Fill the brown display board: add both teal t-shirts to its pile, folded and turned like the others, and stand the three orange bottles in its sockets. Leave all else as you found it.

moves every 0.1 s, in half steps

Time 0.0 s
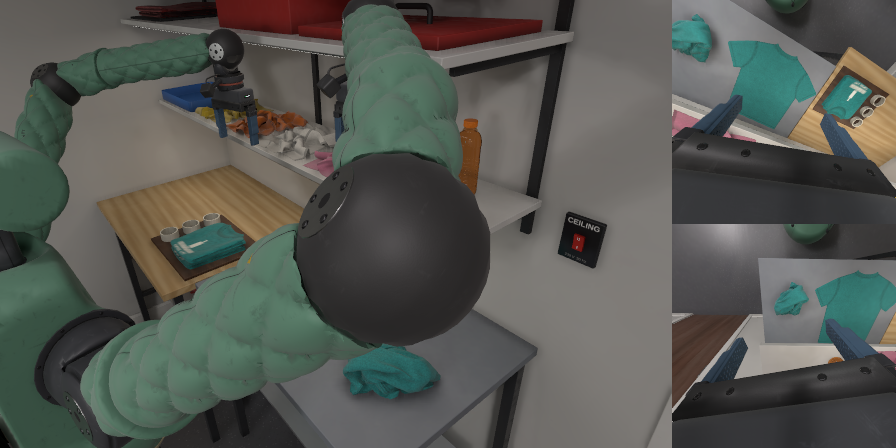C528 R511568436500600500422500563110e504534311 L434586531500600500422500563110e312551556

R496498499 L496498499
R496502499 L496502499
R496512499e504512512 L496514499e509520504
R496528499e503528514 L497530501e509536504
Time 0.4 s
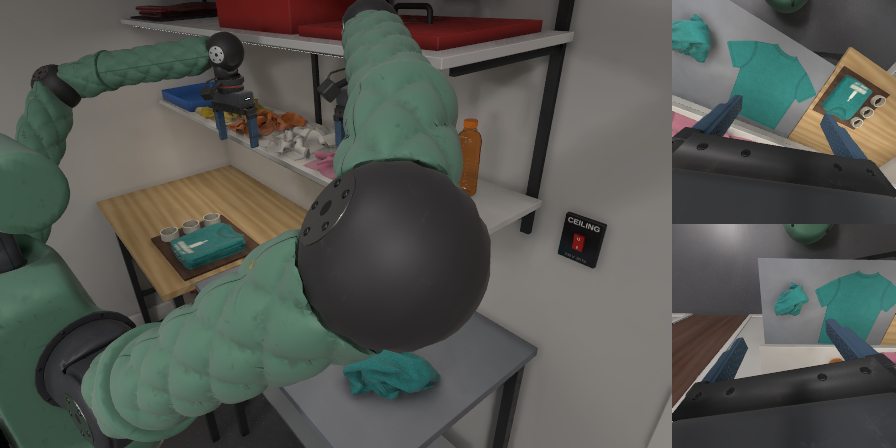C528 R511571436500600500422500563110e504536311 L434588531500600500422500563110e311552556

R496542499e504540512 L497544501e509548504
R497548501e507542512 L498548499e508550505
R497546501e507542512 L497548498e508550505
R497538498e504538512 L496538499e508546503
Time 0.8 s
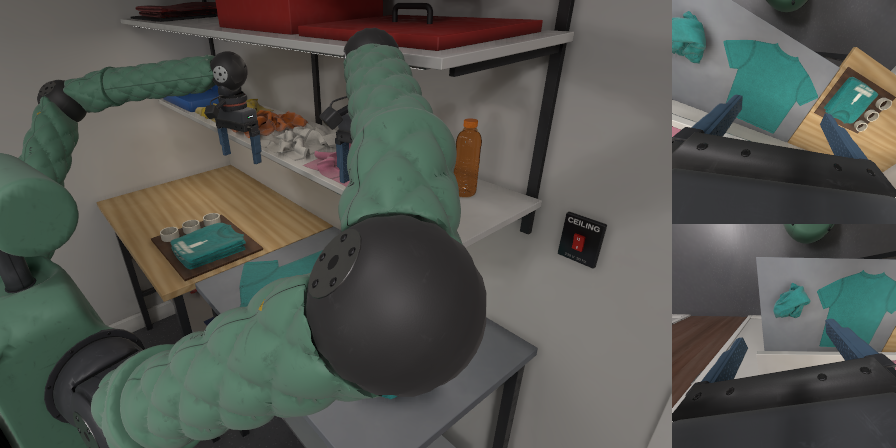C528 R512581436500600500422500563110e504545311 L434599531500600500422500563110e312562557

R495536497e502538511 L494536498e508546503
R494536498e502538511 L494536498e508544503
R496538499e504538512 L496540499e508546503
R497538501e503538514 L497538501e509544504
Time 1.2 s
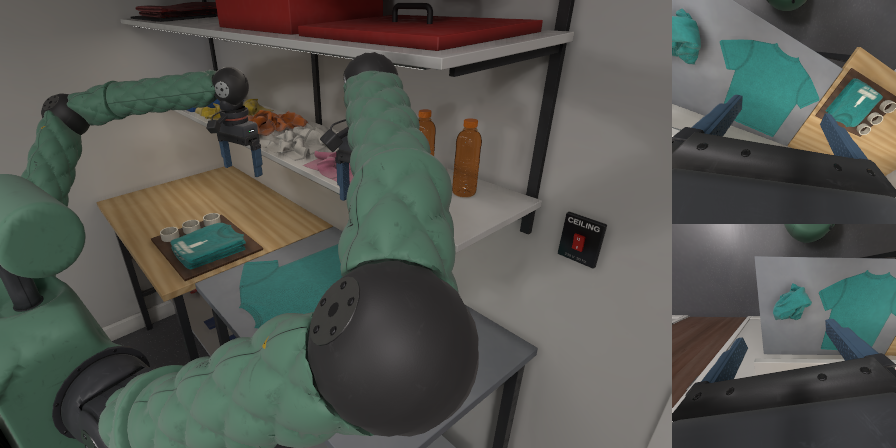C528 R511590436500600500422500563110e504554311 L434608531500600500422500563110e311571557

R497528501e500534514 L497530501e510542499
R497512501e500520514 L498512499e510526499
hold
hold
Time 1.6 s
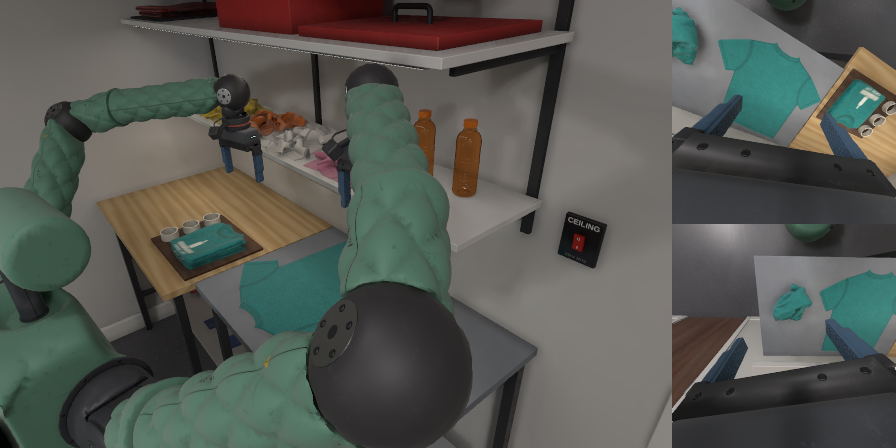C528 R511593436500600500422500563110e504559311 L434610531500600500422500563110e312576556

L496500499
hold
hold
B500503498
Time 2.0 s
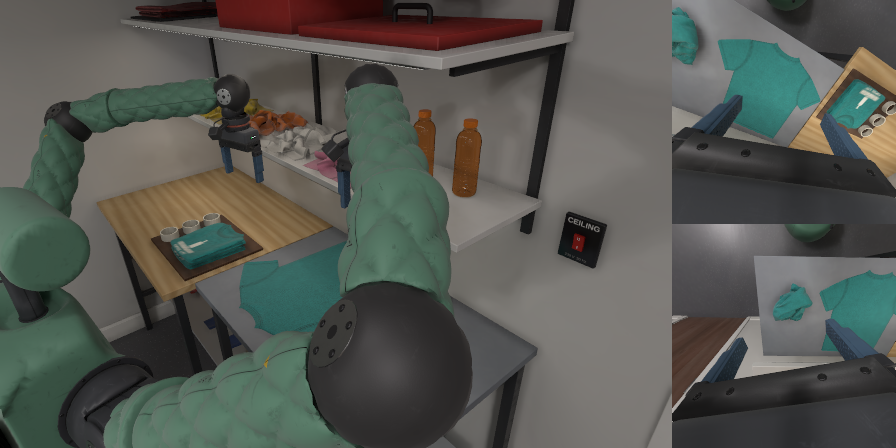C528 R511593436500600500422500563110e504559311 L434611531500600500422500563110e312576556

B500510493
R493496500 B500518486
B501526480
B501534475
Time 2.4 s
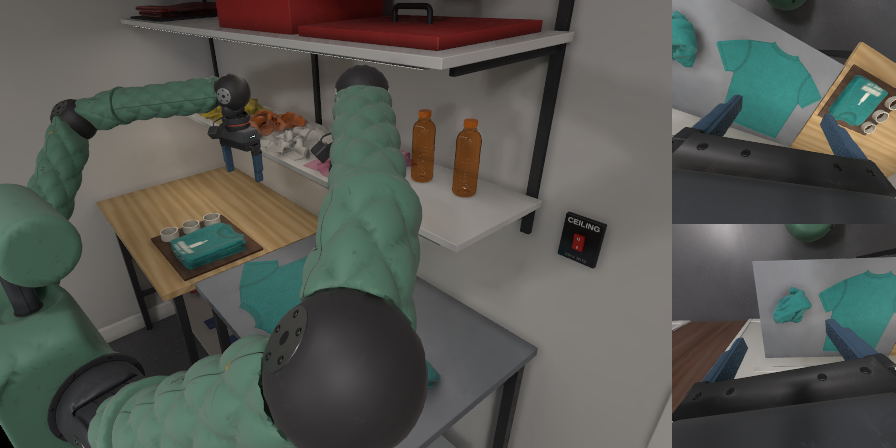C528 R506593434500600500425500567110e495559311 L433610533500600500425500567110e312576563

B502542470
B502549465
B502555460
B503559456
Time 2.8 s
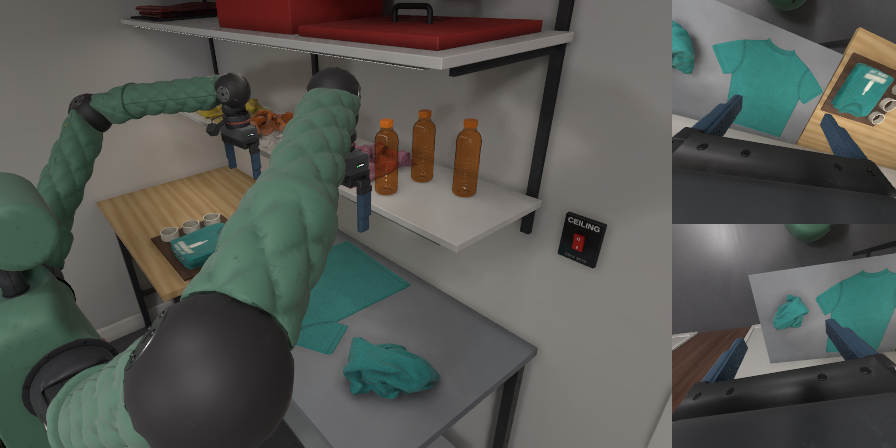C528 R494593433500600500433500574110e471559311 L433611539500600500433500574110e315576580

B504562454
B503565453
B503567451
B504569449
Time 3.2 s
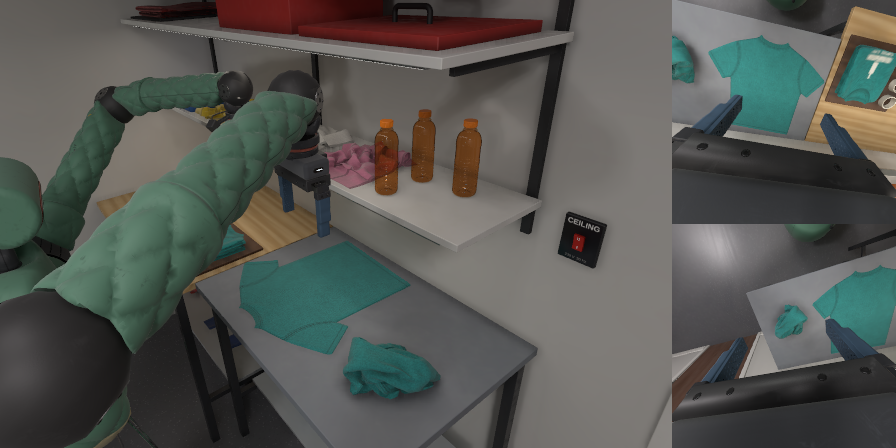C528 R479593432500600500445500583110e438559315 L433611546500600500445500583110e323576604

B504567451
B504568451
B503563455
B503561455
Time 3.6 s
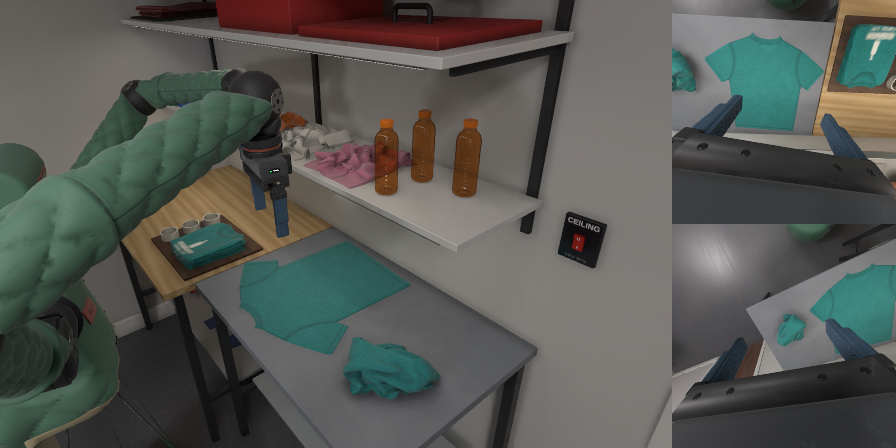C528 R464593434500600500457500590110e407559323 L434611553500600500457500590110e334576626

B503555459
B502550463
B502544468
B501537473
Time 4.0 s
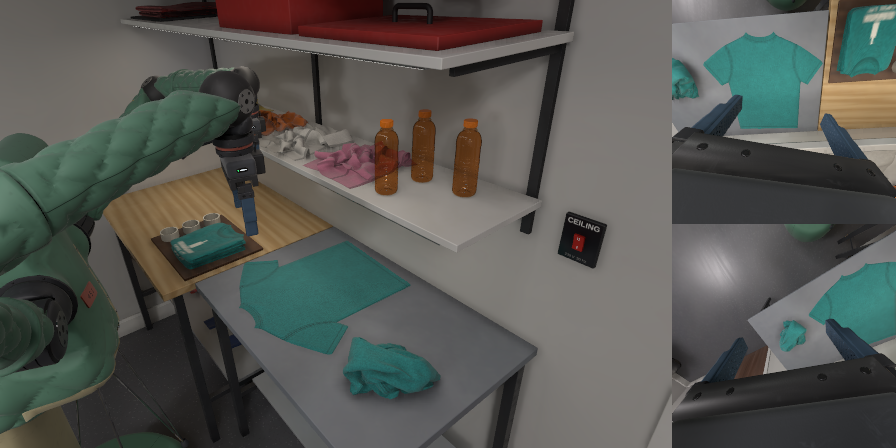C528 R452593437500600500467500594110e383559333 L436611558500600500467500594110e344576642

B501528479
B501520485
B500512492
hold
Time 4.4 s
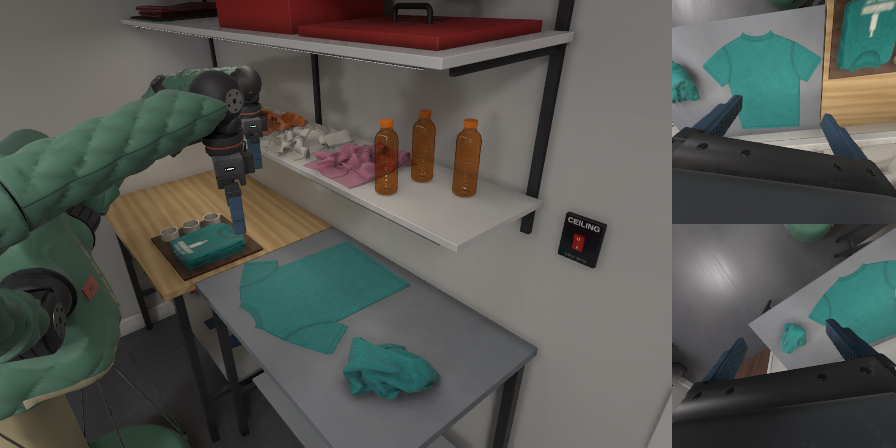C528 R449593438500600500470500595110e373559338 L437611560500600500470500595110e349576648

hold
hold
hold
hold
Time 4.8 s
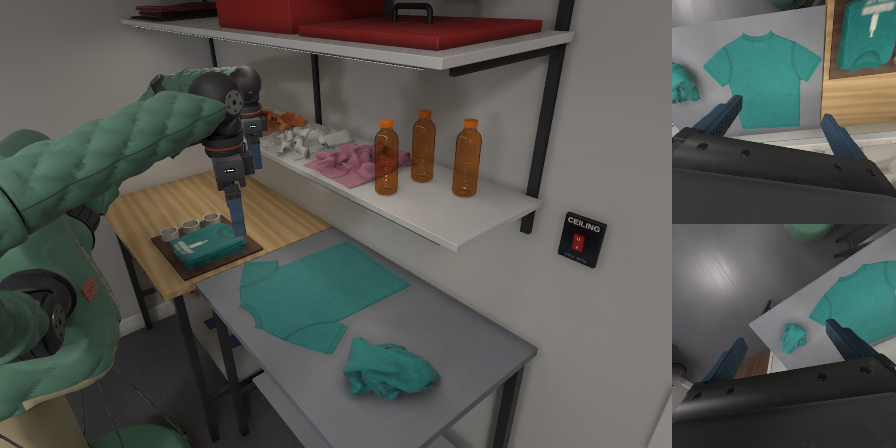C528 R449593437500600500470500595110e373559338 L437611559500600500470500595110e349576648

hold
hold
hold
R496498499504502501500
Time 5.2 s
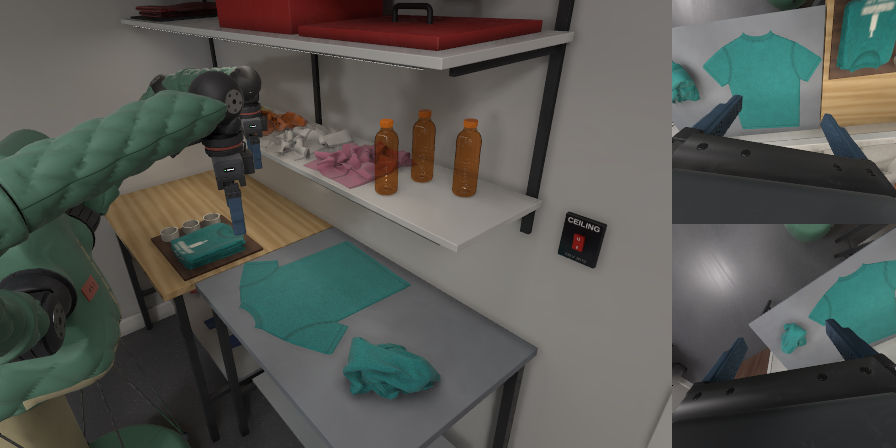C528 R449593438500600500470500595110e373559338 L437611560500600500470500595110e349576648

R494500501507504500500
R494500501509506501500e501504498
R496500502512508500500
R495500504515512503500e498508492
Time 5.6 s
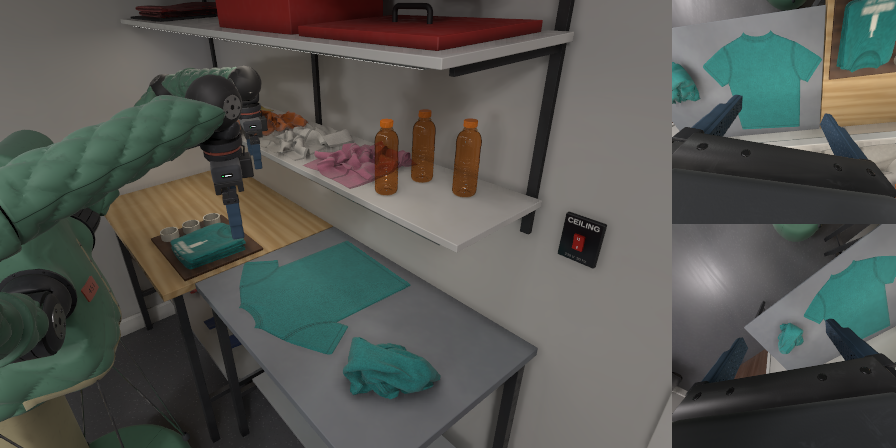C528 R448594438499600508475492597110e372562336 L437611560500600500470500595110e349576648

R495500504519512503500
R494498506522514503500e495516482
R494500506524516504500e492516483
R494496506527518506500e491520480
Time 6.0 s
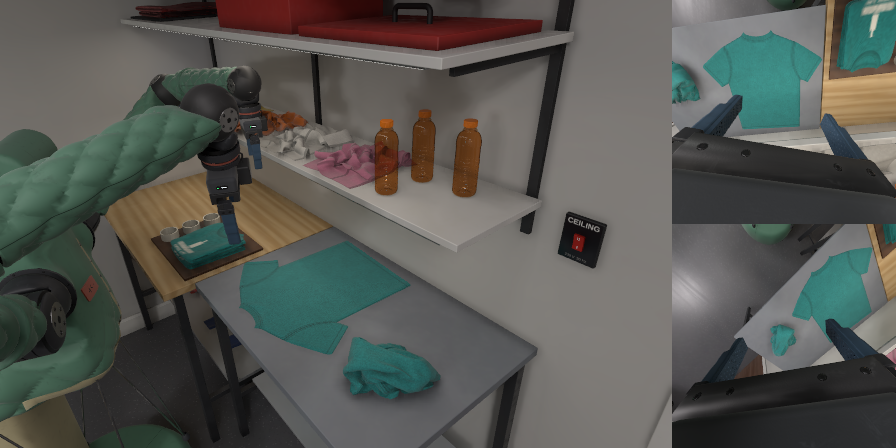C528 R448594438498597525487475596110e369566331 L437611560500600500470500595110e349576648

R493496507531520508500e494528477
R495492508532522509500e491532473
R496490509536524511500e491536473
R498486511539526513500e491540470
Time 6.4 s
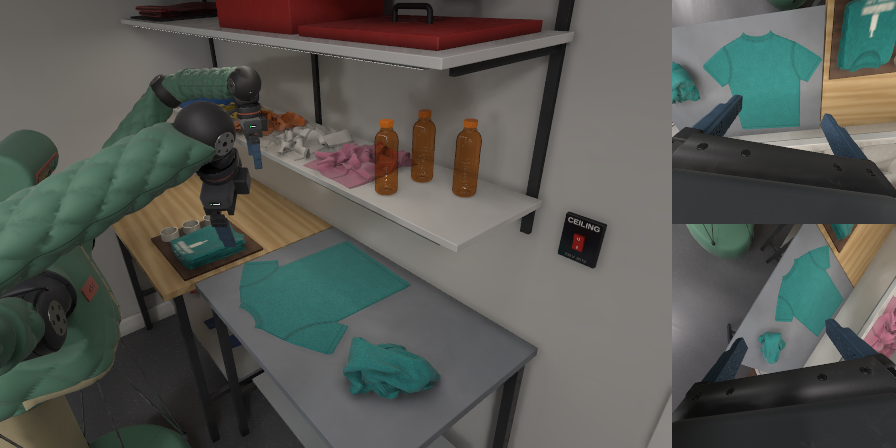C528 R447593440497587549505451587110e365573324 L437611560500600500470500595110e349576648

R498484511540526516500e494542470
R501478510543528518500e495546468
R502476508544528521500e495552468
R506472506547530523500e496556469
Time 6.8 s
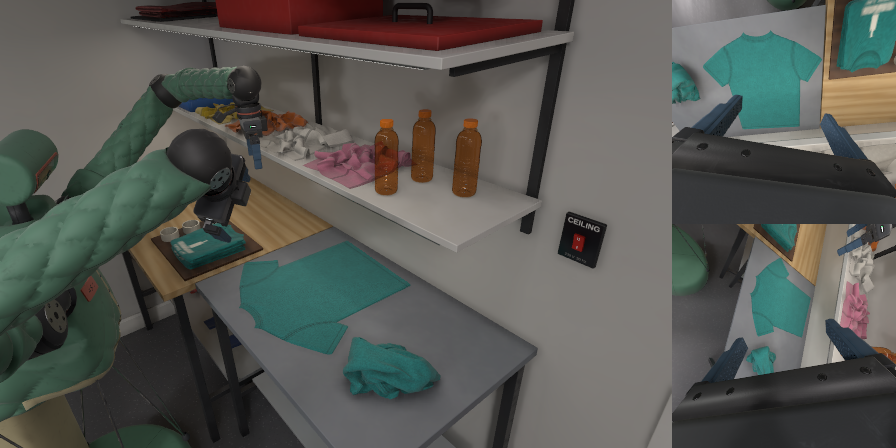C528 R448589442499567574531429564110e362584316 L437611560500600500470500595110e349576648

R508468505549530527500e498560470
R512462503551528531500e502562471
R517462499551526535500e507566474
R522460495553526539500e509570475
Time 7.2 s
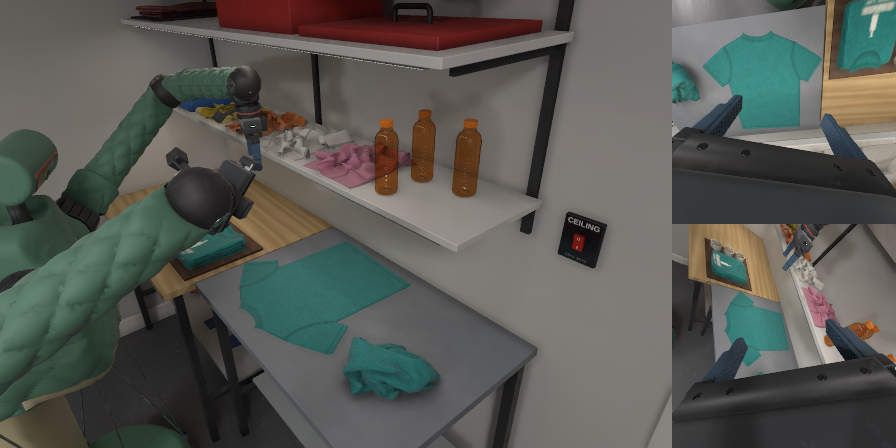C528 R452582442504535594559424526110e361598309 L437611560500600500470500595110e349576648

R527460491555526543500e513574477
R529460488555524548500e518574480
R534464484554522552500e524580482
R540470483555518555500e530584486
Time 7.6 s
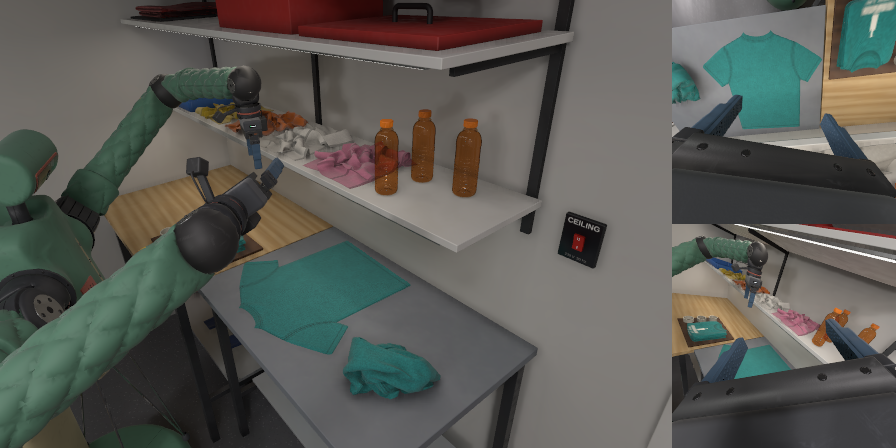C528 R460574438515498599585449486110e363614304 L437611560500600500470500595110e349576648

R545476482555516555500e533578493
R551484483554514559500e538580496
R552492486552510563500
R554504490553506565500
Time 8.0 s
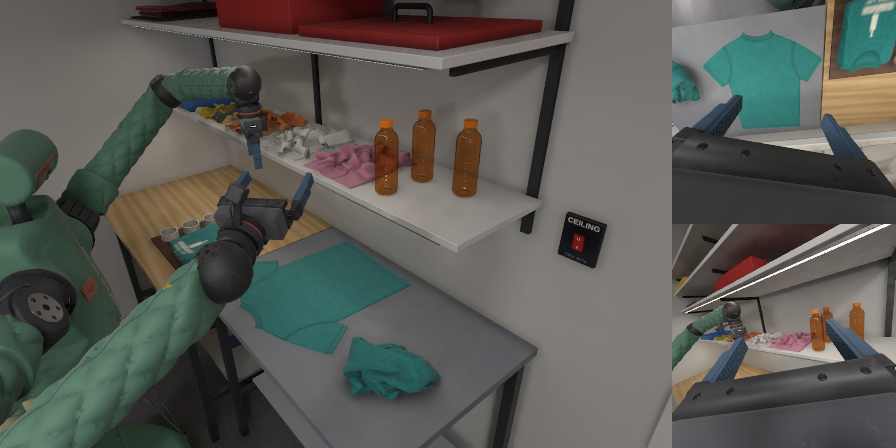C528 R472572435532471590594501467110e369629303 L437611560500600500470500595110e349576649

R557514497552504567500
R559526505550502570500
R555536514545498570500
R554546528544496572500
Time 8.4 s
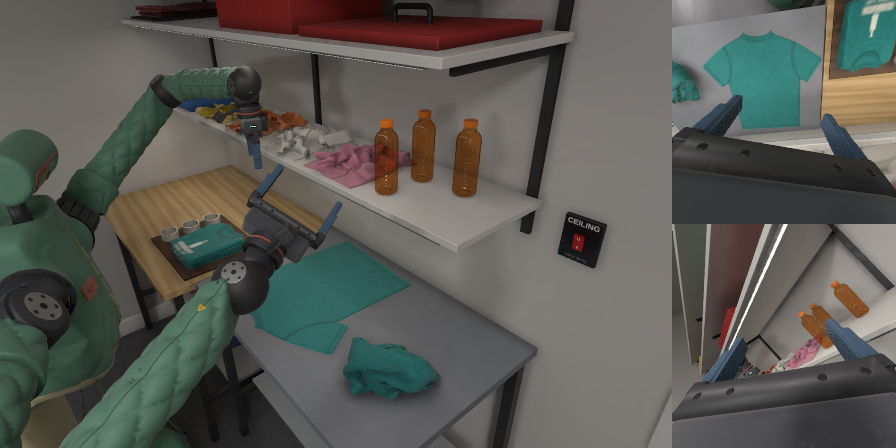C528 R486578436550462578578559479110e379644305 L437611560500600500470500595110e349576649

R548554541540494574500
R542562553536492573500
R533570567533492574500
R524580580527492575500
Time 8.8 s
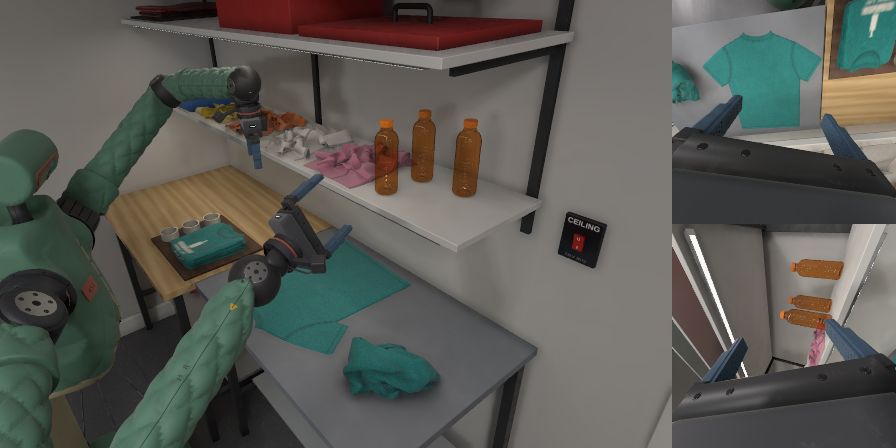C528 R495593449564474572535594503110e394656312 L437611560500600500470500595110e349576649

R513584590523490575500e579540551
R501592601519488577500e579532554
R487596608511490574500e581524560
R472600616504490574500e583516566
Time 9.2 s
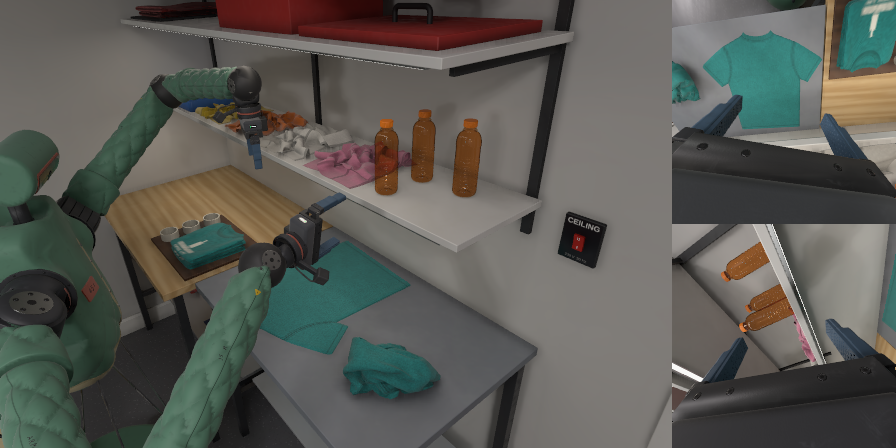C528 R495614471565502576478596516110e409663323 L437611560500600500470500595110e349576648

R459604619500490574500e583512571
R446604613495492571500e579508573
R435600603489494564500e573502571
R424600598483494563500e572496573
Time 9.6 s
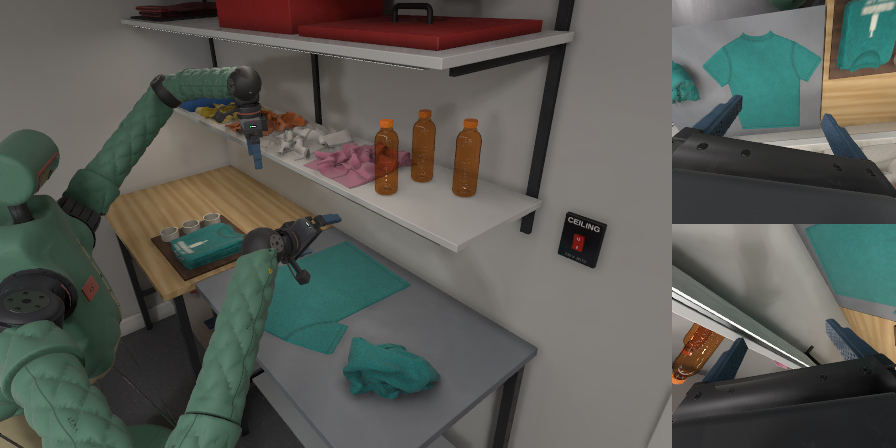C528 R484637495551536578433573510110e425664337 L437611560500600500470500595110e349576648

R420594586479496558500e567492572
R414588573475498553500e564490575
R409582563473500549500e559486574
R411572549470500542500e554484571
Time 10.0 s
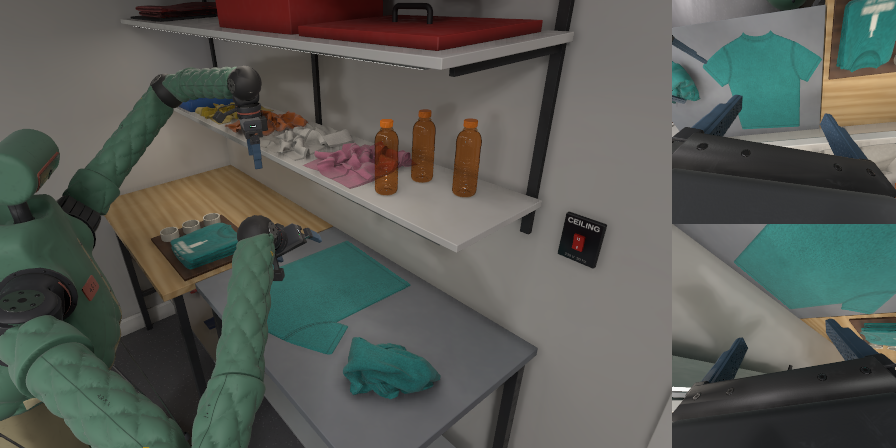C528 R466657510531566569410543499110e438661351 L437611560500600500470500595110e349575648

R410568539468500539500e551482569
R417560529467502533500e546480568
R420552520465502528500e542478571
R424548510466502523500e536480562
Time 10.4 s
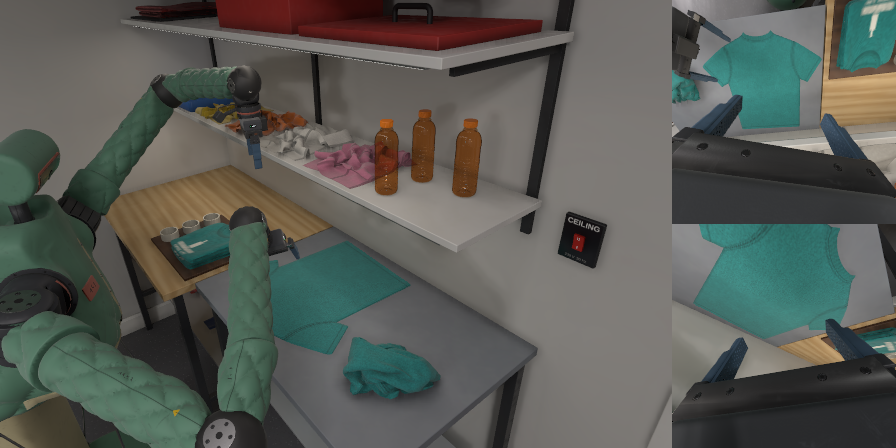C528 R449670515514586550402520493110e448656365 L437611560500600500470500595110e349575648

R427544502465504520500e533476560
R437534495467504517500e527478554
R443528492470502514500e523478549
R450524489471502512500e521478549
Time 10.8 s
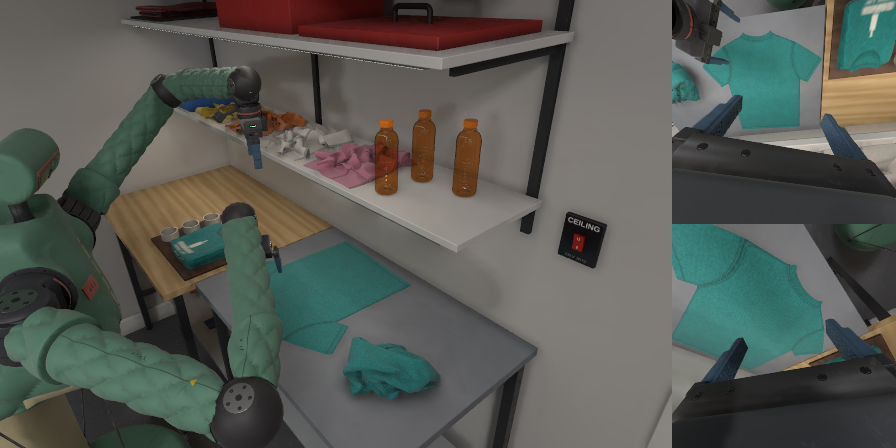C528 R436678514504596529401507492110e453650376 L437611560500600500470500595110e349575648

R454520487471504508500e520480546
R461518487475504505500e518486543
R467512488478502505500e513486535 Le509502497
R473508487481502504500e510484533
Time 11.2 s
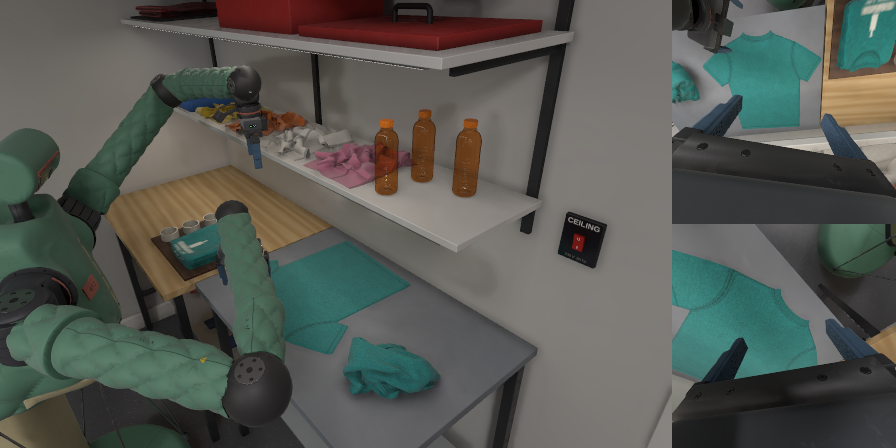C528 R428682511501599511400501494110e457645384 L437611560500600500470500595110e349575648

R475506486482502502500
R482502488486502500500
R487502491490502501500
R490500493493500500500
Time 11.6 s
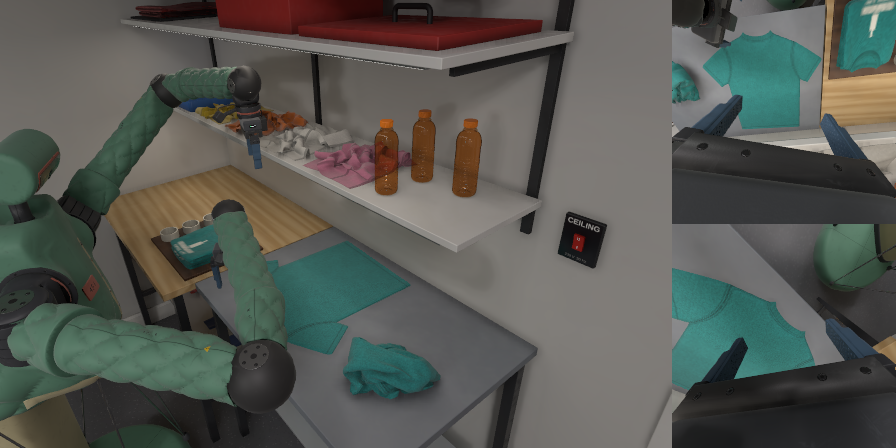C528 R425683509500600501400500496110e458642389 L437611560500600500470500595110e348575648

hold
hold
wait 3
R496496499
hold
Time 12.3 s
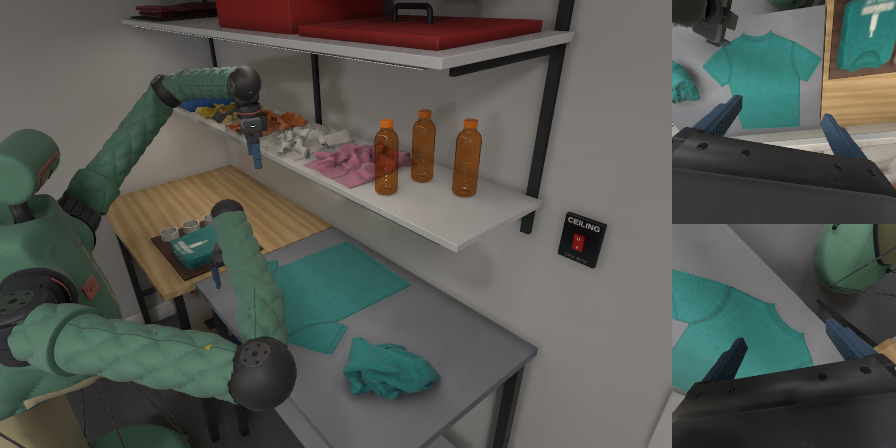C528 R424683509500600500400500495110e459642390 L437611560500600500470500595110e348575648

hold
L497498498500500500460
L494508498500504500460
L488518500500510500460
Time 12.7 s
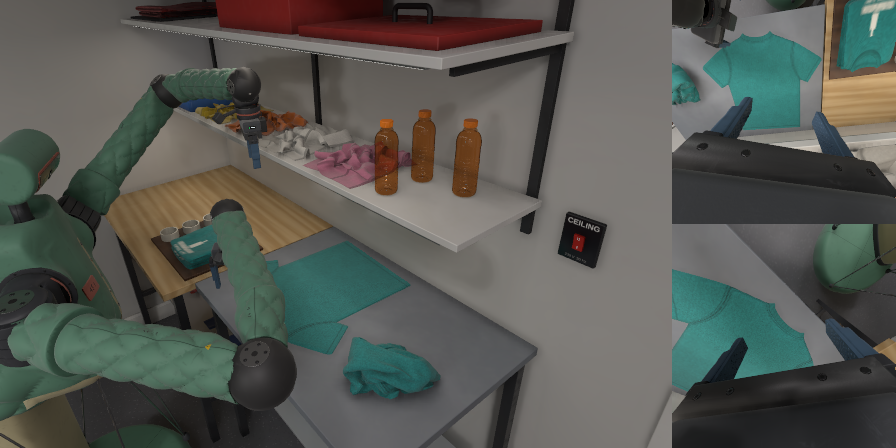C528 R424683509500600500400500495110e459642390 L436612560500600500472500596074e348575649

R498498499 L483532501500516500462
L479546503500520500500
L478556505500526500500
L476564504500528500500
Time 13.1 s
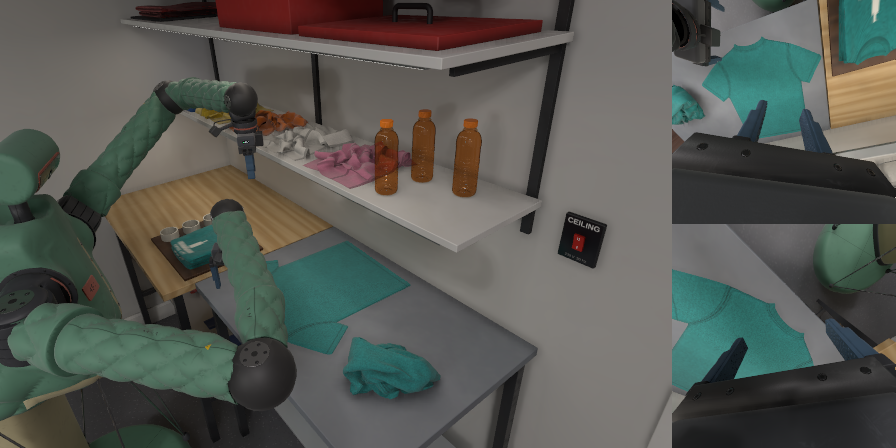C528 R424683509500600500400500495110e459642390 L432623561500600500489500599047e348582653

L476568504500530500500e505542522
L479568503500530500500e504540519
L482566502500530500500e507542519
L485570505500530500500e510546518
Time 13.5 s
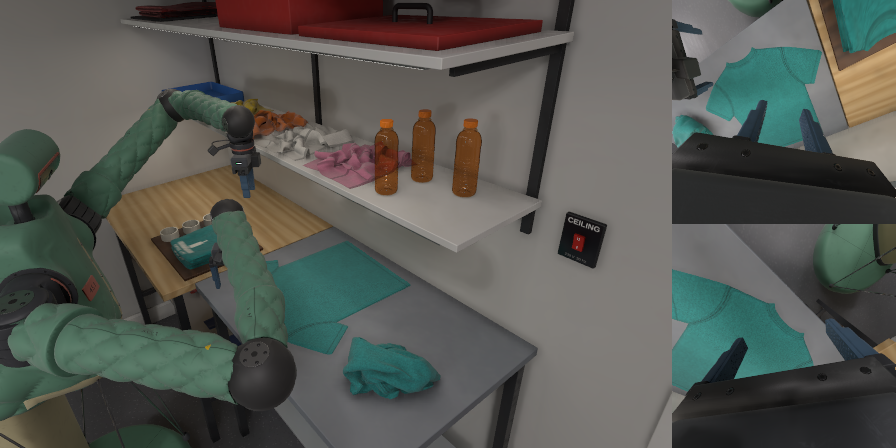C528 R424683509500600500400500495110e459642390 L428638562500600500511500599047e347590658

L486570503500530500500e510544518
L489572502500532500500
L491568503500532500500
L492568502500530500500
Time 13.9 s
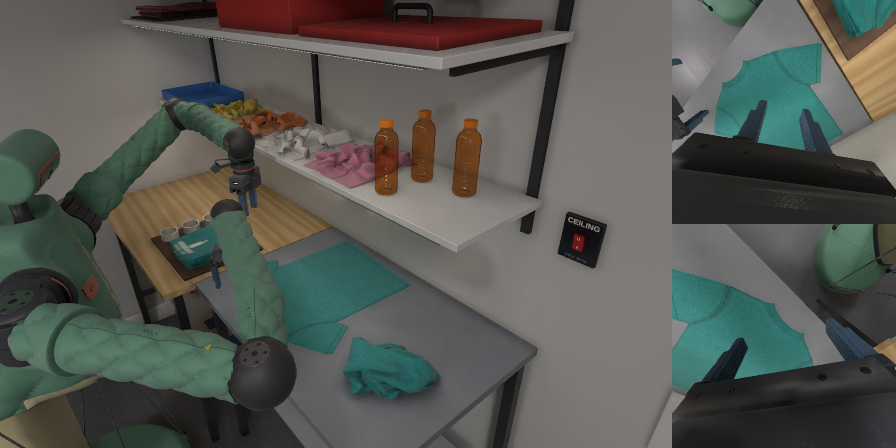C528 R424683509500600500400500495110e459642390 L426654563500600500534500594047e348599662

L493570500500530500500e514544511
L496570499500530500500e512538510
L497572501500530500500e513538509
L501572503500530500500
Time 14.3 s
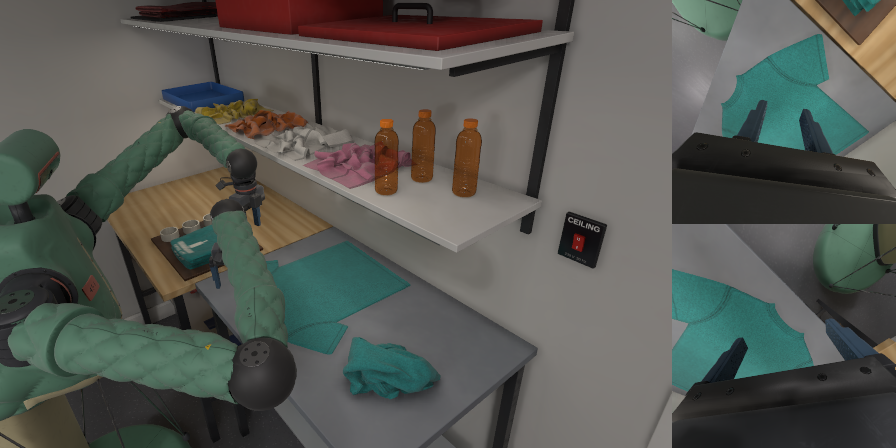C528 R424683509500600500400500495110e459642390 L426670564500600500554500584047e350607664

L511572512500530500500
L522570524500530500500
L535572535500530500500
L542570542499528497500e511544505
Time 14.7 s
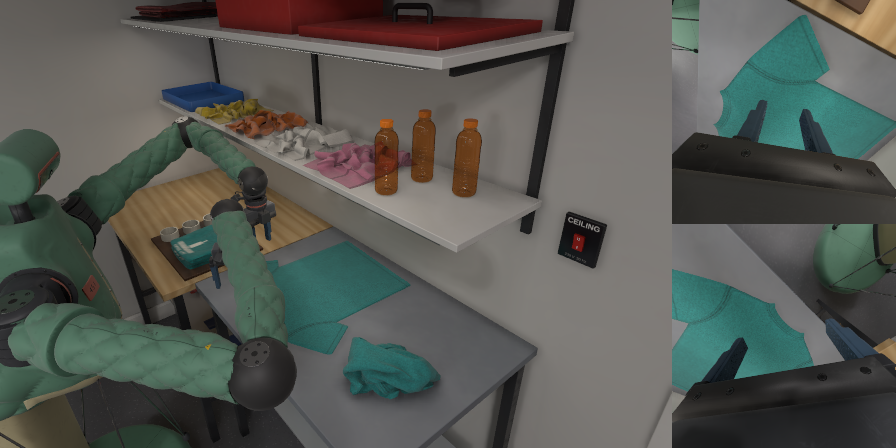C528 R424683509500600500400500495110e459642390 L432686570499600500572501570047e352617666

L544566543499526497500e509538504
L541556539501524498500
L532542528501518498500
L521526519501512498500
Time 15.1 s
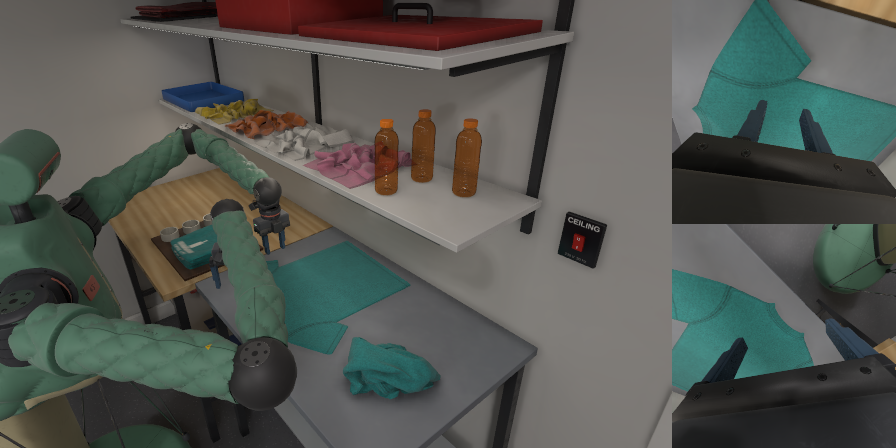C528 R424683509500600500400500495110e459642390 L440698577500600500582500558047e353624667

L511512509
L502500501500502500500
hold
hold
hold
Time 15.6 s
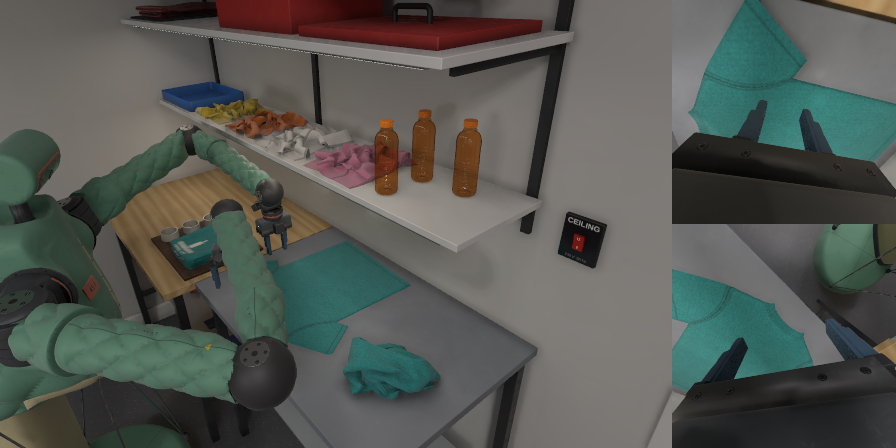C528 R424683509500600500400500495110e459642390 L441699578500600500583500556047e353625667

hold
L498496496
L498494496
hold
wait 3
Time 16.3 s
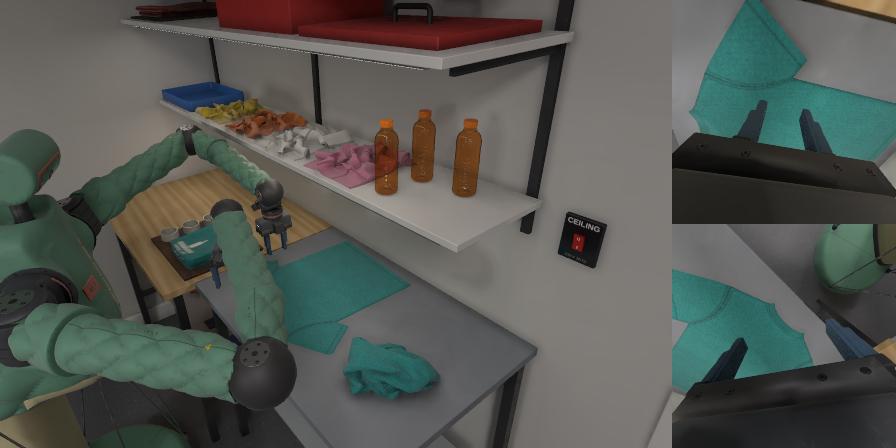C528 R424683509500600500400500495110e459642390 L441699578500600500583500556047e353625667

Le509532501
Le509554504
Le509560504
Le508554503
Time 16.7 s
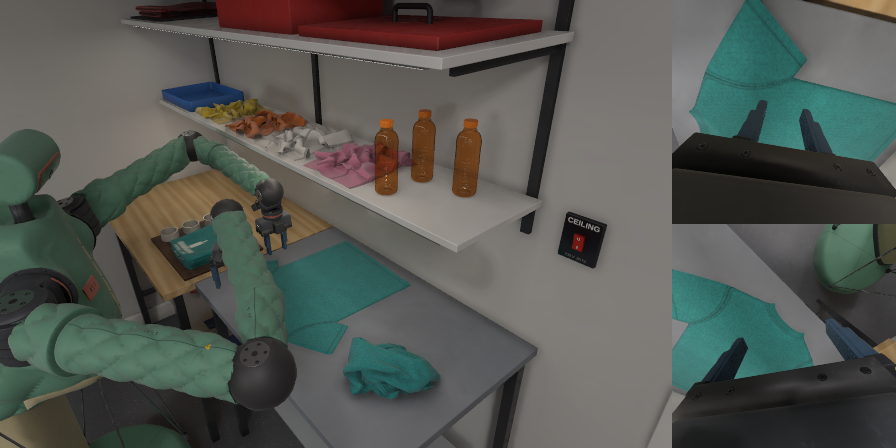C528 R424683509500600500400500495110e459642390 L441699578500600500583500556047e353633668

Le510554499
Le511556498
Re500504500 Le511556498
Le510554499
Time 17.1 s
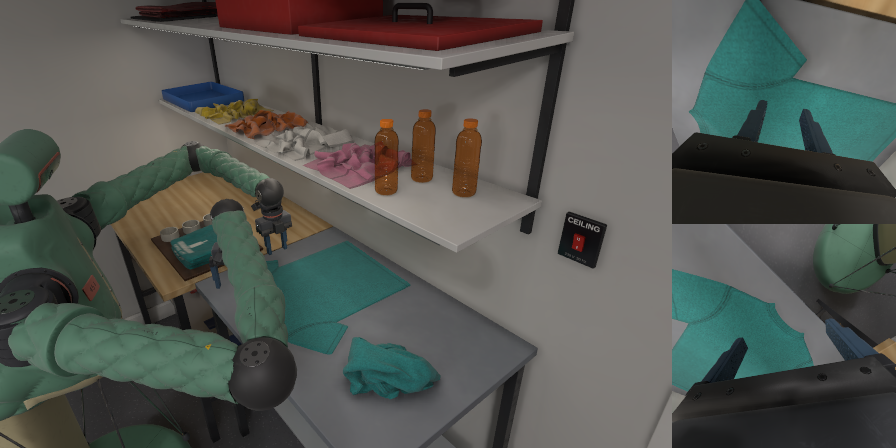C528 R424683509500600500400500495110e459642390 L441699578500600500583500556047e353643669

Re501506498 Le509552497
hold
hold
hold
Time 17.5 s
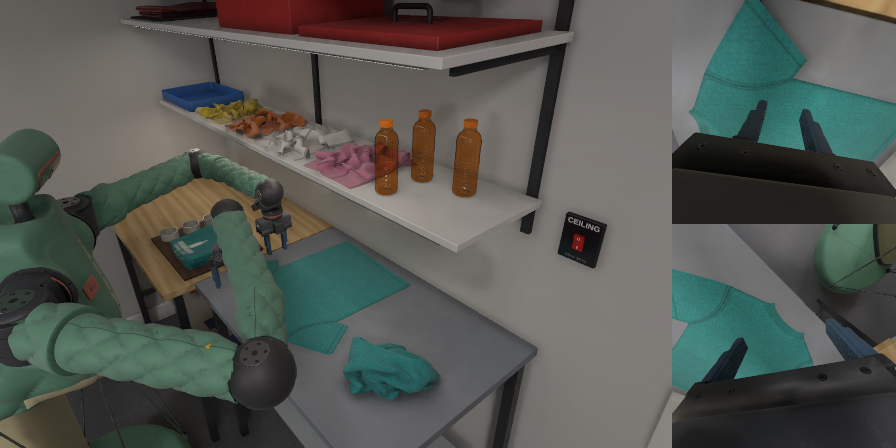C528 R424683509500600500400500495110e459642390 L441699578500600500583500556047e354649669

R495498508500500500460 L503498499
R491500525500500500460 L508498505
R489504543500500500460 L516500513
R486506558500500500460 L522502517
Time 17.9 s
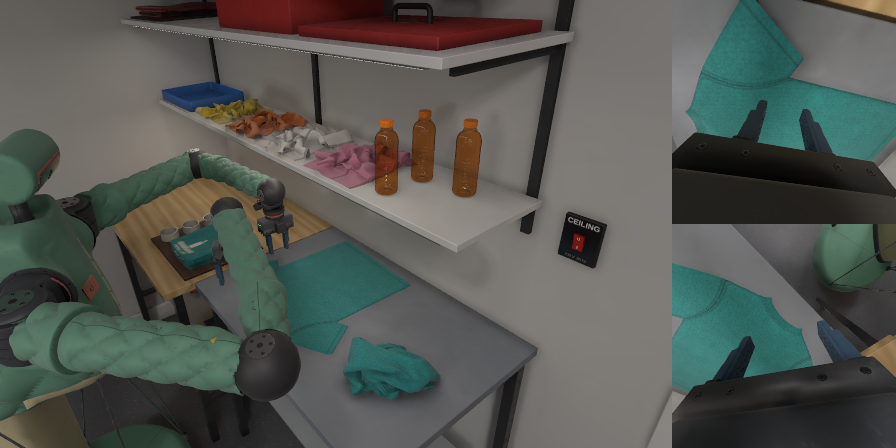C528 R423683515500600500400500495078e461642396 L443699579500600500583500556047e354650669

R483508570500500500468 L529504521
R483512577e517504587 L534506525
R485514578500498500500 L537506527
R486516577 L539506528
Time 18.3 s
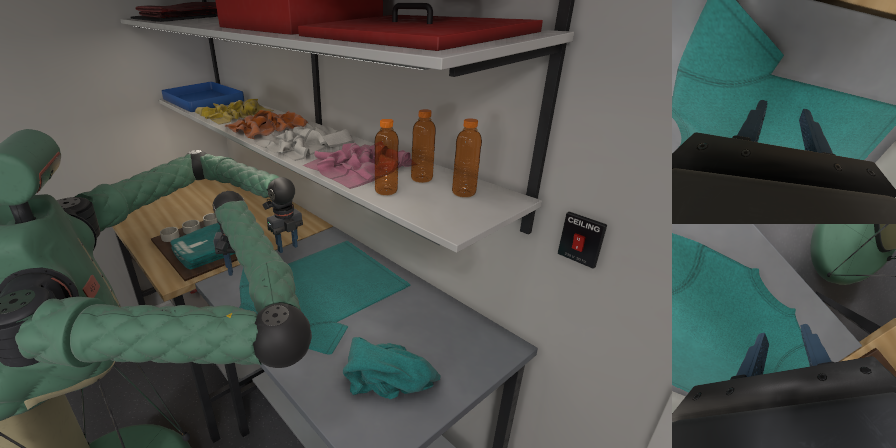C528 R420686531500600499400500495046e464642415 L450701585500600499583501556047e355651668

R486520577503498499500 L541506529
R489520576 L542508530
R491520576 L544510531
R490522577500498500500 L545510534
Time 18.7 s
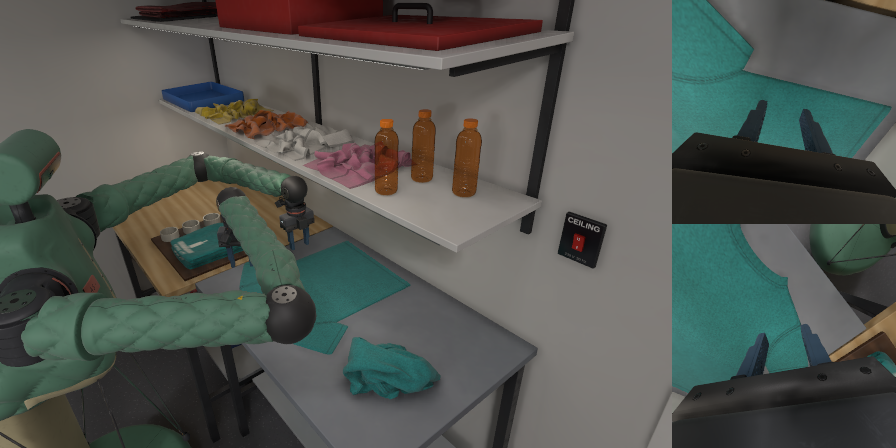C528 R418691548500600500400500494046e465645433 L460703592500600499583501556047e358652667

R493524574 L545510534e522502488
R494524575e495518578 L548510536e527506484
R495526578e491516576 L553508539e531508482
R496528583e489518579 L558510543
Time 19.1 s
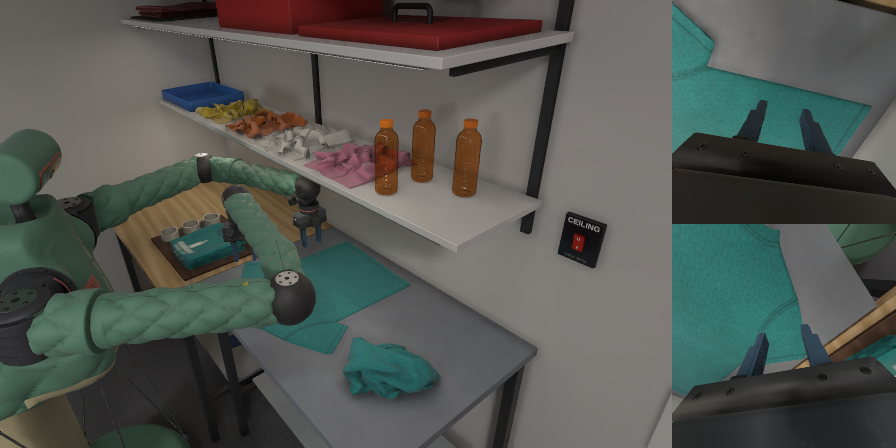C528 R417697565500600499400499493046e464647449 L471706600499600499583501556047e362652665

R499536583 L563512546e536510478
R501536579 L562514548
R501536572 L562512545
R501548560 L552524541503500499500
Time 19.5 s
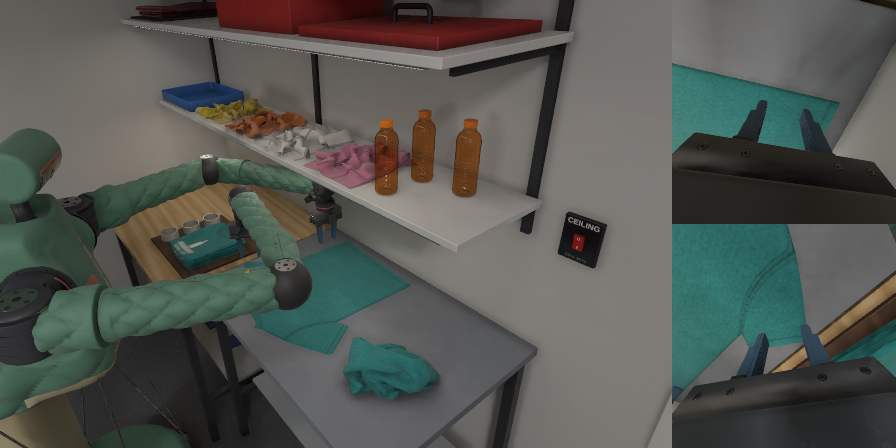C528 R417706583500600499400499493046e461651465 L484710611499600499583501556047e368654661

R503546543 L541524529
R503544528 L528526519
R500536514 L517524511
R498528506 L508520505
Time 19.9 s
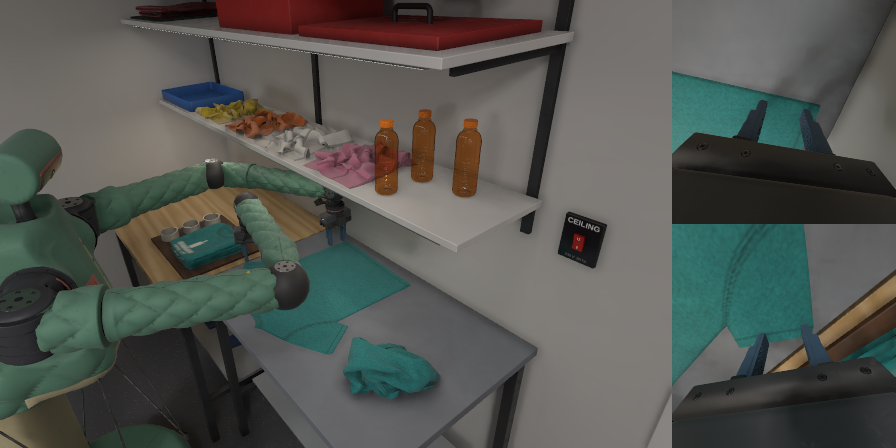C528 R418716590500600499400499493046e459657471 L491716616499600500583501556047e372656658

R499516502 L502512501
hold
hold
hold
hold
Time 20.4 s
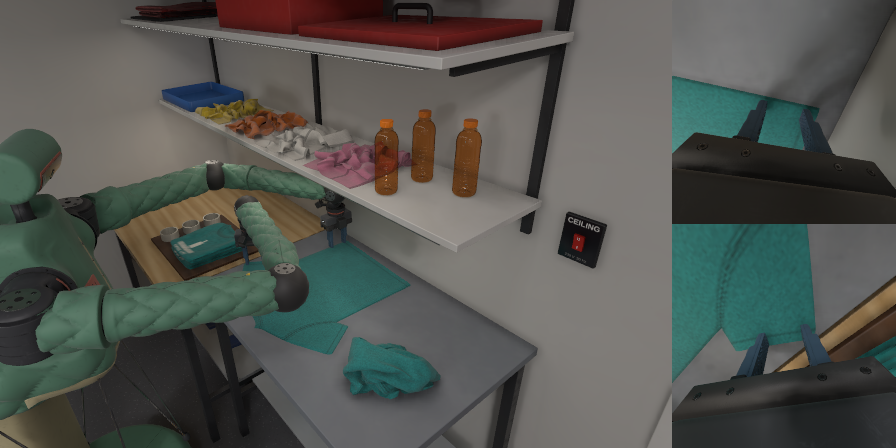C528 R418718590500600500400500493046e459658472 L492718617500600500583500556047e372657658

hold
R499496497
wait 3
L499498497
R499500497 L499500497
R499502497 L498502499
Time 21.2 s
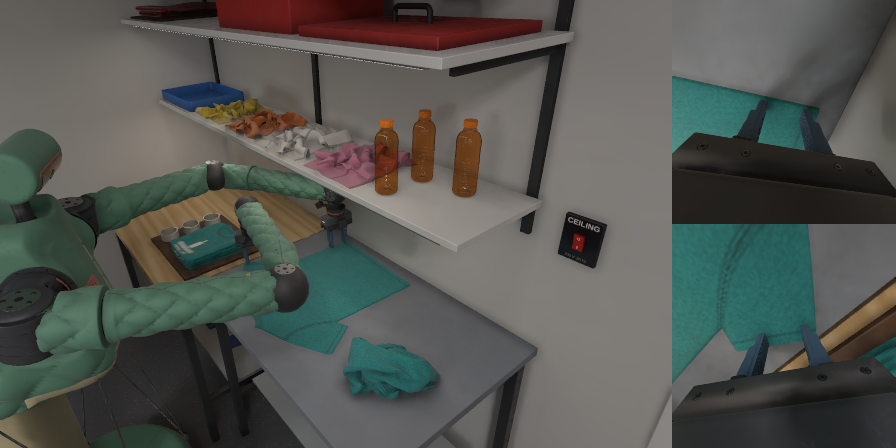C528 R418718590500600500400500493046e459659471 L492719617500600500583500556047e372658658

R499502497 L498504499
R498502499 L498504499
R497504498 L499502497
R497504498 L499502497
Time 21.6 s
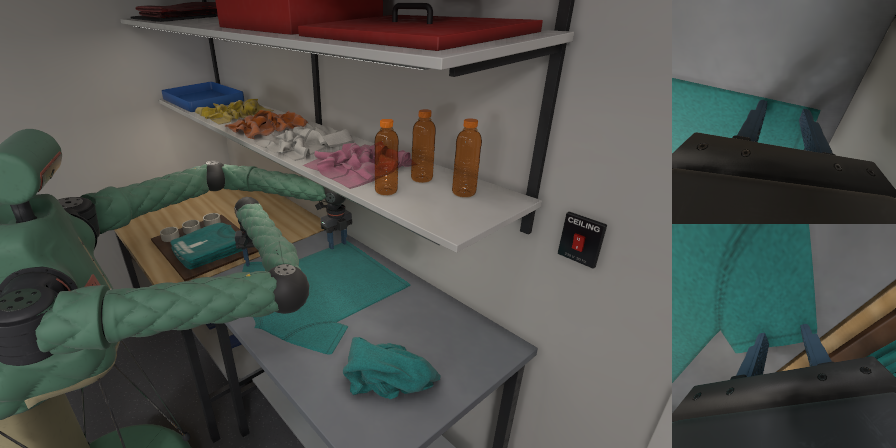C528 R418720590500600500400500493046e459659471 L492720617500600500583500556047e372658658

R499502497 L498504496
R499504497
hold
hold
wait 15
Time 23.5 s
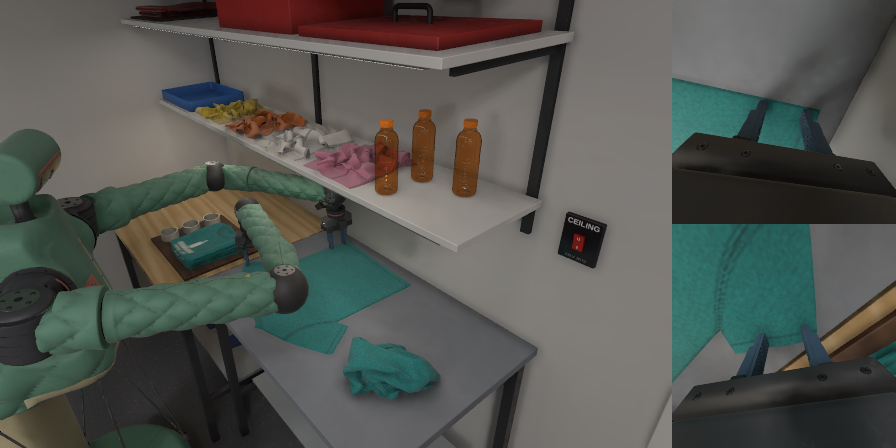C528 R418720590500600500400500493046e459660471 L492720617500600500583500556047e372659657

R499502497500500500494 L498502499500500500493
L497502498
R498504499500500500490 L495504497500500500490
L494504494500500500493
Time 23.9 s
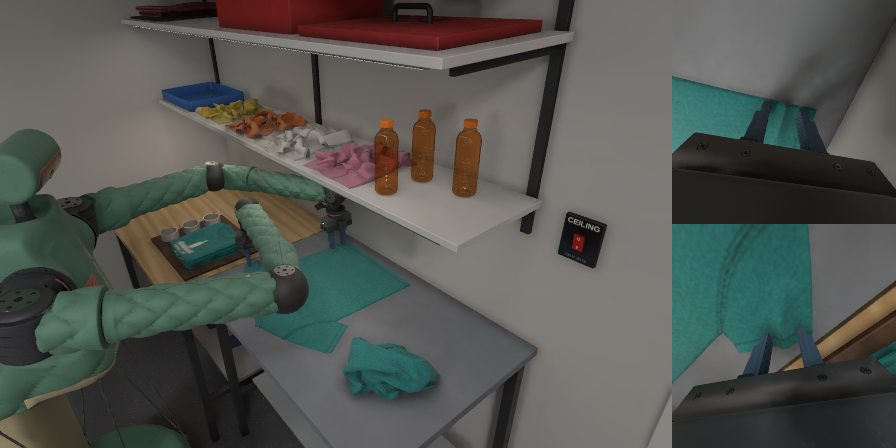C528 R418720590500600500400500493035e459660471 L491720616500600500583500556033e372659658

R497502498500500500492 L493504493500500500490
L493502493
R499502497500500500493 L492504495502500501494
L493504493
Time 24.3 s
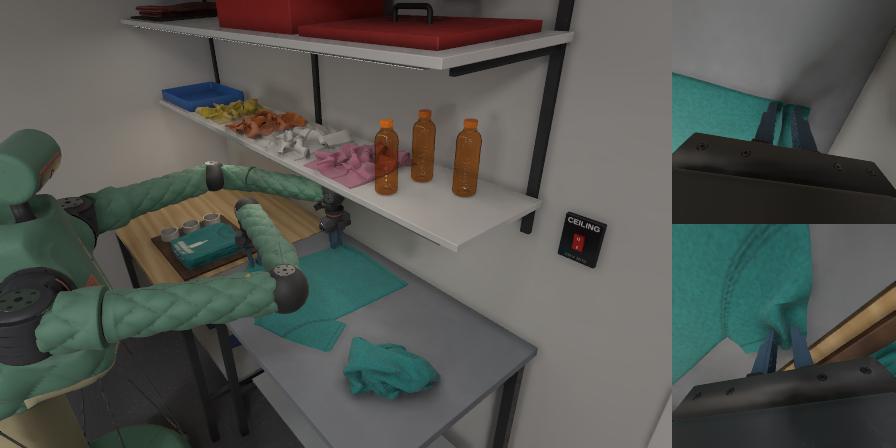C528 R418720590500600500400500493020e459660471 L490720616500600500583500556021e371659658

R499504497500500500494 L493504493500500500493
L493502493
R498502499500500500495 L492504495500500500495
L492504495
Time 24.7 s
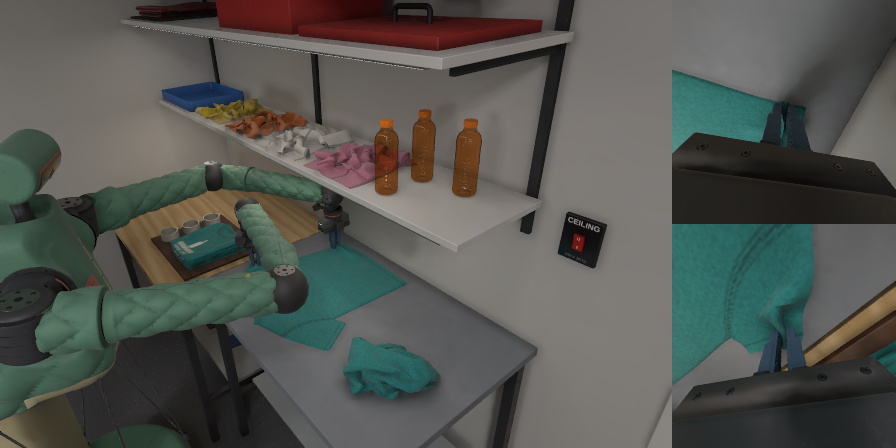C528 R418720590500600500400500493009e459660472 L489720615501600500583499556009e370659659

R498504496500500500495 L492504495502500501495
R498504496500500500495 L493504493502500501495
L494504494
hold
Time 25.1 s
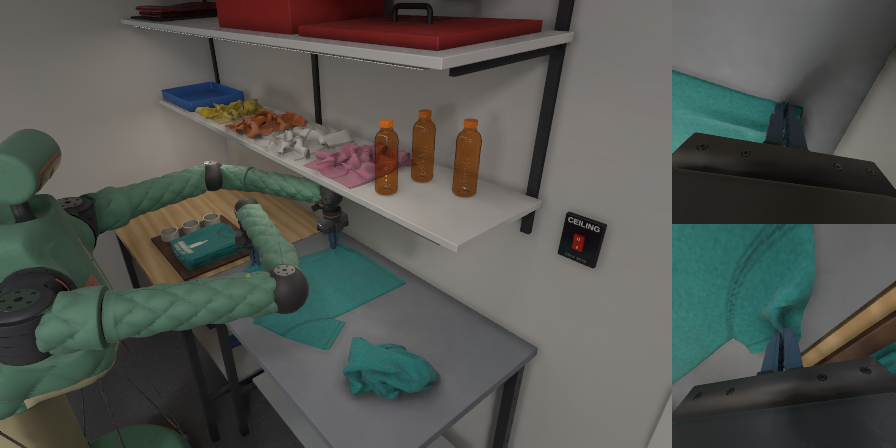C528 R418720590500600500400500493004e459660471 L488720614500600501583499556004e370659659

R498502499
R498502499500500500490
hold
L497502498
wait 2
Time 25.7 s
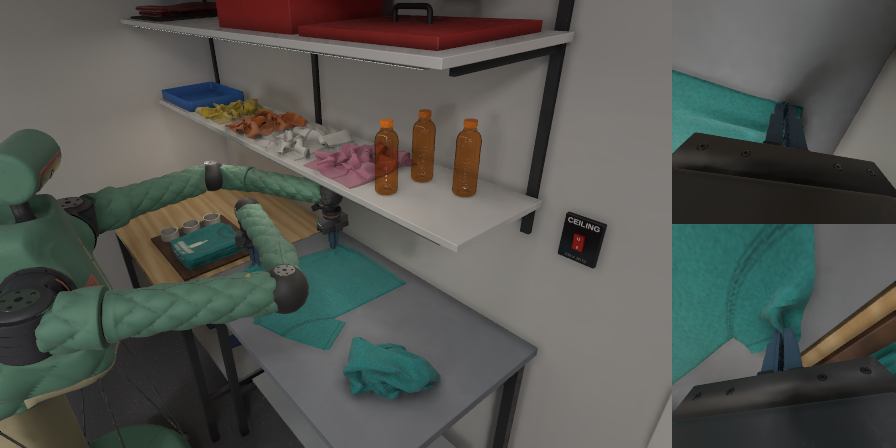C528 R418720590500600500400500493004e459660472 L488720614500600501583499556004e370659659

R499490494 L498496496
R500478493502498501500 L498490496
R504468491503496502500 L501484496502500501500
R506464487504494501500 L503478492
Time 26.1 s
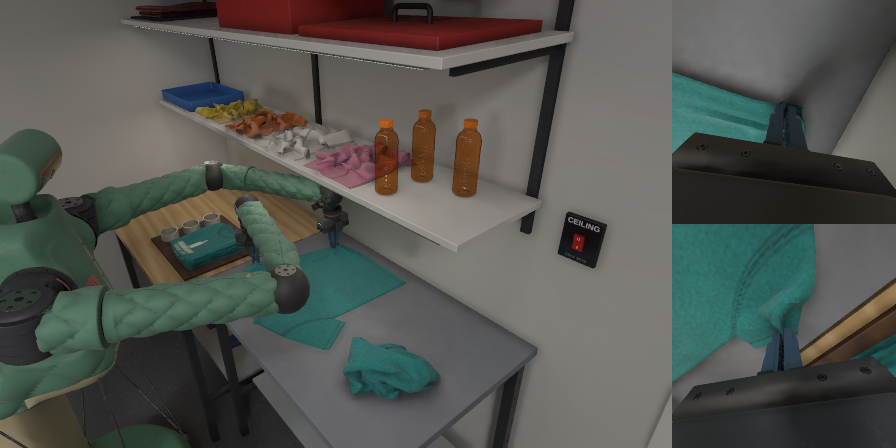C528 R419715589499600501400500491004e459658470 L489718614500600501583500556004e370658659

R509462482504492501500 L502476489503500502500
R510462478504490501500 L503476488505500503500
R514462475506488502500 L506478487505500503500
R515462474507486500500 L506478487505500503500
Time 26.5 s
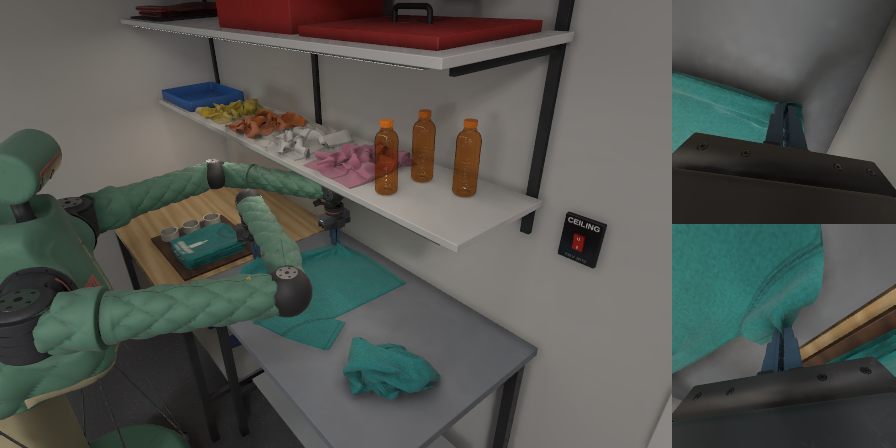C528 R422708585499600506402500483004e461655463 L490714612498600504583500556004e373656657

R517462470507484500500 L507478485505500503500
R519460467509484501500 L508478484507500504500
R522460462511482502500e511492443 L509478482507500504500
R523462460511482502500e509496442 L509476482507500504500
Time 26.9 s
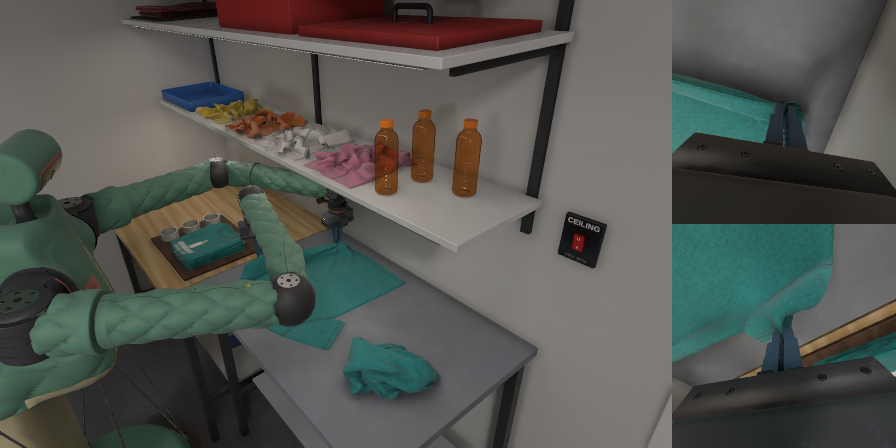C528 R427700578497599512404501471004e464653452 L492710609494599508583500556004e377654654

R525462459511482502500 L509478482507500504500
R526464457512480500500 L511478479507500504500
R528468454512478500500 L511482479508500505500
R528470454512478500500 L513480480508500505500
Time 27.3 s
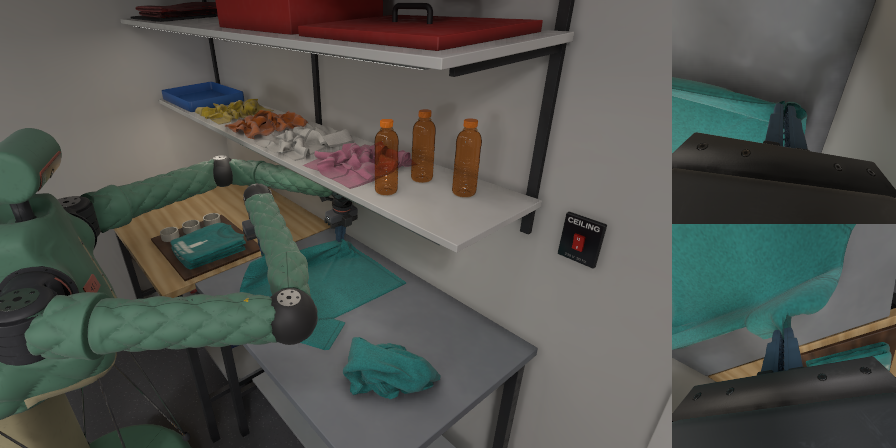C528 R432693569494598520410503457004e465652438 L495706605491599514583500556004e383651649

R528478454512478500500 L511484479508500505500
R528482454512478500500 L510490478508500505500
R529494452511478502500 L511496476508500505500
R531504453511478502500 L513500477508500505500
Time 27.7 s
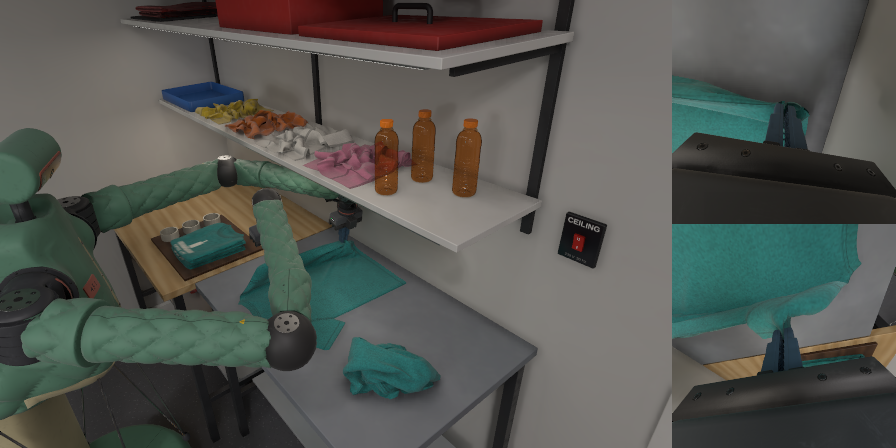C528 R439691559489596527418507443004e465656423 L497705600487597519583500556004e389649644

R528514454513478502500e491532432 L513504477508500505500e538500460
R529520452513478502500 L511506479508500505500
R528524454512478500500 L511508479507500504500
R526526457512480500500 L510508480507500504500
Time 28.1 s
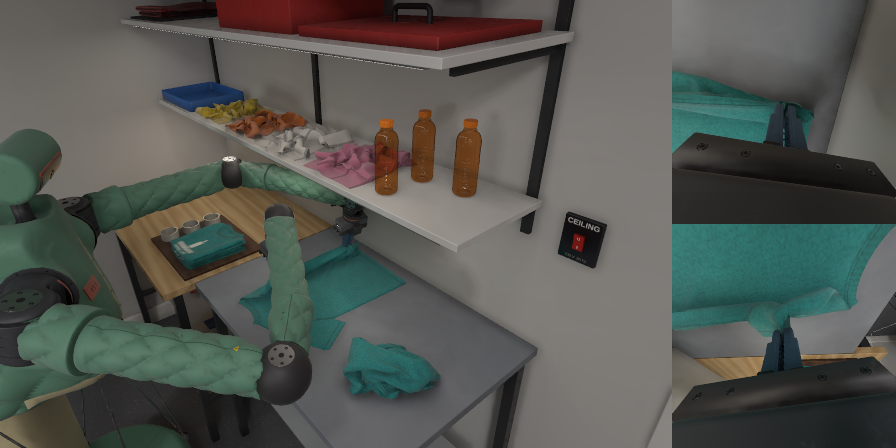C528 R445696549484593533428512432004e463662409 L500707596483595525583501556004e394648638

R523528460512480500500 L509512482507500504500
R523530460510482499500 L509514482508500503500
R523530465509482501500 L508514484508500503500
R519532467509484501500 L507512485507500504500
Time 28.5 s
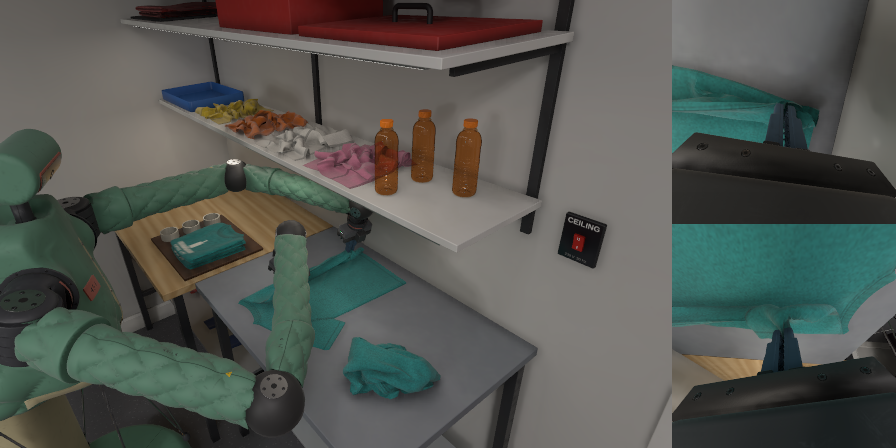C528 R451703541478590538438517424004e459669397 L503710593480593530583500556004e399649633

R518532469509484501500 L507512485505500503500
R516530472507486500500 L506512487505500503500
R515530477507488500500 L504514491505500503500
R510530480507488500500 L504514491503502502500
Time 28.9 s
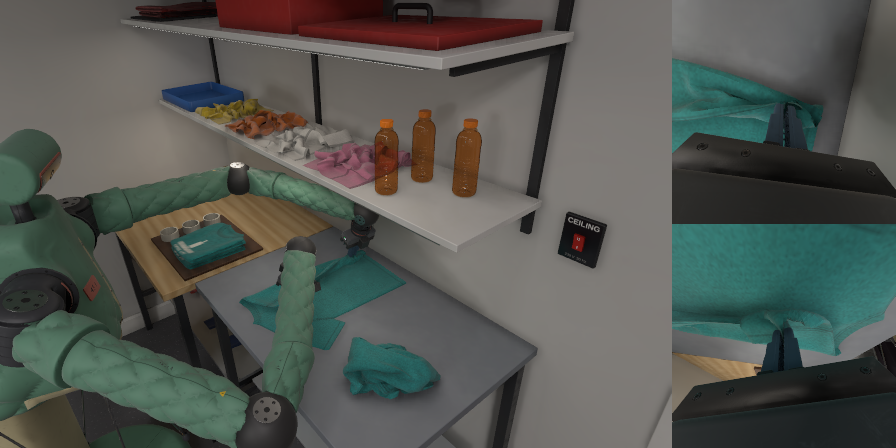C528 R454710536474588541446522419004e456675390 L504714590477592533583500556004e402650628

R508530484504490501500e492520487 L503512492503502502500
R505528489503494499500 L501510496
R504524493503496499500 L499512497502500501500
R502522497503496499500 L498510499
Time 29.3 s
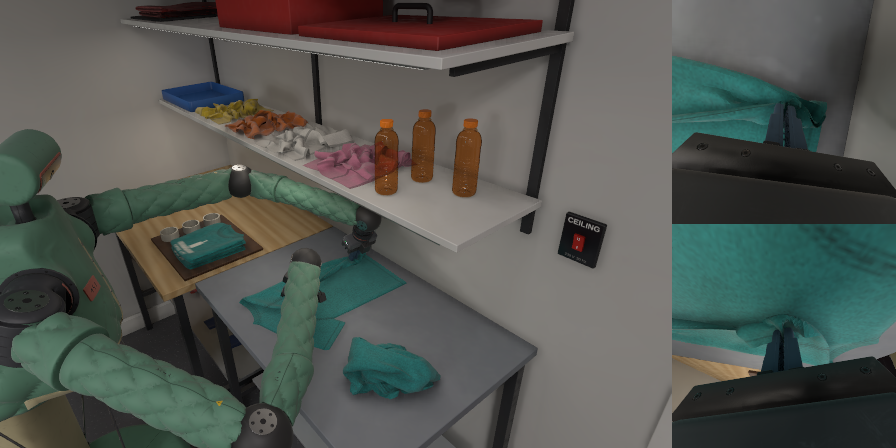C528 R456716533472586542449524417004e454678386 L505717589476591535583500555004e404652626

R499512497 L498504499
hold
R497500501498500499500
hold
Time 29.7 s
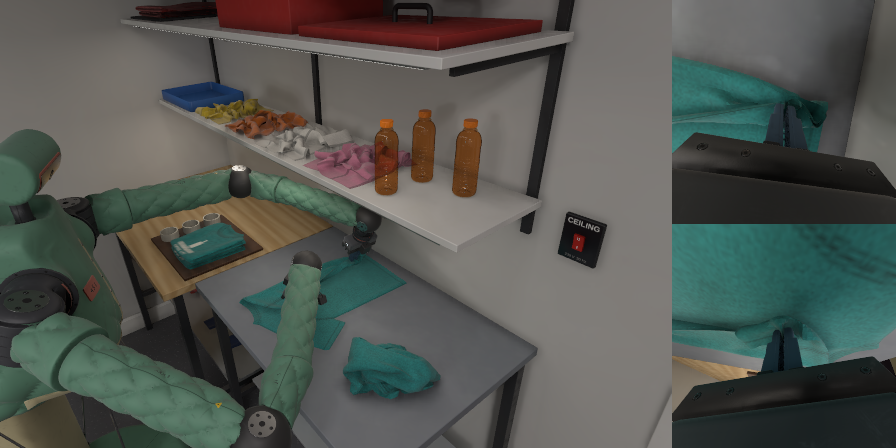C528 R456717533472586542450524417004e453679386 L505717589476591535583500555004e404652626

hold
R496494502501500503500 L497496501
R495488504502500504500 L497492501e513498484
R496478507506502506500 L498486503e511490486
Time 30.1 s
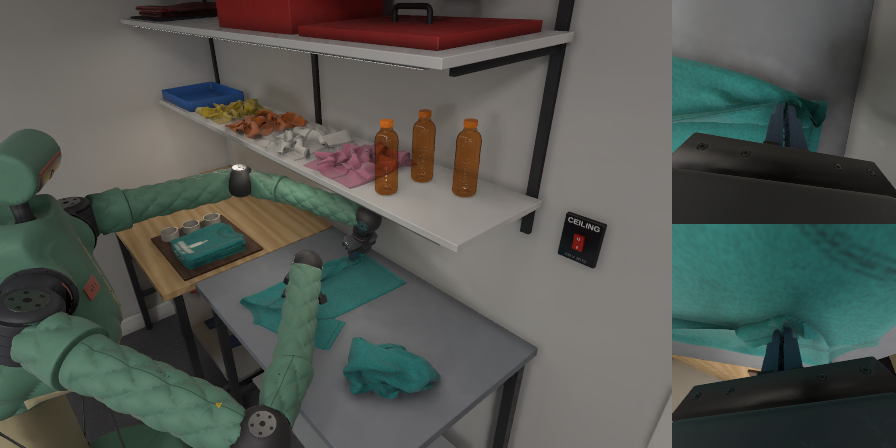C528 R456716533470585543449524417004e453679386 L505716589476591535583501555004e404651626

R493470507508502510500 L496480507499498502500e513480484
R489470510508502513500 L492478509501498503500e511482486
R491468513508502513500e500510507 L493472510e509482487
R489476514510502514500 L491484511501500503500e508494488
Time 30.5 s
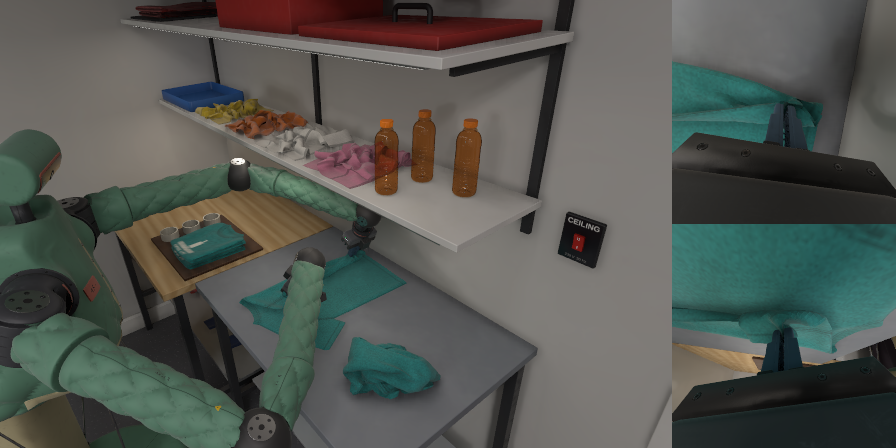C528 R454710535464579549445524420004e453680385 L504712591475590535583502556004e404646626

R490478515510502514500 L492484512
R487488516510504514500 L491492513501500503500
R489492517510504514500 L492494516e509496489
R486498517510504514500 L489496517502500501500e509488489
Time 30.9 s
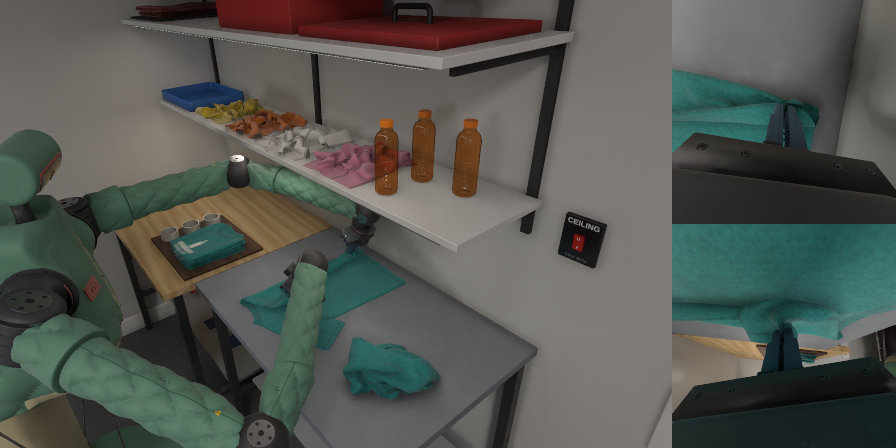C528 R453708539457571555441524423004e452684386 L503711594473589536583503556004e403643627

R485498519510504514500 L489496517502500501500e507486490
R485504519511504512500 L488498518502500501500e508498491
R487502516510504511500 L491496518502500501500
R489504514507502507500 L491498513502500501500
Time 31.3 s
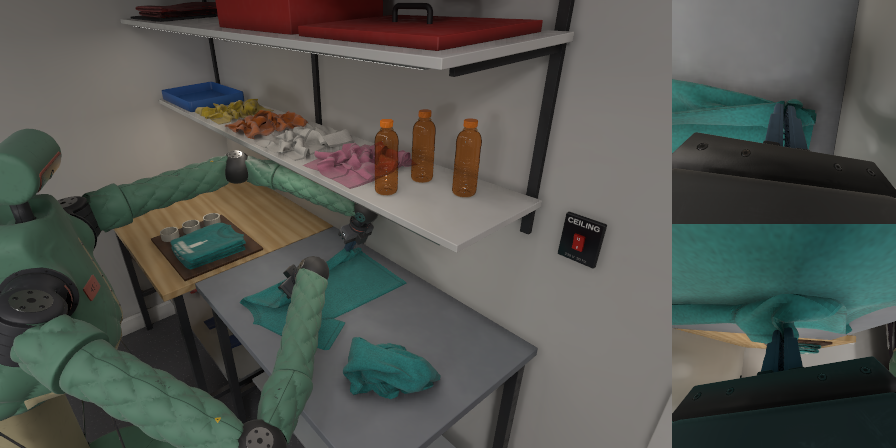C528 R450709542453563561436524427004e450690386 L501711597472589537583503556004e402639628

R491502511504502505500 L493498507
R494500506 L495496504
hold
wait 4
R498498503 L498498503
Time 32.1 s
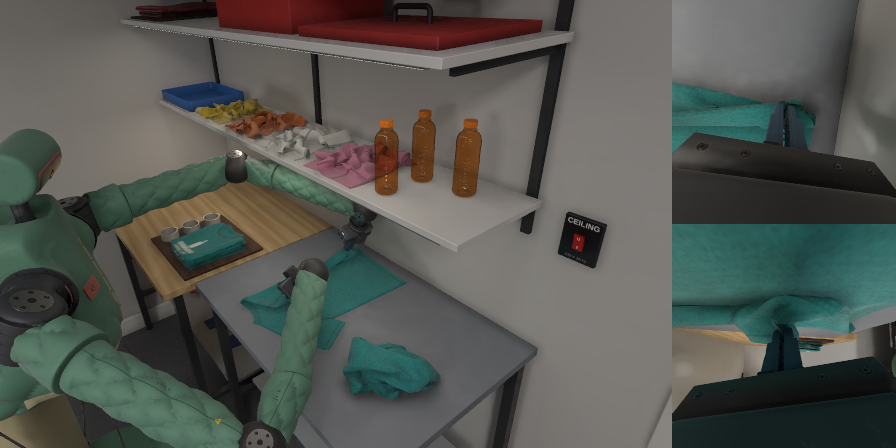C528 R449709543452562562436524427004e450691387 L501711598472588537583503556004e402639629

hold
R496498502
hold
hold
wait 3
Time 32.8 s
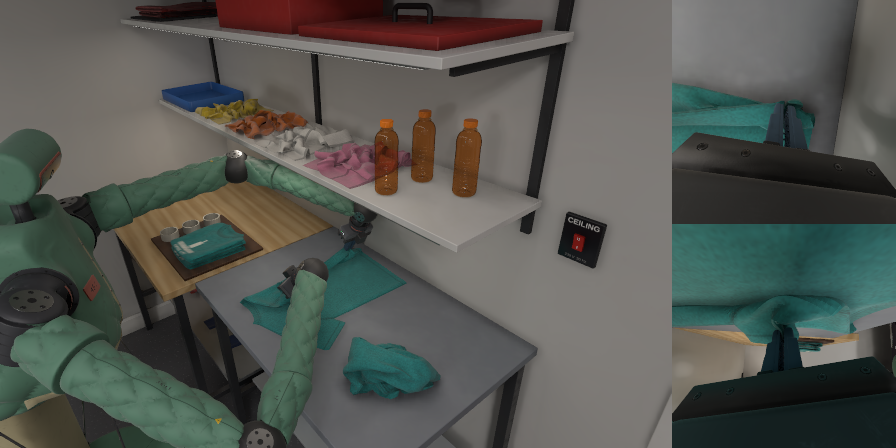C528 R449710543452562562436524427004e450691387 L501711598472588537583503556004e401639629

Le509530489
Re501506506 Le509548489
Le510552492
hold
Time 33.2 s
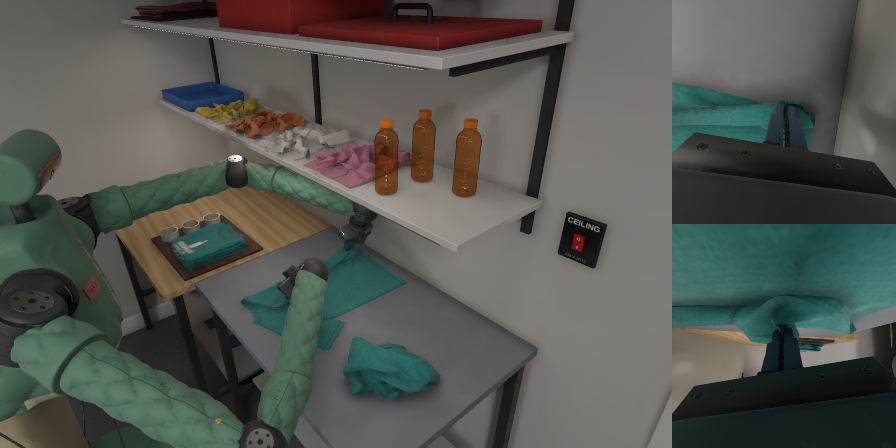C528 R449710543452562562436524427004e450691387 L501711598472589537583503556004e401645630

hold
hold
hold
hold
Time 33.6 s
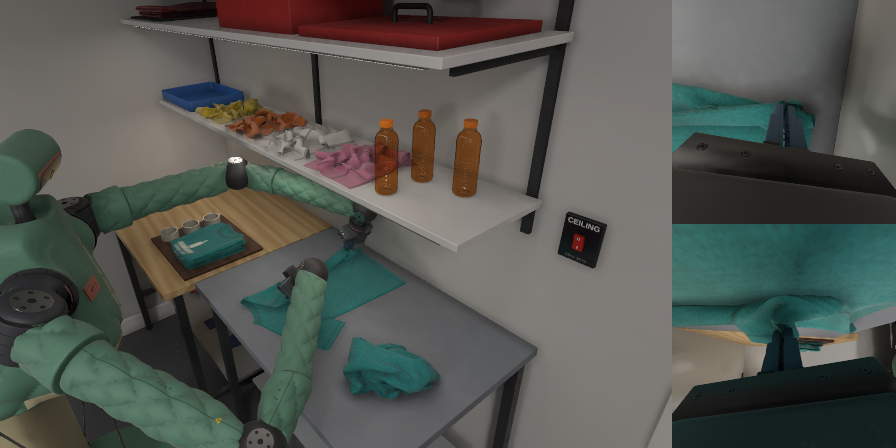C528 R449709543452562562436524427004e450691387 L501711598472588537583503556004e401646630

R497492505498502499500 L496498502499500497500
R495484508494502498500e505502510 L492498505499500494500e502500497
R489474514491504496500e517478525 L490498508498502492500e497490505
R485468519486506496500 L489496510498504489500e491486511
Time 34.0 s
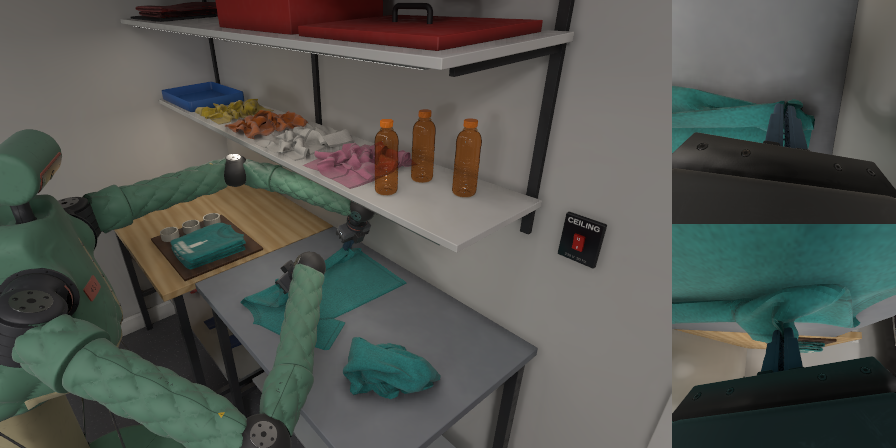C528 R448706546455566560434521428004e452689389 L500711599476590537584500555004e399644633

R485460523483508494500 L487498513497504486500
R484460525481508492500 L487498513498504484500
R480464527480508494500 L487498513496504483500
R480468527480508494500 L487498513496504483500
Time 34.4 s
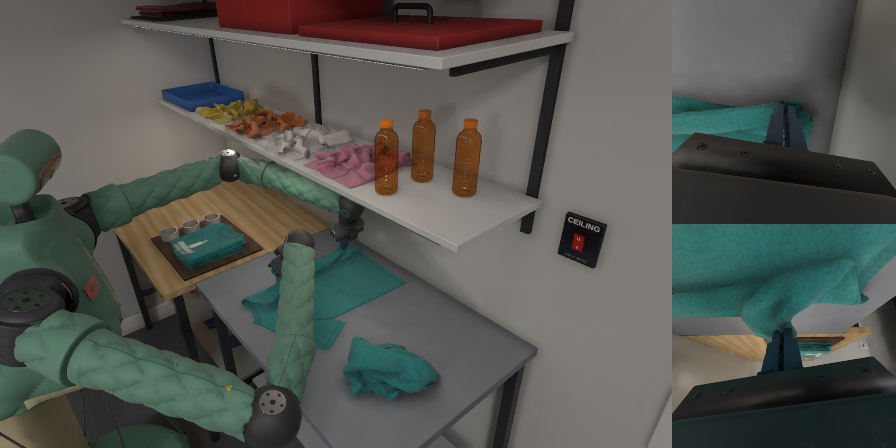C528 R444699551461575553431514429004e457678397 L497712602488593536585491552004e393642640

R479470529480508494500 L487498513496504483500
R480474527480510494500 L487498513496504483500
R479482529480510494500 L487498513498504482500
R479488529480508494500 L488498511496504483500
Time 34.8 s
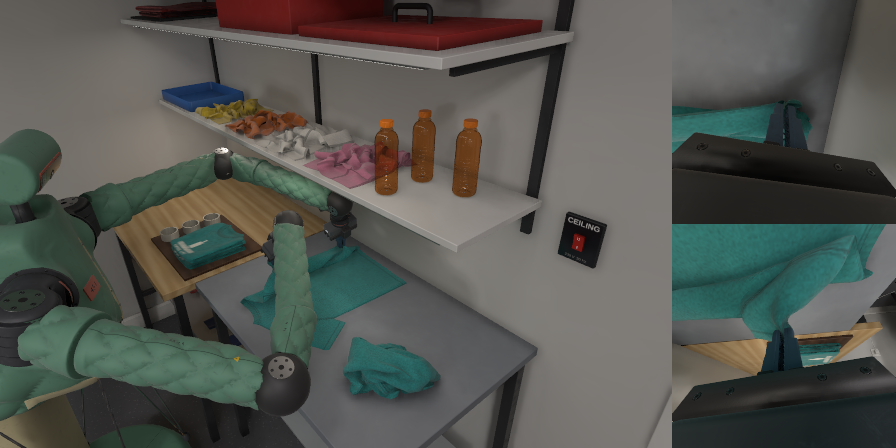C528 R440695558468584543426506433004e462669408 L495712605501594534584481550004e385643647

R478492531481510492500 L488498511498504484500
R478498531483512494500 L486498510497502486500
R476498530483514494500e510466561 L486498510496502488500e479528522
R476498530483516494500 L488498511496502488500
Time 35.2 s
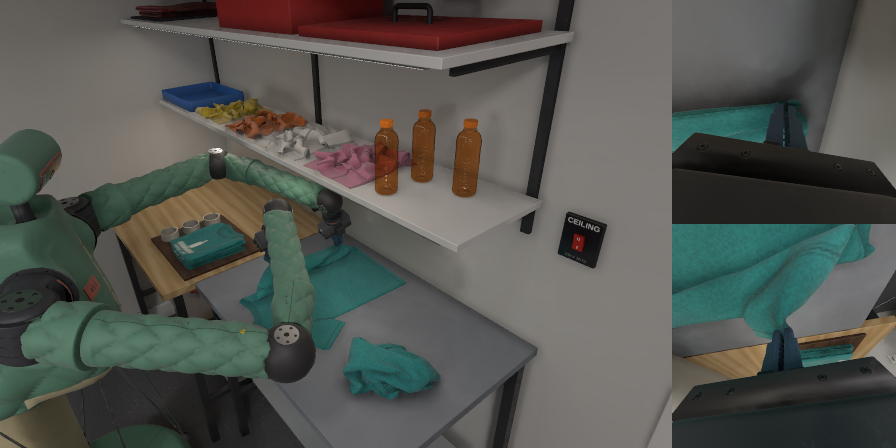C528 R436695565476591534421501439004e464660420 L492712608511595531583475549004e378645653

R474498533483516494500 L488502511496502488500
R475500534482514495500 L490498512496502488500
R478500531484512495500 L492500509496500488500
R479500525486510496500 L493500507497500491500
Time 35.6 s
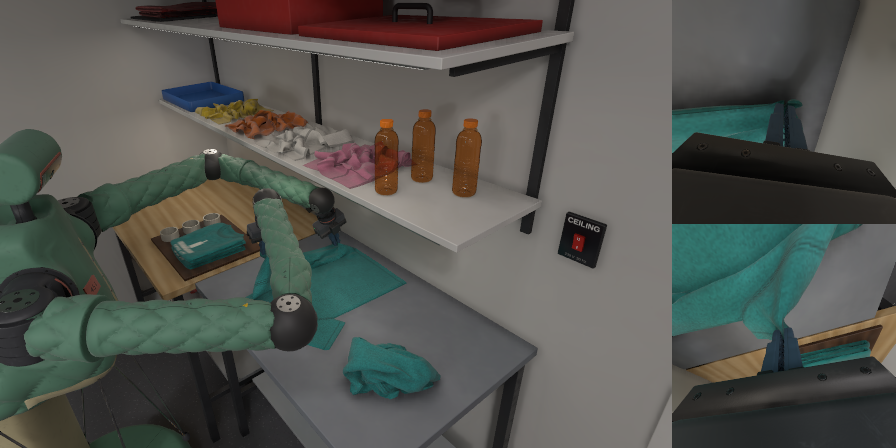C528 R431695572482595524415498447004e465653434 L490713611519594528581469550004e372647658

R484500518491510496500 L493500503497502493500
R488498511494506498500 L495498504499500494500
R492496505497504498500 L496498502
hold
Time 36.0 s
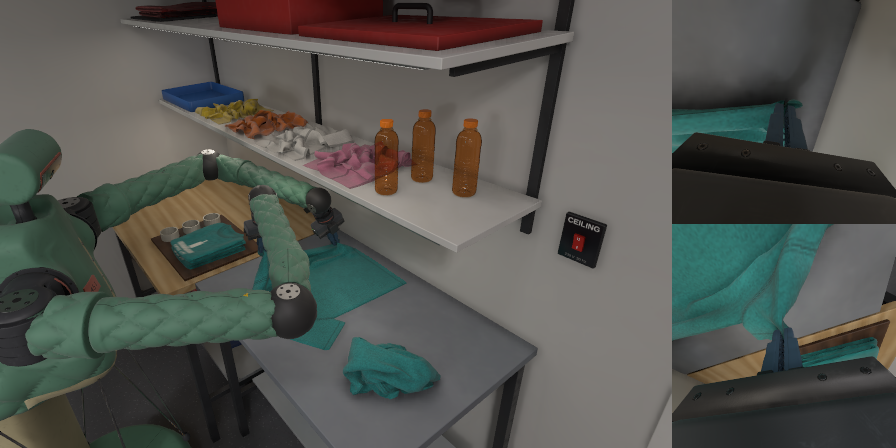C528 R429695575485597521413497451004e465651441 L490713612522594527580467550004e369648660

hold
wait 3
R499498497 L499496494
R499498494
hold
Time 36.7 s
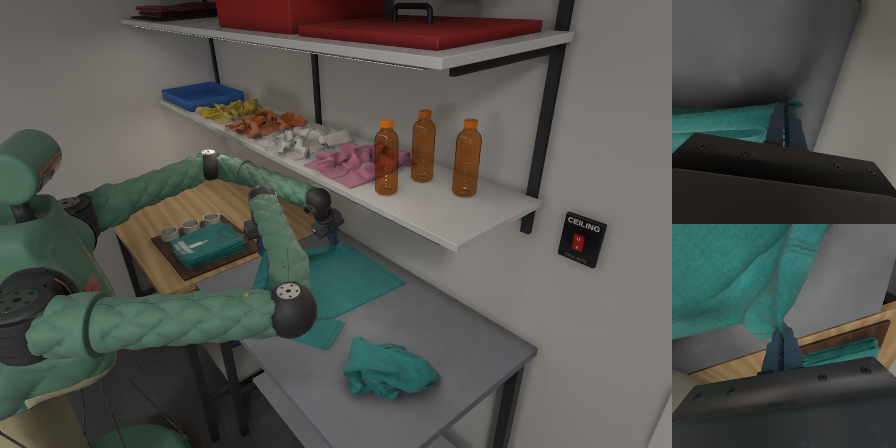C528 R429696574485597521413497451004e465651441 L490713611522594527580467550004e369648660

hold
R498496499
L498496499
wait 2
R496500502497502501500
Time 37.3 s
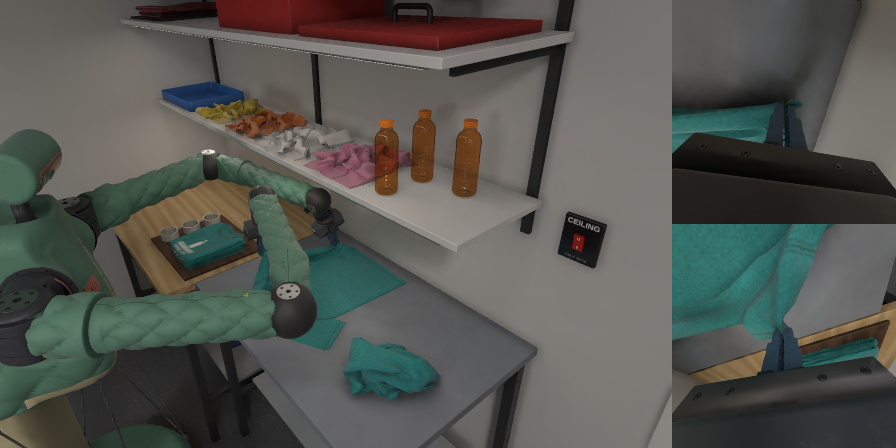C528 R429695574485597521413497451004e465651441 L490713611522594527580467550004e369648660

R493502507496504499500 L498498499497500501500
R489506514495508497500 L497498501496500502500
R485510519492510495500 L496498502494500501500
R481514521489512495500e494492549 L497498501493500503500
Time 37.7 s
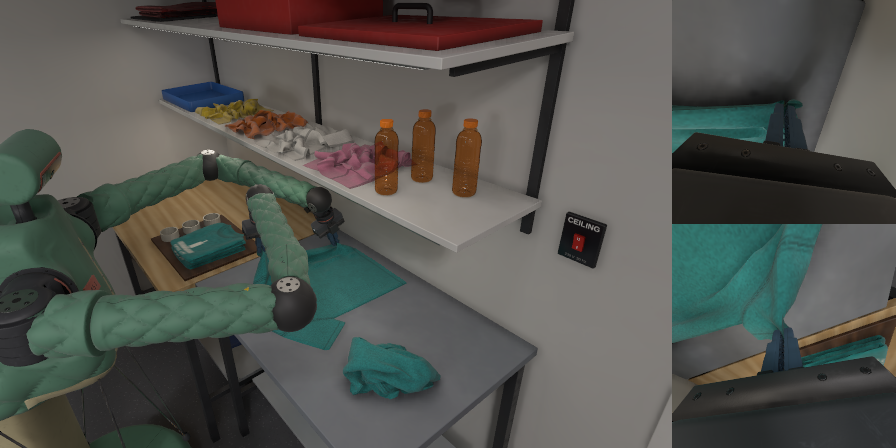C528 R427697578487598517411496456004e465649447 L490714612521595524581469551004e368648661

R482518524487514494500e494486553 L496500502492500505500
R483520522488514492500e492492557 L499498502493500503500
R481520521488514492500 L496500502492500502500
R484520521490514493500 L497498501492500502500
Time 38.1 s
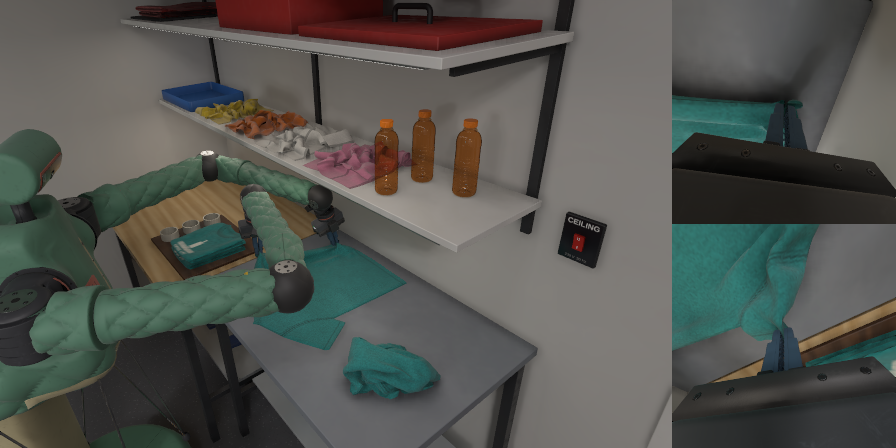C528 R424702583493599509406497465004e463646457 L489714613518597519581475552004e367649661

R484524521492516495500 L496500502493500503500
R485526519493516496500 L496502502495500504500
R486526517493516496500 L496502502493500503500
R487526516495514497500 L496500502493500503500
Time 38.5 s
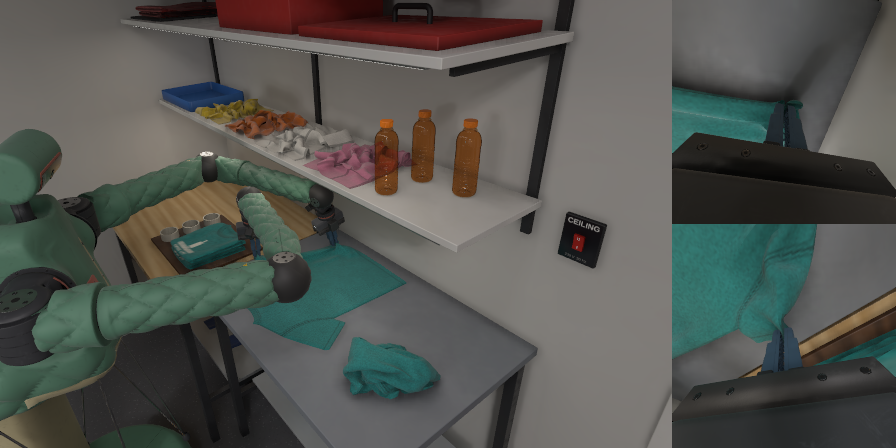C528 R421708588498600503403498476004e461647466 L489715614516598514582479553004e367651662

R487524513495512497500 L495500504495500504500
R492518509497510498500 L497500501496500502500
R494510506497508498500 L498498499
R497504501
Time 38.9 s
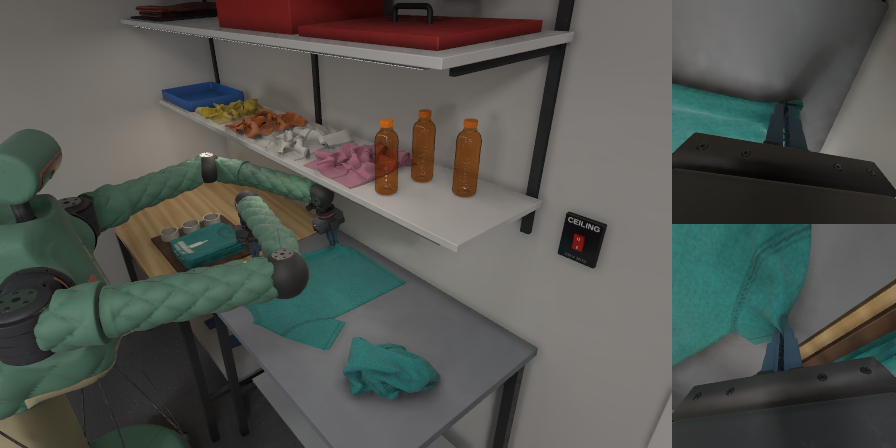C528 R419713590499600500401499484004e459648471 L488716614514598511582482554004e366651662

hold
hold
hold
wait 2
R500492493503498502500 L499496497502500501500
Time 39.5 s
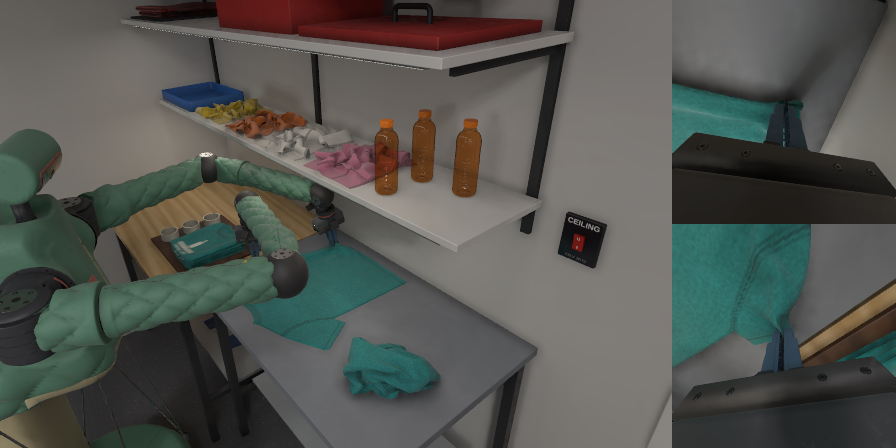C528 R419713590500600500401500484004e459648472 L488716614514598511582482554004e366651662

R503484488507496504500 L499494494504500501500
R506478483510494507500 L501490491507500500500
R509472479513492506500e511510457 L502486489508500498500
R512468474516488508500e512512448 L503486488510500499500
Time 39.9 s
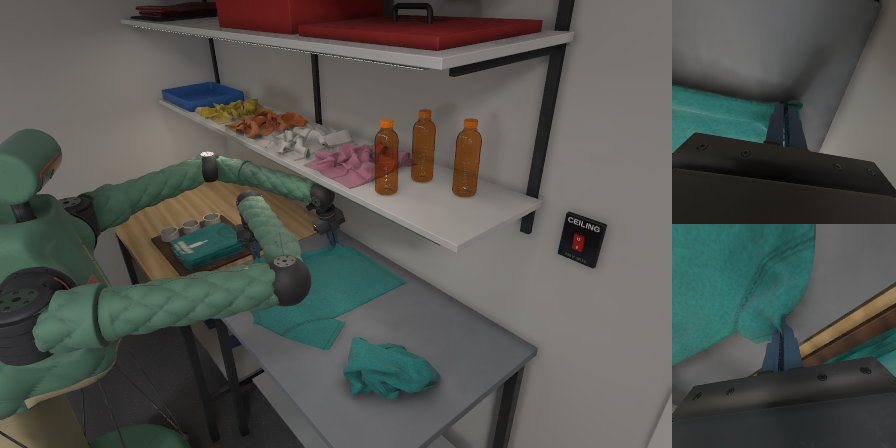C528 R420710587496600506402497479004e461649464 L489715613514598515582480553004e367650661

R511466472517486511500e513516439 L506486487511500498500
R512470470517486511500e512528438 L504490486513500499500
R513468473517486511500e508530443 L506484487513500499500
R514470471520486510500e507528442 L506484487513500499500
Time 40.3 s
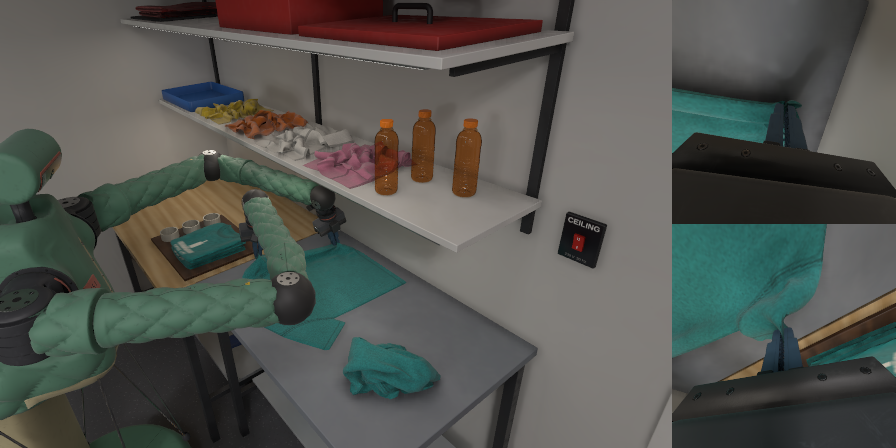C528 R423703582487597518405493468004e464652450 L490713611515596523582474551004e371648659

R513472473520488510500e505532441 L506486487513500499500
R513472473521488509500 L504488486512500500500
R513472473519486508500 L506486487512502500500
R513474473519488508500 L503488488512502500500
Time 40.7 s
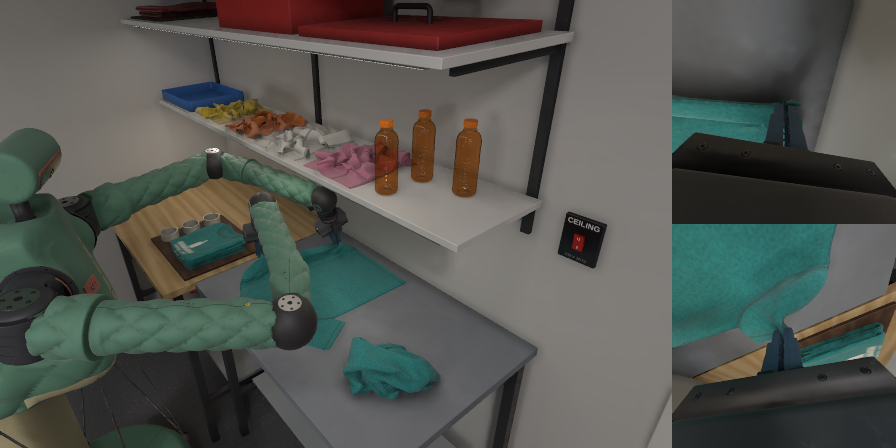C528 R427698576479593530409493458004e465657437 L492711609515594531582470548004e375645656

R513474473521488509500 L504486486513502499500
R512478474521486509500 L507488485513500499500
R515480474521486509500 L507490485512500500500
R514486471521488509500 L506492487512502500500
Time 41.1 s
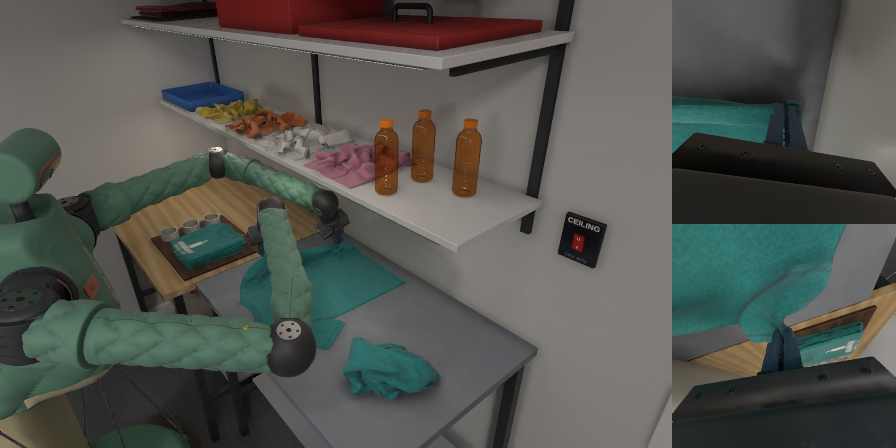C528 R430693571470586541414494449004e464664425 L493709606516590539583466545004e379643653

R515490469522488507500 L504494486512502500500
R515496469522488507500 L504496486512502500500
R518504469522490507500 L507496485512502500500
R519510467523490505500e483552446 L508498484512502500500e531496475
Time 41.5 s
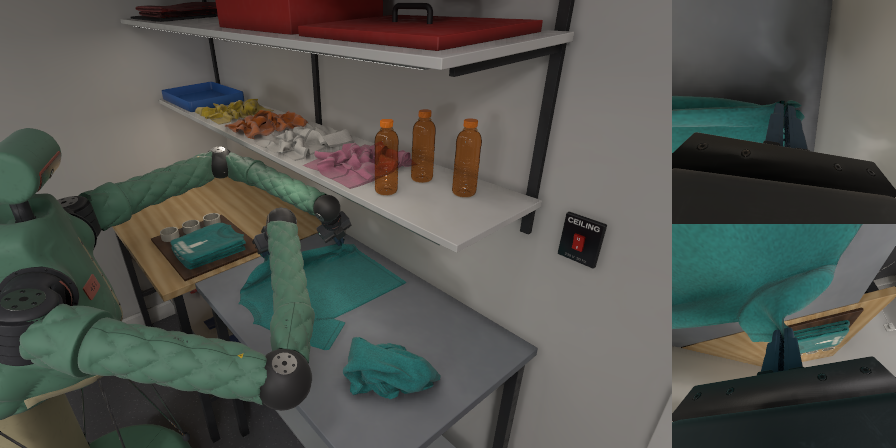C528 R434693564462577552419499442004e461674413 L495709603516587547584463540004e383642650

R519514467523490505500 L507498485512502500500
R518516464523490505500 L507498485512502500500
R517518466523490505500 L508502484512502500500
R519518467521490504500 L507502485511502502500
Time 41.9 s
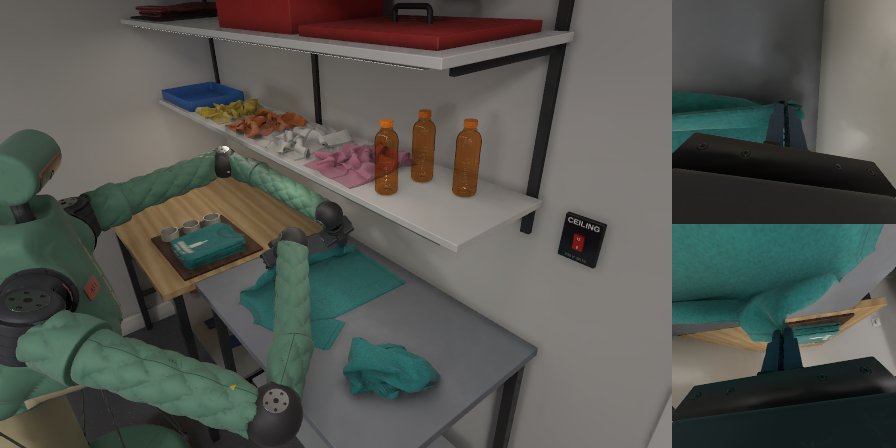C528 R438697557455565561423506436004e456685400 L497709600517583554584460536004e387640645

R518518469519492503500 L507502485511502502500
R517520470517494504500 L505504484509502501500
R518524469515494503500 L505504484508502503490
R517526470515494503500e475538472 L506504487508502503500
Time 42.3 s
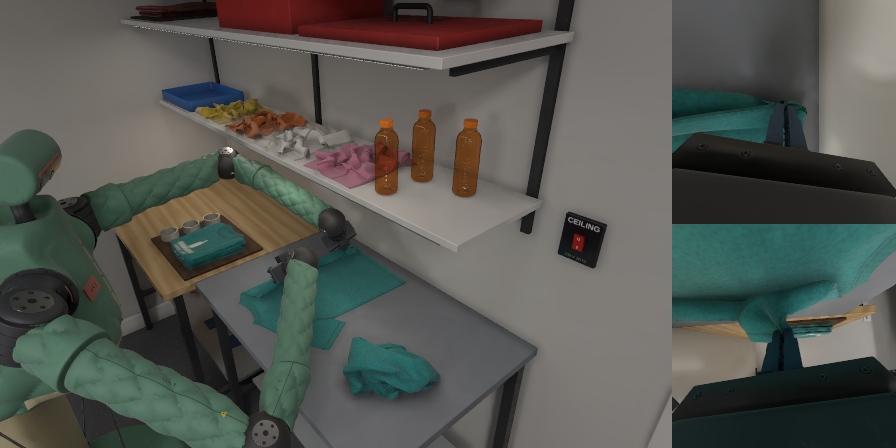C528 R442702550450556566426513434004e451694392 L498711597516579559586459532004e391640641

R517526470515496503500 L507506485508500503500
R515524474513496502500 L506506487508500503500
R513524477511496502500 L505504489506502502500
R508516484509498501500 L503502492504502501500
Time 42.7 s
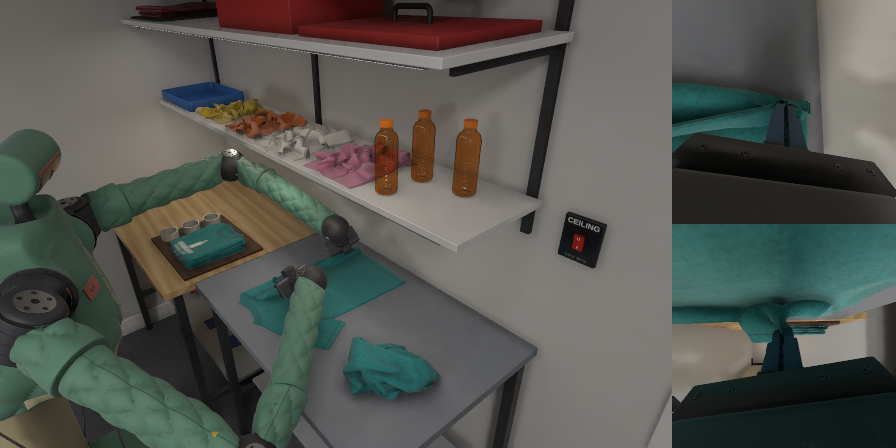C528 R446708545447549570428518433004e446701386 L500712595514576563587459529004e395641637

R505512489 L502502497
R501504496503498499500 L499500497502500501500
hold
hold
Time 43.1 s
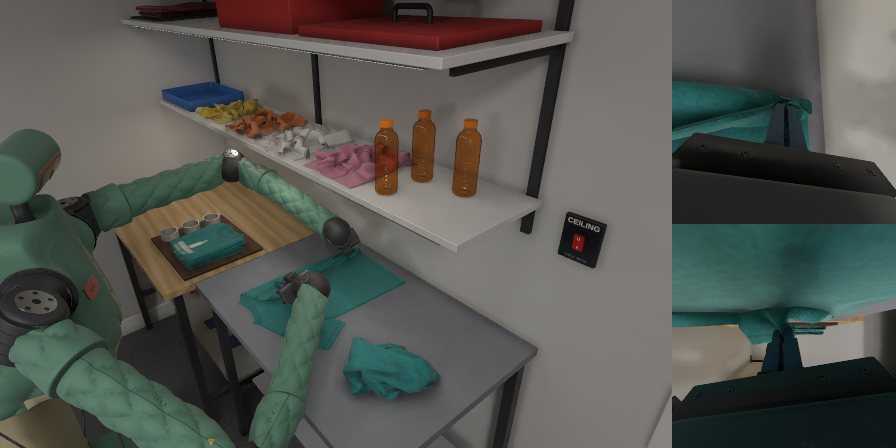C528 R447710543446546571429520433004e444703384 L501713594514576564587460529004e396641636

hold
hold
L499496502
R498498503 L498498503
hold
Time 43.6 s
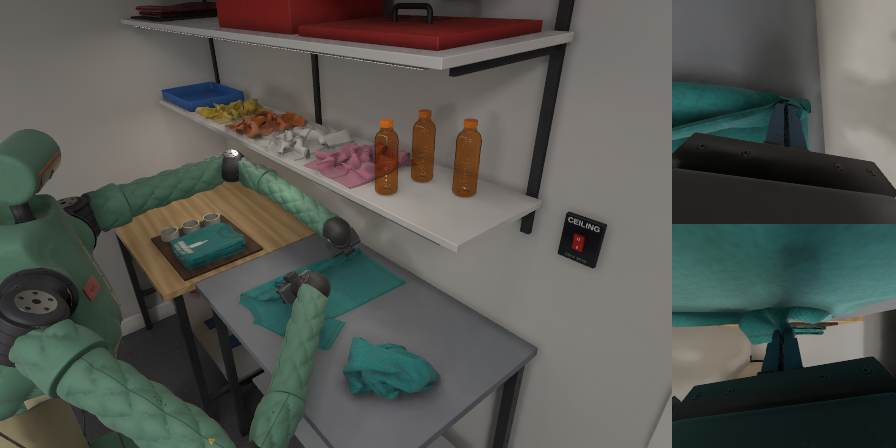C528 R447710543446546570429520433004e444703384 L501713594514576564587460529004e396641636

hold
R497496501 L497496501
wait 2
R497498501500500500540 L497498501500500500540
R497498501500500500540 L497498501500500500540
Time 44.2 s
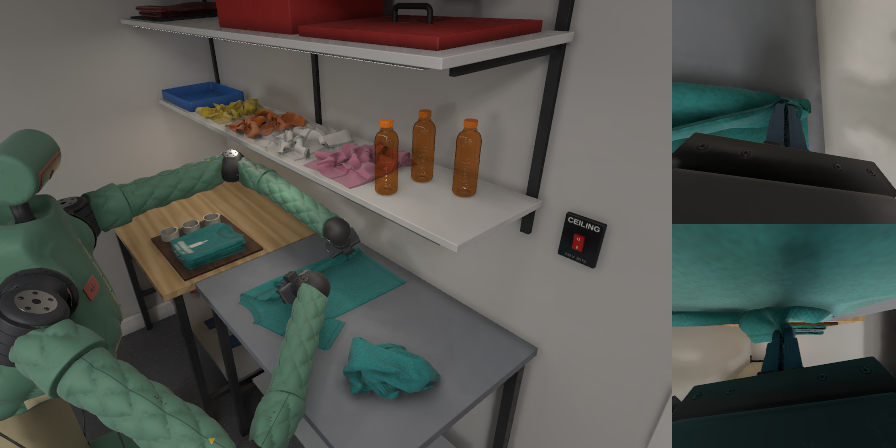C528 R447709544446546571429520433004e444703384 L500713594514576564587460529006e396641636

R497498501500500500540 L499496502500500500540
R497496501500500500528
hold
hold
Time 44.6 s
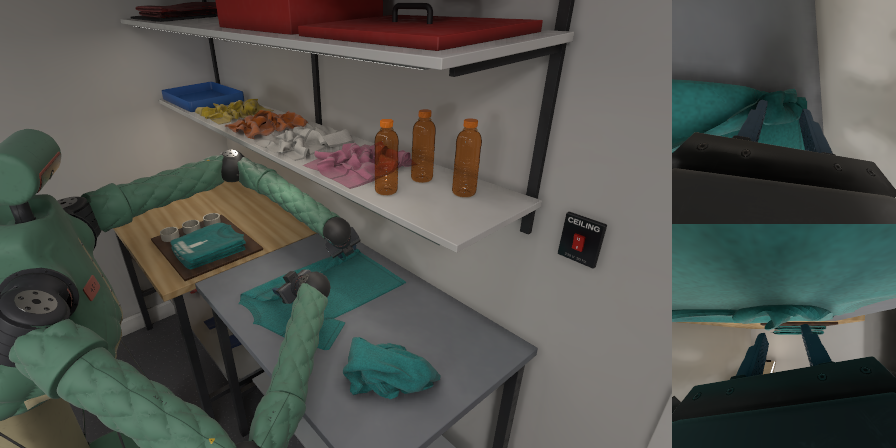C528 R447709544446546571429520433047e444703384 L501713594514576564587460529046e396641636

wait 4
R500498500 L498498499
R503498495498500499500 L502498494498500499500
R508496488498500496500 L506496487497500498500
R513492480496500495500 L510494480496500499500
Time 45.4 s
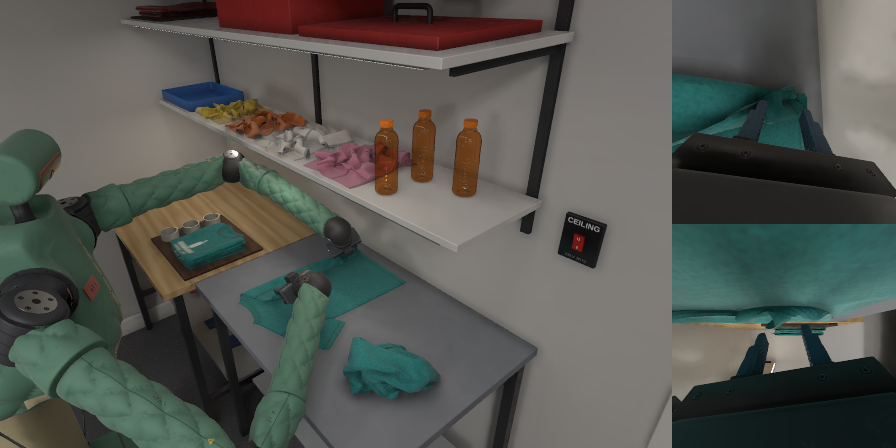C528 R448709542447548570429520433047e444702384 L502713593514577563587460529046e397641635

R516490475492500495500 L515492477494498498500
R521490468489500491500 L520492473489498498500
R525488466489498488500e510464488 L524490470487498498500e523510472
R526486464485496486500 L522488469487498498500
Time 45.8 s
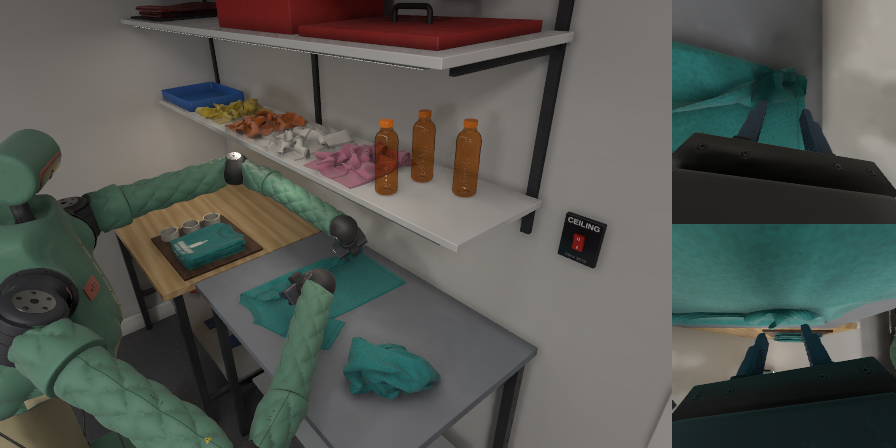C528 R454707535450557566431520431047e445696380 L507711586514581557586462534046e400642632

R526484464481496481500 L522486469484496499500
R527484463481496478500 L521488471482496498500
R526482464483496479500 L522486474482496498500
R521484468483496482500 L517488478484498499500
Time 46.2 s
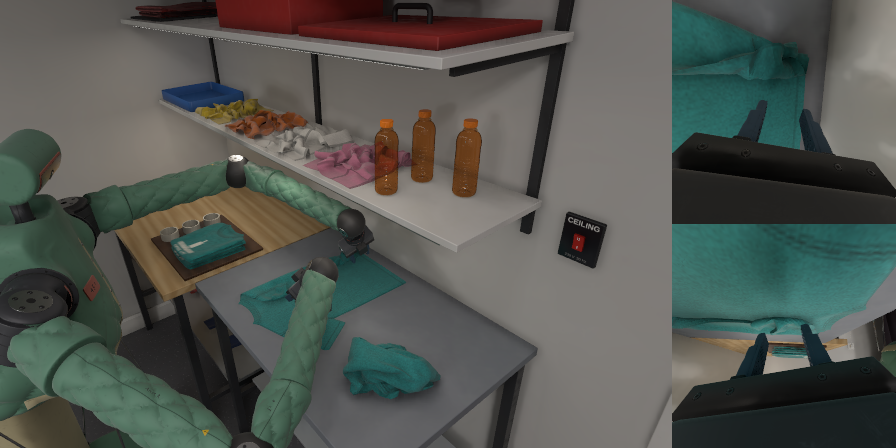C528 R459705528457570557435520427047e448686377 L511709581513587548585465540046e402644629

R519482472484496485500 L515488481484498499500
R513486480489498488500 L509490487488498500500
R509488487492498490500 L507490493494498498500
R504494493
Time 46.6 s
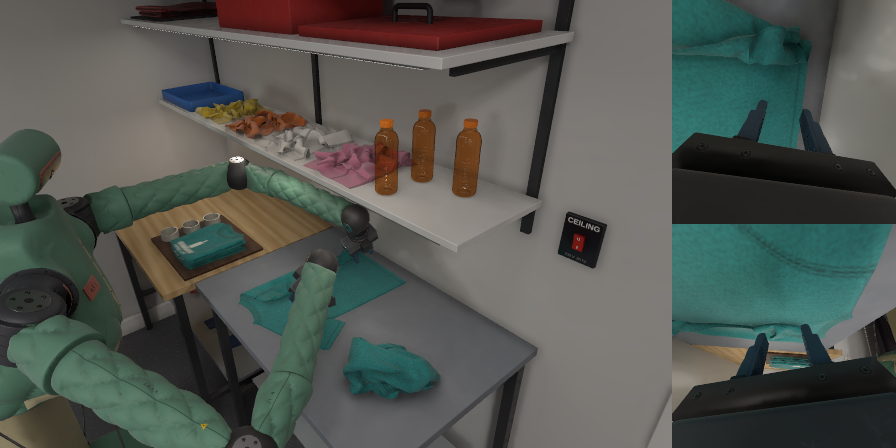C528 R463702522463579549439520423047e449680376 L514708577513590541584468544046e403645627

L498496499498500499500
L497498501
R496496502
hold
hold
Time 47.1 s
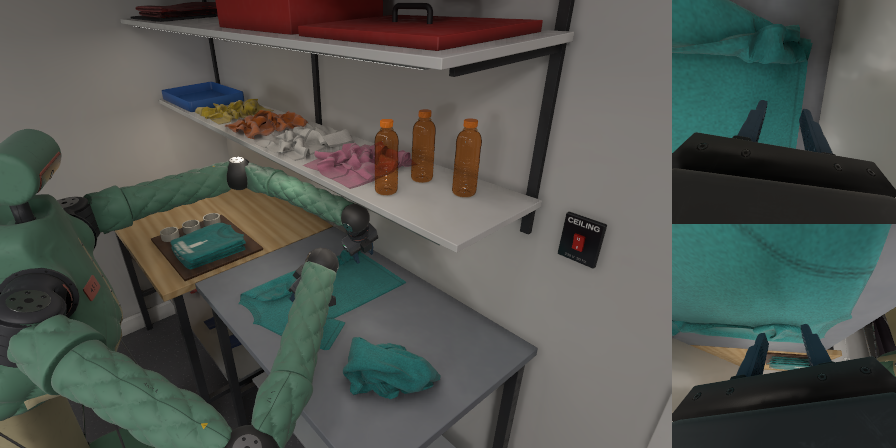C528 R463702522463579549439519423047e449680376 L514708577513591540584468544046e403645627

R493498507497502498500 L494494506497500501500
R487498516491504496500 L490492512494500498500
R478496526487504494500e521484537 L486490522489498498500
R473496535484506492500e525476545 L483490527487498498500e482508524
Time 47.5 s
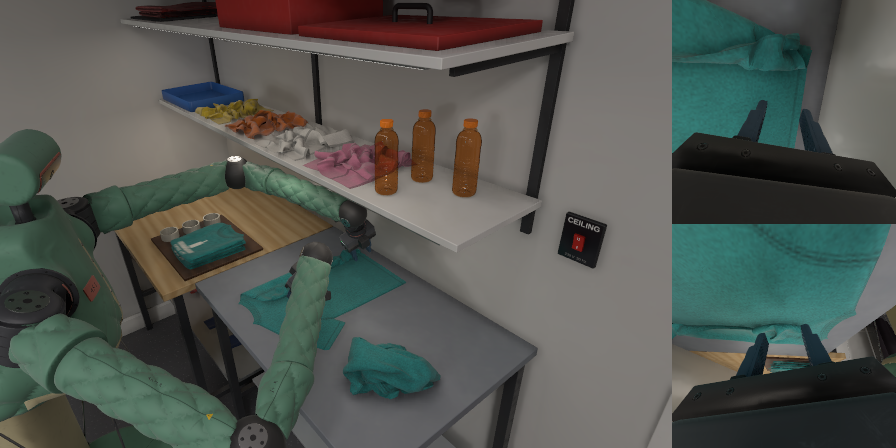C528 R460702526467583545437516424047e451678379 L513707580513593535583470547046e401645631

R468496541480508490500e528478559 L478488531483500496500
R464498544476510489500e531476570 L475488534481500497500
R463500545474510488500 L473494537481498497500
R463498545475510486500 L472496539481498497500
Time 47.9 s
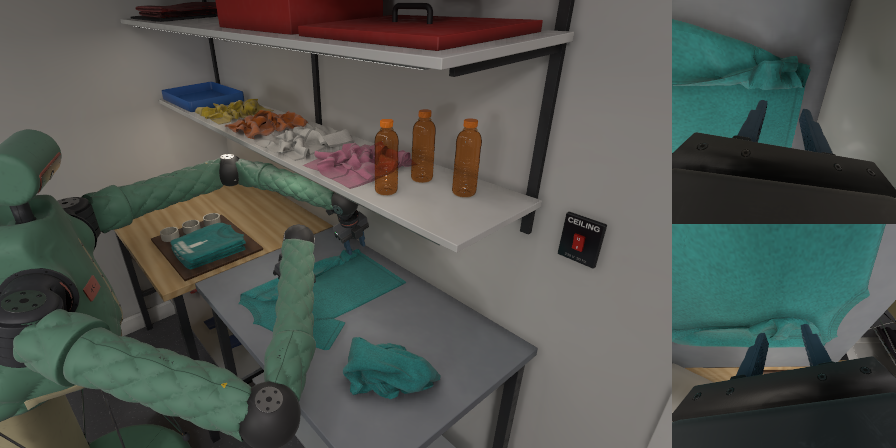C528 R453703536477592531433508426047e457671392 L508705588515596523582475551046e392646640

R464498544477510487500 L471496541481498497500
R464500544477512487500 L471496541481498497500
R463502545477512487500 L468498546479500496500
R462504547480512487500 L464502548474502495500e444528545
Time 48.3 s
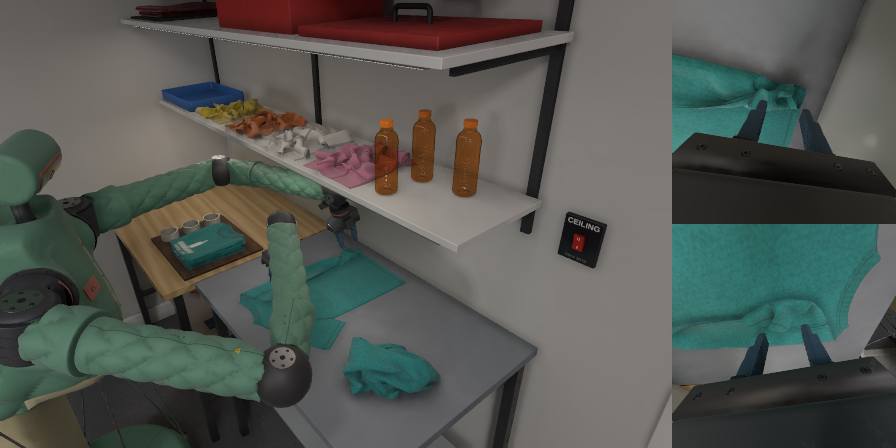C528 R445704546488598517427502431047e463665410 L501706597518598508581481555046e381651651

R462510547480512487500 L459506552474502495500e443528544
R462516544480512487500 L462506551474502495500e439530542
R469522537480512487500 L470514542473502494500
R478526526481512485500 L483516530473502494500
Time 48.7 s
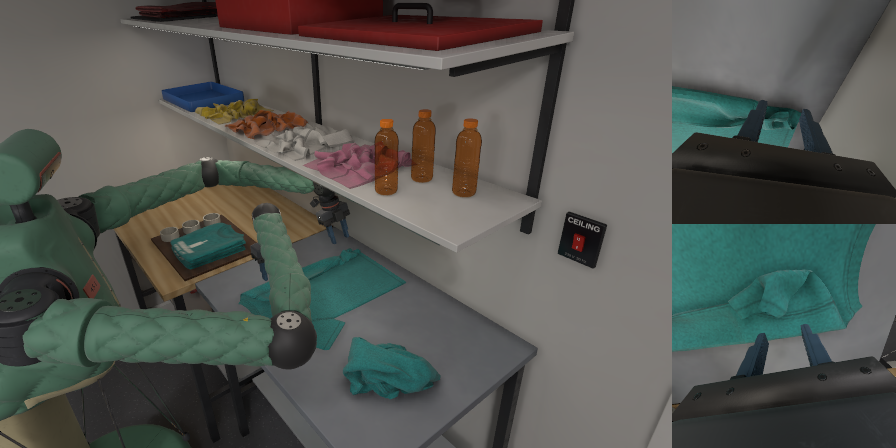C528 R438708555498600502421500438047e465660429 L495708608522597488582489557046e366656661

R487532513484510487500 L492524512477502499500
R492536505488508490500 L499528502480502501500
R497532498492504495500e498506529 L501526496484504502500
R499524497495502497500 L499518497490504501500
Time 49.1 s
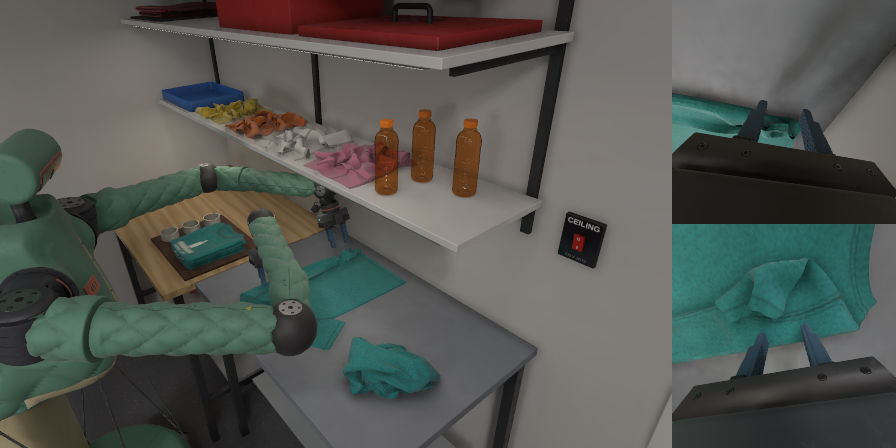C528 R437716556504600493418500442047e465660437 L494715609520594474583497556046e363662663

R499512497498502496500 L498508499
L498500499498500499500
R498496499500500500500
hold
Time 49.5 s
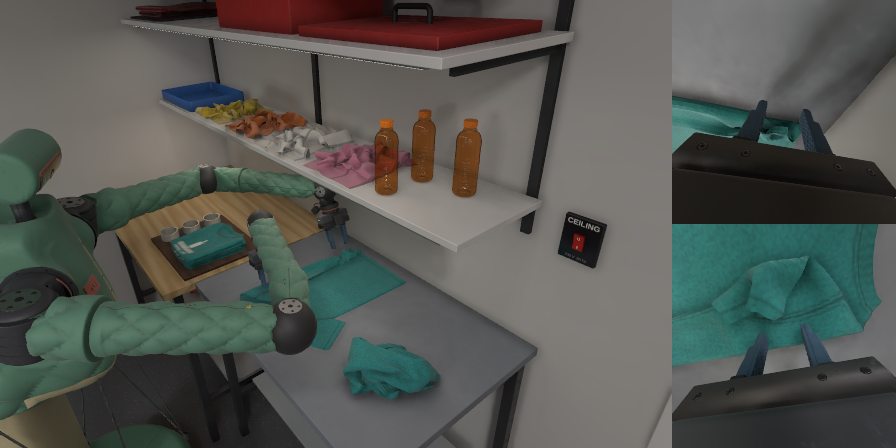C528 R437717556505600493418500443047e465660438 L494715609521594473583498555046e362664663

hold
hold
R498498496 L499498494
R499498494 L500496493
hold
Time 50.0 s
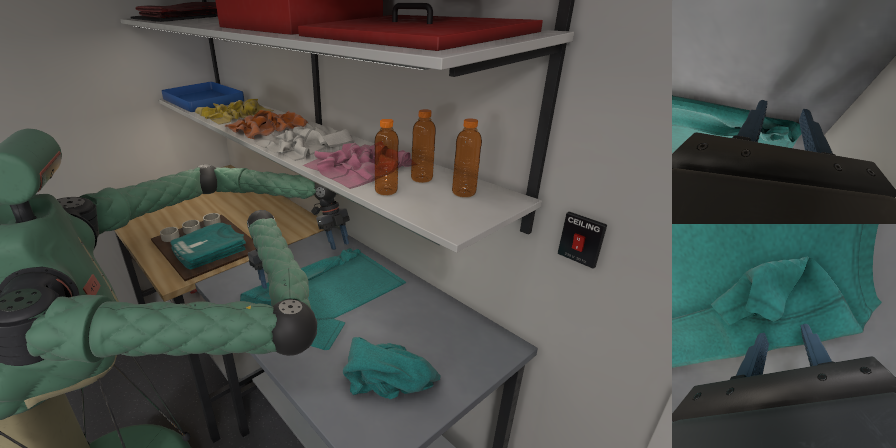C528 R437717556505600493418500443047e465660438 L494716609521594473583498555046e362664663

L499496497
hold
hold
R504498501498500499490 L503496492500500500478
R510498499497500498490 L507496485498500499500
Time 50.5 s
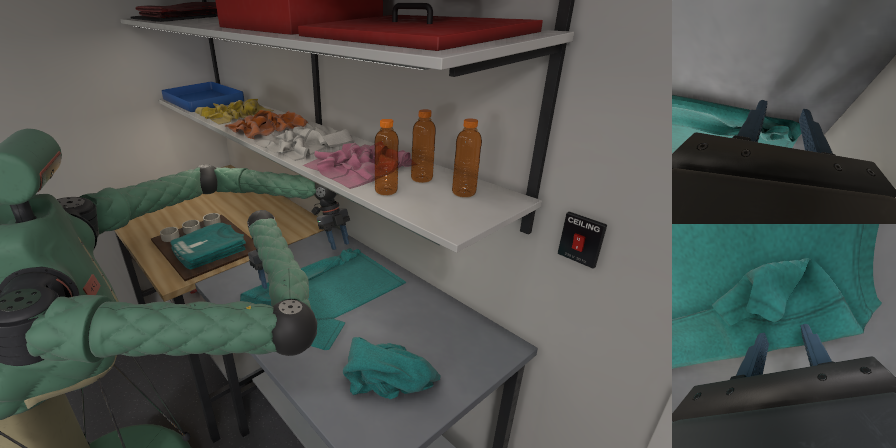C528 R438717556505600492418500443047e465660438 L495716608521594472583498555040e363664663

R517498499496500495490 L511498479497500498500
R520498499496500495490 L515498474497500498500
R523498491495500497490 L517498470497500498500
R522498481497500498497 L520496470497500498500
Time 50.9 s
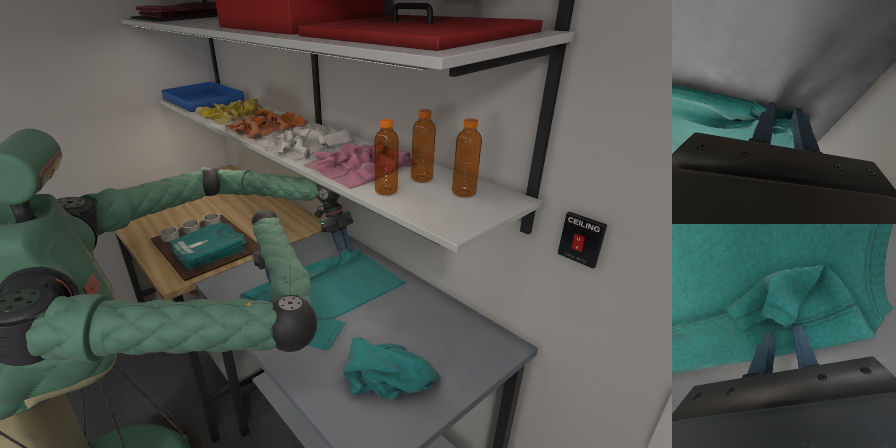C528 R442717556508599489418500443027e465658439 L498716603522593470583498555024e366665661

R523496472 L521496468e531506477
R522496466499500497500 L519498467498500496500e530504479
R524496463 L519498472e531510477
R522496462498500499500 L517498470497500498500
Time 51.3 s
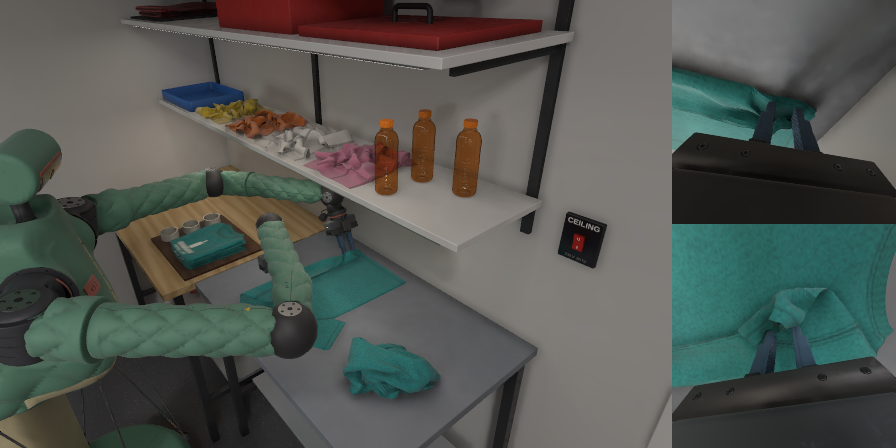C528 R447717549510599488418501443024e465657432 L503716597524592468583498556024e370665658

R523498460498500499500 L518496469
R522498462498500499500 L517498473498500499500
R523496460498500499500 L517496473499500497500
R522496462 L517496470
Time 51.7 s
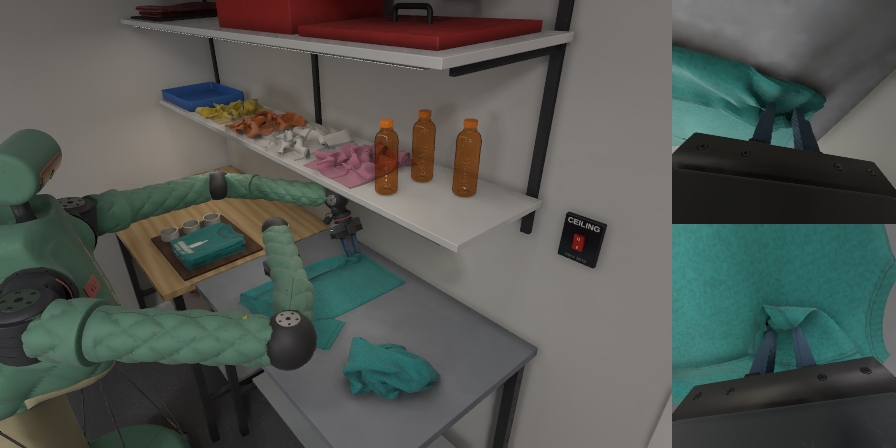C528 R453717541510599487418501443024e465657424 L507717591525591467583498555024e374667654

R521498464502500501500e497500467 L517496470503498499500
R520498465503500502500 L517496470504498501500
R521496464503500502500 L517496470504500501500
R520498465503500502500 L517498473504500501500
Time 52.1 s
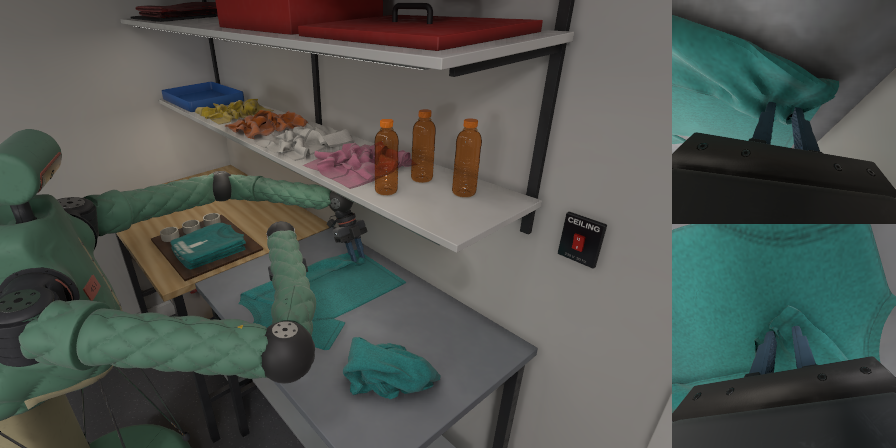C528 R457717534509599488418501443024e464656415 L511716585525592469583497556024e379666651

R520498465503500502500 L517498473504498501500e537496469
R520498465503500502500 L516496472506498499500
R518496464503500502500 L515496474506500499500
R517496466503500502500 L516496472504500501500
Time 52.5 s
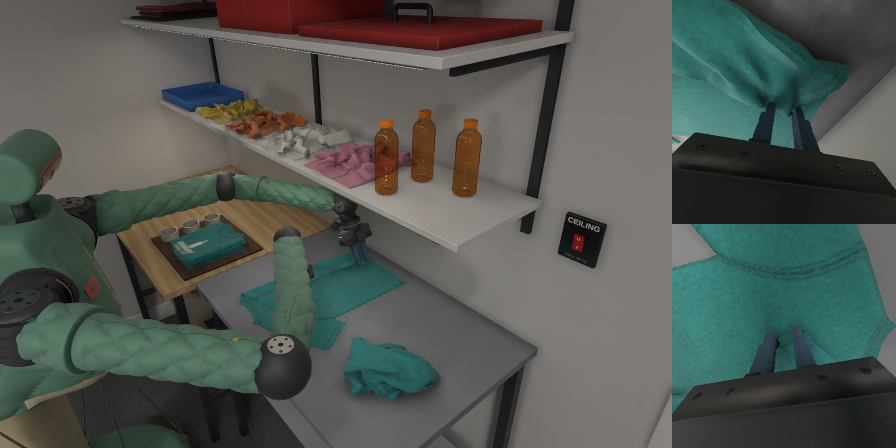C528 R462717527507599491418501442024e463657406 L514717580525593472582495556024e384665647

R518498469503500502500 L515496474504498501500
R516498472503500502500 L511496479504498501500
R510498478 L506498483504500501500
R505496484 L503498488
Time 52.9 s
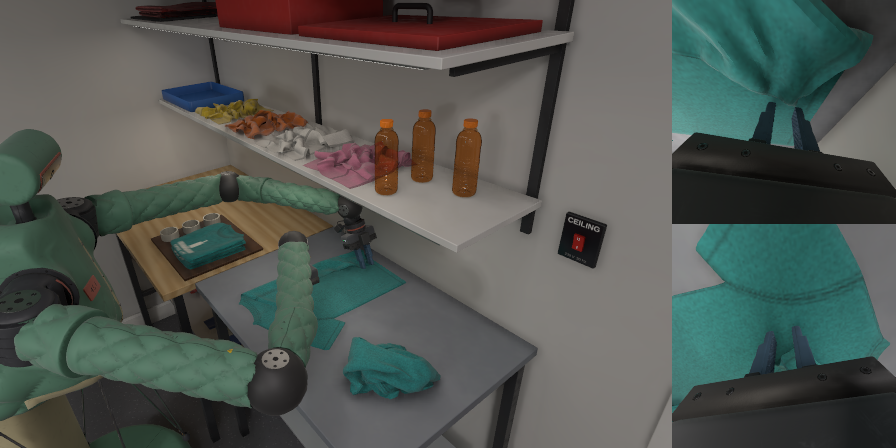C528 R465717521506600493418501443024e461657399 L517716575524594475582493557024e389664643

R503498492500500500500
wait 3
R498496499
hold
R497496501 L497496501
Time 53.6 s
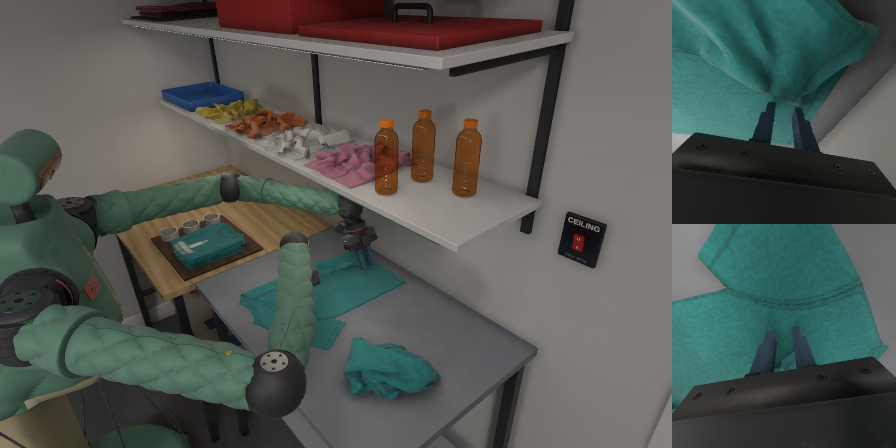C528 R466717520506600493418500443024e461657398 L518717575524594476582493557024e389664642

L496496502
hold
hold
hold
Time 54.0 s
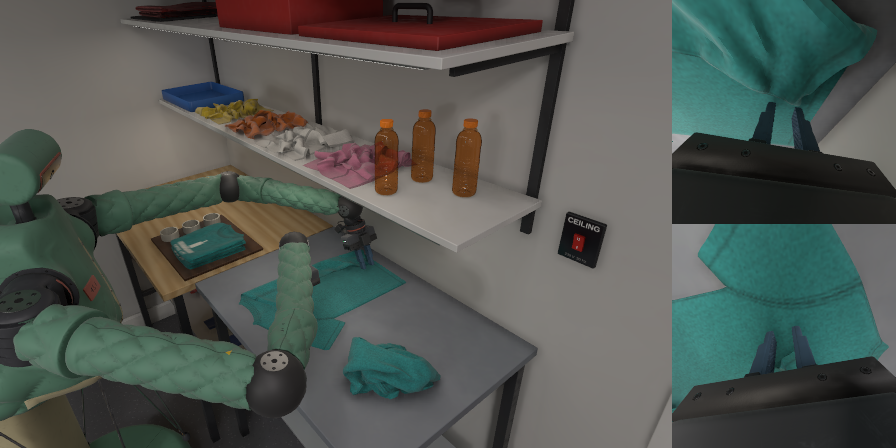C528 R466717520506600493418500443024e461657398 L518717575524594476582493557024e389664642

R502494494502502501512 L502494494502496501510
R504492491502506501500 L507490490502490504500
R505488484503512502500 L510486485503484507500
R509486479503514502500 L514484483503480507500
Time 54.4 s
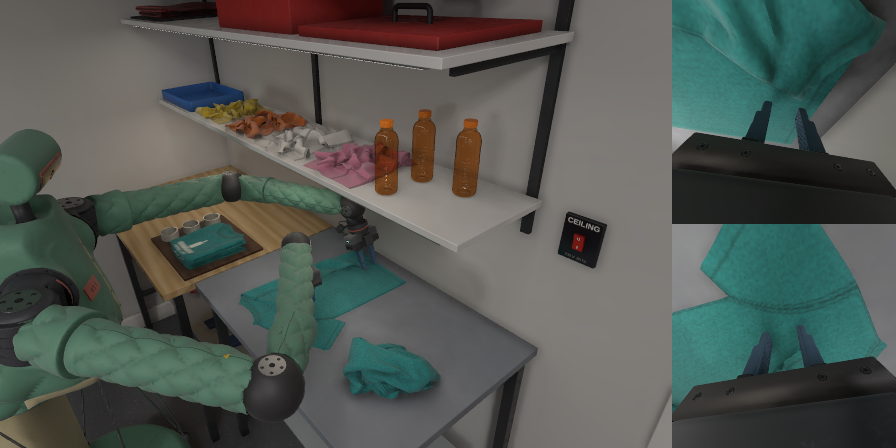C528 R467716518504600494415500448036e460657396 L519715573523595479577495563034e391663640

R510482473505518503500e493496474 L518482480503474509500
R511482472505520503500e491500473 L520480477505470510500
R512484474506520502500e491506470 L518482476505470510500
R512488474506520502500e491508470 L517486478505470510500
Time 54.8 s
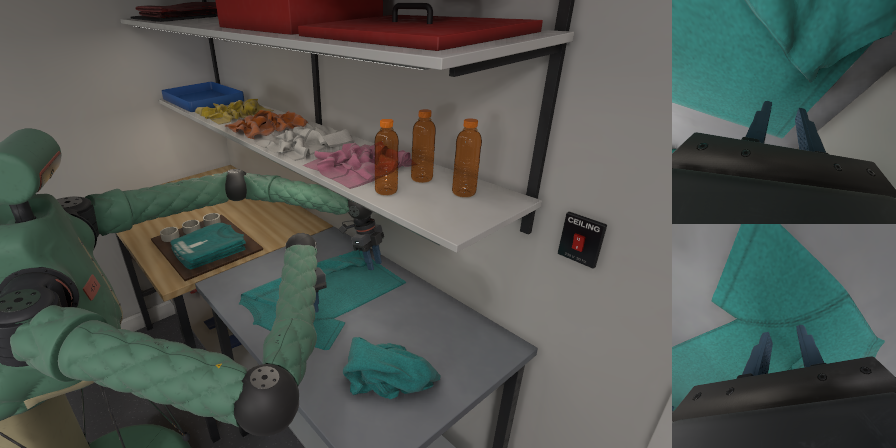C528 R470713512502600498408501460036e458656389 L524712568519597487562498578034e398658633

R510492478505520503500e493508478 L515492484505470510500e540488450
R510492480503522502500 L517492485503470509500
R510496480502522501500 L515494488501468506500
R508498481500522500500 L513500487499468504500
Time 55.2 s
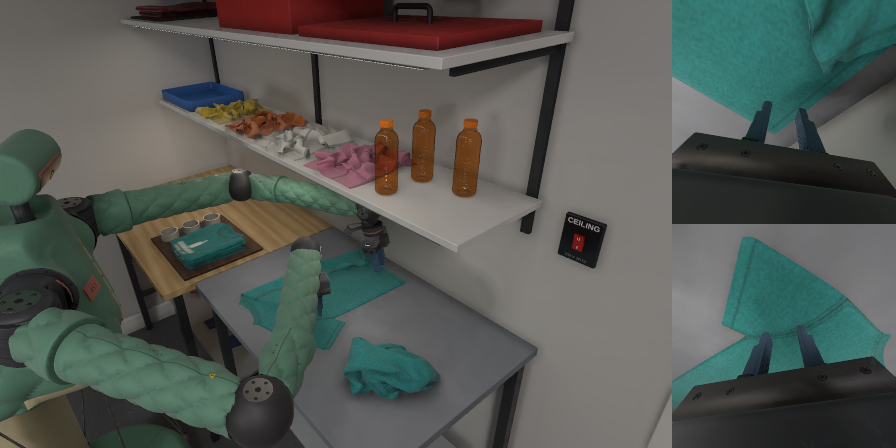C528 R473712507500600500403500476036e456657383 L528712565516599493542500591034e404655626

R508496481500522500500 L512498489501468503500
R508496484500520500500 L512496489501468503500
R508498484500520500500 L511496490501468503500
R507498485500522500500 L511496490501468503500
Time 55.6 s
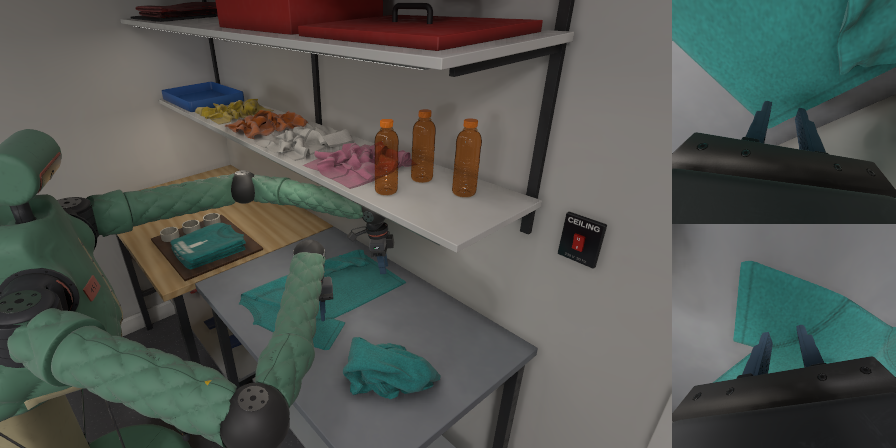C528 R475712504500600500400500491036e455657379 L531712562514599497519501598034e408655620

R507498485500522500500 L510498492499468504500
R507496485498522499500 L508498491499468504500e525498459
R507496485498520499500 L509498489501470503500e526500457
R507496485500520500500 L511496490501468503500e525508454
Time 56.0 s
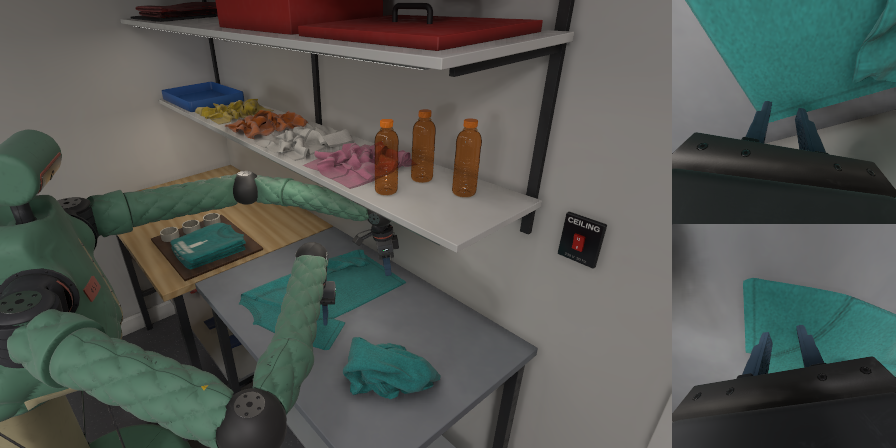C528 R477712500500600500400500507036e453657377 L534712560512599500496501600034e411654615

R507498485500522500500 L510500492501468503500e525508454
R507498485500522500500 L508500491502468504500
R508498484500522500500 L510498492502468504500
R508496484500522500500 L510498488499470504500
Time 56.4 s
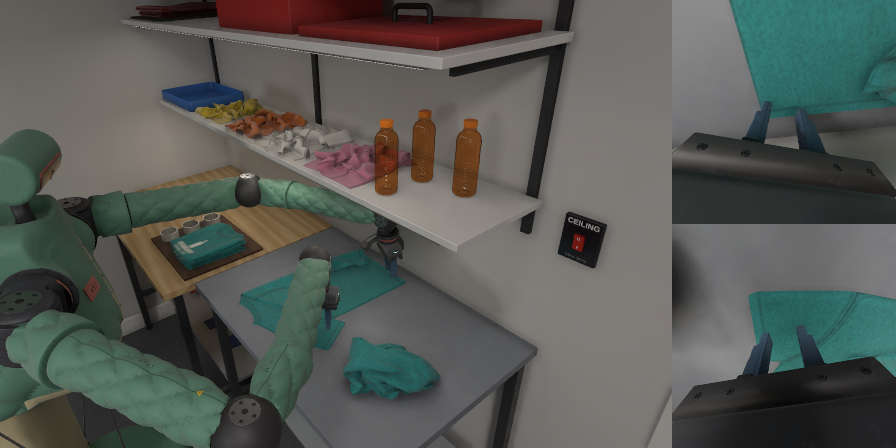C528 R479713497500600500403500524036e452658374 L536712558508600503472499596034e414653609

R508498484500522500500 L509498489499468504500
R508500484498520499500 L510502488501468503500
R508506484498518499500 L512506489499470502500
R505512484500516500500e498504496 L511512490499476502500
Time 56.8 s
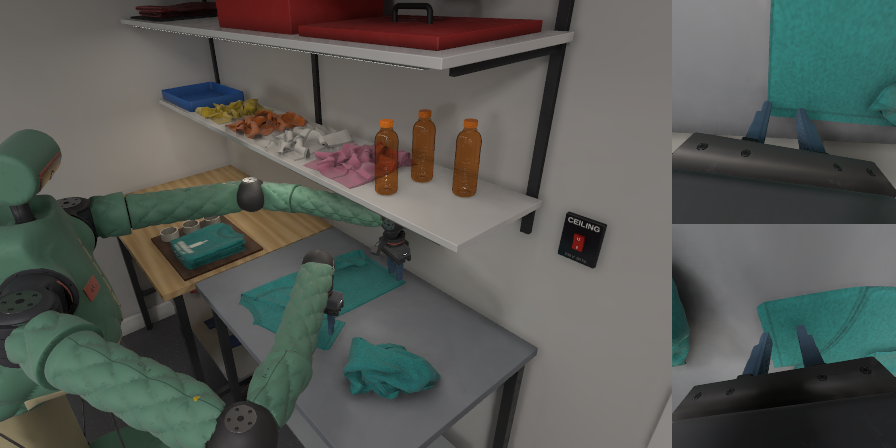C528 R481714493500600500407500538036e451658371 L539714555505600504451499587034e418654602

R505514489500512500500e497506493 L507514493497482501500
R503510492501508498500 L504512493497488501500
R499506497 L499506497500494500500
L498500499500498500500
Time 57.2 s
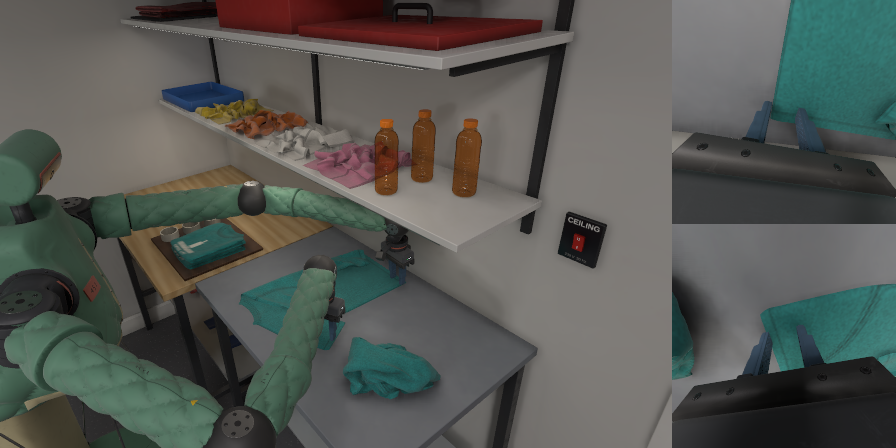C528 R482717491500600501409500542036e450659369 L540717554504600503445499583034e419656598

hold
hold
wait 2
L496496502
R498498503
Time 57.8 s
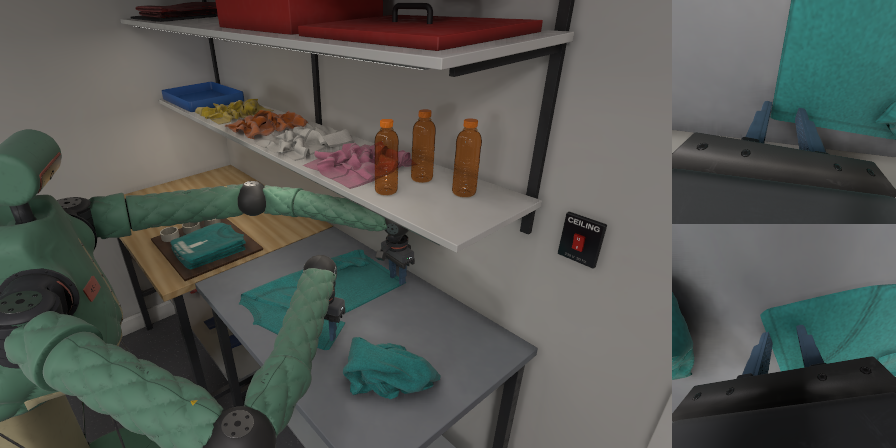C528 R482717491500600501409500542036e450659369 L541717554504600503444499583034e419656598

L496494502
hold
hold
hold
R499500502 L493502503
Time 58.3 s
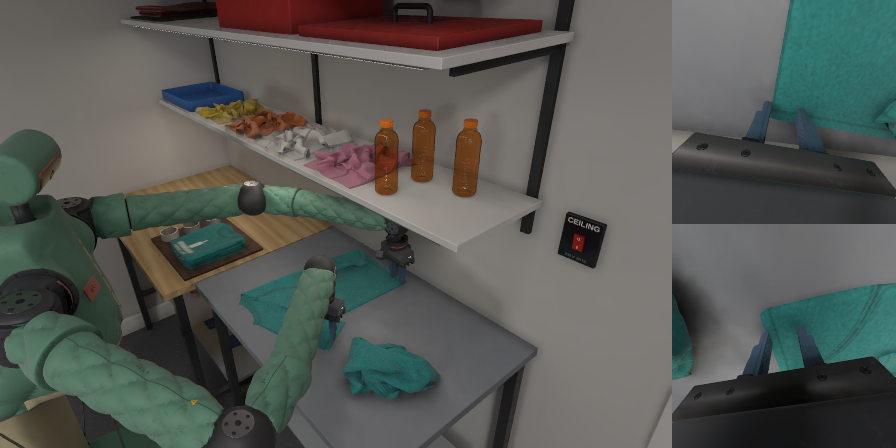C528 R482717491500600501409500542036e450659369 L541716554504600503444499583034e419656598

R501508498 L491512506
R501510498 L493514507
R500508500 L495508504
R499504502 L497504501
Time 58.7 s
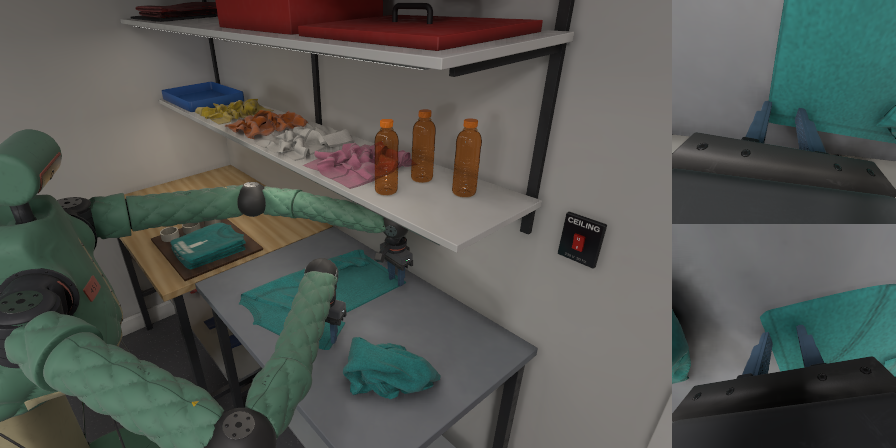C528 R483719491500600500409500542036e450660369 L540719555504600503444499583034e418658599

R497502501 L497504501
R497502501 L497504501
hold
R499502502 L497504501
hold
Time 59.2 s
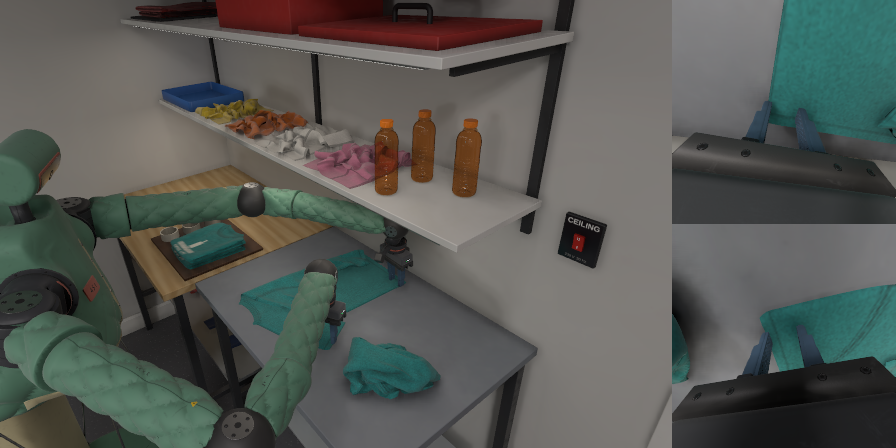C528 R483720491501600501409500542036e450660369 L540720555504600503444499583034e419658599

R497504501499500502495 L496506502500500500495
hold
R495502504500500500492 L495504504500500500490
R492502505 L494504506
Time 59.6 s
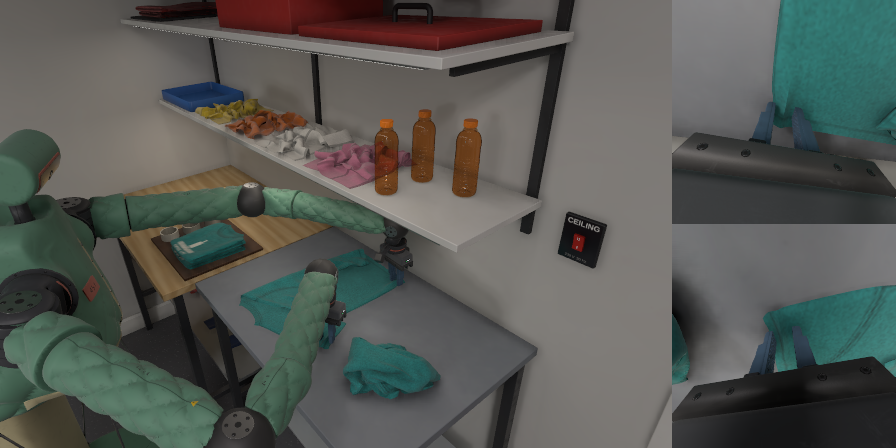C528 R483720491500600500409500542024e450660370 L540720556503600504445499583024e419658599

R491502503500500500495 L493504507498500499494
R491502503 L492504509
R490502505500500500494 L492504509500500500495
R490502505 L493504507
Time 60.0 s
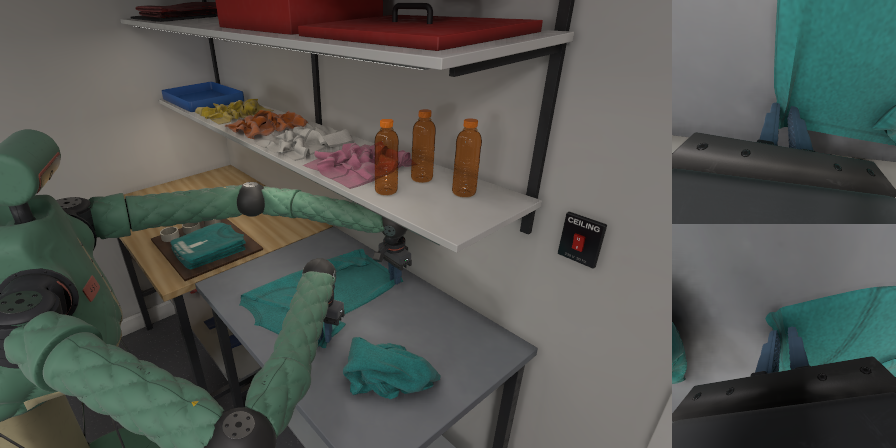C528 R481720492501600500409500542014e450660370 L539720557504600503445499583013e418658601

R491502503499500502496 L493504507500498500496
R491502503 L492502509
R491502503500500500495 L492504509500500500495
R491502503500500500495
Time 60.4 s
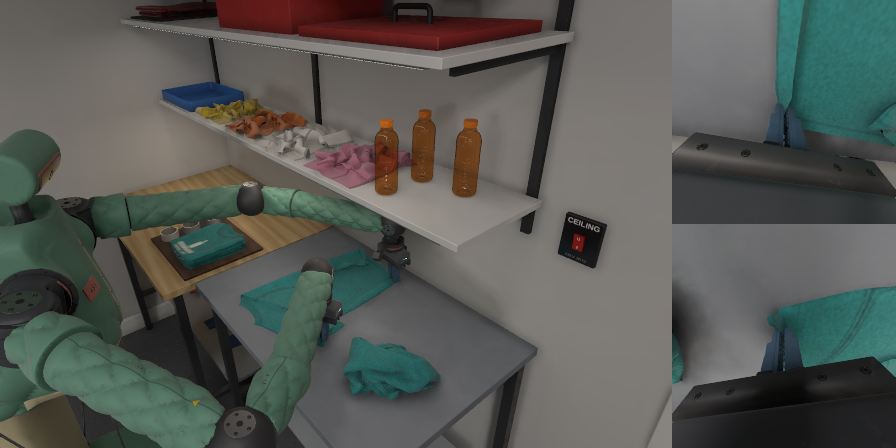C528 R480720492500600500409500542004e450660370 L538720558504600503444499583004e417658602

L495504504
hold
R497504501
R497504501500500500490
hold
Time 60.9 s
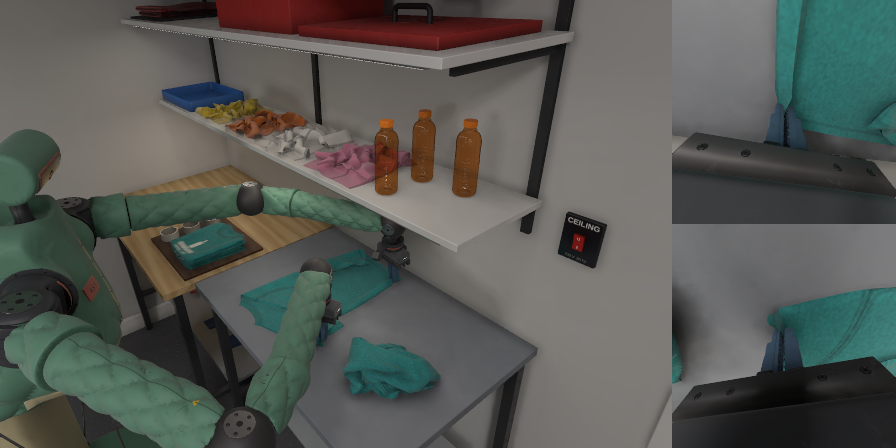C528 R480720493501600500409500542004e450661370 L538720558504600503444499583004e417658602

hold
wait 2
R496492502 L495500504
R495480504500502500500 L495496504499500497500
R493472507500504500500 L495490504498500496500
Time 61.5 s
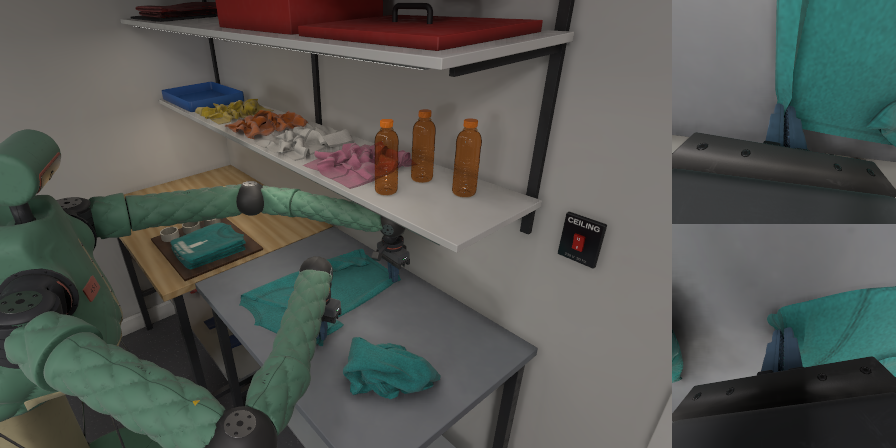C528 R479719493500600500409500542004e450660370 L538720558504600503444499583004e417658603

R491466511499506497500 L494486506495500497500
R487464516499508497500 L493484507495500497500
R486464517499510497500 L493484507493500496500
R484466521499512494500 L493484507494500494500
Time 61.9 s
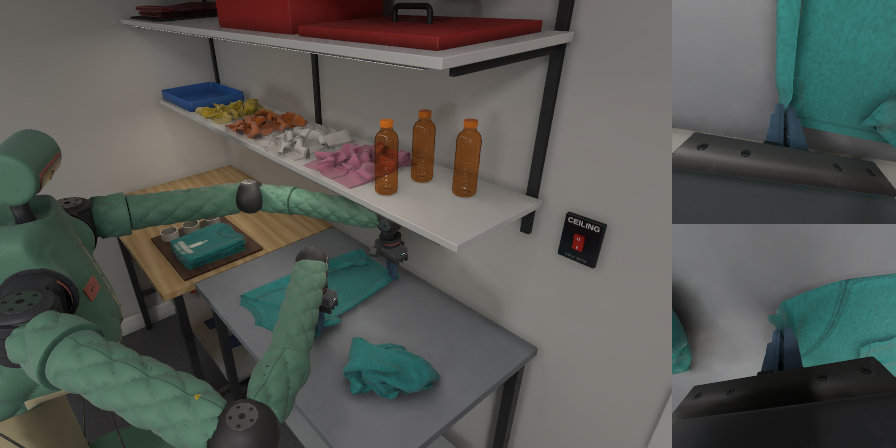C528 R478712496502600500412502548004e451658372 L537717559507600500444504583004e415658607

R483466522499514494500 L492486509493500493500
R481466526499514494500 L492486509490500493500
R480464527499516494500 L491486511490500493500
R476464530499516494500e516484534 L489484510490500493500
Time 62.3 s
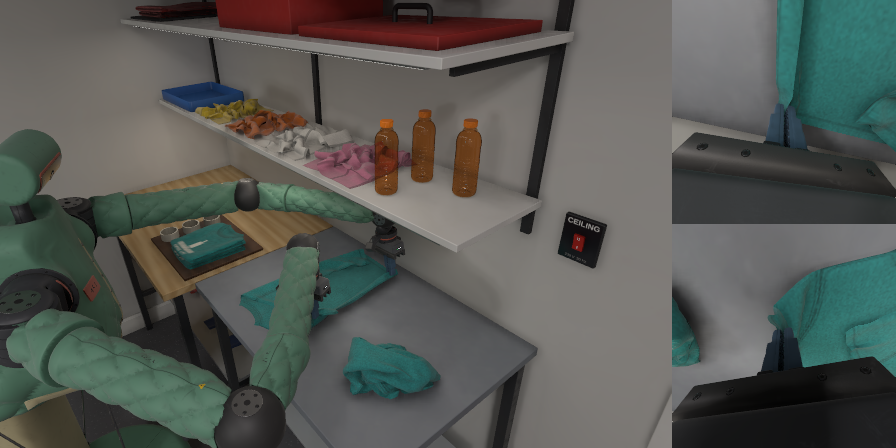C528 R474705501506600499418506557004e454655377 L536715561511599494445511583004e412659613

R474464533499518494500 L490484512488500492500
R474466536500518493500 L490484512488500490500
R474470536500520493500 L489486514488500490500
R473470537500520493500 L490486512487500491500
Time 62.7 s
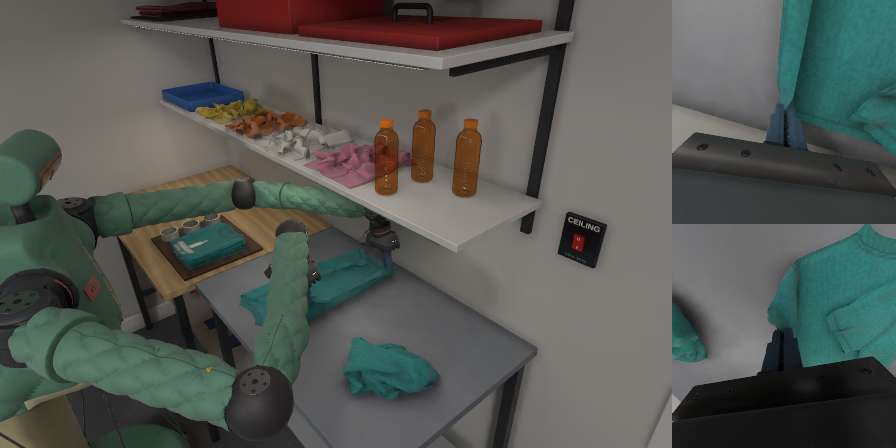C528 R469698508511599497427510567004e457651384 L534712564518597486446522581004e407661621

R472470539500520493500 L489488514488500492500
R472478539498520492500 L489490514488500490500e485516519
R469484540498522492500 L487490516488500490500
R468492541500522493500 L487494516488500490500
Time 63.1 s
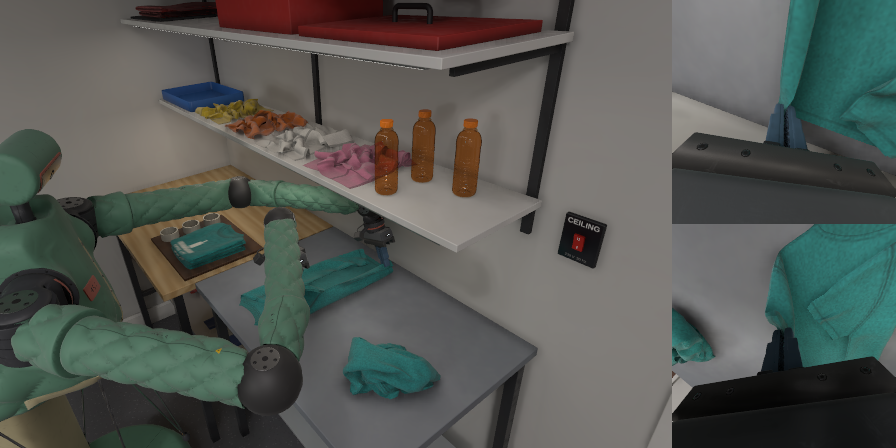C528 R463694516516599494439514578004e460648394 L532710567524594477447533579004e401663628

R471502541499520494500 L487498513487500491500
R472510539499520494500 L489502514487500491500
R472516539498522492500e512506558 L489502514488500490500
R472518536500520493500e513504554 L490502512488500490500
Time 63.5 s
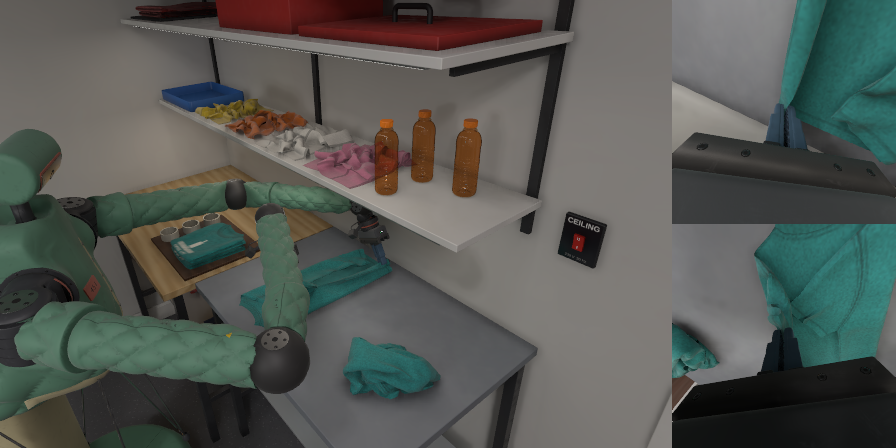C528 R458696525519598491452517586004e463649406 L530711570531590469450543575004e395668635

R473520535500520493500e509490551 L490502512488500490500
R475522531500520493500e507476552 L489504510489500491500
R477522532500518493500e507486552 L489502510489500491500
R477524528499516494500e506510547 L491506511490500493500
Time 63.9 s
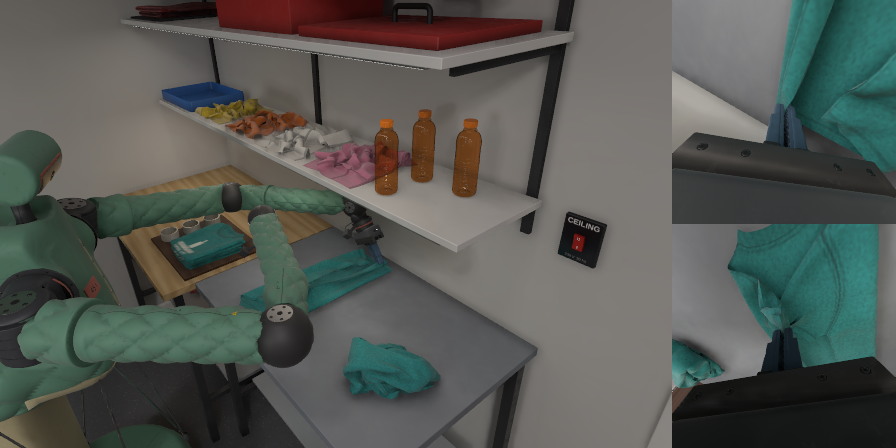C528 R452701533523596487466520592004e465645416 L528713572537585461453553571004e390673640

R478524526501516496500 L493502510490500493500
R480526523501514496500 L492510505490502493500
R484522521501514496500 L494502506491500492500
R484524518499512494500 L492504505493500493500
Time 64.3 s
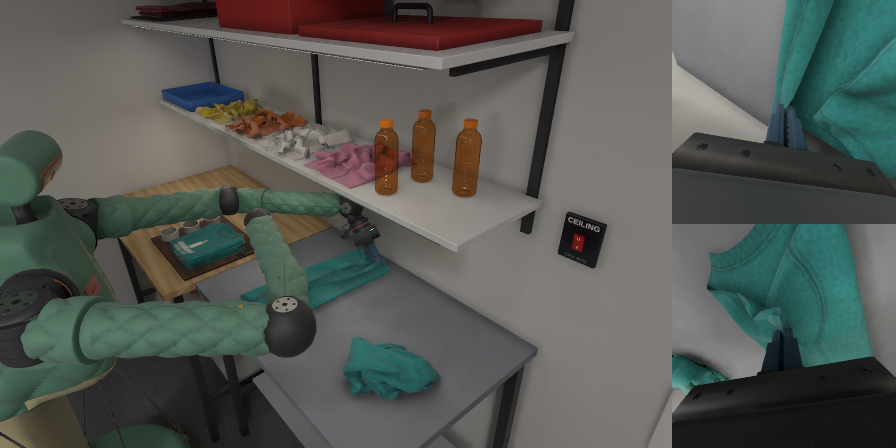C528 R449707538525596484477521595004e465647425 L527714575541580455456560567004e385678642

R486524515501510496500 L492504505494500494500
R487524513501510496500 L496502502495500497500
R492522509499508497500 L497502501497500498500
R494518506501504498500 L497504498
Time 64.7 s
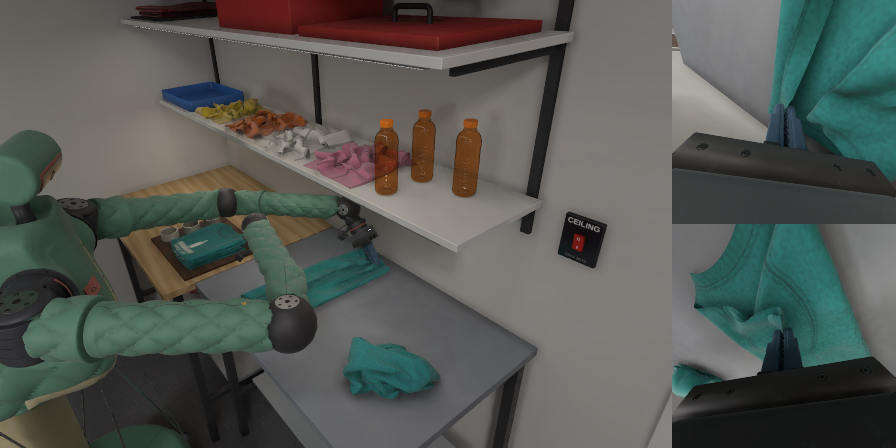C528 R446712541526595482484522596004e465651430 L526715576543577453458563565004e383681644

R494516501501502498500 L497504498498500499500
R496510499
hold
hold
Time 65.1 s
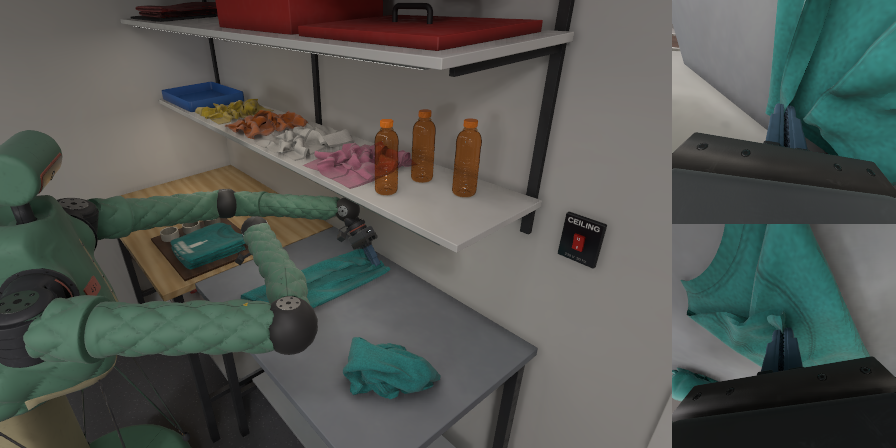C528 R446715542527595482485522596004e465652431 L526716576543576452458564565004e382682644

hold
hold
R499496497
R501498496500502500500 L501496496
R501498496
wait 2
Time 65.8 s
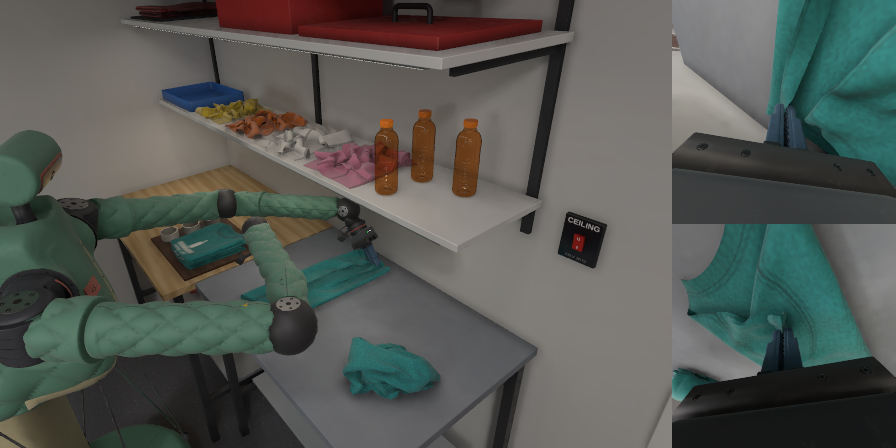C528 R446715542527595482486522596004e465652431 L526716576543576452458564565004e383682644

L498496496
L497496498
R496496499502500501500 L492494505503500502500e507494493
R494494501503498502527 L489490510505500503527
R494494501 L491490506
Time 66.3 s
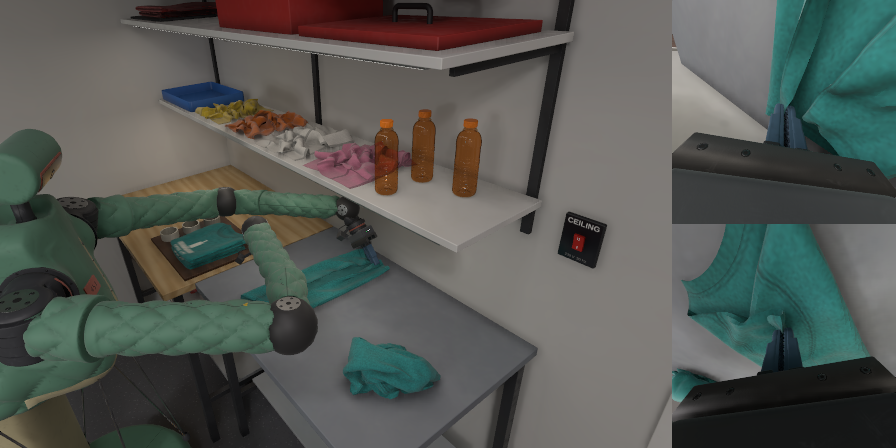C528 R446715542526595483485521597004e465652431 L525715577542578453458562566004e382680645

L494496501502500501500
R498498499
hold
hold
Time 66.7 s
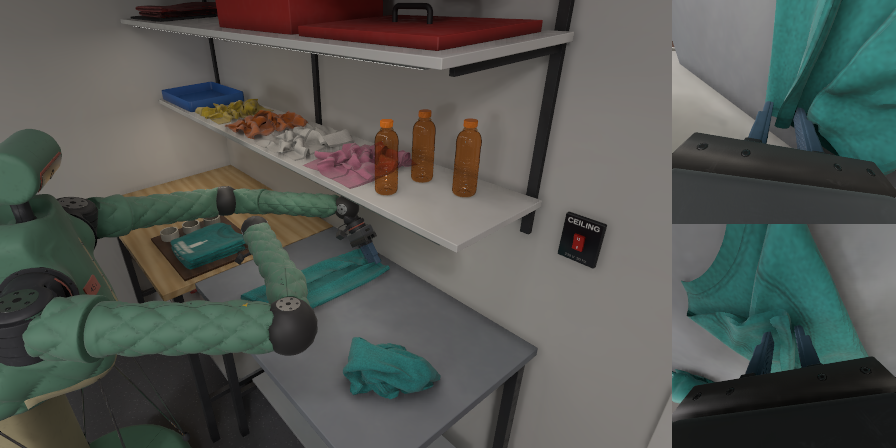C528 R445715542526595483485521597031e465652431 L524715577542578454457562566031e382679645

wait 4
L498498499502500501500
R497498501 L498498499505500503500
R496498502502498501500 L496496499508500505500
R493498503502496504500 L493498503513500509500
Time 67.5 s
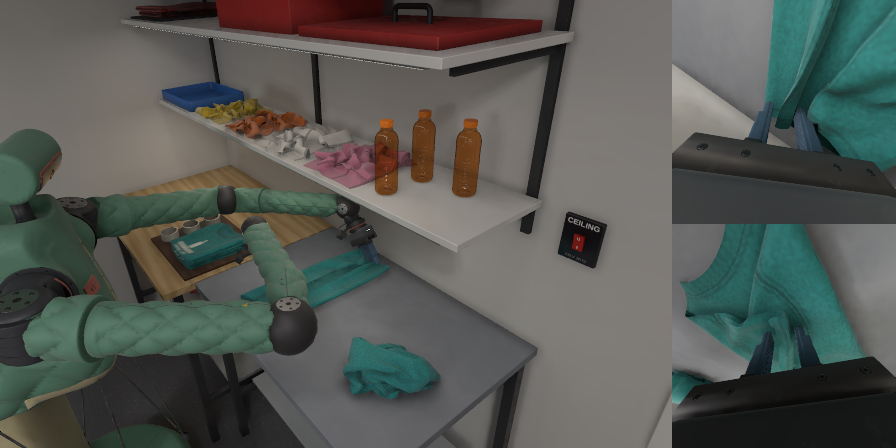C528 R445715543525595484484520597031e465653431 L524716578539581457455558569031e383678645

R490498505503496507500 L491498506517500511500
R487498508505494508500 L490498508521500516500
R485498512505494508500 L488500511522500517500
R481498514505492508500 L485498512519500515500
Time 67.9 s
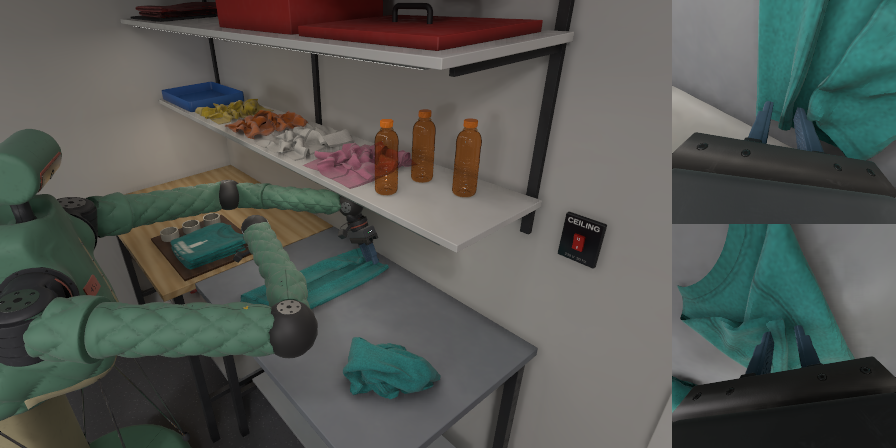C528 R442715545520597488479517596031e465654431 L522716580530591470450542576031e387672643

R477498516503490507500 L484498518516500513500
R475498520503490507500 L482496520513500509500
R470498524502490504500 L481496521510500507500e508488495
R469498523502490504500 L480494523508500505500
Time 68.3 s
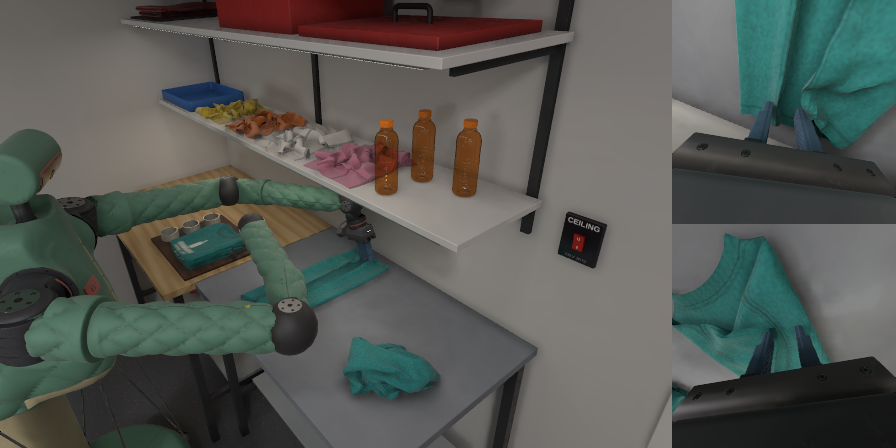C528 R437715550518598491471514595031e465656435 L518716585524594478448532579031e387668643

R470498524501490506500 L480492523507500504500
R475498520501490506500e499508521 L480494520506500506500
R481496514502488504500e500502512 L478494519506502506500
R490494505505490503500 L477490516508502503500
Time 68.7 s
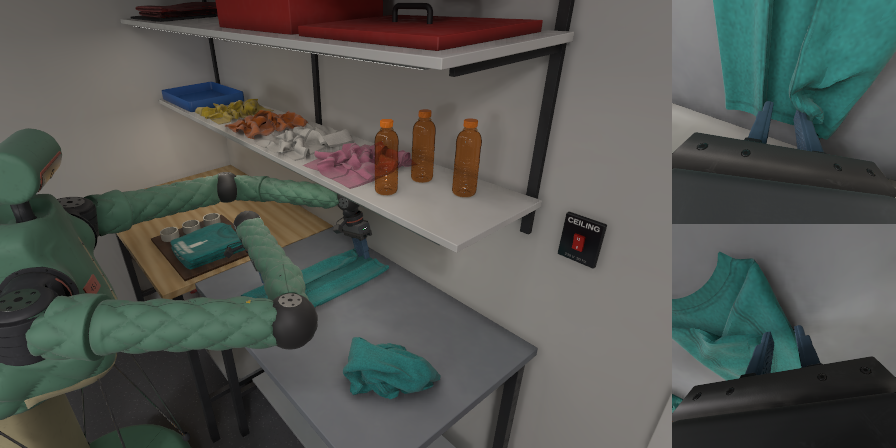C528 R433715554515599493463512592031e465656439 L514716590521596482447527581031e385666646

R494492498505490503500 L480488513507504500500
R492486495508490503500 L481484511507504497500
R491482492508490503500 L478482507507504497500
R489478488506490502500 L477480506507504497500
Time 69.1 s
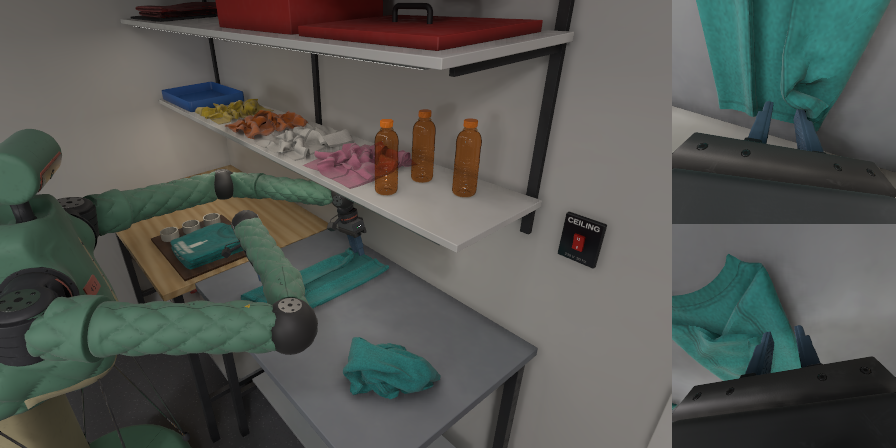C528 R431713553513599499456507590031e465657436 L510713592522597486450523583031e382664649

R487474487507490500500 L476478504507506497500
R484470485509492501500 L476476501508506498500
R486468481508492503500 L474474500508506498500
R486468481506492502500 L475474498506504499500
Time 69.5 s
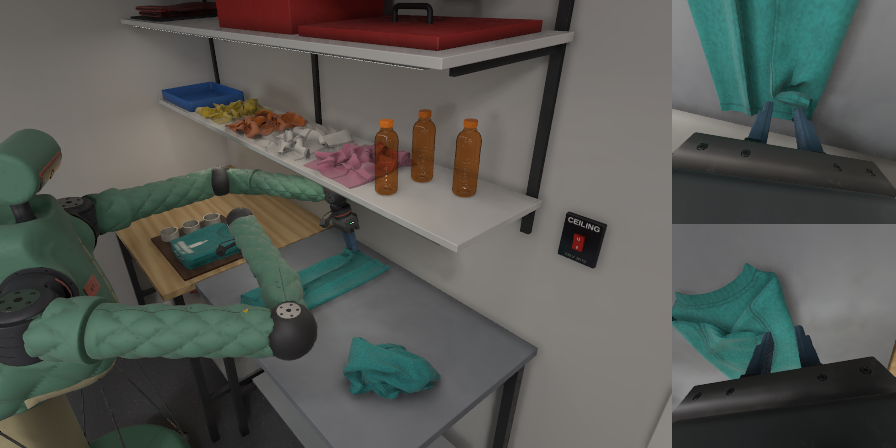C528 R428707550512599505450501587031e465655430 L505708593523597490454520587031e378661652

R485472483504492501500 L479478496504504498500
R487478487504494501500 L484482495e503490499
R492482490503496502500 L489486498503502499500e504492498
L494490498e510504492
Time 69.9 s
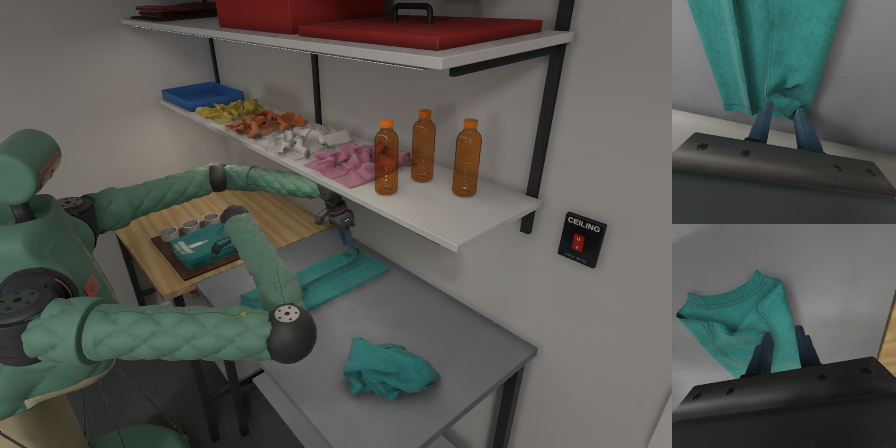C528 R426703548511599509447499585031e465654427 L502705593524597492456518588031e376658654

Le511510490
hold
hold
hold
hold
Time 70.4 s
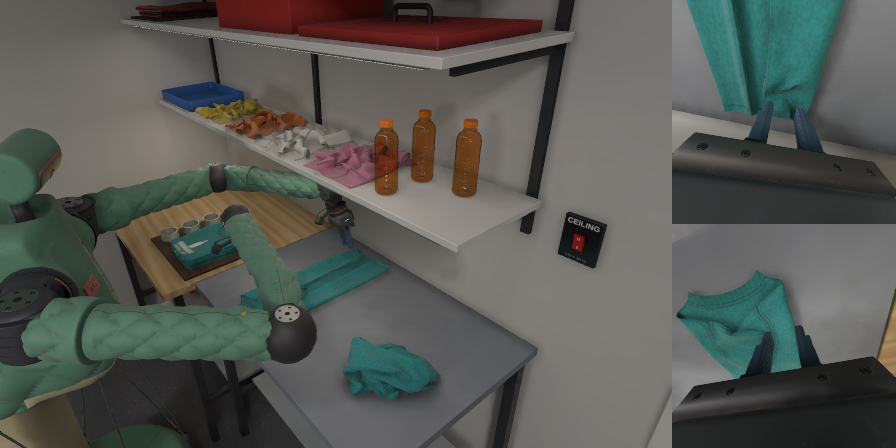C528 R426703548511599508447499585031e465654426 L502705593524597492456518588031e376659654

R501496491500494500505 L488496497502504501505
R505496482500490500500 L479494496502508501500
R510498473497484501500 L466494494503514502500
R515498467496478502500 L455494492505518503500
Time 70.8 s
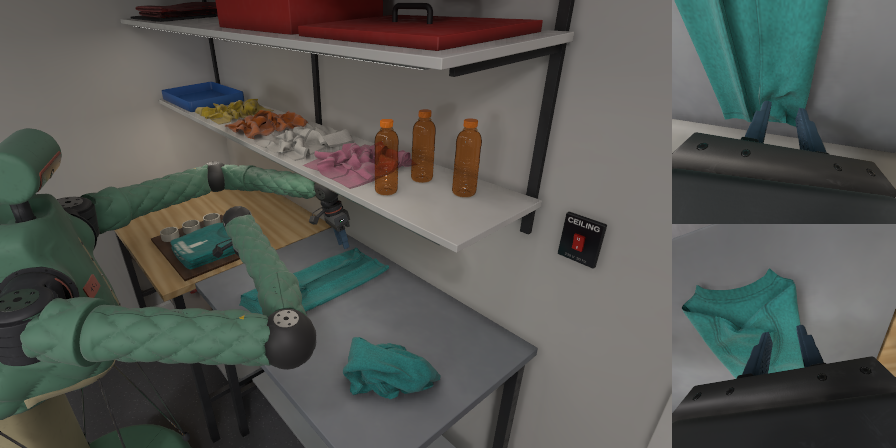C528 R428703544510599508439499579036e465654423 L497705592522597492462516591036e374659656

R517498459495472504500 L446494491507522504500
R519498453495468504500 L437494490507526504500e477494516
R518496454494468501500 L437494487507526504500
R518496457494468501500e494496458 L438494486507526504500
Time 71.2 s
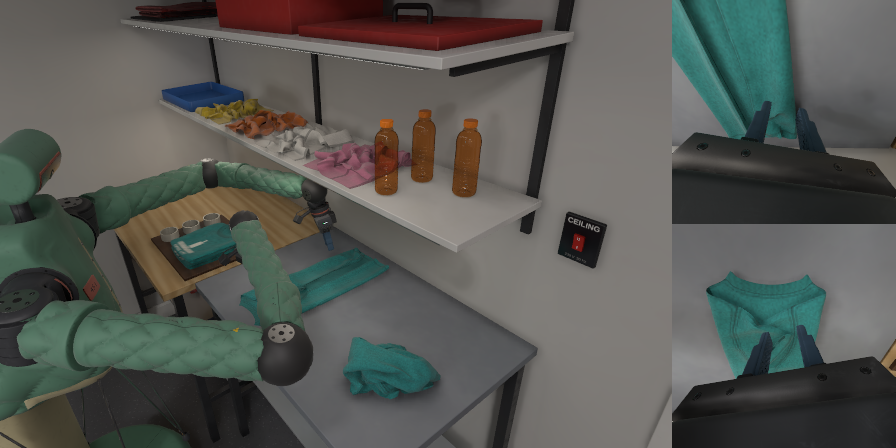C528 R432703535506600506422501563036e464653412 L484705590518598493480510597036e367657661

R516498460495468504500e494496458 L440494482507528504500
R516498460495468504500 L441494481507528504500
R515498462493466503500 L439496477508526505500
R514496464493466503500 L441494473508526505500
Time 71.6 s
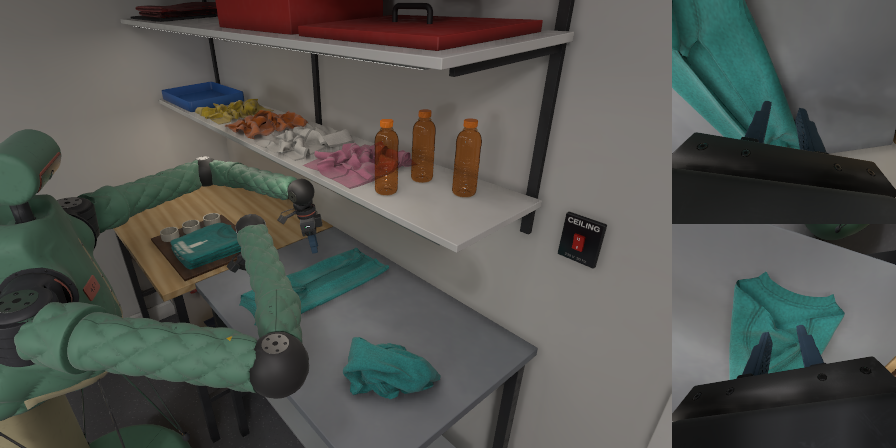C528 R436703527502600503409501541036e462652404 L471704586514599496500504600036e362656664

R512498467493468503500 L445496471507526504500
R511498469496468502500 L448498471507528504500e500496500
R509498472497468501500 L448498466506530506500
R510498473500468500500 L449496462504532505500
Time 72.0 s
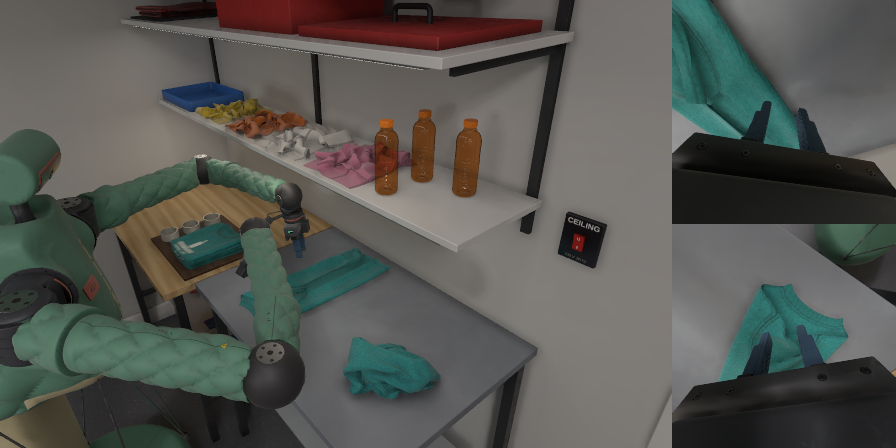C528 R438703521500600500402500518036e461652398 L460704580510599498521500598036e360654665

R509498475500468500500 L450498460502532504500
R509498475500468500500 L448498459502532504500
R509500475500468500500 L448498459501532506500
R510500478500466500500 L447498456503532507500e510502495
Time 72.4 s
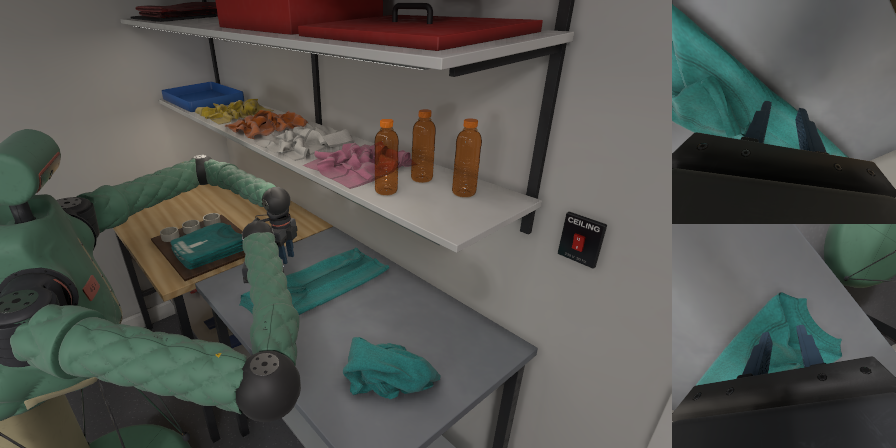C528 R440703516500600501400500493036e459652392 L449704571506600497544500590036e360655666

R509502479500466500500 L447498453504532505500e514496493
R506502480500468500500 L448498452502532504500
R505502482500468500500e495500482 L446500451502532504500
R505502484500466500500 L446500451504532505500
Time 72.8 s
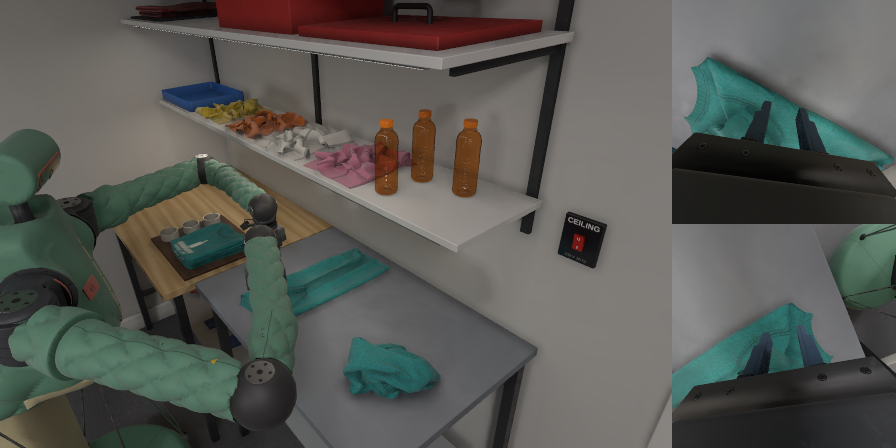C528 R442704512500600501405500469036e458652387 L437705561503600498564499577036e362654664

R502504487500466500500 L446500448504534505500
R499506490500468500500 L445502445502532504500
R498510492500474500500 L439508439501526503500
R496516495500480500500 L437514435501520503500
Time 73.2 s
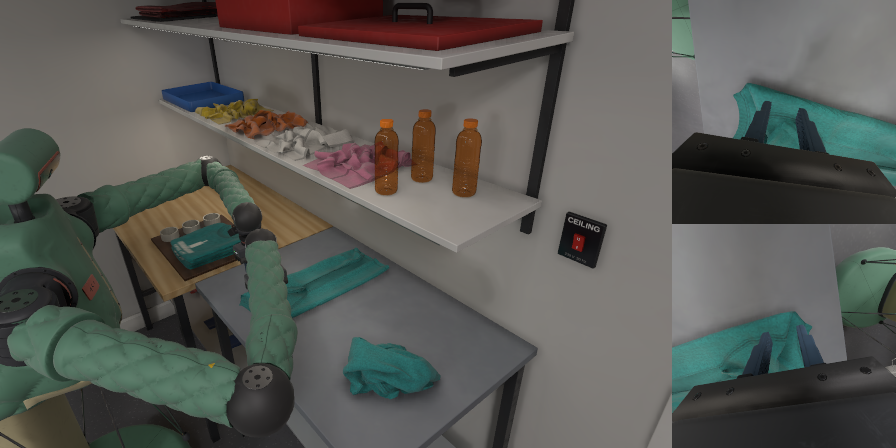C528 R442707510499600500414500449036e457652385 L425706549501600500579499561036e366655661

R497524498501486498500 L448524447501514503500
R498528499501490498500 L466530464500510500500
R498532499 L480532482e508520491
R498528499 L492528495e502514497
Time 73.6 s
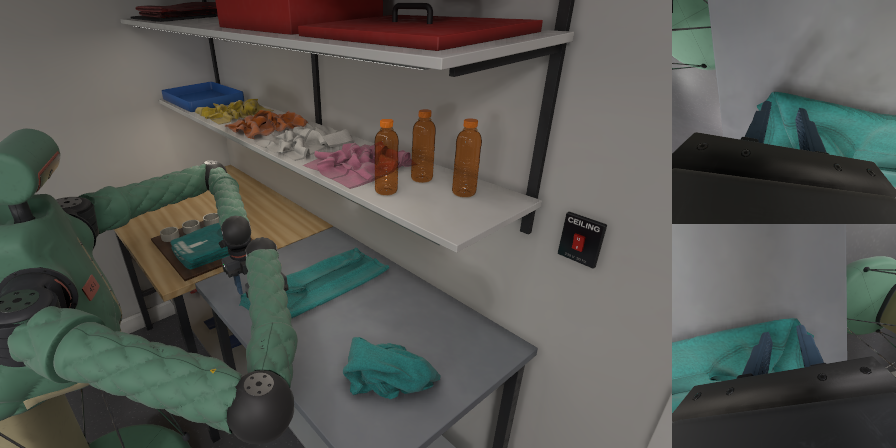C528 R442713510500600501417500444036e457656385 L419713543500600500583499556036e370659658

R498516499 L497516498
R497504501
L498498499
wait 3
L499498502
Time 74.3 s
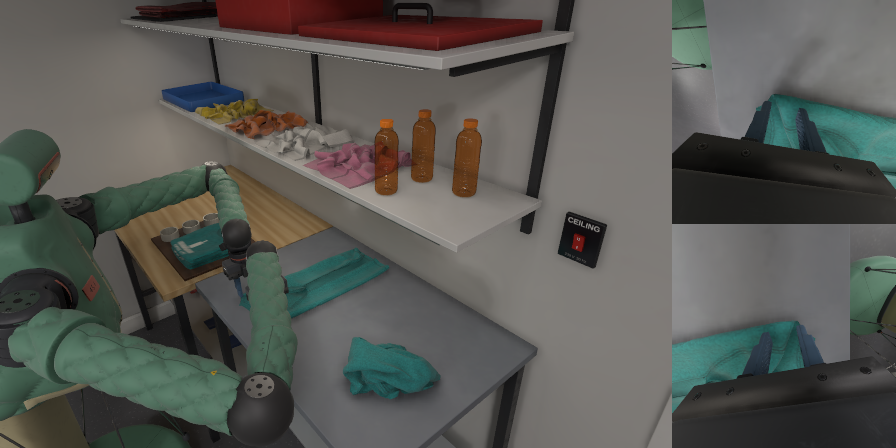C528 R442715510500600501417500444036e457658385 L419715543500600500583500556036e370660658

hold
R497498501
hold
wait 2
R498502499499500497500 L497504501501500498500
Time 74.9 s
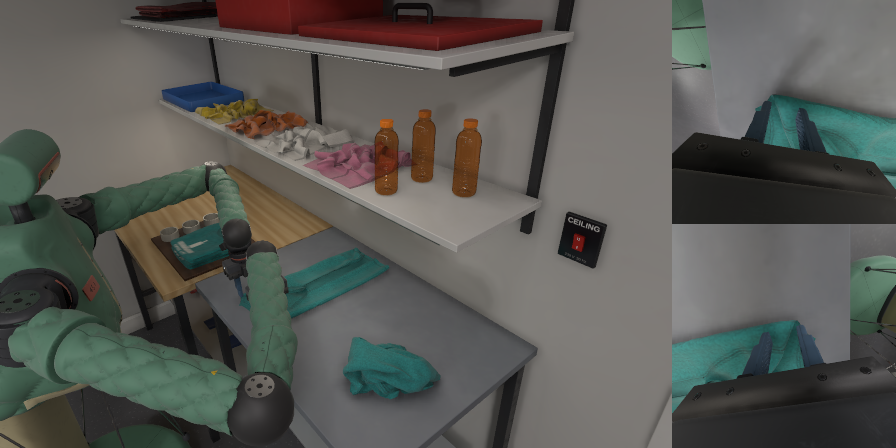C528 R442715510500600501417500444036e457658385 L419715543500600500583500556036e370660659

R499514502503498492500 L499516502506502494500
R501518503505498492500 L499518502507502493500
R500514500 L498512499
R498506499 L498506499
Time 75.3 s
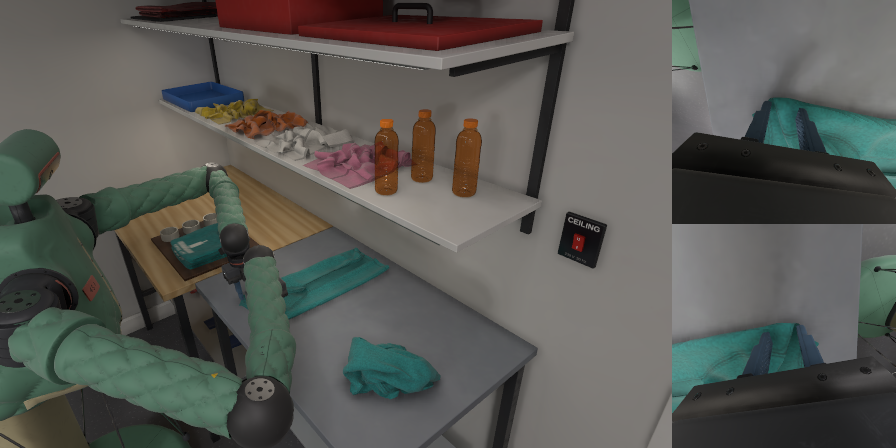C528 R443718510504600503418505444036e456659384 L419718543504600503583495555036e371661658

R498504499 L498504499
R498504499 L500502500
R500504500 L500502500
R498504499 L498504499
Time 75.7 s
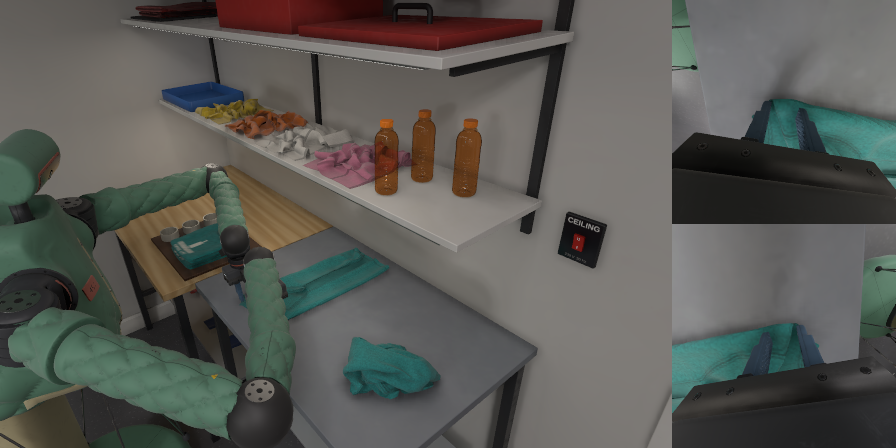C528 R443719510504600503418505444036e456660384 L419719543504600503583495555036e371661658

R497504501 L498504499
hold
hold
R498504499499500502495 L500504500500500500495
R500504500
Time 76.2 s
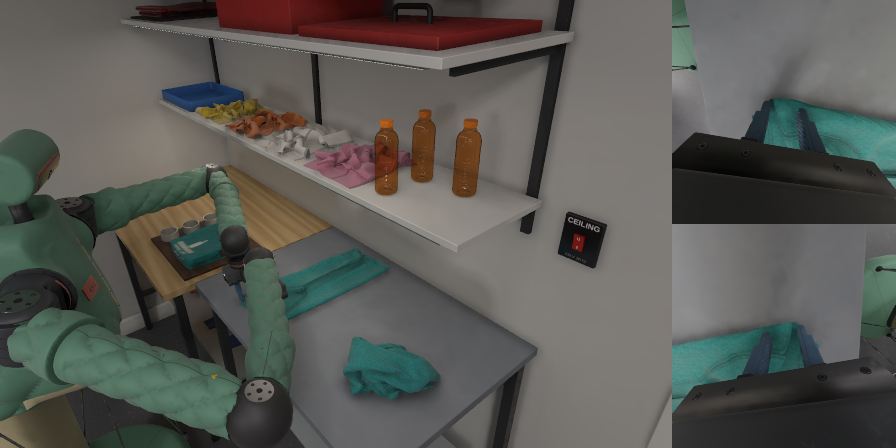C528 R443719510504600503418505444036e456660384 L419720543504600504583494555036e371662658

R502504501500500500490 L502502501499500502490
R503504502 L503502502
R502504501498500499494 L503502502500500500493
R503504502 L504502505
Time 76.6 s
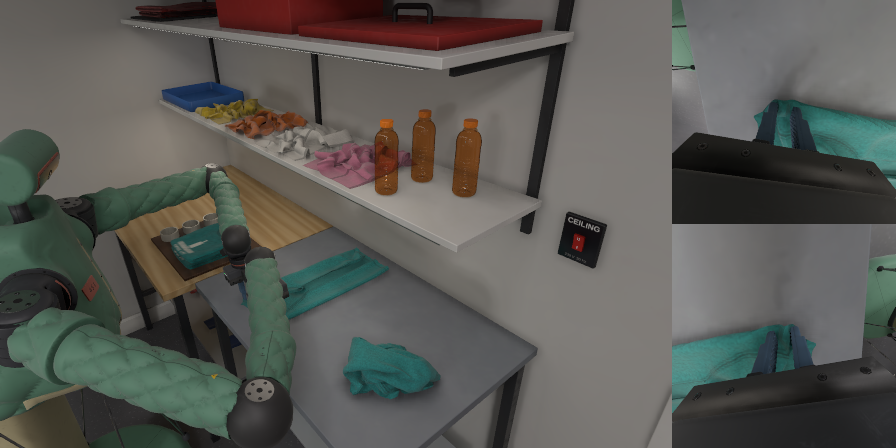C528 R444719511505600503418506444020e456660385 L420719544504600503583495556019e371662658

R502504504499500502494 L504502505500500500494
R502502504 L505502503
R503504502499500502495 L503504502500500500495
R503504502 L502502504
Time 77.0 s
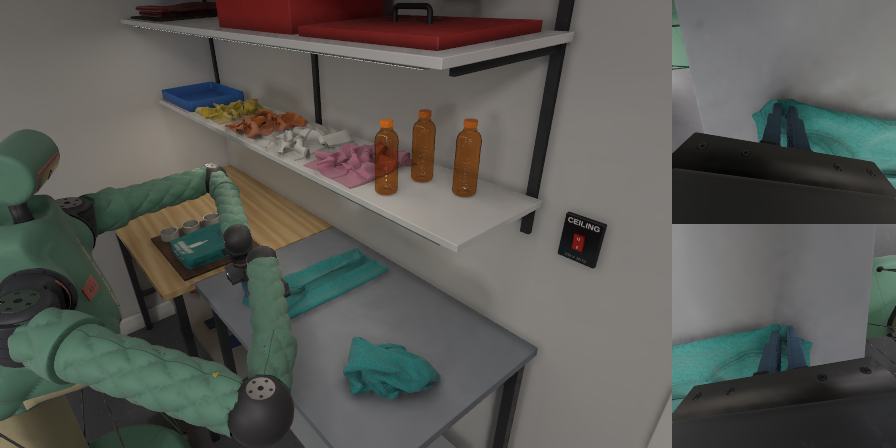C528 R444719512504600503418505443010e457660386 L421719544504600503583495556009e371661658

R503504502500500500495 L502502504500500500495
R503504502500502500495
L502504501
R500502500500500500500
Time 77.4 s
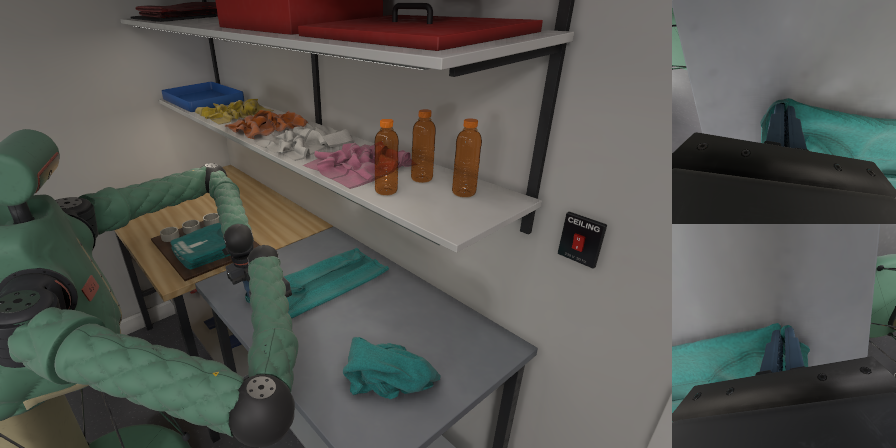C528 R445719512504600503417505444006e457660386 L422719545504600503583495556003e370661658

L499502502
R500504500
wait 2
R498498499 L500496500
R500490500 L500490500
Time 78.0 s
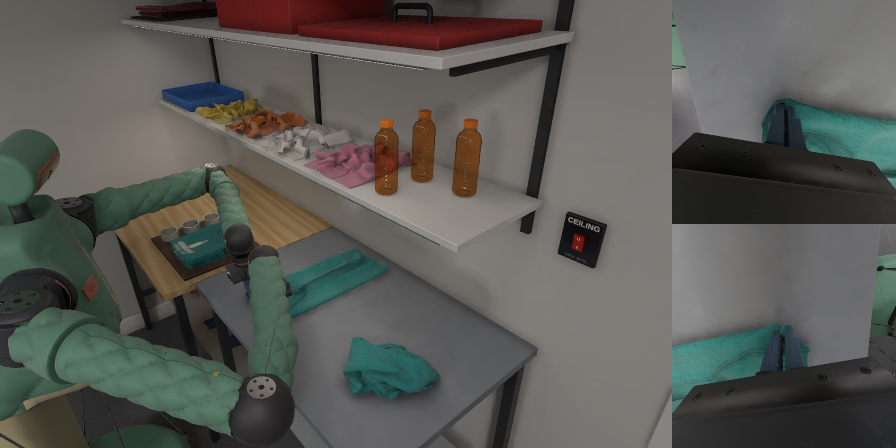C528 R445719512504600503417505444006e457660386 L422719545504600503583495556003e370661658

R500480500501500498500 L499480502
R500468500501500498490 L499468502501500498500
R498460499501500498500 L500458500
R500456500501500498500 L498456499499500497500
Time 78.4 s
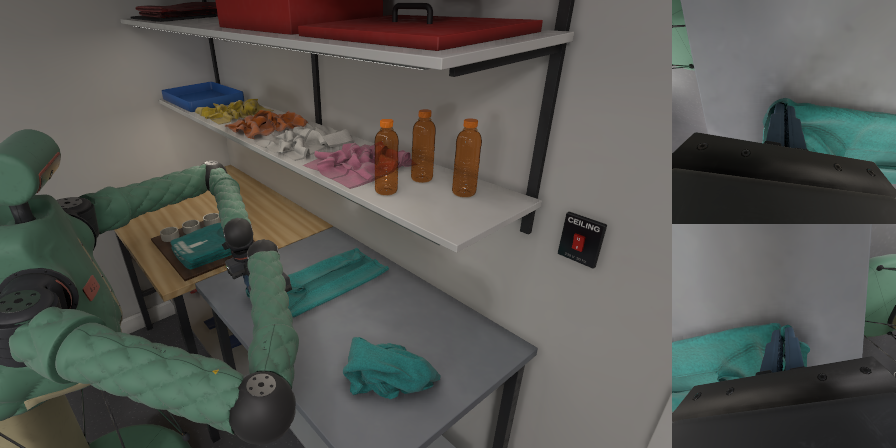C528 R446714512505600503417506444005e457658386 L423713545505600504583494556002e371658658

R500456500502500497500 L500456500502500497500
R499456502503500495500 L501456503502500497500
R499454502503500495500 L500454500503500495500
R498456499503500495500 L500456500503500495500
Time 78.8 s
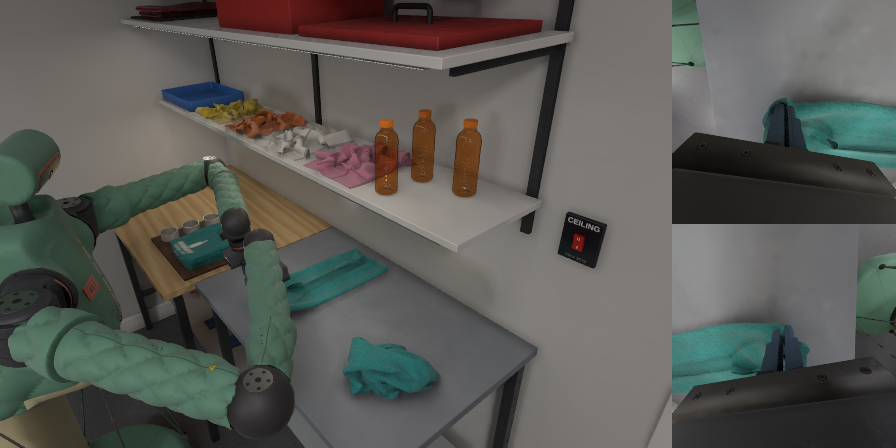C528 R446704513508600505418509444005e457653385 L423704546508600505583491556002e371654659

R498460499503500495500e499480494 L500460500505500496500e508472498
R498466499503500495500 L499466502505500496500e507476497
R500470500e500490500 L500472500
R500480500501500498500e500496500 L498480499501500498500e504496501
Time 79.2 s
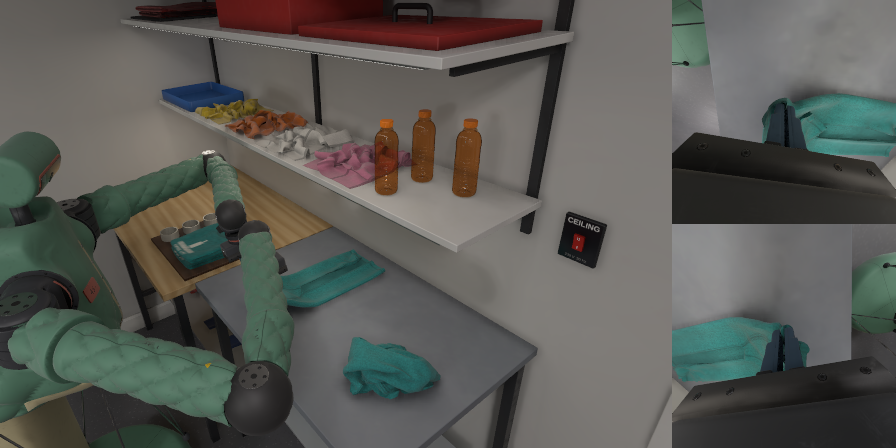C528 R446698512511599507418513444005e457650384 L423697546510599508582487555002e372648658

R499486502e501494503 Le504504498
hold
hold
hold
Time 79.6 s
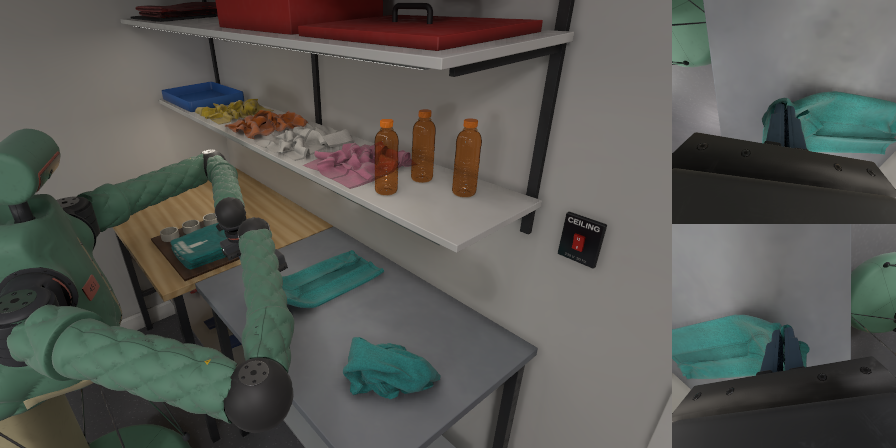C528 R446696513511599508418513445005e457648384 L423696546511599508582487555002e372648658

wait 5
R499498497 L500496500
R503498495 L505496496 B499501502
R507498490501502498500 L508498491501502498500 B497501504
R510496485 L512498489 B495501506
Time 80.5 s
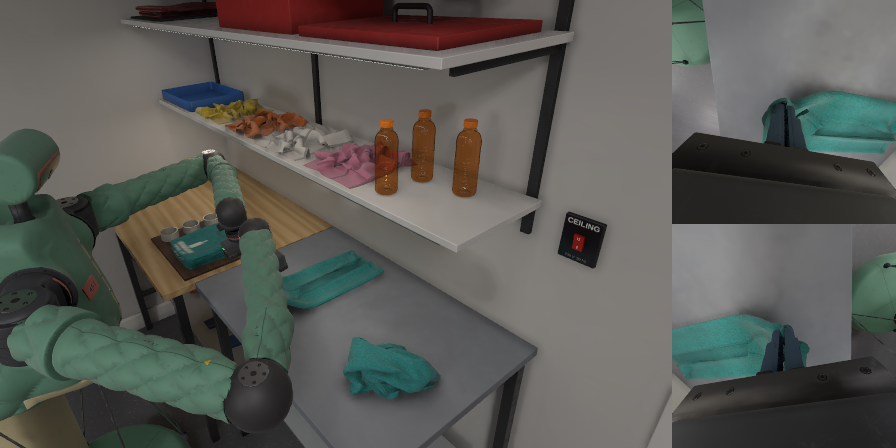C528 R446696513511599508418514445005e456649384 L424696546511599508582486555002e372648658

R513496480500504500500 L517496485500504500500 B493501509
R517496478500506500500 L522496481500506500500 B492501511
R522498474500506500500 L529498478500506500500 B491502513
R527498470500506500500 L534498474500506500500 B489502515
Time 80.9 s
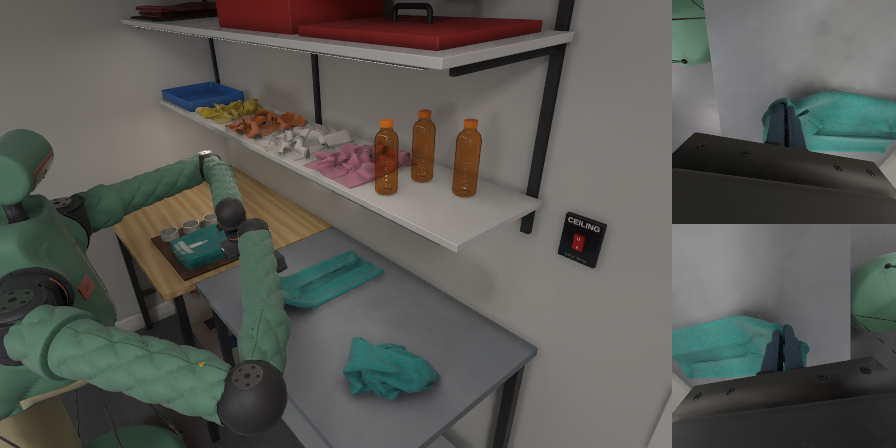C528 R446696512511599508418514445005e454649383 L424696545511599508582487555002e368648656

R528498468500506500500 L535498472500506500500 B488502516
R530496462501506498500 L537496469501508498500 B487502518
R533496460501508498500 L541498467501508498500 B486503519
R534498458498510499500 L545498465500508500500 B485503521
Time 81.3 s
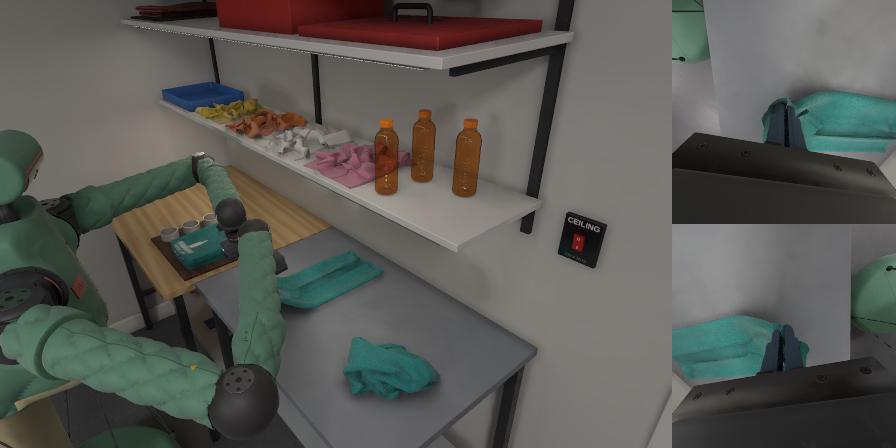C528 R446696512511599509418514445005e450649382 L424696545511599508582486555002e362648653

R536496459498510499500e483498463 L547498464498508499500e546502466 B485503521
R538496456500508500500e482498462 L550498463498510499500 B484503522
R537496455500508500500e482500457 L547496464501510498500 B484503522
R537498455499510497500 L547496461501510498500 B484503523
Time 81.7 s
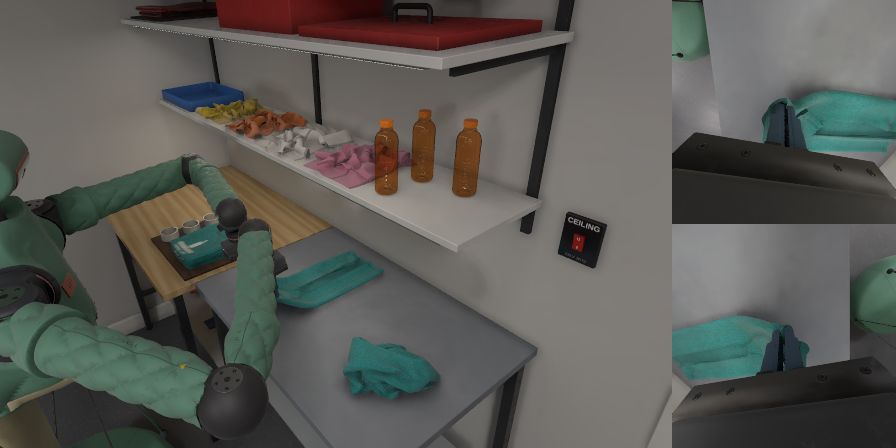C528 R446696511511599508418514445005e446648381 L424696545511599508583486555002e354647648

R538498456498510499500 L547498461500508500500 B484503522
R540492457500508500500 L550494463498508499500 B483502522
R534496455500508500500 L545498465499510497500e543498463 B484502522
R534498455501510498500 L545498465501510498500 B484503522
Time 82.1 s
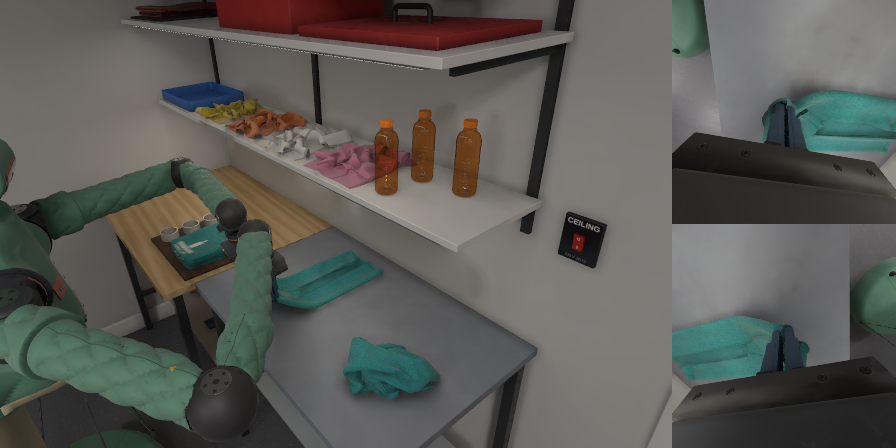C528 R446696511511599508418514445005e442649381 L424696544511599508583487555002e345647643

R532496461499508497500 L542496465500508500500 B485503520
R532498461498508499500 L540500468500508500500 B486503519
R530496465500508500500 L537496472499508497500 B487502518
R528498468500506500500 L536498474499506497500 B488502516
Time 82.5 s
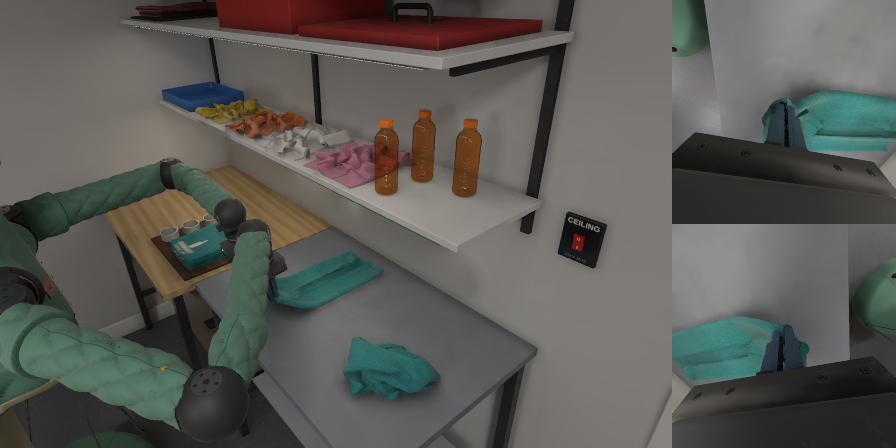C528 R446696511511599508417514445005e438649381 L424696544511599508583486554002e338647638

R523496472500506500500 L531498475500506500500 B489502514
R521496475 L526496479 B491502513
R516496479499504497500 L520496484500504500500 B493501511
R513498484499504497500 L518498488 B494501509
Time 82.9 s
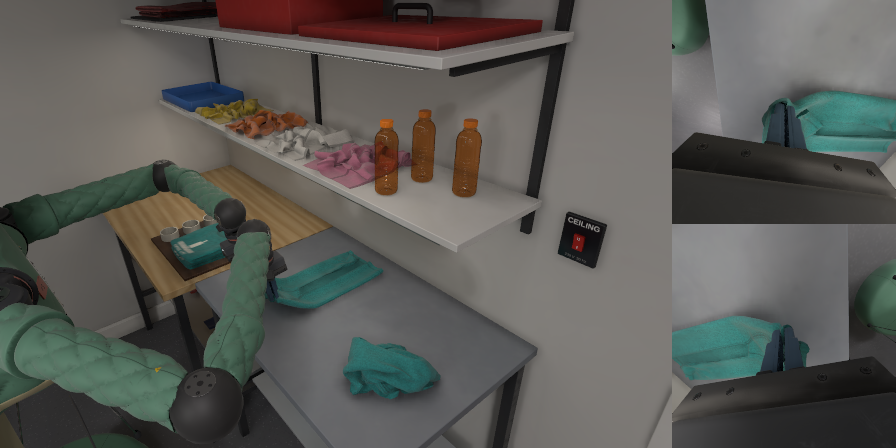C528 R446696511511599508418514445005e436649381 L424696544511599508583487555002e334647634

R509498487 L511498490501502498500 B495501506
R505496492500502500500 L506496494501502498500 B496501504
hold
L498496499
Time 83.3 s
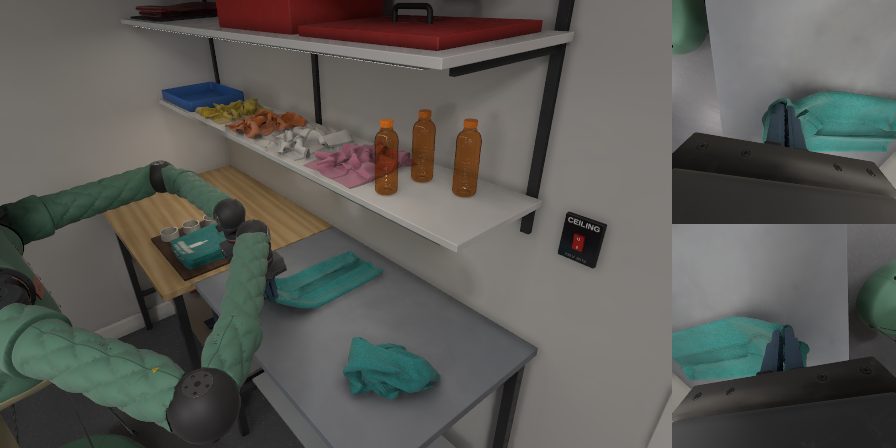C528 R446696511511599508417514445005e435649381 L423696544511599508583486555002e332647633

hold
hold
hold
hold
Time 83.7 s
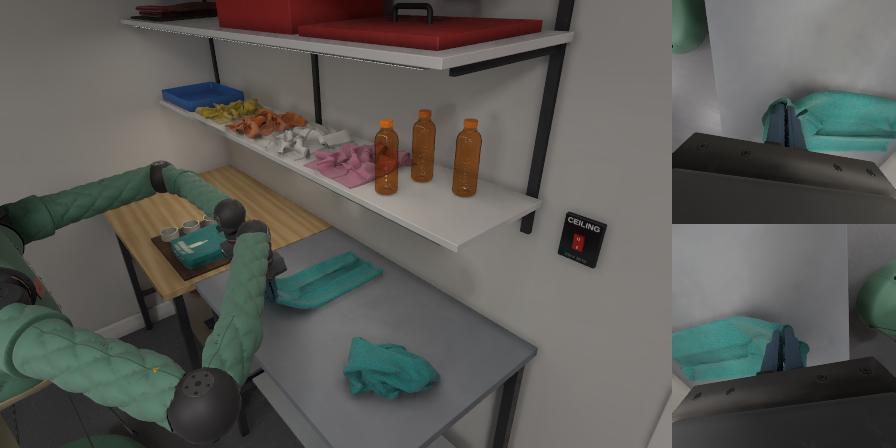C528 R446696511511599508417514445005e435649381 L423696544511599508583486555002e332647633

hold
R497488501e503496507 L497488501e505498496
R497476501e503484507 L497476501e506486494
R497462501e503470507 L497462501e506474494
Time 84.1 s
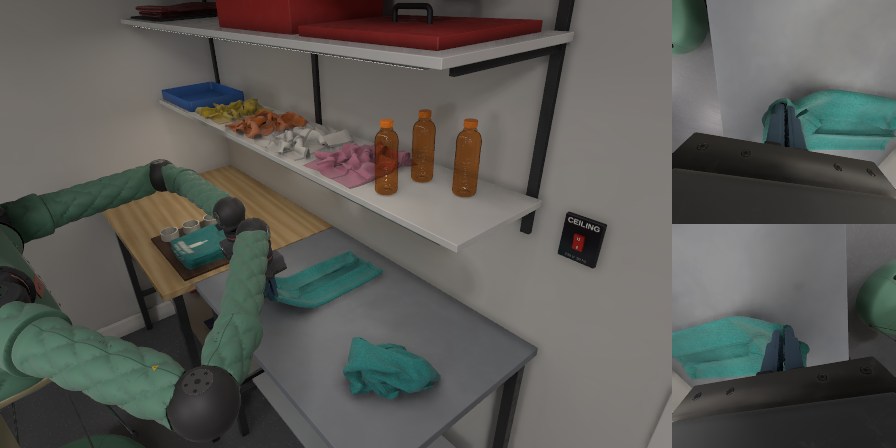C528 R446694511511599508417514445005e435647381 L423694544511599508583486555002e332645633

R497454501e503462507 L496454499e506466494
R497444501e503458507 L496446499e506458494
R497438501e503456507 L497440501e506454494
R497446501e503458507 L497446501e506458494
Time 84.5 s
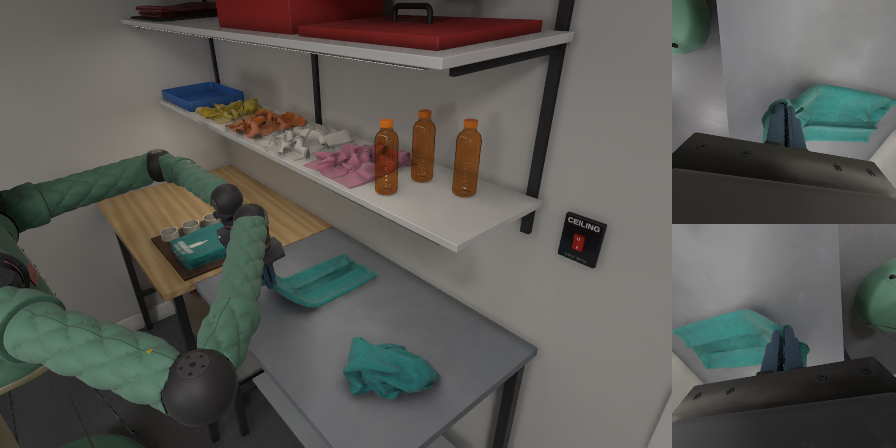C528 R446683511512599508417514445005e435637381 L423683544511599508583486555002e332635633

R497452501e503458507 L497450501e506460494
R497454501e503458507 L497454501e506462494
R497450501e503458507 L497452501e506462494
R496452499e503460507 L497452501e506462494
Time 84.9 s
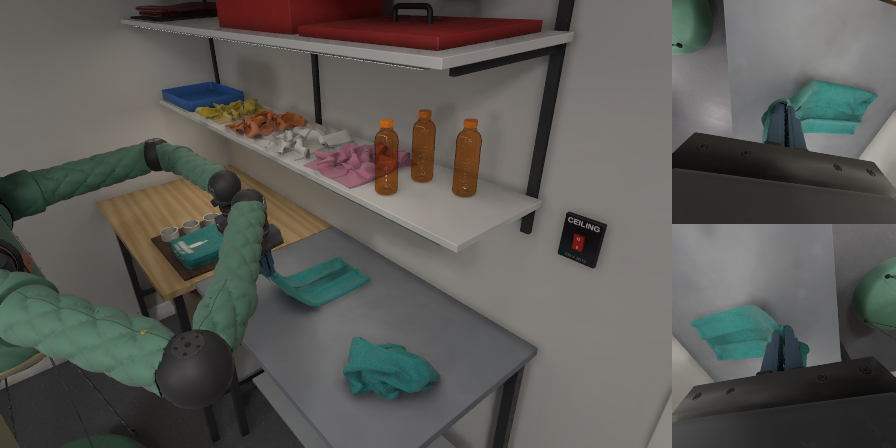C528 R446673511511599508417514445005e435627381 L423673544511599508583486555002e332625633

R496454499e503462507 L497454501e506464494
R498458499e503466507 L497458501e506468494
R498462499e503470507 L497462501e505472496
R497466501e503474507 L496466499e506476494
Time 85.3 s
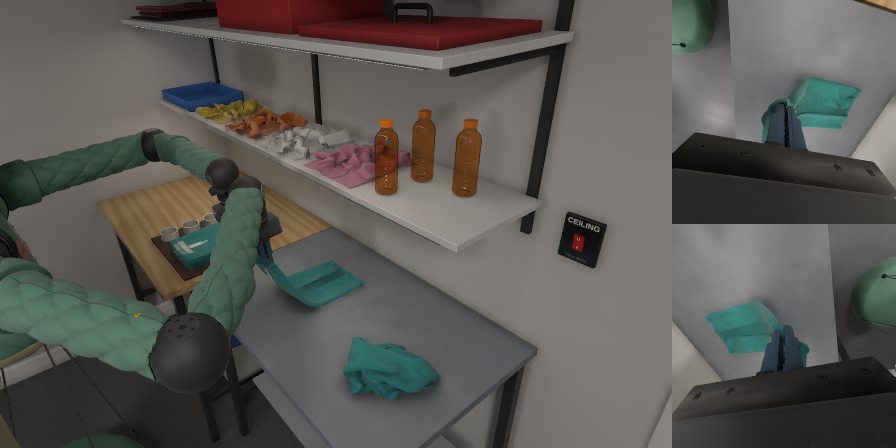C528 R446665511511599508417514445005e435619381 L423665544511599508583486555002e332616633

R497460501e503470509 L496462499e505470496
R497454501e503462507 L497456501e505466496
R497454501e503460507 L497454501e506464494
R496464499e503462507 L496464499e506468494
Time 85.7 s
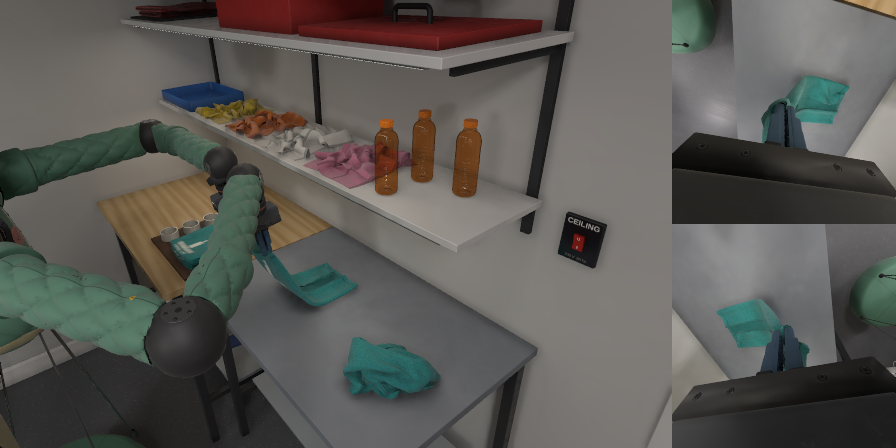C528 R446656511511599508417514445005e435610381 L423656544511599508583486555002e332608633

R497476501e503476507 L496476499e506480494
hold
hold
hold
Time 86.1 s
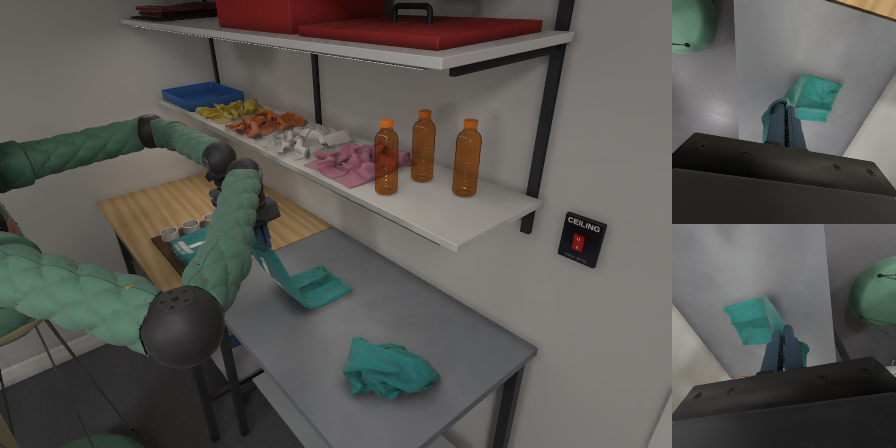C528 R446654511511599508417514445005e435607381 L423654544511599508583486555002e332605633

hold
hold
hold
L497496501
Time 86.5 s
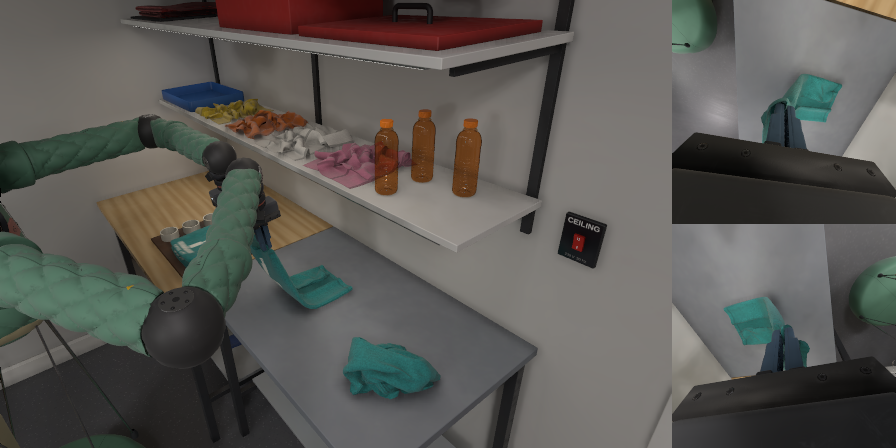C528 R446654511511599508417514445005e435607381 L423654544511599508583486555002e332605633

hold
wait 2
R496496499
hold
hold
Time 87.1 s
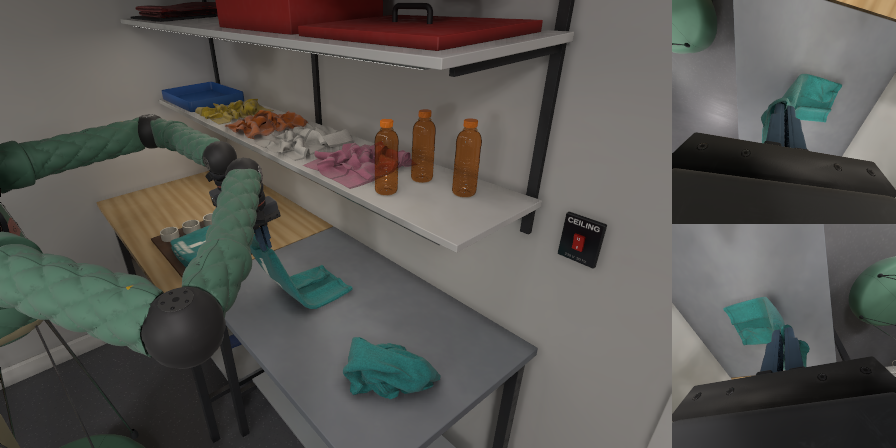C528 R446654511511599508417514445005e435607380 L423654544511599508583486555002e332605633

R499486502501500498500 L496486502501500498500
R499474504503500495500 L498476503503500495500
R499462504505500492500 L499462504505500492500
R501452506507498490500 L501452506507500490500
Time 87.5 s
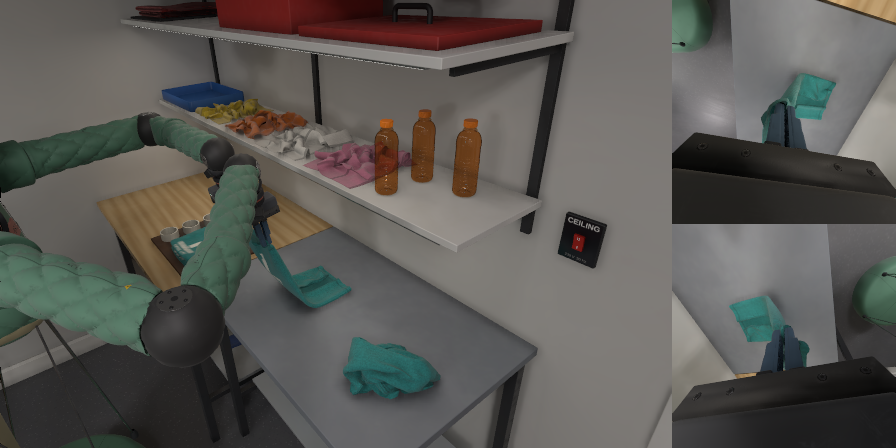C528 R446650511514598510418518446005e435606380 L424650545514598510582482554002e332602633

R503440507508498488500 L503440507508498488500
R503432509509498487500 L503434507509498487500
R503432509510498485500 L502432508509498487500
R504430512510498485500e501480506 L502432511510498485500e497456498
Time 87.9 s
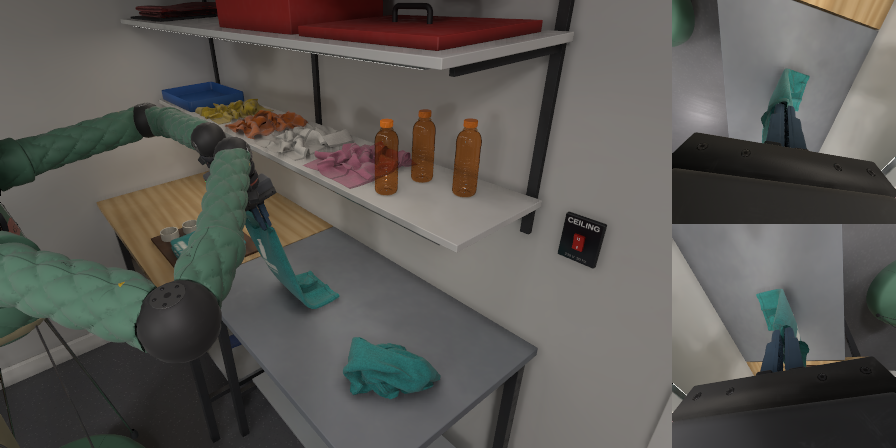C528 R448637513523596517421529446005e434602379 L425637546523596516579472554002e331594633

R504432512509500487500 L502432511510500485500
R504428512510500485500 L502430511510500485500
R504428512510498485500 L502430511509498487500
R502432511509498487500 L502434511509498487500
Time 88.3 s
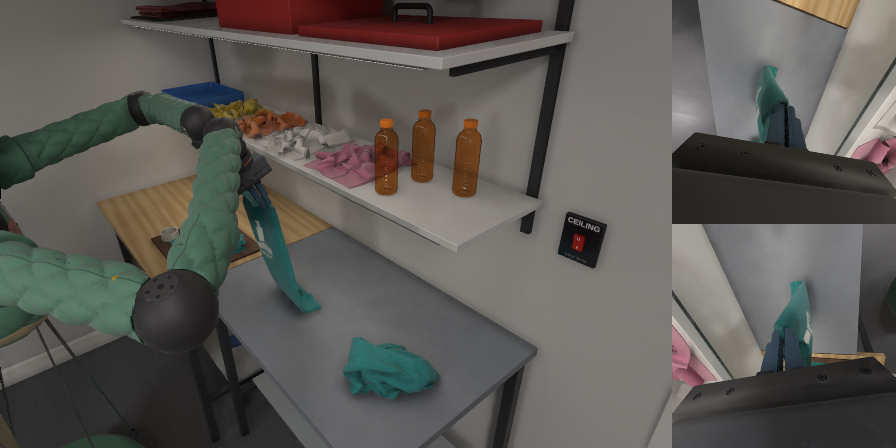C528 R449623515533592523425540448005e434598380 L426623548533592523575460552002e329584633

R502432511509498487500 L502432511509498487500
R501430513510498485500e502480511 L501430513509500487500
R500432514510500485500 L498430513510500488500
R499430516510500485500 L497430515511498486500
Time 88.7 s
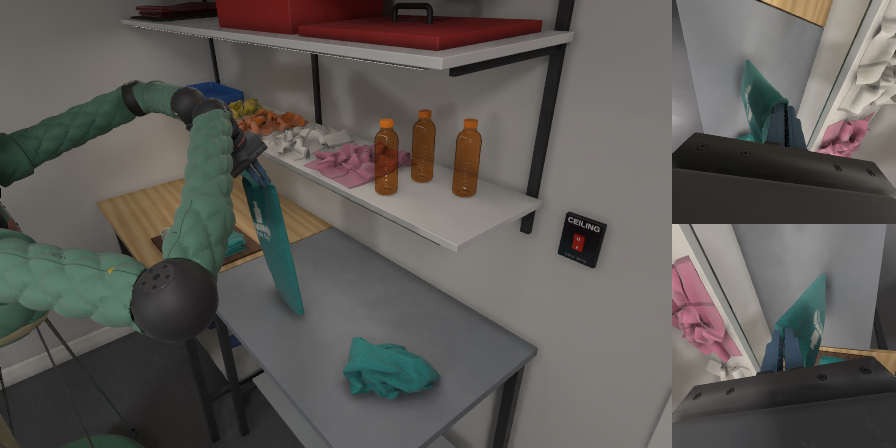C528 R450609518542586529430551450005e434593381 L427609551541586529571450550002e327576633

R499430516509498487500 L497432515510498485500e491464496
R499430516509498487500 L497432515509500487500
R497438515509500487500 L496438514509500489500
R497446515508500488500 L495446511508498491500
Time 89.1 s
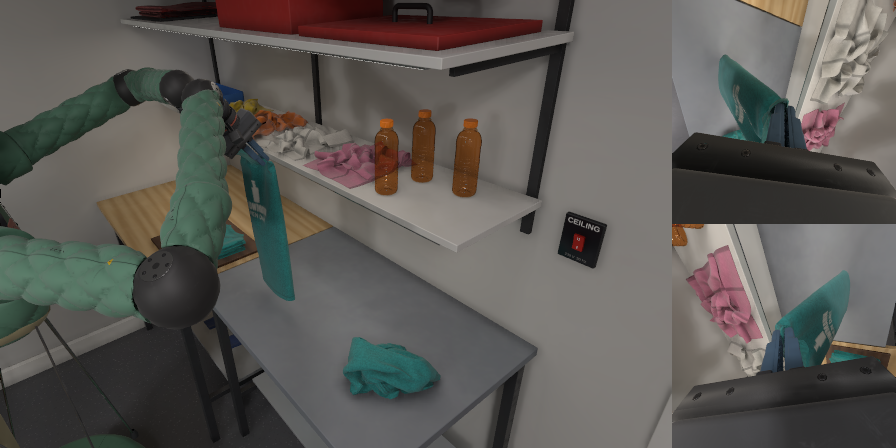C528 R451595521549580535435560453005e435590383 L427595554549580535565440546002e324567633

R498458511505500492500 L496456509505498492500
R497470508503500495500 L496470507504500493500
R498482503502500497500 L497484505
hold
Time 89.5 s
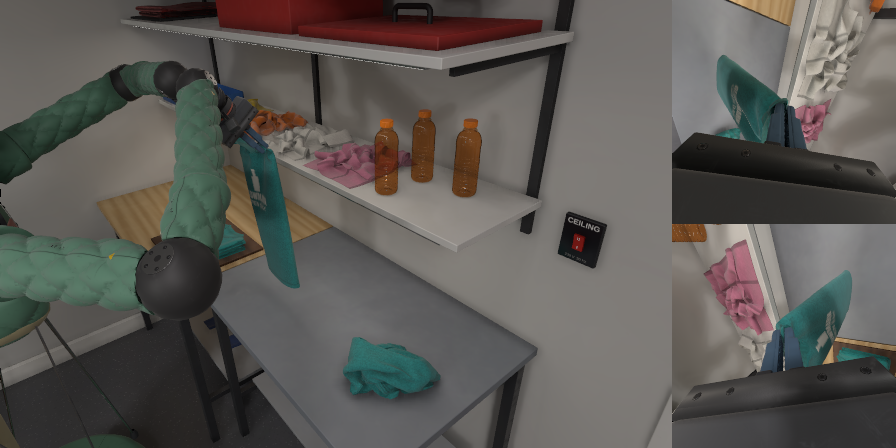C528 R451589523552577537438564455005e436588385 L427589555552577538562436545002e322564633

hold
hold
hold
R494496501 L494496501
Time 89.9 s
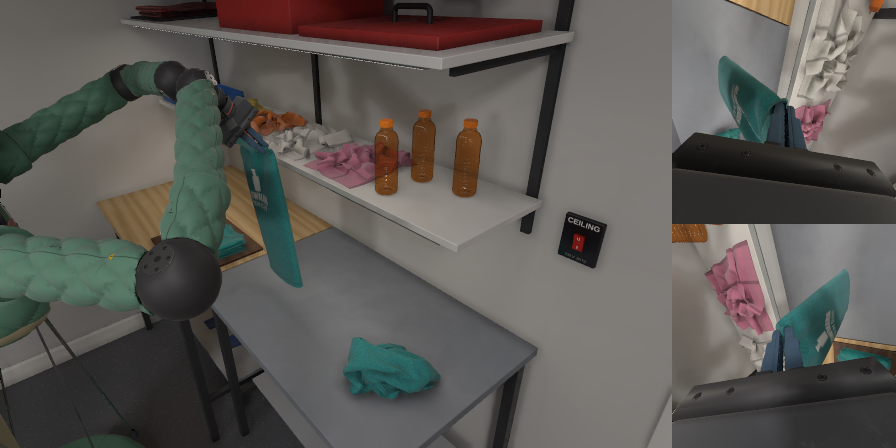C528 R451589523552577537438564455005e436588385 L428589555552576538562436545002e322564633

L492496502
R494496501
R494496501 L494496501
hold
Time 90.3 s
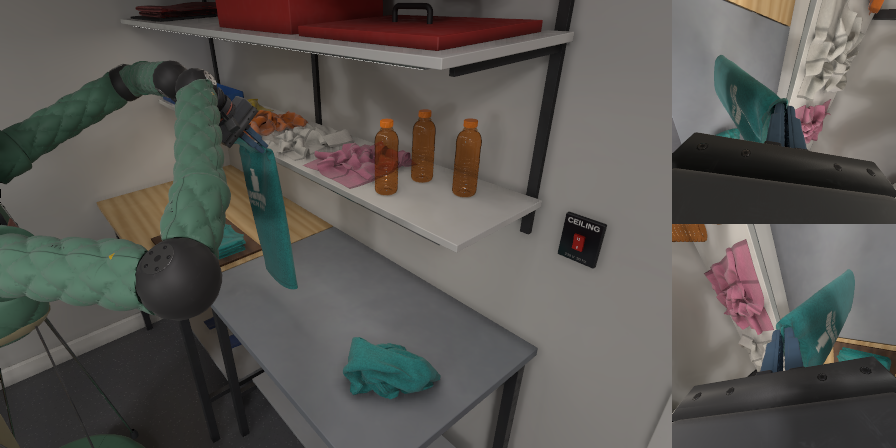C528 R451589523552577537438564455005e436588385 L427589556552576538562436545002e322564633

hold
hold
hold
hold
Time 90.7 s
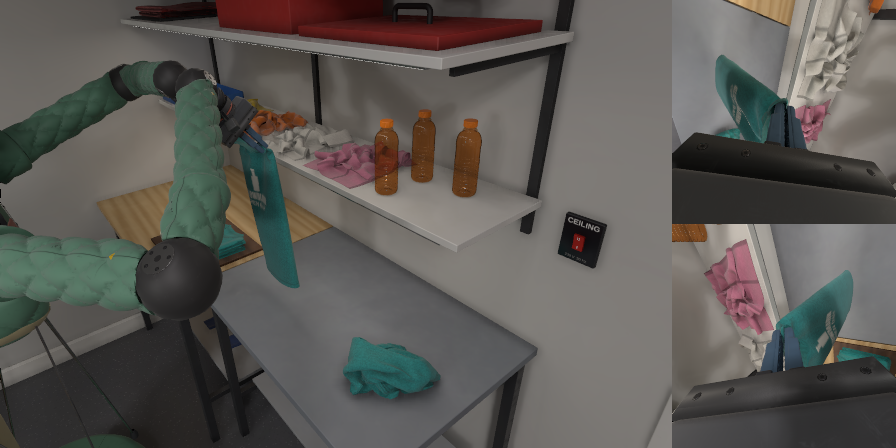C528 R451589523552577537438564455005e436588385 L427589556552576538562436545002e322564633

hold
hold
hold
hold
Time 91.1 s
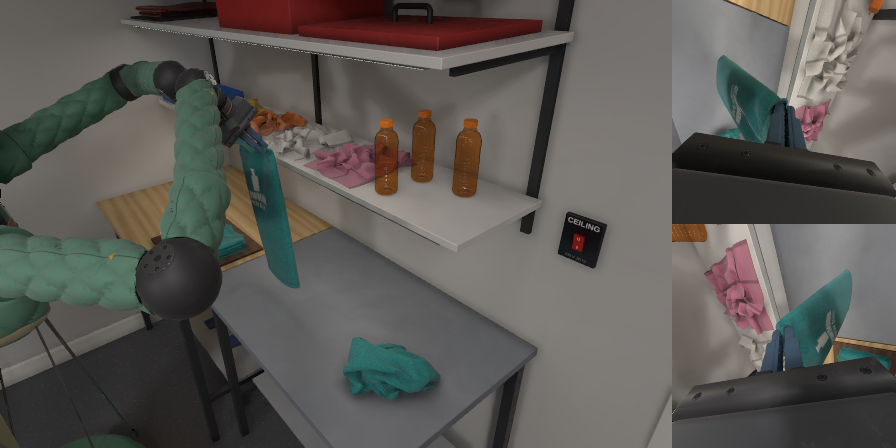C528 R451589523552577537438564455005e436588385 L427589556552576538562436545002e322564633

hold
hold
hold
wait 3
R490496508 L490496508
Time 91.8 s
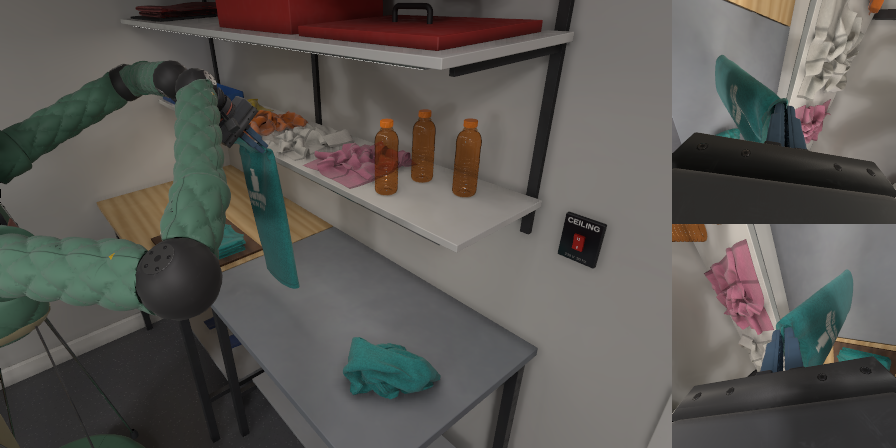C528 R451589523552577537438564455005e436588385 L427589556552576538562436545002e322564633

R485496519500498500500e507496522 L485496519499500502500
R478496534499498502500e512490536 L477496532
R473494542 L471498541496498502500
R467496550498500503500 L467498550496498502500
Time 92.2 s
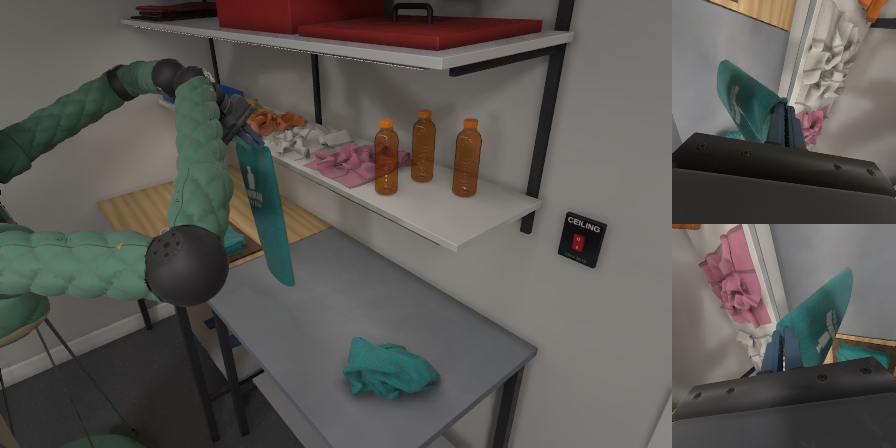C528 R447589529551577537438563454005e438586392 L423589562551578537563437546002e316565638

R464498555498500503500 L465498554498500503500e460512532
R465498558498498503500 L463496557498500503500
R463496557498498503500 L461496556498498503500
R464496555498500503500 L462498554497498505500
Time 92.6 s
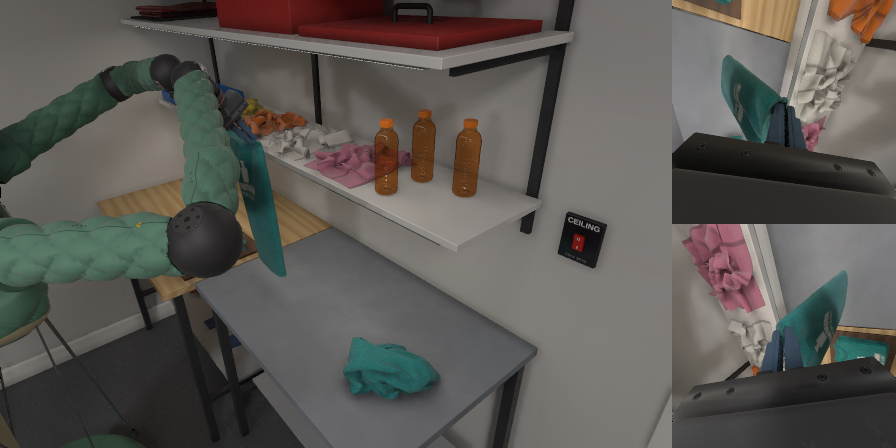C528 R440589541548580536436560452005e441583405 L416589574549580536564439548002e306567646

R463496557498500503500e512488573 L463498557
R465496558498498503500e510488573 L463498560498500503500
R462496559498498503500e509492575 L462496559497498505500
R462498559498498503500e508496576 L461496556497498505500
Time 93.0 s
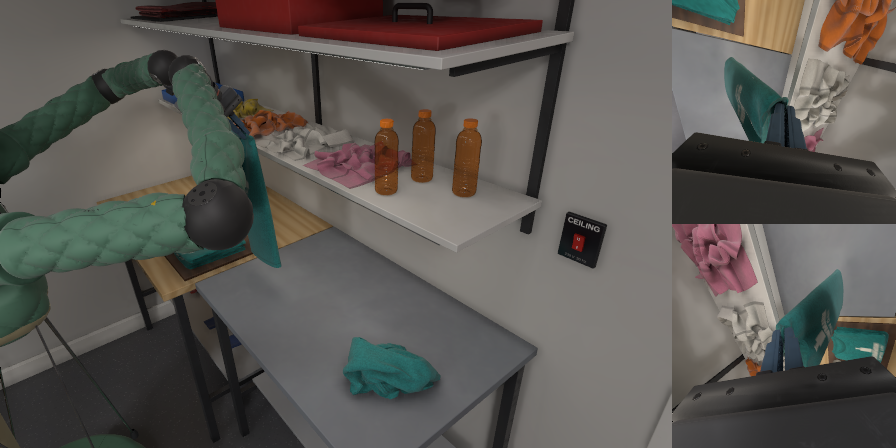C528 R433589554546582535434557451005e443580420 L409589586546582534565443549002e295570652

R463498557498500503500e506496575 L463498557497500505500
R466498556497500505500e502492578 L464500555497500505500
R463498557496500507500 L463498557496498507500
R463498557496500507500 L463498557496500507500
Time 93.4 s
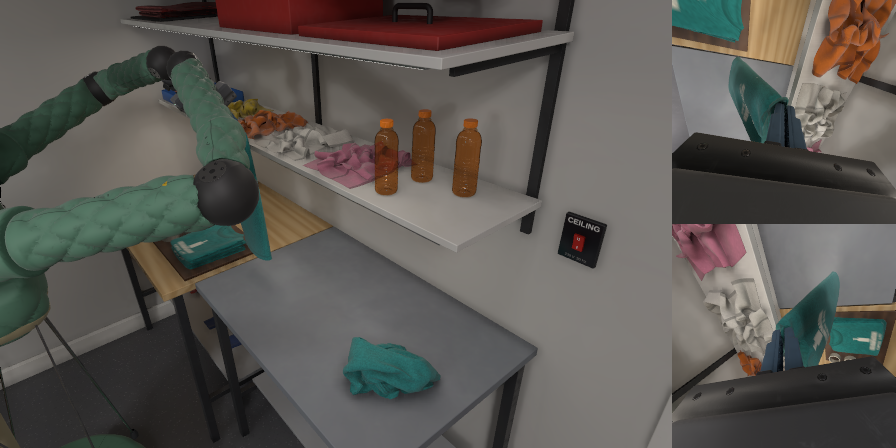C528 R426589566542585532432553449005e444577435 L402589598542585532567447551002e284572658

R463498557494500506500 L463498557494500506500
R465498558494500506500 L463498557494500506500e452518519
R463498557496500507500 L463500557495500508500
R462500554496500507500 L464500555495500508500
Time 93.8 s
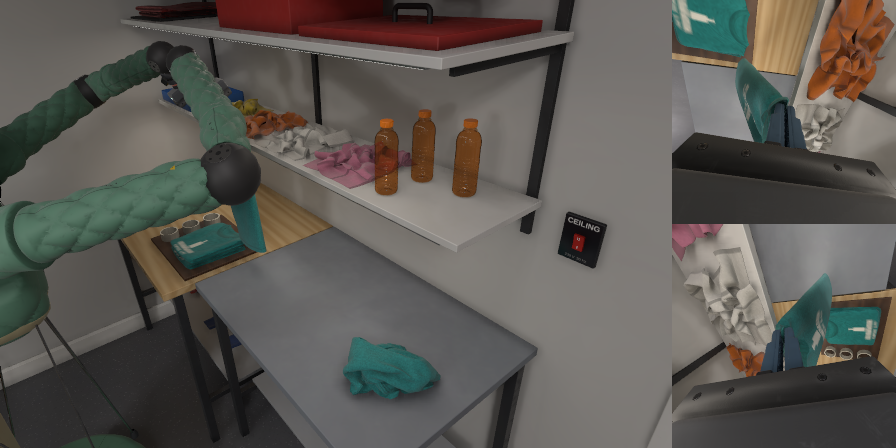C528 R418590579538588529430547447005e443575451 L394590611538588528570453553002e272575662

R465500554496500507500e488496573 L465500554496500507500
R467500555496500507500e486496572 L467500555496500507500
R465498554496498507500e485500571 L467500555495500508500
R466500552496498507500e484506573 L466500552496500507500
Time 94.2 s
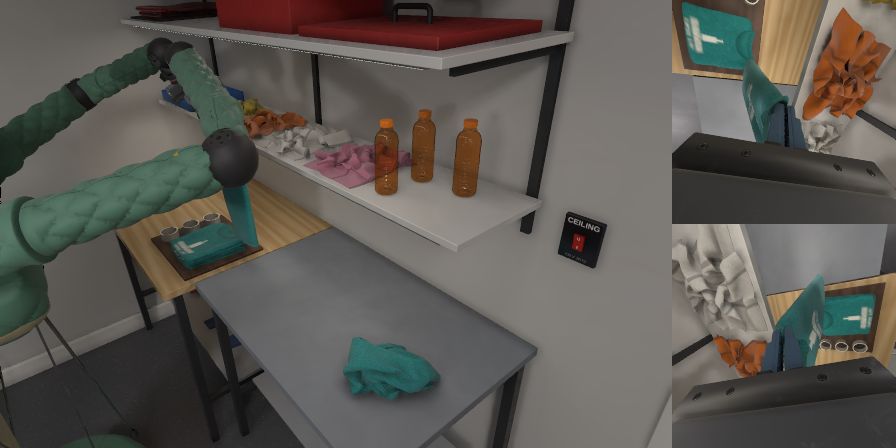C528 R411590592533591525427541445005e440573466 L387591624533591524573459555002e262578665

R466500552496500507500e482504572 L466500552496498507500
R466502549496500507500e480504571 L466500552496498507500
R466502549496500507500e479506570 L465502551495500508500
R466506549495500508500e477512571 L463504550495500508500
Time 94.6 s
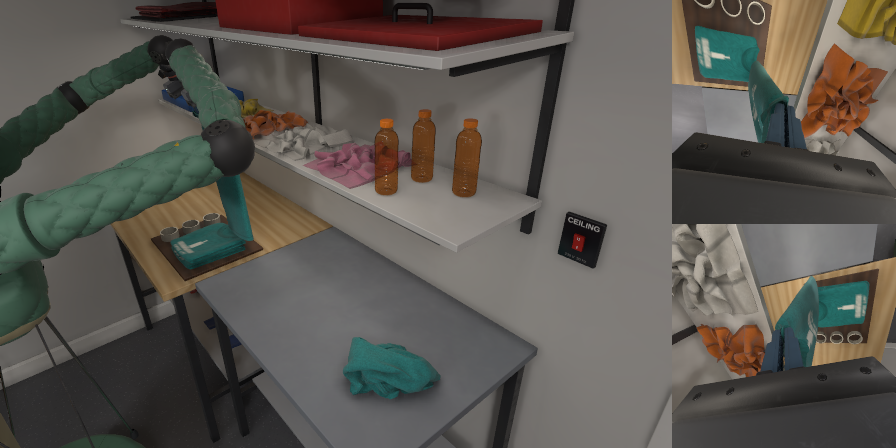C528 R404591604528594522425535444005e435572479 L380592636528594521574465557002e253581667

R464508548495500508500e477512568 L467506548495500508500
R467512543495500508500e477514564 L469512544495500508500
R474514536496500507500e480514553 L473514535495500508500
R481514526497500505500 L479512525496500507500
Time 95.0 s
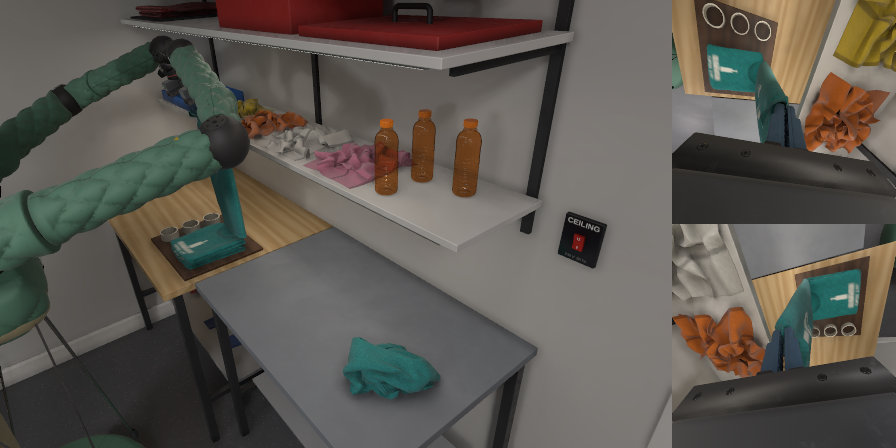C528 R397594614522596517423528442005e431573491 L373595646523596516576472558002e246583668

R486508515498500503500 L487506516
R492500505 L494500506501500503500
L497498498
hold
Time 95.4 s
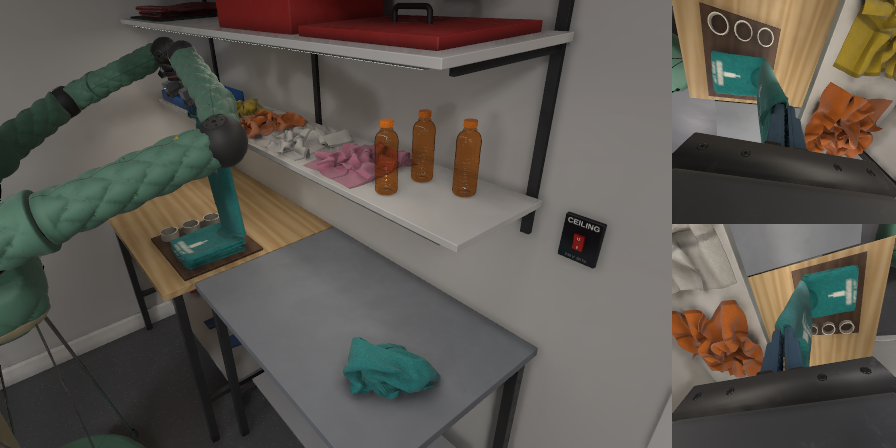C528 R395596617521596516423527442005e430574494 L371596649520597516577474559002e244584668

hold
hold
hold
R501498496499500502500 L501496496
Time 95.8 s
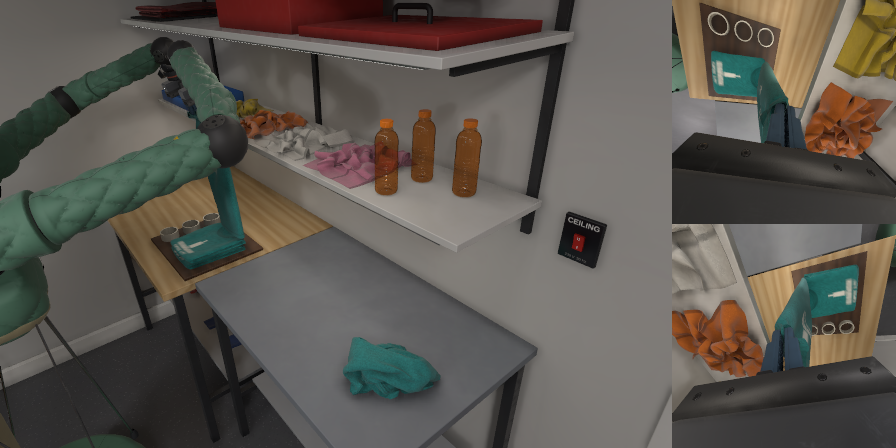C528 R395596617521596516423527442005e430574494 L371596649520597516577474559002e244584668

R503498492 L502496494
hold
L502496494
hold
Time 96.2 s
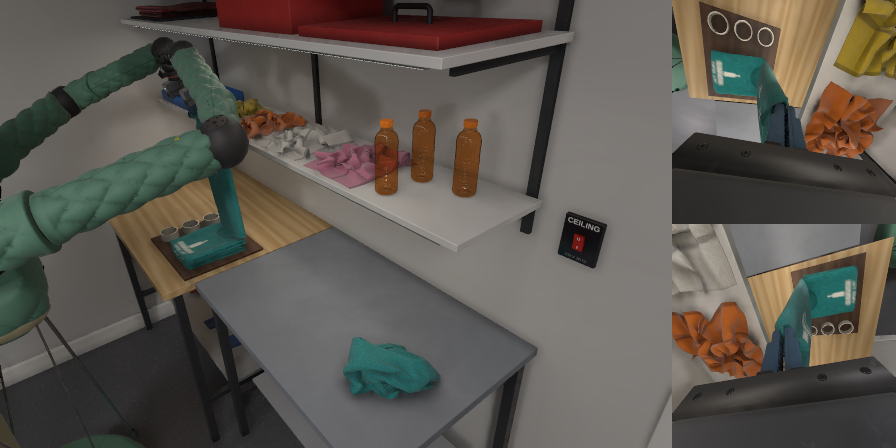C528 R396596616520597516423526442005e430574494 L372596649520597516577474559002e245584668

hold
hold
hold
hold
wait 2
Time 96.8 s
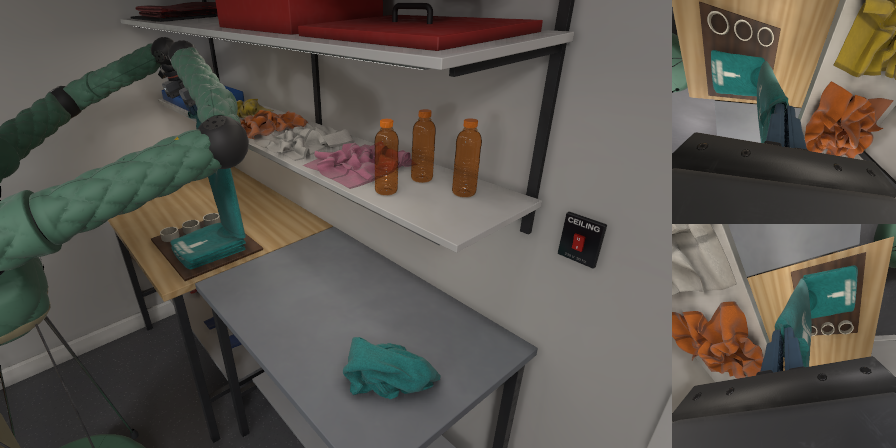C528 R396596617520597516423526442005e430574494 L372596649520597516577474559002e245584668

hold
R499498497 L499496497
R503502499 L503500499499500502500
R506508502499500502500 L506506502
R509514504497500505500 L508514503496502502500
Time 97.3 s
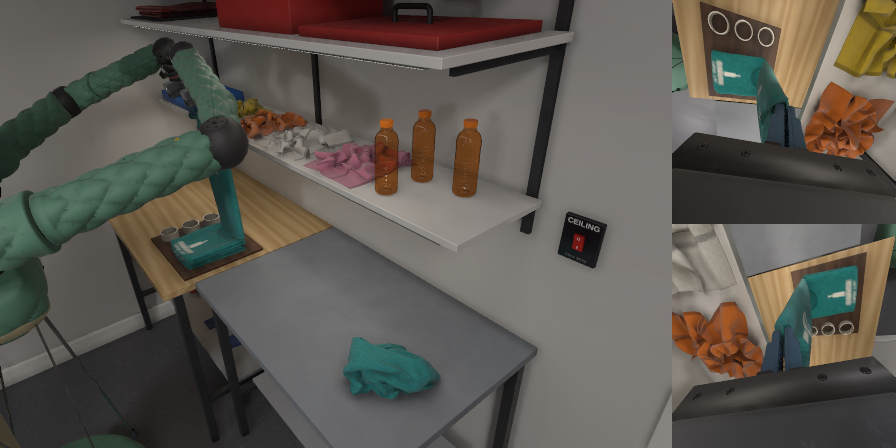C528 R396597617520597516423525442005e430575494 L372597649520597515577475559002e246585668

R508518503494500506500 L506518502495502504500
R498518496494500506500 L498518496496500507500
R487518487496500507500 L489516488495500508500
R478516479496500507500 L478514479496500507500
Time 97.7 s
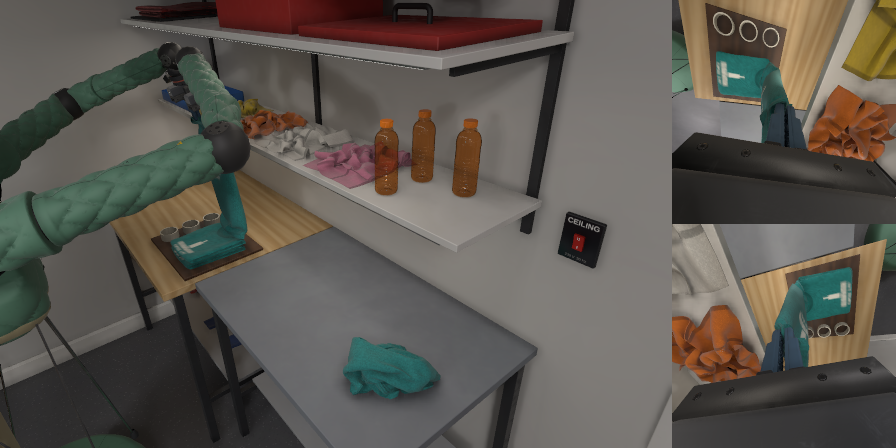C528 R396602617515598512422519441005e430578495 L372602649516598511578481559002e246586668

R471514474496500507500 L471514474496500507500e494508501
R470514473496500507500e501514506 L469516475496500507500e490508501
R473516475494500506500e499498502 L472516477497500505500
R476518478495500504500e498482496 L475518479497500505500
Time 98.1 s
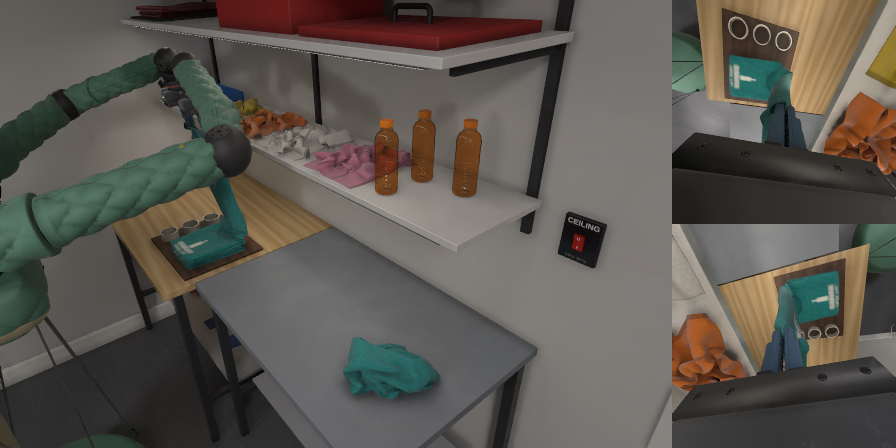C528 R391606613511599508421514441005e431579494 L366606645512599508579486560002e243587668

R475518479497500505500e499492497 L478518479496500507500
R476520478496500507500 L476518478496500507500
R478520479496500507500 L478518479497500505500
R478520479497500505500 L478520479495500504500
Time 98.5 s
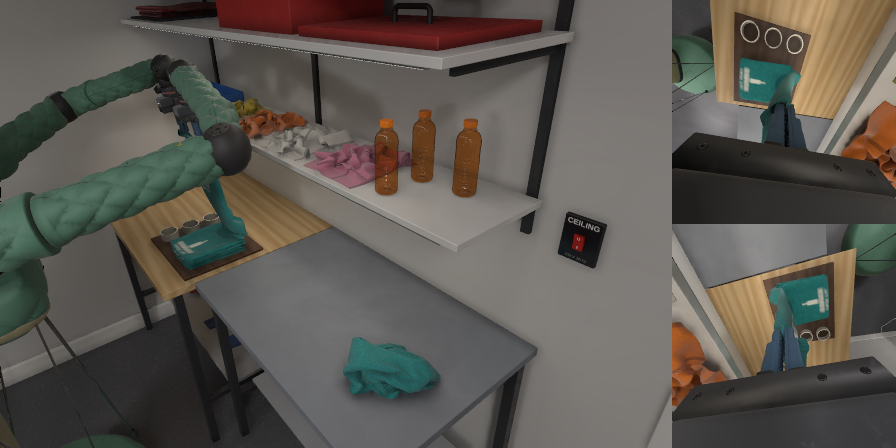C528 R386611609508600505420509440005e432578492 L362611641508600506579491560002e240589669

R478520479497500505500 L476520478495500504500
R476520478 L475520479497500505500
R475520479498500503500 L477520480
R477520480497500505500 L478520479498500503500
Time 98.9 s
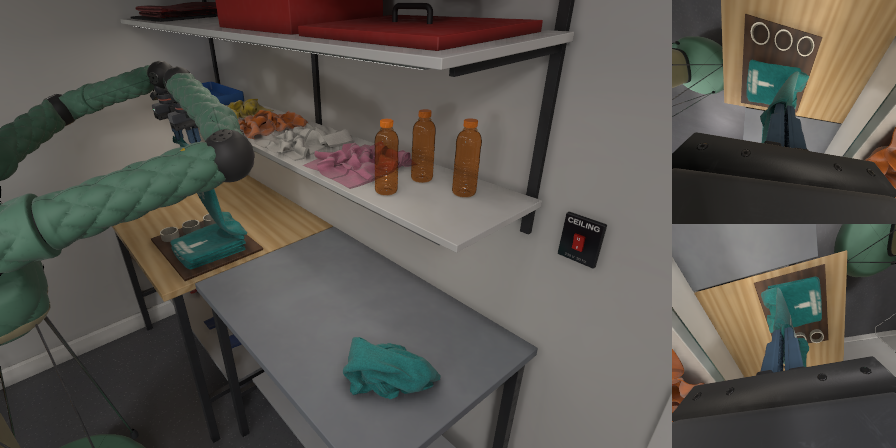C528 R381616605505600504420506440005e433582491 L357616637505600503580494560002e237592669

R478522479 L478520479498500503500
R480522480498500503500 L477522480497500505500
R479522481497500505500e500520507 L480522480
R480520482e499518509 L482520484498500503500
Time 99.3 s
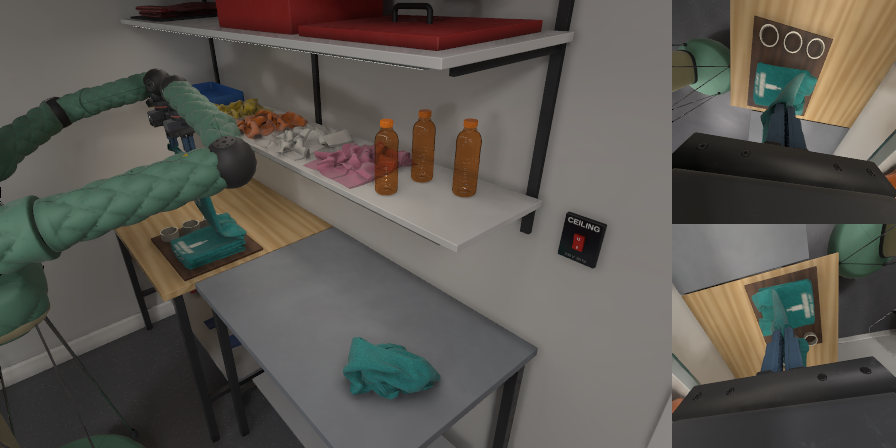C528 R376621602502600502420503440004e434585490 L352621633502600501580497560002e234594669

R482518484498498503500e500518507 L482516484498500503500
R487512487 L487512487
R492506490499500502500 L492506490499500502500
R495502492 L495502492
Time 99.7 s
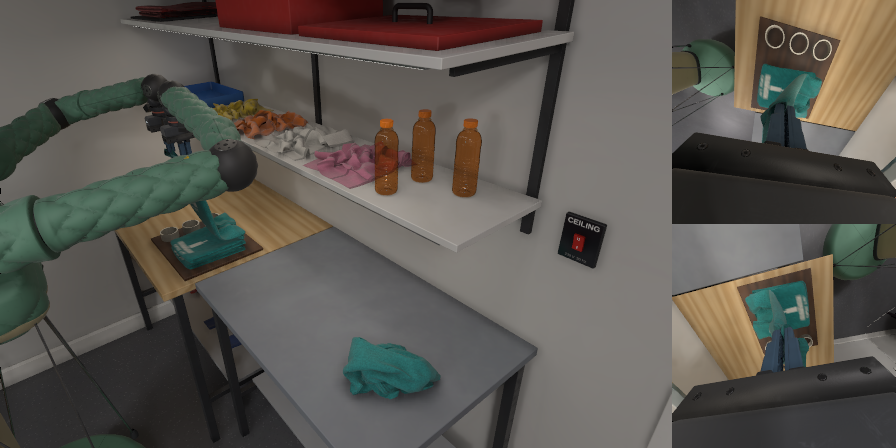C528 R374625599501600501420501439004e434587490 L350625631501600500580499560002e232595669

hold
hold
hold
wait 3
R497496493 L496496495
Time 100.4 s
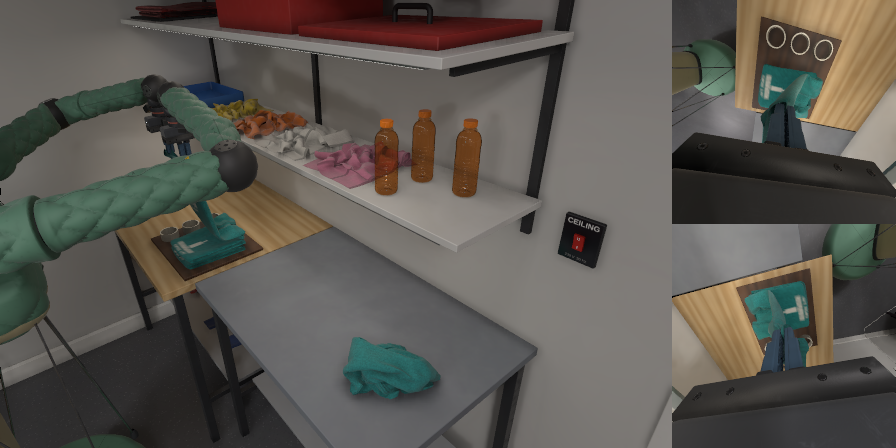C528 R373625599500600500420501440004e434587490 L349625631500600500580500560002e232595669

R492496490 L491494492
R487494487 L487494487
R482494484501500498500 L482494484501500498500
R480494480 L480494480
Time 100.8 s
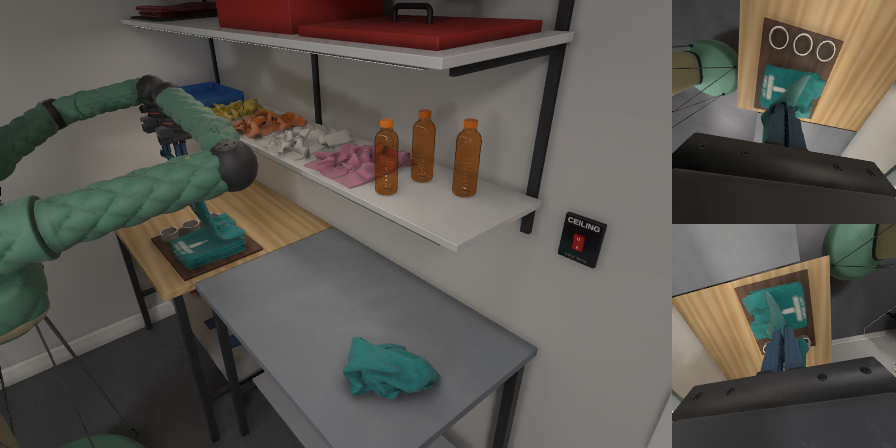C528 R370624597501600501420502440004e435586489 L346624629501600500580499561002e230595669

R478494479 L478494479501502498500
R478494479501500498500 L476494478
R478494479 L475494479503500499500
R476496478 L475496479
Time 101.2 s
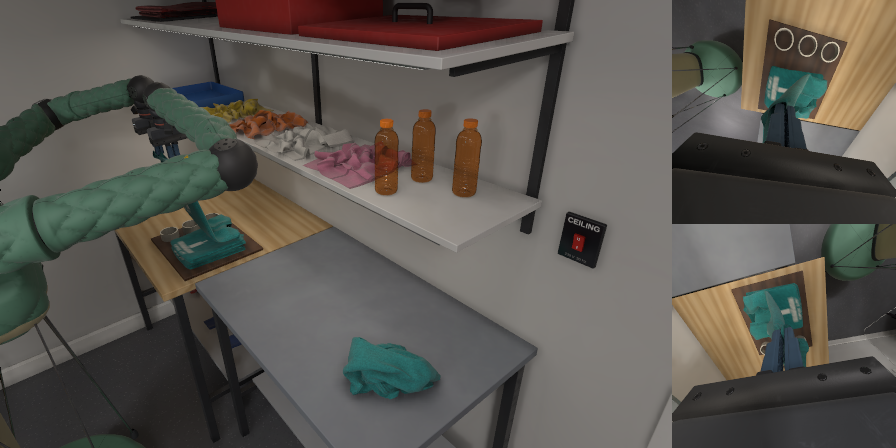C528 R366624593502600502420503440004e435586489 L341624625502600502580497560002e226595669

R476498478500500500500 L476496478501500498500e484500499
R476498478501500498500 L476496478e485496497
R475498476e498498503 L476496478501500498500e487502498
R475498476 L476498478
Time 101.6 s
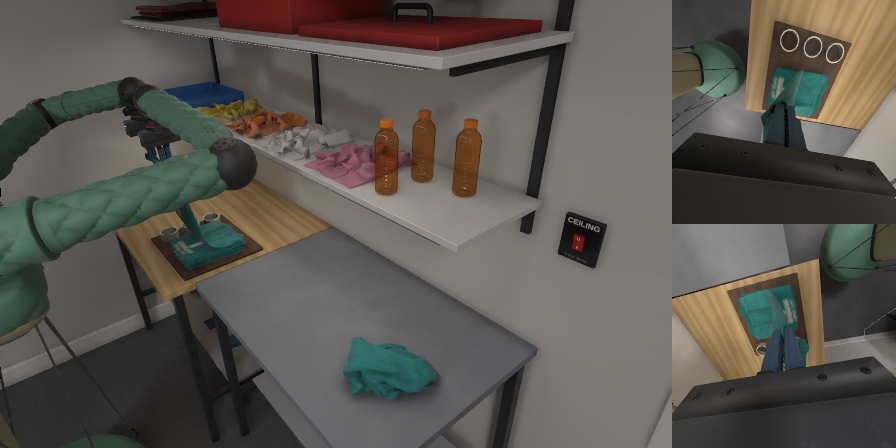C528 R361624589503600502420504440004e435585488 L336624621504600502580496560002e222595668

R476498478500500500500 L476498478
R480500480 L477500480
R482498484 L482500484501500498500
R485498486500500500500 L485498486
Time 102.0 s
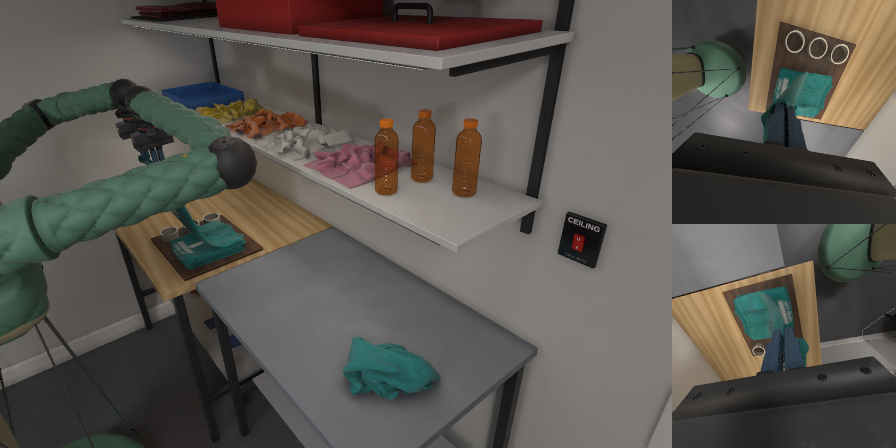C528 R356624586503600503420504440004e435584488 L332625618505600503580495560002e218595668

R489498488 L490496489
L495496492
hold
hold
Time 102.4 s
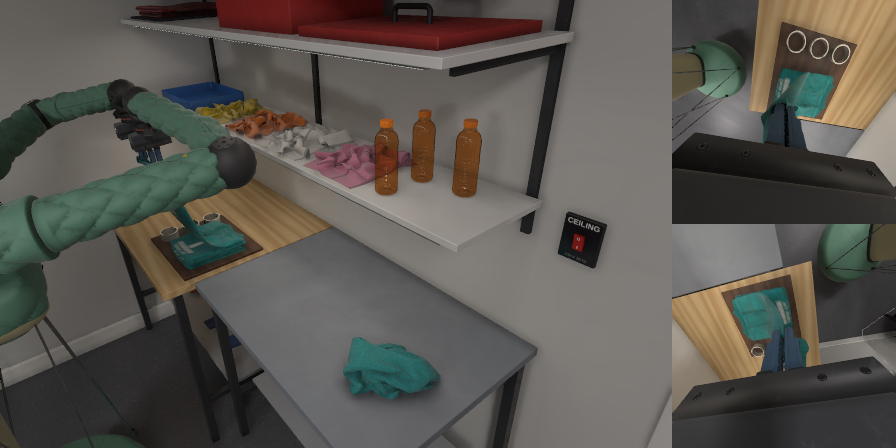C528 R355624585504600503420504440004e435584488 L331624617505600503580495560002e218595667

hold
R498498496501500498500
hold
L498496496
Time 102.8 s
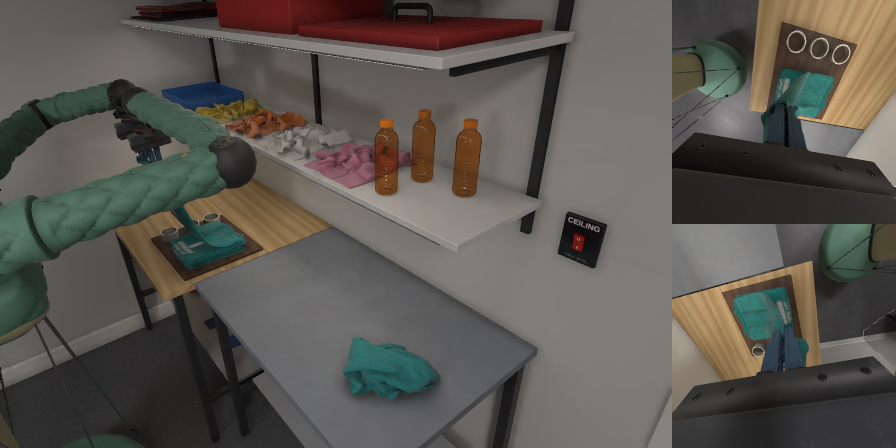C528 R355625585504600503420505440004e435584489 L331624617504600503580495560002e218595667

hold
hold
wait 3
R499502494 L498502496
R497508493 L497510493
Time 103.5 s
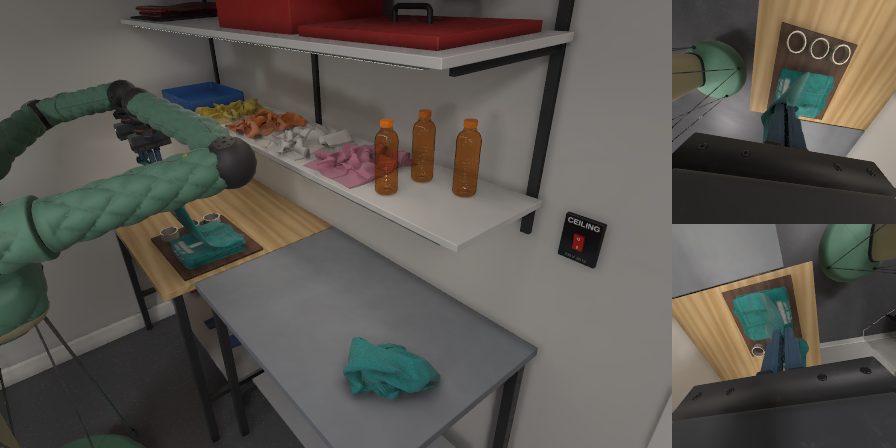C528 R355625585504600503420505440004e435584488 L331625617504600503580495560002e217595667

R495518492 L495518492
R494524491 L494524491
R492530490 L492530490502500501500
R492534490 L492534490
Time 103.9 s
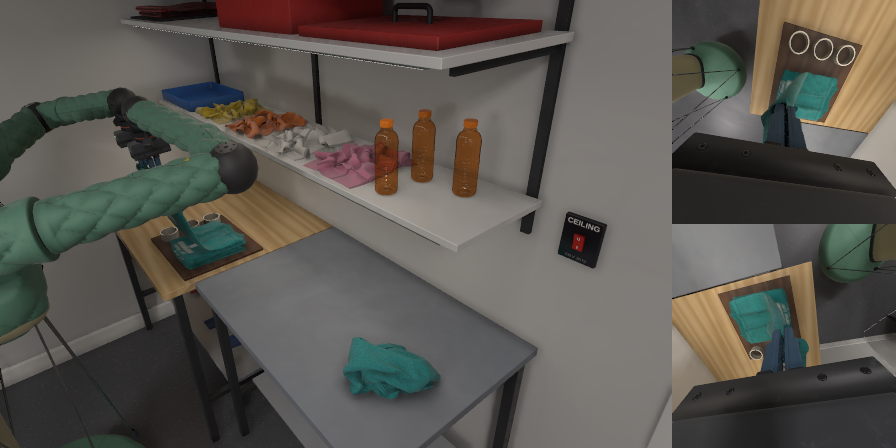C528 R354632583504600503420505440004e435588489 L330632615504600503580495560002e216598667

R494538491 L494536491
R494538494 L495536492e496510499
R494538494e499522504 L494538494
R495536492 L494538494499500502500
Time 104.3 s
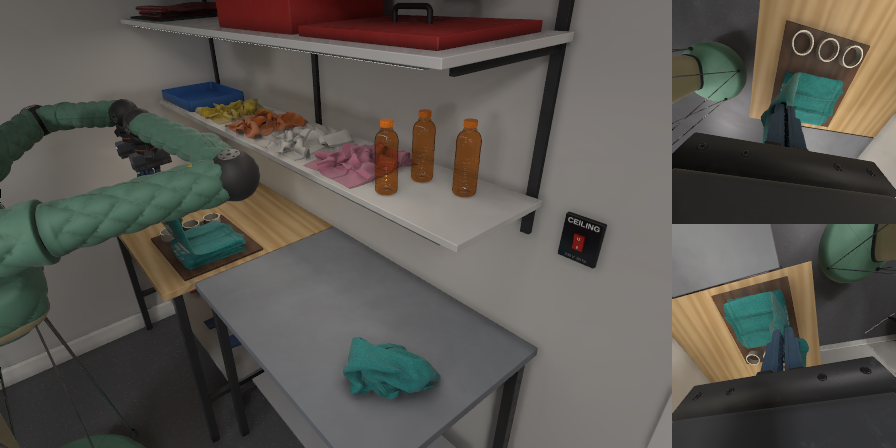C528 R353640583504600503420505440004e435592489 L329640615504600503580495560002e215600667

R495538492499500502500 L495538492498500503500
R497542493498500503500 L497540493498500503500
R499542494497500505500 L499542494498500503500
R499538494 L499540494498500503500
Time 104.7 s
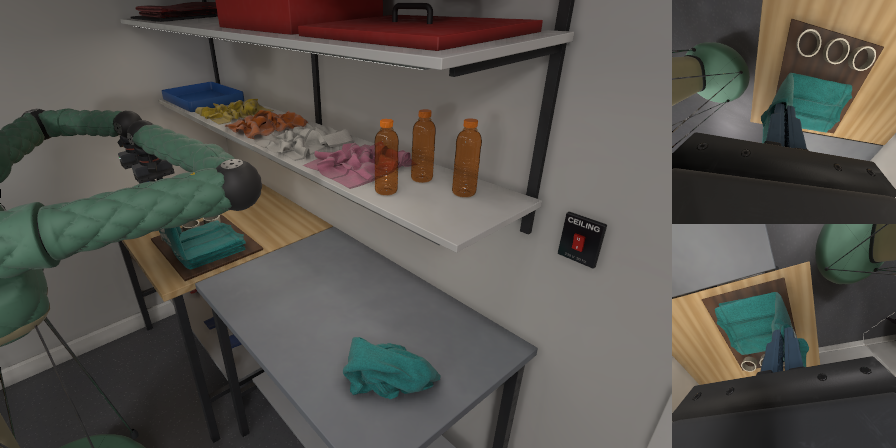C528 R353650582502600501420502440004e436598488 L328650614501600501580498560002e215604667

R499534494497500505500 L499532494497500505500
R499528497496500507500 L499528497497500505500
R508524503495500508500 L508524503495500508500
R517520511493500510500 L518520512493500510500
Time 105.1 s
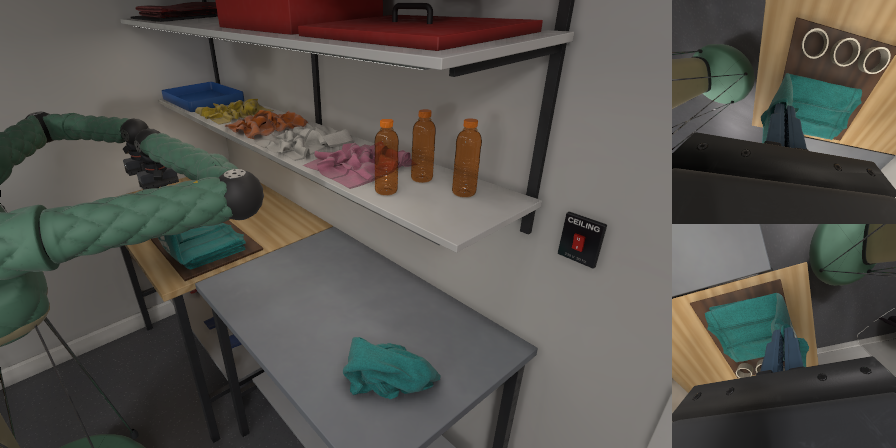C528 R354656583497600498420496440004e437604488 L329656615496600498580505560002e217606668

R527518517492500512500 L527516517492500512500e539502506
R530516520492500512500 L530516520491500511500
R530516520492500512500 L530514520491500511500
R525518516492500509500 L527518517493500510500
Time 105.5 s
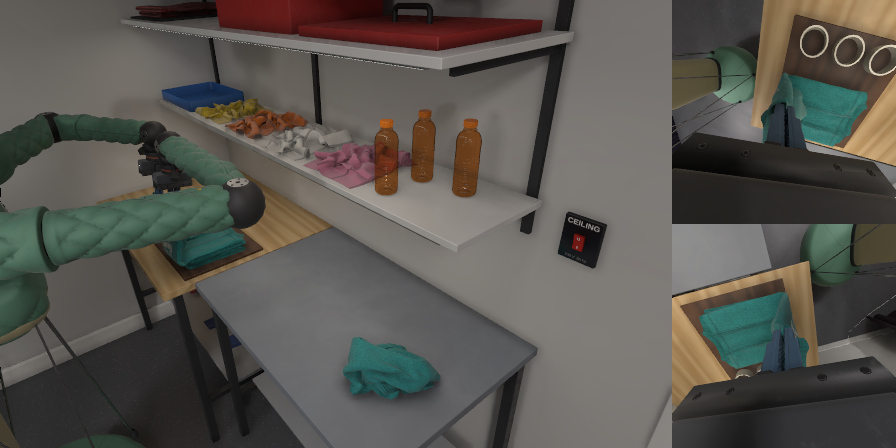C528 R360661587488599491421485440004e437609487 L336661619488599491579516559002e224607669

R525516516493500507500 L526516519495500508500
R525516516495500508500 L525516516495500508500
R525518516495500508500 L523516515495500508500
R525518516495500508500 L523518515495500508500
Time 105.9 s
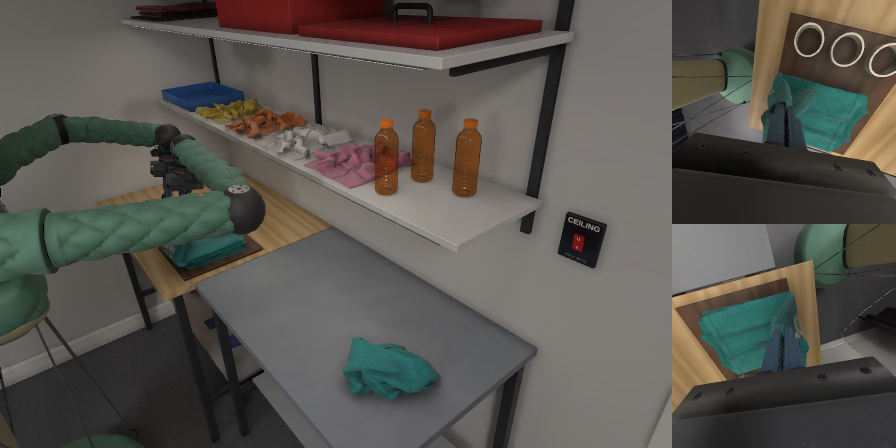C528 R366665592482597487422478441004e436614488 L341665624481597486578523559002e230609669

R525518516493500510500 L525518516495500508500
R526518515492500509500e492516516 L526518515495500508500
R525518514493500507500 L526518515495500508500
R523518515495500508500 L523518515495500508500
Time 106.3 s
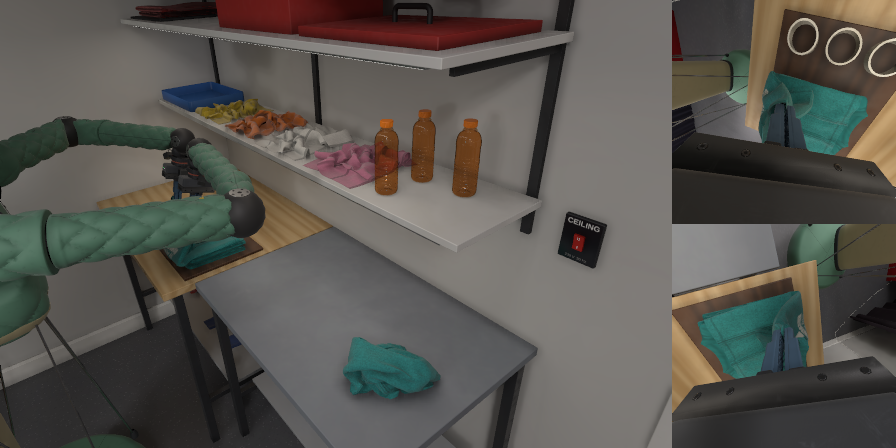C528 R371669596476595481424469443004e435617490 L347670628475595482576531557002e238612669

R523520515495500508500 L521518516495500508500e542512498
R522522514495500508500 L522520514495500508500e542512498
R522522514495500508500 L522522514495500508500e542512498
R521524511495500508500 L522524514493500507500e543518497
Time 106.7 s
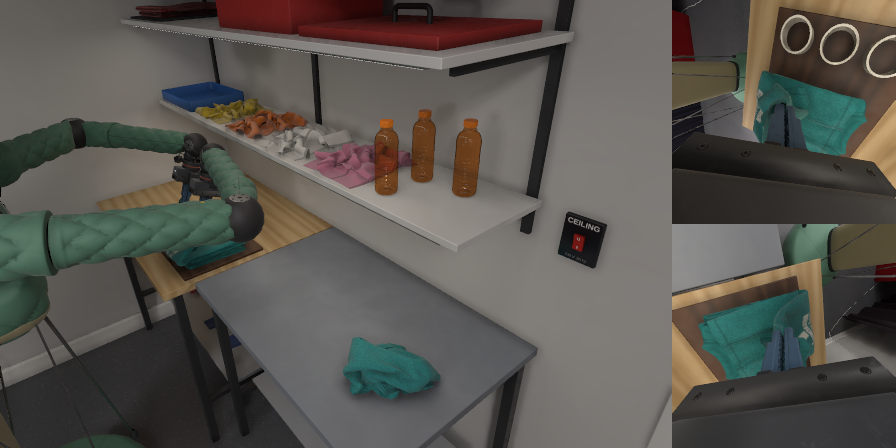C528 R376675600469592477426462444004e434621492 L352675631469592477574539556002e244614669

R522522514493500507500 L523520515493500507500e543516497
R522522514494500506500 L522522514496500507500
R520526513496500507500 L520526513496500507500
R520522513496500507500 L518524512496500507500
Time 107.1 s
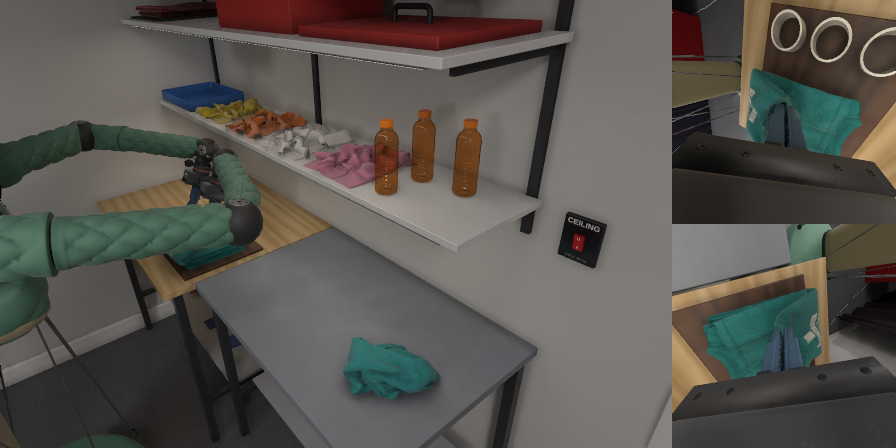C528 R381681603464590473428456446004e432625494 L357681635464589473571545554002e251616669

R518524509496500507500 L518522509496502507500
R515520507496500507500 L516518508496502507500
R511514505497500505500 L512514508497500505500
R507508504 L508508503
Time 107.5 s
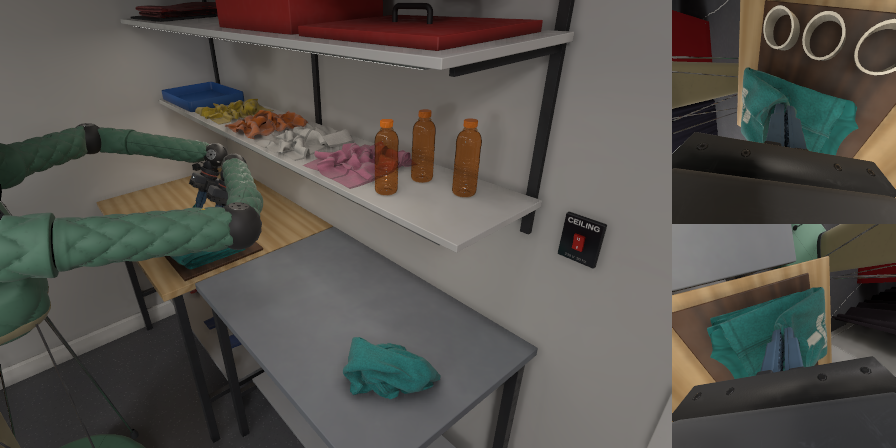C528 R384685605461587471431451447004e430629497 L360685637460587470569550552002e256619668

R504504501499500502500 L502502501
R499498497 L499498497500500500500
hold
hold
hold
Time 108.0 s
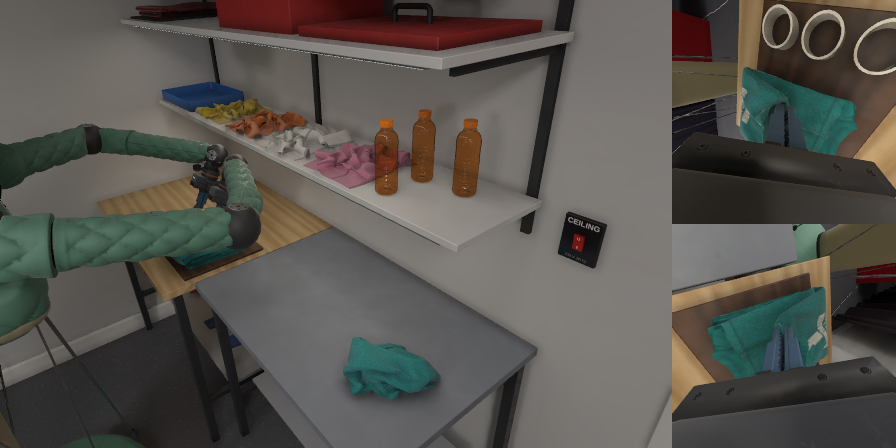C528 R384685606460587470431450448004e430629497 L360685637460587470569550552002e257619668

R501500498 L502498501
R504502501 L503500502499500502500
R506504502497500501500 L506504502
R508506503496500502500 L508506503499500504500
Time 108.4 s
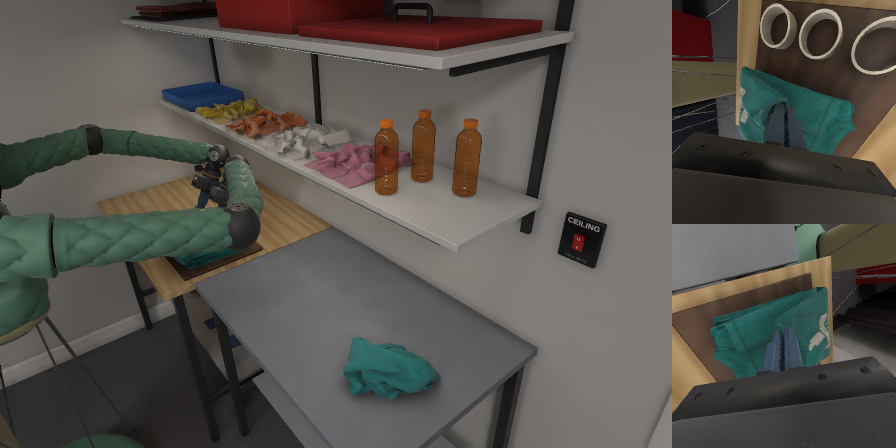C528 R385687606460586469431449448004e429630498 L361687638459586469569551552002e258620667

R508510505498500503500 L508508505
R510512507498500503500 L510510507498500503500
R511510505498500503500 L510510507498500503500
R511510505498500503500 L511510505498500503500
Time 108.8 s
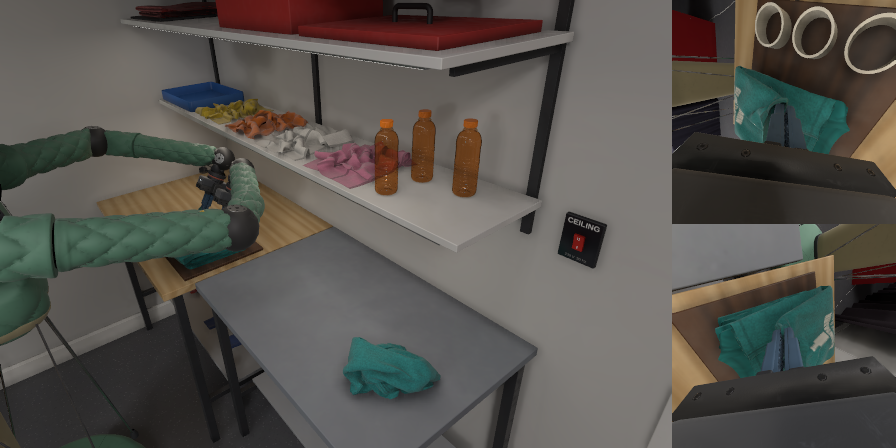C528 R388690608458585468432447449004e428632500 L363689640457584468567554551002e261622667

R513510506 L511510505498500503500
R510512507498500503500 L511512505
R510512507498500503500 L510512507498500503500
R509512504498500503500e483510527 L510512507498500503500
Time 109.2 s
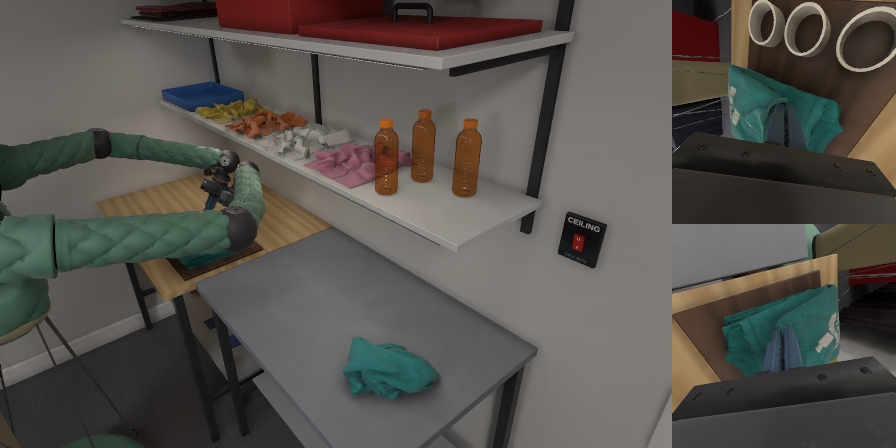C528 R390693610455583466434444450004e426634502 L366693642455583466566556550002e265623666

R511512505498500503500e483506527 L510512507498500503500
R511512505498500503500 L510512507498500503500
R511514505496500502500 L511512505e537510491
R509512504 L509512504499500502500e537510491
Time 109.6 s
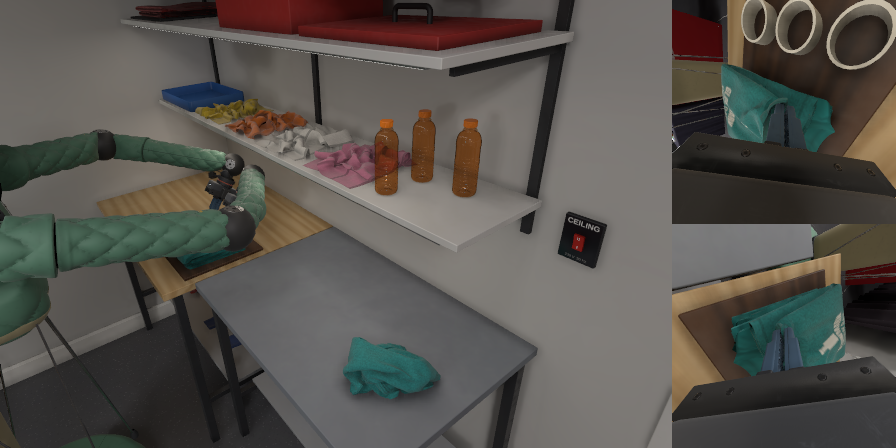C528 R393696612454581464435442451004e425635505 L369696644453581465565558549002e269625665

R507510504499500502500 L507510504498500503500e533512490
R507508504499500502500 L507510504
R506508502499500502500 L506506502
R503504499499500502500 L504502501
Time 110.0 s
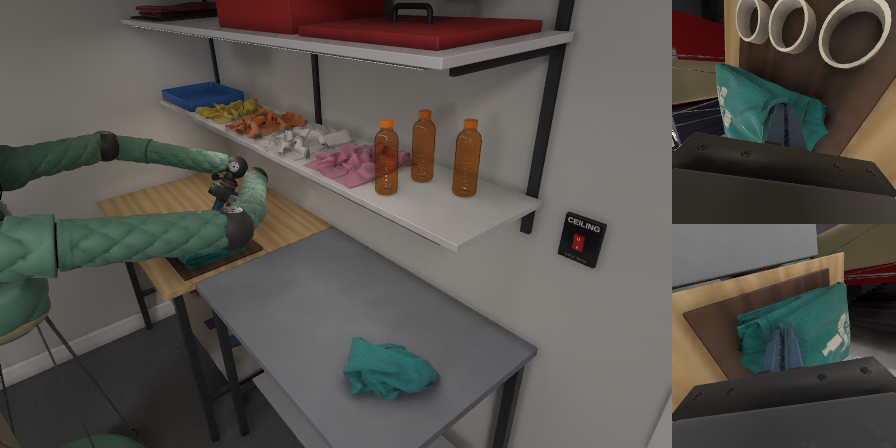C528 R394699613453580464436440452004e423636506 L370699645452580464564560548002e272626664

L501500498499500502500
hold
hold
hold
R504498501 L502498501
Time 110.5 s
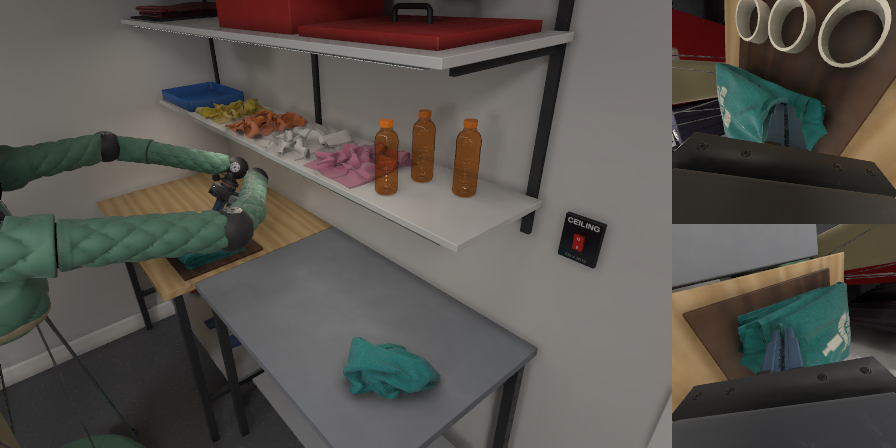C528 R394699613452580464436440452004e423636507 L370699645452579463563561548002e272626664

R508500503499500502500 L507500504
R508502503 L509502504
R508504503499500502500 L508502503
R508502503501500503500 L505502503
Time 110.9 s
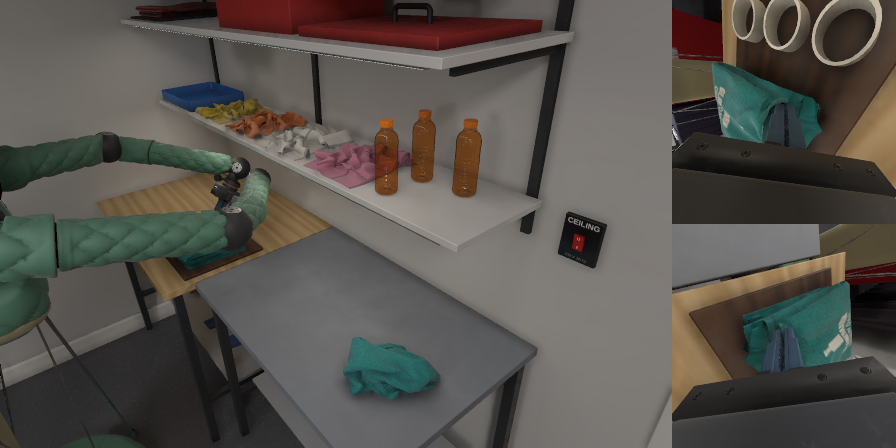C528 R396700614451579463436439453004e422637508 L372700646451579463563561548002e274627663

R506500502501500503518 L505500503500502500519
R504500501 L504498501
hold
hold
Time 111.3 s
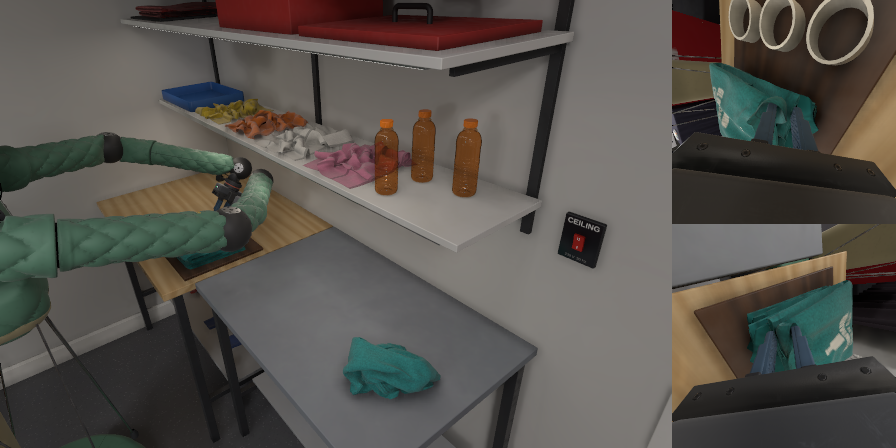C528 R397701615450579463437438453022e421637509 L373700647451579463564561547022e275627663

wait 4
R499496497
R503496499501500498500 L503496499
R507494504502500497500 L508496503503500499500
R513494509503500495500 L513494509505500496500
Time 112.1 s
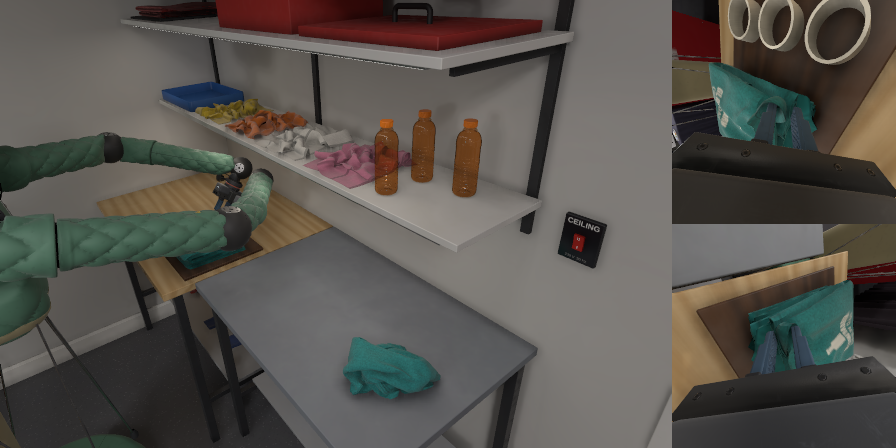C528 R398700616451579464437439452022e421637509 L374700648451580464564561548021e276627663

R518492509504500493500 L517490511505500492500
R521488511509500489500 L520486513508500488500
R522484514511500486500 L522484514511500486500
R522480514515500481500 L522480514515500481500
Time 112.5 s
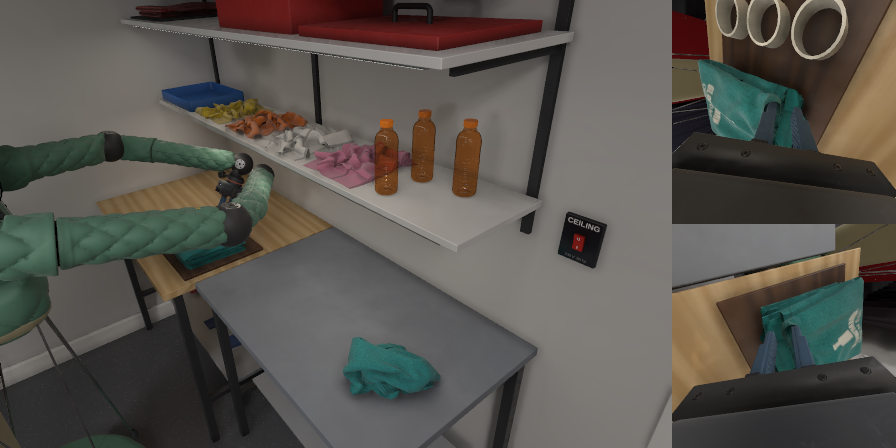C528 R402699619457585468432447449022e421634510 L378699651458585469568553551022e276625663

R520478513517500478500e502472508 L522478514517500478500e501486503
R517474511517500478500e505468503 L518474512517500478500e495484504
R513472509517500478500 L512472508516500479500e488488504
R508472503516500479500 L505474503516498479500e482492505
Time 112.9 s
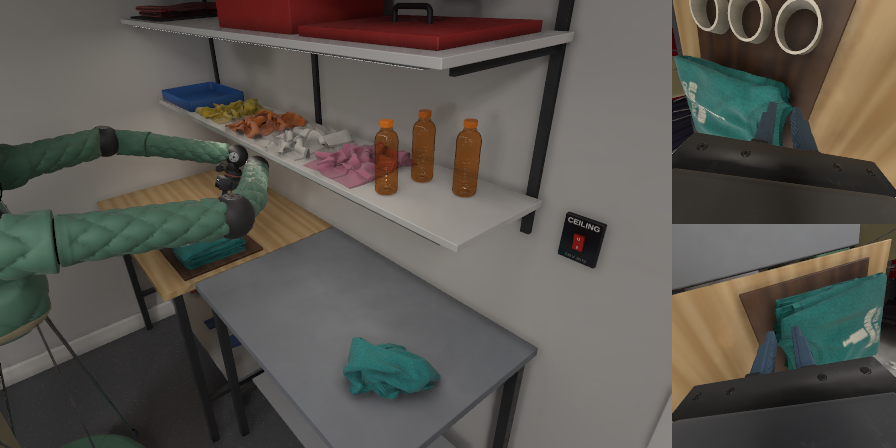C528 R406694622472594479425465444022e425626507 L382694654472594480575535556021e271621665

R501472498514500483500 L501474498515500481500
R494474494513500484500 L496472495514500483500
R493472493513500484500 L494472491513500484500
R492474490513500484500 L489474491511500486500
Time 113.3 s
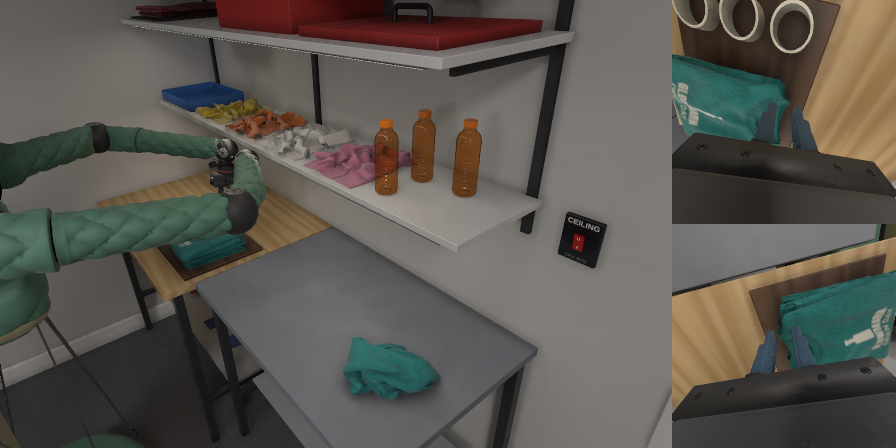C528 R406689622484598488422480441022e429621502 L381689654485598489578519559021e264618667

R489478488511500486500 L489476488509500487500
R489482488508500491500 L489480491508500488500
R489486491504500493500 L491486492504500493500
R494492494 L495492492502500497500
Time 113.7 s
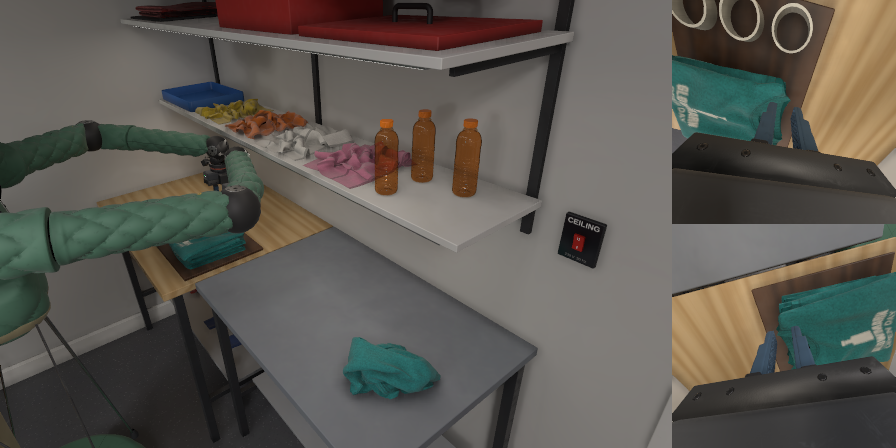C528 R404685620492600494420491440022e431618498 L379685652493600495580509560021e258616668

hold
hold
hold
R493494486504500498538 L488496492501498498538
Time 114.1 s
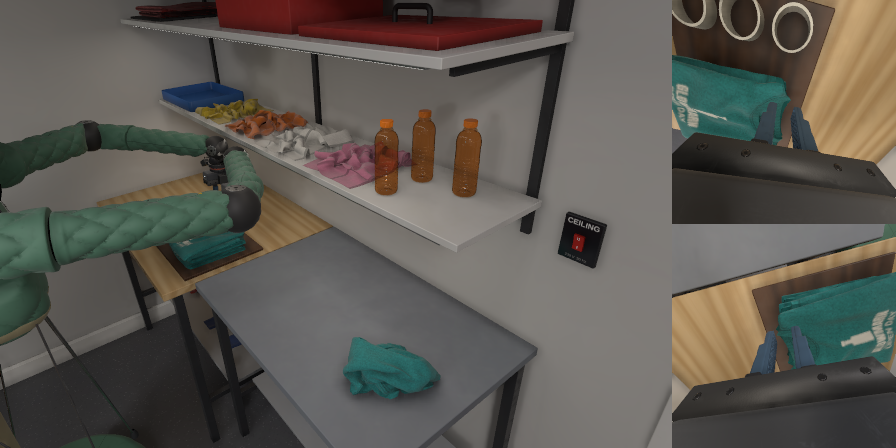C528 R404686620493600494420491440022e431618498 L379685652493600495580508560021e257616668

R482494472505502496500 L477496485505496496500
R476494453505506492500 L460494477507494493500
R472494441508508488500e518496462 L453492469508494488500e455500504
R474492430511508486500e523492450 L446492465510492485500e446498503
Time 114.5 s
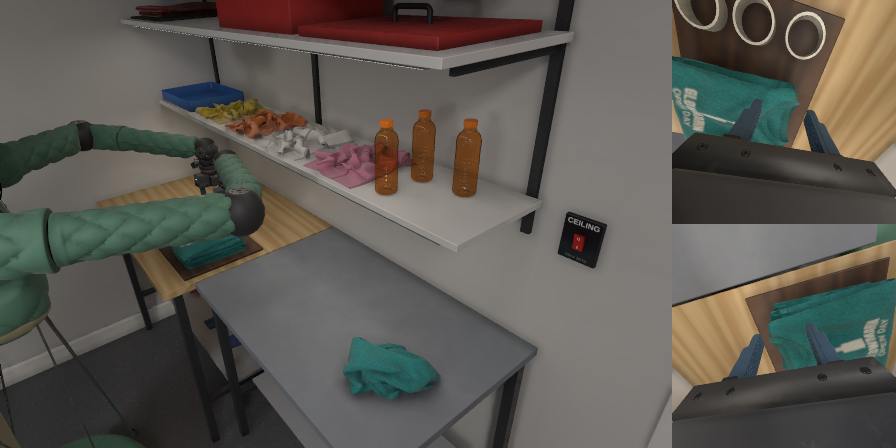C528 R400685613497600498418497442060e435616490 L373685649498600499578503563059e248616669

R479490426511510486500e522492448 L450490460511490486500
R486490426509514489500 L456492457508486488500
R494490429506520494500 L462492456504484491500
R501490429506524499500 L468488458503482492500
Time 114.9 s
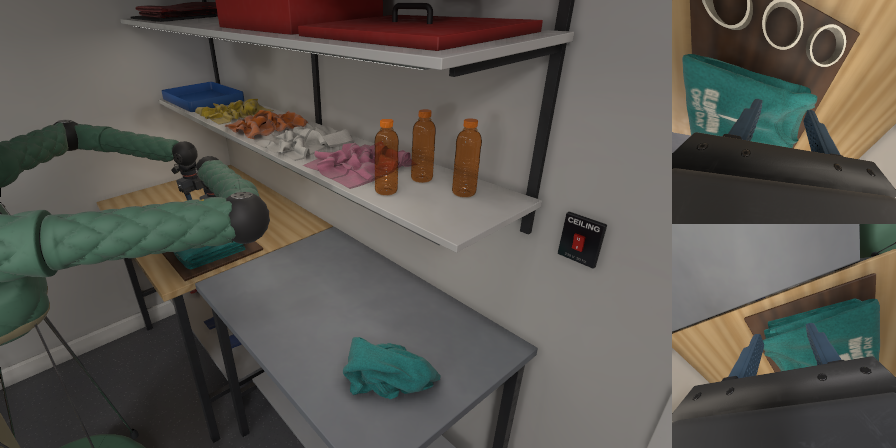C528 R396683596507600506413510452060e440614477 L362684640508599506571490570059e236615669

R506490425504526501500 L469486456502480494500
R512486422504528501500 L470484454500480493500
R516484420504528501500e515494433 L472482455500480493500
R524482420504526501500e514494428 L475480458502480494500e493496500
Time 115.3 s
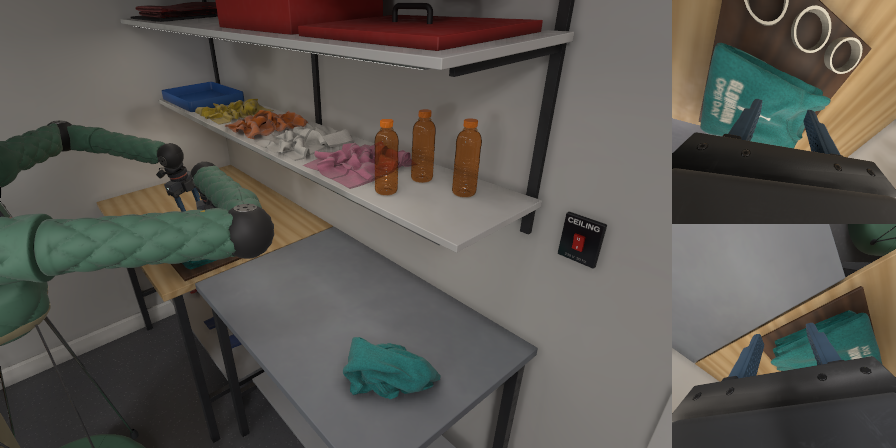C528 R398681580509599509405511471060e444613461 L356681631513599509559486580059e230616669

R531482420503526499500e511500424 L478480457502480494500
R541482415503528499500e510502411 L483478456500480493500
R546484415504526501500e506498411 L487478458500480493500
R553480418504526501500 L494474458502480494500
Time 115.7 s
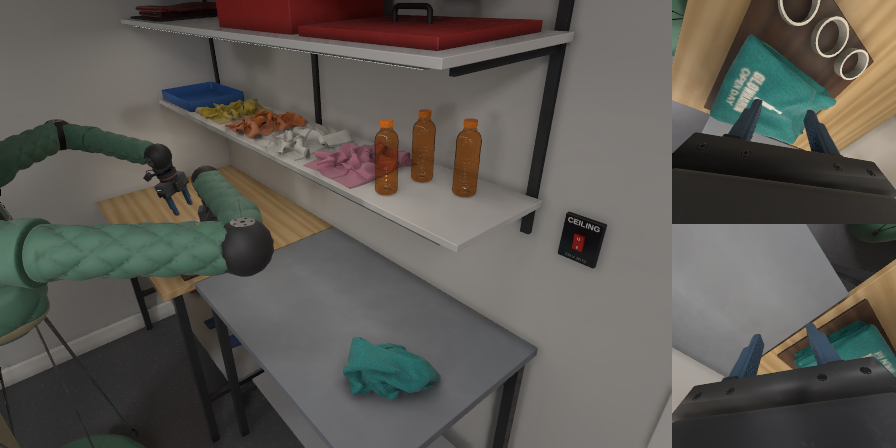C528 R406677563511599510401512491060e447612441 L352677622517598511545482587059e229614669

R559480417504526501500 L495474456502480494500
R560480427503524499500 L502474461502484494500
R558482437503520499500 L505476467502486494500
R547486454503516499500e494496446 L506482476501488496500
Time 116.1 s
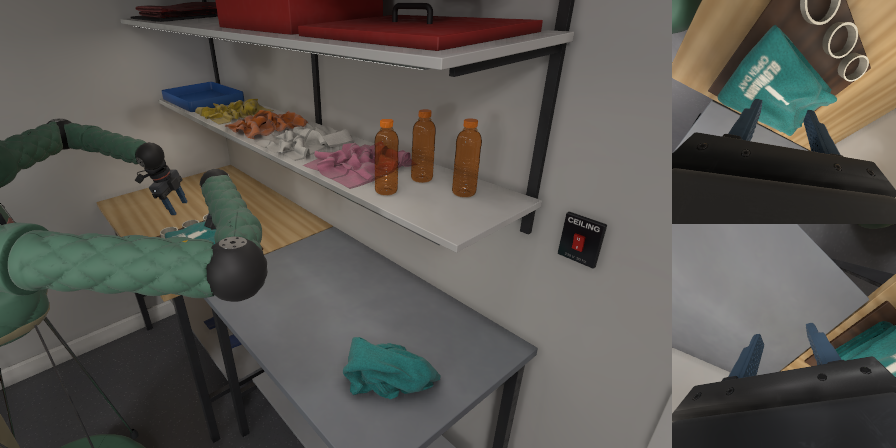C528 R419674547513599511401512509060e446611420 L352672614520597515532479592059e232614669

R533490467501512498500e497492465 L505488482499492497500
R516492482 L502492489
hold
hold
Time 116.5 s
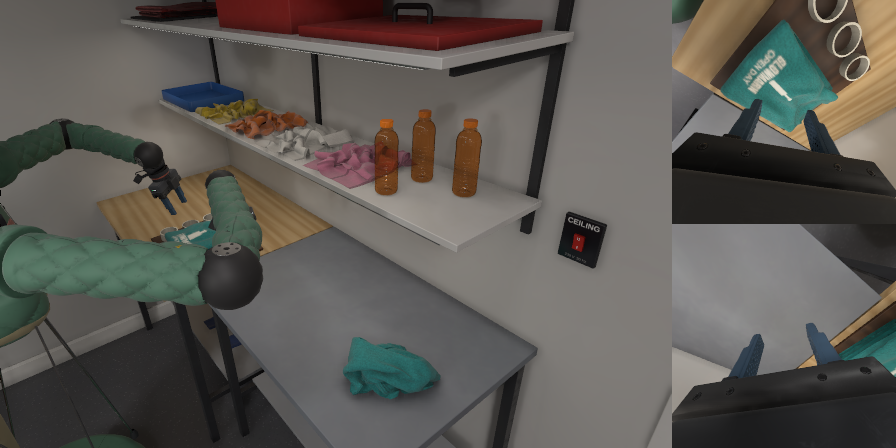C528 R424673543514598511402513514060e445609415 L353670612520597516529479593059e234614669

hold
R499498497
B499496500
B498488500
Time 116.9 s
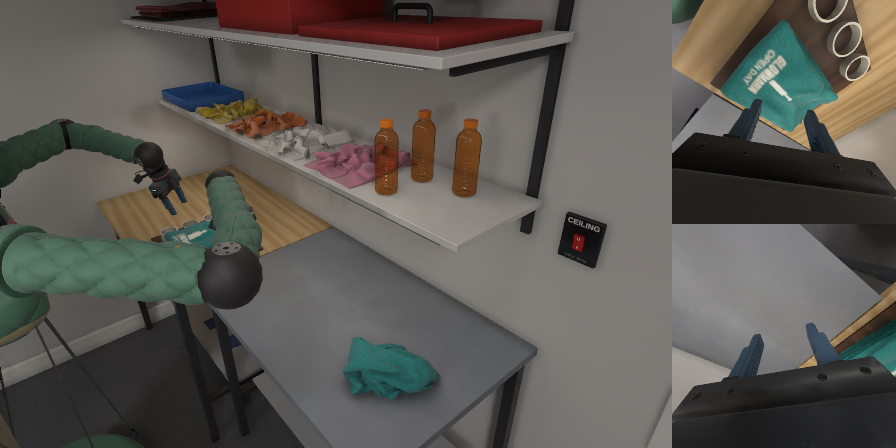C528 R424673543514598510402513514060e445609414 L353670611520597515529479593059e235614669

B498479501
R503498492502500501500 B497470501
B496463501
B495456501
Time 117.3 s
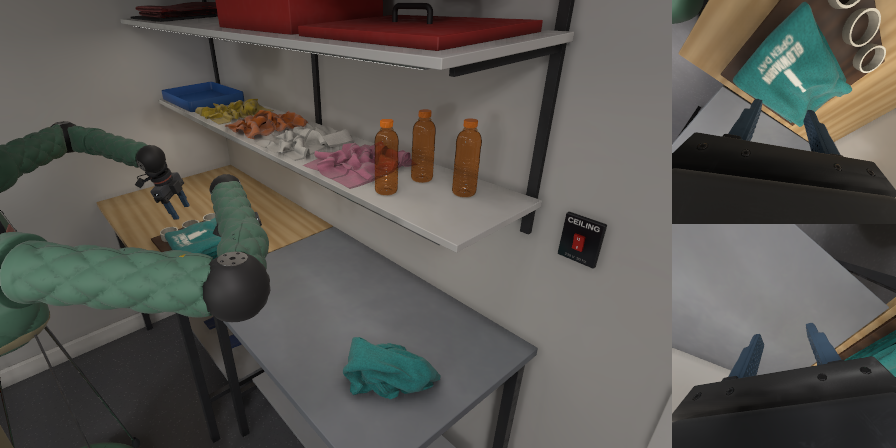C528 R430673532514598511402512514060e451609403 L359670601520597516529479593059e241614658

B494449501
B493445501
B493441500
B493438500
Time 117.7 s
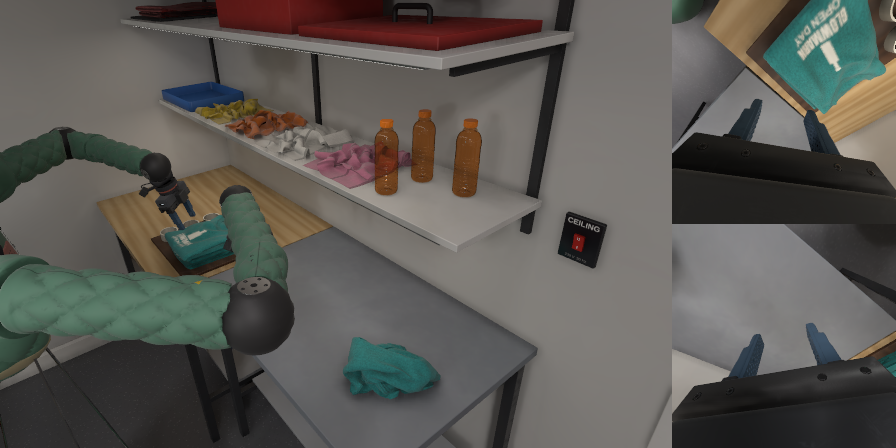C528 R441673512514598511402512514060e463609383 L370670581520597515528479594059e252614637

B492437501
B492436501
B493437501
B493439500
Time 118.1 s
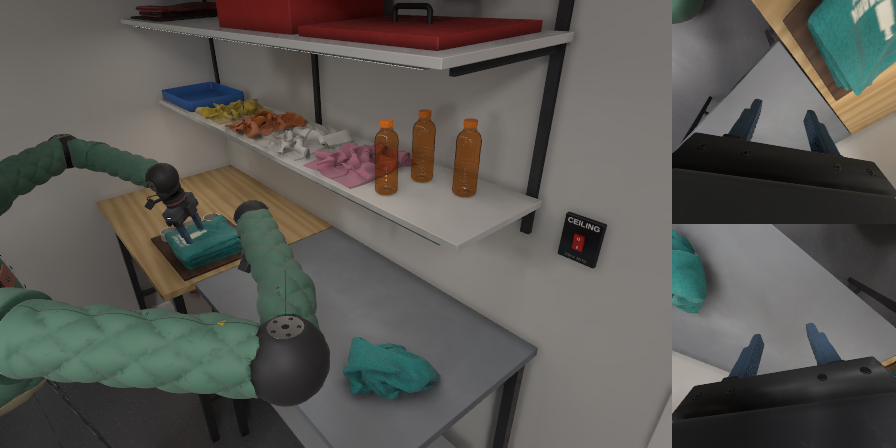C528 R455673489514598511402512514060e477609361 L383670557520597516528479594059e264614614

B493443500
B494450501
B494454501
B495461500
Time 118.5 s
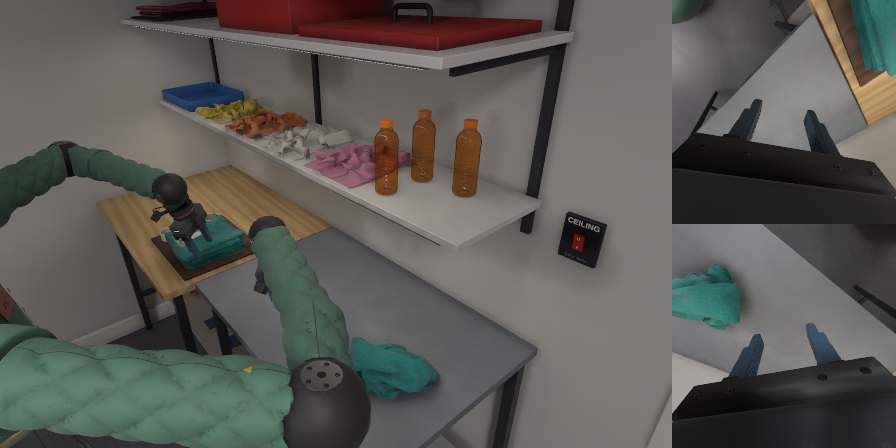C528 R466673469514598511402512513060e488609341 L395670537520597516528479594059e275614594

B497469500
B497476500
B498486500
hold
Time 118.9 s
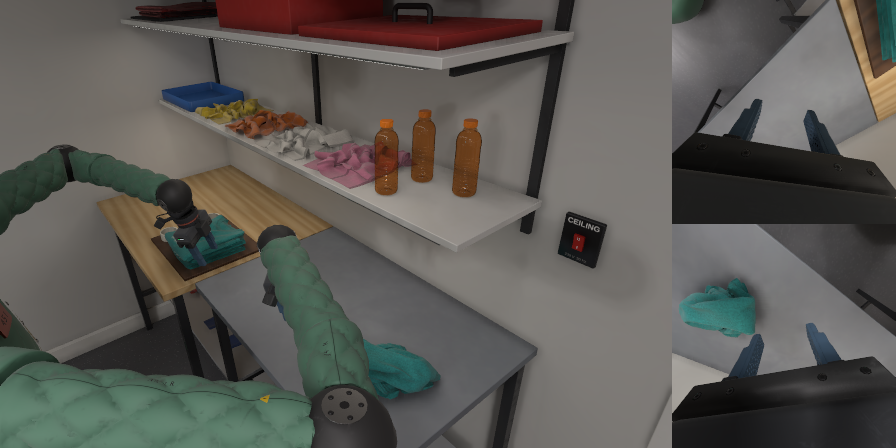C528 R471673460514598511402512513060e493609333 L400670528520597516528479594059e280614585

hold
hold
hold
hold
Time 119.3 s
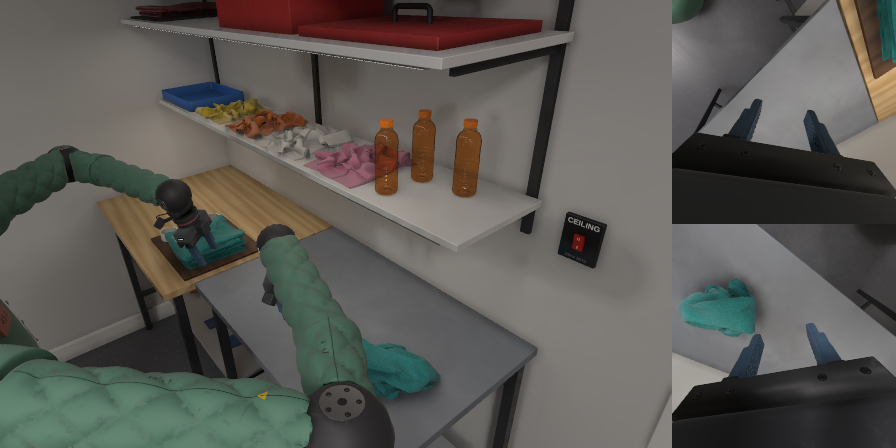C528 R471673461514598511402512513060e493609332 L400670529520597516528479594059e281614585

R503498495
R513498494
R525498495499498502500
R543500492
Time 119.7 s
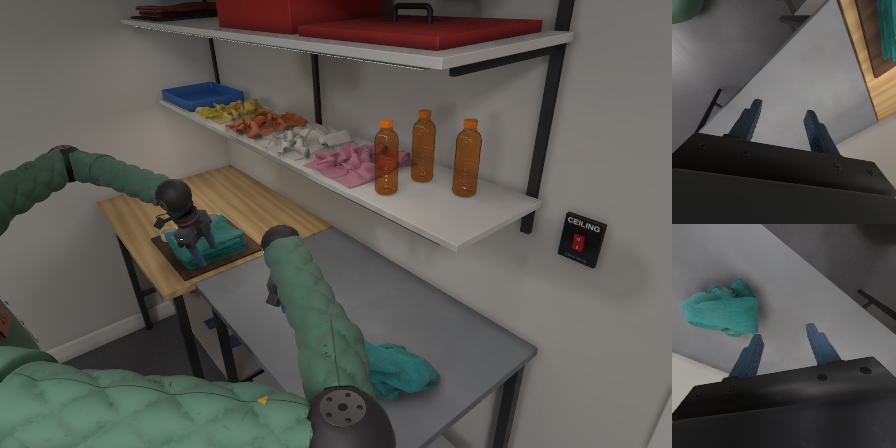C528 R474673460513599511402512513060e493609331 L400670529520597516528479594059e281614585

R559502490499498502500
R574504489496496502500
R581508489495496504500
R587512487498496503500e499502497
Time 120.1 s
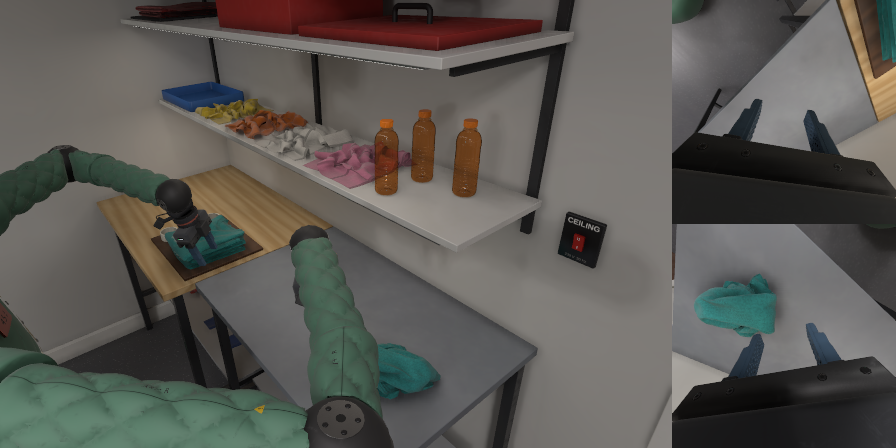C528 R489674459511599508401510510060e493610328 L400670529520597516528479594059e281614585

R585514486498496503500
R583514487496496502500
R579516489496496502500
R579518489496496502500
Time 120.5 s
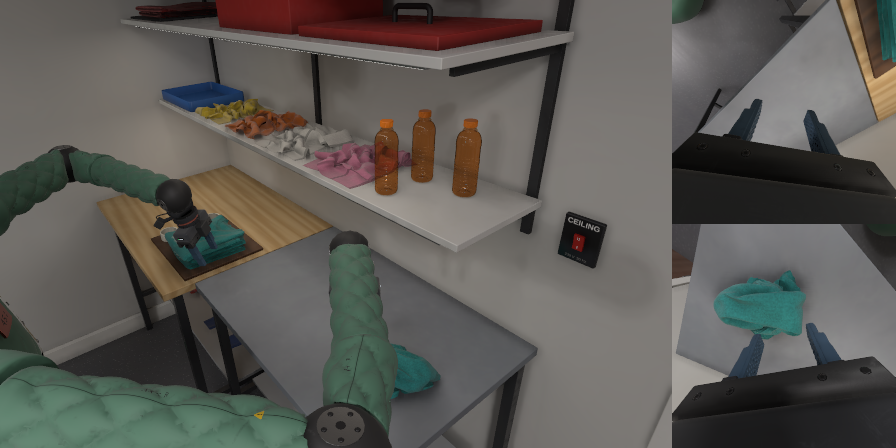C528 R507678456508600506400507507060e492611327 L400670529520597516528479594059e281614585

R579520489498496503500
R579526489498494503500
R577530488495494504500e505510529
R574532489495494504500
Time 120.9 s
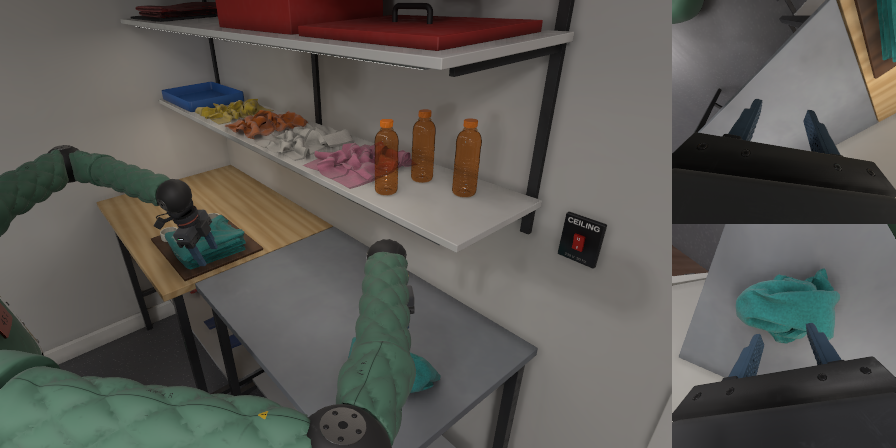C528 R525685454504600504400504502060e493613329 L400670529520597516528479594059e281615585

R571534489496494502500
R564538489496494502500
R555536488498494503500
R542526491498496503500
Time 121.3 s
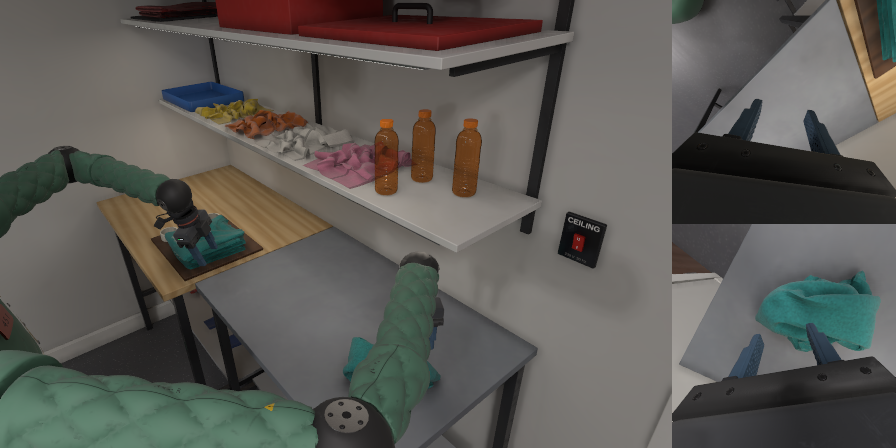C528 R539693452500600501400500498060e493616334 L400670529520597516528479594059e281615585

R528516494
R513506499498498499500
hold
R498496499
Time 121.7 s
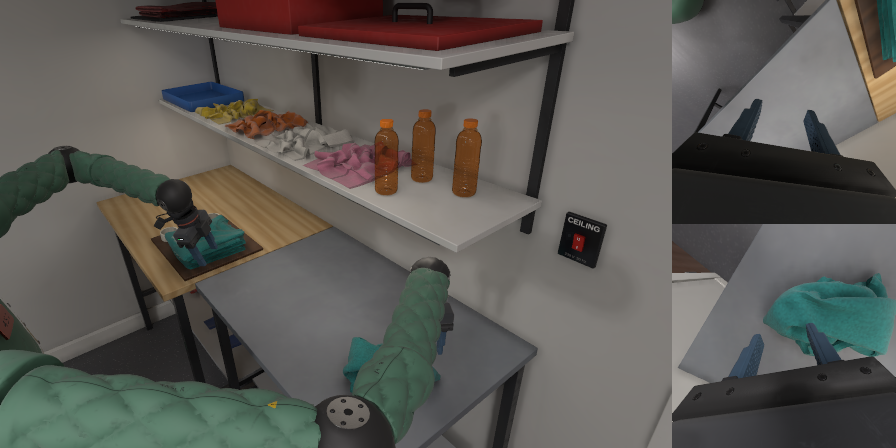C528 R543696451500600500400500496060e493618336 L400670529520597516528479594059e281615585

hold
R498498499500500500470e502500523
R502502501500502500500
R505506503501504498500
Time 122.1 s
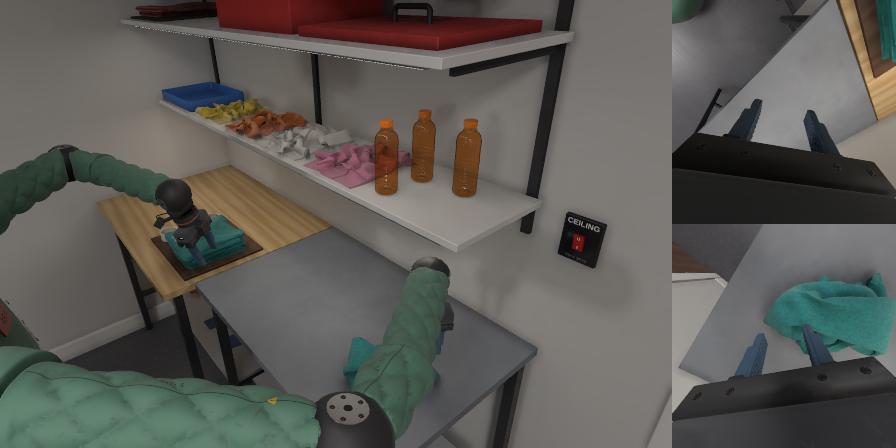C528 R544696451500600500400500497039e494617336 L400670529520597516528479594059e281614585

R507518504501506498500
R511520509500508500500
R511526509500510500500
R512532510500512500500
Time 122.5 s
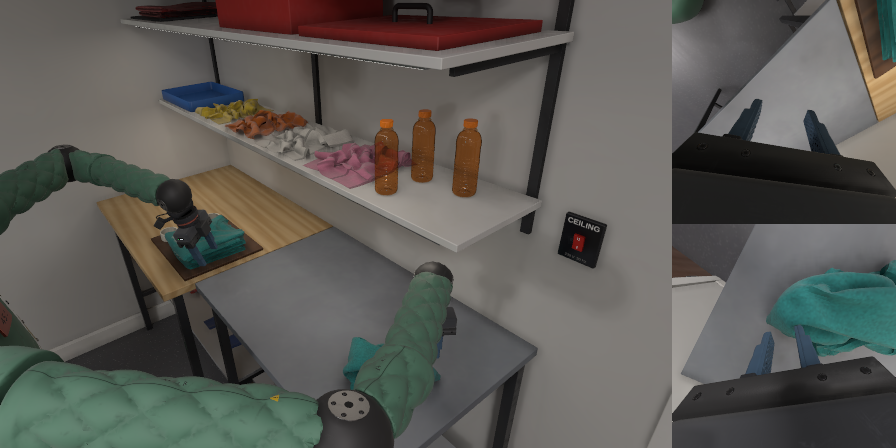C528 R546701453500600500400500503030e494619340 L400670529520597516528479594059e281614585

R509534508501512498500
R507534507501512498500
R505534503500510500500
R503534502500506500500e498522532
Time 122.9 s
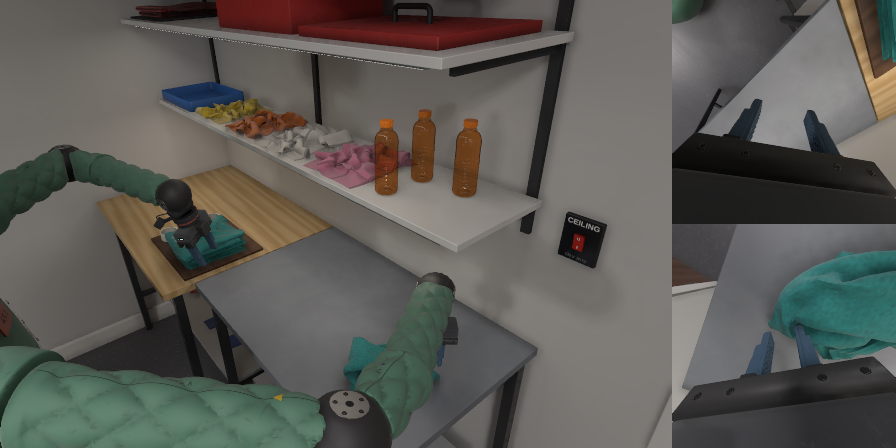C528 R548709455500600500401500511030e493624343 L400670529520597516528479594059e280614585

R502532501501504498500e499518528
R502528501
R500520500500502500500
R498514499
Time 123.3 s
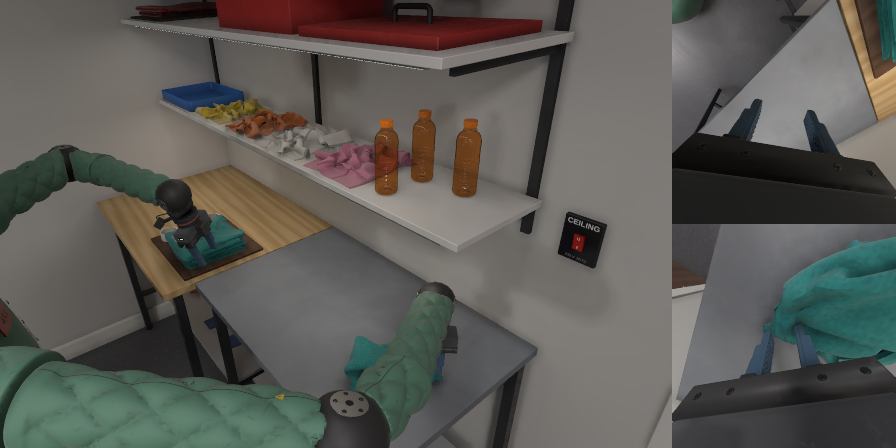C528 R549716455500600500401500513030e493626345 L400670529520597516528479594059e280614585

hold
hold
hold
hold
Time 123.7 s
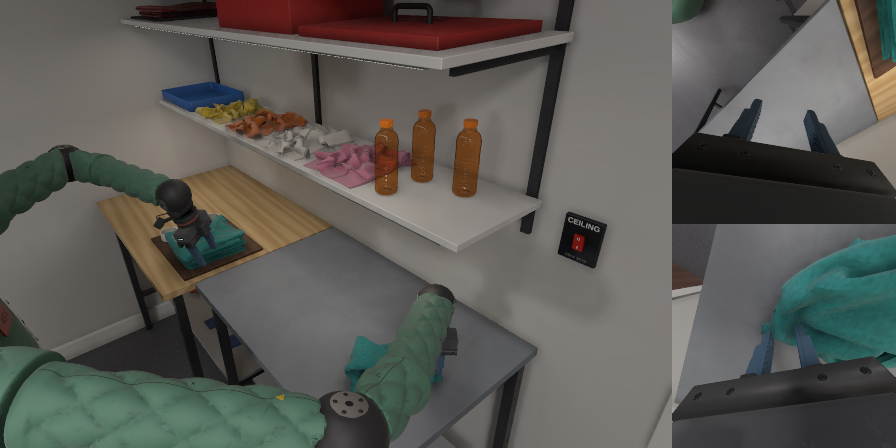C528 R549717455500600500401500514030e493627345 L400670529520597516528479594059e280614585

R499502497499502504500
R499510497501502513500
R498514499502500516500
R498510499
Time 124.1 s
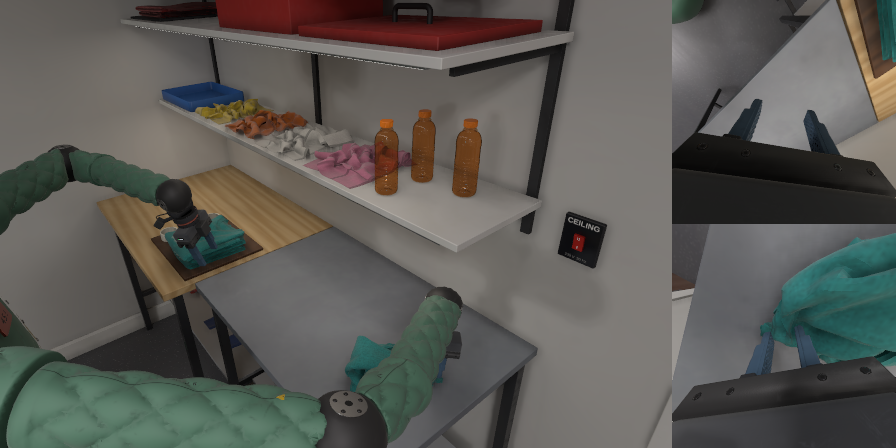C528 R549719456492600501401492514030e493629347 L400670529520597516528479594059e281614585

hold
R498504496500500500500
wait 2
R499506497
hold
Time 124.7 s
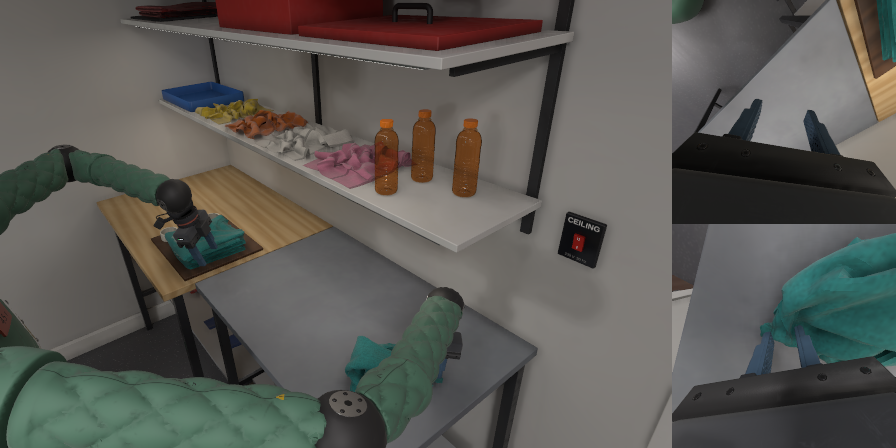C528 R549719455491600501401491514030e493629348 L400670529520597516528479594059e281614585

R498504496500500500494
R497504498
R497504498499500497490
R494504498
R492504497500500500492
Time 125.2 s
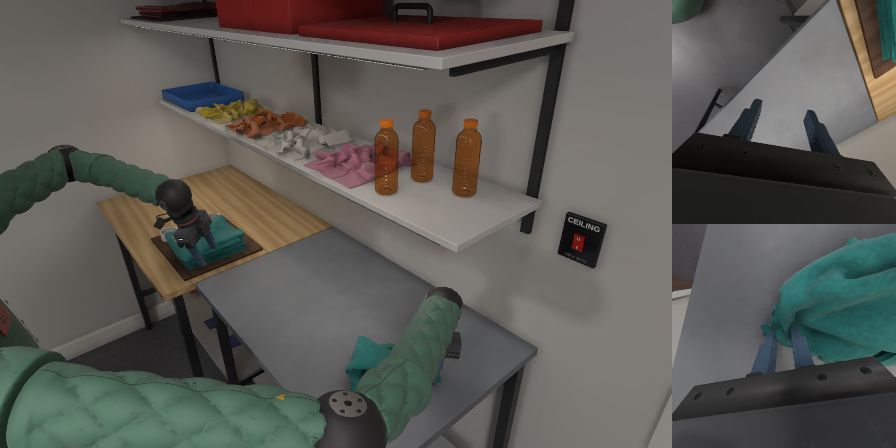C528 R548719456492600501401491514021e493629348 L400670529520597516528479594059e281614585

R492504497500500500500
R492504497500500500496
R492504497
R492504497498500499495
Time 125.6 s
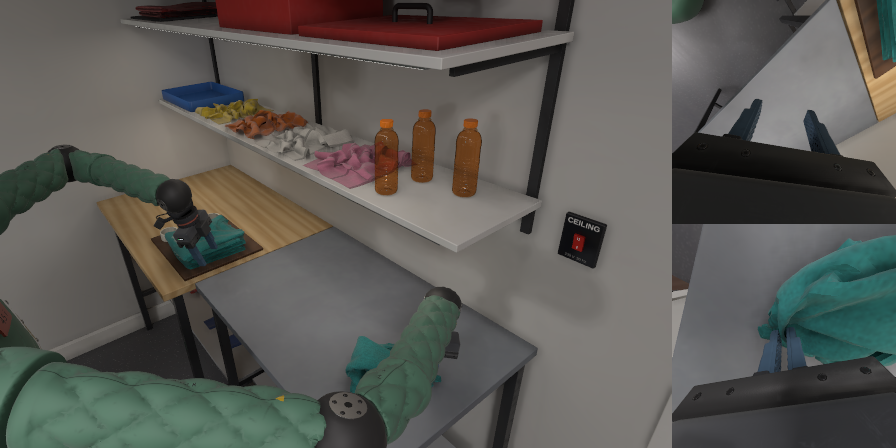C528 R547718456491600501401491514010e493629347 L400670529520597516528479594059e281614585

R492504497498500499495
hold
R495504497
hold
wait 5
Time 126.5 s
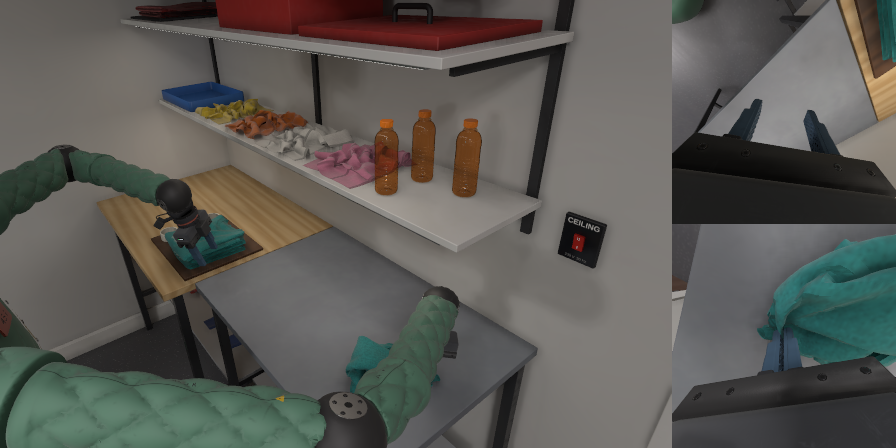C528 R547718456491600501401491514003e493629347 L400670529520597516528479594059e281614585

R496494495501500498500
R493490493502500494500
R489480491501500491500
R485468493502500489500
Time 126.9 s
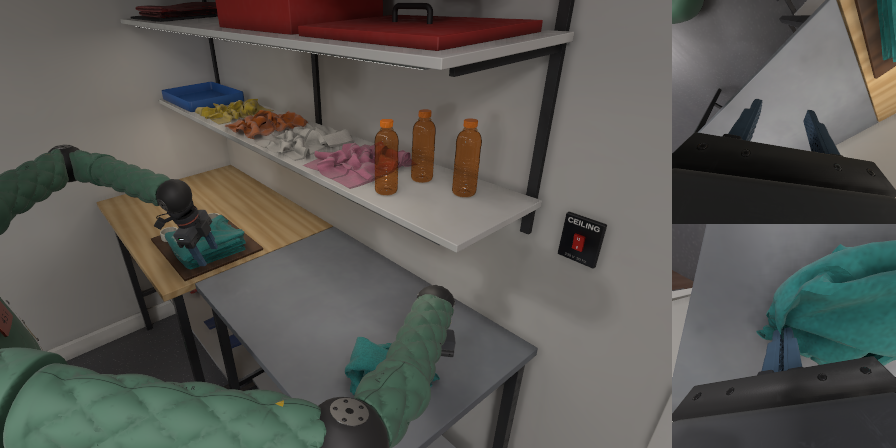C528 R545716455496600502401496514003e493628344 L400670529520597516528479594059e280614585

R484458492503500488500
R481456492503500485500
R478454493502500489500
R476454494502500494500e500482488
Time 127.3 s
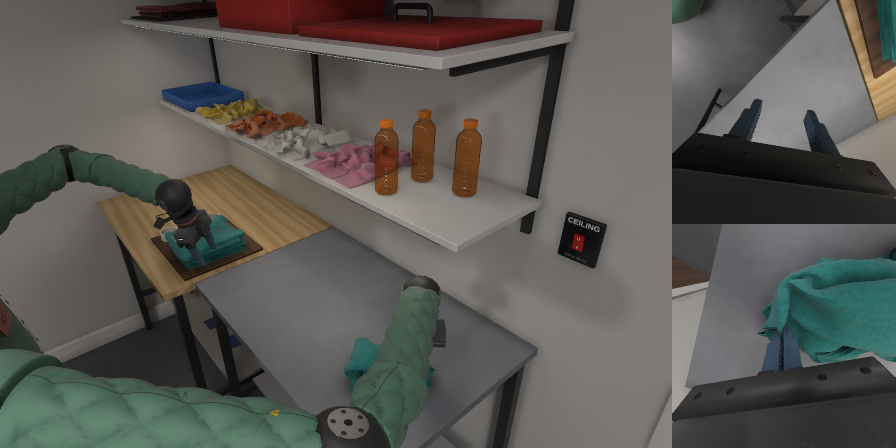C528 R541707453505600504401504514003e493624337 L400670529520597516528479594059e280614585

R476456494503500495500e500482488
R476456494
R473456494502500497500
R473458494502500497500
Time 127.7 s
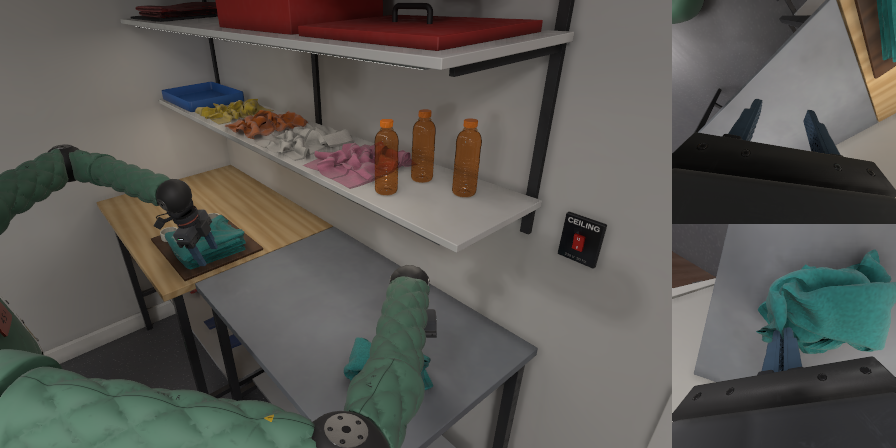C528 R536698452508600506401507514003e493619331 L400670529520597516528479594059e280614585

R473456494504500498500
R470454495504500498500
R471456493502500497500
R470458495503500495500
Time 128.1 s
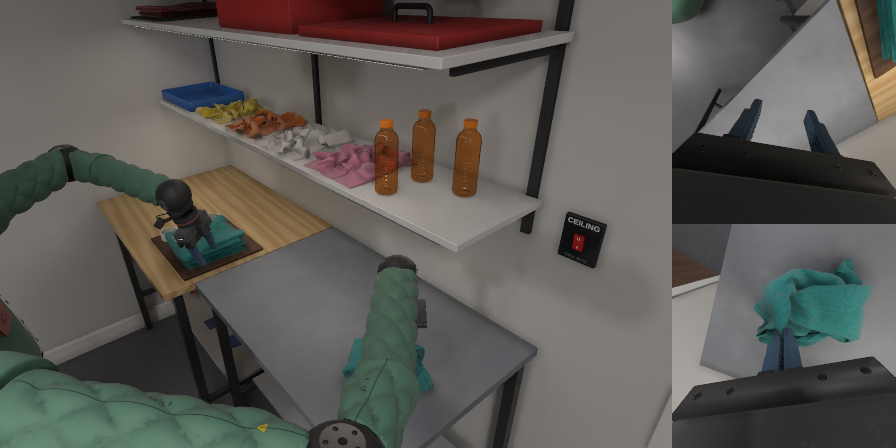C528 R530689451510599508401509514003e492616326 L400670529520597516528479594059e281614585

R467460495e501484496
R467460495502500497500
R472460496502500497500
R473468497
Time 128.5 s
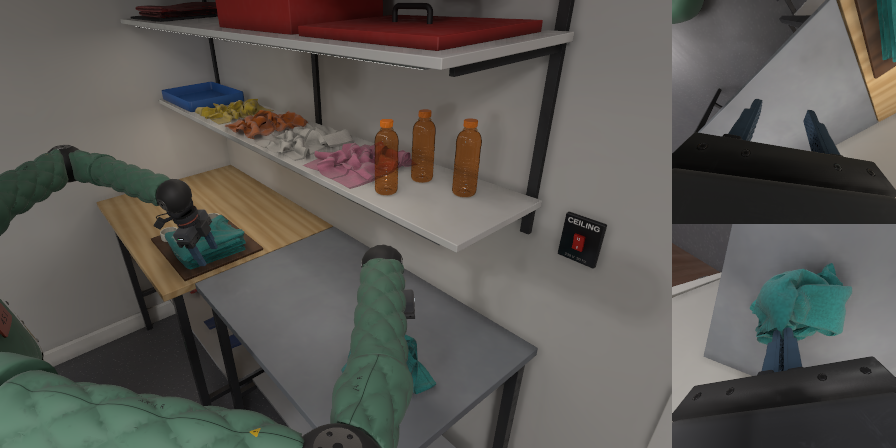C528 R524681450513599510402512515003e491612322 L400670529520597516528479594059e281614585

R479476499501500498500
R484482499
hold
hold
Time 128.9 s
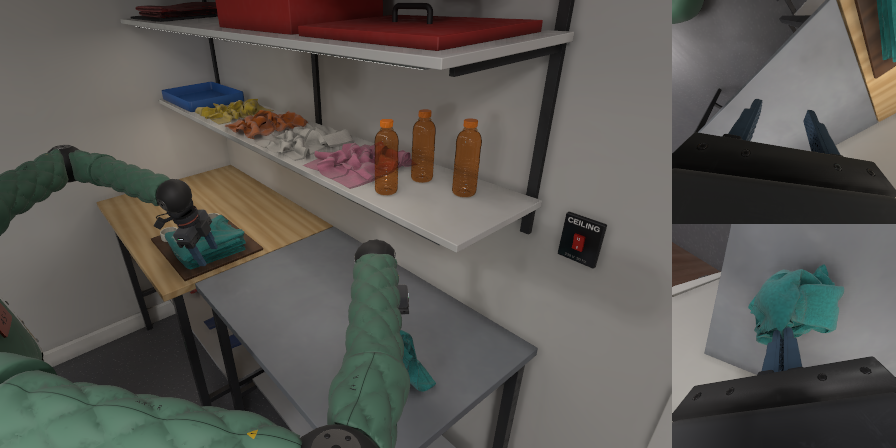C528 R521679450514599510402512515003e491611321 L400670529520597516528479594059e281614585

hold
hold
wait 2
R494486498502498497500
R489476498
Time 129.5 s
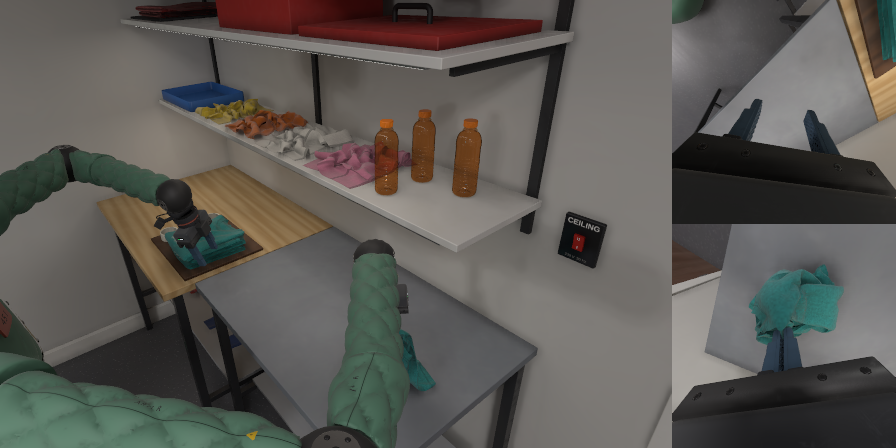C528 R521677450515598511402513514003e491611320 L400670529520597516528479594059e281614585

R485462497503496495500
R479452499503492492500
R478442497504490491500
R474434500504490491500e501474496
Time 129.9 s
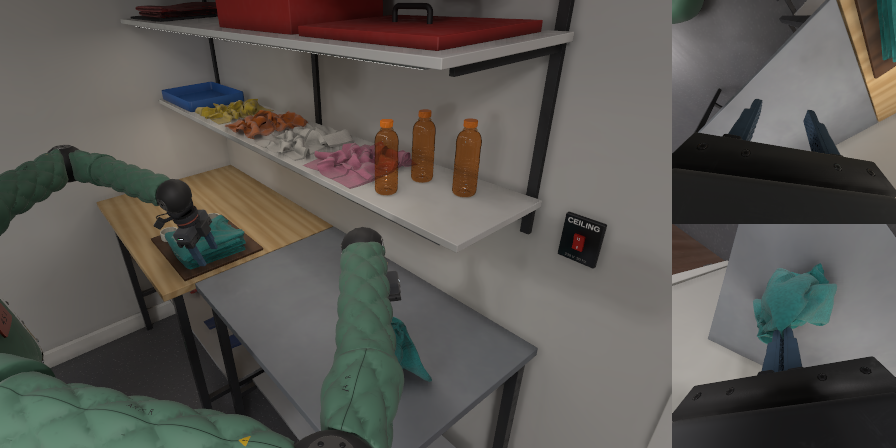C528 R517667450519597514402518509003e490608317 L400670529520597516528479594059e281614585

R472430499504490491500
R474430500502490489500
R476432501503490488500
R476432501505490489500
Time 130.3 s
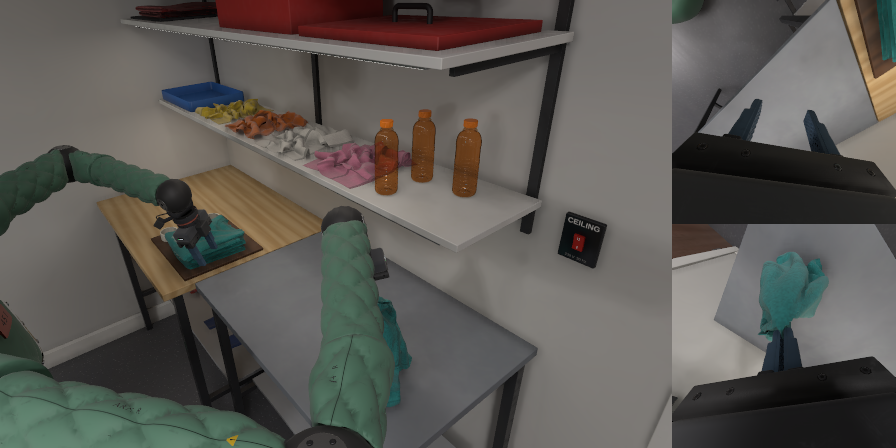C528 R512653450526595519404526502003e489603314 L400670529520597516528479594059e281615585

R477432499504490491500
R476430501504488491500
R476430504505488489500e500476500
R477430502505490489500
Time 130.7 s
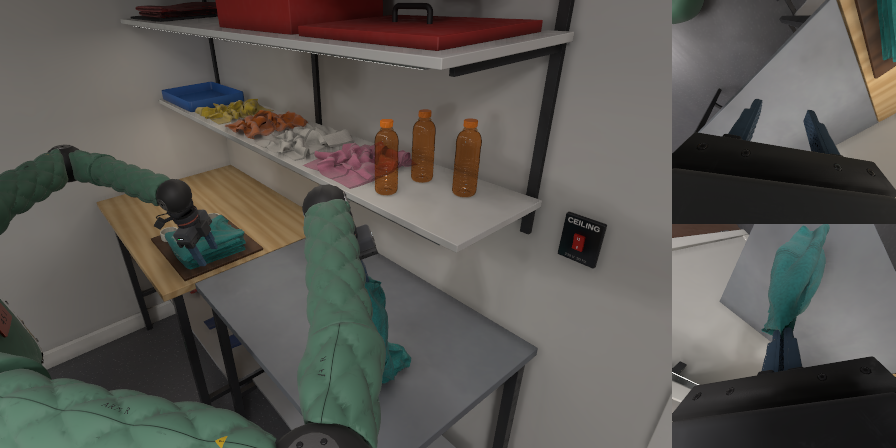C528 R507639451532592524406534495003e488598312 L400670529520597516528479594059e281614585

R479430503503490488500
R479432503502492489500
R480426506503492488500
R481430504502492487500e501472510
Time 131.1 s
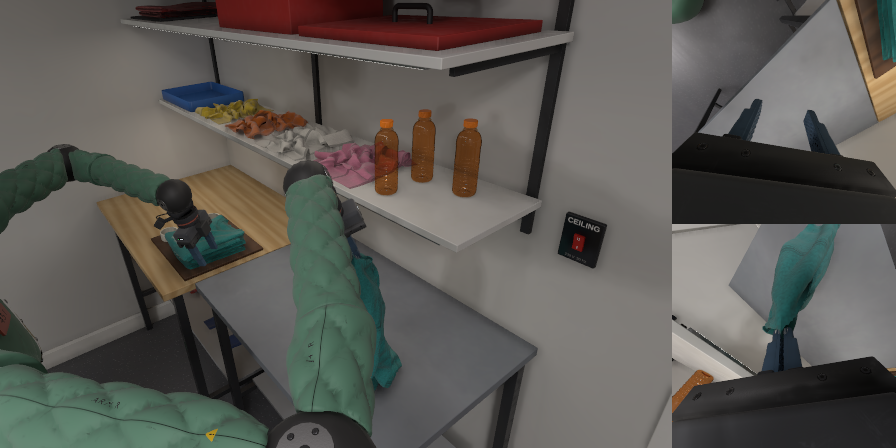C528 R503624452538588528410542490003e488593311 L400670529520597516528479594059e281614585

R481428504502492487500
R481428504503492488500
R481428504503492488500
R482430502502492487500
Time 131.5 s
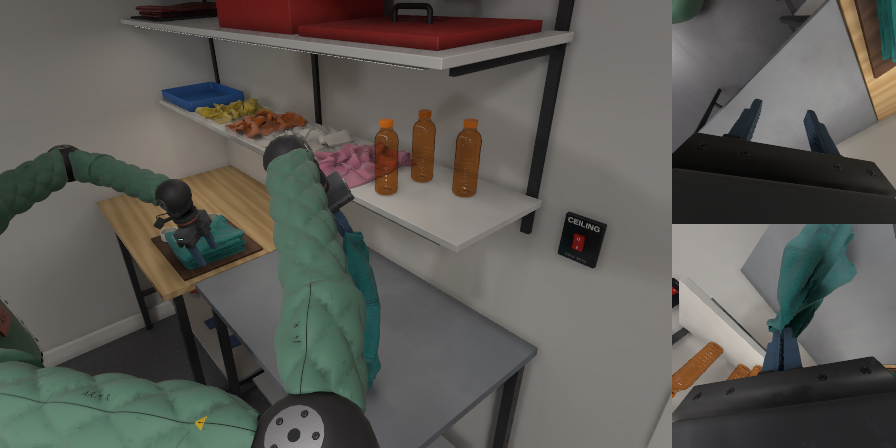C528 R500610453544584532415550486003e487587312 L400670529520597516528479594059e281614585

R482428505503492485500
R482428505504492486500e499472516
R481426504503492488500
R481428504502494487500
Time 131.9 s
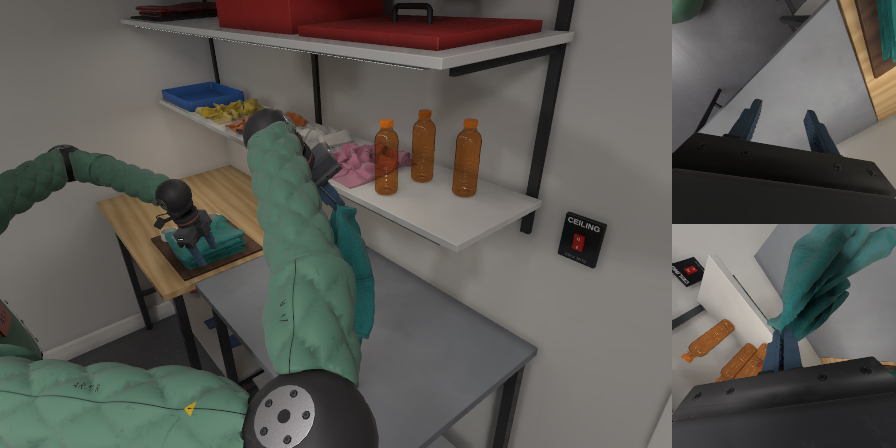C528 R496595454550579536421559482003e487581312 L400670529520597516528479594059e281614585

R482426505503492485500
R484426506503492485500
R485426505503492488500e499476516
R484428506503492488500e497472515
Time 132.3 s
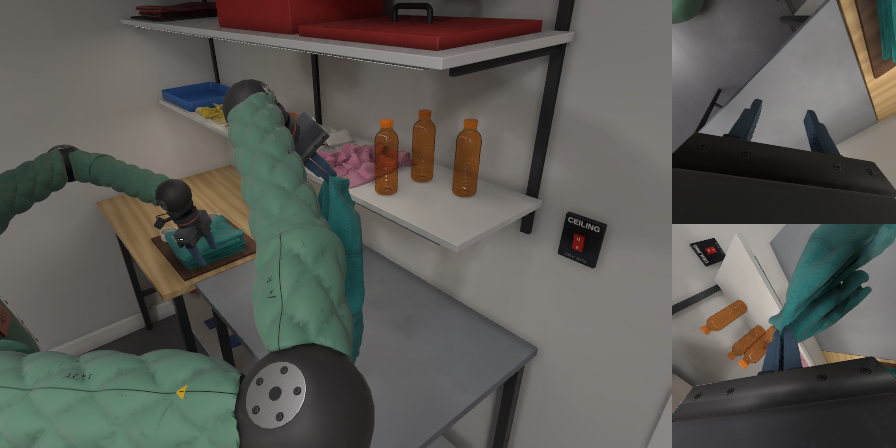C528 R493580456555573541428566479003e486576314 L400670529520597516528479594059e281614585

R484426506504492486500e498474518
R484426506503492485500e499474521
R487434506503494488500e500478519
R488444504502494489500e499482516
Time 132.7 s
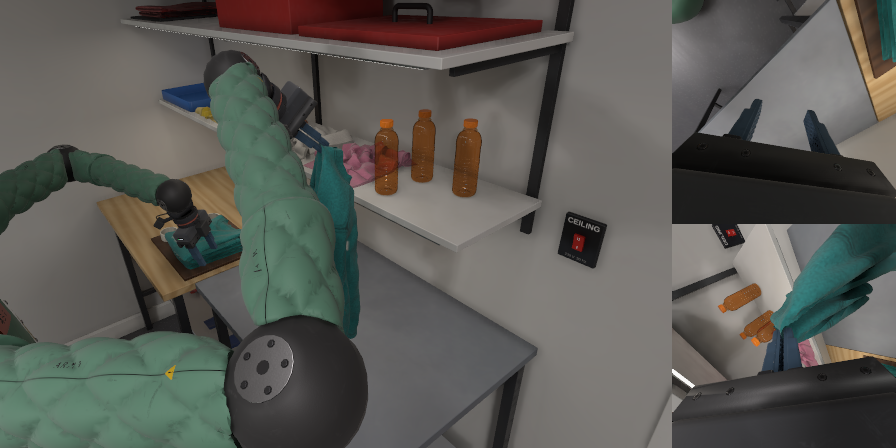C528 R490566457560566545436573477003e485570316 L400670529520597516528479594059e281614585

R491454503503496492500
R492470502501498496500
R496482499499498497500
hold
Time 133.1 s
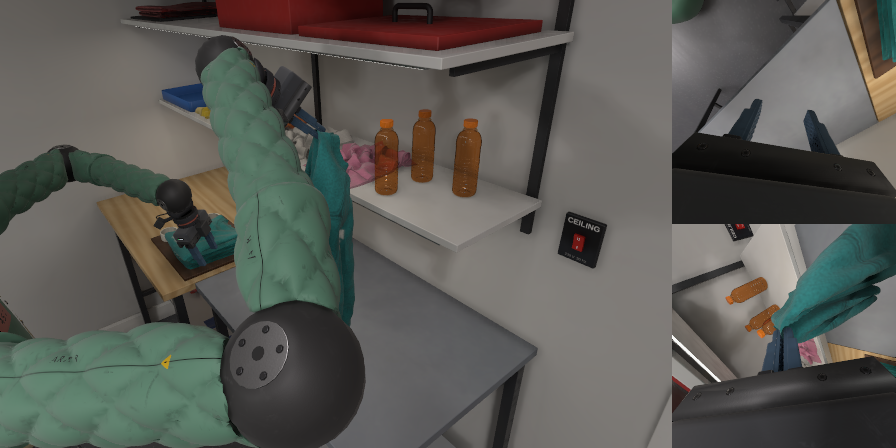C528 R489560458561564546439575475003e485567317 L400670529520597516528479594059e281614585

hold
hold
hold
hold
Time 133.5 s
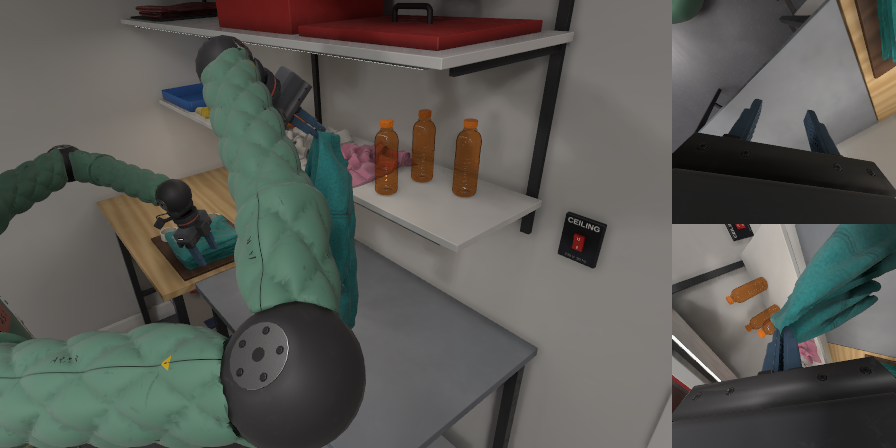C528 R489560458561564546439575476003e485567317 L400670529520597516528479594059e281614585

hold
hold
hold
hold
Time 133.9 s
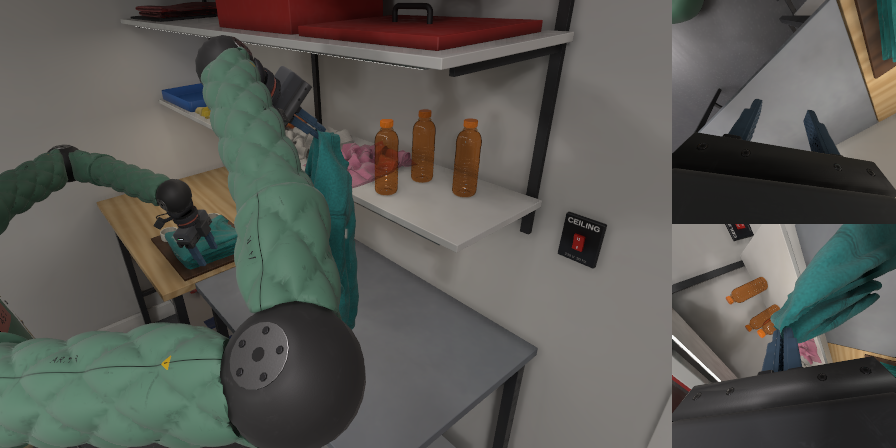C528 R489560458561564546439575476003e485567317 L400670529520597516528479594059e281614585

hold
hold
hold
hold
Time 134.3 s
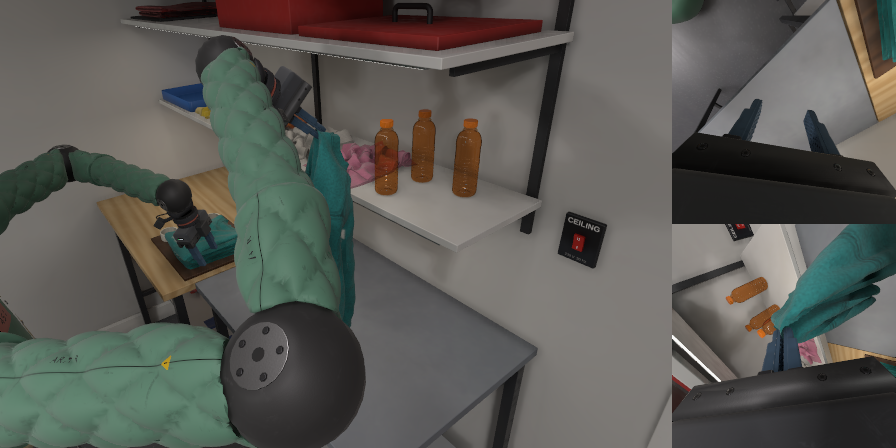C528 R489560458561564546439575476003e485567317 L400670529520597516528479594059e281614585

hold
hold
hold
hold
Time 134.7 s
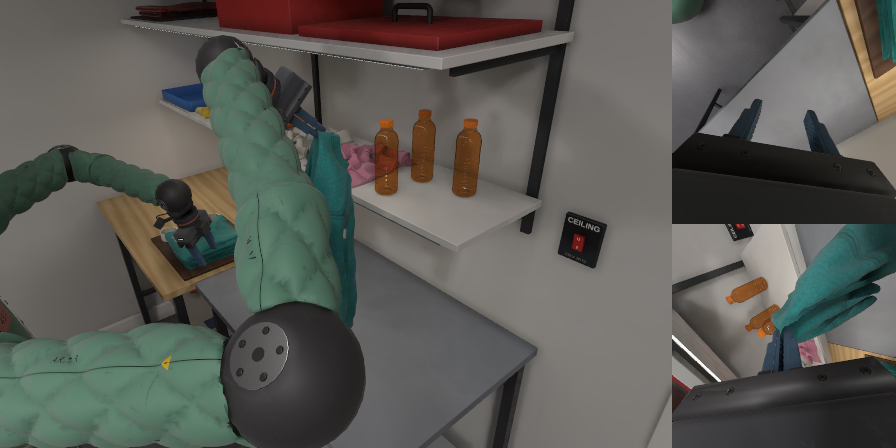C528 R489560458561564546439575476003e485567317 L400670529520597516528479594059e281614585

hold
hold
hold
hold
hold
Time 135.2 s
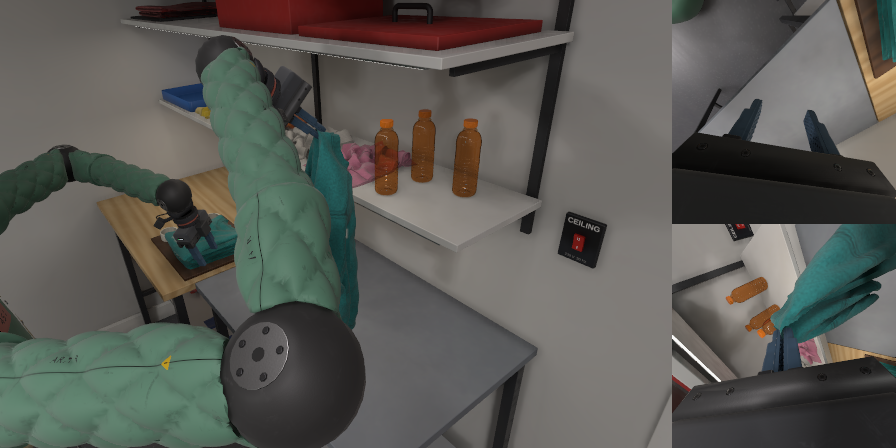C528 R489560458561564546439575476003e485567317 L400670529520597516528479594059e281614585

L502484497497502498491
L506466494494504494500
L513446492491508492500
L518434488488510490500
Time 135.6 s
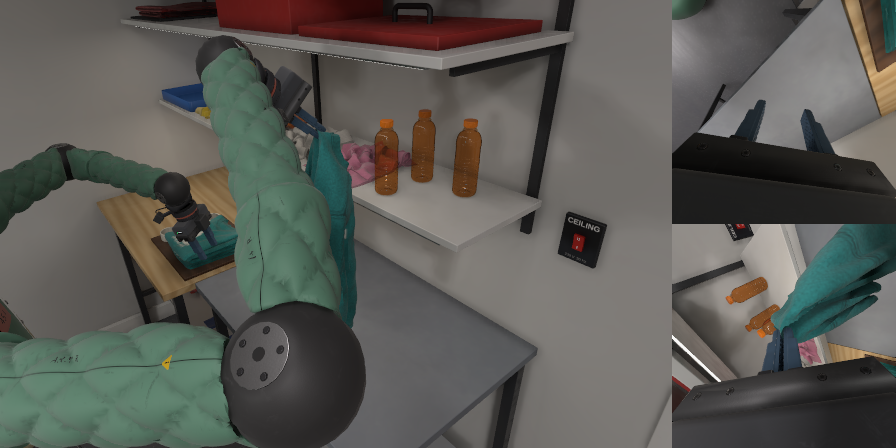C528 R489560458561564546439575476003e485567317 L401664528524597511530482594050e279612585

L524420485483512486500
L529410481481514485500
L531408477479514484500e507480500
R498498499 L532410476480514482500e506482502
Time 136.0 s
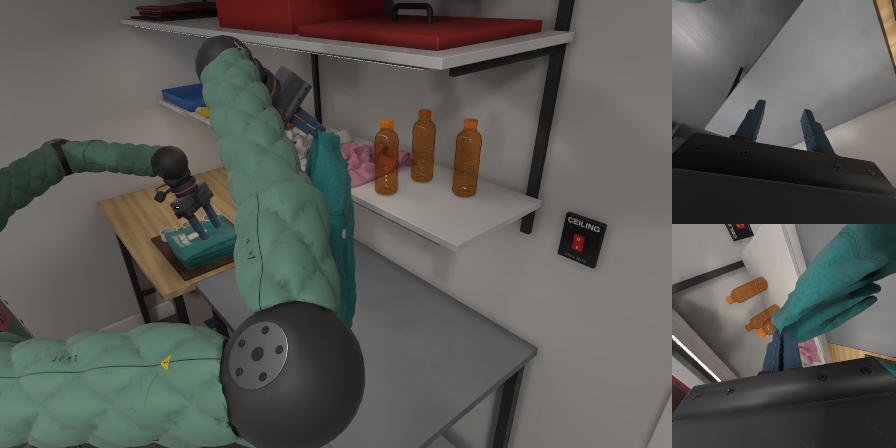C528 R489560458561564546439575476003e485567317 L407646524534594495538491592050e278608585

L532416476480514482500e512486500
L535418472479516484500
L536420471479516484500
L536426471480514482500
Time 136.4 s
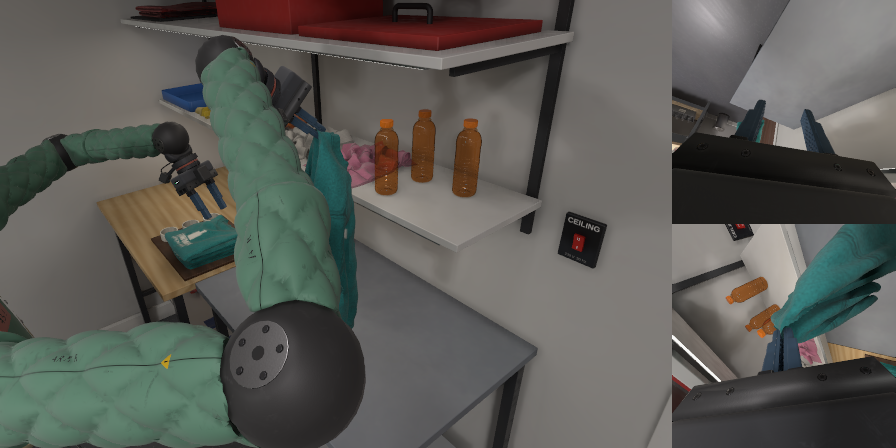C528 R489560458561564546439575476003e485567317 L415629519543587477547499588050e280606585

L537430469481512481500
L538432467483510479500
L539436466484508477500
L543434463483506475500e531506501
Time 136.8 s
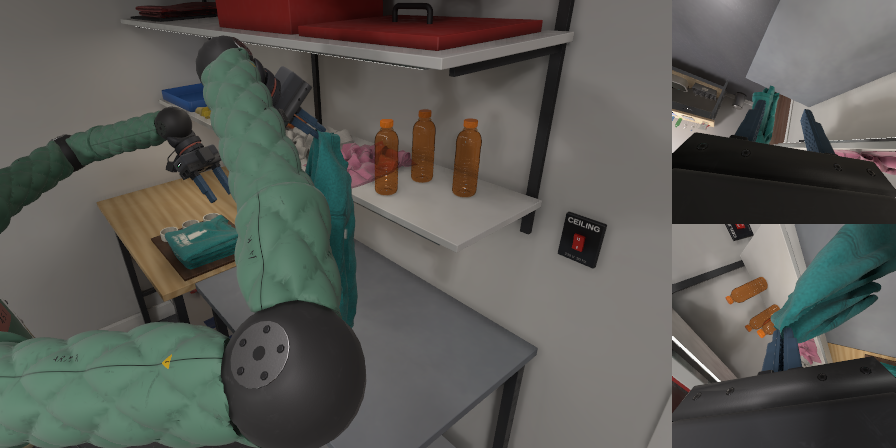C528 R489560458561564546439575476003e485567317 L424615512553576463554503584050e285607586

L544436462482504472500
L547438461482504472500
L548442460484504473500
L552442457482504472500
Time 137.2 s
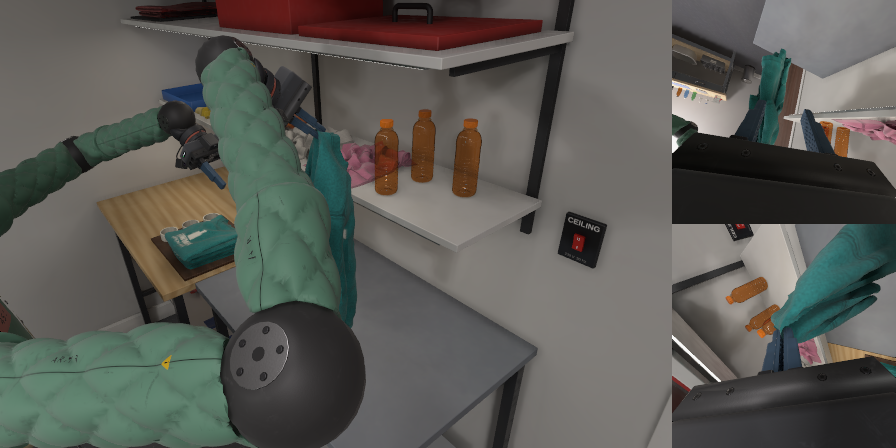C528 R489560458561564546439575476003e485567317 L434602504565560453558502582050e292608585

L552446457482504472500
L553448456483504475500e558526495
R497496498 L547454457485504476500e554524494
L540462464487504480500e547524494
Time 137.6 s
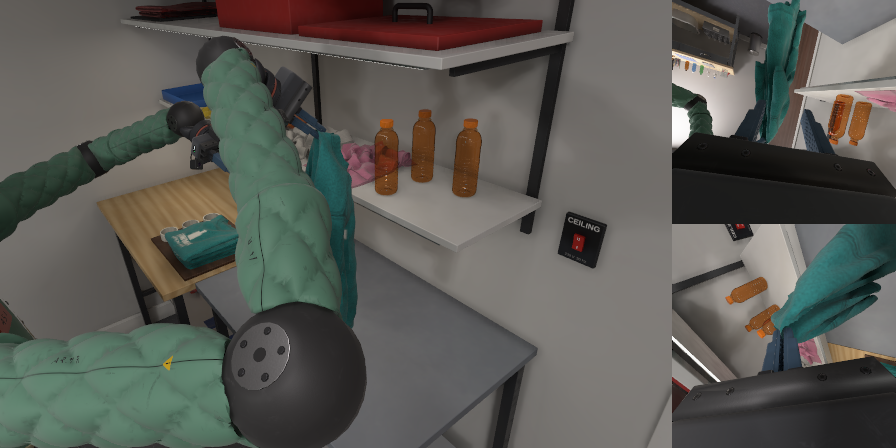C528 R490561458561564546439575476003e485567317 L445592495573541445560501580050e302612584

L530472472489502483500
L520482480493502488500
L508490488497500493500
hold
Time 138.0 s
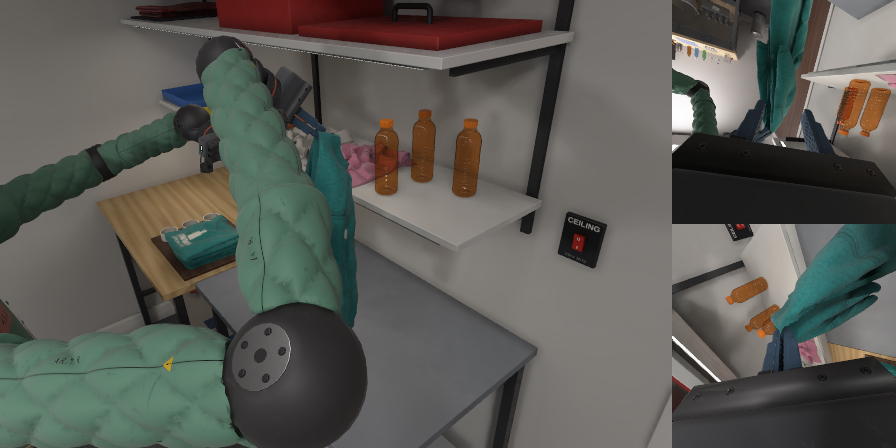C528 R490560458561564546439575476003e485567317 L451588491575531442561500579050e308614584

hold
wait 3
L497498501
hold
L496498499
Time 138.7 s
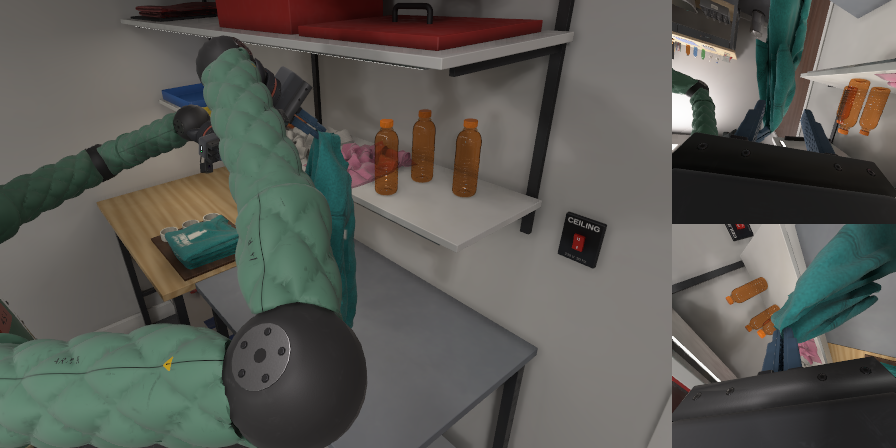C528 R490560458561564546439575476003e485567317 L450588491575531442561500579050e308614584

hold
hold
hold
L502492497500502500491
L509486494
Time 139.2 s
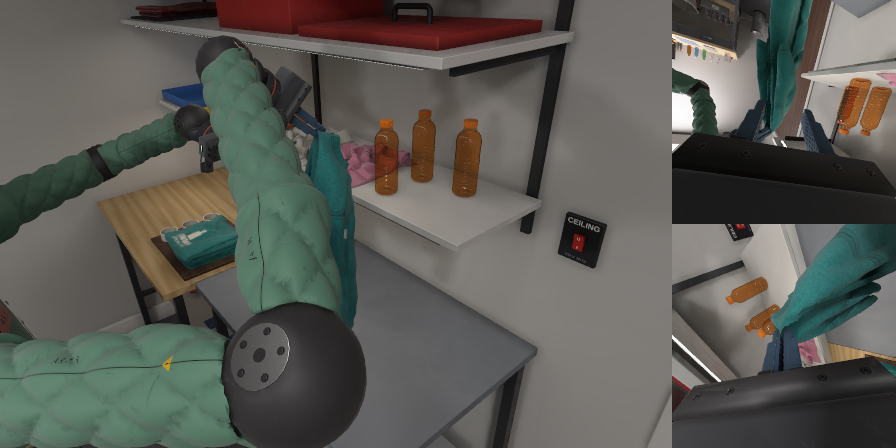C528 R489560458561564546439575476003e485567317 L451587491575531441562500579043e308615584

L518480490500502500500
L523476486500502500500
L530472484502504501500
L532474480502504501500
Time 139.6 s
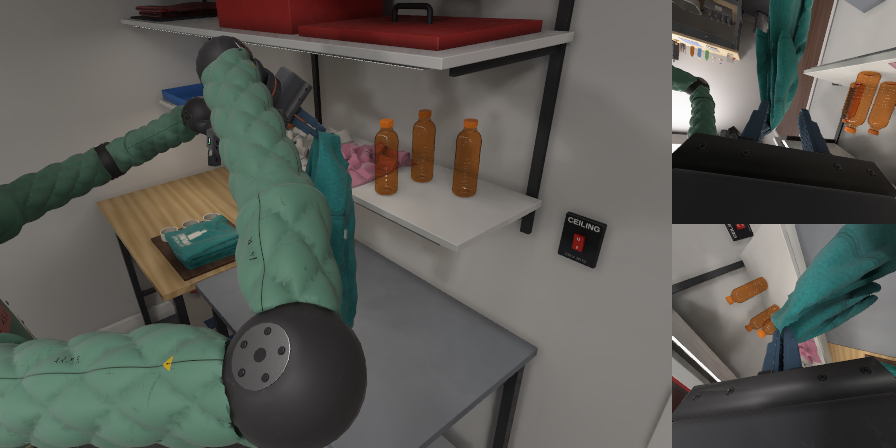C528 R490560458561564546439575476003e485567317 L457583488573532440564500577041e316613582

L533476479502504501500
L531478477500504500500
L531482477500504500500e553496484
L530488476502504501500e550498485
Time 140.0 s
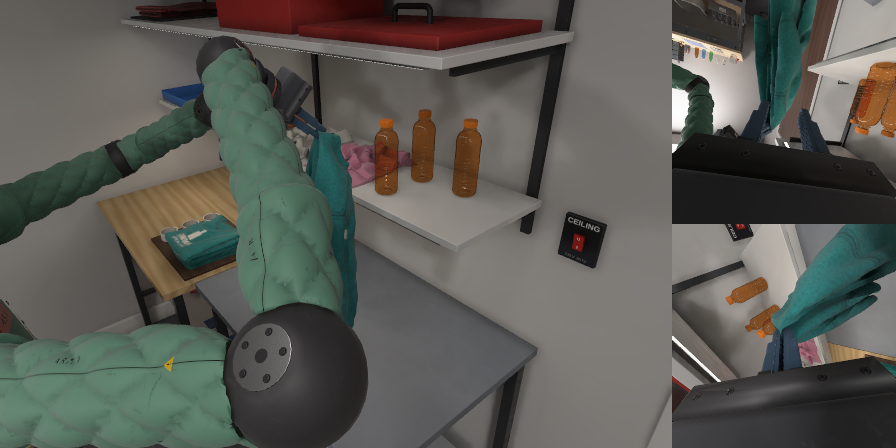C528 R490560458561564546439575476003e485567317 L465579484571533438566500575041e326610580

L528490475502504501500e549496484
L528494475500504500500
L528494475500504500500
L528502475
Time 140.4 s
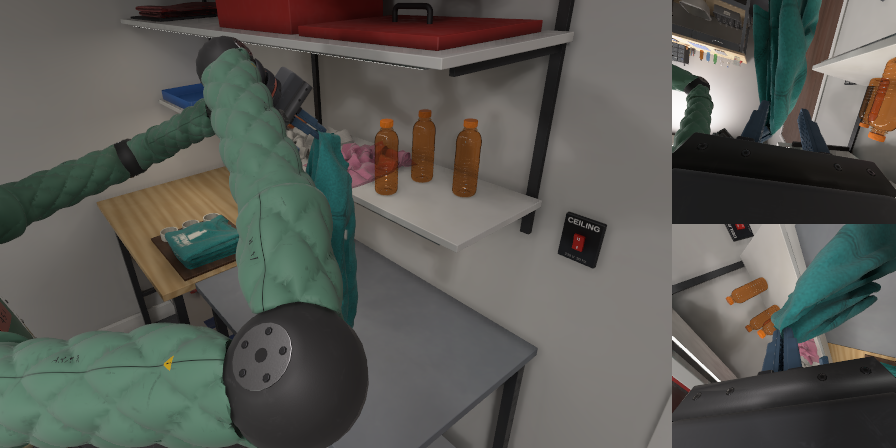C528 R490561458561564546439575476003e485567317 L472579478568534435569500573041e335609576

L526502474
L525508473
L524512475
L520512477e530506486
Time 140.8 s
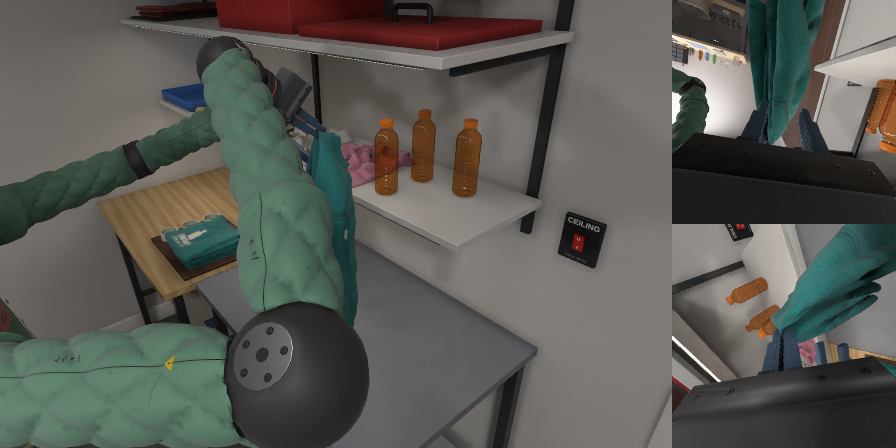C528 R490560458561564546439575476003e485567317 L478581472568534435569500573041e343609573

L512510482
L508506488
hold
hold
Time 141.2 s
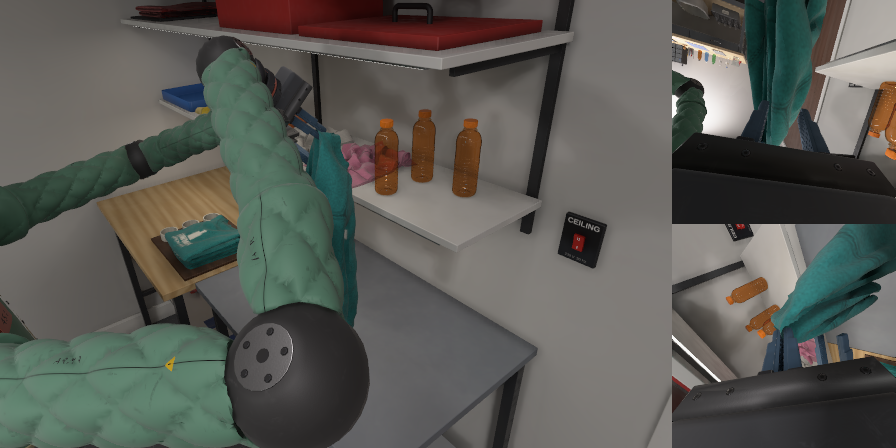C528 R490560458561564546439575476003e485567317 L480583470569534436568500573041e345609572

hold
L496498499
hold
hold
L496496499
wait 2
L501500496
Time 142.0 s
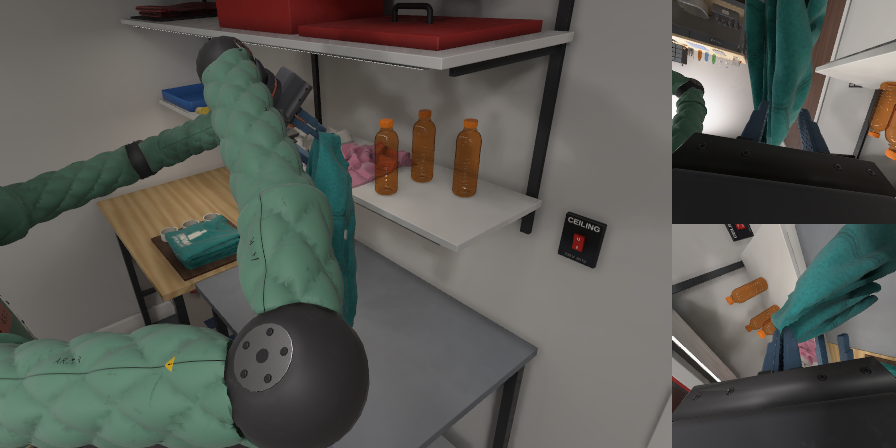C528 R490560458561564546439575476003e485567317 L480583470569534436568500573041e345609572

L507502490
L511504486
L511504486
L511504486
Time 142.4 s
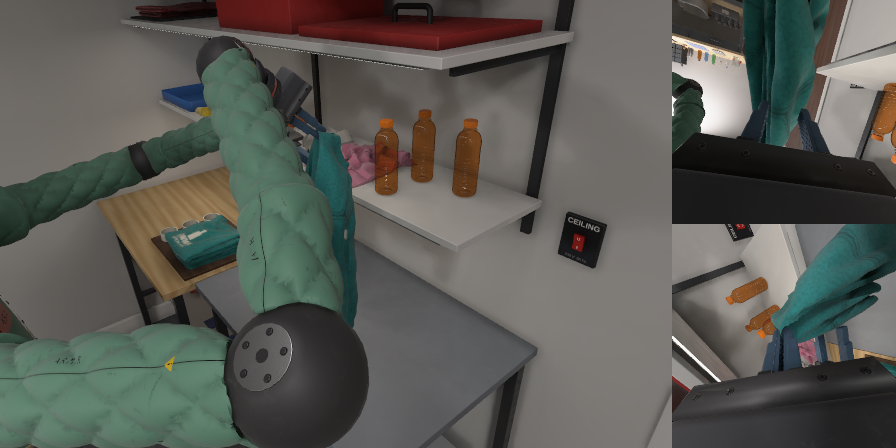C528 R490561458561564546439575476003e485567317 L483585467568534435569500573041e348609571

L510504488
L509504489
L508504488
L504500491
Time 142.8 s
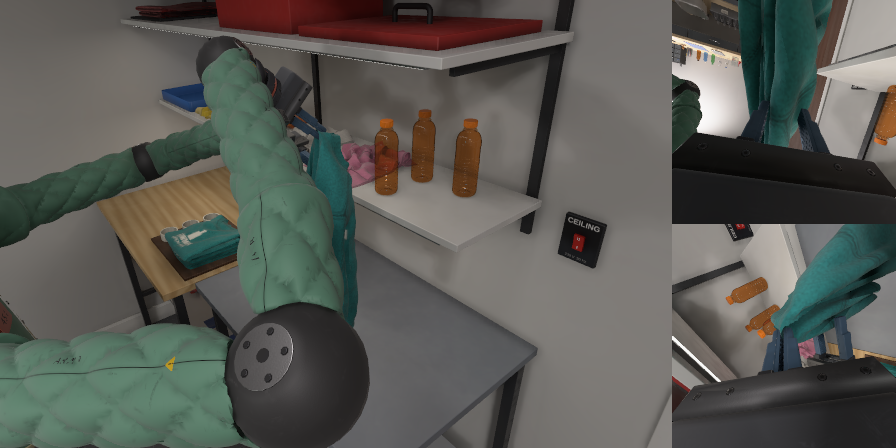C528 R490560458561564546439575476003e485567317 L486586465568534436568500573041e351610569

hold
hold
L496496502500500500489
hold
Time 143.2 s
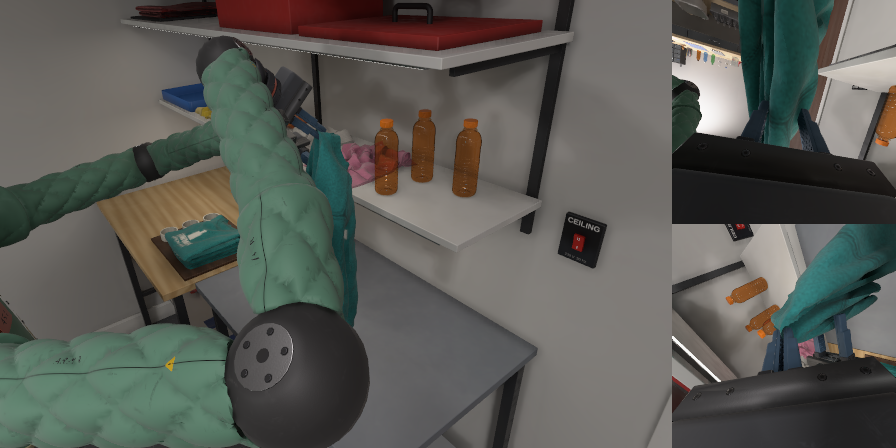C528 R490560458561564546439575476003e485567317 L486586465568534436568500573041e352610569

hold
hold
hold
hold
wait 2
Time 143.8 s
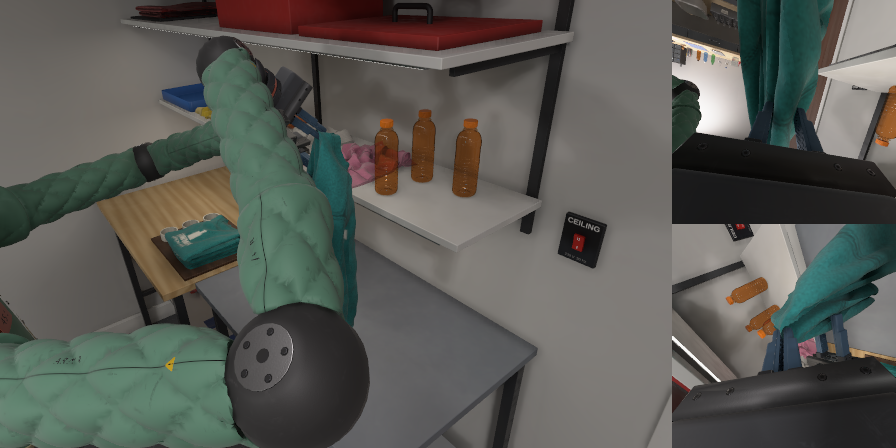C528 R490560458561564546439575476003e485567317 L486586465568534436568500573031e352610569

hold
hold
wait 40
L496496499500500500490
L496496499500500500490
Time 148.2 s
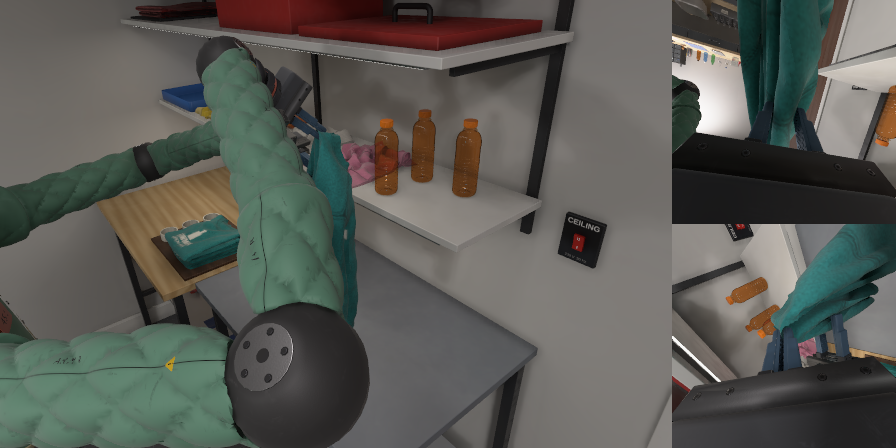C528 R490560458561564546439575476003e485567317 L486586465568534436568500573031e352610569

L496496499500500500490
L496498499500500500495
hold
hold
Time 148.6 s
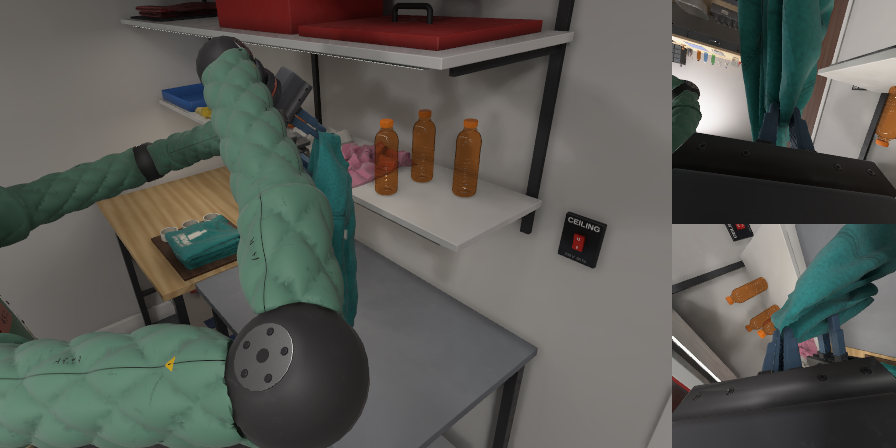C528 R490560458561564546439575476003e485567317 L486586464568534436569501573016e352610569

L496496499501500498492
L496496499501500498492
L496496502500500500495
hold
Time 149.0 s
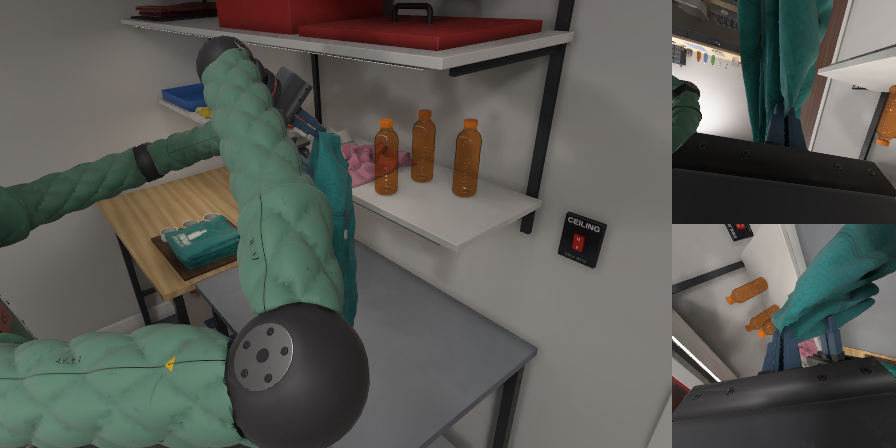C528 R490560458561564546439575476003e485567317 L486586464568534436569500573002e352610569

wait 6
L496496499
hold
R496498499 L496494499
R496500499 L492492502502500501500
R493504500 L490486505504500505500
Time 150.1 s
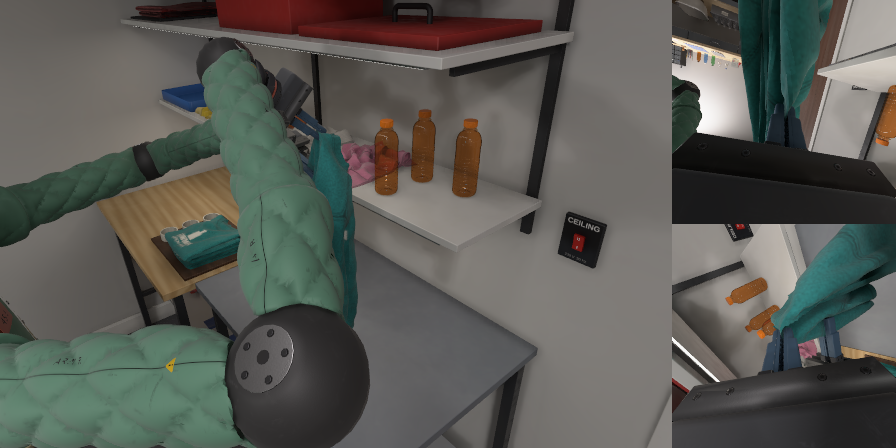C528 R490561458561564546439575476003e485567317 L486586465568535436569500573002e352609569

R491508499 L487480506507500507500
R491512499 L484474506509500508500e507468497
R491514499 L483472508510502511500e504464498
R491516499 L481468511511502512500e509462494
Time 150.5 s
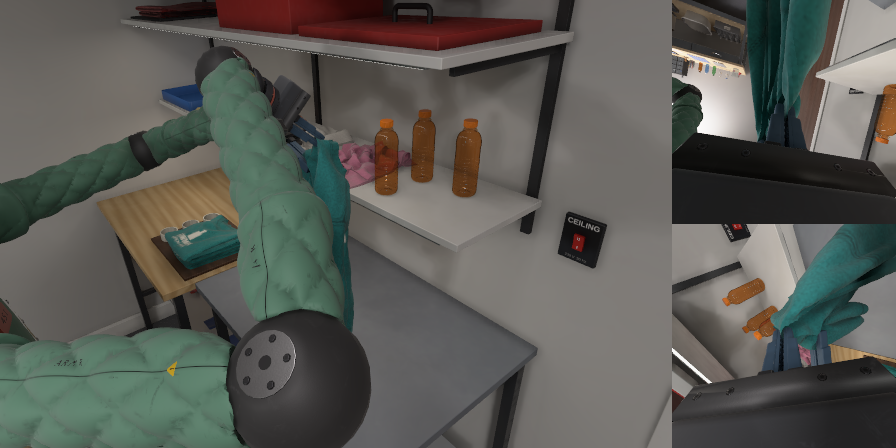C528 R488565457561564547439575476003e485568316 L483581466565544438569500572002e351601569

R491518499 L481470511513502513500
R493518500 L482468510511500512500
R491518499 L482470510512500510500
R491516496 L482470510512502510500
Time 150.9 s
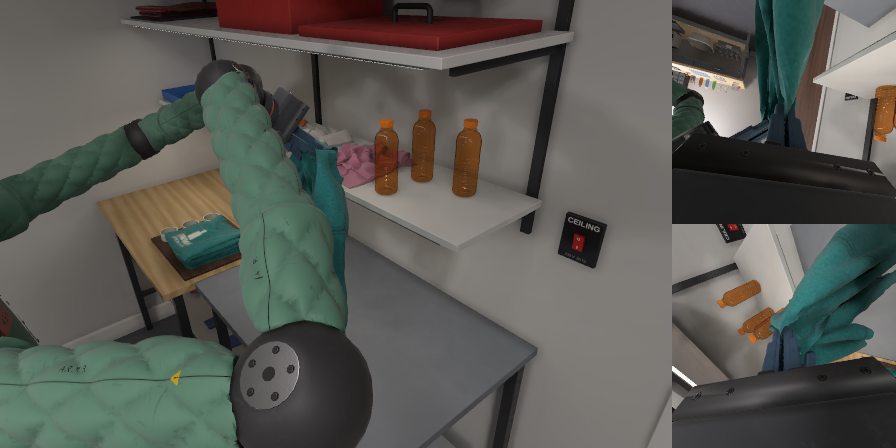C528 R488569457561564546439575476003e485570316 L480575469560555442570500572002e352592568

R491516496 L481468511511502512500
R491516499 L480468509511502512500
R493514500 L482474510511500509500
R493510500 L486478507507500507500
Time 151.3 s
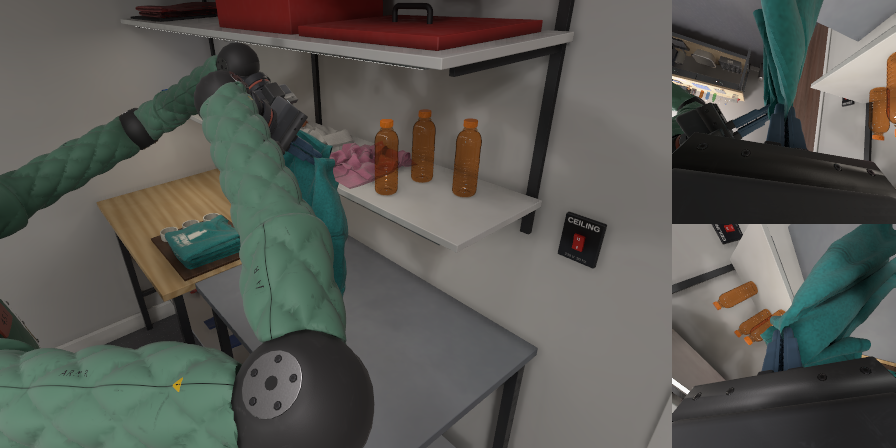C528 R487573456561564546439575476003e485572315 L477569471555564446570500571002e352584567

R493508500 L488484507506500506500
R494502501500502500540 L492488502
R496500499500502500540 L494492501502500501500
R496498499500500500540
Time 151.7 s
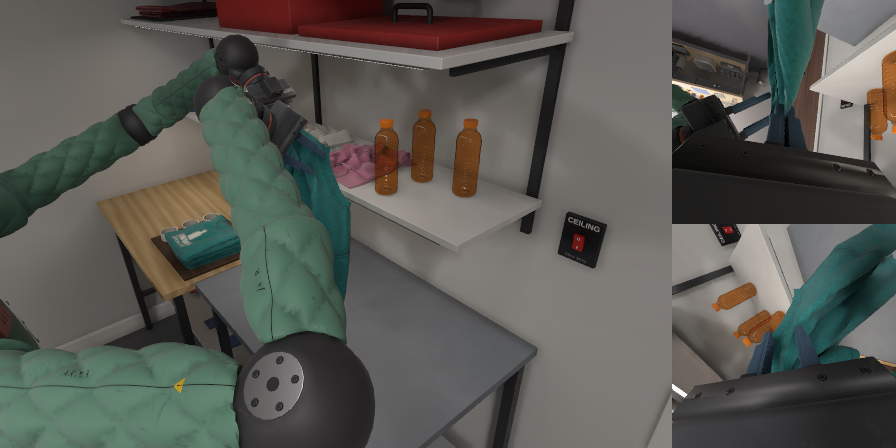C528 R486574456561564546439575476041e486573315 L476568471553567448570500571002e352581566

R496496499500500500520
hold
hold
R493492496
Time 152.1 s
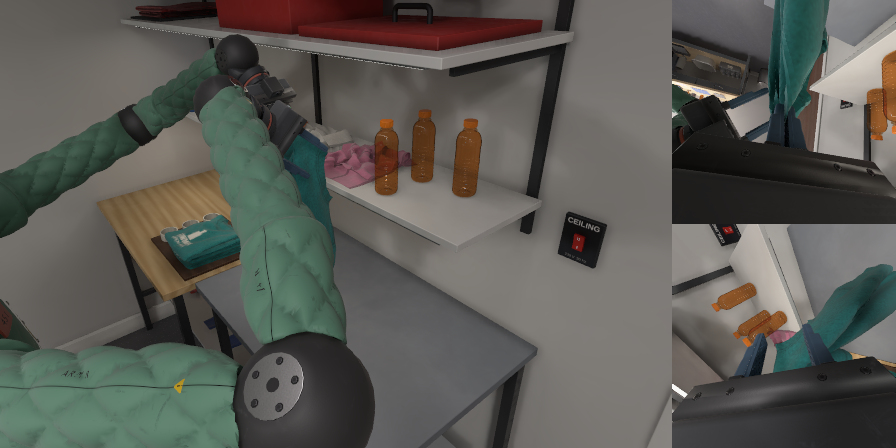C528 R486574456561564546439575476050e486573315 L476568471553567448570500571002e352581566

R490484486502500501500e498500489 L494496501
R487476472505500503500e494502477 L493494503502500501500
R482470457507500504500e491508463 L493492503503500502500
R481472445507498507500e487516451 L493490503502500504500
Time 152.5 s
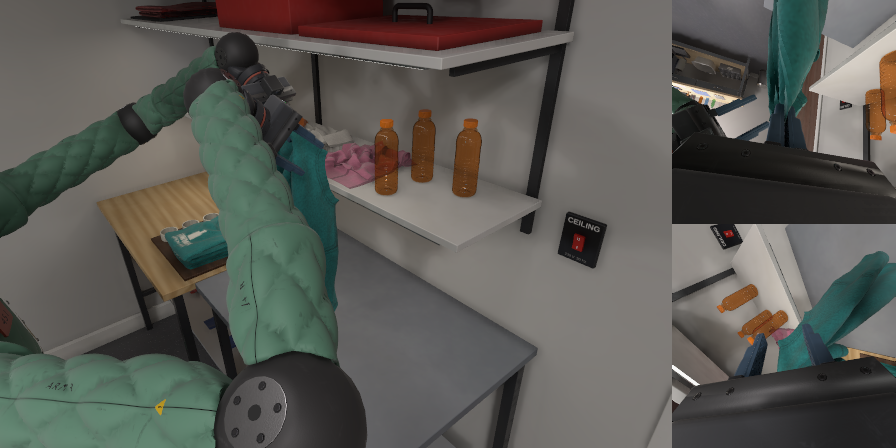C528 R484570449559564548437574479050e483572309 L476567472552568449570500571002e352580566

R483482439510496511500e481524438 L492490505502500504500
R488498435511496517500 L492490505503500502500
R491514430511494524500 L491492506503500502500
R495530427511492527500 L491494506503500502500e505492496
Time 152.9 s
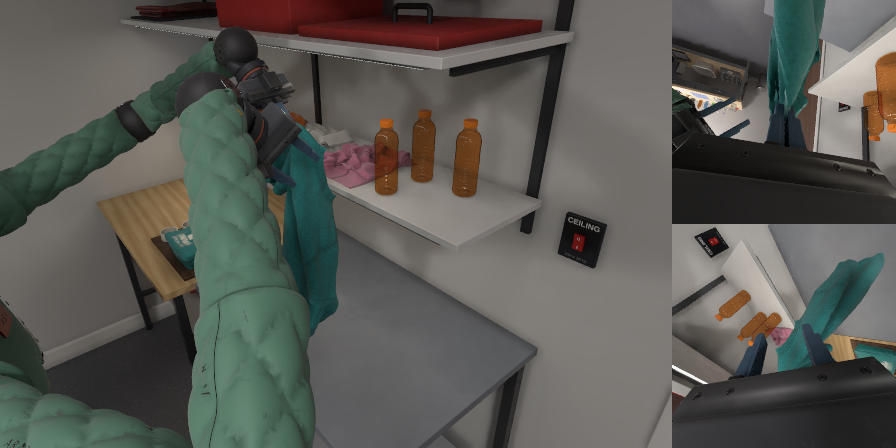C528 R482571434548568556427566482050e478579292 L475566473551570450570500571002e352578566

R499542428511490527500 L491494503504500505500
R500550431509490527500 L491494503
R504554436509490527500 L491494503503502502500
R507554452510490528500 L491494506503502502500
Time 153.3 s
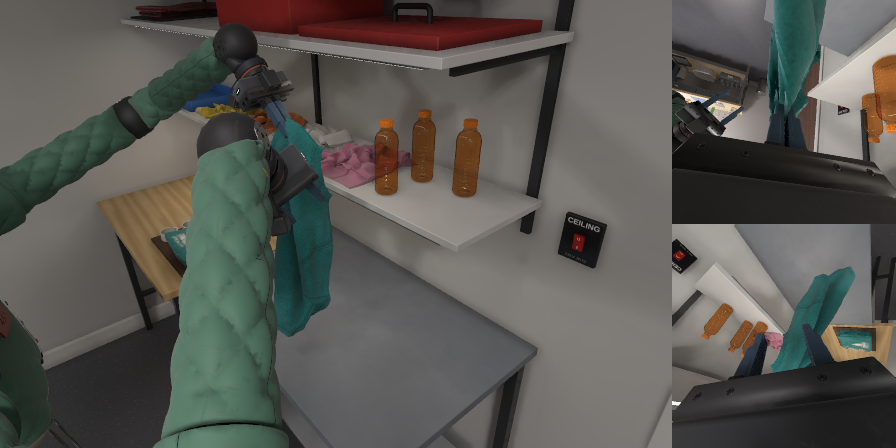C528 R483583420530571564417552481050e467591271 L474565473548573452571500571002e351576566

R509552468511490527500 L491494506503500502500
R509552479512490525500 L491496506502500501500
R507550485514488526500 L492496505502502501500
R508552488514488526500 L493498503
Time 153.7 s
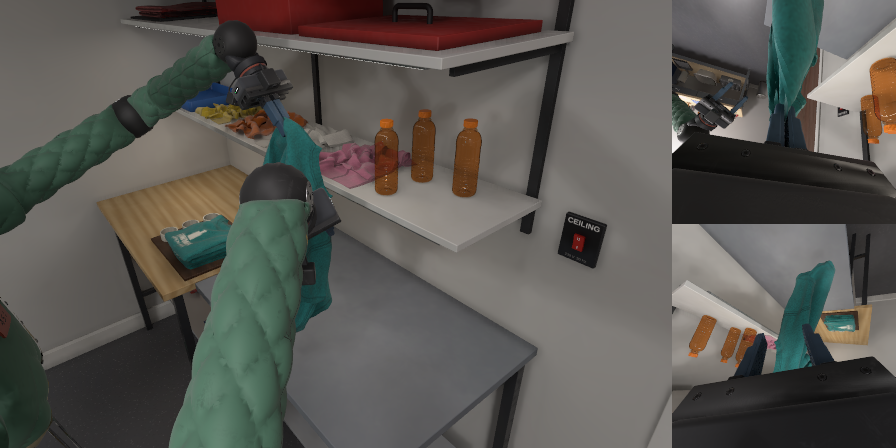C528 R486594415510568573410537478050e458598260 L473565474547574453571500570002e351575566

R508552491515488524500 L493496503502502501500
R509554494515488524500 L493496503
R509556494515490524500 L493496503500502500500
R509558497515490524500 L493496503500504500500
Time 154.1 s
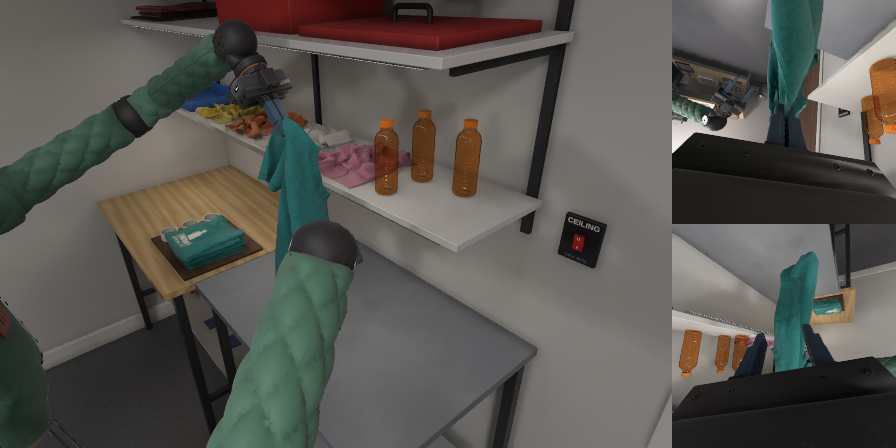C528 R489607414492559580406523474050e452602254 L472565475546575453572500569002e351575566

R507556500515488524500 L492496505
R509558504515488524500 L493496503502502501500
R509562508515488524500 L493498503502502501500
R510560511514490523500 L493496500502502501500
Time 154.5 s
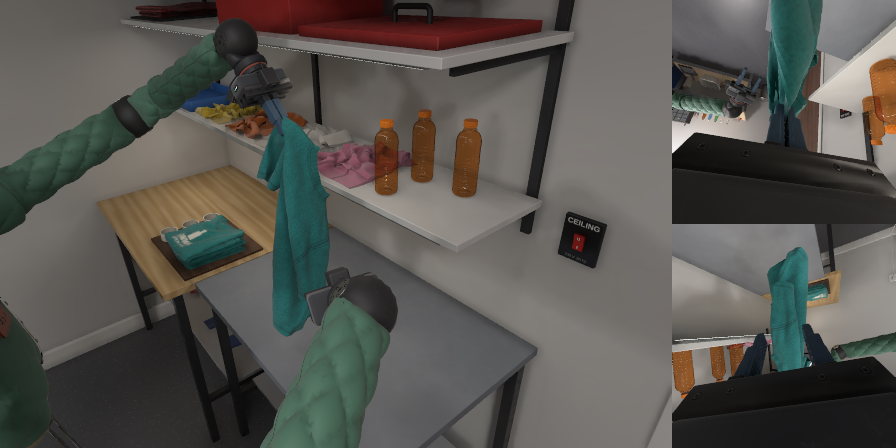C528 R491621415475547585406509468050e451604253 L472565475545576452573500568002e351575566

R508554513510490521500 L493496503
R507544512511492517500 L493496503500502500500
R505532510508494513500
R500516507 L496496499500502500500
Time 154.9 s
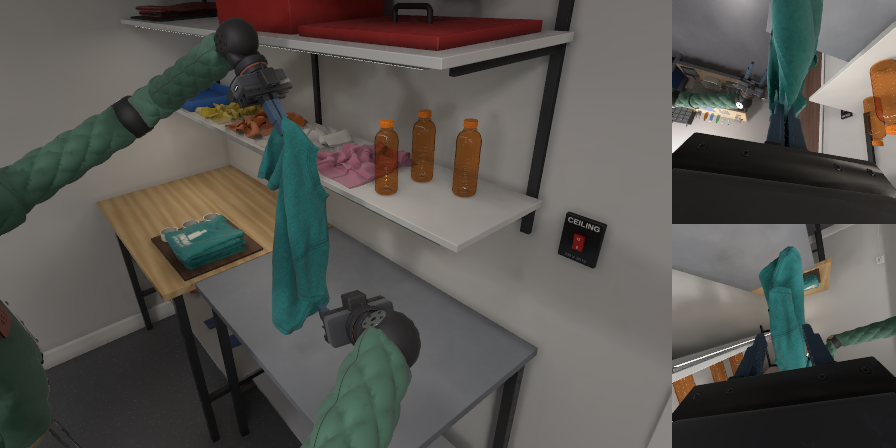C528 R494630417466538586407500463050e454606256 L472565476544576452574500567002e351575566

R498506503501500503500 L496496499
hold
R496496499 L494496501500500500500
hold
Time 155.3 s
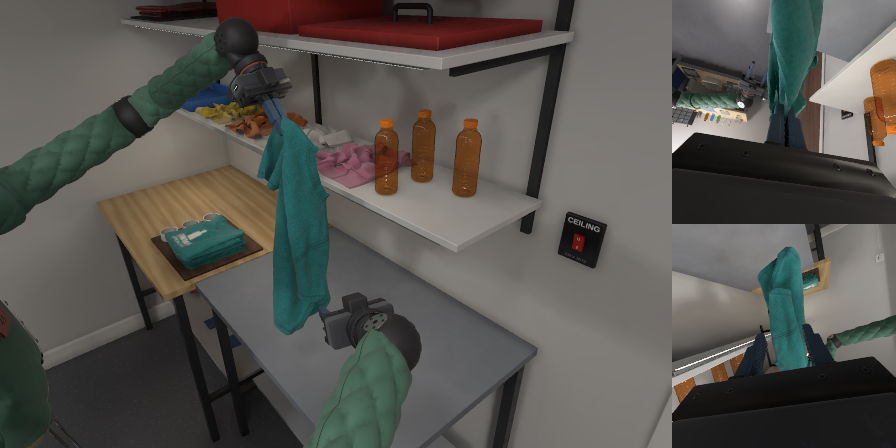C528 R493630417466538586407500463050e455607257 L471565476543576452574500567002e351575566

hold
R496496502
R495496504
R495496504
hold
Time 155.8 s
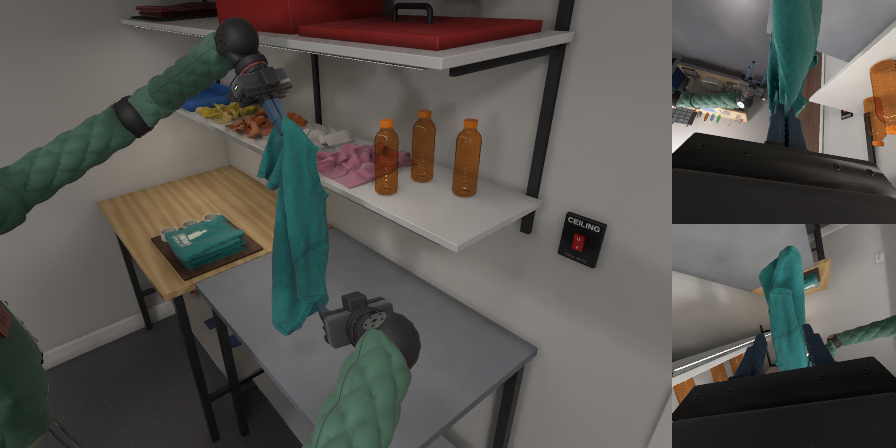C528 R493630418466538586407500463050e455607257 L472565476543576452574500567002e351575566

hold
hold
R497496501500498500500 L496496499503502499500
R497498501502496501500 L496496499506504499500
R497498501503494499500 L494496498509506497500
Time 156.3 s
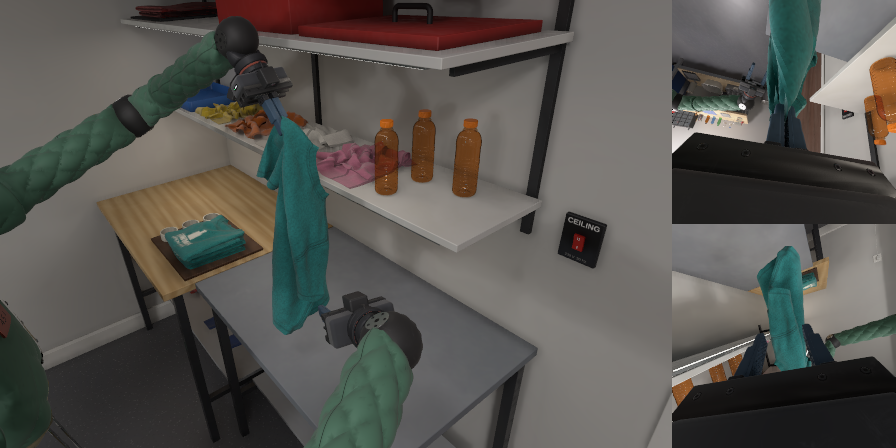C528 R493631418464537586408500461050e456607257 L471565476543577453575498566002e352575565

R499500502503492499500 L493496500512508496500
R498498503502490501500e524500522 L491496499515510495500
R499500504502490501500 L492496497516512494500
R499498504502490501500 L492496497516512494500
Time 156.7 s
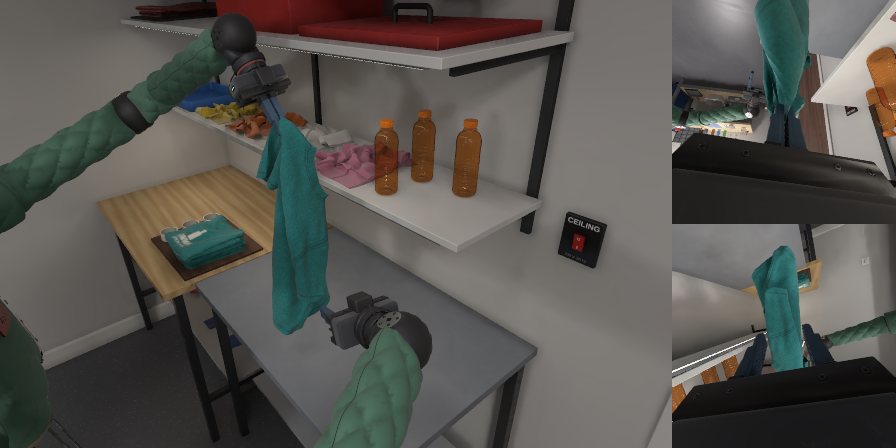C528 R494631418458535584411500455050e458606260 L471565475543581459580488559002e352572564

R501502506502488501500 L491496499518512495500
R503500507502488501500 L491494499518512495500
R500500507502490501500 L492494497518512495500
R500500507502490501500 L492496497519512493500
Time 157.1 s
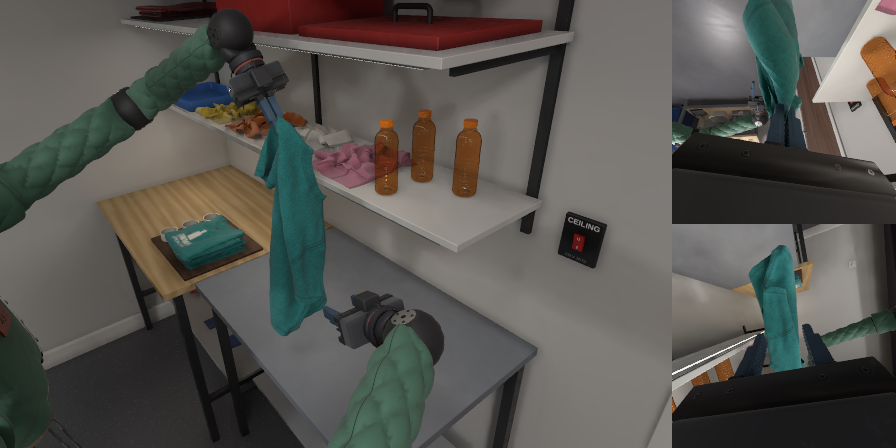C528 R495632420451534581414500448050e461608263 L470565475542584465584479550002e353569563

R501498506502488501500 L492496497519512493500
R502498508503488499500 L492494497518512495500e510486488
R503498509503490499500e526502534 L492494497518512495500e510486488
R502500508502490501500 L494494498516512494500e512492489
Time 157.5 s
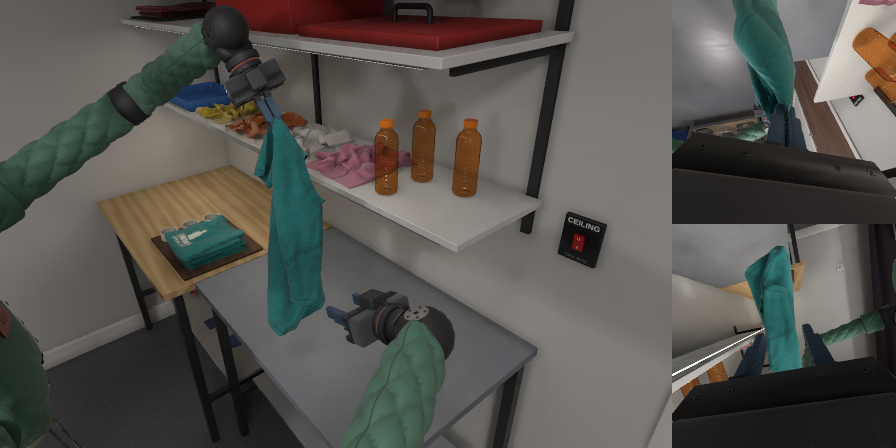C528 R496633421445532577419500442050e465609268 L469565474543586473587469539002e353565561

R503496509502490501500 L494494498516512494500
R502500511502488501500 L493496500519512493500
R503498509502488501500 L491496499519512493500
R503498509502490501500 L492496497518512495500
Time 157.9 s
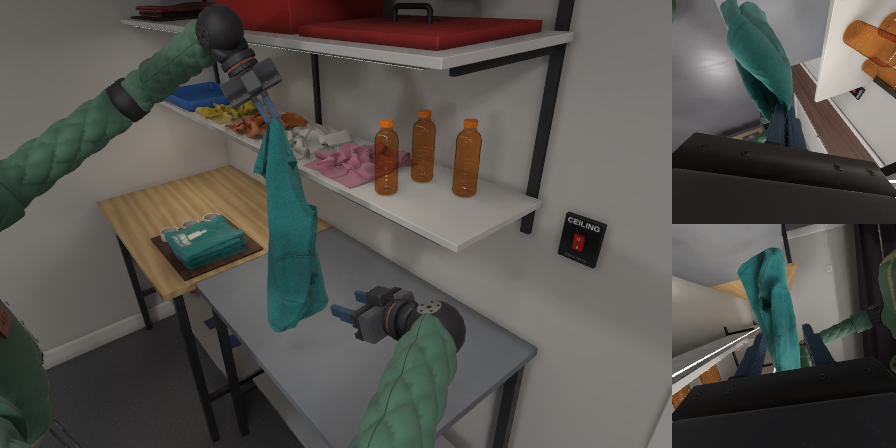C528 R498633423437530572425500434050e469609273 L468564474545587481588460525002e353562560

R502496511502490501500 L494494498517512496500
R503496509500490500500 L494494498518512498500
R504496512500492500500 L493494500517514499500
R505496515502492501500 L492494497517514499500
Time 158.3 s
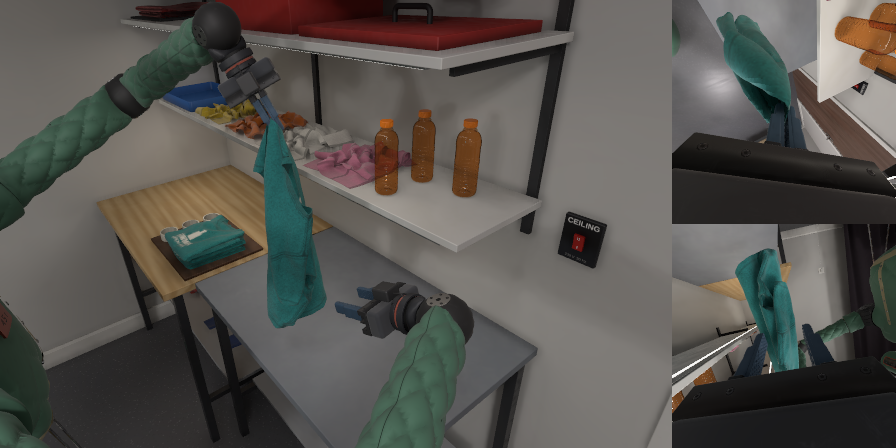C528 R499633426433530568429500429050e472610278 L468564473544589488589457511002e354559558

R505498515502492501500 L492496497517514499500
R506498516502492501500 L492496497516514498500
R506496516502492501500 L494496498516514498500
R505496518502492501500 L493494500517514499500e510488488
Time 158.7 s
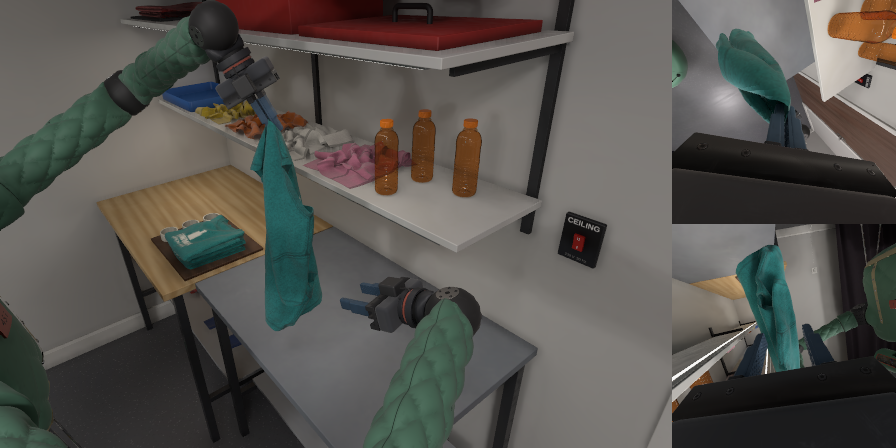C528 R501633429428528564434500425050e476611284 L468564473544589494589456496002e355557557

R505496518502492501500 L494494498517514499500
R507496519501492503500 L492494497517514499500
R506496520501492503500 L492496497517514499500
R507496522502492501500 L493496500518514498500
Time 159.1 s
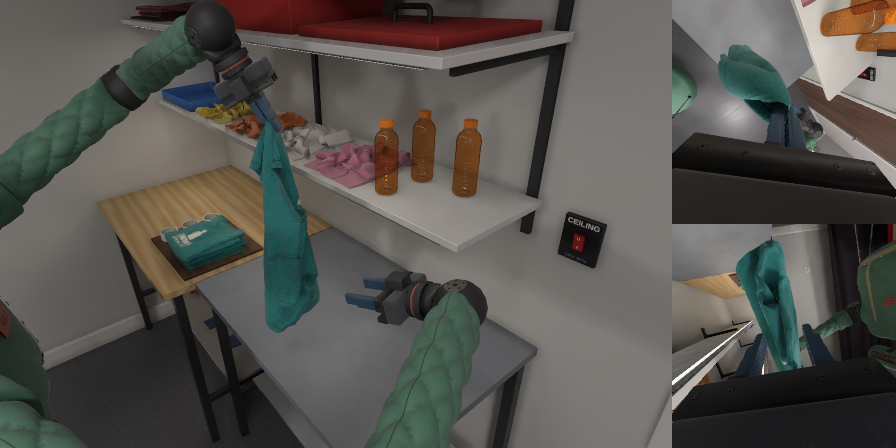C528 R503633433424526559438500421050e479612290 L467563472544590501588457482002e355553555

R507496522502492501500e524522551 L494496498518514498500
R507496522502492501500e523530553 L494494498517514499500
R507498522502492501500e521528552 L496494499517514499500
R509496520502494501500e521522552 L494494498516512498500
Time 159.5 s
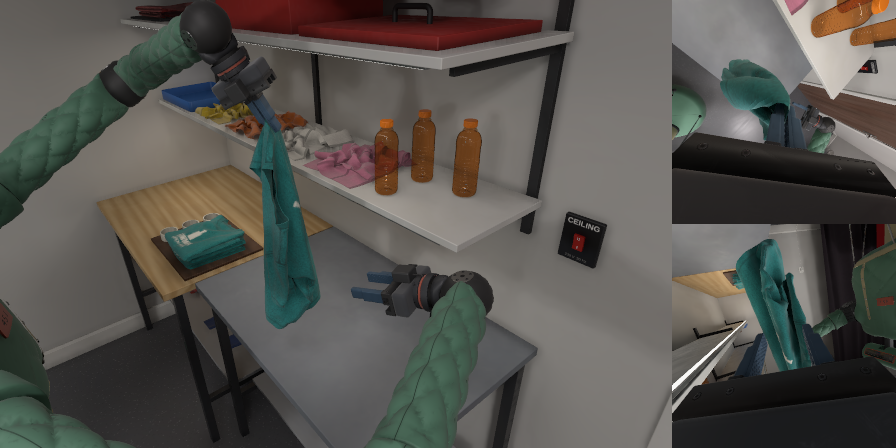C528 R506633438420525555443500418050e483616298 L467563472546589508585459467002e355550553

R504496519502494501500e517524547 L494496498513510499500
R503496514e513528539 L494494498510508499500
R501496510500496500500e510524533 L496496499507506500500
Re509516527 L496496499
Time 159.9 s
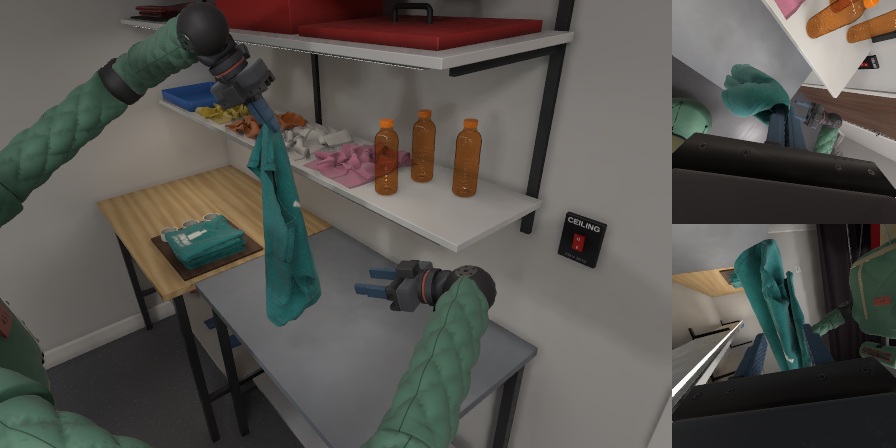C528 R507633440418524552446500416050e485620303 L466563472546588512583461460002e356549552

hold
hold
hold
hold
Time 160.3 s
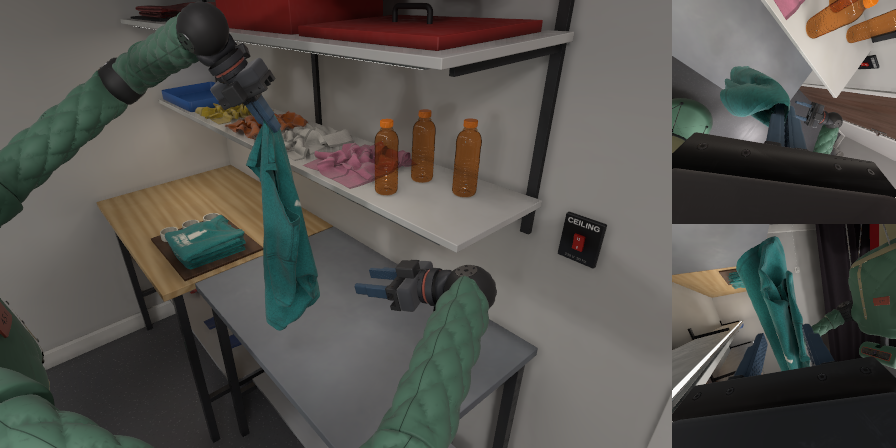C528 R507633440418524552446500416050e485620303 L466563472546588512583461460002e356549552

L494496501500502500500
hold
hold
hold
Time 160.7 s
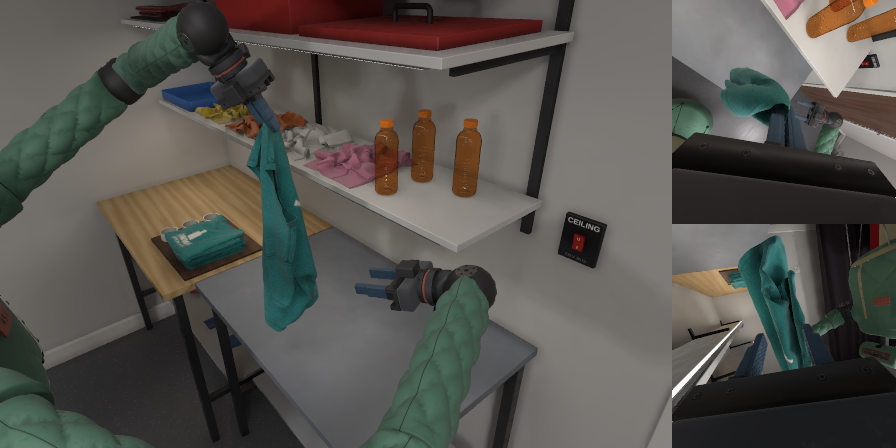C528 R507633440418524552446500416050e485620303 L466563472546588511583461460002e355549553

hold
hold
hold
hold
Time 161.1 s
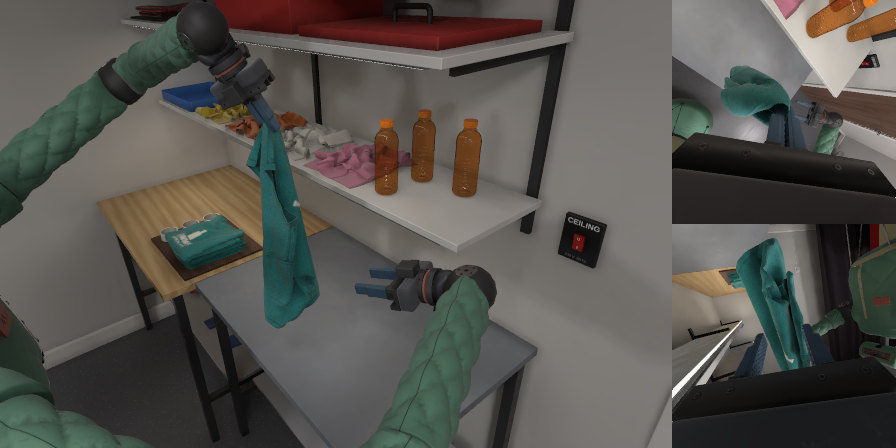C528 R507633440418524552446500416050e485620303 L466563472546588511583461460002e355549553

L497498501
hold
hold
L496496499
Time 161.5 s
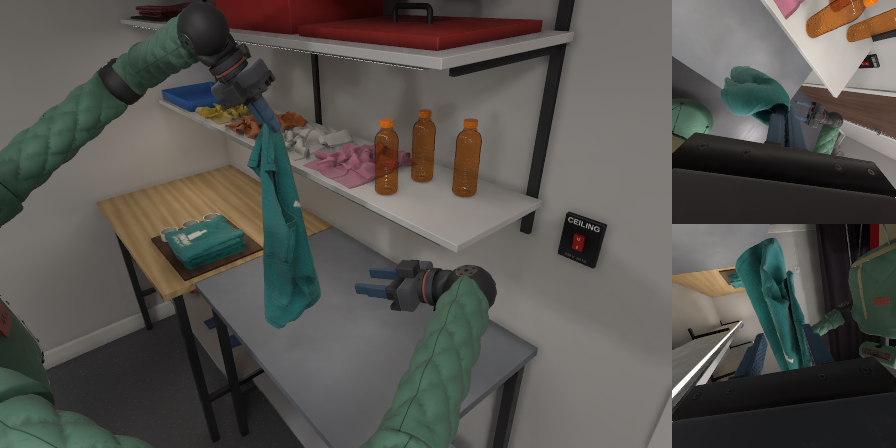C528 R507633440418524552446500416050e485620303 L467563472546588511583461460002e356549553

hold
hold
hold
hold
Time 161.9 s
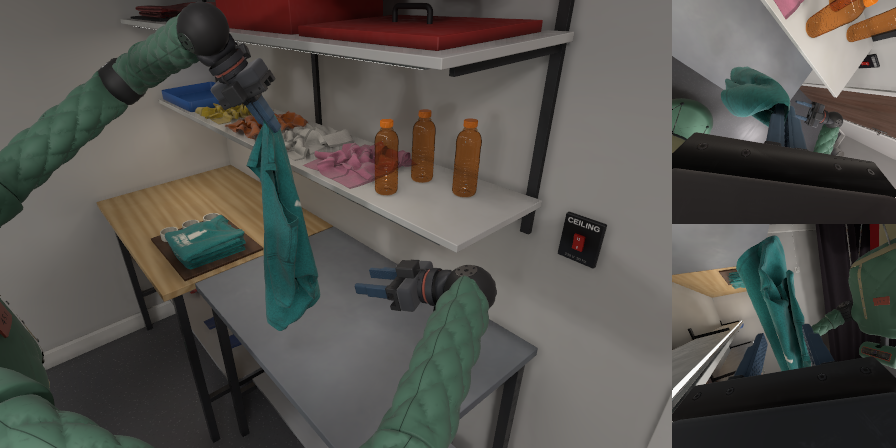C528 R507633440418524552446500416050e485620303 L466563472546588511583461460002e356549552

hold
hold
hold
R488494497500502500492
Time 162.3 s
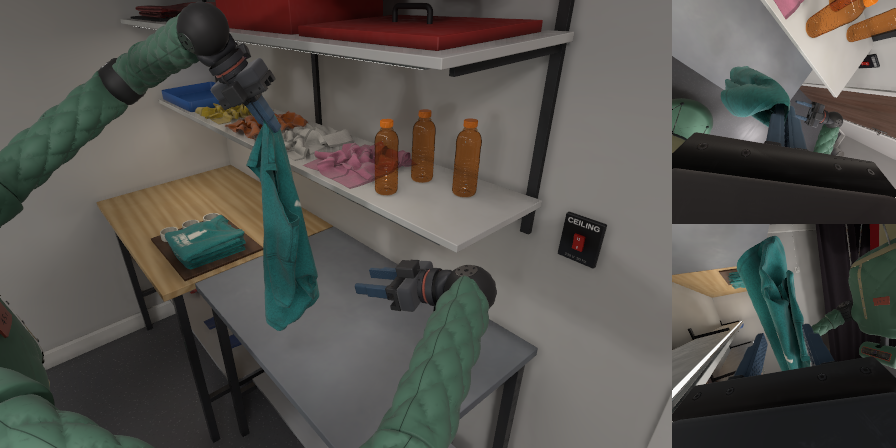C528 R507633440418524552446500416050e485620303 L467563472546588511583461460002e356549553

R479492491502506501500e494522491
R469490485503508502500e486528477
R460490481502510504500e482530469
R454486479502512504500e477528461
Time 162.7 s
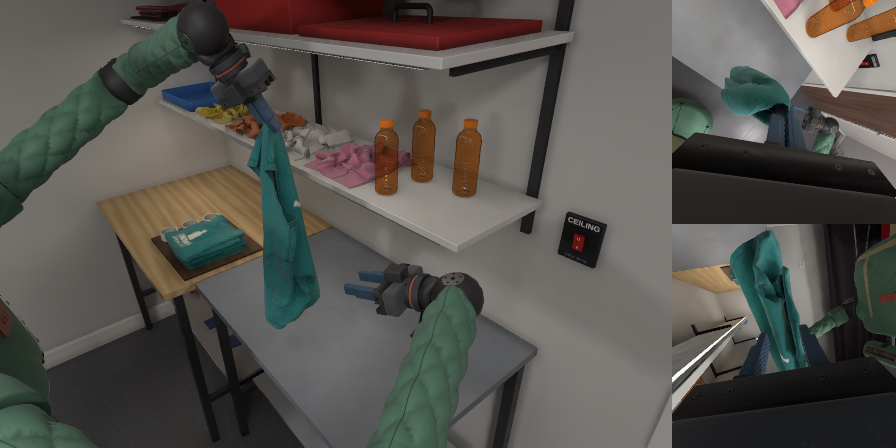C528 R501631437421522558441500420042e481624296 L466563472546588511583461460002e356549552

R448486481502514504500
R448486485505514503500
R452488490505514503500
R454490497504514505500
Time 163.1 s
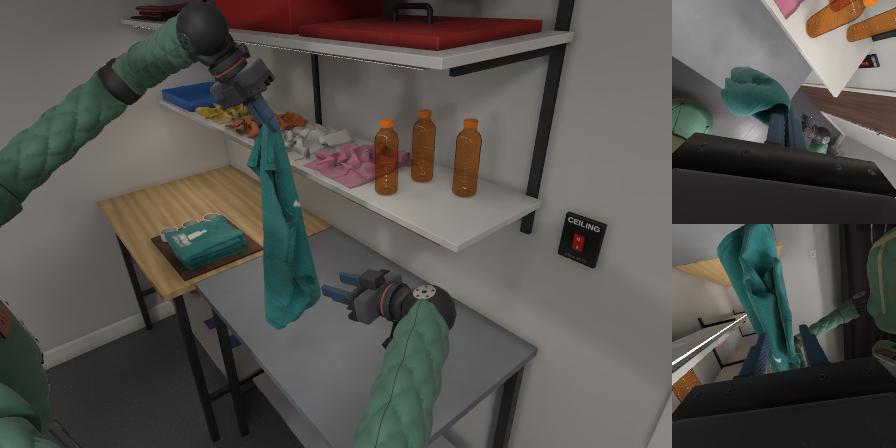C528 R490629434428518567432501426042e475624285 L466563472546588511583461460002e356549553

R457492500504514505500
R459492504504514505500
R462492507504514505500e487518484
R464494512504516505500e488526490
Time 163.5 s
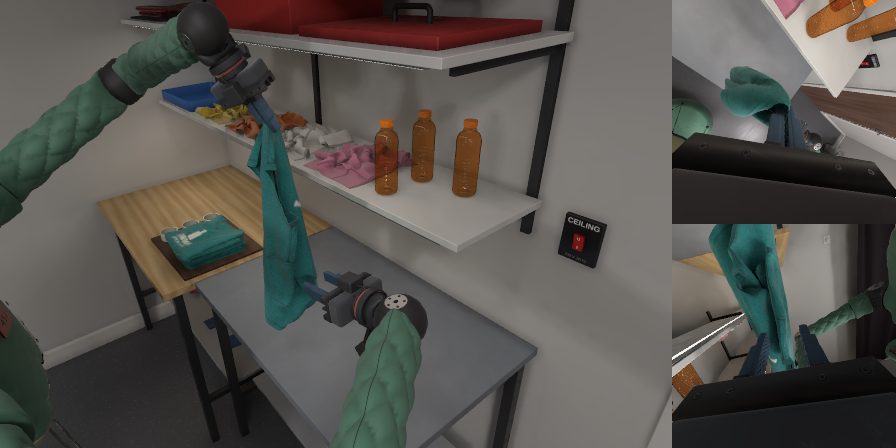C528 R482628435435513575425500434042e470625278 L466563472546588511583461460002e356549553

R466494516503514502500e492526495
R467494521503514502500e494532501
R469496525505514503500e496540507
R473496530507514504500e498542511
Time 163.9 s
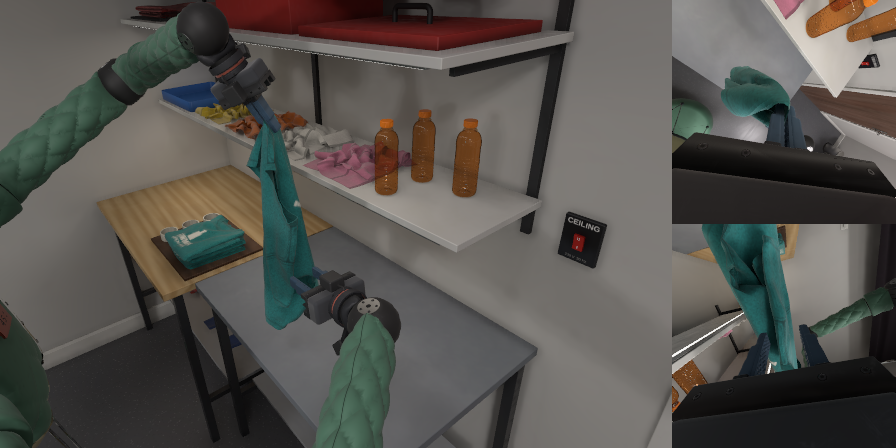C528 R476628440443509582418500443042e468630275 L466563472546588511583461460002e356549553

R475496534507514504500e501544517
R477498535505512503500e502550523
R481500533505510503500e503550525
R484500528503508502500e503542521
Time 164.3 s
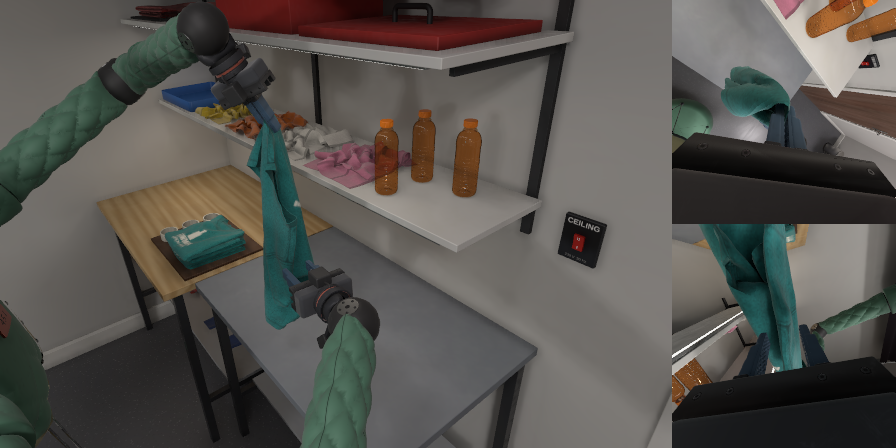C528 R473628447450504586414500450042e467638278 L467563472546588511583461460002e356549553

R488498518502506501500e503536521
R493496510502504501500
hold
hold
hold
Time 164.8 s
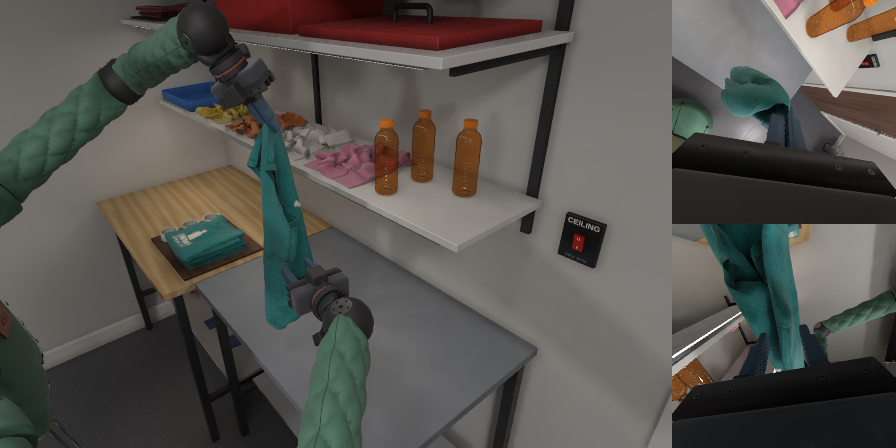C528 R472628449452503588412500452042e467642280 L466563472546588511583461460002e356549552

R492498509
R486498517e507526526
R484498521e506534528
R485498519e506530528
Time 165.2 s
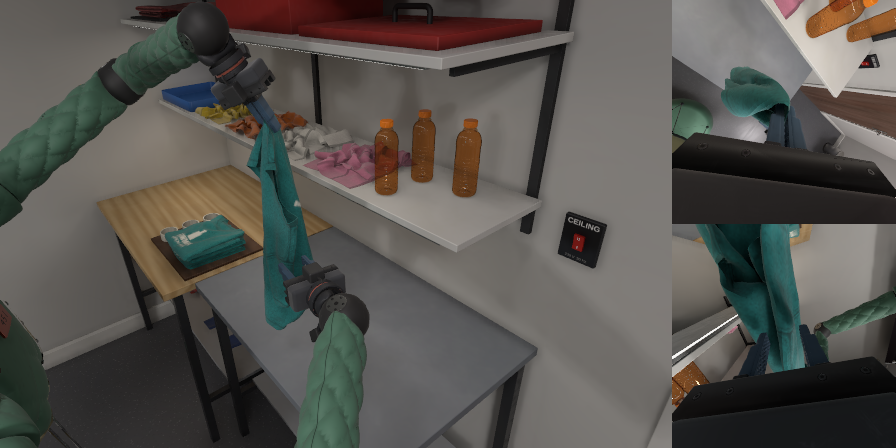C528 R470628452452503587412500452042e468645282 L467563472546588511583461460002e356549552

R485498519e509524527
R484498521
R484498521
R485496519
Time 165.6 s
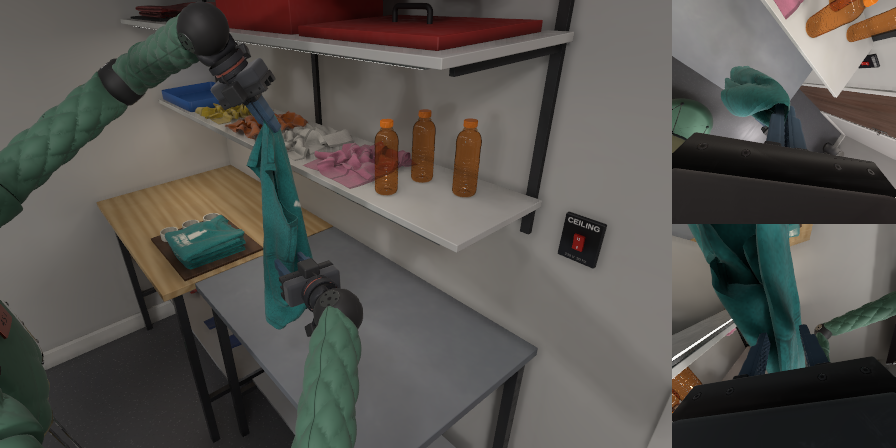C528 R467629457452503587412500452042e470648286 L467563472546588511583461460002e356549552

hold
R493496503
hold
R497498501500500500460
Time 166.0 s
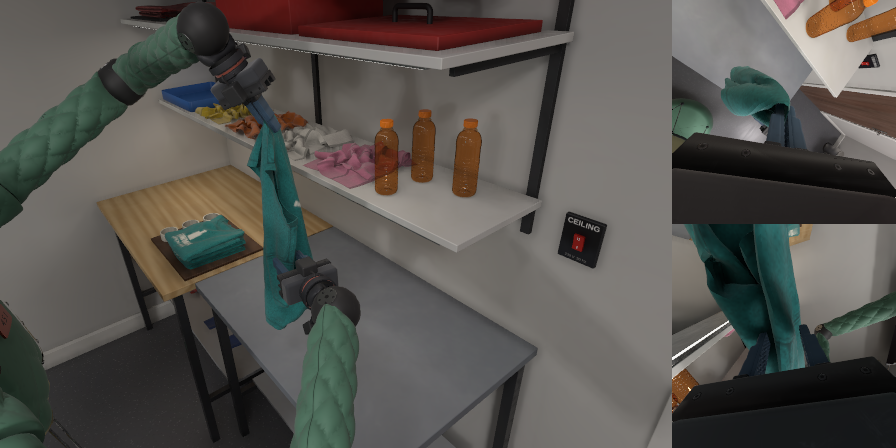C528 R467629458452503587412500452042e470648287 L466563472546588511583461460002e356549552

R498498499500500500460
R497496501498500499460
hold
hold
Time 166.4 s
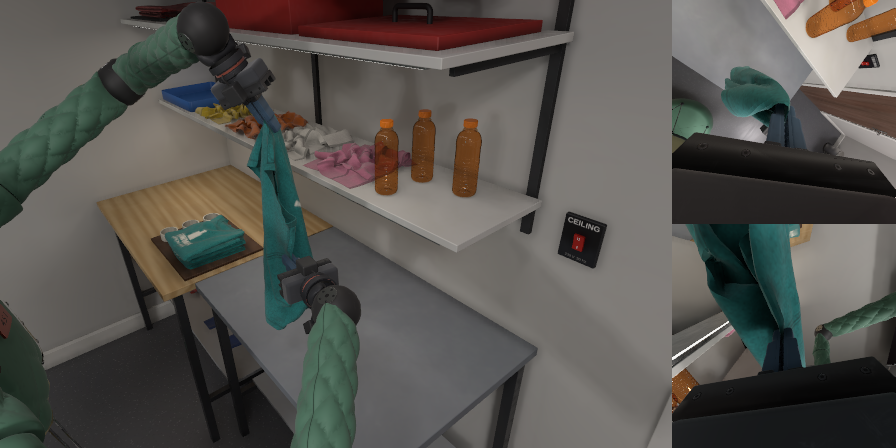C528 R467628458452504587412500452003e470648288 L466563472546588511583461460002e356549552

hold
hold
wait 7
R503494492498500499500 L493500503498496499500
R511490486496500495500 L492502505496492499500
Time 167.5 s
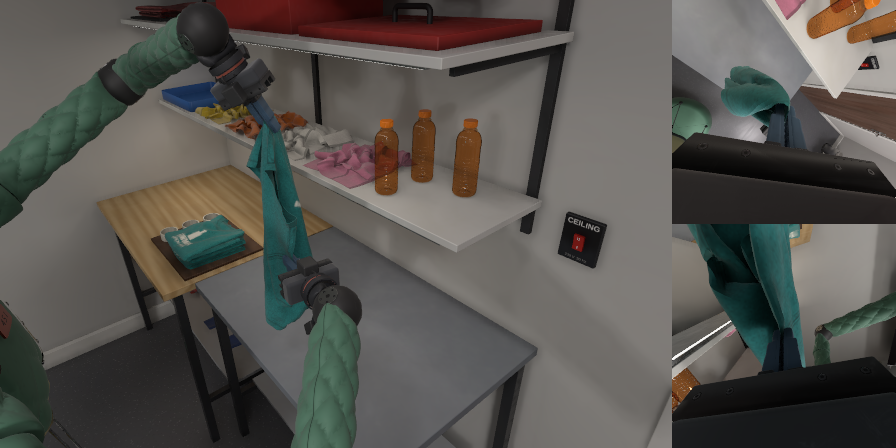C528 R468628456452505587412500452003e470647287 L466563472546588511584461462002e356549553

R519484479491500492500 L491506506493490500500
R525478473488500490500 L490510508489486498500
R533474464486500489500e505452484 L489514510487482498500
R537474462484500487500 L488516511486480500500
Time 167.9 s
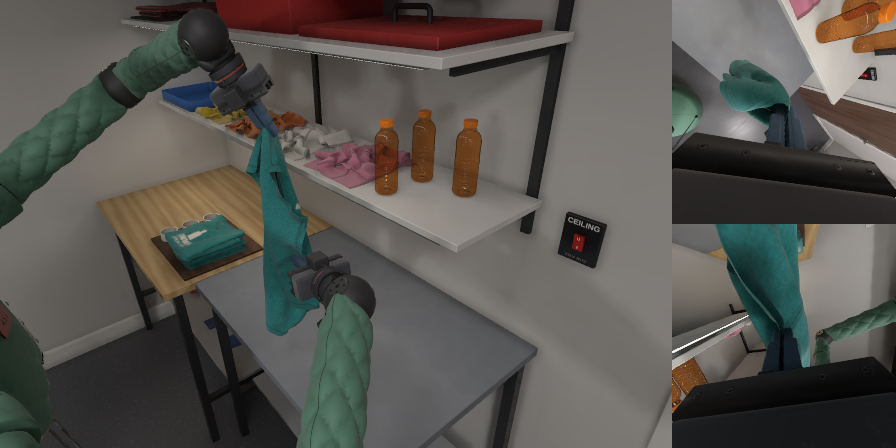C528 R474624450453516587412502452003e470639283 L465566474546589509587458475002e354552555

R540472461483500486500 L488516511486478500500
R537472462481500485500 L488516511484478499500e498518511
R533472464483500486500 L489516510485478497500
R530472469483498486500 L489516510487478498500
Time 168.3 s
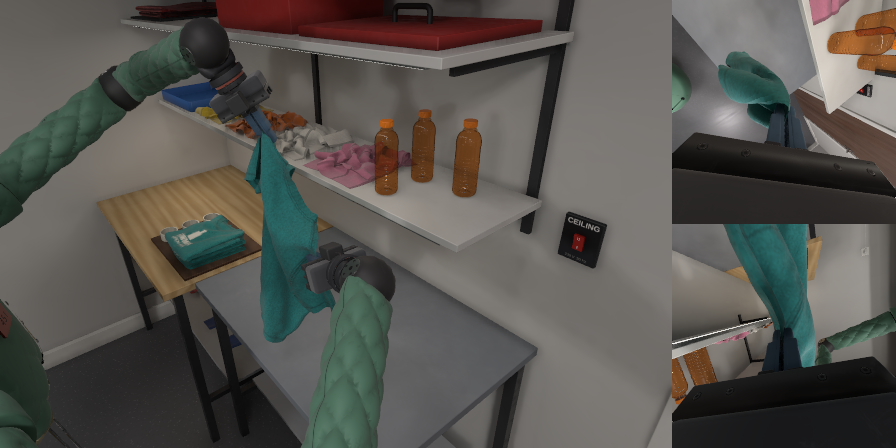C528 R483619442455532583413504451003e470629279 L463571476545589507589455494002e352554558

R529472471483498486500 L489516510486478500500
R525472473483500486500 L489516510484478499500
R521472475483500486500 L490518508484478499500
R515474481482500484500 L490516505487480498500
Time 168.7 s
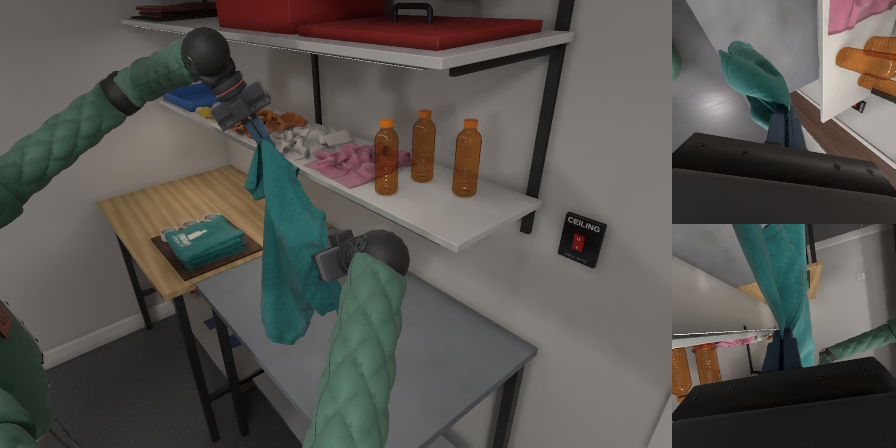C528 R489614436458547578414506450003e471624279 L462575478544590504589456514002e350558560

R514474483483502482500 L490514505488482500500
R513472484483504482500 L490516505490484501500
R513474484483504479500 L490516505493484500500
R513474484483504479500 L490516508493484500500
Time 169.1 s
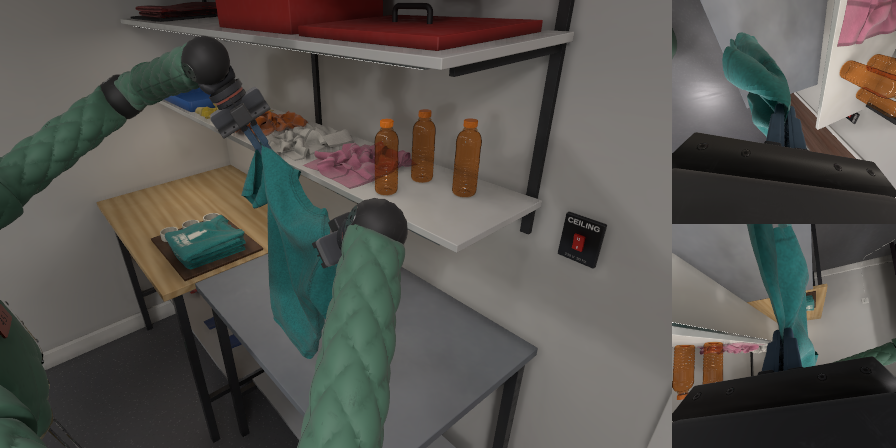C528 R492609433468562572414513451003e473619280 L461579479544590504586457527002e349561562

R513474484483504479500e514480519 L490516508493486500500
R513474487483504479500 L490518505490486501500
R511472486483504479500 L491516503490484501500e502512504
R510474488484504480500 L492514505493484500500
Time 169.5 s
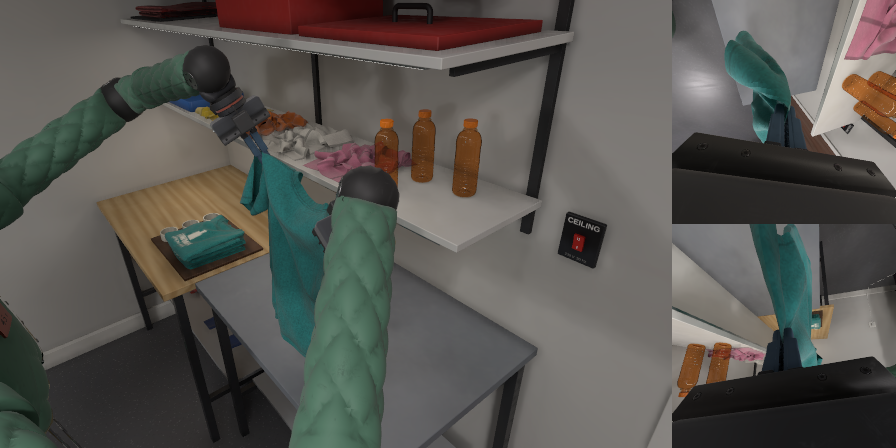C528 R495604430480574564415519452003e475614283 L460583480543590503583460540002e347563564

R510474485484504480500 L491514503493486500500
R509474487483504479500 L491518503493486500500
R509474489483506479500 L490518505491484499500
R508474491483506479500 L491518506491484499500
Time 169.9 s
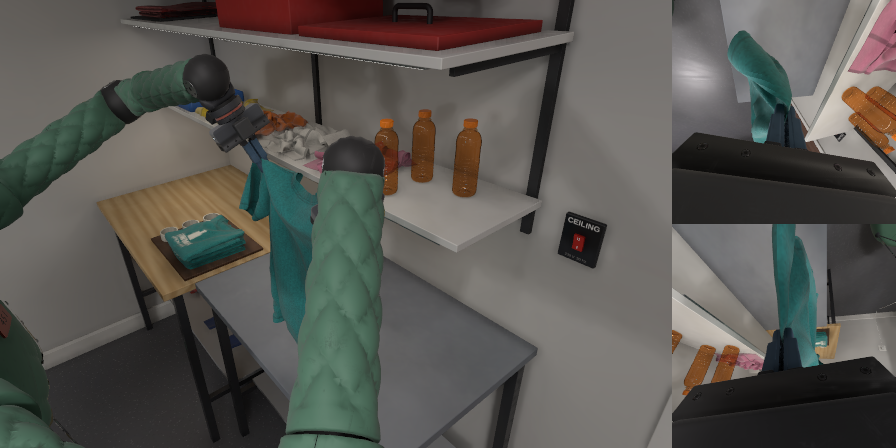C528 R498599427494583555416525452003e477610287 L458587481543590502577462551002e346565565

R505474492483504479500 L492516505492484502500
R504472493483504479500 L492516502492486502500
R504476493485504483500 L493514500493488500500
R502478494487502484500 L493512503493488500500
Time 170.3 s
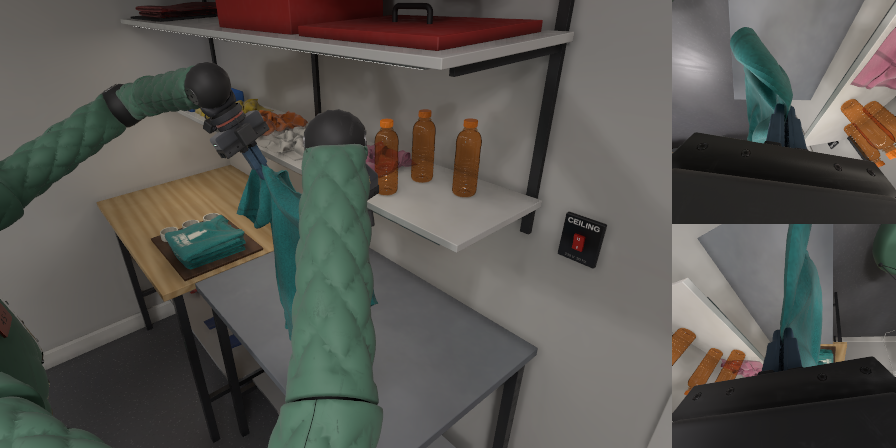C528 R500595425507589544418531451003e480607292 L458591481542591501572466560002e345567566

R501482496490502486500 L494508501496490499500
R498488499492502490500 L494504501497494501500
L496502499
L497498501500498500500
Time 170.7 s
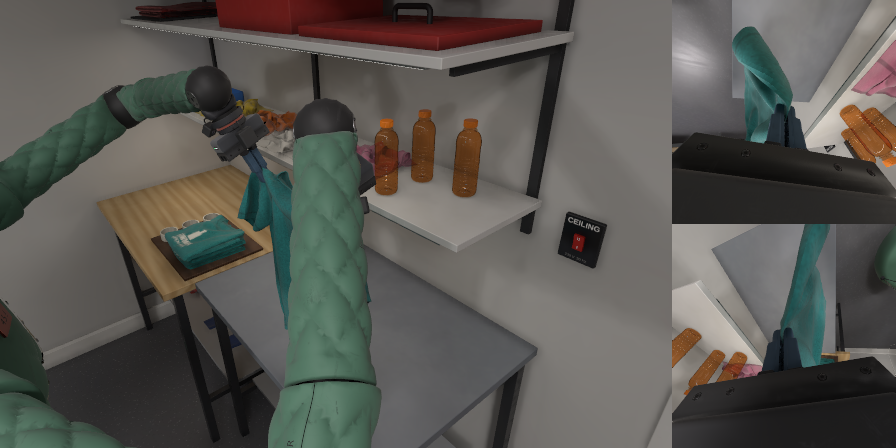C528 R500593425513591540420533450003e482605294 L457593482542591501570467564002e345568567

hold
hold
hold
L494498501
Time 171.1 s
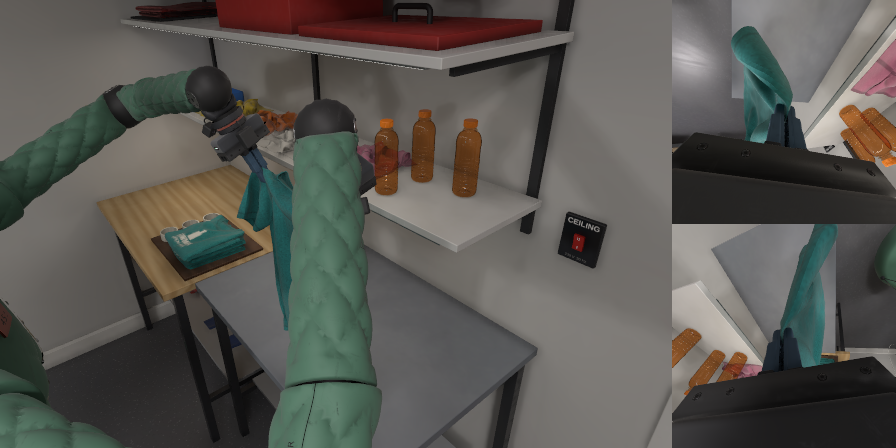C528 R500593425512591540420533450003e482605294 L458593482542591502570467564002e345568567

hold
hold
hold
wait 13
B500499500
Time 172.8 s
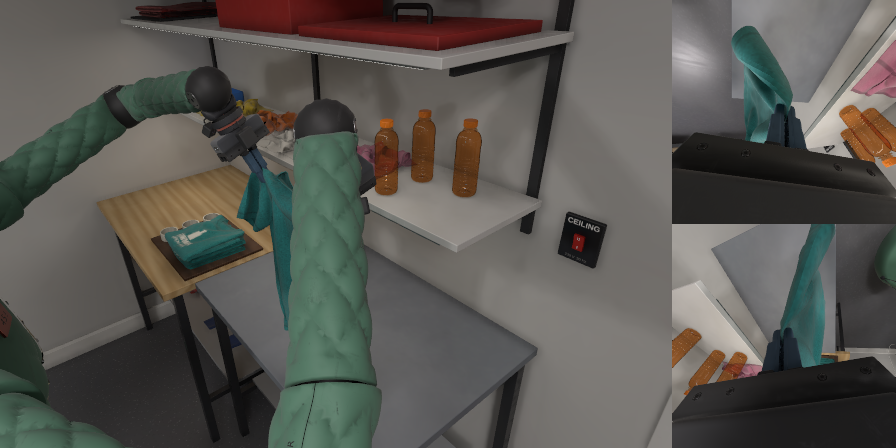C528 R500593425512591540420533450003e482605294 L457593482542591502570467564002e345568567

B501495500
R497496498 B502489500
B502483500
B503477500
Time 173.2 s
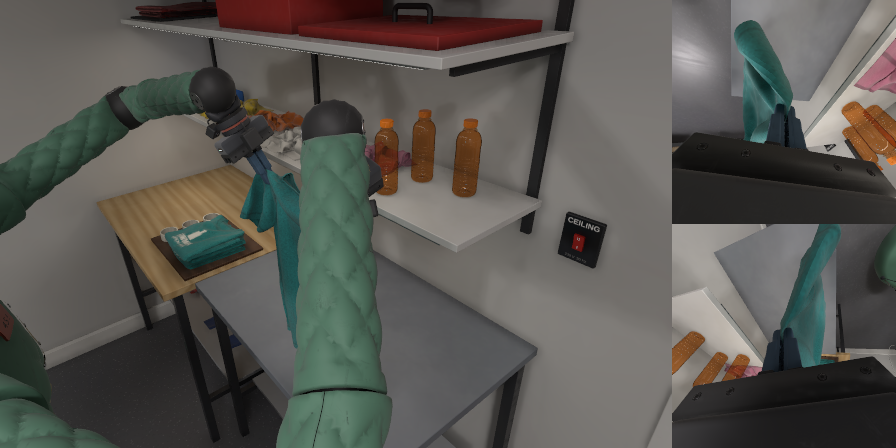C528 R504593421513591540420533450003e484605290 L461593478542591501570467564002e349568563

B504471501
B504467501
B505462500
B506458500
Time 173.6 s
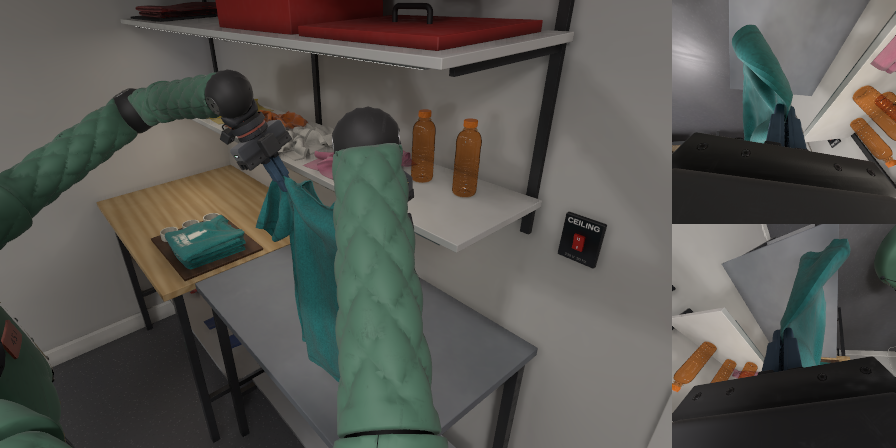C528 R515593410512591540420533450003e494605281 L472593467542591502570467564002e359568553

B506454500
B506452500
B507448500
B508447501
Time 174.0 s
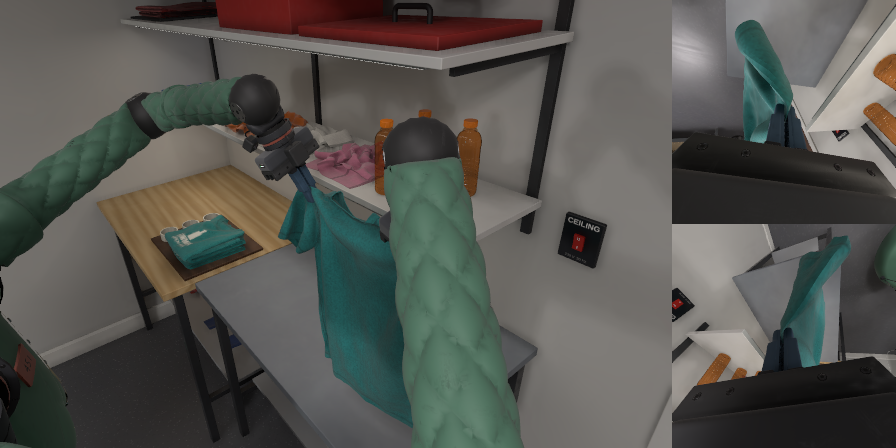C528 R530593395512591540420533450003e509605266 L487593452542591502569467564002e373568538

B508447501
B507446500
B507445500
B507448500
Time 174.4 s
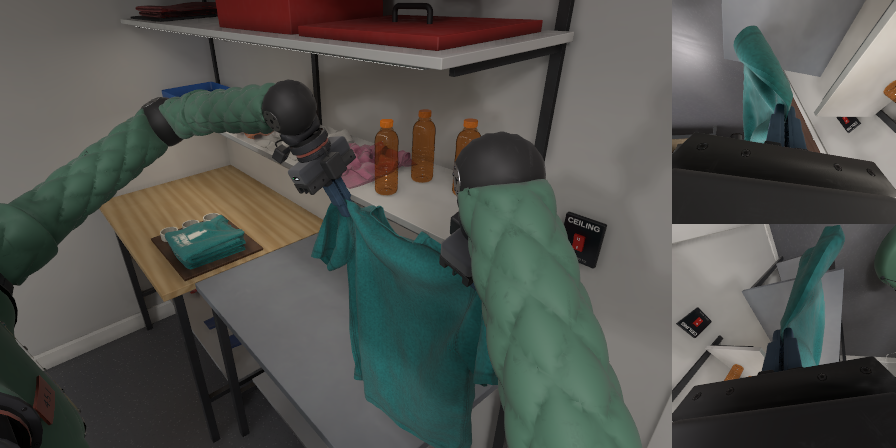C528 R547593379512591540420533450003e526605250 L503593436542591502569467564002e389568522

B507449500
B507450500
B506454501
B506458500
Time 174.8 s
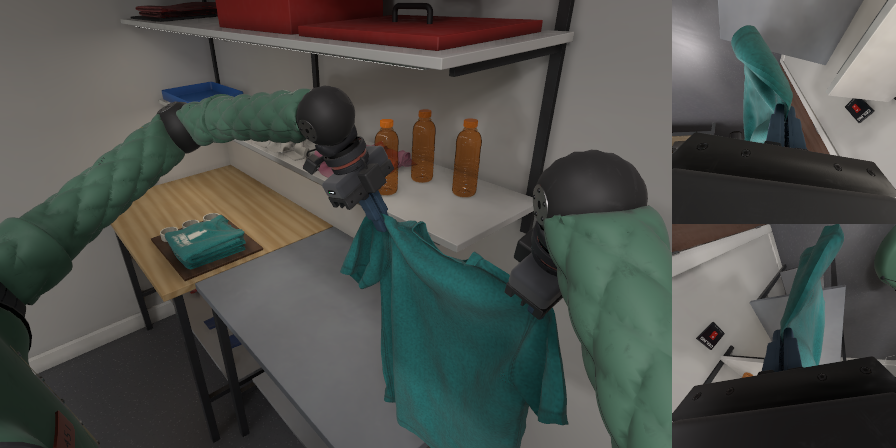C528 R561593364512591540420533450003e541605236 L518593421542591502569467564002e403568507

B505461500
B504467500
B504471500
B504477500
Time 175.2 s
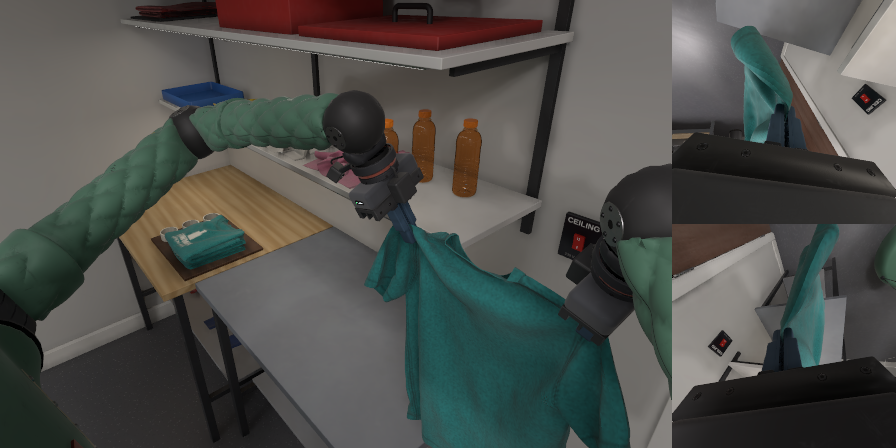C528 R571593354512591540420533450003e552605225 L528593411542591502569467564002e414568497

B502483501
B501488501
hold
hold
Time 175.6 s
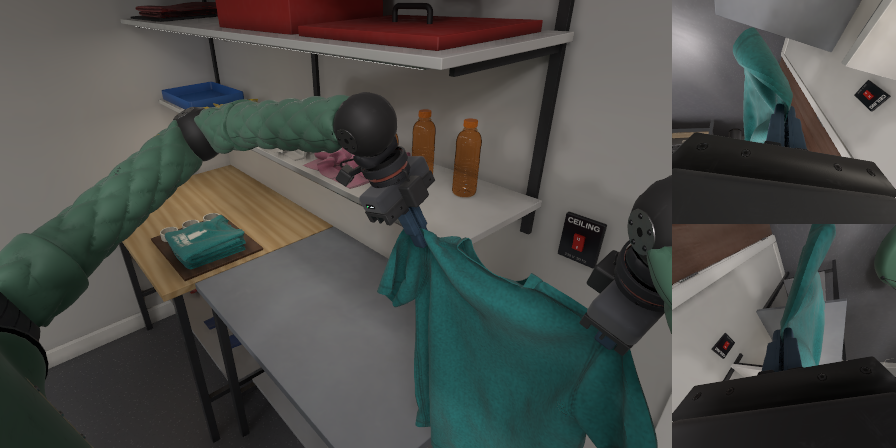C528 R574593352512591540420533450003e556605222 L530593408542591502569467564002e417568493

hold
R497496501
hold
hold
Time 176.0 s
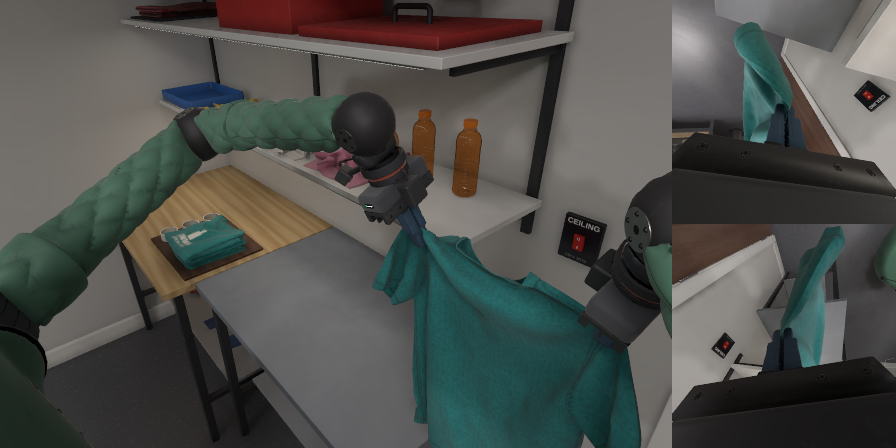C528 R574593352512591540420533450003e556605221 L530593409542591502569467564002e418568493

hold
hold
hold
R494496501
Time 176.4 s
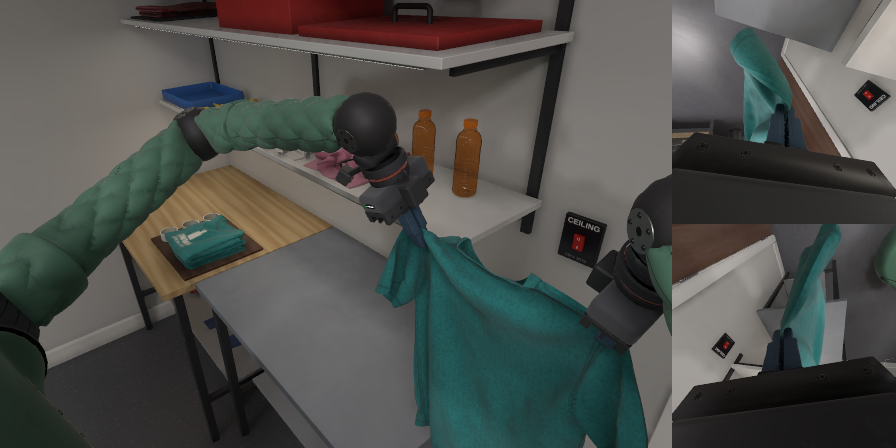C528 R574593352512591540420533450003e556605221 L530593408542591502569467564002e418568493

hold
hold
hold
hold
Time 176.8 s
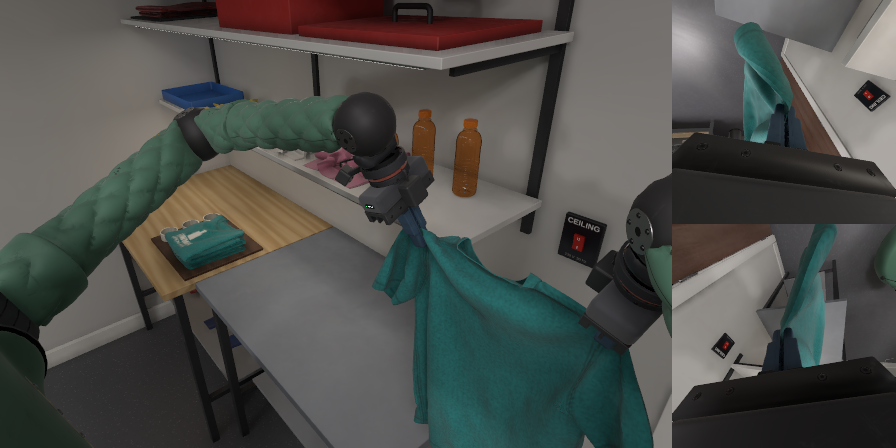C528 R574593352512591540420533450003e555605221 L530593409542591502569467564002e418568493

hold
hold
hold
hold
hold
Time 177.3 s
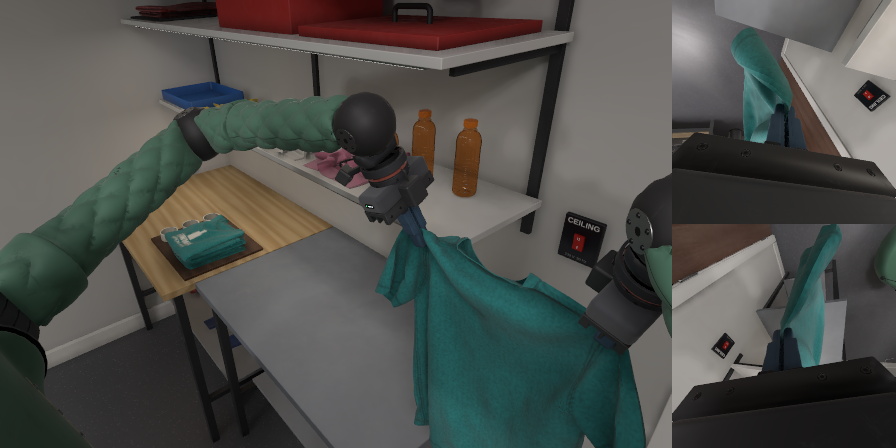C528 R574593352512591540420533450003e556605221 L530593409542591502569467564002e417568493

R505498503500496500500 L496498495500496500500
R512500508499492502500 L495500492499492502500
R520502513499488502500 L496502488497488501500
R528504519499484502500 L495506485497486501500
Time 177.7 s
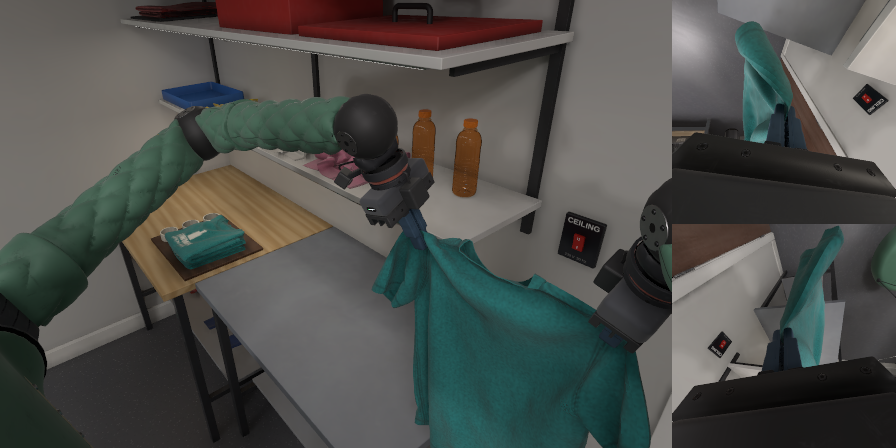C528 R577594353509591540423532445003e556606223 L530594407541591503566468568002e419568492

R534508522498478503500 L494508480496482502500
R536510526498476503500 L494510477496478502500
R535512527496476502500 L495514475494478501500
R534514529496476502500 L495516475494478501500
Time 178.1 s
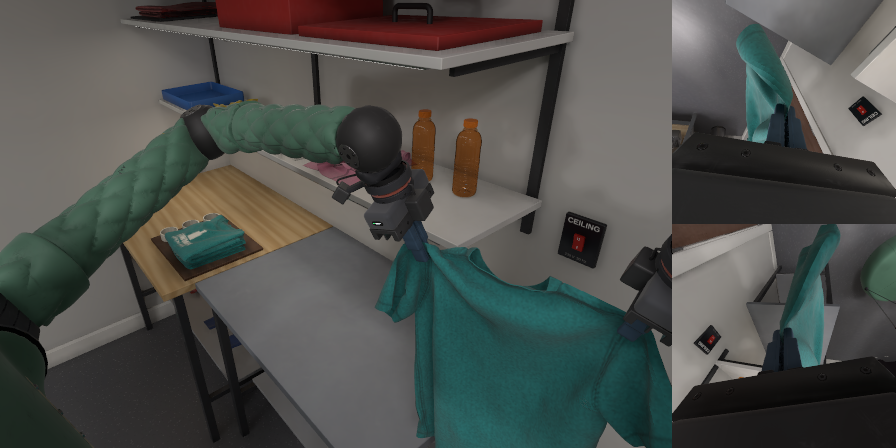C528 R585597359499592539432528432003e560608231 L530597402539592506556471578002e423567489

R531516530497474505500 L494516477495478504500
R529518529497474505500 L495518478495478504500
R529520529498476503500 L498520477496478502500
R526520529498476503500e516508553 L498522477494478501500e530506484
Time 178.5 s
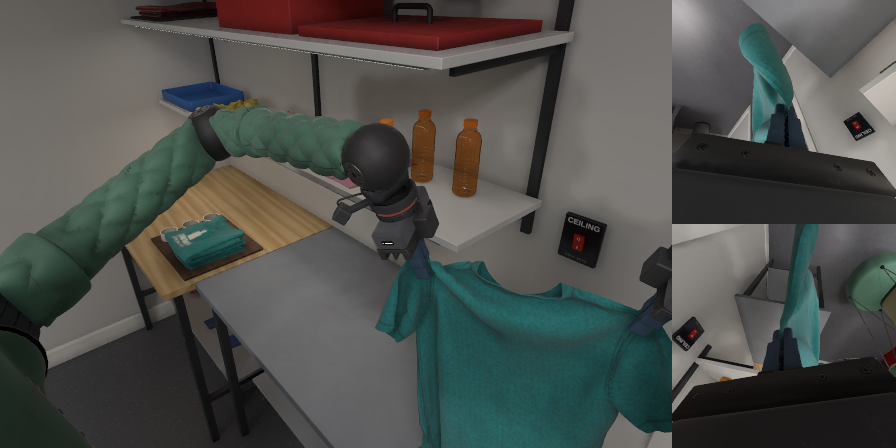C528 R593602365489593536445524420003e563610240 L530601397536593509543475587002e428566486

R524522530497476505500e515506558 L500522478494478501500e527504484
R522522529496476502500 L499524480496478502500
R521524530496474502500 L500524481496478502500
R521526530497474505500 L502526482494478501500
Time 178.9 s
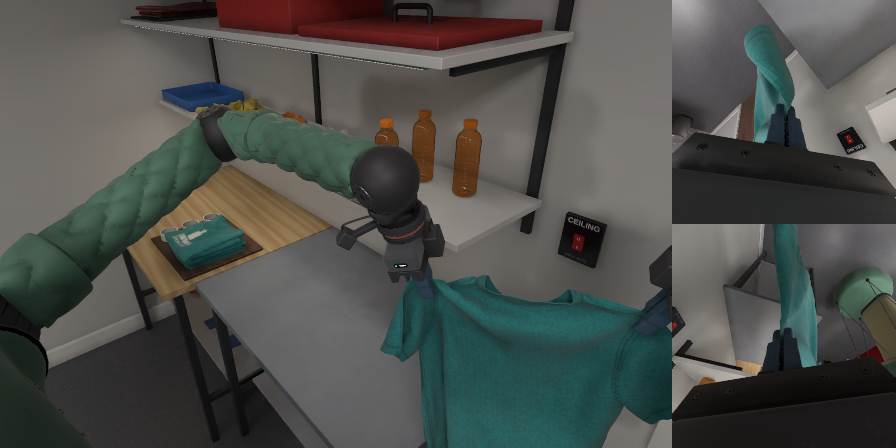C528 R598607371479593530460520410003e565611250 L531607393532594512528478594002e433566483

R521526530497476505500 L505528484493478503500
R519526529498476503500 L505528484495478504500
R519526529497476501500e509492556 L507528485496478502500
R519528529497476501500e508480553 L507528485496478502500
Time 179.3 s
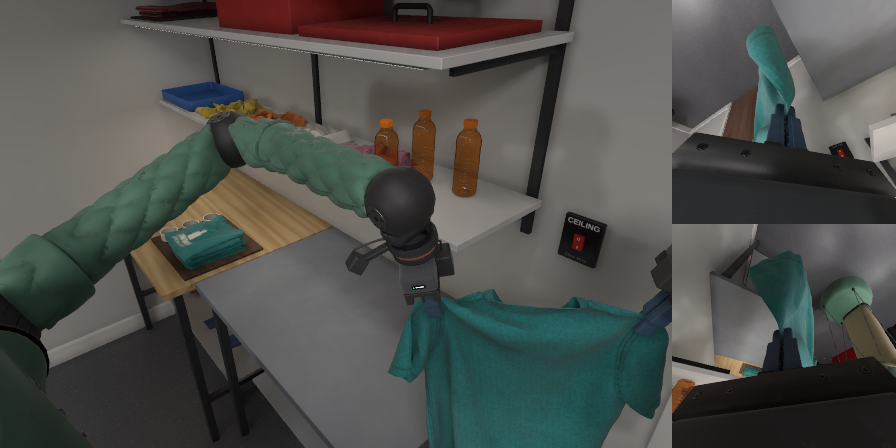C528 R604614378471593524477517404003e567612260 L533614389528595514513482598002e438568480

R518528531498476496500e507486555 L509530487494478501500
R515534536498476492500 L511534486494478501500
R514536540498476489500 L515538484496478502500
R510540543498476489500 L517540485496478502500
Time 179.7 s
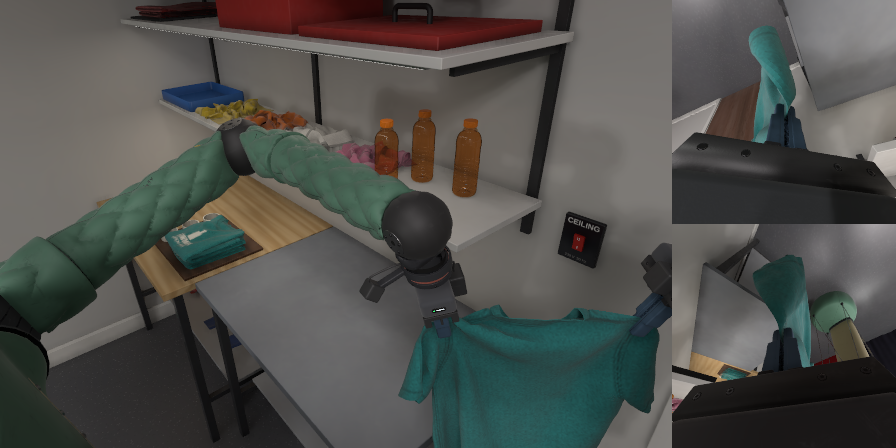C528 R608622385471594517495516401003e568610269 L536622386524596515497486599002e444572477

R509544544499476490500 L516546482496476499500e535526480
R506546547499476490500 L516546482496478499500
R502548549498476489500 L518548480496478502500
R499550549498478489500 L516552482496478502500
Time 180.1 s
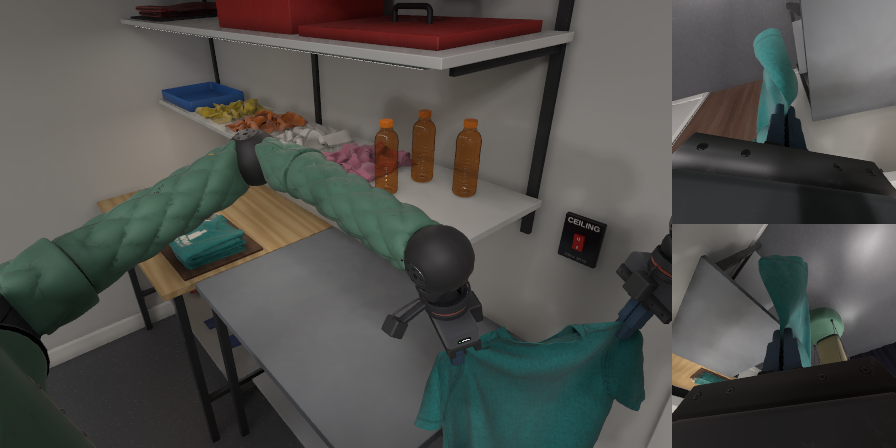C528 R610633395475596511514514402003e568613280 L541633382521597516480488597002e451576472

R499550549499478490500 L518552483496478499500
R494554549499476490500 L515552484496478499500
R493556548499476490500e496512564 L514556485496476502500
R491556547499476490500 L514558485496476502500
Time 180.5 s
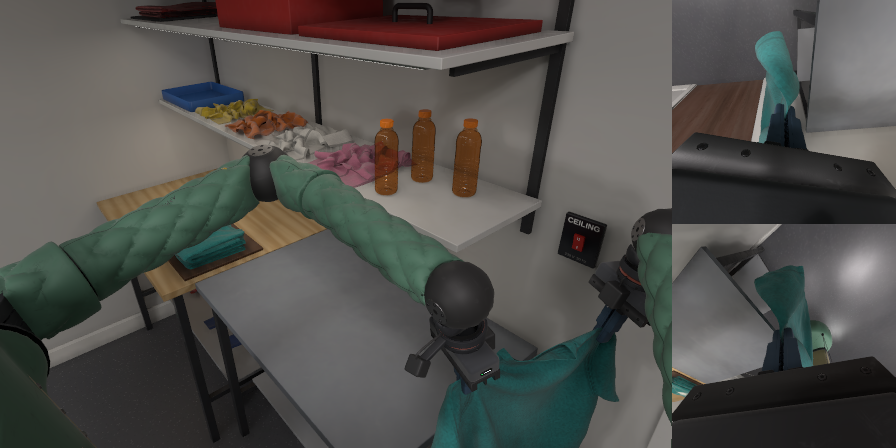C528 R610645406480598506532512406003e568616289 L545645379517597516464491593002e457584468

R492554542498476489500 L511558486494478501500e528546480
R488560540497476491500 L510558488494478501500e524544482
R488558537499476490500 L505558492494478501500e519544486
R485558533499476490500 L502560494496478499500
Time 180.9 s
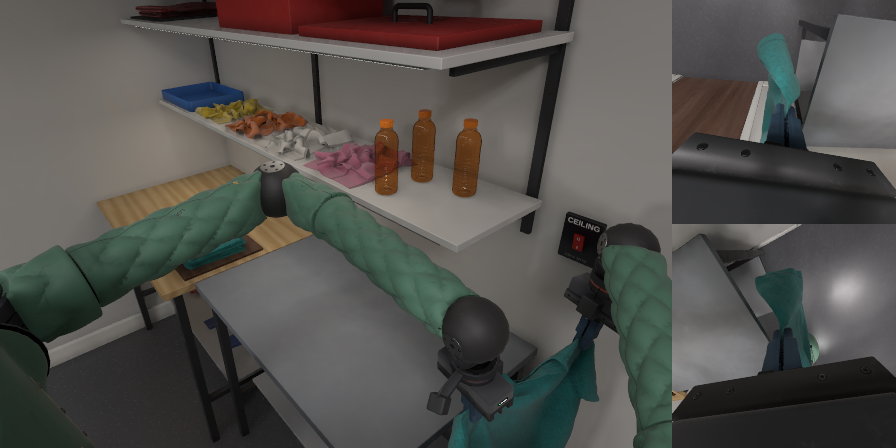C528 R609659414486599501549508413003e567619297 L548659376513598515449493586002e461591465

R485556526498482489500 L499558497494484498500
R485556523497488491500 L498558499492490497500
R483560522495492490500 L495560504491494496500
R484560521495496490500 L491560506491498496500
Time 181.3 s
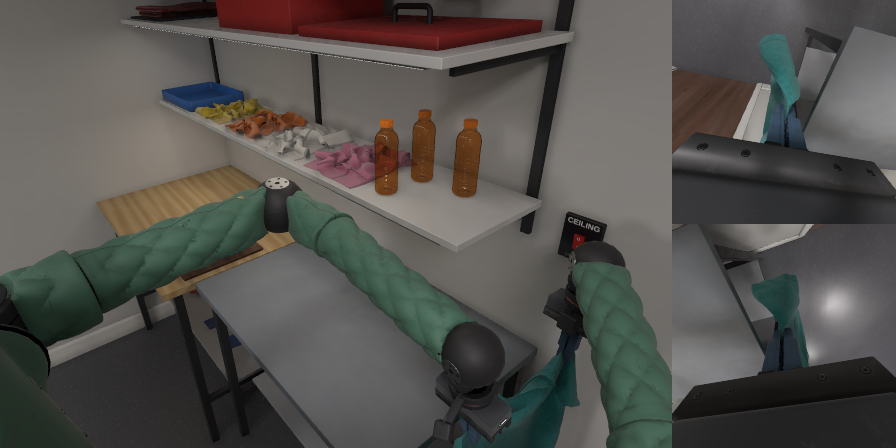C528 R606672420493600497558502418003e565624302 L548672376513599511442498581002e460601466

R484562518495496490500 L489562510491500496500e484554518
R484564518495496490500 L488564511490500493500e481554519
R484564518494498487500 L486568515490500493500e477556521
R485566516494498487500 L484566518489500495500
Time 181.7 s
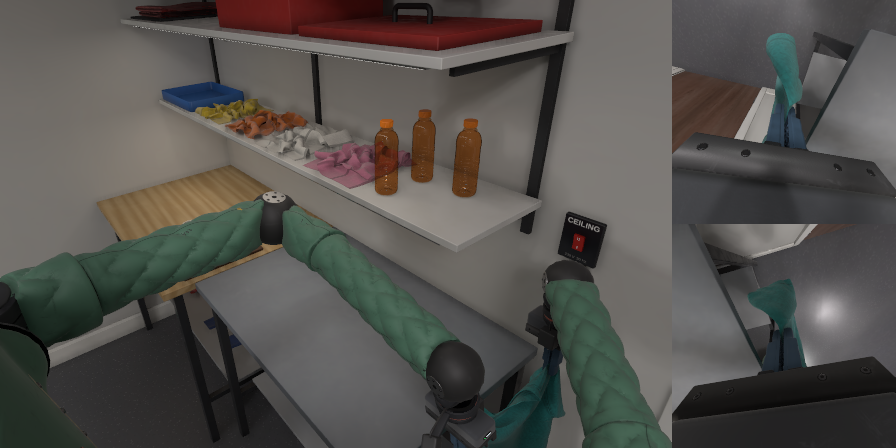C528 R603686424501600493559494420003e564629306 L546687379516599504442506581002e456611471

R484560513495498490500 L482560517491500496500
R485554512495498492500e487522539 L482554517492498497500
R490536508497498493500 L487538513495500497500
R492524505 L489526510495500497500
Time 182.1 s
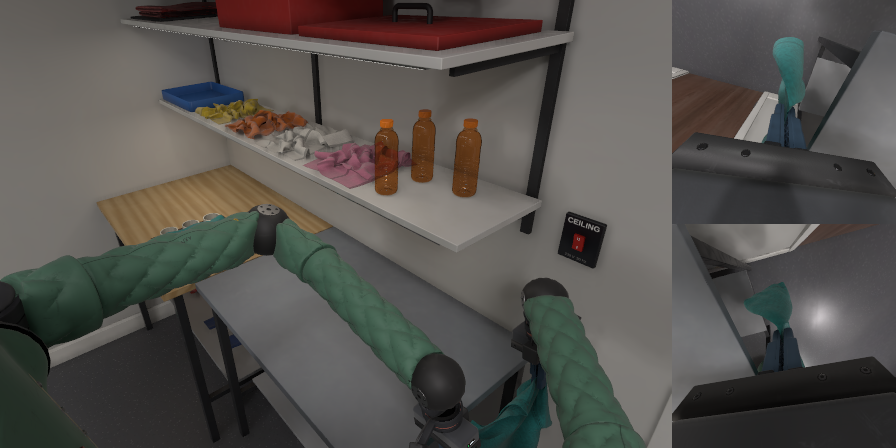C528 R601699426508599490560487421003e562633309 L543699383519598499442512580002e450620475

R493510503499500497500 L493510503
hold
hold
hold
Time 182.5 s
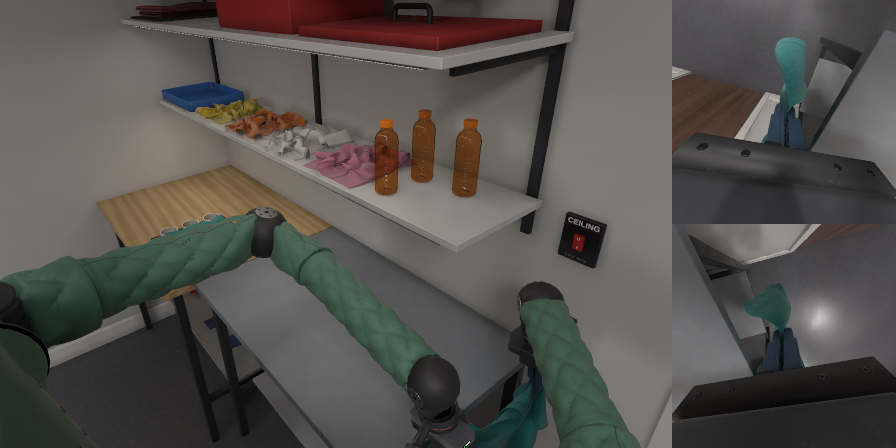C528 R600700427509599489560486421003e562634310 L543700383519598497442514580002e449622476

hold
hold
hold
L498496499
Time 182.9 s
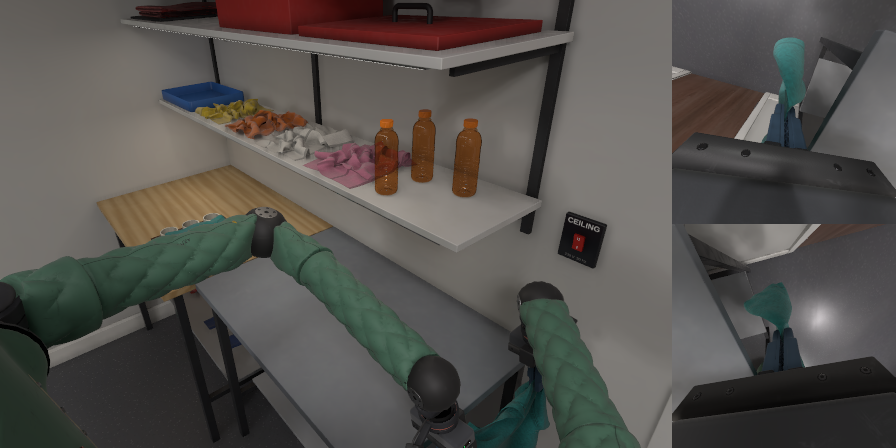C528 R600700427508599489560486421003e562634310 L543700383519598497442514580002e449622476

hold
hold
hold
hold
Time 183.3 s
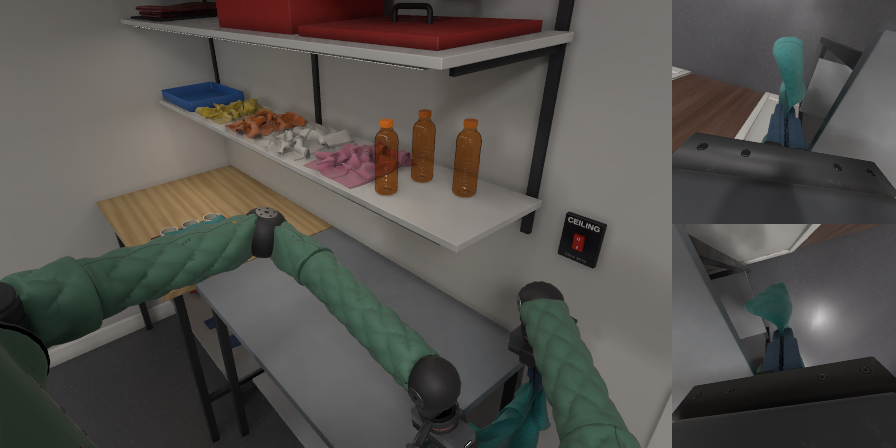C528 R600700427508599489560486421003e562634310 L543700383519598497442514580002e449622476

hold
hold
hold
hold
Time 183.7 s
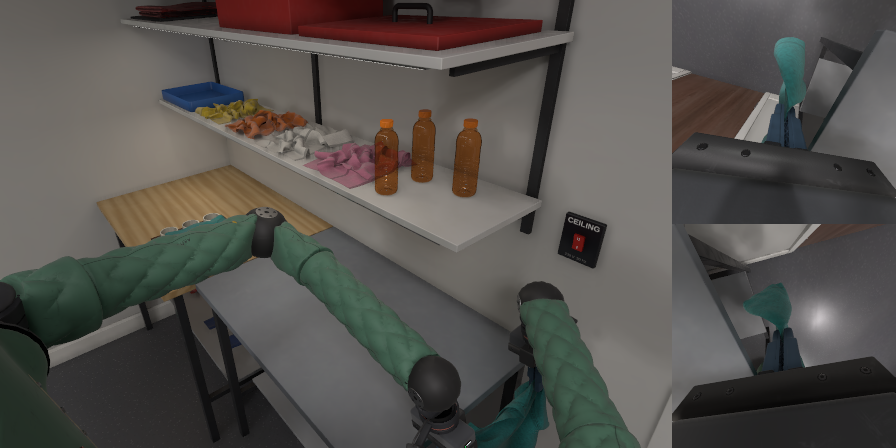C528 R600700427508599489560486421003e562634310 L543700383519598497442514580002e449622476

hold
hold
hold
hold
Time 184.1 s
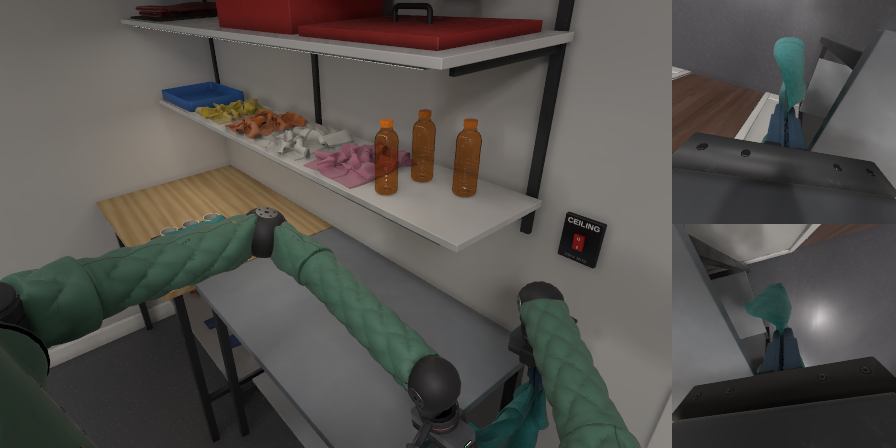C528 R600700427508599489560486421003e562634310 L543700383519598497442514580002e449622476

hold
hold
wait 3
R496500502 L493500503
R495504508499500497500 L490504505498500499500
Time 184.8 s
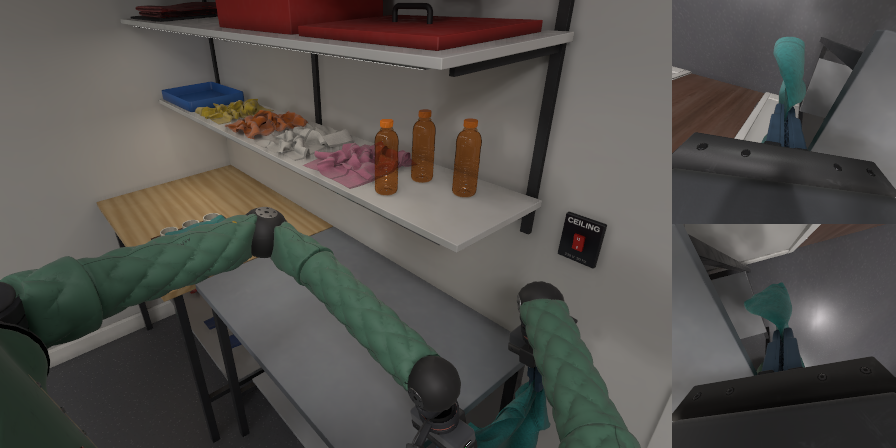C528 R600700427508599489560486421003e562634310 L543700383519598497442514580002e449622476

R491508513498500496500 L486508510497500498500
R489508517497500493500 L482510512495500497500
R489510521497498493500 L480512516495500497500
R487512523497498493500 L477512516495500497500e479514515
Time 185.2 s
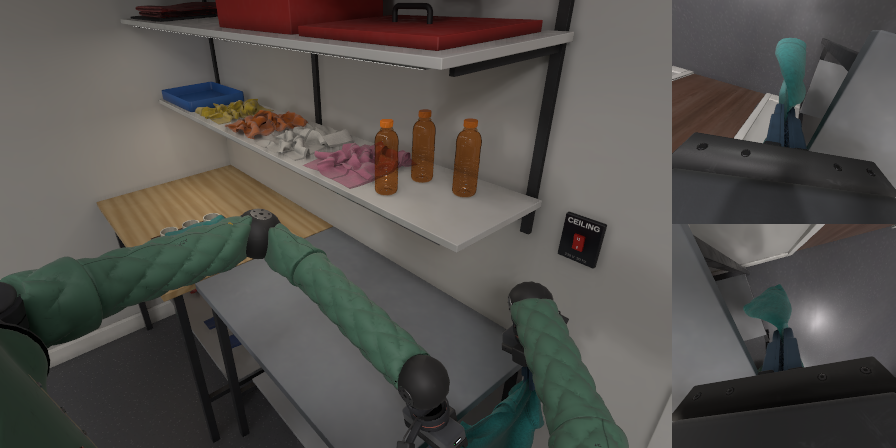C528 R599703430512599488559483421003e561635314 L540703386521598495442517580002e445625480

R485512523498500492500 L475510520495502497500
R484510525498500492500 L475510520495502497500
R484506525500500493500 L475508520495500497500
R481504526499500494500 L476508522497500498500
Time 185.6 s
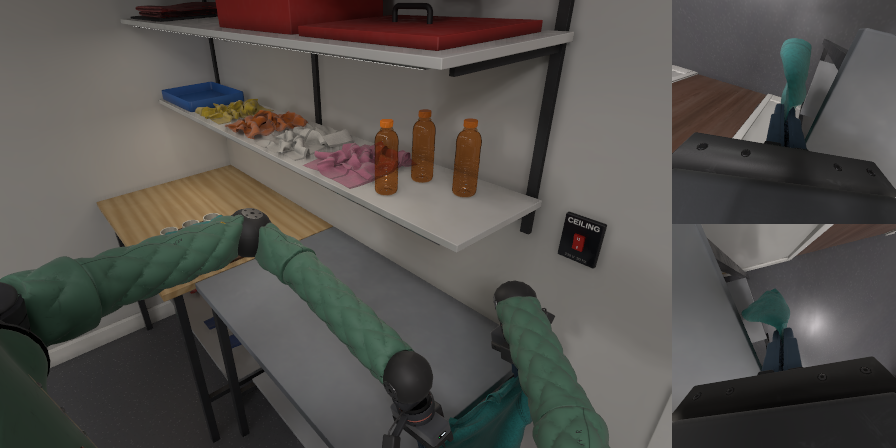C528 R596706436517598487558479422003e559636319 L536706390524597492443521580002e438626484

R481506526498500496500 L476506522497500498500
R481504526498500496500 L476506522497500498500
R478504526499500494500 L478504524497502498500
R479502525 L478504524497502498500
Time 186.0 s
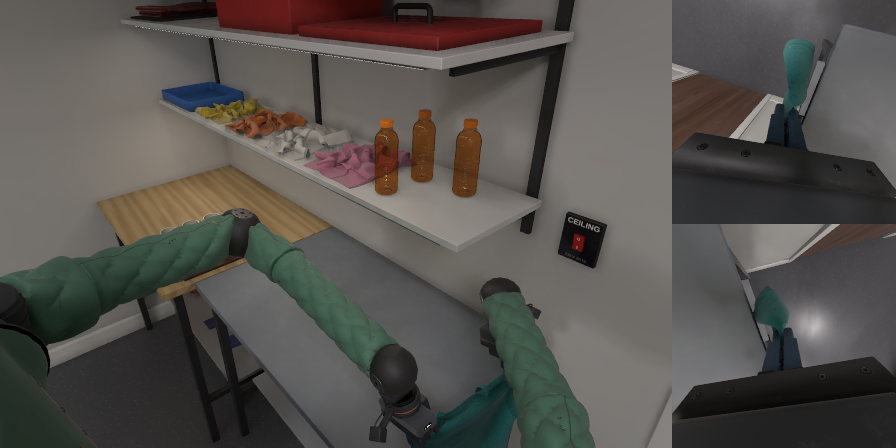C528 R592708441519597485558477422003e556637325 L531708395525596489444523580002e431628489

R478502526501500496500 L476502525497500498500e470506516
R478502526 L476502525497500498500e470502516
R480500523499500497500 L480500523
R482498520498500496500 L482500520497500498500
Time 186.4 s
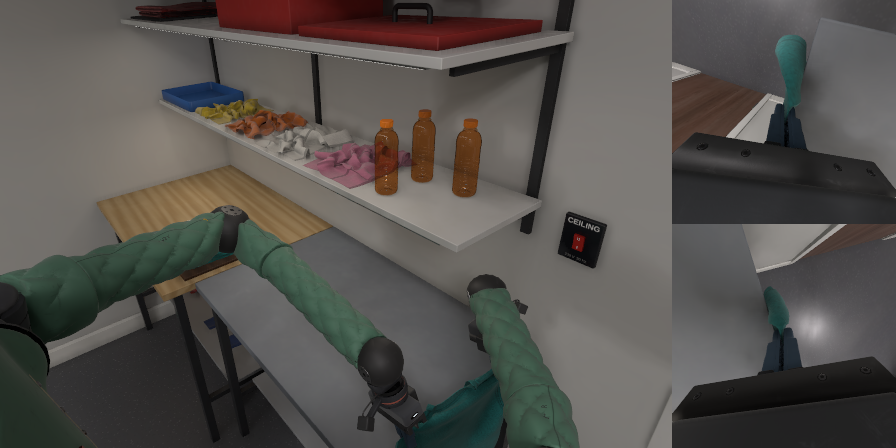C528 R588709446521597485557475422003e554638331 L527709401527596488445526579002e424628493

R485496516 L487498513
R491496511 L489498510
R496496502501500498500 L493498503
R498498499
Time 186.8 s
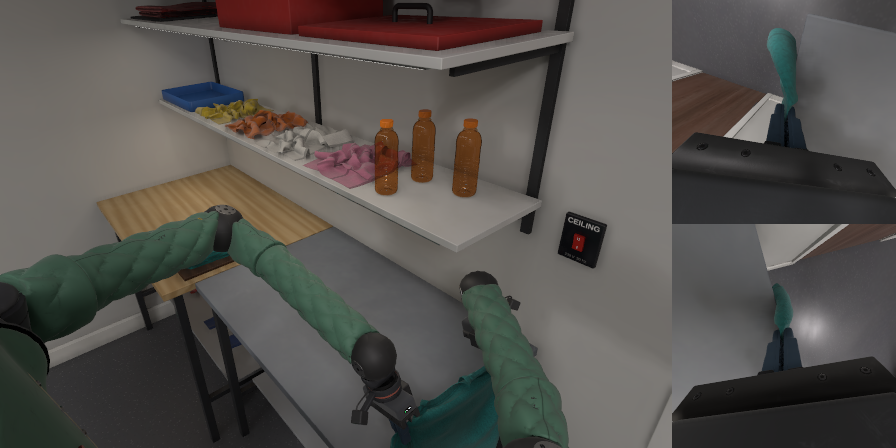C528 R586709449522596484557474422003e553638333 L525709404528595487445527579002e420628495

hold
hold
hold
hold
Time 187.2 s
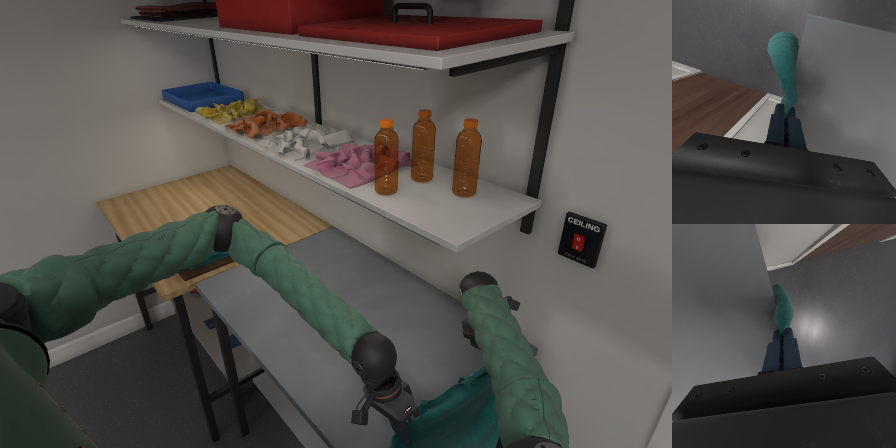C528 R586709449522596484557474422003e553638333 L525709404528595487445527579002e420628495

hold
hold
B500501500
B500505500
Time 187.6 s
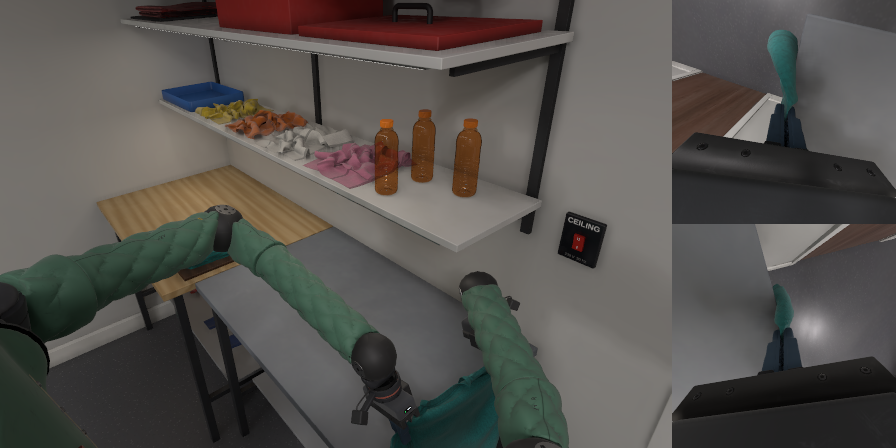C528 R586709450522596484557474422003e553638334 L525709404528595487445527579002e420628495

B500513500
B500522499
B500530499
B500539500
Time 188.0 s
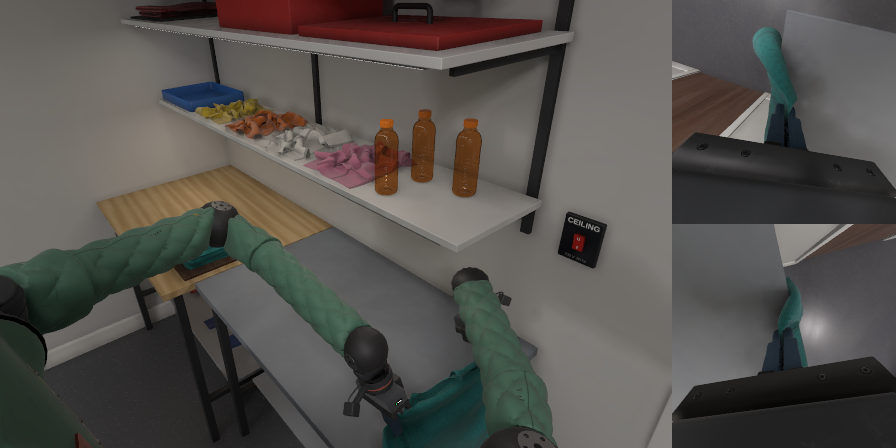C528 R581709456522596484557474422003e547638341 L520709410527595487445527579002e415628502

B500544500
B501550500
B501555500
B500559500
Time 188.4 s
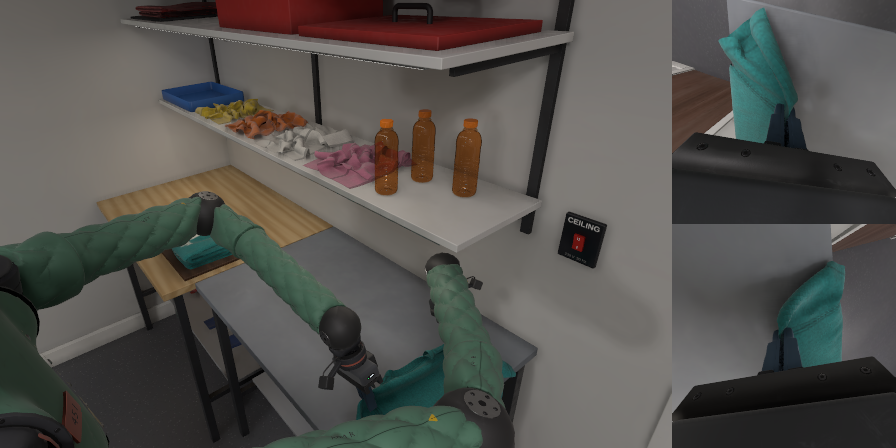C528 R568709473522596484557474422003e535638357 L508709427527595487445527579002e403628519

R497496501 B500560500
B500563500
B500561500
B500559501
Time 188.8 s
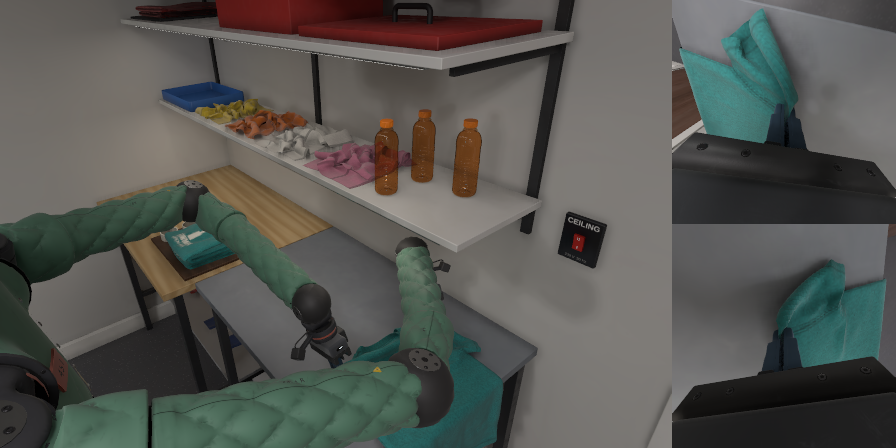C528 R552709493522596484556474422003e520638377 L492709448528595486445527579002e387628539

B501557501
B501551500
B500547500
B500540500
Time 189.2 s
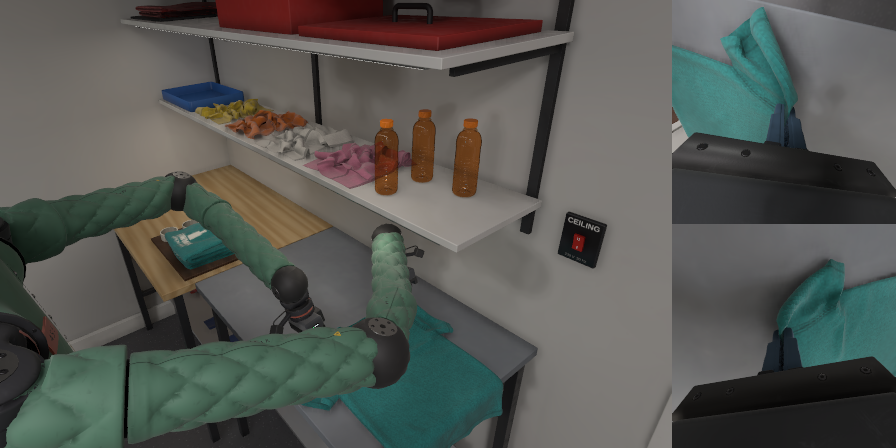C528 R539709512522596484556474422003e506638396 L478709466528595486445527579002e374629557

B500532500
B500524500
B500515500
B500507500
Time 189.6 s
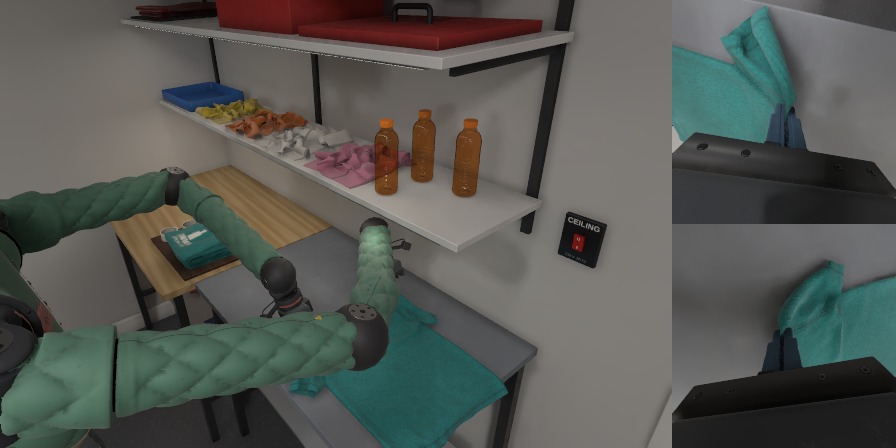C528 R532709520523596484556474422003e500638404 L472709475528595486445527579002e368628566

hold
hold
hold
hold
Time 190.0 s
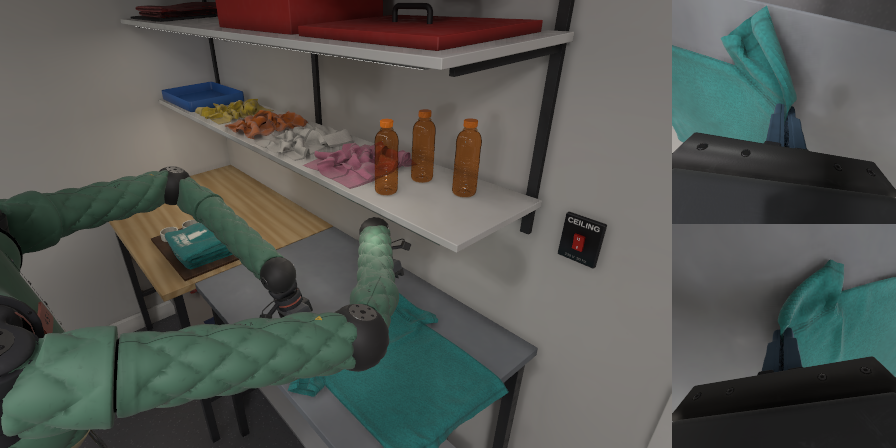C528 R532709520522596484557474422003e499638405 L472709475527595487445527579002e367628566

R497496498
hold
hold
hold
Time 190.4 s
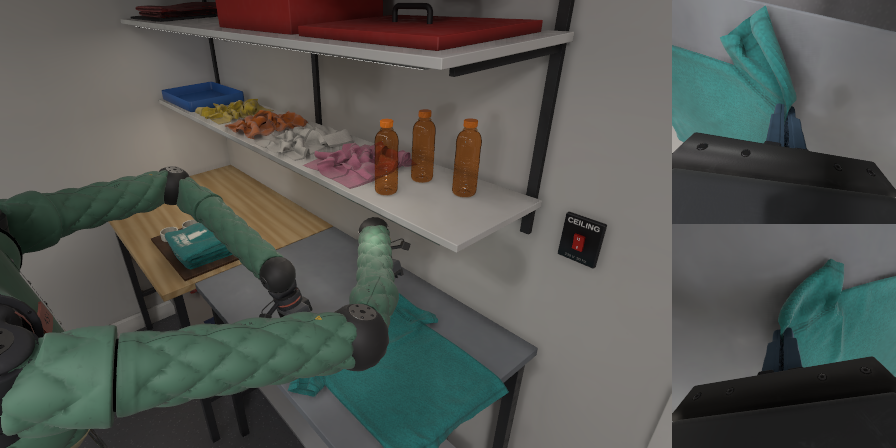C528 R532709520522596484556474422003e499638404 L471709475528595487445527579002e367628566

hold
hold
hold
R495496504 L496496502
R492496509499500497500 L492496509498500499500
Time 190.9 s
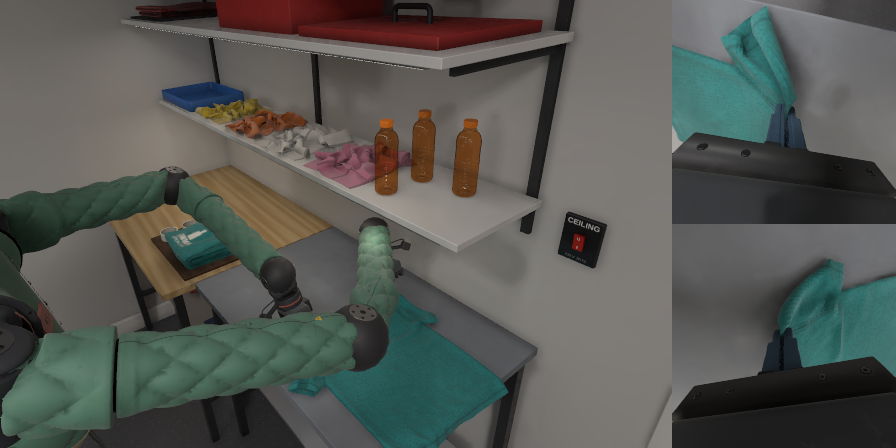C528 R532709521522596484556474422003e499638405 L471709475528595487445527579002e367628566

R486496517 L485498516497500498500
R482496524499500497500 L480498523494500498500
R479496529499500494500 L478496526494502498500
R478496531499500494500 L478496531494502498500
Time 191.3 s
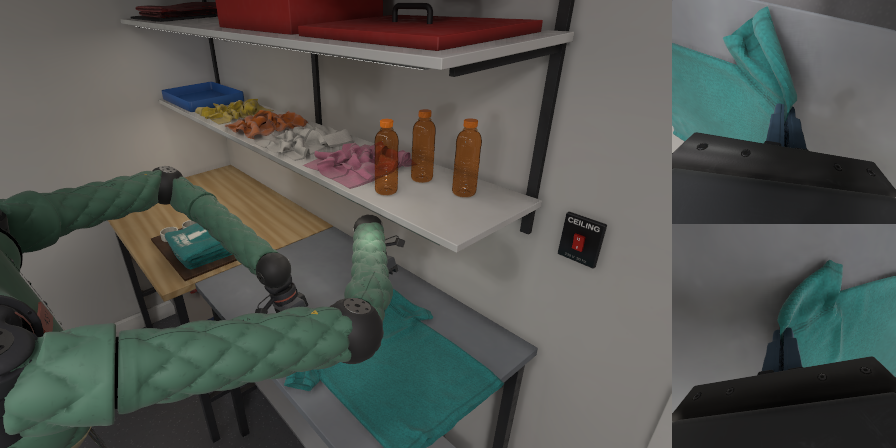C528 R529709526524595483556472422003e497638410 L468709480529594483445530578002e359629570

R477496532499500494500 L478496531494502498500e457502518
R478498531499500494500 L477498532492500497500e459498516
R475498531499500494500 L476498530492500497500e457502515
R475496531499500494500 L476498530494502498500
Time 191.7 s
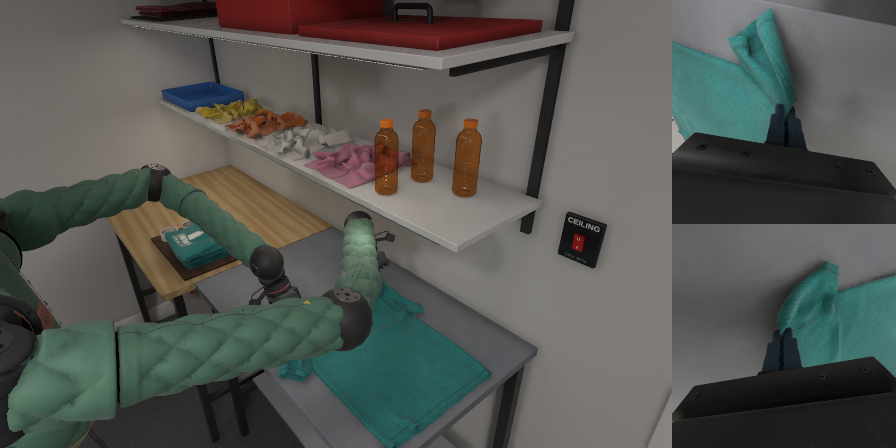C528 R524709533528594482554469422003e493638417 L463709488531593478447535577002e349628574

R475494531499500494500 L475498531494502498500
R478496531499502494500 L476496530495500497500
R476498530 L476496530495500497500
R476498530499500494500 L476498530492502497500
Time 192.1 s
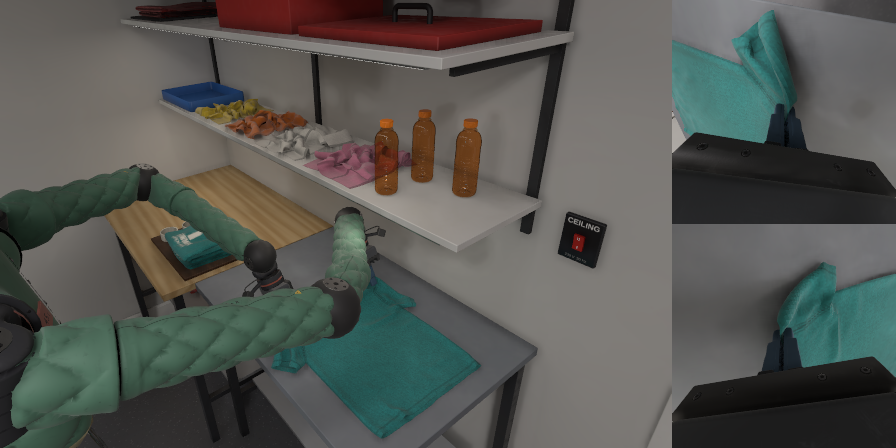C528 R519709540530593481553467422003e488637425 L458709495532591475448539576002e339629577

R476498530499500494500 L476500530492502497500
R475496531497500493500 L476500530492500497500
R476498530497500493500 L476500530492500497500e462502507
R476500530497500493500 L476500530491502496500
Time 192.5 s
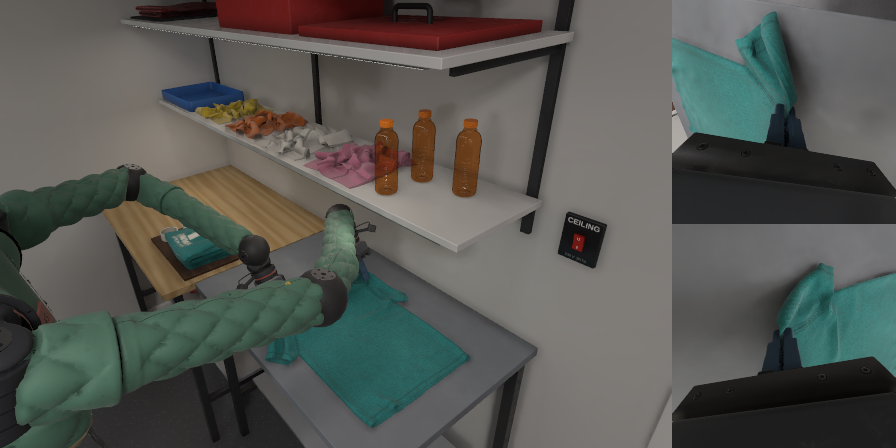C528 R514709547534592479551463422003e481637434 L454709501534589470449544574002e328629579

R477500528 L476500530491502496500
R474500529498500496500 L476502530492502497500
R478500526499500494500 L478502526492500497500
R481500521499500494500 L481502521494500498500
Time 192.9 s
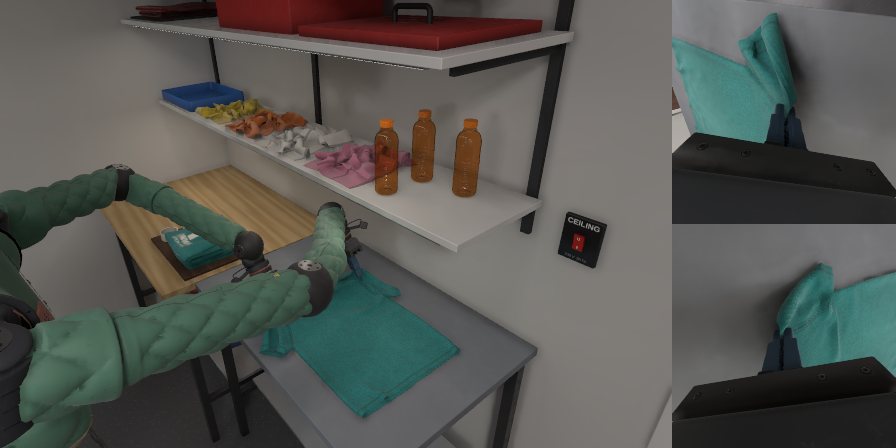C528 R509710554537590477550460423003e475638441 L449710509536586463451551571002e318630580

R486500515498500496500 L487500516497500498500
R490500508 L492500509497500498500
R493498503 L493500503
R499496497501500498500 L497498498
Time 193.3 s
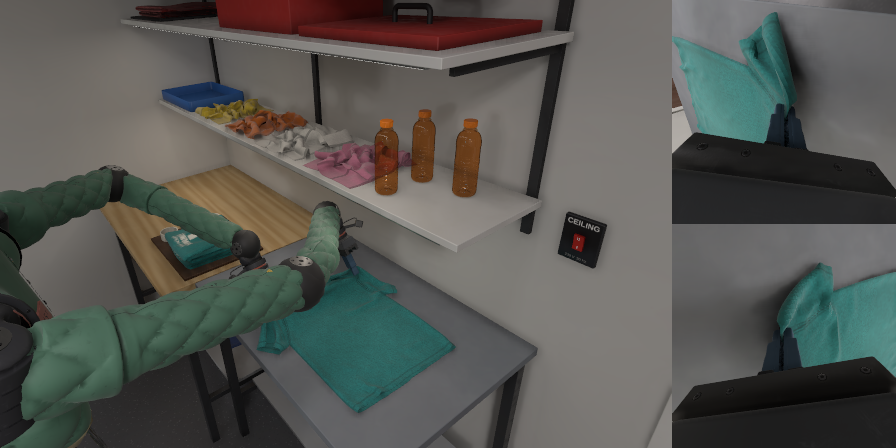C528 R506711557538589476549458423003e471638445 L447711512537584461452553570002e314630580

hold
hold
hold
hold
hold
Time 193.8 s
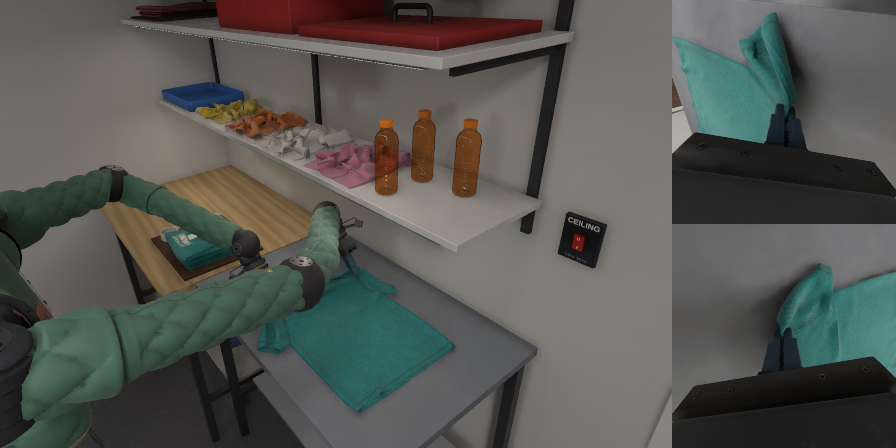C528 R506711557539589476549458423003e471638445 L447711512537584461452553570002e314630580

hold
R498502499 L498502499497502501500
R496508499498502499500 L497508501496502499500
R494510501 L496510502
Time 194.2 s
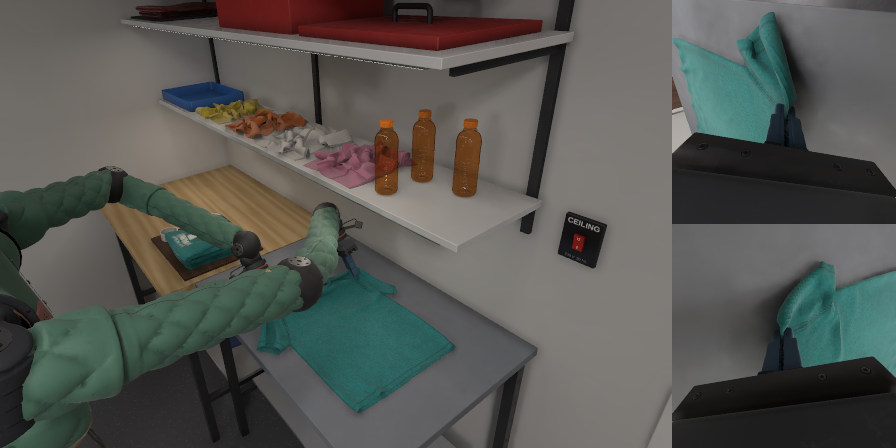C528 R506712557538589475548458423003e470638446 L446712513537584460452554569002e313631580

R494508501497500498500 L497510501497500498500
R496508499 L498508499494500498500
R496508499499500497500 L497510501494502498500e504510498
R497510498e461504534 L497510501497502498500
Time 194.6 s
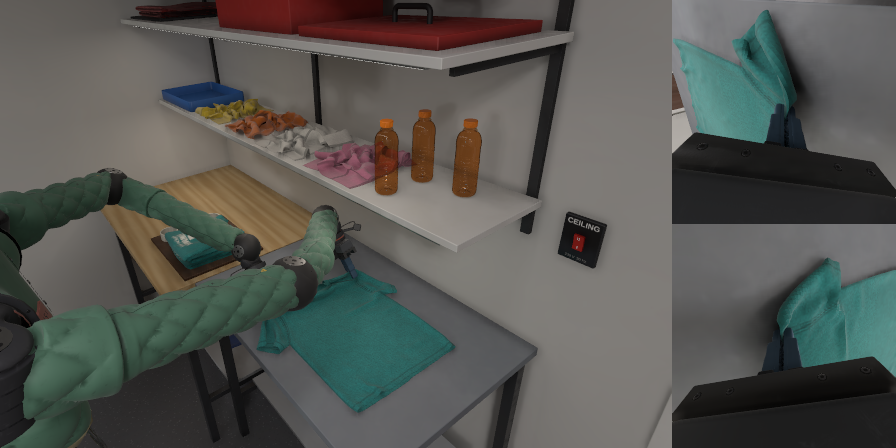C528 R505715558539588473547456424003e467639448 L446715513538582456454557567002e312633580

R497508498498500499520e457504537 L497508501497500498519
L498504499
hold
R498496496 L499496497
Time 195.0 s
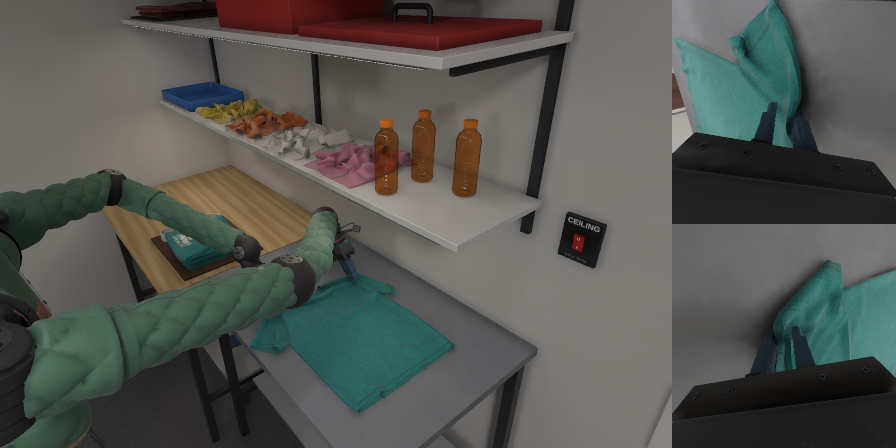C528 R505716558540588473547455424023e466639450 L446716514539581455454559566021e312633580

hold
R494498501502500501500 L494498501502500501500
R491496506 L491498506503500502500
R485494512503500502500 L487496513507500504500
R483492515505500503500 L484494518510500507500
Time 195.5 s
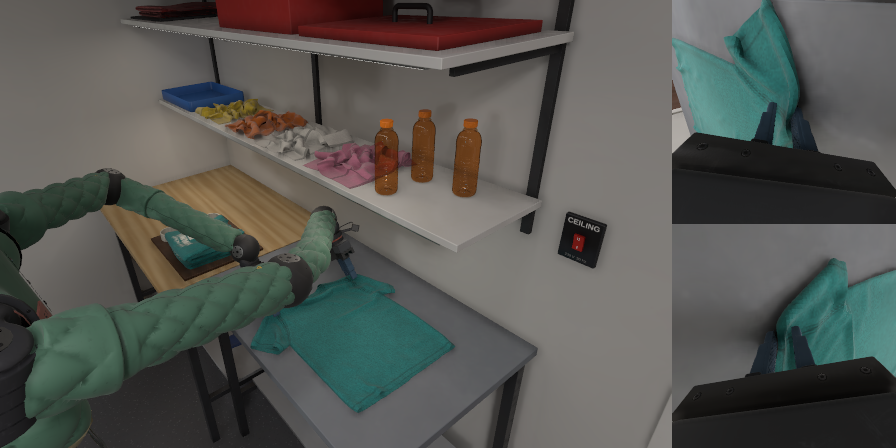C528 R503716561539588474548456424023e464639451 L444716516537582457453556568021e311632580

R480490520508498505500 L480490523512500510500
R478486524512496510500 L481486526517498514500
R478478524516496513500 L481478526521498516500
R480472520518498512500 L481472521522498517500
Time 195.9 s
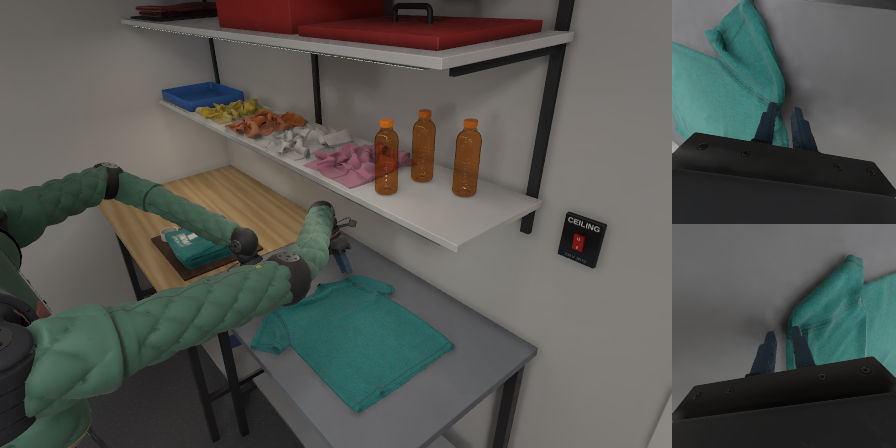C528 R499714566533592482552466422023e464639451 L440714522530590468448543573021e311627581

R486470515518498512500 L484470513521500516500
R493470507517496511500 L490470508519500515500
R494470501515496510500 L494470501516500513500e532474502
R497470498513496509500 L498468496512500510500
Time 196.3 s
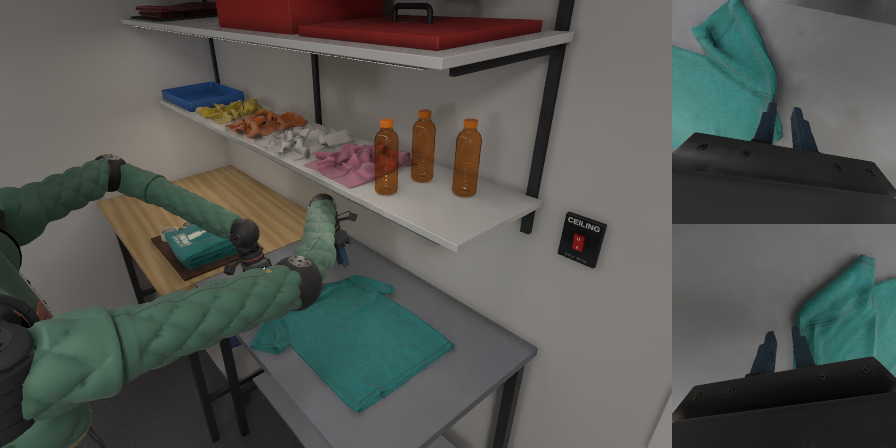C528 R497708569526596494556480419023e470638446 L438708524520596481444528578021e315621582

R499468494512498508500 L498468492512498508500
R502466489512498508500 L499468490512498508500
R503464485513498506500 L503466485511500509500
R506466480513498506500e522496476 L504466479511500509500
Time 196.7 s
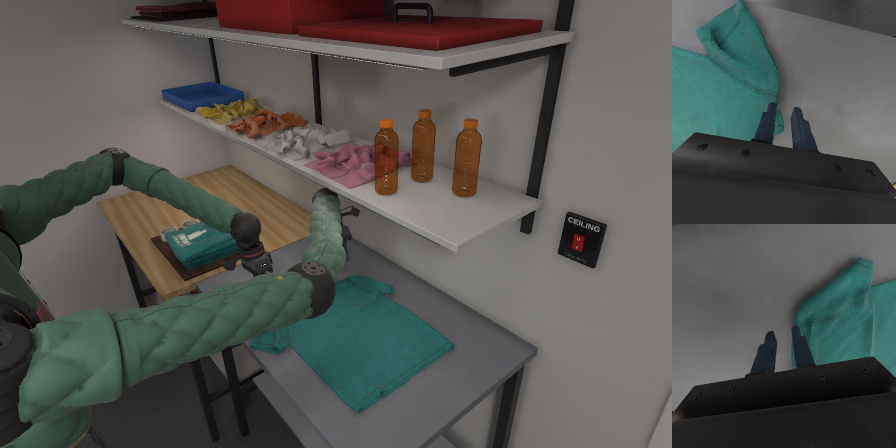C528 R497702568522598503558490419023e477638438 L438702523514598489442518579021e320616582

R507468478512496508500 L505468477510500507500
R509470479510496507500 L507470478508500505500
R508478481507498504500 L506478483506500506500
R505484484505500503500 L505484484505500503500
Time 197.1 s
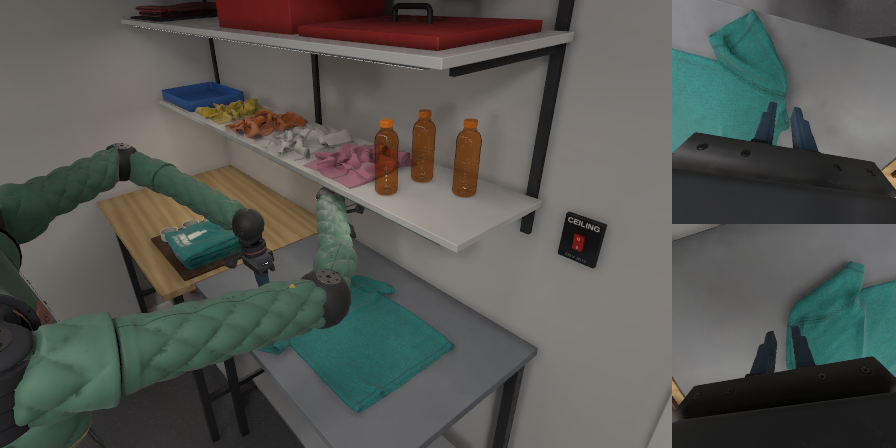C528 R499696564518598511560498420023e484637430 L439696518510599495441510580021e326613581

R501490491 L502490489
L501494496502500501500
hold
L499498497
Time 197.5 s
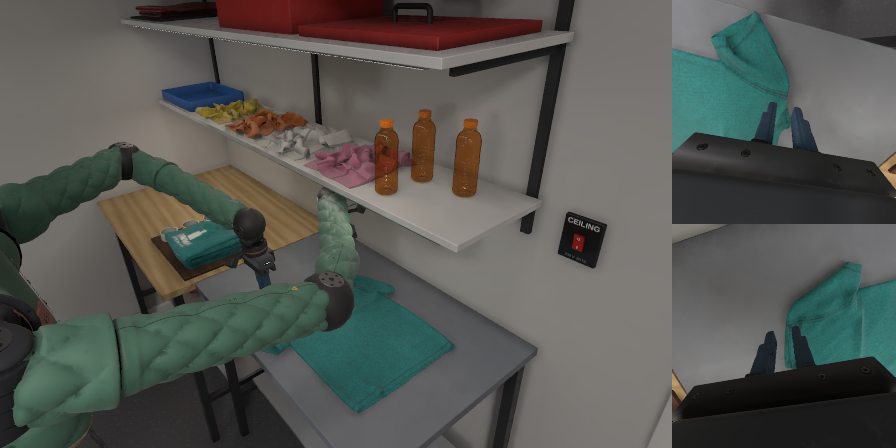C528 R500695563517598512560500420023e485637429 L440695518509600496441508580021e328612581

hold
hold
R501496496
R502496494 L501498496
hold
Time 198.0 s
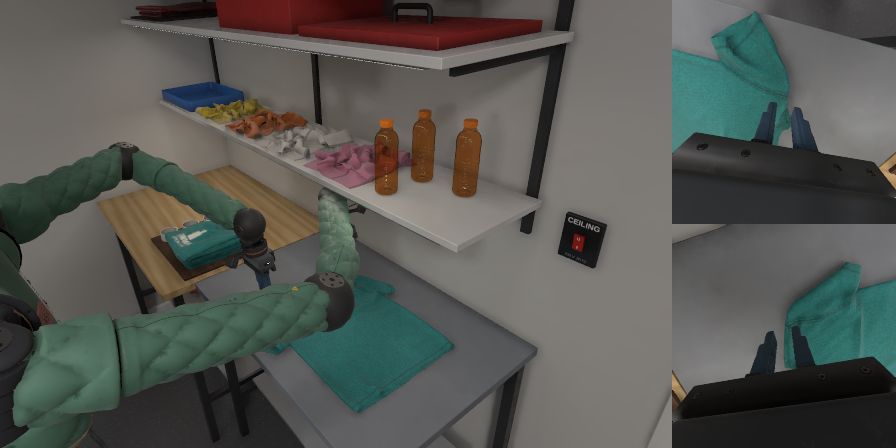C528 R500695563517598512560500420023e486637428 L440695517509600496441508580021e328612581

hold
hold
R506498487501504503512 L505498503500502500513
R517500473499510504500 L511500512503506499500
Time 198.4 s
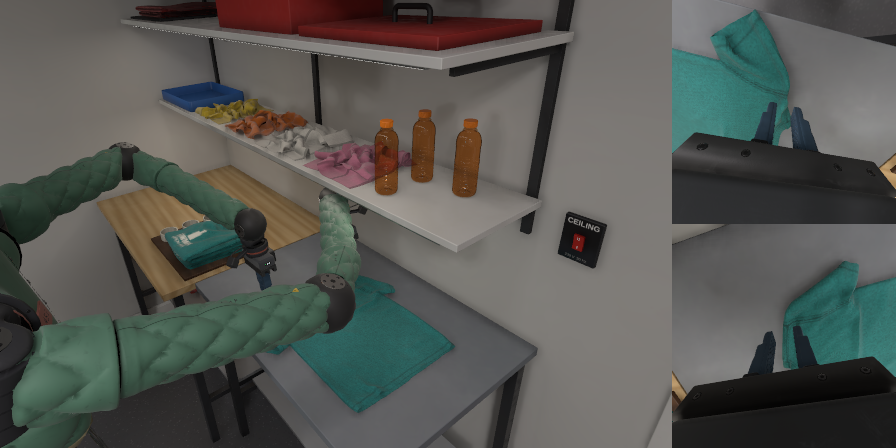C528 R501696561516598512558500418035e486637428 L441696518509600496442508581022e329613581

R530504458498516506500 L519504522504512501500e522500495
R539506447498522506500 L526506529507516500500e521498497
R550508435497528508500 L534506536508518498500e528502494
R553506430496530509500 L539508542508520498500e530504494
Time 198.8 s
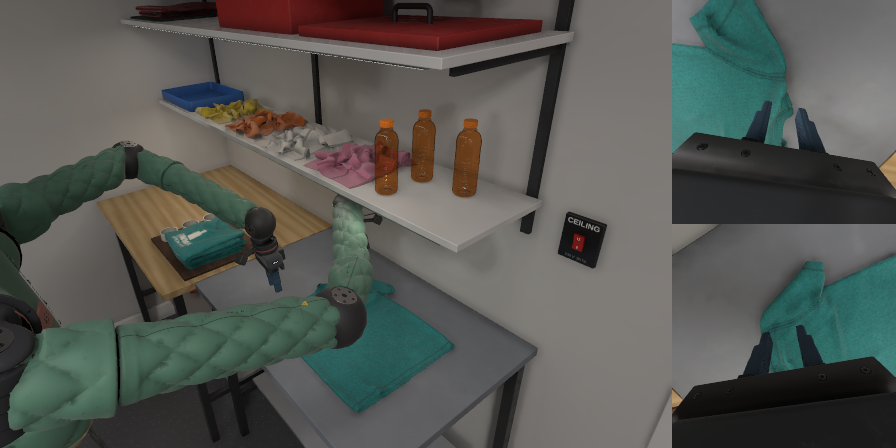C528 R510698549512599507543501410035e491639419 L447698526509600500452504588034e332611580

R551506428495530511500 L541508543510522499500
R550508430497532512500 L540506541510522499500
R549510432496532509500 L540506538508522498500
R549508432496532509500e510510473 L541508539508522498500
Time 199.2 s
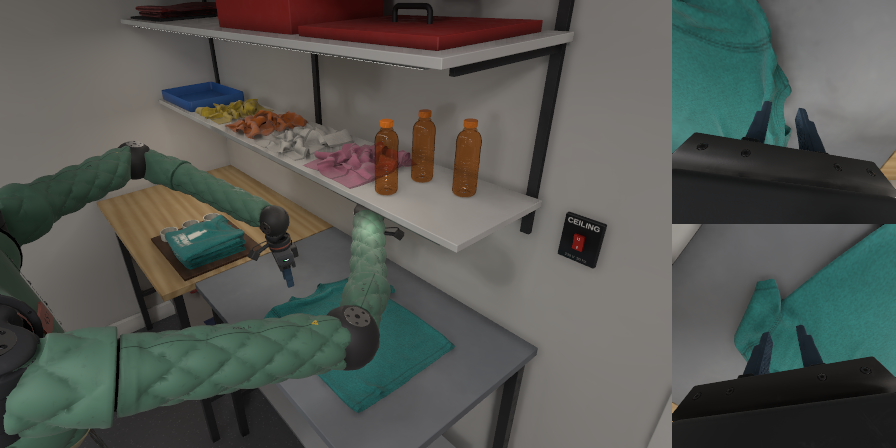C528 R521700535506600503520501402035e496642409 L456700535510599504467499595034e337612579

R546506432496532509500e509508475 L543506537510522499500
R544506436496530509500e506510476 L542506534510522499500
R543508437498532506500e506514476 L542506534507524500500
R544506440501534503500e507512474 L544506531503524502500
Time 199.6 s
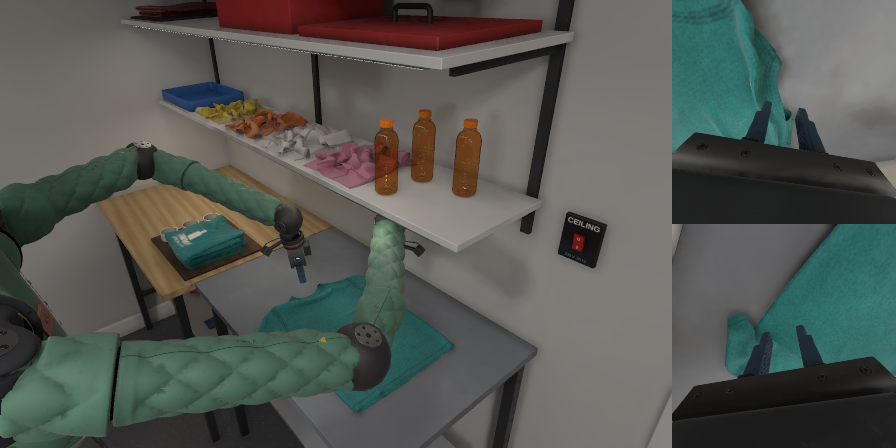C528 R531702521500600500496500400035e500644399 L465702543511599508484494599034e343611578

R543504442500532500500 L547504526503524502500
R543504442500532500500 L550502523503524502500
R542504444500534500500 L552502519502526501500
R539504444500534500500 L554502516502526501500e563510477
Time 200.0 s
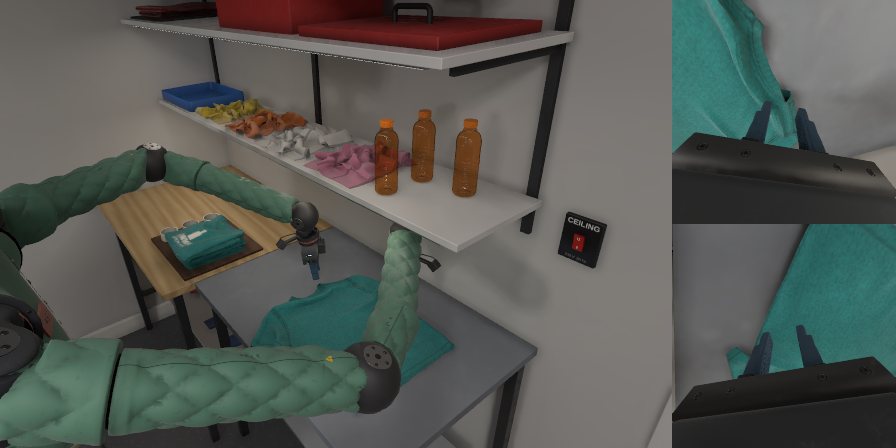C528 R540704510500600500472501404035e503646388 L476704548510599507503493600034e351612575

R540504442500534500500 L558504514503526502500
R539502444500532500500 L559502512503526502500
R538504446500532500500 L557504511502524504500
R535506449500532500500 L560504510502524504500
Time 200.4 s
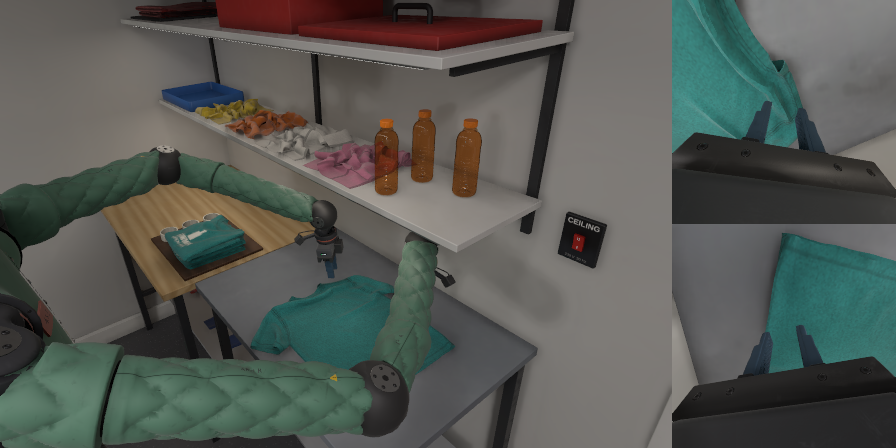C528 R549705498500600500449500414035e505647379 L490705551509599507522492597034e363613570

R535508449500534500500 L563506510502524501500
R535508449500534500500 L566506509502526501500e575522458
R534510451500534500500e502506489 L563508510503526502500e577522455
R532514454500532500500 L564510508503524502500e579528449
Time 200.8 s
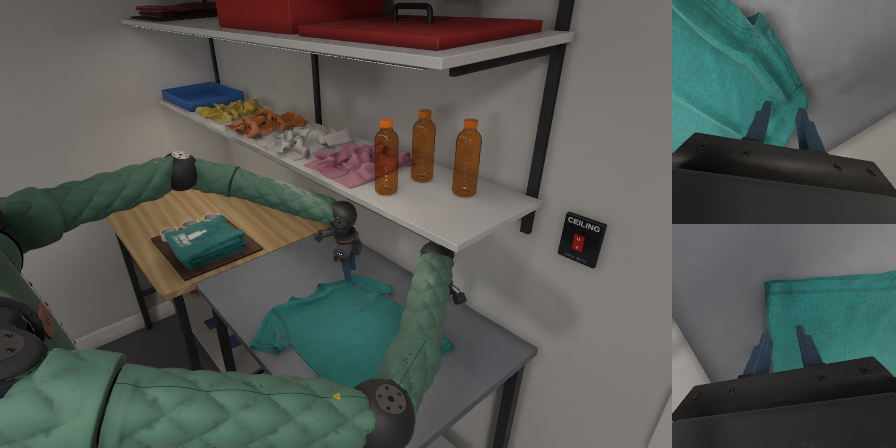C528 R557708488500600500429500430035e506649371 L504708554508600506541491591034e375616563

R531518460500526500500 L557518508498520506500e579538441
R523530468500518500500 L547524504493516510500e585546436
R518528476500510500500 L534524503491510511500e574544438
R511522483498508499500 L523520501495508508500
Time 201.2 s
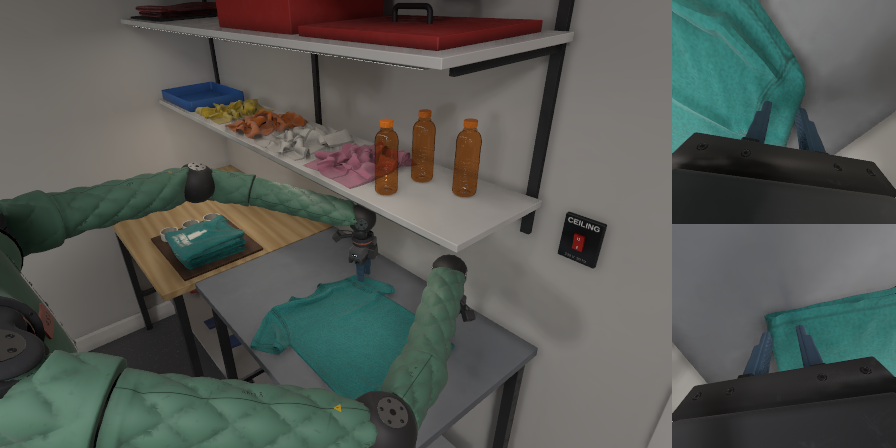C528 R562715481500600500421500439035e506651367 L514713555501600500550499586034e389622554

R503506492 L509506501498504503500
hold
L494496501
hold
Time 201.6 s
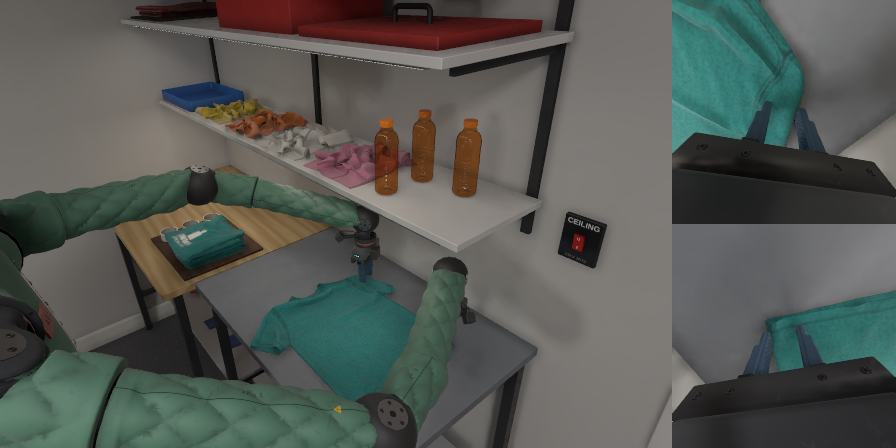C528 R562715480500600500420500440035e506651366 L515714554500600500552500586034e391623552

hold
R499498502
L496498502
L497498505
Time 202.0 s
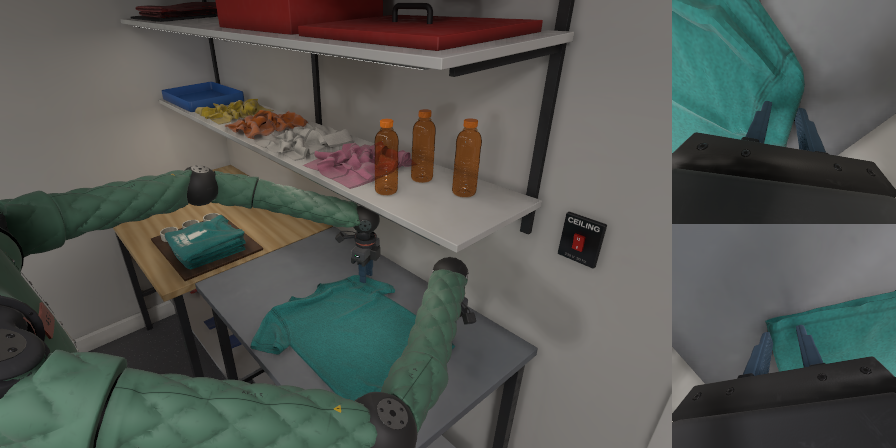C528 R563716481500600500420500440035e506652366 L515714555500600500552500586034e391623551

L495496504
hold
hold
hold
R497500501 L497504498
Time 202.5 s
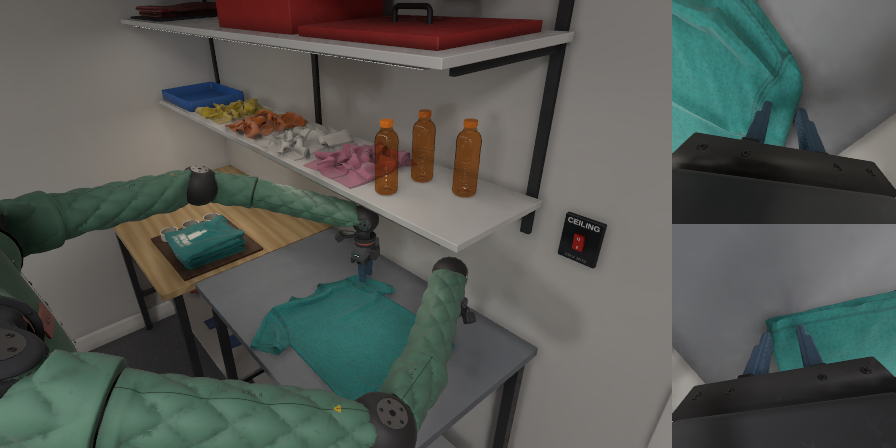C528 R563715481500600500420500440035e506652366 L515714555500600500551500586034e391623552

R496512502 L496518495
R495518504 L494526494
R496514502 L495516497
R497506501 L496506499
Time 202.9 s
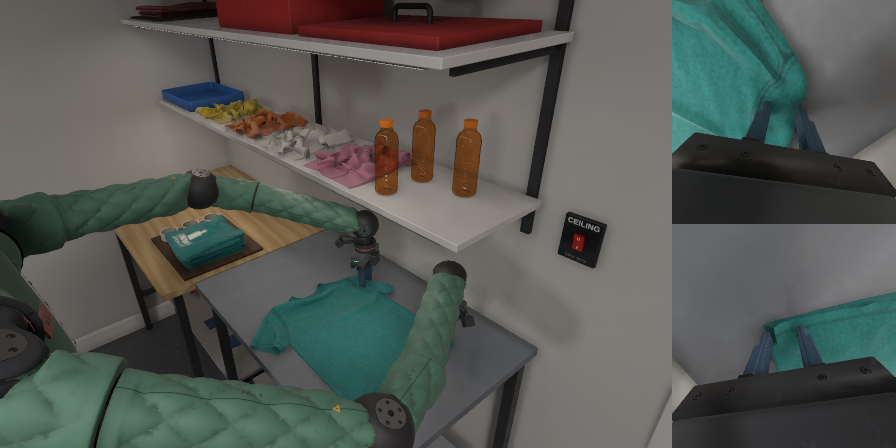C528 R563719481500600500420500440035e505653367 L514719554500600500551500586034e391626551

R497502498 L496502499
R497502498 L496504499
R497504501 L497504501
L497504501
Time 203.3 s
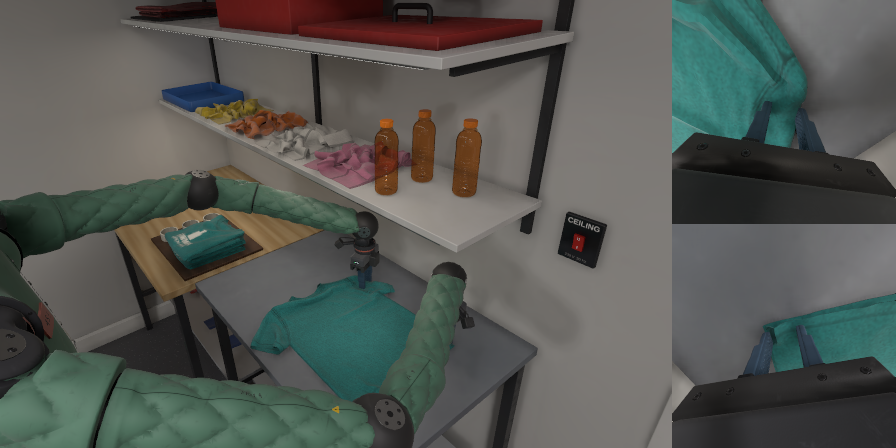C528 R562720481500600500420500440035e505653367 L514719554500600500551500586034e391626551

L497504501
hold
hold
R497502501500500500495 L497504498500500500495
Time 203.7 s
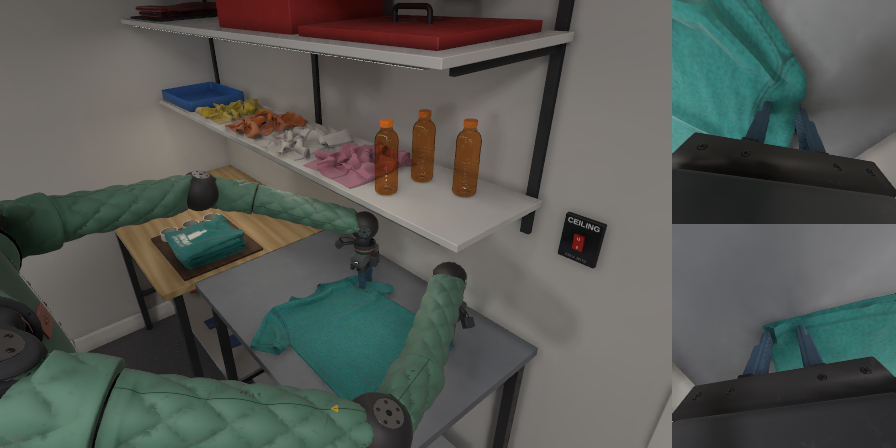C528 R562720481500600500420500440035e505653368 L514720554500600500551500586035e392627550

R496502499
R494502498500500500490 L495504497502500501490
R493502496 L493504496
R492502495500500500494 L493504493500500500494
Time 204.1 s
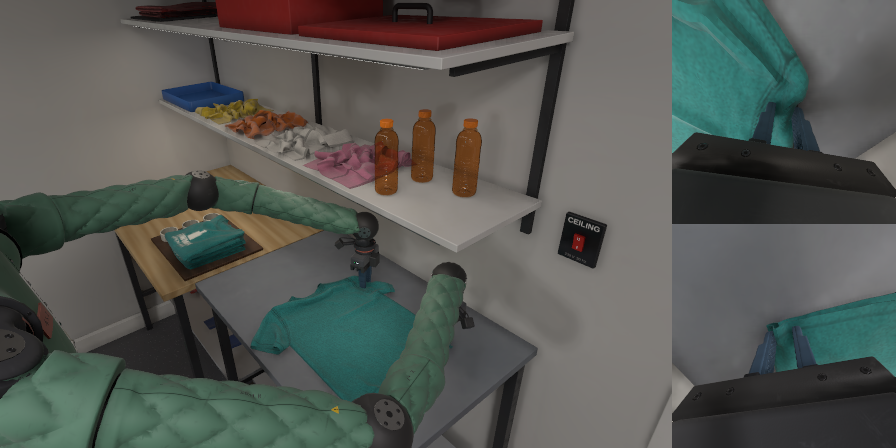C528 R562720481500600500420500440019e505653367 L514720554500600500551500586019e392627550

R492502495 L493502493
R491502496500500500495 L492502495500500500495
R491502496 L493504493
R492502495500500500496 L493504493500500500496
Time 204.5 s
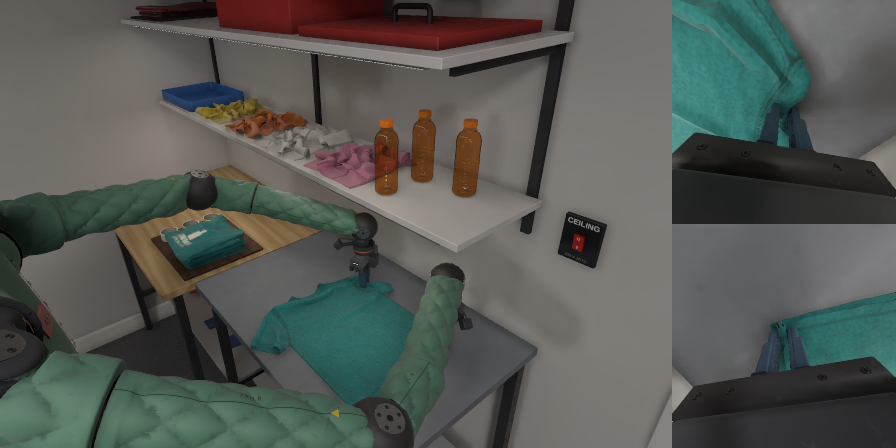C528 R561720480500600500420500440010e505654366 L513720552500600500551500586010e391627551

R492502495 L493502493
R493502496500500500495 L492502495500500500495
R492502497500500500495 L493504496500500500495
L495504497
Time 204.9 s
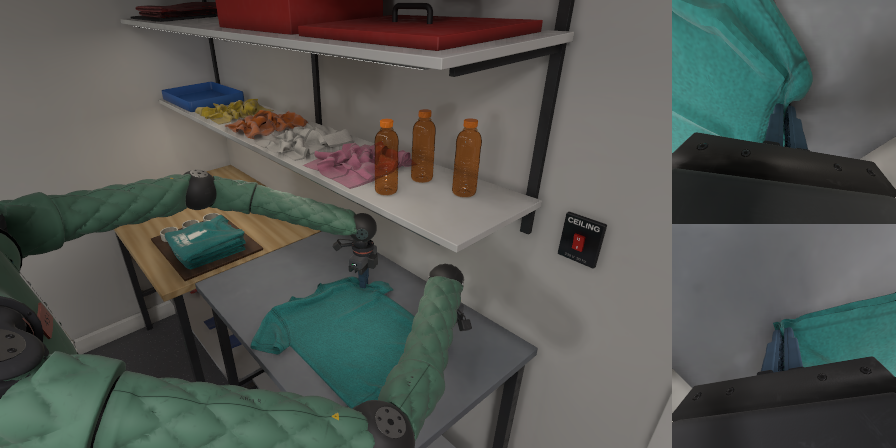C528 R560720479500600500420500440004e505654364 L513720552500600500551500586004e390626552

hold
hold
R496502499500500500490 L495502497502500501490
hold
L497502498499502502500
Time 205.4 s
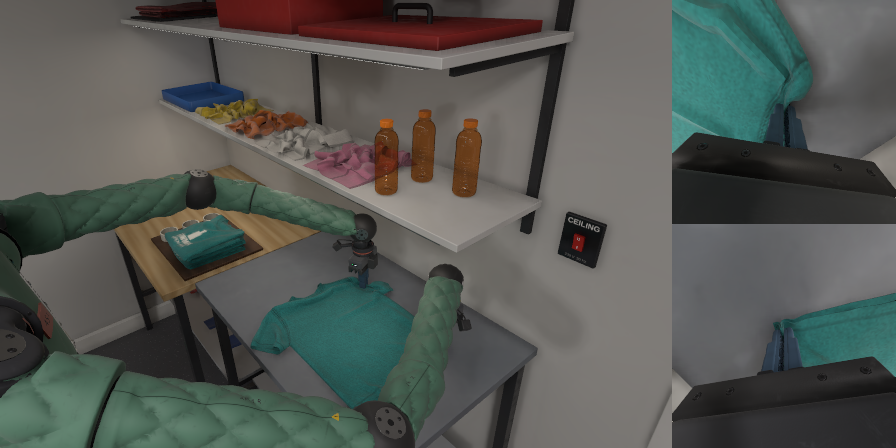C528 R560720479500600500420501440003e505654364 L513720551500600501551499586004e390626552

hold
hold
R496498499 L494496498501500498500
R494492498501500498500 L492486497501502498500
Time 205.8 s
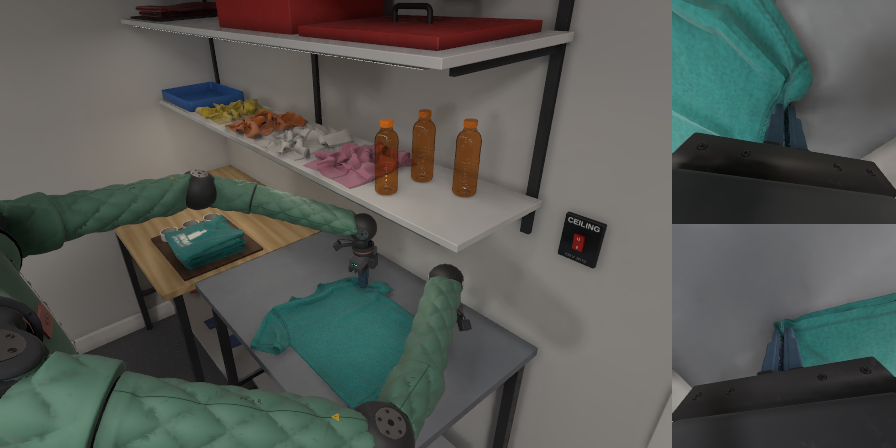C528 R560719479500600500420500440003e505654364 L512719551500600500552500586004e390626552

R492488497503500495500 L492480495504504498500
R492484495504500493500 L488474492508506495500
R490482493507500493500 L485472490509508494500
R488480492508500491500 L480472490509510494500
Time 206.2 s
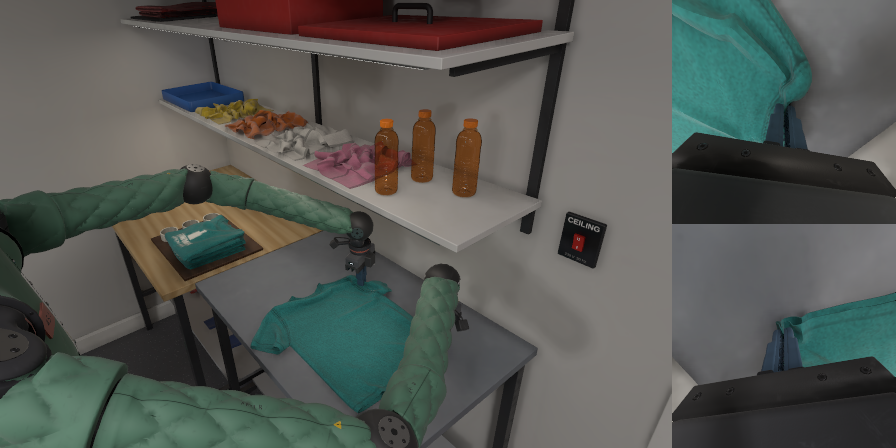C528 R559717478505600504420506440003e505654359 L511715550503600505555494583004e386622555

R485482493508500488500 L479474484510512492500
R487484491508500488500 L478476486513514492500
R485484490510500488500 L478476486514514490500e489484510
R483482489511500486500 L476476482514516490500e489480510
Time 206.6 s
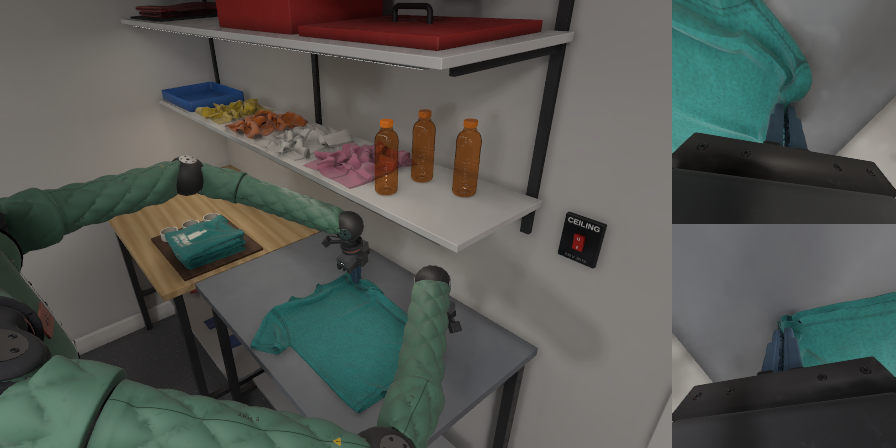C528 R556714476513599510421516441003e506655351 L507710547511599513562483577004e380617560

R482482488513500484500 L473476480515516491500
R480486487513500484500 L471476479517516489500
R480488487513500484500 L468482479518518488500
R480490487513500484500 L471486479518518488500
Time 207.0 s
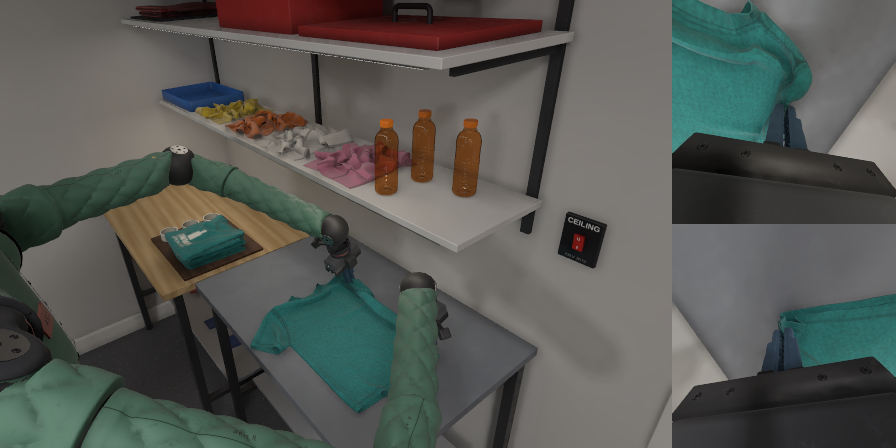C528 R553712474525595519424531443003e505655341 L501706542521595523569469565004e374611565

R479494489513500484500 L470494480517516489500
R480500487514500483500 L471502479517518489500
R482500488512500482500 L471506479518518488500
R483502486511500483500 L471510479518518488500
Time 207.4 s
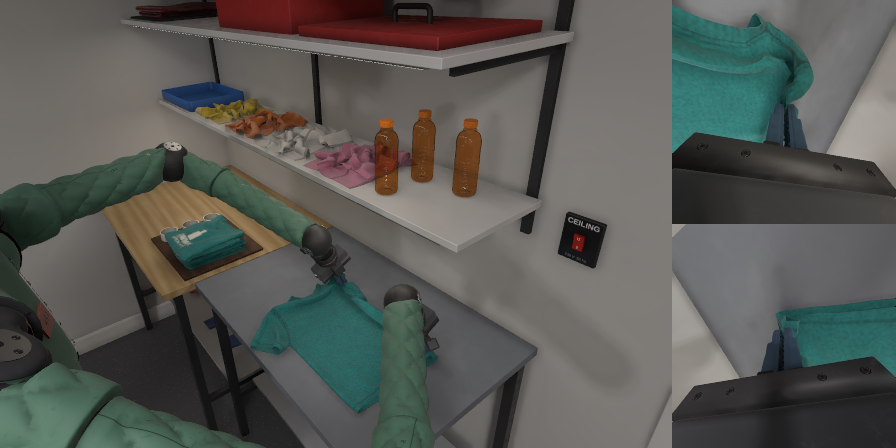C528 R549712471536589527429545446003e503657332 L495706538533589532573455551004e369610568

R482504488513500484500 L473512480515516488500e493510503
R483506489511500486500 L473512483514514490500e493510503
R485506490510500485500 L475514484514514490500e493512503
R484506492509500487500 L477516485514514490500e497518501
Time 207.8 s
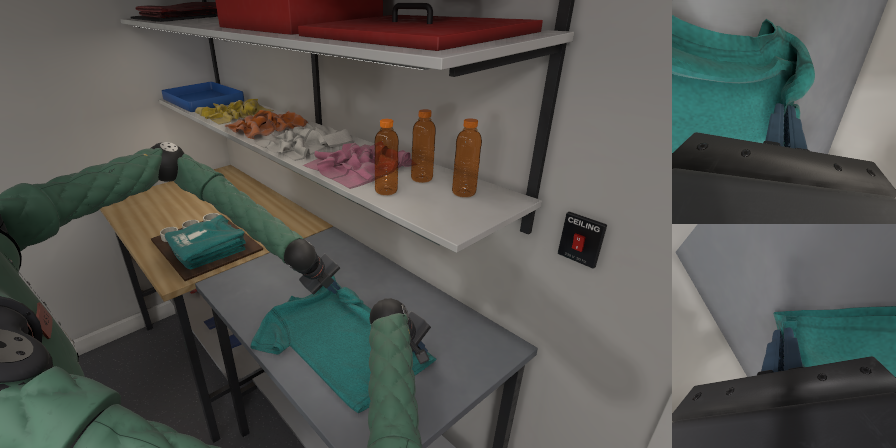C528 R546713468545582534434557450003e501660325 L490709534543582537574444538004e365611569

R487506491510500488500e493510488 L480514487513512492500e497522498
R488504492509500489500e494508491 L483514489512512493500e498522499
R490504493507500490500e493510496 L485514490509510494500
R489506495504500493500e493516500 L487514491508508495500
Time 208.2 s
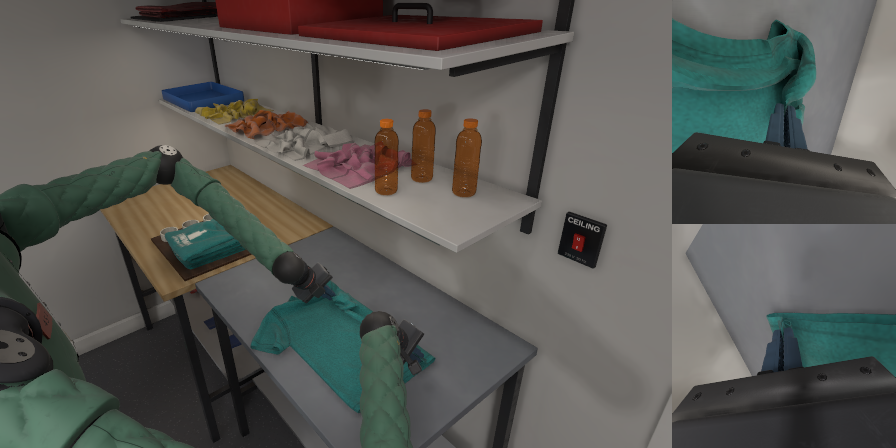C528 R543715467552577539439564454003e499661320 L487713531551577539574438526004e363614570

R492502497503500495500 L492510495505504496500
R496502499502500497500 L494510498504502498500
L496506499501502498500
hold
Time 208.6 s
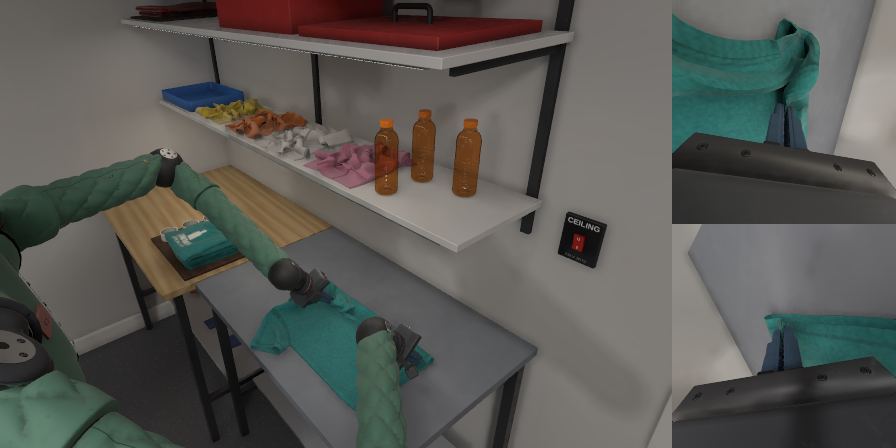C528 R543716466553575540440567455003e498663319 L486716530553575540573436523004e362616570

hold
hold
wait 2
R496496502
hold
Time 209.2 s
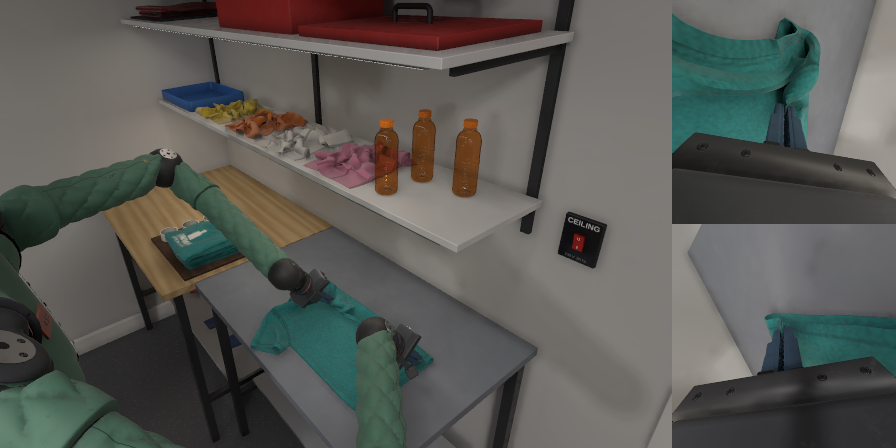C528 R543716467553575540440566455003e498663319 L486716530553575540573436523004e362616570

hold
hold
R497498501501500498510 L496496499500500500512
hold
R497496501500500500500
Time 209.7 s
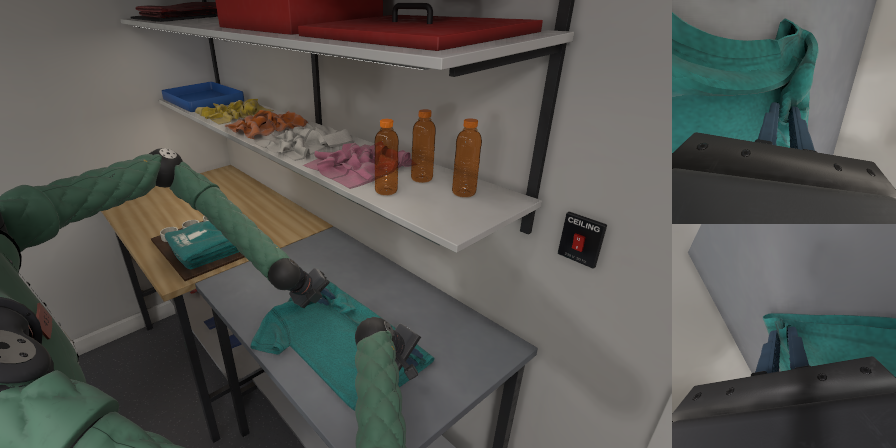C528 R543716467554574540441567455013e498663319 L485715530553575540573436523016e362616570

hold
R497496501499500502509 L498496499501500498508
R496496499497500505500 L497496498
R495494497493500507500 L492494497
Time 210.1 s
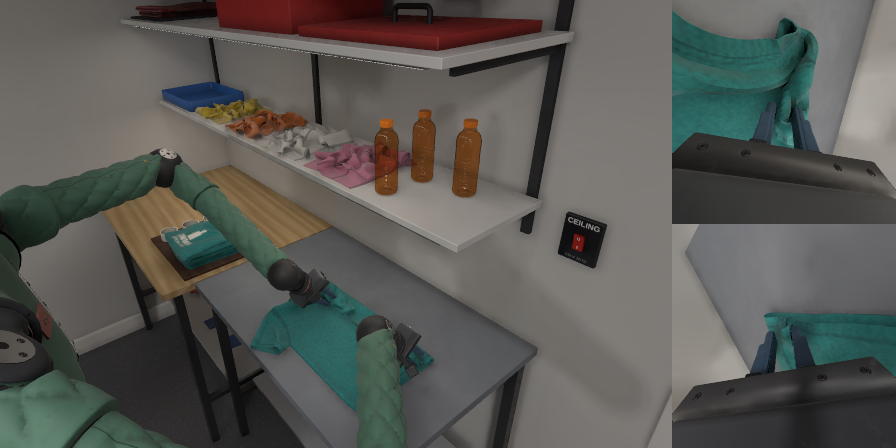C528 R542716467551576539439564454022e498662320 L485715530554574540573435523024e362616570

R493492496490500512500 L491490496
R491492496487500516506 L491486496
R489494495487500520500 L492486495
R485498493483500522500 L490486493499500502500
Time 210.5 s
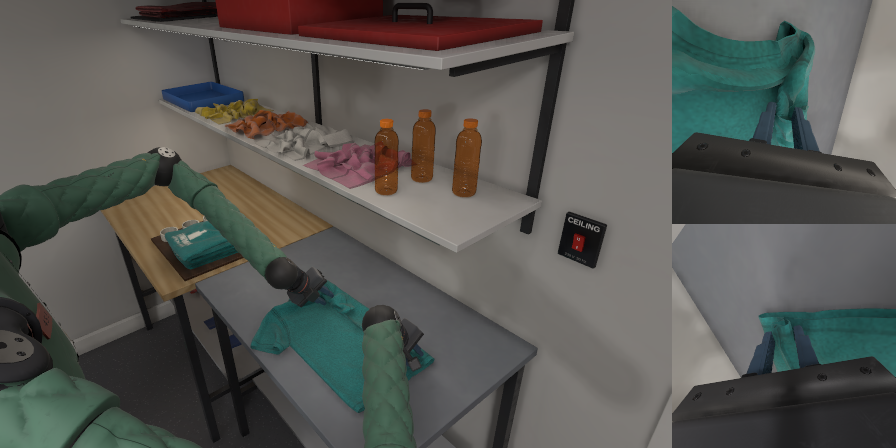C528 R541716465541586531431552449028e500660322 L484713529554574540573435523024e361615571

R484498492483500522500 L490488493
R482500491484500521500 L492488495499498502500
R480500490483500522500 L492488495496498502500
R477498487483500522500 L490486493495498504500
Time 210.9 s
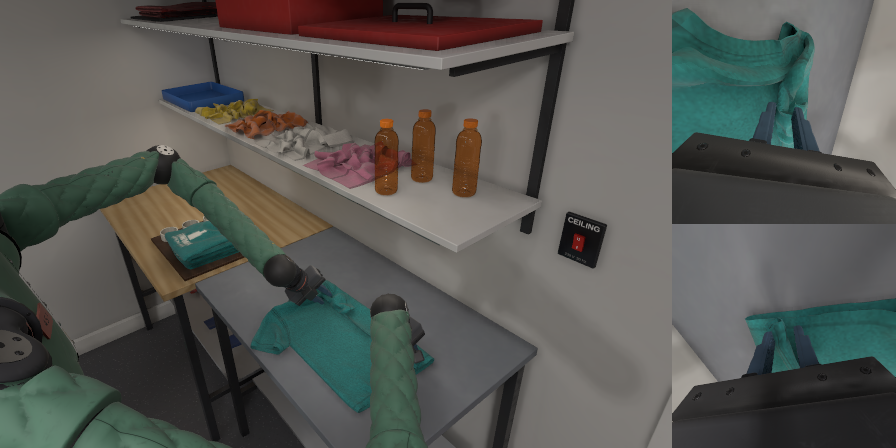C528 R537716463526594520425533443028e502658327 L482711528552576539574437525024e361613571

R474498485484500521500 L485486493495498504500
R470498483484500521500 L483484489492498505500
R470494480486500517500 L482482488491496506500e507488497
R472494481489500514500 L483484489493496507500
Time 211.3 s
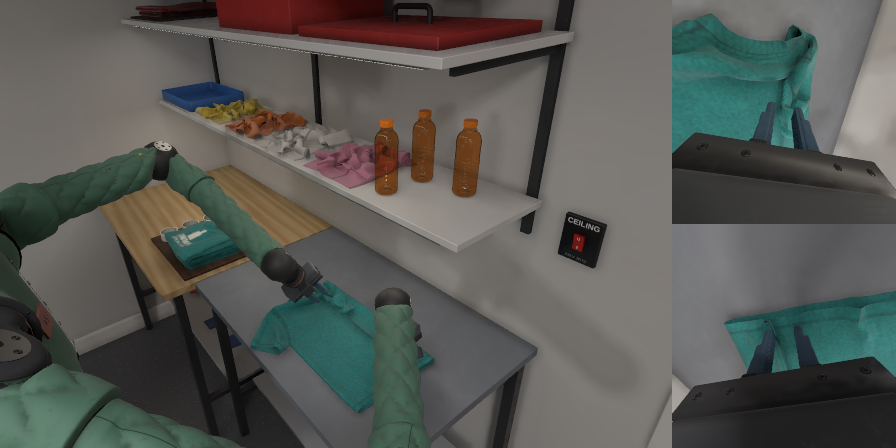C528 R532716459513599510421517441028e503656329 L479708525548580536576442530024e359611572

R478496486491500511500 L488488492495498504500
R485496493493500507500 L492492495496498502500
R492496497
hold
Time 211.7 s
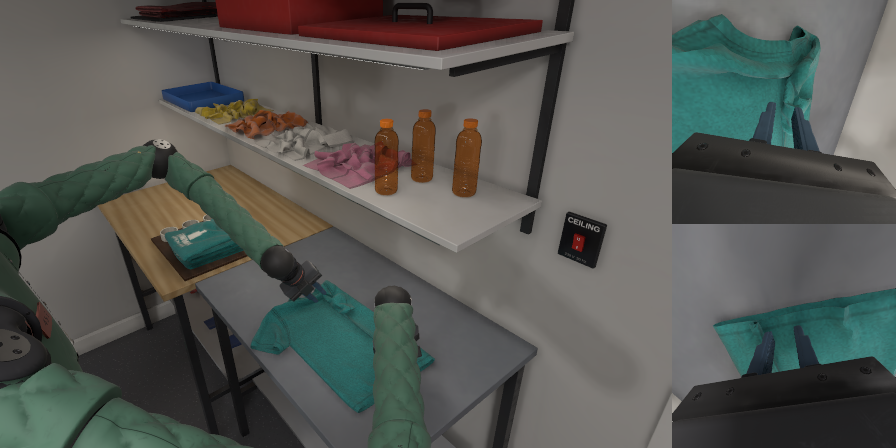C528 R529716458509599506421511440028e503656330 L478707524546582535576444532024e359609572

hold
hold
L497496501
hold
L497496501
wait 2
R495492497500500500504 L491494496498500503510
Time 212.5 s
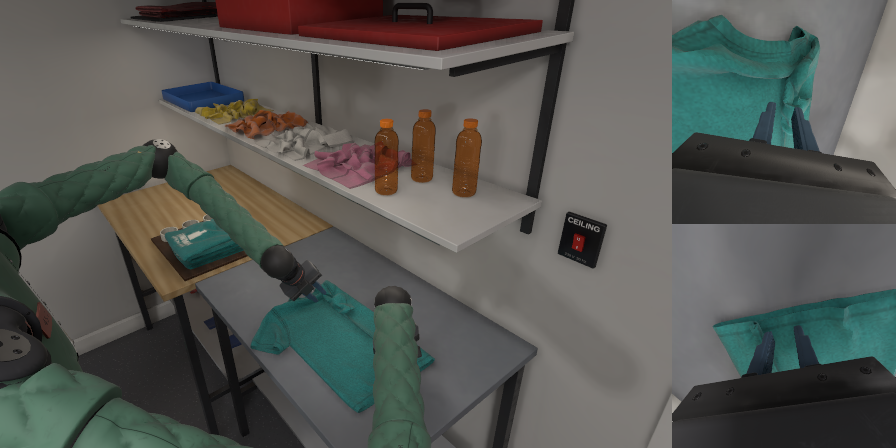C528 R529716458509599506421511440028e503656330 L478707525546582535576444532024e359609572

R492488495 L487490491494500506500
R487486491499500502500 L479486484490498508500
R483484489498498503500 L472486477489496510500
R478482486497498505500 L467484474487496513500
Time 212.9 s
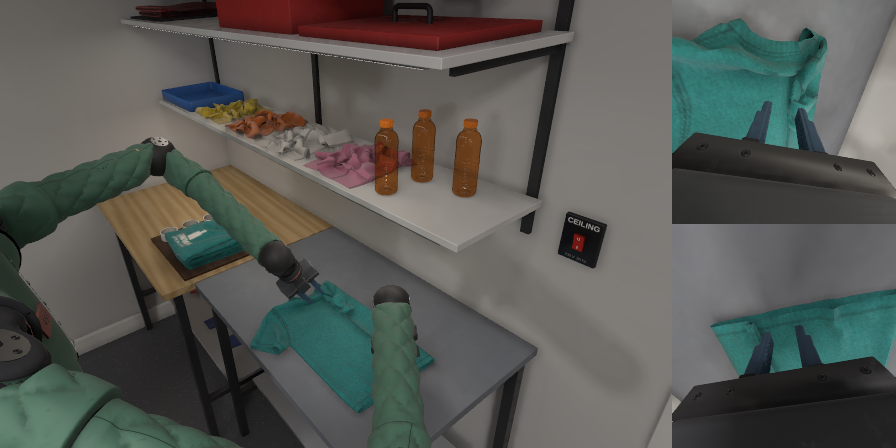C528 R527714456507600506421509440032e503655328 L474705521541586531579450536034e358607573

R475482484497500505500 L463484469485496516500
R474484481497500505500 L460488467485496516500e506490499
R473486480497500505500 L456492464485494516500
R471488479e501496496 L456496464486492515500
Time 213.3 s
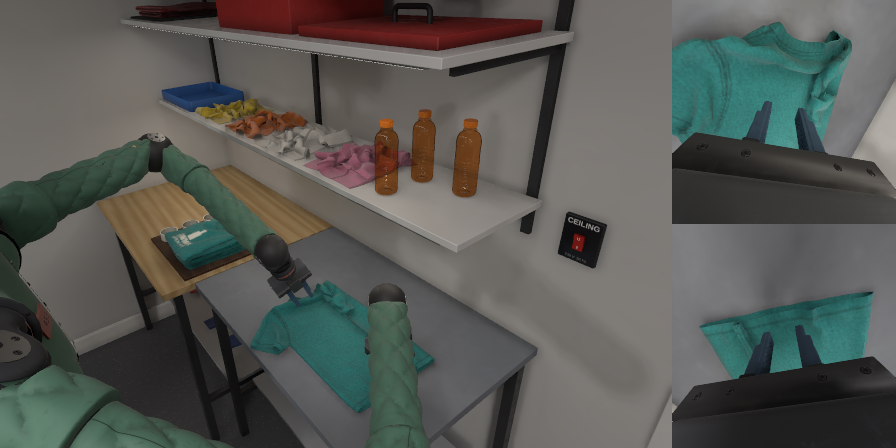C528 R522711452504600503421505439032e503655325 L466703514529593522582464544034e356604573

R468488477496500502500 L453500462485492516500
R466488475496500502500 L451502461485492516500
R466492475498500503500 L451502458486492515500
R465492473e497502498 L449504457487492516500e506510499
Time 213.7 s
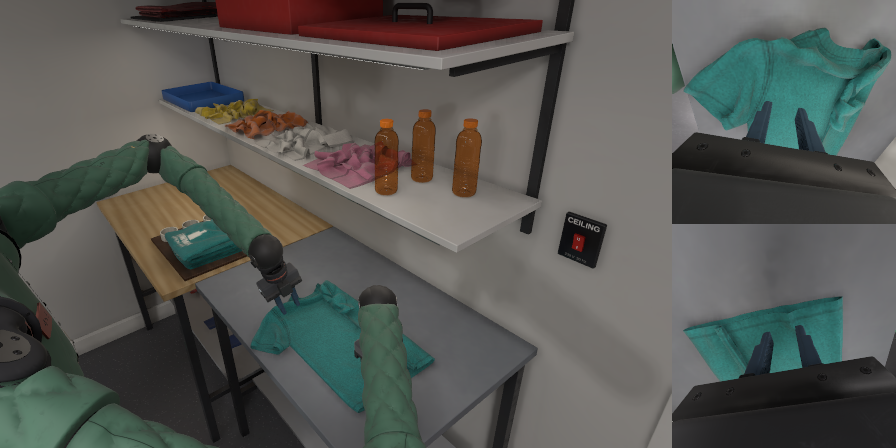C528 R515710447502600501420502440032e502653320 L456703506518598513583478552034e355606574

R465492473499500502500e497500486 L451504458486492517500e507508497
R464496472499500502500 L451506458486494515500e504512498
R462502470 L447510456487494513500
R461506472499500502500 L449520457490494512500
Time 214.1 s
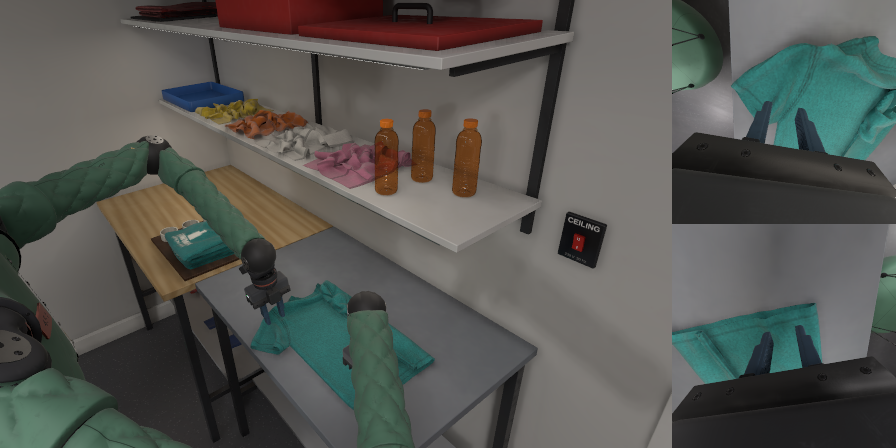C528 R508709441501600501420501440032e501652314 L446705497506600504582492557034e355607574

R463514473 L451530461492494512500
R473518480 L464534472495496508500
R482520488 L476532482
R488520492 L487530491
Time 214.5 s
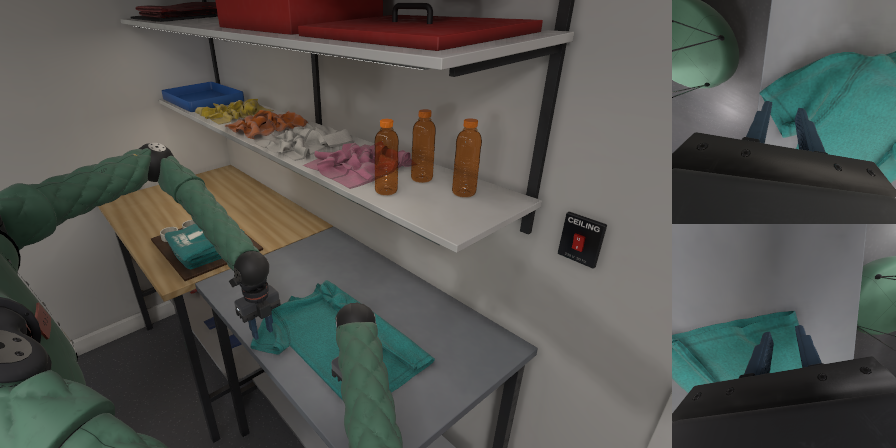C528 R502713436500600501420501440032e499653310 L438712490500600500580500560034e355613574

R492516497 L492522497
L496512499
hold
R498496499
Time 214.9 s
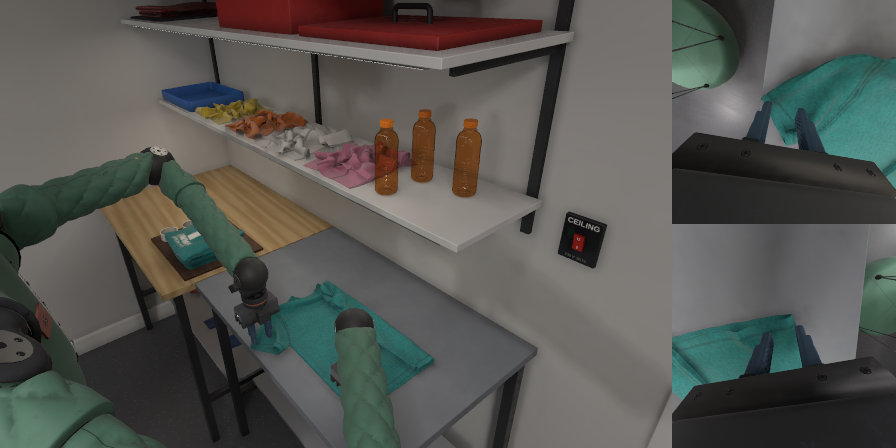C528 R502716436500600501420500440032e499654310 L438716490500600500580500560034e355615573

hold
R497500501 L497500501
R499508502 L499508502
R501514503 L499516504
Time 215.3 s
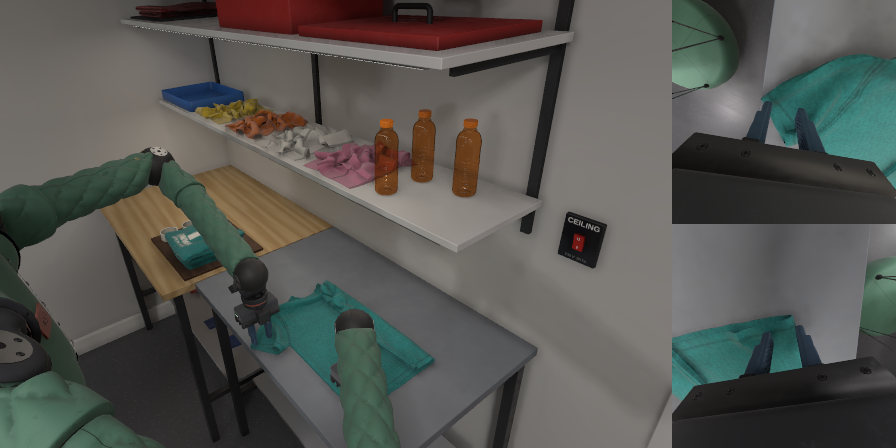C528 R502716436500600501420500440032e499655310 L438716490500600500580500560034e355616573

R501512503 L498512503
R497506501 L497506501
R496502499 L497502501
R498502499 L497504501
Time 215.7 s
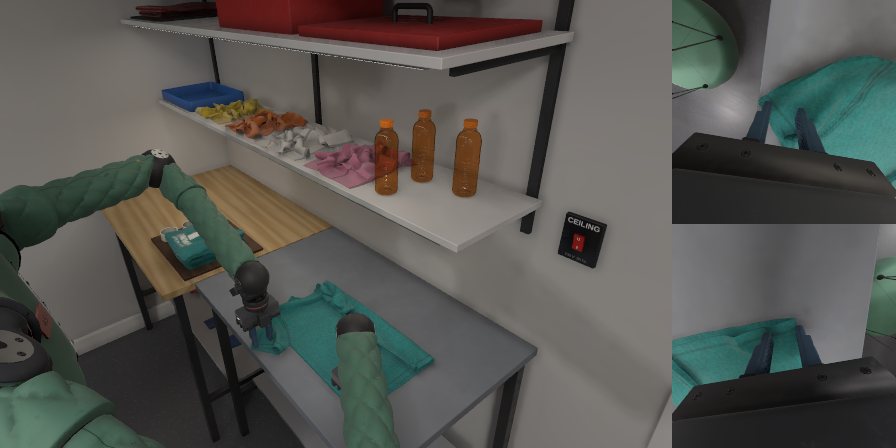C528 R502719436500600500420500440032e498655310 L438719490500600500580500560034e355617573

R497502501 L497504501
R497504501 L498504499
hold
L497504501
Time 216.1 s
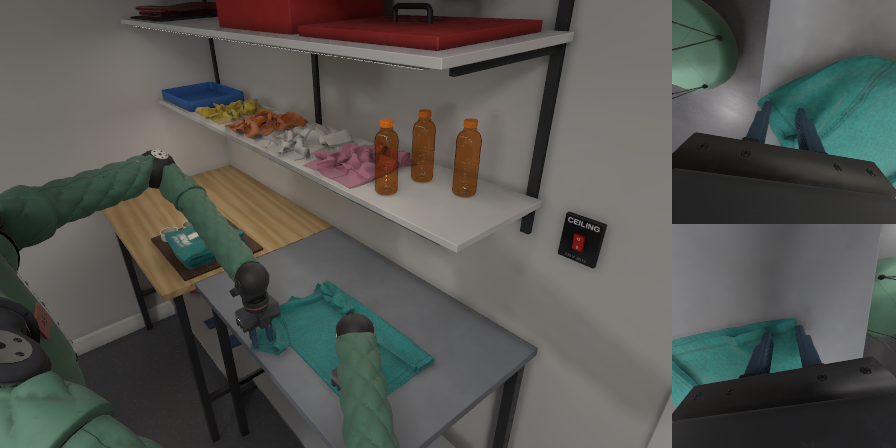C528 R502720436501600501420501440032e498656310 L438720490500600500580500560034e355618573

R497502501
R497502501500500500495 L497502501500500500495
R499502502
R499502502499500502490 L499504502500500500490
R501502503 L501504503
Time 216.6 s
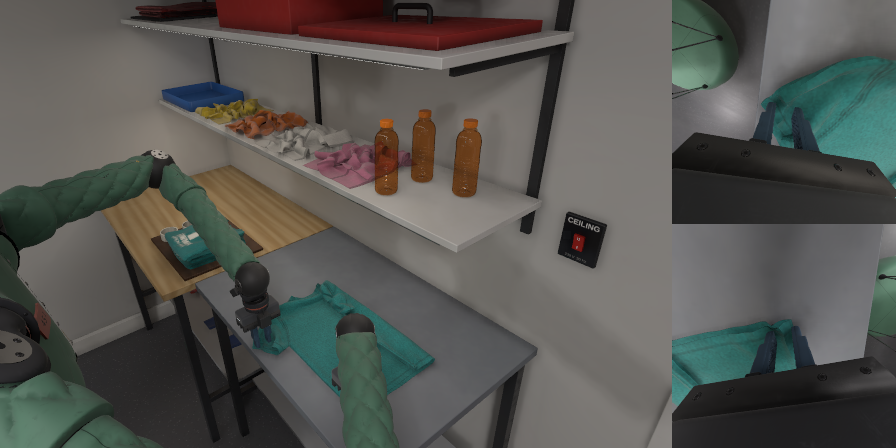C528 R502720436500600501420501440022e498656310 L438720490500600500580500560024e355618573

R501502503500500500495 L502502504500500500495
R502502504 L504502505
R503502502500500500496 L504502505500500500494
R503502502 L502502504
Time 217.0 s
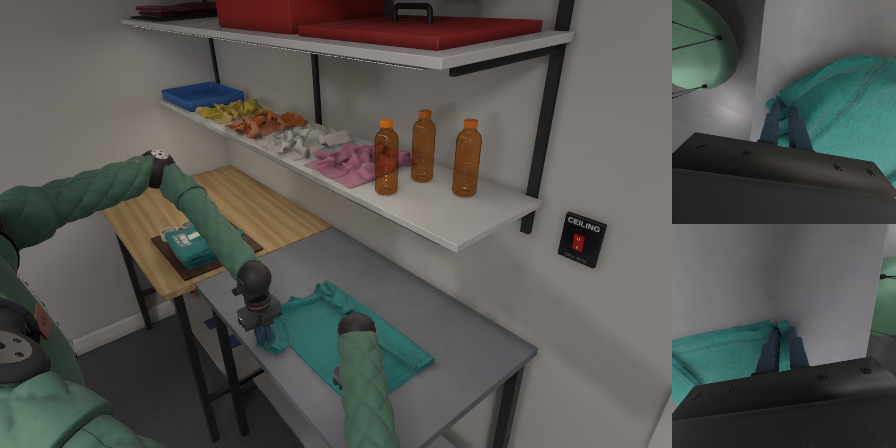C528 R503720437500600501420501439014e498656311 L439720491500600500580500560013e356618573

R503502502500500500496 L502502504500500500496
R502502504 L502502504
R502502504498500499495 L502502504500500500495
R502502501498500499495 L502502504
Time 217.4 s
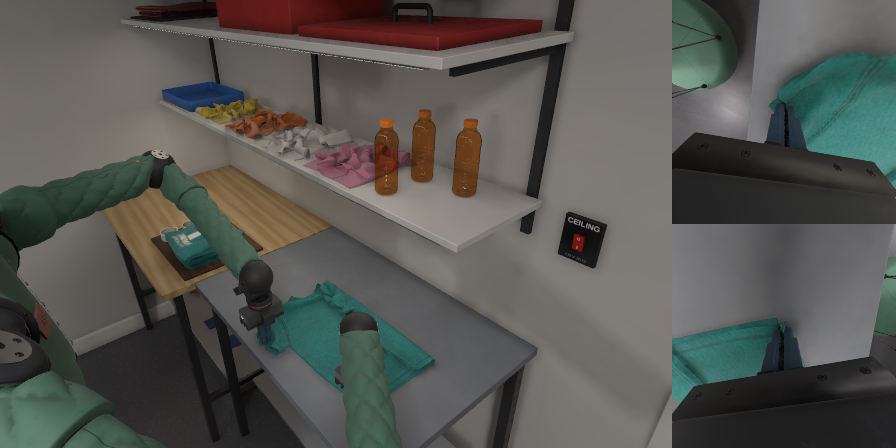C528 R504720438501600501421501439004e499656312 L440720492499600500580501560002e356618573

R502502501
L499502502
hold
R498502499500500500490 L499504502501500498490
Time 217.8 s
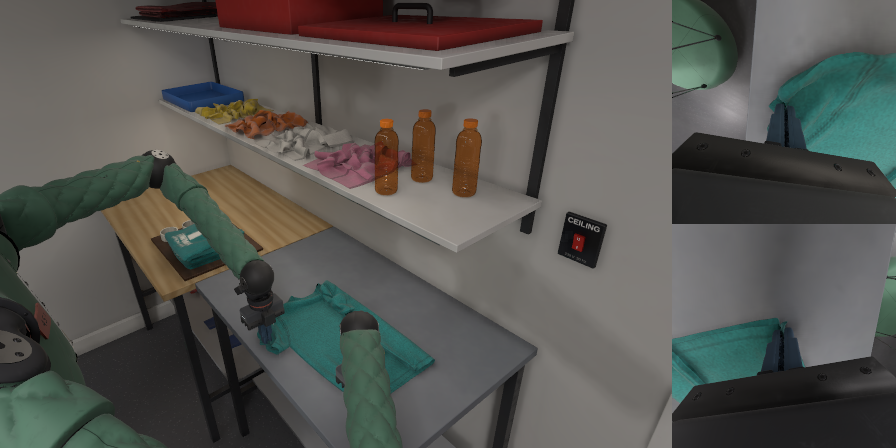C528 R505720438501600501421501439004e499656312 L441720492499600500580501560002e356618573

hold
L497502501
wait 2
R498500499499502502500 L499494502499500502500
R498496499 L501484503
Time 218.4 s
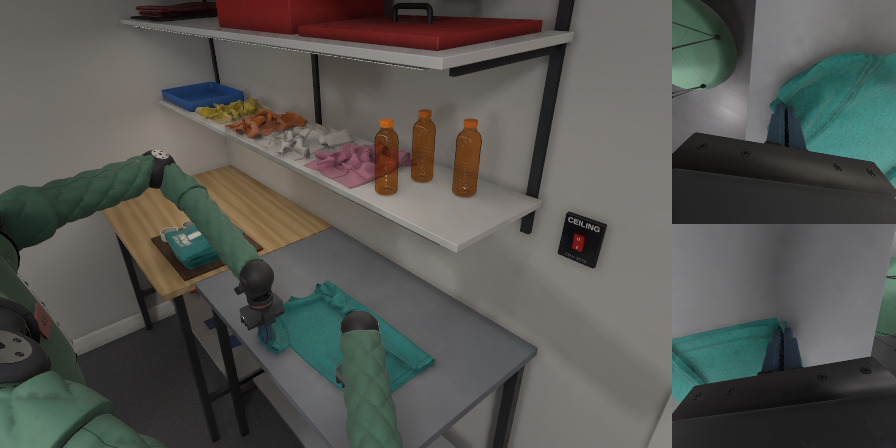C528 R505720438500600501420500440003e499656312 L441719492500600500580500560002e356617573

R500492500499500502500 L504476505497500501500
R499490502498500503500 L506470506496500502500
R499488502498500506500 L509470508497500505500
R501486503498498506500 L514470511497500505500
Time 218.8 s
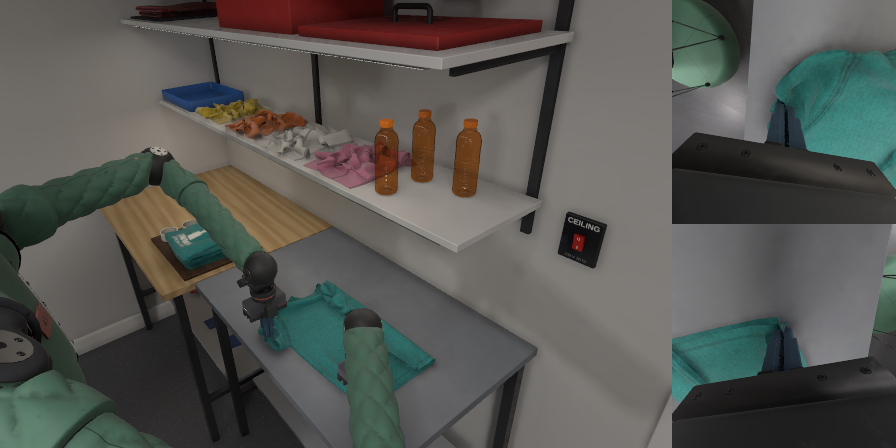C528 R505718439497600500420497440003e499656313 L443714494497600498580503560002e355615573

R505488503498498506500 L518470516497500505500
R504488505497500508500 L520470518494500506500
R504488505496500509500 L521472519493500507500
R505486508496500509500 L525472521495500508500e519492493
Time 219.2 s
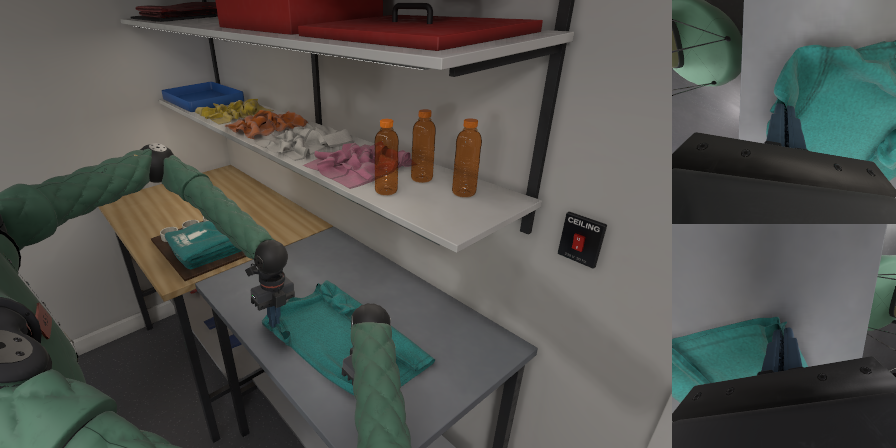C528 R506716439491600498421492439003e500655315 L447708497493600494580509560002e356612573

R506486506496500509500 L526470522495500508500e523492491
R506488506495498511500 L530470524495500508500e519494493
R506488506495498511500 L530474524493500507500e523496491
R506490506495500511500 L531476525492500509500
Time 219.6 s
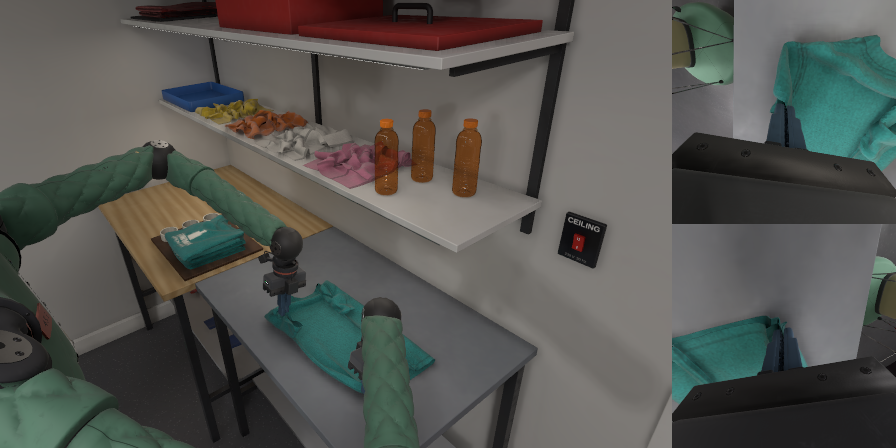C528 R508714441483598495423484439003e501655318 L454703502487599490579517559002e359610572

R507490507495500511500 L532478528493500510500
R506492509496498514500 L534484529493500510500
R505494508496498514500 L533494526492500509500
R506496506495500511500 L533502526492500509500
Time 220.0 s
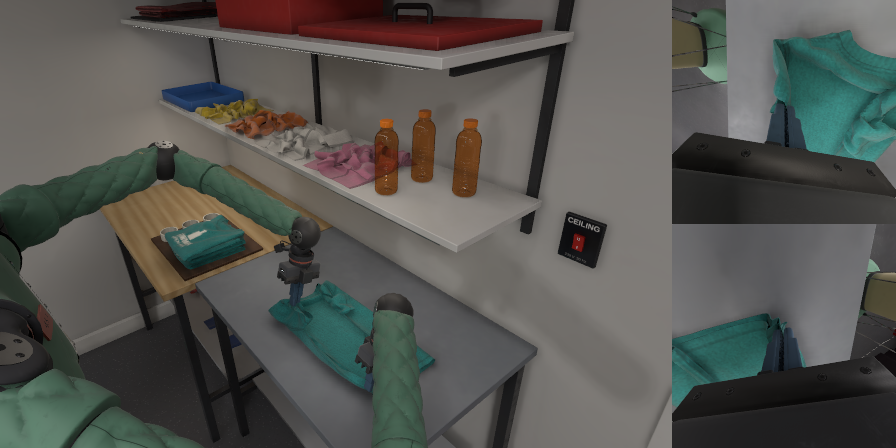C528 R510713442474596492425474439003e502656322 L462700508479597484577526558002e364610570

R507498507495500511500 L532508528495500508500
R507500507497498512500 L530510527495500508500e540518478
R506500506497498512500 L530514524493500510500
R506500506496500509500 L530516524495500508500
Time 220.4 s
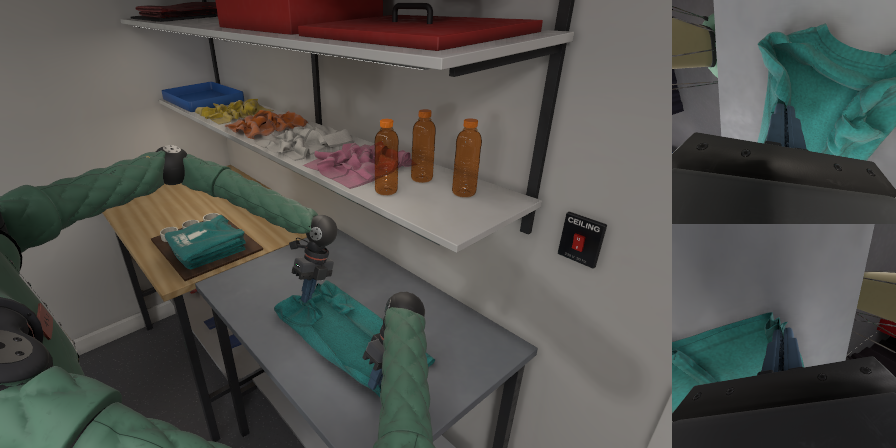C528 R512714444465593489428466439003e502657326 L469703514472594479575535556002e370613567

R504502505496500509500 L526518522493500507500
R504500505496500509500 L524516522493500507500
R504502505496498509500 L521518519496500507500
R504502505496498509500 L521518519497500505500
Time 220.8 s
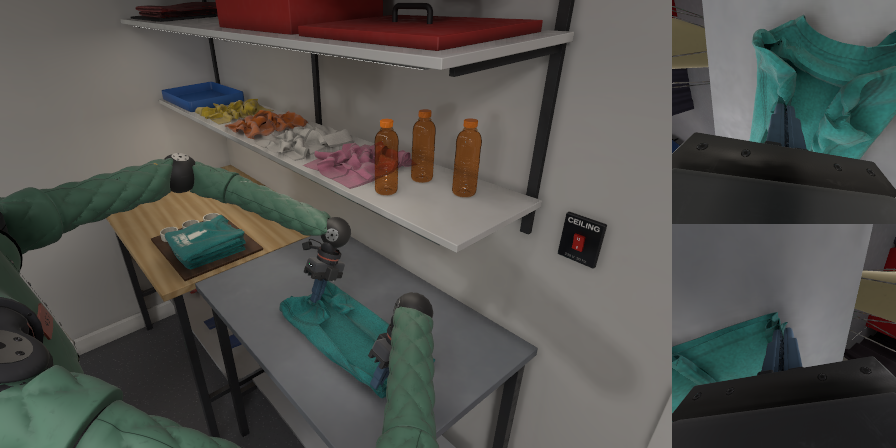C528 R514715445459590486431459440003e503658330 L475707518467591475573541555002e376618563

R502502504497500508500 L518518516497498505500
R502500504497500505500 L514518511497500505500e534524474
R501500503498500503500 L511516509497500505500e534520474
R501500503499500504500 L509516508
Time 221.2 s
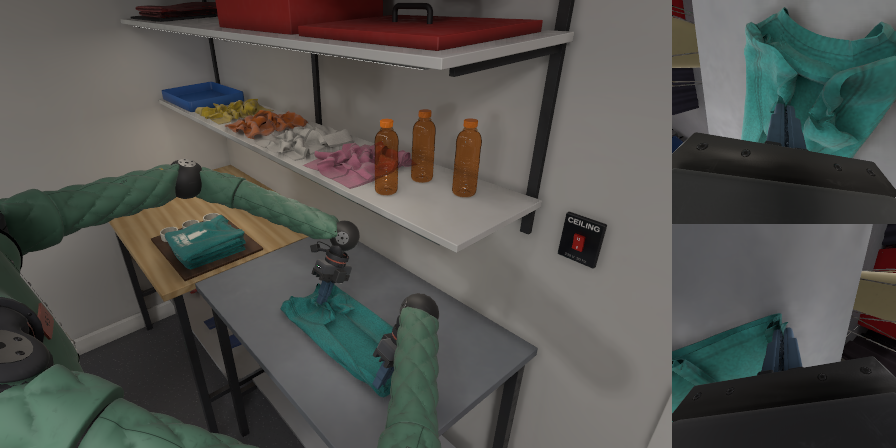C528 R515716446455588484433455441003e503659333 L479711521463589472571546554002e380621560

R499500502 L506514506499500502500
R499500502499500502500 L501512506
L499506502
L497502501
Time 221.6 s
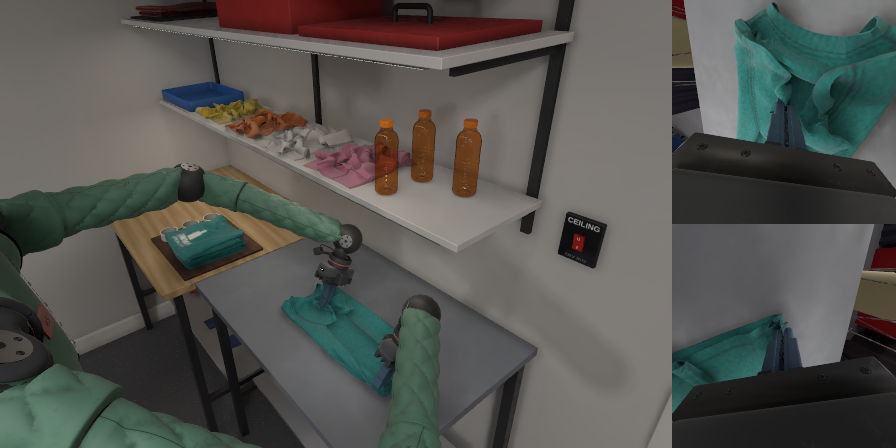C528 R515716446453587484434454441003e503659334 L480715522463588472570547553002e382623558

hold
hold
R498496499500500500511 L497496501499500502514
hold
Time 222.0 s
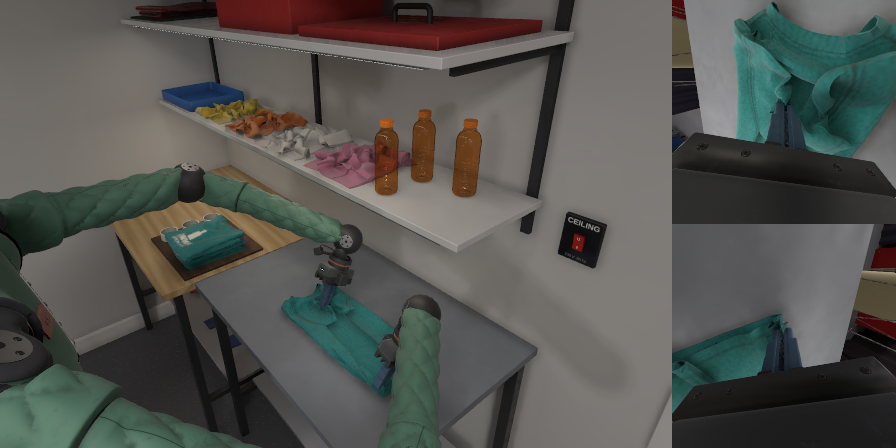C528 R515716446453587484434454441010e502659334 L480715522462588472570547553004e382623558

R497498501
hold
R497496501500500500508 L497496501501500498506
R497494501501500498500
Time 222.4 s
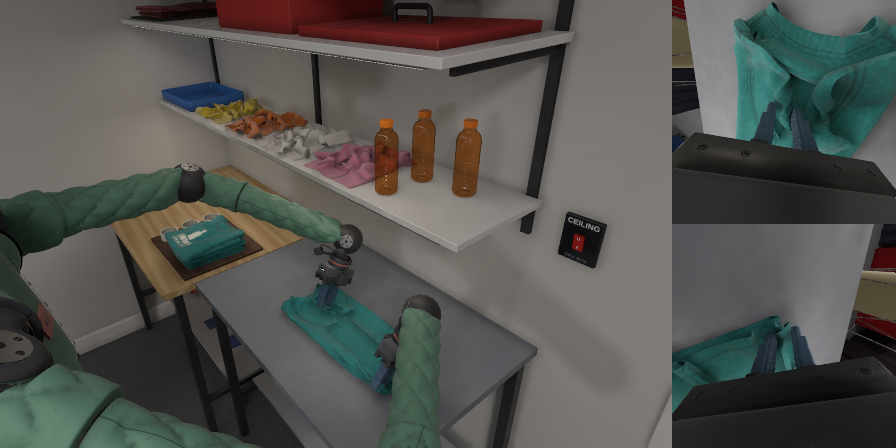C528 R515716446453587484434454441022e502659334 L480714522462588472570547553022e382623558

R499494502502500494500 L499494502502500497500
R502494504505500489500 L503492502504500493500
R506492506509502487506 L504488505505500492500
R506494506508502484500 L502490504507500490500
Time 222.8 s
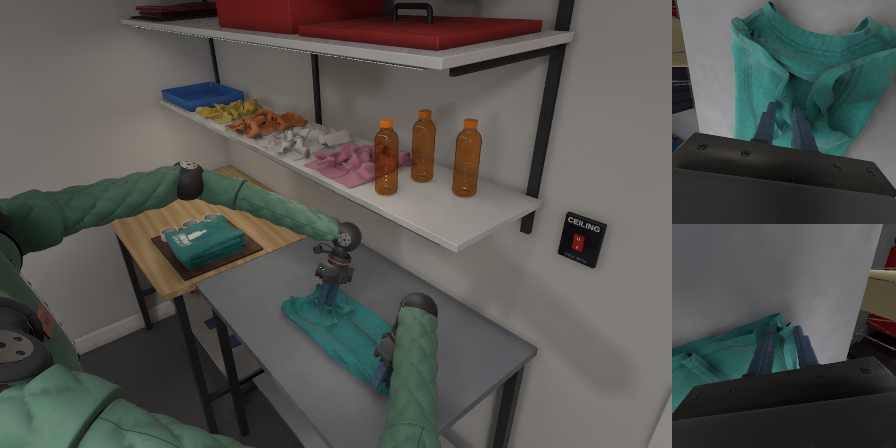C528 R516715447460591488430462440028e503658332 L481713523467591475572542555022e381622559

R508498510508502481500 L502492504508500488500
R510500514509502479500 L503494507508500488500
R513500513510504480500 L501494506508500488500
R515500514509504479500e501494506 L504494505509500487500e504494501
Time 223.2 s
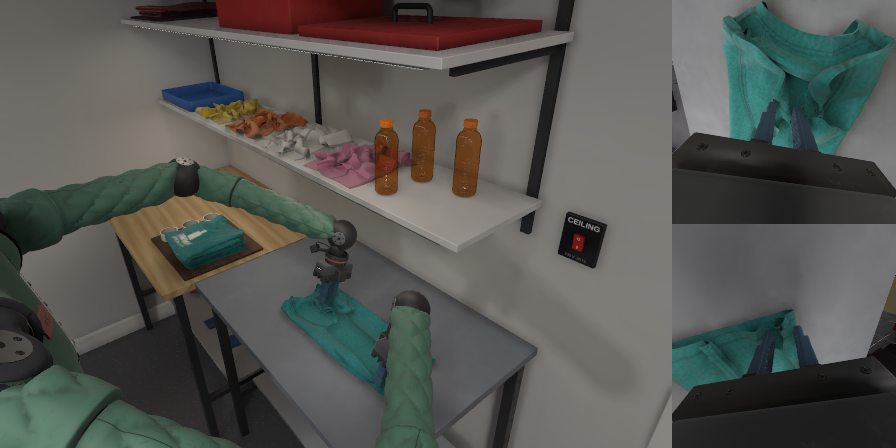C528 R519716449473596495424476439028e502658329 L482713524475595480576532557022e378620561

R516498515509502479500 L504492505509500489500
R520496520509502479500 L505490508510502488500
R520496520509502479500 L503490507509504487500
R519494522508502481500 L503486507508504488500
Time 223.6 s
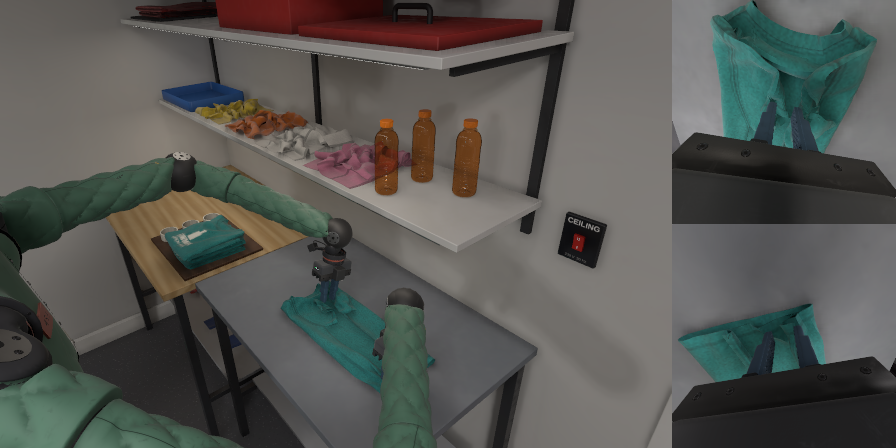C528 R524716453488599501421491439028e503656329 L484711525483598487579521557022e376617563

R519494519505502484500 L503484507508504488500
R515494514503500488500 L503486507505502492500
R511494509504500491500 L501490506504502493500
R504496505
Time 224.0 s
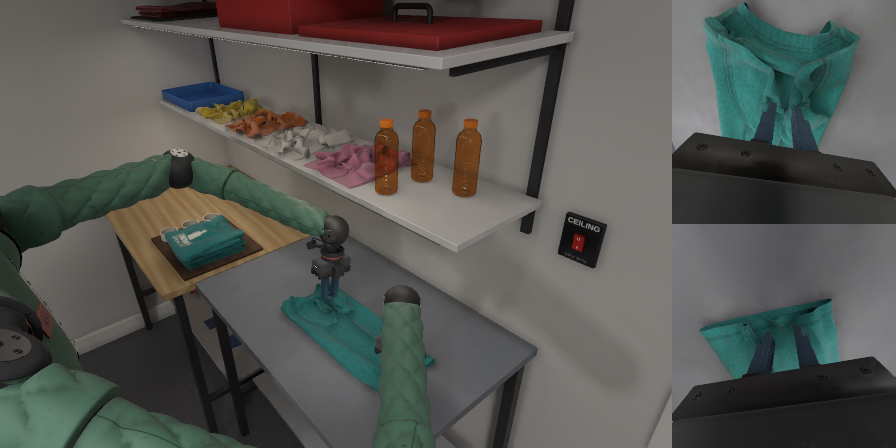C528 R527716456496600504420499440028e503656330 L485709527489599492581514557022e374614564

hold
hold
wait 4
R498490503501502498510 L496496502499502497516
R496484507502506497500 L498492503501506496500
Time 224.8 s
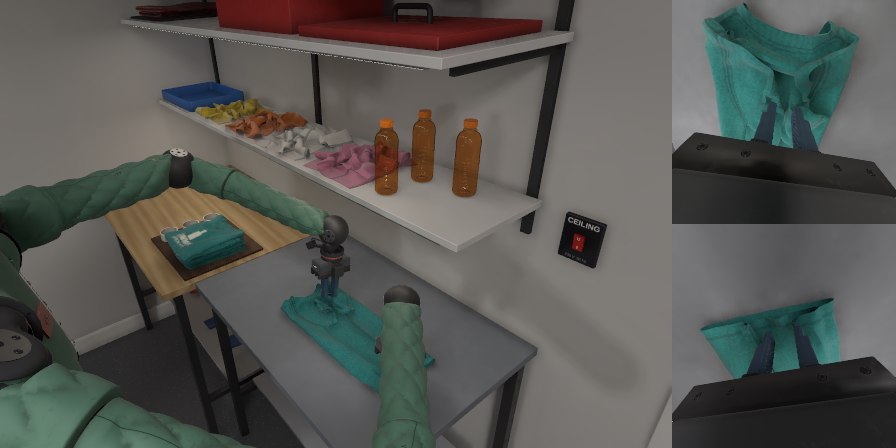C528 R527715457497600504420500440028e503656330 L485709527489599491582514556022e374614564

R492478512504510498500 L499488509504512493500
R489474514506512499500 L500484512505518492500e507492497
R484470518506514499500 L498484513504522491500
R480468520506514499500 L500482514505524489500
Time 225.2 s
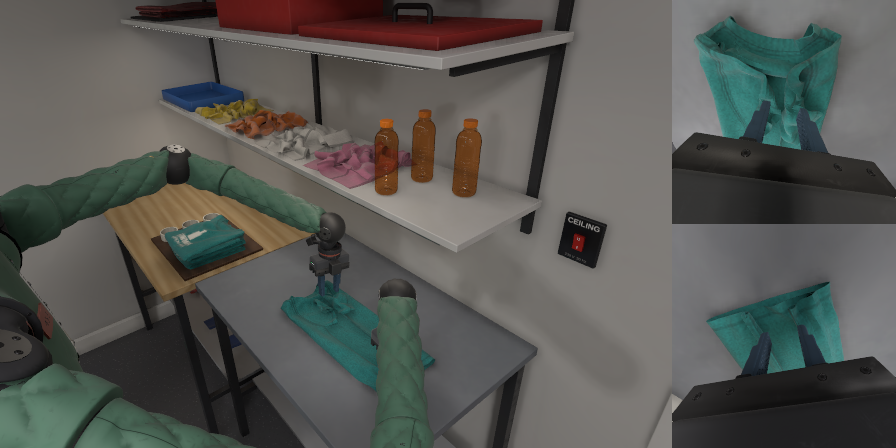C528 R525711459499600508415503447038e503656330 L485707529494600495589508546038e372611566

R475472524507516500500 L501486517507524490500
R471478526507518500500 L499490516505526492500
R467482529506522502500 L497492515503526495500
R462484533505526503500 L496492517501526496500
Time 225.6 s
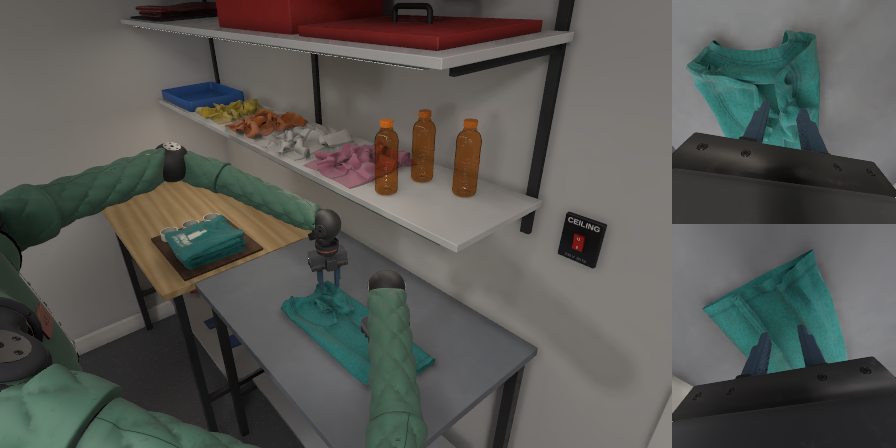C528 R520706465500599513409505460038e503657332 L485705532499600500596501528038e369610567

R455486535505528503500e499512535 L498494518499526497500
R452486538505528503500e497516538 L498494518500526500500
R448486543505528503500e494522542 L497494515500526500500
R444488545505526503500 L497494515500528500500
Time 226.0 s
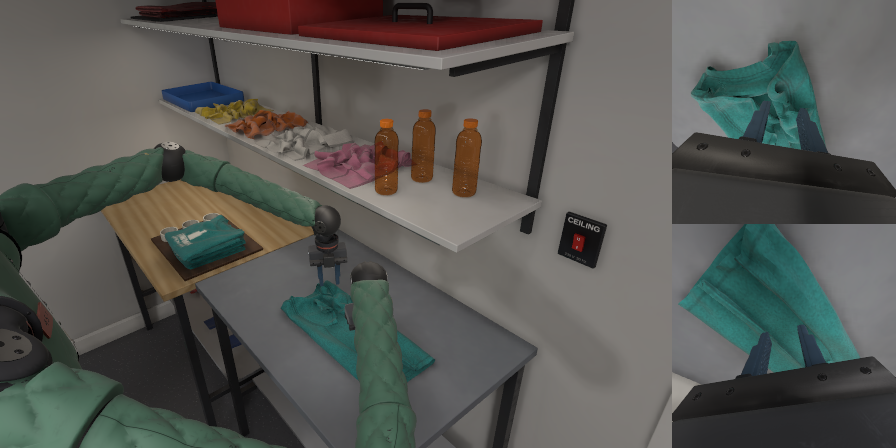C528 R511704472500599516403504478038e502660338 L485704536500600499599500511038e368610568

R442490546505526503500 L496496517500528500500
R437490550505528503500 L496496517500526500500e508506495
R440492549505528503500 L495496516500526500500e508504495
R440492549505528503500 L496494517500526500500
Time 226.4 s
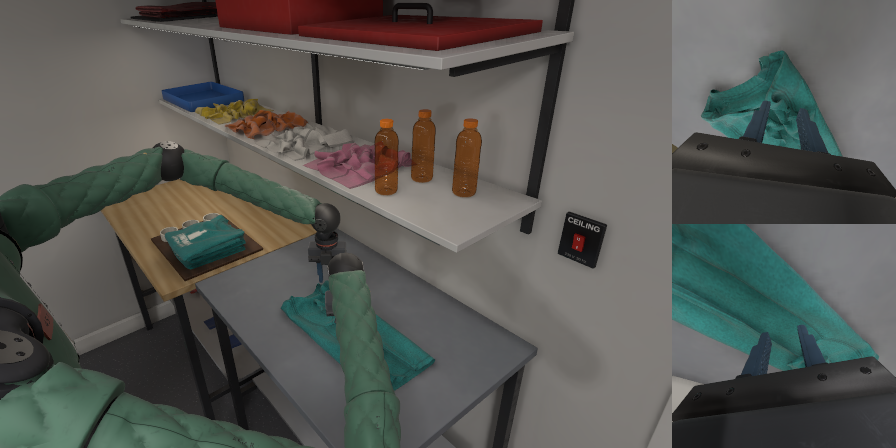C528 R498702484502598520400501501038e501666347 L485704540500600499599500488038e367610568

R441492547505528503500 L497494515500526500500
R442496546505528503500 L497496512500526500500
R446496543503526502500 L498496511501526498500
R447496542501528503500 L498498511501526498500
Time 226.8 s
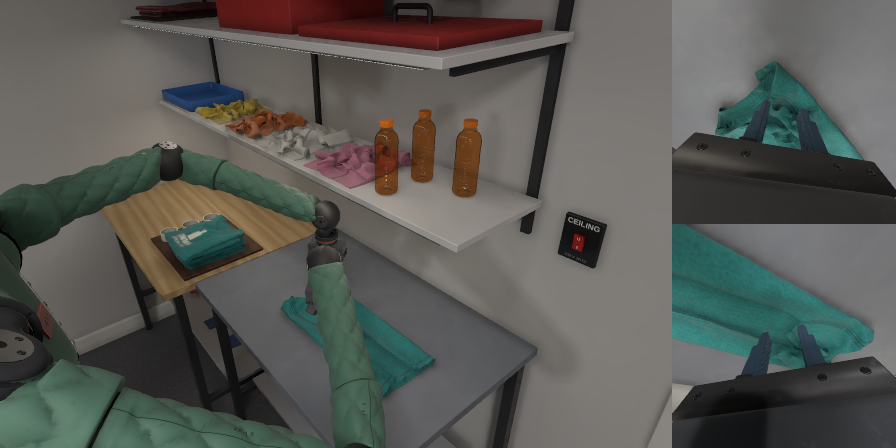C528 R486702494504597523402499522038e498671358 L485703543500600499595500469038e366610569

R451498539501528503500 L496498509500524500500
R451498542501528503500 L495498511500524500500e517506492
R451498542499528502500 L496498509500524500500e514504493
R451498542499528502500 L496498509500524500500e512512493
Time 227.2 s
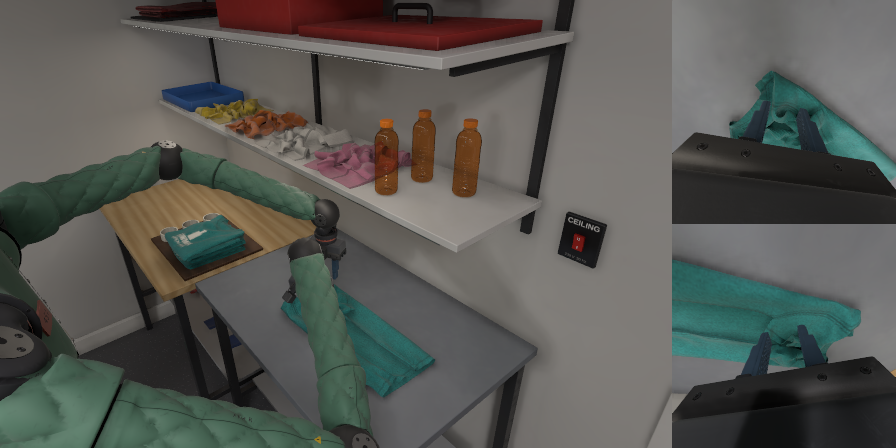C528 R476701503507598521409497542038e493675370 L485703545500600499588500452038e365609569

R451502539498526503500 L496500509500524500500
R452498540498528503500 L499498509500524500500
R455502540498528503500 L498500506500524500500
R454502542499528502500 L498500503501524498500
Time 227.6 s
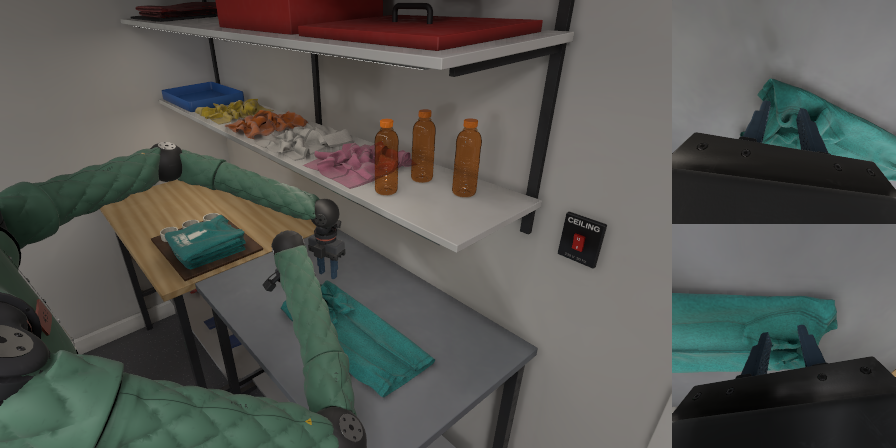C528 R465702513508598518420496560038e487679383 L484704548499600499578500437038e365611569

R455502540499528502500e473518564 L499500502501524498500
R455502540499528502500 L498500499502522501500e514510493
R464508534496524499500 L498504499502520501500
R470514528495520497500 L501508498500518500500
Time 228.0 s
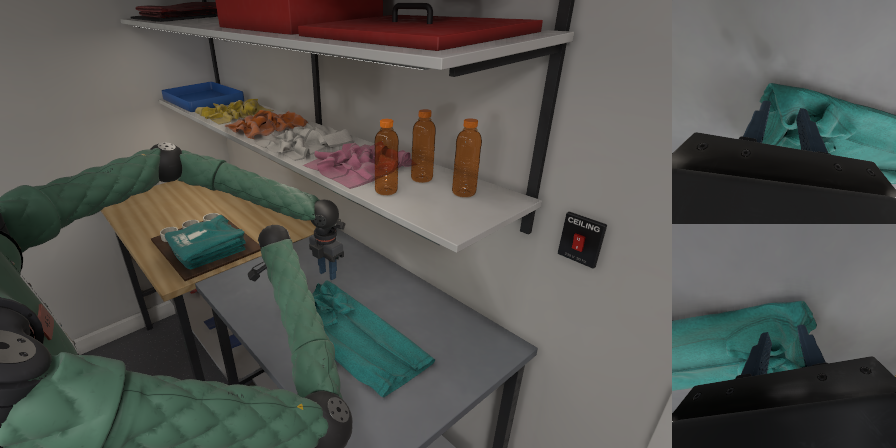C528 R457704521511598514434497575038e481683396 L484705548499600500566500425038e365611569

R475518520495514497500 L499512497500512500500
R485516512497510498500 L499508497500508500500
R492506505 L499504497
R498500499
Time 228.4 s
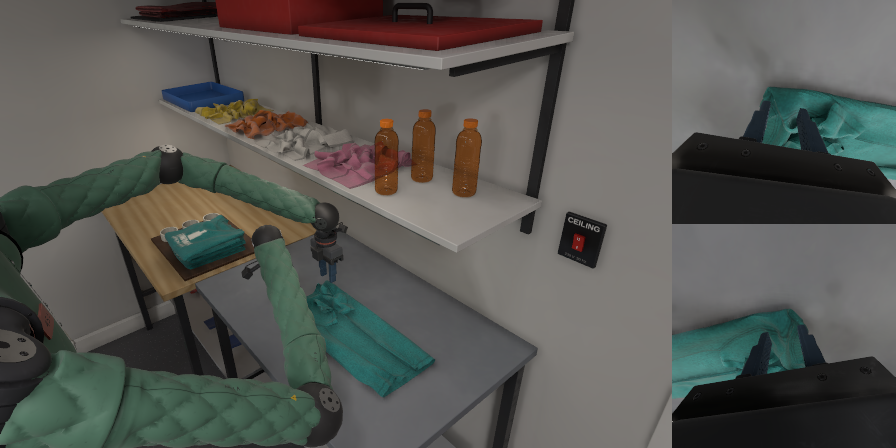C528 R453708525513599510440500580038e477685401 L484708549499600499561500420038e365613569

hold
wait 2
L499496497
R499498497 L502494494
R501498496
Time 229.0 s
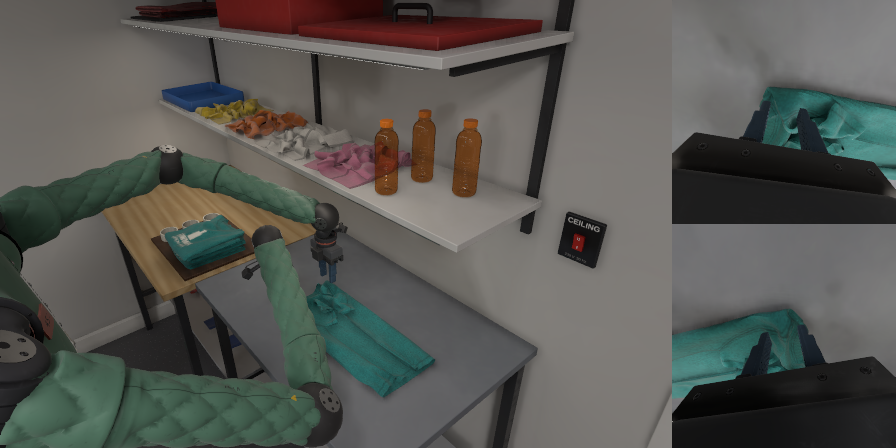C528 R453708525513599510440500580038e477685401 L484708548499600499561500421038e365613569

hold
hold
hold
R498504499498500499497 L498504499500500500497
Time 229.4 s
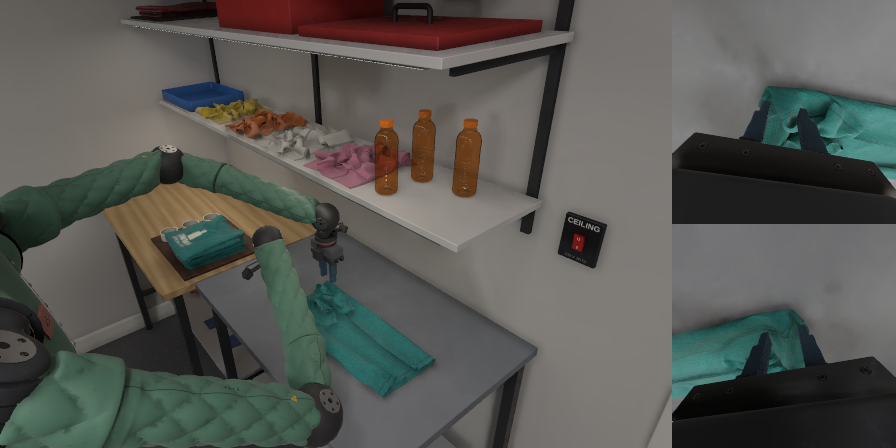C528 R453708525513599510440500580038e478685401 L484708548499600499561500421038e365613569

R497510501 L498512499
R497514501501500498500 L497516501
R497514498 L497514501
R497512498 L497512501501502498500
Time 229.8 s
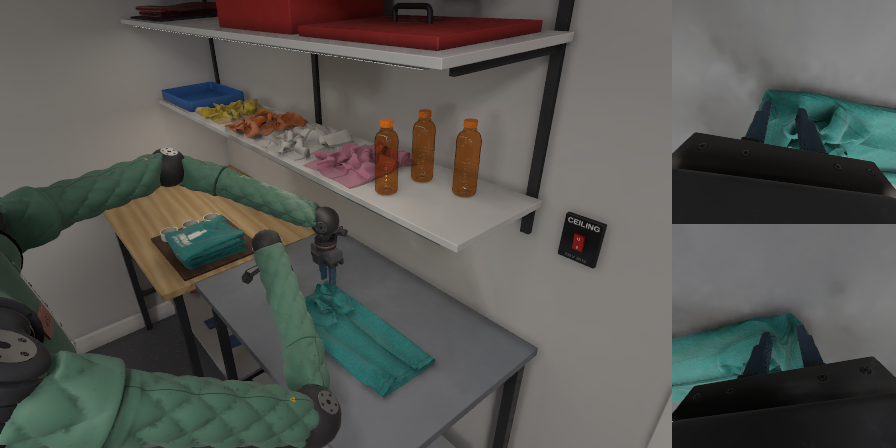C528 R453712525514598510440501580035e477686401 L484712549499600499561500420035e365615569

R498512499 L496514499
R497512501 L494514501
R497512501 L496514502
R498506499
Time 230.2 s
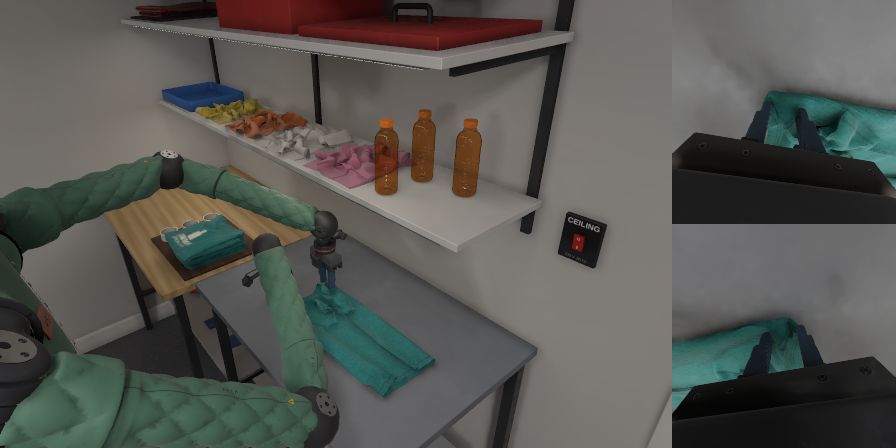C528 R452715526514598510440500580035e476687401 L483715550500600500560500420035e365617569

L499500497
R499498497
hold
L499498497
R499506497 L501506498
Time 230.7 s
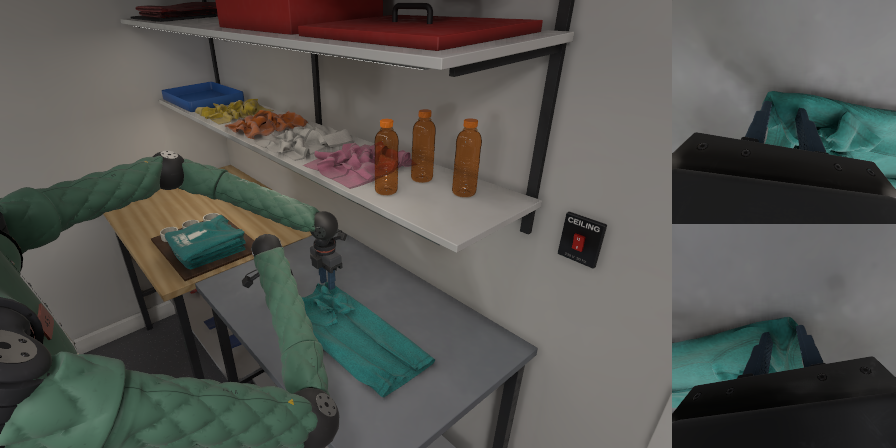C528 R452715526514598510440500580035e476687401 L483716549500600500560500420035e365617569

R499516497 L501514498
R501514498 L499512497
R501508498 L499506497
R499504497 L498504499
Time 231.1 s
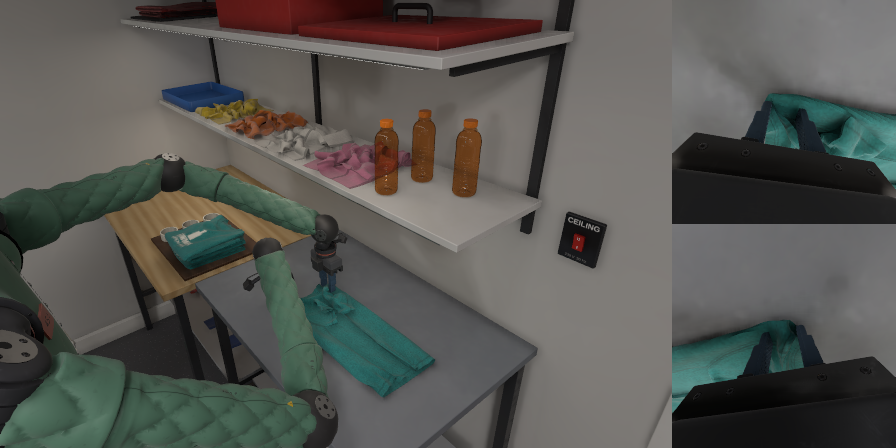C528 R452718526514598510440500580035e475689400 L484718550500600500560500420035e365619569

R499504497 L498504496
R501504498 L498504496
R500504500 L499502497
L498502499502500501500
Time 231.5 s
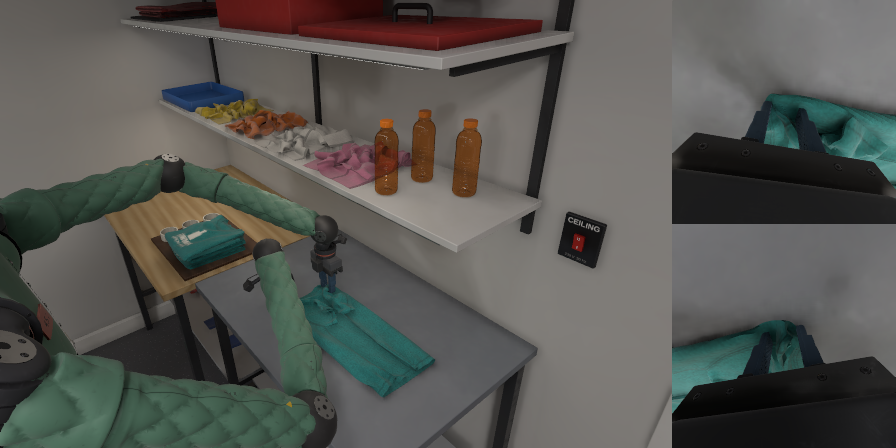C528 R453719526514598510440501580035e475689400 L483719550500600500560500420035e365619569

R501504498
L499504497
R499504497500500500495 L499504497500500500495
L499504497
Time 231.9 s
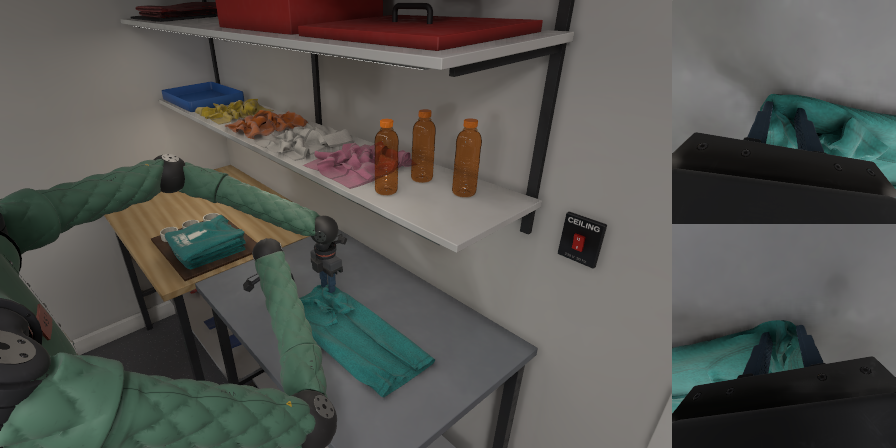C528 R453719526515598509440501580035e475689400 L484719549501600500560499420030e366620568

R502504497502500501490 L499504497502500501493
R503502495 L501504496
R503504492502500501494 L502504494502500501494
R503504492 L502504494
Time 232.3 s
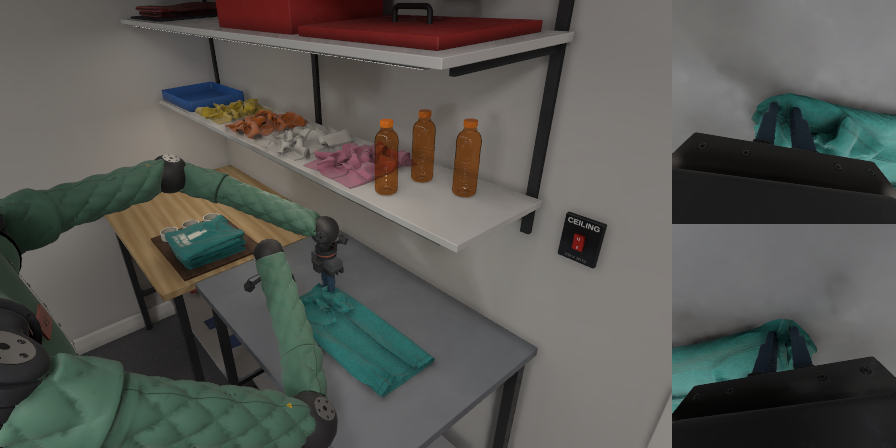C528 R453719525514598510440501580019e475689400 L484719549501600500560500420019e366620568

R503502492500500500495 L502504494499500502495
R503504492 L503504492
R504504493500500500495 L500504493502500501495
R505504492 L501504491
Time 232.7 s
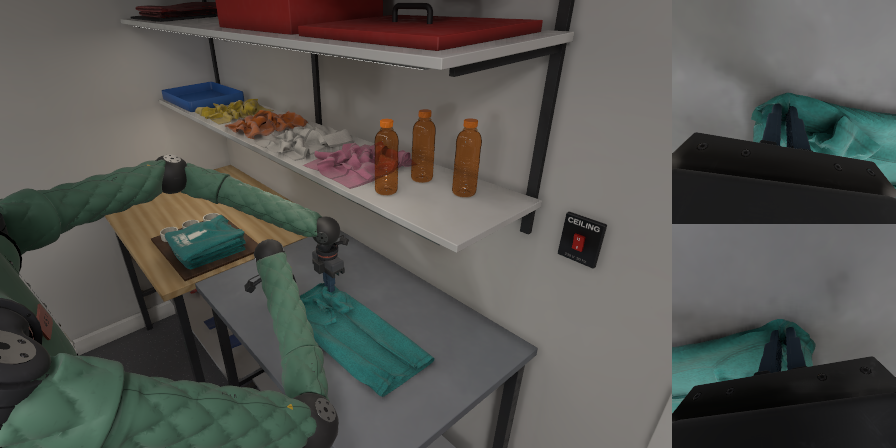C528 R454719524514598510440501580009e475689399 L485719548500600500560500420009e367620568

R504504491500500500495 L502504494500500500495
R503502492 L502504494
L501504496
R501504496
hold
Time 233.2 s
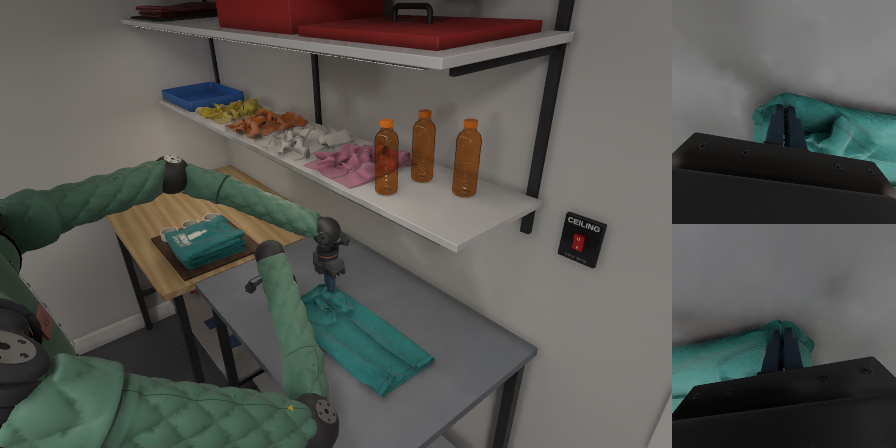C528 R454719523514598510440501580004e476689398 L485719547500600500560500420004e368620567

L499502497502500501490
hold
hold
hold
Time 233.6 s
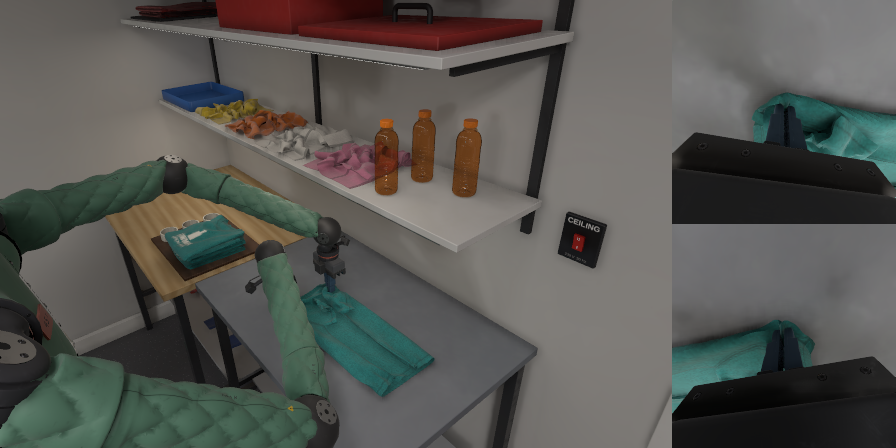C528 R454719523514598510440501580004e476689398 L485719547500600500560500420003e368620567

R499494494501498498500 L497494493501498498500
R498482489504498498500 L495482490
R495468482505496496500 L494466484503496495500
R491454473504494493500 L490452479504494493500
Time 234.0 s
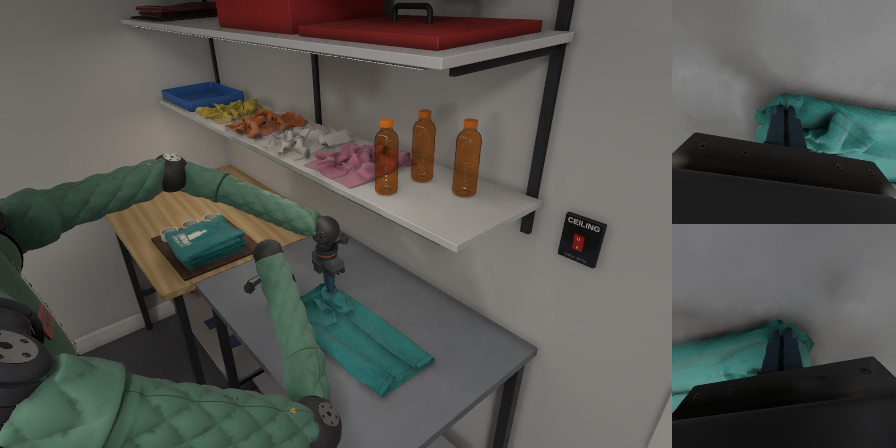C528 R454716522516598512439500579004e477689396 L485716545502600501561500421003e366618568

R491446463505492489500 L485444471505492492500
R491444456505490489500 L482442465507490490500e491474506
R493444452505488489500 L483442463508488488500
R497444450503486488500 L484444466505486489500
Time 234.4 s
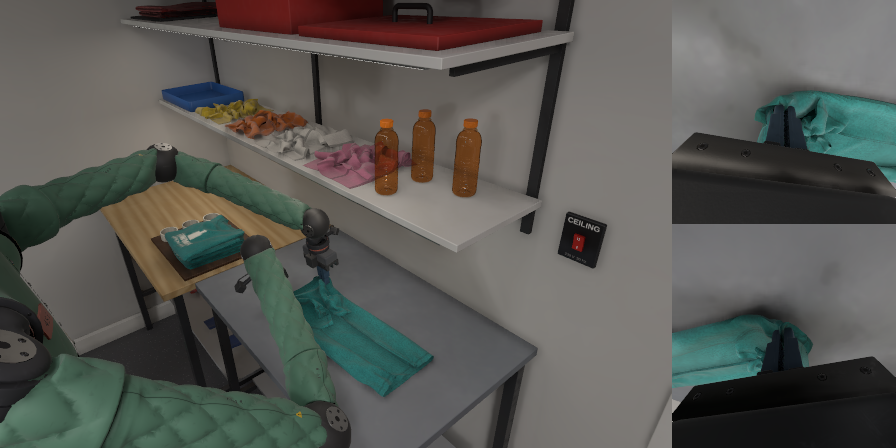C528 R452705513523596517433502575004e482685390 L482704539509599507567499426003e361611571

R499444450500482488500 L484446466504482491500
R504444450499480490500e539460473 L485444469504480491500
R507444449498480489500e556432469 L486442470503480488500e493478503
R508442451498480489500e556424469 L486444470503480488500
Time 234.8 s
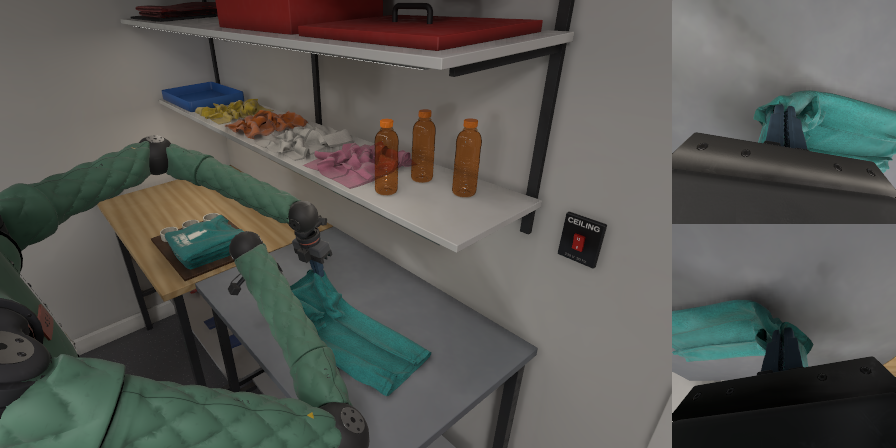C528 R453693503528593521424508564004e491676383 L478693533516598511576495436003e356605573

R510440452499480490500e543440466 L486440470502478489500
R511446457499482490500e530460469 L487446472504480491500
R509464472 L492464483502488494500
L497486493
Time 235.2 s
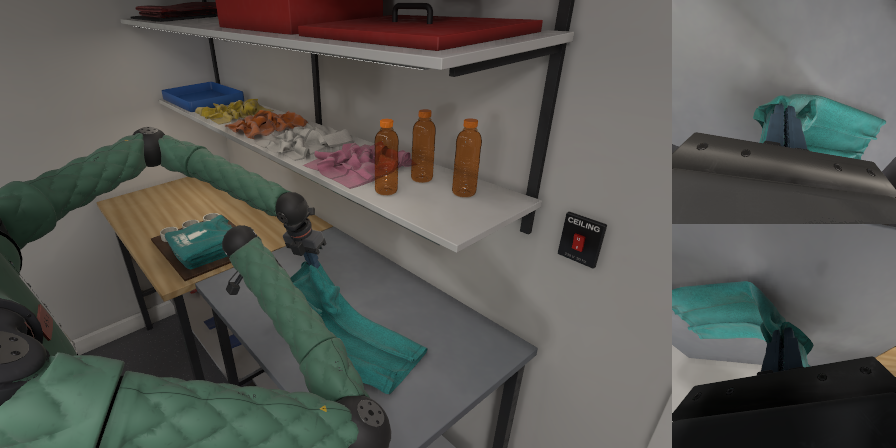C528 R455683494532592525418514555004e498666377 L476682528522596516584490446003e354600574

hold
hold
hold
hold
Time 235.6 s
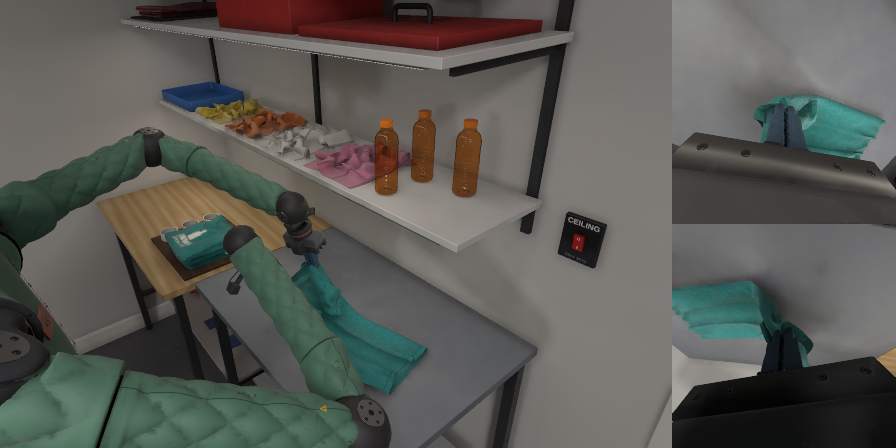C528 R455683495532592524418514555004e498666377 L476683528521597515584490446003e354600574

R498496496 L498496496
R498496496500498500500 L499496494
hold
L499498497
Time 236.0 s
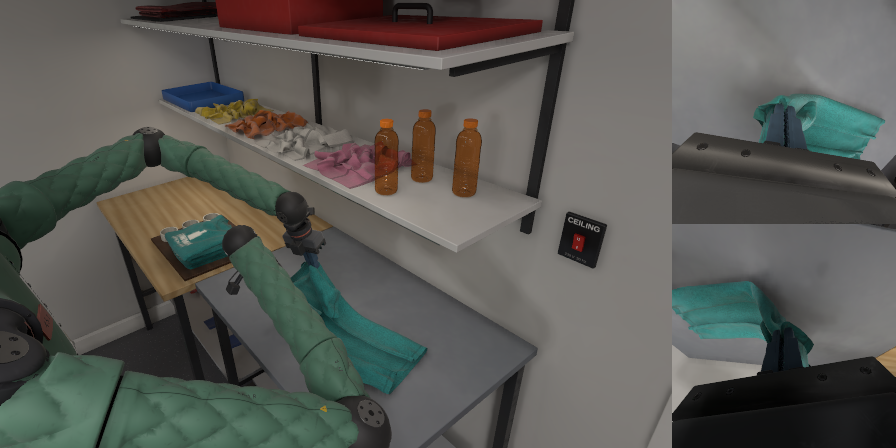C528 R455683494532592524417514555004e498666377 L476683528521597515584490446003e354600574

hold
hold
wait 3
R501488491499496497500e510482495 L497488493501496498500
R505478484499494494500e521460490 L497478491501492496500
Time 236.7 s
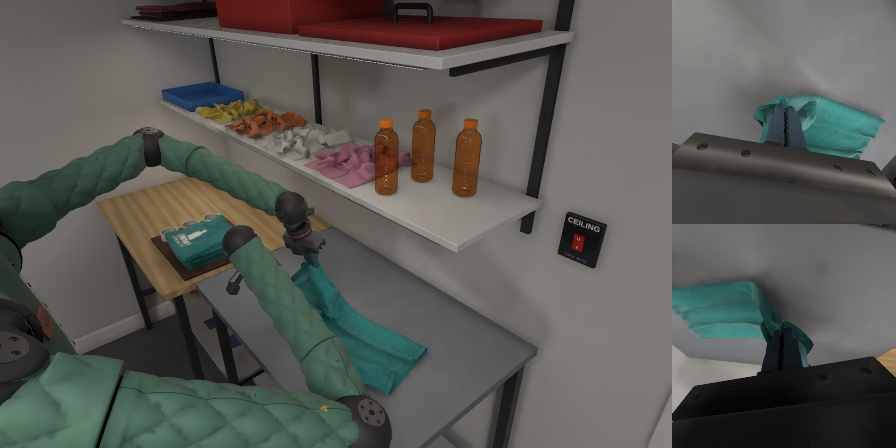C528 R455682494532592524417515554004e499664376 L476682527522596515584490447003e354600574

R510464478500490493500e530440484 L494464487502488494500
R511456472498484492500e527446477 L490454482501484491500
R515444467496480488500e525450473 L490444479500478488500
R517438463497478486500e522450469 L490438479500476488500
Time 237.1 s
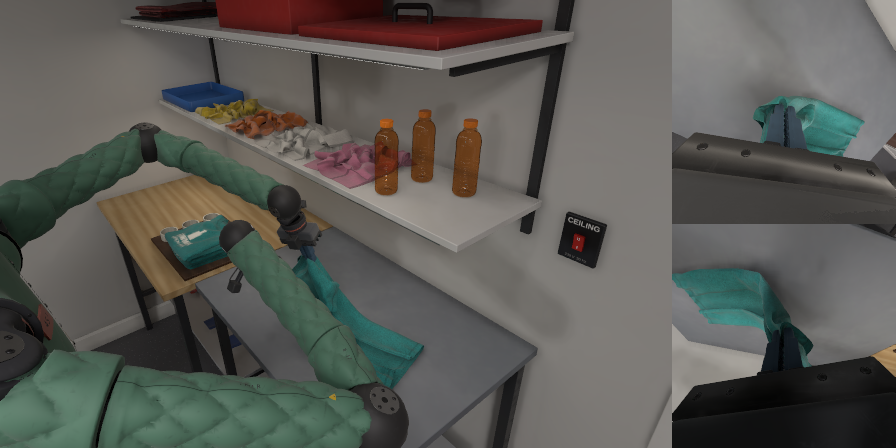C528 R458673489536589527413522544004e505652372 L474673524526595519589484457003e352596575

R522436466497478486500e522452466 L488436478500476488500
R523436468495478485500e522450466 L488436478500476488500
R525434469494478484500e521444468 L488434478499474487500
R526434471494478484500 L488436478497474486500
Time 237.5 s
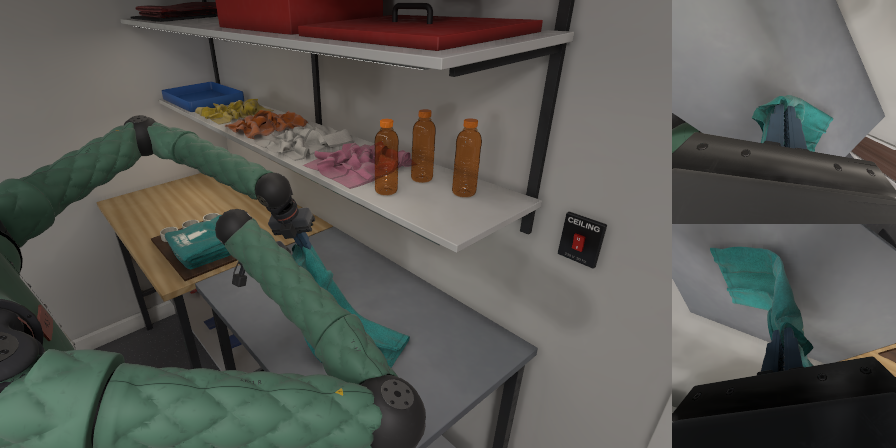C528 R463660482541586531410533529004e510640365 L472660520531592524593476474003e350591575

R526436471493478486500 L488436478497476486500
R525434473493476486500 L490434479495476485500
R524434478493478486500 L489434481495476485500
R522430481493480486500 L488432482497476486500e499476497
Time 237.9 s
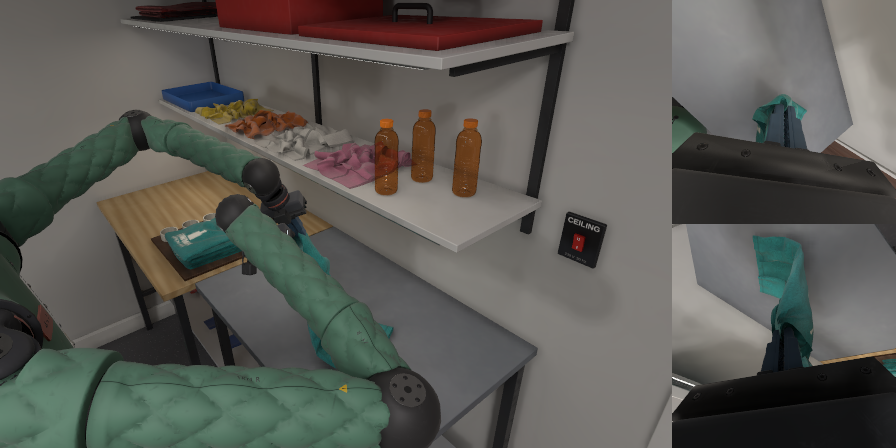C528 R469647477544583533411543511004e513629358 L470647516536589527593465492003e348587575

R523428484493480486500 L488428482495478485500
R521428485493480486500 L488428482496478483500
R524428489492480483500 L485428486496478483500
R524426492492480483500 L485428486496480483500
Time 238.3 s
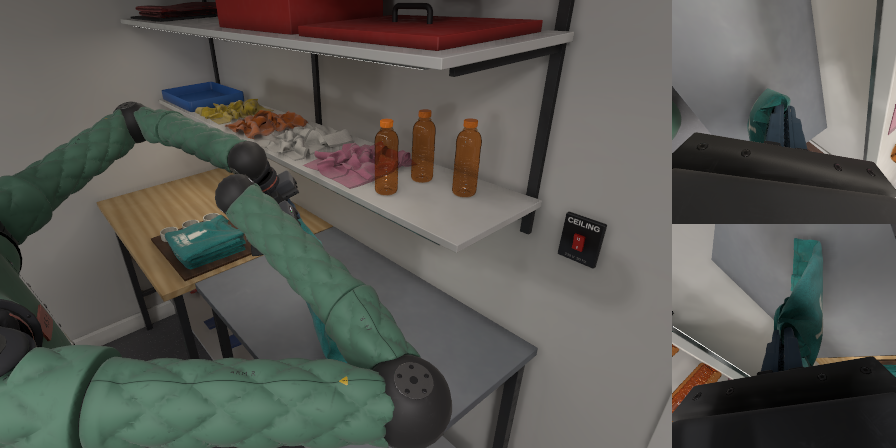C528 R474632474548580536415553496004e514618353 L467632513541586531589454508003e346581574

R522426495494480484500e504450483 L487424487496480483500e494476498
R519426496493482486500 L486426489495478485500e498474496
R518424498493482486500 L486424489494478484500e499476494
R515424503494480484500 L488426490496480483500e499478494
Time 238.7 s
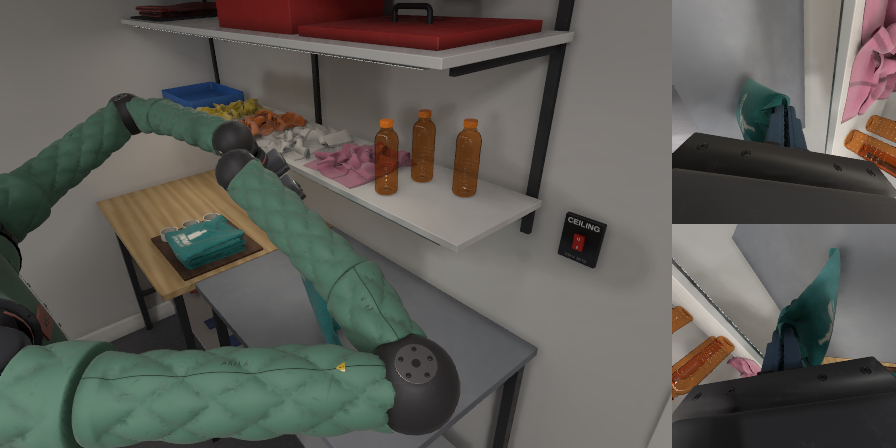C528 R478618473551577538422560483004e515607350 L465618511546582534582446521003e344574574

R511424505494482484500 L488426492496482483500e496478495
R506424506493484486500 L487424494496484483500
R503424507493486488500 L486424496497486486500
R502428508495490490500 L486426496497488486500
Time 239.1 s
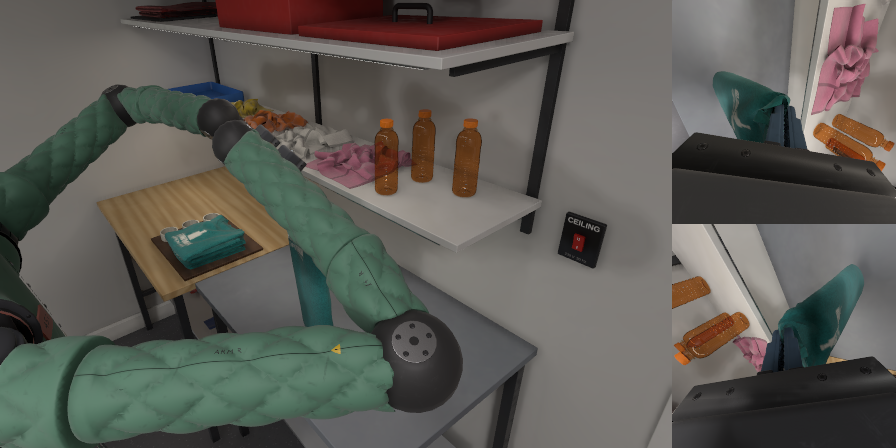C528 R481601474554573541433567469004e515597351 L462601509551577538570437533003e342568572

R503426509496490488500 L485426497498488484500
R503426509495490490500 L484426499500488486500e492478495
R502432508497490491500 L486434500499490487500e492478495
R500440507497492491500 L488442500498490489500
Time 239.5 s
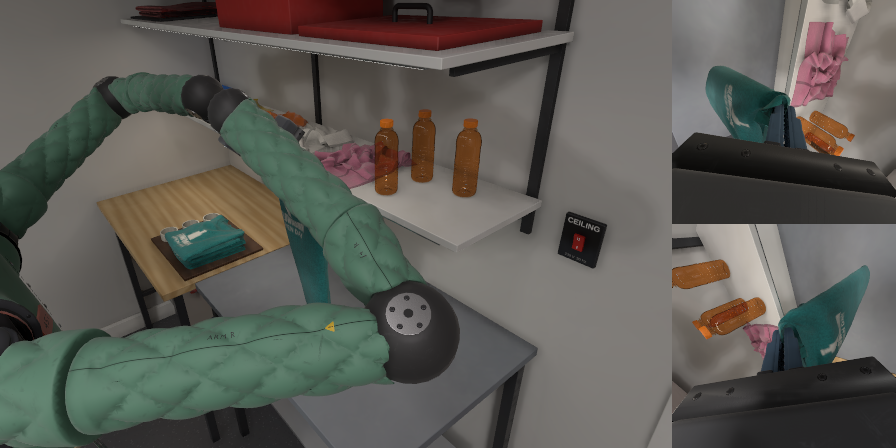C528 R482586477556571543441571462004e514588353 L460586509555572542560431539003e339562571

R498454506497494493500 L491454499498492492500
R499468504498496496500 L493468500499496494500
R499484502499496497500 L496482499501498496500
hold
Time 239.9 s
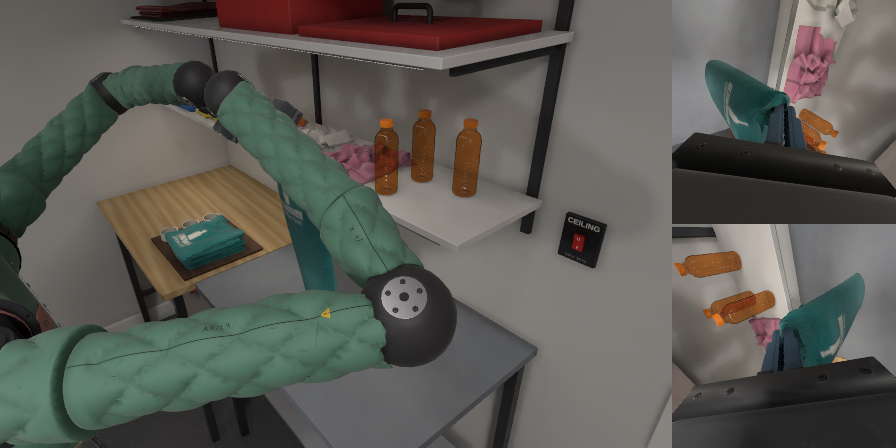C528 R482579478557569544444572458004e513584355 L458579509557570543556428542003e337560571

hold
R499496497 L498496499500500500500
hold
hold
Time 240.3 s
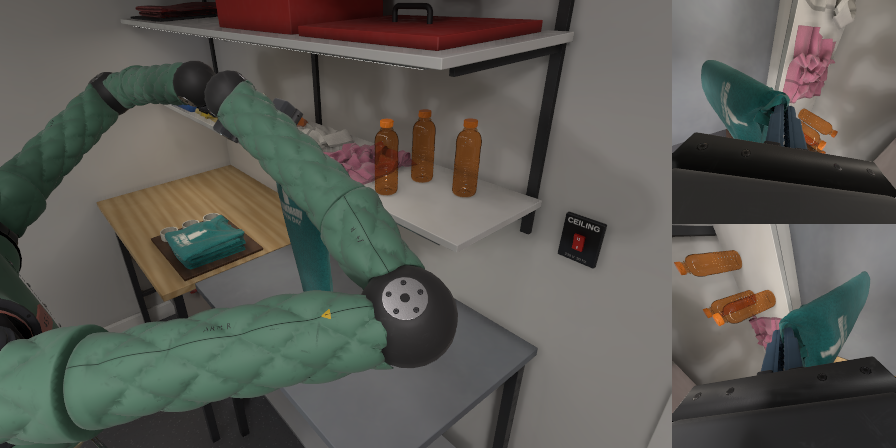C528 R482579478557569544445572458004e513584355 L459579509557570543556428542003e337560571

L497498498
R496498499
hold
R497498501 L497498501
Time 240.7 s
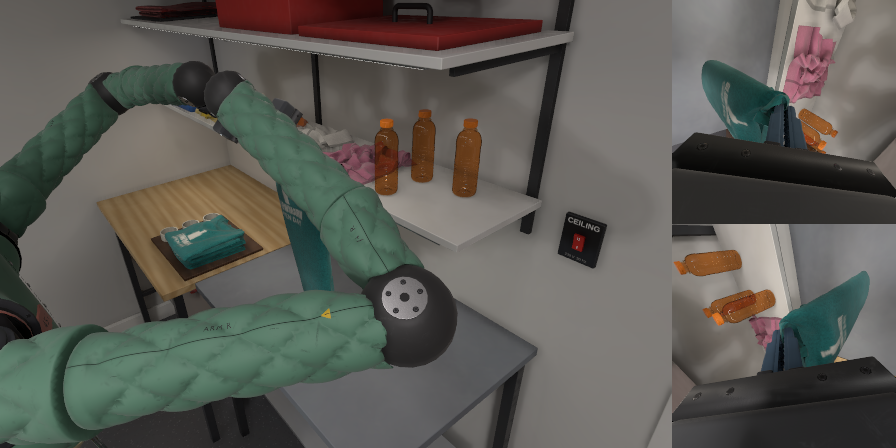C528 R482579478557569544445572458004e513584355 L458579509557570543556428542003e337560571

hold
L497498498
hold
hold
hold
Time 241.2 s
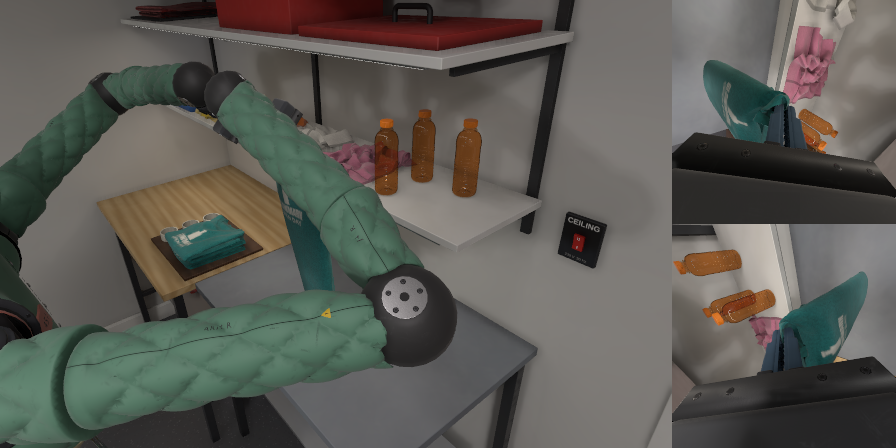C528 R482579478557569544445572458004e513584355 L458580510557570543556428542003e337560571

hold
hold
hold
hold
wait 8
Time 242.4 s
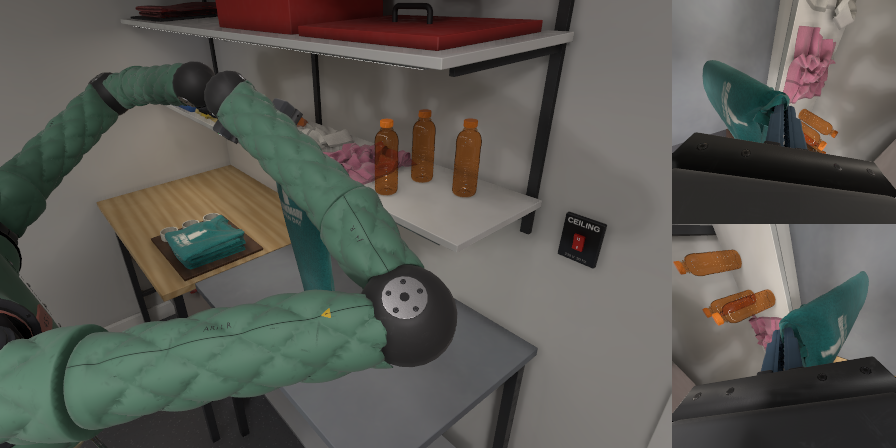C528 R482579478557569544445572458004e513584355 L458580510557570543556428542003e337560571

B500502500
B500506500
B500513500
R493496503498500499500 B500520500
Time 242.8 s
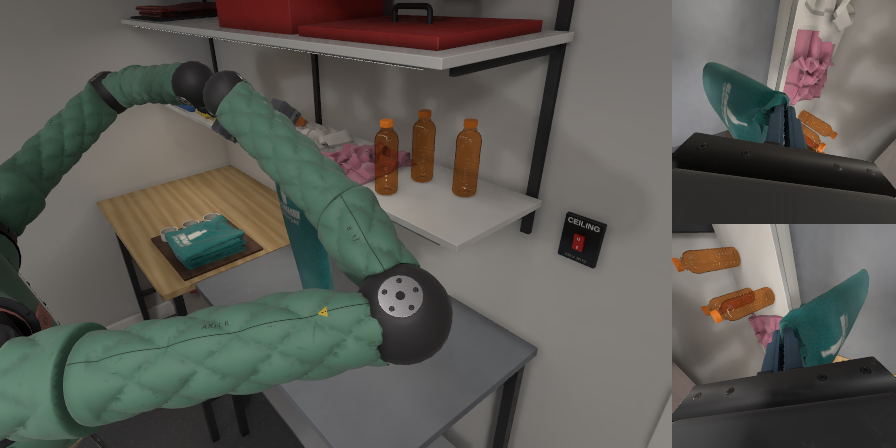C528 R481579480557569544444572459004e511585357 L457579512557570544556428542003e335560573

B500527500
B500534500
B500540500
B500545500
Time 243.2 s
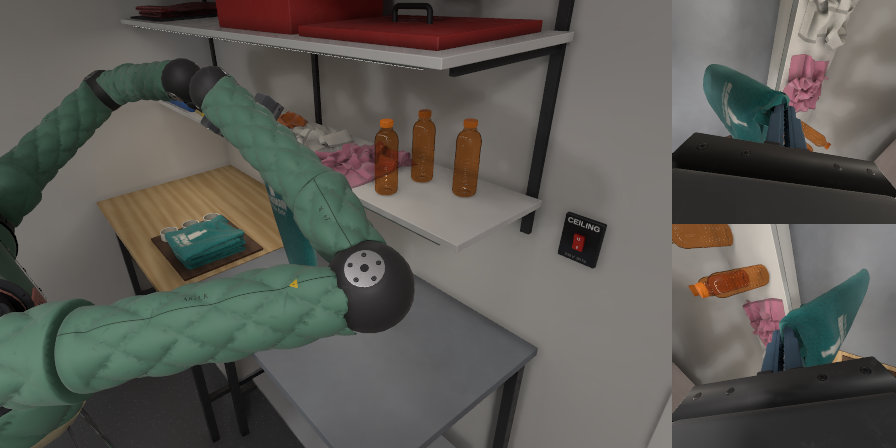C528 R470579494557569544445572458004e503584369 L447580525557570543556428542003e326560585

B500551500
B500555501
B500558501
B499560500
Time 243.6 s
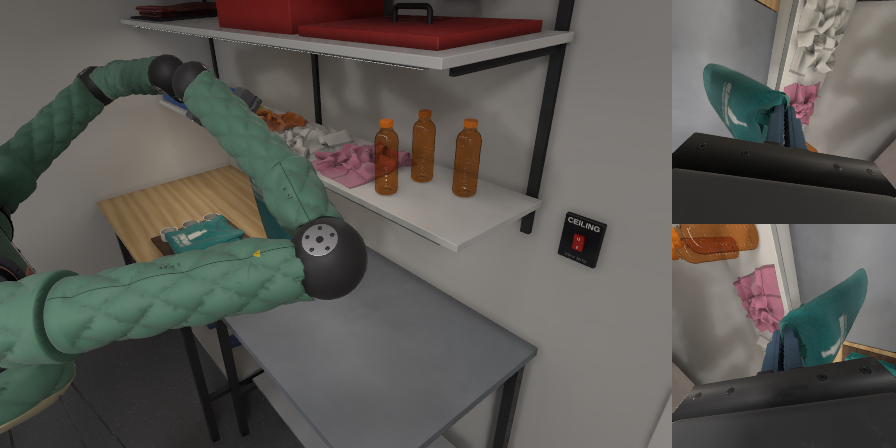C528 R456579513557569544445572458004e489584387 L432580544557570543556428542003e313560603

B499563500
B500563500
B500562501
B500560501
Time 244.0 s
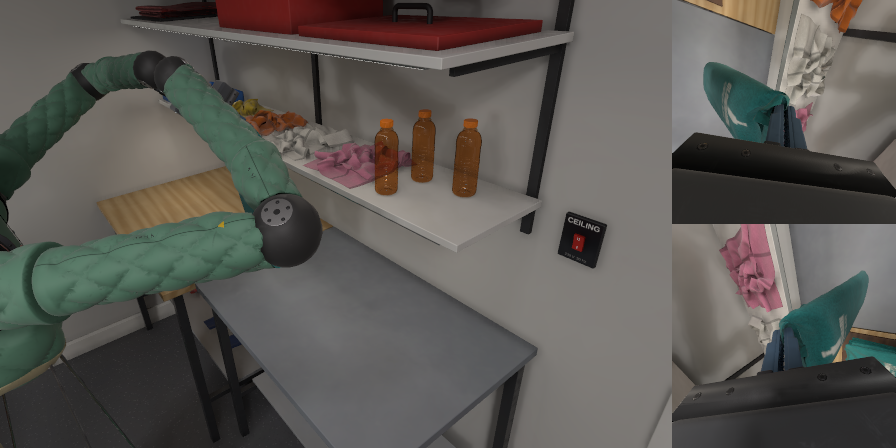C528 R440579534557569544445572458004e473584408 L416580565557570544555428542003e297560624

B500560500
B500556500
B500552500
B500547500
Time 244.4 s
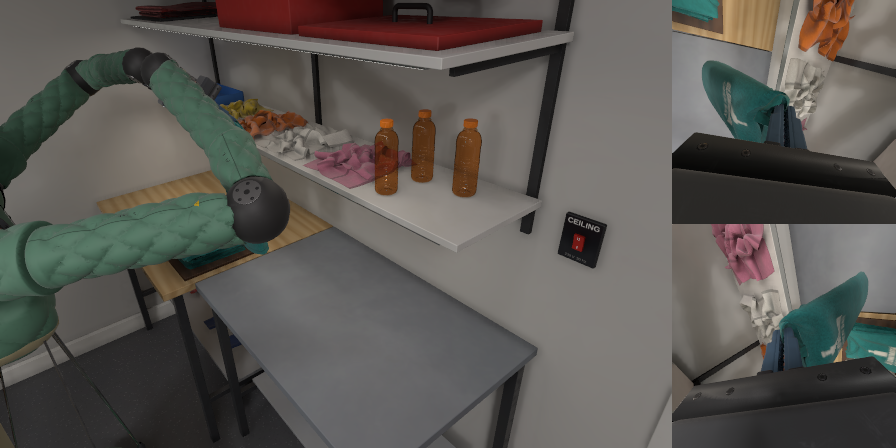C528 R425579553557569543445572458004e458584427 L401580584557570543555428542003e282560643

B500541500
B500536500
B500529500
B500522500
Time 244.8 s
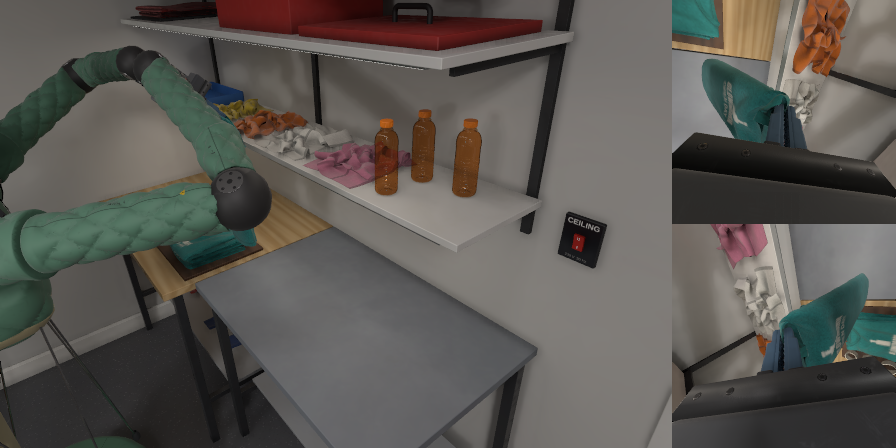C528 R417579564557569543445572458004e449584439 L393580595557570543556428542003e273560655

B500515501
B500507500
hold
hold
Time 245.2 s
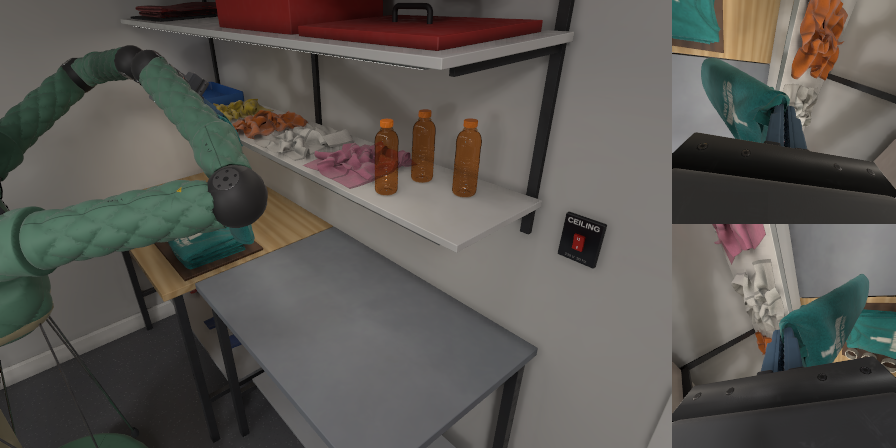C528 R415579566557569544445572458004e446584443 L391580597557570544556428542003e271560658

hold
hold
hold
hold
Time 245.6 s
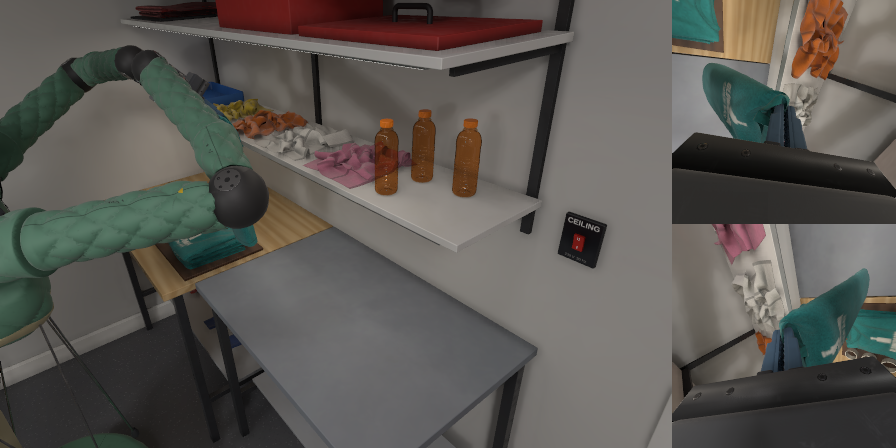C528 R415579566557569544445572458004e446584443 L391580597557570544556428542003e270560659

hold
hold
hold
hold
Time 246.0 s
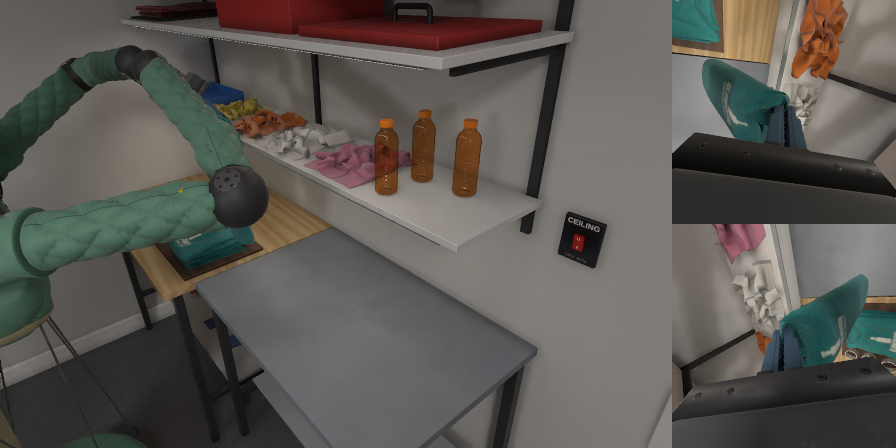C528 R415579566557569544445572458004e447584443 L392580597557570544556428542003e270560659

hold
hold
hold
hold
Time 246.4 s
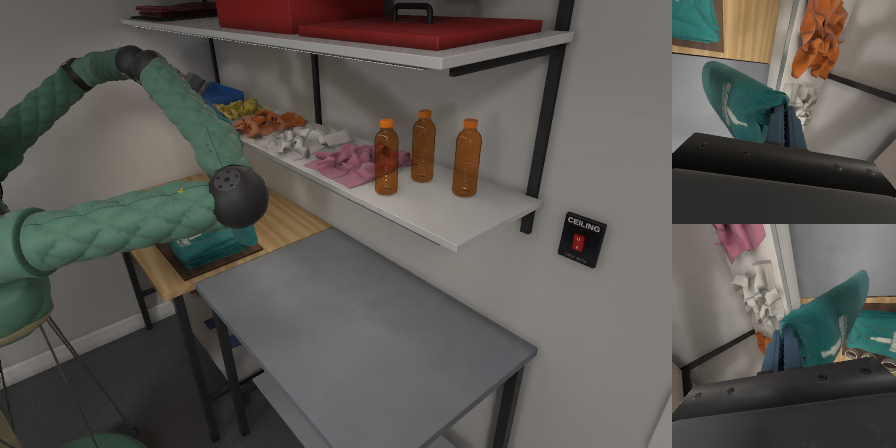C528 R415579566557569544445572458004e447584443 L392580597557570544556428542003e270560659

R494498506e499496504 L494496506500500500500
R489496514501500503500e496482509 L489496514499500502500
R481494526499500504500e494474520 L481496526498500503500
R477494535498500506500e494480534 L477496535495500504500
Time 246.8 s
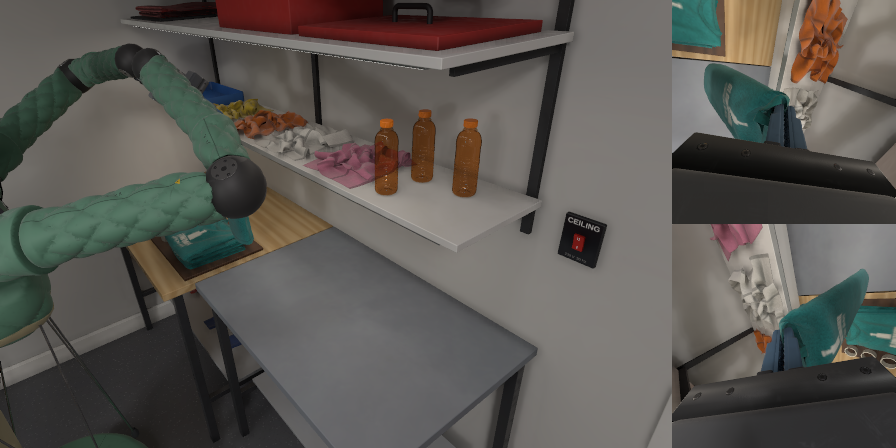C528 R413579570556571543443570458004e446580445 L389579601556571543557430543003e267561660

R472496544498500506500 L474494543495500504500
R470496550499500509500 L472494551495500504500
R469498551499498509500 L472498551496500507500
R473498549500498507500 L473498549496500507500
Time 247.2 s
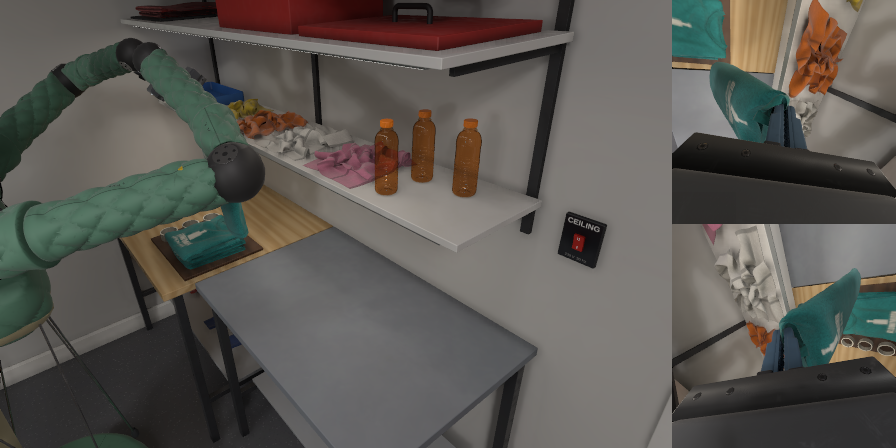C528 R407579581551575543439566457004e444577456 L384579612553575540560434545003e257565663

R475498546502500508500 L474496547497498505500
R473496545501500510500 L474496547497498505500e463518509
R473496545499500509500 L473496545496500507500e464514508
R471498548499498509500 L472498546494500506500
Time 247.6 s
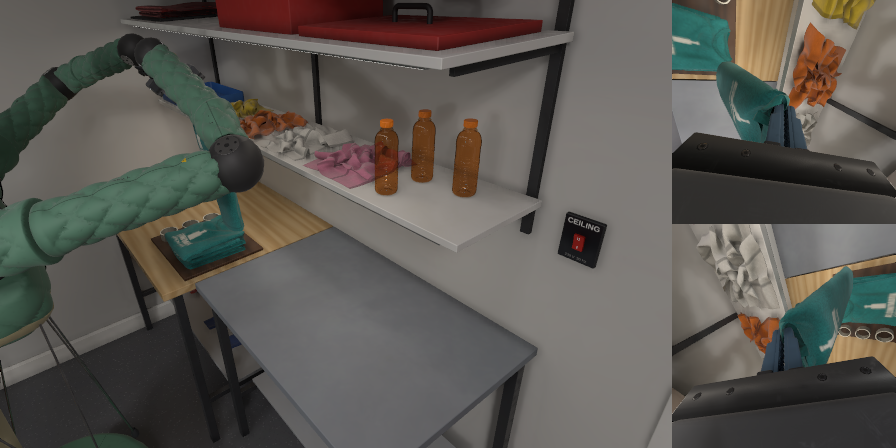C528 R402579592546578542434562457004e442577468 L378579623549579537563438547003e248568664

R472500551500498512500 L472500551493500507500
R471502552498498513500 L470502554493500510500
R470504554497498515500e483508558 L471502552492500512500
R469506551497498515500e483508556 L471506552492498512500
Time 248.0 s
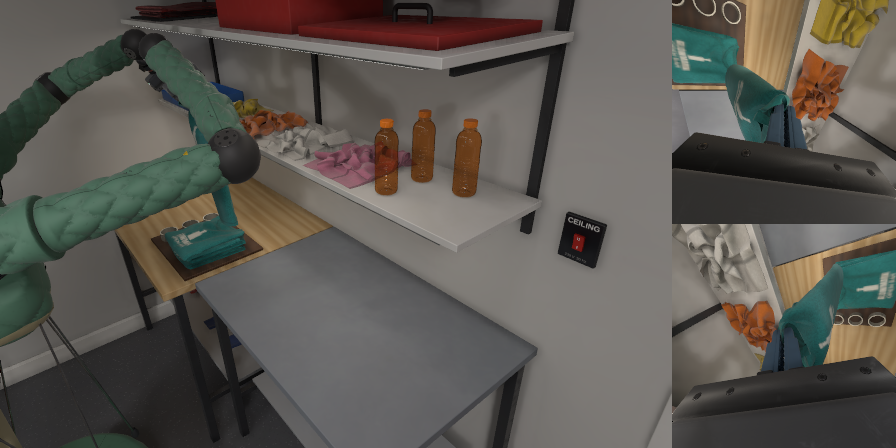C528 R396580603538583541430555455004e438578480 L373580634544583533567445550003e239572666

R475506546498498513500e485518552 L475508546492498509500
R481510540498498513500 L481510540492500509500
R488516533496498514500 L489514531492500512500
R496520521494498513500 L496518521492500512500
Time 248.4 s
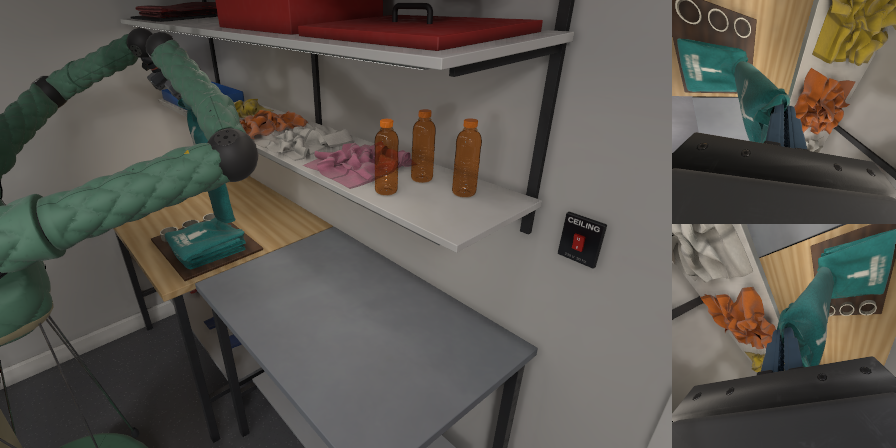C528 R392584613528588539425545452004e436580489 L369584645537589527571454554003e235575667

R500520512495498511500 L500520512493500510500
R501518506497498508500 L500516507496500507500
R499508502 L499508502
R497500498499500502500 L498500496499500502500
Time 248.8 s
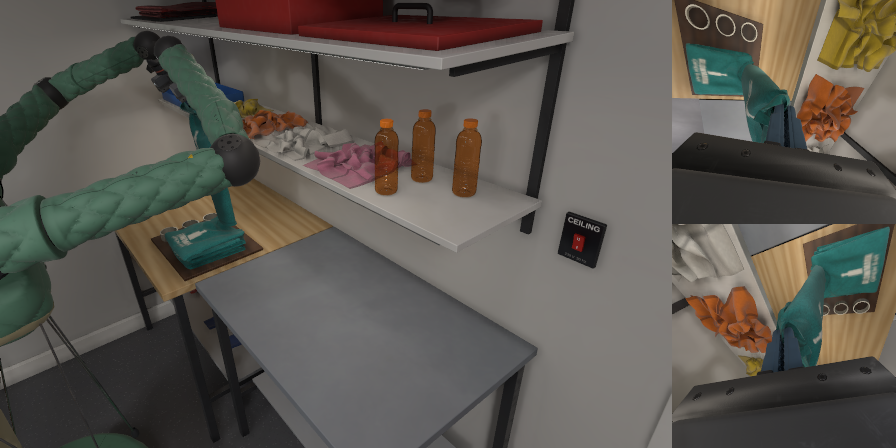C528 R392587615523590538423541451004e436584491 L369588647533591525573459555003e236576667

hold
hold
hold
hold
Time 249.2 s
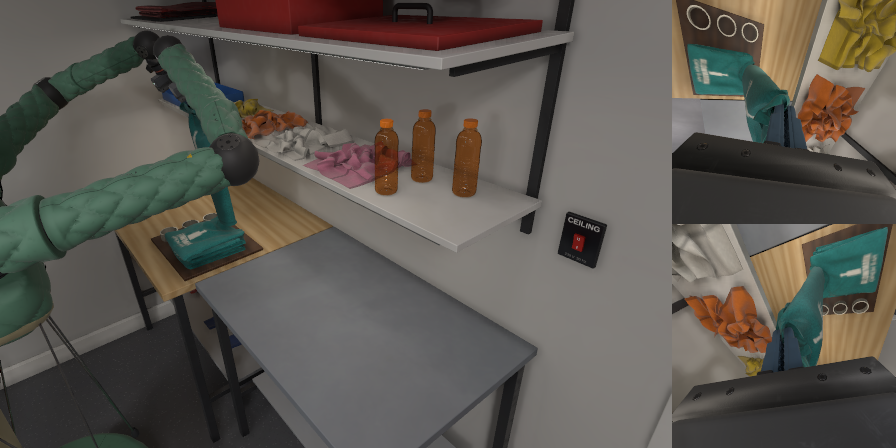C528 R392587615523590537423540451004e435584492 L369587647533591524573459555003e236576667

R503496495 L502496497
R504496493 L503496495
hold
L502496494
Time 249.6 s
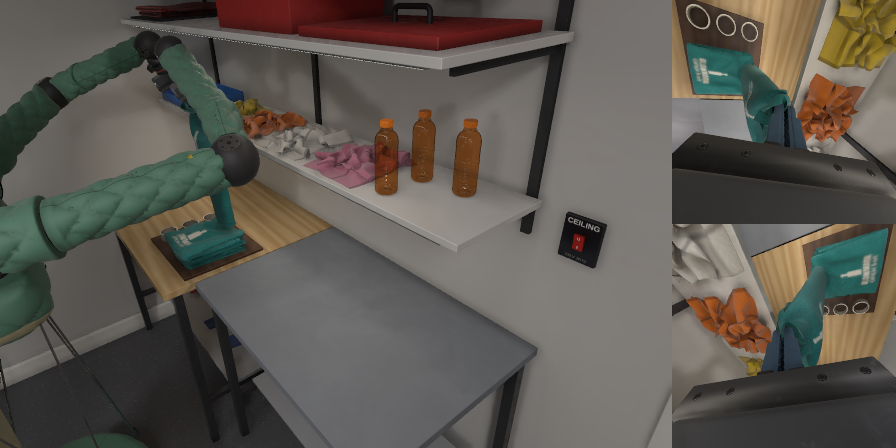C528 R393587615523590537423540451004e436584491 L369587646533591524573459555003e236576667

hold
hold
hold
hold
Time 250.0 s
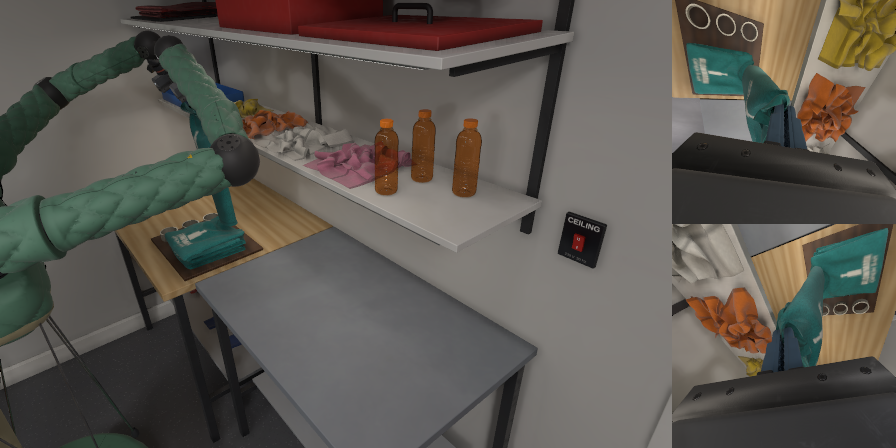C528 R393587615523590537423540451004e436584491 L369587646533591524573459555003e237576667

hold
hold
hold
hold
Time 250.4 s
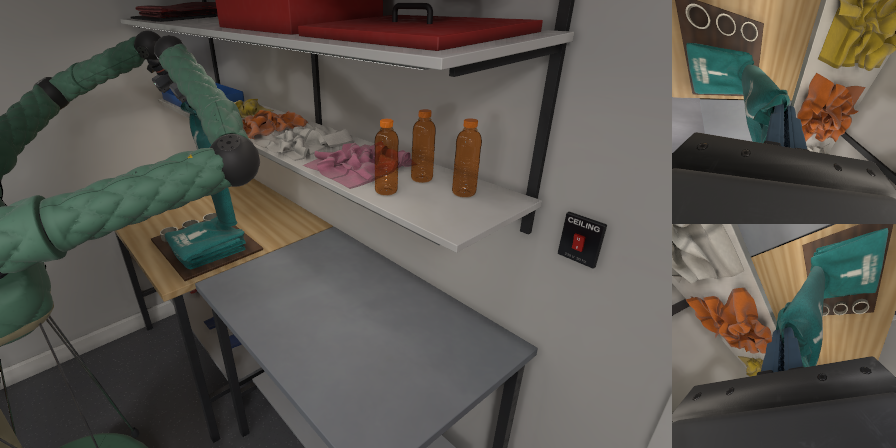C528 R393587615523590537423540451004e436584491 L369587646533591524573459555003e237576667

hold
hold
hold
R506502499 L504500501e512502500
R509506504499500502500 L509506504499498502500e517498499
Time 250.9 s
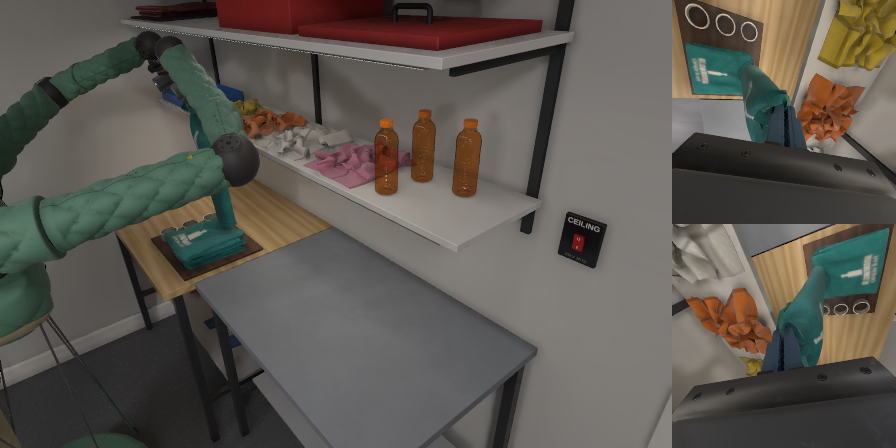C528 R394588615523590537423540451004e436584491 L370588647533591524573459555003e237576667

R511514505 L511514505e516504501
R509520504498498503500 L511520502498500503500e517514504
R501526496497498505500 L498526496497500505500
R487528487496498507500 L485526486495500508500
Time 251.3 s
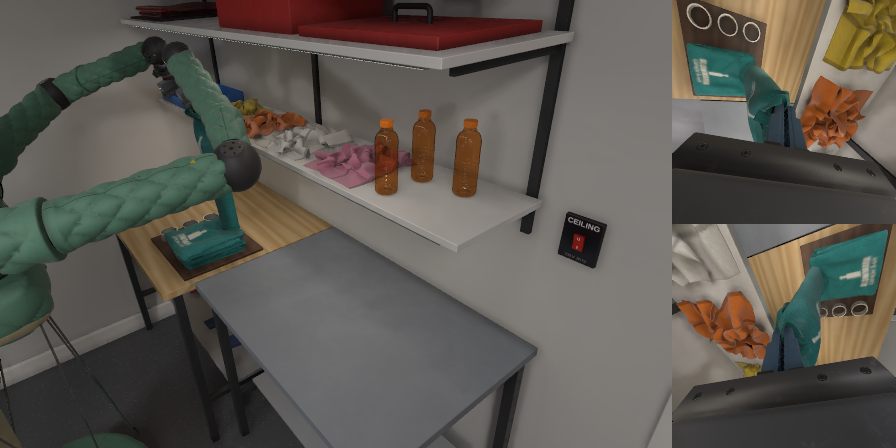C528 R395594616520591535422537449004e436587491 L371594648530593522574463556003e238577667

R474520478496498507500 L474518478495500508500
R466508471496500507500 L468508472496500507500
R461504468494500506500 L461502468497500505500
R460504467494498506500 L460502467497500505500
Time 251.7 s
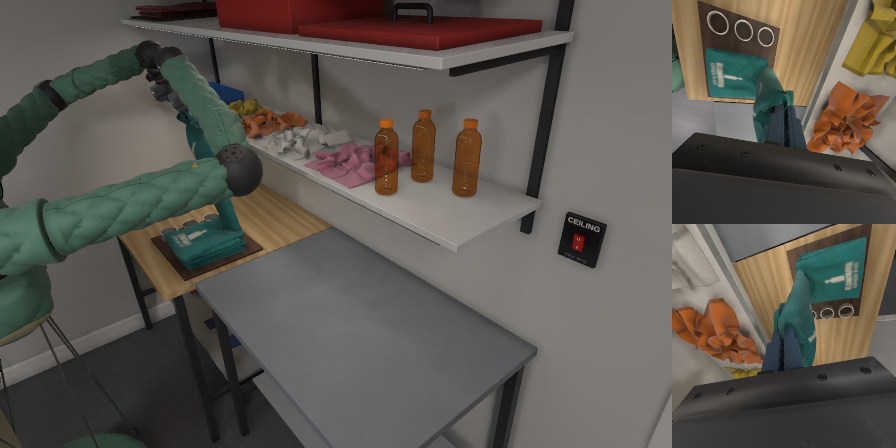C528 R388596611516593532421531447004e437590491 L364596642525595520576468557003e235578667

R460504467496498507500e499510504 L461504468494500506500
R465504470497498505500e501506498 L466506468494500506500
R465506470497498505500e500506500 L466506468497500505500e488502500
R465508470e502492494 L465506470498500503500
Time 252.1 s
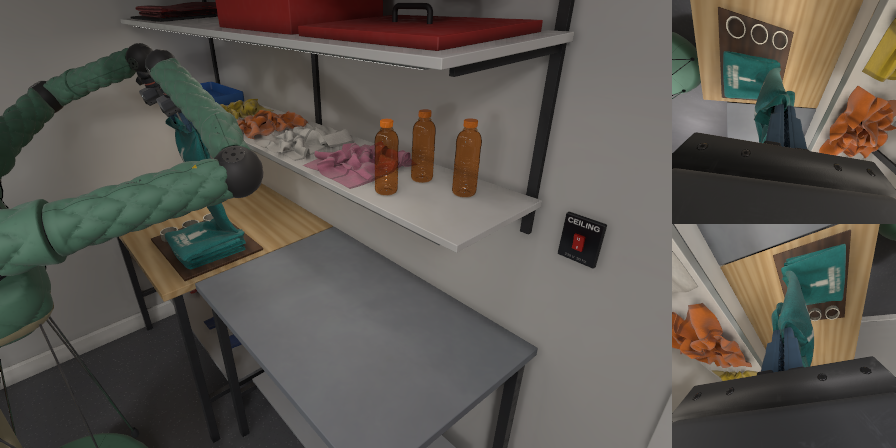C528 R380598605512595530421527446004e437590490 L356598636522596517576472558003e230579667

R465508470498500503500e501478491 L465506470498500503500
R465510470497500505500e502484489 L465512470497500505500
R466510471497498505500e501504498 L466510471497500505500
R468512472497498505500 L468512472497500505500
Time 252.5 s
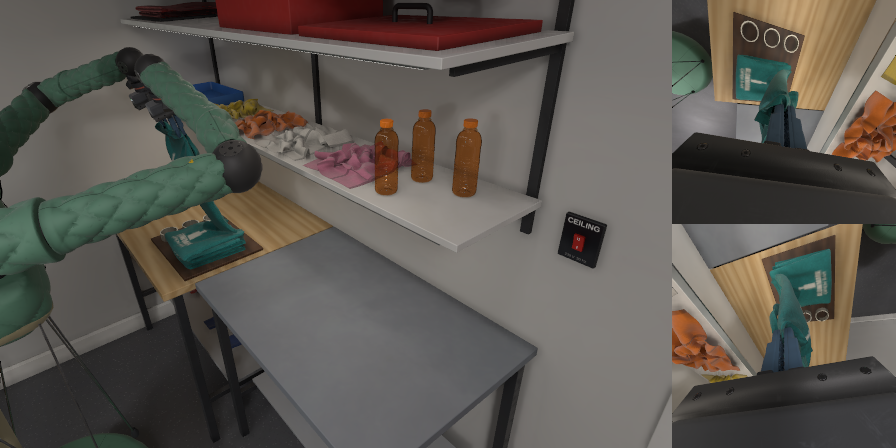C528 R372601599510595528420525445004e438586487 L349601631520597515577475558003e225580667

R468514472 L468514472497500505500
R468516472498500503500 L466516471497500505500
R468518472498500506500 L467516474
R467518474498500506500 L468518472498500503500
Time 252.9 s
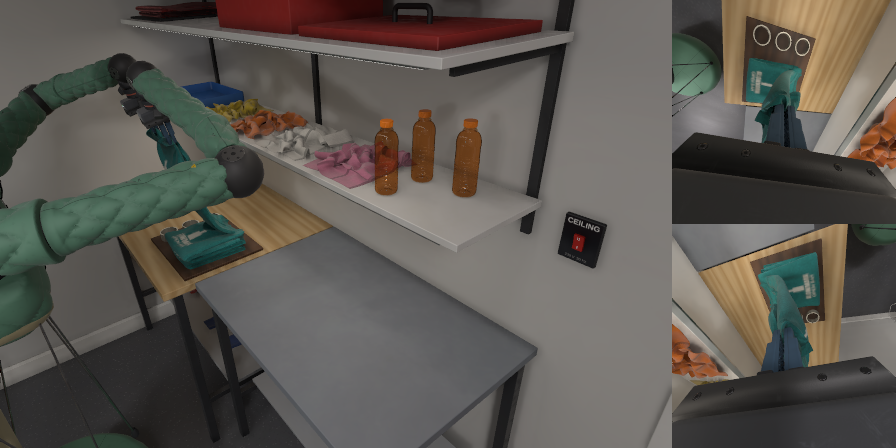C528 R366605594506596527420521444004e438589487 L342605626517598514578478559003e221582667

R467520474498498506500 L470520473497500505500
R470522473 L471522474497500505500
R473526475498500503500 L472524477495500504500
R475526479498500506500 L474524478
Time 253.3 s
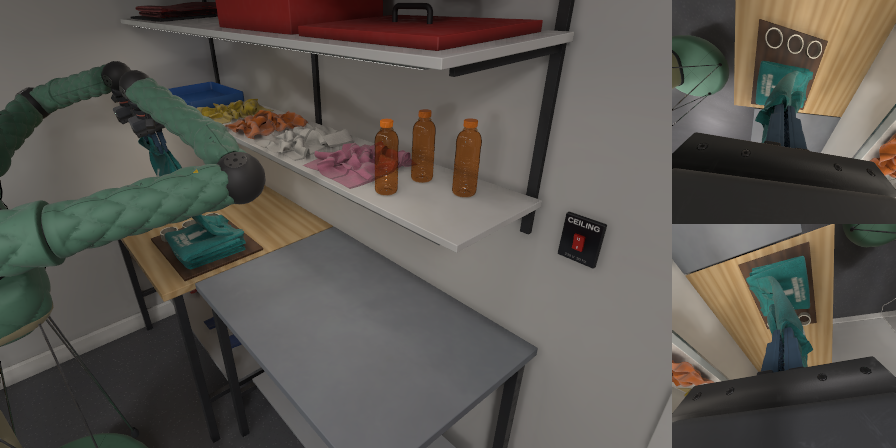C528 R359611590504596526419518444004e439593487 L336611621515598511578482559003e217584667

R477526480498498506500 L477524480498500503500e488508500
R480524482499498504500 L483524482498500503500
R487516487 L488516485498500503500
R492510490499500502500 L490512489
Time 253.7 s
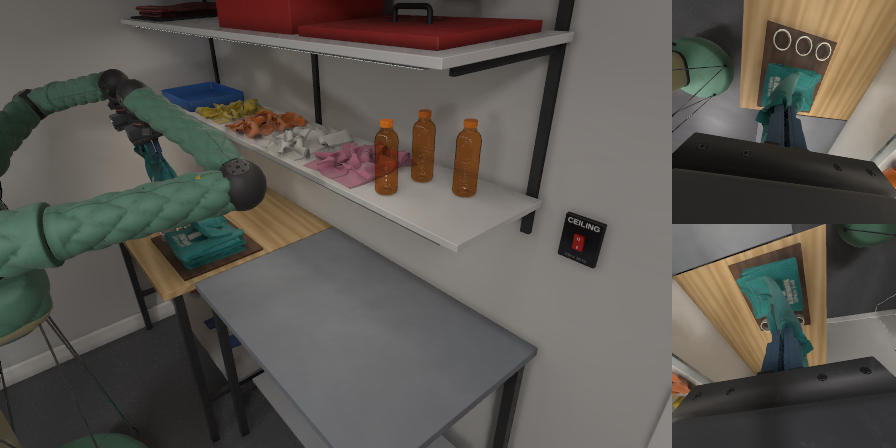C528 R356616587501597526419516443004e439597486 L332616618513599510579484560003e215586666

R495504492
hold
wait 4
R498496496 L498496496
hold
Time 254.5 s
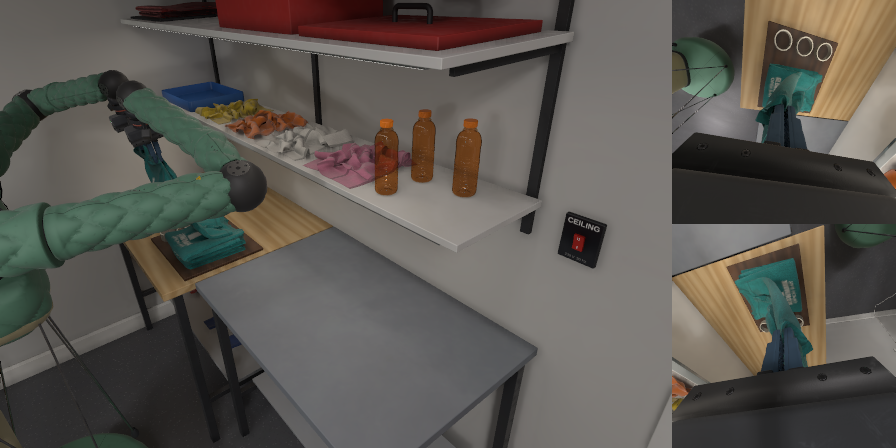C528 R356617587500597526419515443004e439598486 L332616618513599510579484560003e214586666

hold
hold
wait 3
R498504496501500503500 L497502493499500502500
R494510494 L495510492
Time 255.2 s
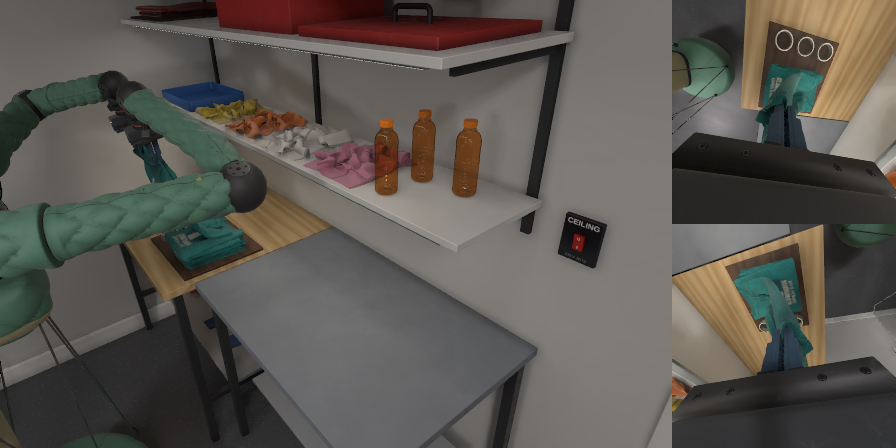C528 R355617587500597526419515443004e439598486 L331617618512599509579485560003e214586666

R494520491501500503500 L494520491497500501500
R492526490499498504500 L492526490496500502500
R492532490498498506500 L492534490495500504500
R493538488498498506500 L492538490495500504500
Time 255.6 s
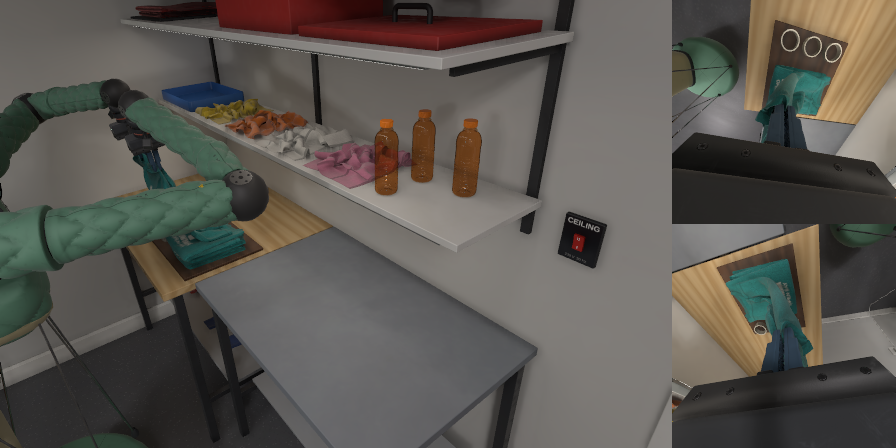C528 R354624585496597525419512442004e440603485 L330624617510599506579488560003e213589667

R493542488498500506500 L492540490494500501500
R492542490500500507500e501536491 L492542490494500501500
R493542493500498507500 L494540491493500503500
R494540494500498507500 L497540491492500505500
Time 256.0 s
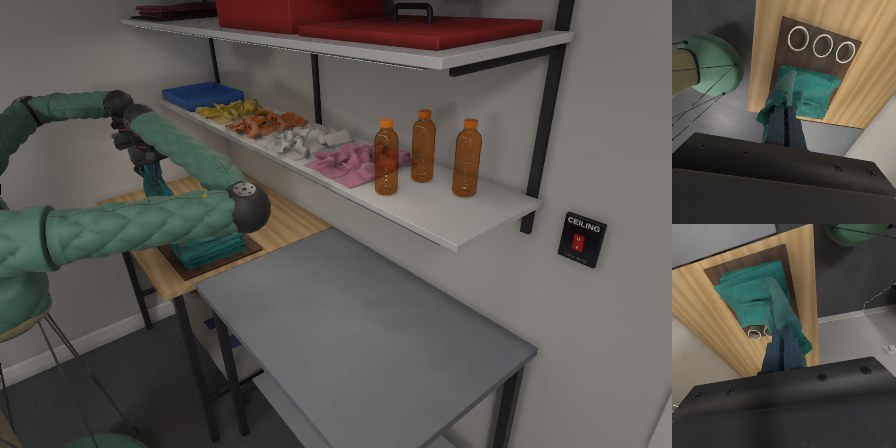C528 R352634584491597525419508441004e441610483 L329633615509600502579492560003e211591667

R497546493501498510500 L498546492492500505500
R499542494501498510500 L499544494491500503500
R498542492501498510500 L499542494491500503500
R497540493501498510500 L499538494491500503500
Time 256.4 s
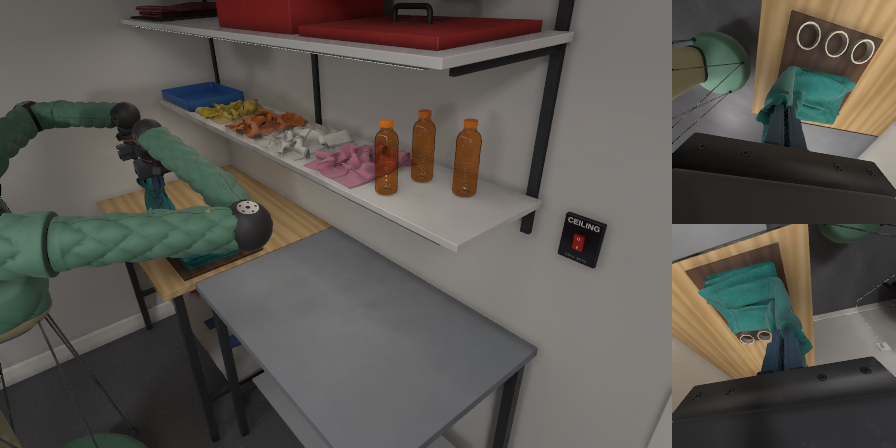C528 R352643583484596525420502440004e441620479 L329644615506600495580498561003e210596667

R502534497502498511500 L502532497493500503500
R509530501502496511500 L506528502492502502500
R521524509502496511500 L518526509491502503500
R528524516501498510500 L528524516491500503500
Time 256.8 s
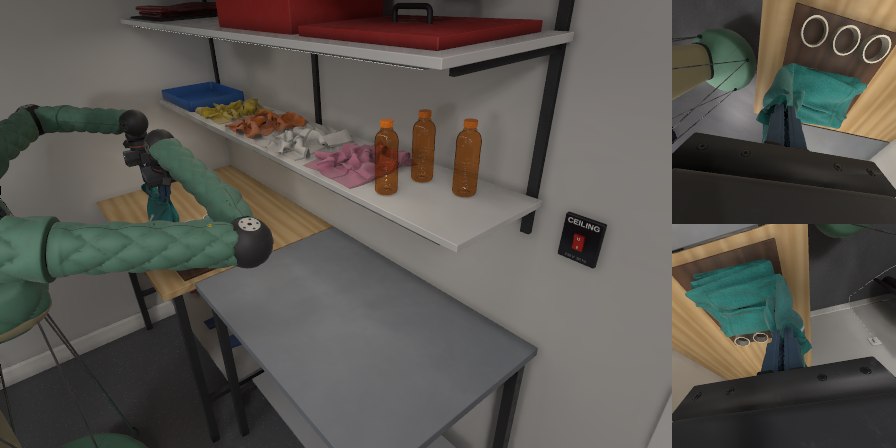C528 R355650585476594525421497439004e441628474 L331650616504599488580504560003e211599667

R532522521501498510500 L532520521492500502500
R530522520502498508500 L532520521492500502500
R528520519503498507500 L528520519493502500500
R527520517503498507500 L528520516493502500500
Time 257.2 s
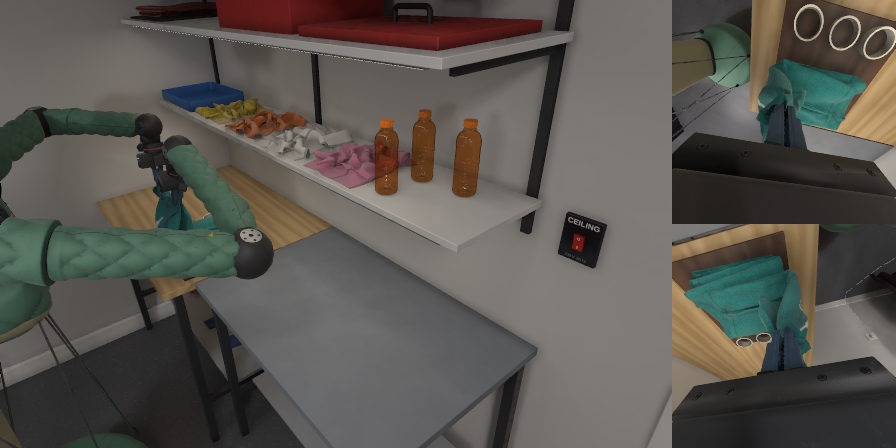C528 R362656590470592526423492437004e441634471 L338656621503598482580508559003e216602668

R528520516501498506500 L527522517494500501500e529506502
R530522517501500506500e498522499 L528522519494500501500
R528522519501498506500e498518499 L528520519494500498500
R530518520503498507500 L530518517494500498500
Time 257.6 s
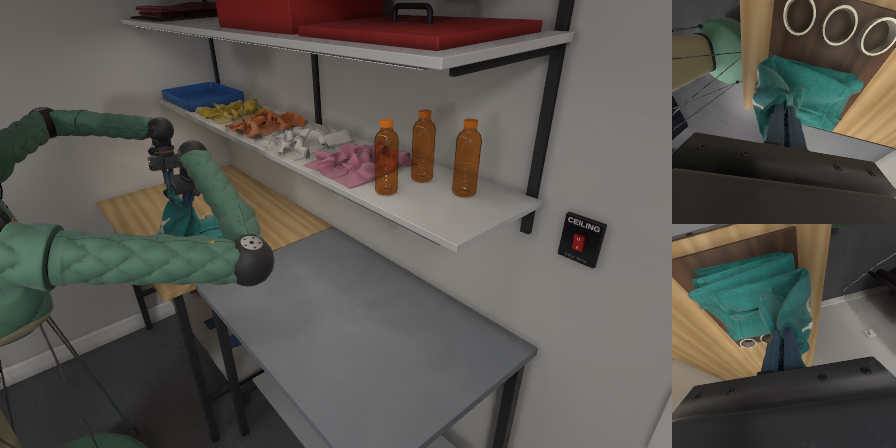C528 R368661594466590526424489436004e441637470 L344661626502597477581511558003e220603669

R525524516501498506500 L526524515494500501500
R523520515501500506500 L526520515494502501500
R516512508 L515512510
L504502501498500499500
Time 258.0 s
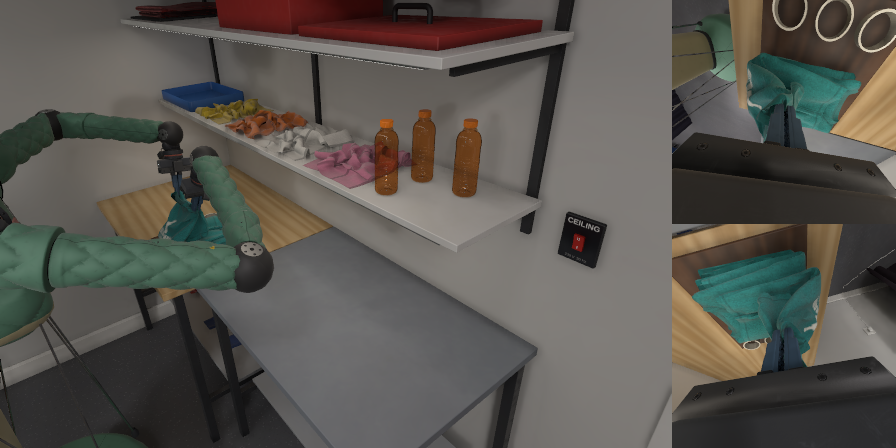C528 R372665598463589526424487436004e440641469 L349665629502597474581514557003e224605669

R499496497
hold
hold
hold
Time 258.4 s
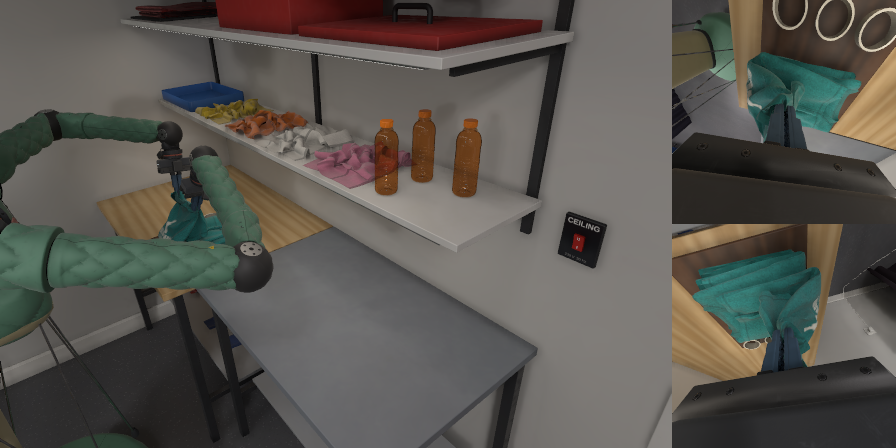C528 R372665597463589527424488436004e440641469 L349665629502597474581513557003e224605669

L501498498
R501498498
hold
hold
L499496497
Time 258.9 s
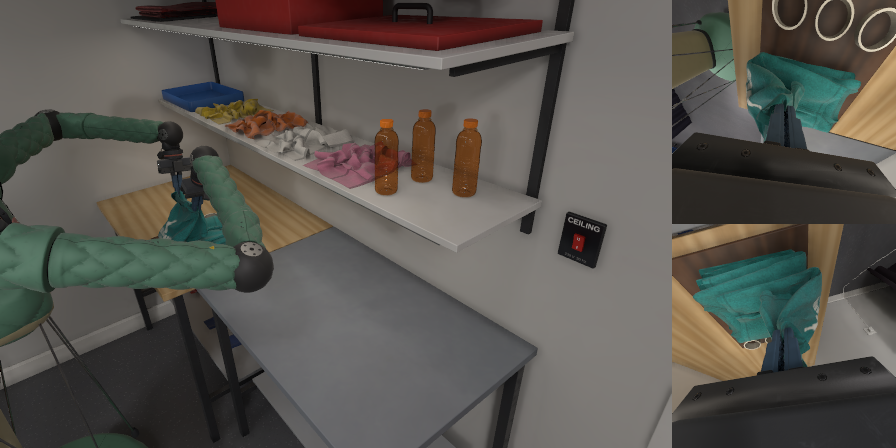C528 R373665598463589526424488436004e440641469 L349665629502597474581514557003e224605669

hold
R499498497
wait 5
R503500499500498500500 L503500499
R508506503501498503500 L507506504497500501500
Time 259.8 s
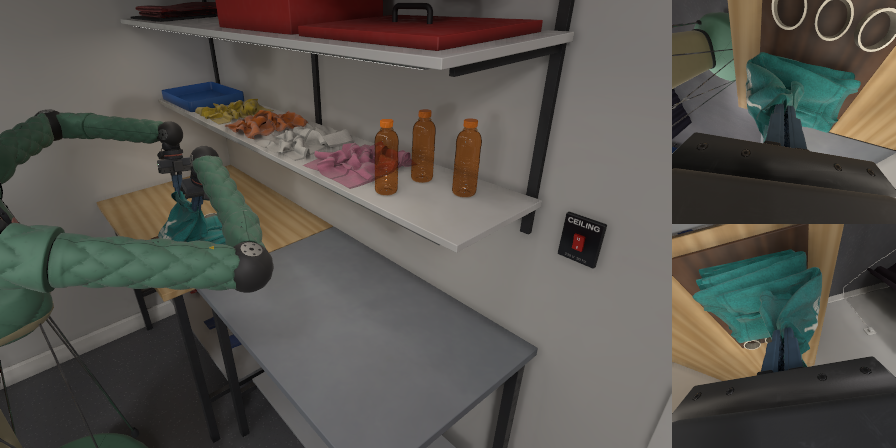C528 R373665598463589526425488435004e440641469 L349665629502597474581513557003e224605669

R513512506 L513512509
R518518509502498504500 L518516509496500499500
R520520513501498506500 L523520513494502501500
R523522515501498506500 L523524515493502500500
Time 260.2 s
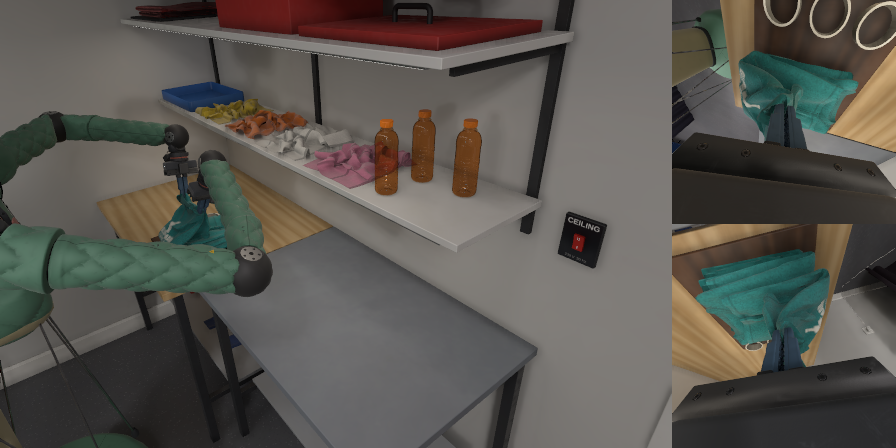C528 R376669600460588526426486434004e439645469 L353669632502596470581516556003e228607670

R525524516501498506500 L525524516493500500500
R525526516503498507500 L525524516493500500500
R523524515503498507500 L525524516494502498500
R525524514501498506500 L525524516493502500500
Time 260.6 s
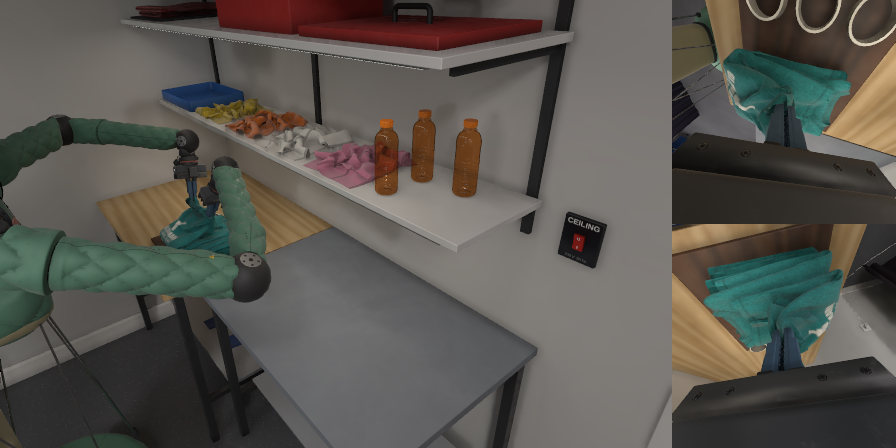C528 R382675605455585527428483433004e438649469 L359675636502594465582519554003e232611670

R525526514500496507500 L523524515492502502500e542512501
R523526515499494509500e489516521 L523524515491502503500
R522524517496494509500 L522524517490504505500
R522522517496494509500 L522524514490504505500
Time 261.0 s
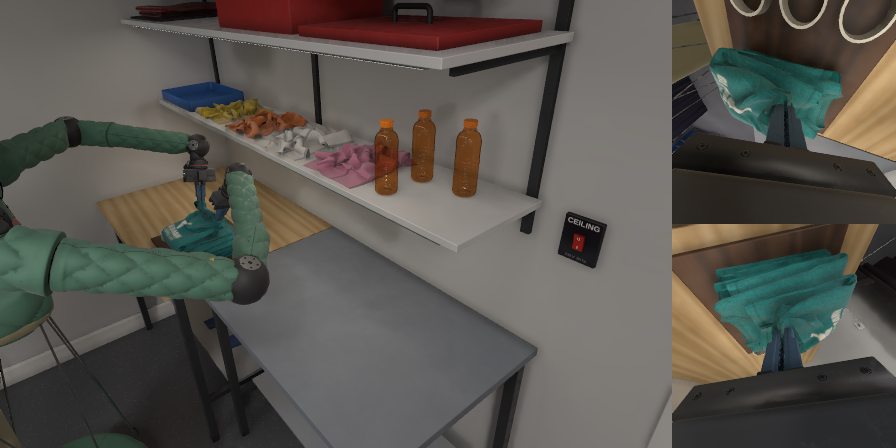C528 R387681609449583524432478431004e436652472 L364681640498591458582525551003e239613670

R523526515496494509500 L523524515490504505500
R523524515496494509500 L523522515487504506500
R522520514494492513500 L522520514487506508500
R522520514495490516500 L522520514485508512500
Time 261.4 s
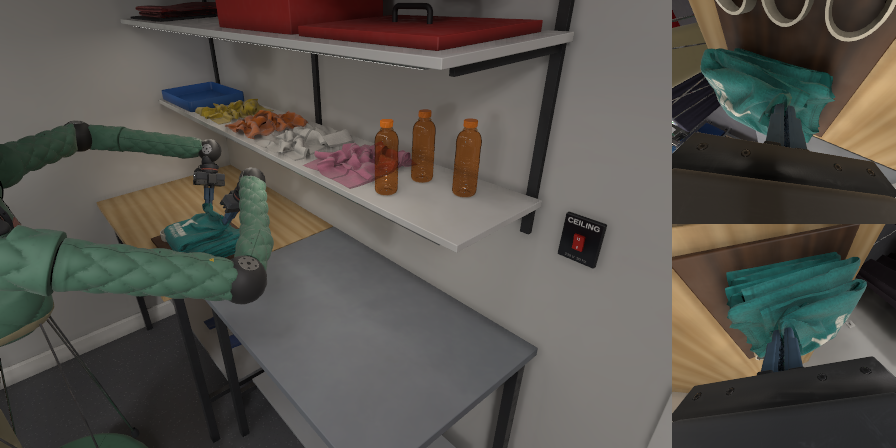C528 R392687613441579518437470428004e433655476 L369687644493586450583533545003e247617670

R523518513495490516500 L521518511487508513500
R518514512493490515500 L520514510488508511500
R513508509493492510500 L513508509492506509500
R507504504497494505500 L508506505494504506500
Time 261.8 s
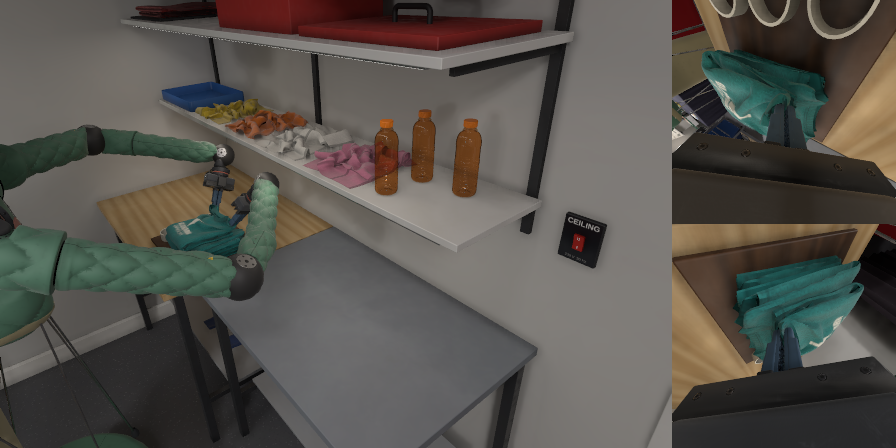C528 R397691616432573510446460426004e430658483 L373691647483580443582544537003e258621668

R504500501 L503500499498502503500
L499498497
R501498496499500502500
hold
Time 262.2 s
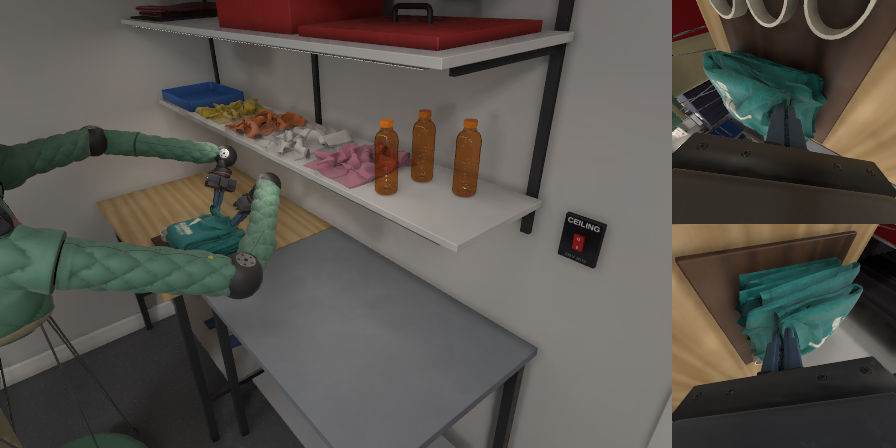C528 R397691616431572508448459425004e429658484 L374691647481579442581546536003e259621668

R499498497
hold
L499496497
hold
R498496496
L498496499
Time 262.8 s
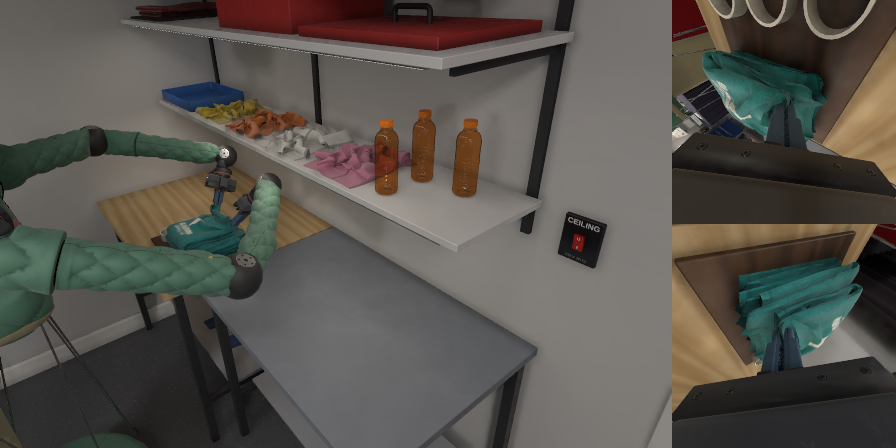C528 R397691616431572508448458425004e429658484 L374691647481579442581546536003e259621668

R499496497
hold
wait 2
R502496497
R504498493498498499500 L499496497501500503500
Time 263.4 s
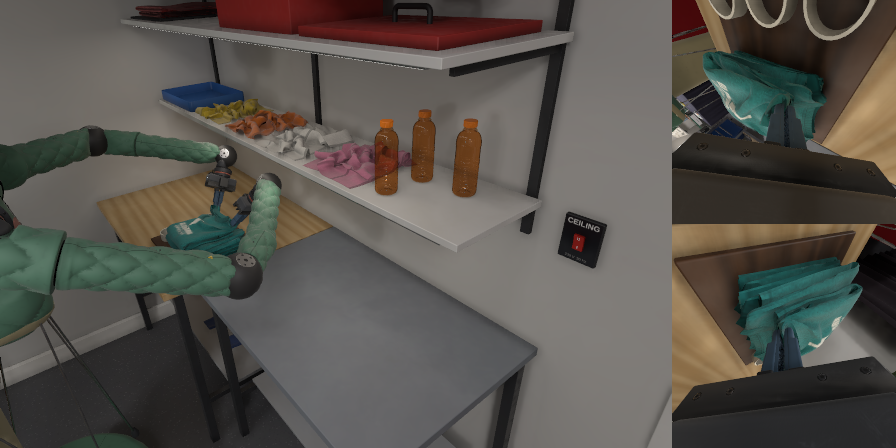C528 R397691616431572508448458425004e429658484 L374691648481579442581546536003e259621668

R507498493 L501498498
R506498494497500498500 L501498498501500503500
R506496494497500498500 L500498500
R504496493497498498500 L500498500501502503500
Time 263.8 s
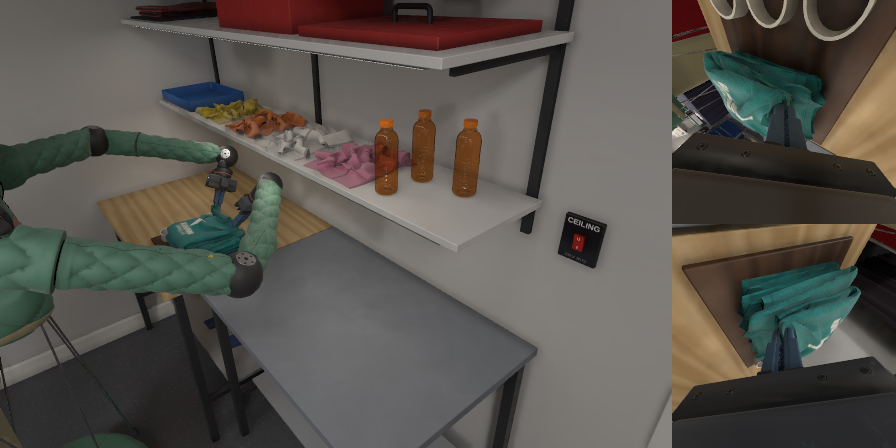C528 R399692615432573506448457426004e430657485 L374692648480579442581547536003e260621668

R507498493 L501498498502502504500
R506498494497500501500 L501498498
R503496495497500501500
R501496496
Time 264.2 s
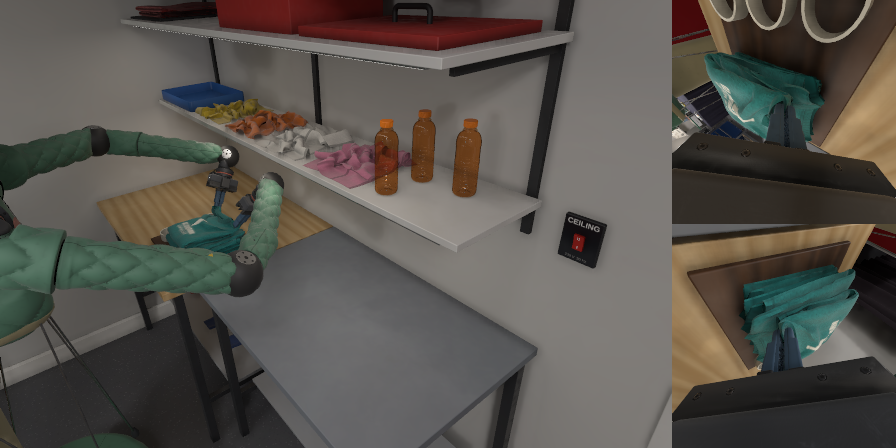C528 R400692615432573504448456427004e430656485 L374692648478579443580548536003e262621668

hold
hold
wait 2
R499496497500500500514 L499496497500500500515
hold
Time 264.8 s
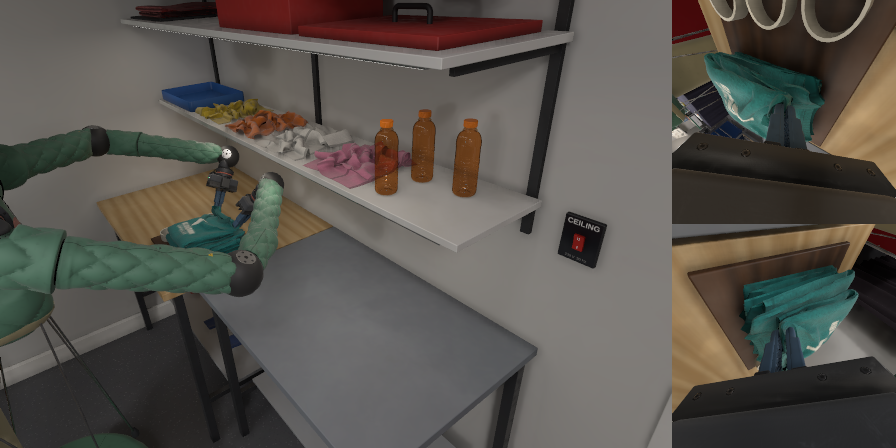C528 R400692614432573504448456427017e430656485 L374692648479579443580548536005e262621668

hold
hold
R503498499500500500504e495494518 L501498498500500500504
R506500502 L506500502
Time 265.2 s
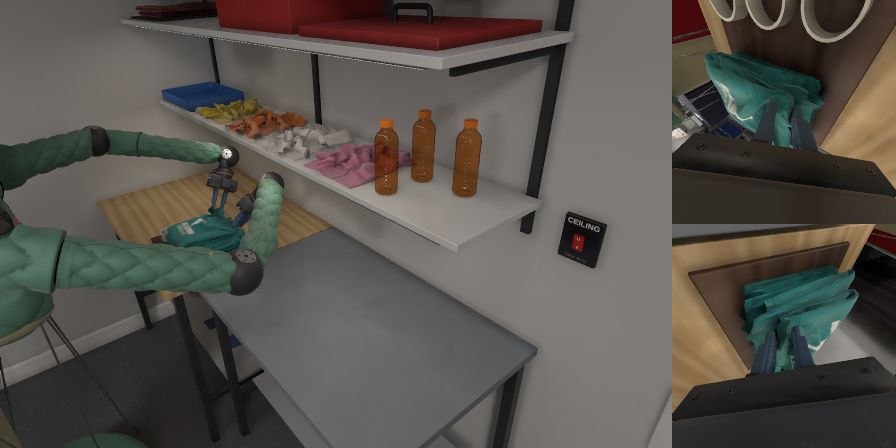C528 R400692615432573504448456427022e430656485 L374692649479579443580548536022e262622668

R511500505503500499500 L511500505498500499500e533508493
R515504510 L518500509495500497500e539510492
R522502514504502501500 L522500514496500495500
R527500517507504500500 L525500516498498492500
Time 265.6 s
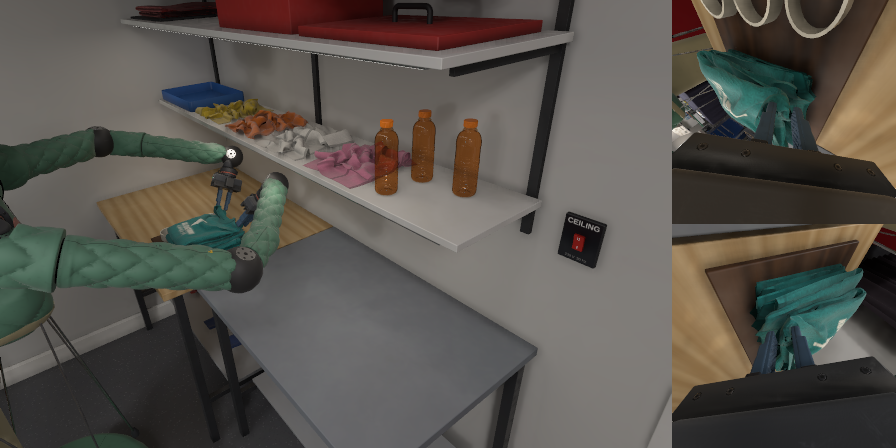C528 R404693618432573507447458426022e429655487 L379693651481578441581547535022e265622667

R527498517508506498500 L527498517499496487500
R522498514509506497500 L522498517499496487500
R518496509509506497500 L517494514499496487500
R519494508511506498500 L514492511499494487500
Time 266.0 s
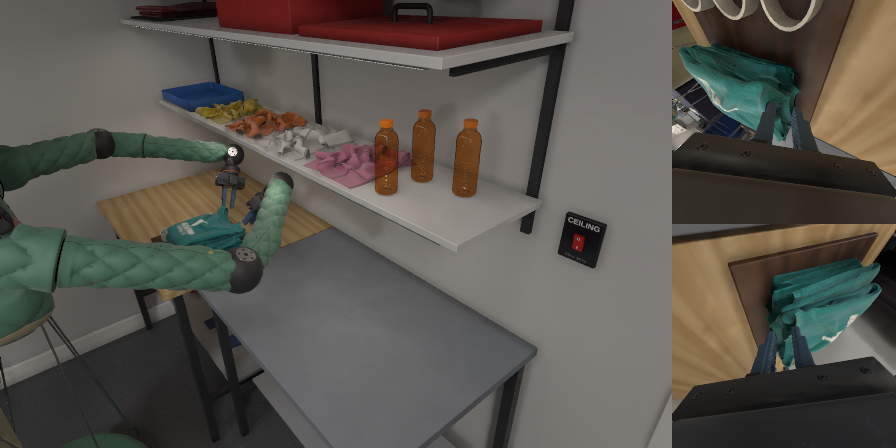C528 R409693621434573514444463426022e429655487 L383693655490579439584539537022e266624667

R516492508511506498500 L512492510500494488500
R513490506512506496500 L512490508500494488500
R509488504511506498500 L510488507500494488500
R509488501508506498500 L507488504499496490500e507502497
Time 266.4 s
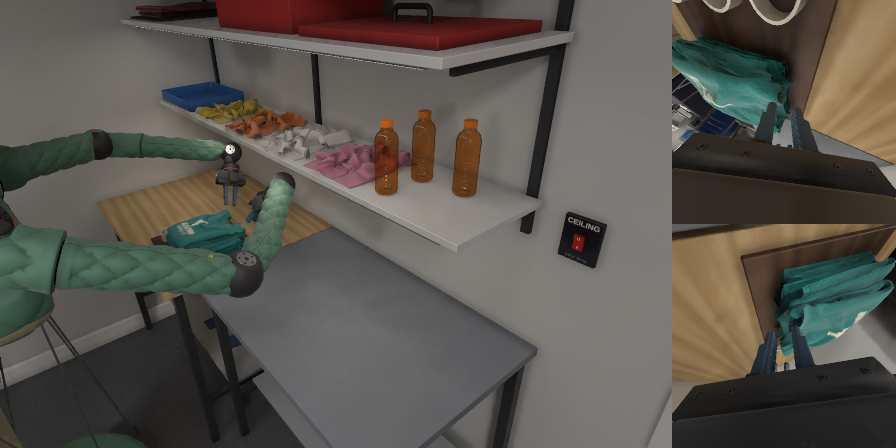C528 R412691623436573523440470426022e430656484 L386691658499579439586532540022e263625667

R504488501507504497500 L503490502498496492500
R503490499507504497500 L500490500
L499494497501498496500
hold
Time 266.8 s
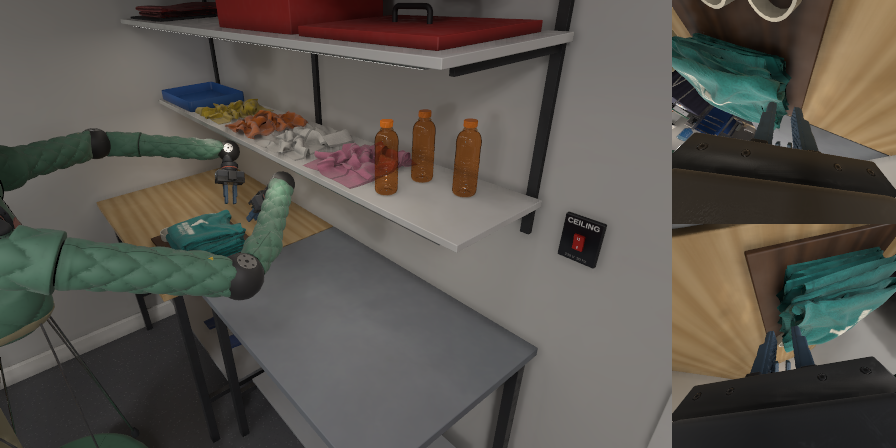C528 R413690623437573527438474426022e431657482 L386690658504579439586529542022e261624667

hold
hold
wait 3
R499496497503502499500 L499496497501498498500
R501494498505506496500 L501496498503496492500
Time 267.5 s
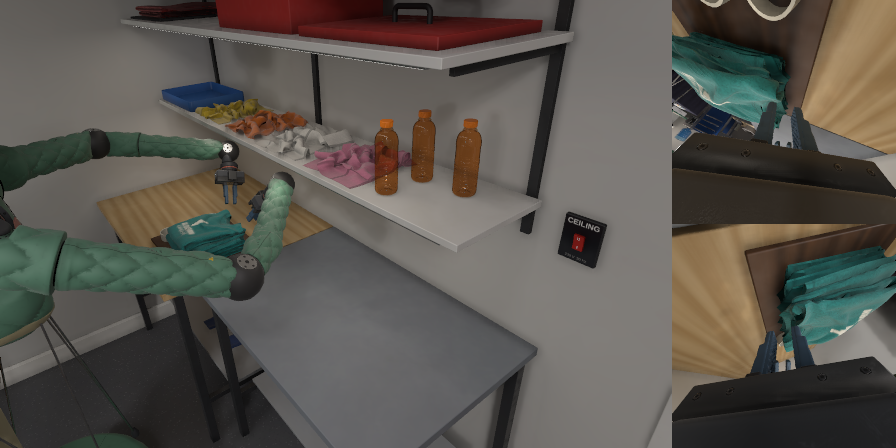C528 R413690623438573528437475427022e431657482 L387690658505579439586528543022e260624667

R504494498510510492500 L500494500503492488500
R501494498512512489500e504502486 L500492500505488484500
R501494498515516488500 L501490498507486478500
R503490499516518487500 L503490499508484477500
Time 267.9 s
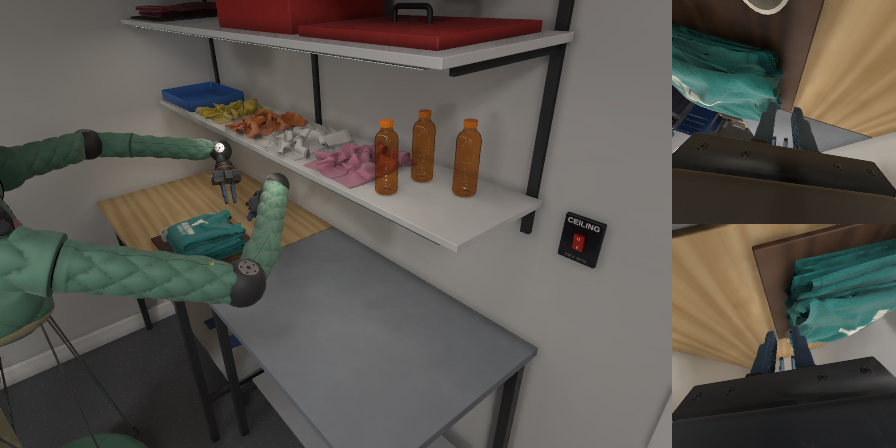C528 R413690624448575541428487432022e433657476 L387690658521580443585514551022e252625668

R501492498517518485500 L500490500508482477500
R499490497515518484500 L500490500510482478500
R495490497514520483500 L498490496511482479500
R489488498512520482500 L495488492513482480500
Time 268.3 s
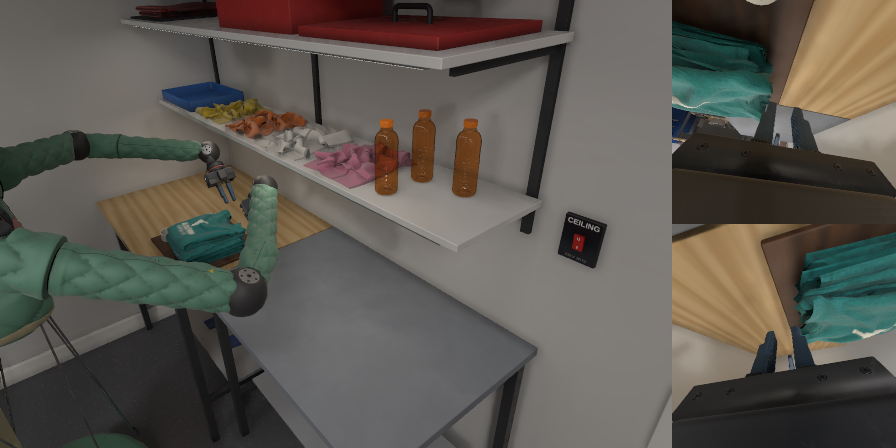C528 R413688624464575555418503442022e435658467 L387688658540579454578497562022e241625669

R484486499512520482500 L489486491515482481500e460496500
R481484497512518482500 L487484487514482483500e462494499
R474484495509516482500 L486484481513484484500e465494499
R470482495507514485500 L484484477510488488500e472494499
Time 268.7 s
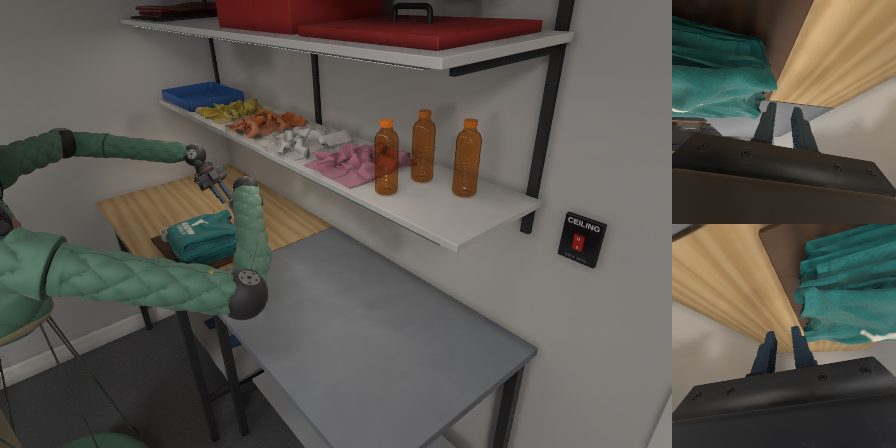C528 R408685624482574564413519454022e436657463 L384686655555577467569481570022e229623669

R461482494502508489500 L479482470507492493500
R452482493498504492500 L476480460505496496500
R443480492497502493500 L473480454506498499500
R439482491496502495500e497494527 L470482452
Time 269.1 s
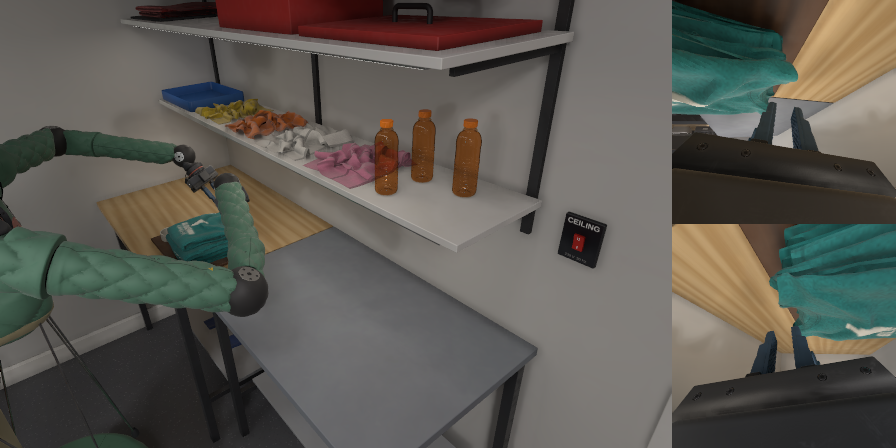C528 R398682623489576564413524457022e436656465 L379682648558577472566476572022e222620668

R436486489e496496528 L467486448502500501500
R437492487496498499500 L466490449501502503500
R438496486493494503500 L466494447498504506500e496494499
R435498486491492506500 L464498445496508509500
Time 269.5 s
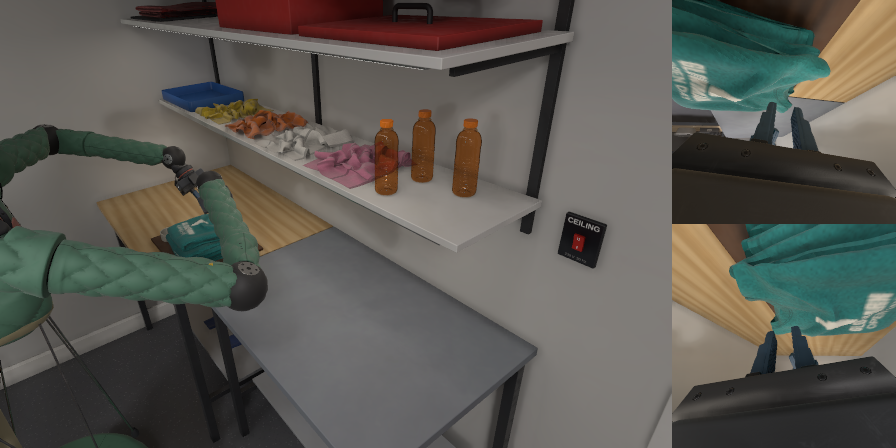C528 R384681620487578561414521454022e435655469 L371681637555578471568478571022e217619668

R434500484490492508500 L463500447494510513500
R441502481492490509500 L464504453494510513500
R454508482492490509500 L470508462493508510500
R467518485492492509500 L479516470493508510500
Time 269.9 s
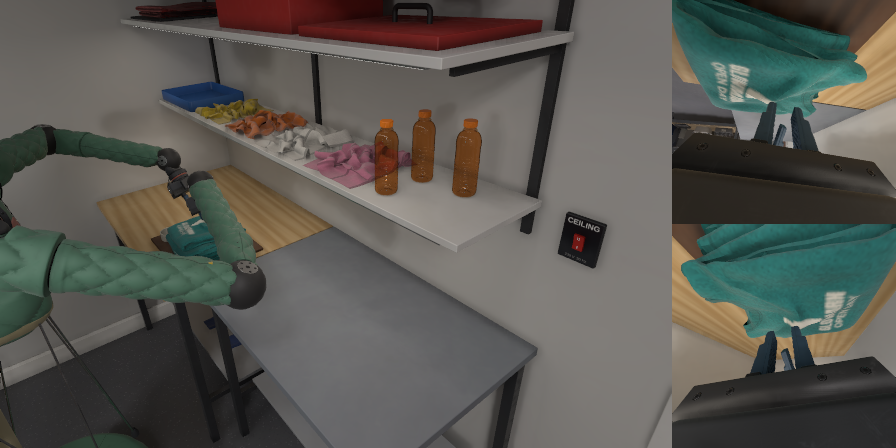C528 R373683617478581555416513447022e434656472 L364683628547581464573487567022e215618667

R479522489495494508500 L485520479495508508500
R487520491497496505500 L491520485496506507500
R493510493498498503500 L494512491
hold
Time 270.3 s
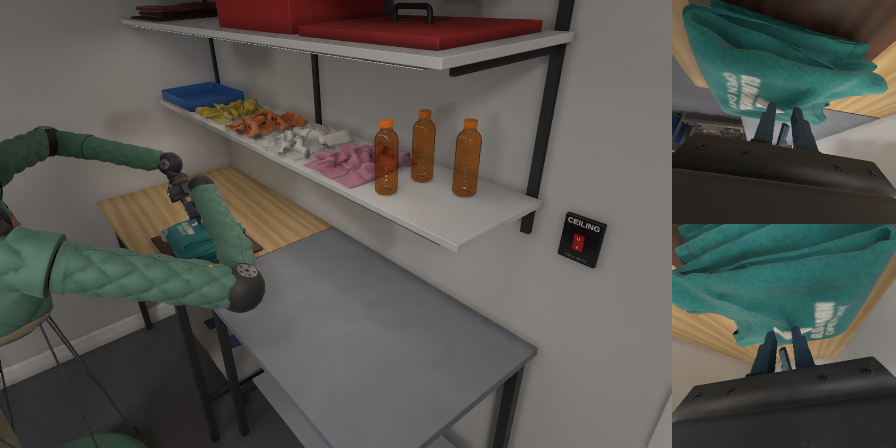C528 R370687616474581552417508445022e433659472 L363687626542582460576492564022e216620668

hold
hold
R499498497
R499502497500498500500 L499500497
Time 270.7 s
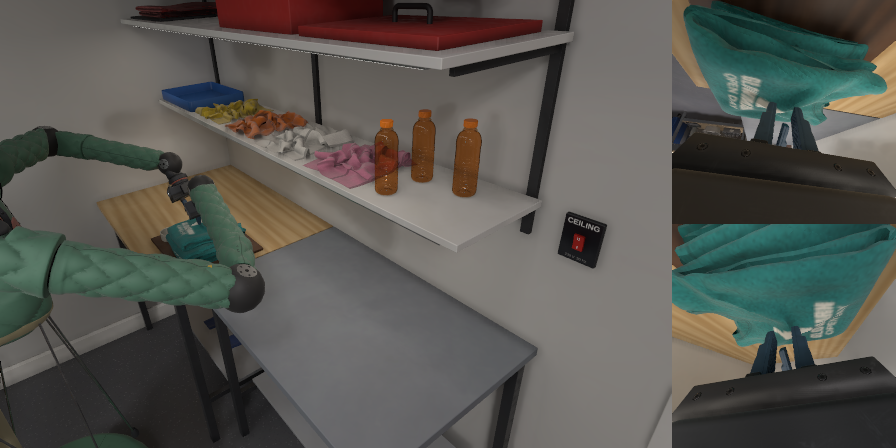C528 R370687616474581552417508445022e433659472 L362687626542582461576492564022e216620667

R499506497 L499504497
R499508497 L499508497
R499510497 L499508497
R499508497 L499508497
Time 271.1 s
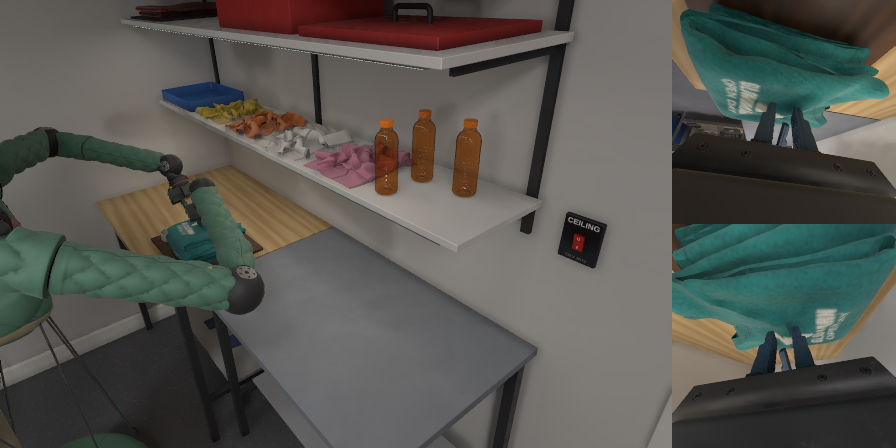C528 R370689616473581552417508444022e432660472 L362689626542582460576492564022e216621667

R501508496500498500500 L498508499
R501508496 L498508499e513504502
R501508496 L498508499e513504502
R501506496499500502500 L500506500500502500500e513506502
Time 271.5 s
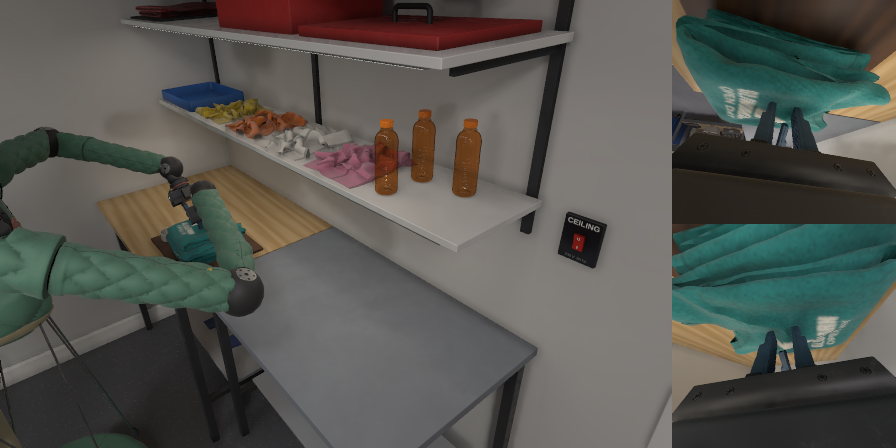C528 R370691616473582551418508444022e432661471 L362691627542582460576492564022e216621667

R503506492 L496506502
R505504489500500500500 L495504504
R505502489 L493502503
R505500489 L493502503
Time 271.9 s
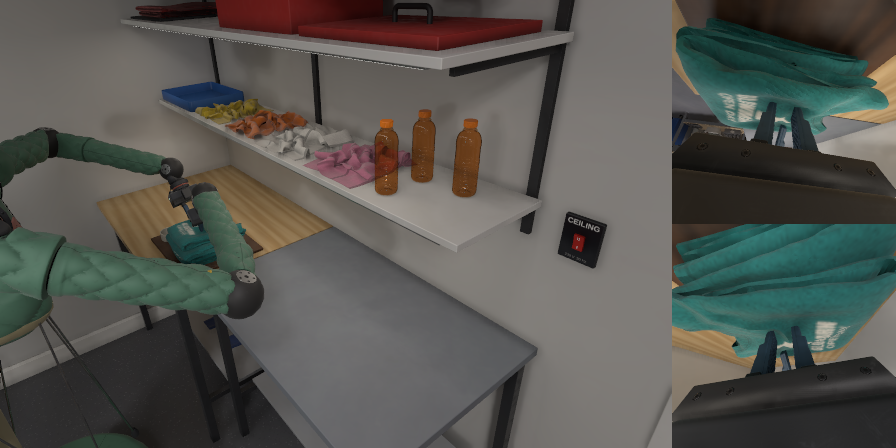C528 R371693614473582551418507444022e432662470 L361693628542582460577492564022e216621667

R506500487 L493500503
R508500488 L495500504
R508500488 L495498504
R505498489 L494498506
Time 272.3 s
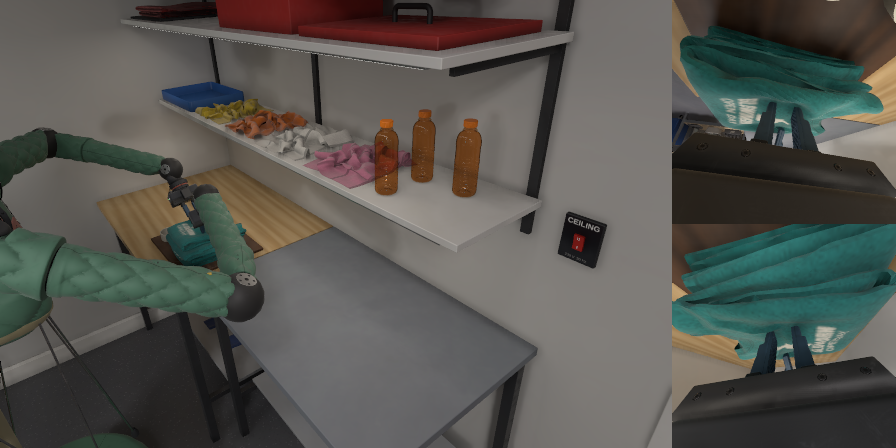C528 R373694612473582551418507444022e433662467 L360693629542582460577492564022e215621667

R505498489 L494498506
R506498487 L492498505
R508498488 L493498503
R508496488 L495496504
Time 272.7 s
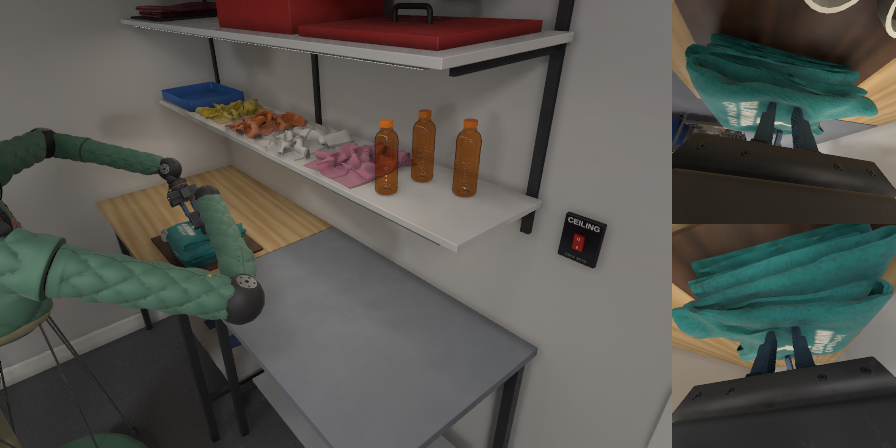C528 R374694610473582551418507444022e433662465 L359694631542582460577492564022e213621667

R508496488 L496496507
R508498488 L494496506
R506498487 L494496506
R505496489 L494496506
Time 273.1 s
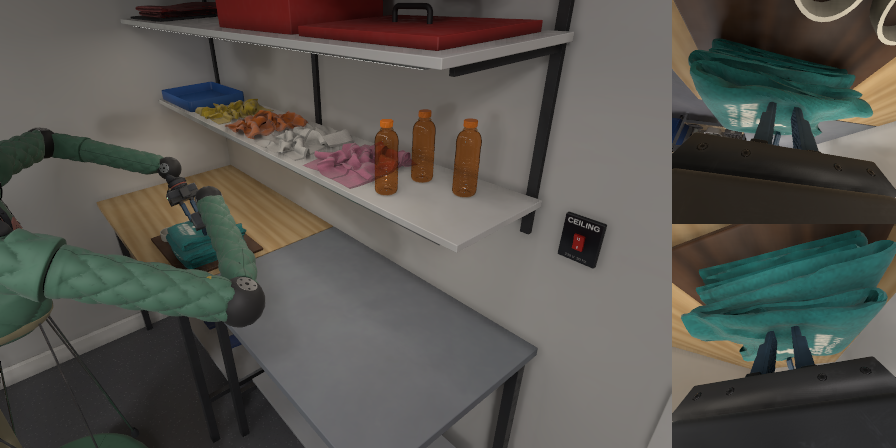C528 R376694608473582551418507444022e434662463 L358693633542582460577492564022e212621667

R505496489 L494496506
R506496487 L495496504
R506496487 L496494502
R505494492 L494494501
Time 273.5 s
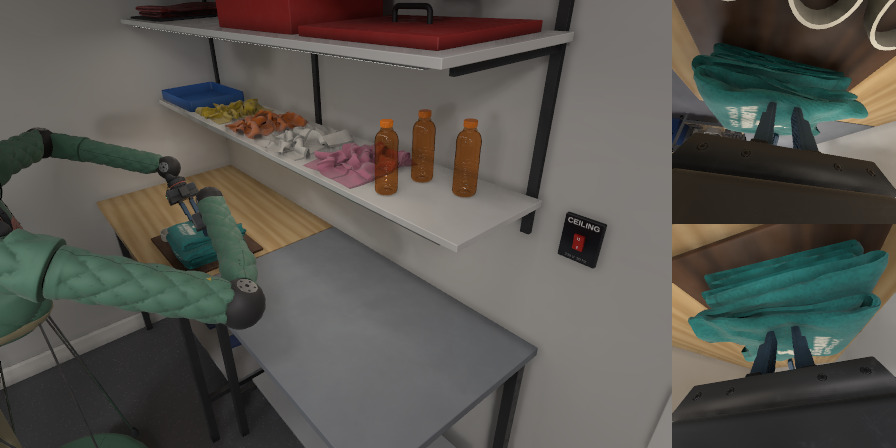C528 R377693606473582551418507444022e434661460 L357693634542582460577492564022e211621666

R503496495
R501496496
hold
hold
R502482494501500498500 L497486501
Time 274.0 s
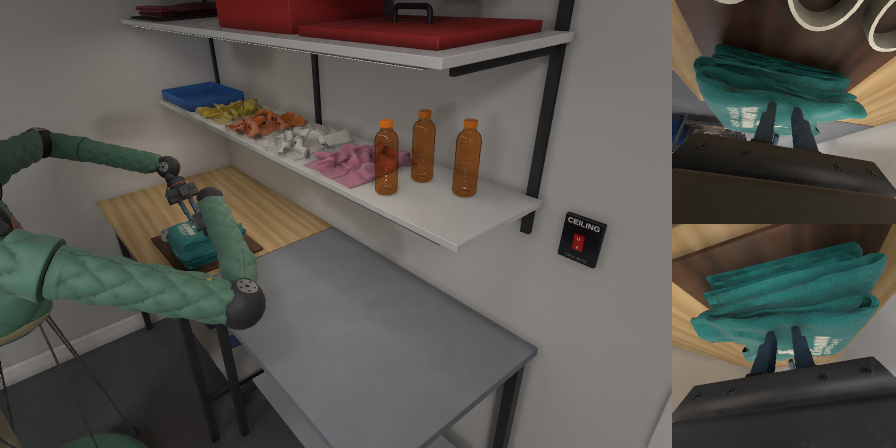C528 R378693606473582551418507444022e435661460 L356693634542582460577492564022e210621666

R505466489502500494500 L495474504
R511446483501502491500e516464501 L492462509499500502500
R515434477502502489500 L488456511
R521428471504496483500 L485460516e493486500
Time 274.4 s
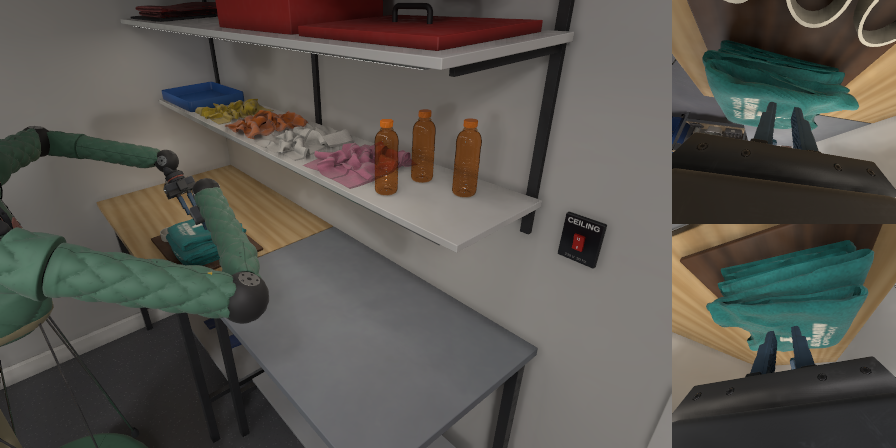C528 R380683603478583552418513444022e438654458 L355686636541582460577493564022e208619666

R526432467503490478500 L482466520498498499500
R532436466502484475500 L483472522
R533444467500482474540 L480478523498500499540
R539448466501480472540 L481480526497500498540
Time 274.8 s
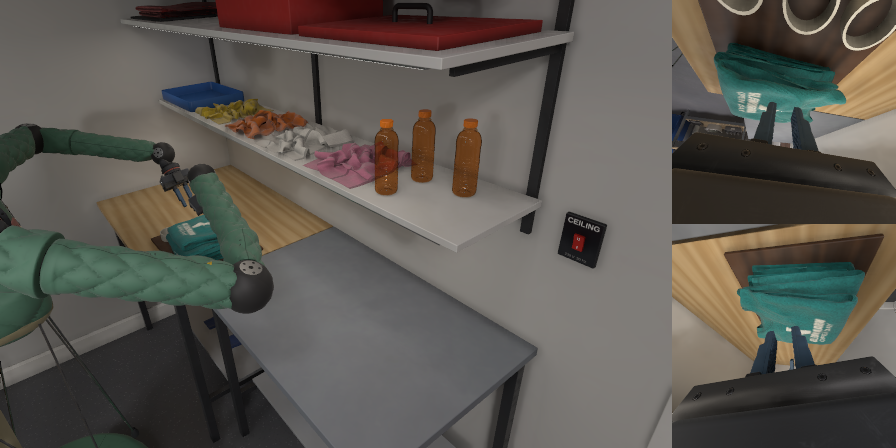C528 R386670597487585552427528437022e442643454 L351681642542581459576493565022e203616665

R538450463501480472540 L479480525497500498540
R541454462501482472540 L480482523498500499540
R541456462501482472526 L480482523498500499535
R545458460502480471500 L479484525
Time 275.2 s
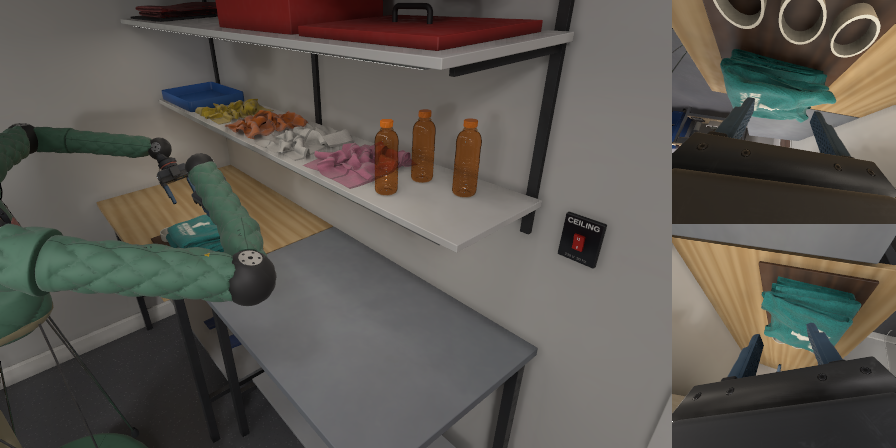C528 R395661589498586551444542428070e445633446 L347677647543579457576494565085e198615663

R545460460502480471500 L478486526498500499500
R545462460501480472500 L478488526498500496500
R549460458501480472500e506458458 L478488526
R549460458501482472500 L479490525498502499500
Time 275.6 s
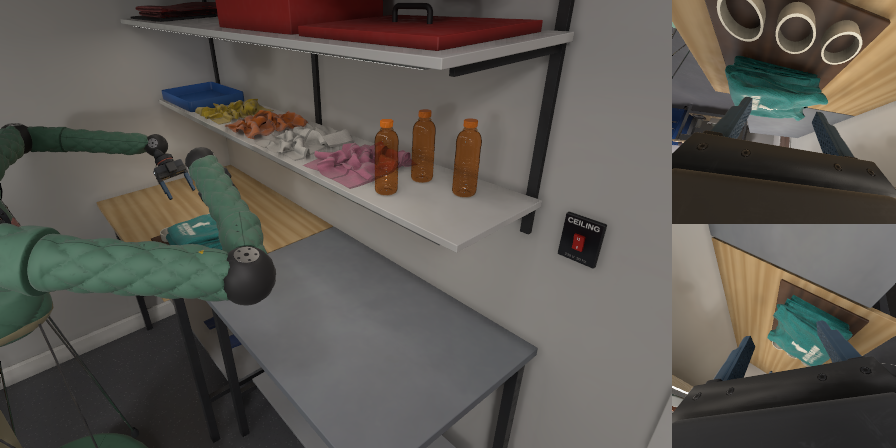C528 R405653581508584553466552422088e447624436 L342675654545578456576493565085e193615662

R549458458503482473500 L479490525498502499500
R550458456501480472500 L478492526497500498500e500494500
R551456454501482472500 L479492525
R552452453500484471500 L481492526498500499500
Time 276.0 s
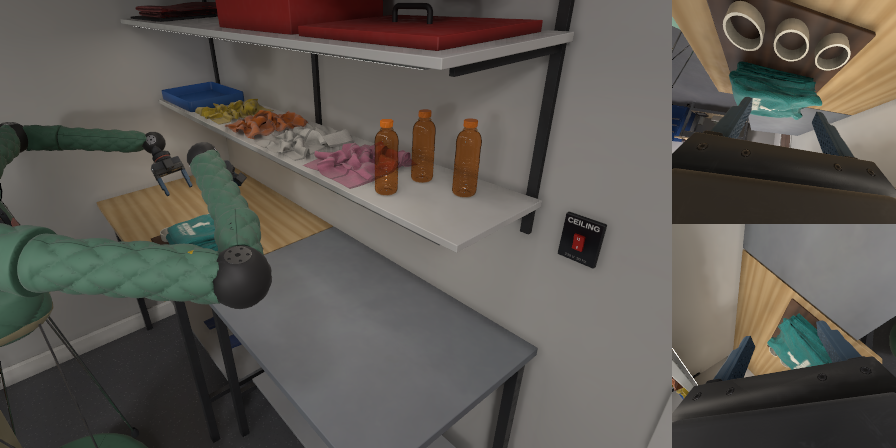C528 R416644572518581556489558419088e447617423 L338674660545577454576494565085e190613661

R550450452499486473500 L480496523498500499500
R553448448494488472500 L480496523
R556444443492490471500 L479498525498500499500
R558442440492492471500 L481496526
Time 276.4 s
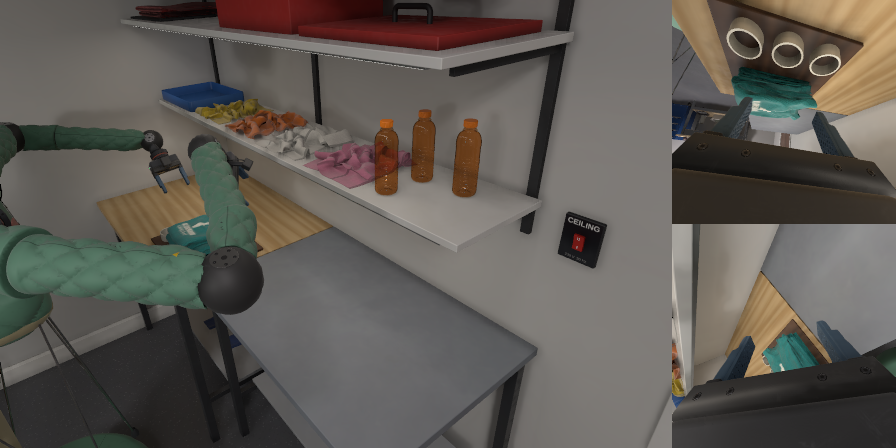C528 R427633562529578555509555417088e446610411 L334674666546576453576494565085e187613659

R559440438492492471500e489464450 L480496523498500499500
R558440437491494473500 L481496521498500499500
R562436433491494470500 L481496526497500498500
R564440432491492470500 L482496524
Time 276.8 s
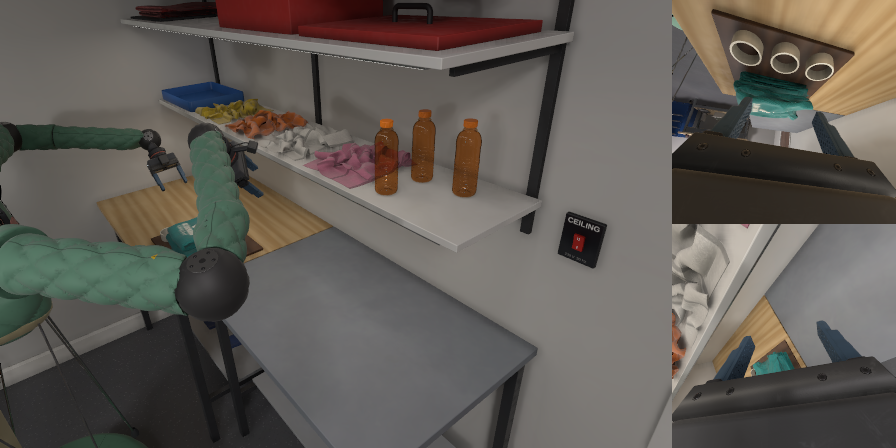C528 R440621548542574552524547415088e442603398 L330674671546574452576494565085e185612659

R564440432491492470500 L481496526499500497500
R566440431492492471500 L481496521
R565442433491494473500 L481496521498500499500
R568444432491494473500 L483496522
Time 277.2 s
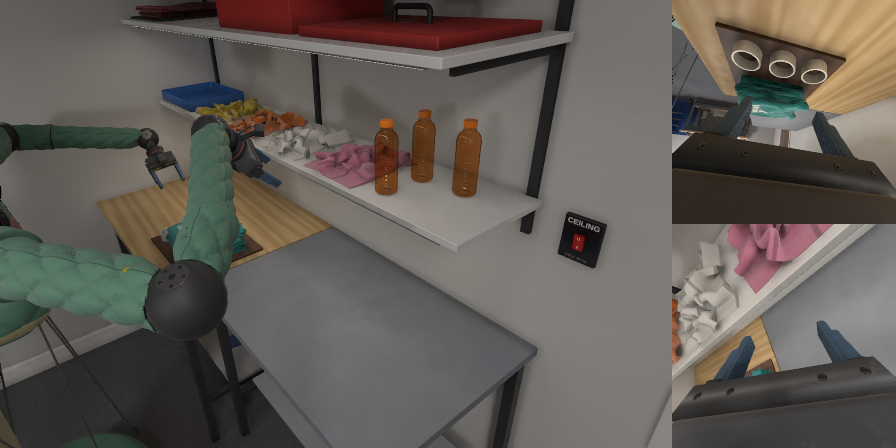C528 R454609534554567551538534414088e437599384 L326674677547573451576494565085e183612658

R569448435492492471500e474492448 L483496522498500499500
R571454434491492470500e473492446 L482496520498500499500
R570458436492494471500 L482496520498500499500
R573462440494496477500 L484496518
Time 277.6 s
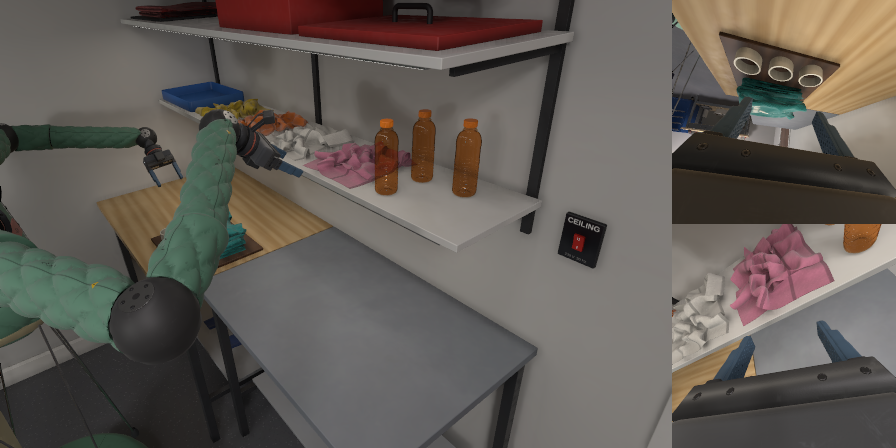C528 R469599521565558550549519415088e430598371 L322674682548572450576494565085e182613657

R574466441494498484500 L485496519498498499500
R578470443494498487500 L486498517
R578474446494498487500 L486498515
R583474446494498487500 L485498516
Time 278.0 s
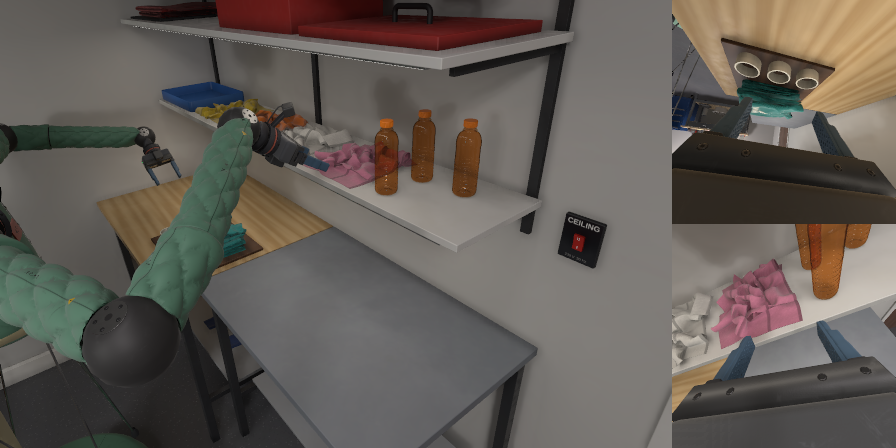C528 R484593511569553549552511415088e425599363 L320674685549571450576495565085e181613657

R583474449496500488500 L485498516499500497500
R578478453496500488500e494496491 L487498513
R566484462497500491500 L489498510
R550486468498500492500 L493498507
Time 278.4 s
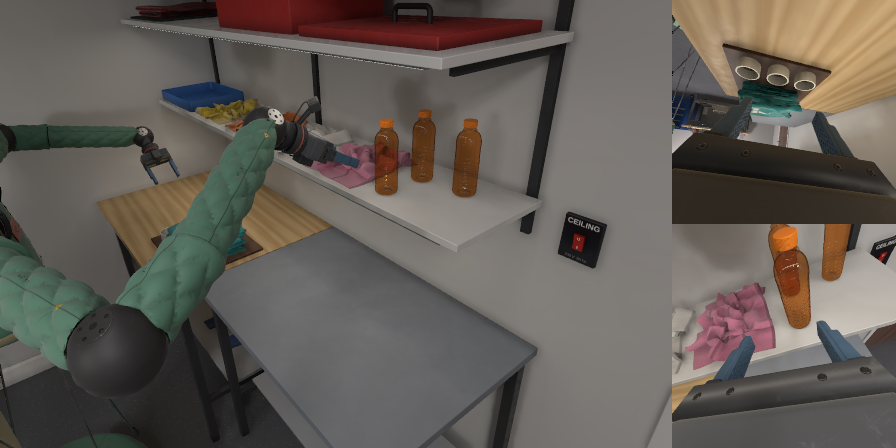C528 R501589501573549547553503415088e423599359 L317674689550570449575494565085e180613656

R534492477499500494500 L495498504
R519494486 L497496501
hold
hold
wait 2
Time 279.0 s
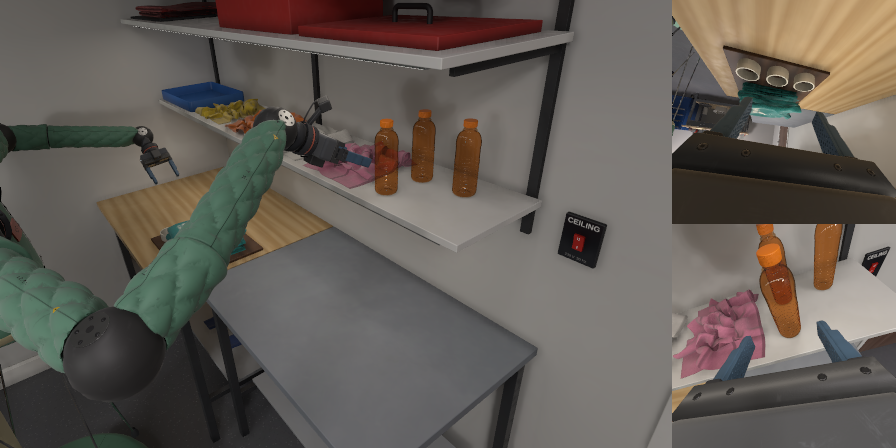C528 R507588497575547547553500415088e422599359 L316674690550570449575494565085e180613656

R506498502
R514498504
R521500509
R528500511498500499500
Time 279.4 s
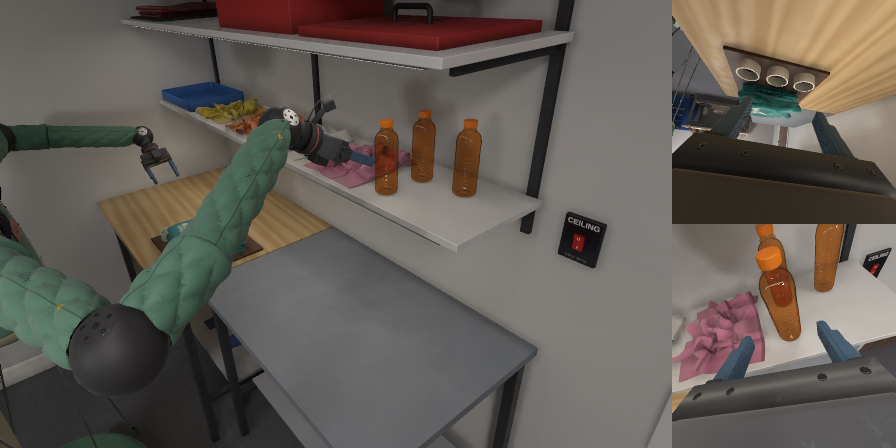C528 R510588499575547547553500415088e424599361 L316674690550570449575494565085e180613656

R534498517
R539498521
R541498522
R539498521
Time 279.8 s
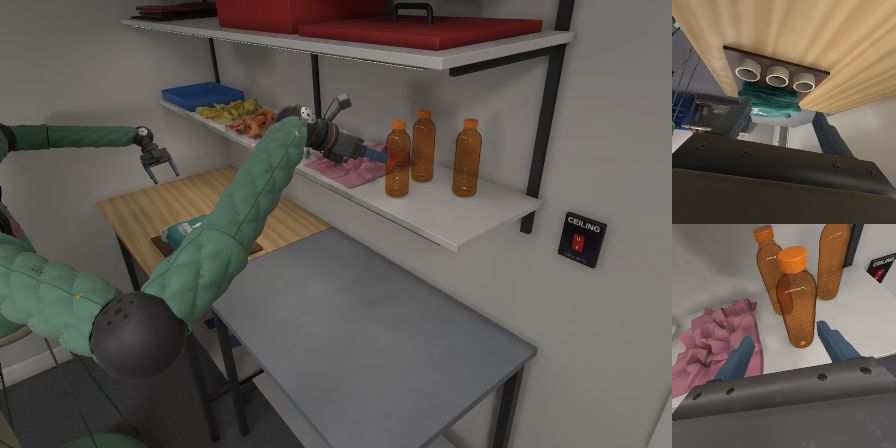C528 R519588504575547547553499415088e428599367 L316674690550570449575494565085e180613656

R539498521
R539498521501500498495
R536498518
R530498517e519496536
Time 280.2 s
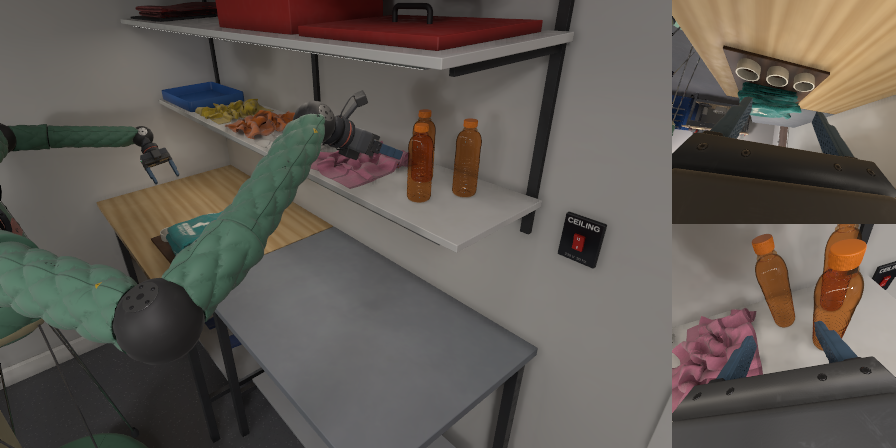C528 R527588509575547547553499415083e432599374 L316674690550570449575494565085e180613656

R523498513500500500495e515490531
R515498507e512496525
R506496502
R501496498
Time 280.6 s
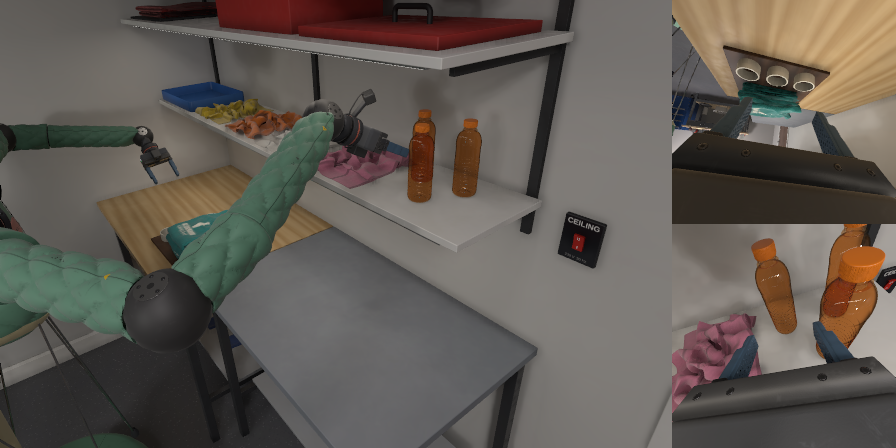C528 R531588511575547547553499415078e433597377 L316674690550570449575494565085e180612656

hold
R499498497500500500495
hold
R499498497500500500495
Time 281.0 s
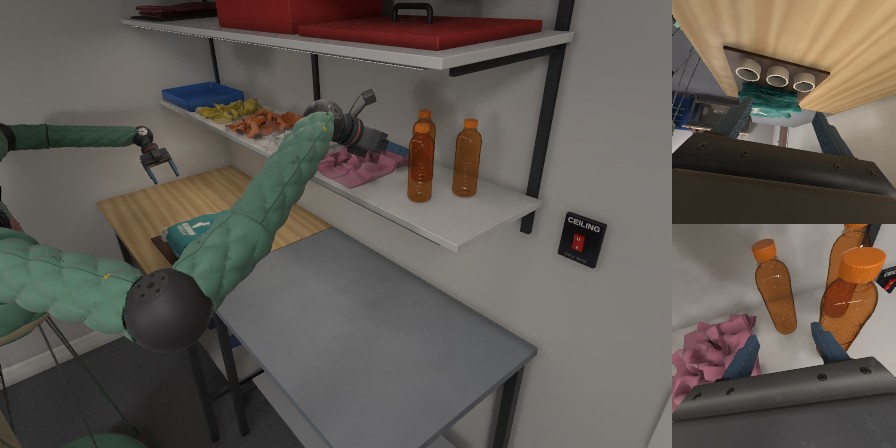C528 R531588511575547547553499415073e434597377 L316674690550570449575494565085e180612656

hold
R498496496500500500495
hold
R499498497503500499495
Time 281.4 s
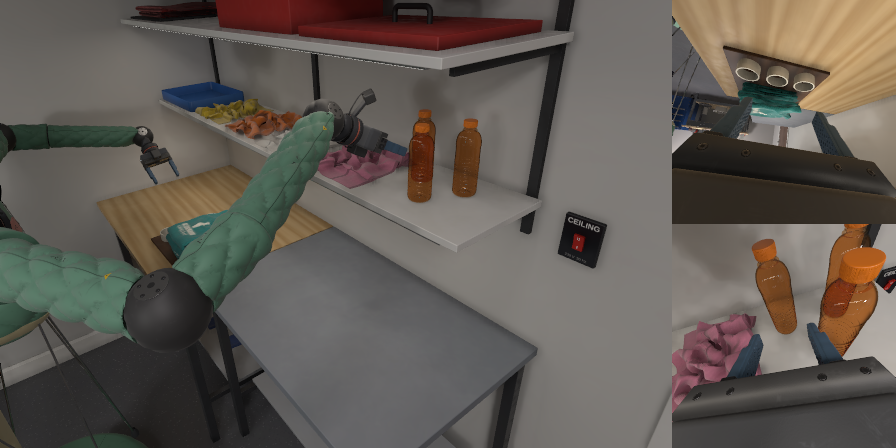C528 R531588511575547547553499415063e434597377 L316674690550570449575494565085e180612656

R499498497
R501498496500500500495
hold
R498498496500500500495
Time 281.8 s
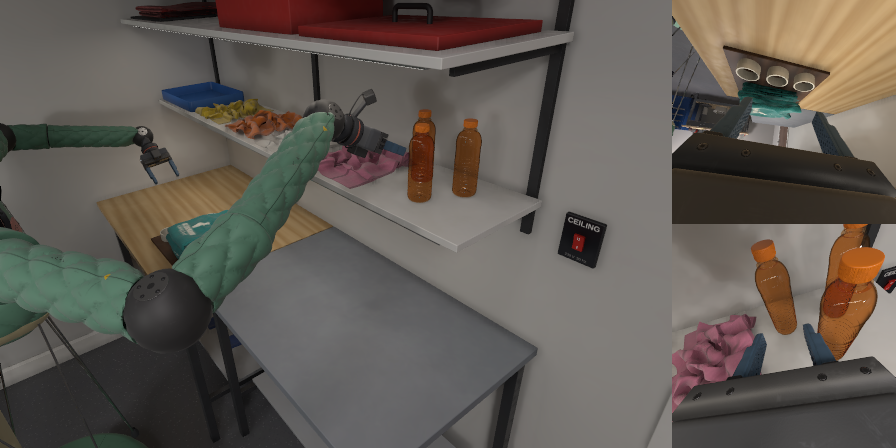C528 R531588511575547547553500415053e434597377 L316674690550570449575494565085e180612656

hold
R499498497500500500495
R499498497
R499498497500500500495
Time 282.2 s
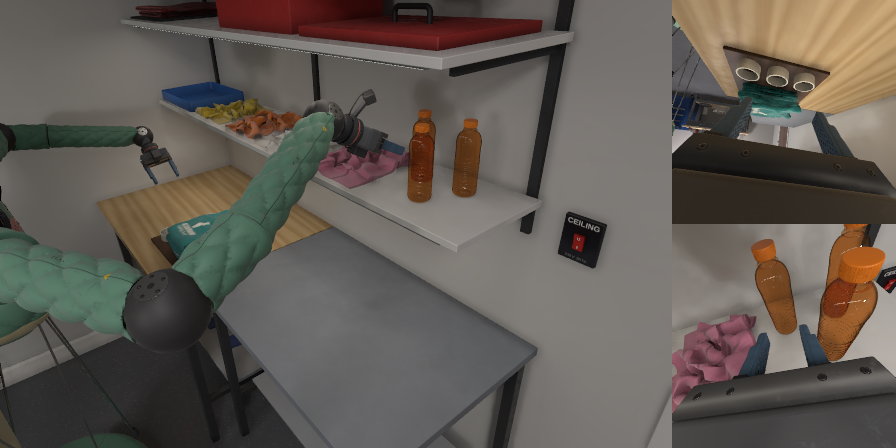C528 R531588511575547547553499415043e434597377 L316674690550570449575494565085e180612656

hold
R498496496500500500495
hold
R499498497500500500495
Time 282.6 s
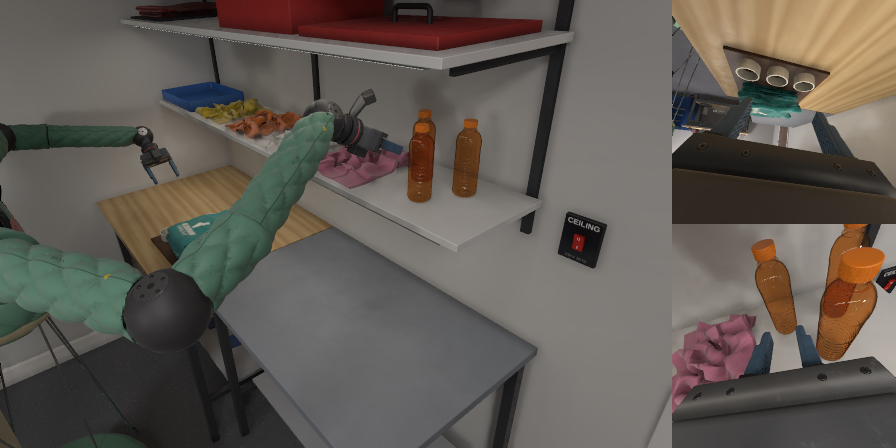C528 R531588511575547547553499415033e434597377 L316674690550570449575494565085e180612656

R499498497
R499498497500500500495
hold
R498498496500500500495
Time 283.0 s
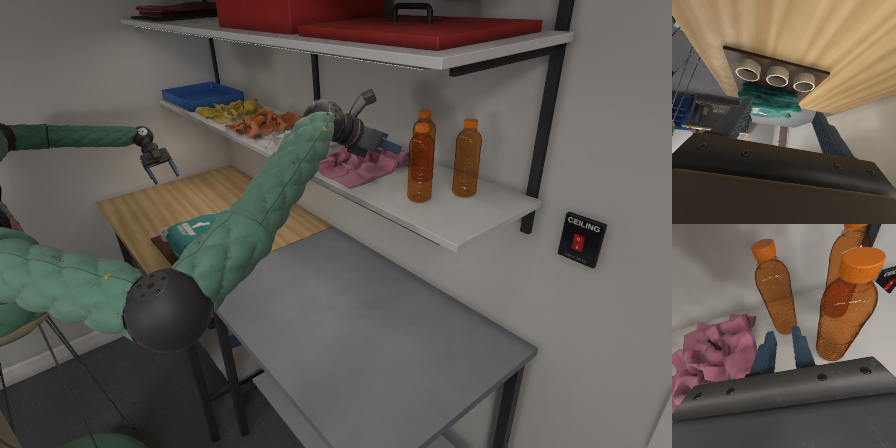C528 R531588511575547547553499415023e434597377 L316674690550570449575494565085e180612656

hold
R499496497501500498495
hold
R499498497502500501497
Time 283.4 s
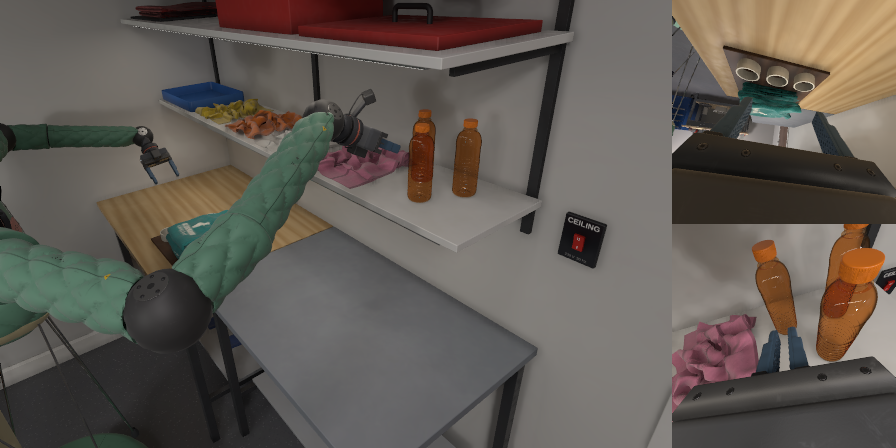C528 R531588511575547547553499415013e434597377 L316674690550570449575494565085e180612656

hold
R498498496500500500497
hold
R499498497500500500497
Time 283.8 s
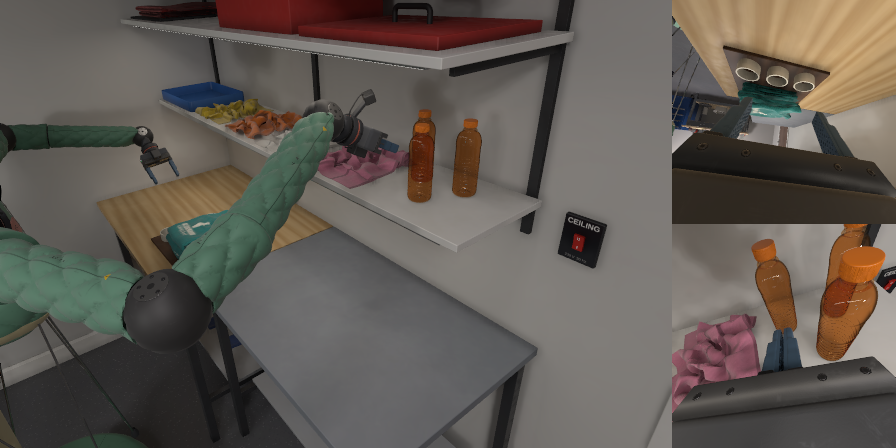C528 R531588511575547547553499415002e434597377 L316674690550570449575494565085e180612656

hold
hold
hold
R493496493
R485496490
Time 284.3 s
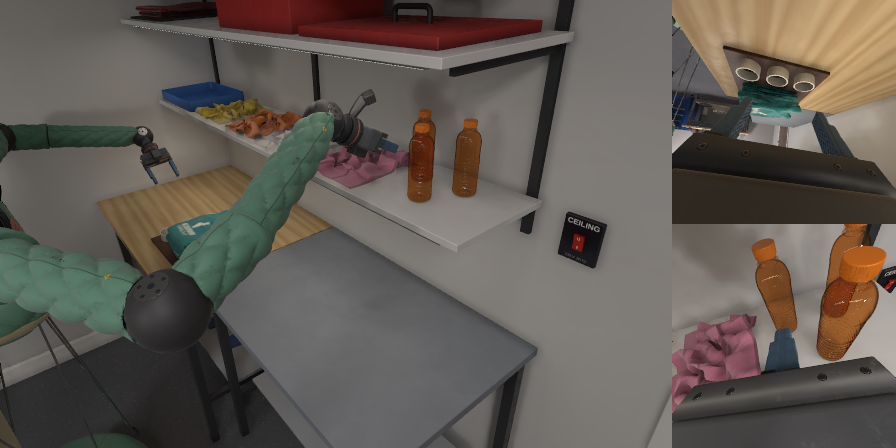C528 R531588511575547547553500415000e433597377 L316674690550570449575494565085e180612656

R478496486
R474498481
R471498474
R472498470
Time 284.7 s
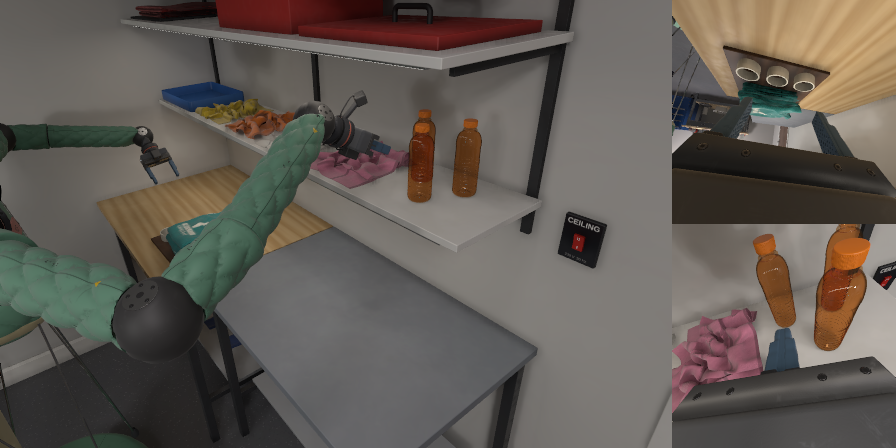C528 R526588508575547547553499415000e431598372 L316674690550570449575494565085e180612656

R478498464
R482500457502500501540
R492498454502500501540
R500498457500500500540
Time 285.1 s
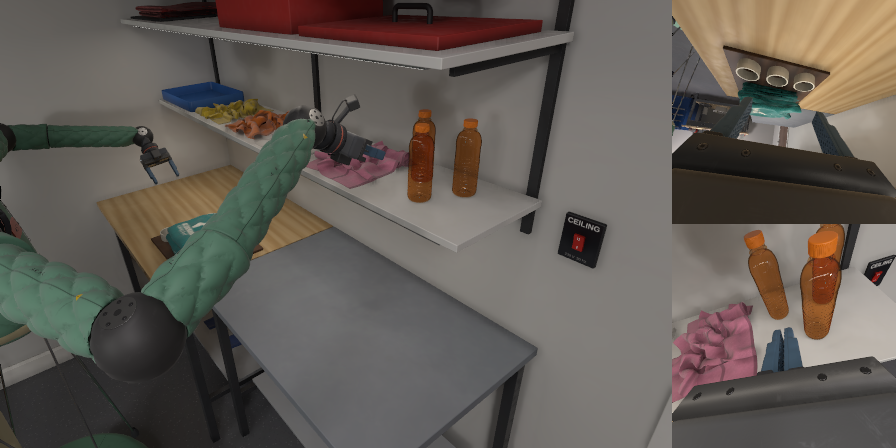C528 R522588500575547547553500415015e427599365 L316674690550570449575494565085e180612656

R509498461500500500540
R516498460500500500540
R523496460500500500535
R526496464
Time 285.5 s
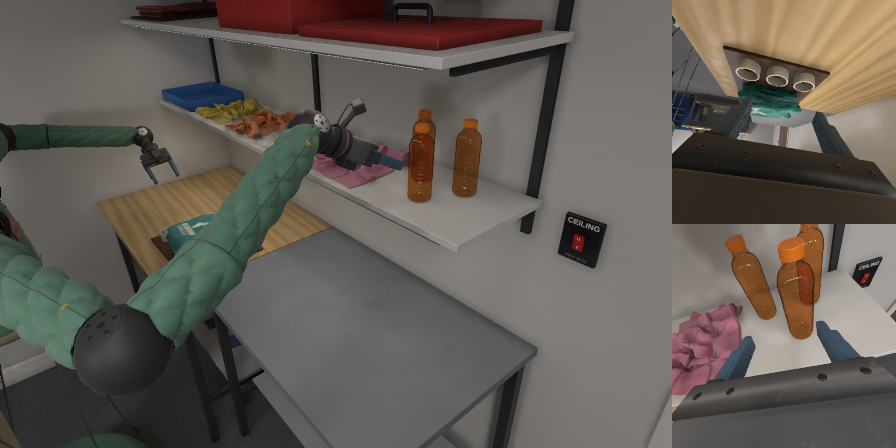C528 R525588492575547547553500415090e424600361 L316674690550570449575494565085e180612656

R526498474
R525498483
R520498491
R515496495
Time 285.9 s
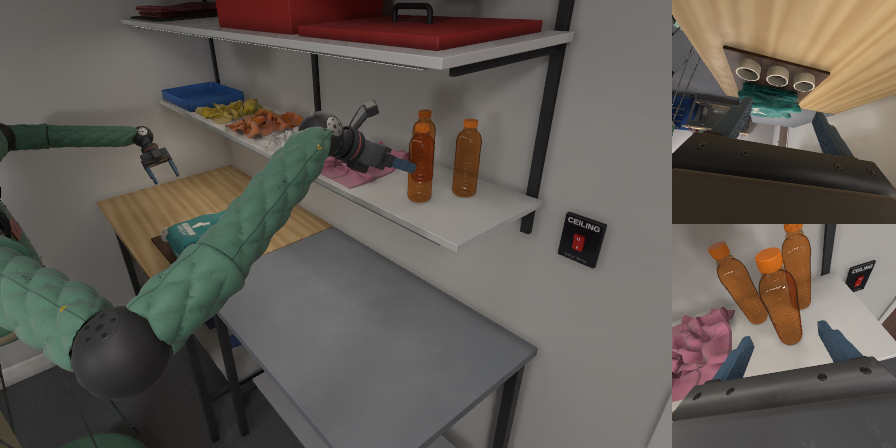C528 R531588488575547547553500415090e424600360 L316674690550571449575494565085e180612656

R507496497
hold
hold
hold
R504498501
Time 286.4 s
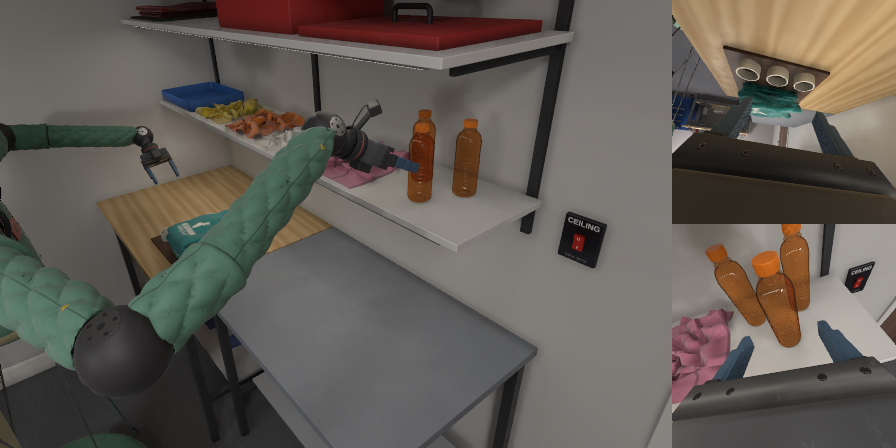C528 R532588488575547547553500415090e424600361 L316674690550570449575494565085e180612656

R511498505
R518498512
R525498516e520492532
R531498518
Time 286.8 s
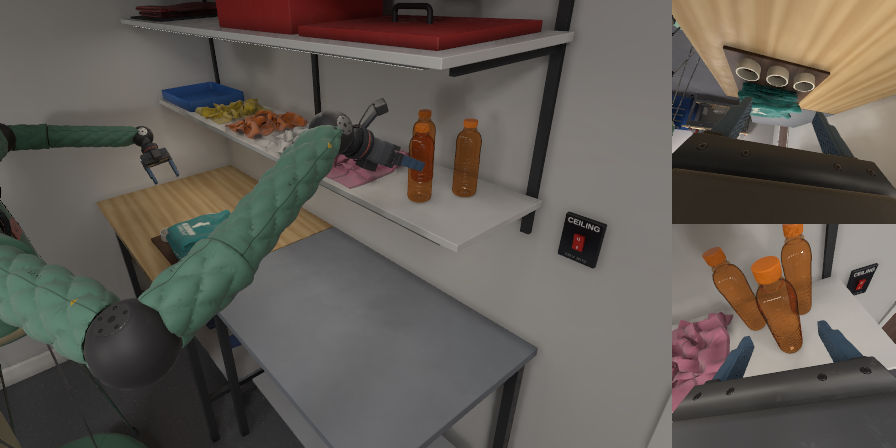C528 R536589491575547547553500415090e426599364 L316674690550571449575494565085e180612656

R535494520
R535496523
R536498521
R533498519
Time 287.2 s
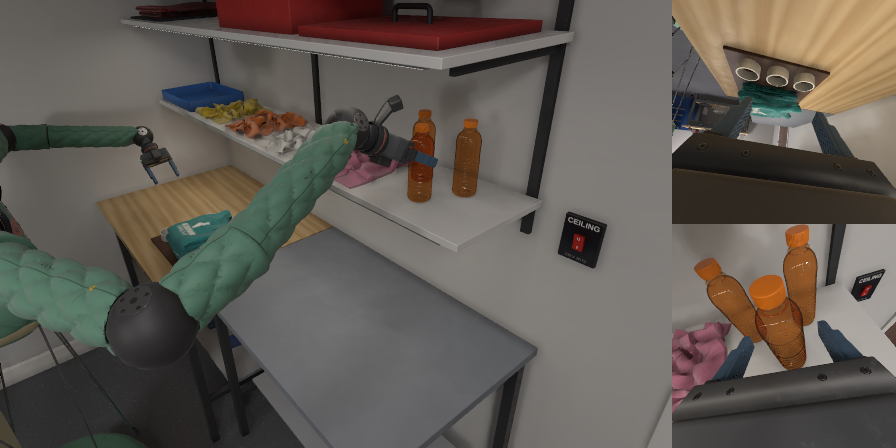C528 R544589496575547547553500415090e431598372 L316674690550570449575494565085e180613656

R528496516
R518496512
R513496506
hold
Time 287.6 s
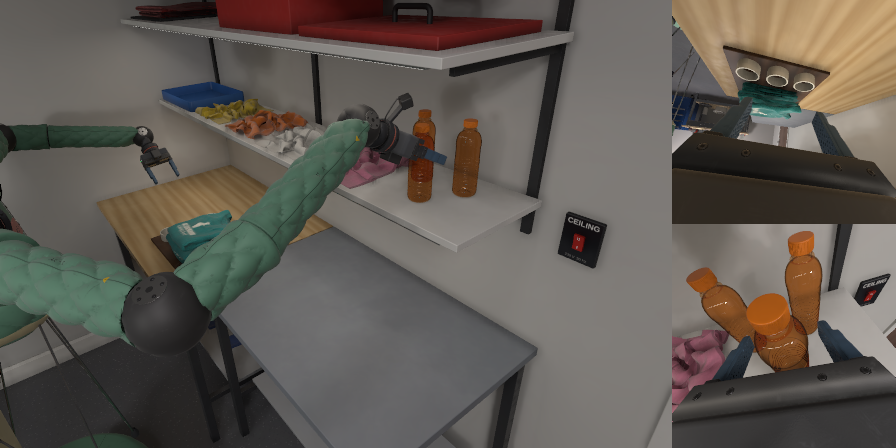C528 R549589499575547547553500415090e433598376 L316674690550570449575494565085e180612656

hold
R498498499
hold
hold
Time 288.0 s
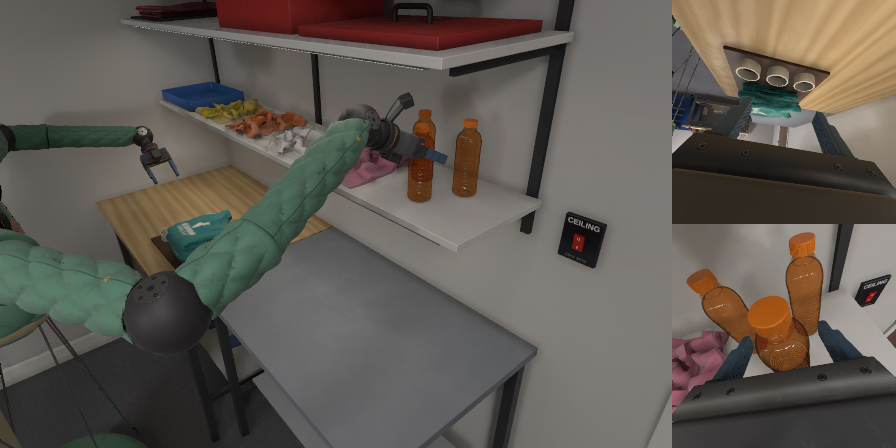C528 R549588499575547547553500415090e433598377 L316674690550570449575494565085e179612656

hold
R498498496500500500497
R498498496500500500496
hold
R499496497500500500497
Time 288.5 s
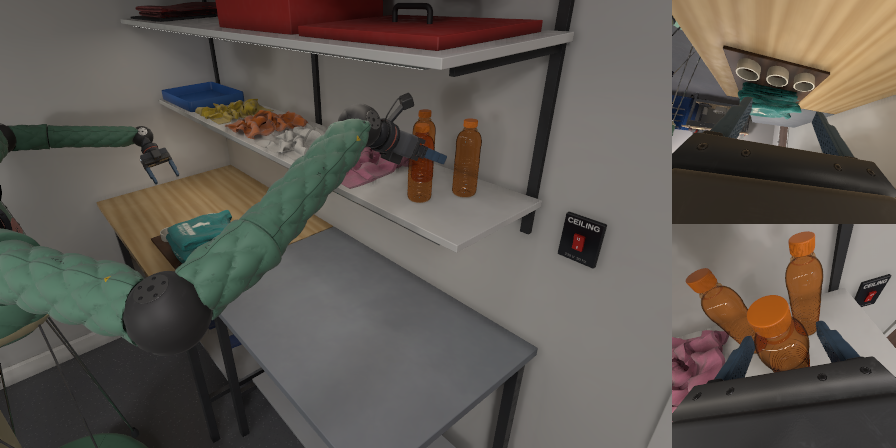C528 R549589499575547547553500415086e433598377 L316674690550570449575494565085e180612656

hold
R499496497500500500497
R498498496
R497498498500500500497
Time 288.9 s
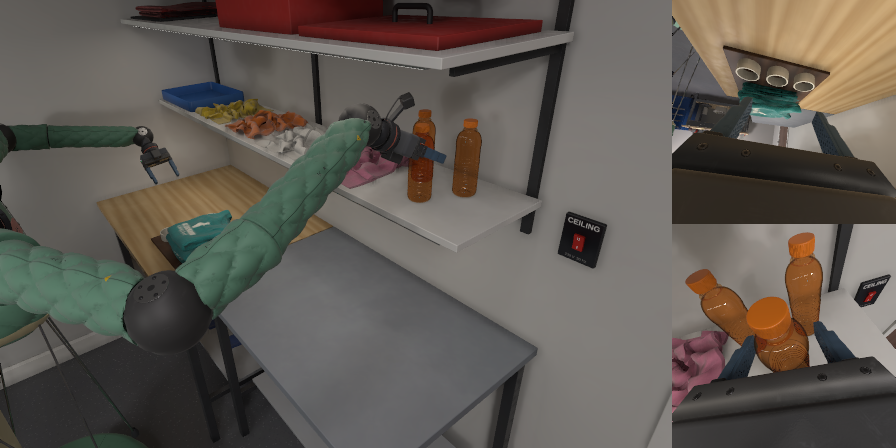C528 R549588499575547547553500415080e433598377 L316674690550570449575494565085e180613656

hold
R499496497500500500497
hold
R499498497501500498497
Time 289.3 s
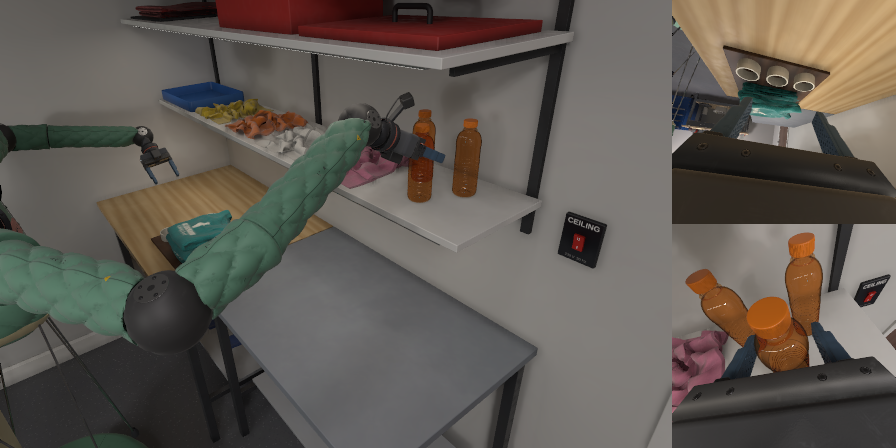C528 R550588499575547547553500415074e433598377 L316674690550570449575494565085e180612656

R497498498
R498498496500500500497
hold
R499498497500500500497
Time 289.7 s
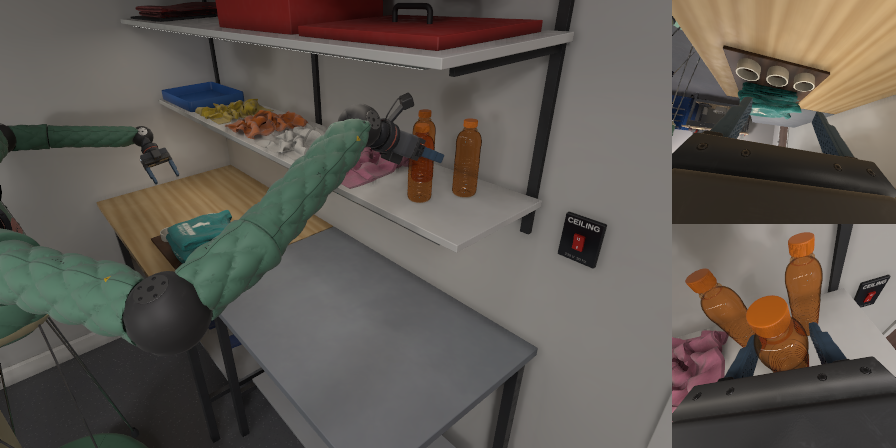C528 R549588499575547547553500415068e433598377 L316674690550570449575494565085e180612656

hold
R498496499500500500497
hold
R498498496500500500497
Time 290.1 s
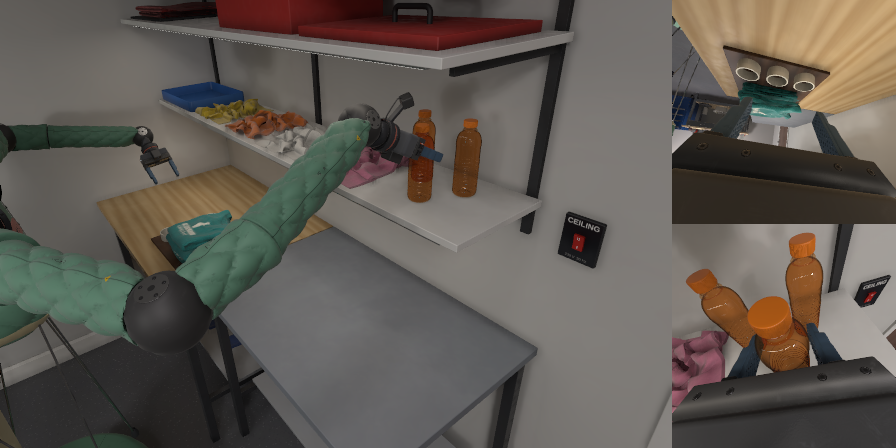C528 R549588499575547547553500415062e433598377 L316674690550570449575494565085e180612656

R498498496
R498498496502500501497
hold
R499498497500500500497
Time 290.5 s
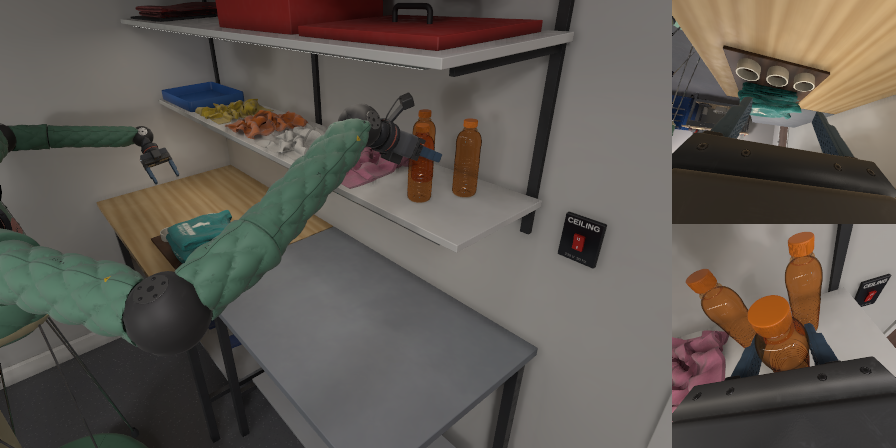C528 R549588499575547547553500415056e433598377 L316674690550570449575494565085e180612656

hold
hold
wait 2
R495488497
R492480495
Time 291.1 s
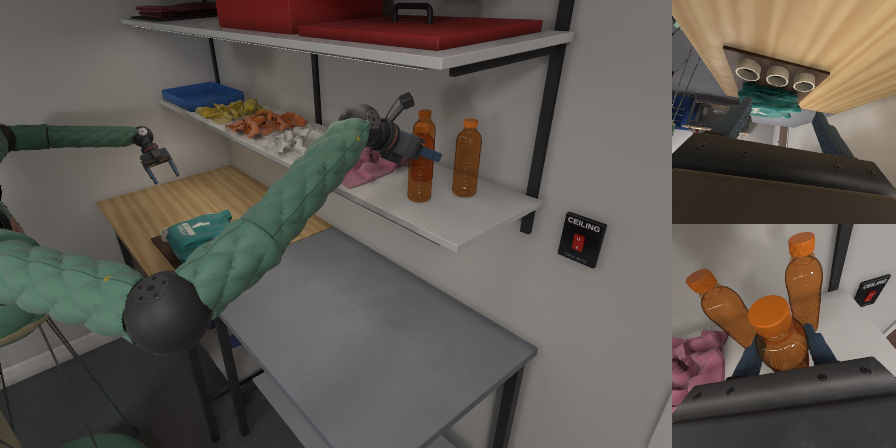C528 R549588499575547547553500415054e433598377 L316674690550570449575494565085e180613656

R483478486
R471482479
R458486470
R448492466
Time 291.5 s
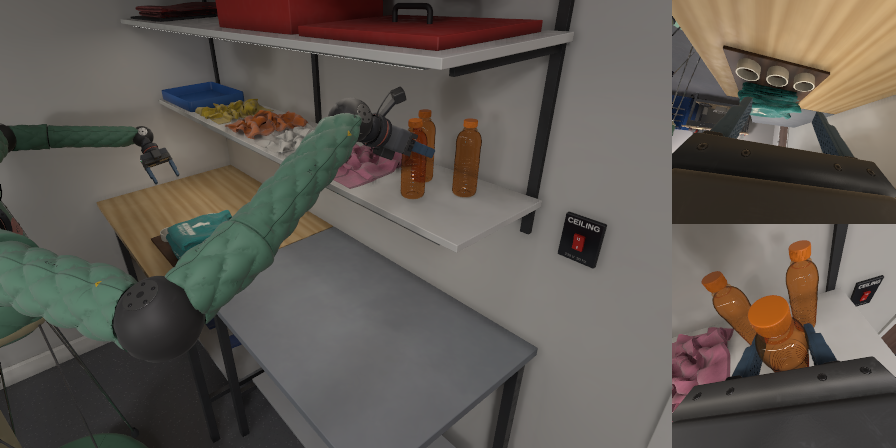C528 R544585496575547547553500415054e431598372 L316674690550570449575494565085e179612656

R446496462
R447496463e478500464
R448496466e476500463
R449498469
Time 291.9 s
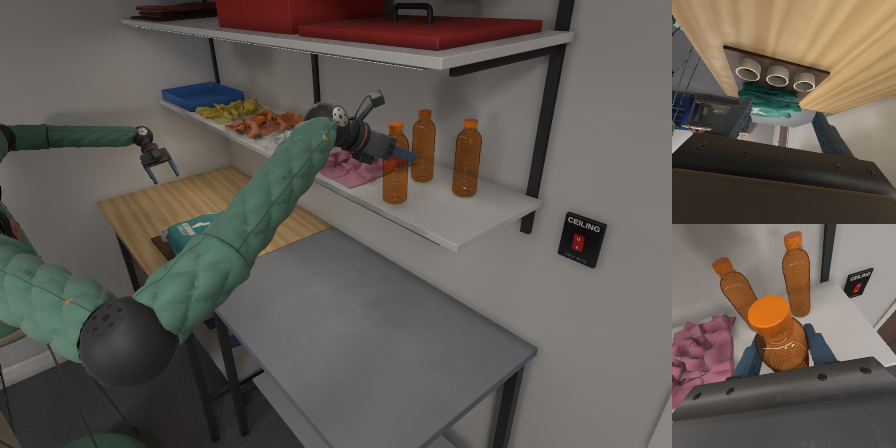C528 R532584488575547547553500415054e425598362 L316674690550570449575494565085e180612656

R446502472500500500500 L498498499
R445500478
R446498484500498500500
R451498487
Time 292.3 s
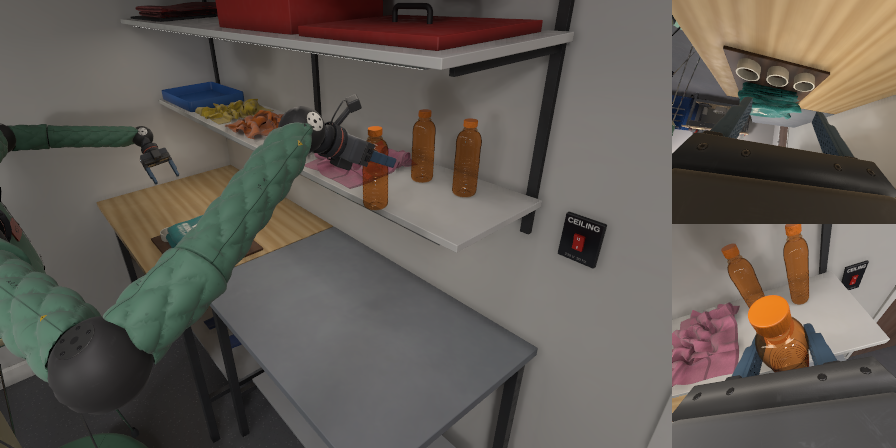C528 R521585484575547547553500415054e419600354 L316674690550570449575494565085e180612656

R462500492
R473500497500498500500
R487498498
hold
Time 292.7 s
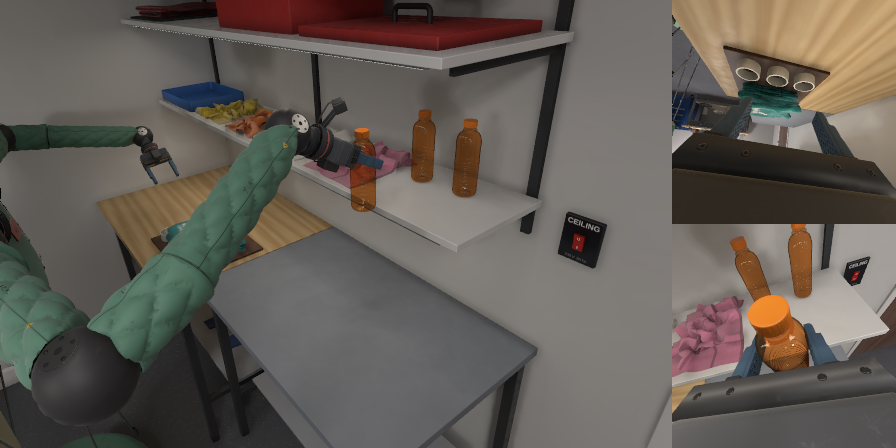C528 R515585483575546548554500416054e417600351 L316674690550570449575494565085e180613656

hold
hold
R487498506
R472500518500498500500
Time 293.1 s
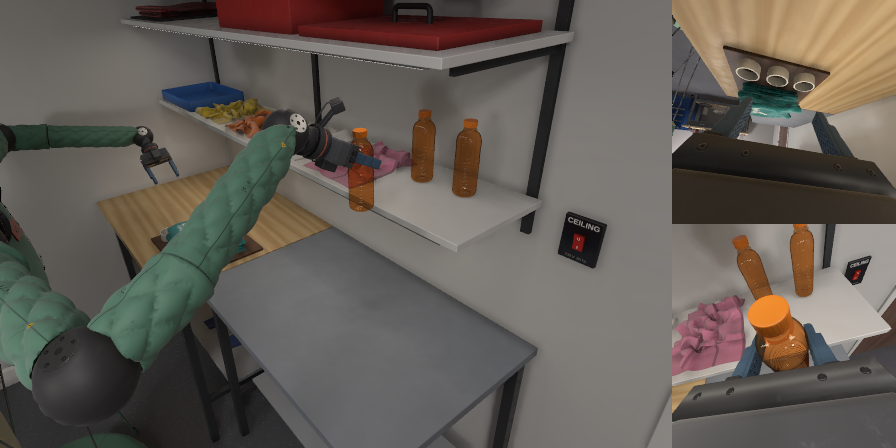C528 R513585484574547548554500416054e417600351 L316674690550571449575494565085e180612656

R458502532
R444504545500498500500
R432506556500496500500
R426508562e522490529
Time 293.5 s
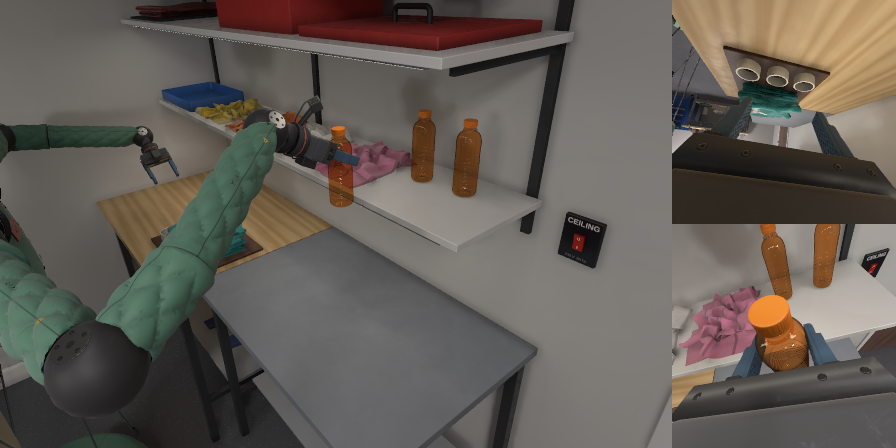C528 R501587495573547550556500417054e419600354 L316674690550570449575494565085e180612656

R424510565502496501500
R423510567501496503500
R426514566499496502500
R429514566500496500500
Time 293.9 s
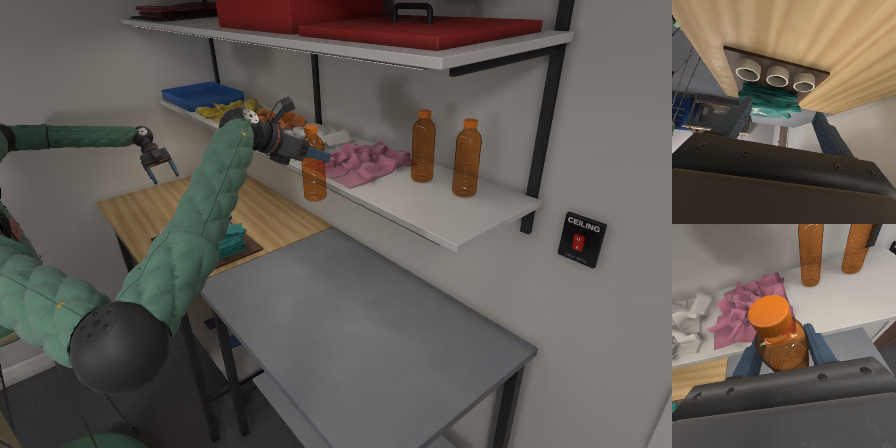C528 R485590510572547551558500419054e424598361 L316674690550570449575494565085e180612656

R429516566500496500500
R430516564500496500500
R429516566500496500500e536494562
R434516565e536490566
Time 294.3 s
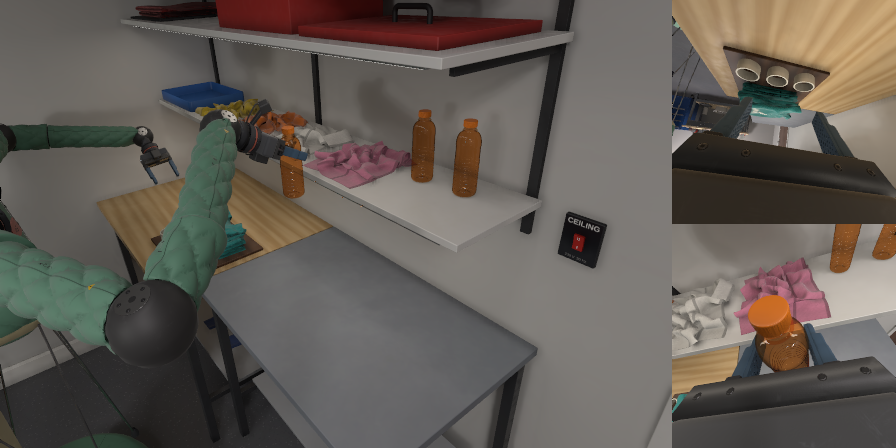C528 R470594525570547553560500420054e430598371 L316674690550570449575494565085e180612656

R434520569502498501500
R436524568
R438526569500498500500
R440528571
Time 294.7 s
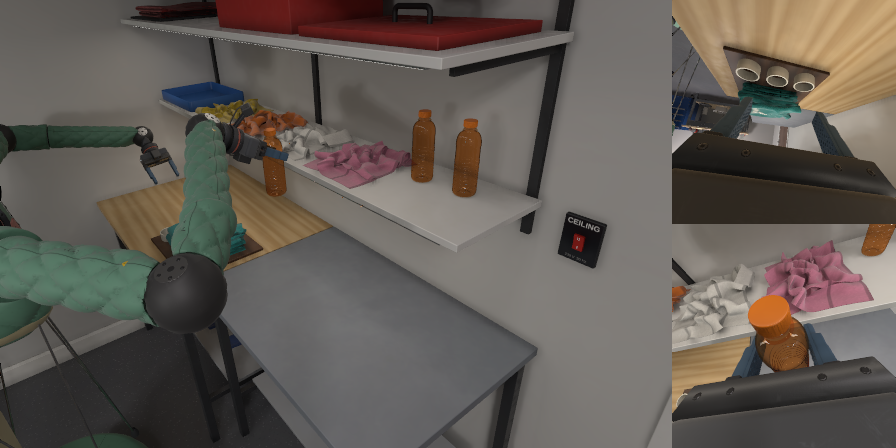C528 R457599541570547554561500421054e438597386 L316674690550570449575494565085e180613656

R441528572500498500500
R443530573e532500595
R445530574500498500500
R445530577
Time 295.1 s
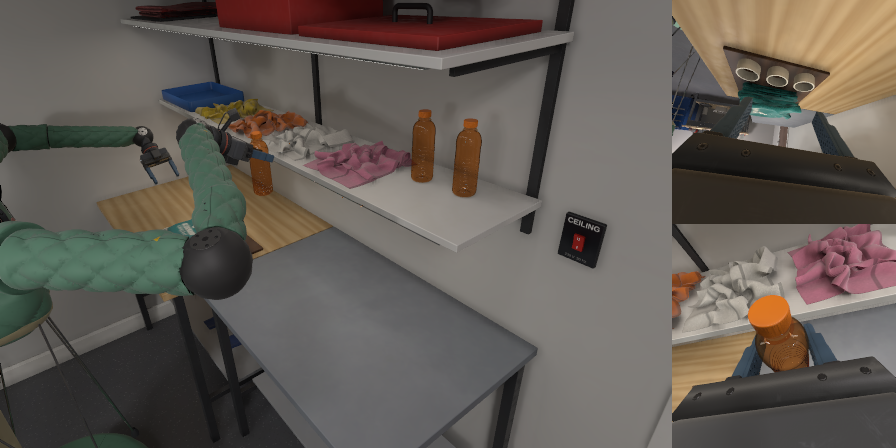C528 R445606557569547555562500422054e444597405 L316674690550570449575494565085e180612656

R448534576500498500500
R447534578
R448534576500498500500
R445534577
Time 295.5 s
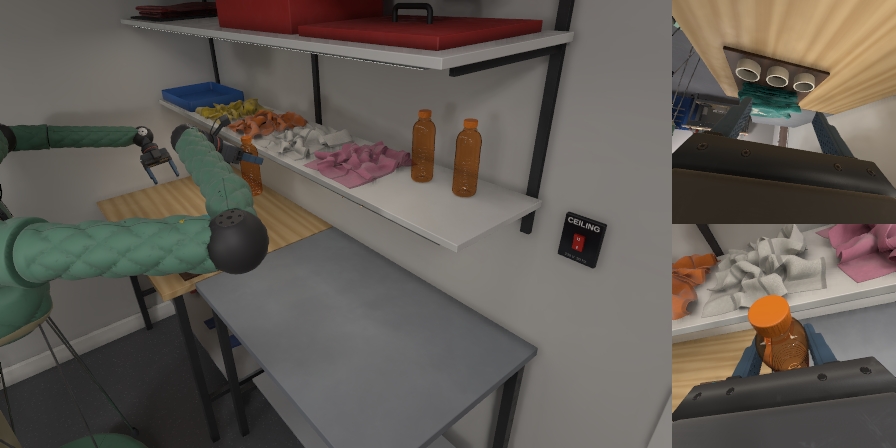C528 R434614575568547555563500422054e448600427 L316674690550570449575494565085e180612656

R448534576502498501500
R448534576
R449534574500498500500e494516608
R445532577e489510612
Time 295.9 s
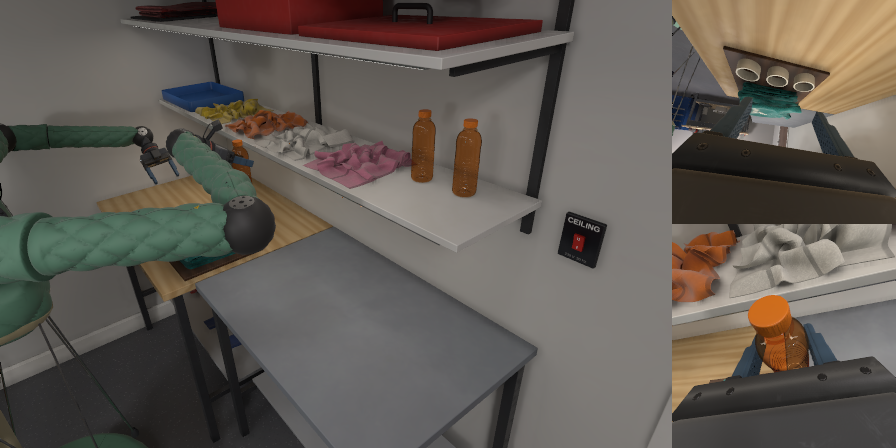C528 R423622592568548556564500423054e448603449 L316674690550570449575494565085e179612656

R445530577
R444530576500498500500
R444528576
R445526574501498498500
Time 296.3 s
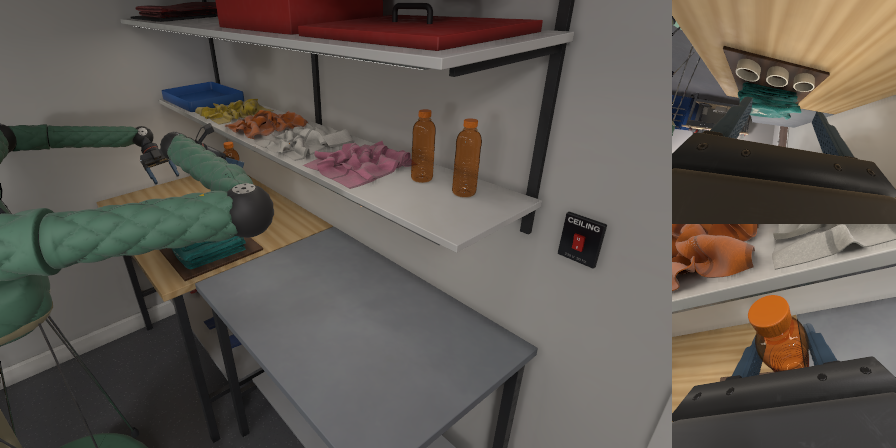C528 R411629610567548557564500424054e445606470 L316674690550570449575494565085e179612656

R443526577
R443524577502496501500
R442522579
R442522579
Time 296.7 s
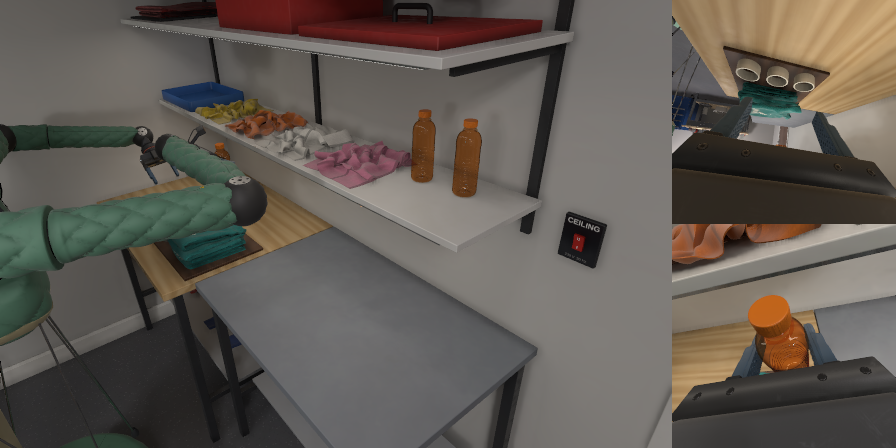C528 R399635627566547558566500425054e438610490 L316674690550570449575494565085e179612656

R443524580500498500500
R444524578
R443524577501496498500
R444526576
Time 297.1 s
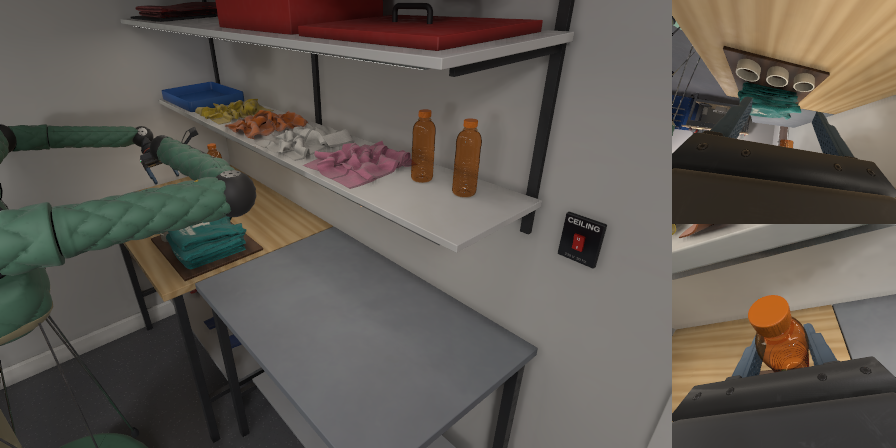C528 R387641645565547559567500426054e428613509 L316674690550570449575494565085e179612656

R446528572
R448532569502498501500
R449536564502496501500
R450542563
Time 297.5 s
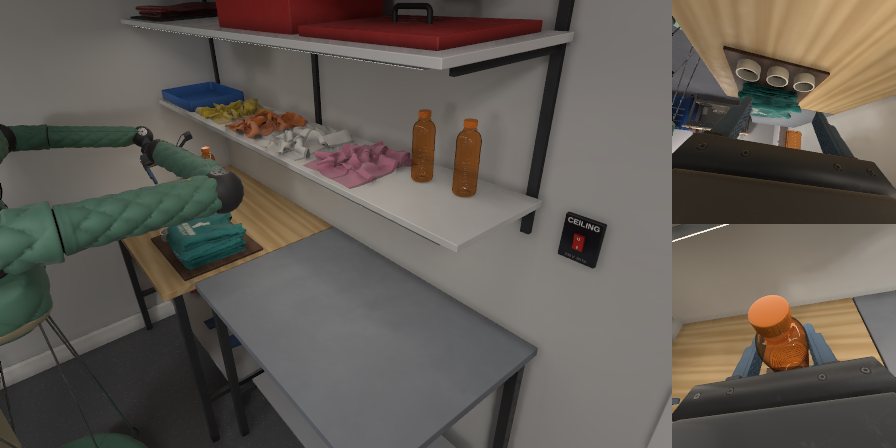C528 R376649661564547560568500427054e417618524 L316674690550570449575494565085e179612656

R448550562
R449562560
R458572547
R474578529e454542534
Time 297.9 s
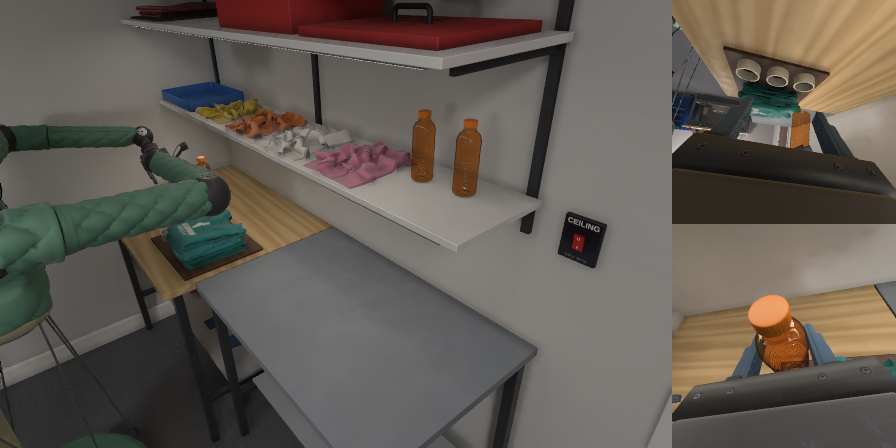C528 R366664673564547560568500427054e405625536 L316674690550570449575494565085e179612656

R489576510
R496572499
R501556496
R499540497
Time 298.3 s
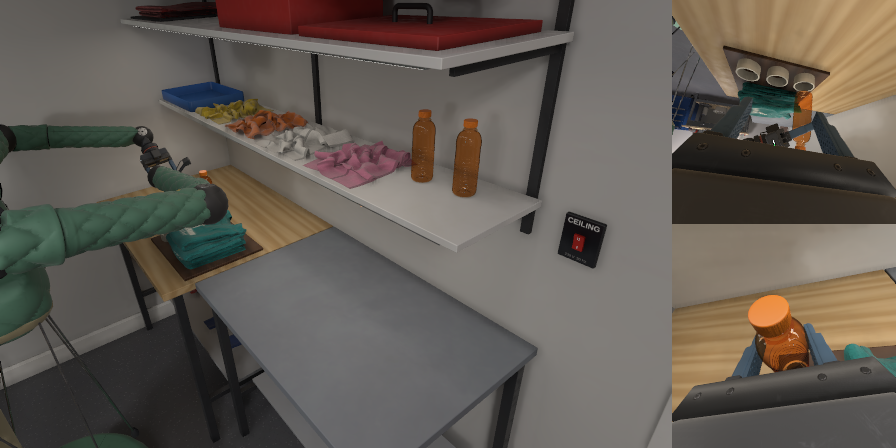C528 R366678674564547560568501427054e401632537 L316674690550570449575494565085e179612656

R498520496
R498504496
R499496497
hold
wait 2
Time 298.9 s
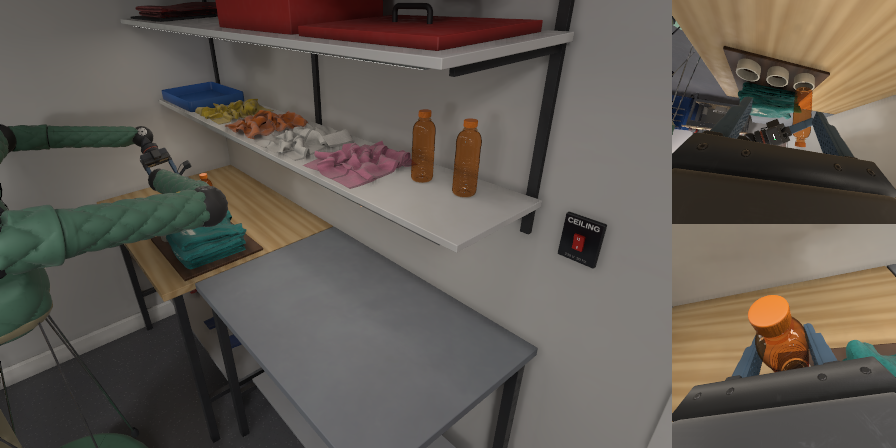C528 R365680674564547561568501427054e401634537 L316674690550570449575494565085e179612656

hold
R499500497
R499504497
R499506497
R499506497
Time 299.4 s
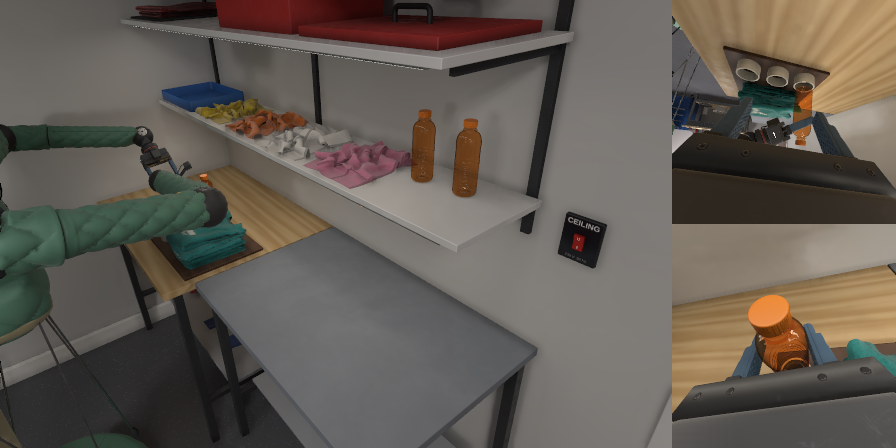C528 R365682674564547561568501427054e401635537 L316674690550570449575494565085e179612656

R499508497
R499508497
R498508496
R498508496
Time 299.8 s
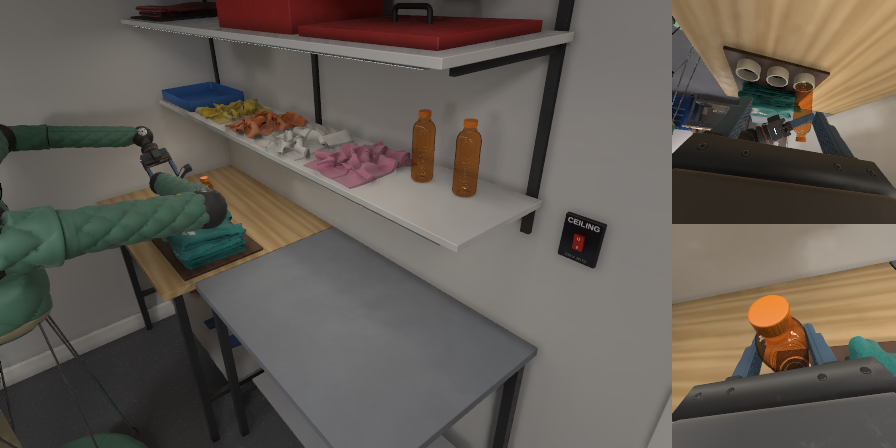C528 R365684674564547561568501427054e400636537 L316674690550570449575494565085e179612656

R499506497
R501506496
R501508496
R499508497
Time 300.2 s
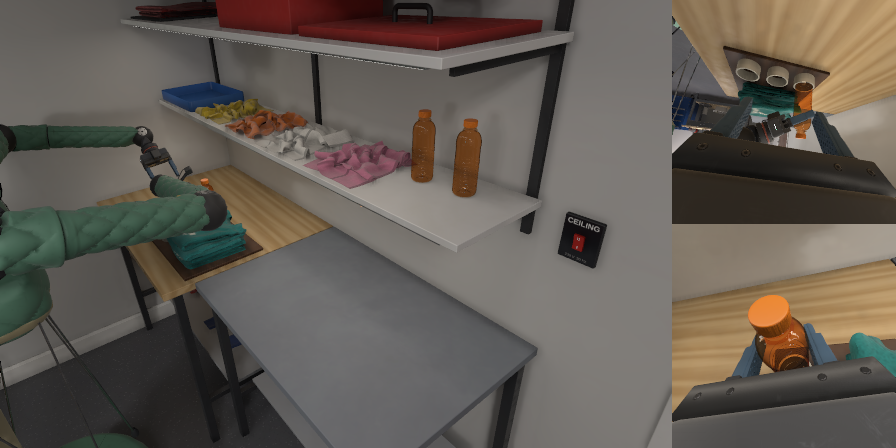C528 R365687674564547561568501427054e400638537 L316674690550570449575494565085e179612656

R499508497
R499508497
R499508497
R499508497498500499500
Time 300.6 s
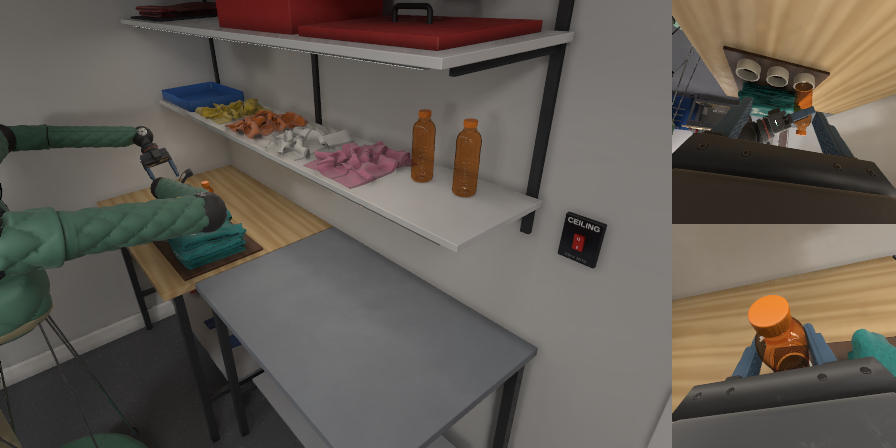C528 R365689674564547561568501427054e399639537 L316674690550570449575494565085e179612656

R499508497
R499506497
R499504497
R499496497
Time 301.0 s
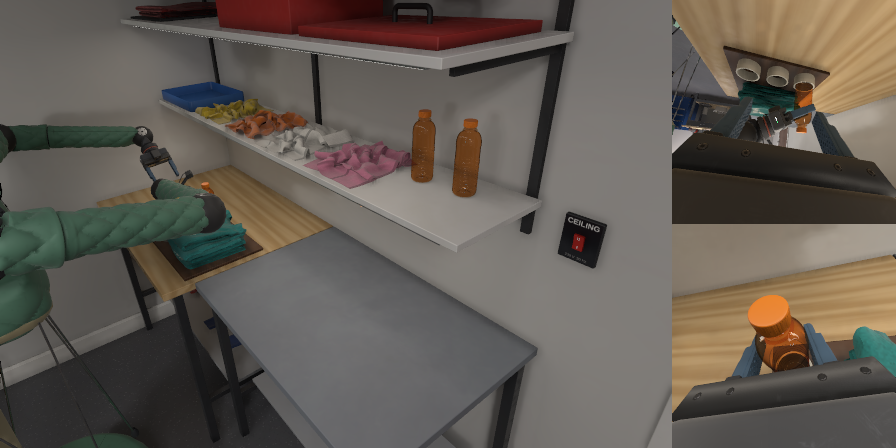C528 R365691674564547560568500427054e399640537 L316674690550570449575494565085e179612656

hold
hold
hold
hold
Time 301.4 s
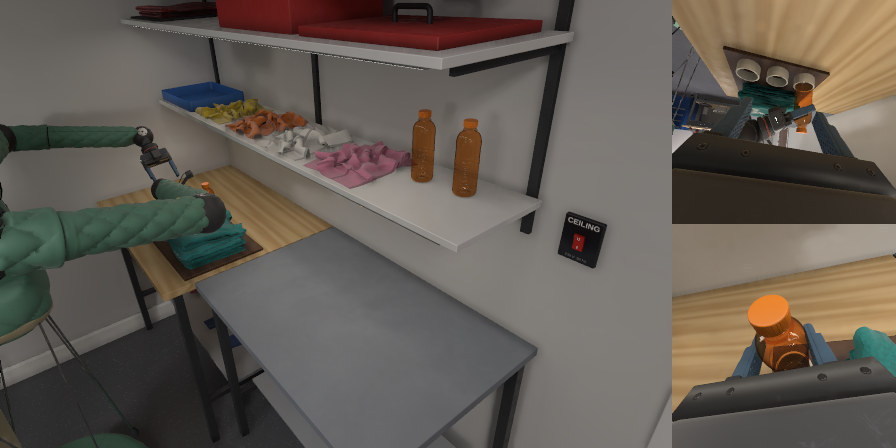C528 R365691674564547560568500427054e399640537 L316674690550570449575494565085e179612656

hold
R498496496500500500526
hold
R499496497
hold
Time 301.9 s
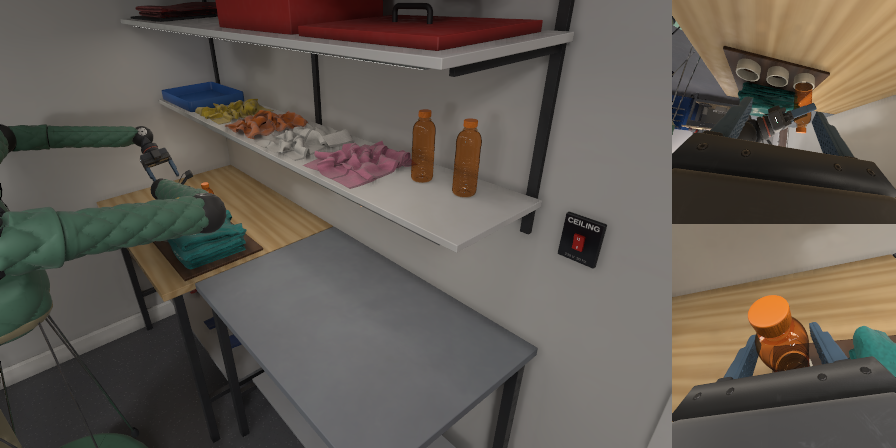C528 R365691674564547560568499427080e399640537 L316674690550570449575494565085e179612656

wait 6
R501496496
hold
hold
hold
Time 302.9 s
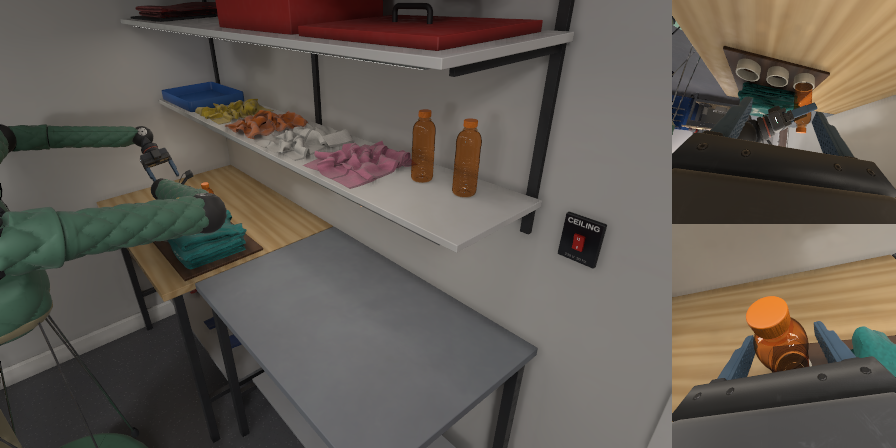C528 R365691674564547560568499427080e399639537 L316674690550570449575494565085e179612656

R490490489
R480480480
R467468469503500499500
R457460460
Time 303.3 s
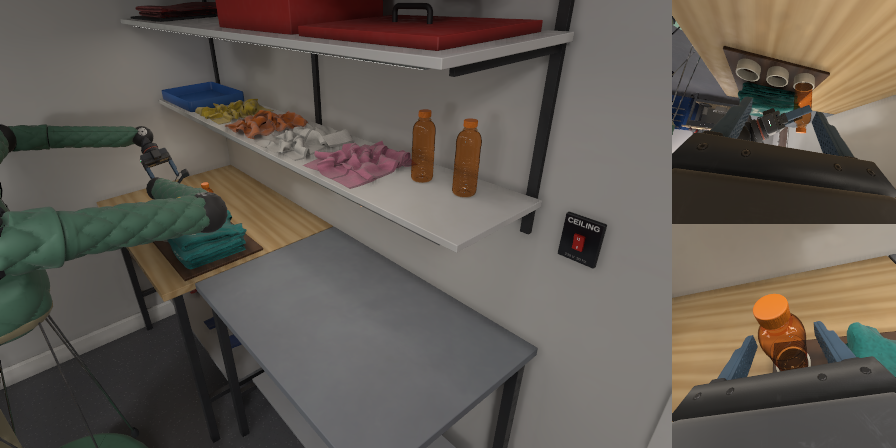C528 R362687671564547560568500427080e400639537 L316674690550570449575494565085e179612656

R449450450
R449440446
R470436447500502500500
R499434450500504500500
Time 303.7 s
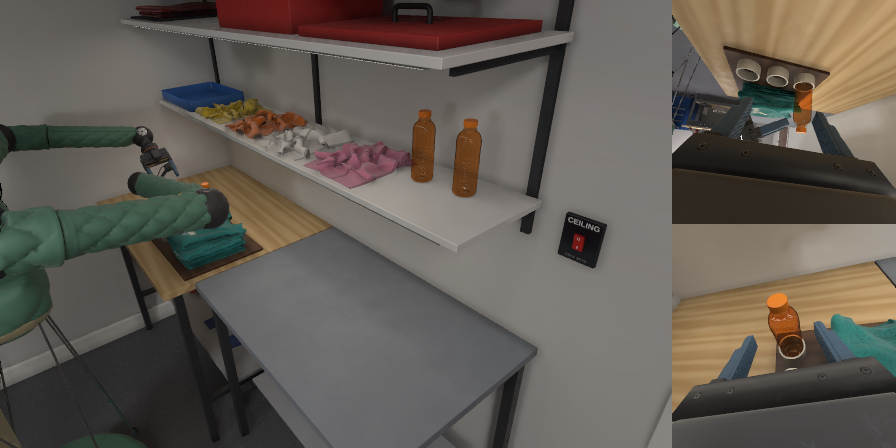C528 R352676660564547561568500427080e403635535 L316674690550570449575494565085e179612656

R530432443500504500500
R548432433500504500500
R560434427500504500500
R560438427500504500500
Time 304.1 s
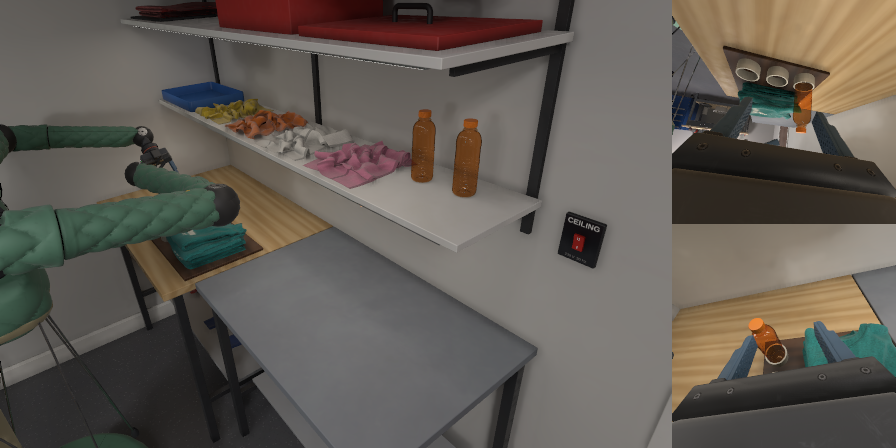C528 R360662647566547559567501425080e414628526 L316674690550570449575494565085e179612656

R558444433500504500500
R553450437
R555450438
R556452436500504500500e542472444
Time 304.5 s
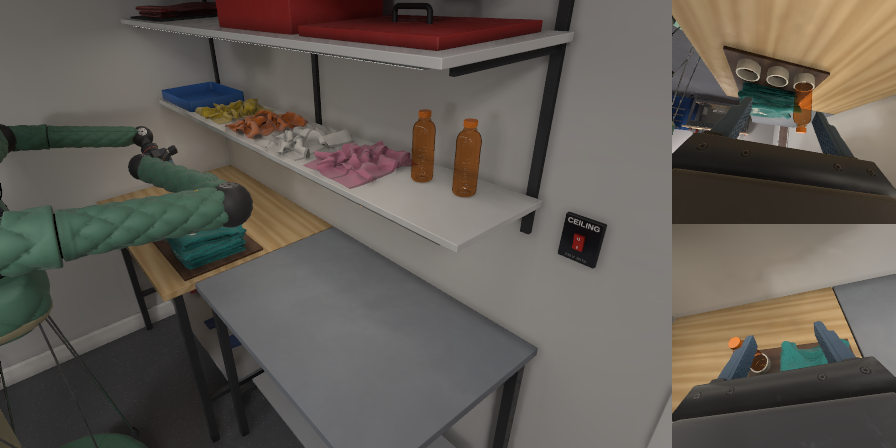C528 R372651633567547558566501424080e425622512 L316674690550570449575494565085e179612656

R559456436
R560456434
R561456432
R564456432500502500510
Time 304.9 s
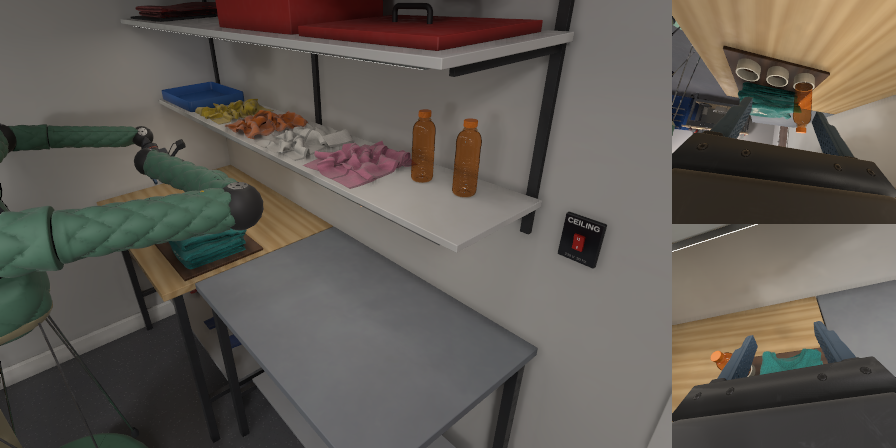C528 R385642619567547557564501423080e435616496 L316674690550570449575494565085e179612656

R562458433
R562460433500502500500
R565460433
R564464434500502500500
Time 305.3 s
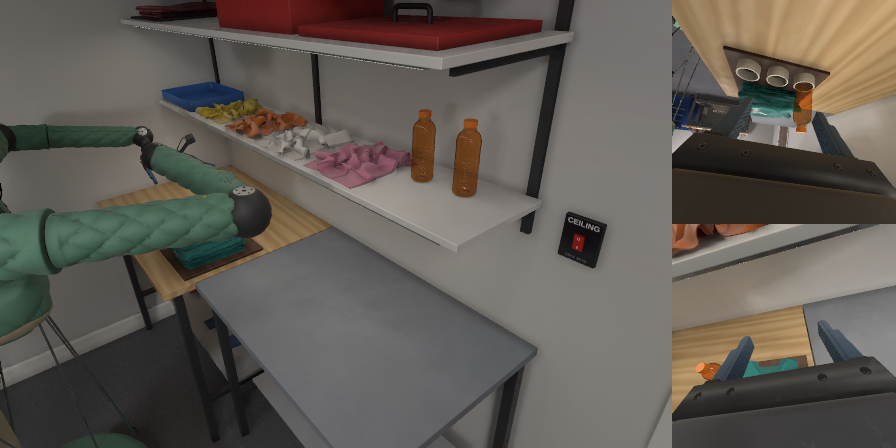C528 R399634606568547557564501423090e442611478 L316674690550570449575494565085e179612656

R566462431
R566462431501504498500
R566462431
R564464434
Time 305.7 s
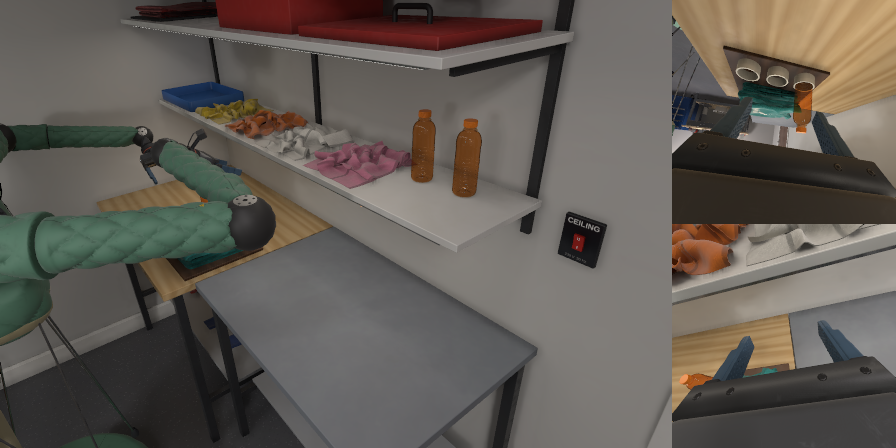C528 R413627591569546555562501422090e447607457 L316674690550570449575494565085e179612656

R564464434
R565462433500502500500
R564462432
R564462432500504500500e499480418
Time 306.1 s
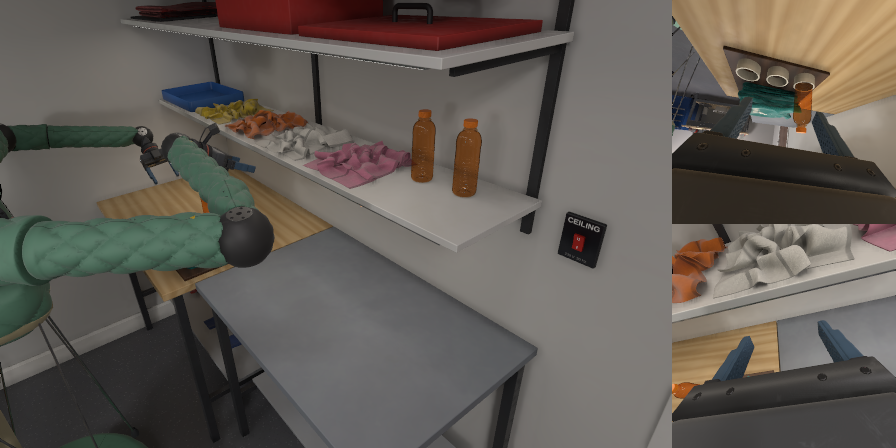C528 R427619577570546555562501421090e448604436 L316674690550570449575494565085e179612656

R562464433
R564464432500504500500
R566462431
R566464431500502500500
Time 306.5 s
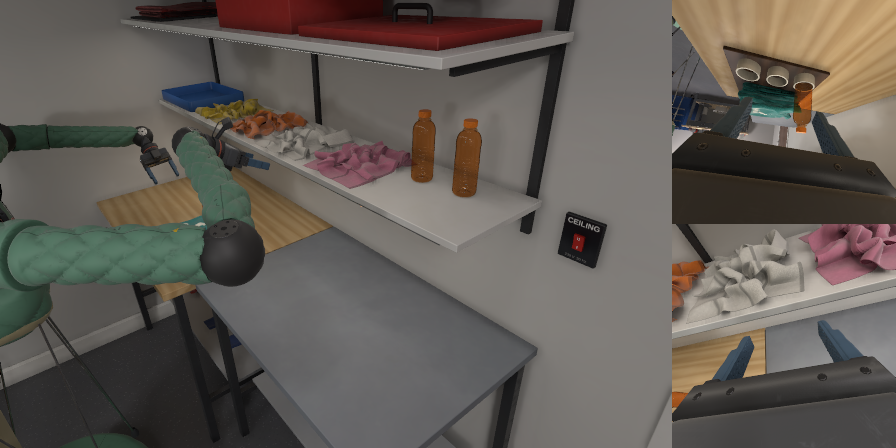C528 R441612563571546553560501420090e447601417 L316674690550570449575494565085e179612656

R565464430500502500500
R565464430500504500500
R566462431
R566464431500502500500
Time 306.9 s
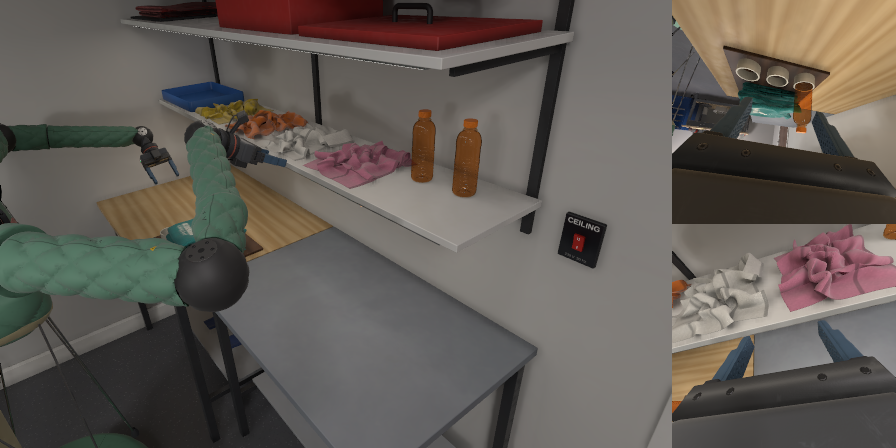C528 R455605549572546552558501419090e442599399 L316674690550570449575494565085e179612656

R566466431500502500500e478492435
R565470433500504500500
R564470434
R567472434500502500500
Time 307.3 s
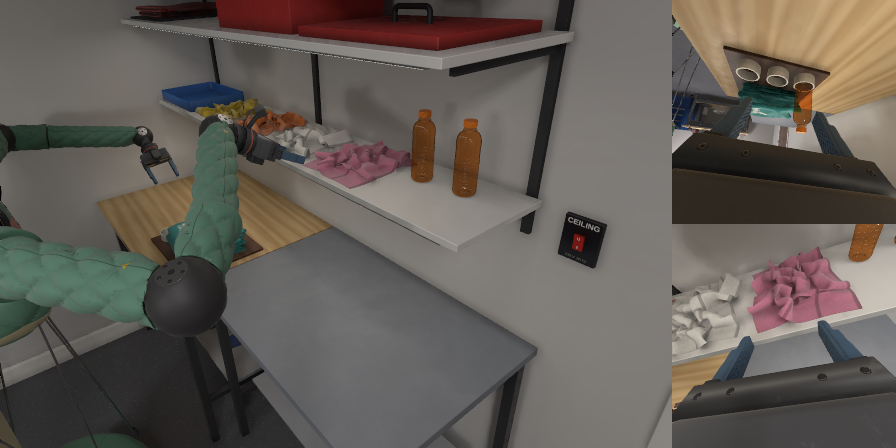C528 R469598535573547550557500418090e437598384 L316674690550570449575494565085e180612656

R570472433500504500500
R569474435
R569478438500502500500
R574480438e481496466
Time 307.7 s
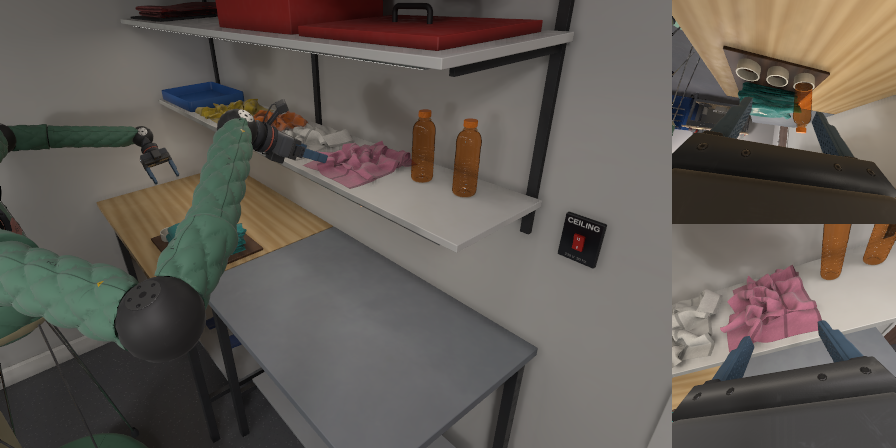C528 R484593522574547549555500416090e431599373 L316674690550570449575494565085e180612656

R580480440501502498500
R585478446501502498500
R594482451500502500500
R597484458500502500500
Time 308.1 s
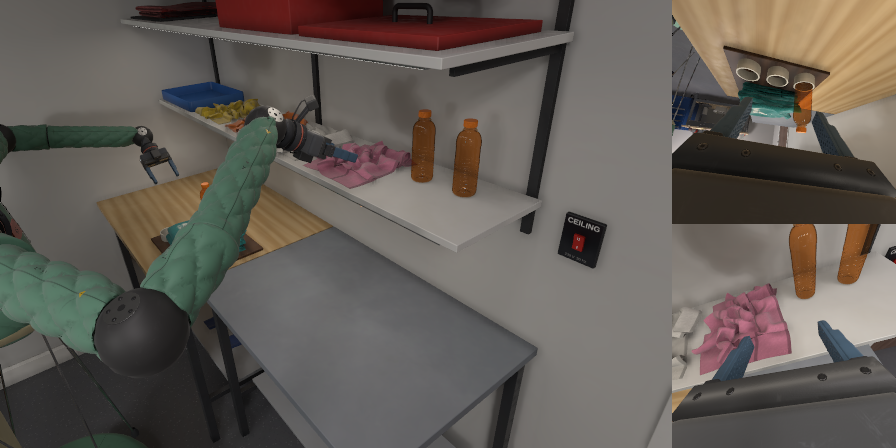C528 R503590511574547548554500416090e428599367 L316674690550570449575494565085e180613656

R595486468
R591488481
R581492500501502498500
R574496515
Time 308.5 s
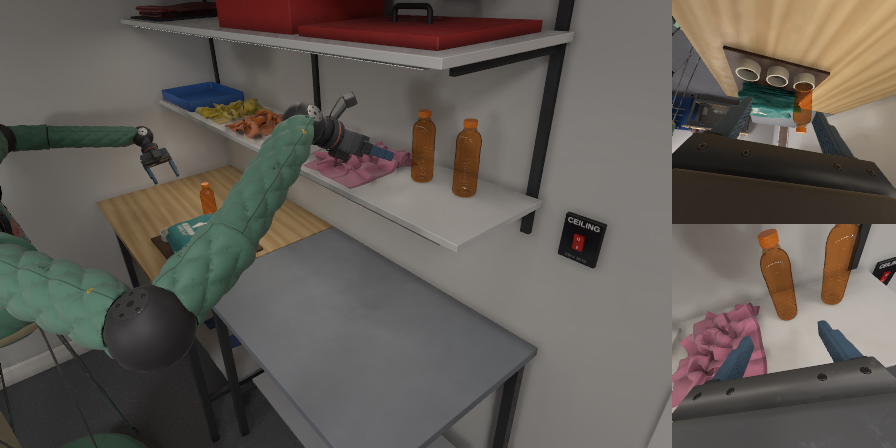C528 R523588507575547547553500415090e430599371 L316674690550571449575494565085e180613656

R567498529e532490561
R561498538
R546496535
R530500527
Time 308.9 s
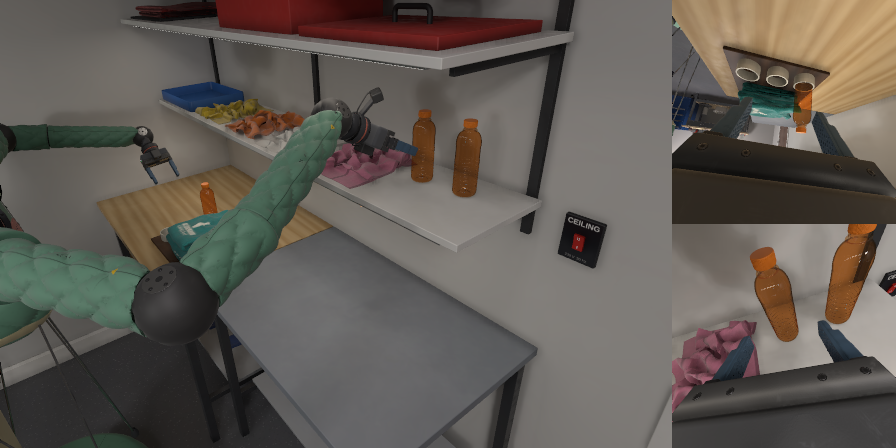C528 R536588515575547547553500415090e436597382 L316674690550570449575494565085e180613656

R514498511
hold
R498496496
hold
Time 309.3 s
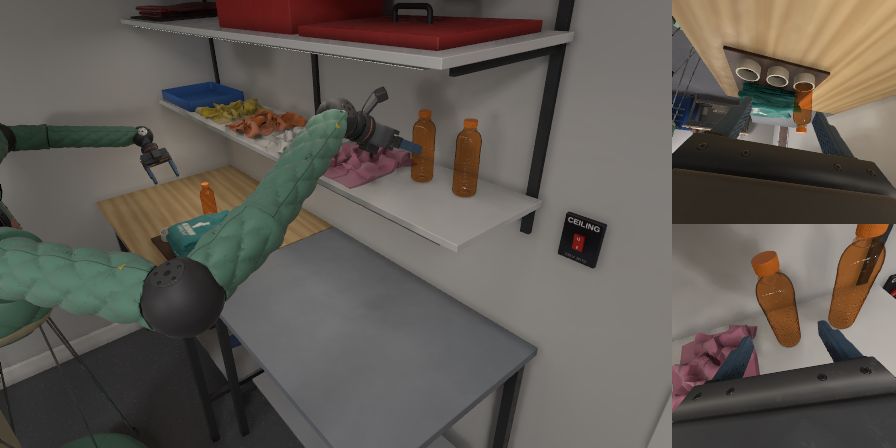C528 R538588516575546547553500415090e437597384 L316674690550570449575494565085e179613656

hold
hold
hold
R499500497
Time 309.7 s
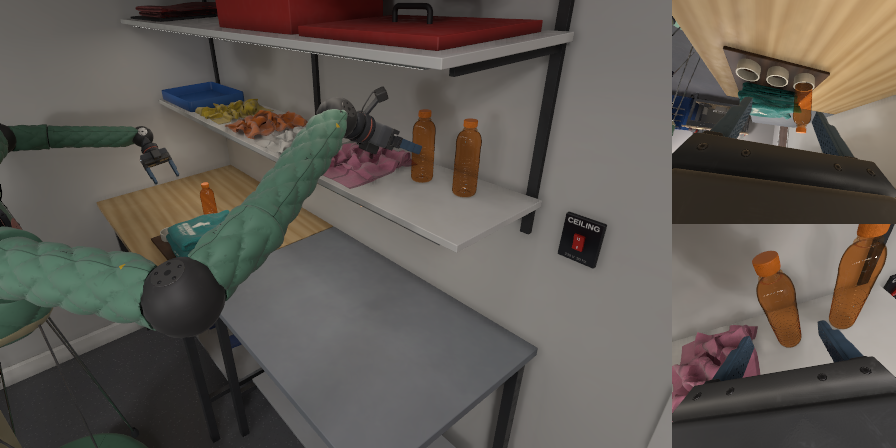C528 R538588517575546547553500415090e437597384 L316674690550570449575494565085e179613656

hold
hold
hold
R504496501
R511496505
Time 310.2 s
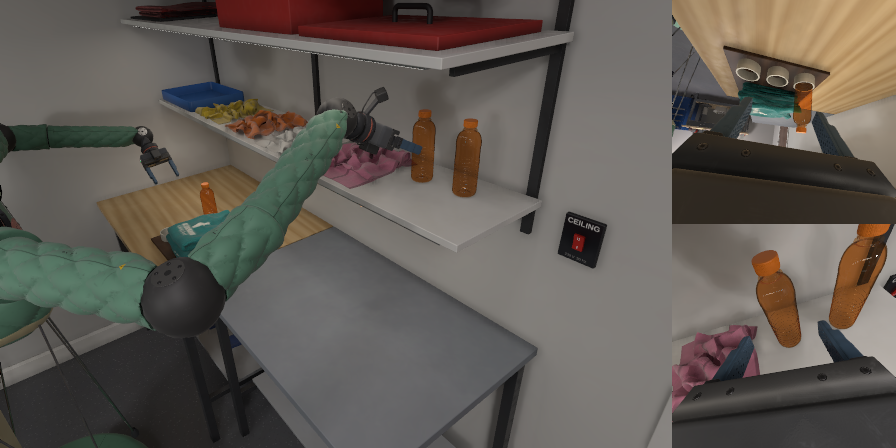C528 R539588517575546547553500415090e437597385 L316674690550570449575494565085e179613656

R520498510
R527498513
R532498516499500502500
R536498518
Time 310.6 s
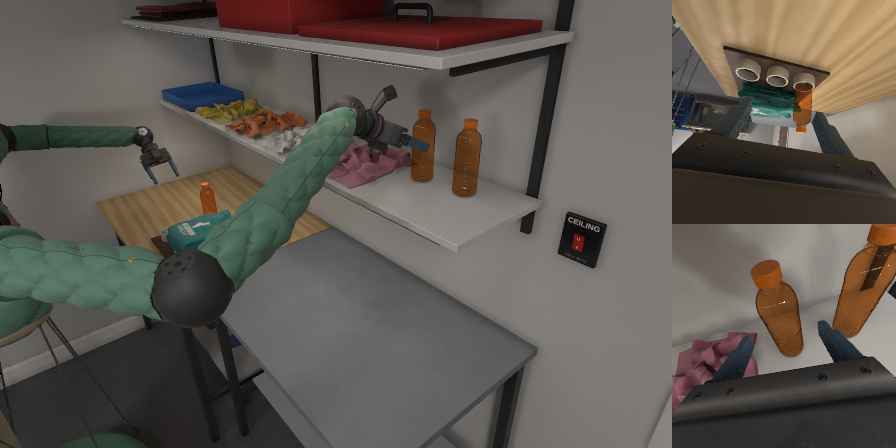C528 R544588521575547547553500415090e439597390 L316674690550570449575494565085e179613656

R537496520
R535496520
R532496516
R527496513
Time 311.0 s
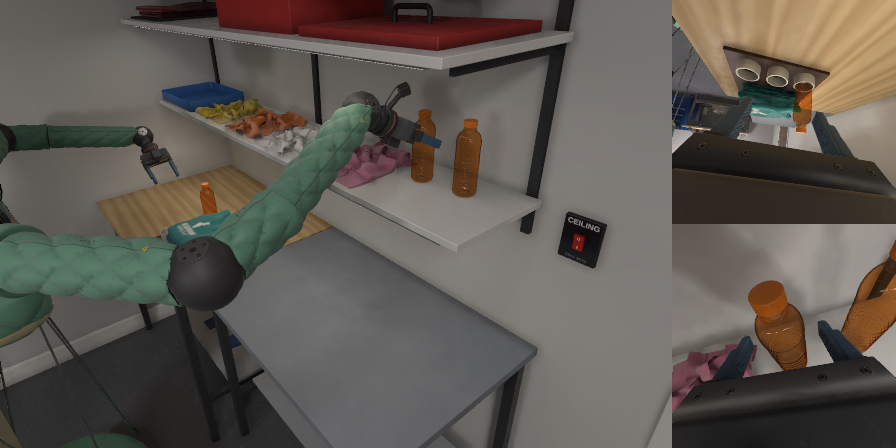C528 R552588525575547547553500415090e442596398 L316674690550570449575494565085e179613656

R522496510
R515498507
R506498502500500500500
hold
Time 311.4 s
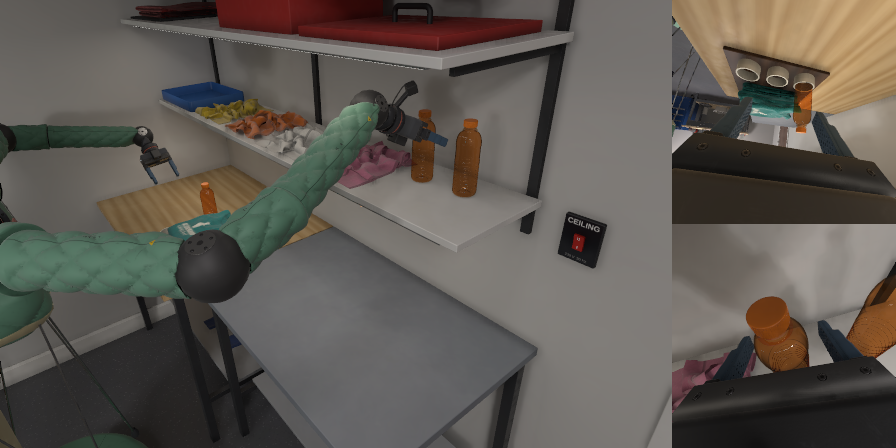C528 R556588528575547547553500415090e443596402 L316674690550570449575494565085e179613656

hold
hold
hold
R499498494
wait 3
R501496496500500500497
hold
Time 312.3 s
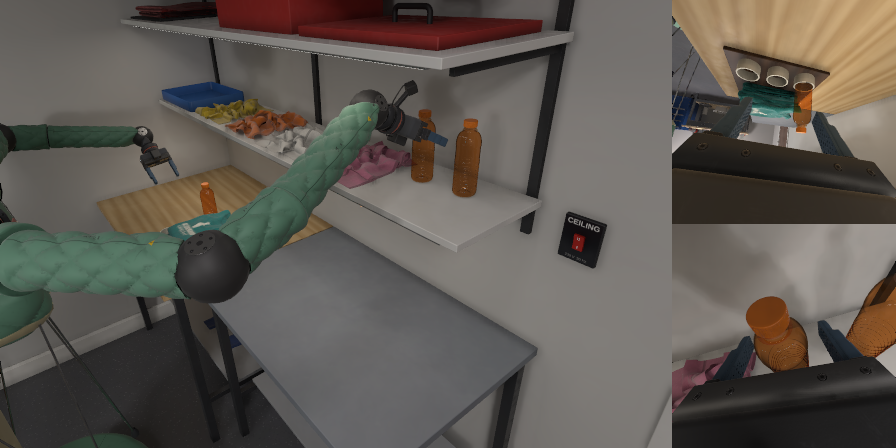C528 R556588527575547547553500415090e443596402 L316674690550570449575494565085e179613656

R498498496
R498498496500500500497
hold
R499498497500500500497
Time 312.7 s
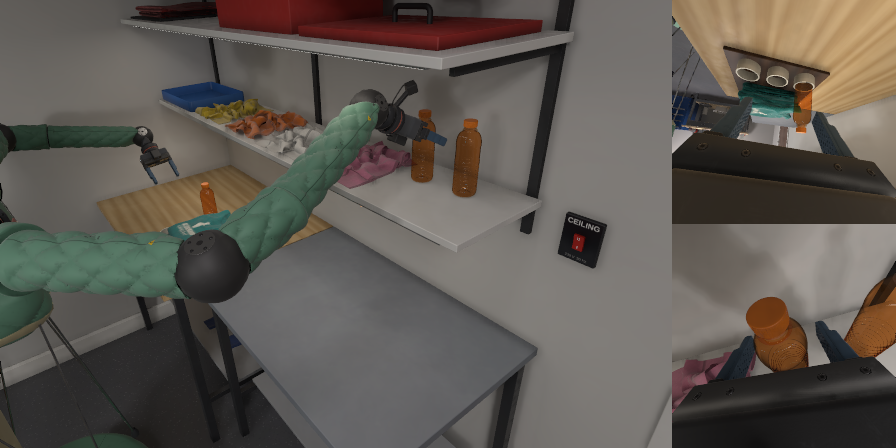C528 R556588527575547547553500415084e443596402 L316674690550570449575494565085e179613656

hold
R499498497500500500497
hold
R499496494500500500497
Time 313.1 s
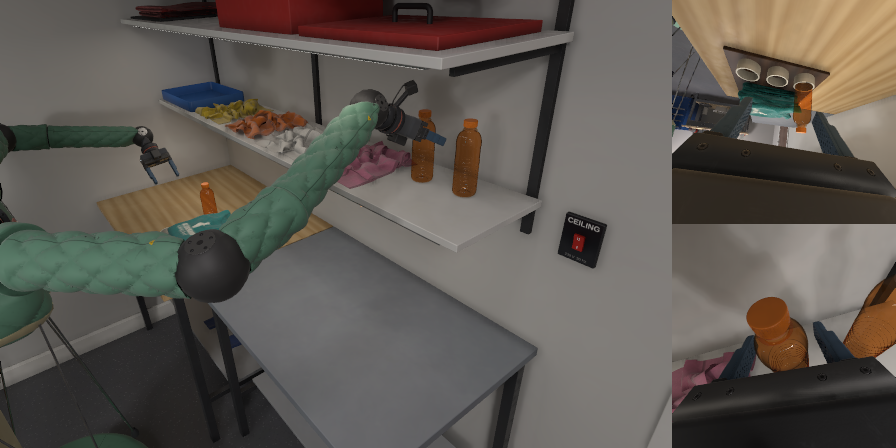C528 R556588528575548547553500415078e443596402 L316674690550570449575494565085e179613656

hold
R499498494503500499497
hold
R499498497500500500497
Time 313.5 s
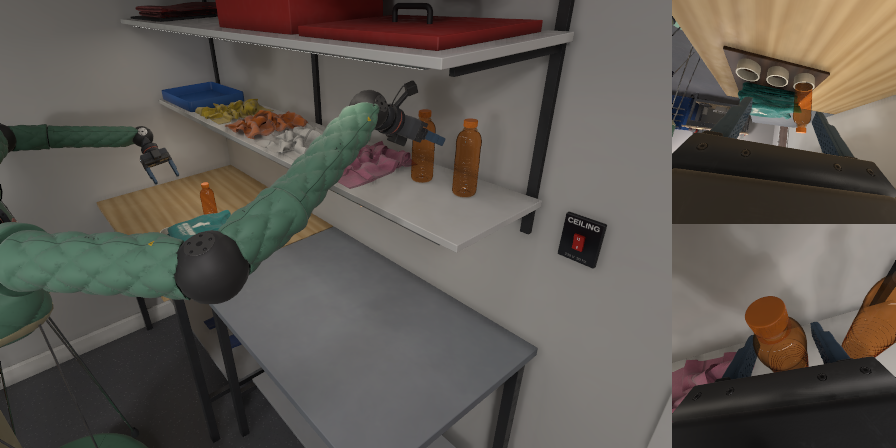C528 R556588527575547547553501415072e443596402 L316674690550570449575494565085e179613656

hold
R499498497500500500497
hold
R499498494500500500497
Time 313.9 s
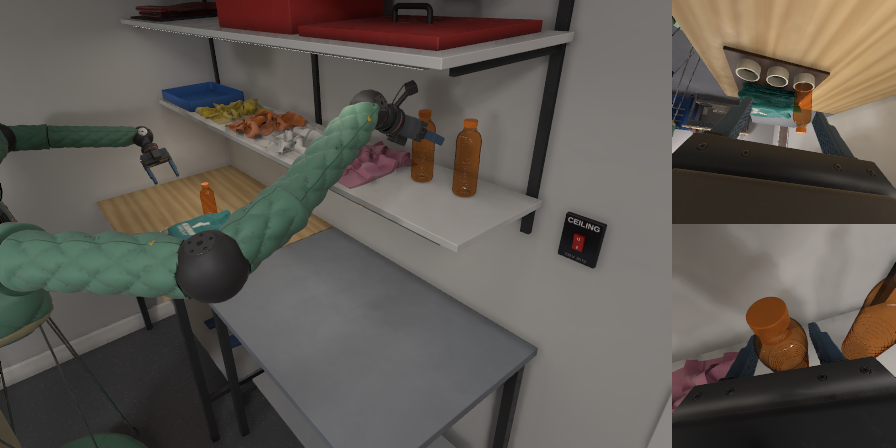C528 R556588527575547547553500415066e443596402 L316674690550570449575494565085e179613656

hold
R498498496500500500497
R499498497
R499498497500500500497
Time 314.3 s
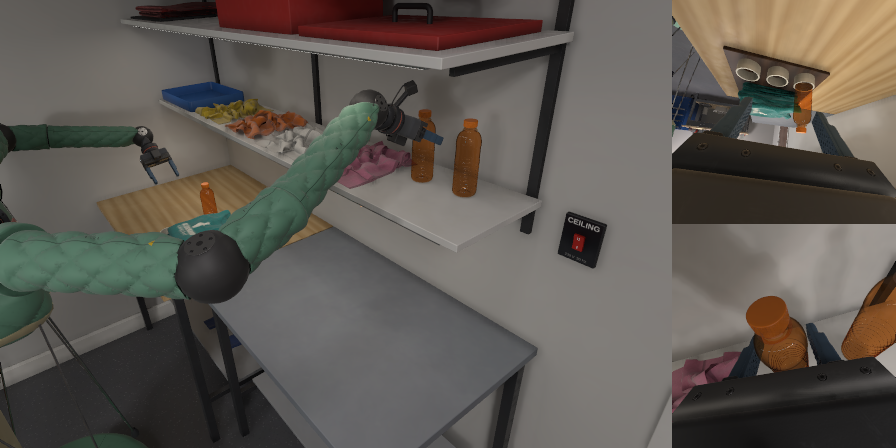C528 R556588527575547547553500415060e443596402 L316674690550570449575494565085e179613656

hold
R498496496500500500497
hold
R501498496
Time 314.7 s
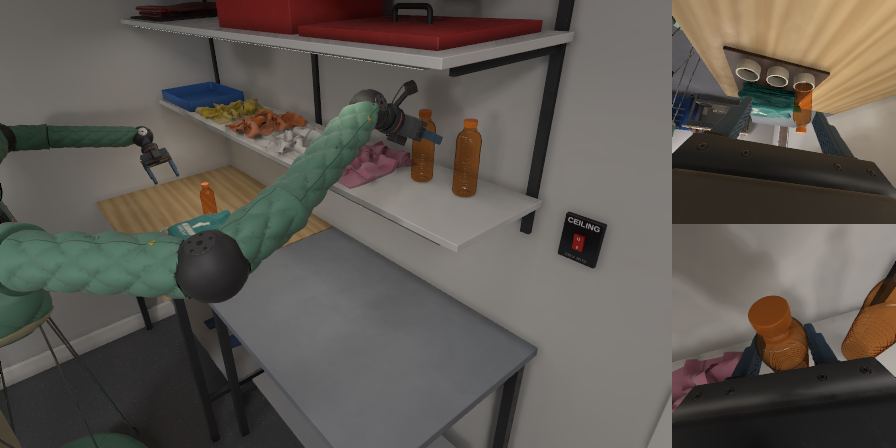C528 R556588527575547547553500415055e443596402 L316674690550570449575494565085e179613656

R501498496502500501497
hold
hold
hold
R493488493499500497500
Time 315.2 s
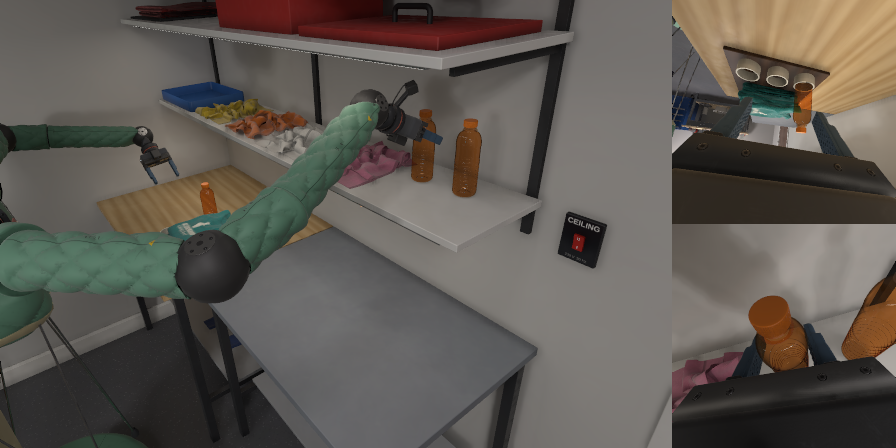C528 R556588527574548547553501415054e443596402 L316674690550570449575494565085e179613656

R483478489e501492503
R463478473e494492480
R442484457
R425492446
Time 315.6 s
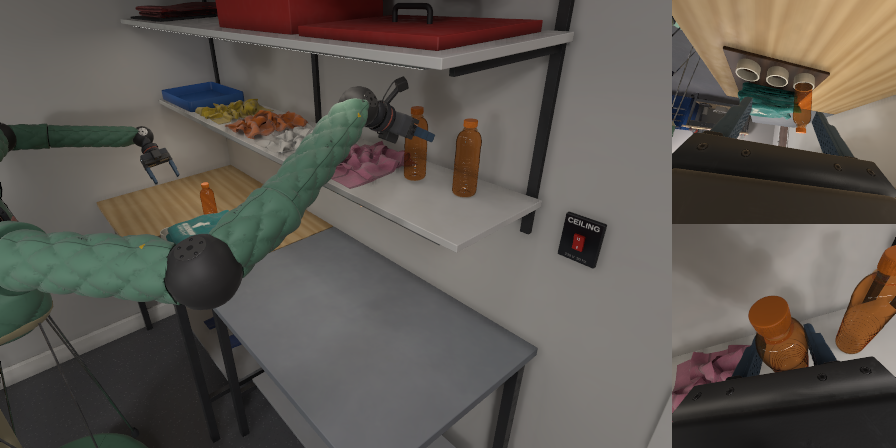C528 R548585523575547547553499415054e441595394 L316674690550570449576494565085e179612656

R419494445
R419496445
R416498445
R412500448
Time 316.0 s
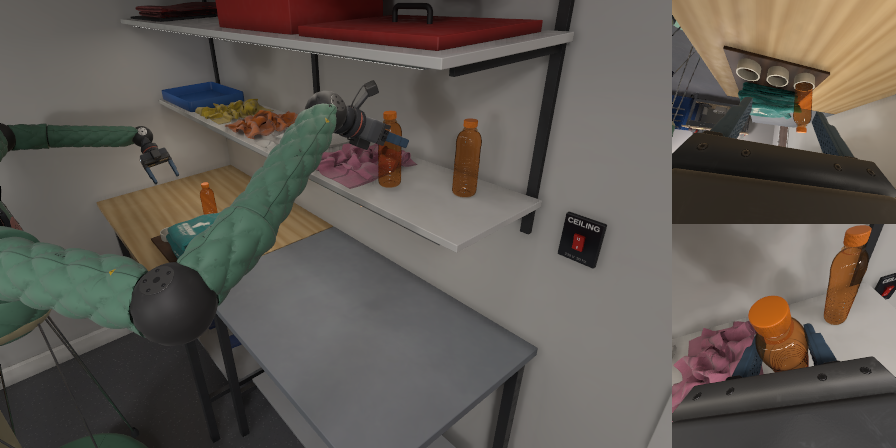C528 R531584511575546547553499415054e434597378 L316674690550570449575494565085e179612656

R407500452500498500500e467502438
R401500457
R399500465501496503500
R409502486501496503500
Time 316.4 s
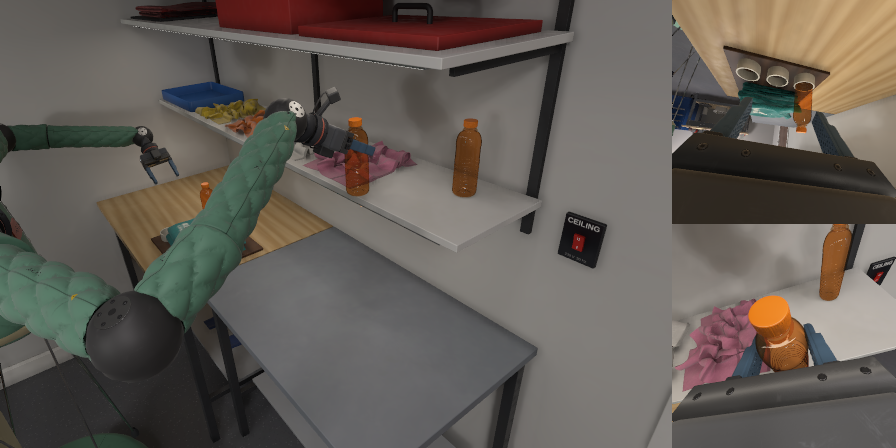C528 R510584503575546548554500416054e426598364 L316674690550570449575494565085e179612656

R418506509499496502500
R420510531500494500500
R417516544500494500500
R411520552500494500500
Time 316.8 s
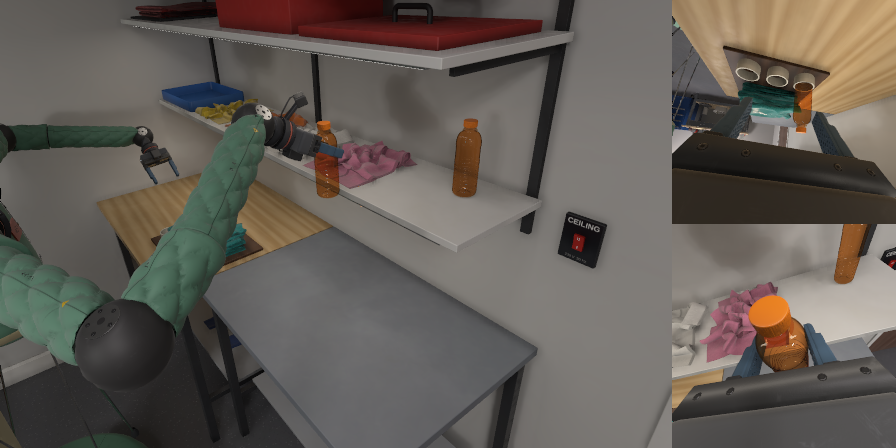C528 R492587508573546550557500418054e425598362 L316674690550570449575494565085e180613656

R410520554500494500500e521496533
R411524556500494500500e524492540
R417524558
R424526558499496502500
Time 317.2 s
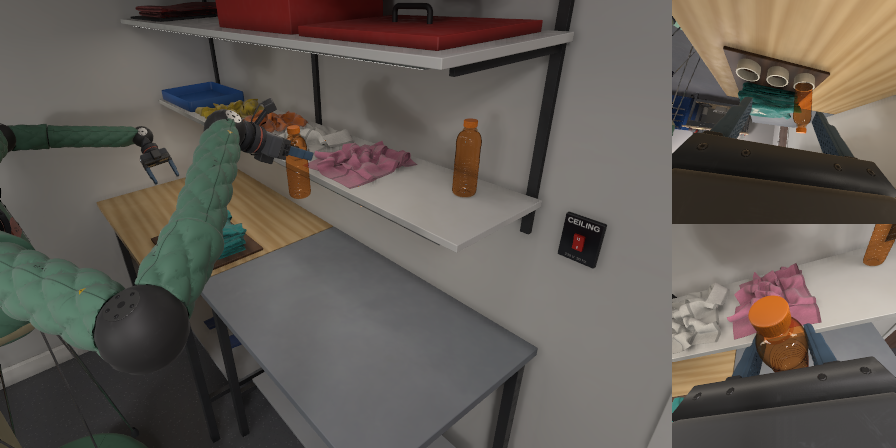C528 R474592521572546553560499420054e429597369 L316674690550570449575494565085e180612656

R426526562
R432526561
R431526562502498501500
R434526562
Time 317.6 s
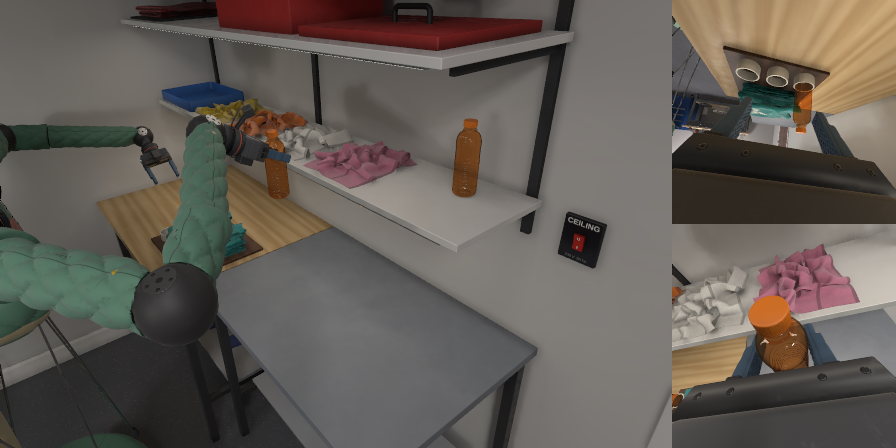C528 R459599535570547554561500421054e436598382 L316674690550570449575494565085e180612656

R434528565500498500500e534498587
R436530566
R436530568500498500500
R439530568
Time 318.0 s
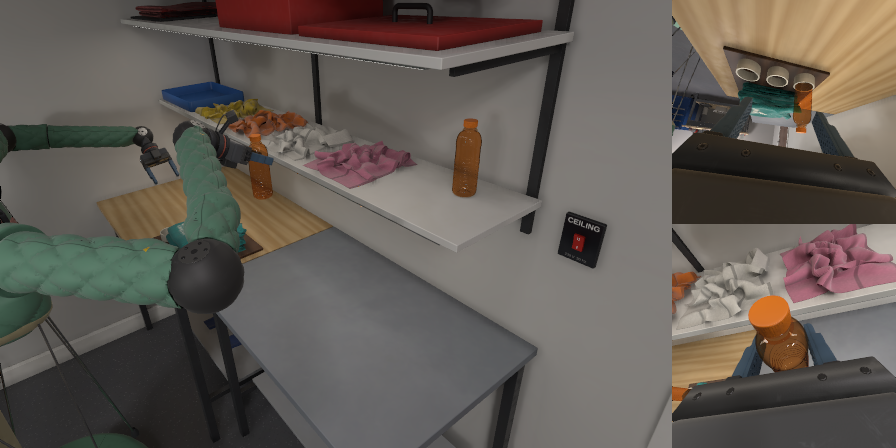C528 R445605550570547555562500421054e443598400 L316674690550570449575494565085e180612656

R438530569
R438532569500498500500
R440534571e517512609
R441532569e513510609
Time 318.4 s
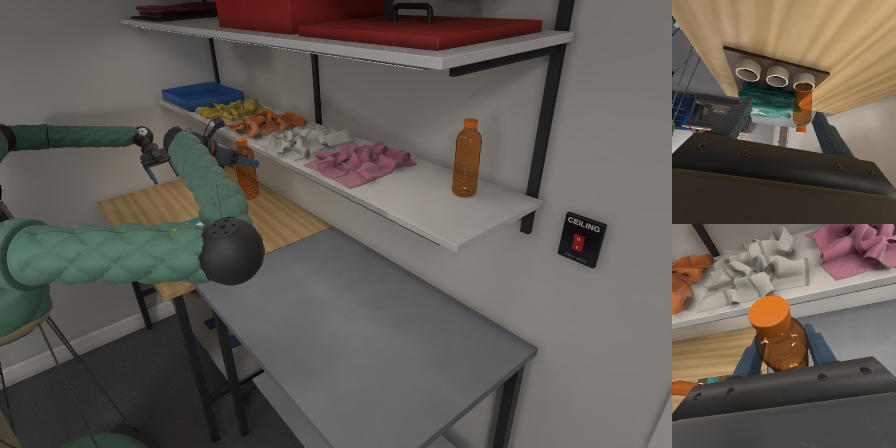C528 R432613566569547555563500422054e447600422 L316674690550570449575494565085e180612656

R441530569500498500500e507510610
R438530569
R438530569
R438532569502498501500
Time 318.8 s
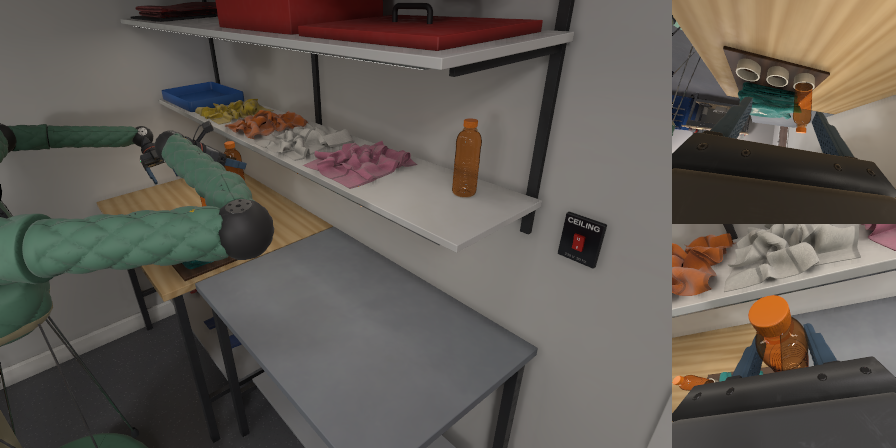C528 R419620582569547556563499423054e448602444 L316674690550570449575494565085e179612656

R439530568
R438530567501498498500
R435530567
R433528566500498500500
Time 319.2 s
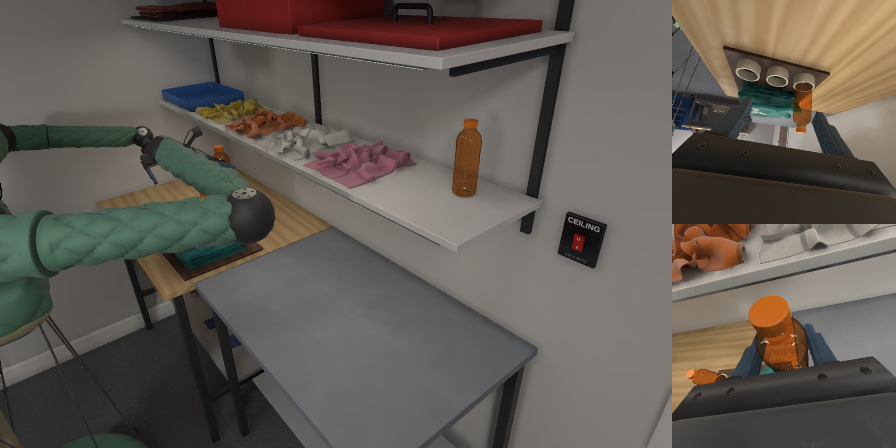C528 R406627597568546557564499423054e445606466 L316674690550570449575494565085e179612656

R431526565
R430524567500498500500
R429522568500496500500
R428522567
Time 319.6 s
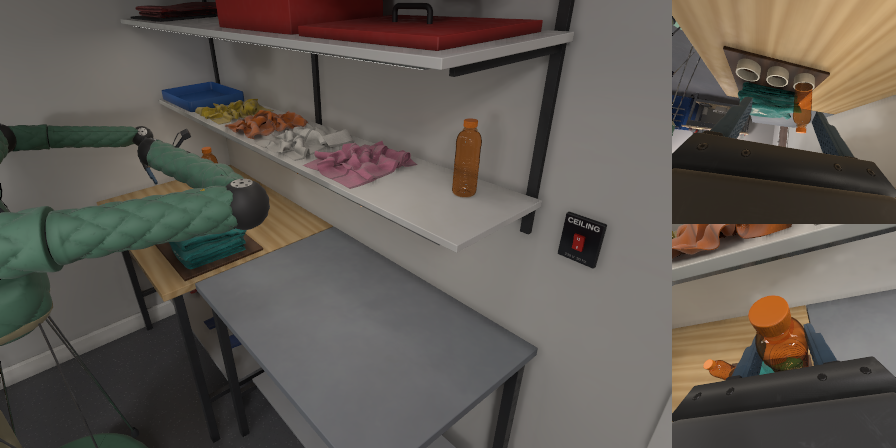C528 R391633613567547558566499424054e439609488 L316674690550570449575494565085e179612656

R429522566
R429522566503498499500
R431522565503496499500
R431526565
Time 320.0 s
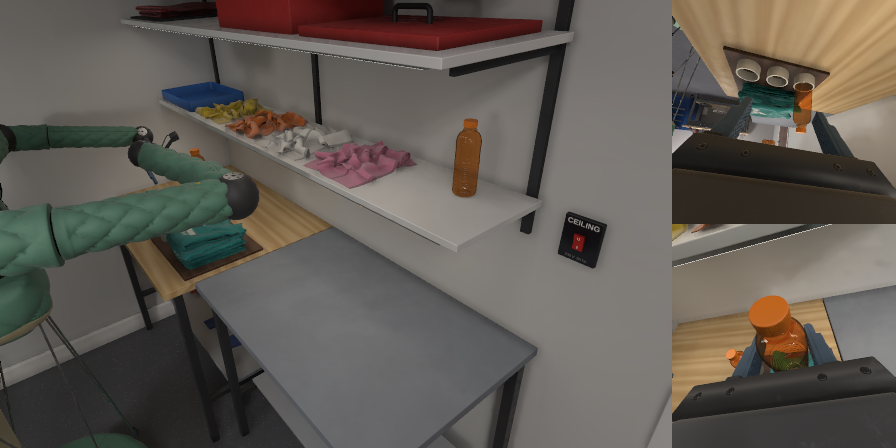C528 R376639628566546559567500425054e429613507 L316674690550570449575494565085e179612656

R432526563500498500500
R435530563500498500500
R436532561500496500500
R443536558
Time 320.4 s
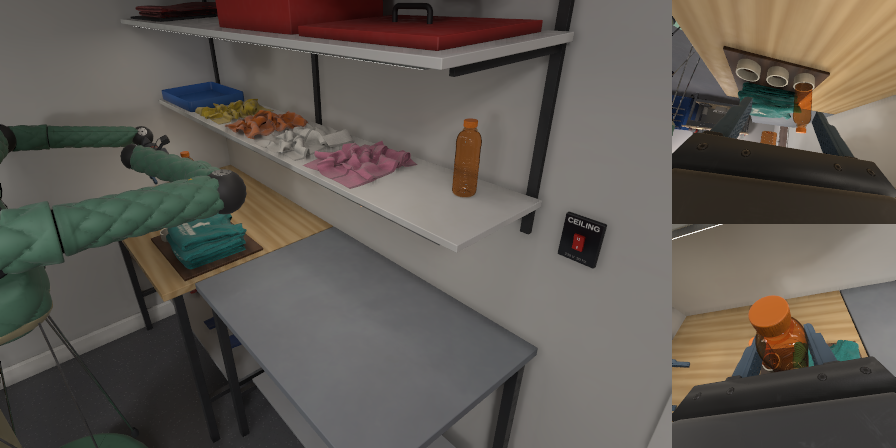C528 R362646643565547560568499426054e418617523 L316674690550570449575494565085e179612656

R446540558
R446552558
R448562557
R462570544
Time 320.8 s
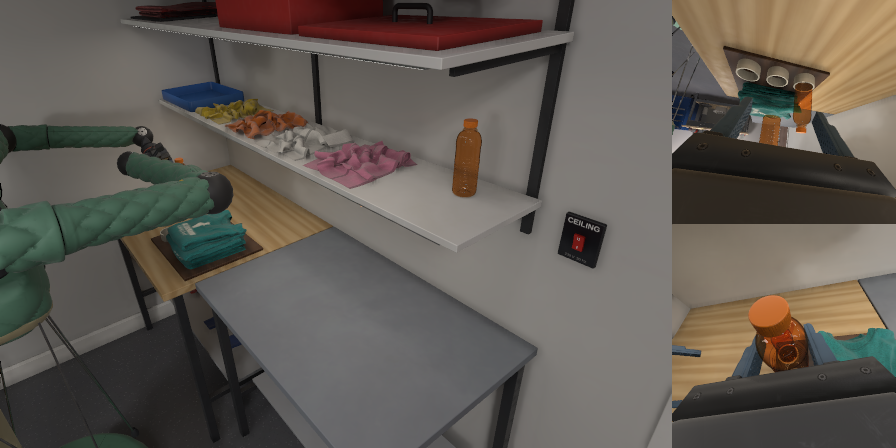C528 R351658656565547560568499427054e406624535 L316674690550570449575494565085e179612656

R475576527
R489576510
R497572501
R499554497
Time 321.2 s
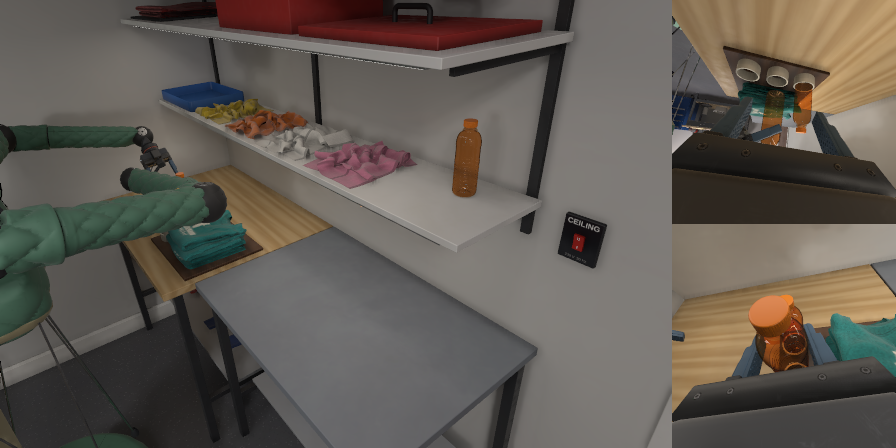C528 R348675660565546560568499427054e400633538 L316674690550570449575494565085e179612656

R498538496e487520506
R497520498
hold
hold
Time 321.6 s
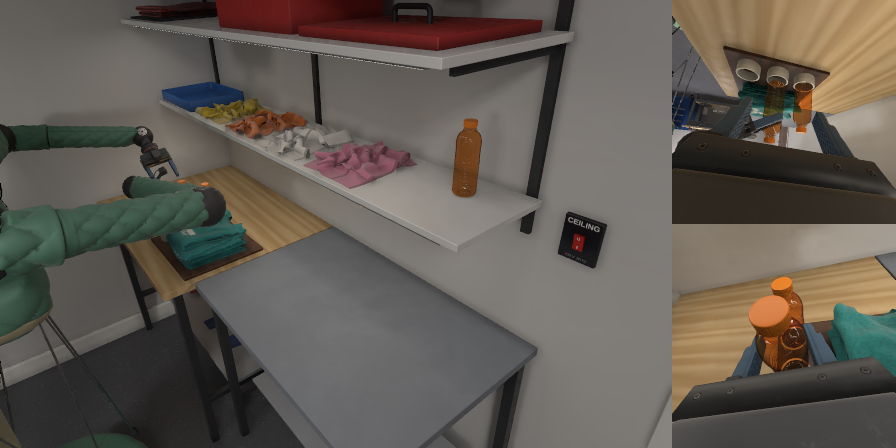C528 R347681661565546560568499427054e399635538 L316674690550570449575494565085e179612656

hold
hold
hold
R502496497
hold
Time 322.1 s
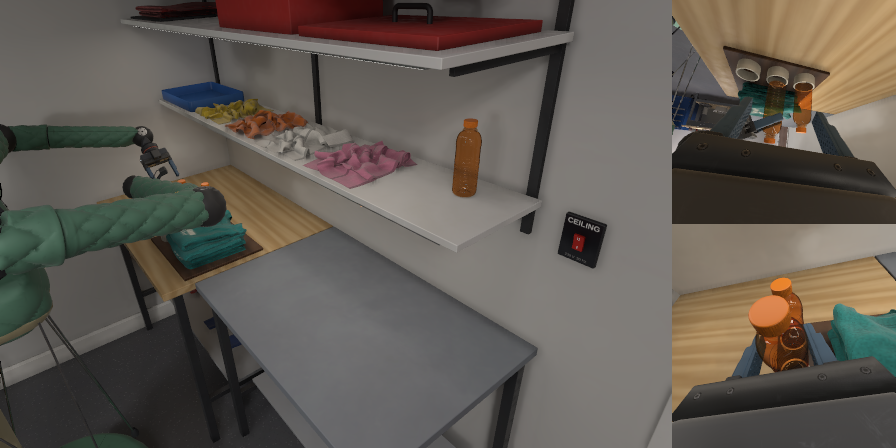C528 R348680660565547560568500427054e400635538 L316674690550570449575494565085e179612656

hold
R499494497
hold
R499496497
R499498497
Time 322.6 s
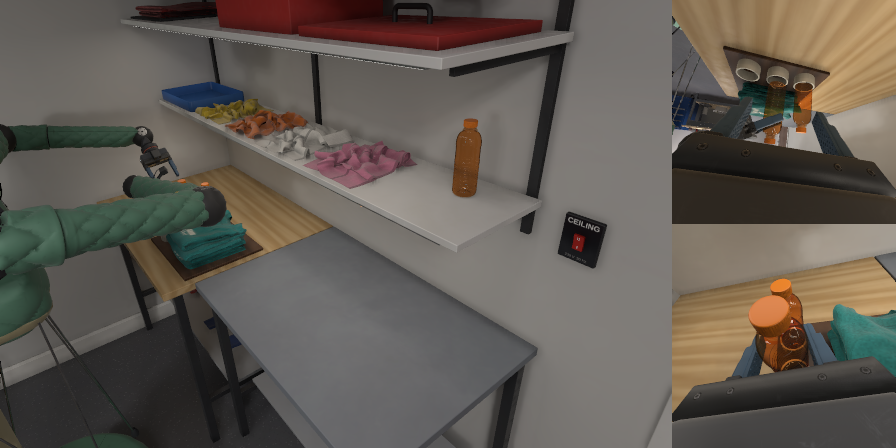C528 R348680660565547560568500427054e400635538 L316674690550570449575494565085e179612656

R498500496
R498504496
R498506496
R498508496501500503500
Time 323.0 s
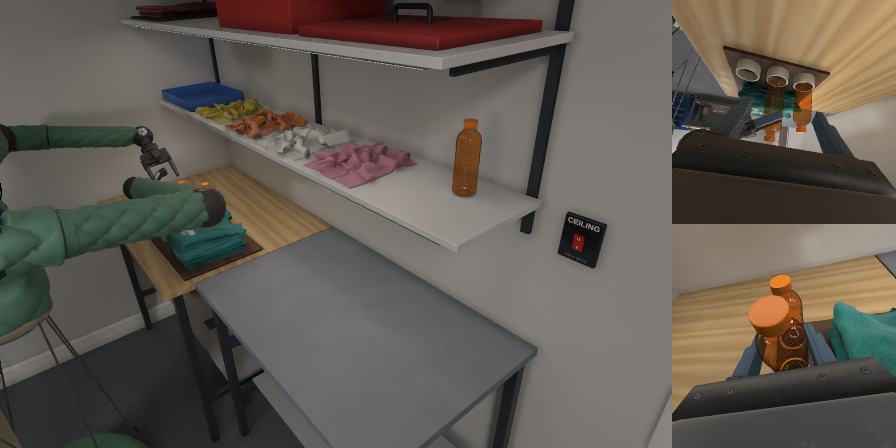C528 R347682660565547560568500427054e399635538 L316674690550570449575494565085e179612656

R498508496
R499508497
R499508497
R499508497
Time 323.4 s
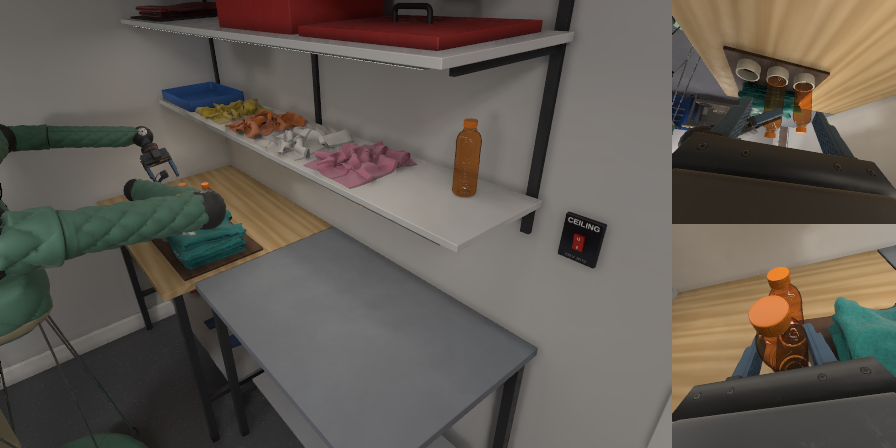C528 R347684660564547560568500427054e399637538 L316674690550570449575494565085e179612656

R499508497
R499508497
R499508497
R499508497
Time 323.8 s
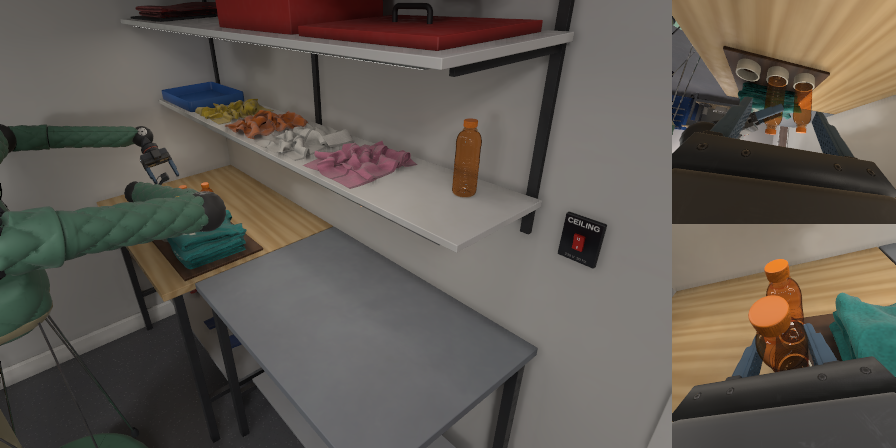C528 R347687660564547560568501427054e399638538 L316674690550570449575494565085e179612656

R498508496
R498508496
R499508497
R501508496
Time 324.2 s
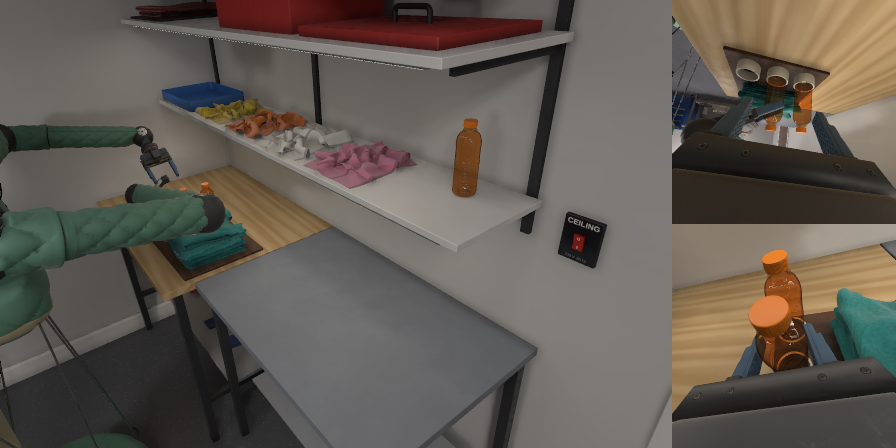C528 R347689660564547560568500427054e398640538 L316674690550570449575494565085e179612656

R501508496
R499506497
R499496497
hold
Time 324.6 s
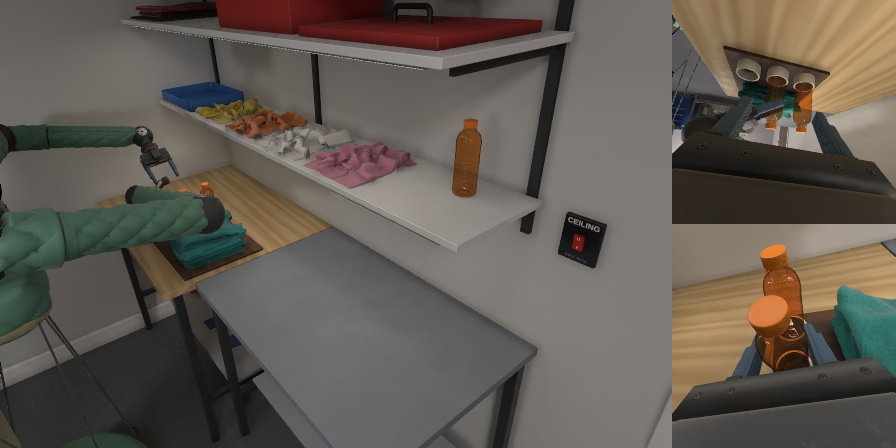C528 R347690660564547560568500427054e398640538 L316674690550570449575494565085e179612656

hold
hold
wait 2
R499496497500500500526
hold
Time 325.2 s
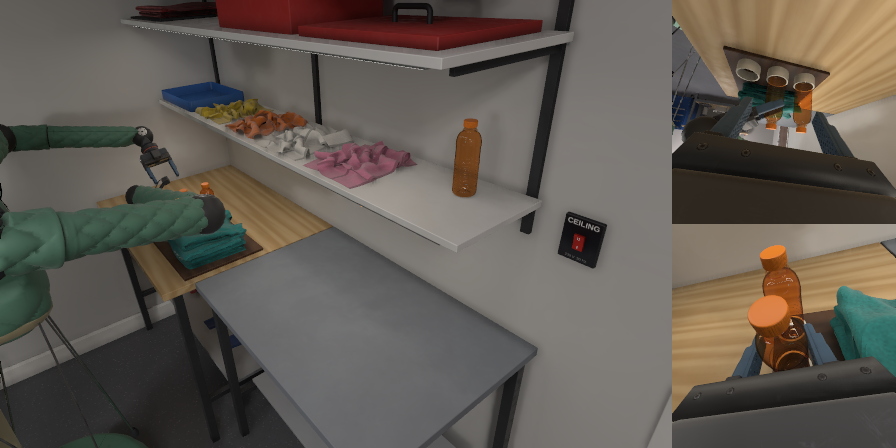C528 R347690660564547560568500427060e398640538 L316674690550570449575494565085e179612656

hold
hold
hold
hold
R490490489
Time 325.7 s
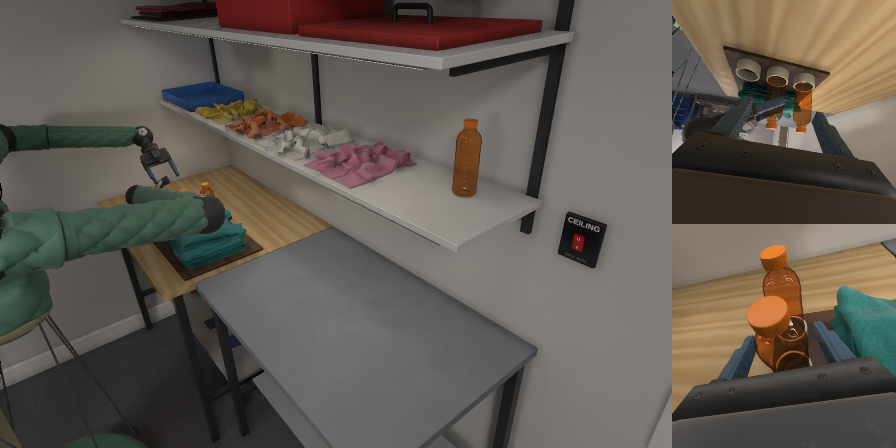C528 R347690660564547560568500427080e398640538 L316674690550570449575494565085e179612656

R480480480
R467468467
R460460459
R452448452
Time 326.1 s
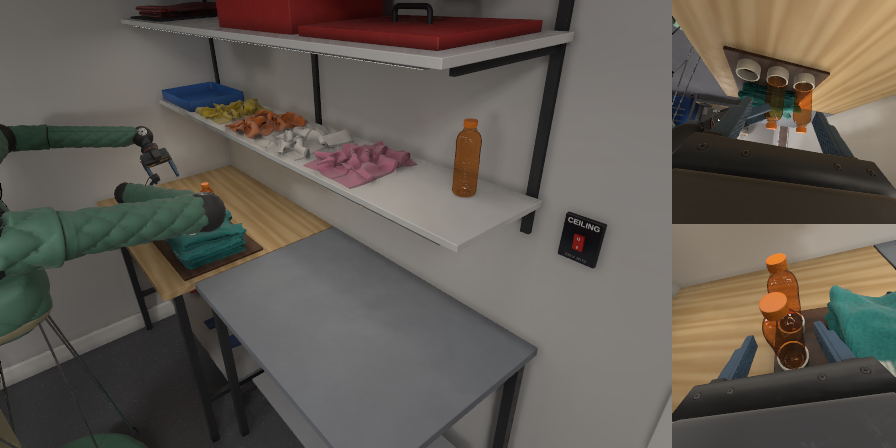C528 R340684653564547560568500427080e399639538 L316674690550570449575494565085e179612656

R453436451
R474430452501496498500
R503428452501492498500
R532428444500490500500
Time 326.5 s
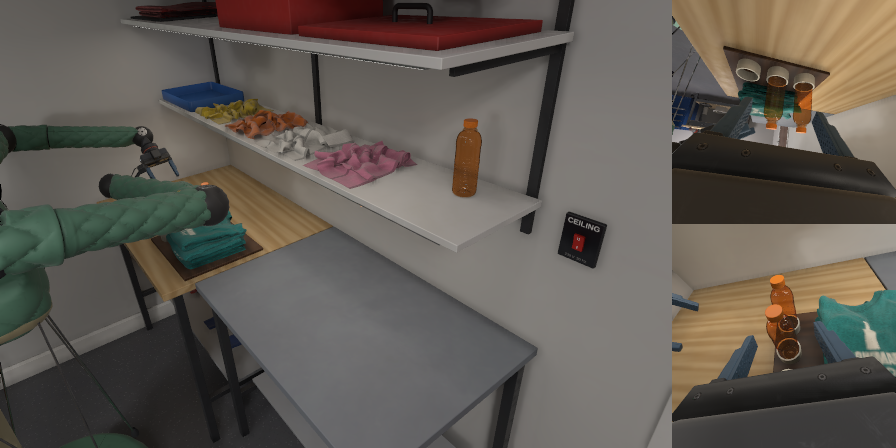C528 R336669643562547563571500430080e403633536 L316674690550570449575494565085e180612656

R549430439500490500500
R559436438501492498500
R560442444499494497500
R562448449498498499500
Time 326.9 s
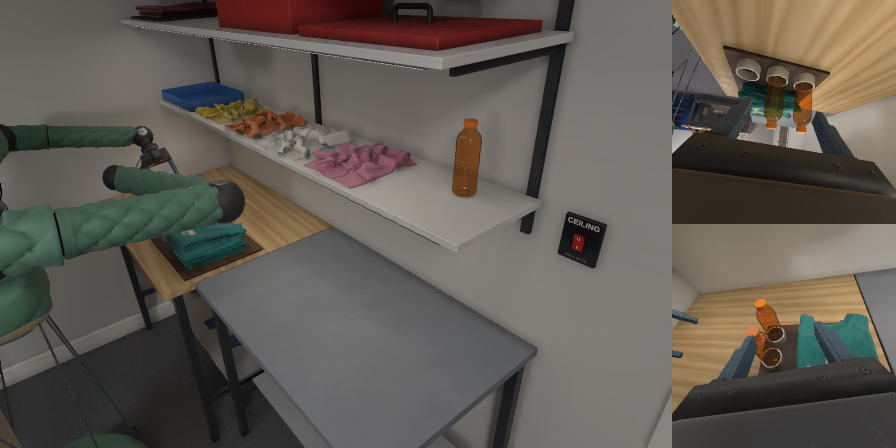C528 R348657631558546567575500434080e417624523 L316674690550570449575494565085e179612656

R566448450500502500500
R569452449500504500500
R570454450500504500500
R575458451500504500500
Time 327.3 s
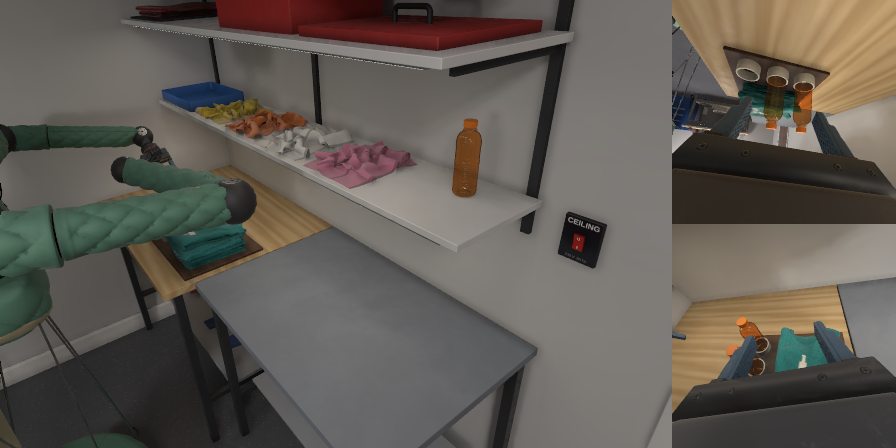C528 R363647621560547565574500433080e428618509 L316674690550570449575494565085e179612656

R578458450500504500500
R578458450500504500500
R579460449500504500510
R579462449500504500500
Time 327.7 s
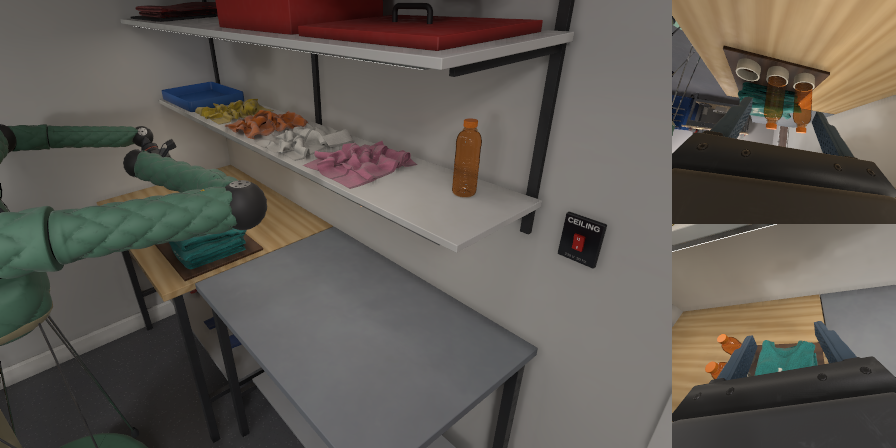C528 R380639610561547564572500431090e437613491 L316674690550570449575494565085e179612656

R580462450
R579464449500504500500
R580464447
R577466448500504500500
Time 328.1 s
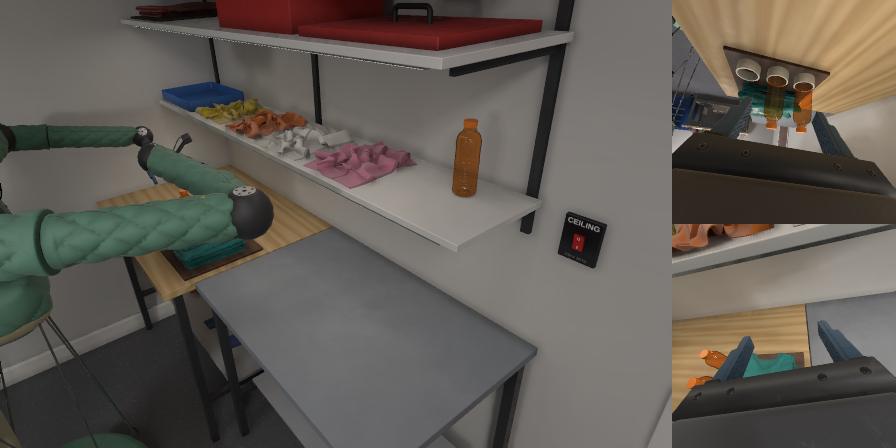C528 R398632600563547562570500429090e444608472 L316674690550570449575494565085e179612656

R578466446
R576466445501504498500
R575464444
R571466442500504500500e509482417
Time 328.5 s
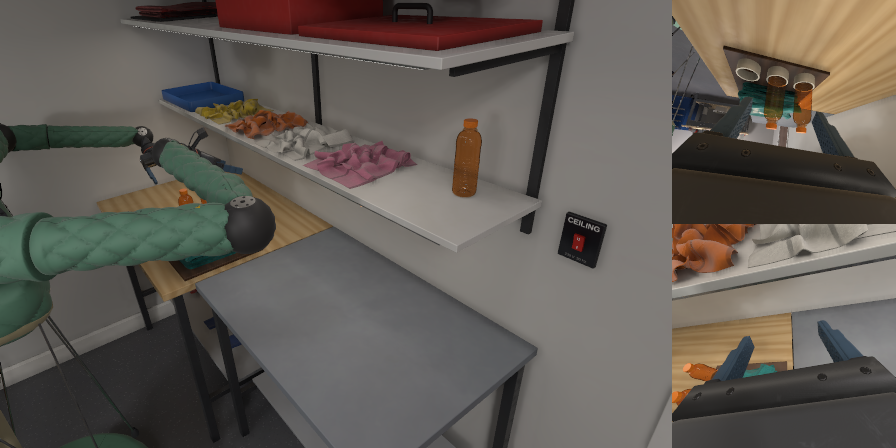C528 R414625588564546561569500427090e448605452 L316674690550570449575494565085e179612656

R570466440500506500500
R569464438500506500500
R570462436500508500500
R568464437500508500500
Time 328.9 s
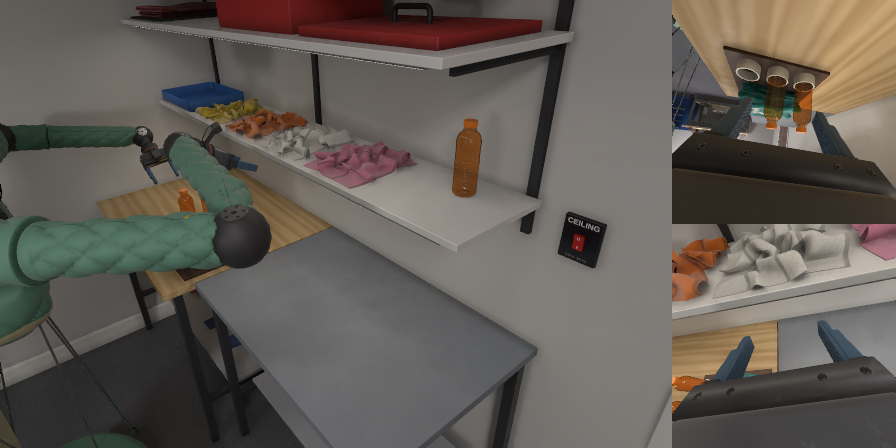C528 R429618575567547558565500424090e448601433 L316674690550570449575494565085e179612656

R568462432500508500500
R566464431500508500500
R566462431500508500500
R566464431500508500500e487486432
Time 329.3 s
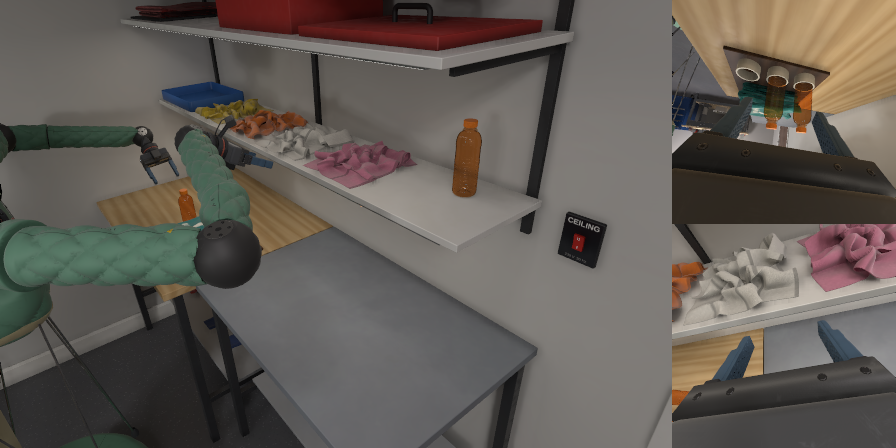C528 R442611563570547554561500421090e446599415 L316674690550570449575494565085e179612656

R565464430500508500500
R562466431500506500500
R565466430500508500500
R565468430500508500500
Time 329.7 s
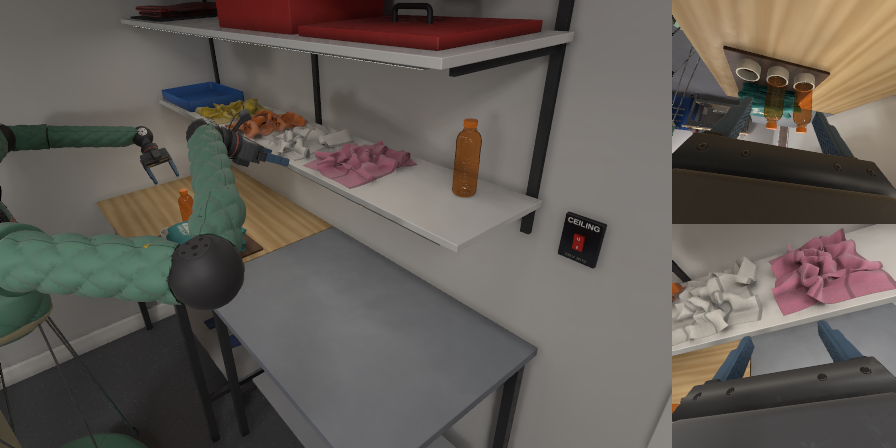C528 R457604547573547550556500417090e442597398 L316674690550570449575494565085e180612656

R566468431500508500500
R567468429500508500500
R565470430501506498500
R567472429501508498500e479498448
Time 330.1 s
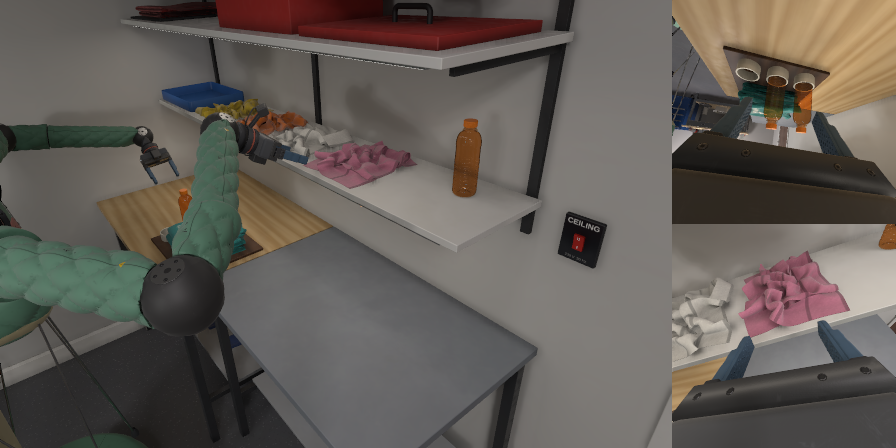C528 R472598532576547546552500415090e437597384 L316674690550570449575494565085e180612656

R566476431500508500500
R567478434500508500500
R569480435500506500500
R571482434500506500500
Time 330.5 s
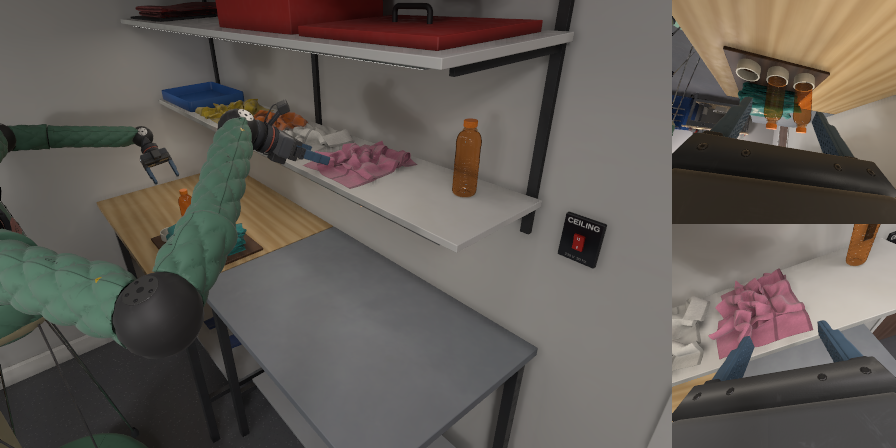C528 R487593518578547542547500412090e432597374 L316674690550570449575494565085e180612656

R574484434500506500500
R579486434
R581486434501504498500e484500473
R584486433
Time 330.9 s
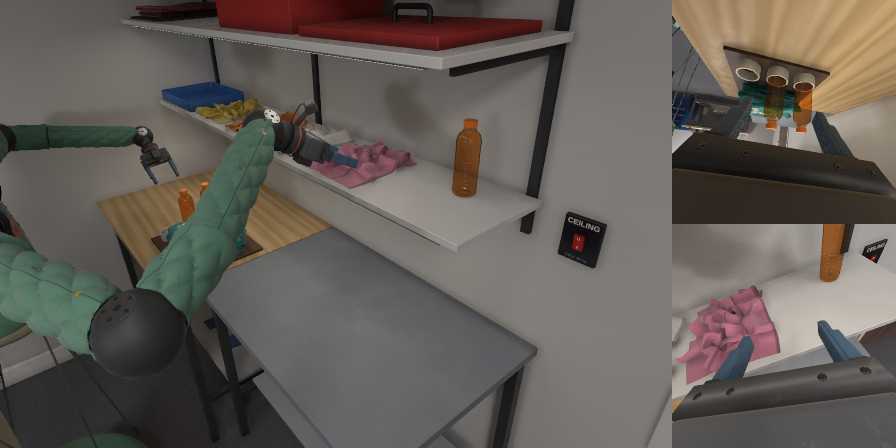C528 R504591505579547539545499411090e427598366 L316674690550570449575494565085e180613656

R589486434500502500500
R588488438
R588490442500502500500
R585490446
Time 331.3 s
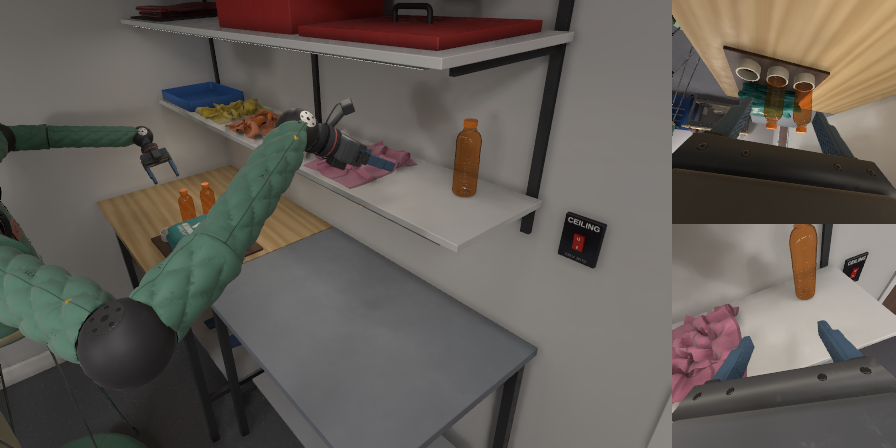C528 R523589492579547539544499410090e425598362 L316674690550570449575494565085e180613656

R582490451501502498500
R574492460
R567494470500502500500e515492524
R567496489500502500500
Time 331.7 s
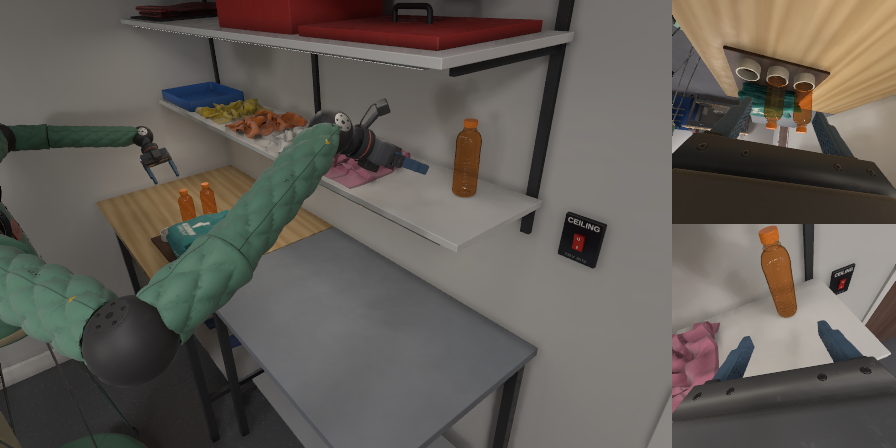C528 R538588485580547538543500410090e426598364 L316674690550571449575494565085e180613656

R574496507
R572500528
R567500536
R552498534
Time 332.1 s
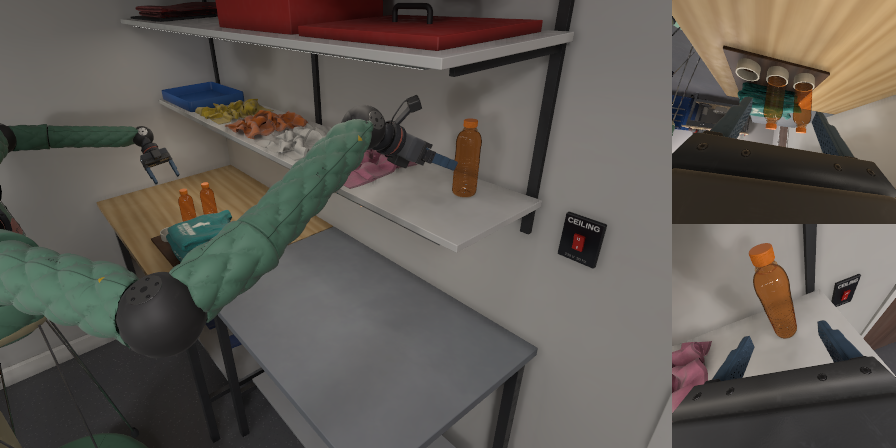C528 R555588491580547538543500410090e432597375 L316674690549571449575494565085e180613656

R534496525
R514496511
R502496501
hold
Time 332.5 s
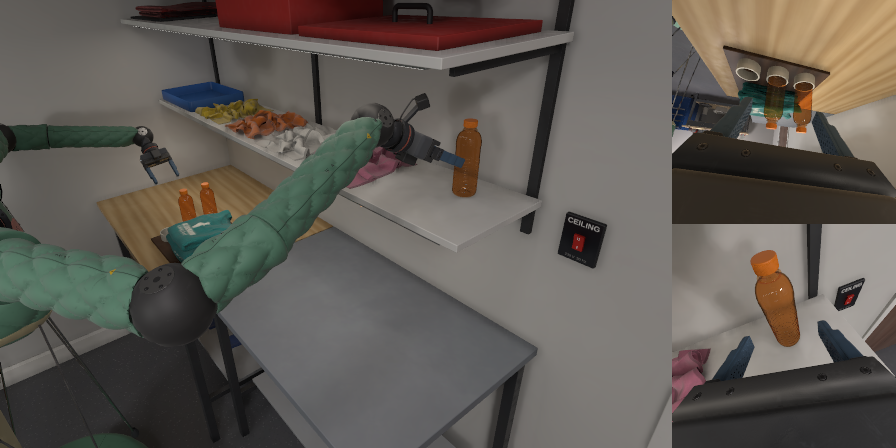C528 R558588493580547537543500410090e435597379 L316674690550570449575494565085e179613656

hold
hold
hold
R498500499
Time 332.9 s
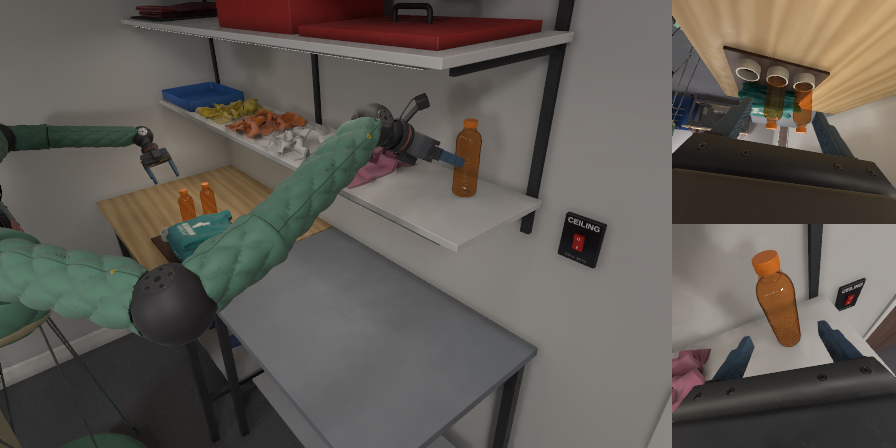C528 R559588494580547538543500410090e435597380 L316674690550570449575494565085e179613656

R498500499
R497498498
hold
hold
hold
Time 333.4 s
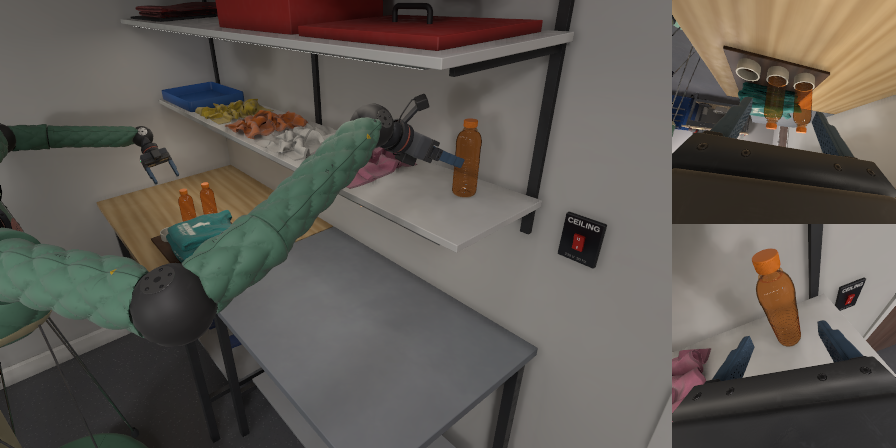C528 R558589494580547537543500410090e435597380 L316674690550570449575494565085e179613656

R506498502
R513498506
R521498509
R528496509
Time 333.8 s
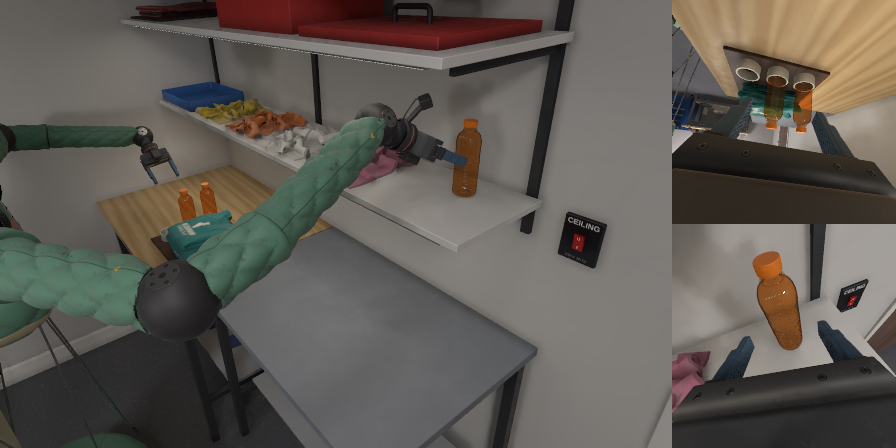C528 R561589495580547538543500410090e436597383 L316674690550570449575494565085e179613656

R535496513e521492549
R540496516e520490554
R540496516
R540498516500502500500
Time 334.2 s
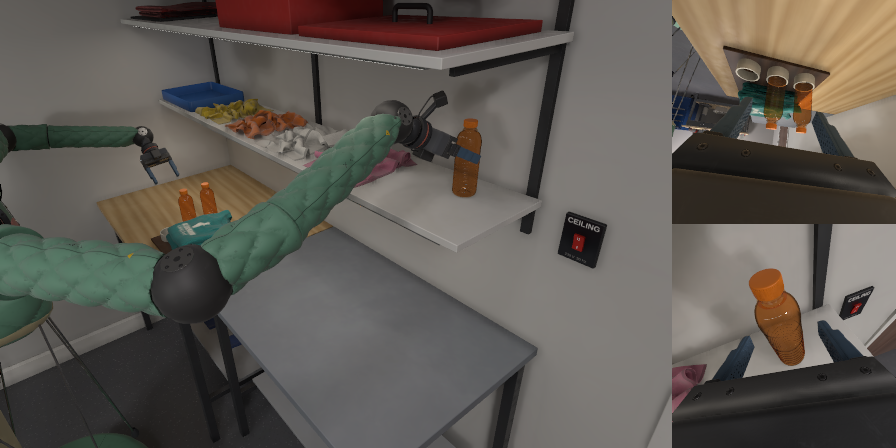C528 R570589499580547538543500410090e439595390 L316674690550571449575494565085e179613656

R536496514
R530496512
R523496508
R514496504
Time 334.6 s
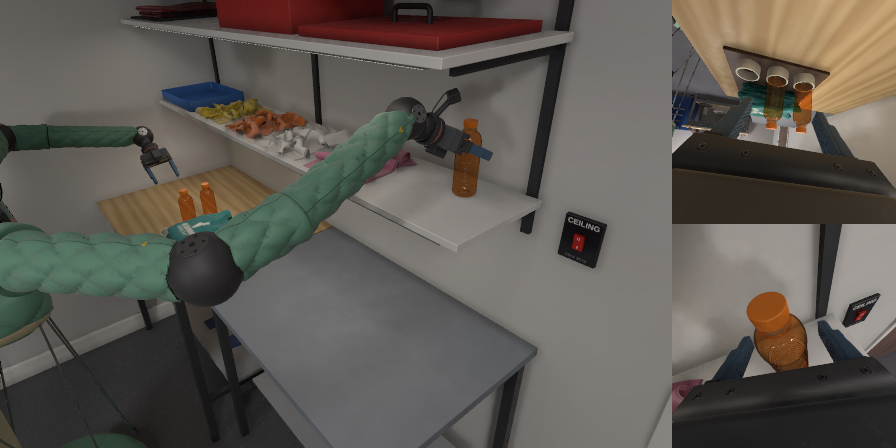C528 R577588502580547537542500409090e442594398 L316674690550570449575494565085e179612656

R507498500
hold
hold
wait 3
R498496496
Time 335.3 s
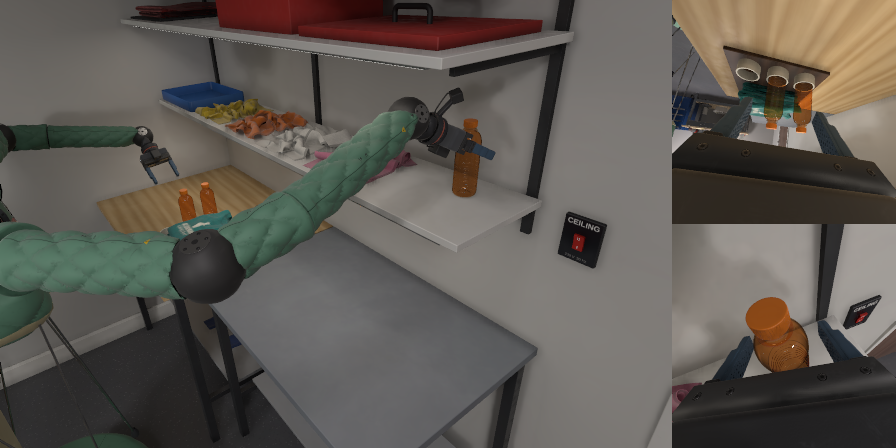C528 R578588503580547537542500409090e442594400 L316674690550570449575494565085e179612656

hold
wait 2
R498498496500500500497
R498498496500500500496
hold
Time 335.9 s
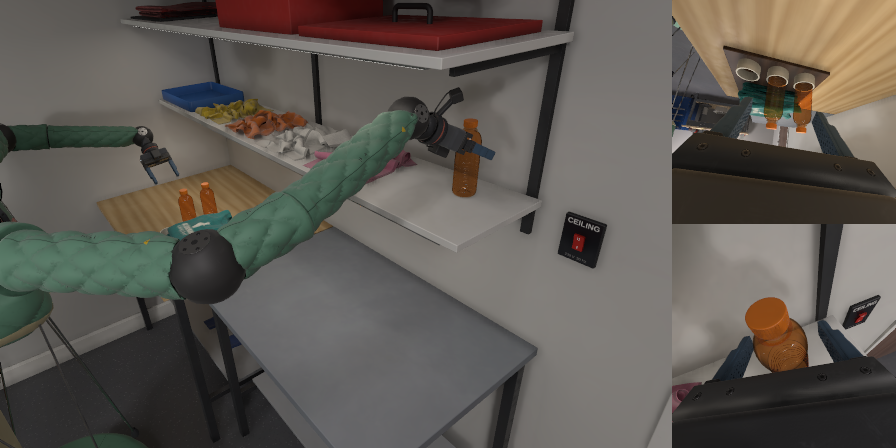C528 R578588503580547537542500409086e442594399 L316674690550570449575494565085e179612656

R498496496502500501497
hold
R499498497500500500497
hold
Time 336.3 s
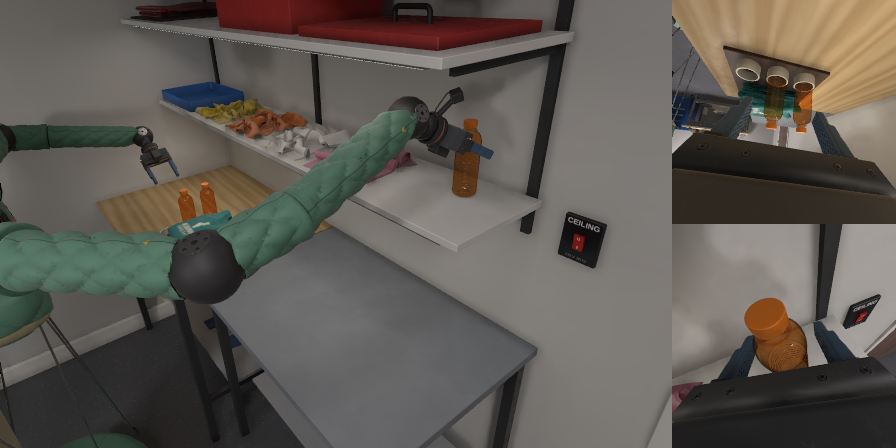C528 R578588502580547537542500409080e442594399 L316674690550570449575494565085e179612656

R498498499501500498497
hold
R498498496500500500497
hold
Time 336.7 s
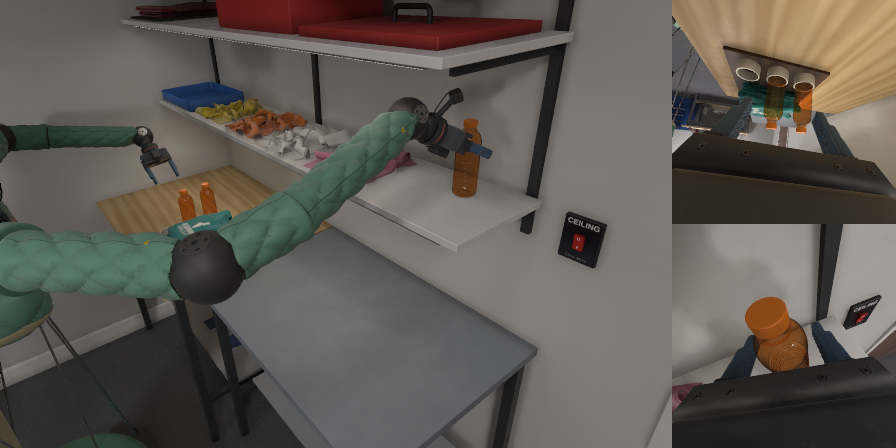C528 R578588503580547537542500409074e442594399 L316674690550570449575494565085e179612656

R498496496500500500497
hold
R499498497500500500497
hold
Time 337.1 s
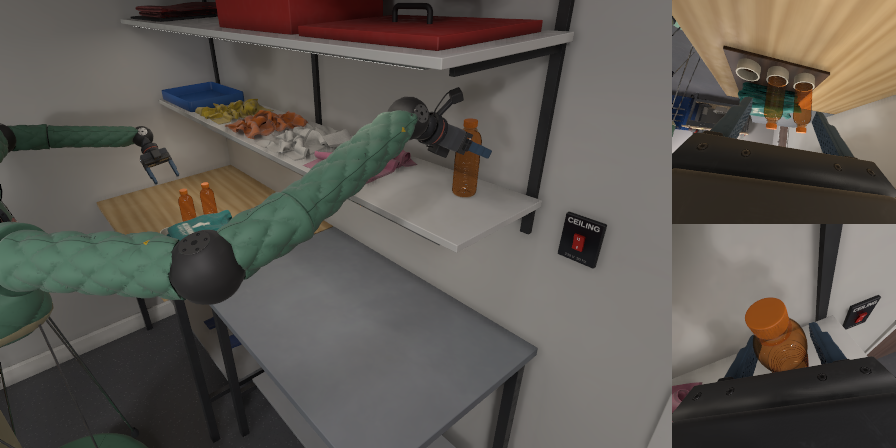C528 R578588502580547537542500409068e442594399 L316674690550570449575494565085e179612656

R497498498500500500497
hold
R498496496500500500497
hold
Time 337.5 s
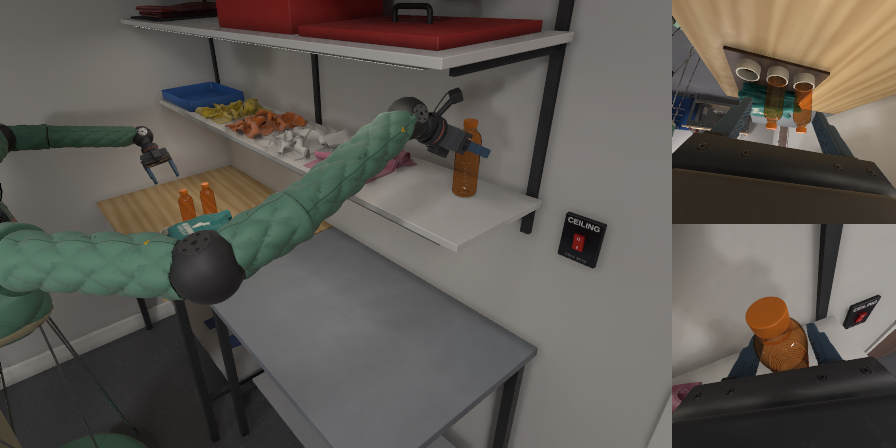C528 R578588502580547537542500409062e442594399 L316674690550570449575494565085e179612656

R499498497500500500497
hold
R499498497500500500497
hold
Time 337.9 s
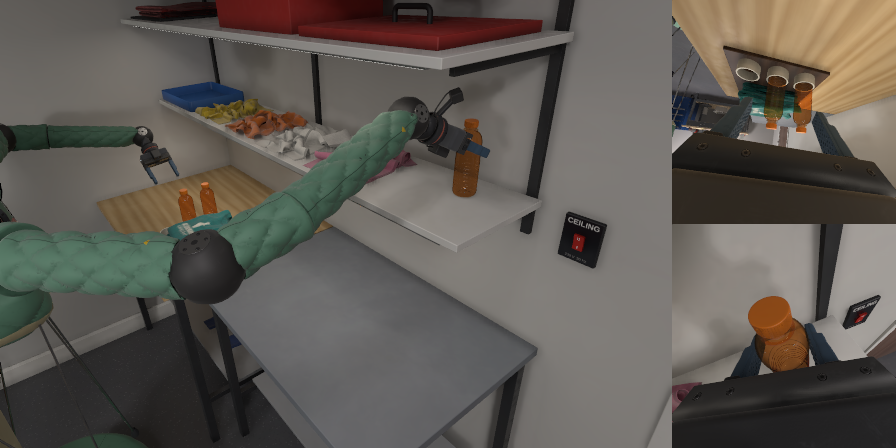C528 R578588503580547537542500409056e442594399 L316674690550570449575494565085e179612656

R498498496500500500497
hold
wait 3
R492486497503500499500
R483476494
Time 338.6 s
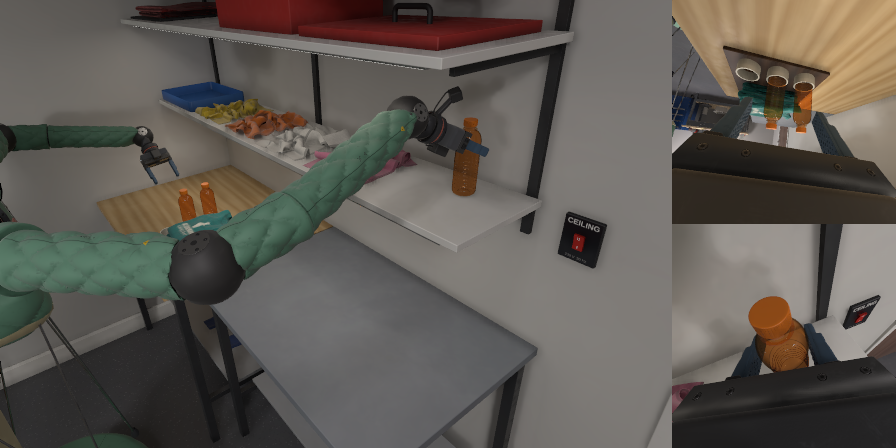C528 R577587502580547537542500409055e442594399 L316674690550570449575494565085e179613656

R459476478
R436484466
R420490455e476504434
R412494452
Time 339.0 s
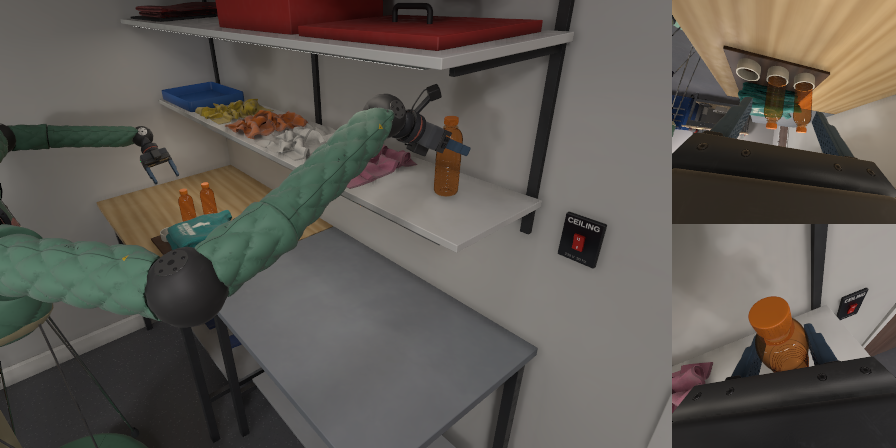C528 R563584496581546537542500409055e438594387 L316674690550570449575494565085e179612656

R408496450
R409500457499498502500
R403498466499496502500
R396498473
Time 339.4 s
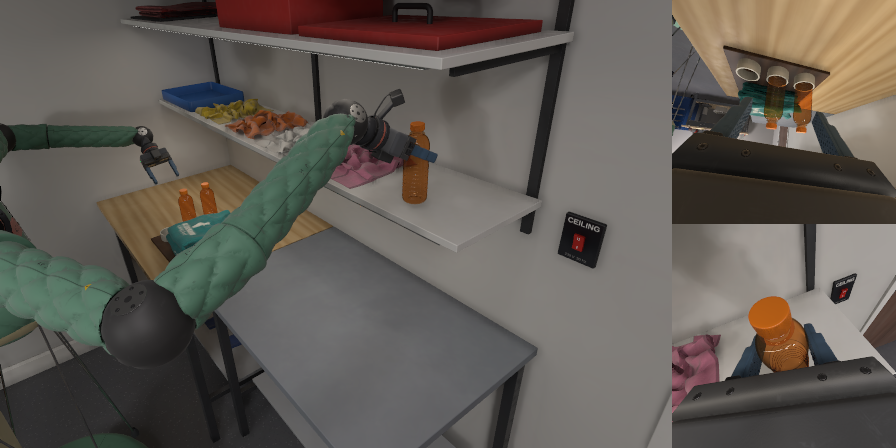C528 R542584488580546538543500410055e429597370 L316674690550570449575494565085e180612656

R389498480502496501500
R391498488502494501500
R398500503499494502500
R406502520499494502500e490498486
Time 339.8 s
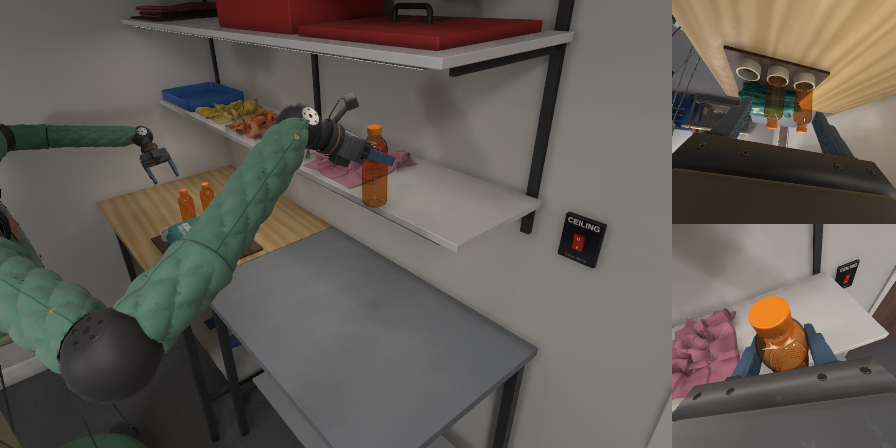C528 R520584487579546541546500411055e422599358 L316674690550570449575494565085e180612656

R416504541500494500500e502494504
R425504554500494500500e512494518
R422508561499492502500
R419508562500492500500
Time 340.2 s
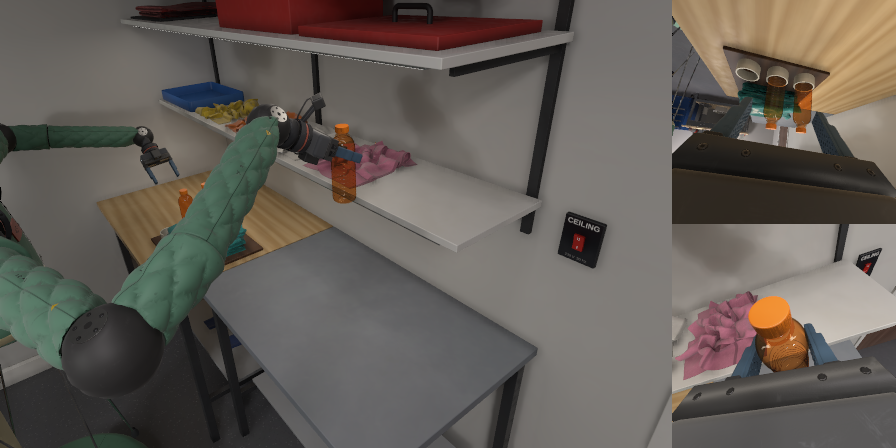C528 R503586499576547544550500414055e422598359 L316674690550570449575494565085e180613656

R417510561500492500500
R417514561502492501500
R418516564502494501500
R421518563500494500500e528494545
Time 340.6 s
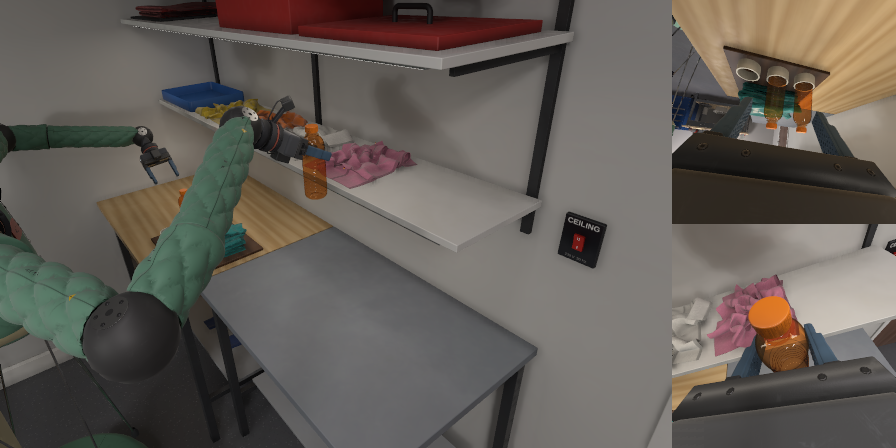C528 R485590513574546548554501416055e426597364 L316674690550570449575494565085e180613656

R421518563499492502500e529494547
R420518560500492500500e528492549
R419520562500494500500
R426518559500494500500
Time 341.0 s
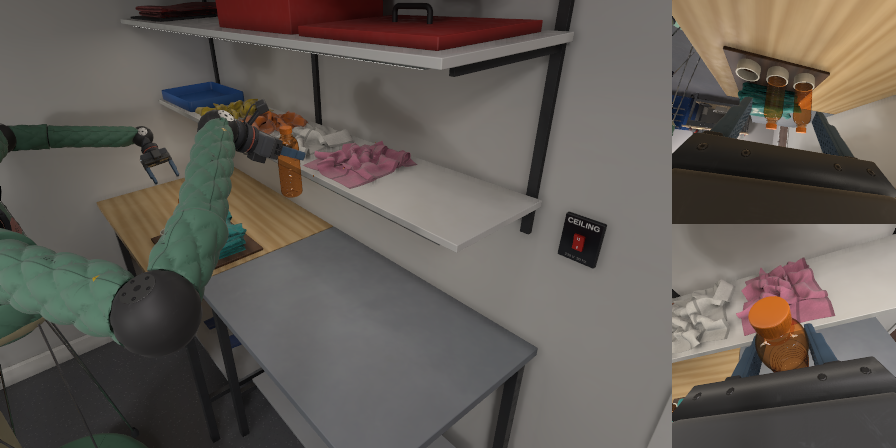C528 R469594527572546552558500419055e431596373 L316674690550570449575494565085e180612656

R425524564501494503500
R427524565502494501500
R431526565500494500500
R431528565500494500500
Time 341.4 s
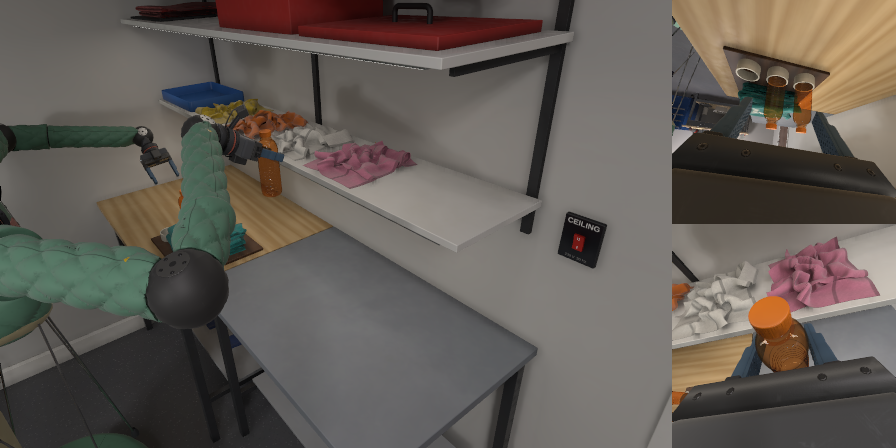C528 R453600542569547555562501421055e438596387 L316674690550570449575494565085e180612656

R431530565500494500500e530500586
R431530565e529500591
R433530566500496500500e527504598
R431534570500494500500e524508602
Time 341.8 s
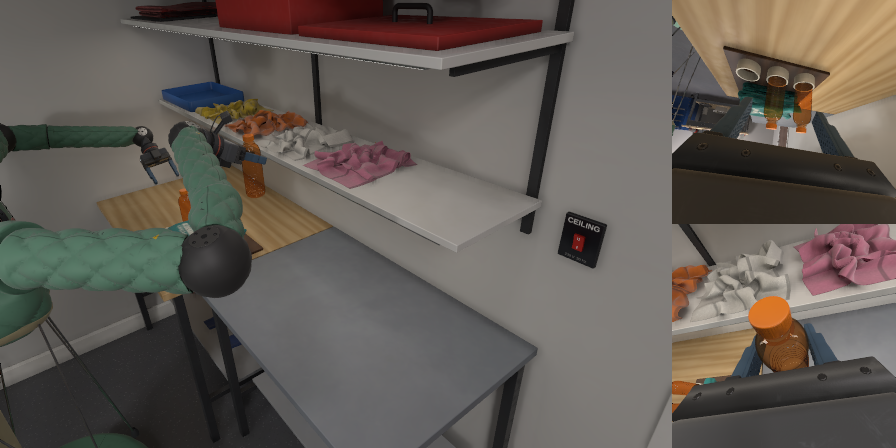C528 R439607557568547557564500424055e444596405 L316674690550570449575494565085e180613656

R435534567500494500500
R433536566500494500500
R434532565502494501500
R433532566502494501500
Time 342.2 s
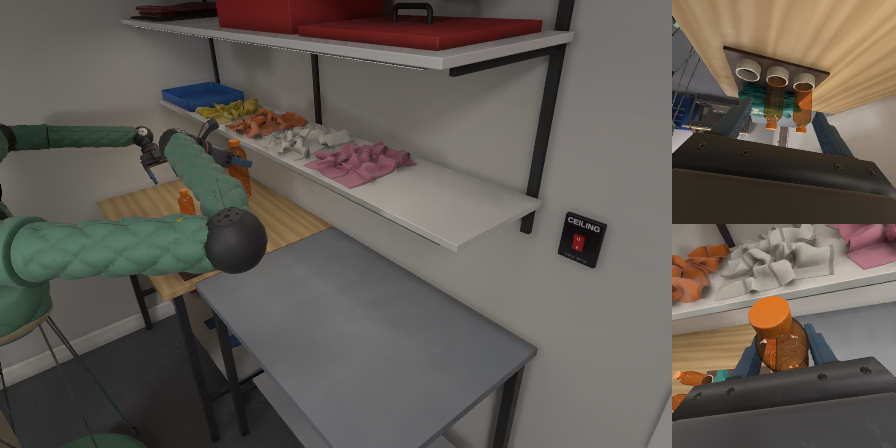C528 R427614570565547560567501426055e448598425 L316674690550570449575494565085e180612656

R430534567500494500500
R431534565
R431532562500496500500
R429530561500494500500e492516604
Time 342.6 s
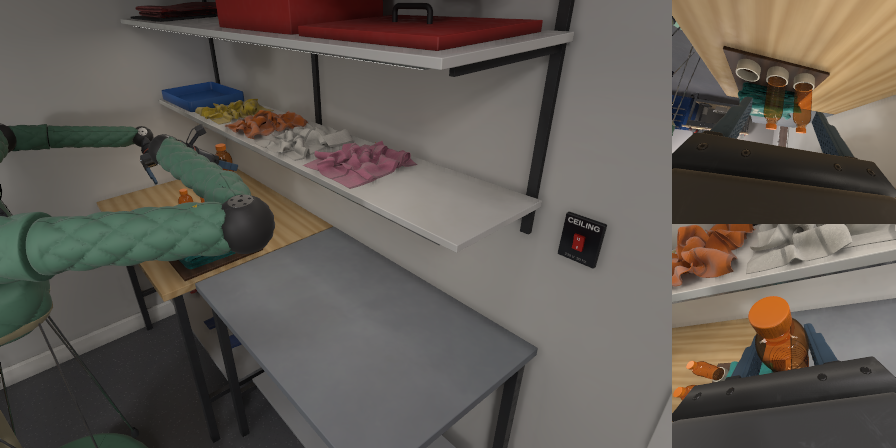C528 R410623587563547562570500429055e448602447 L316674690550570449575494565085e179612656

R426530559500494500500e488514602 Le515504507
R425528556500494500500e484518602
R422528557502494501500e481524602
R421522556503494499500
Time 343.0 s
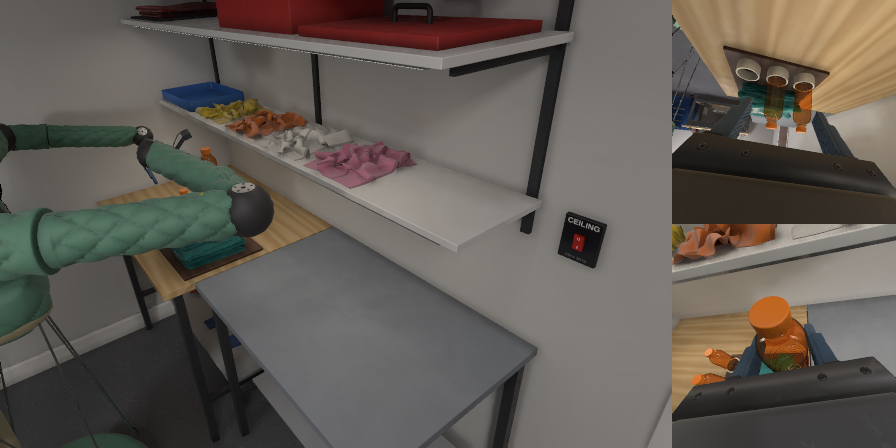C528 R394630601560547565573501432055e445605468 L316674690550570449575494565085e179612656

R419526555500496500500
R417524554500496500500
R413522553500494500500
R413520553
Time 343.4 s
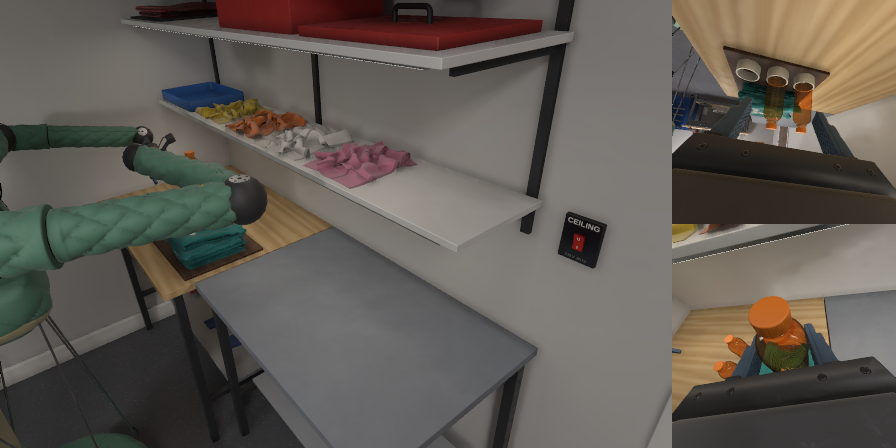C528 R376636613558547567575500434055e438608490 L316674690550570449575494565085e179612656

R414520551500496500500
R413524553500494500500
R417526551502494501500
R420526550502494501500
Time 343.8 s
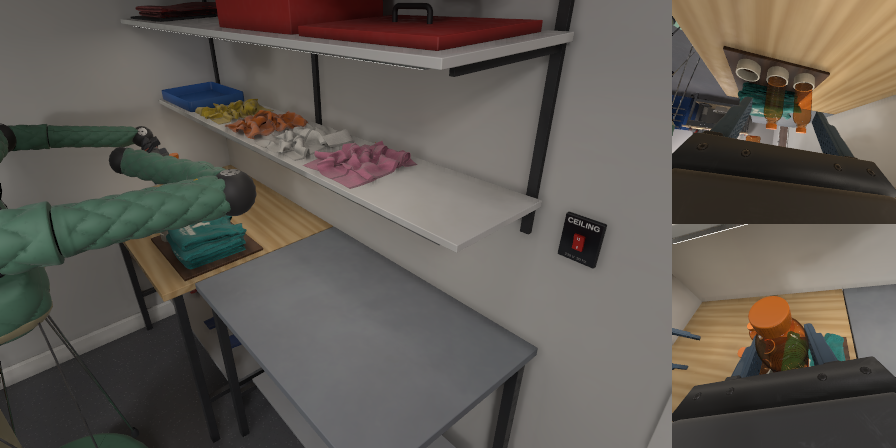C528 R358641625556547569577501437055e428612509 L316674690550570449575494565085e179612656

R420528550500494500500
R422532550
R429536547500496500500
R432540546
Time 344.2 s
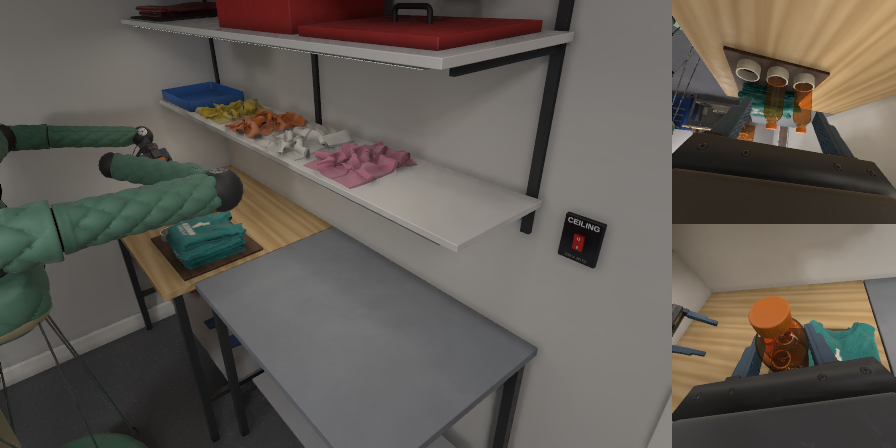C528 R342649637554547570579500439055e417617524 L316674690550570449575494565085e179612656

R432550549503496499500
R435560548
R447572537
R467576521500500500500
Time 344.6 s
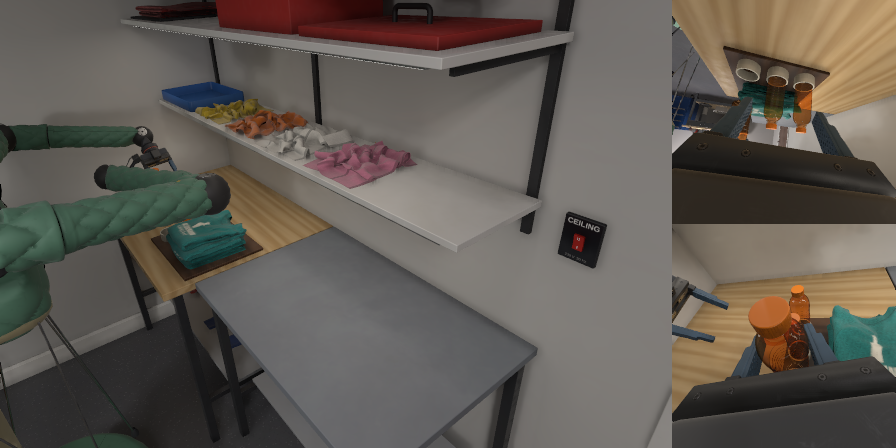C528 R329664647553546571580500440055e405624536 L316674690550570449575494565085e180612656

R485578509
R496570499
R499558497
R499540497
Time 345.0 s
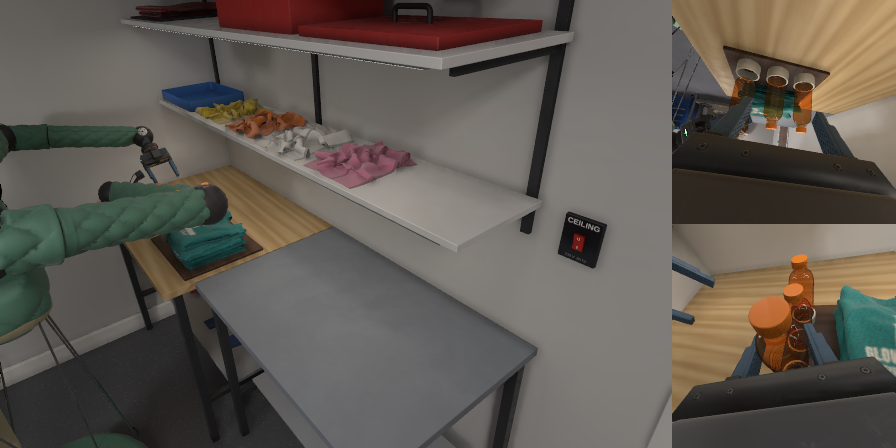C528 R328679648553546571580500440055e401633537 L316674690550570449575494565085e180612656

R498520496
hold
R499496497
hold
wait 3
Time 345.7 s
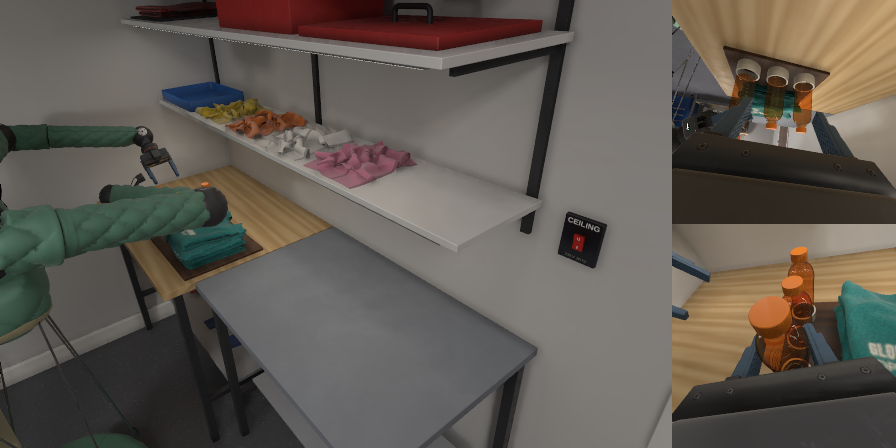C528 R328680648553547571580500440055e401634537 L316674690550570449575494565085e180612656

R501494498
hold
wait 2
R501498496
R501500496
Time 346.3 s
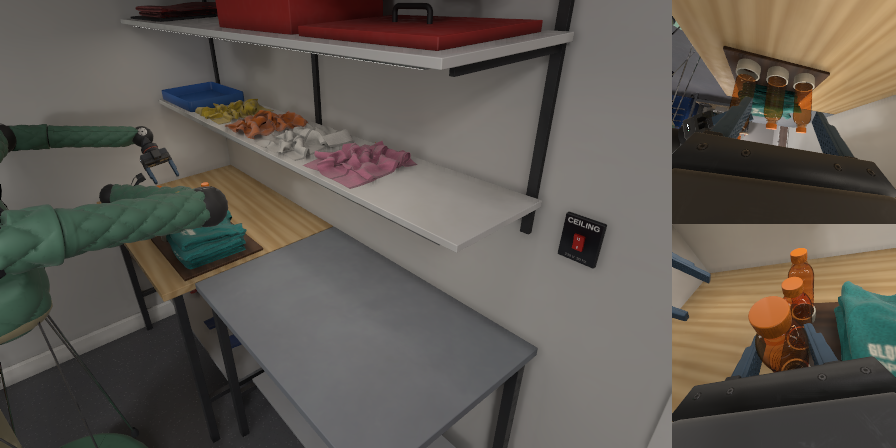C528 R328680648553547571580500440055e401634537 L316674690550570449575494565085e180612656

R501504496
R502506497
R502508497498500499500
R499508497
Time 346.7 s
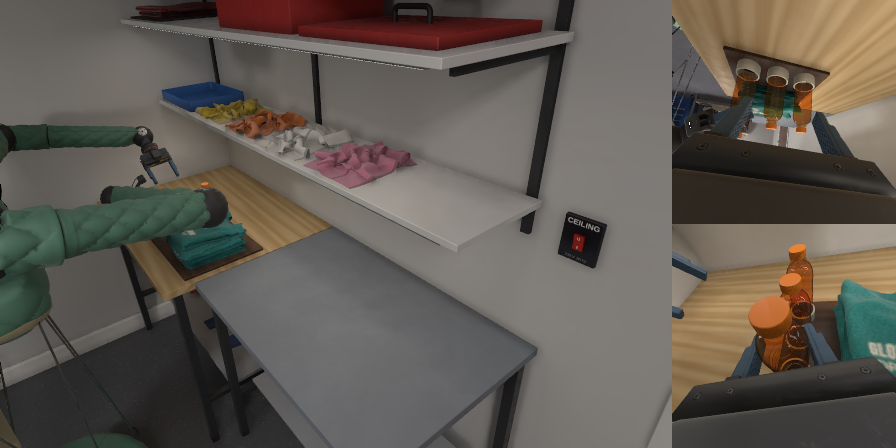C528 R329682647553547571580500440055e401635537 L316674690550570449575494565085e180612656

R499508497
R499508497
R499508497
R498508496
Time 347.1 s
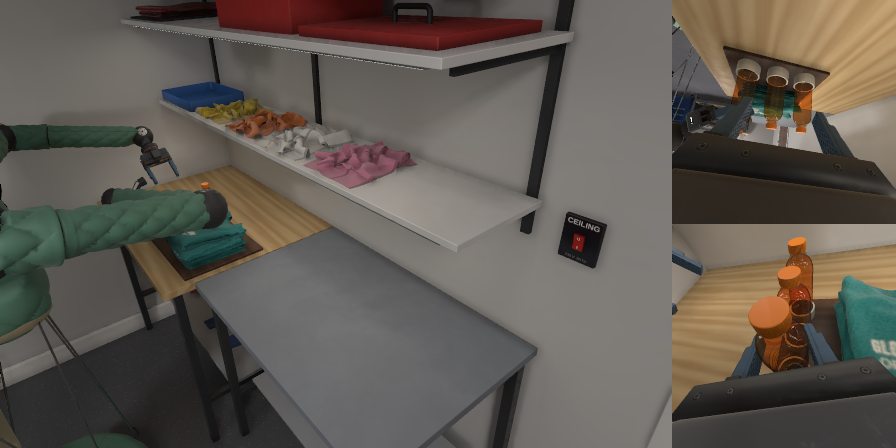C528 R329684648553547571580500440055e401636537 L316674690550570449575494565085e180612656

R498508496
R499508497
R499508497
R499508497
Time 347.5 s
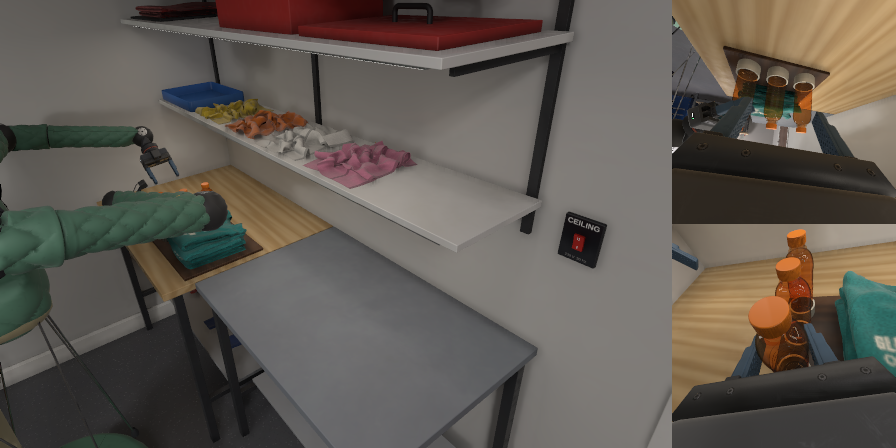C528 R329687647553547571580500440055e401638536 L316674690550570449575494565085e180612656

R499508497
R499508497
R499508497
R499508497
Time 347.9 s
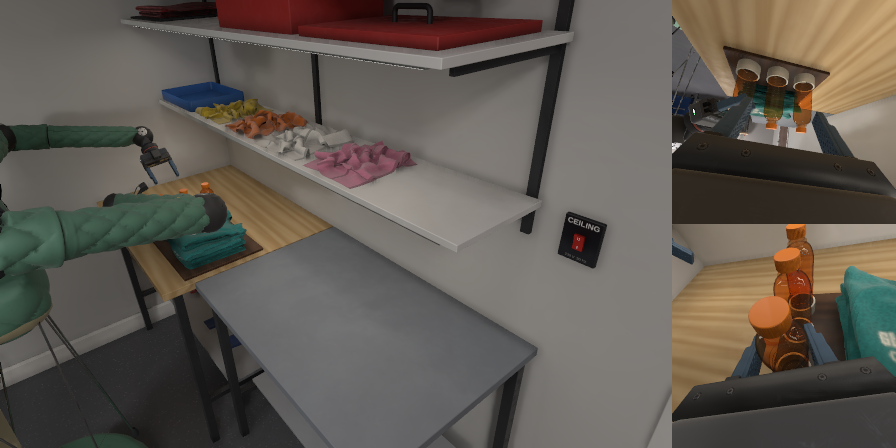C528 R329690648553547571580500440055e400639536 L316674690550570449575494565085e180612656

R499508497
R499506497
R501496496
hold
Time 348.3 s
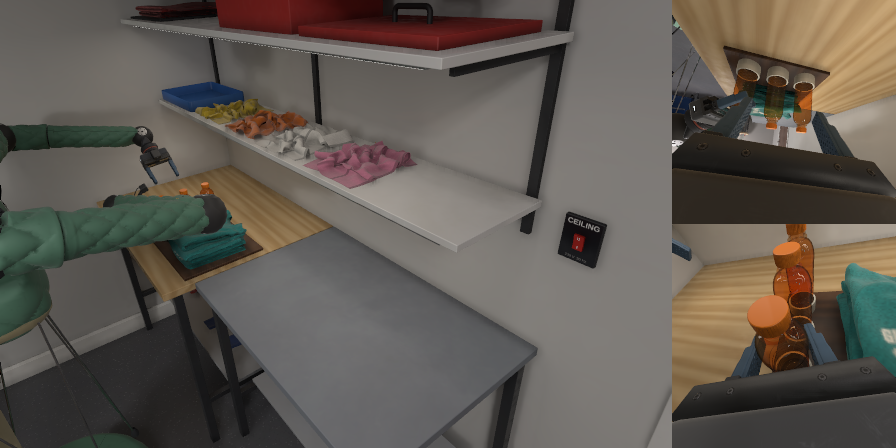C528 R329691647553547571580500440055e400640536 L316674690550570449575494565085e180612656

hold
hold
hold
hold
R499496497500500500525
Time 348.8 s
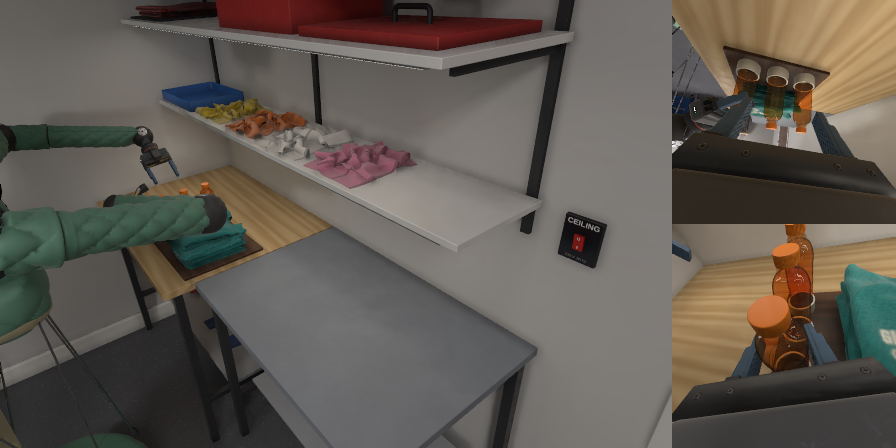C528 R329690647553547571580500440055e400639536 L316674690550570449575494565085e180612656

hold
hold
hold
hold
hold
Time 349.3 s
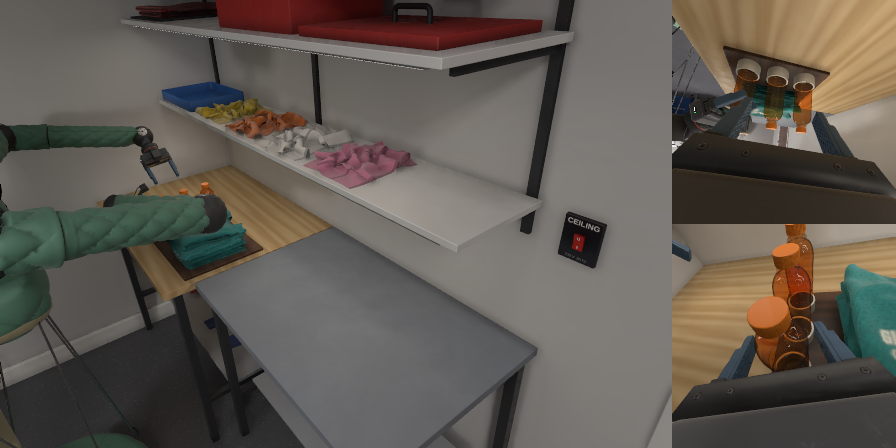C528 R329690647553547570580500440080e400639536 L316674690550570449575494565085e180612656

R492492487 L498494496500500500525
R484484477 L497490498
R475472465 L493484500
R471462457 L490478501
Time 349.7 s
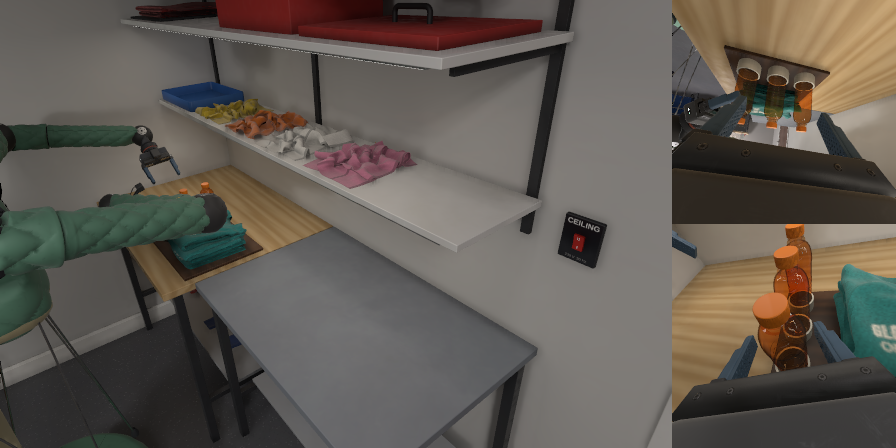C528 R326688644553547571580500440080e400639536 L315673691550570449575494565109e179611656

R465448451 L484470502504500501500
R463436450 L480462501508498503500
R477430459499498502500 L477458502508498503500
R494426465498492503500 L479458503508498503500
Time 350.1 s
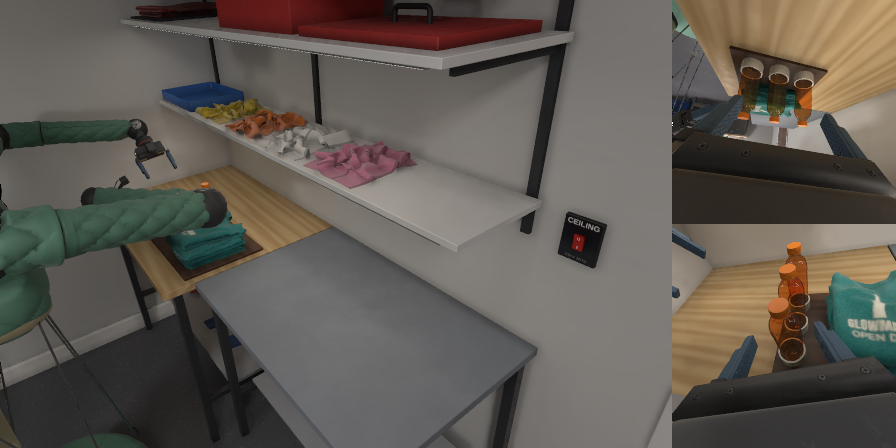C528 R319675634552547571581500441080e401635537 L311666692549573453575492566110e175609654

R516424465495490504500 L483460501509498501500
R533422460495488504500 L484458499509496501500
R541426455495488504500 L484458499508496503500
R545432453496488502530 L485462497508498503500
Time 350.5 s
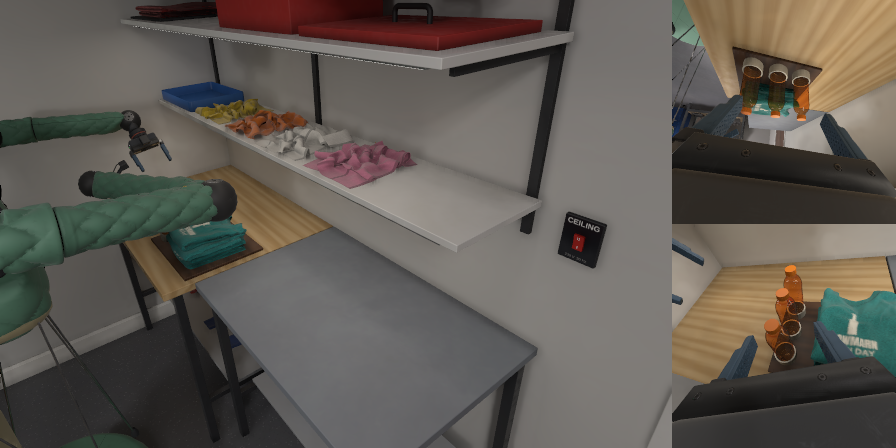C528 R325660626545552573585500448080e412625528 L308658692549576458573489567110e171607651

R546440456495490504500 L485464497508498503500
R547448457493494503500 L485466497508498503500
R550452456493494503500 L486466496506498502500
R553454456493494503500 L489466495506500502500
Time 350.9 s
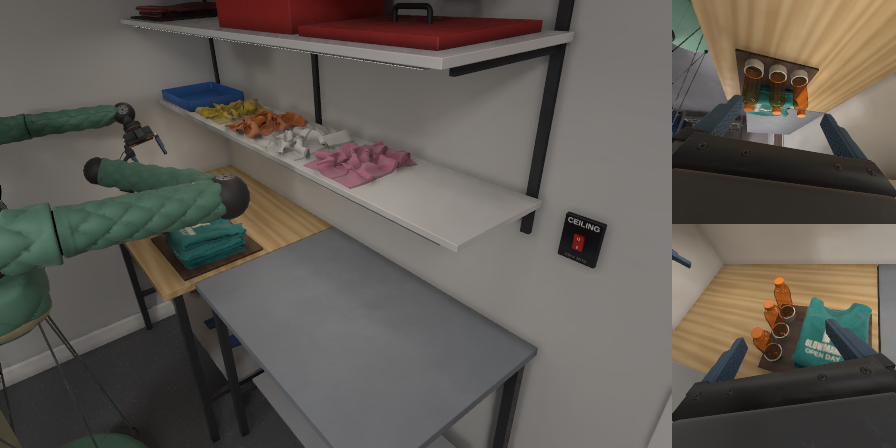C528 R335648617539556574588500453110e424617515 L304651692549579463573487568110e167606649

R555456452493496503500 L489468495506500502500
R559456450493496503500 L489468495506498502500
R561460447492496505500 L487468494506498502500
R563464448492496505500 L490470493508498503500
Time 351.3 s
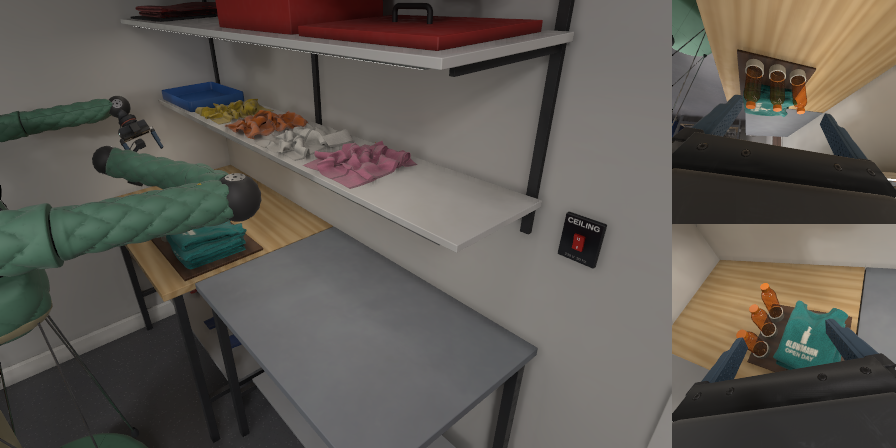C528 R348640607534561572590500457110e434611499 L302645692548582468572485568110e165605648

R567466445493496503500 L490470493
R567472445493496503500 L490470493505500503500
R564478449493496503500 L492474495505500503500
R558482454493496503500 L494478494506498502500
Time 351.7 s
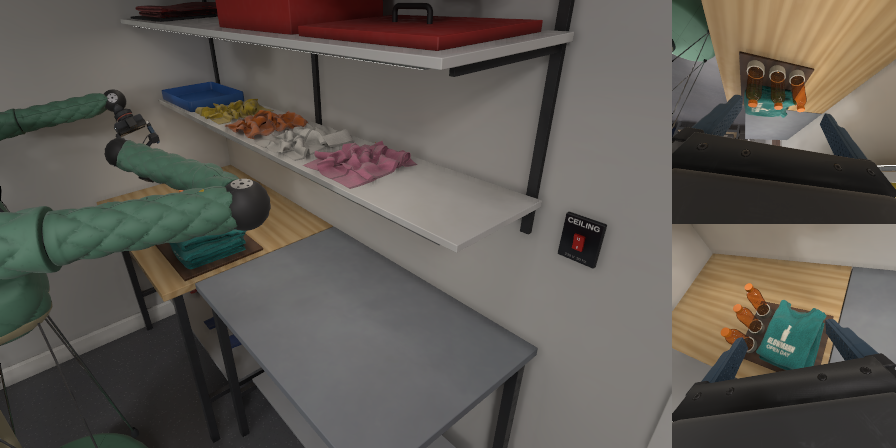C528 R362634595531565570591500459110e442607478 L300640691546584471572483567110e163604647

R546488463 L496484495
R529492474497498501500 L496488495502500501500
R516494487 L497492498502500501500
hold
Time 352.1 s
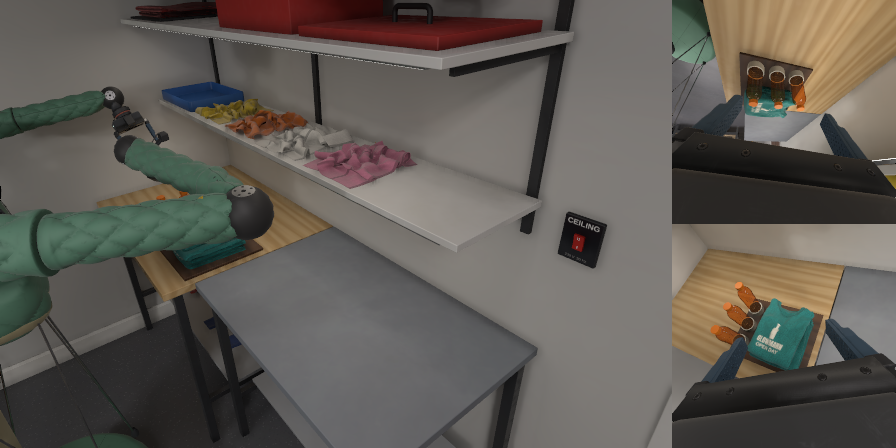C528 R369633590529567569592500461110e445606467 L300638691546585474572482567110e162604646

R499498497
hold
hold
hold
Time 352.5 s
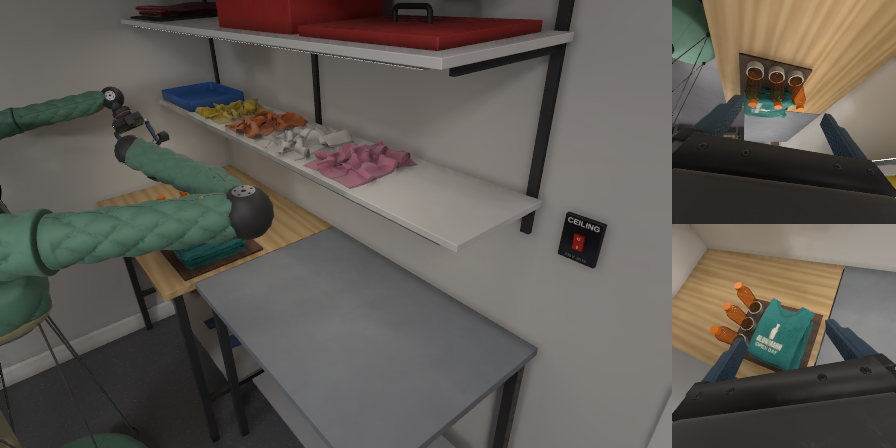C528 R369633590529567569592500461110e445606467 L300638691546585474572482567110e163604646

L500496493
R498498496
L501496496
hold
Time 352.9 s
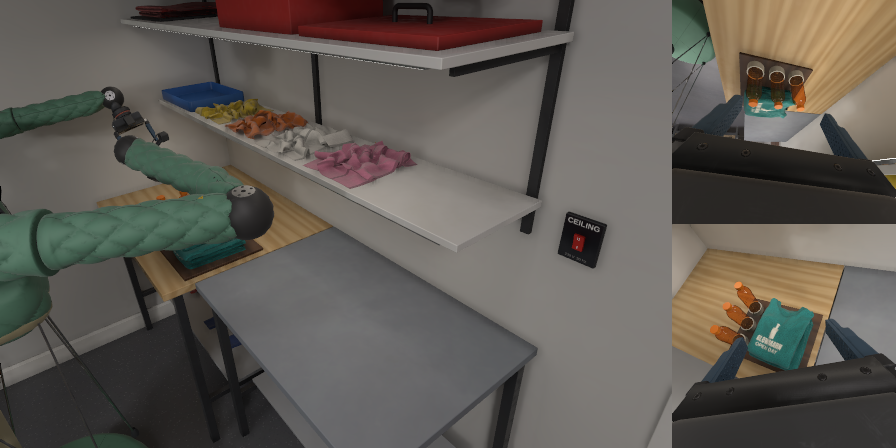C528 R369633590529567569592500461110e445606467 L300638690546585474572482567110e162604646

hold
hold
hold
hold
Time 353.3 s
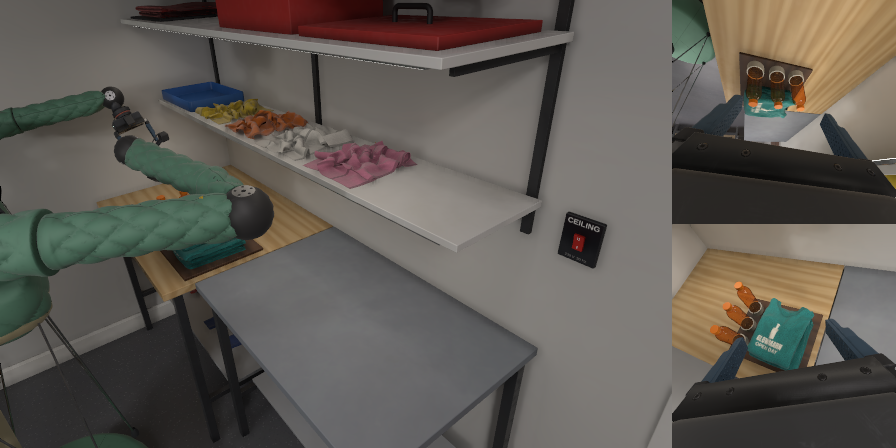C528 R369633590529567569592500461110e445606467 L300638690546585474572482567110e162604646

hold
hold
hold
hold
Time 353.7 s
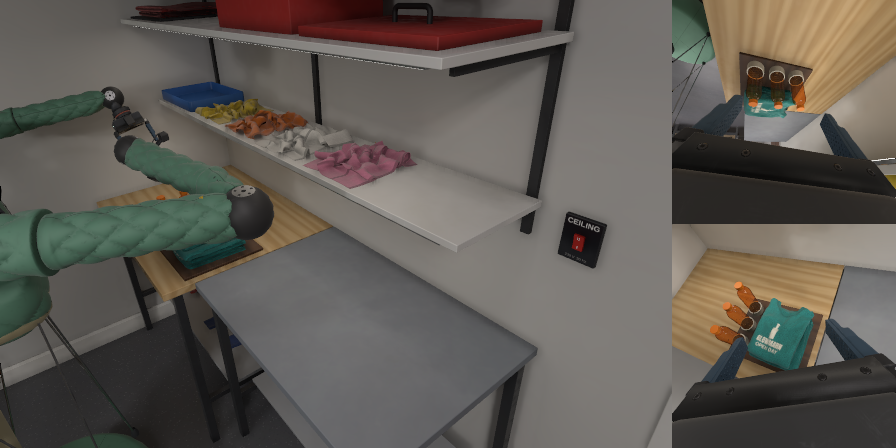C528 R369633590529567569592500461110e445606467 L300638690546585474572482567110e162604646

done
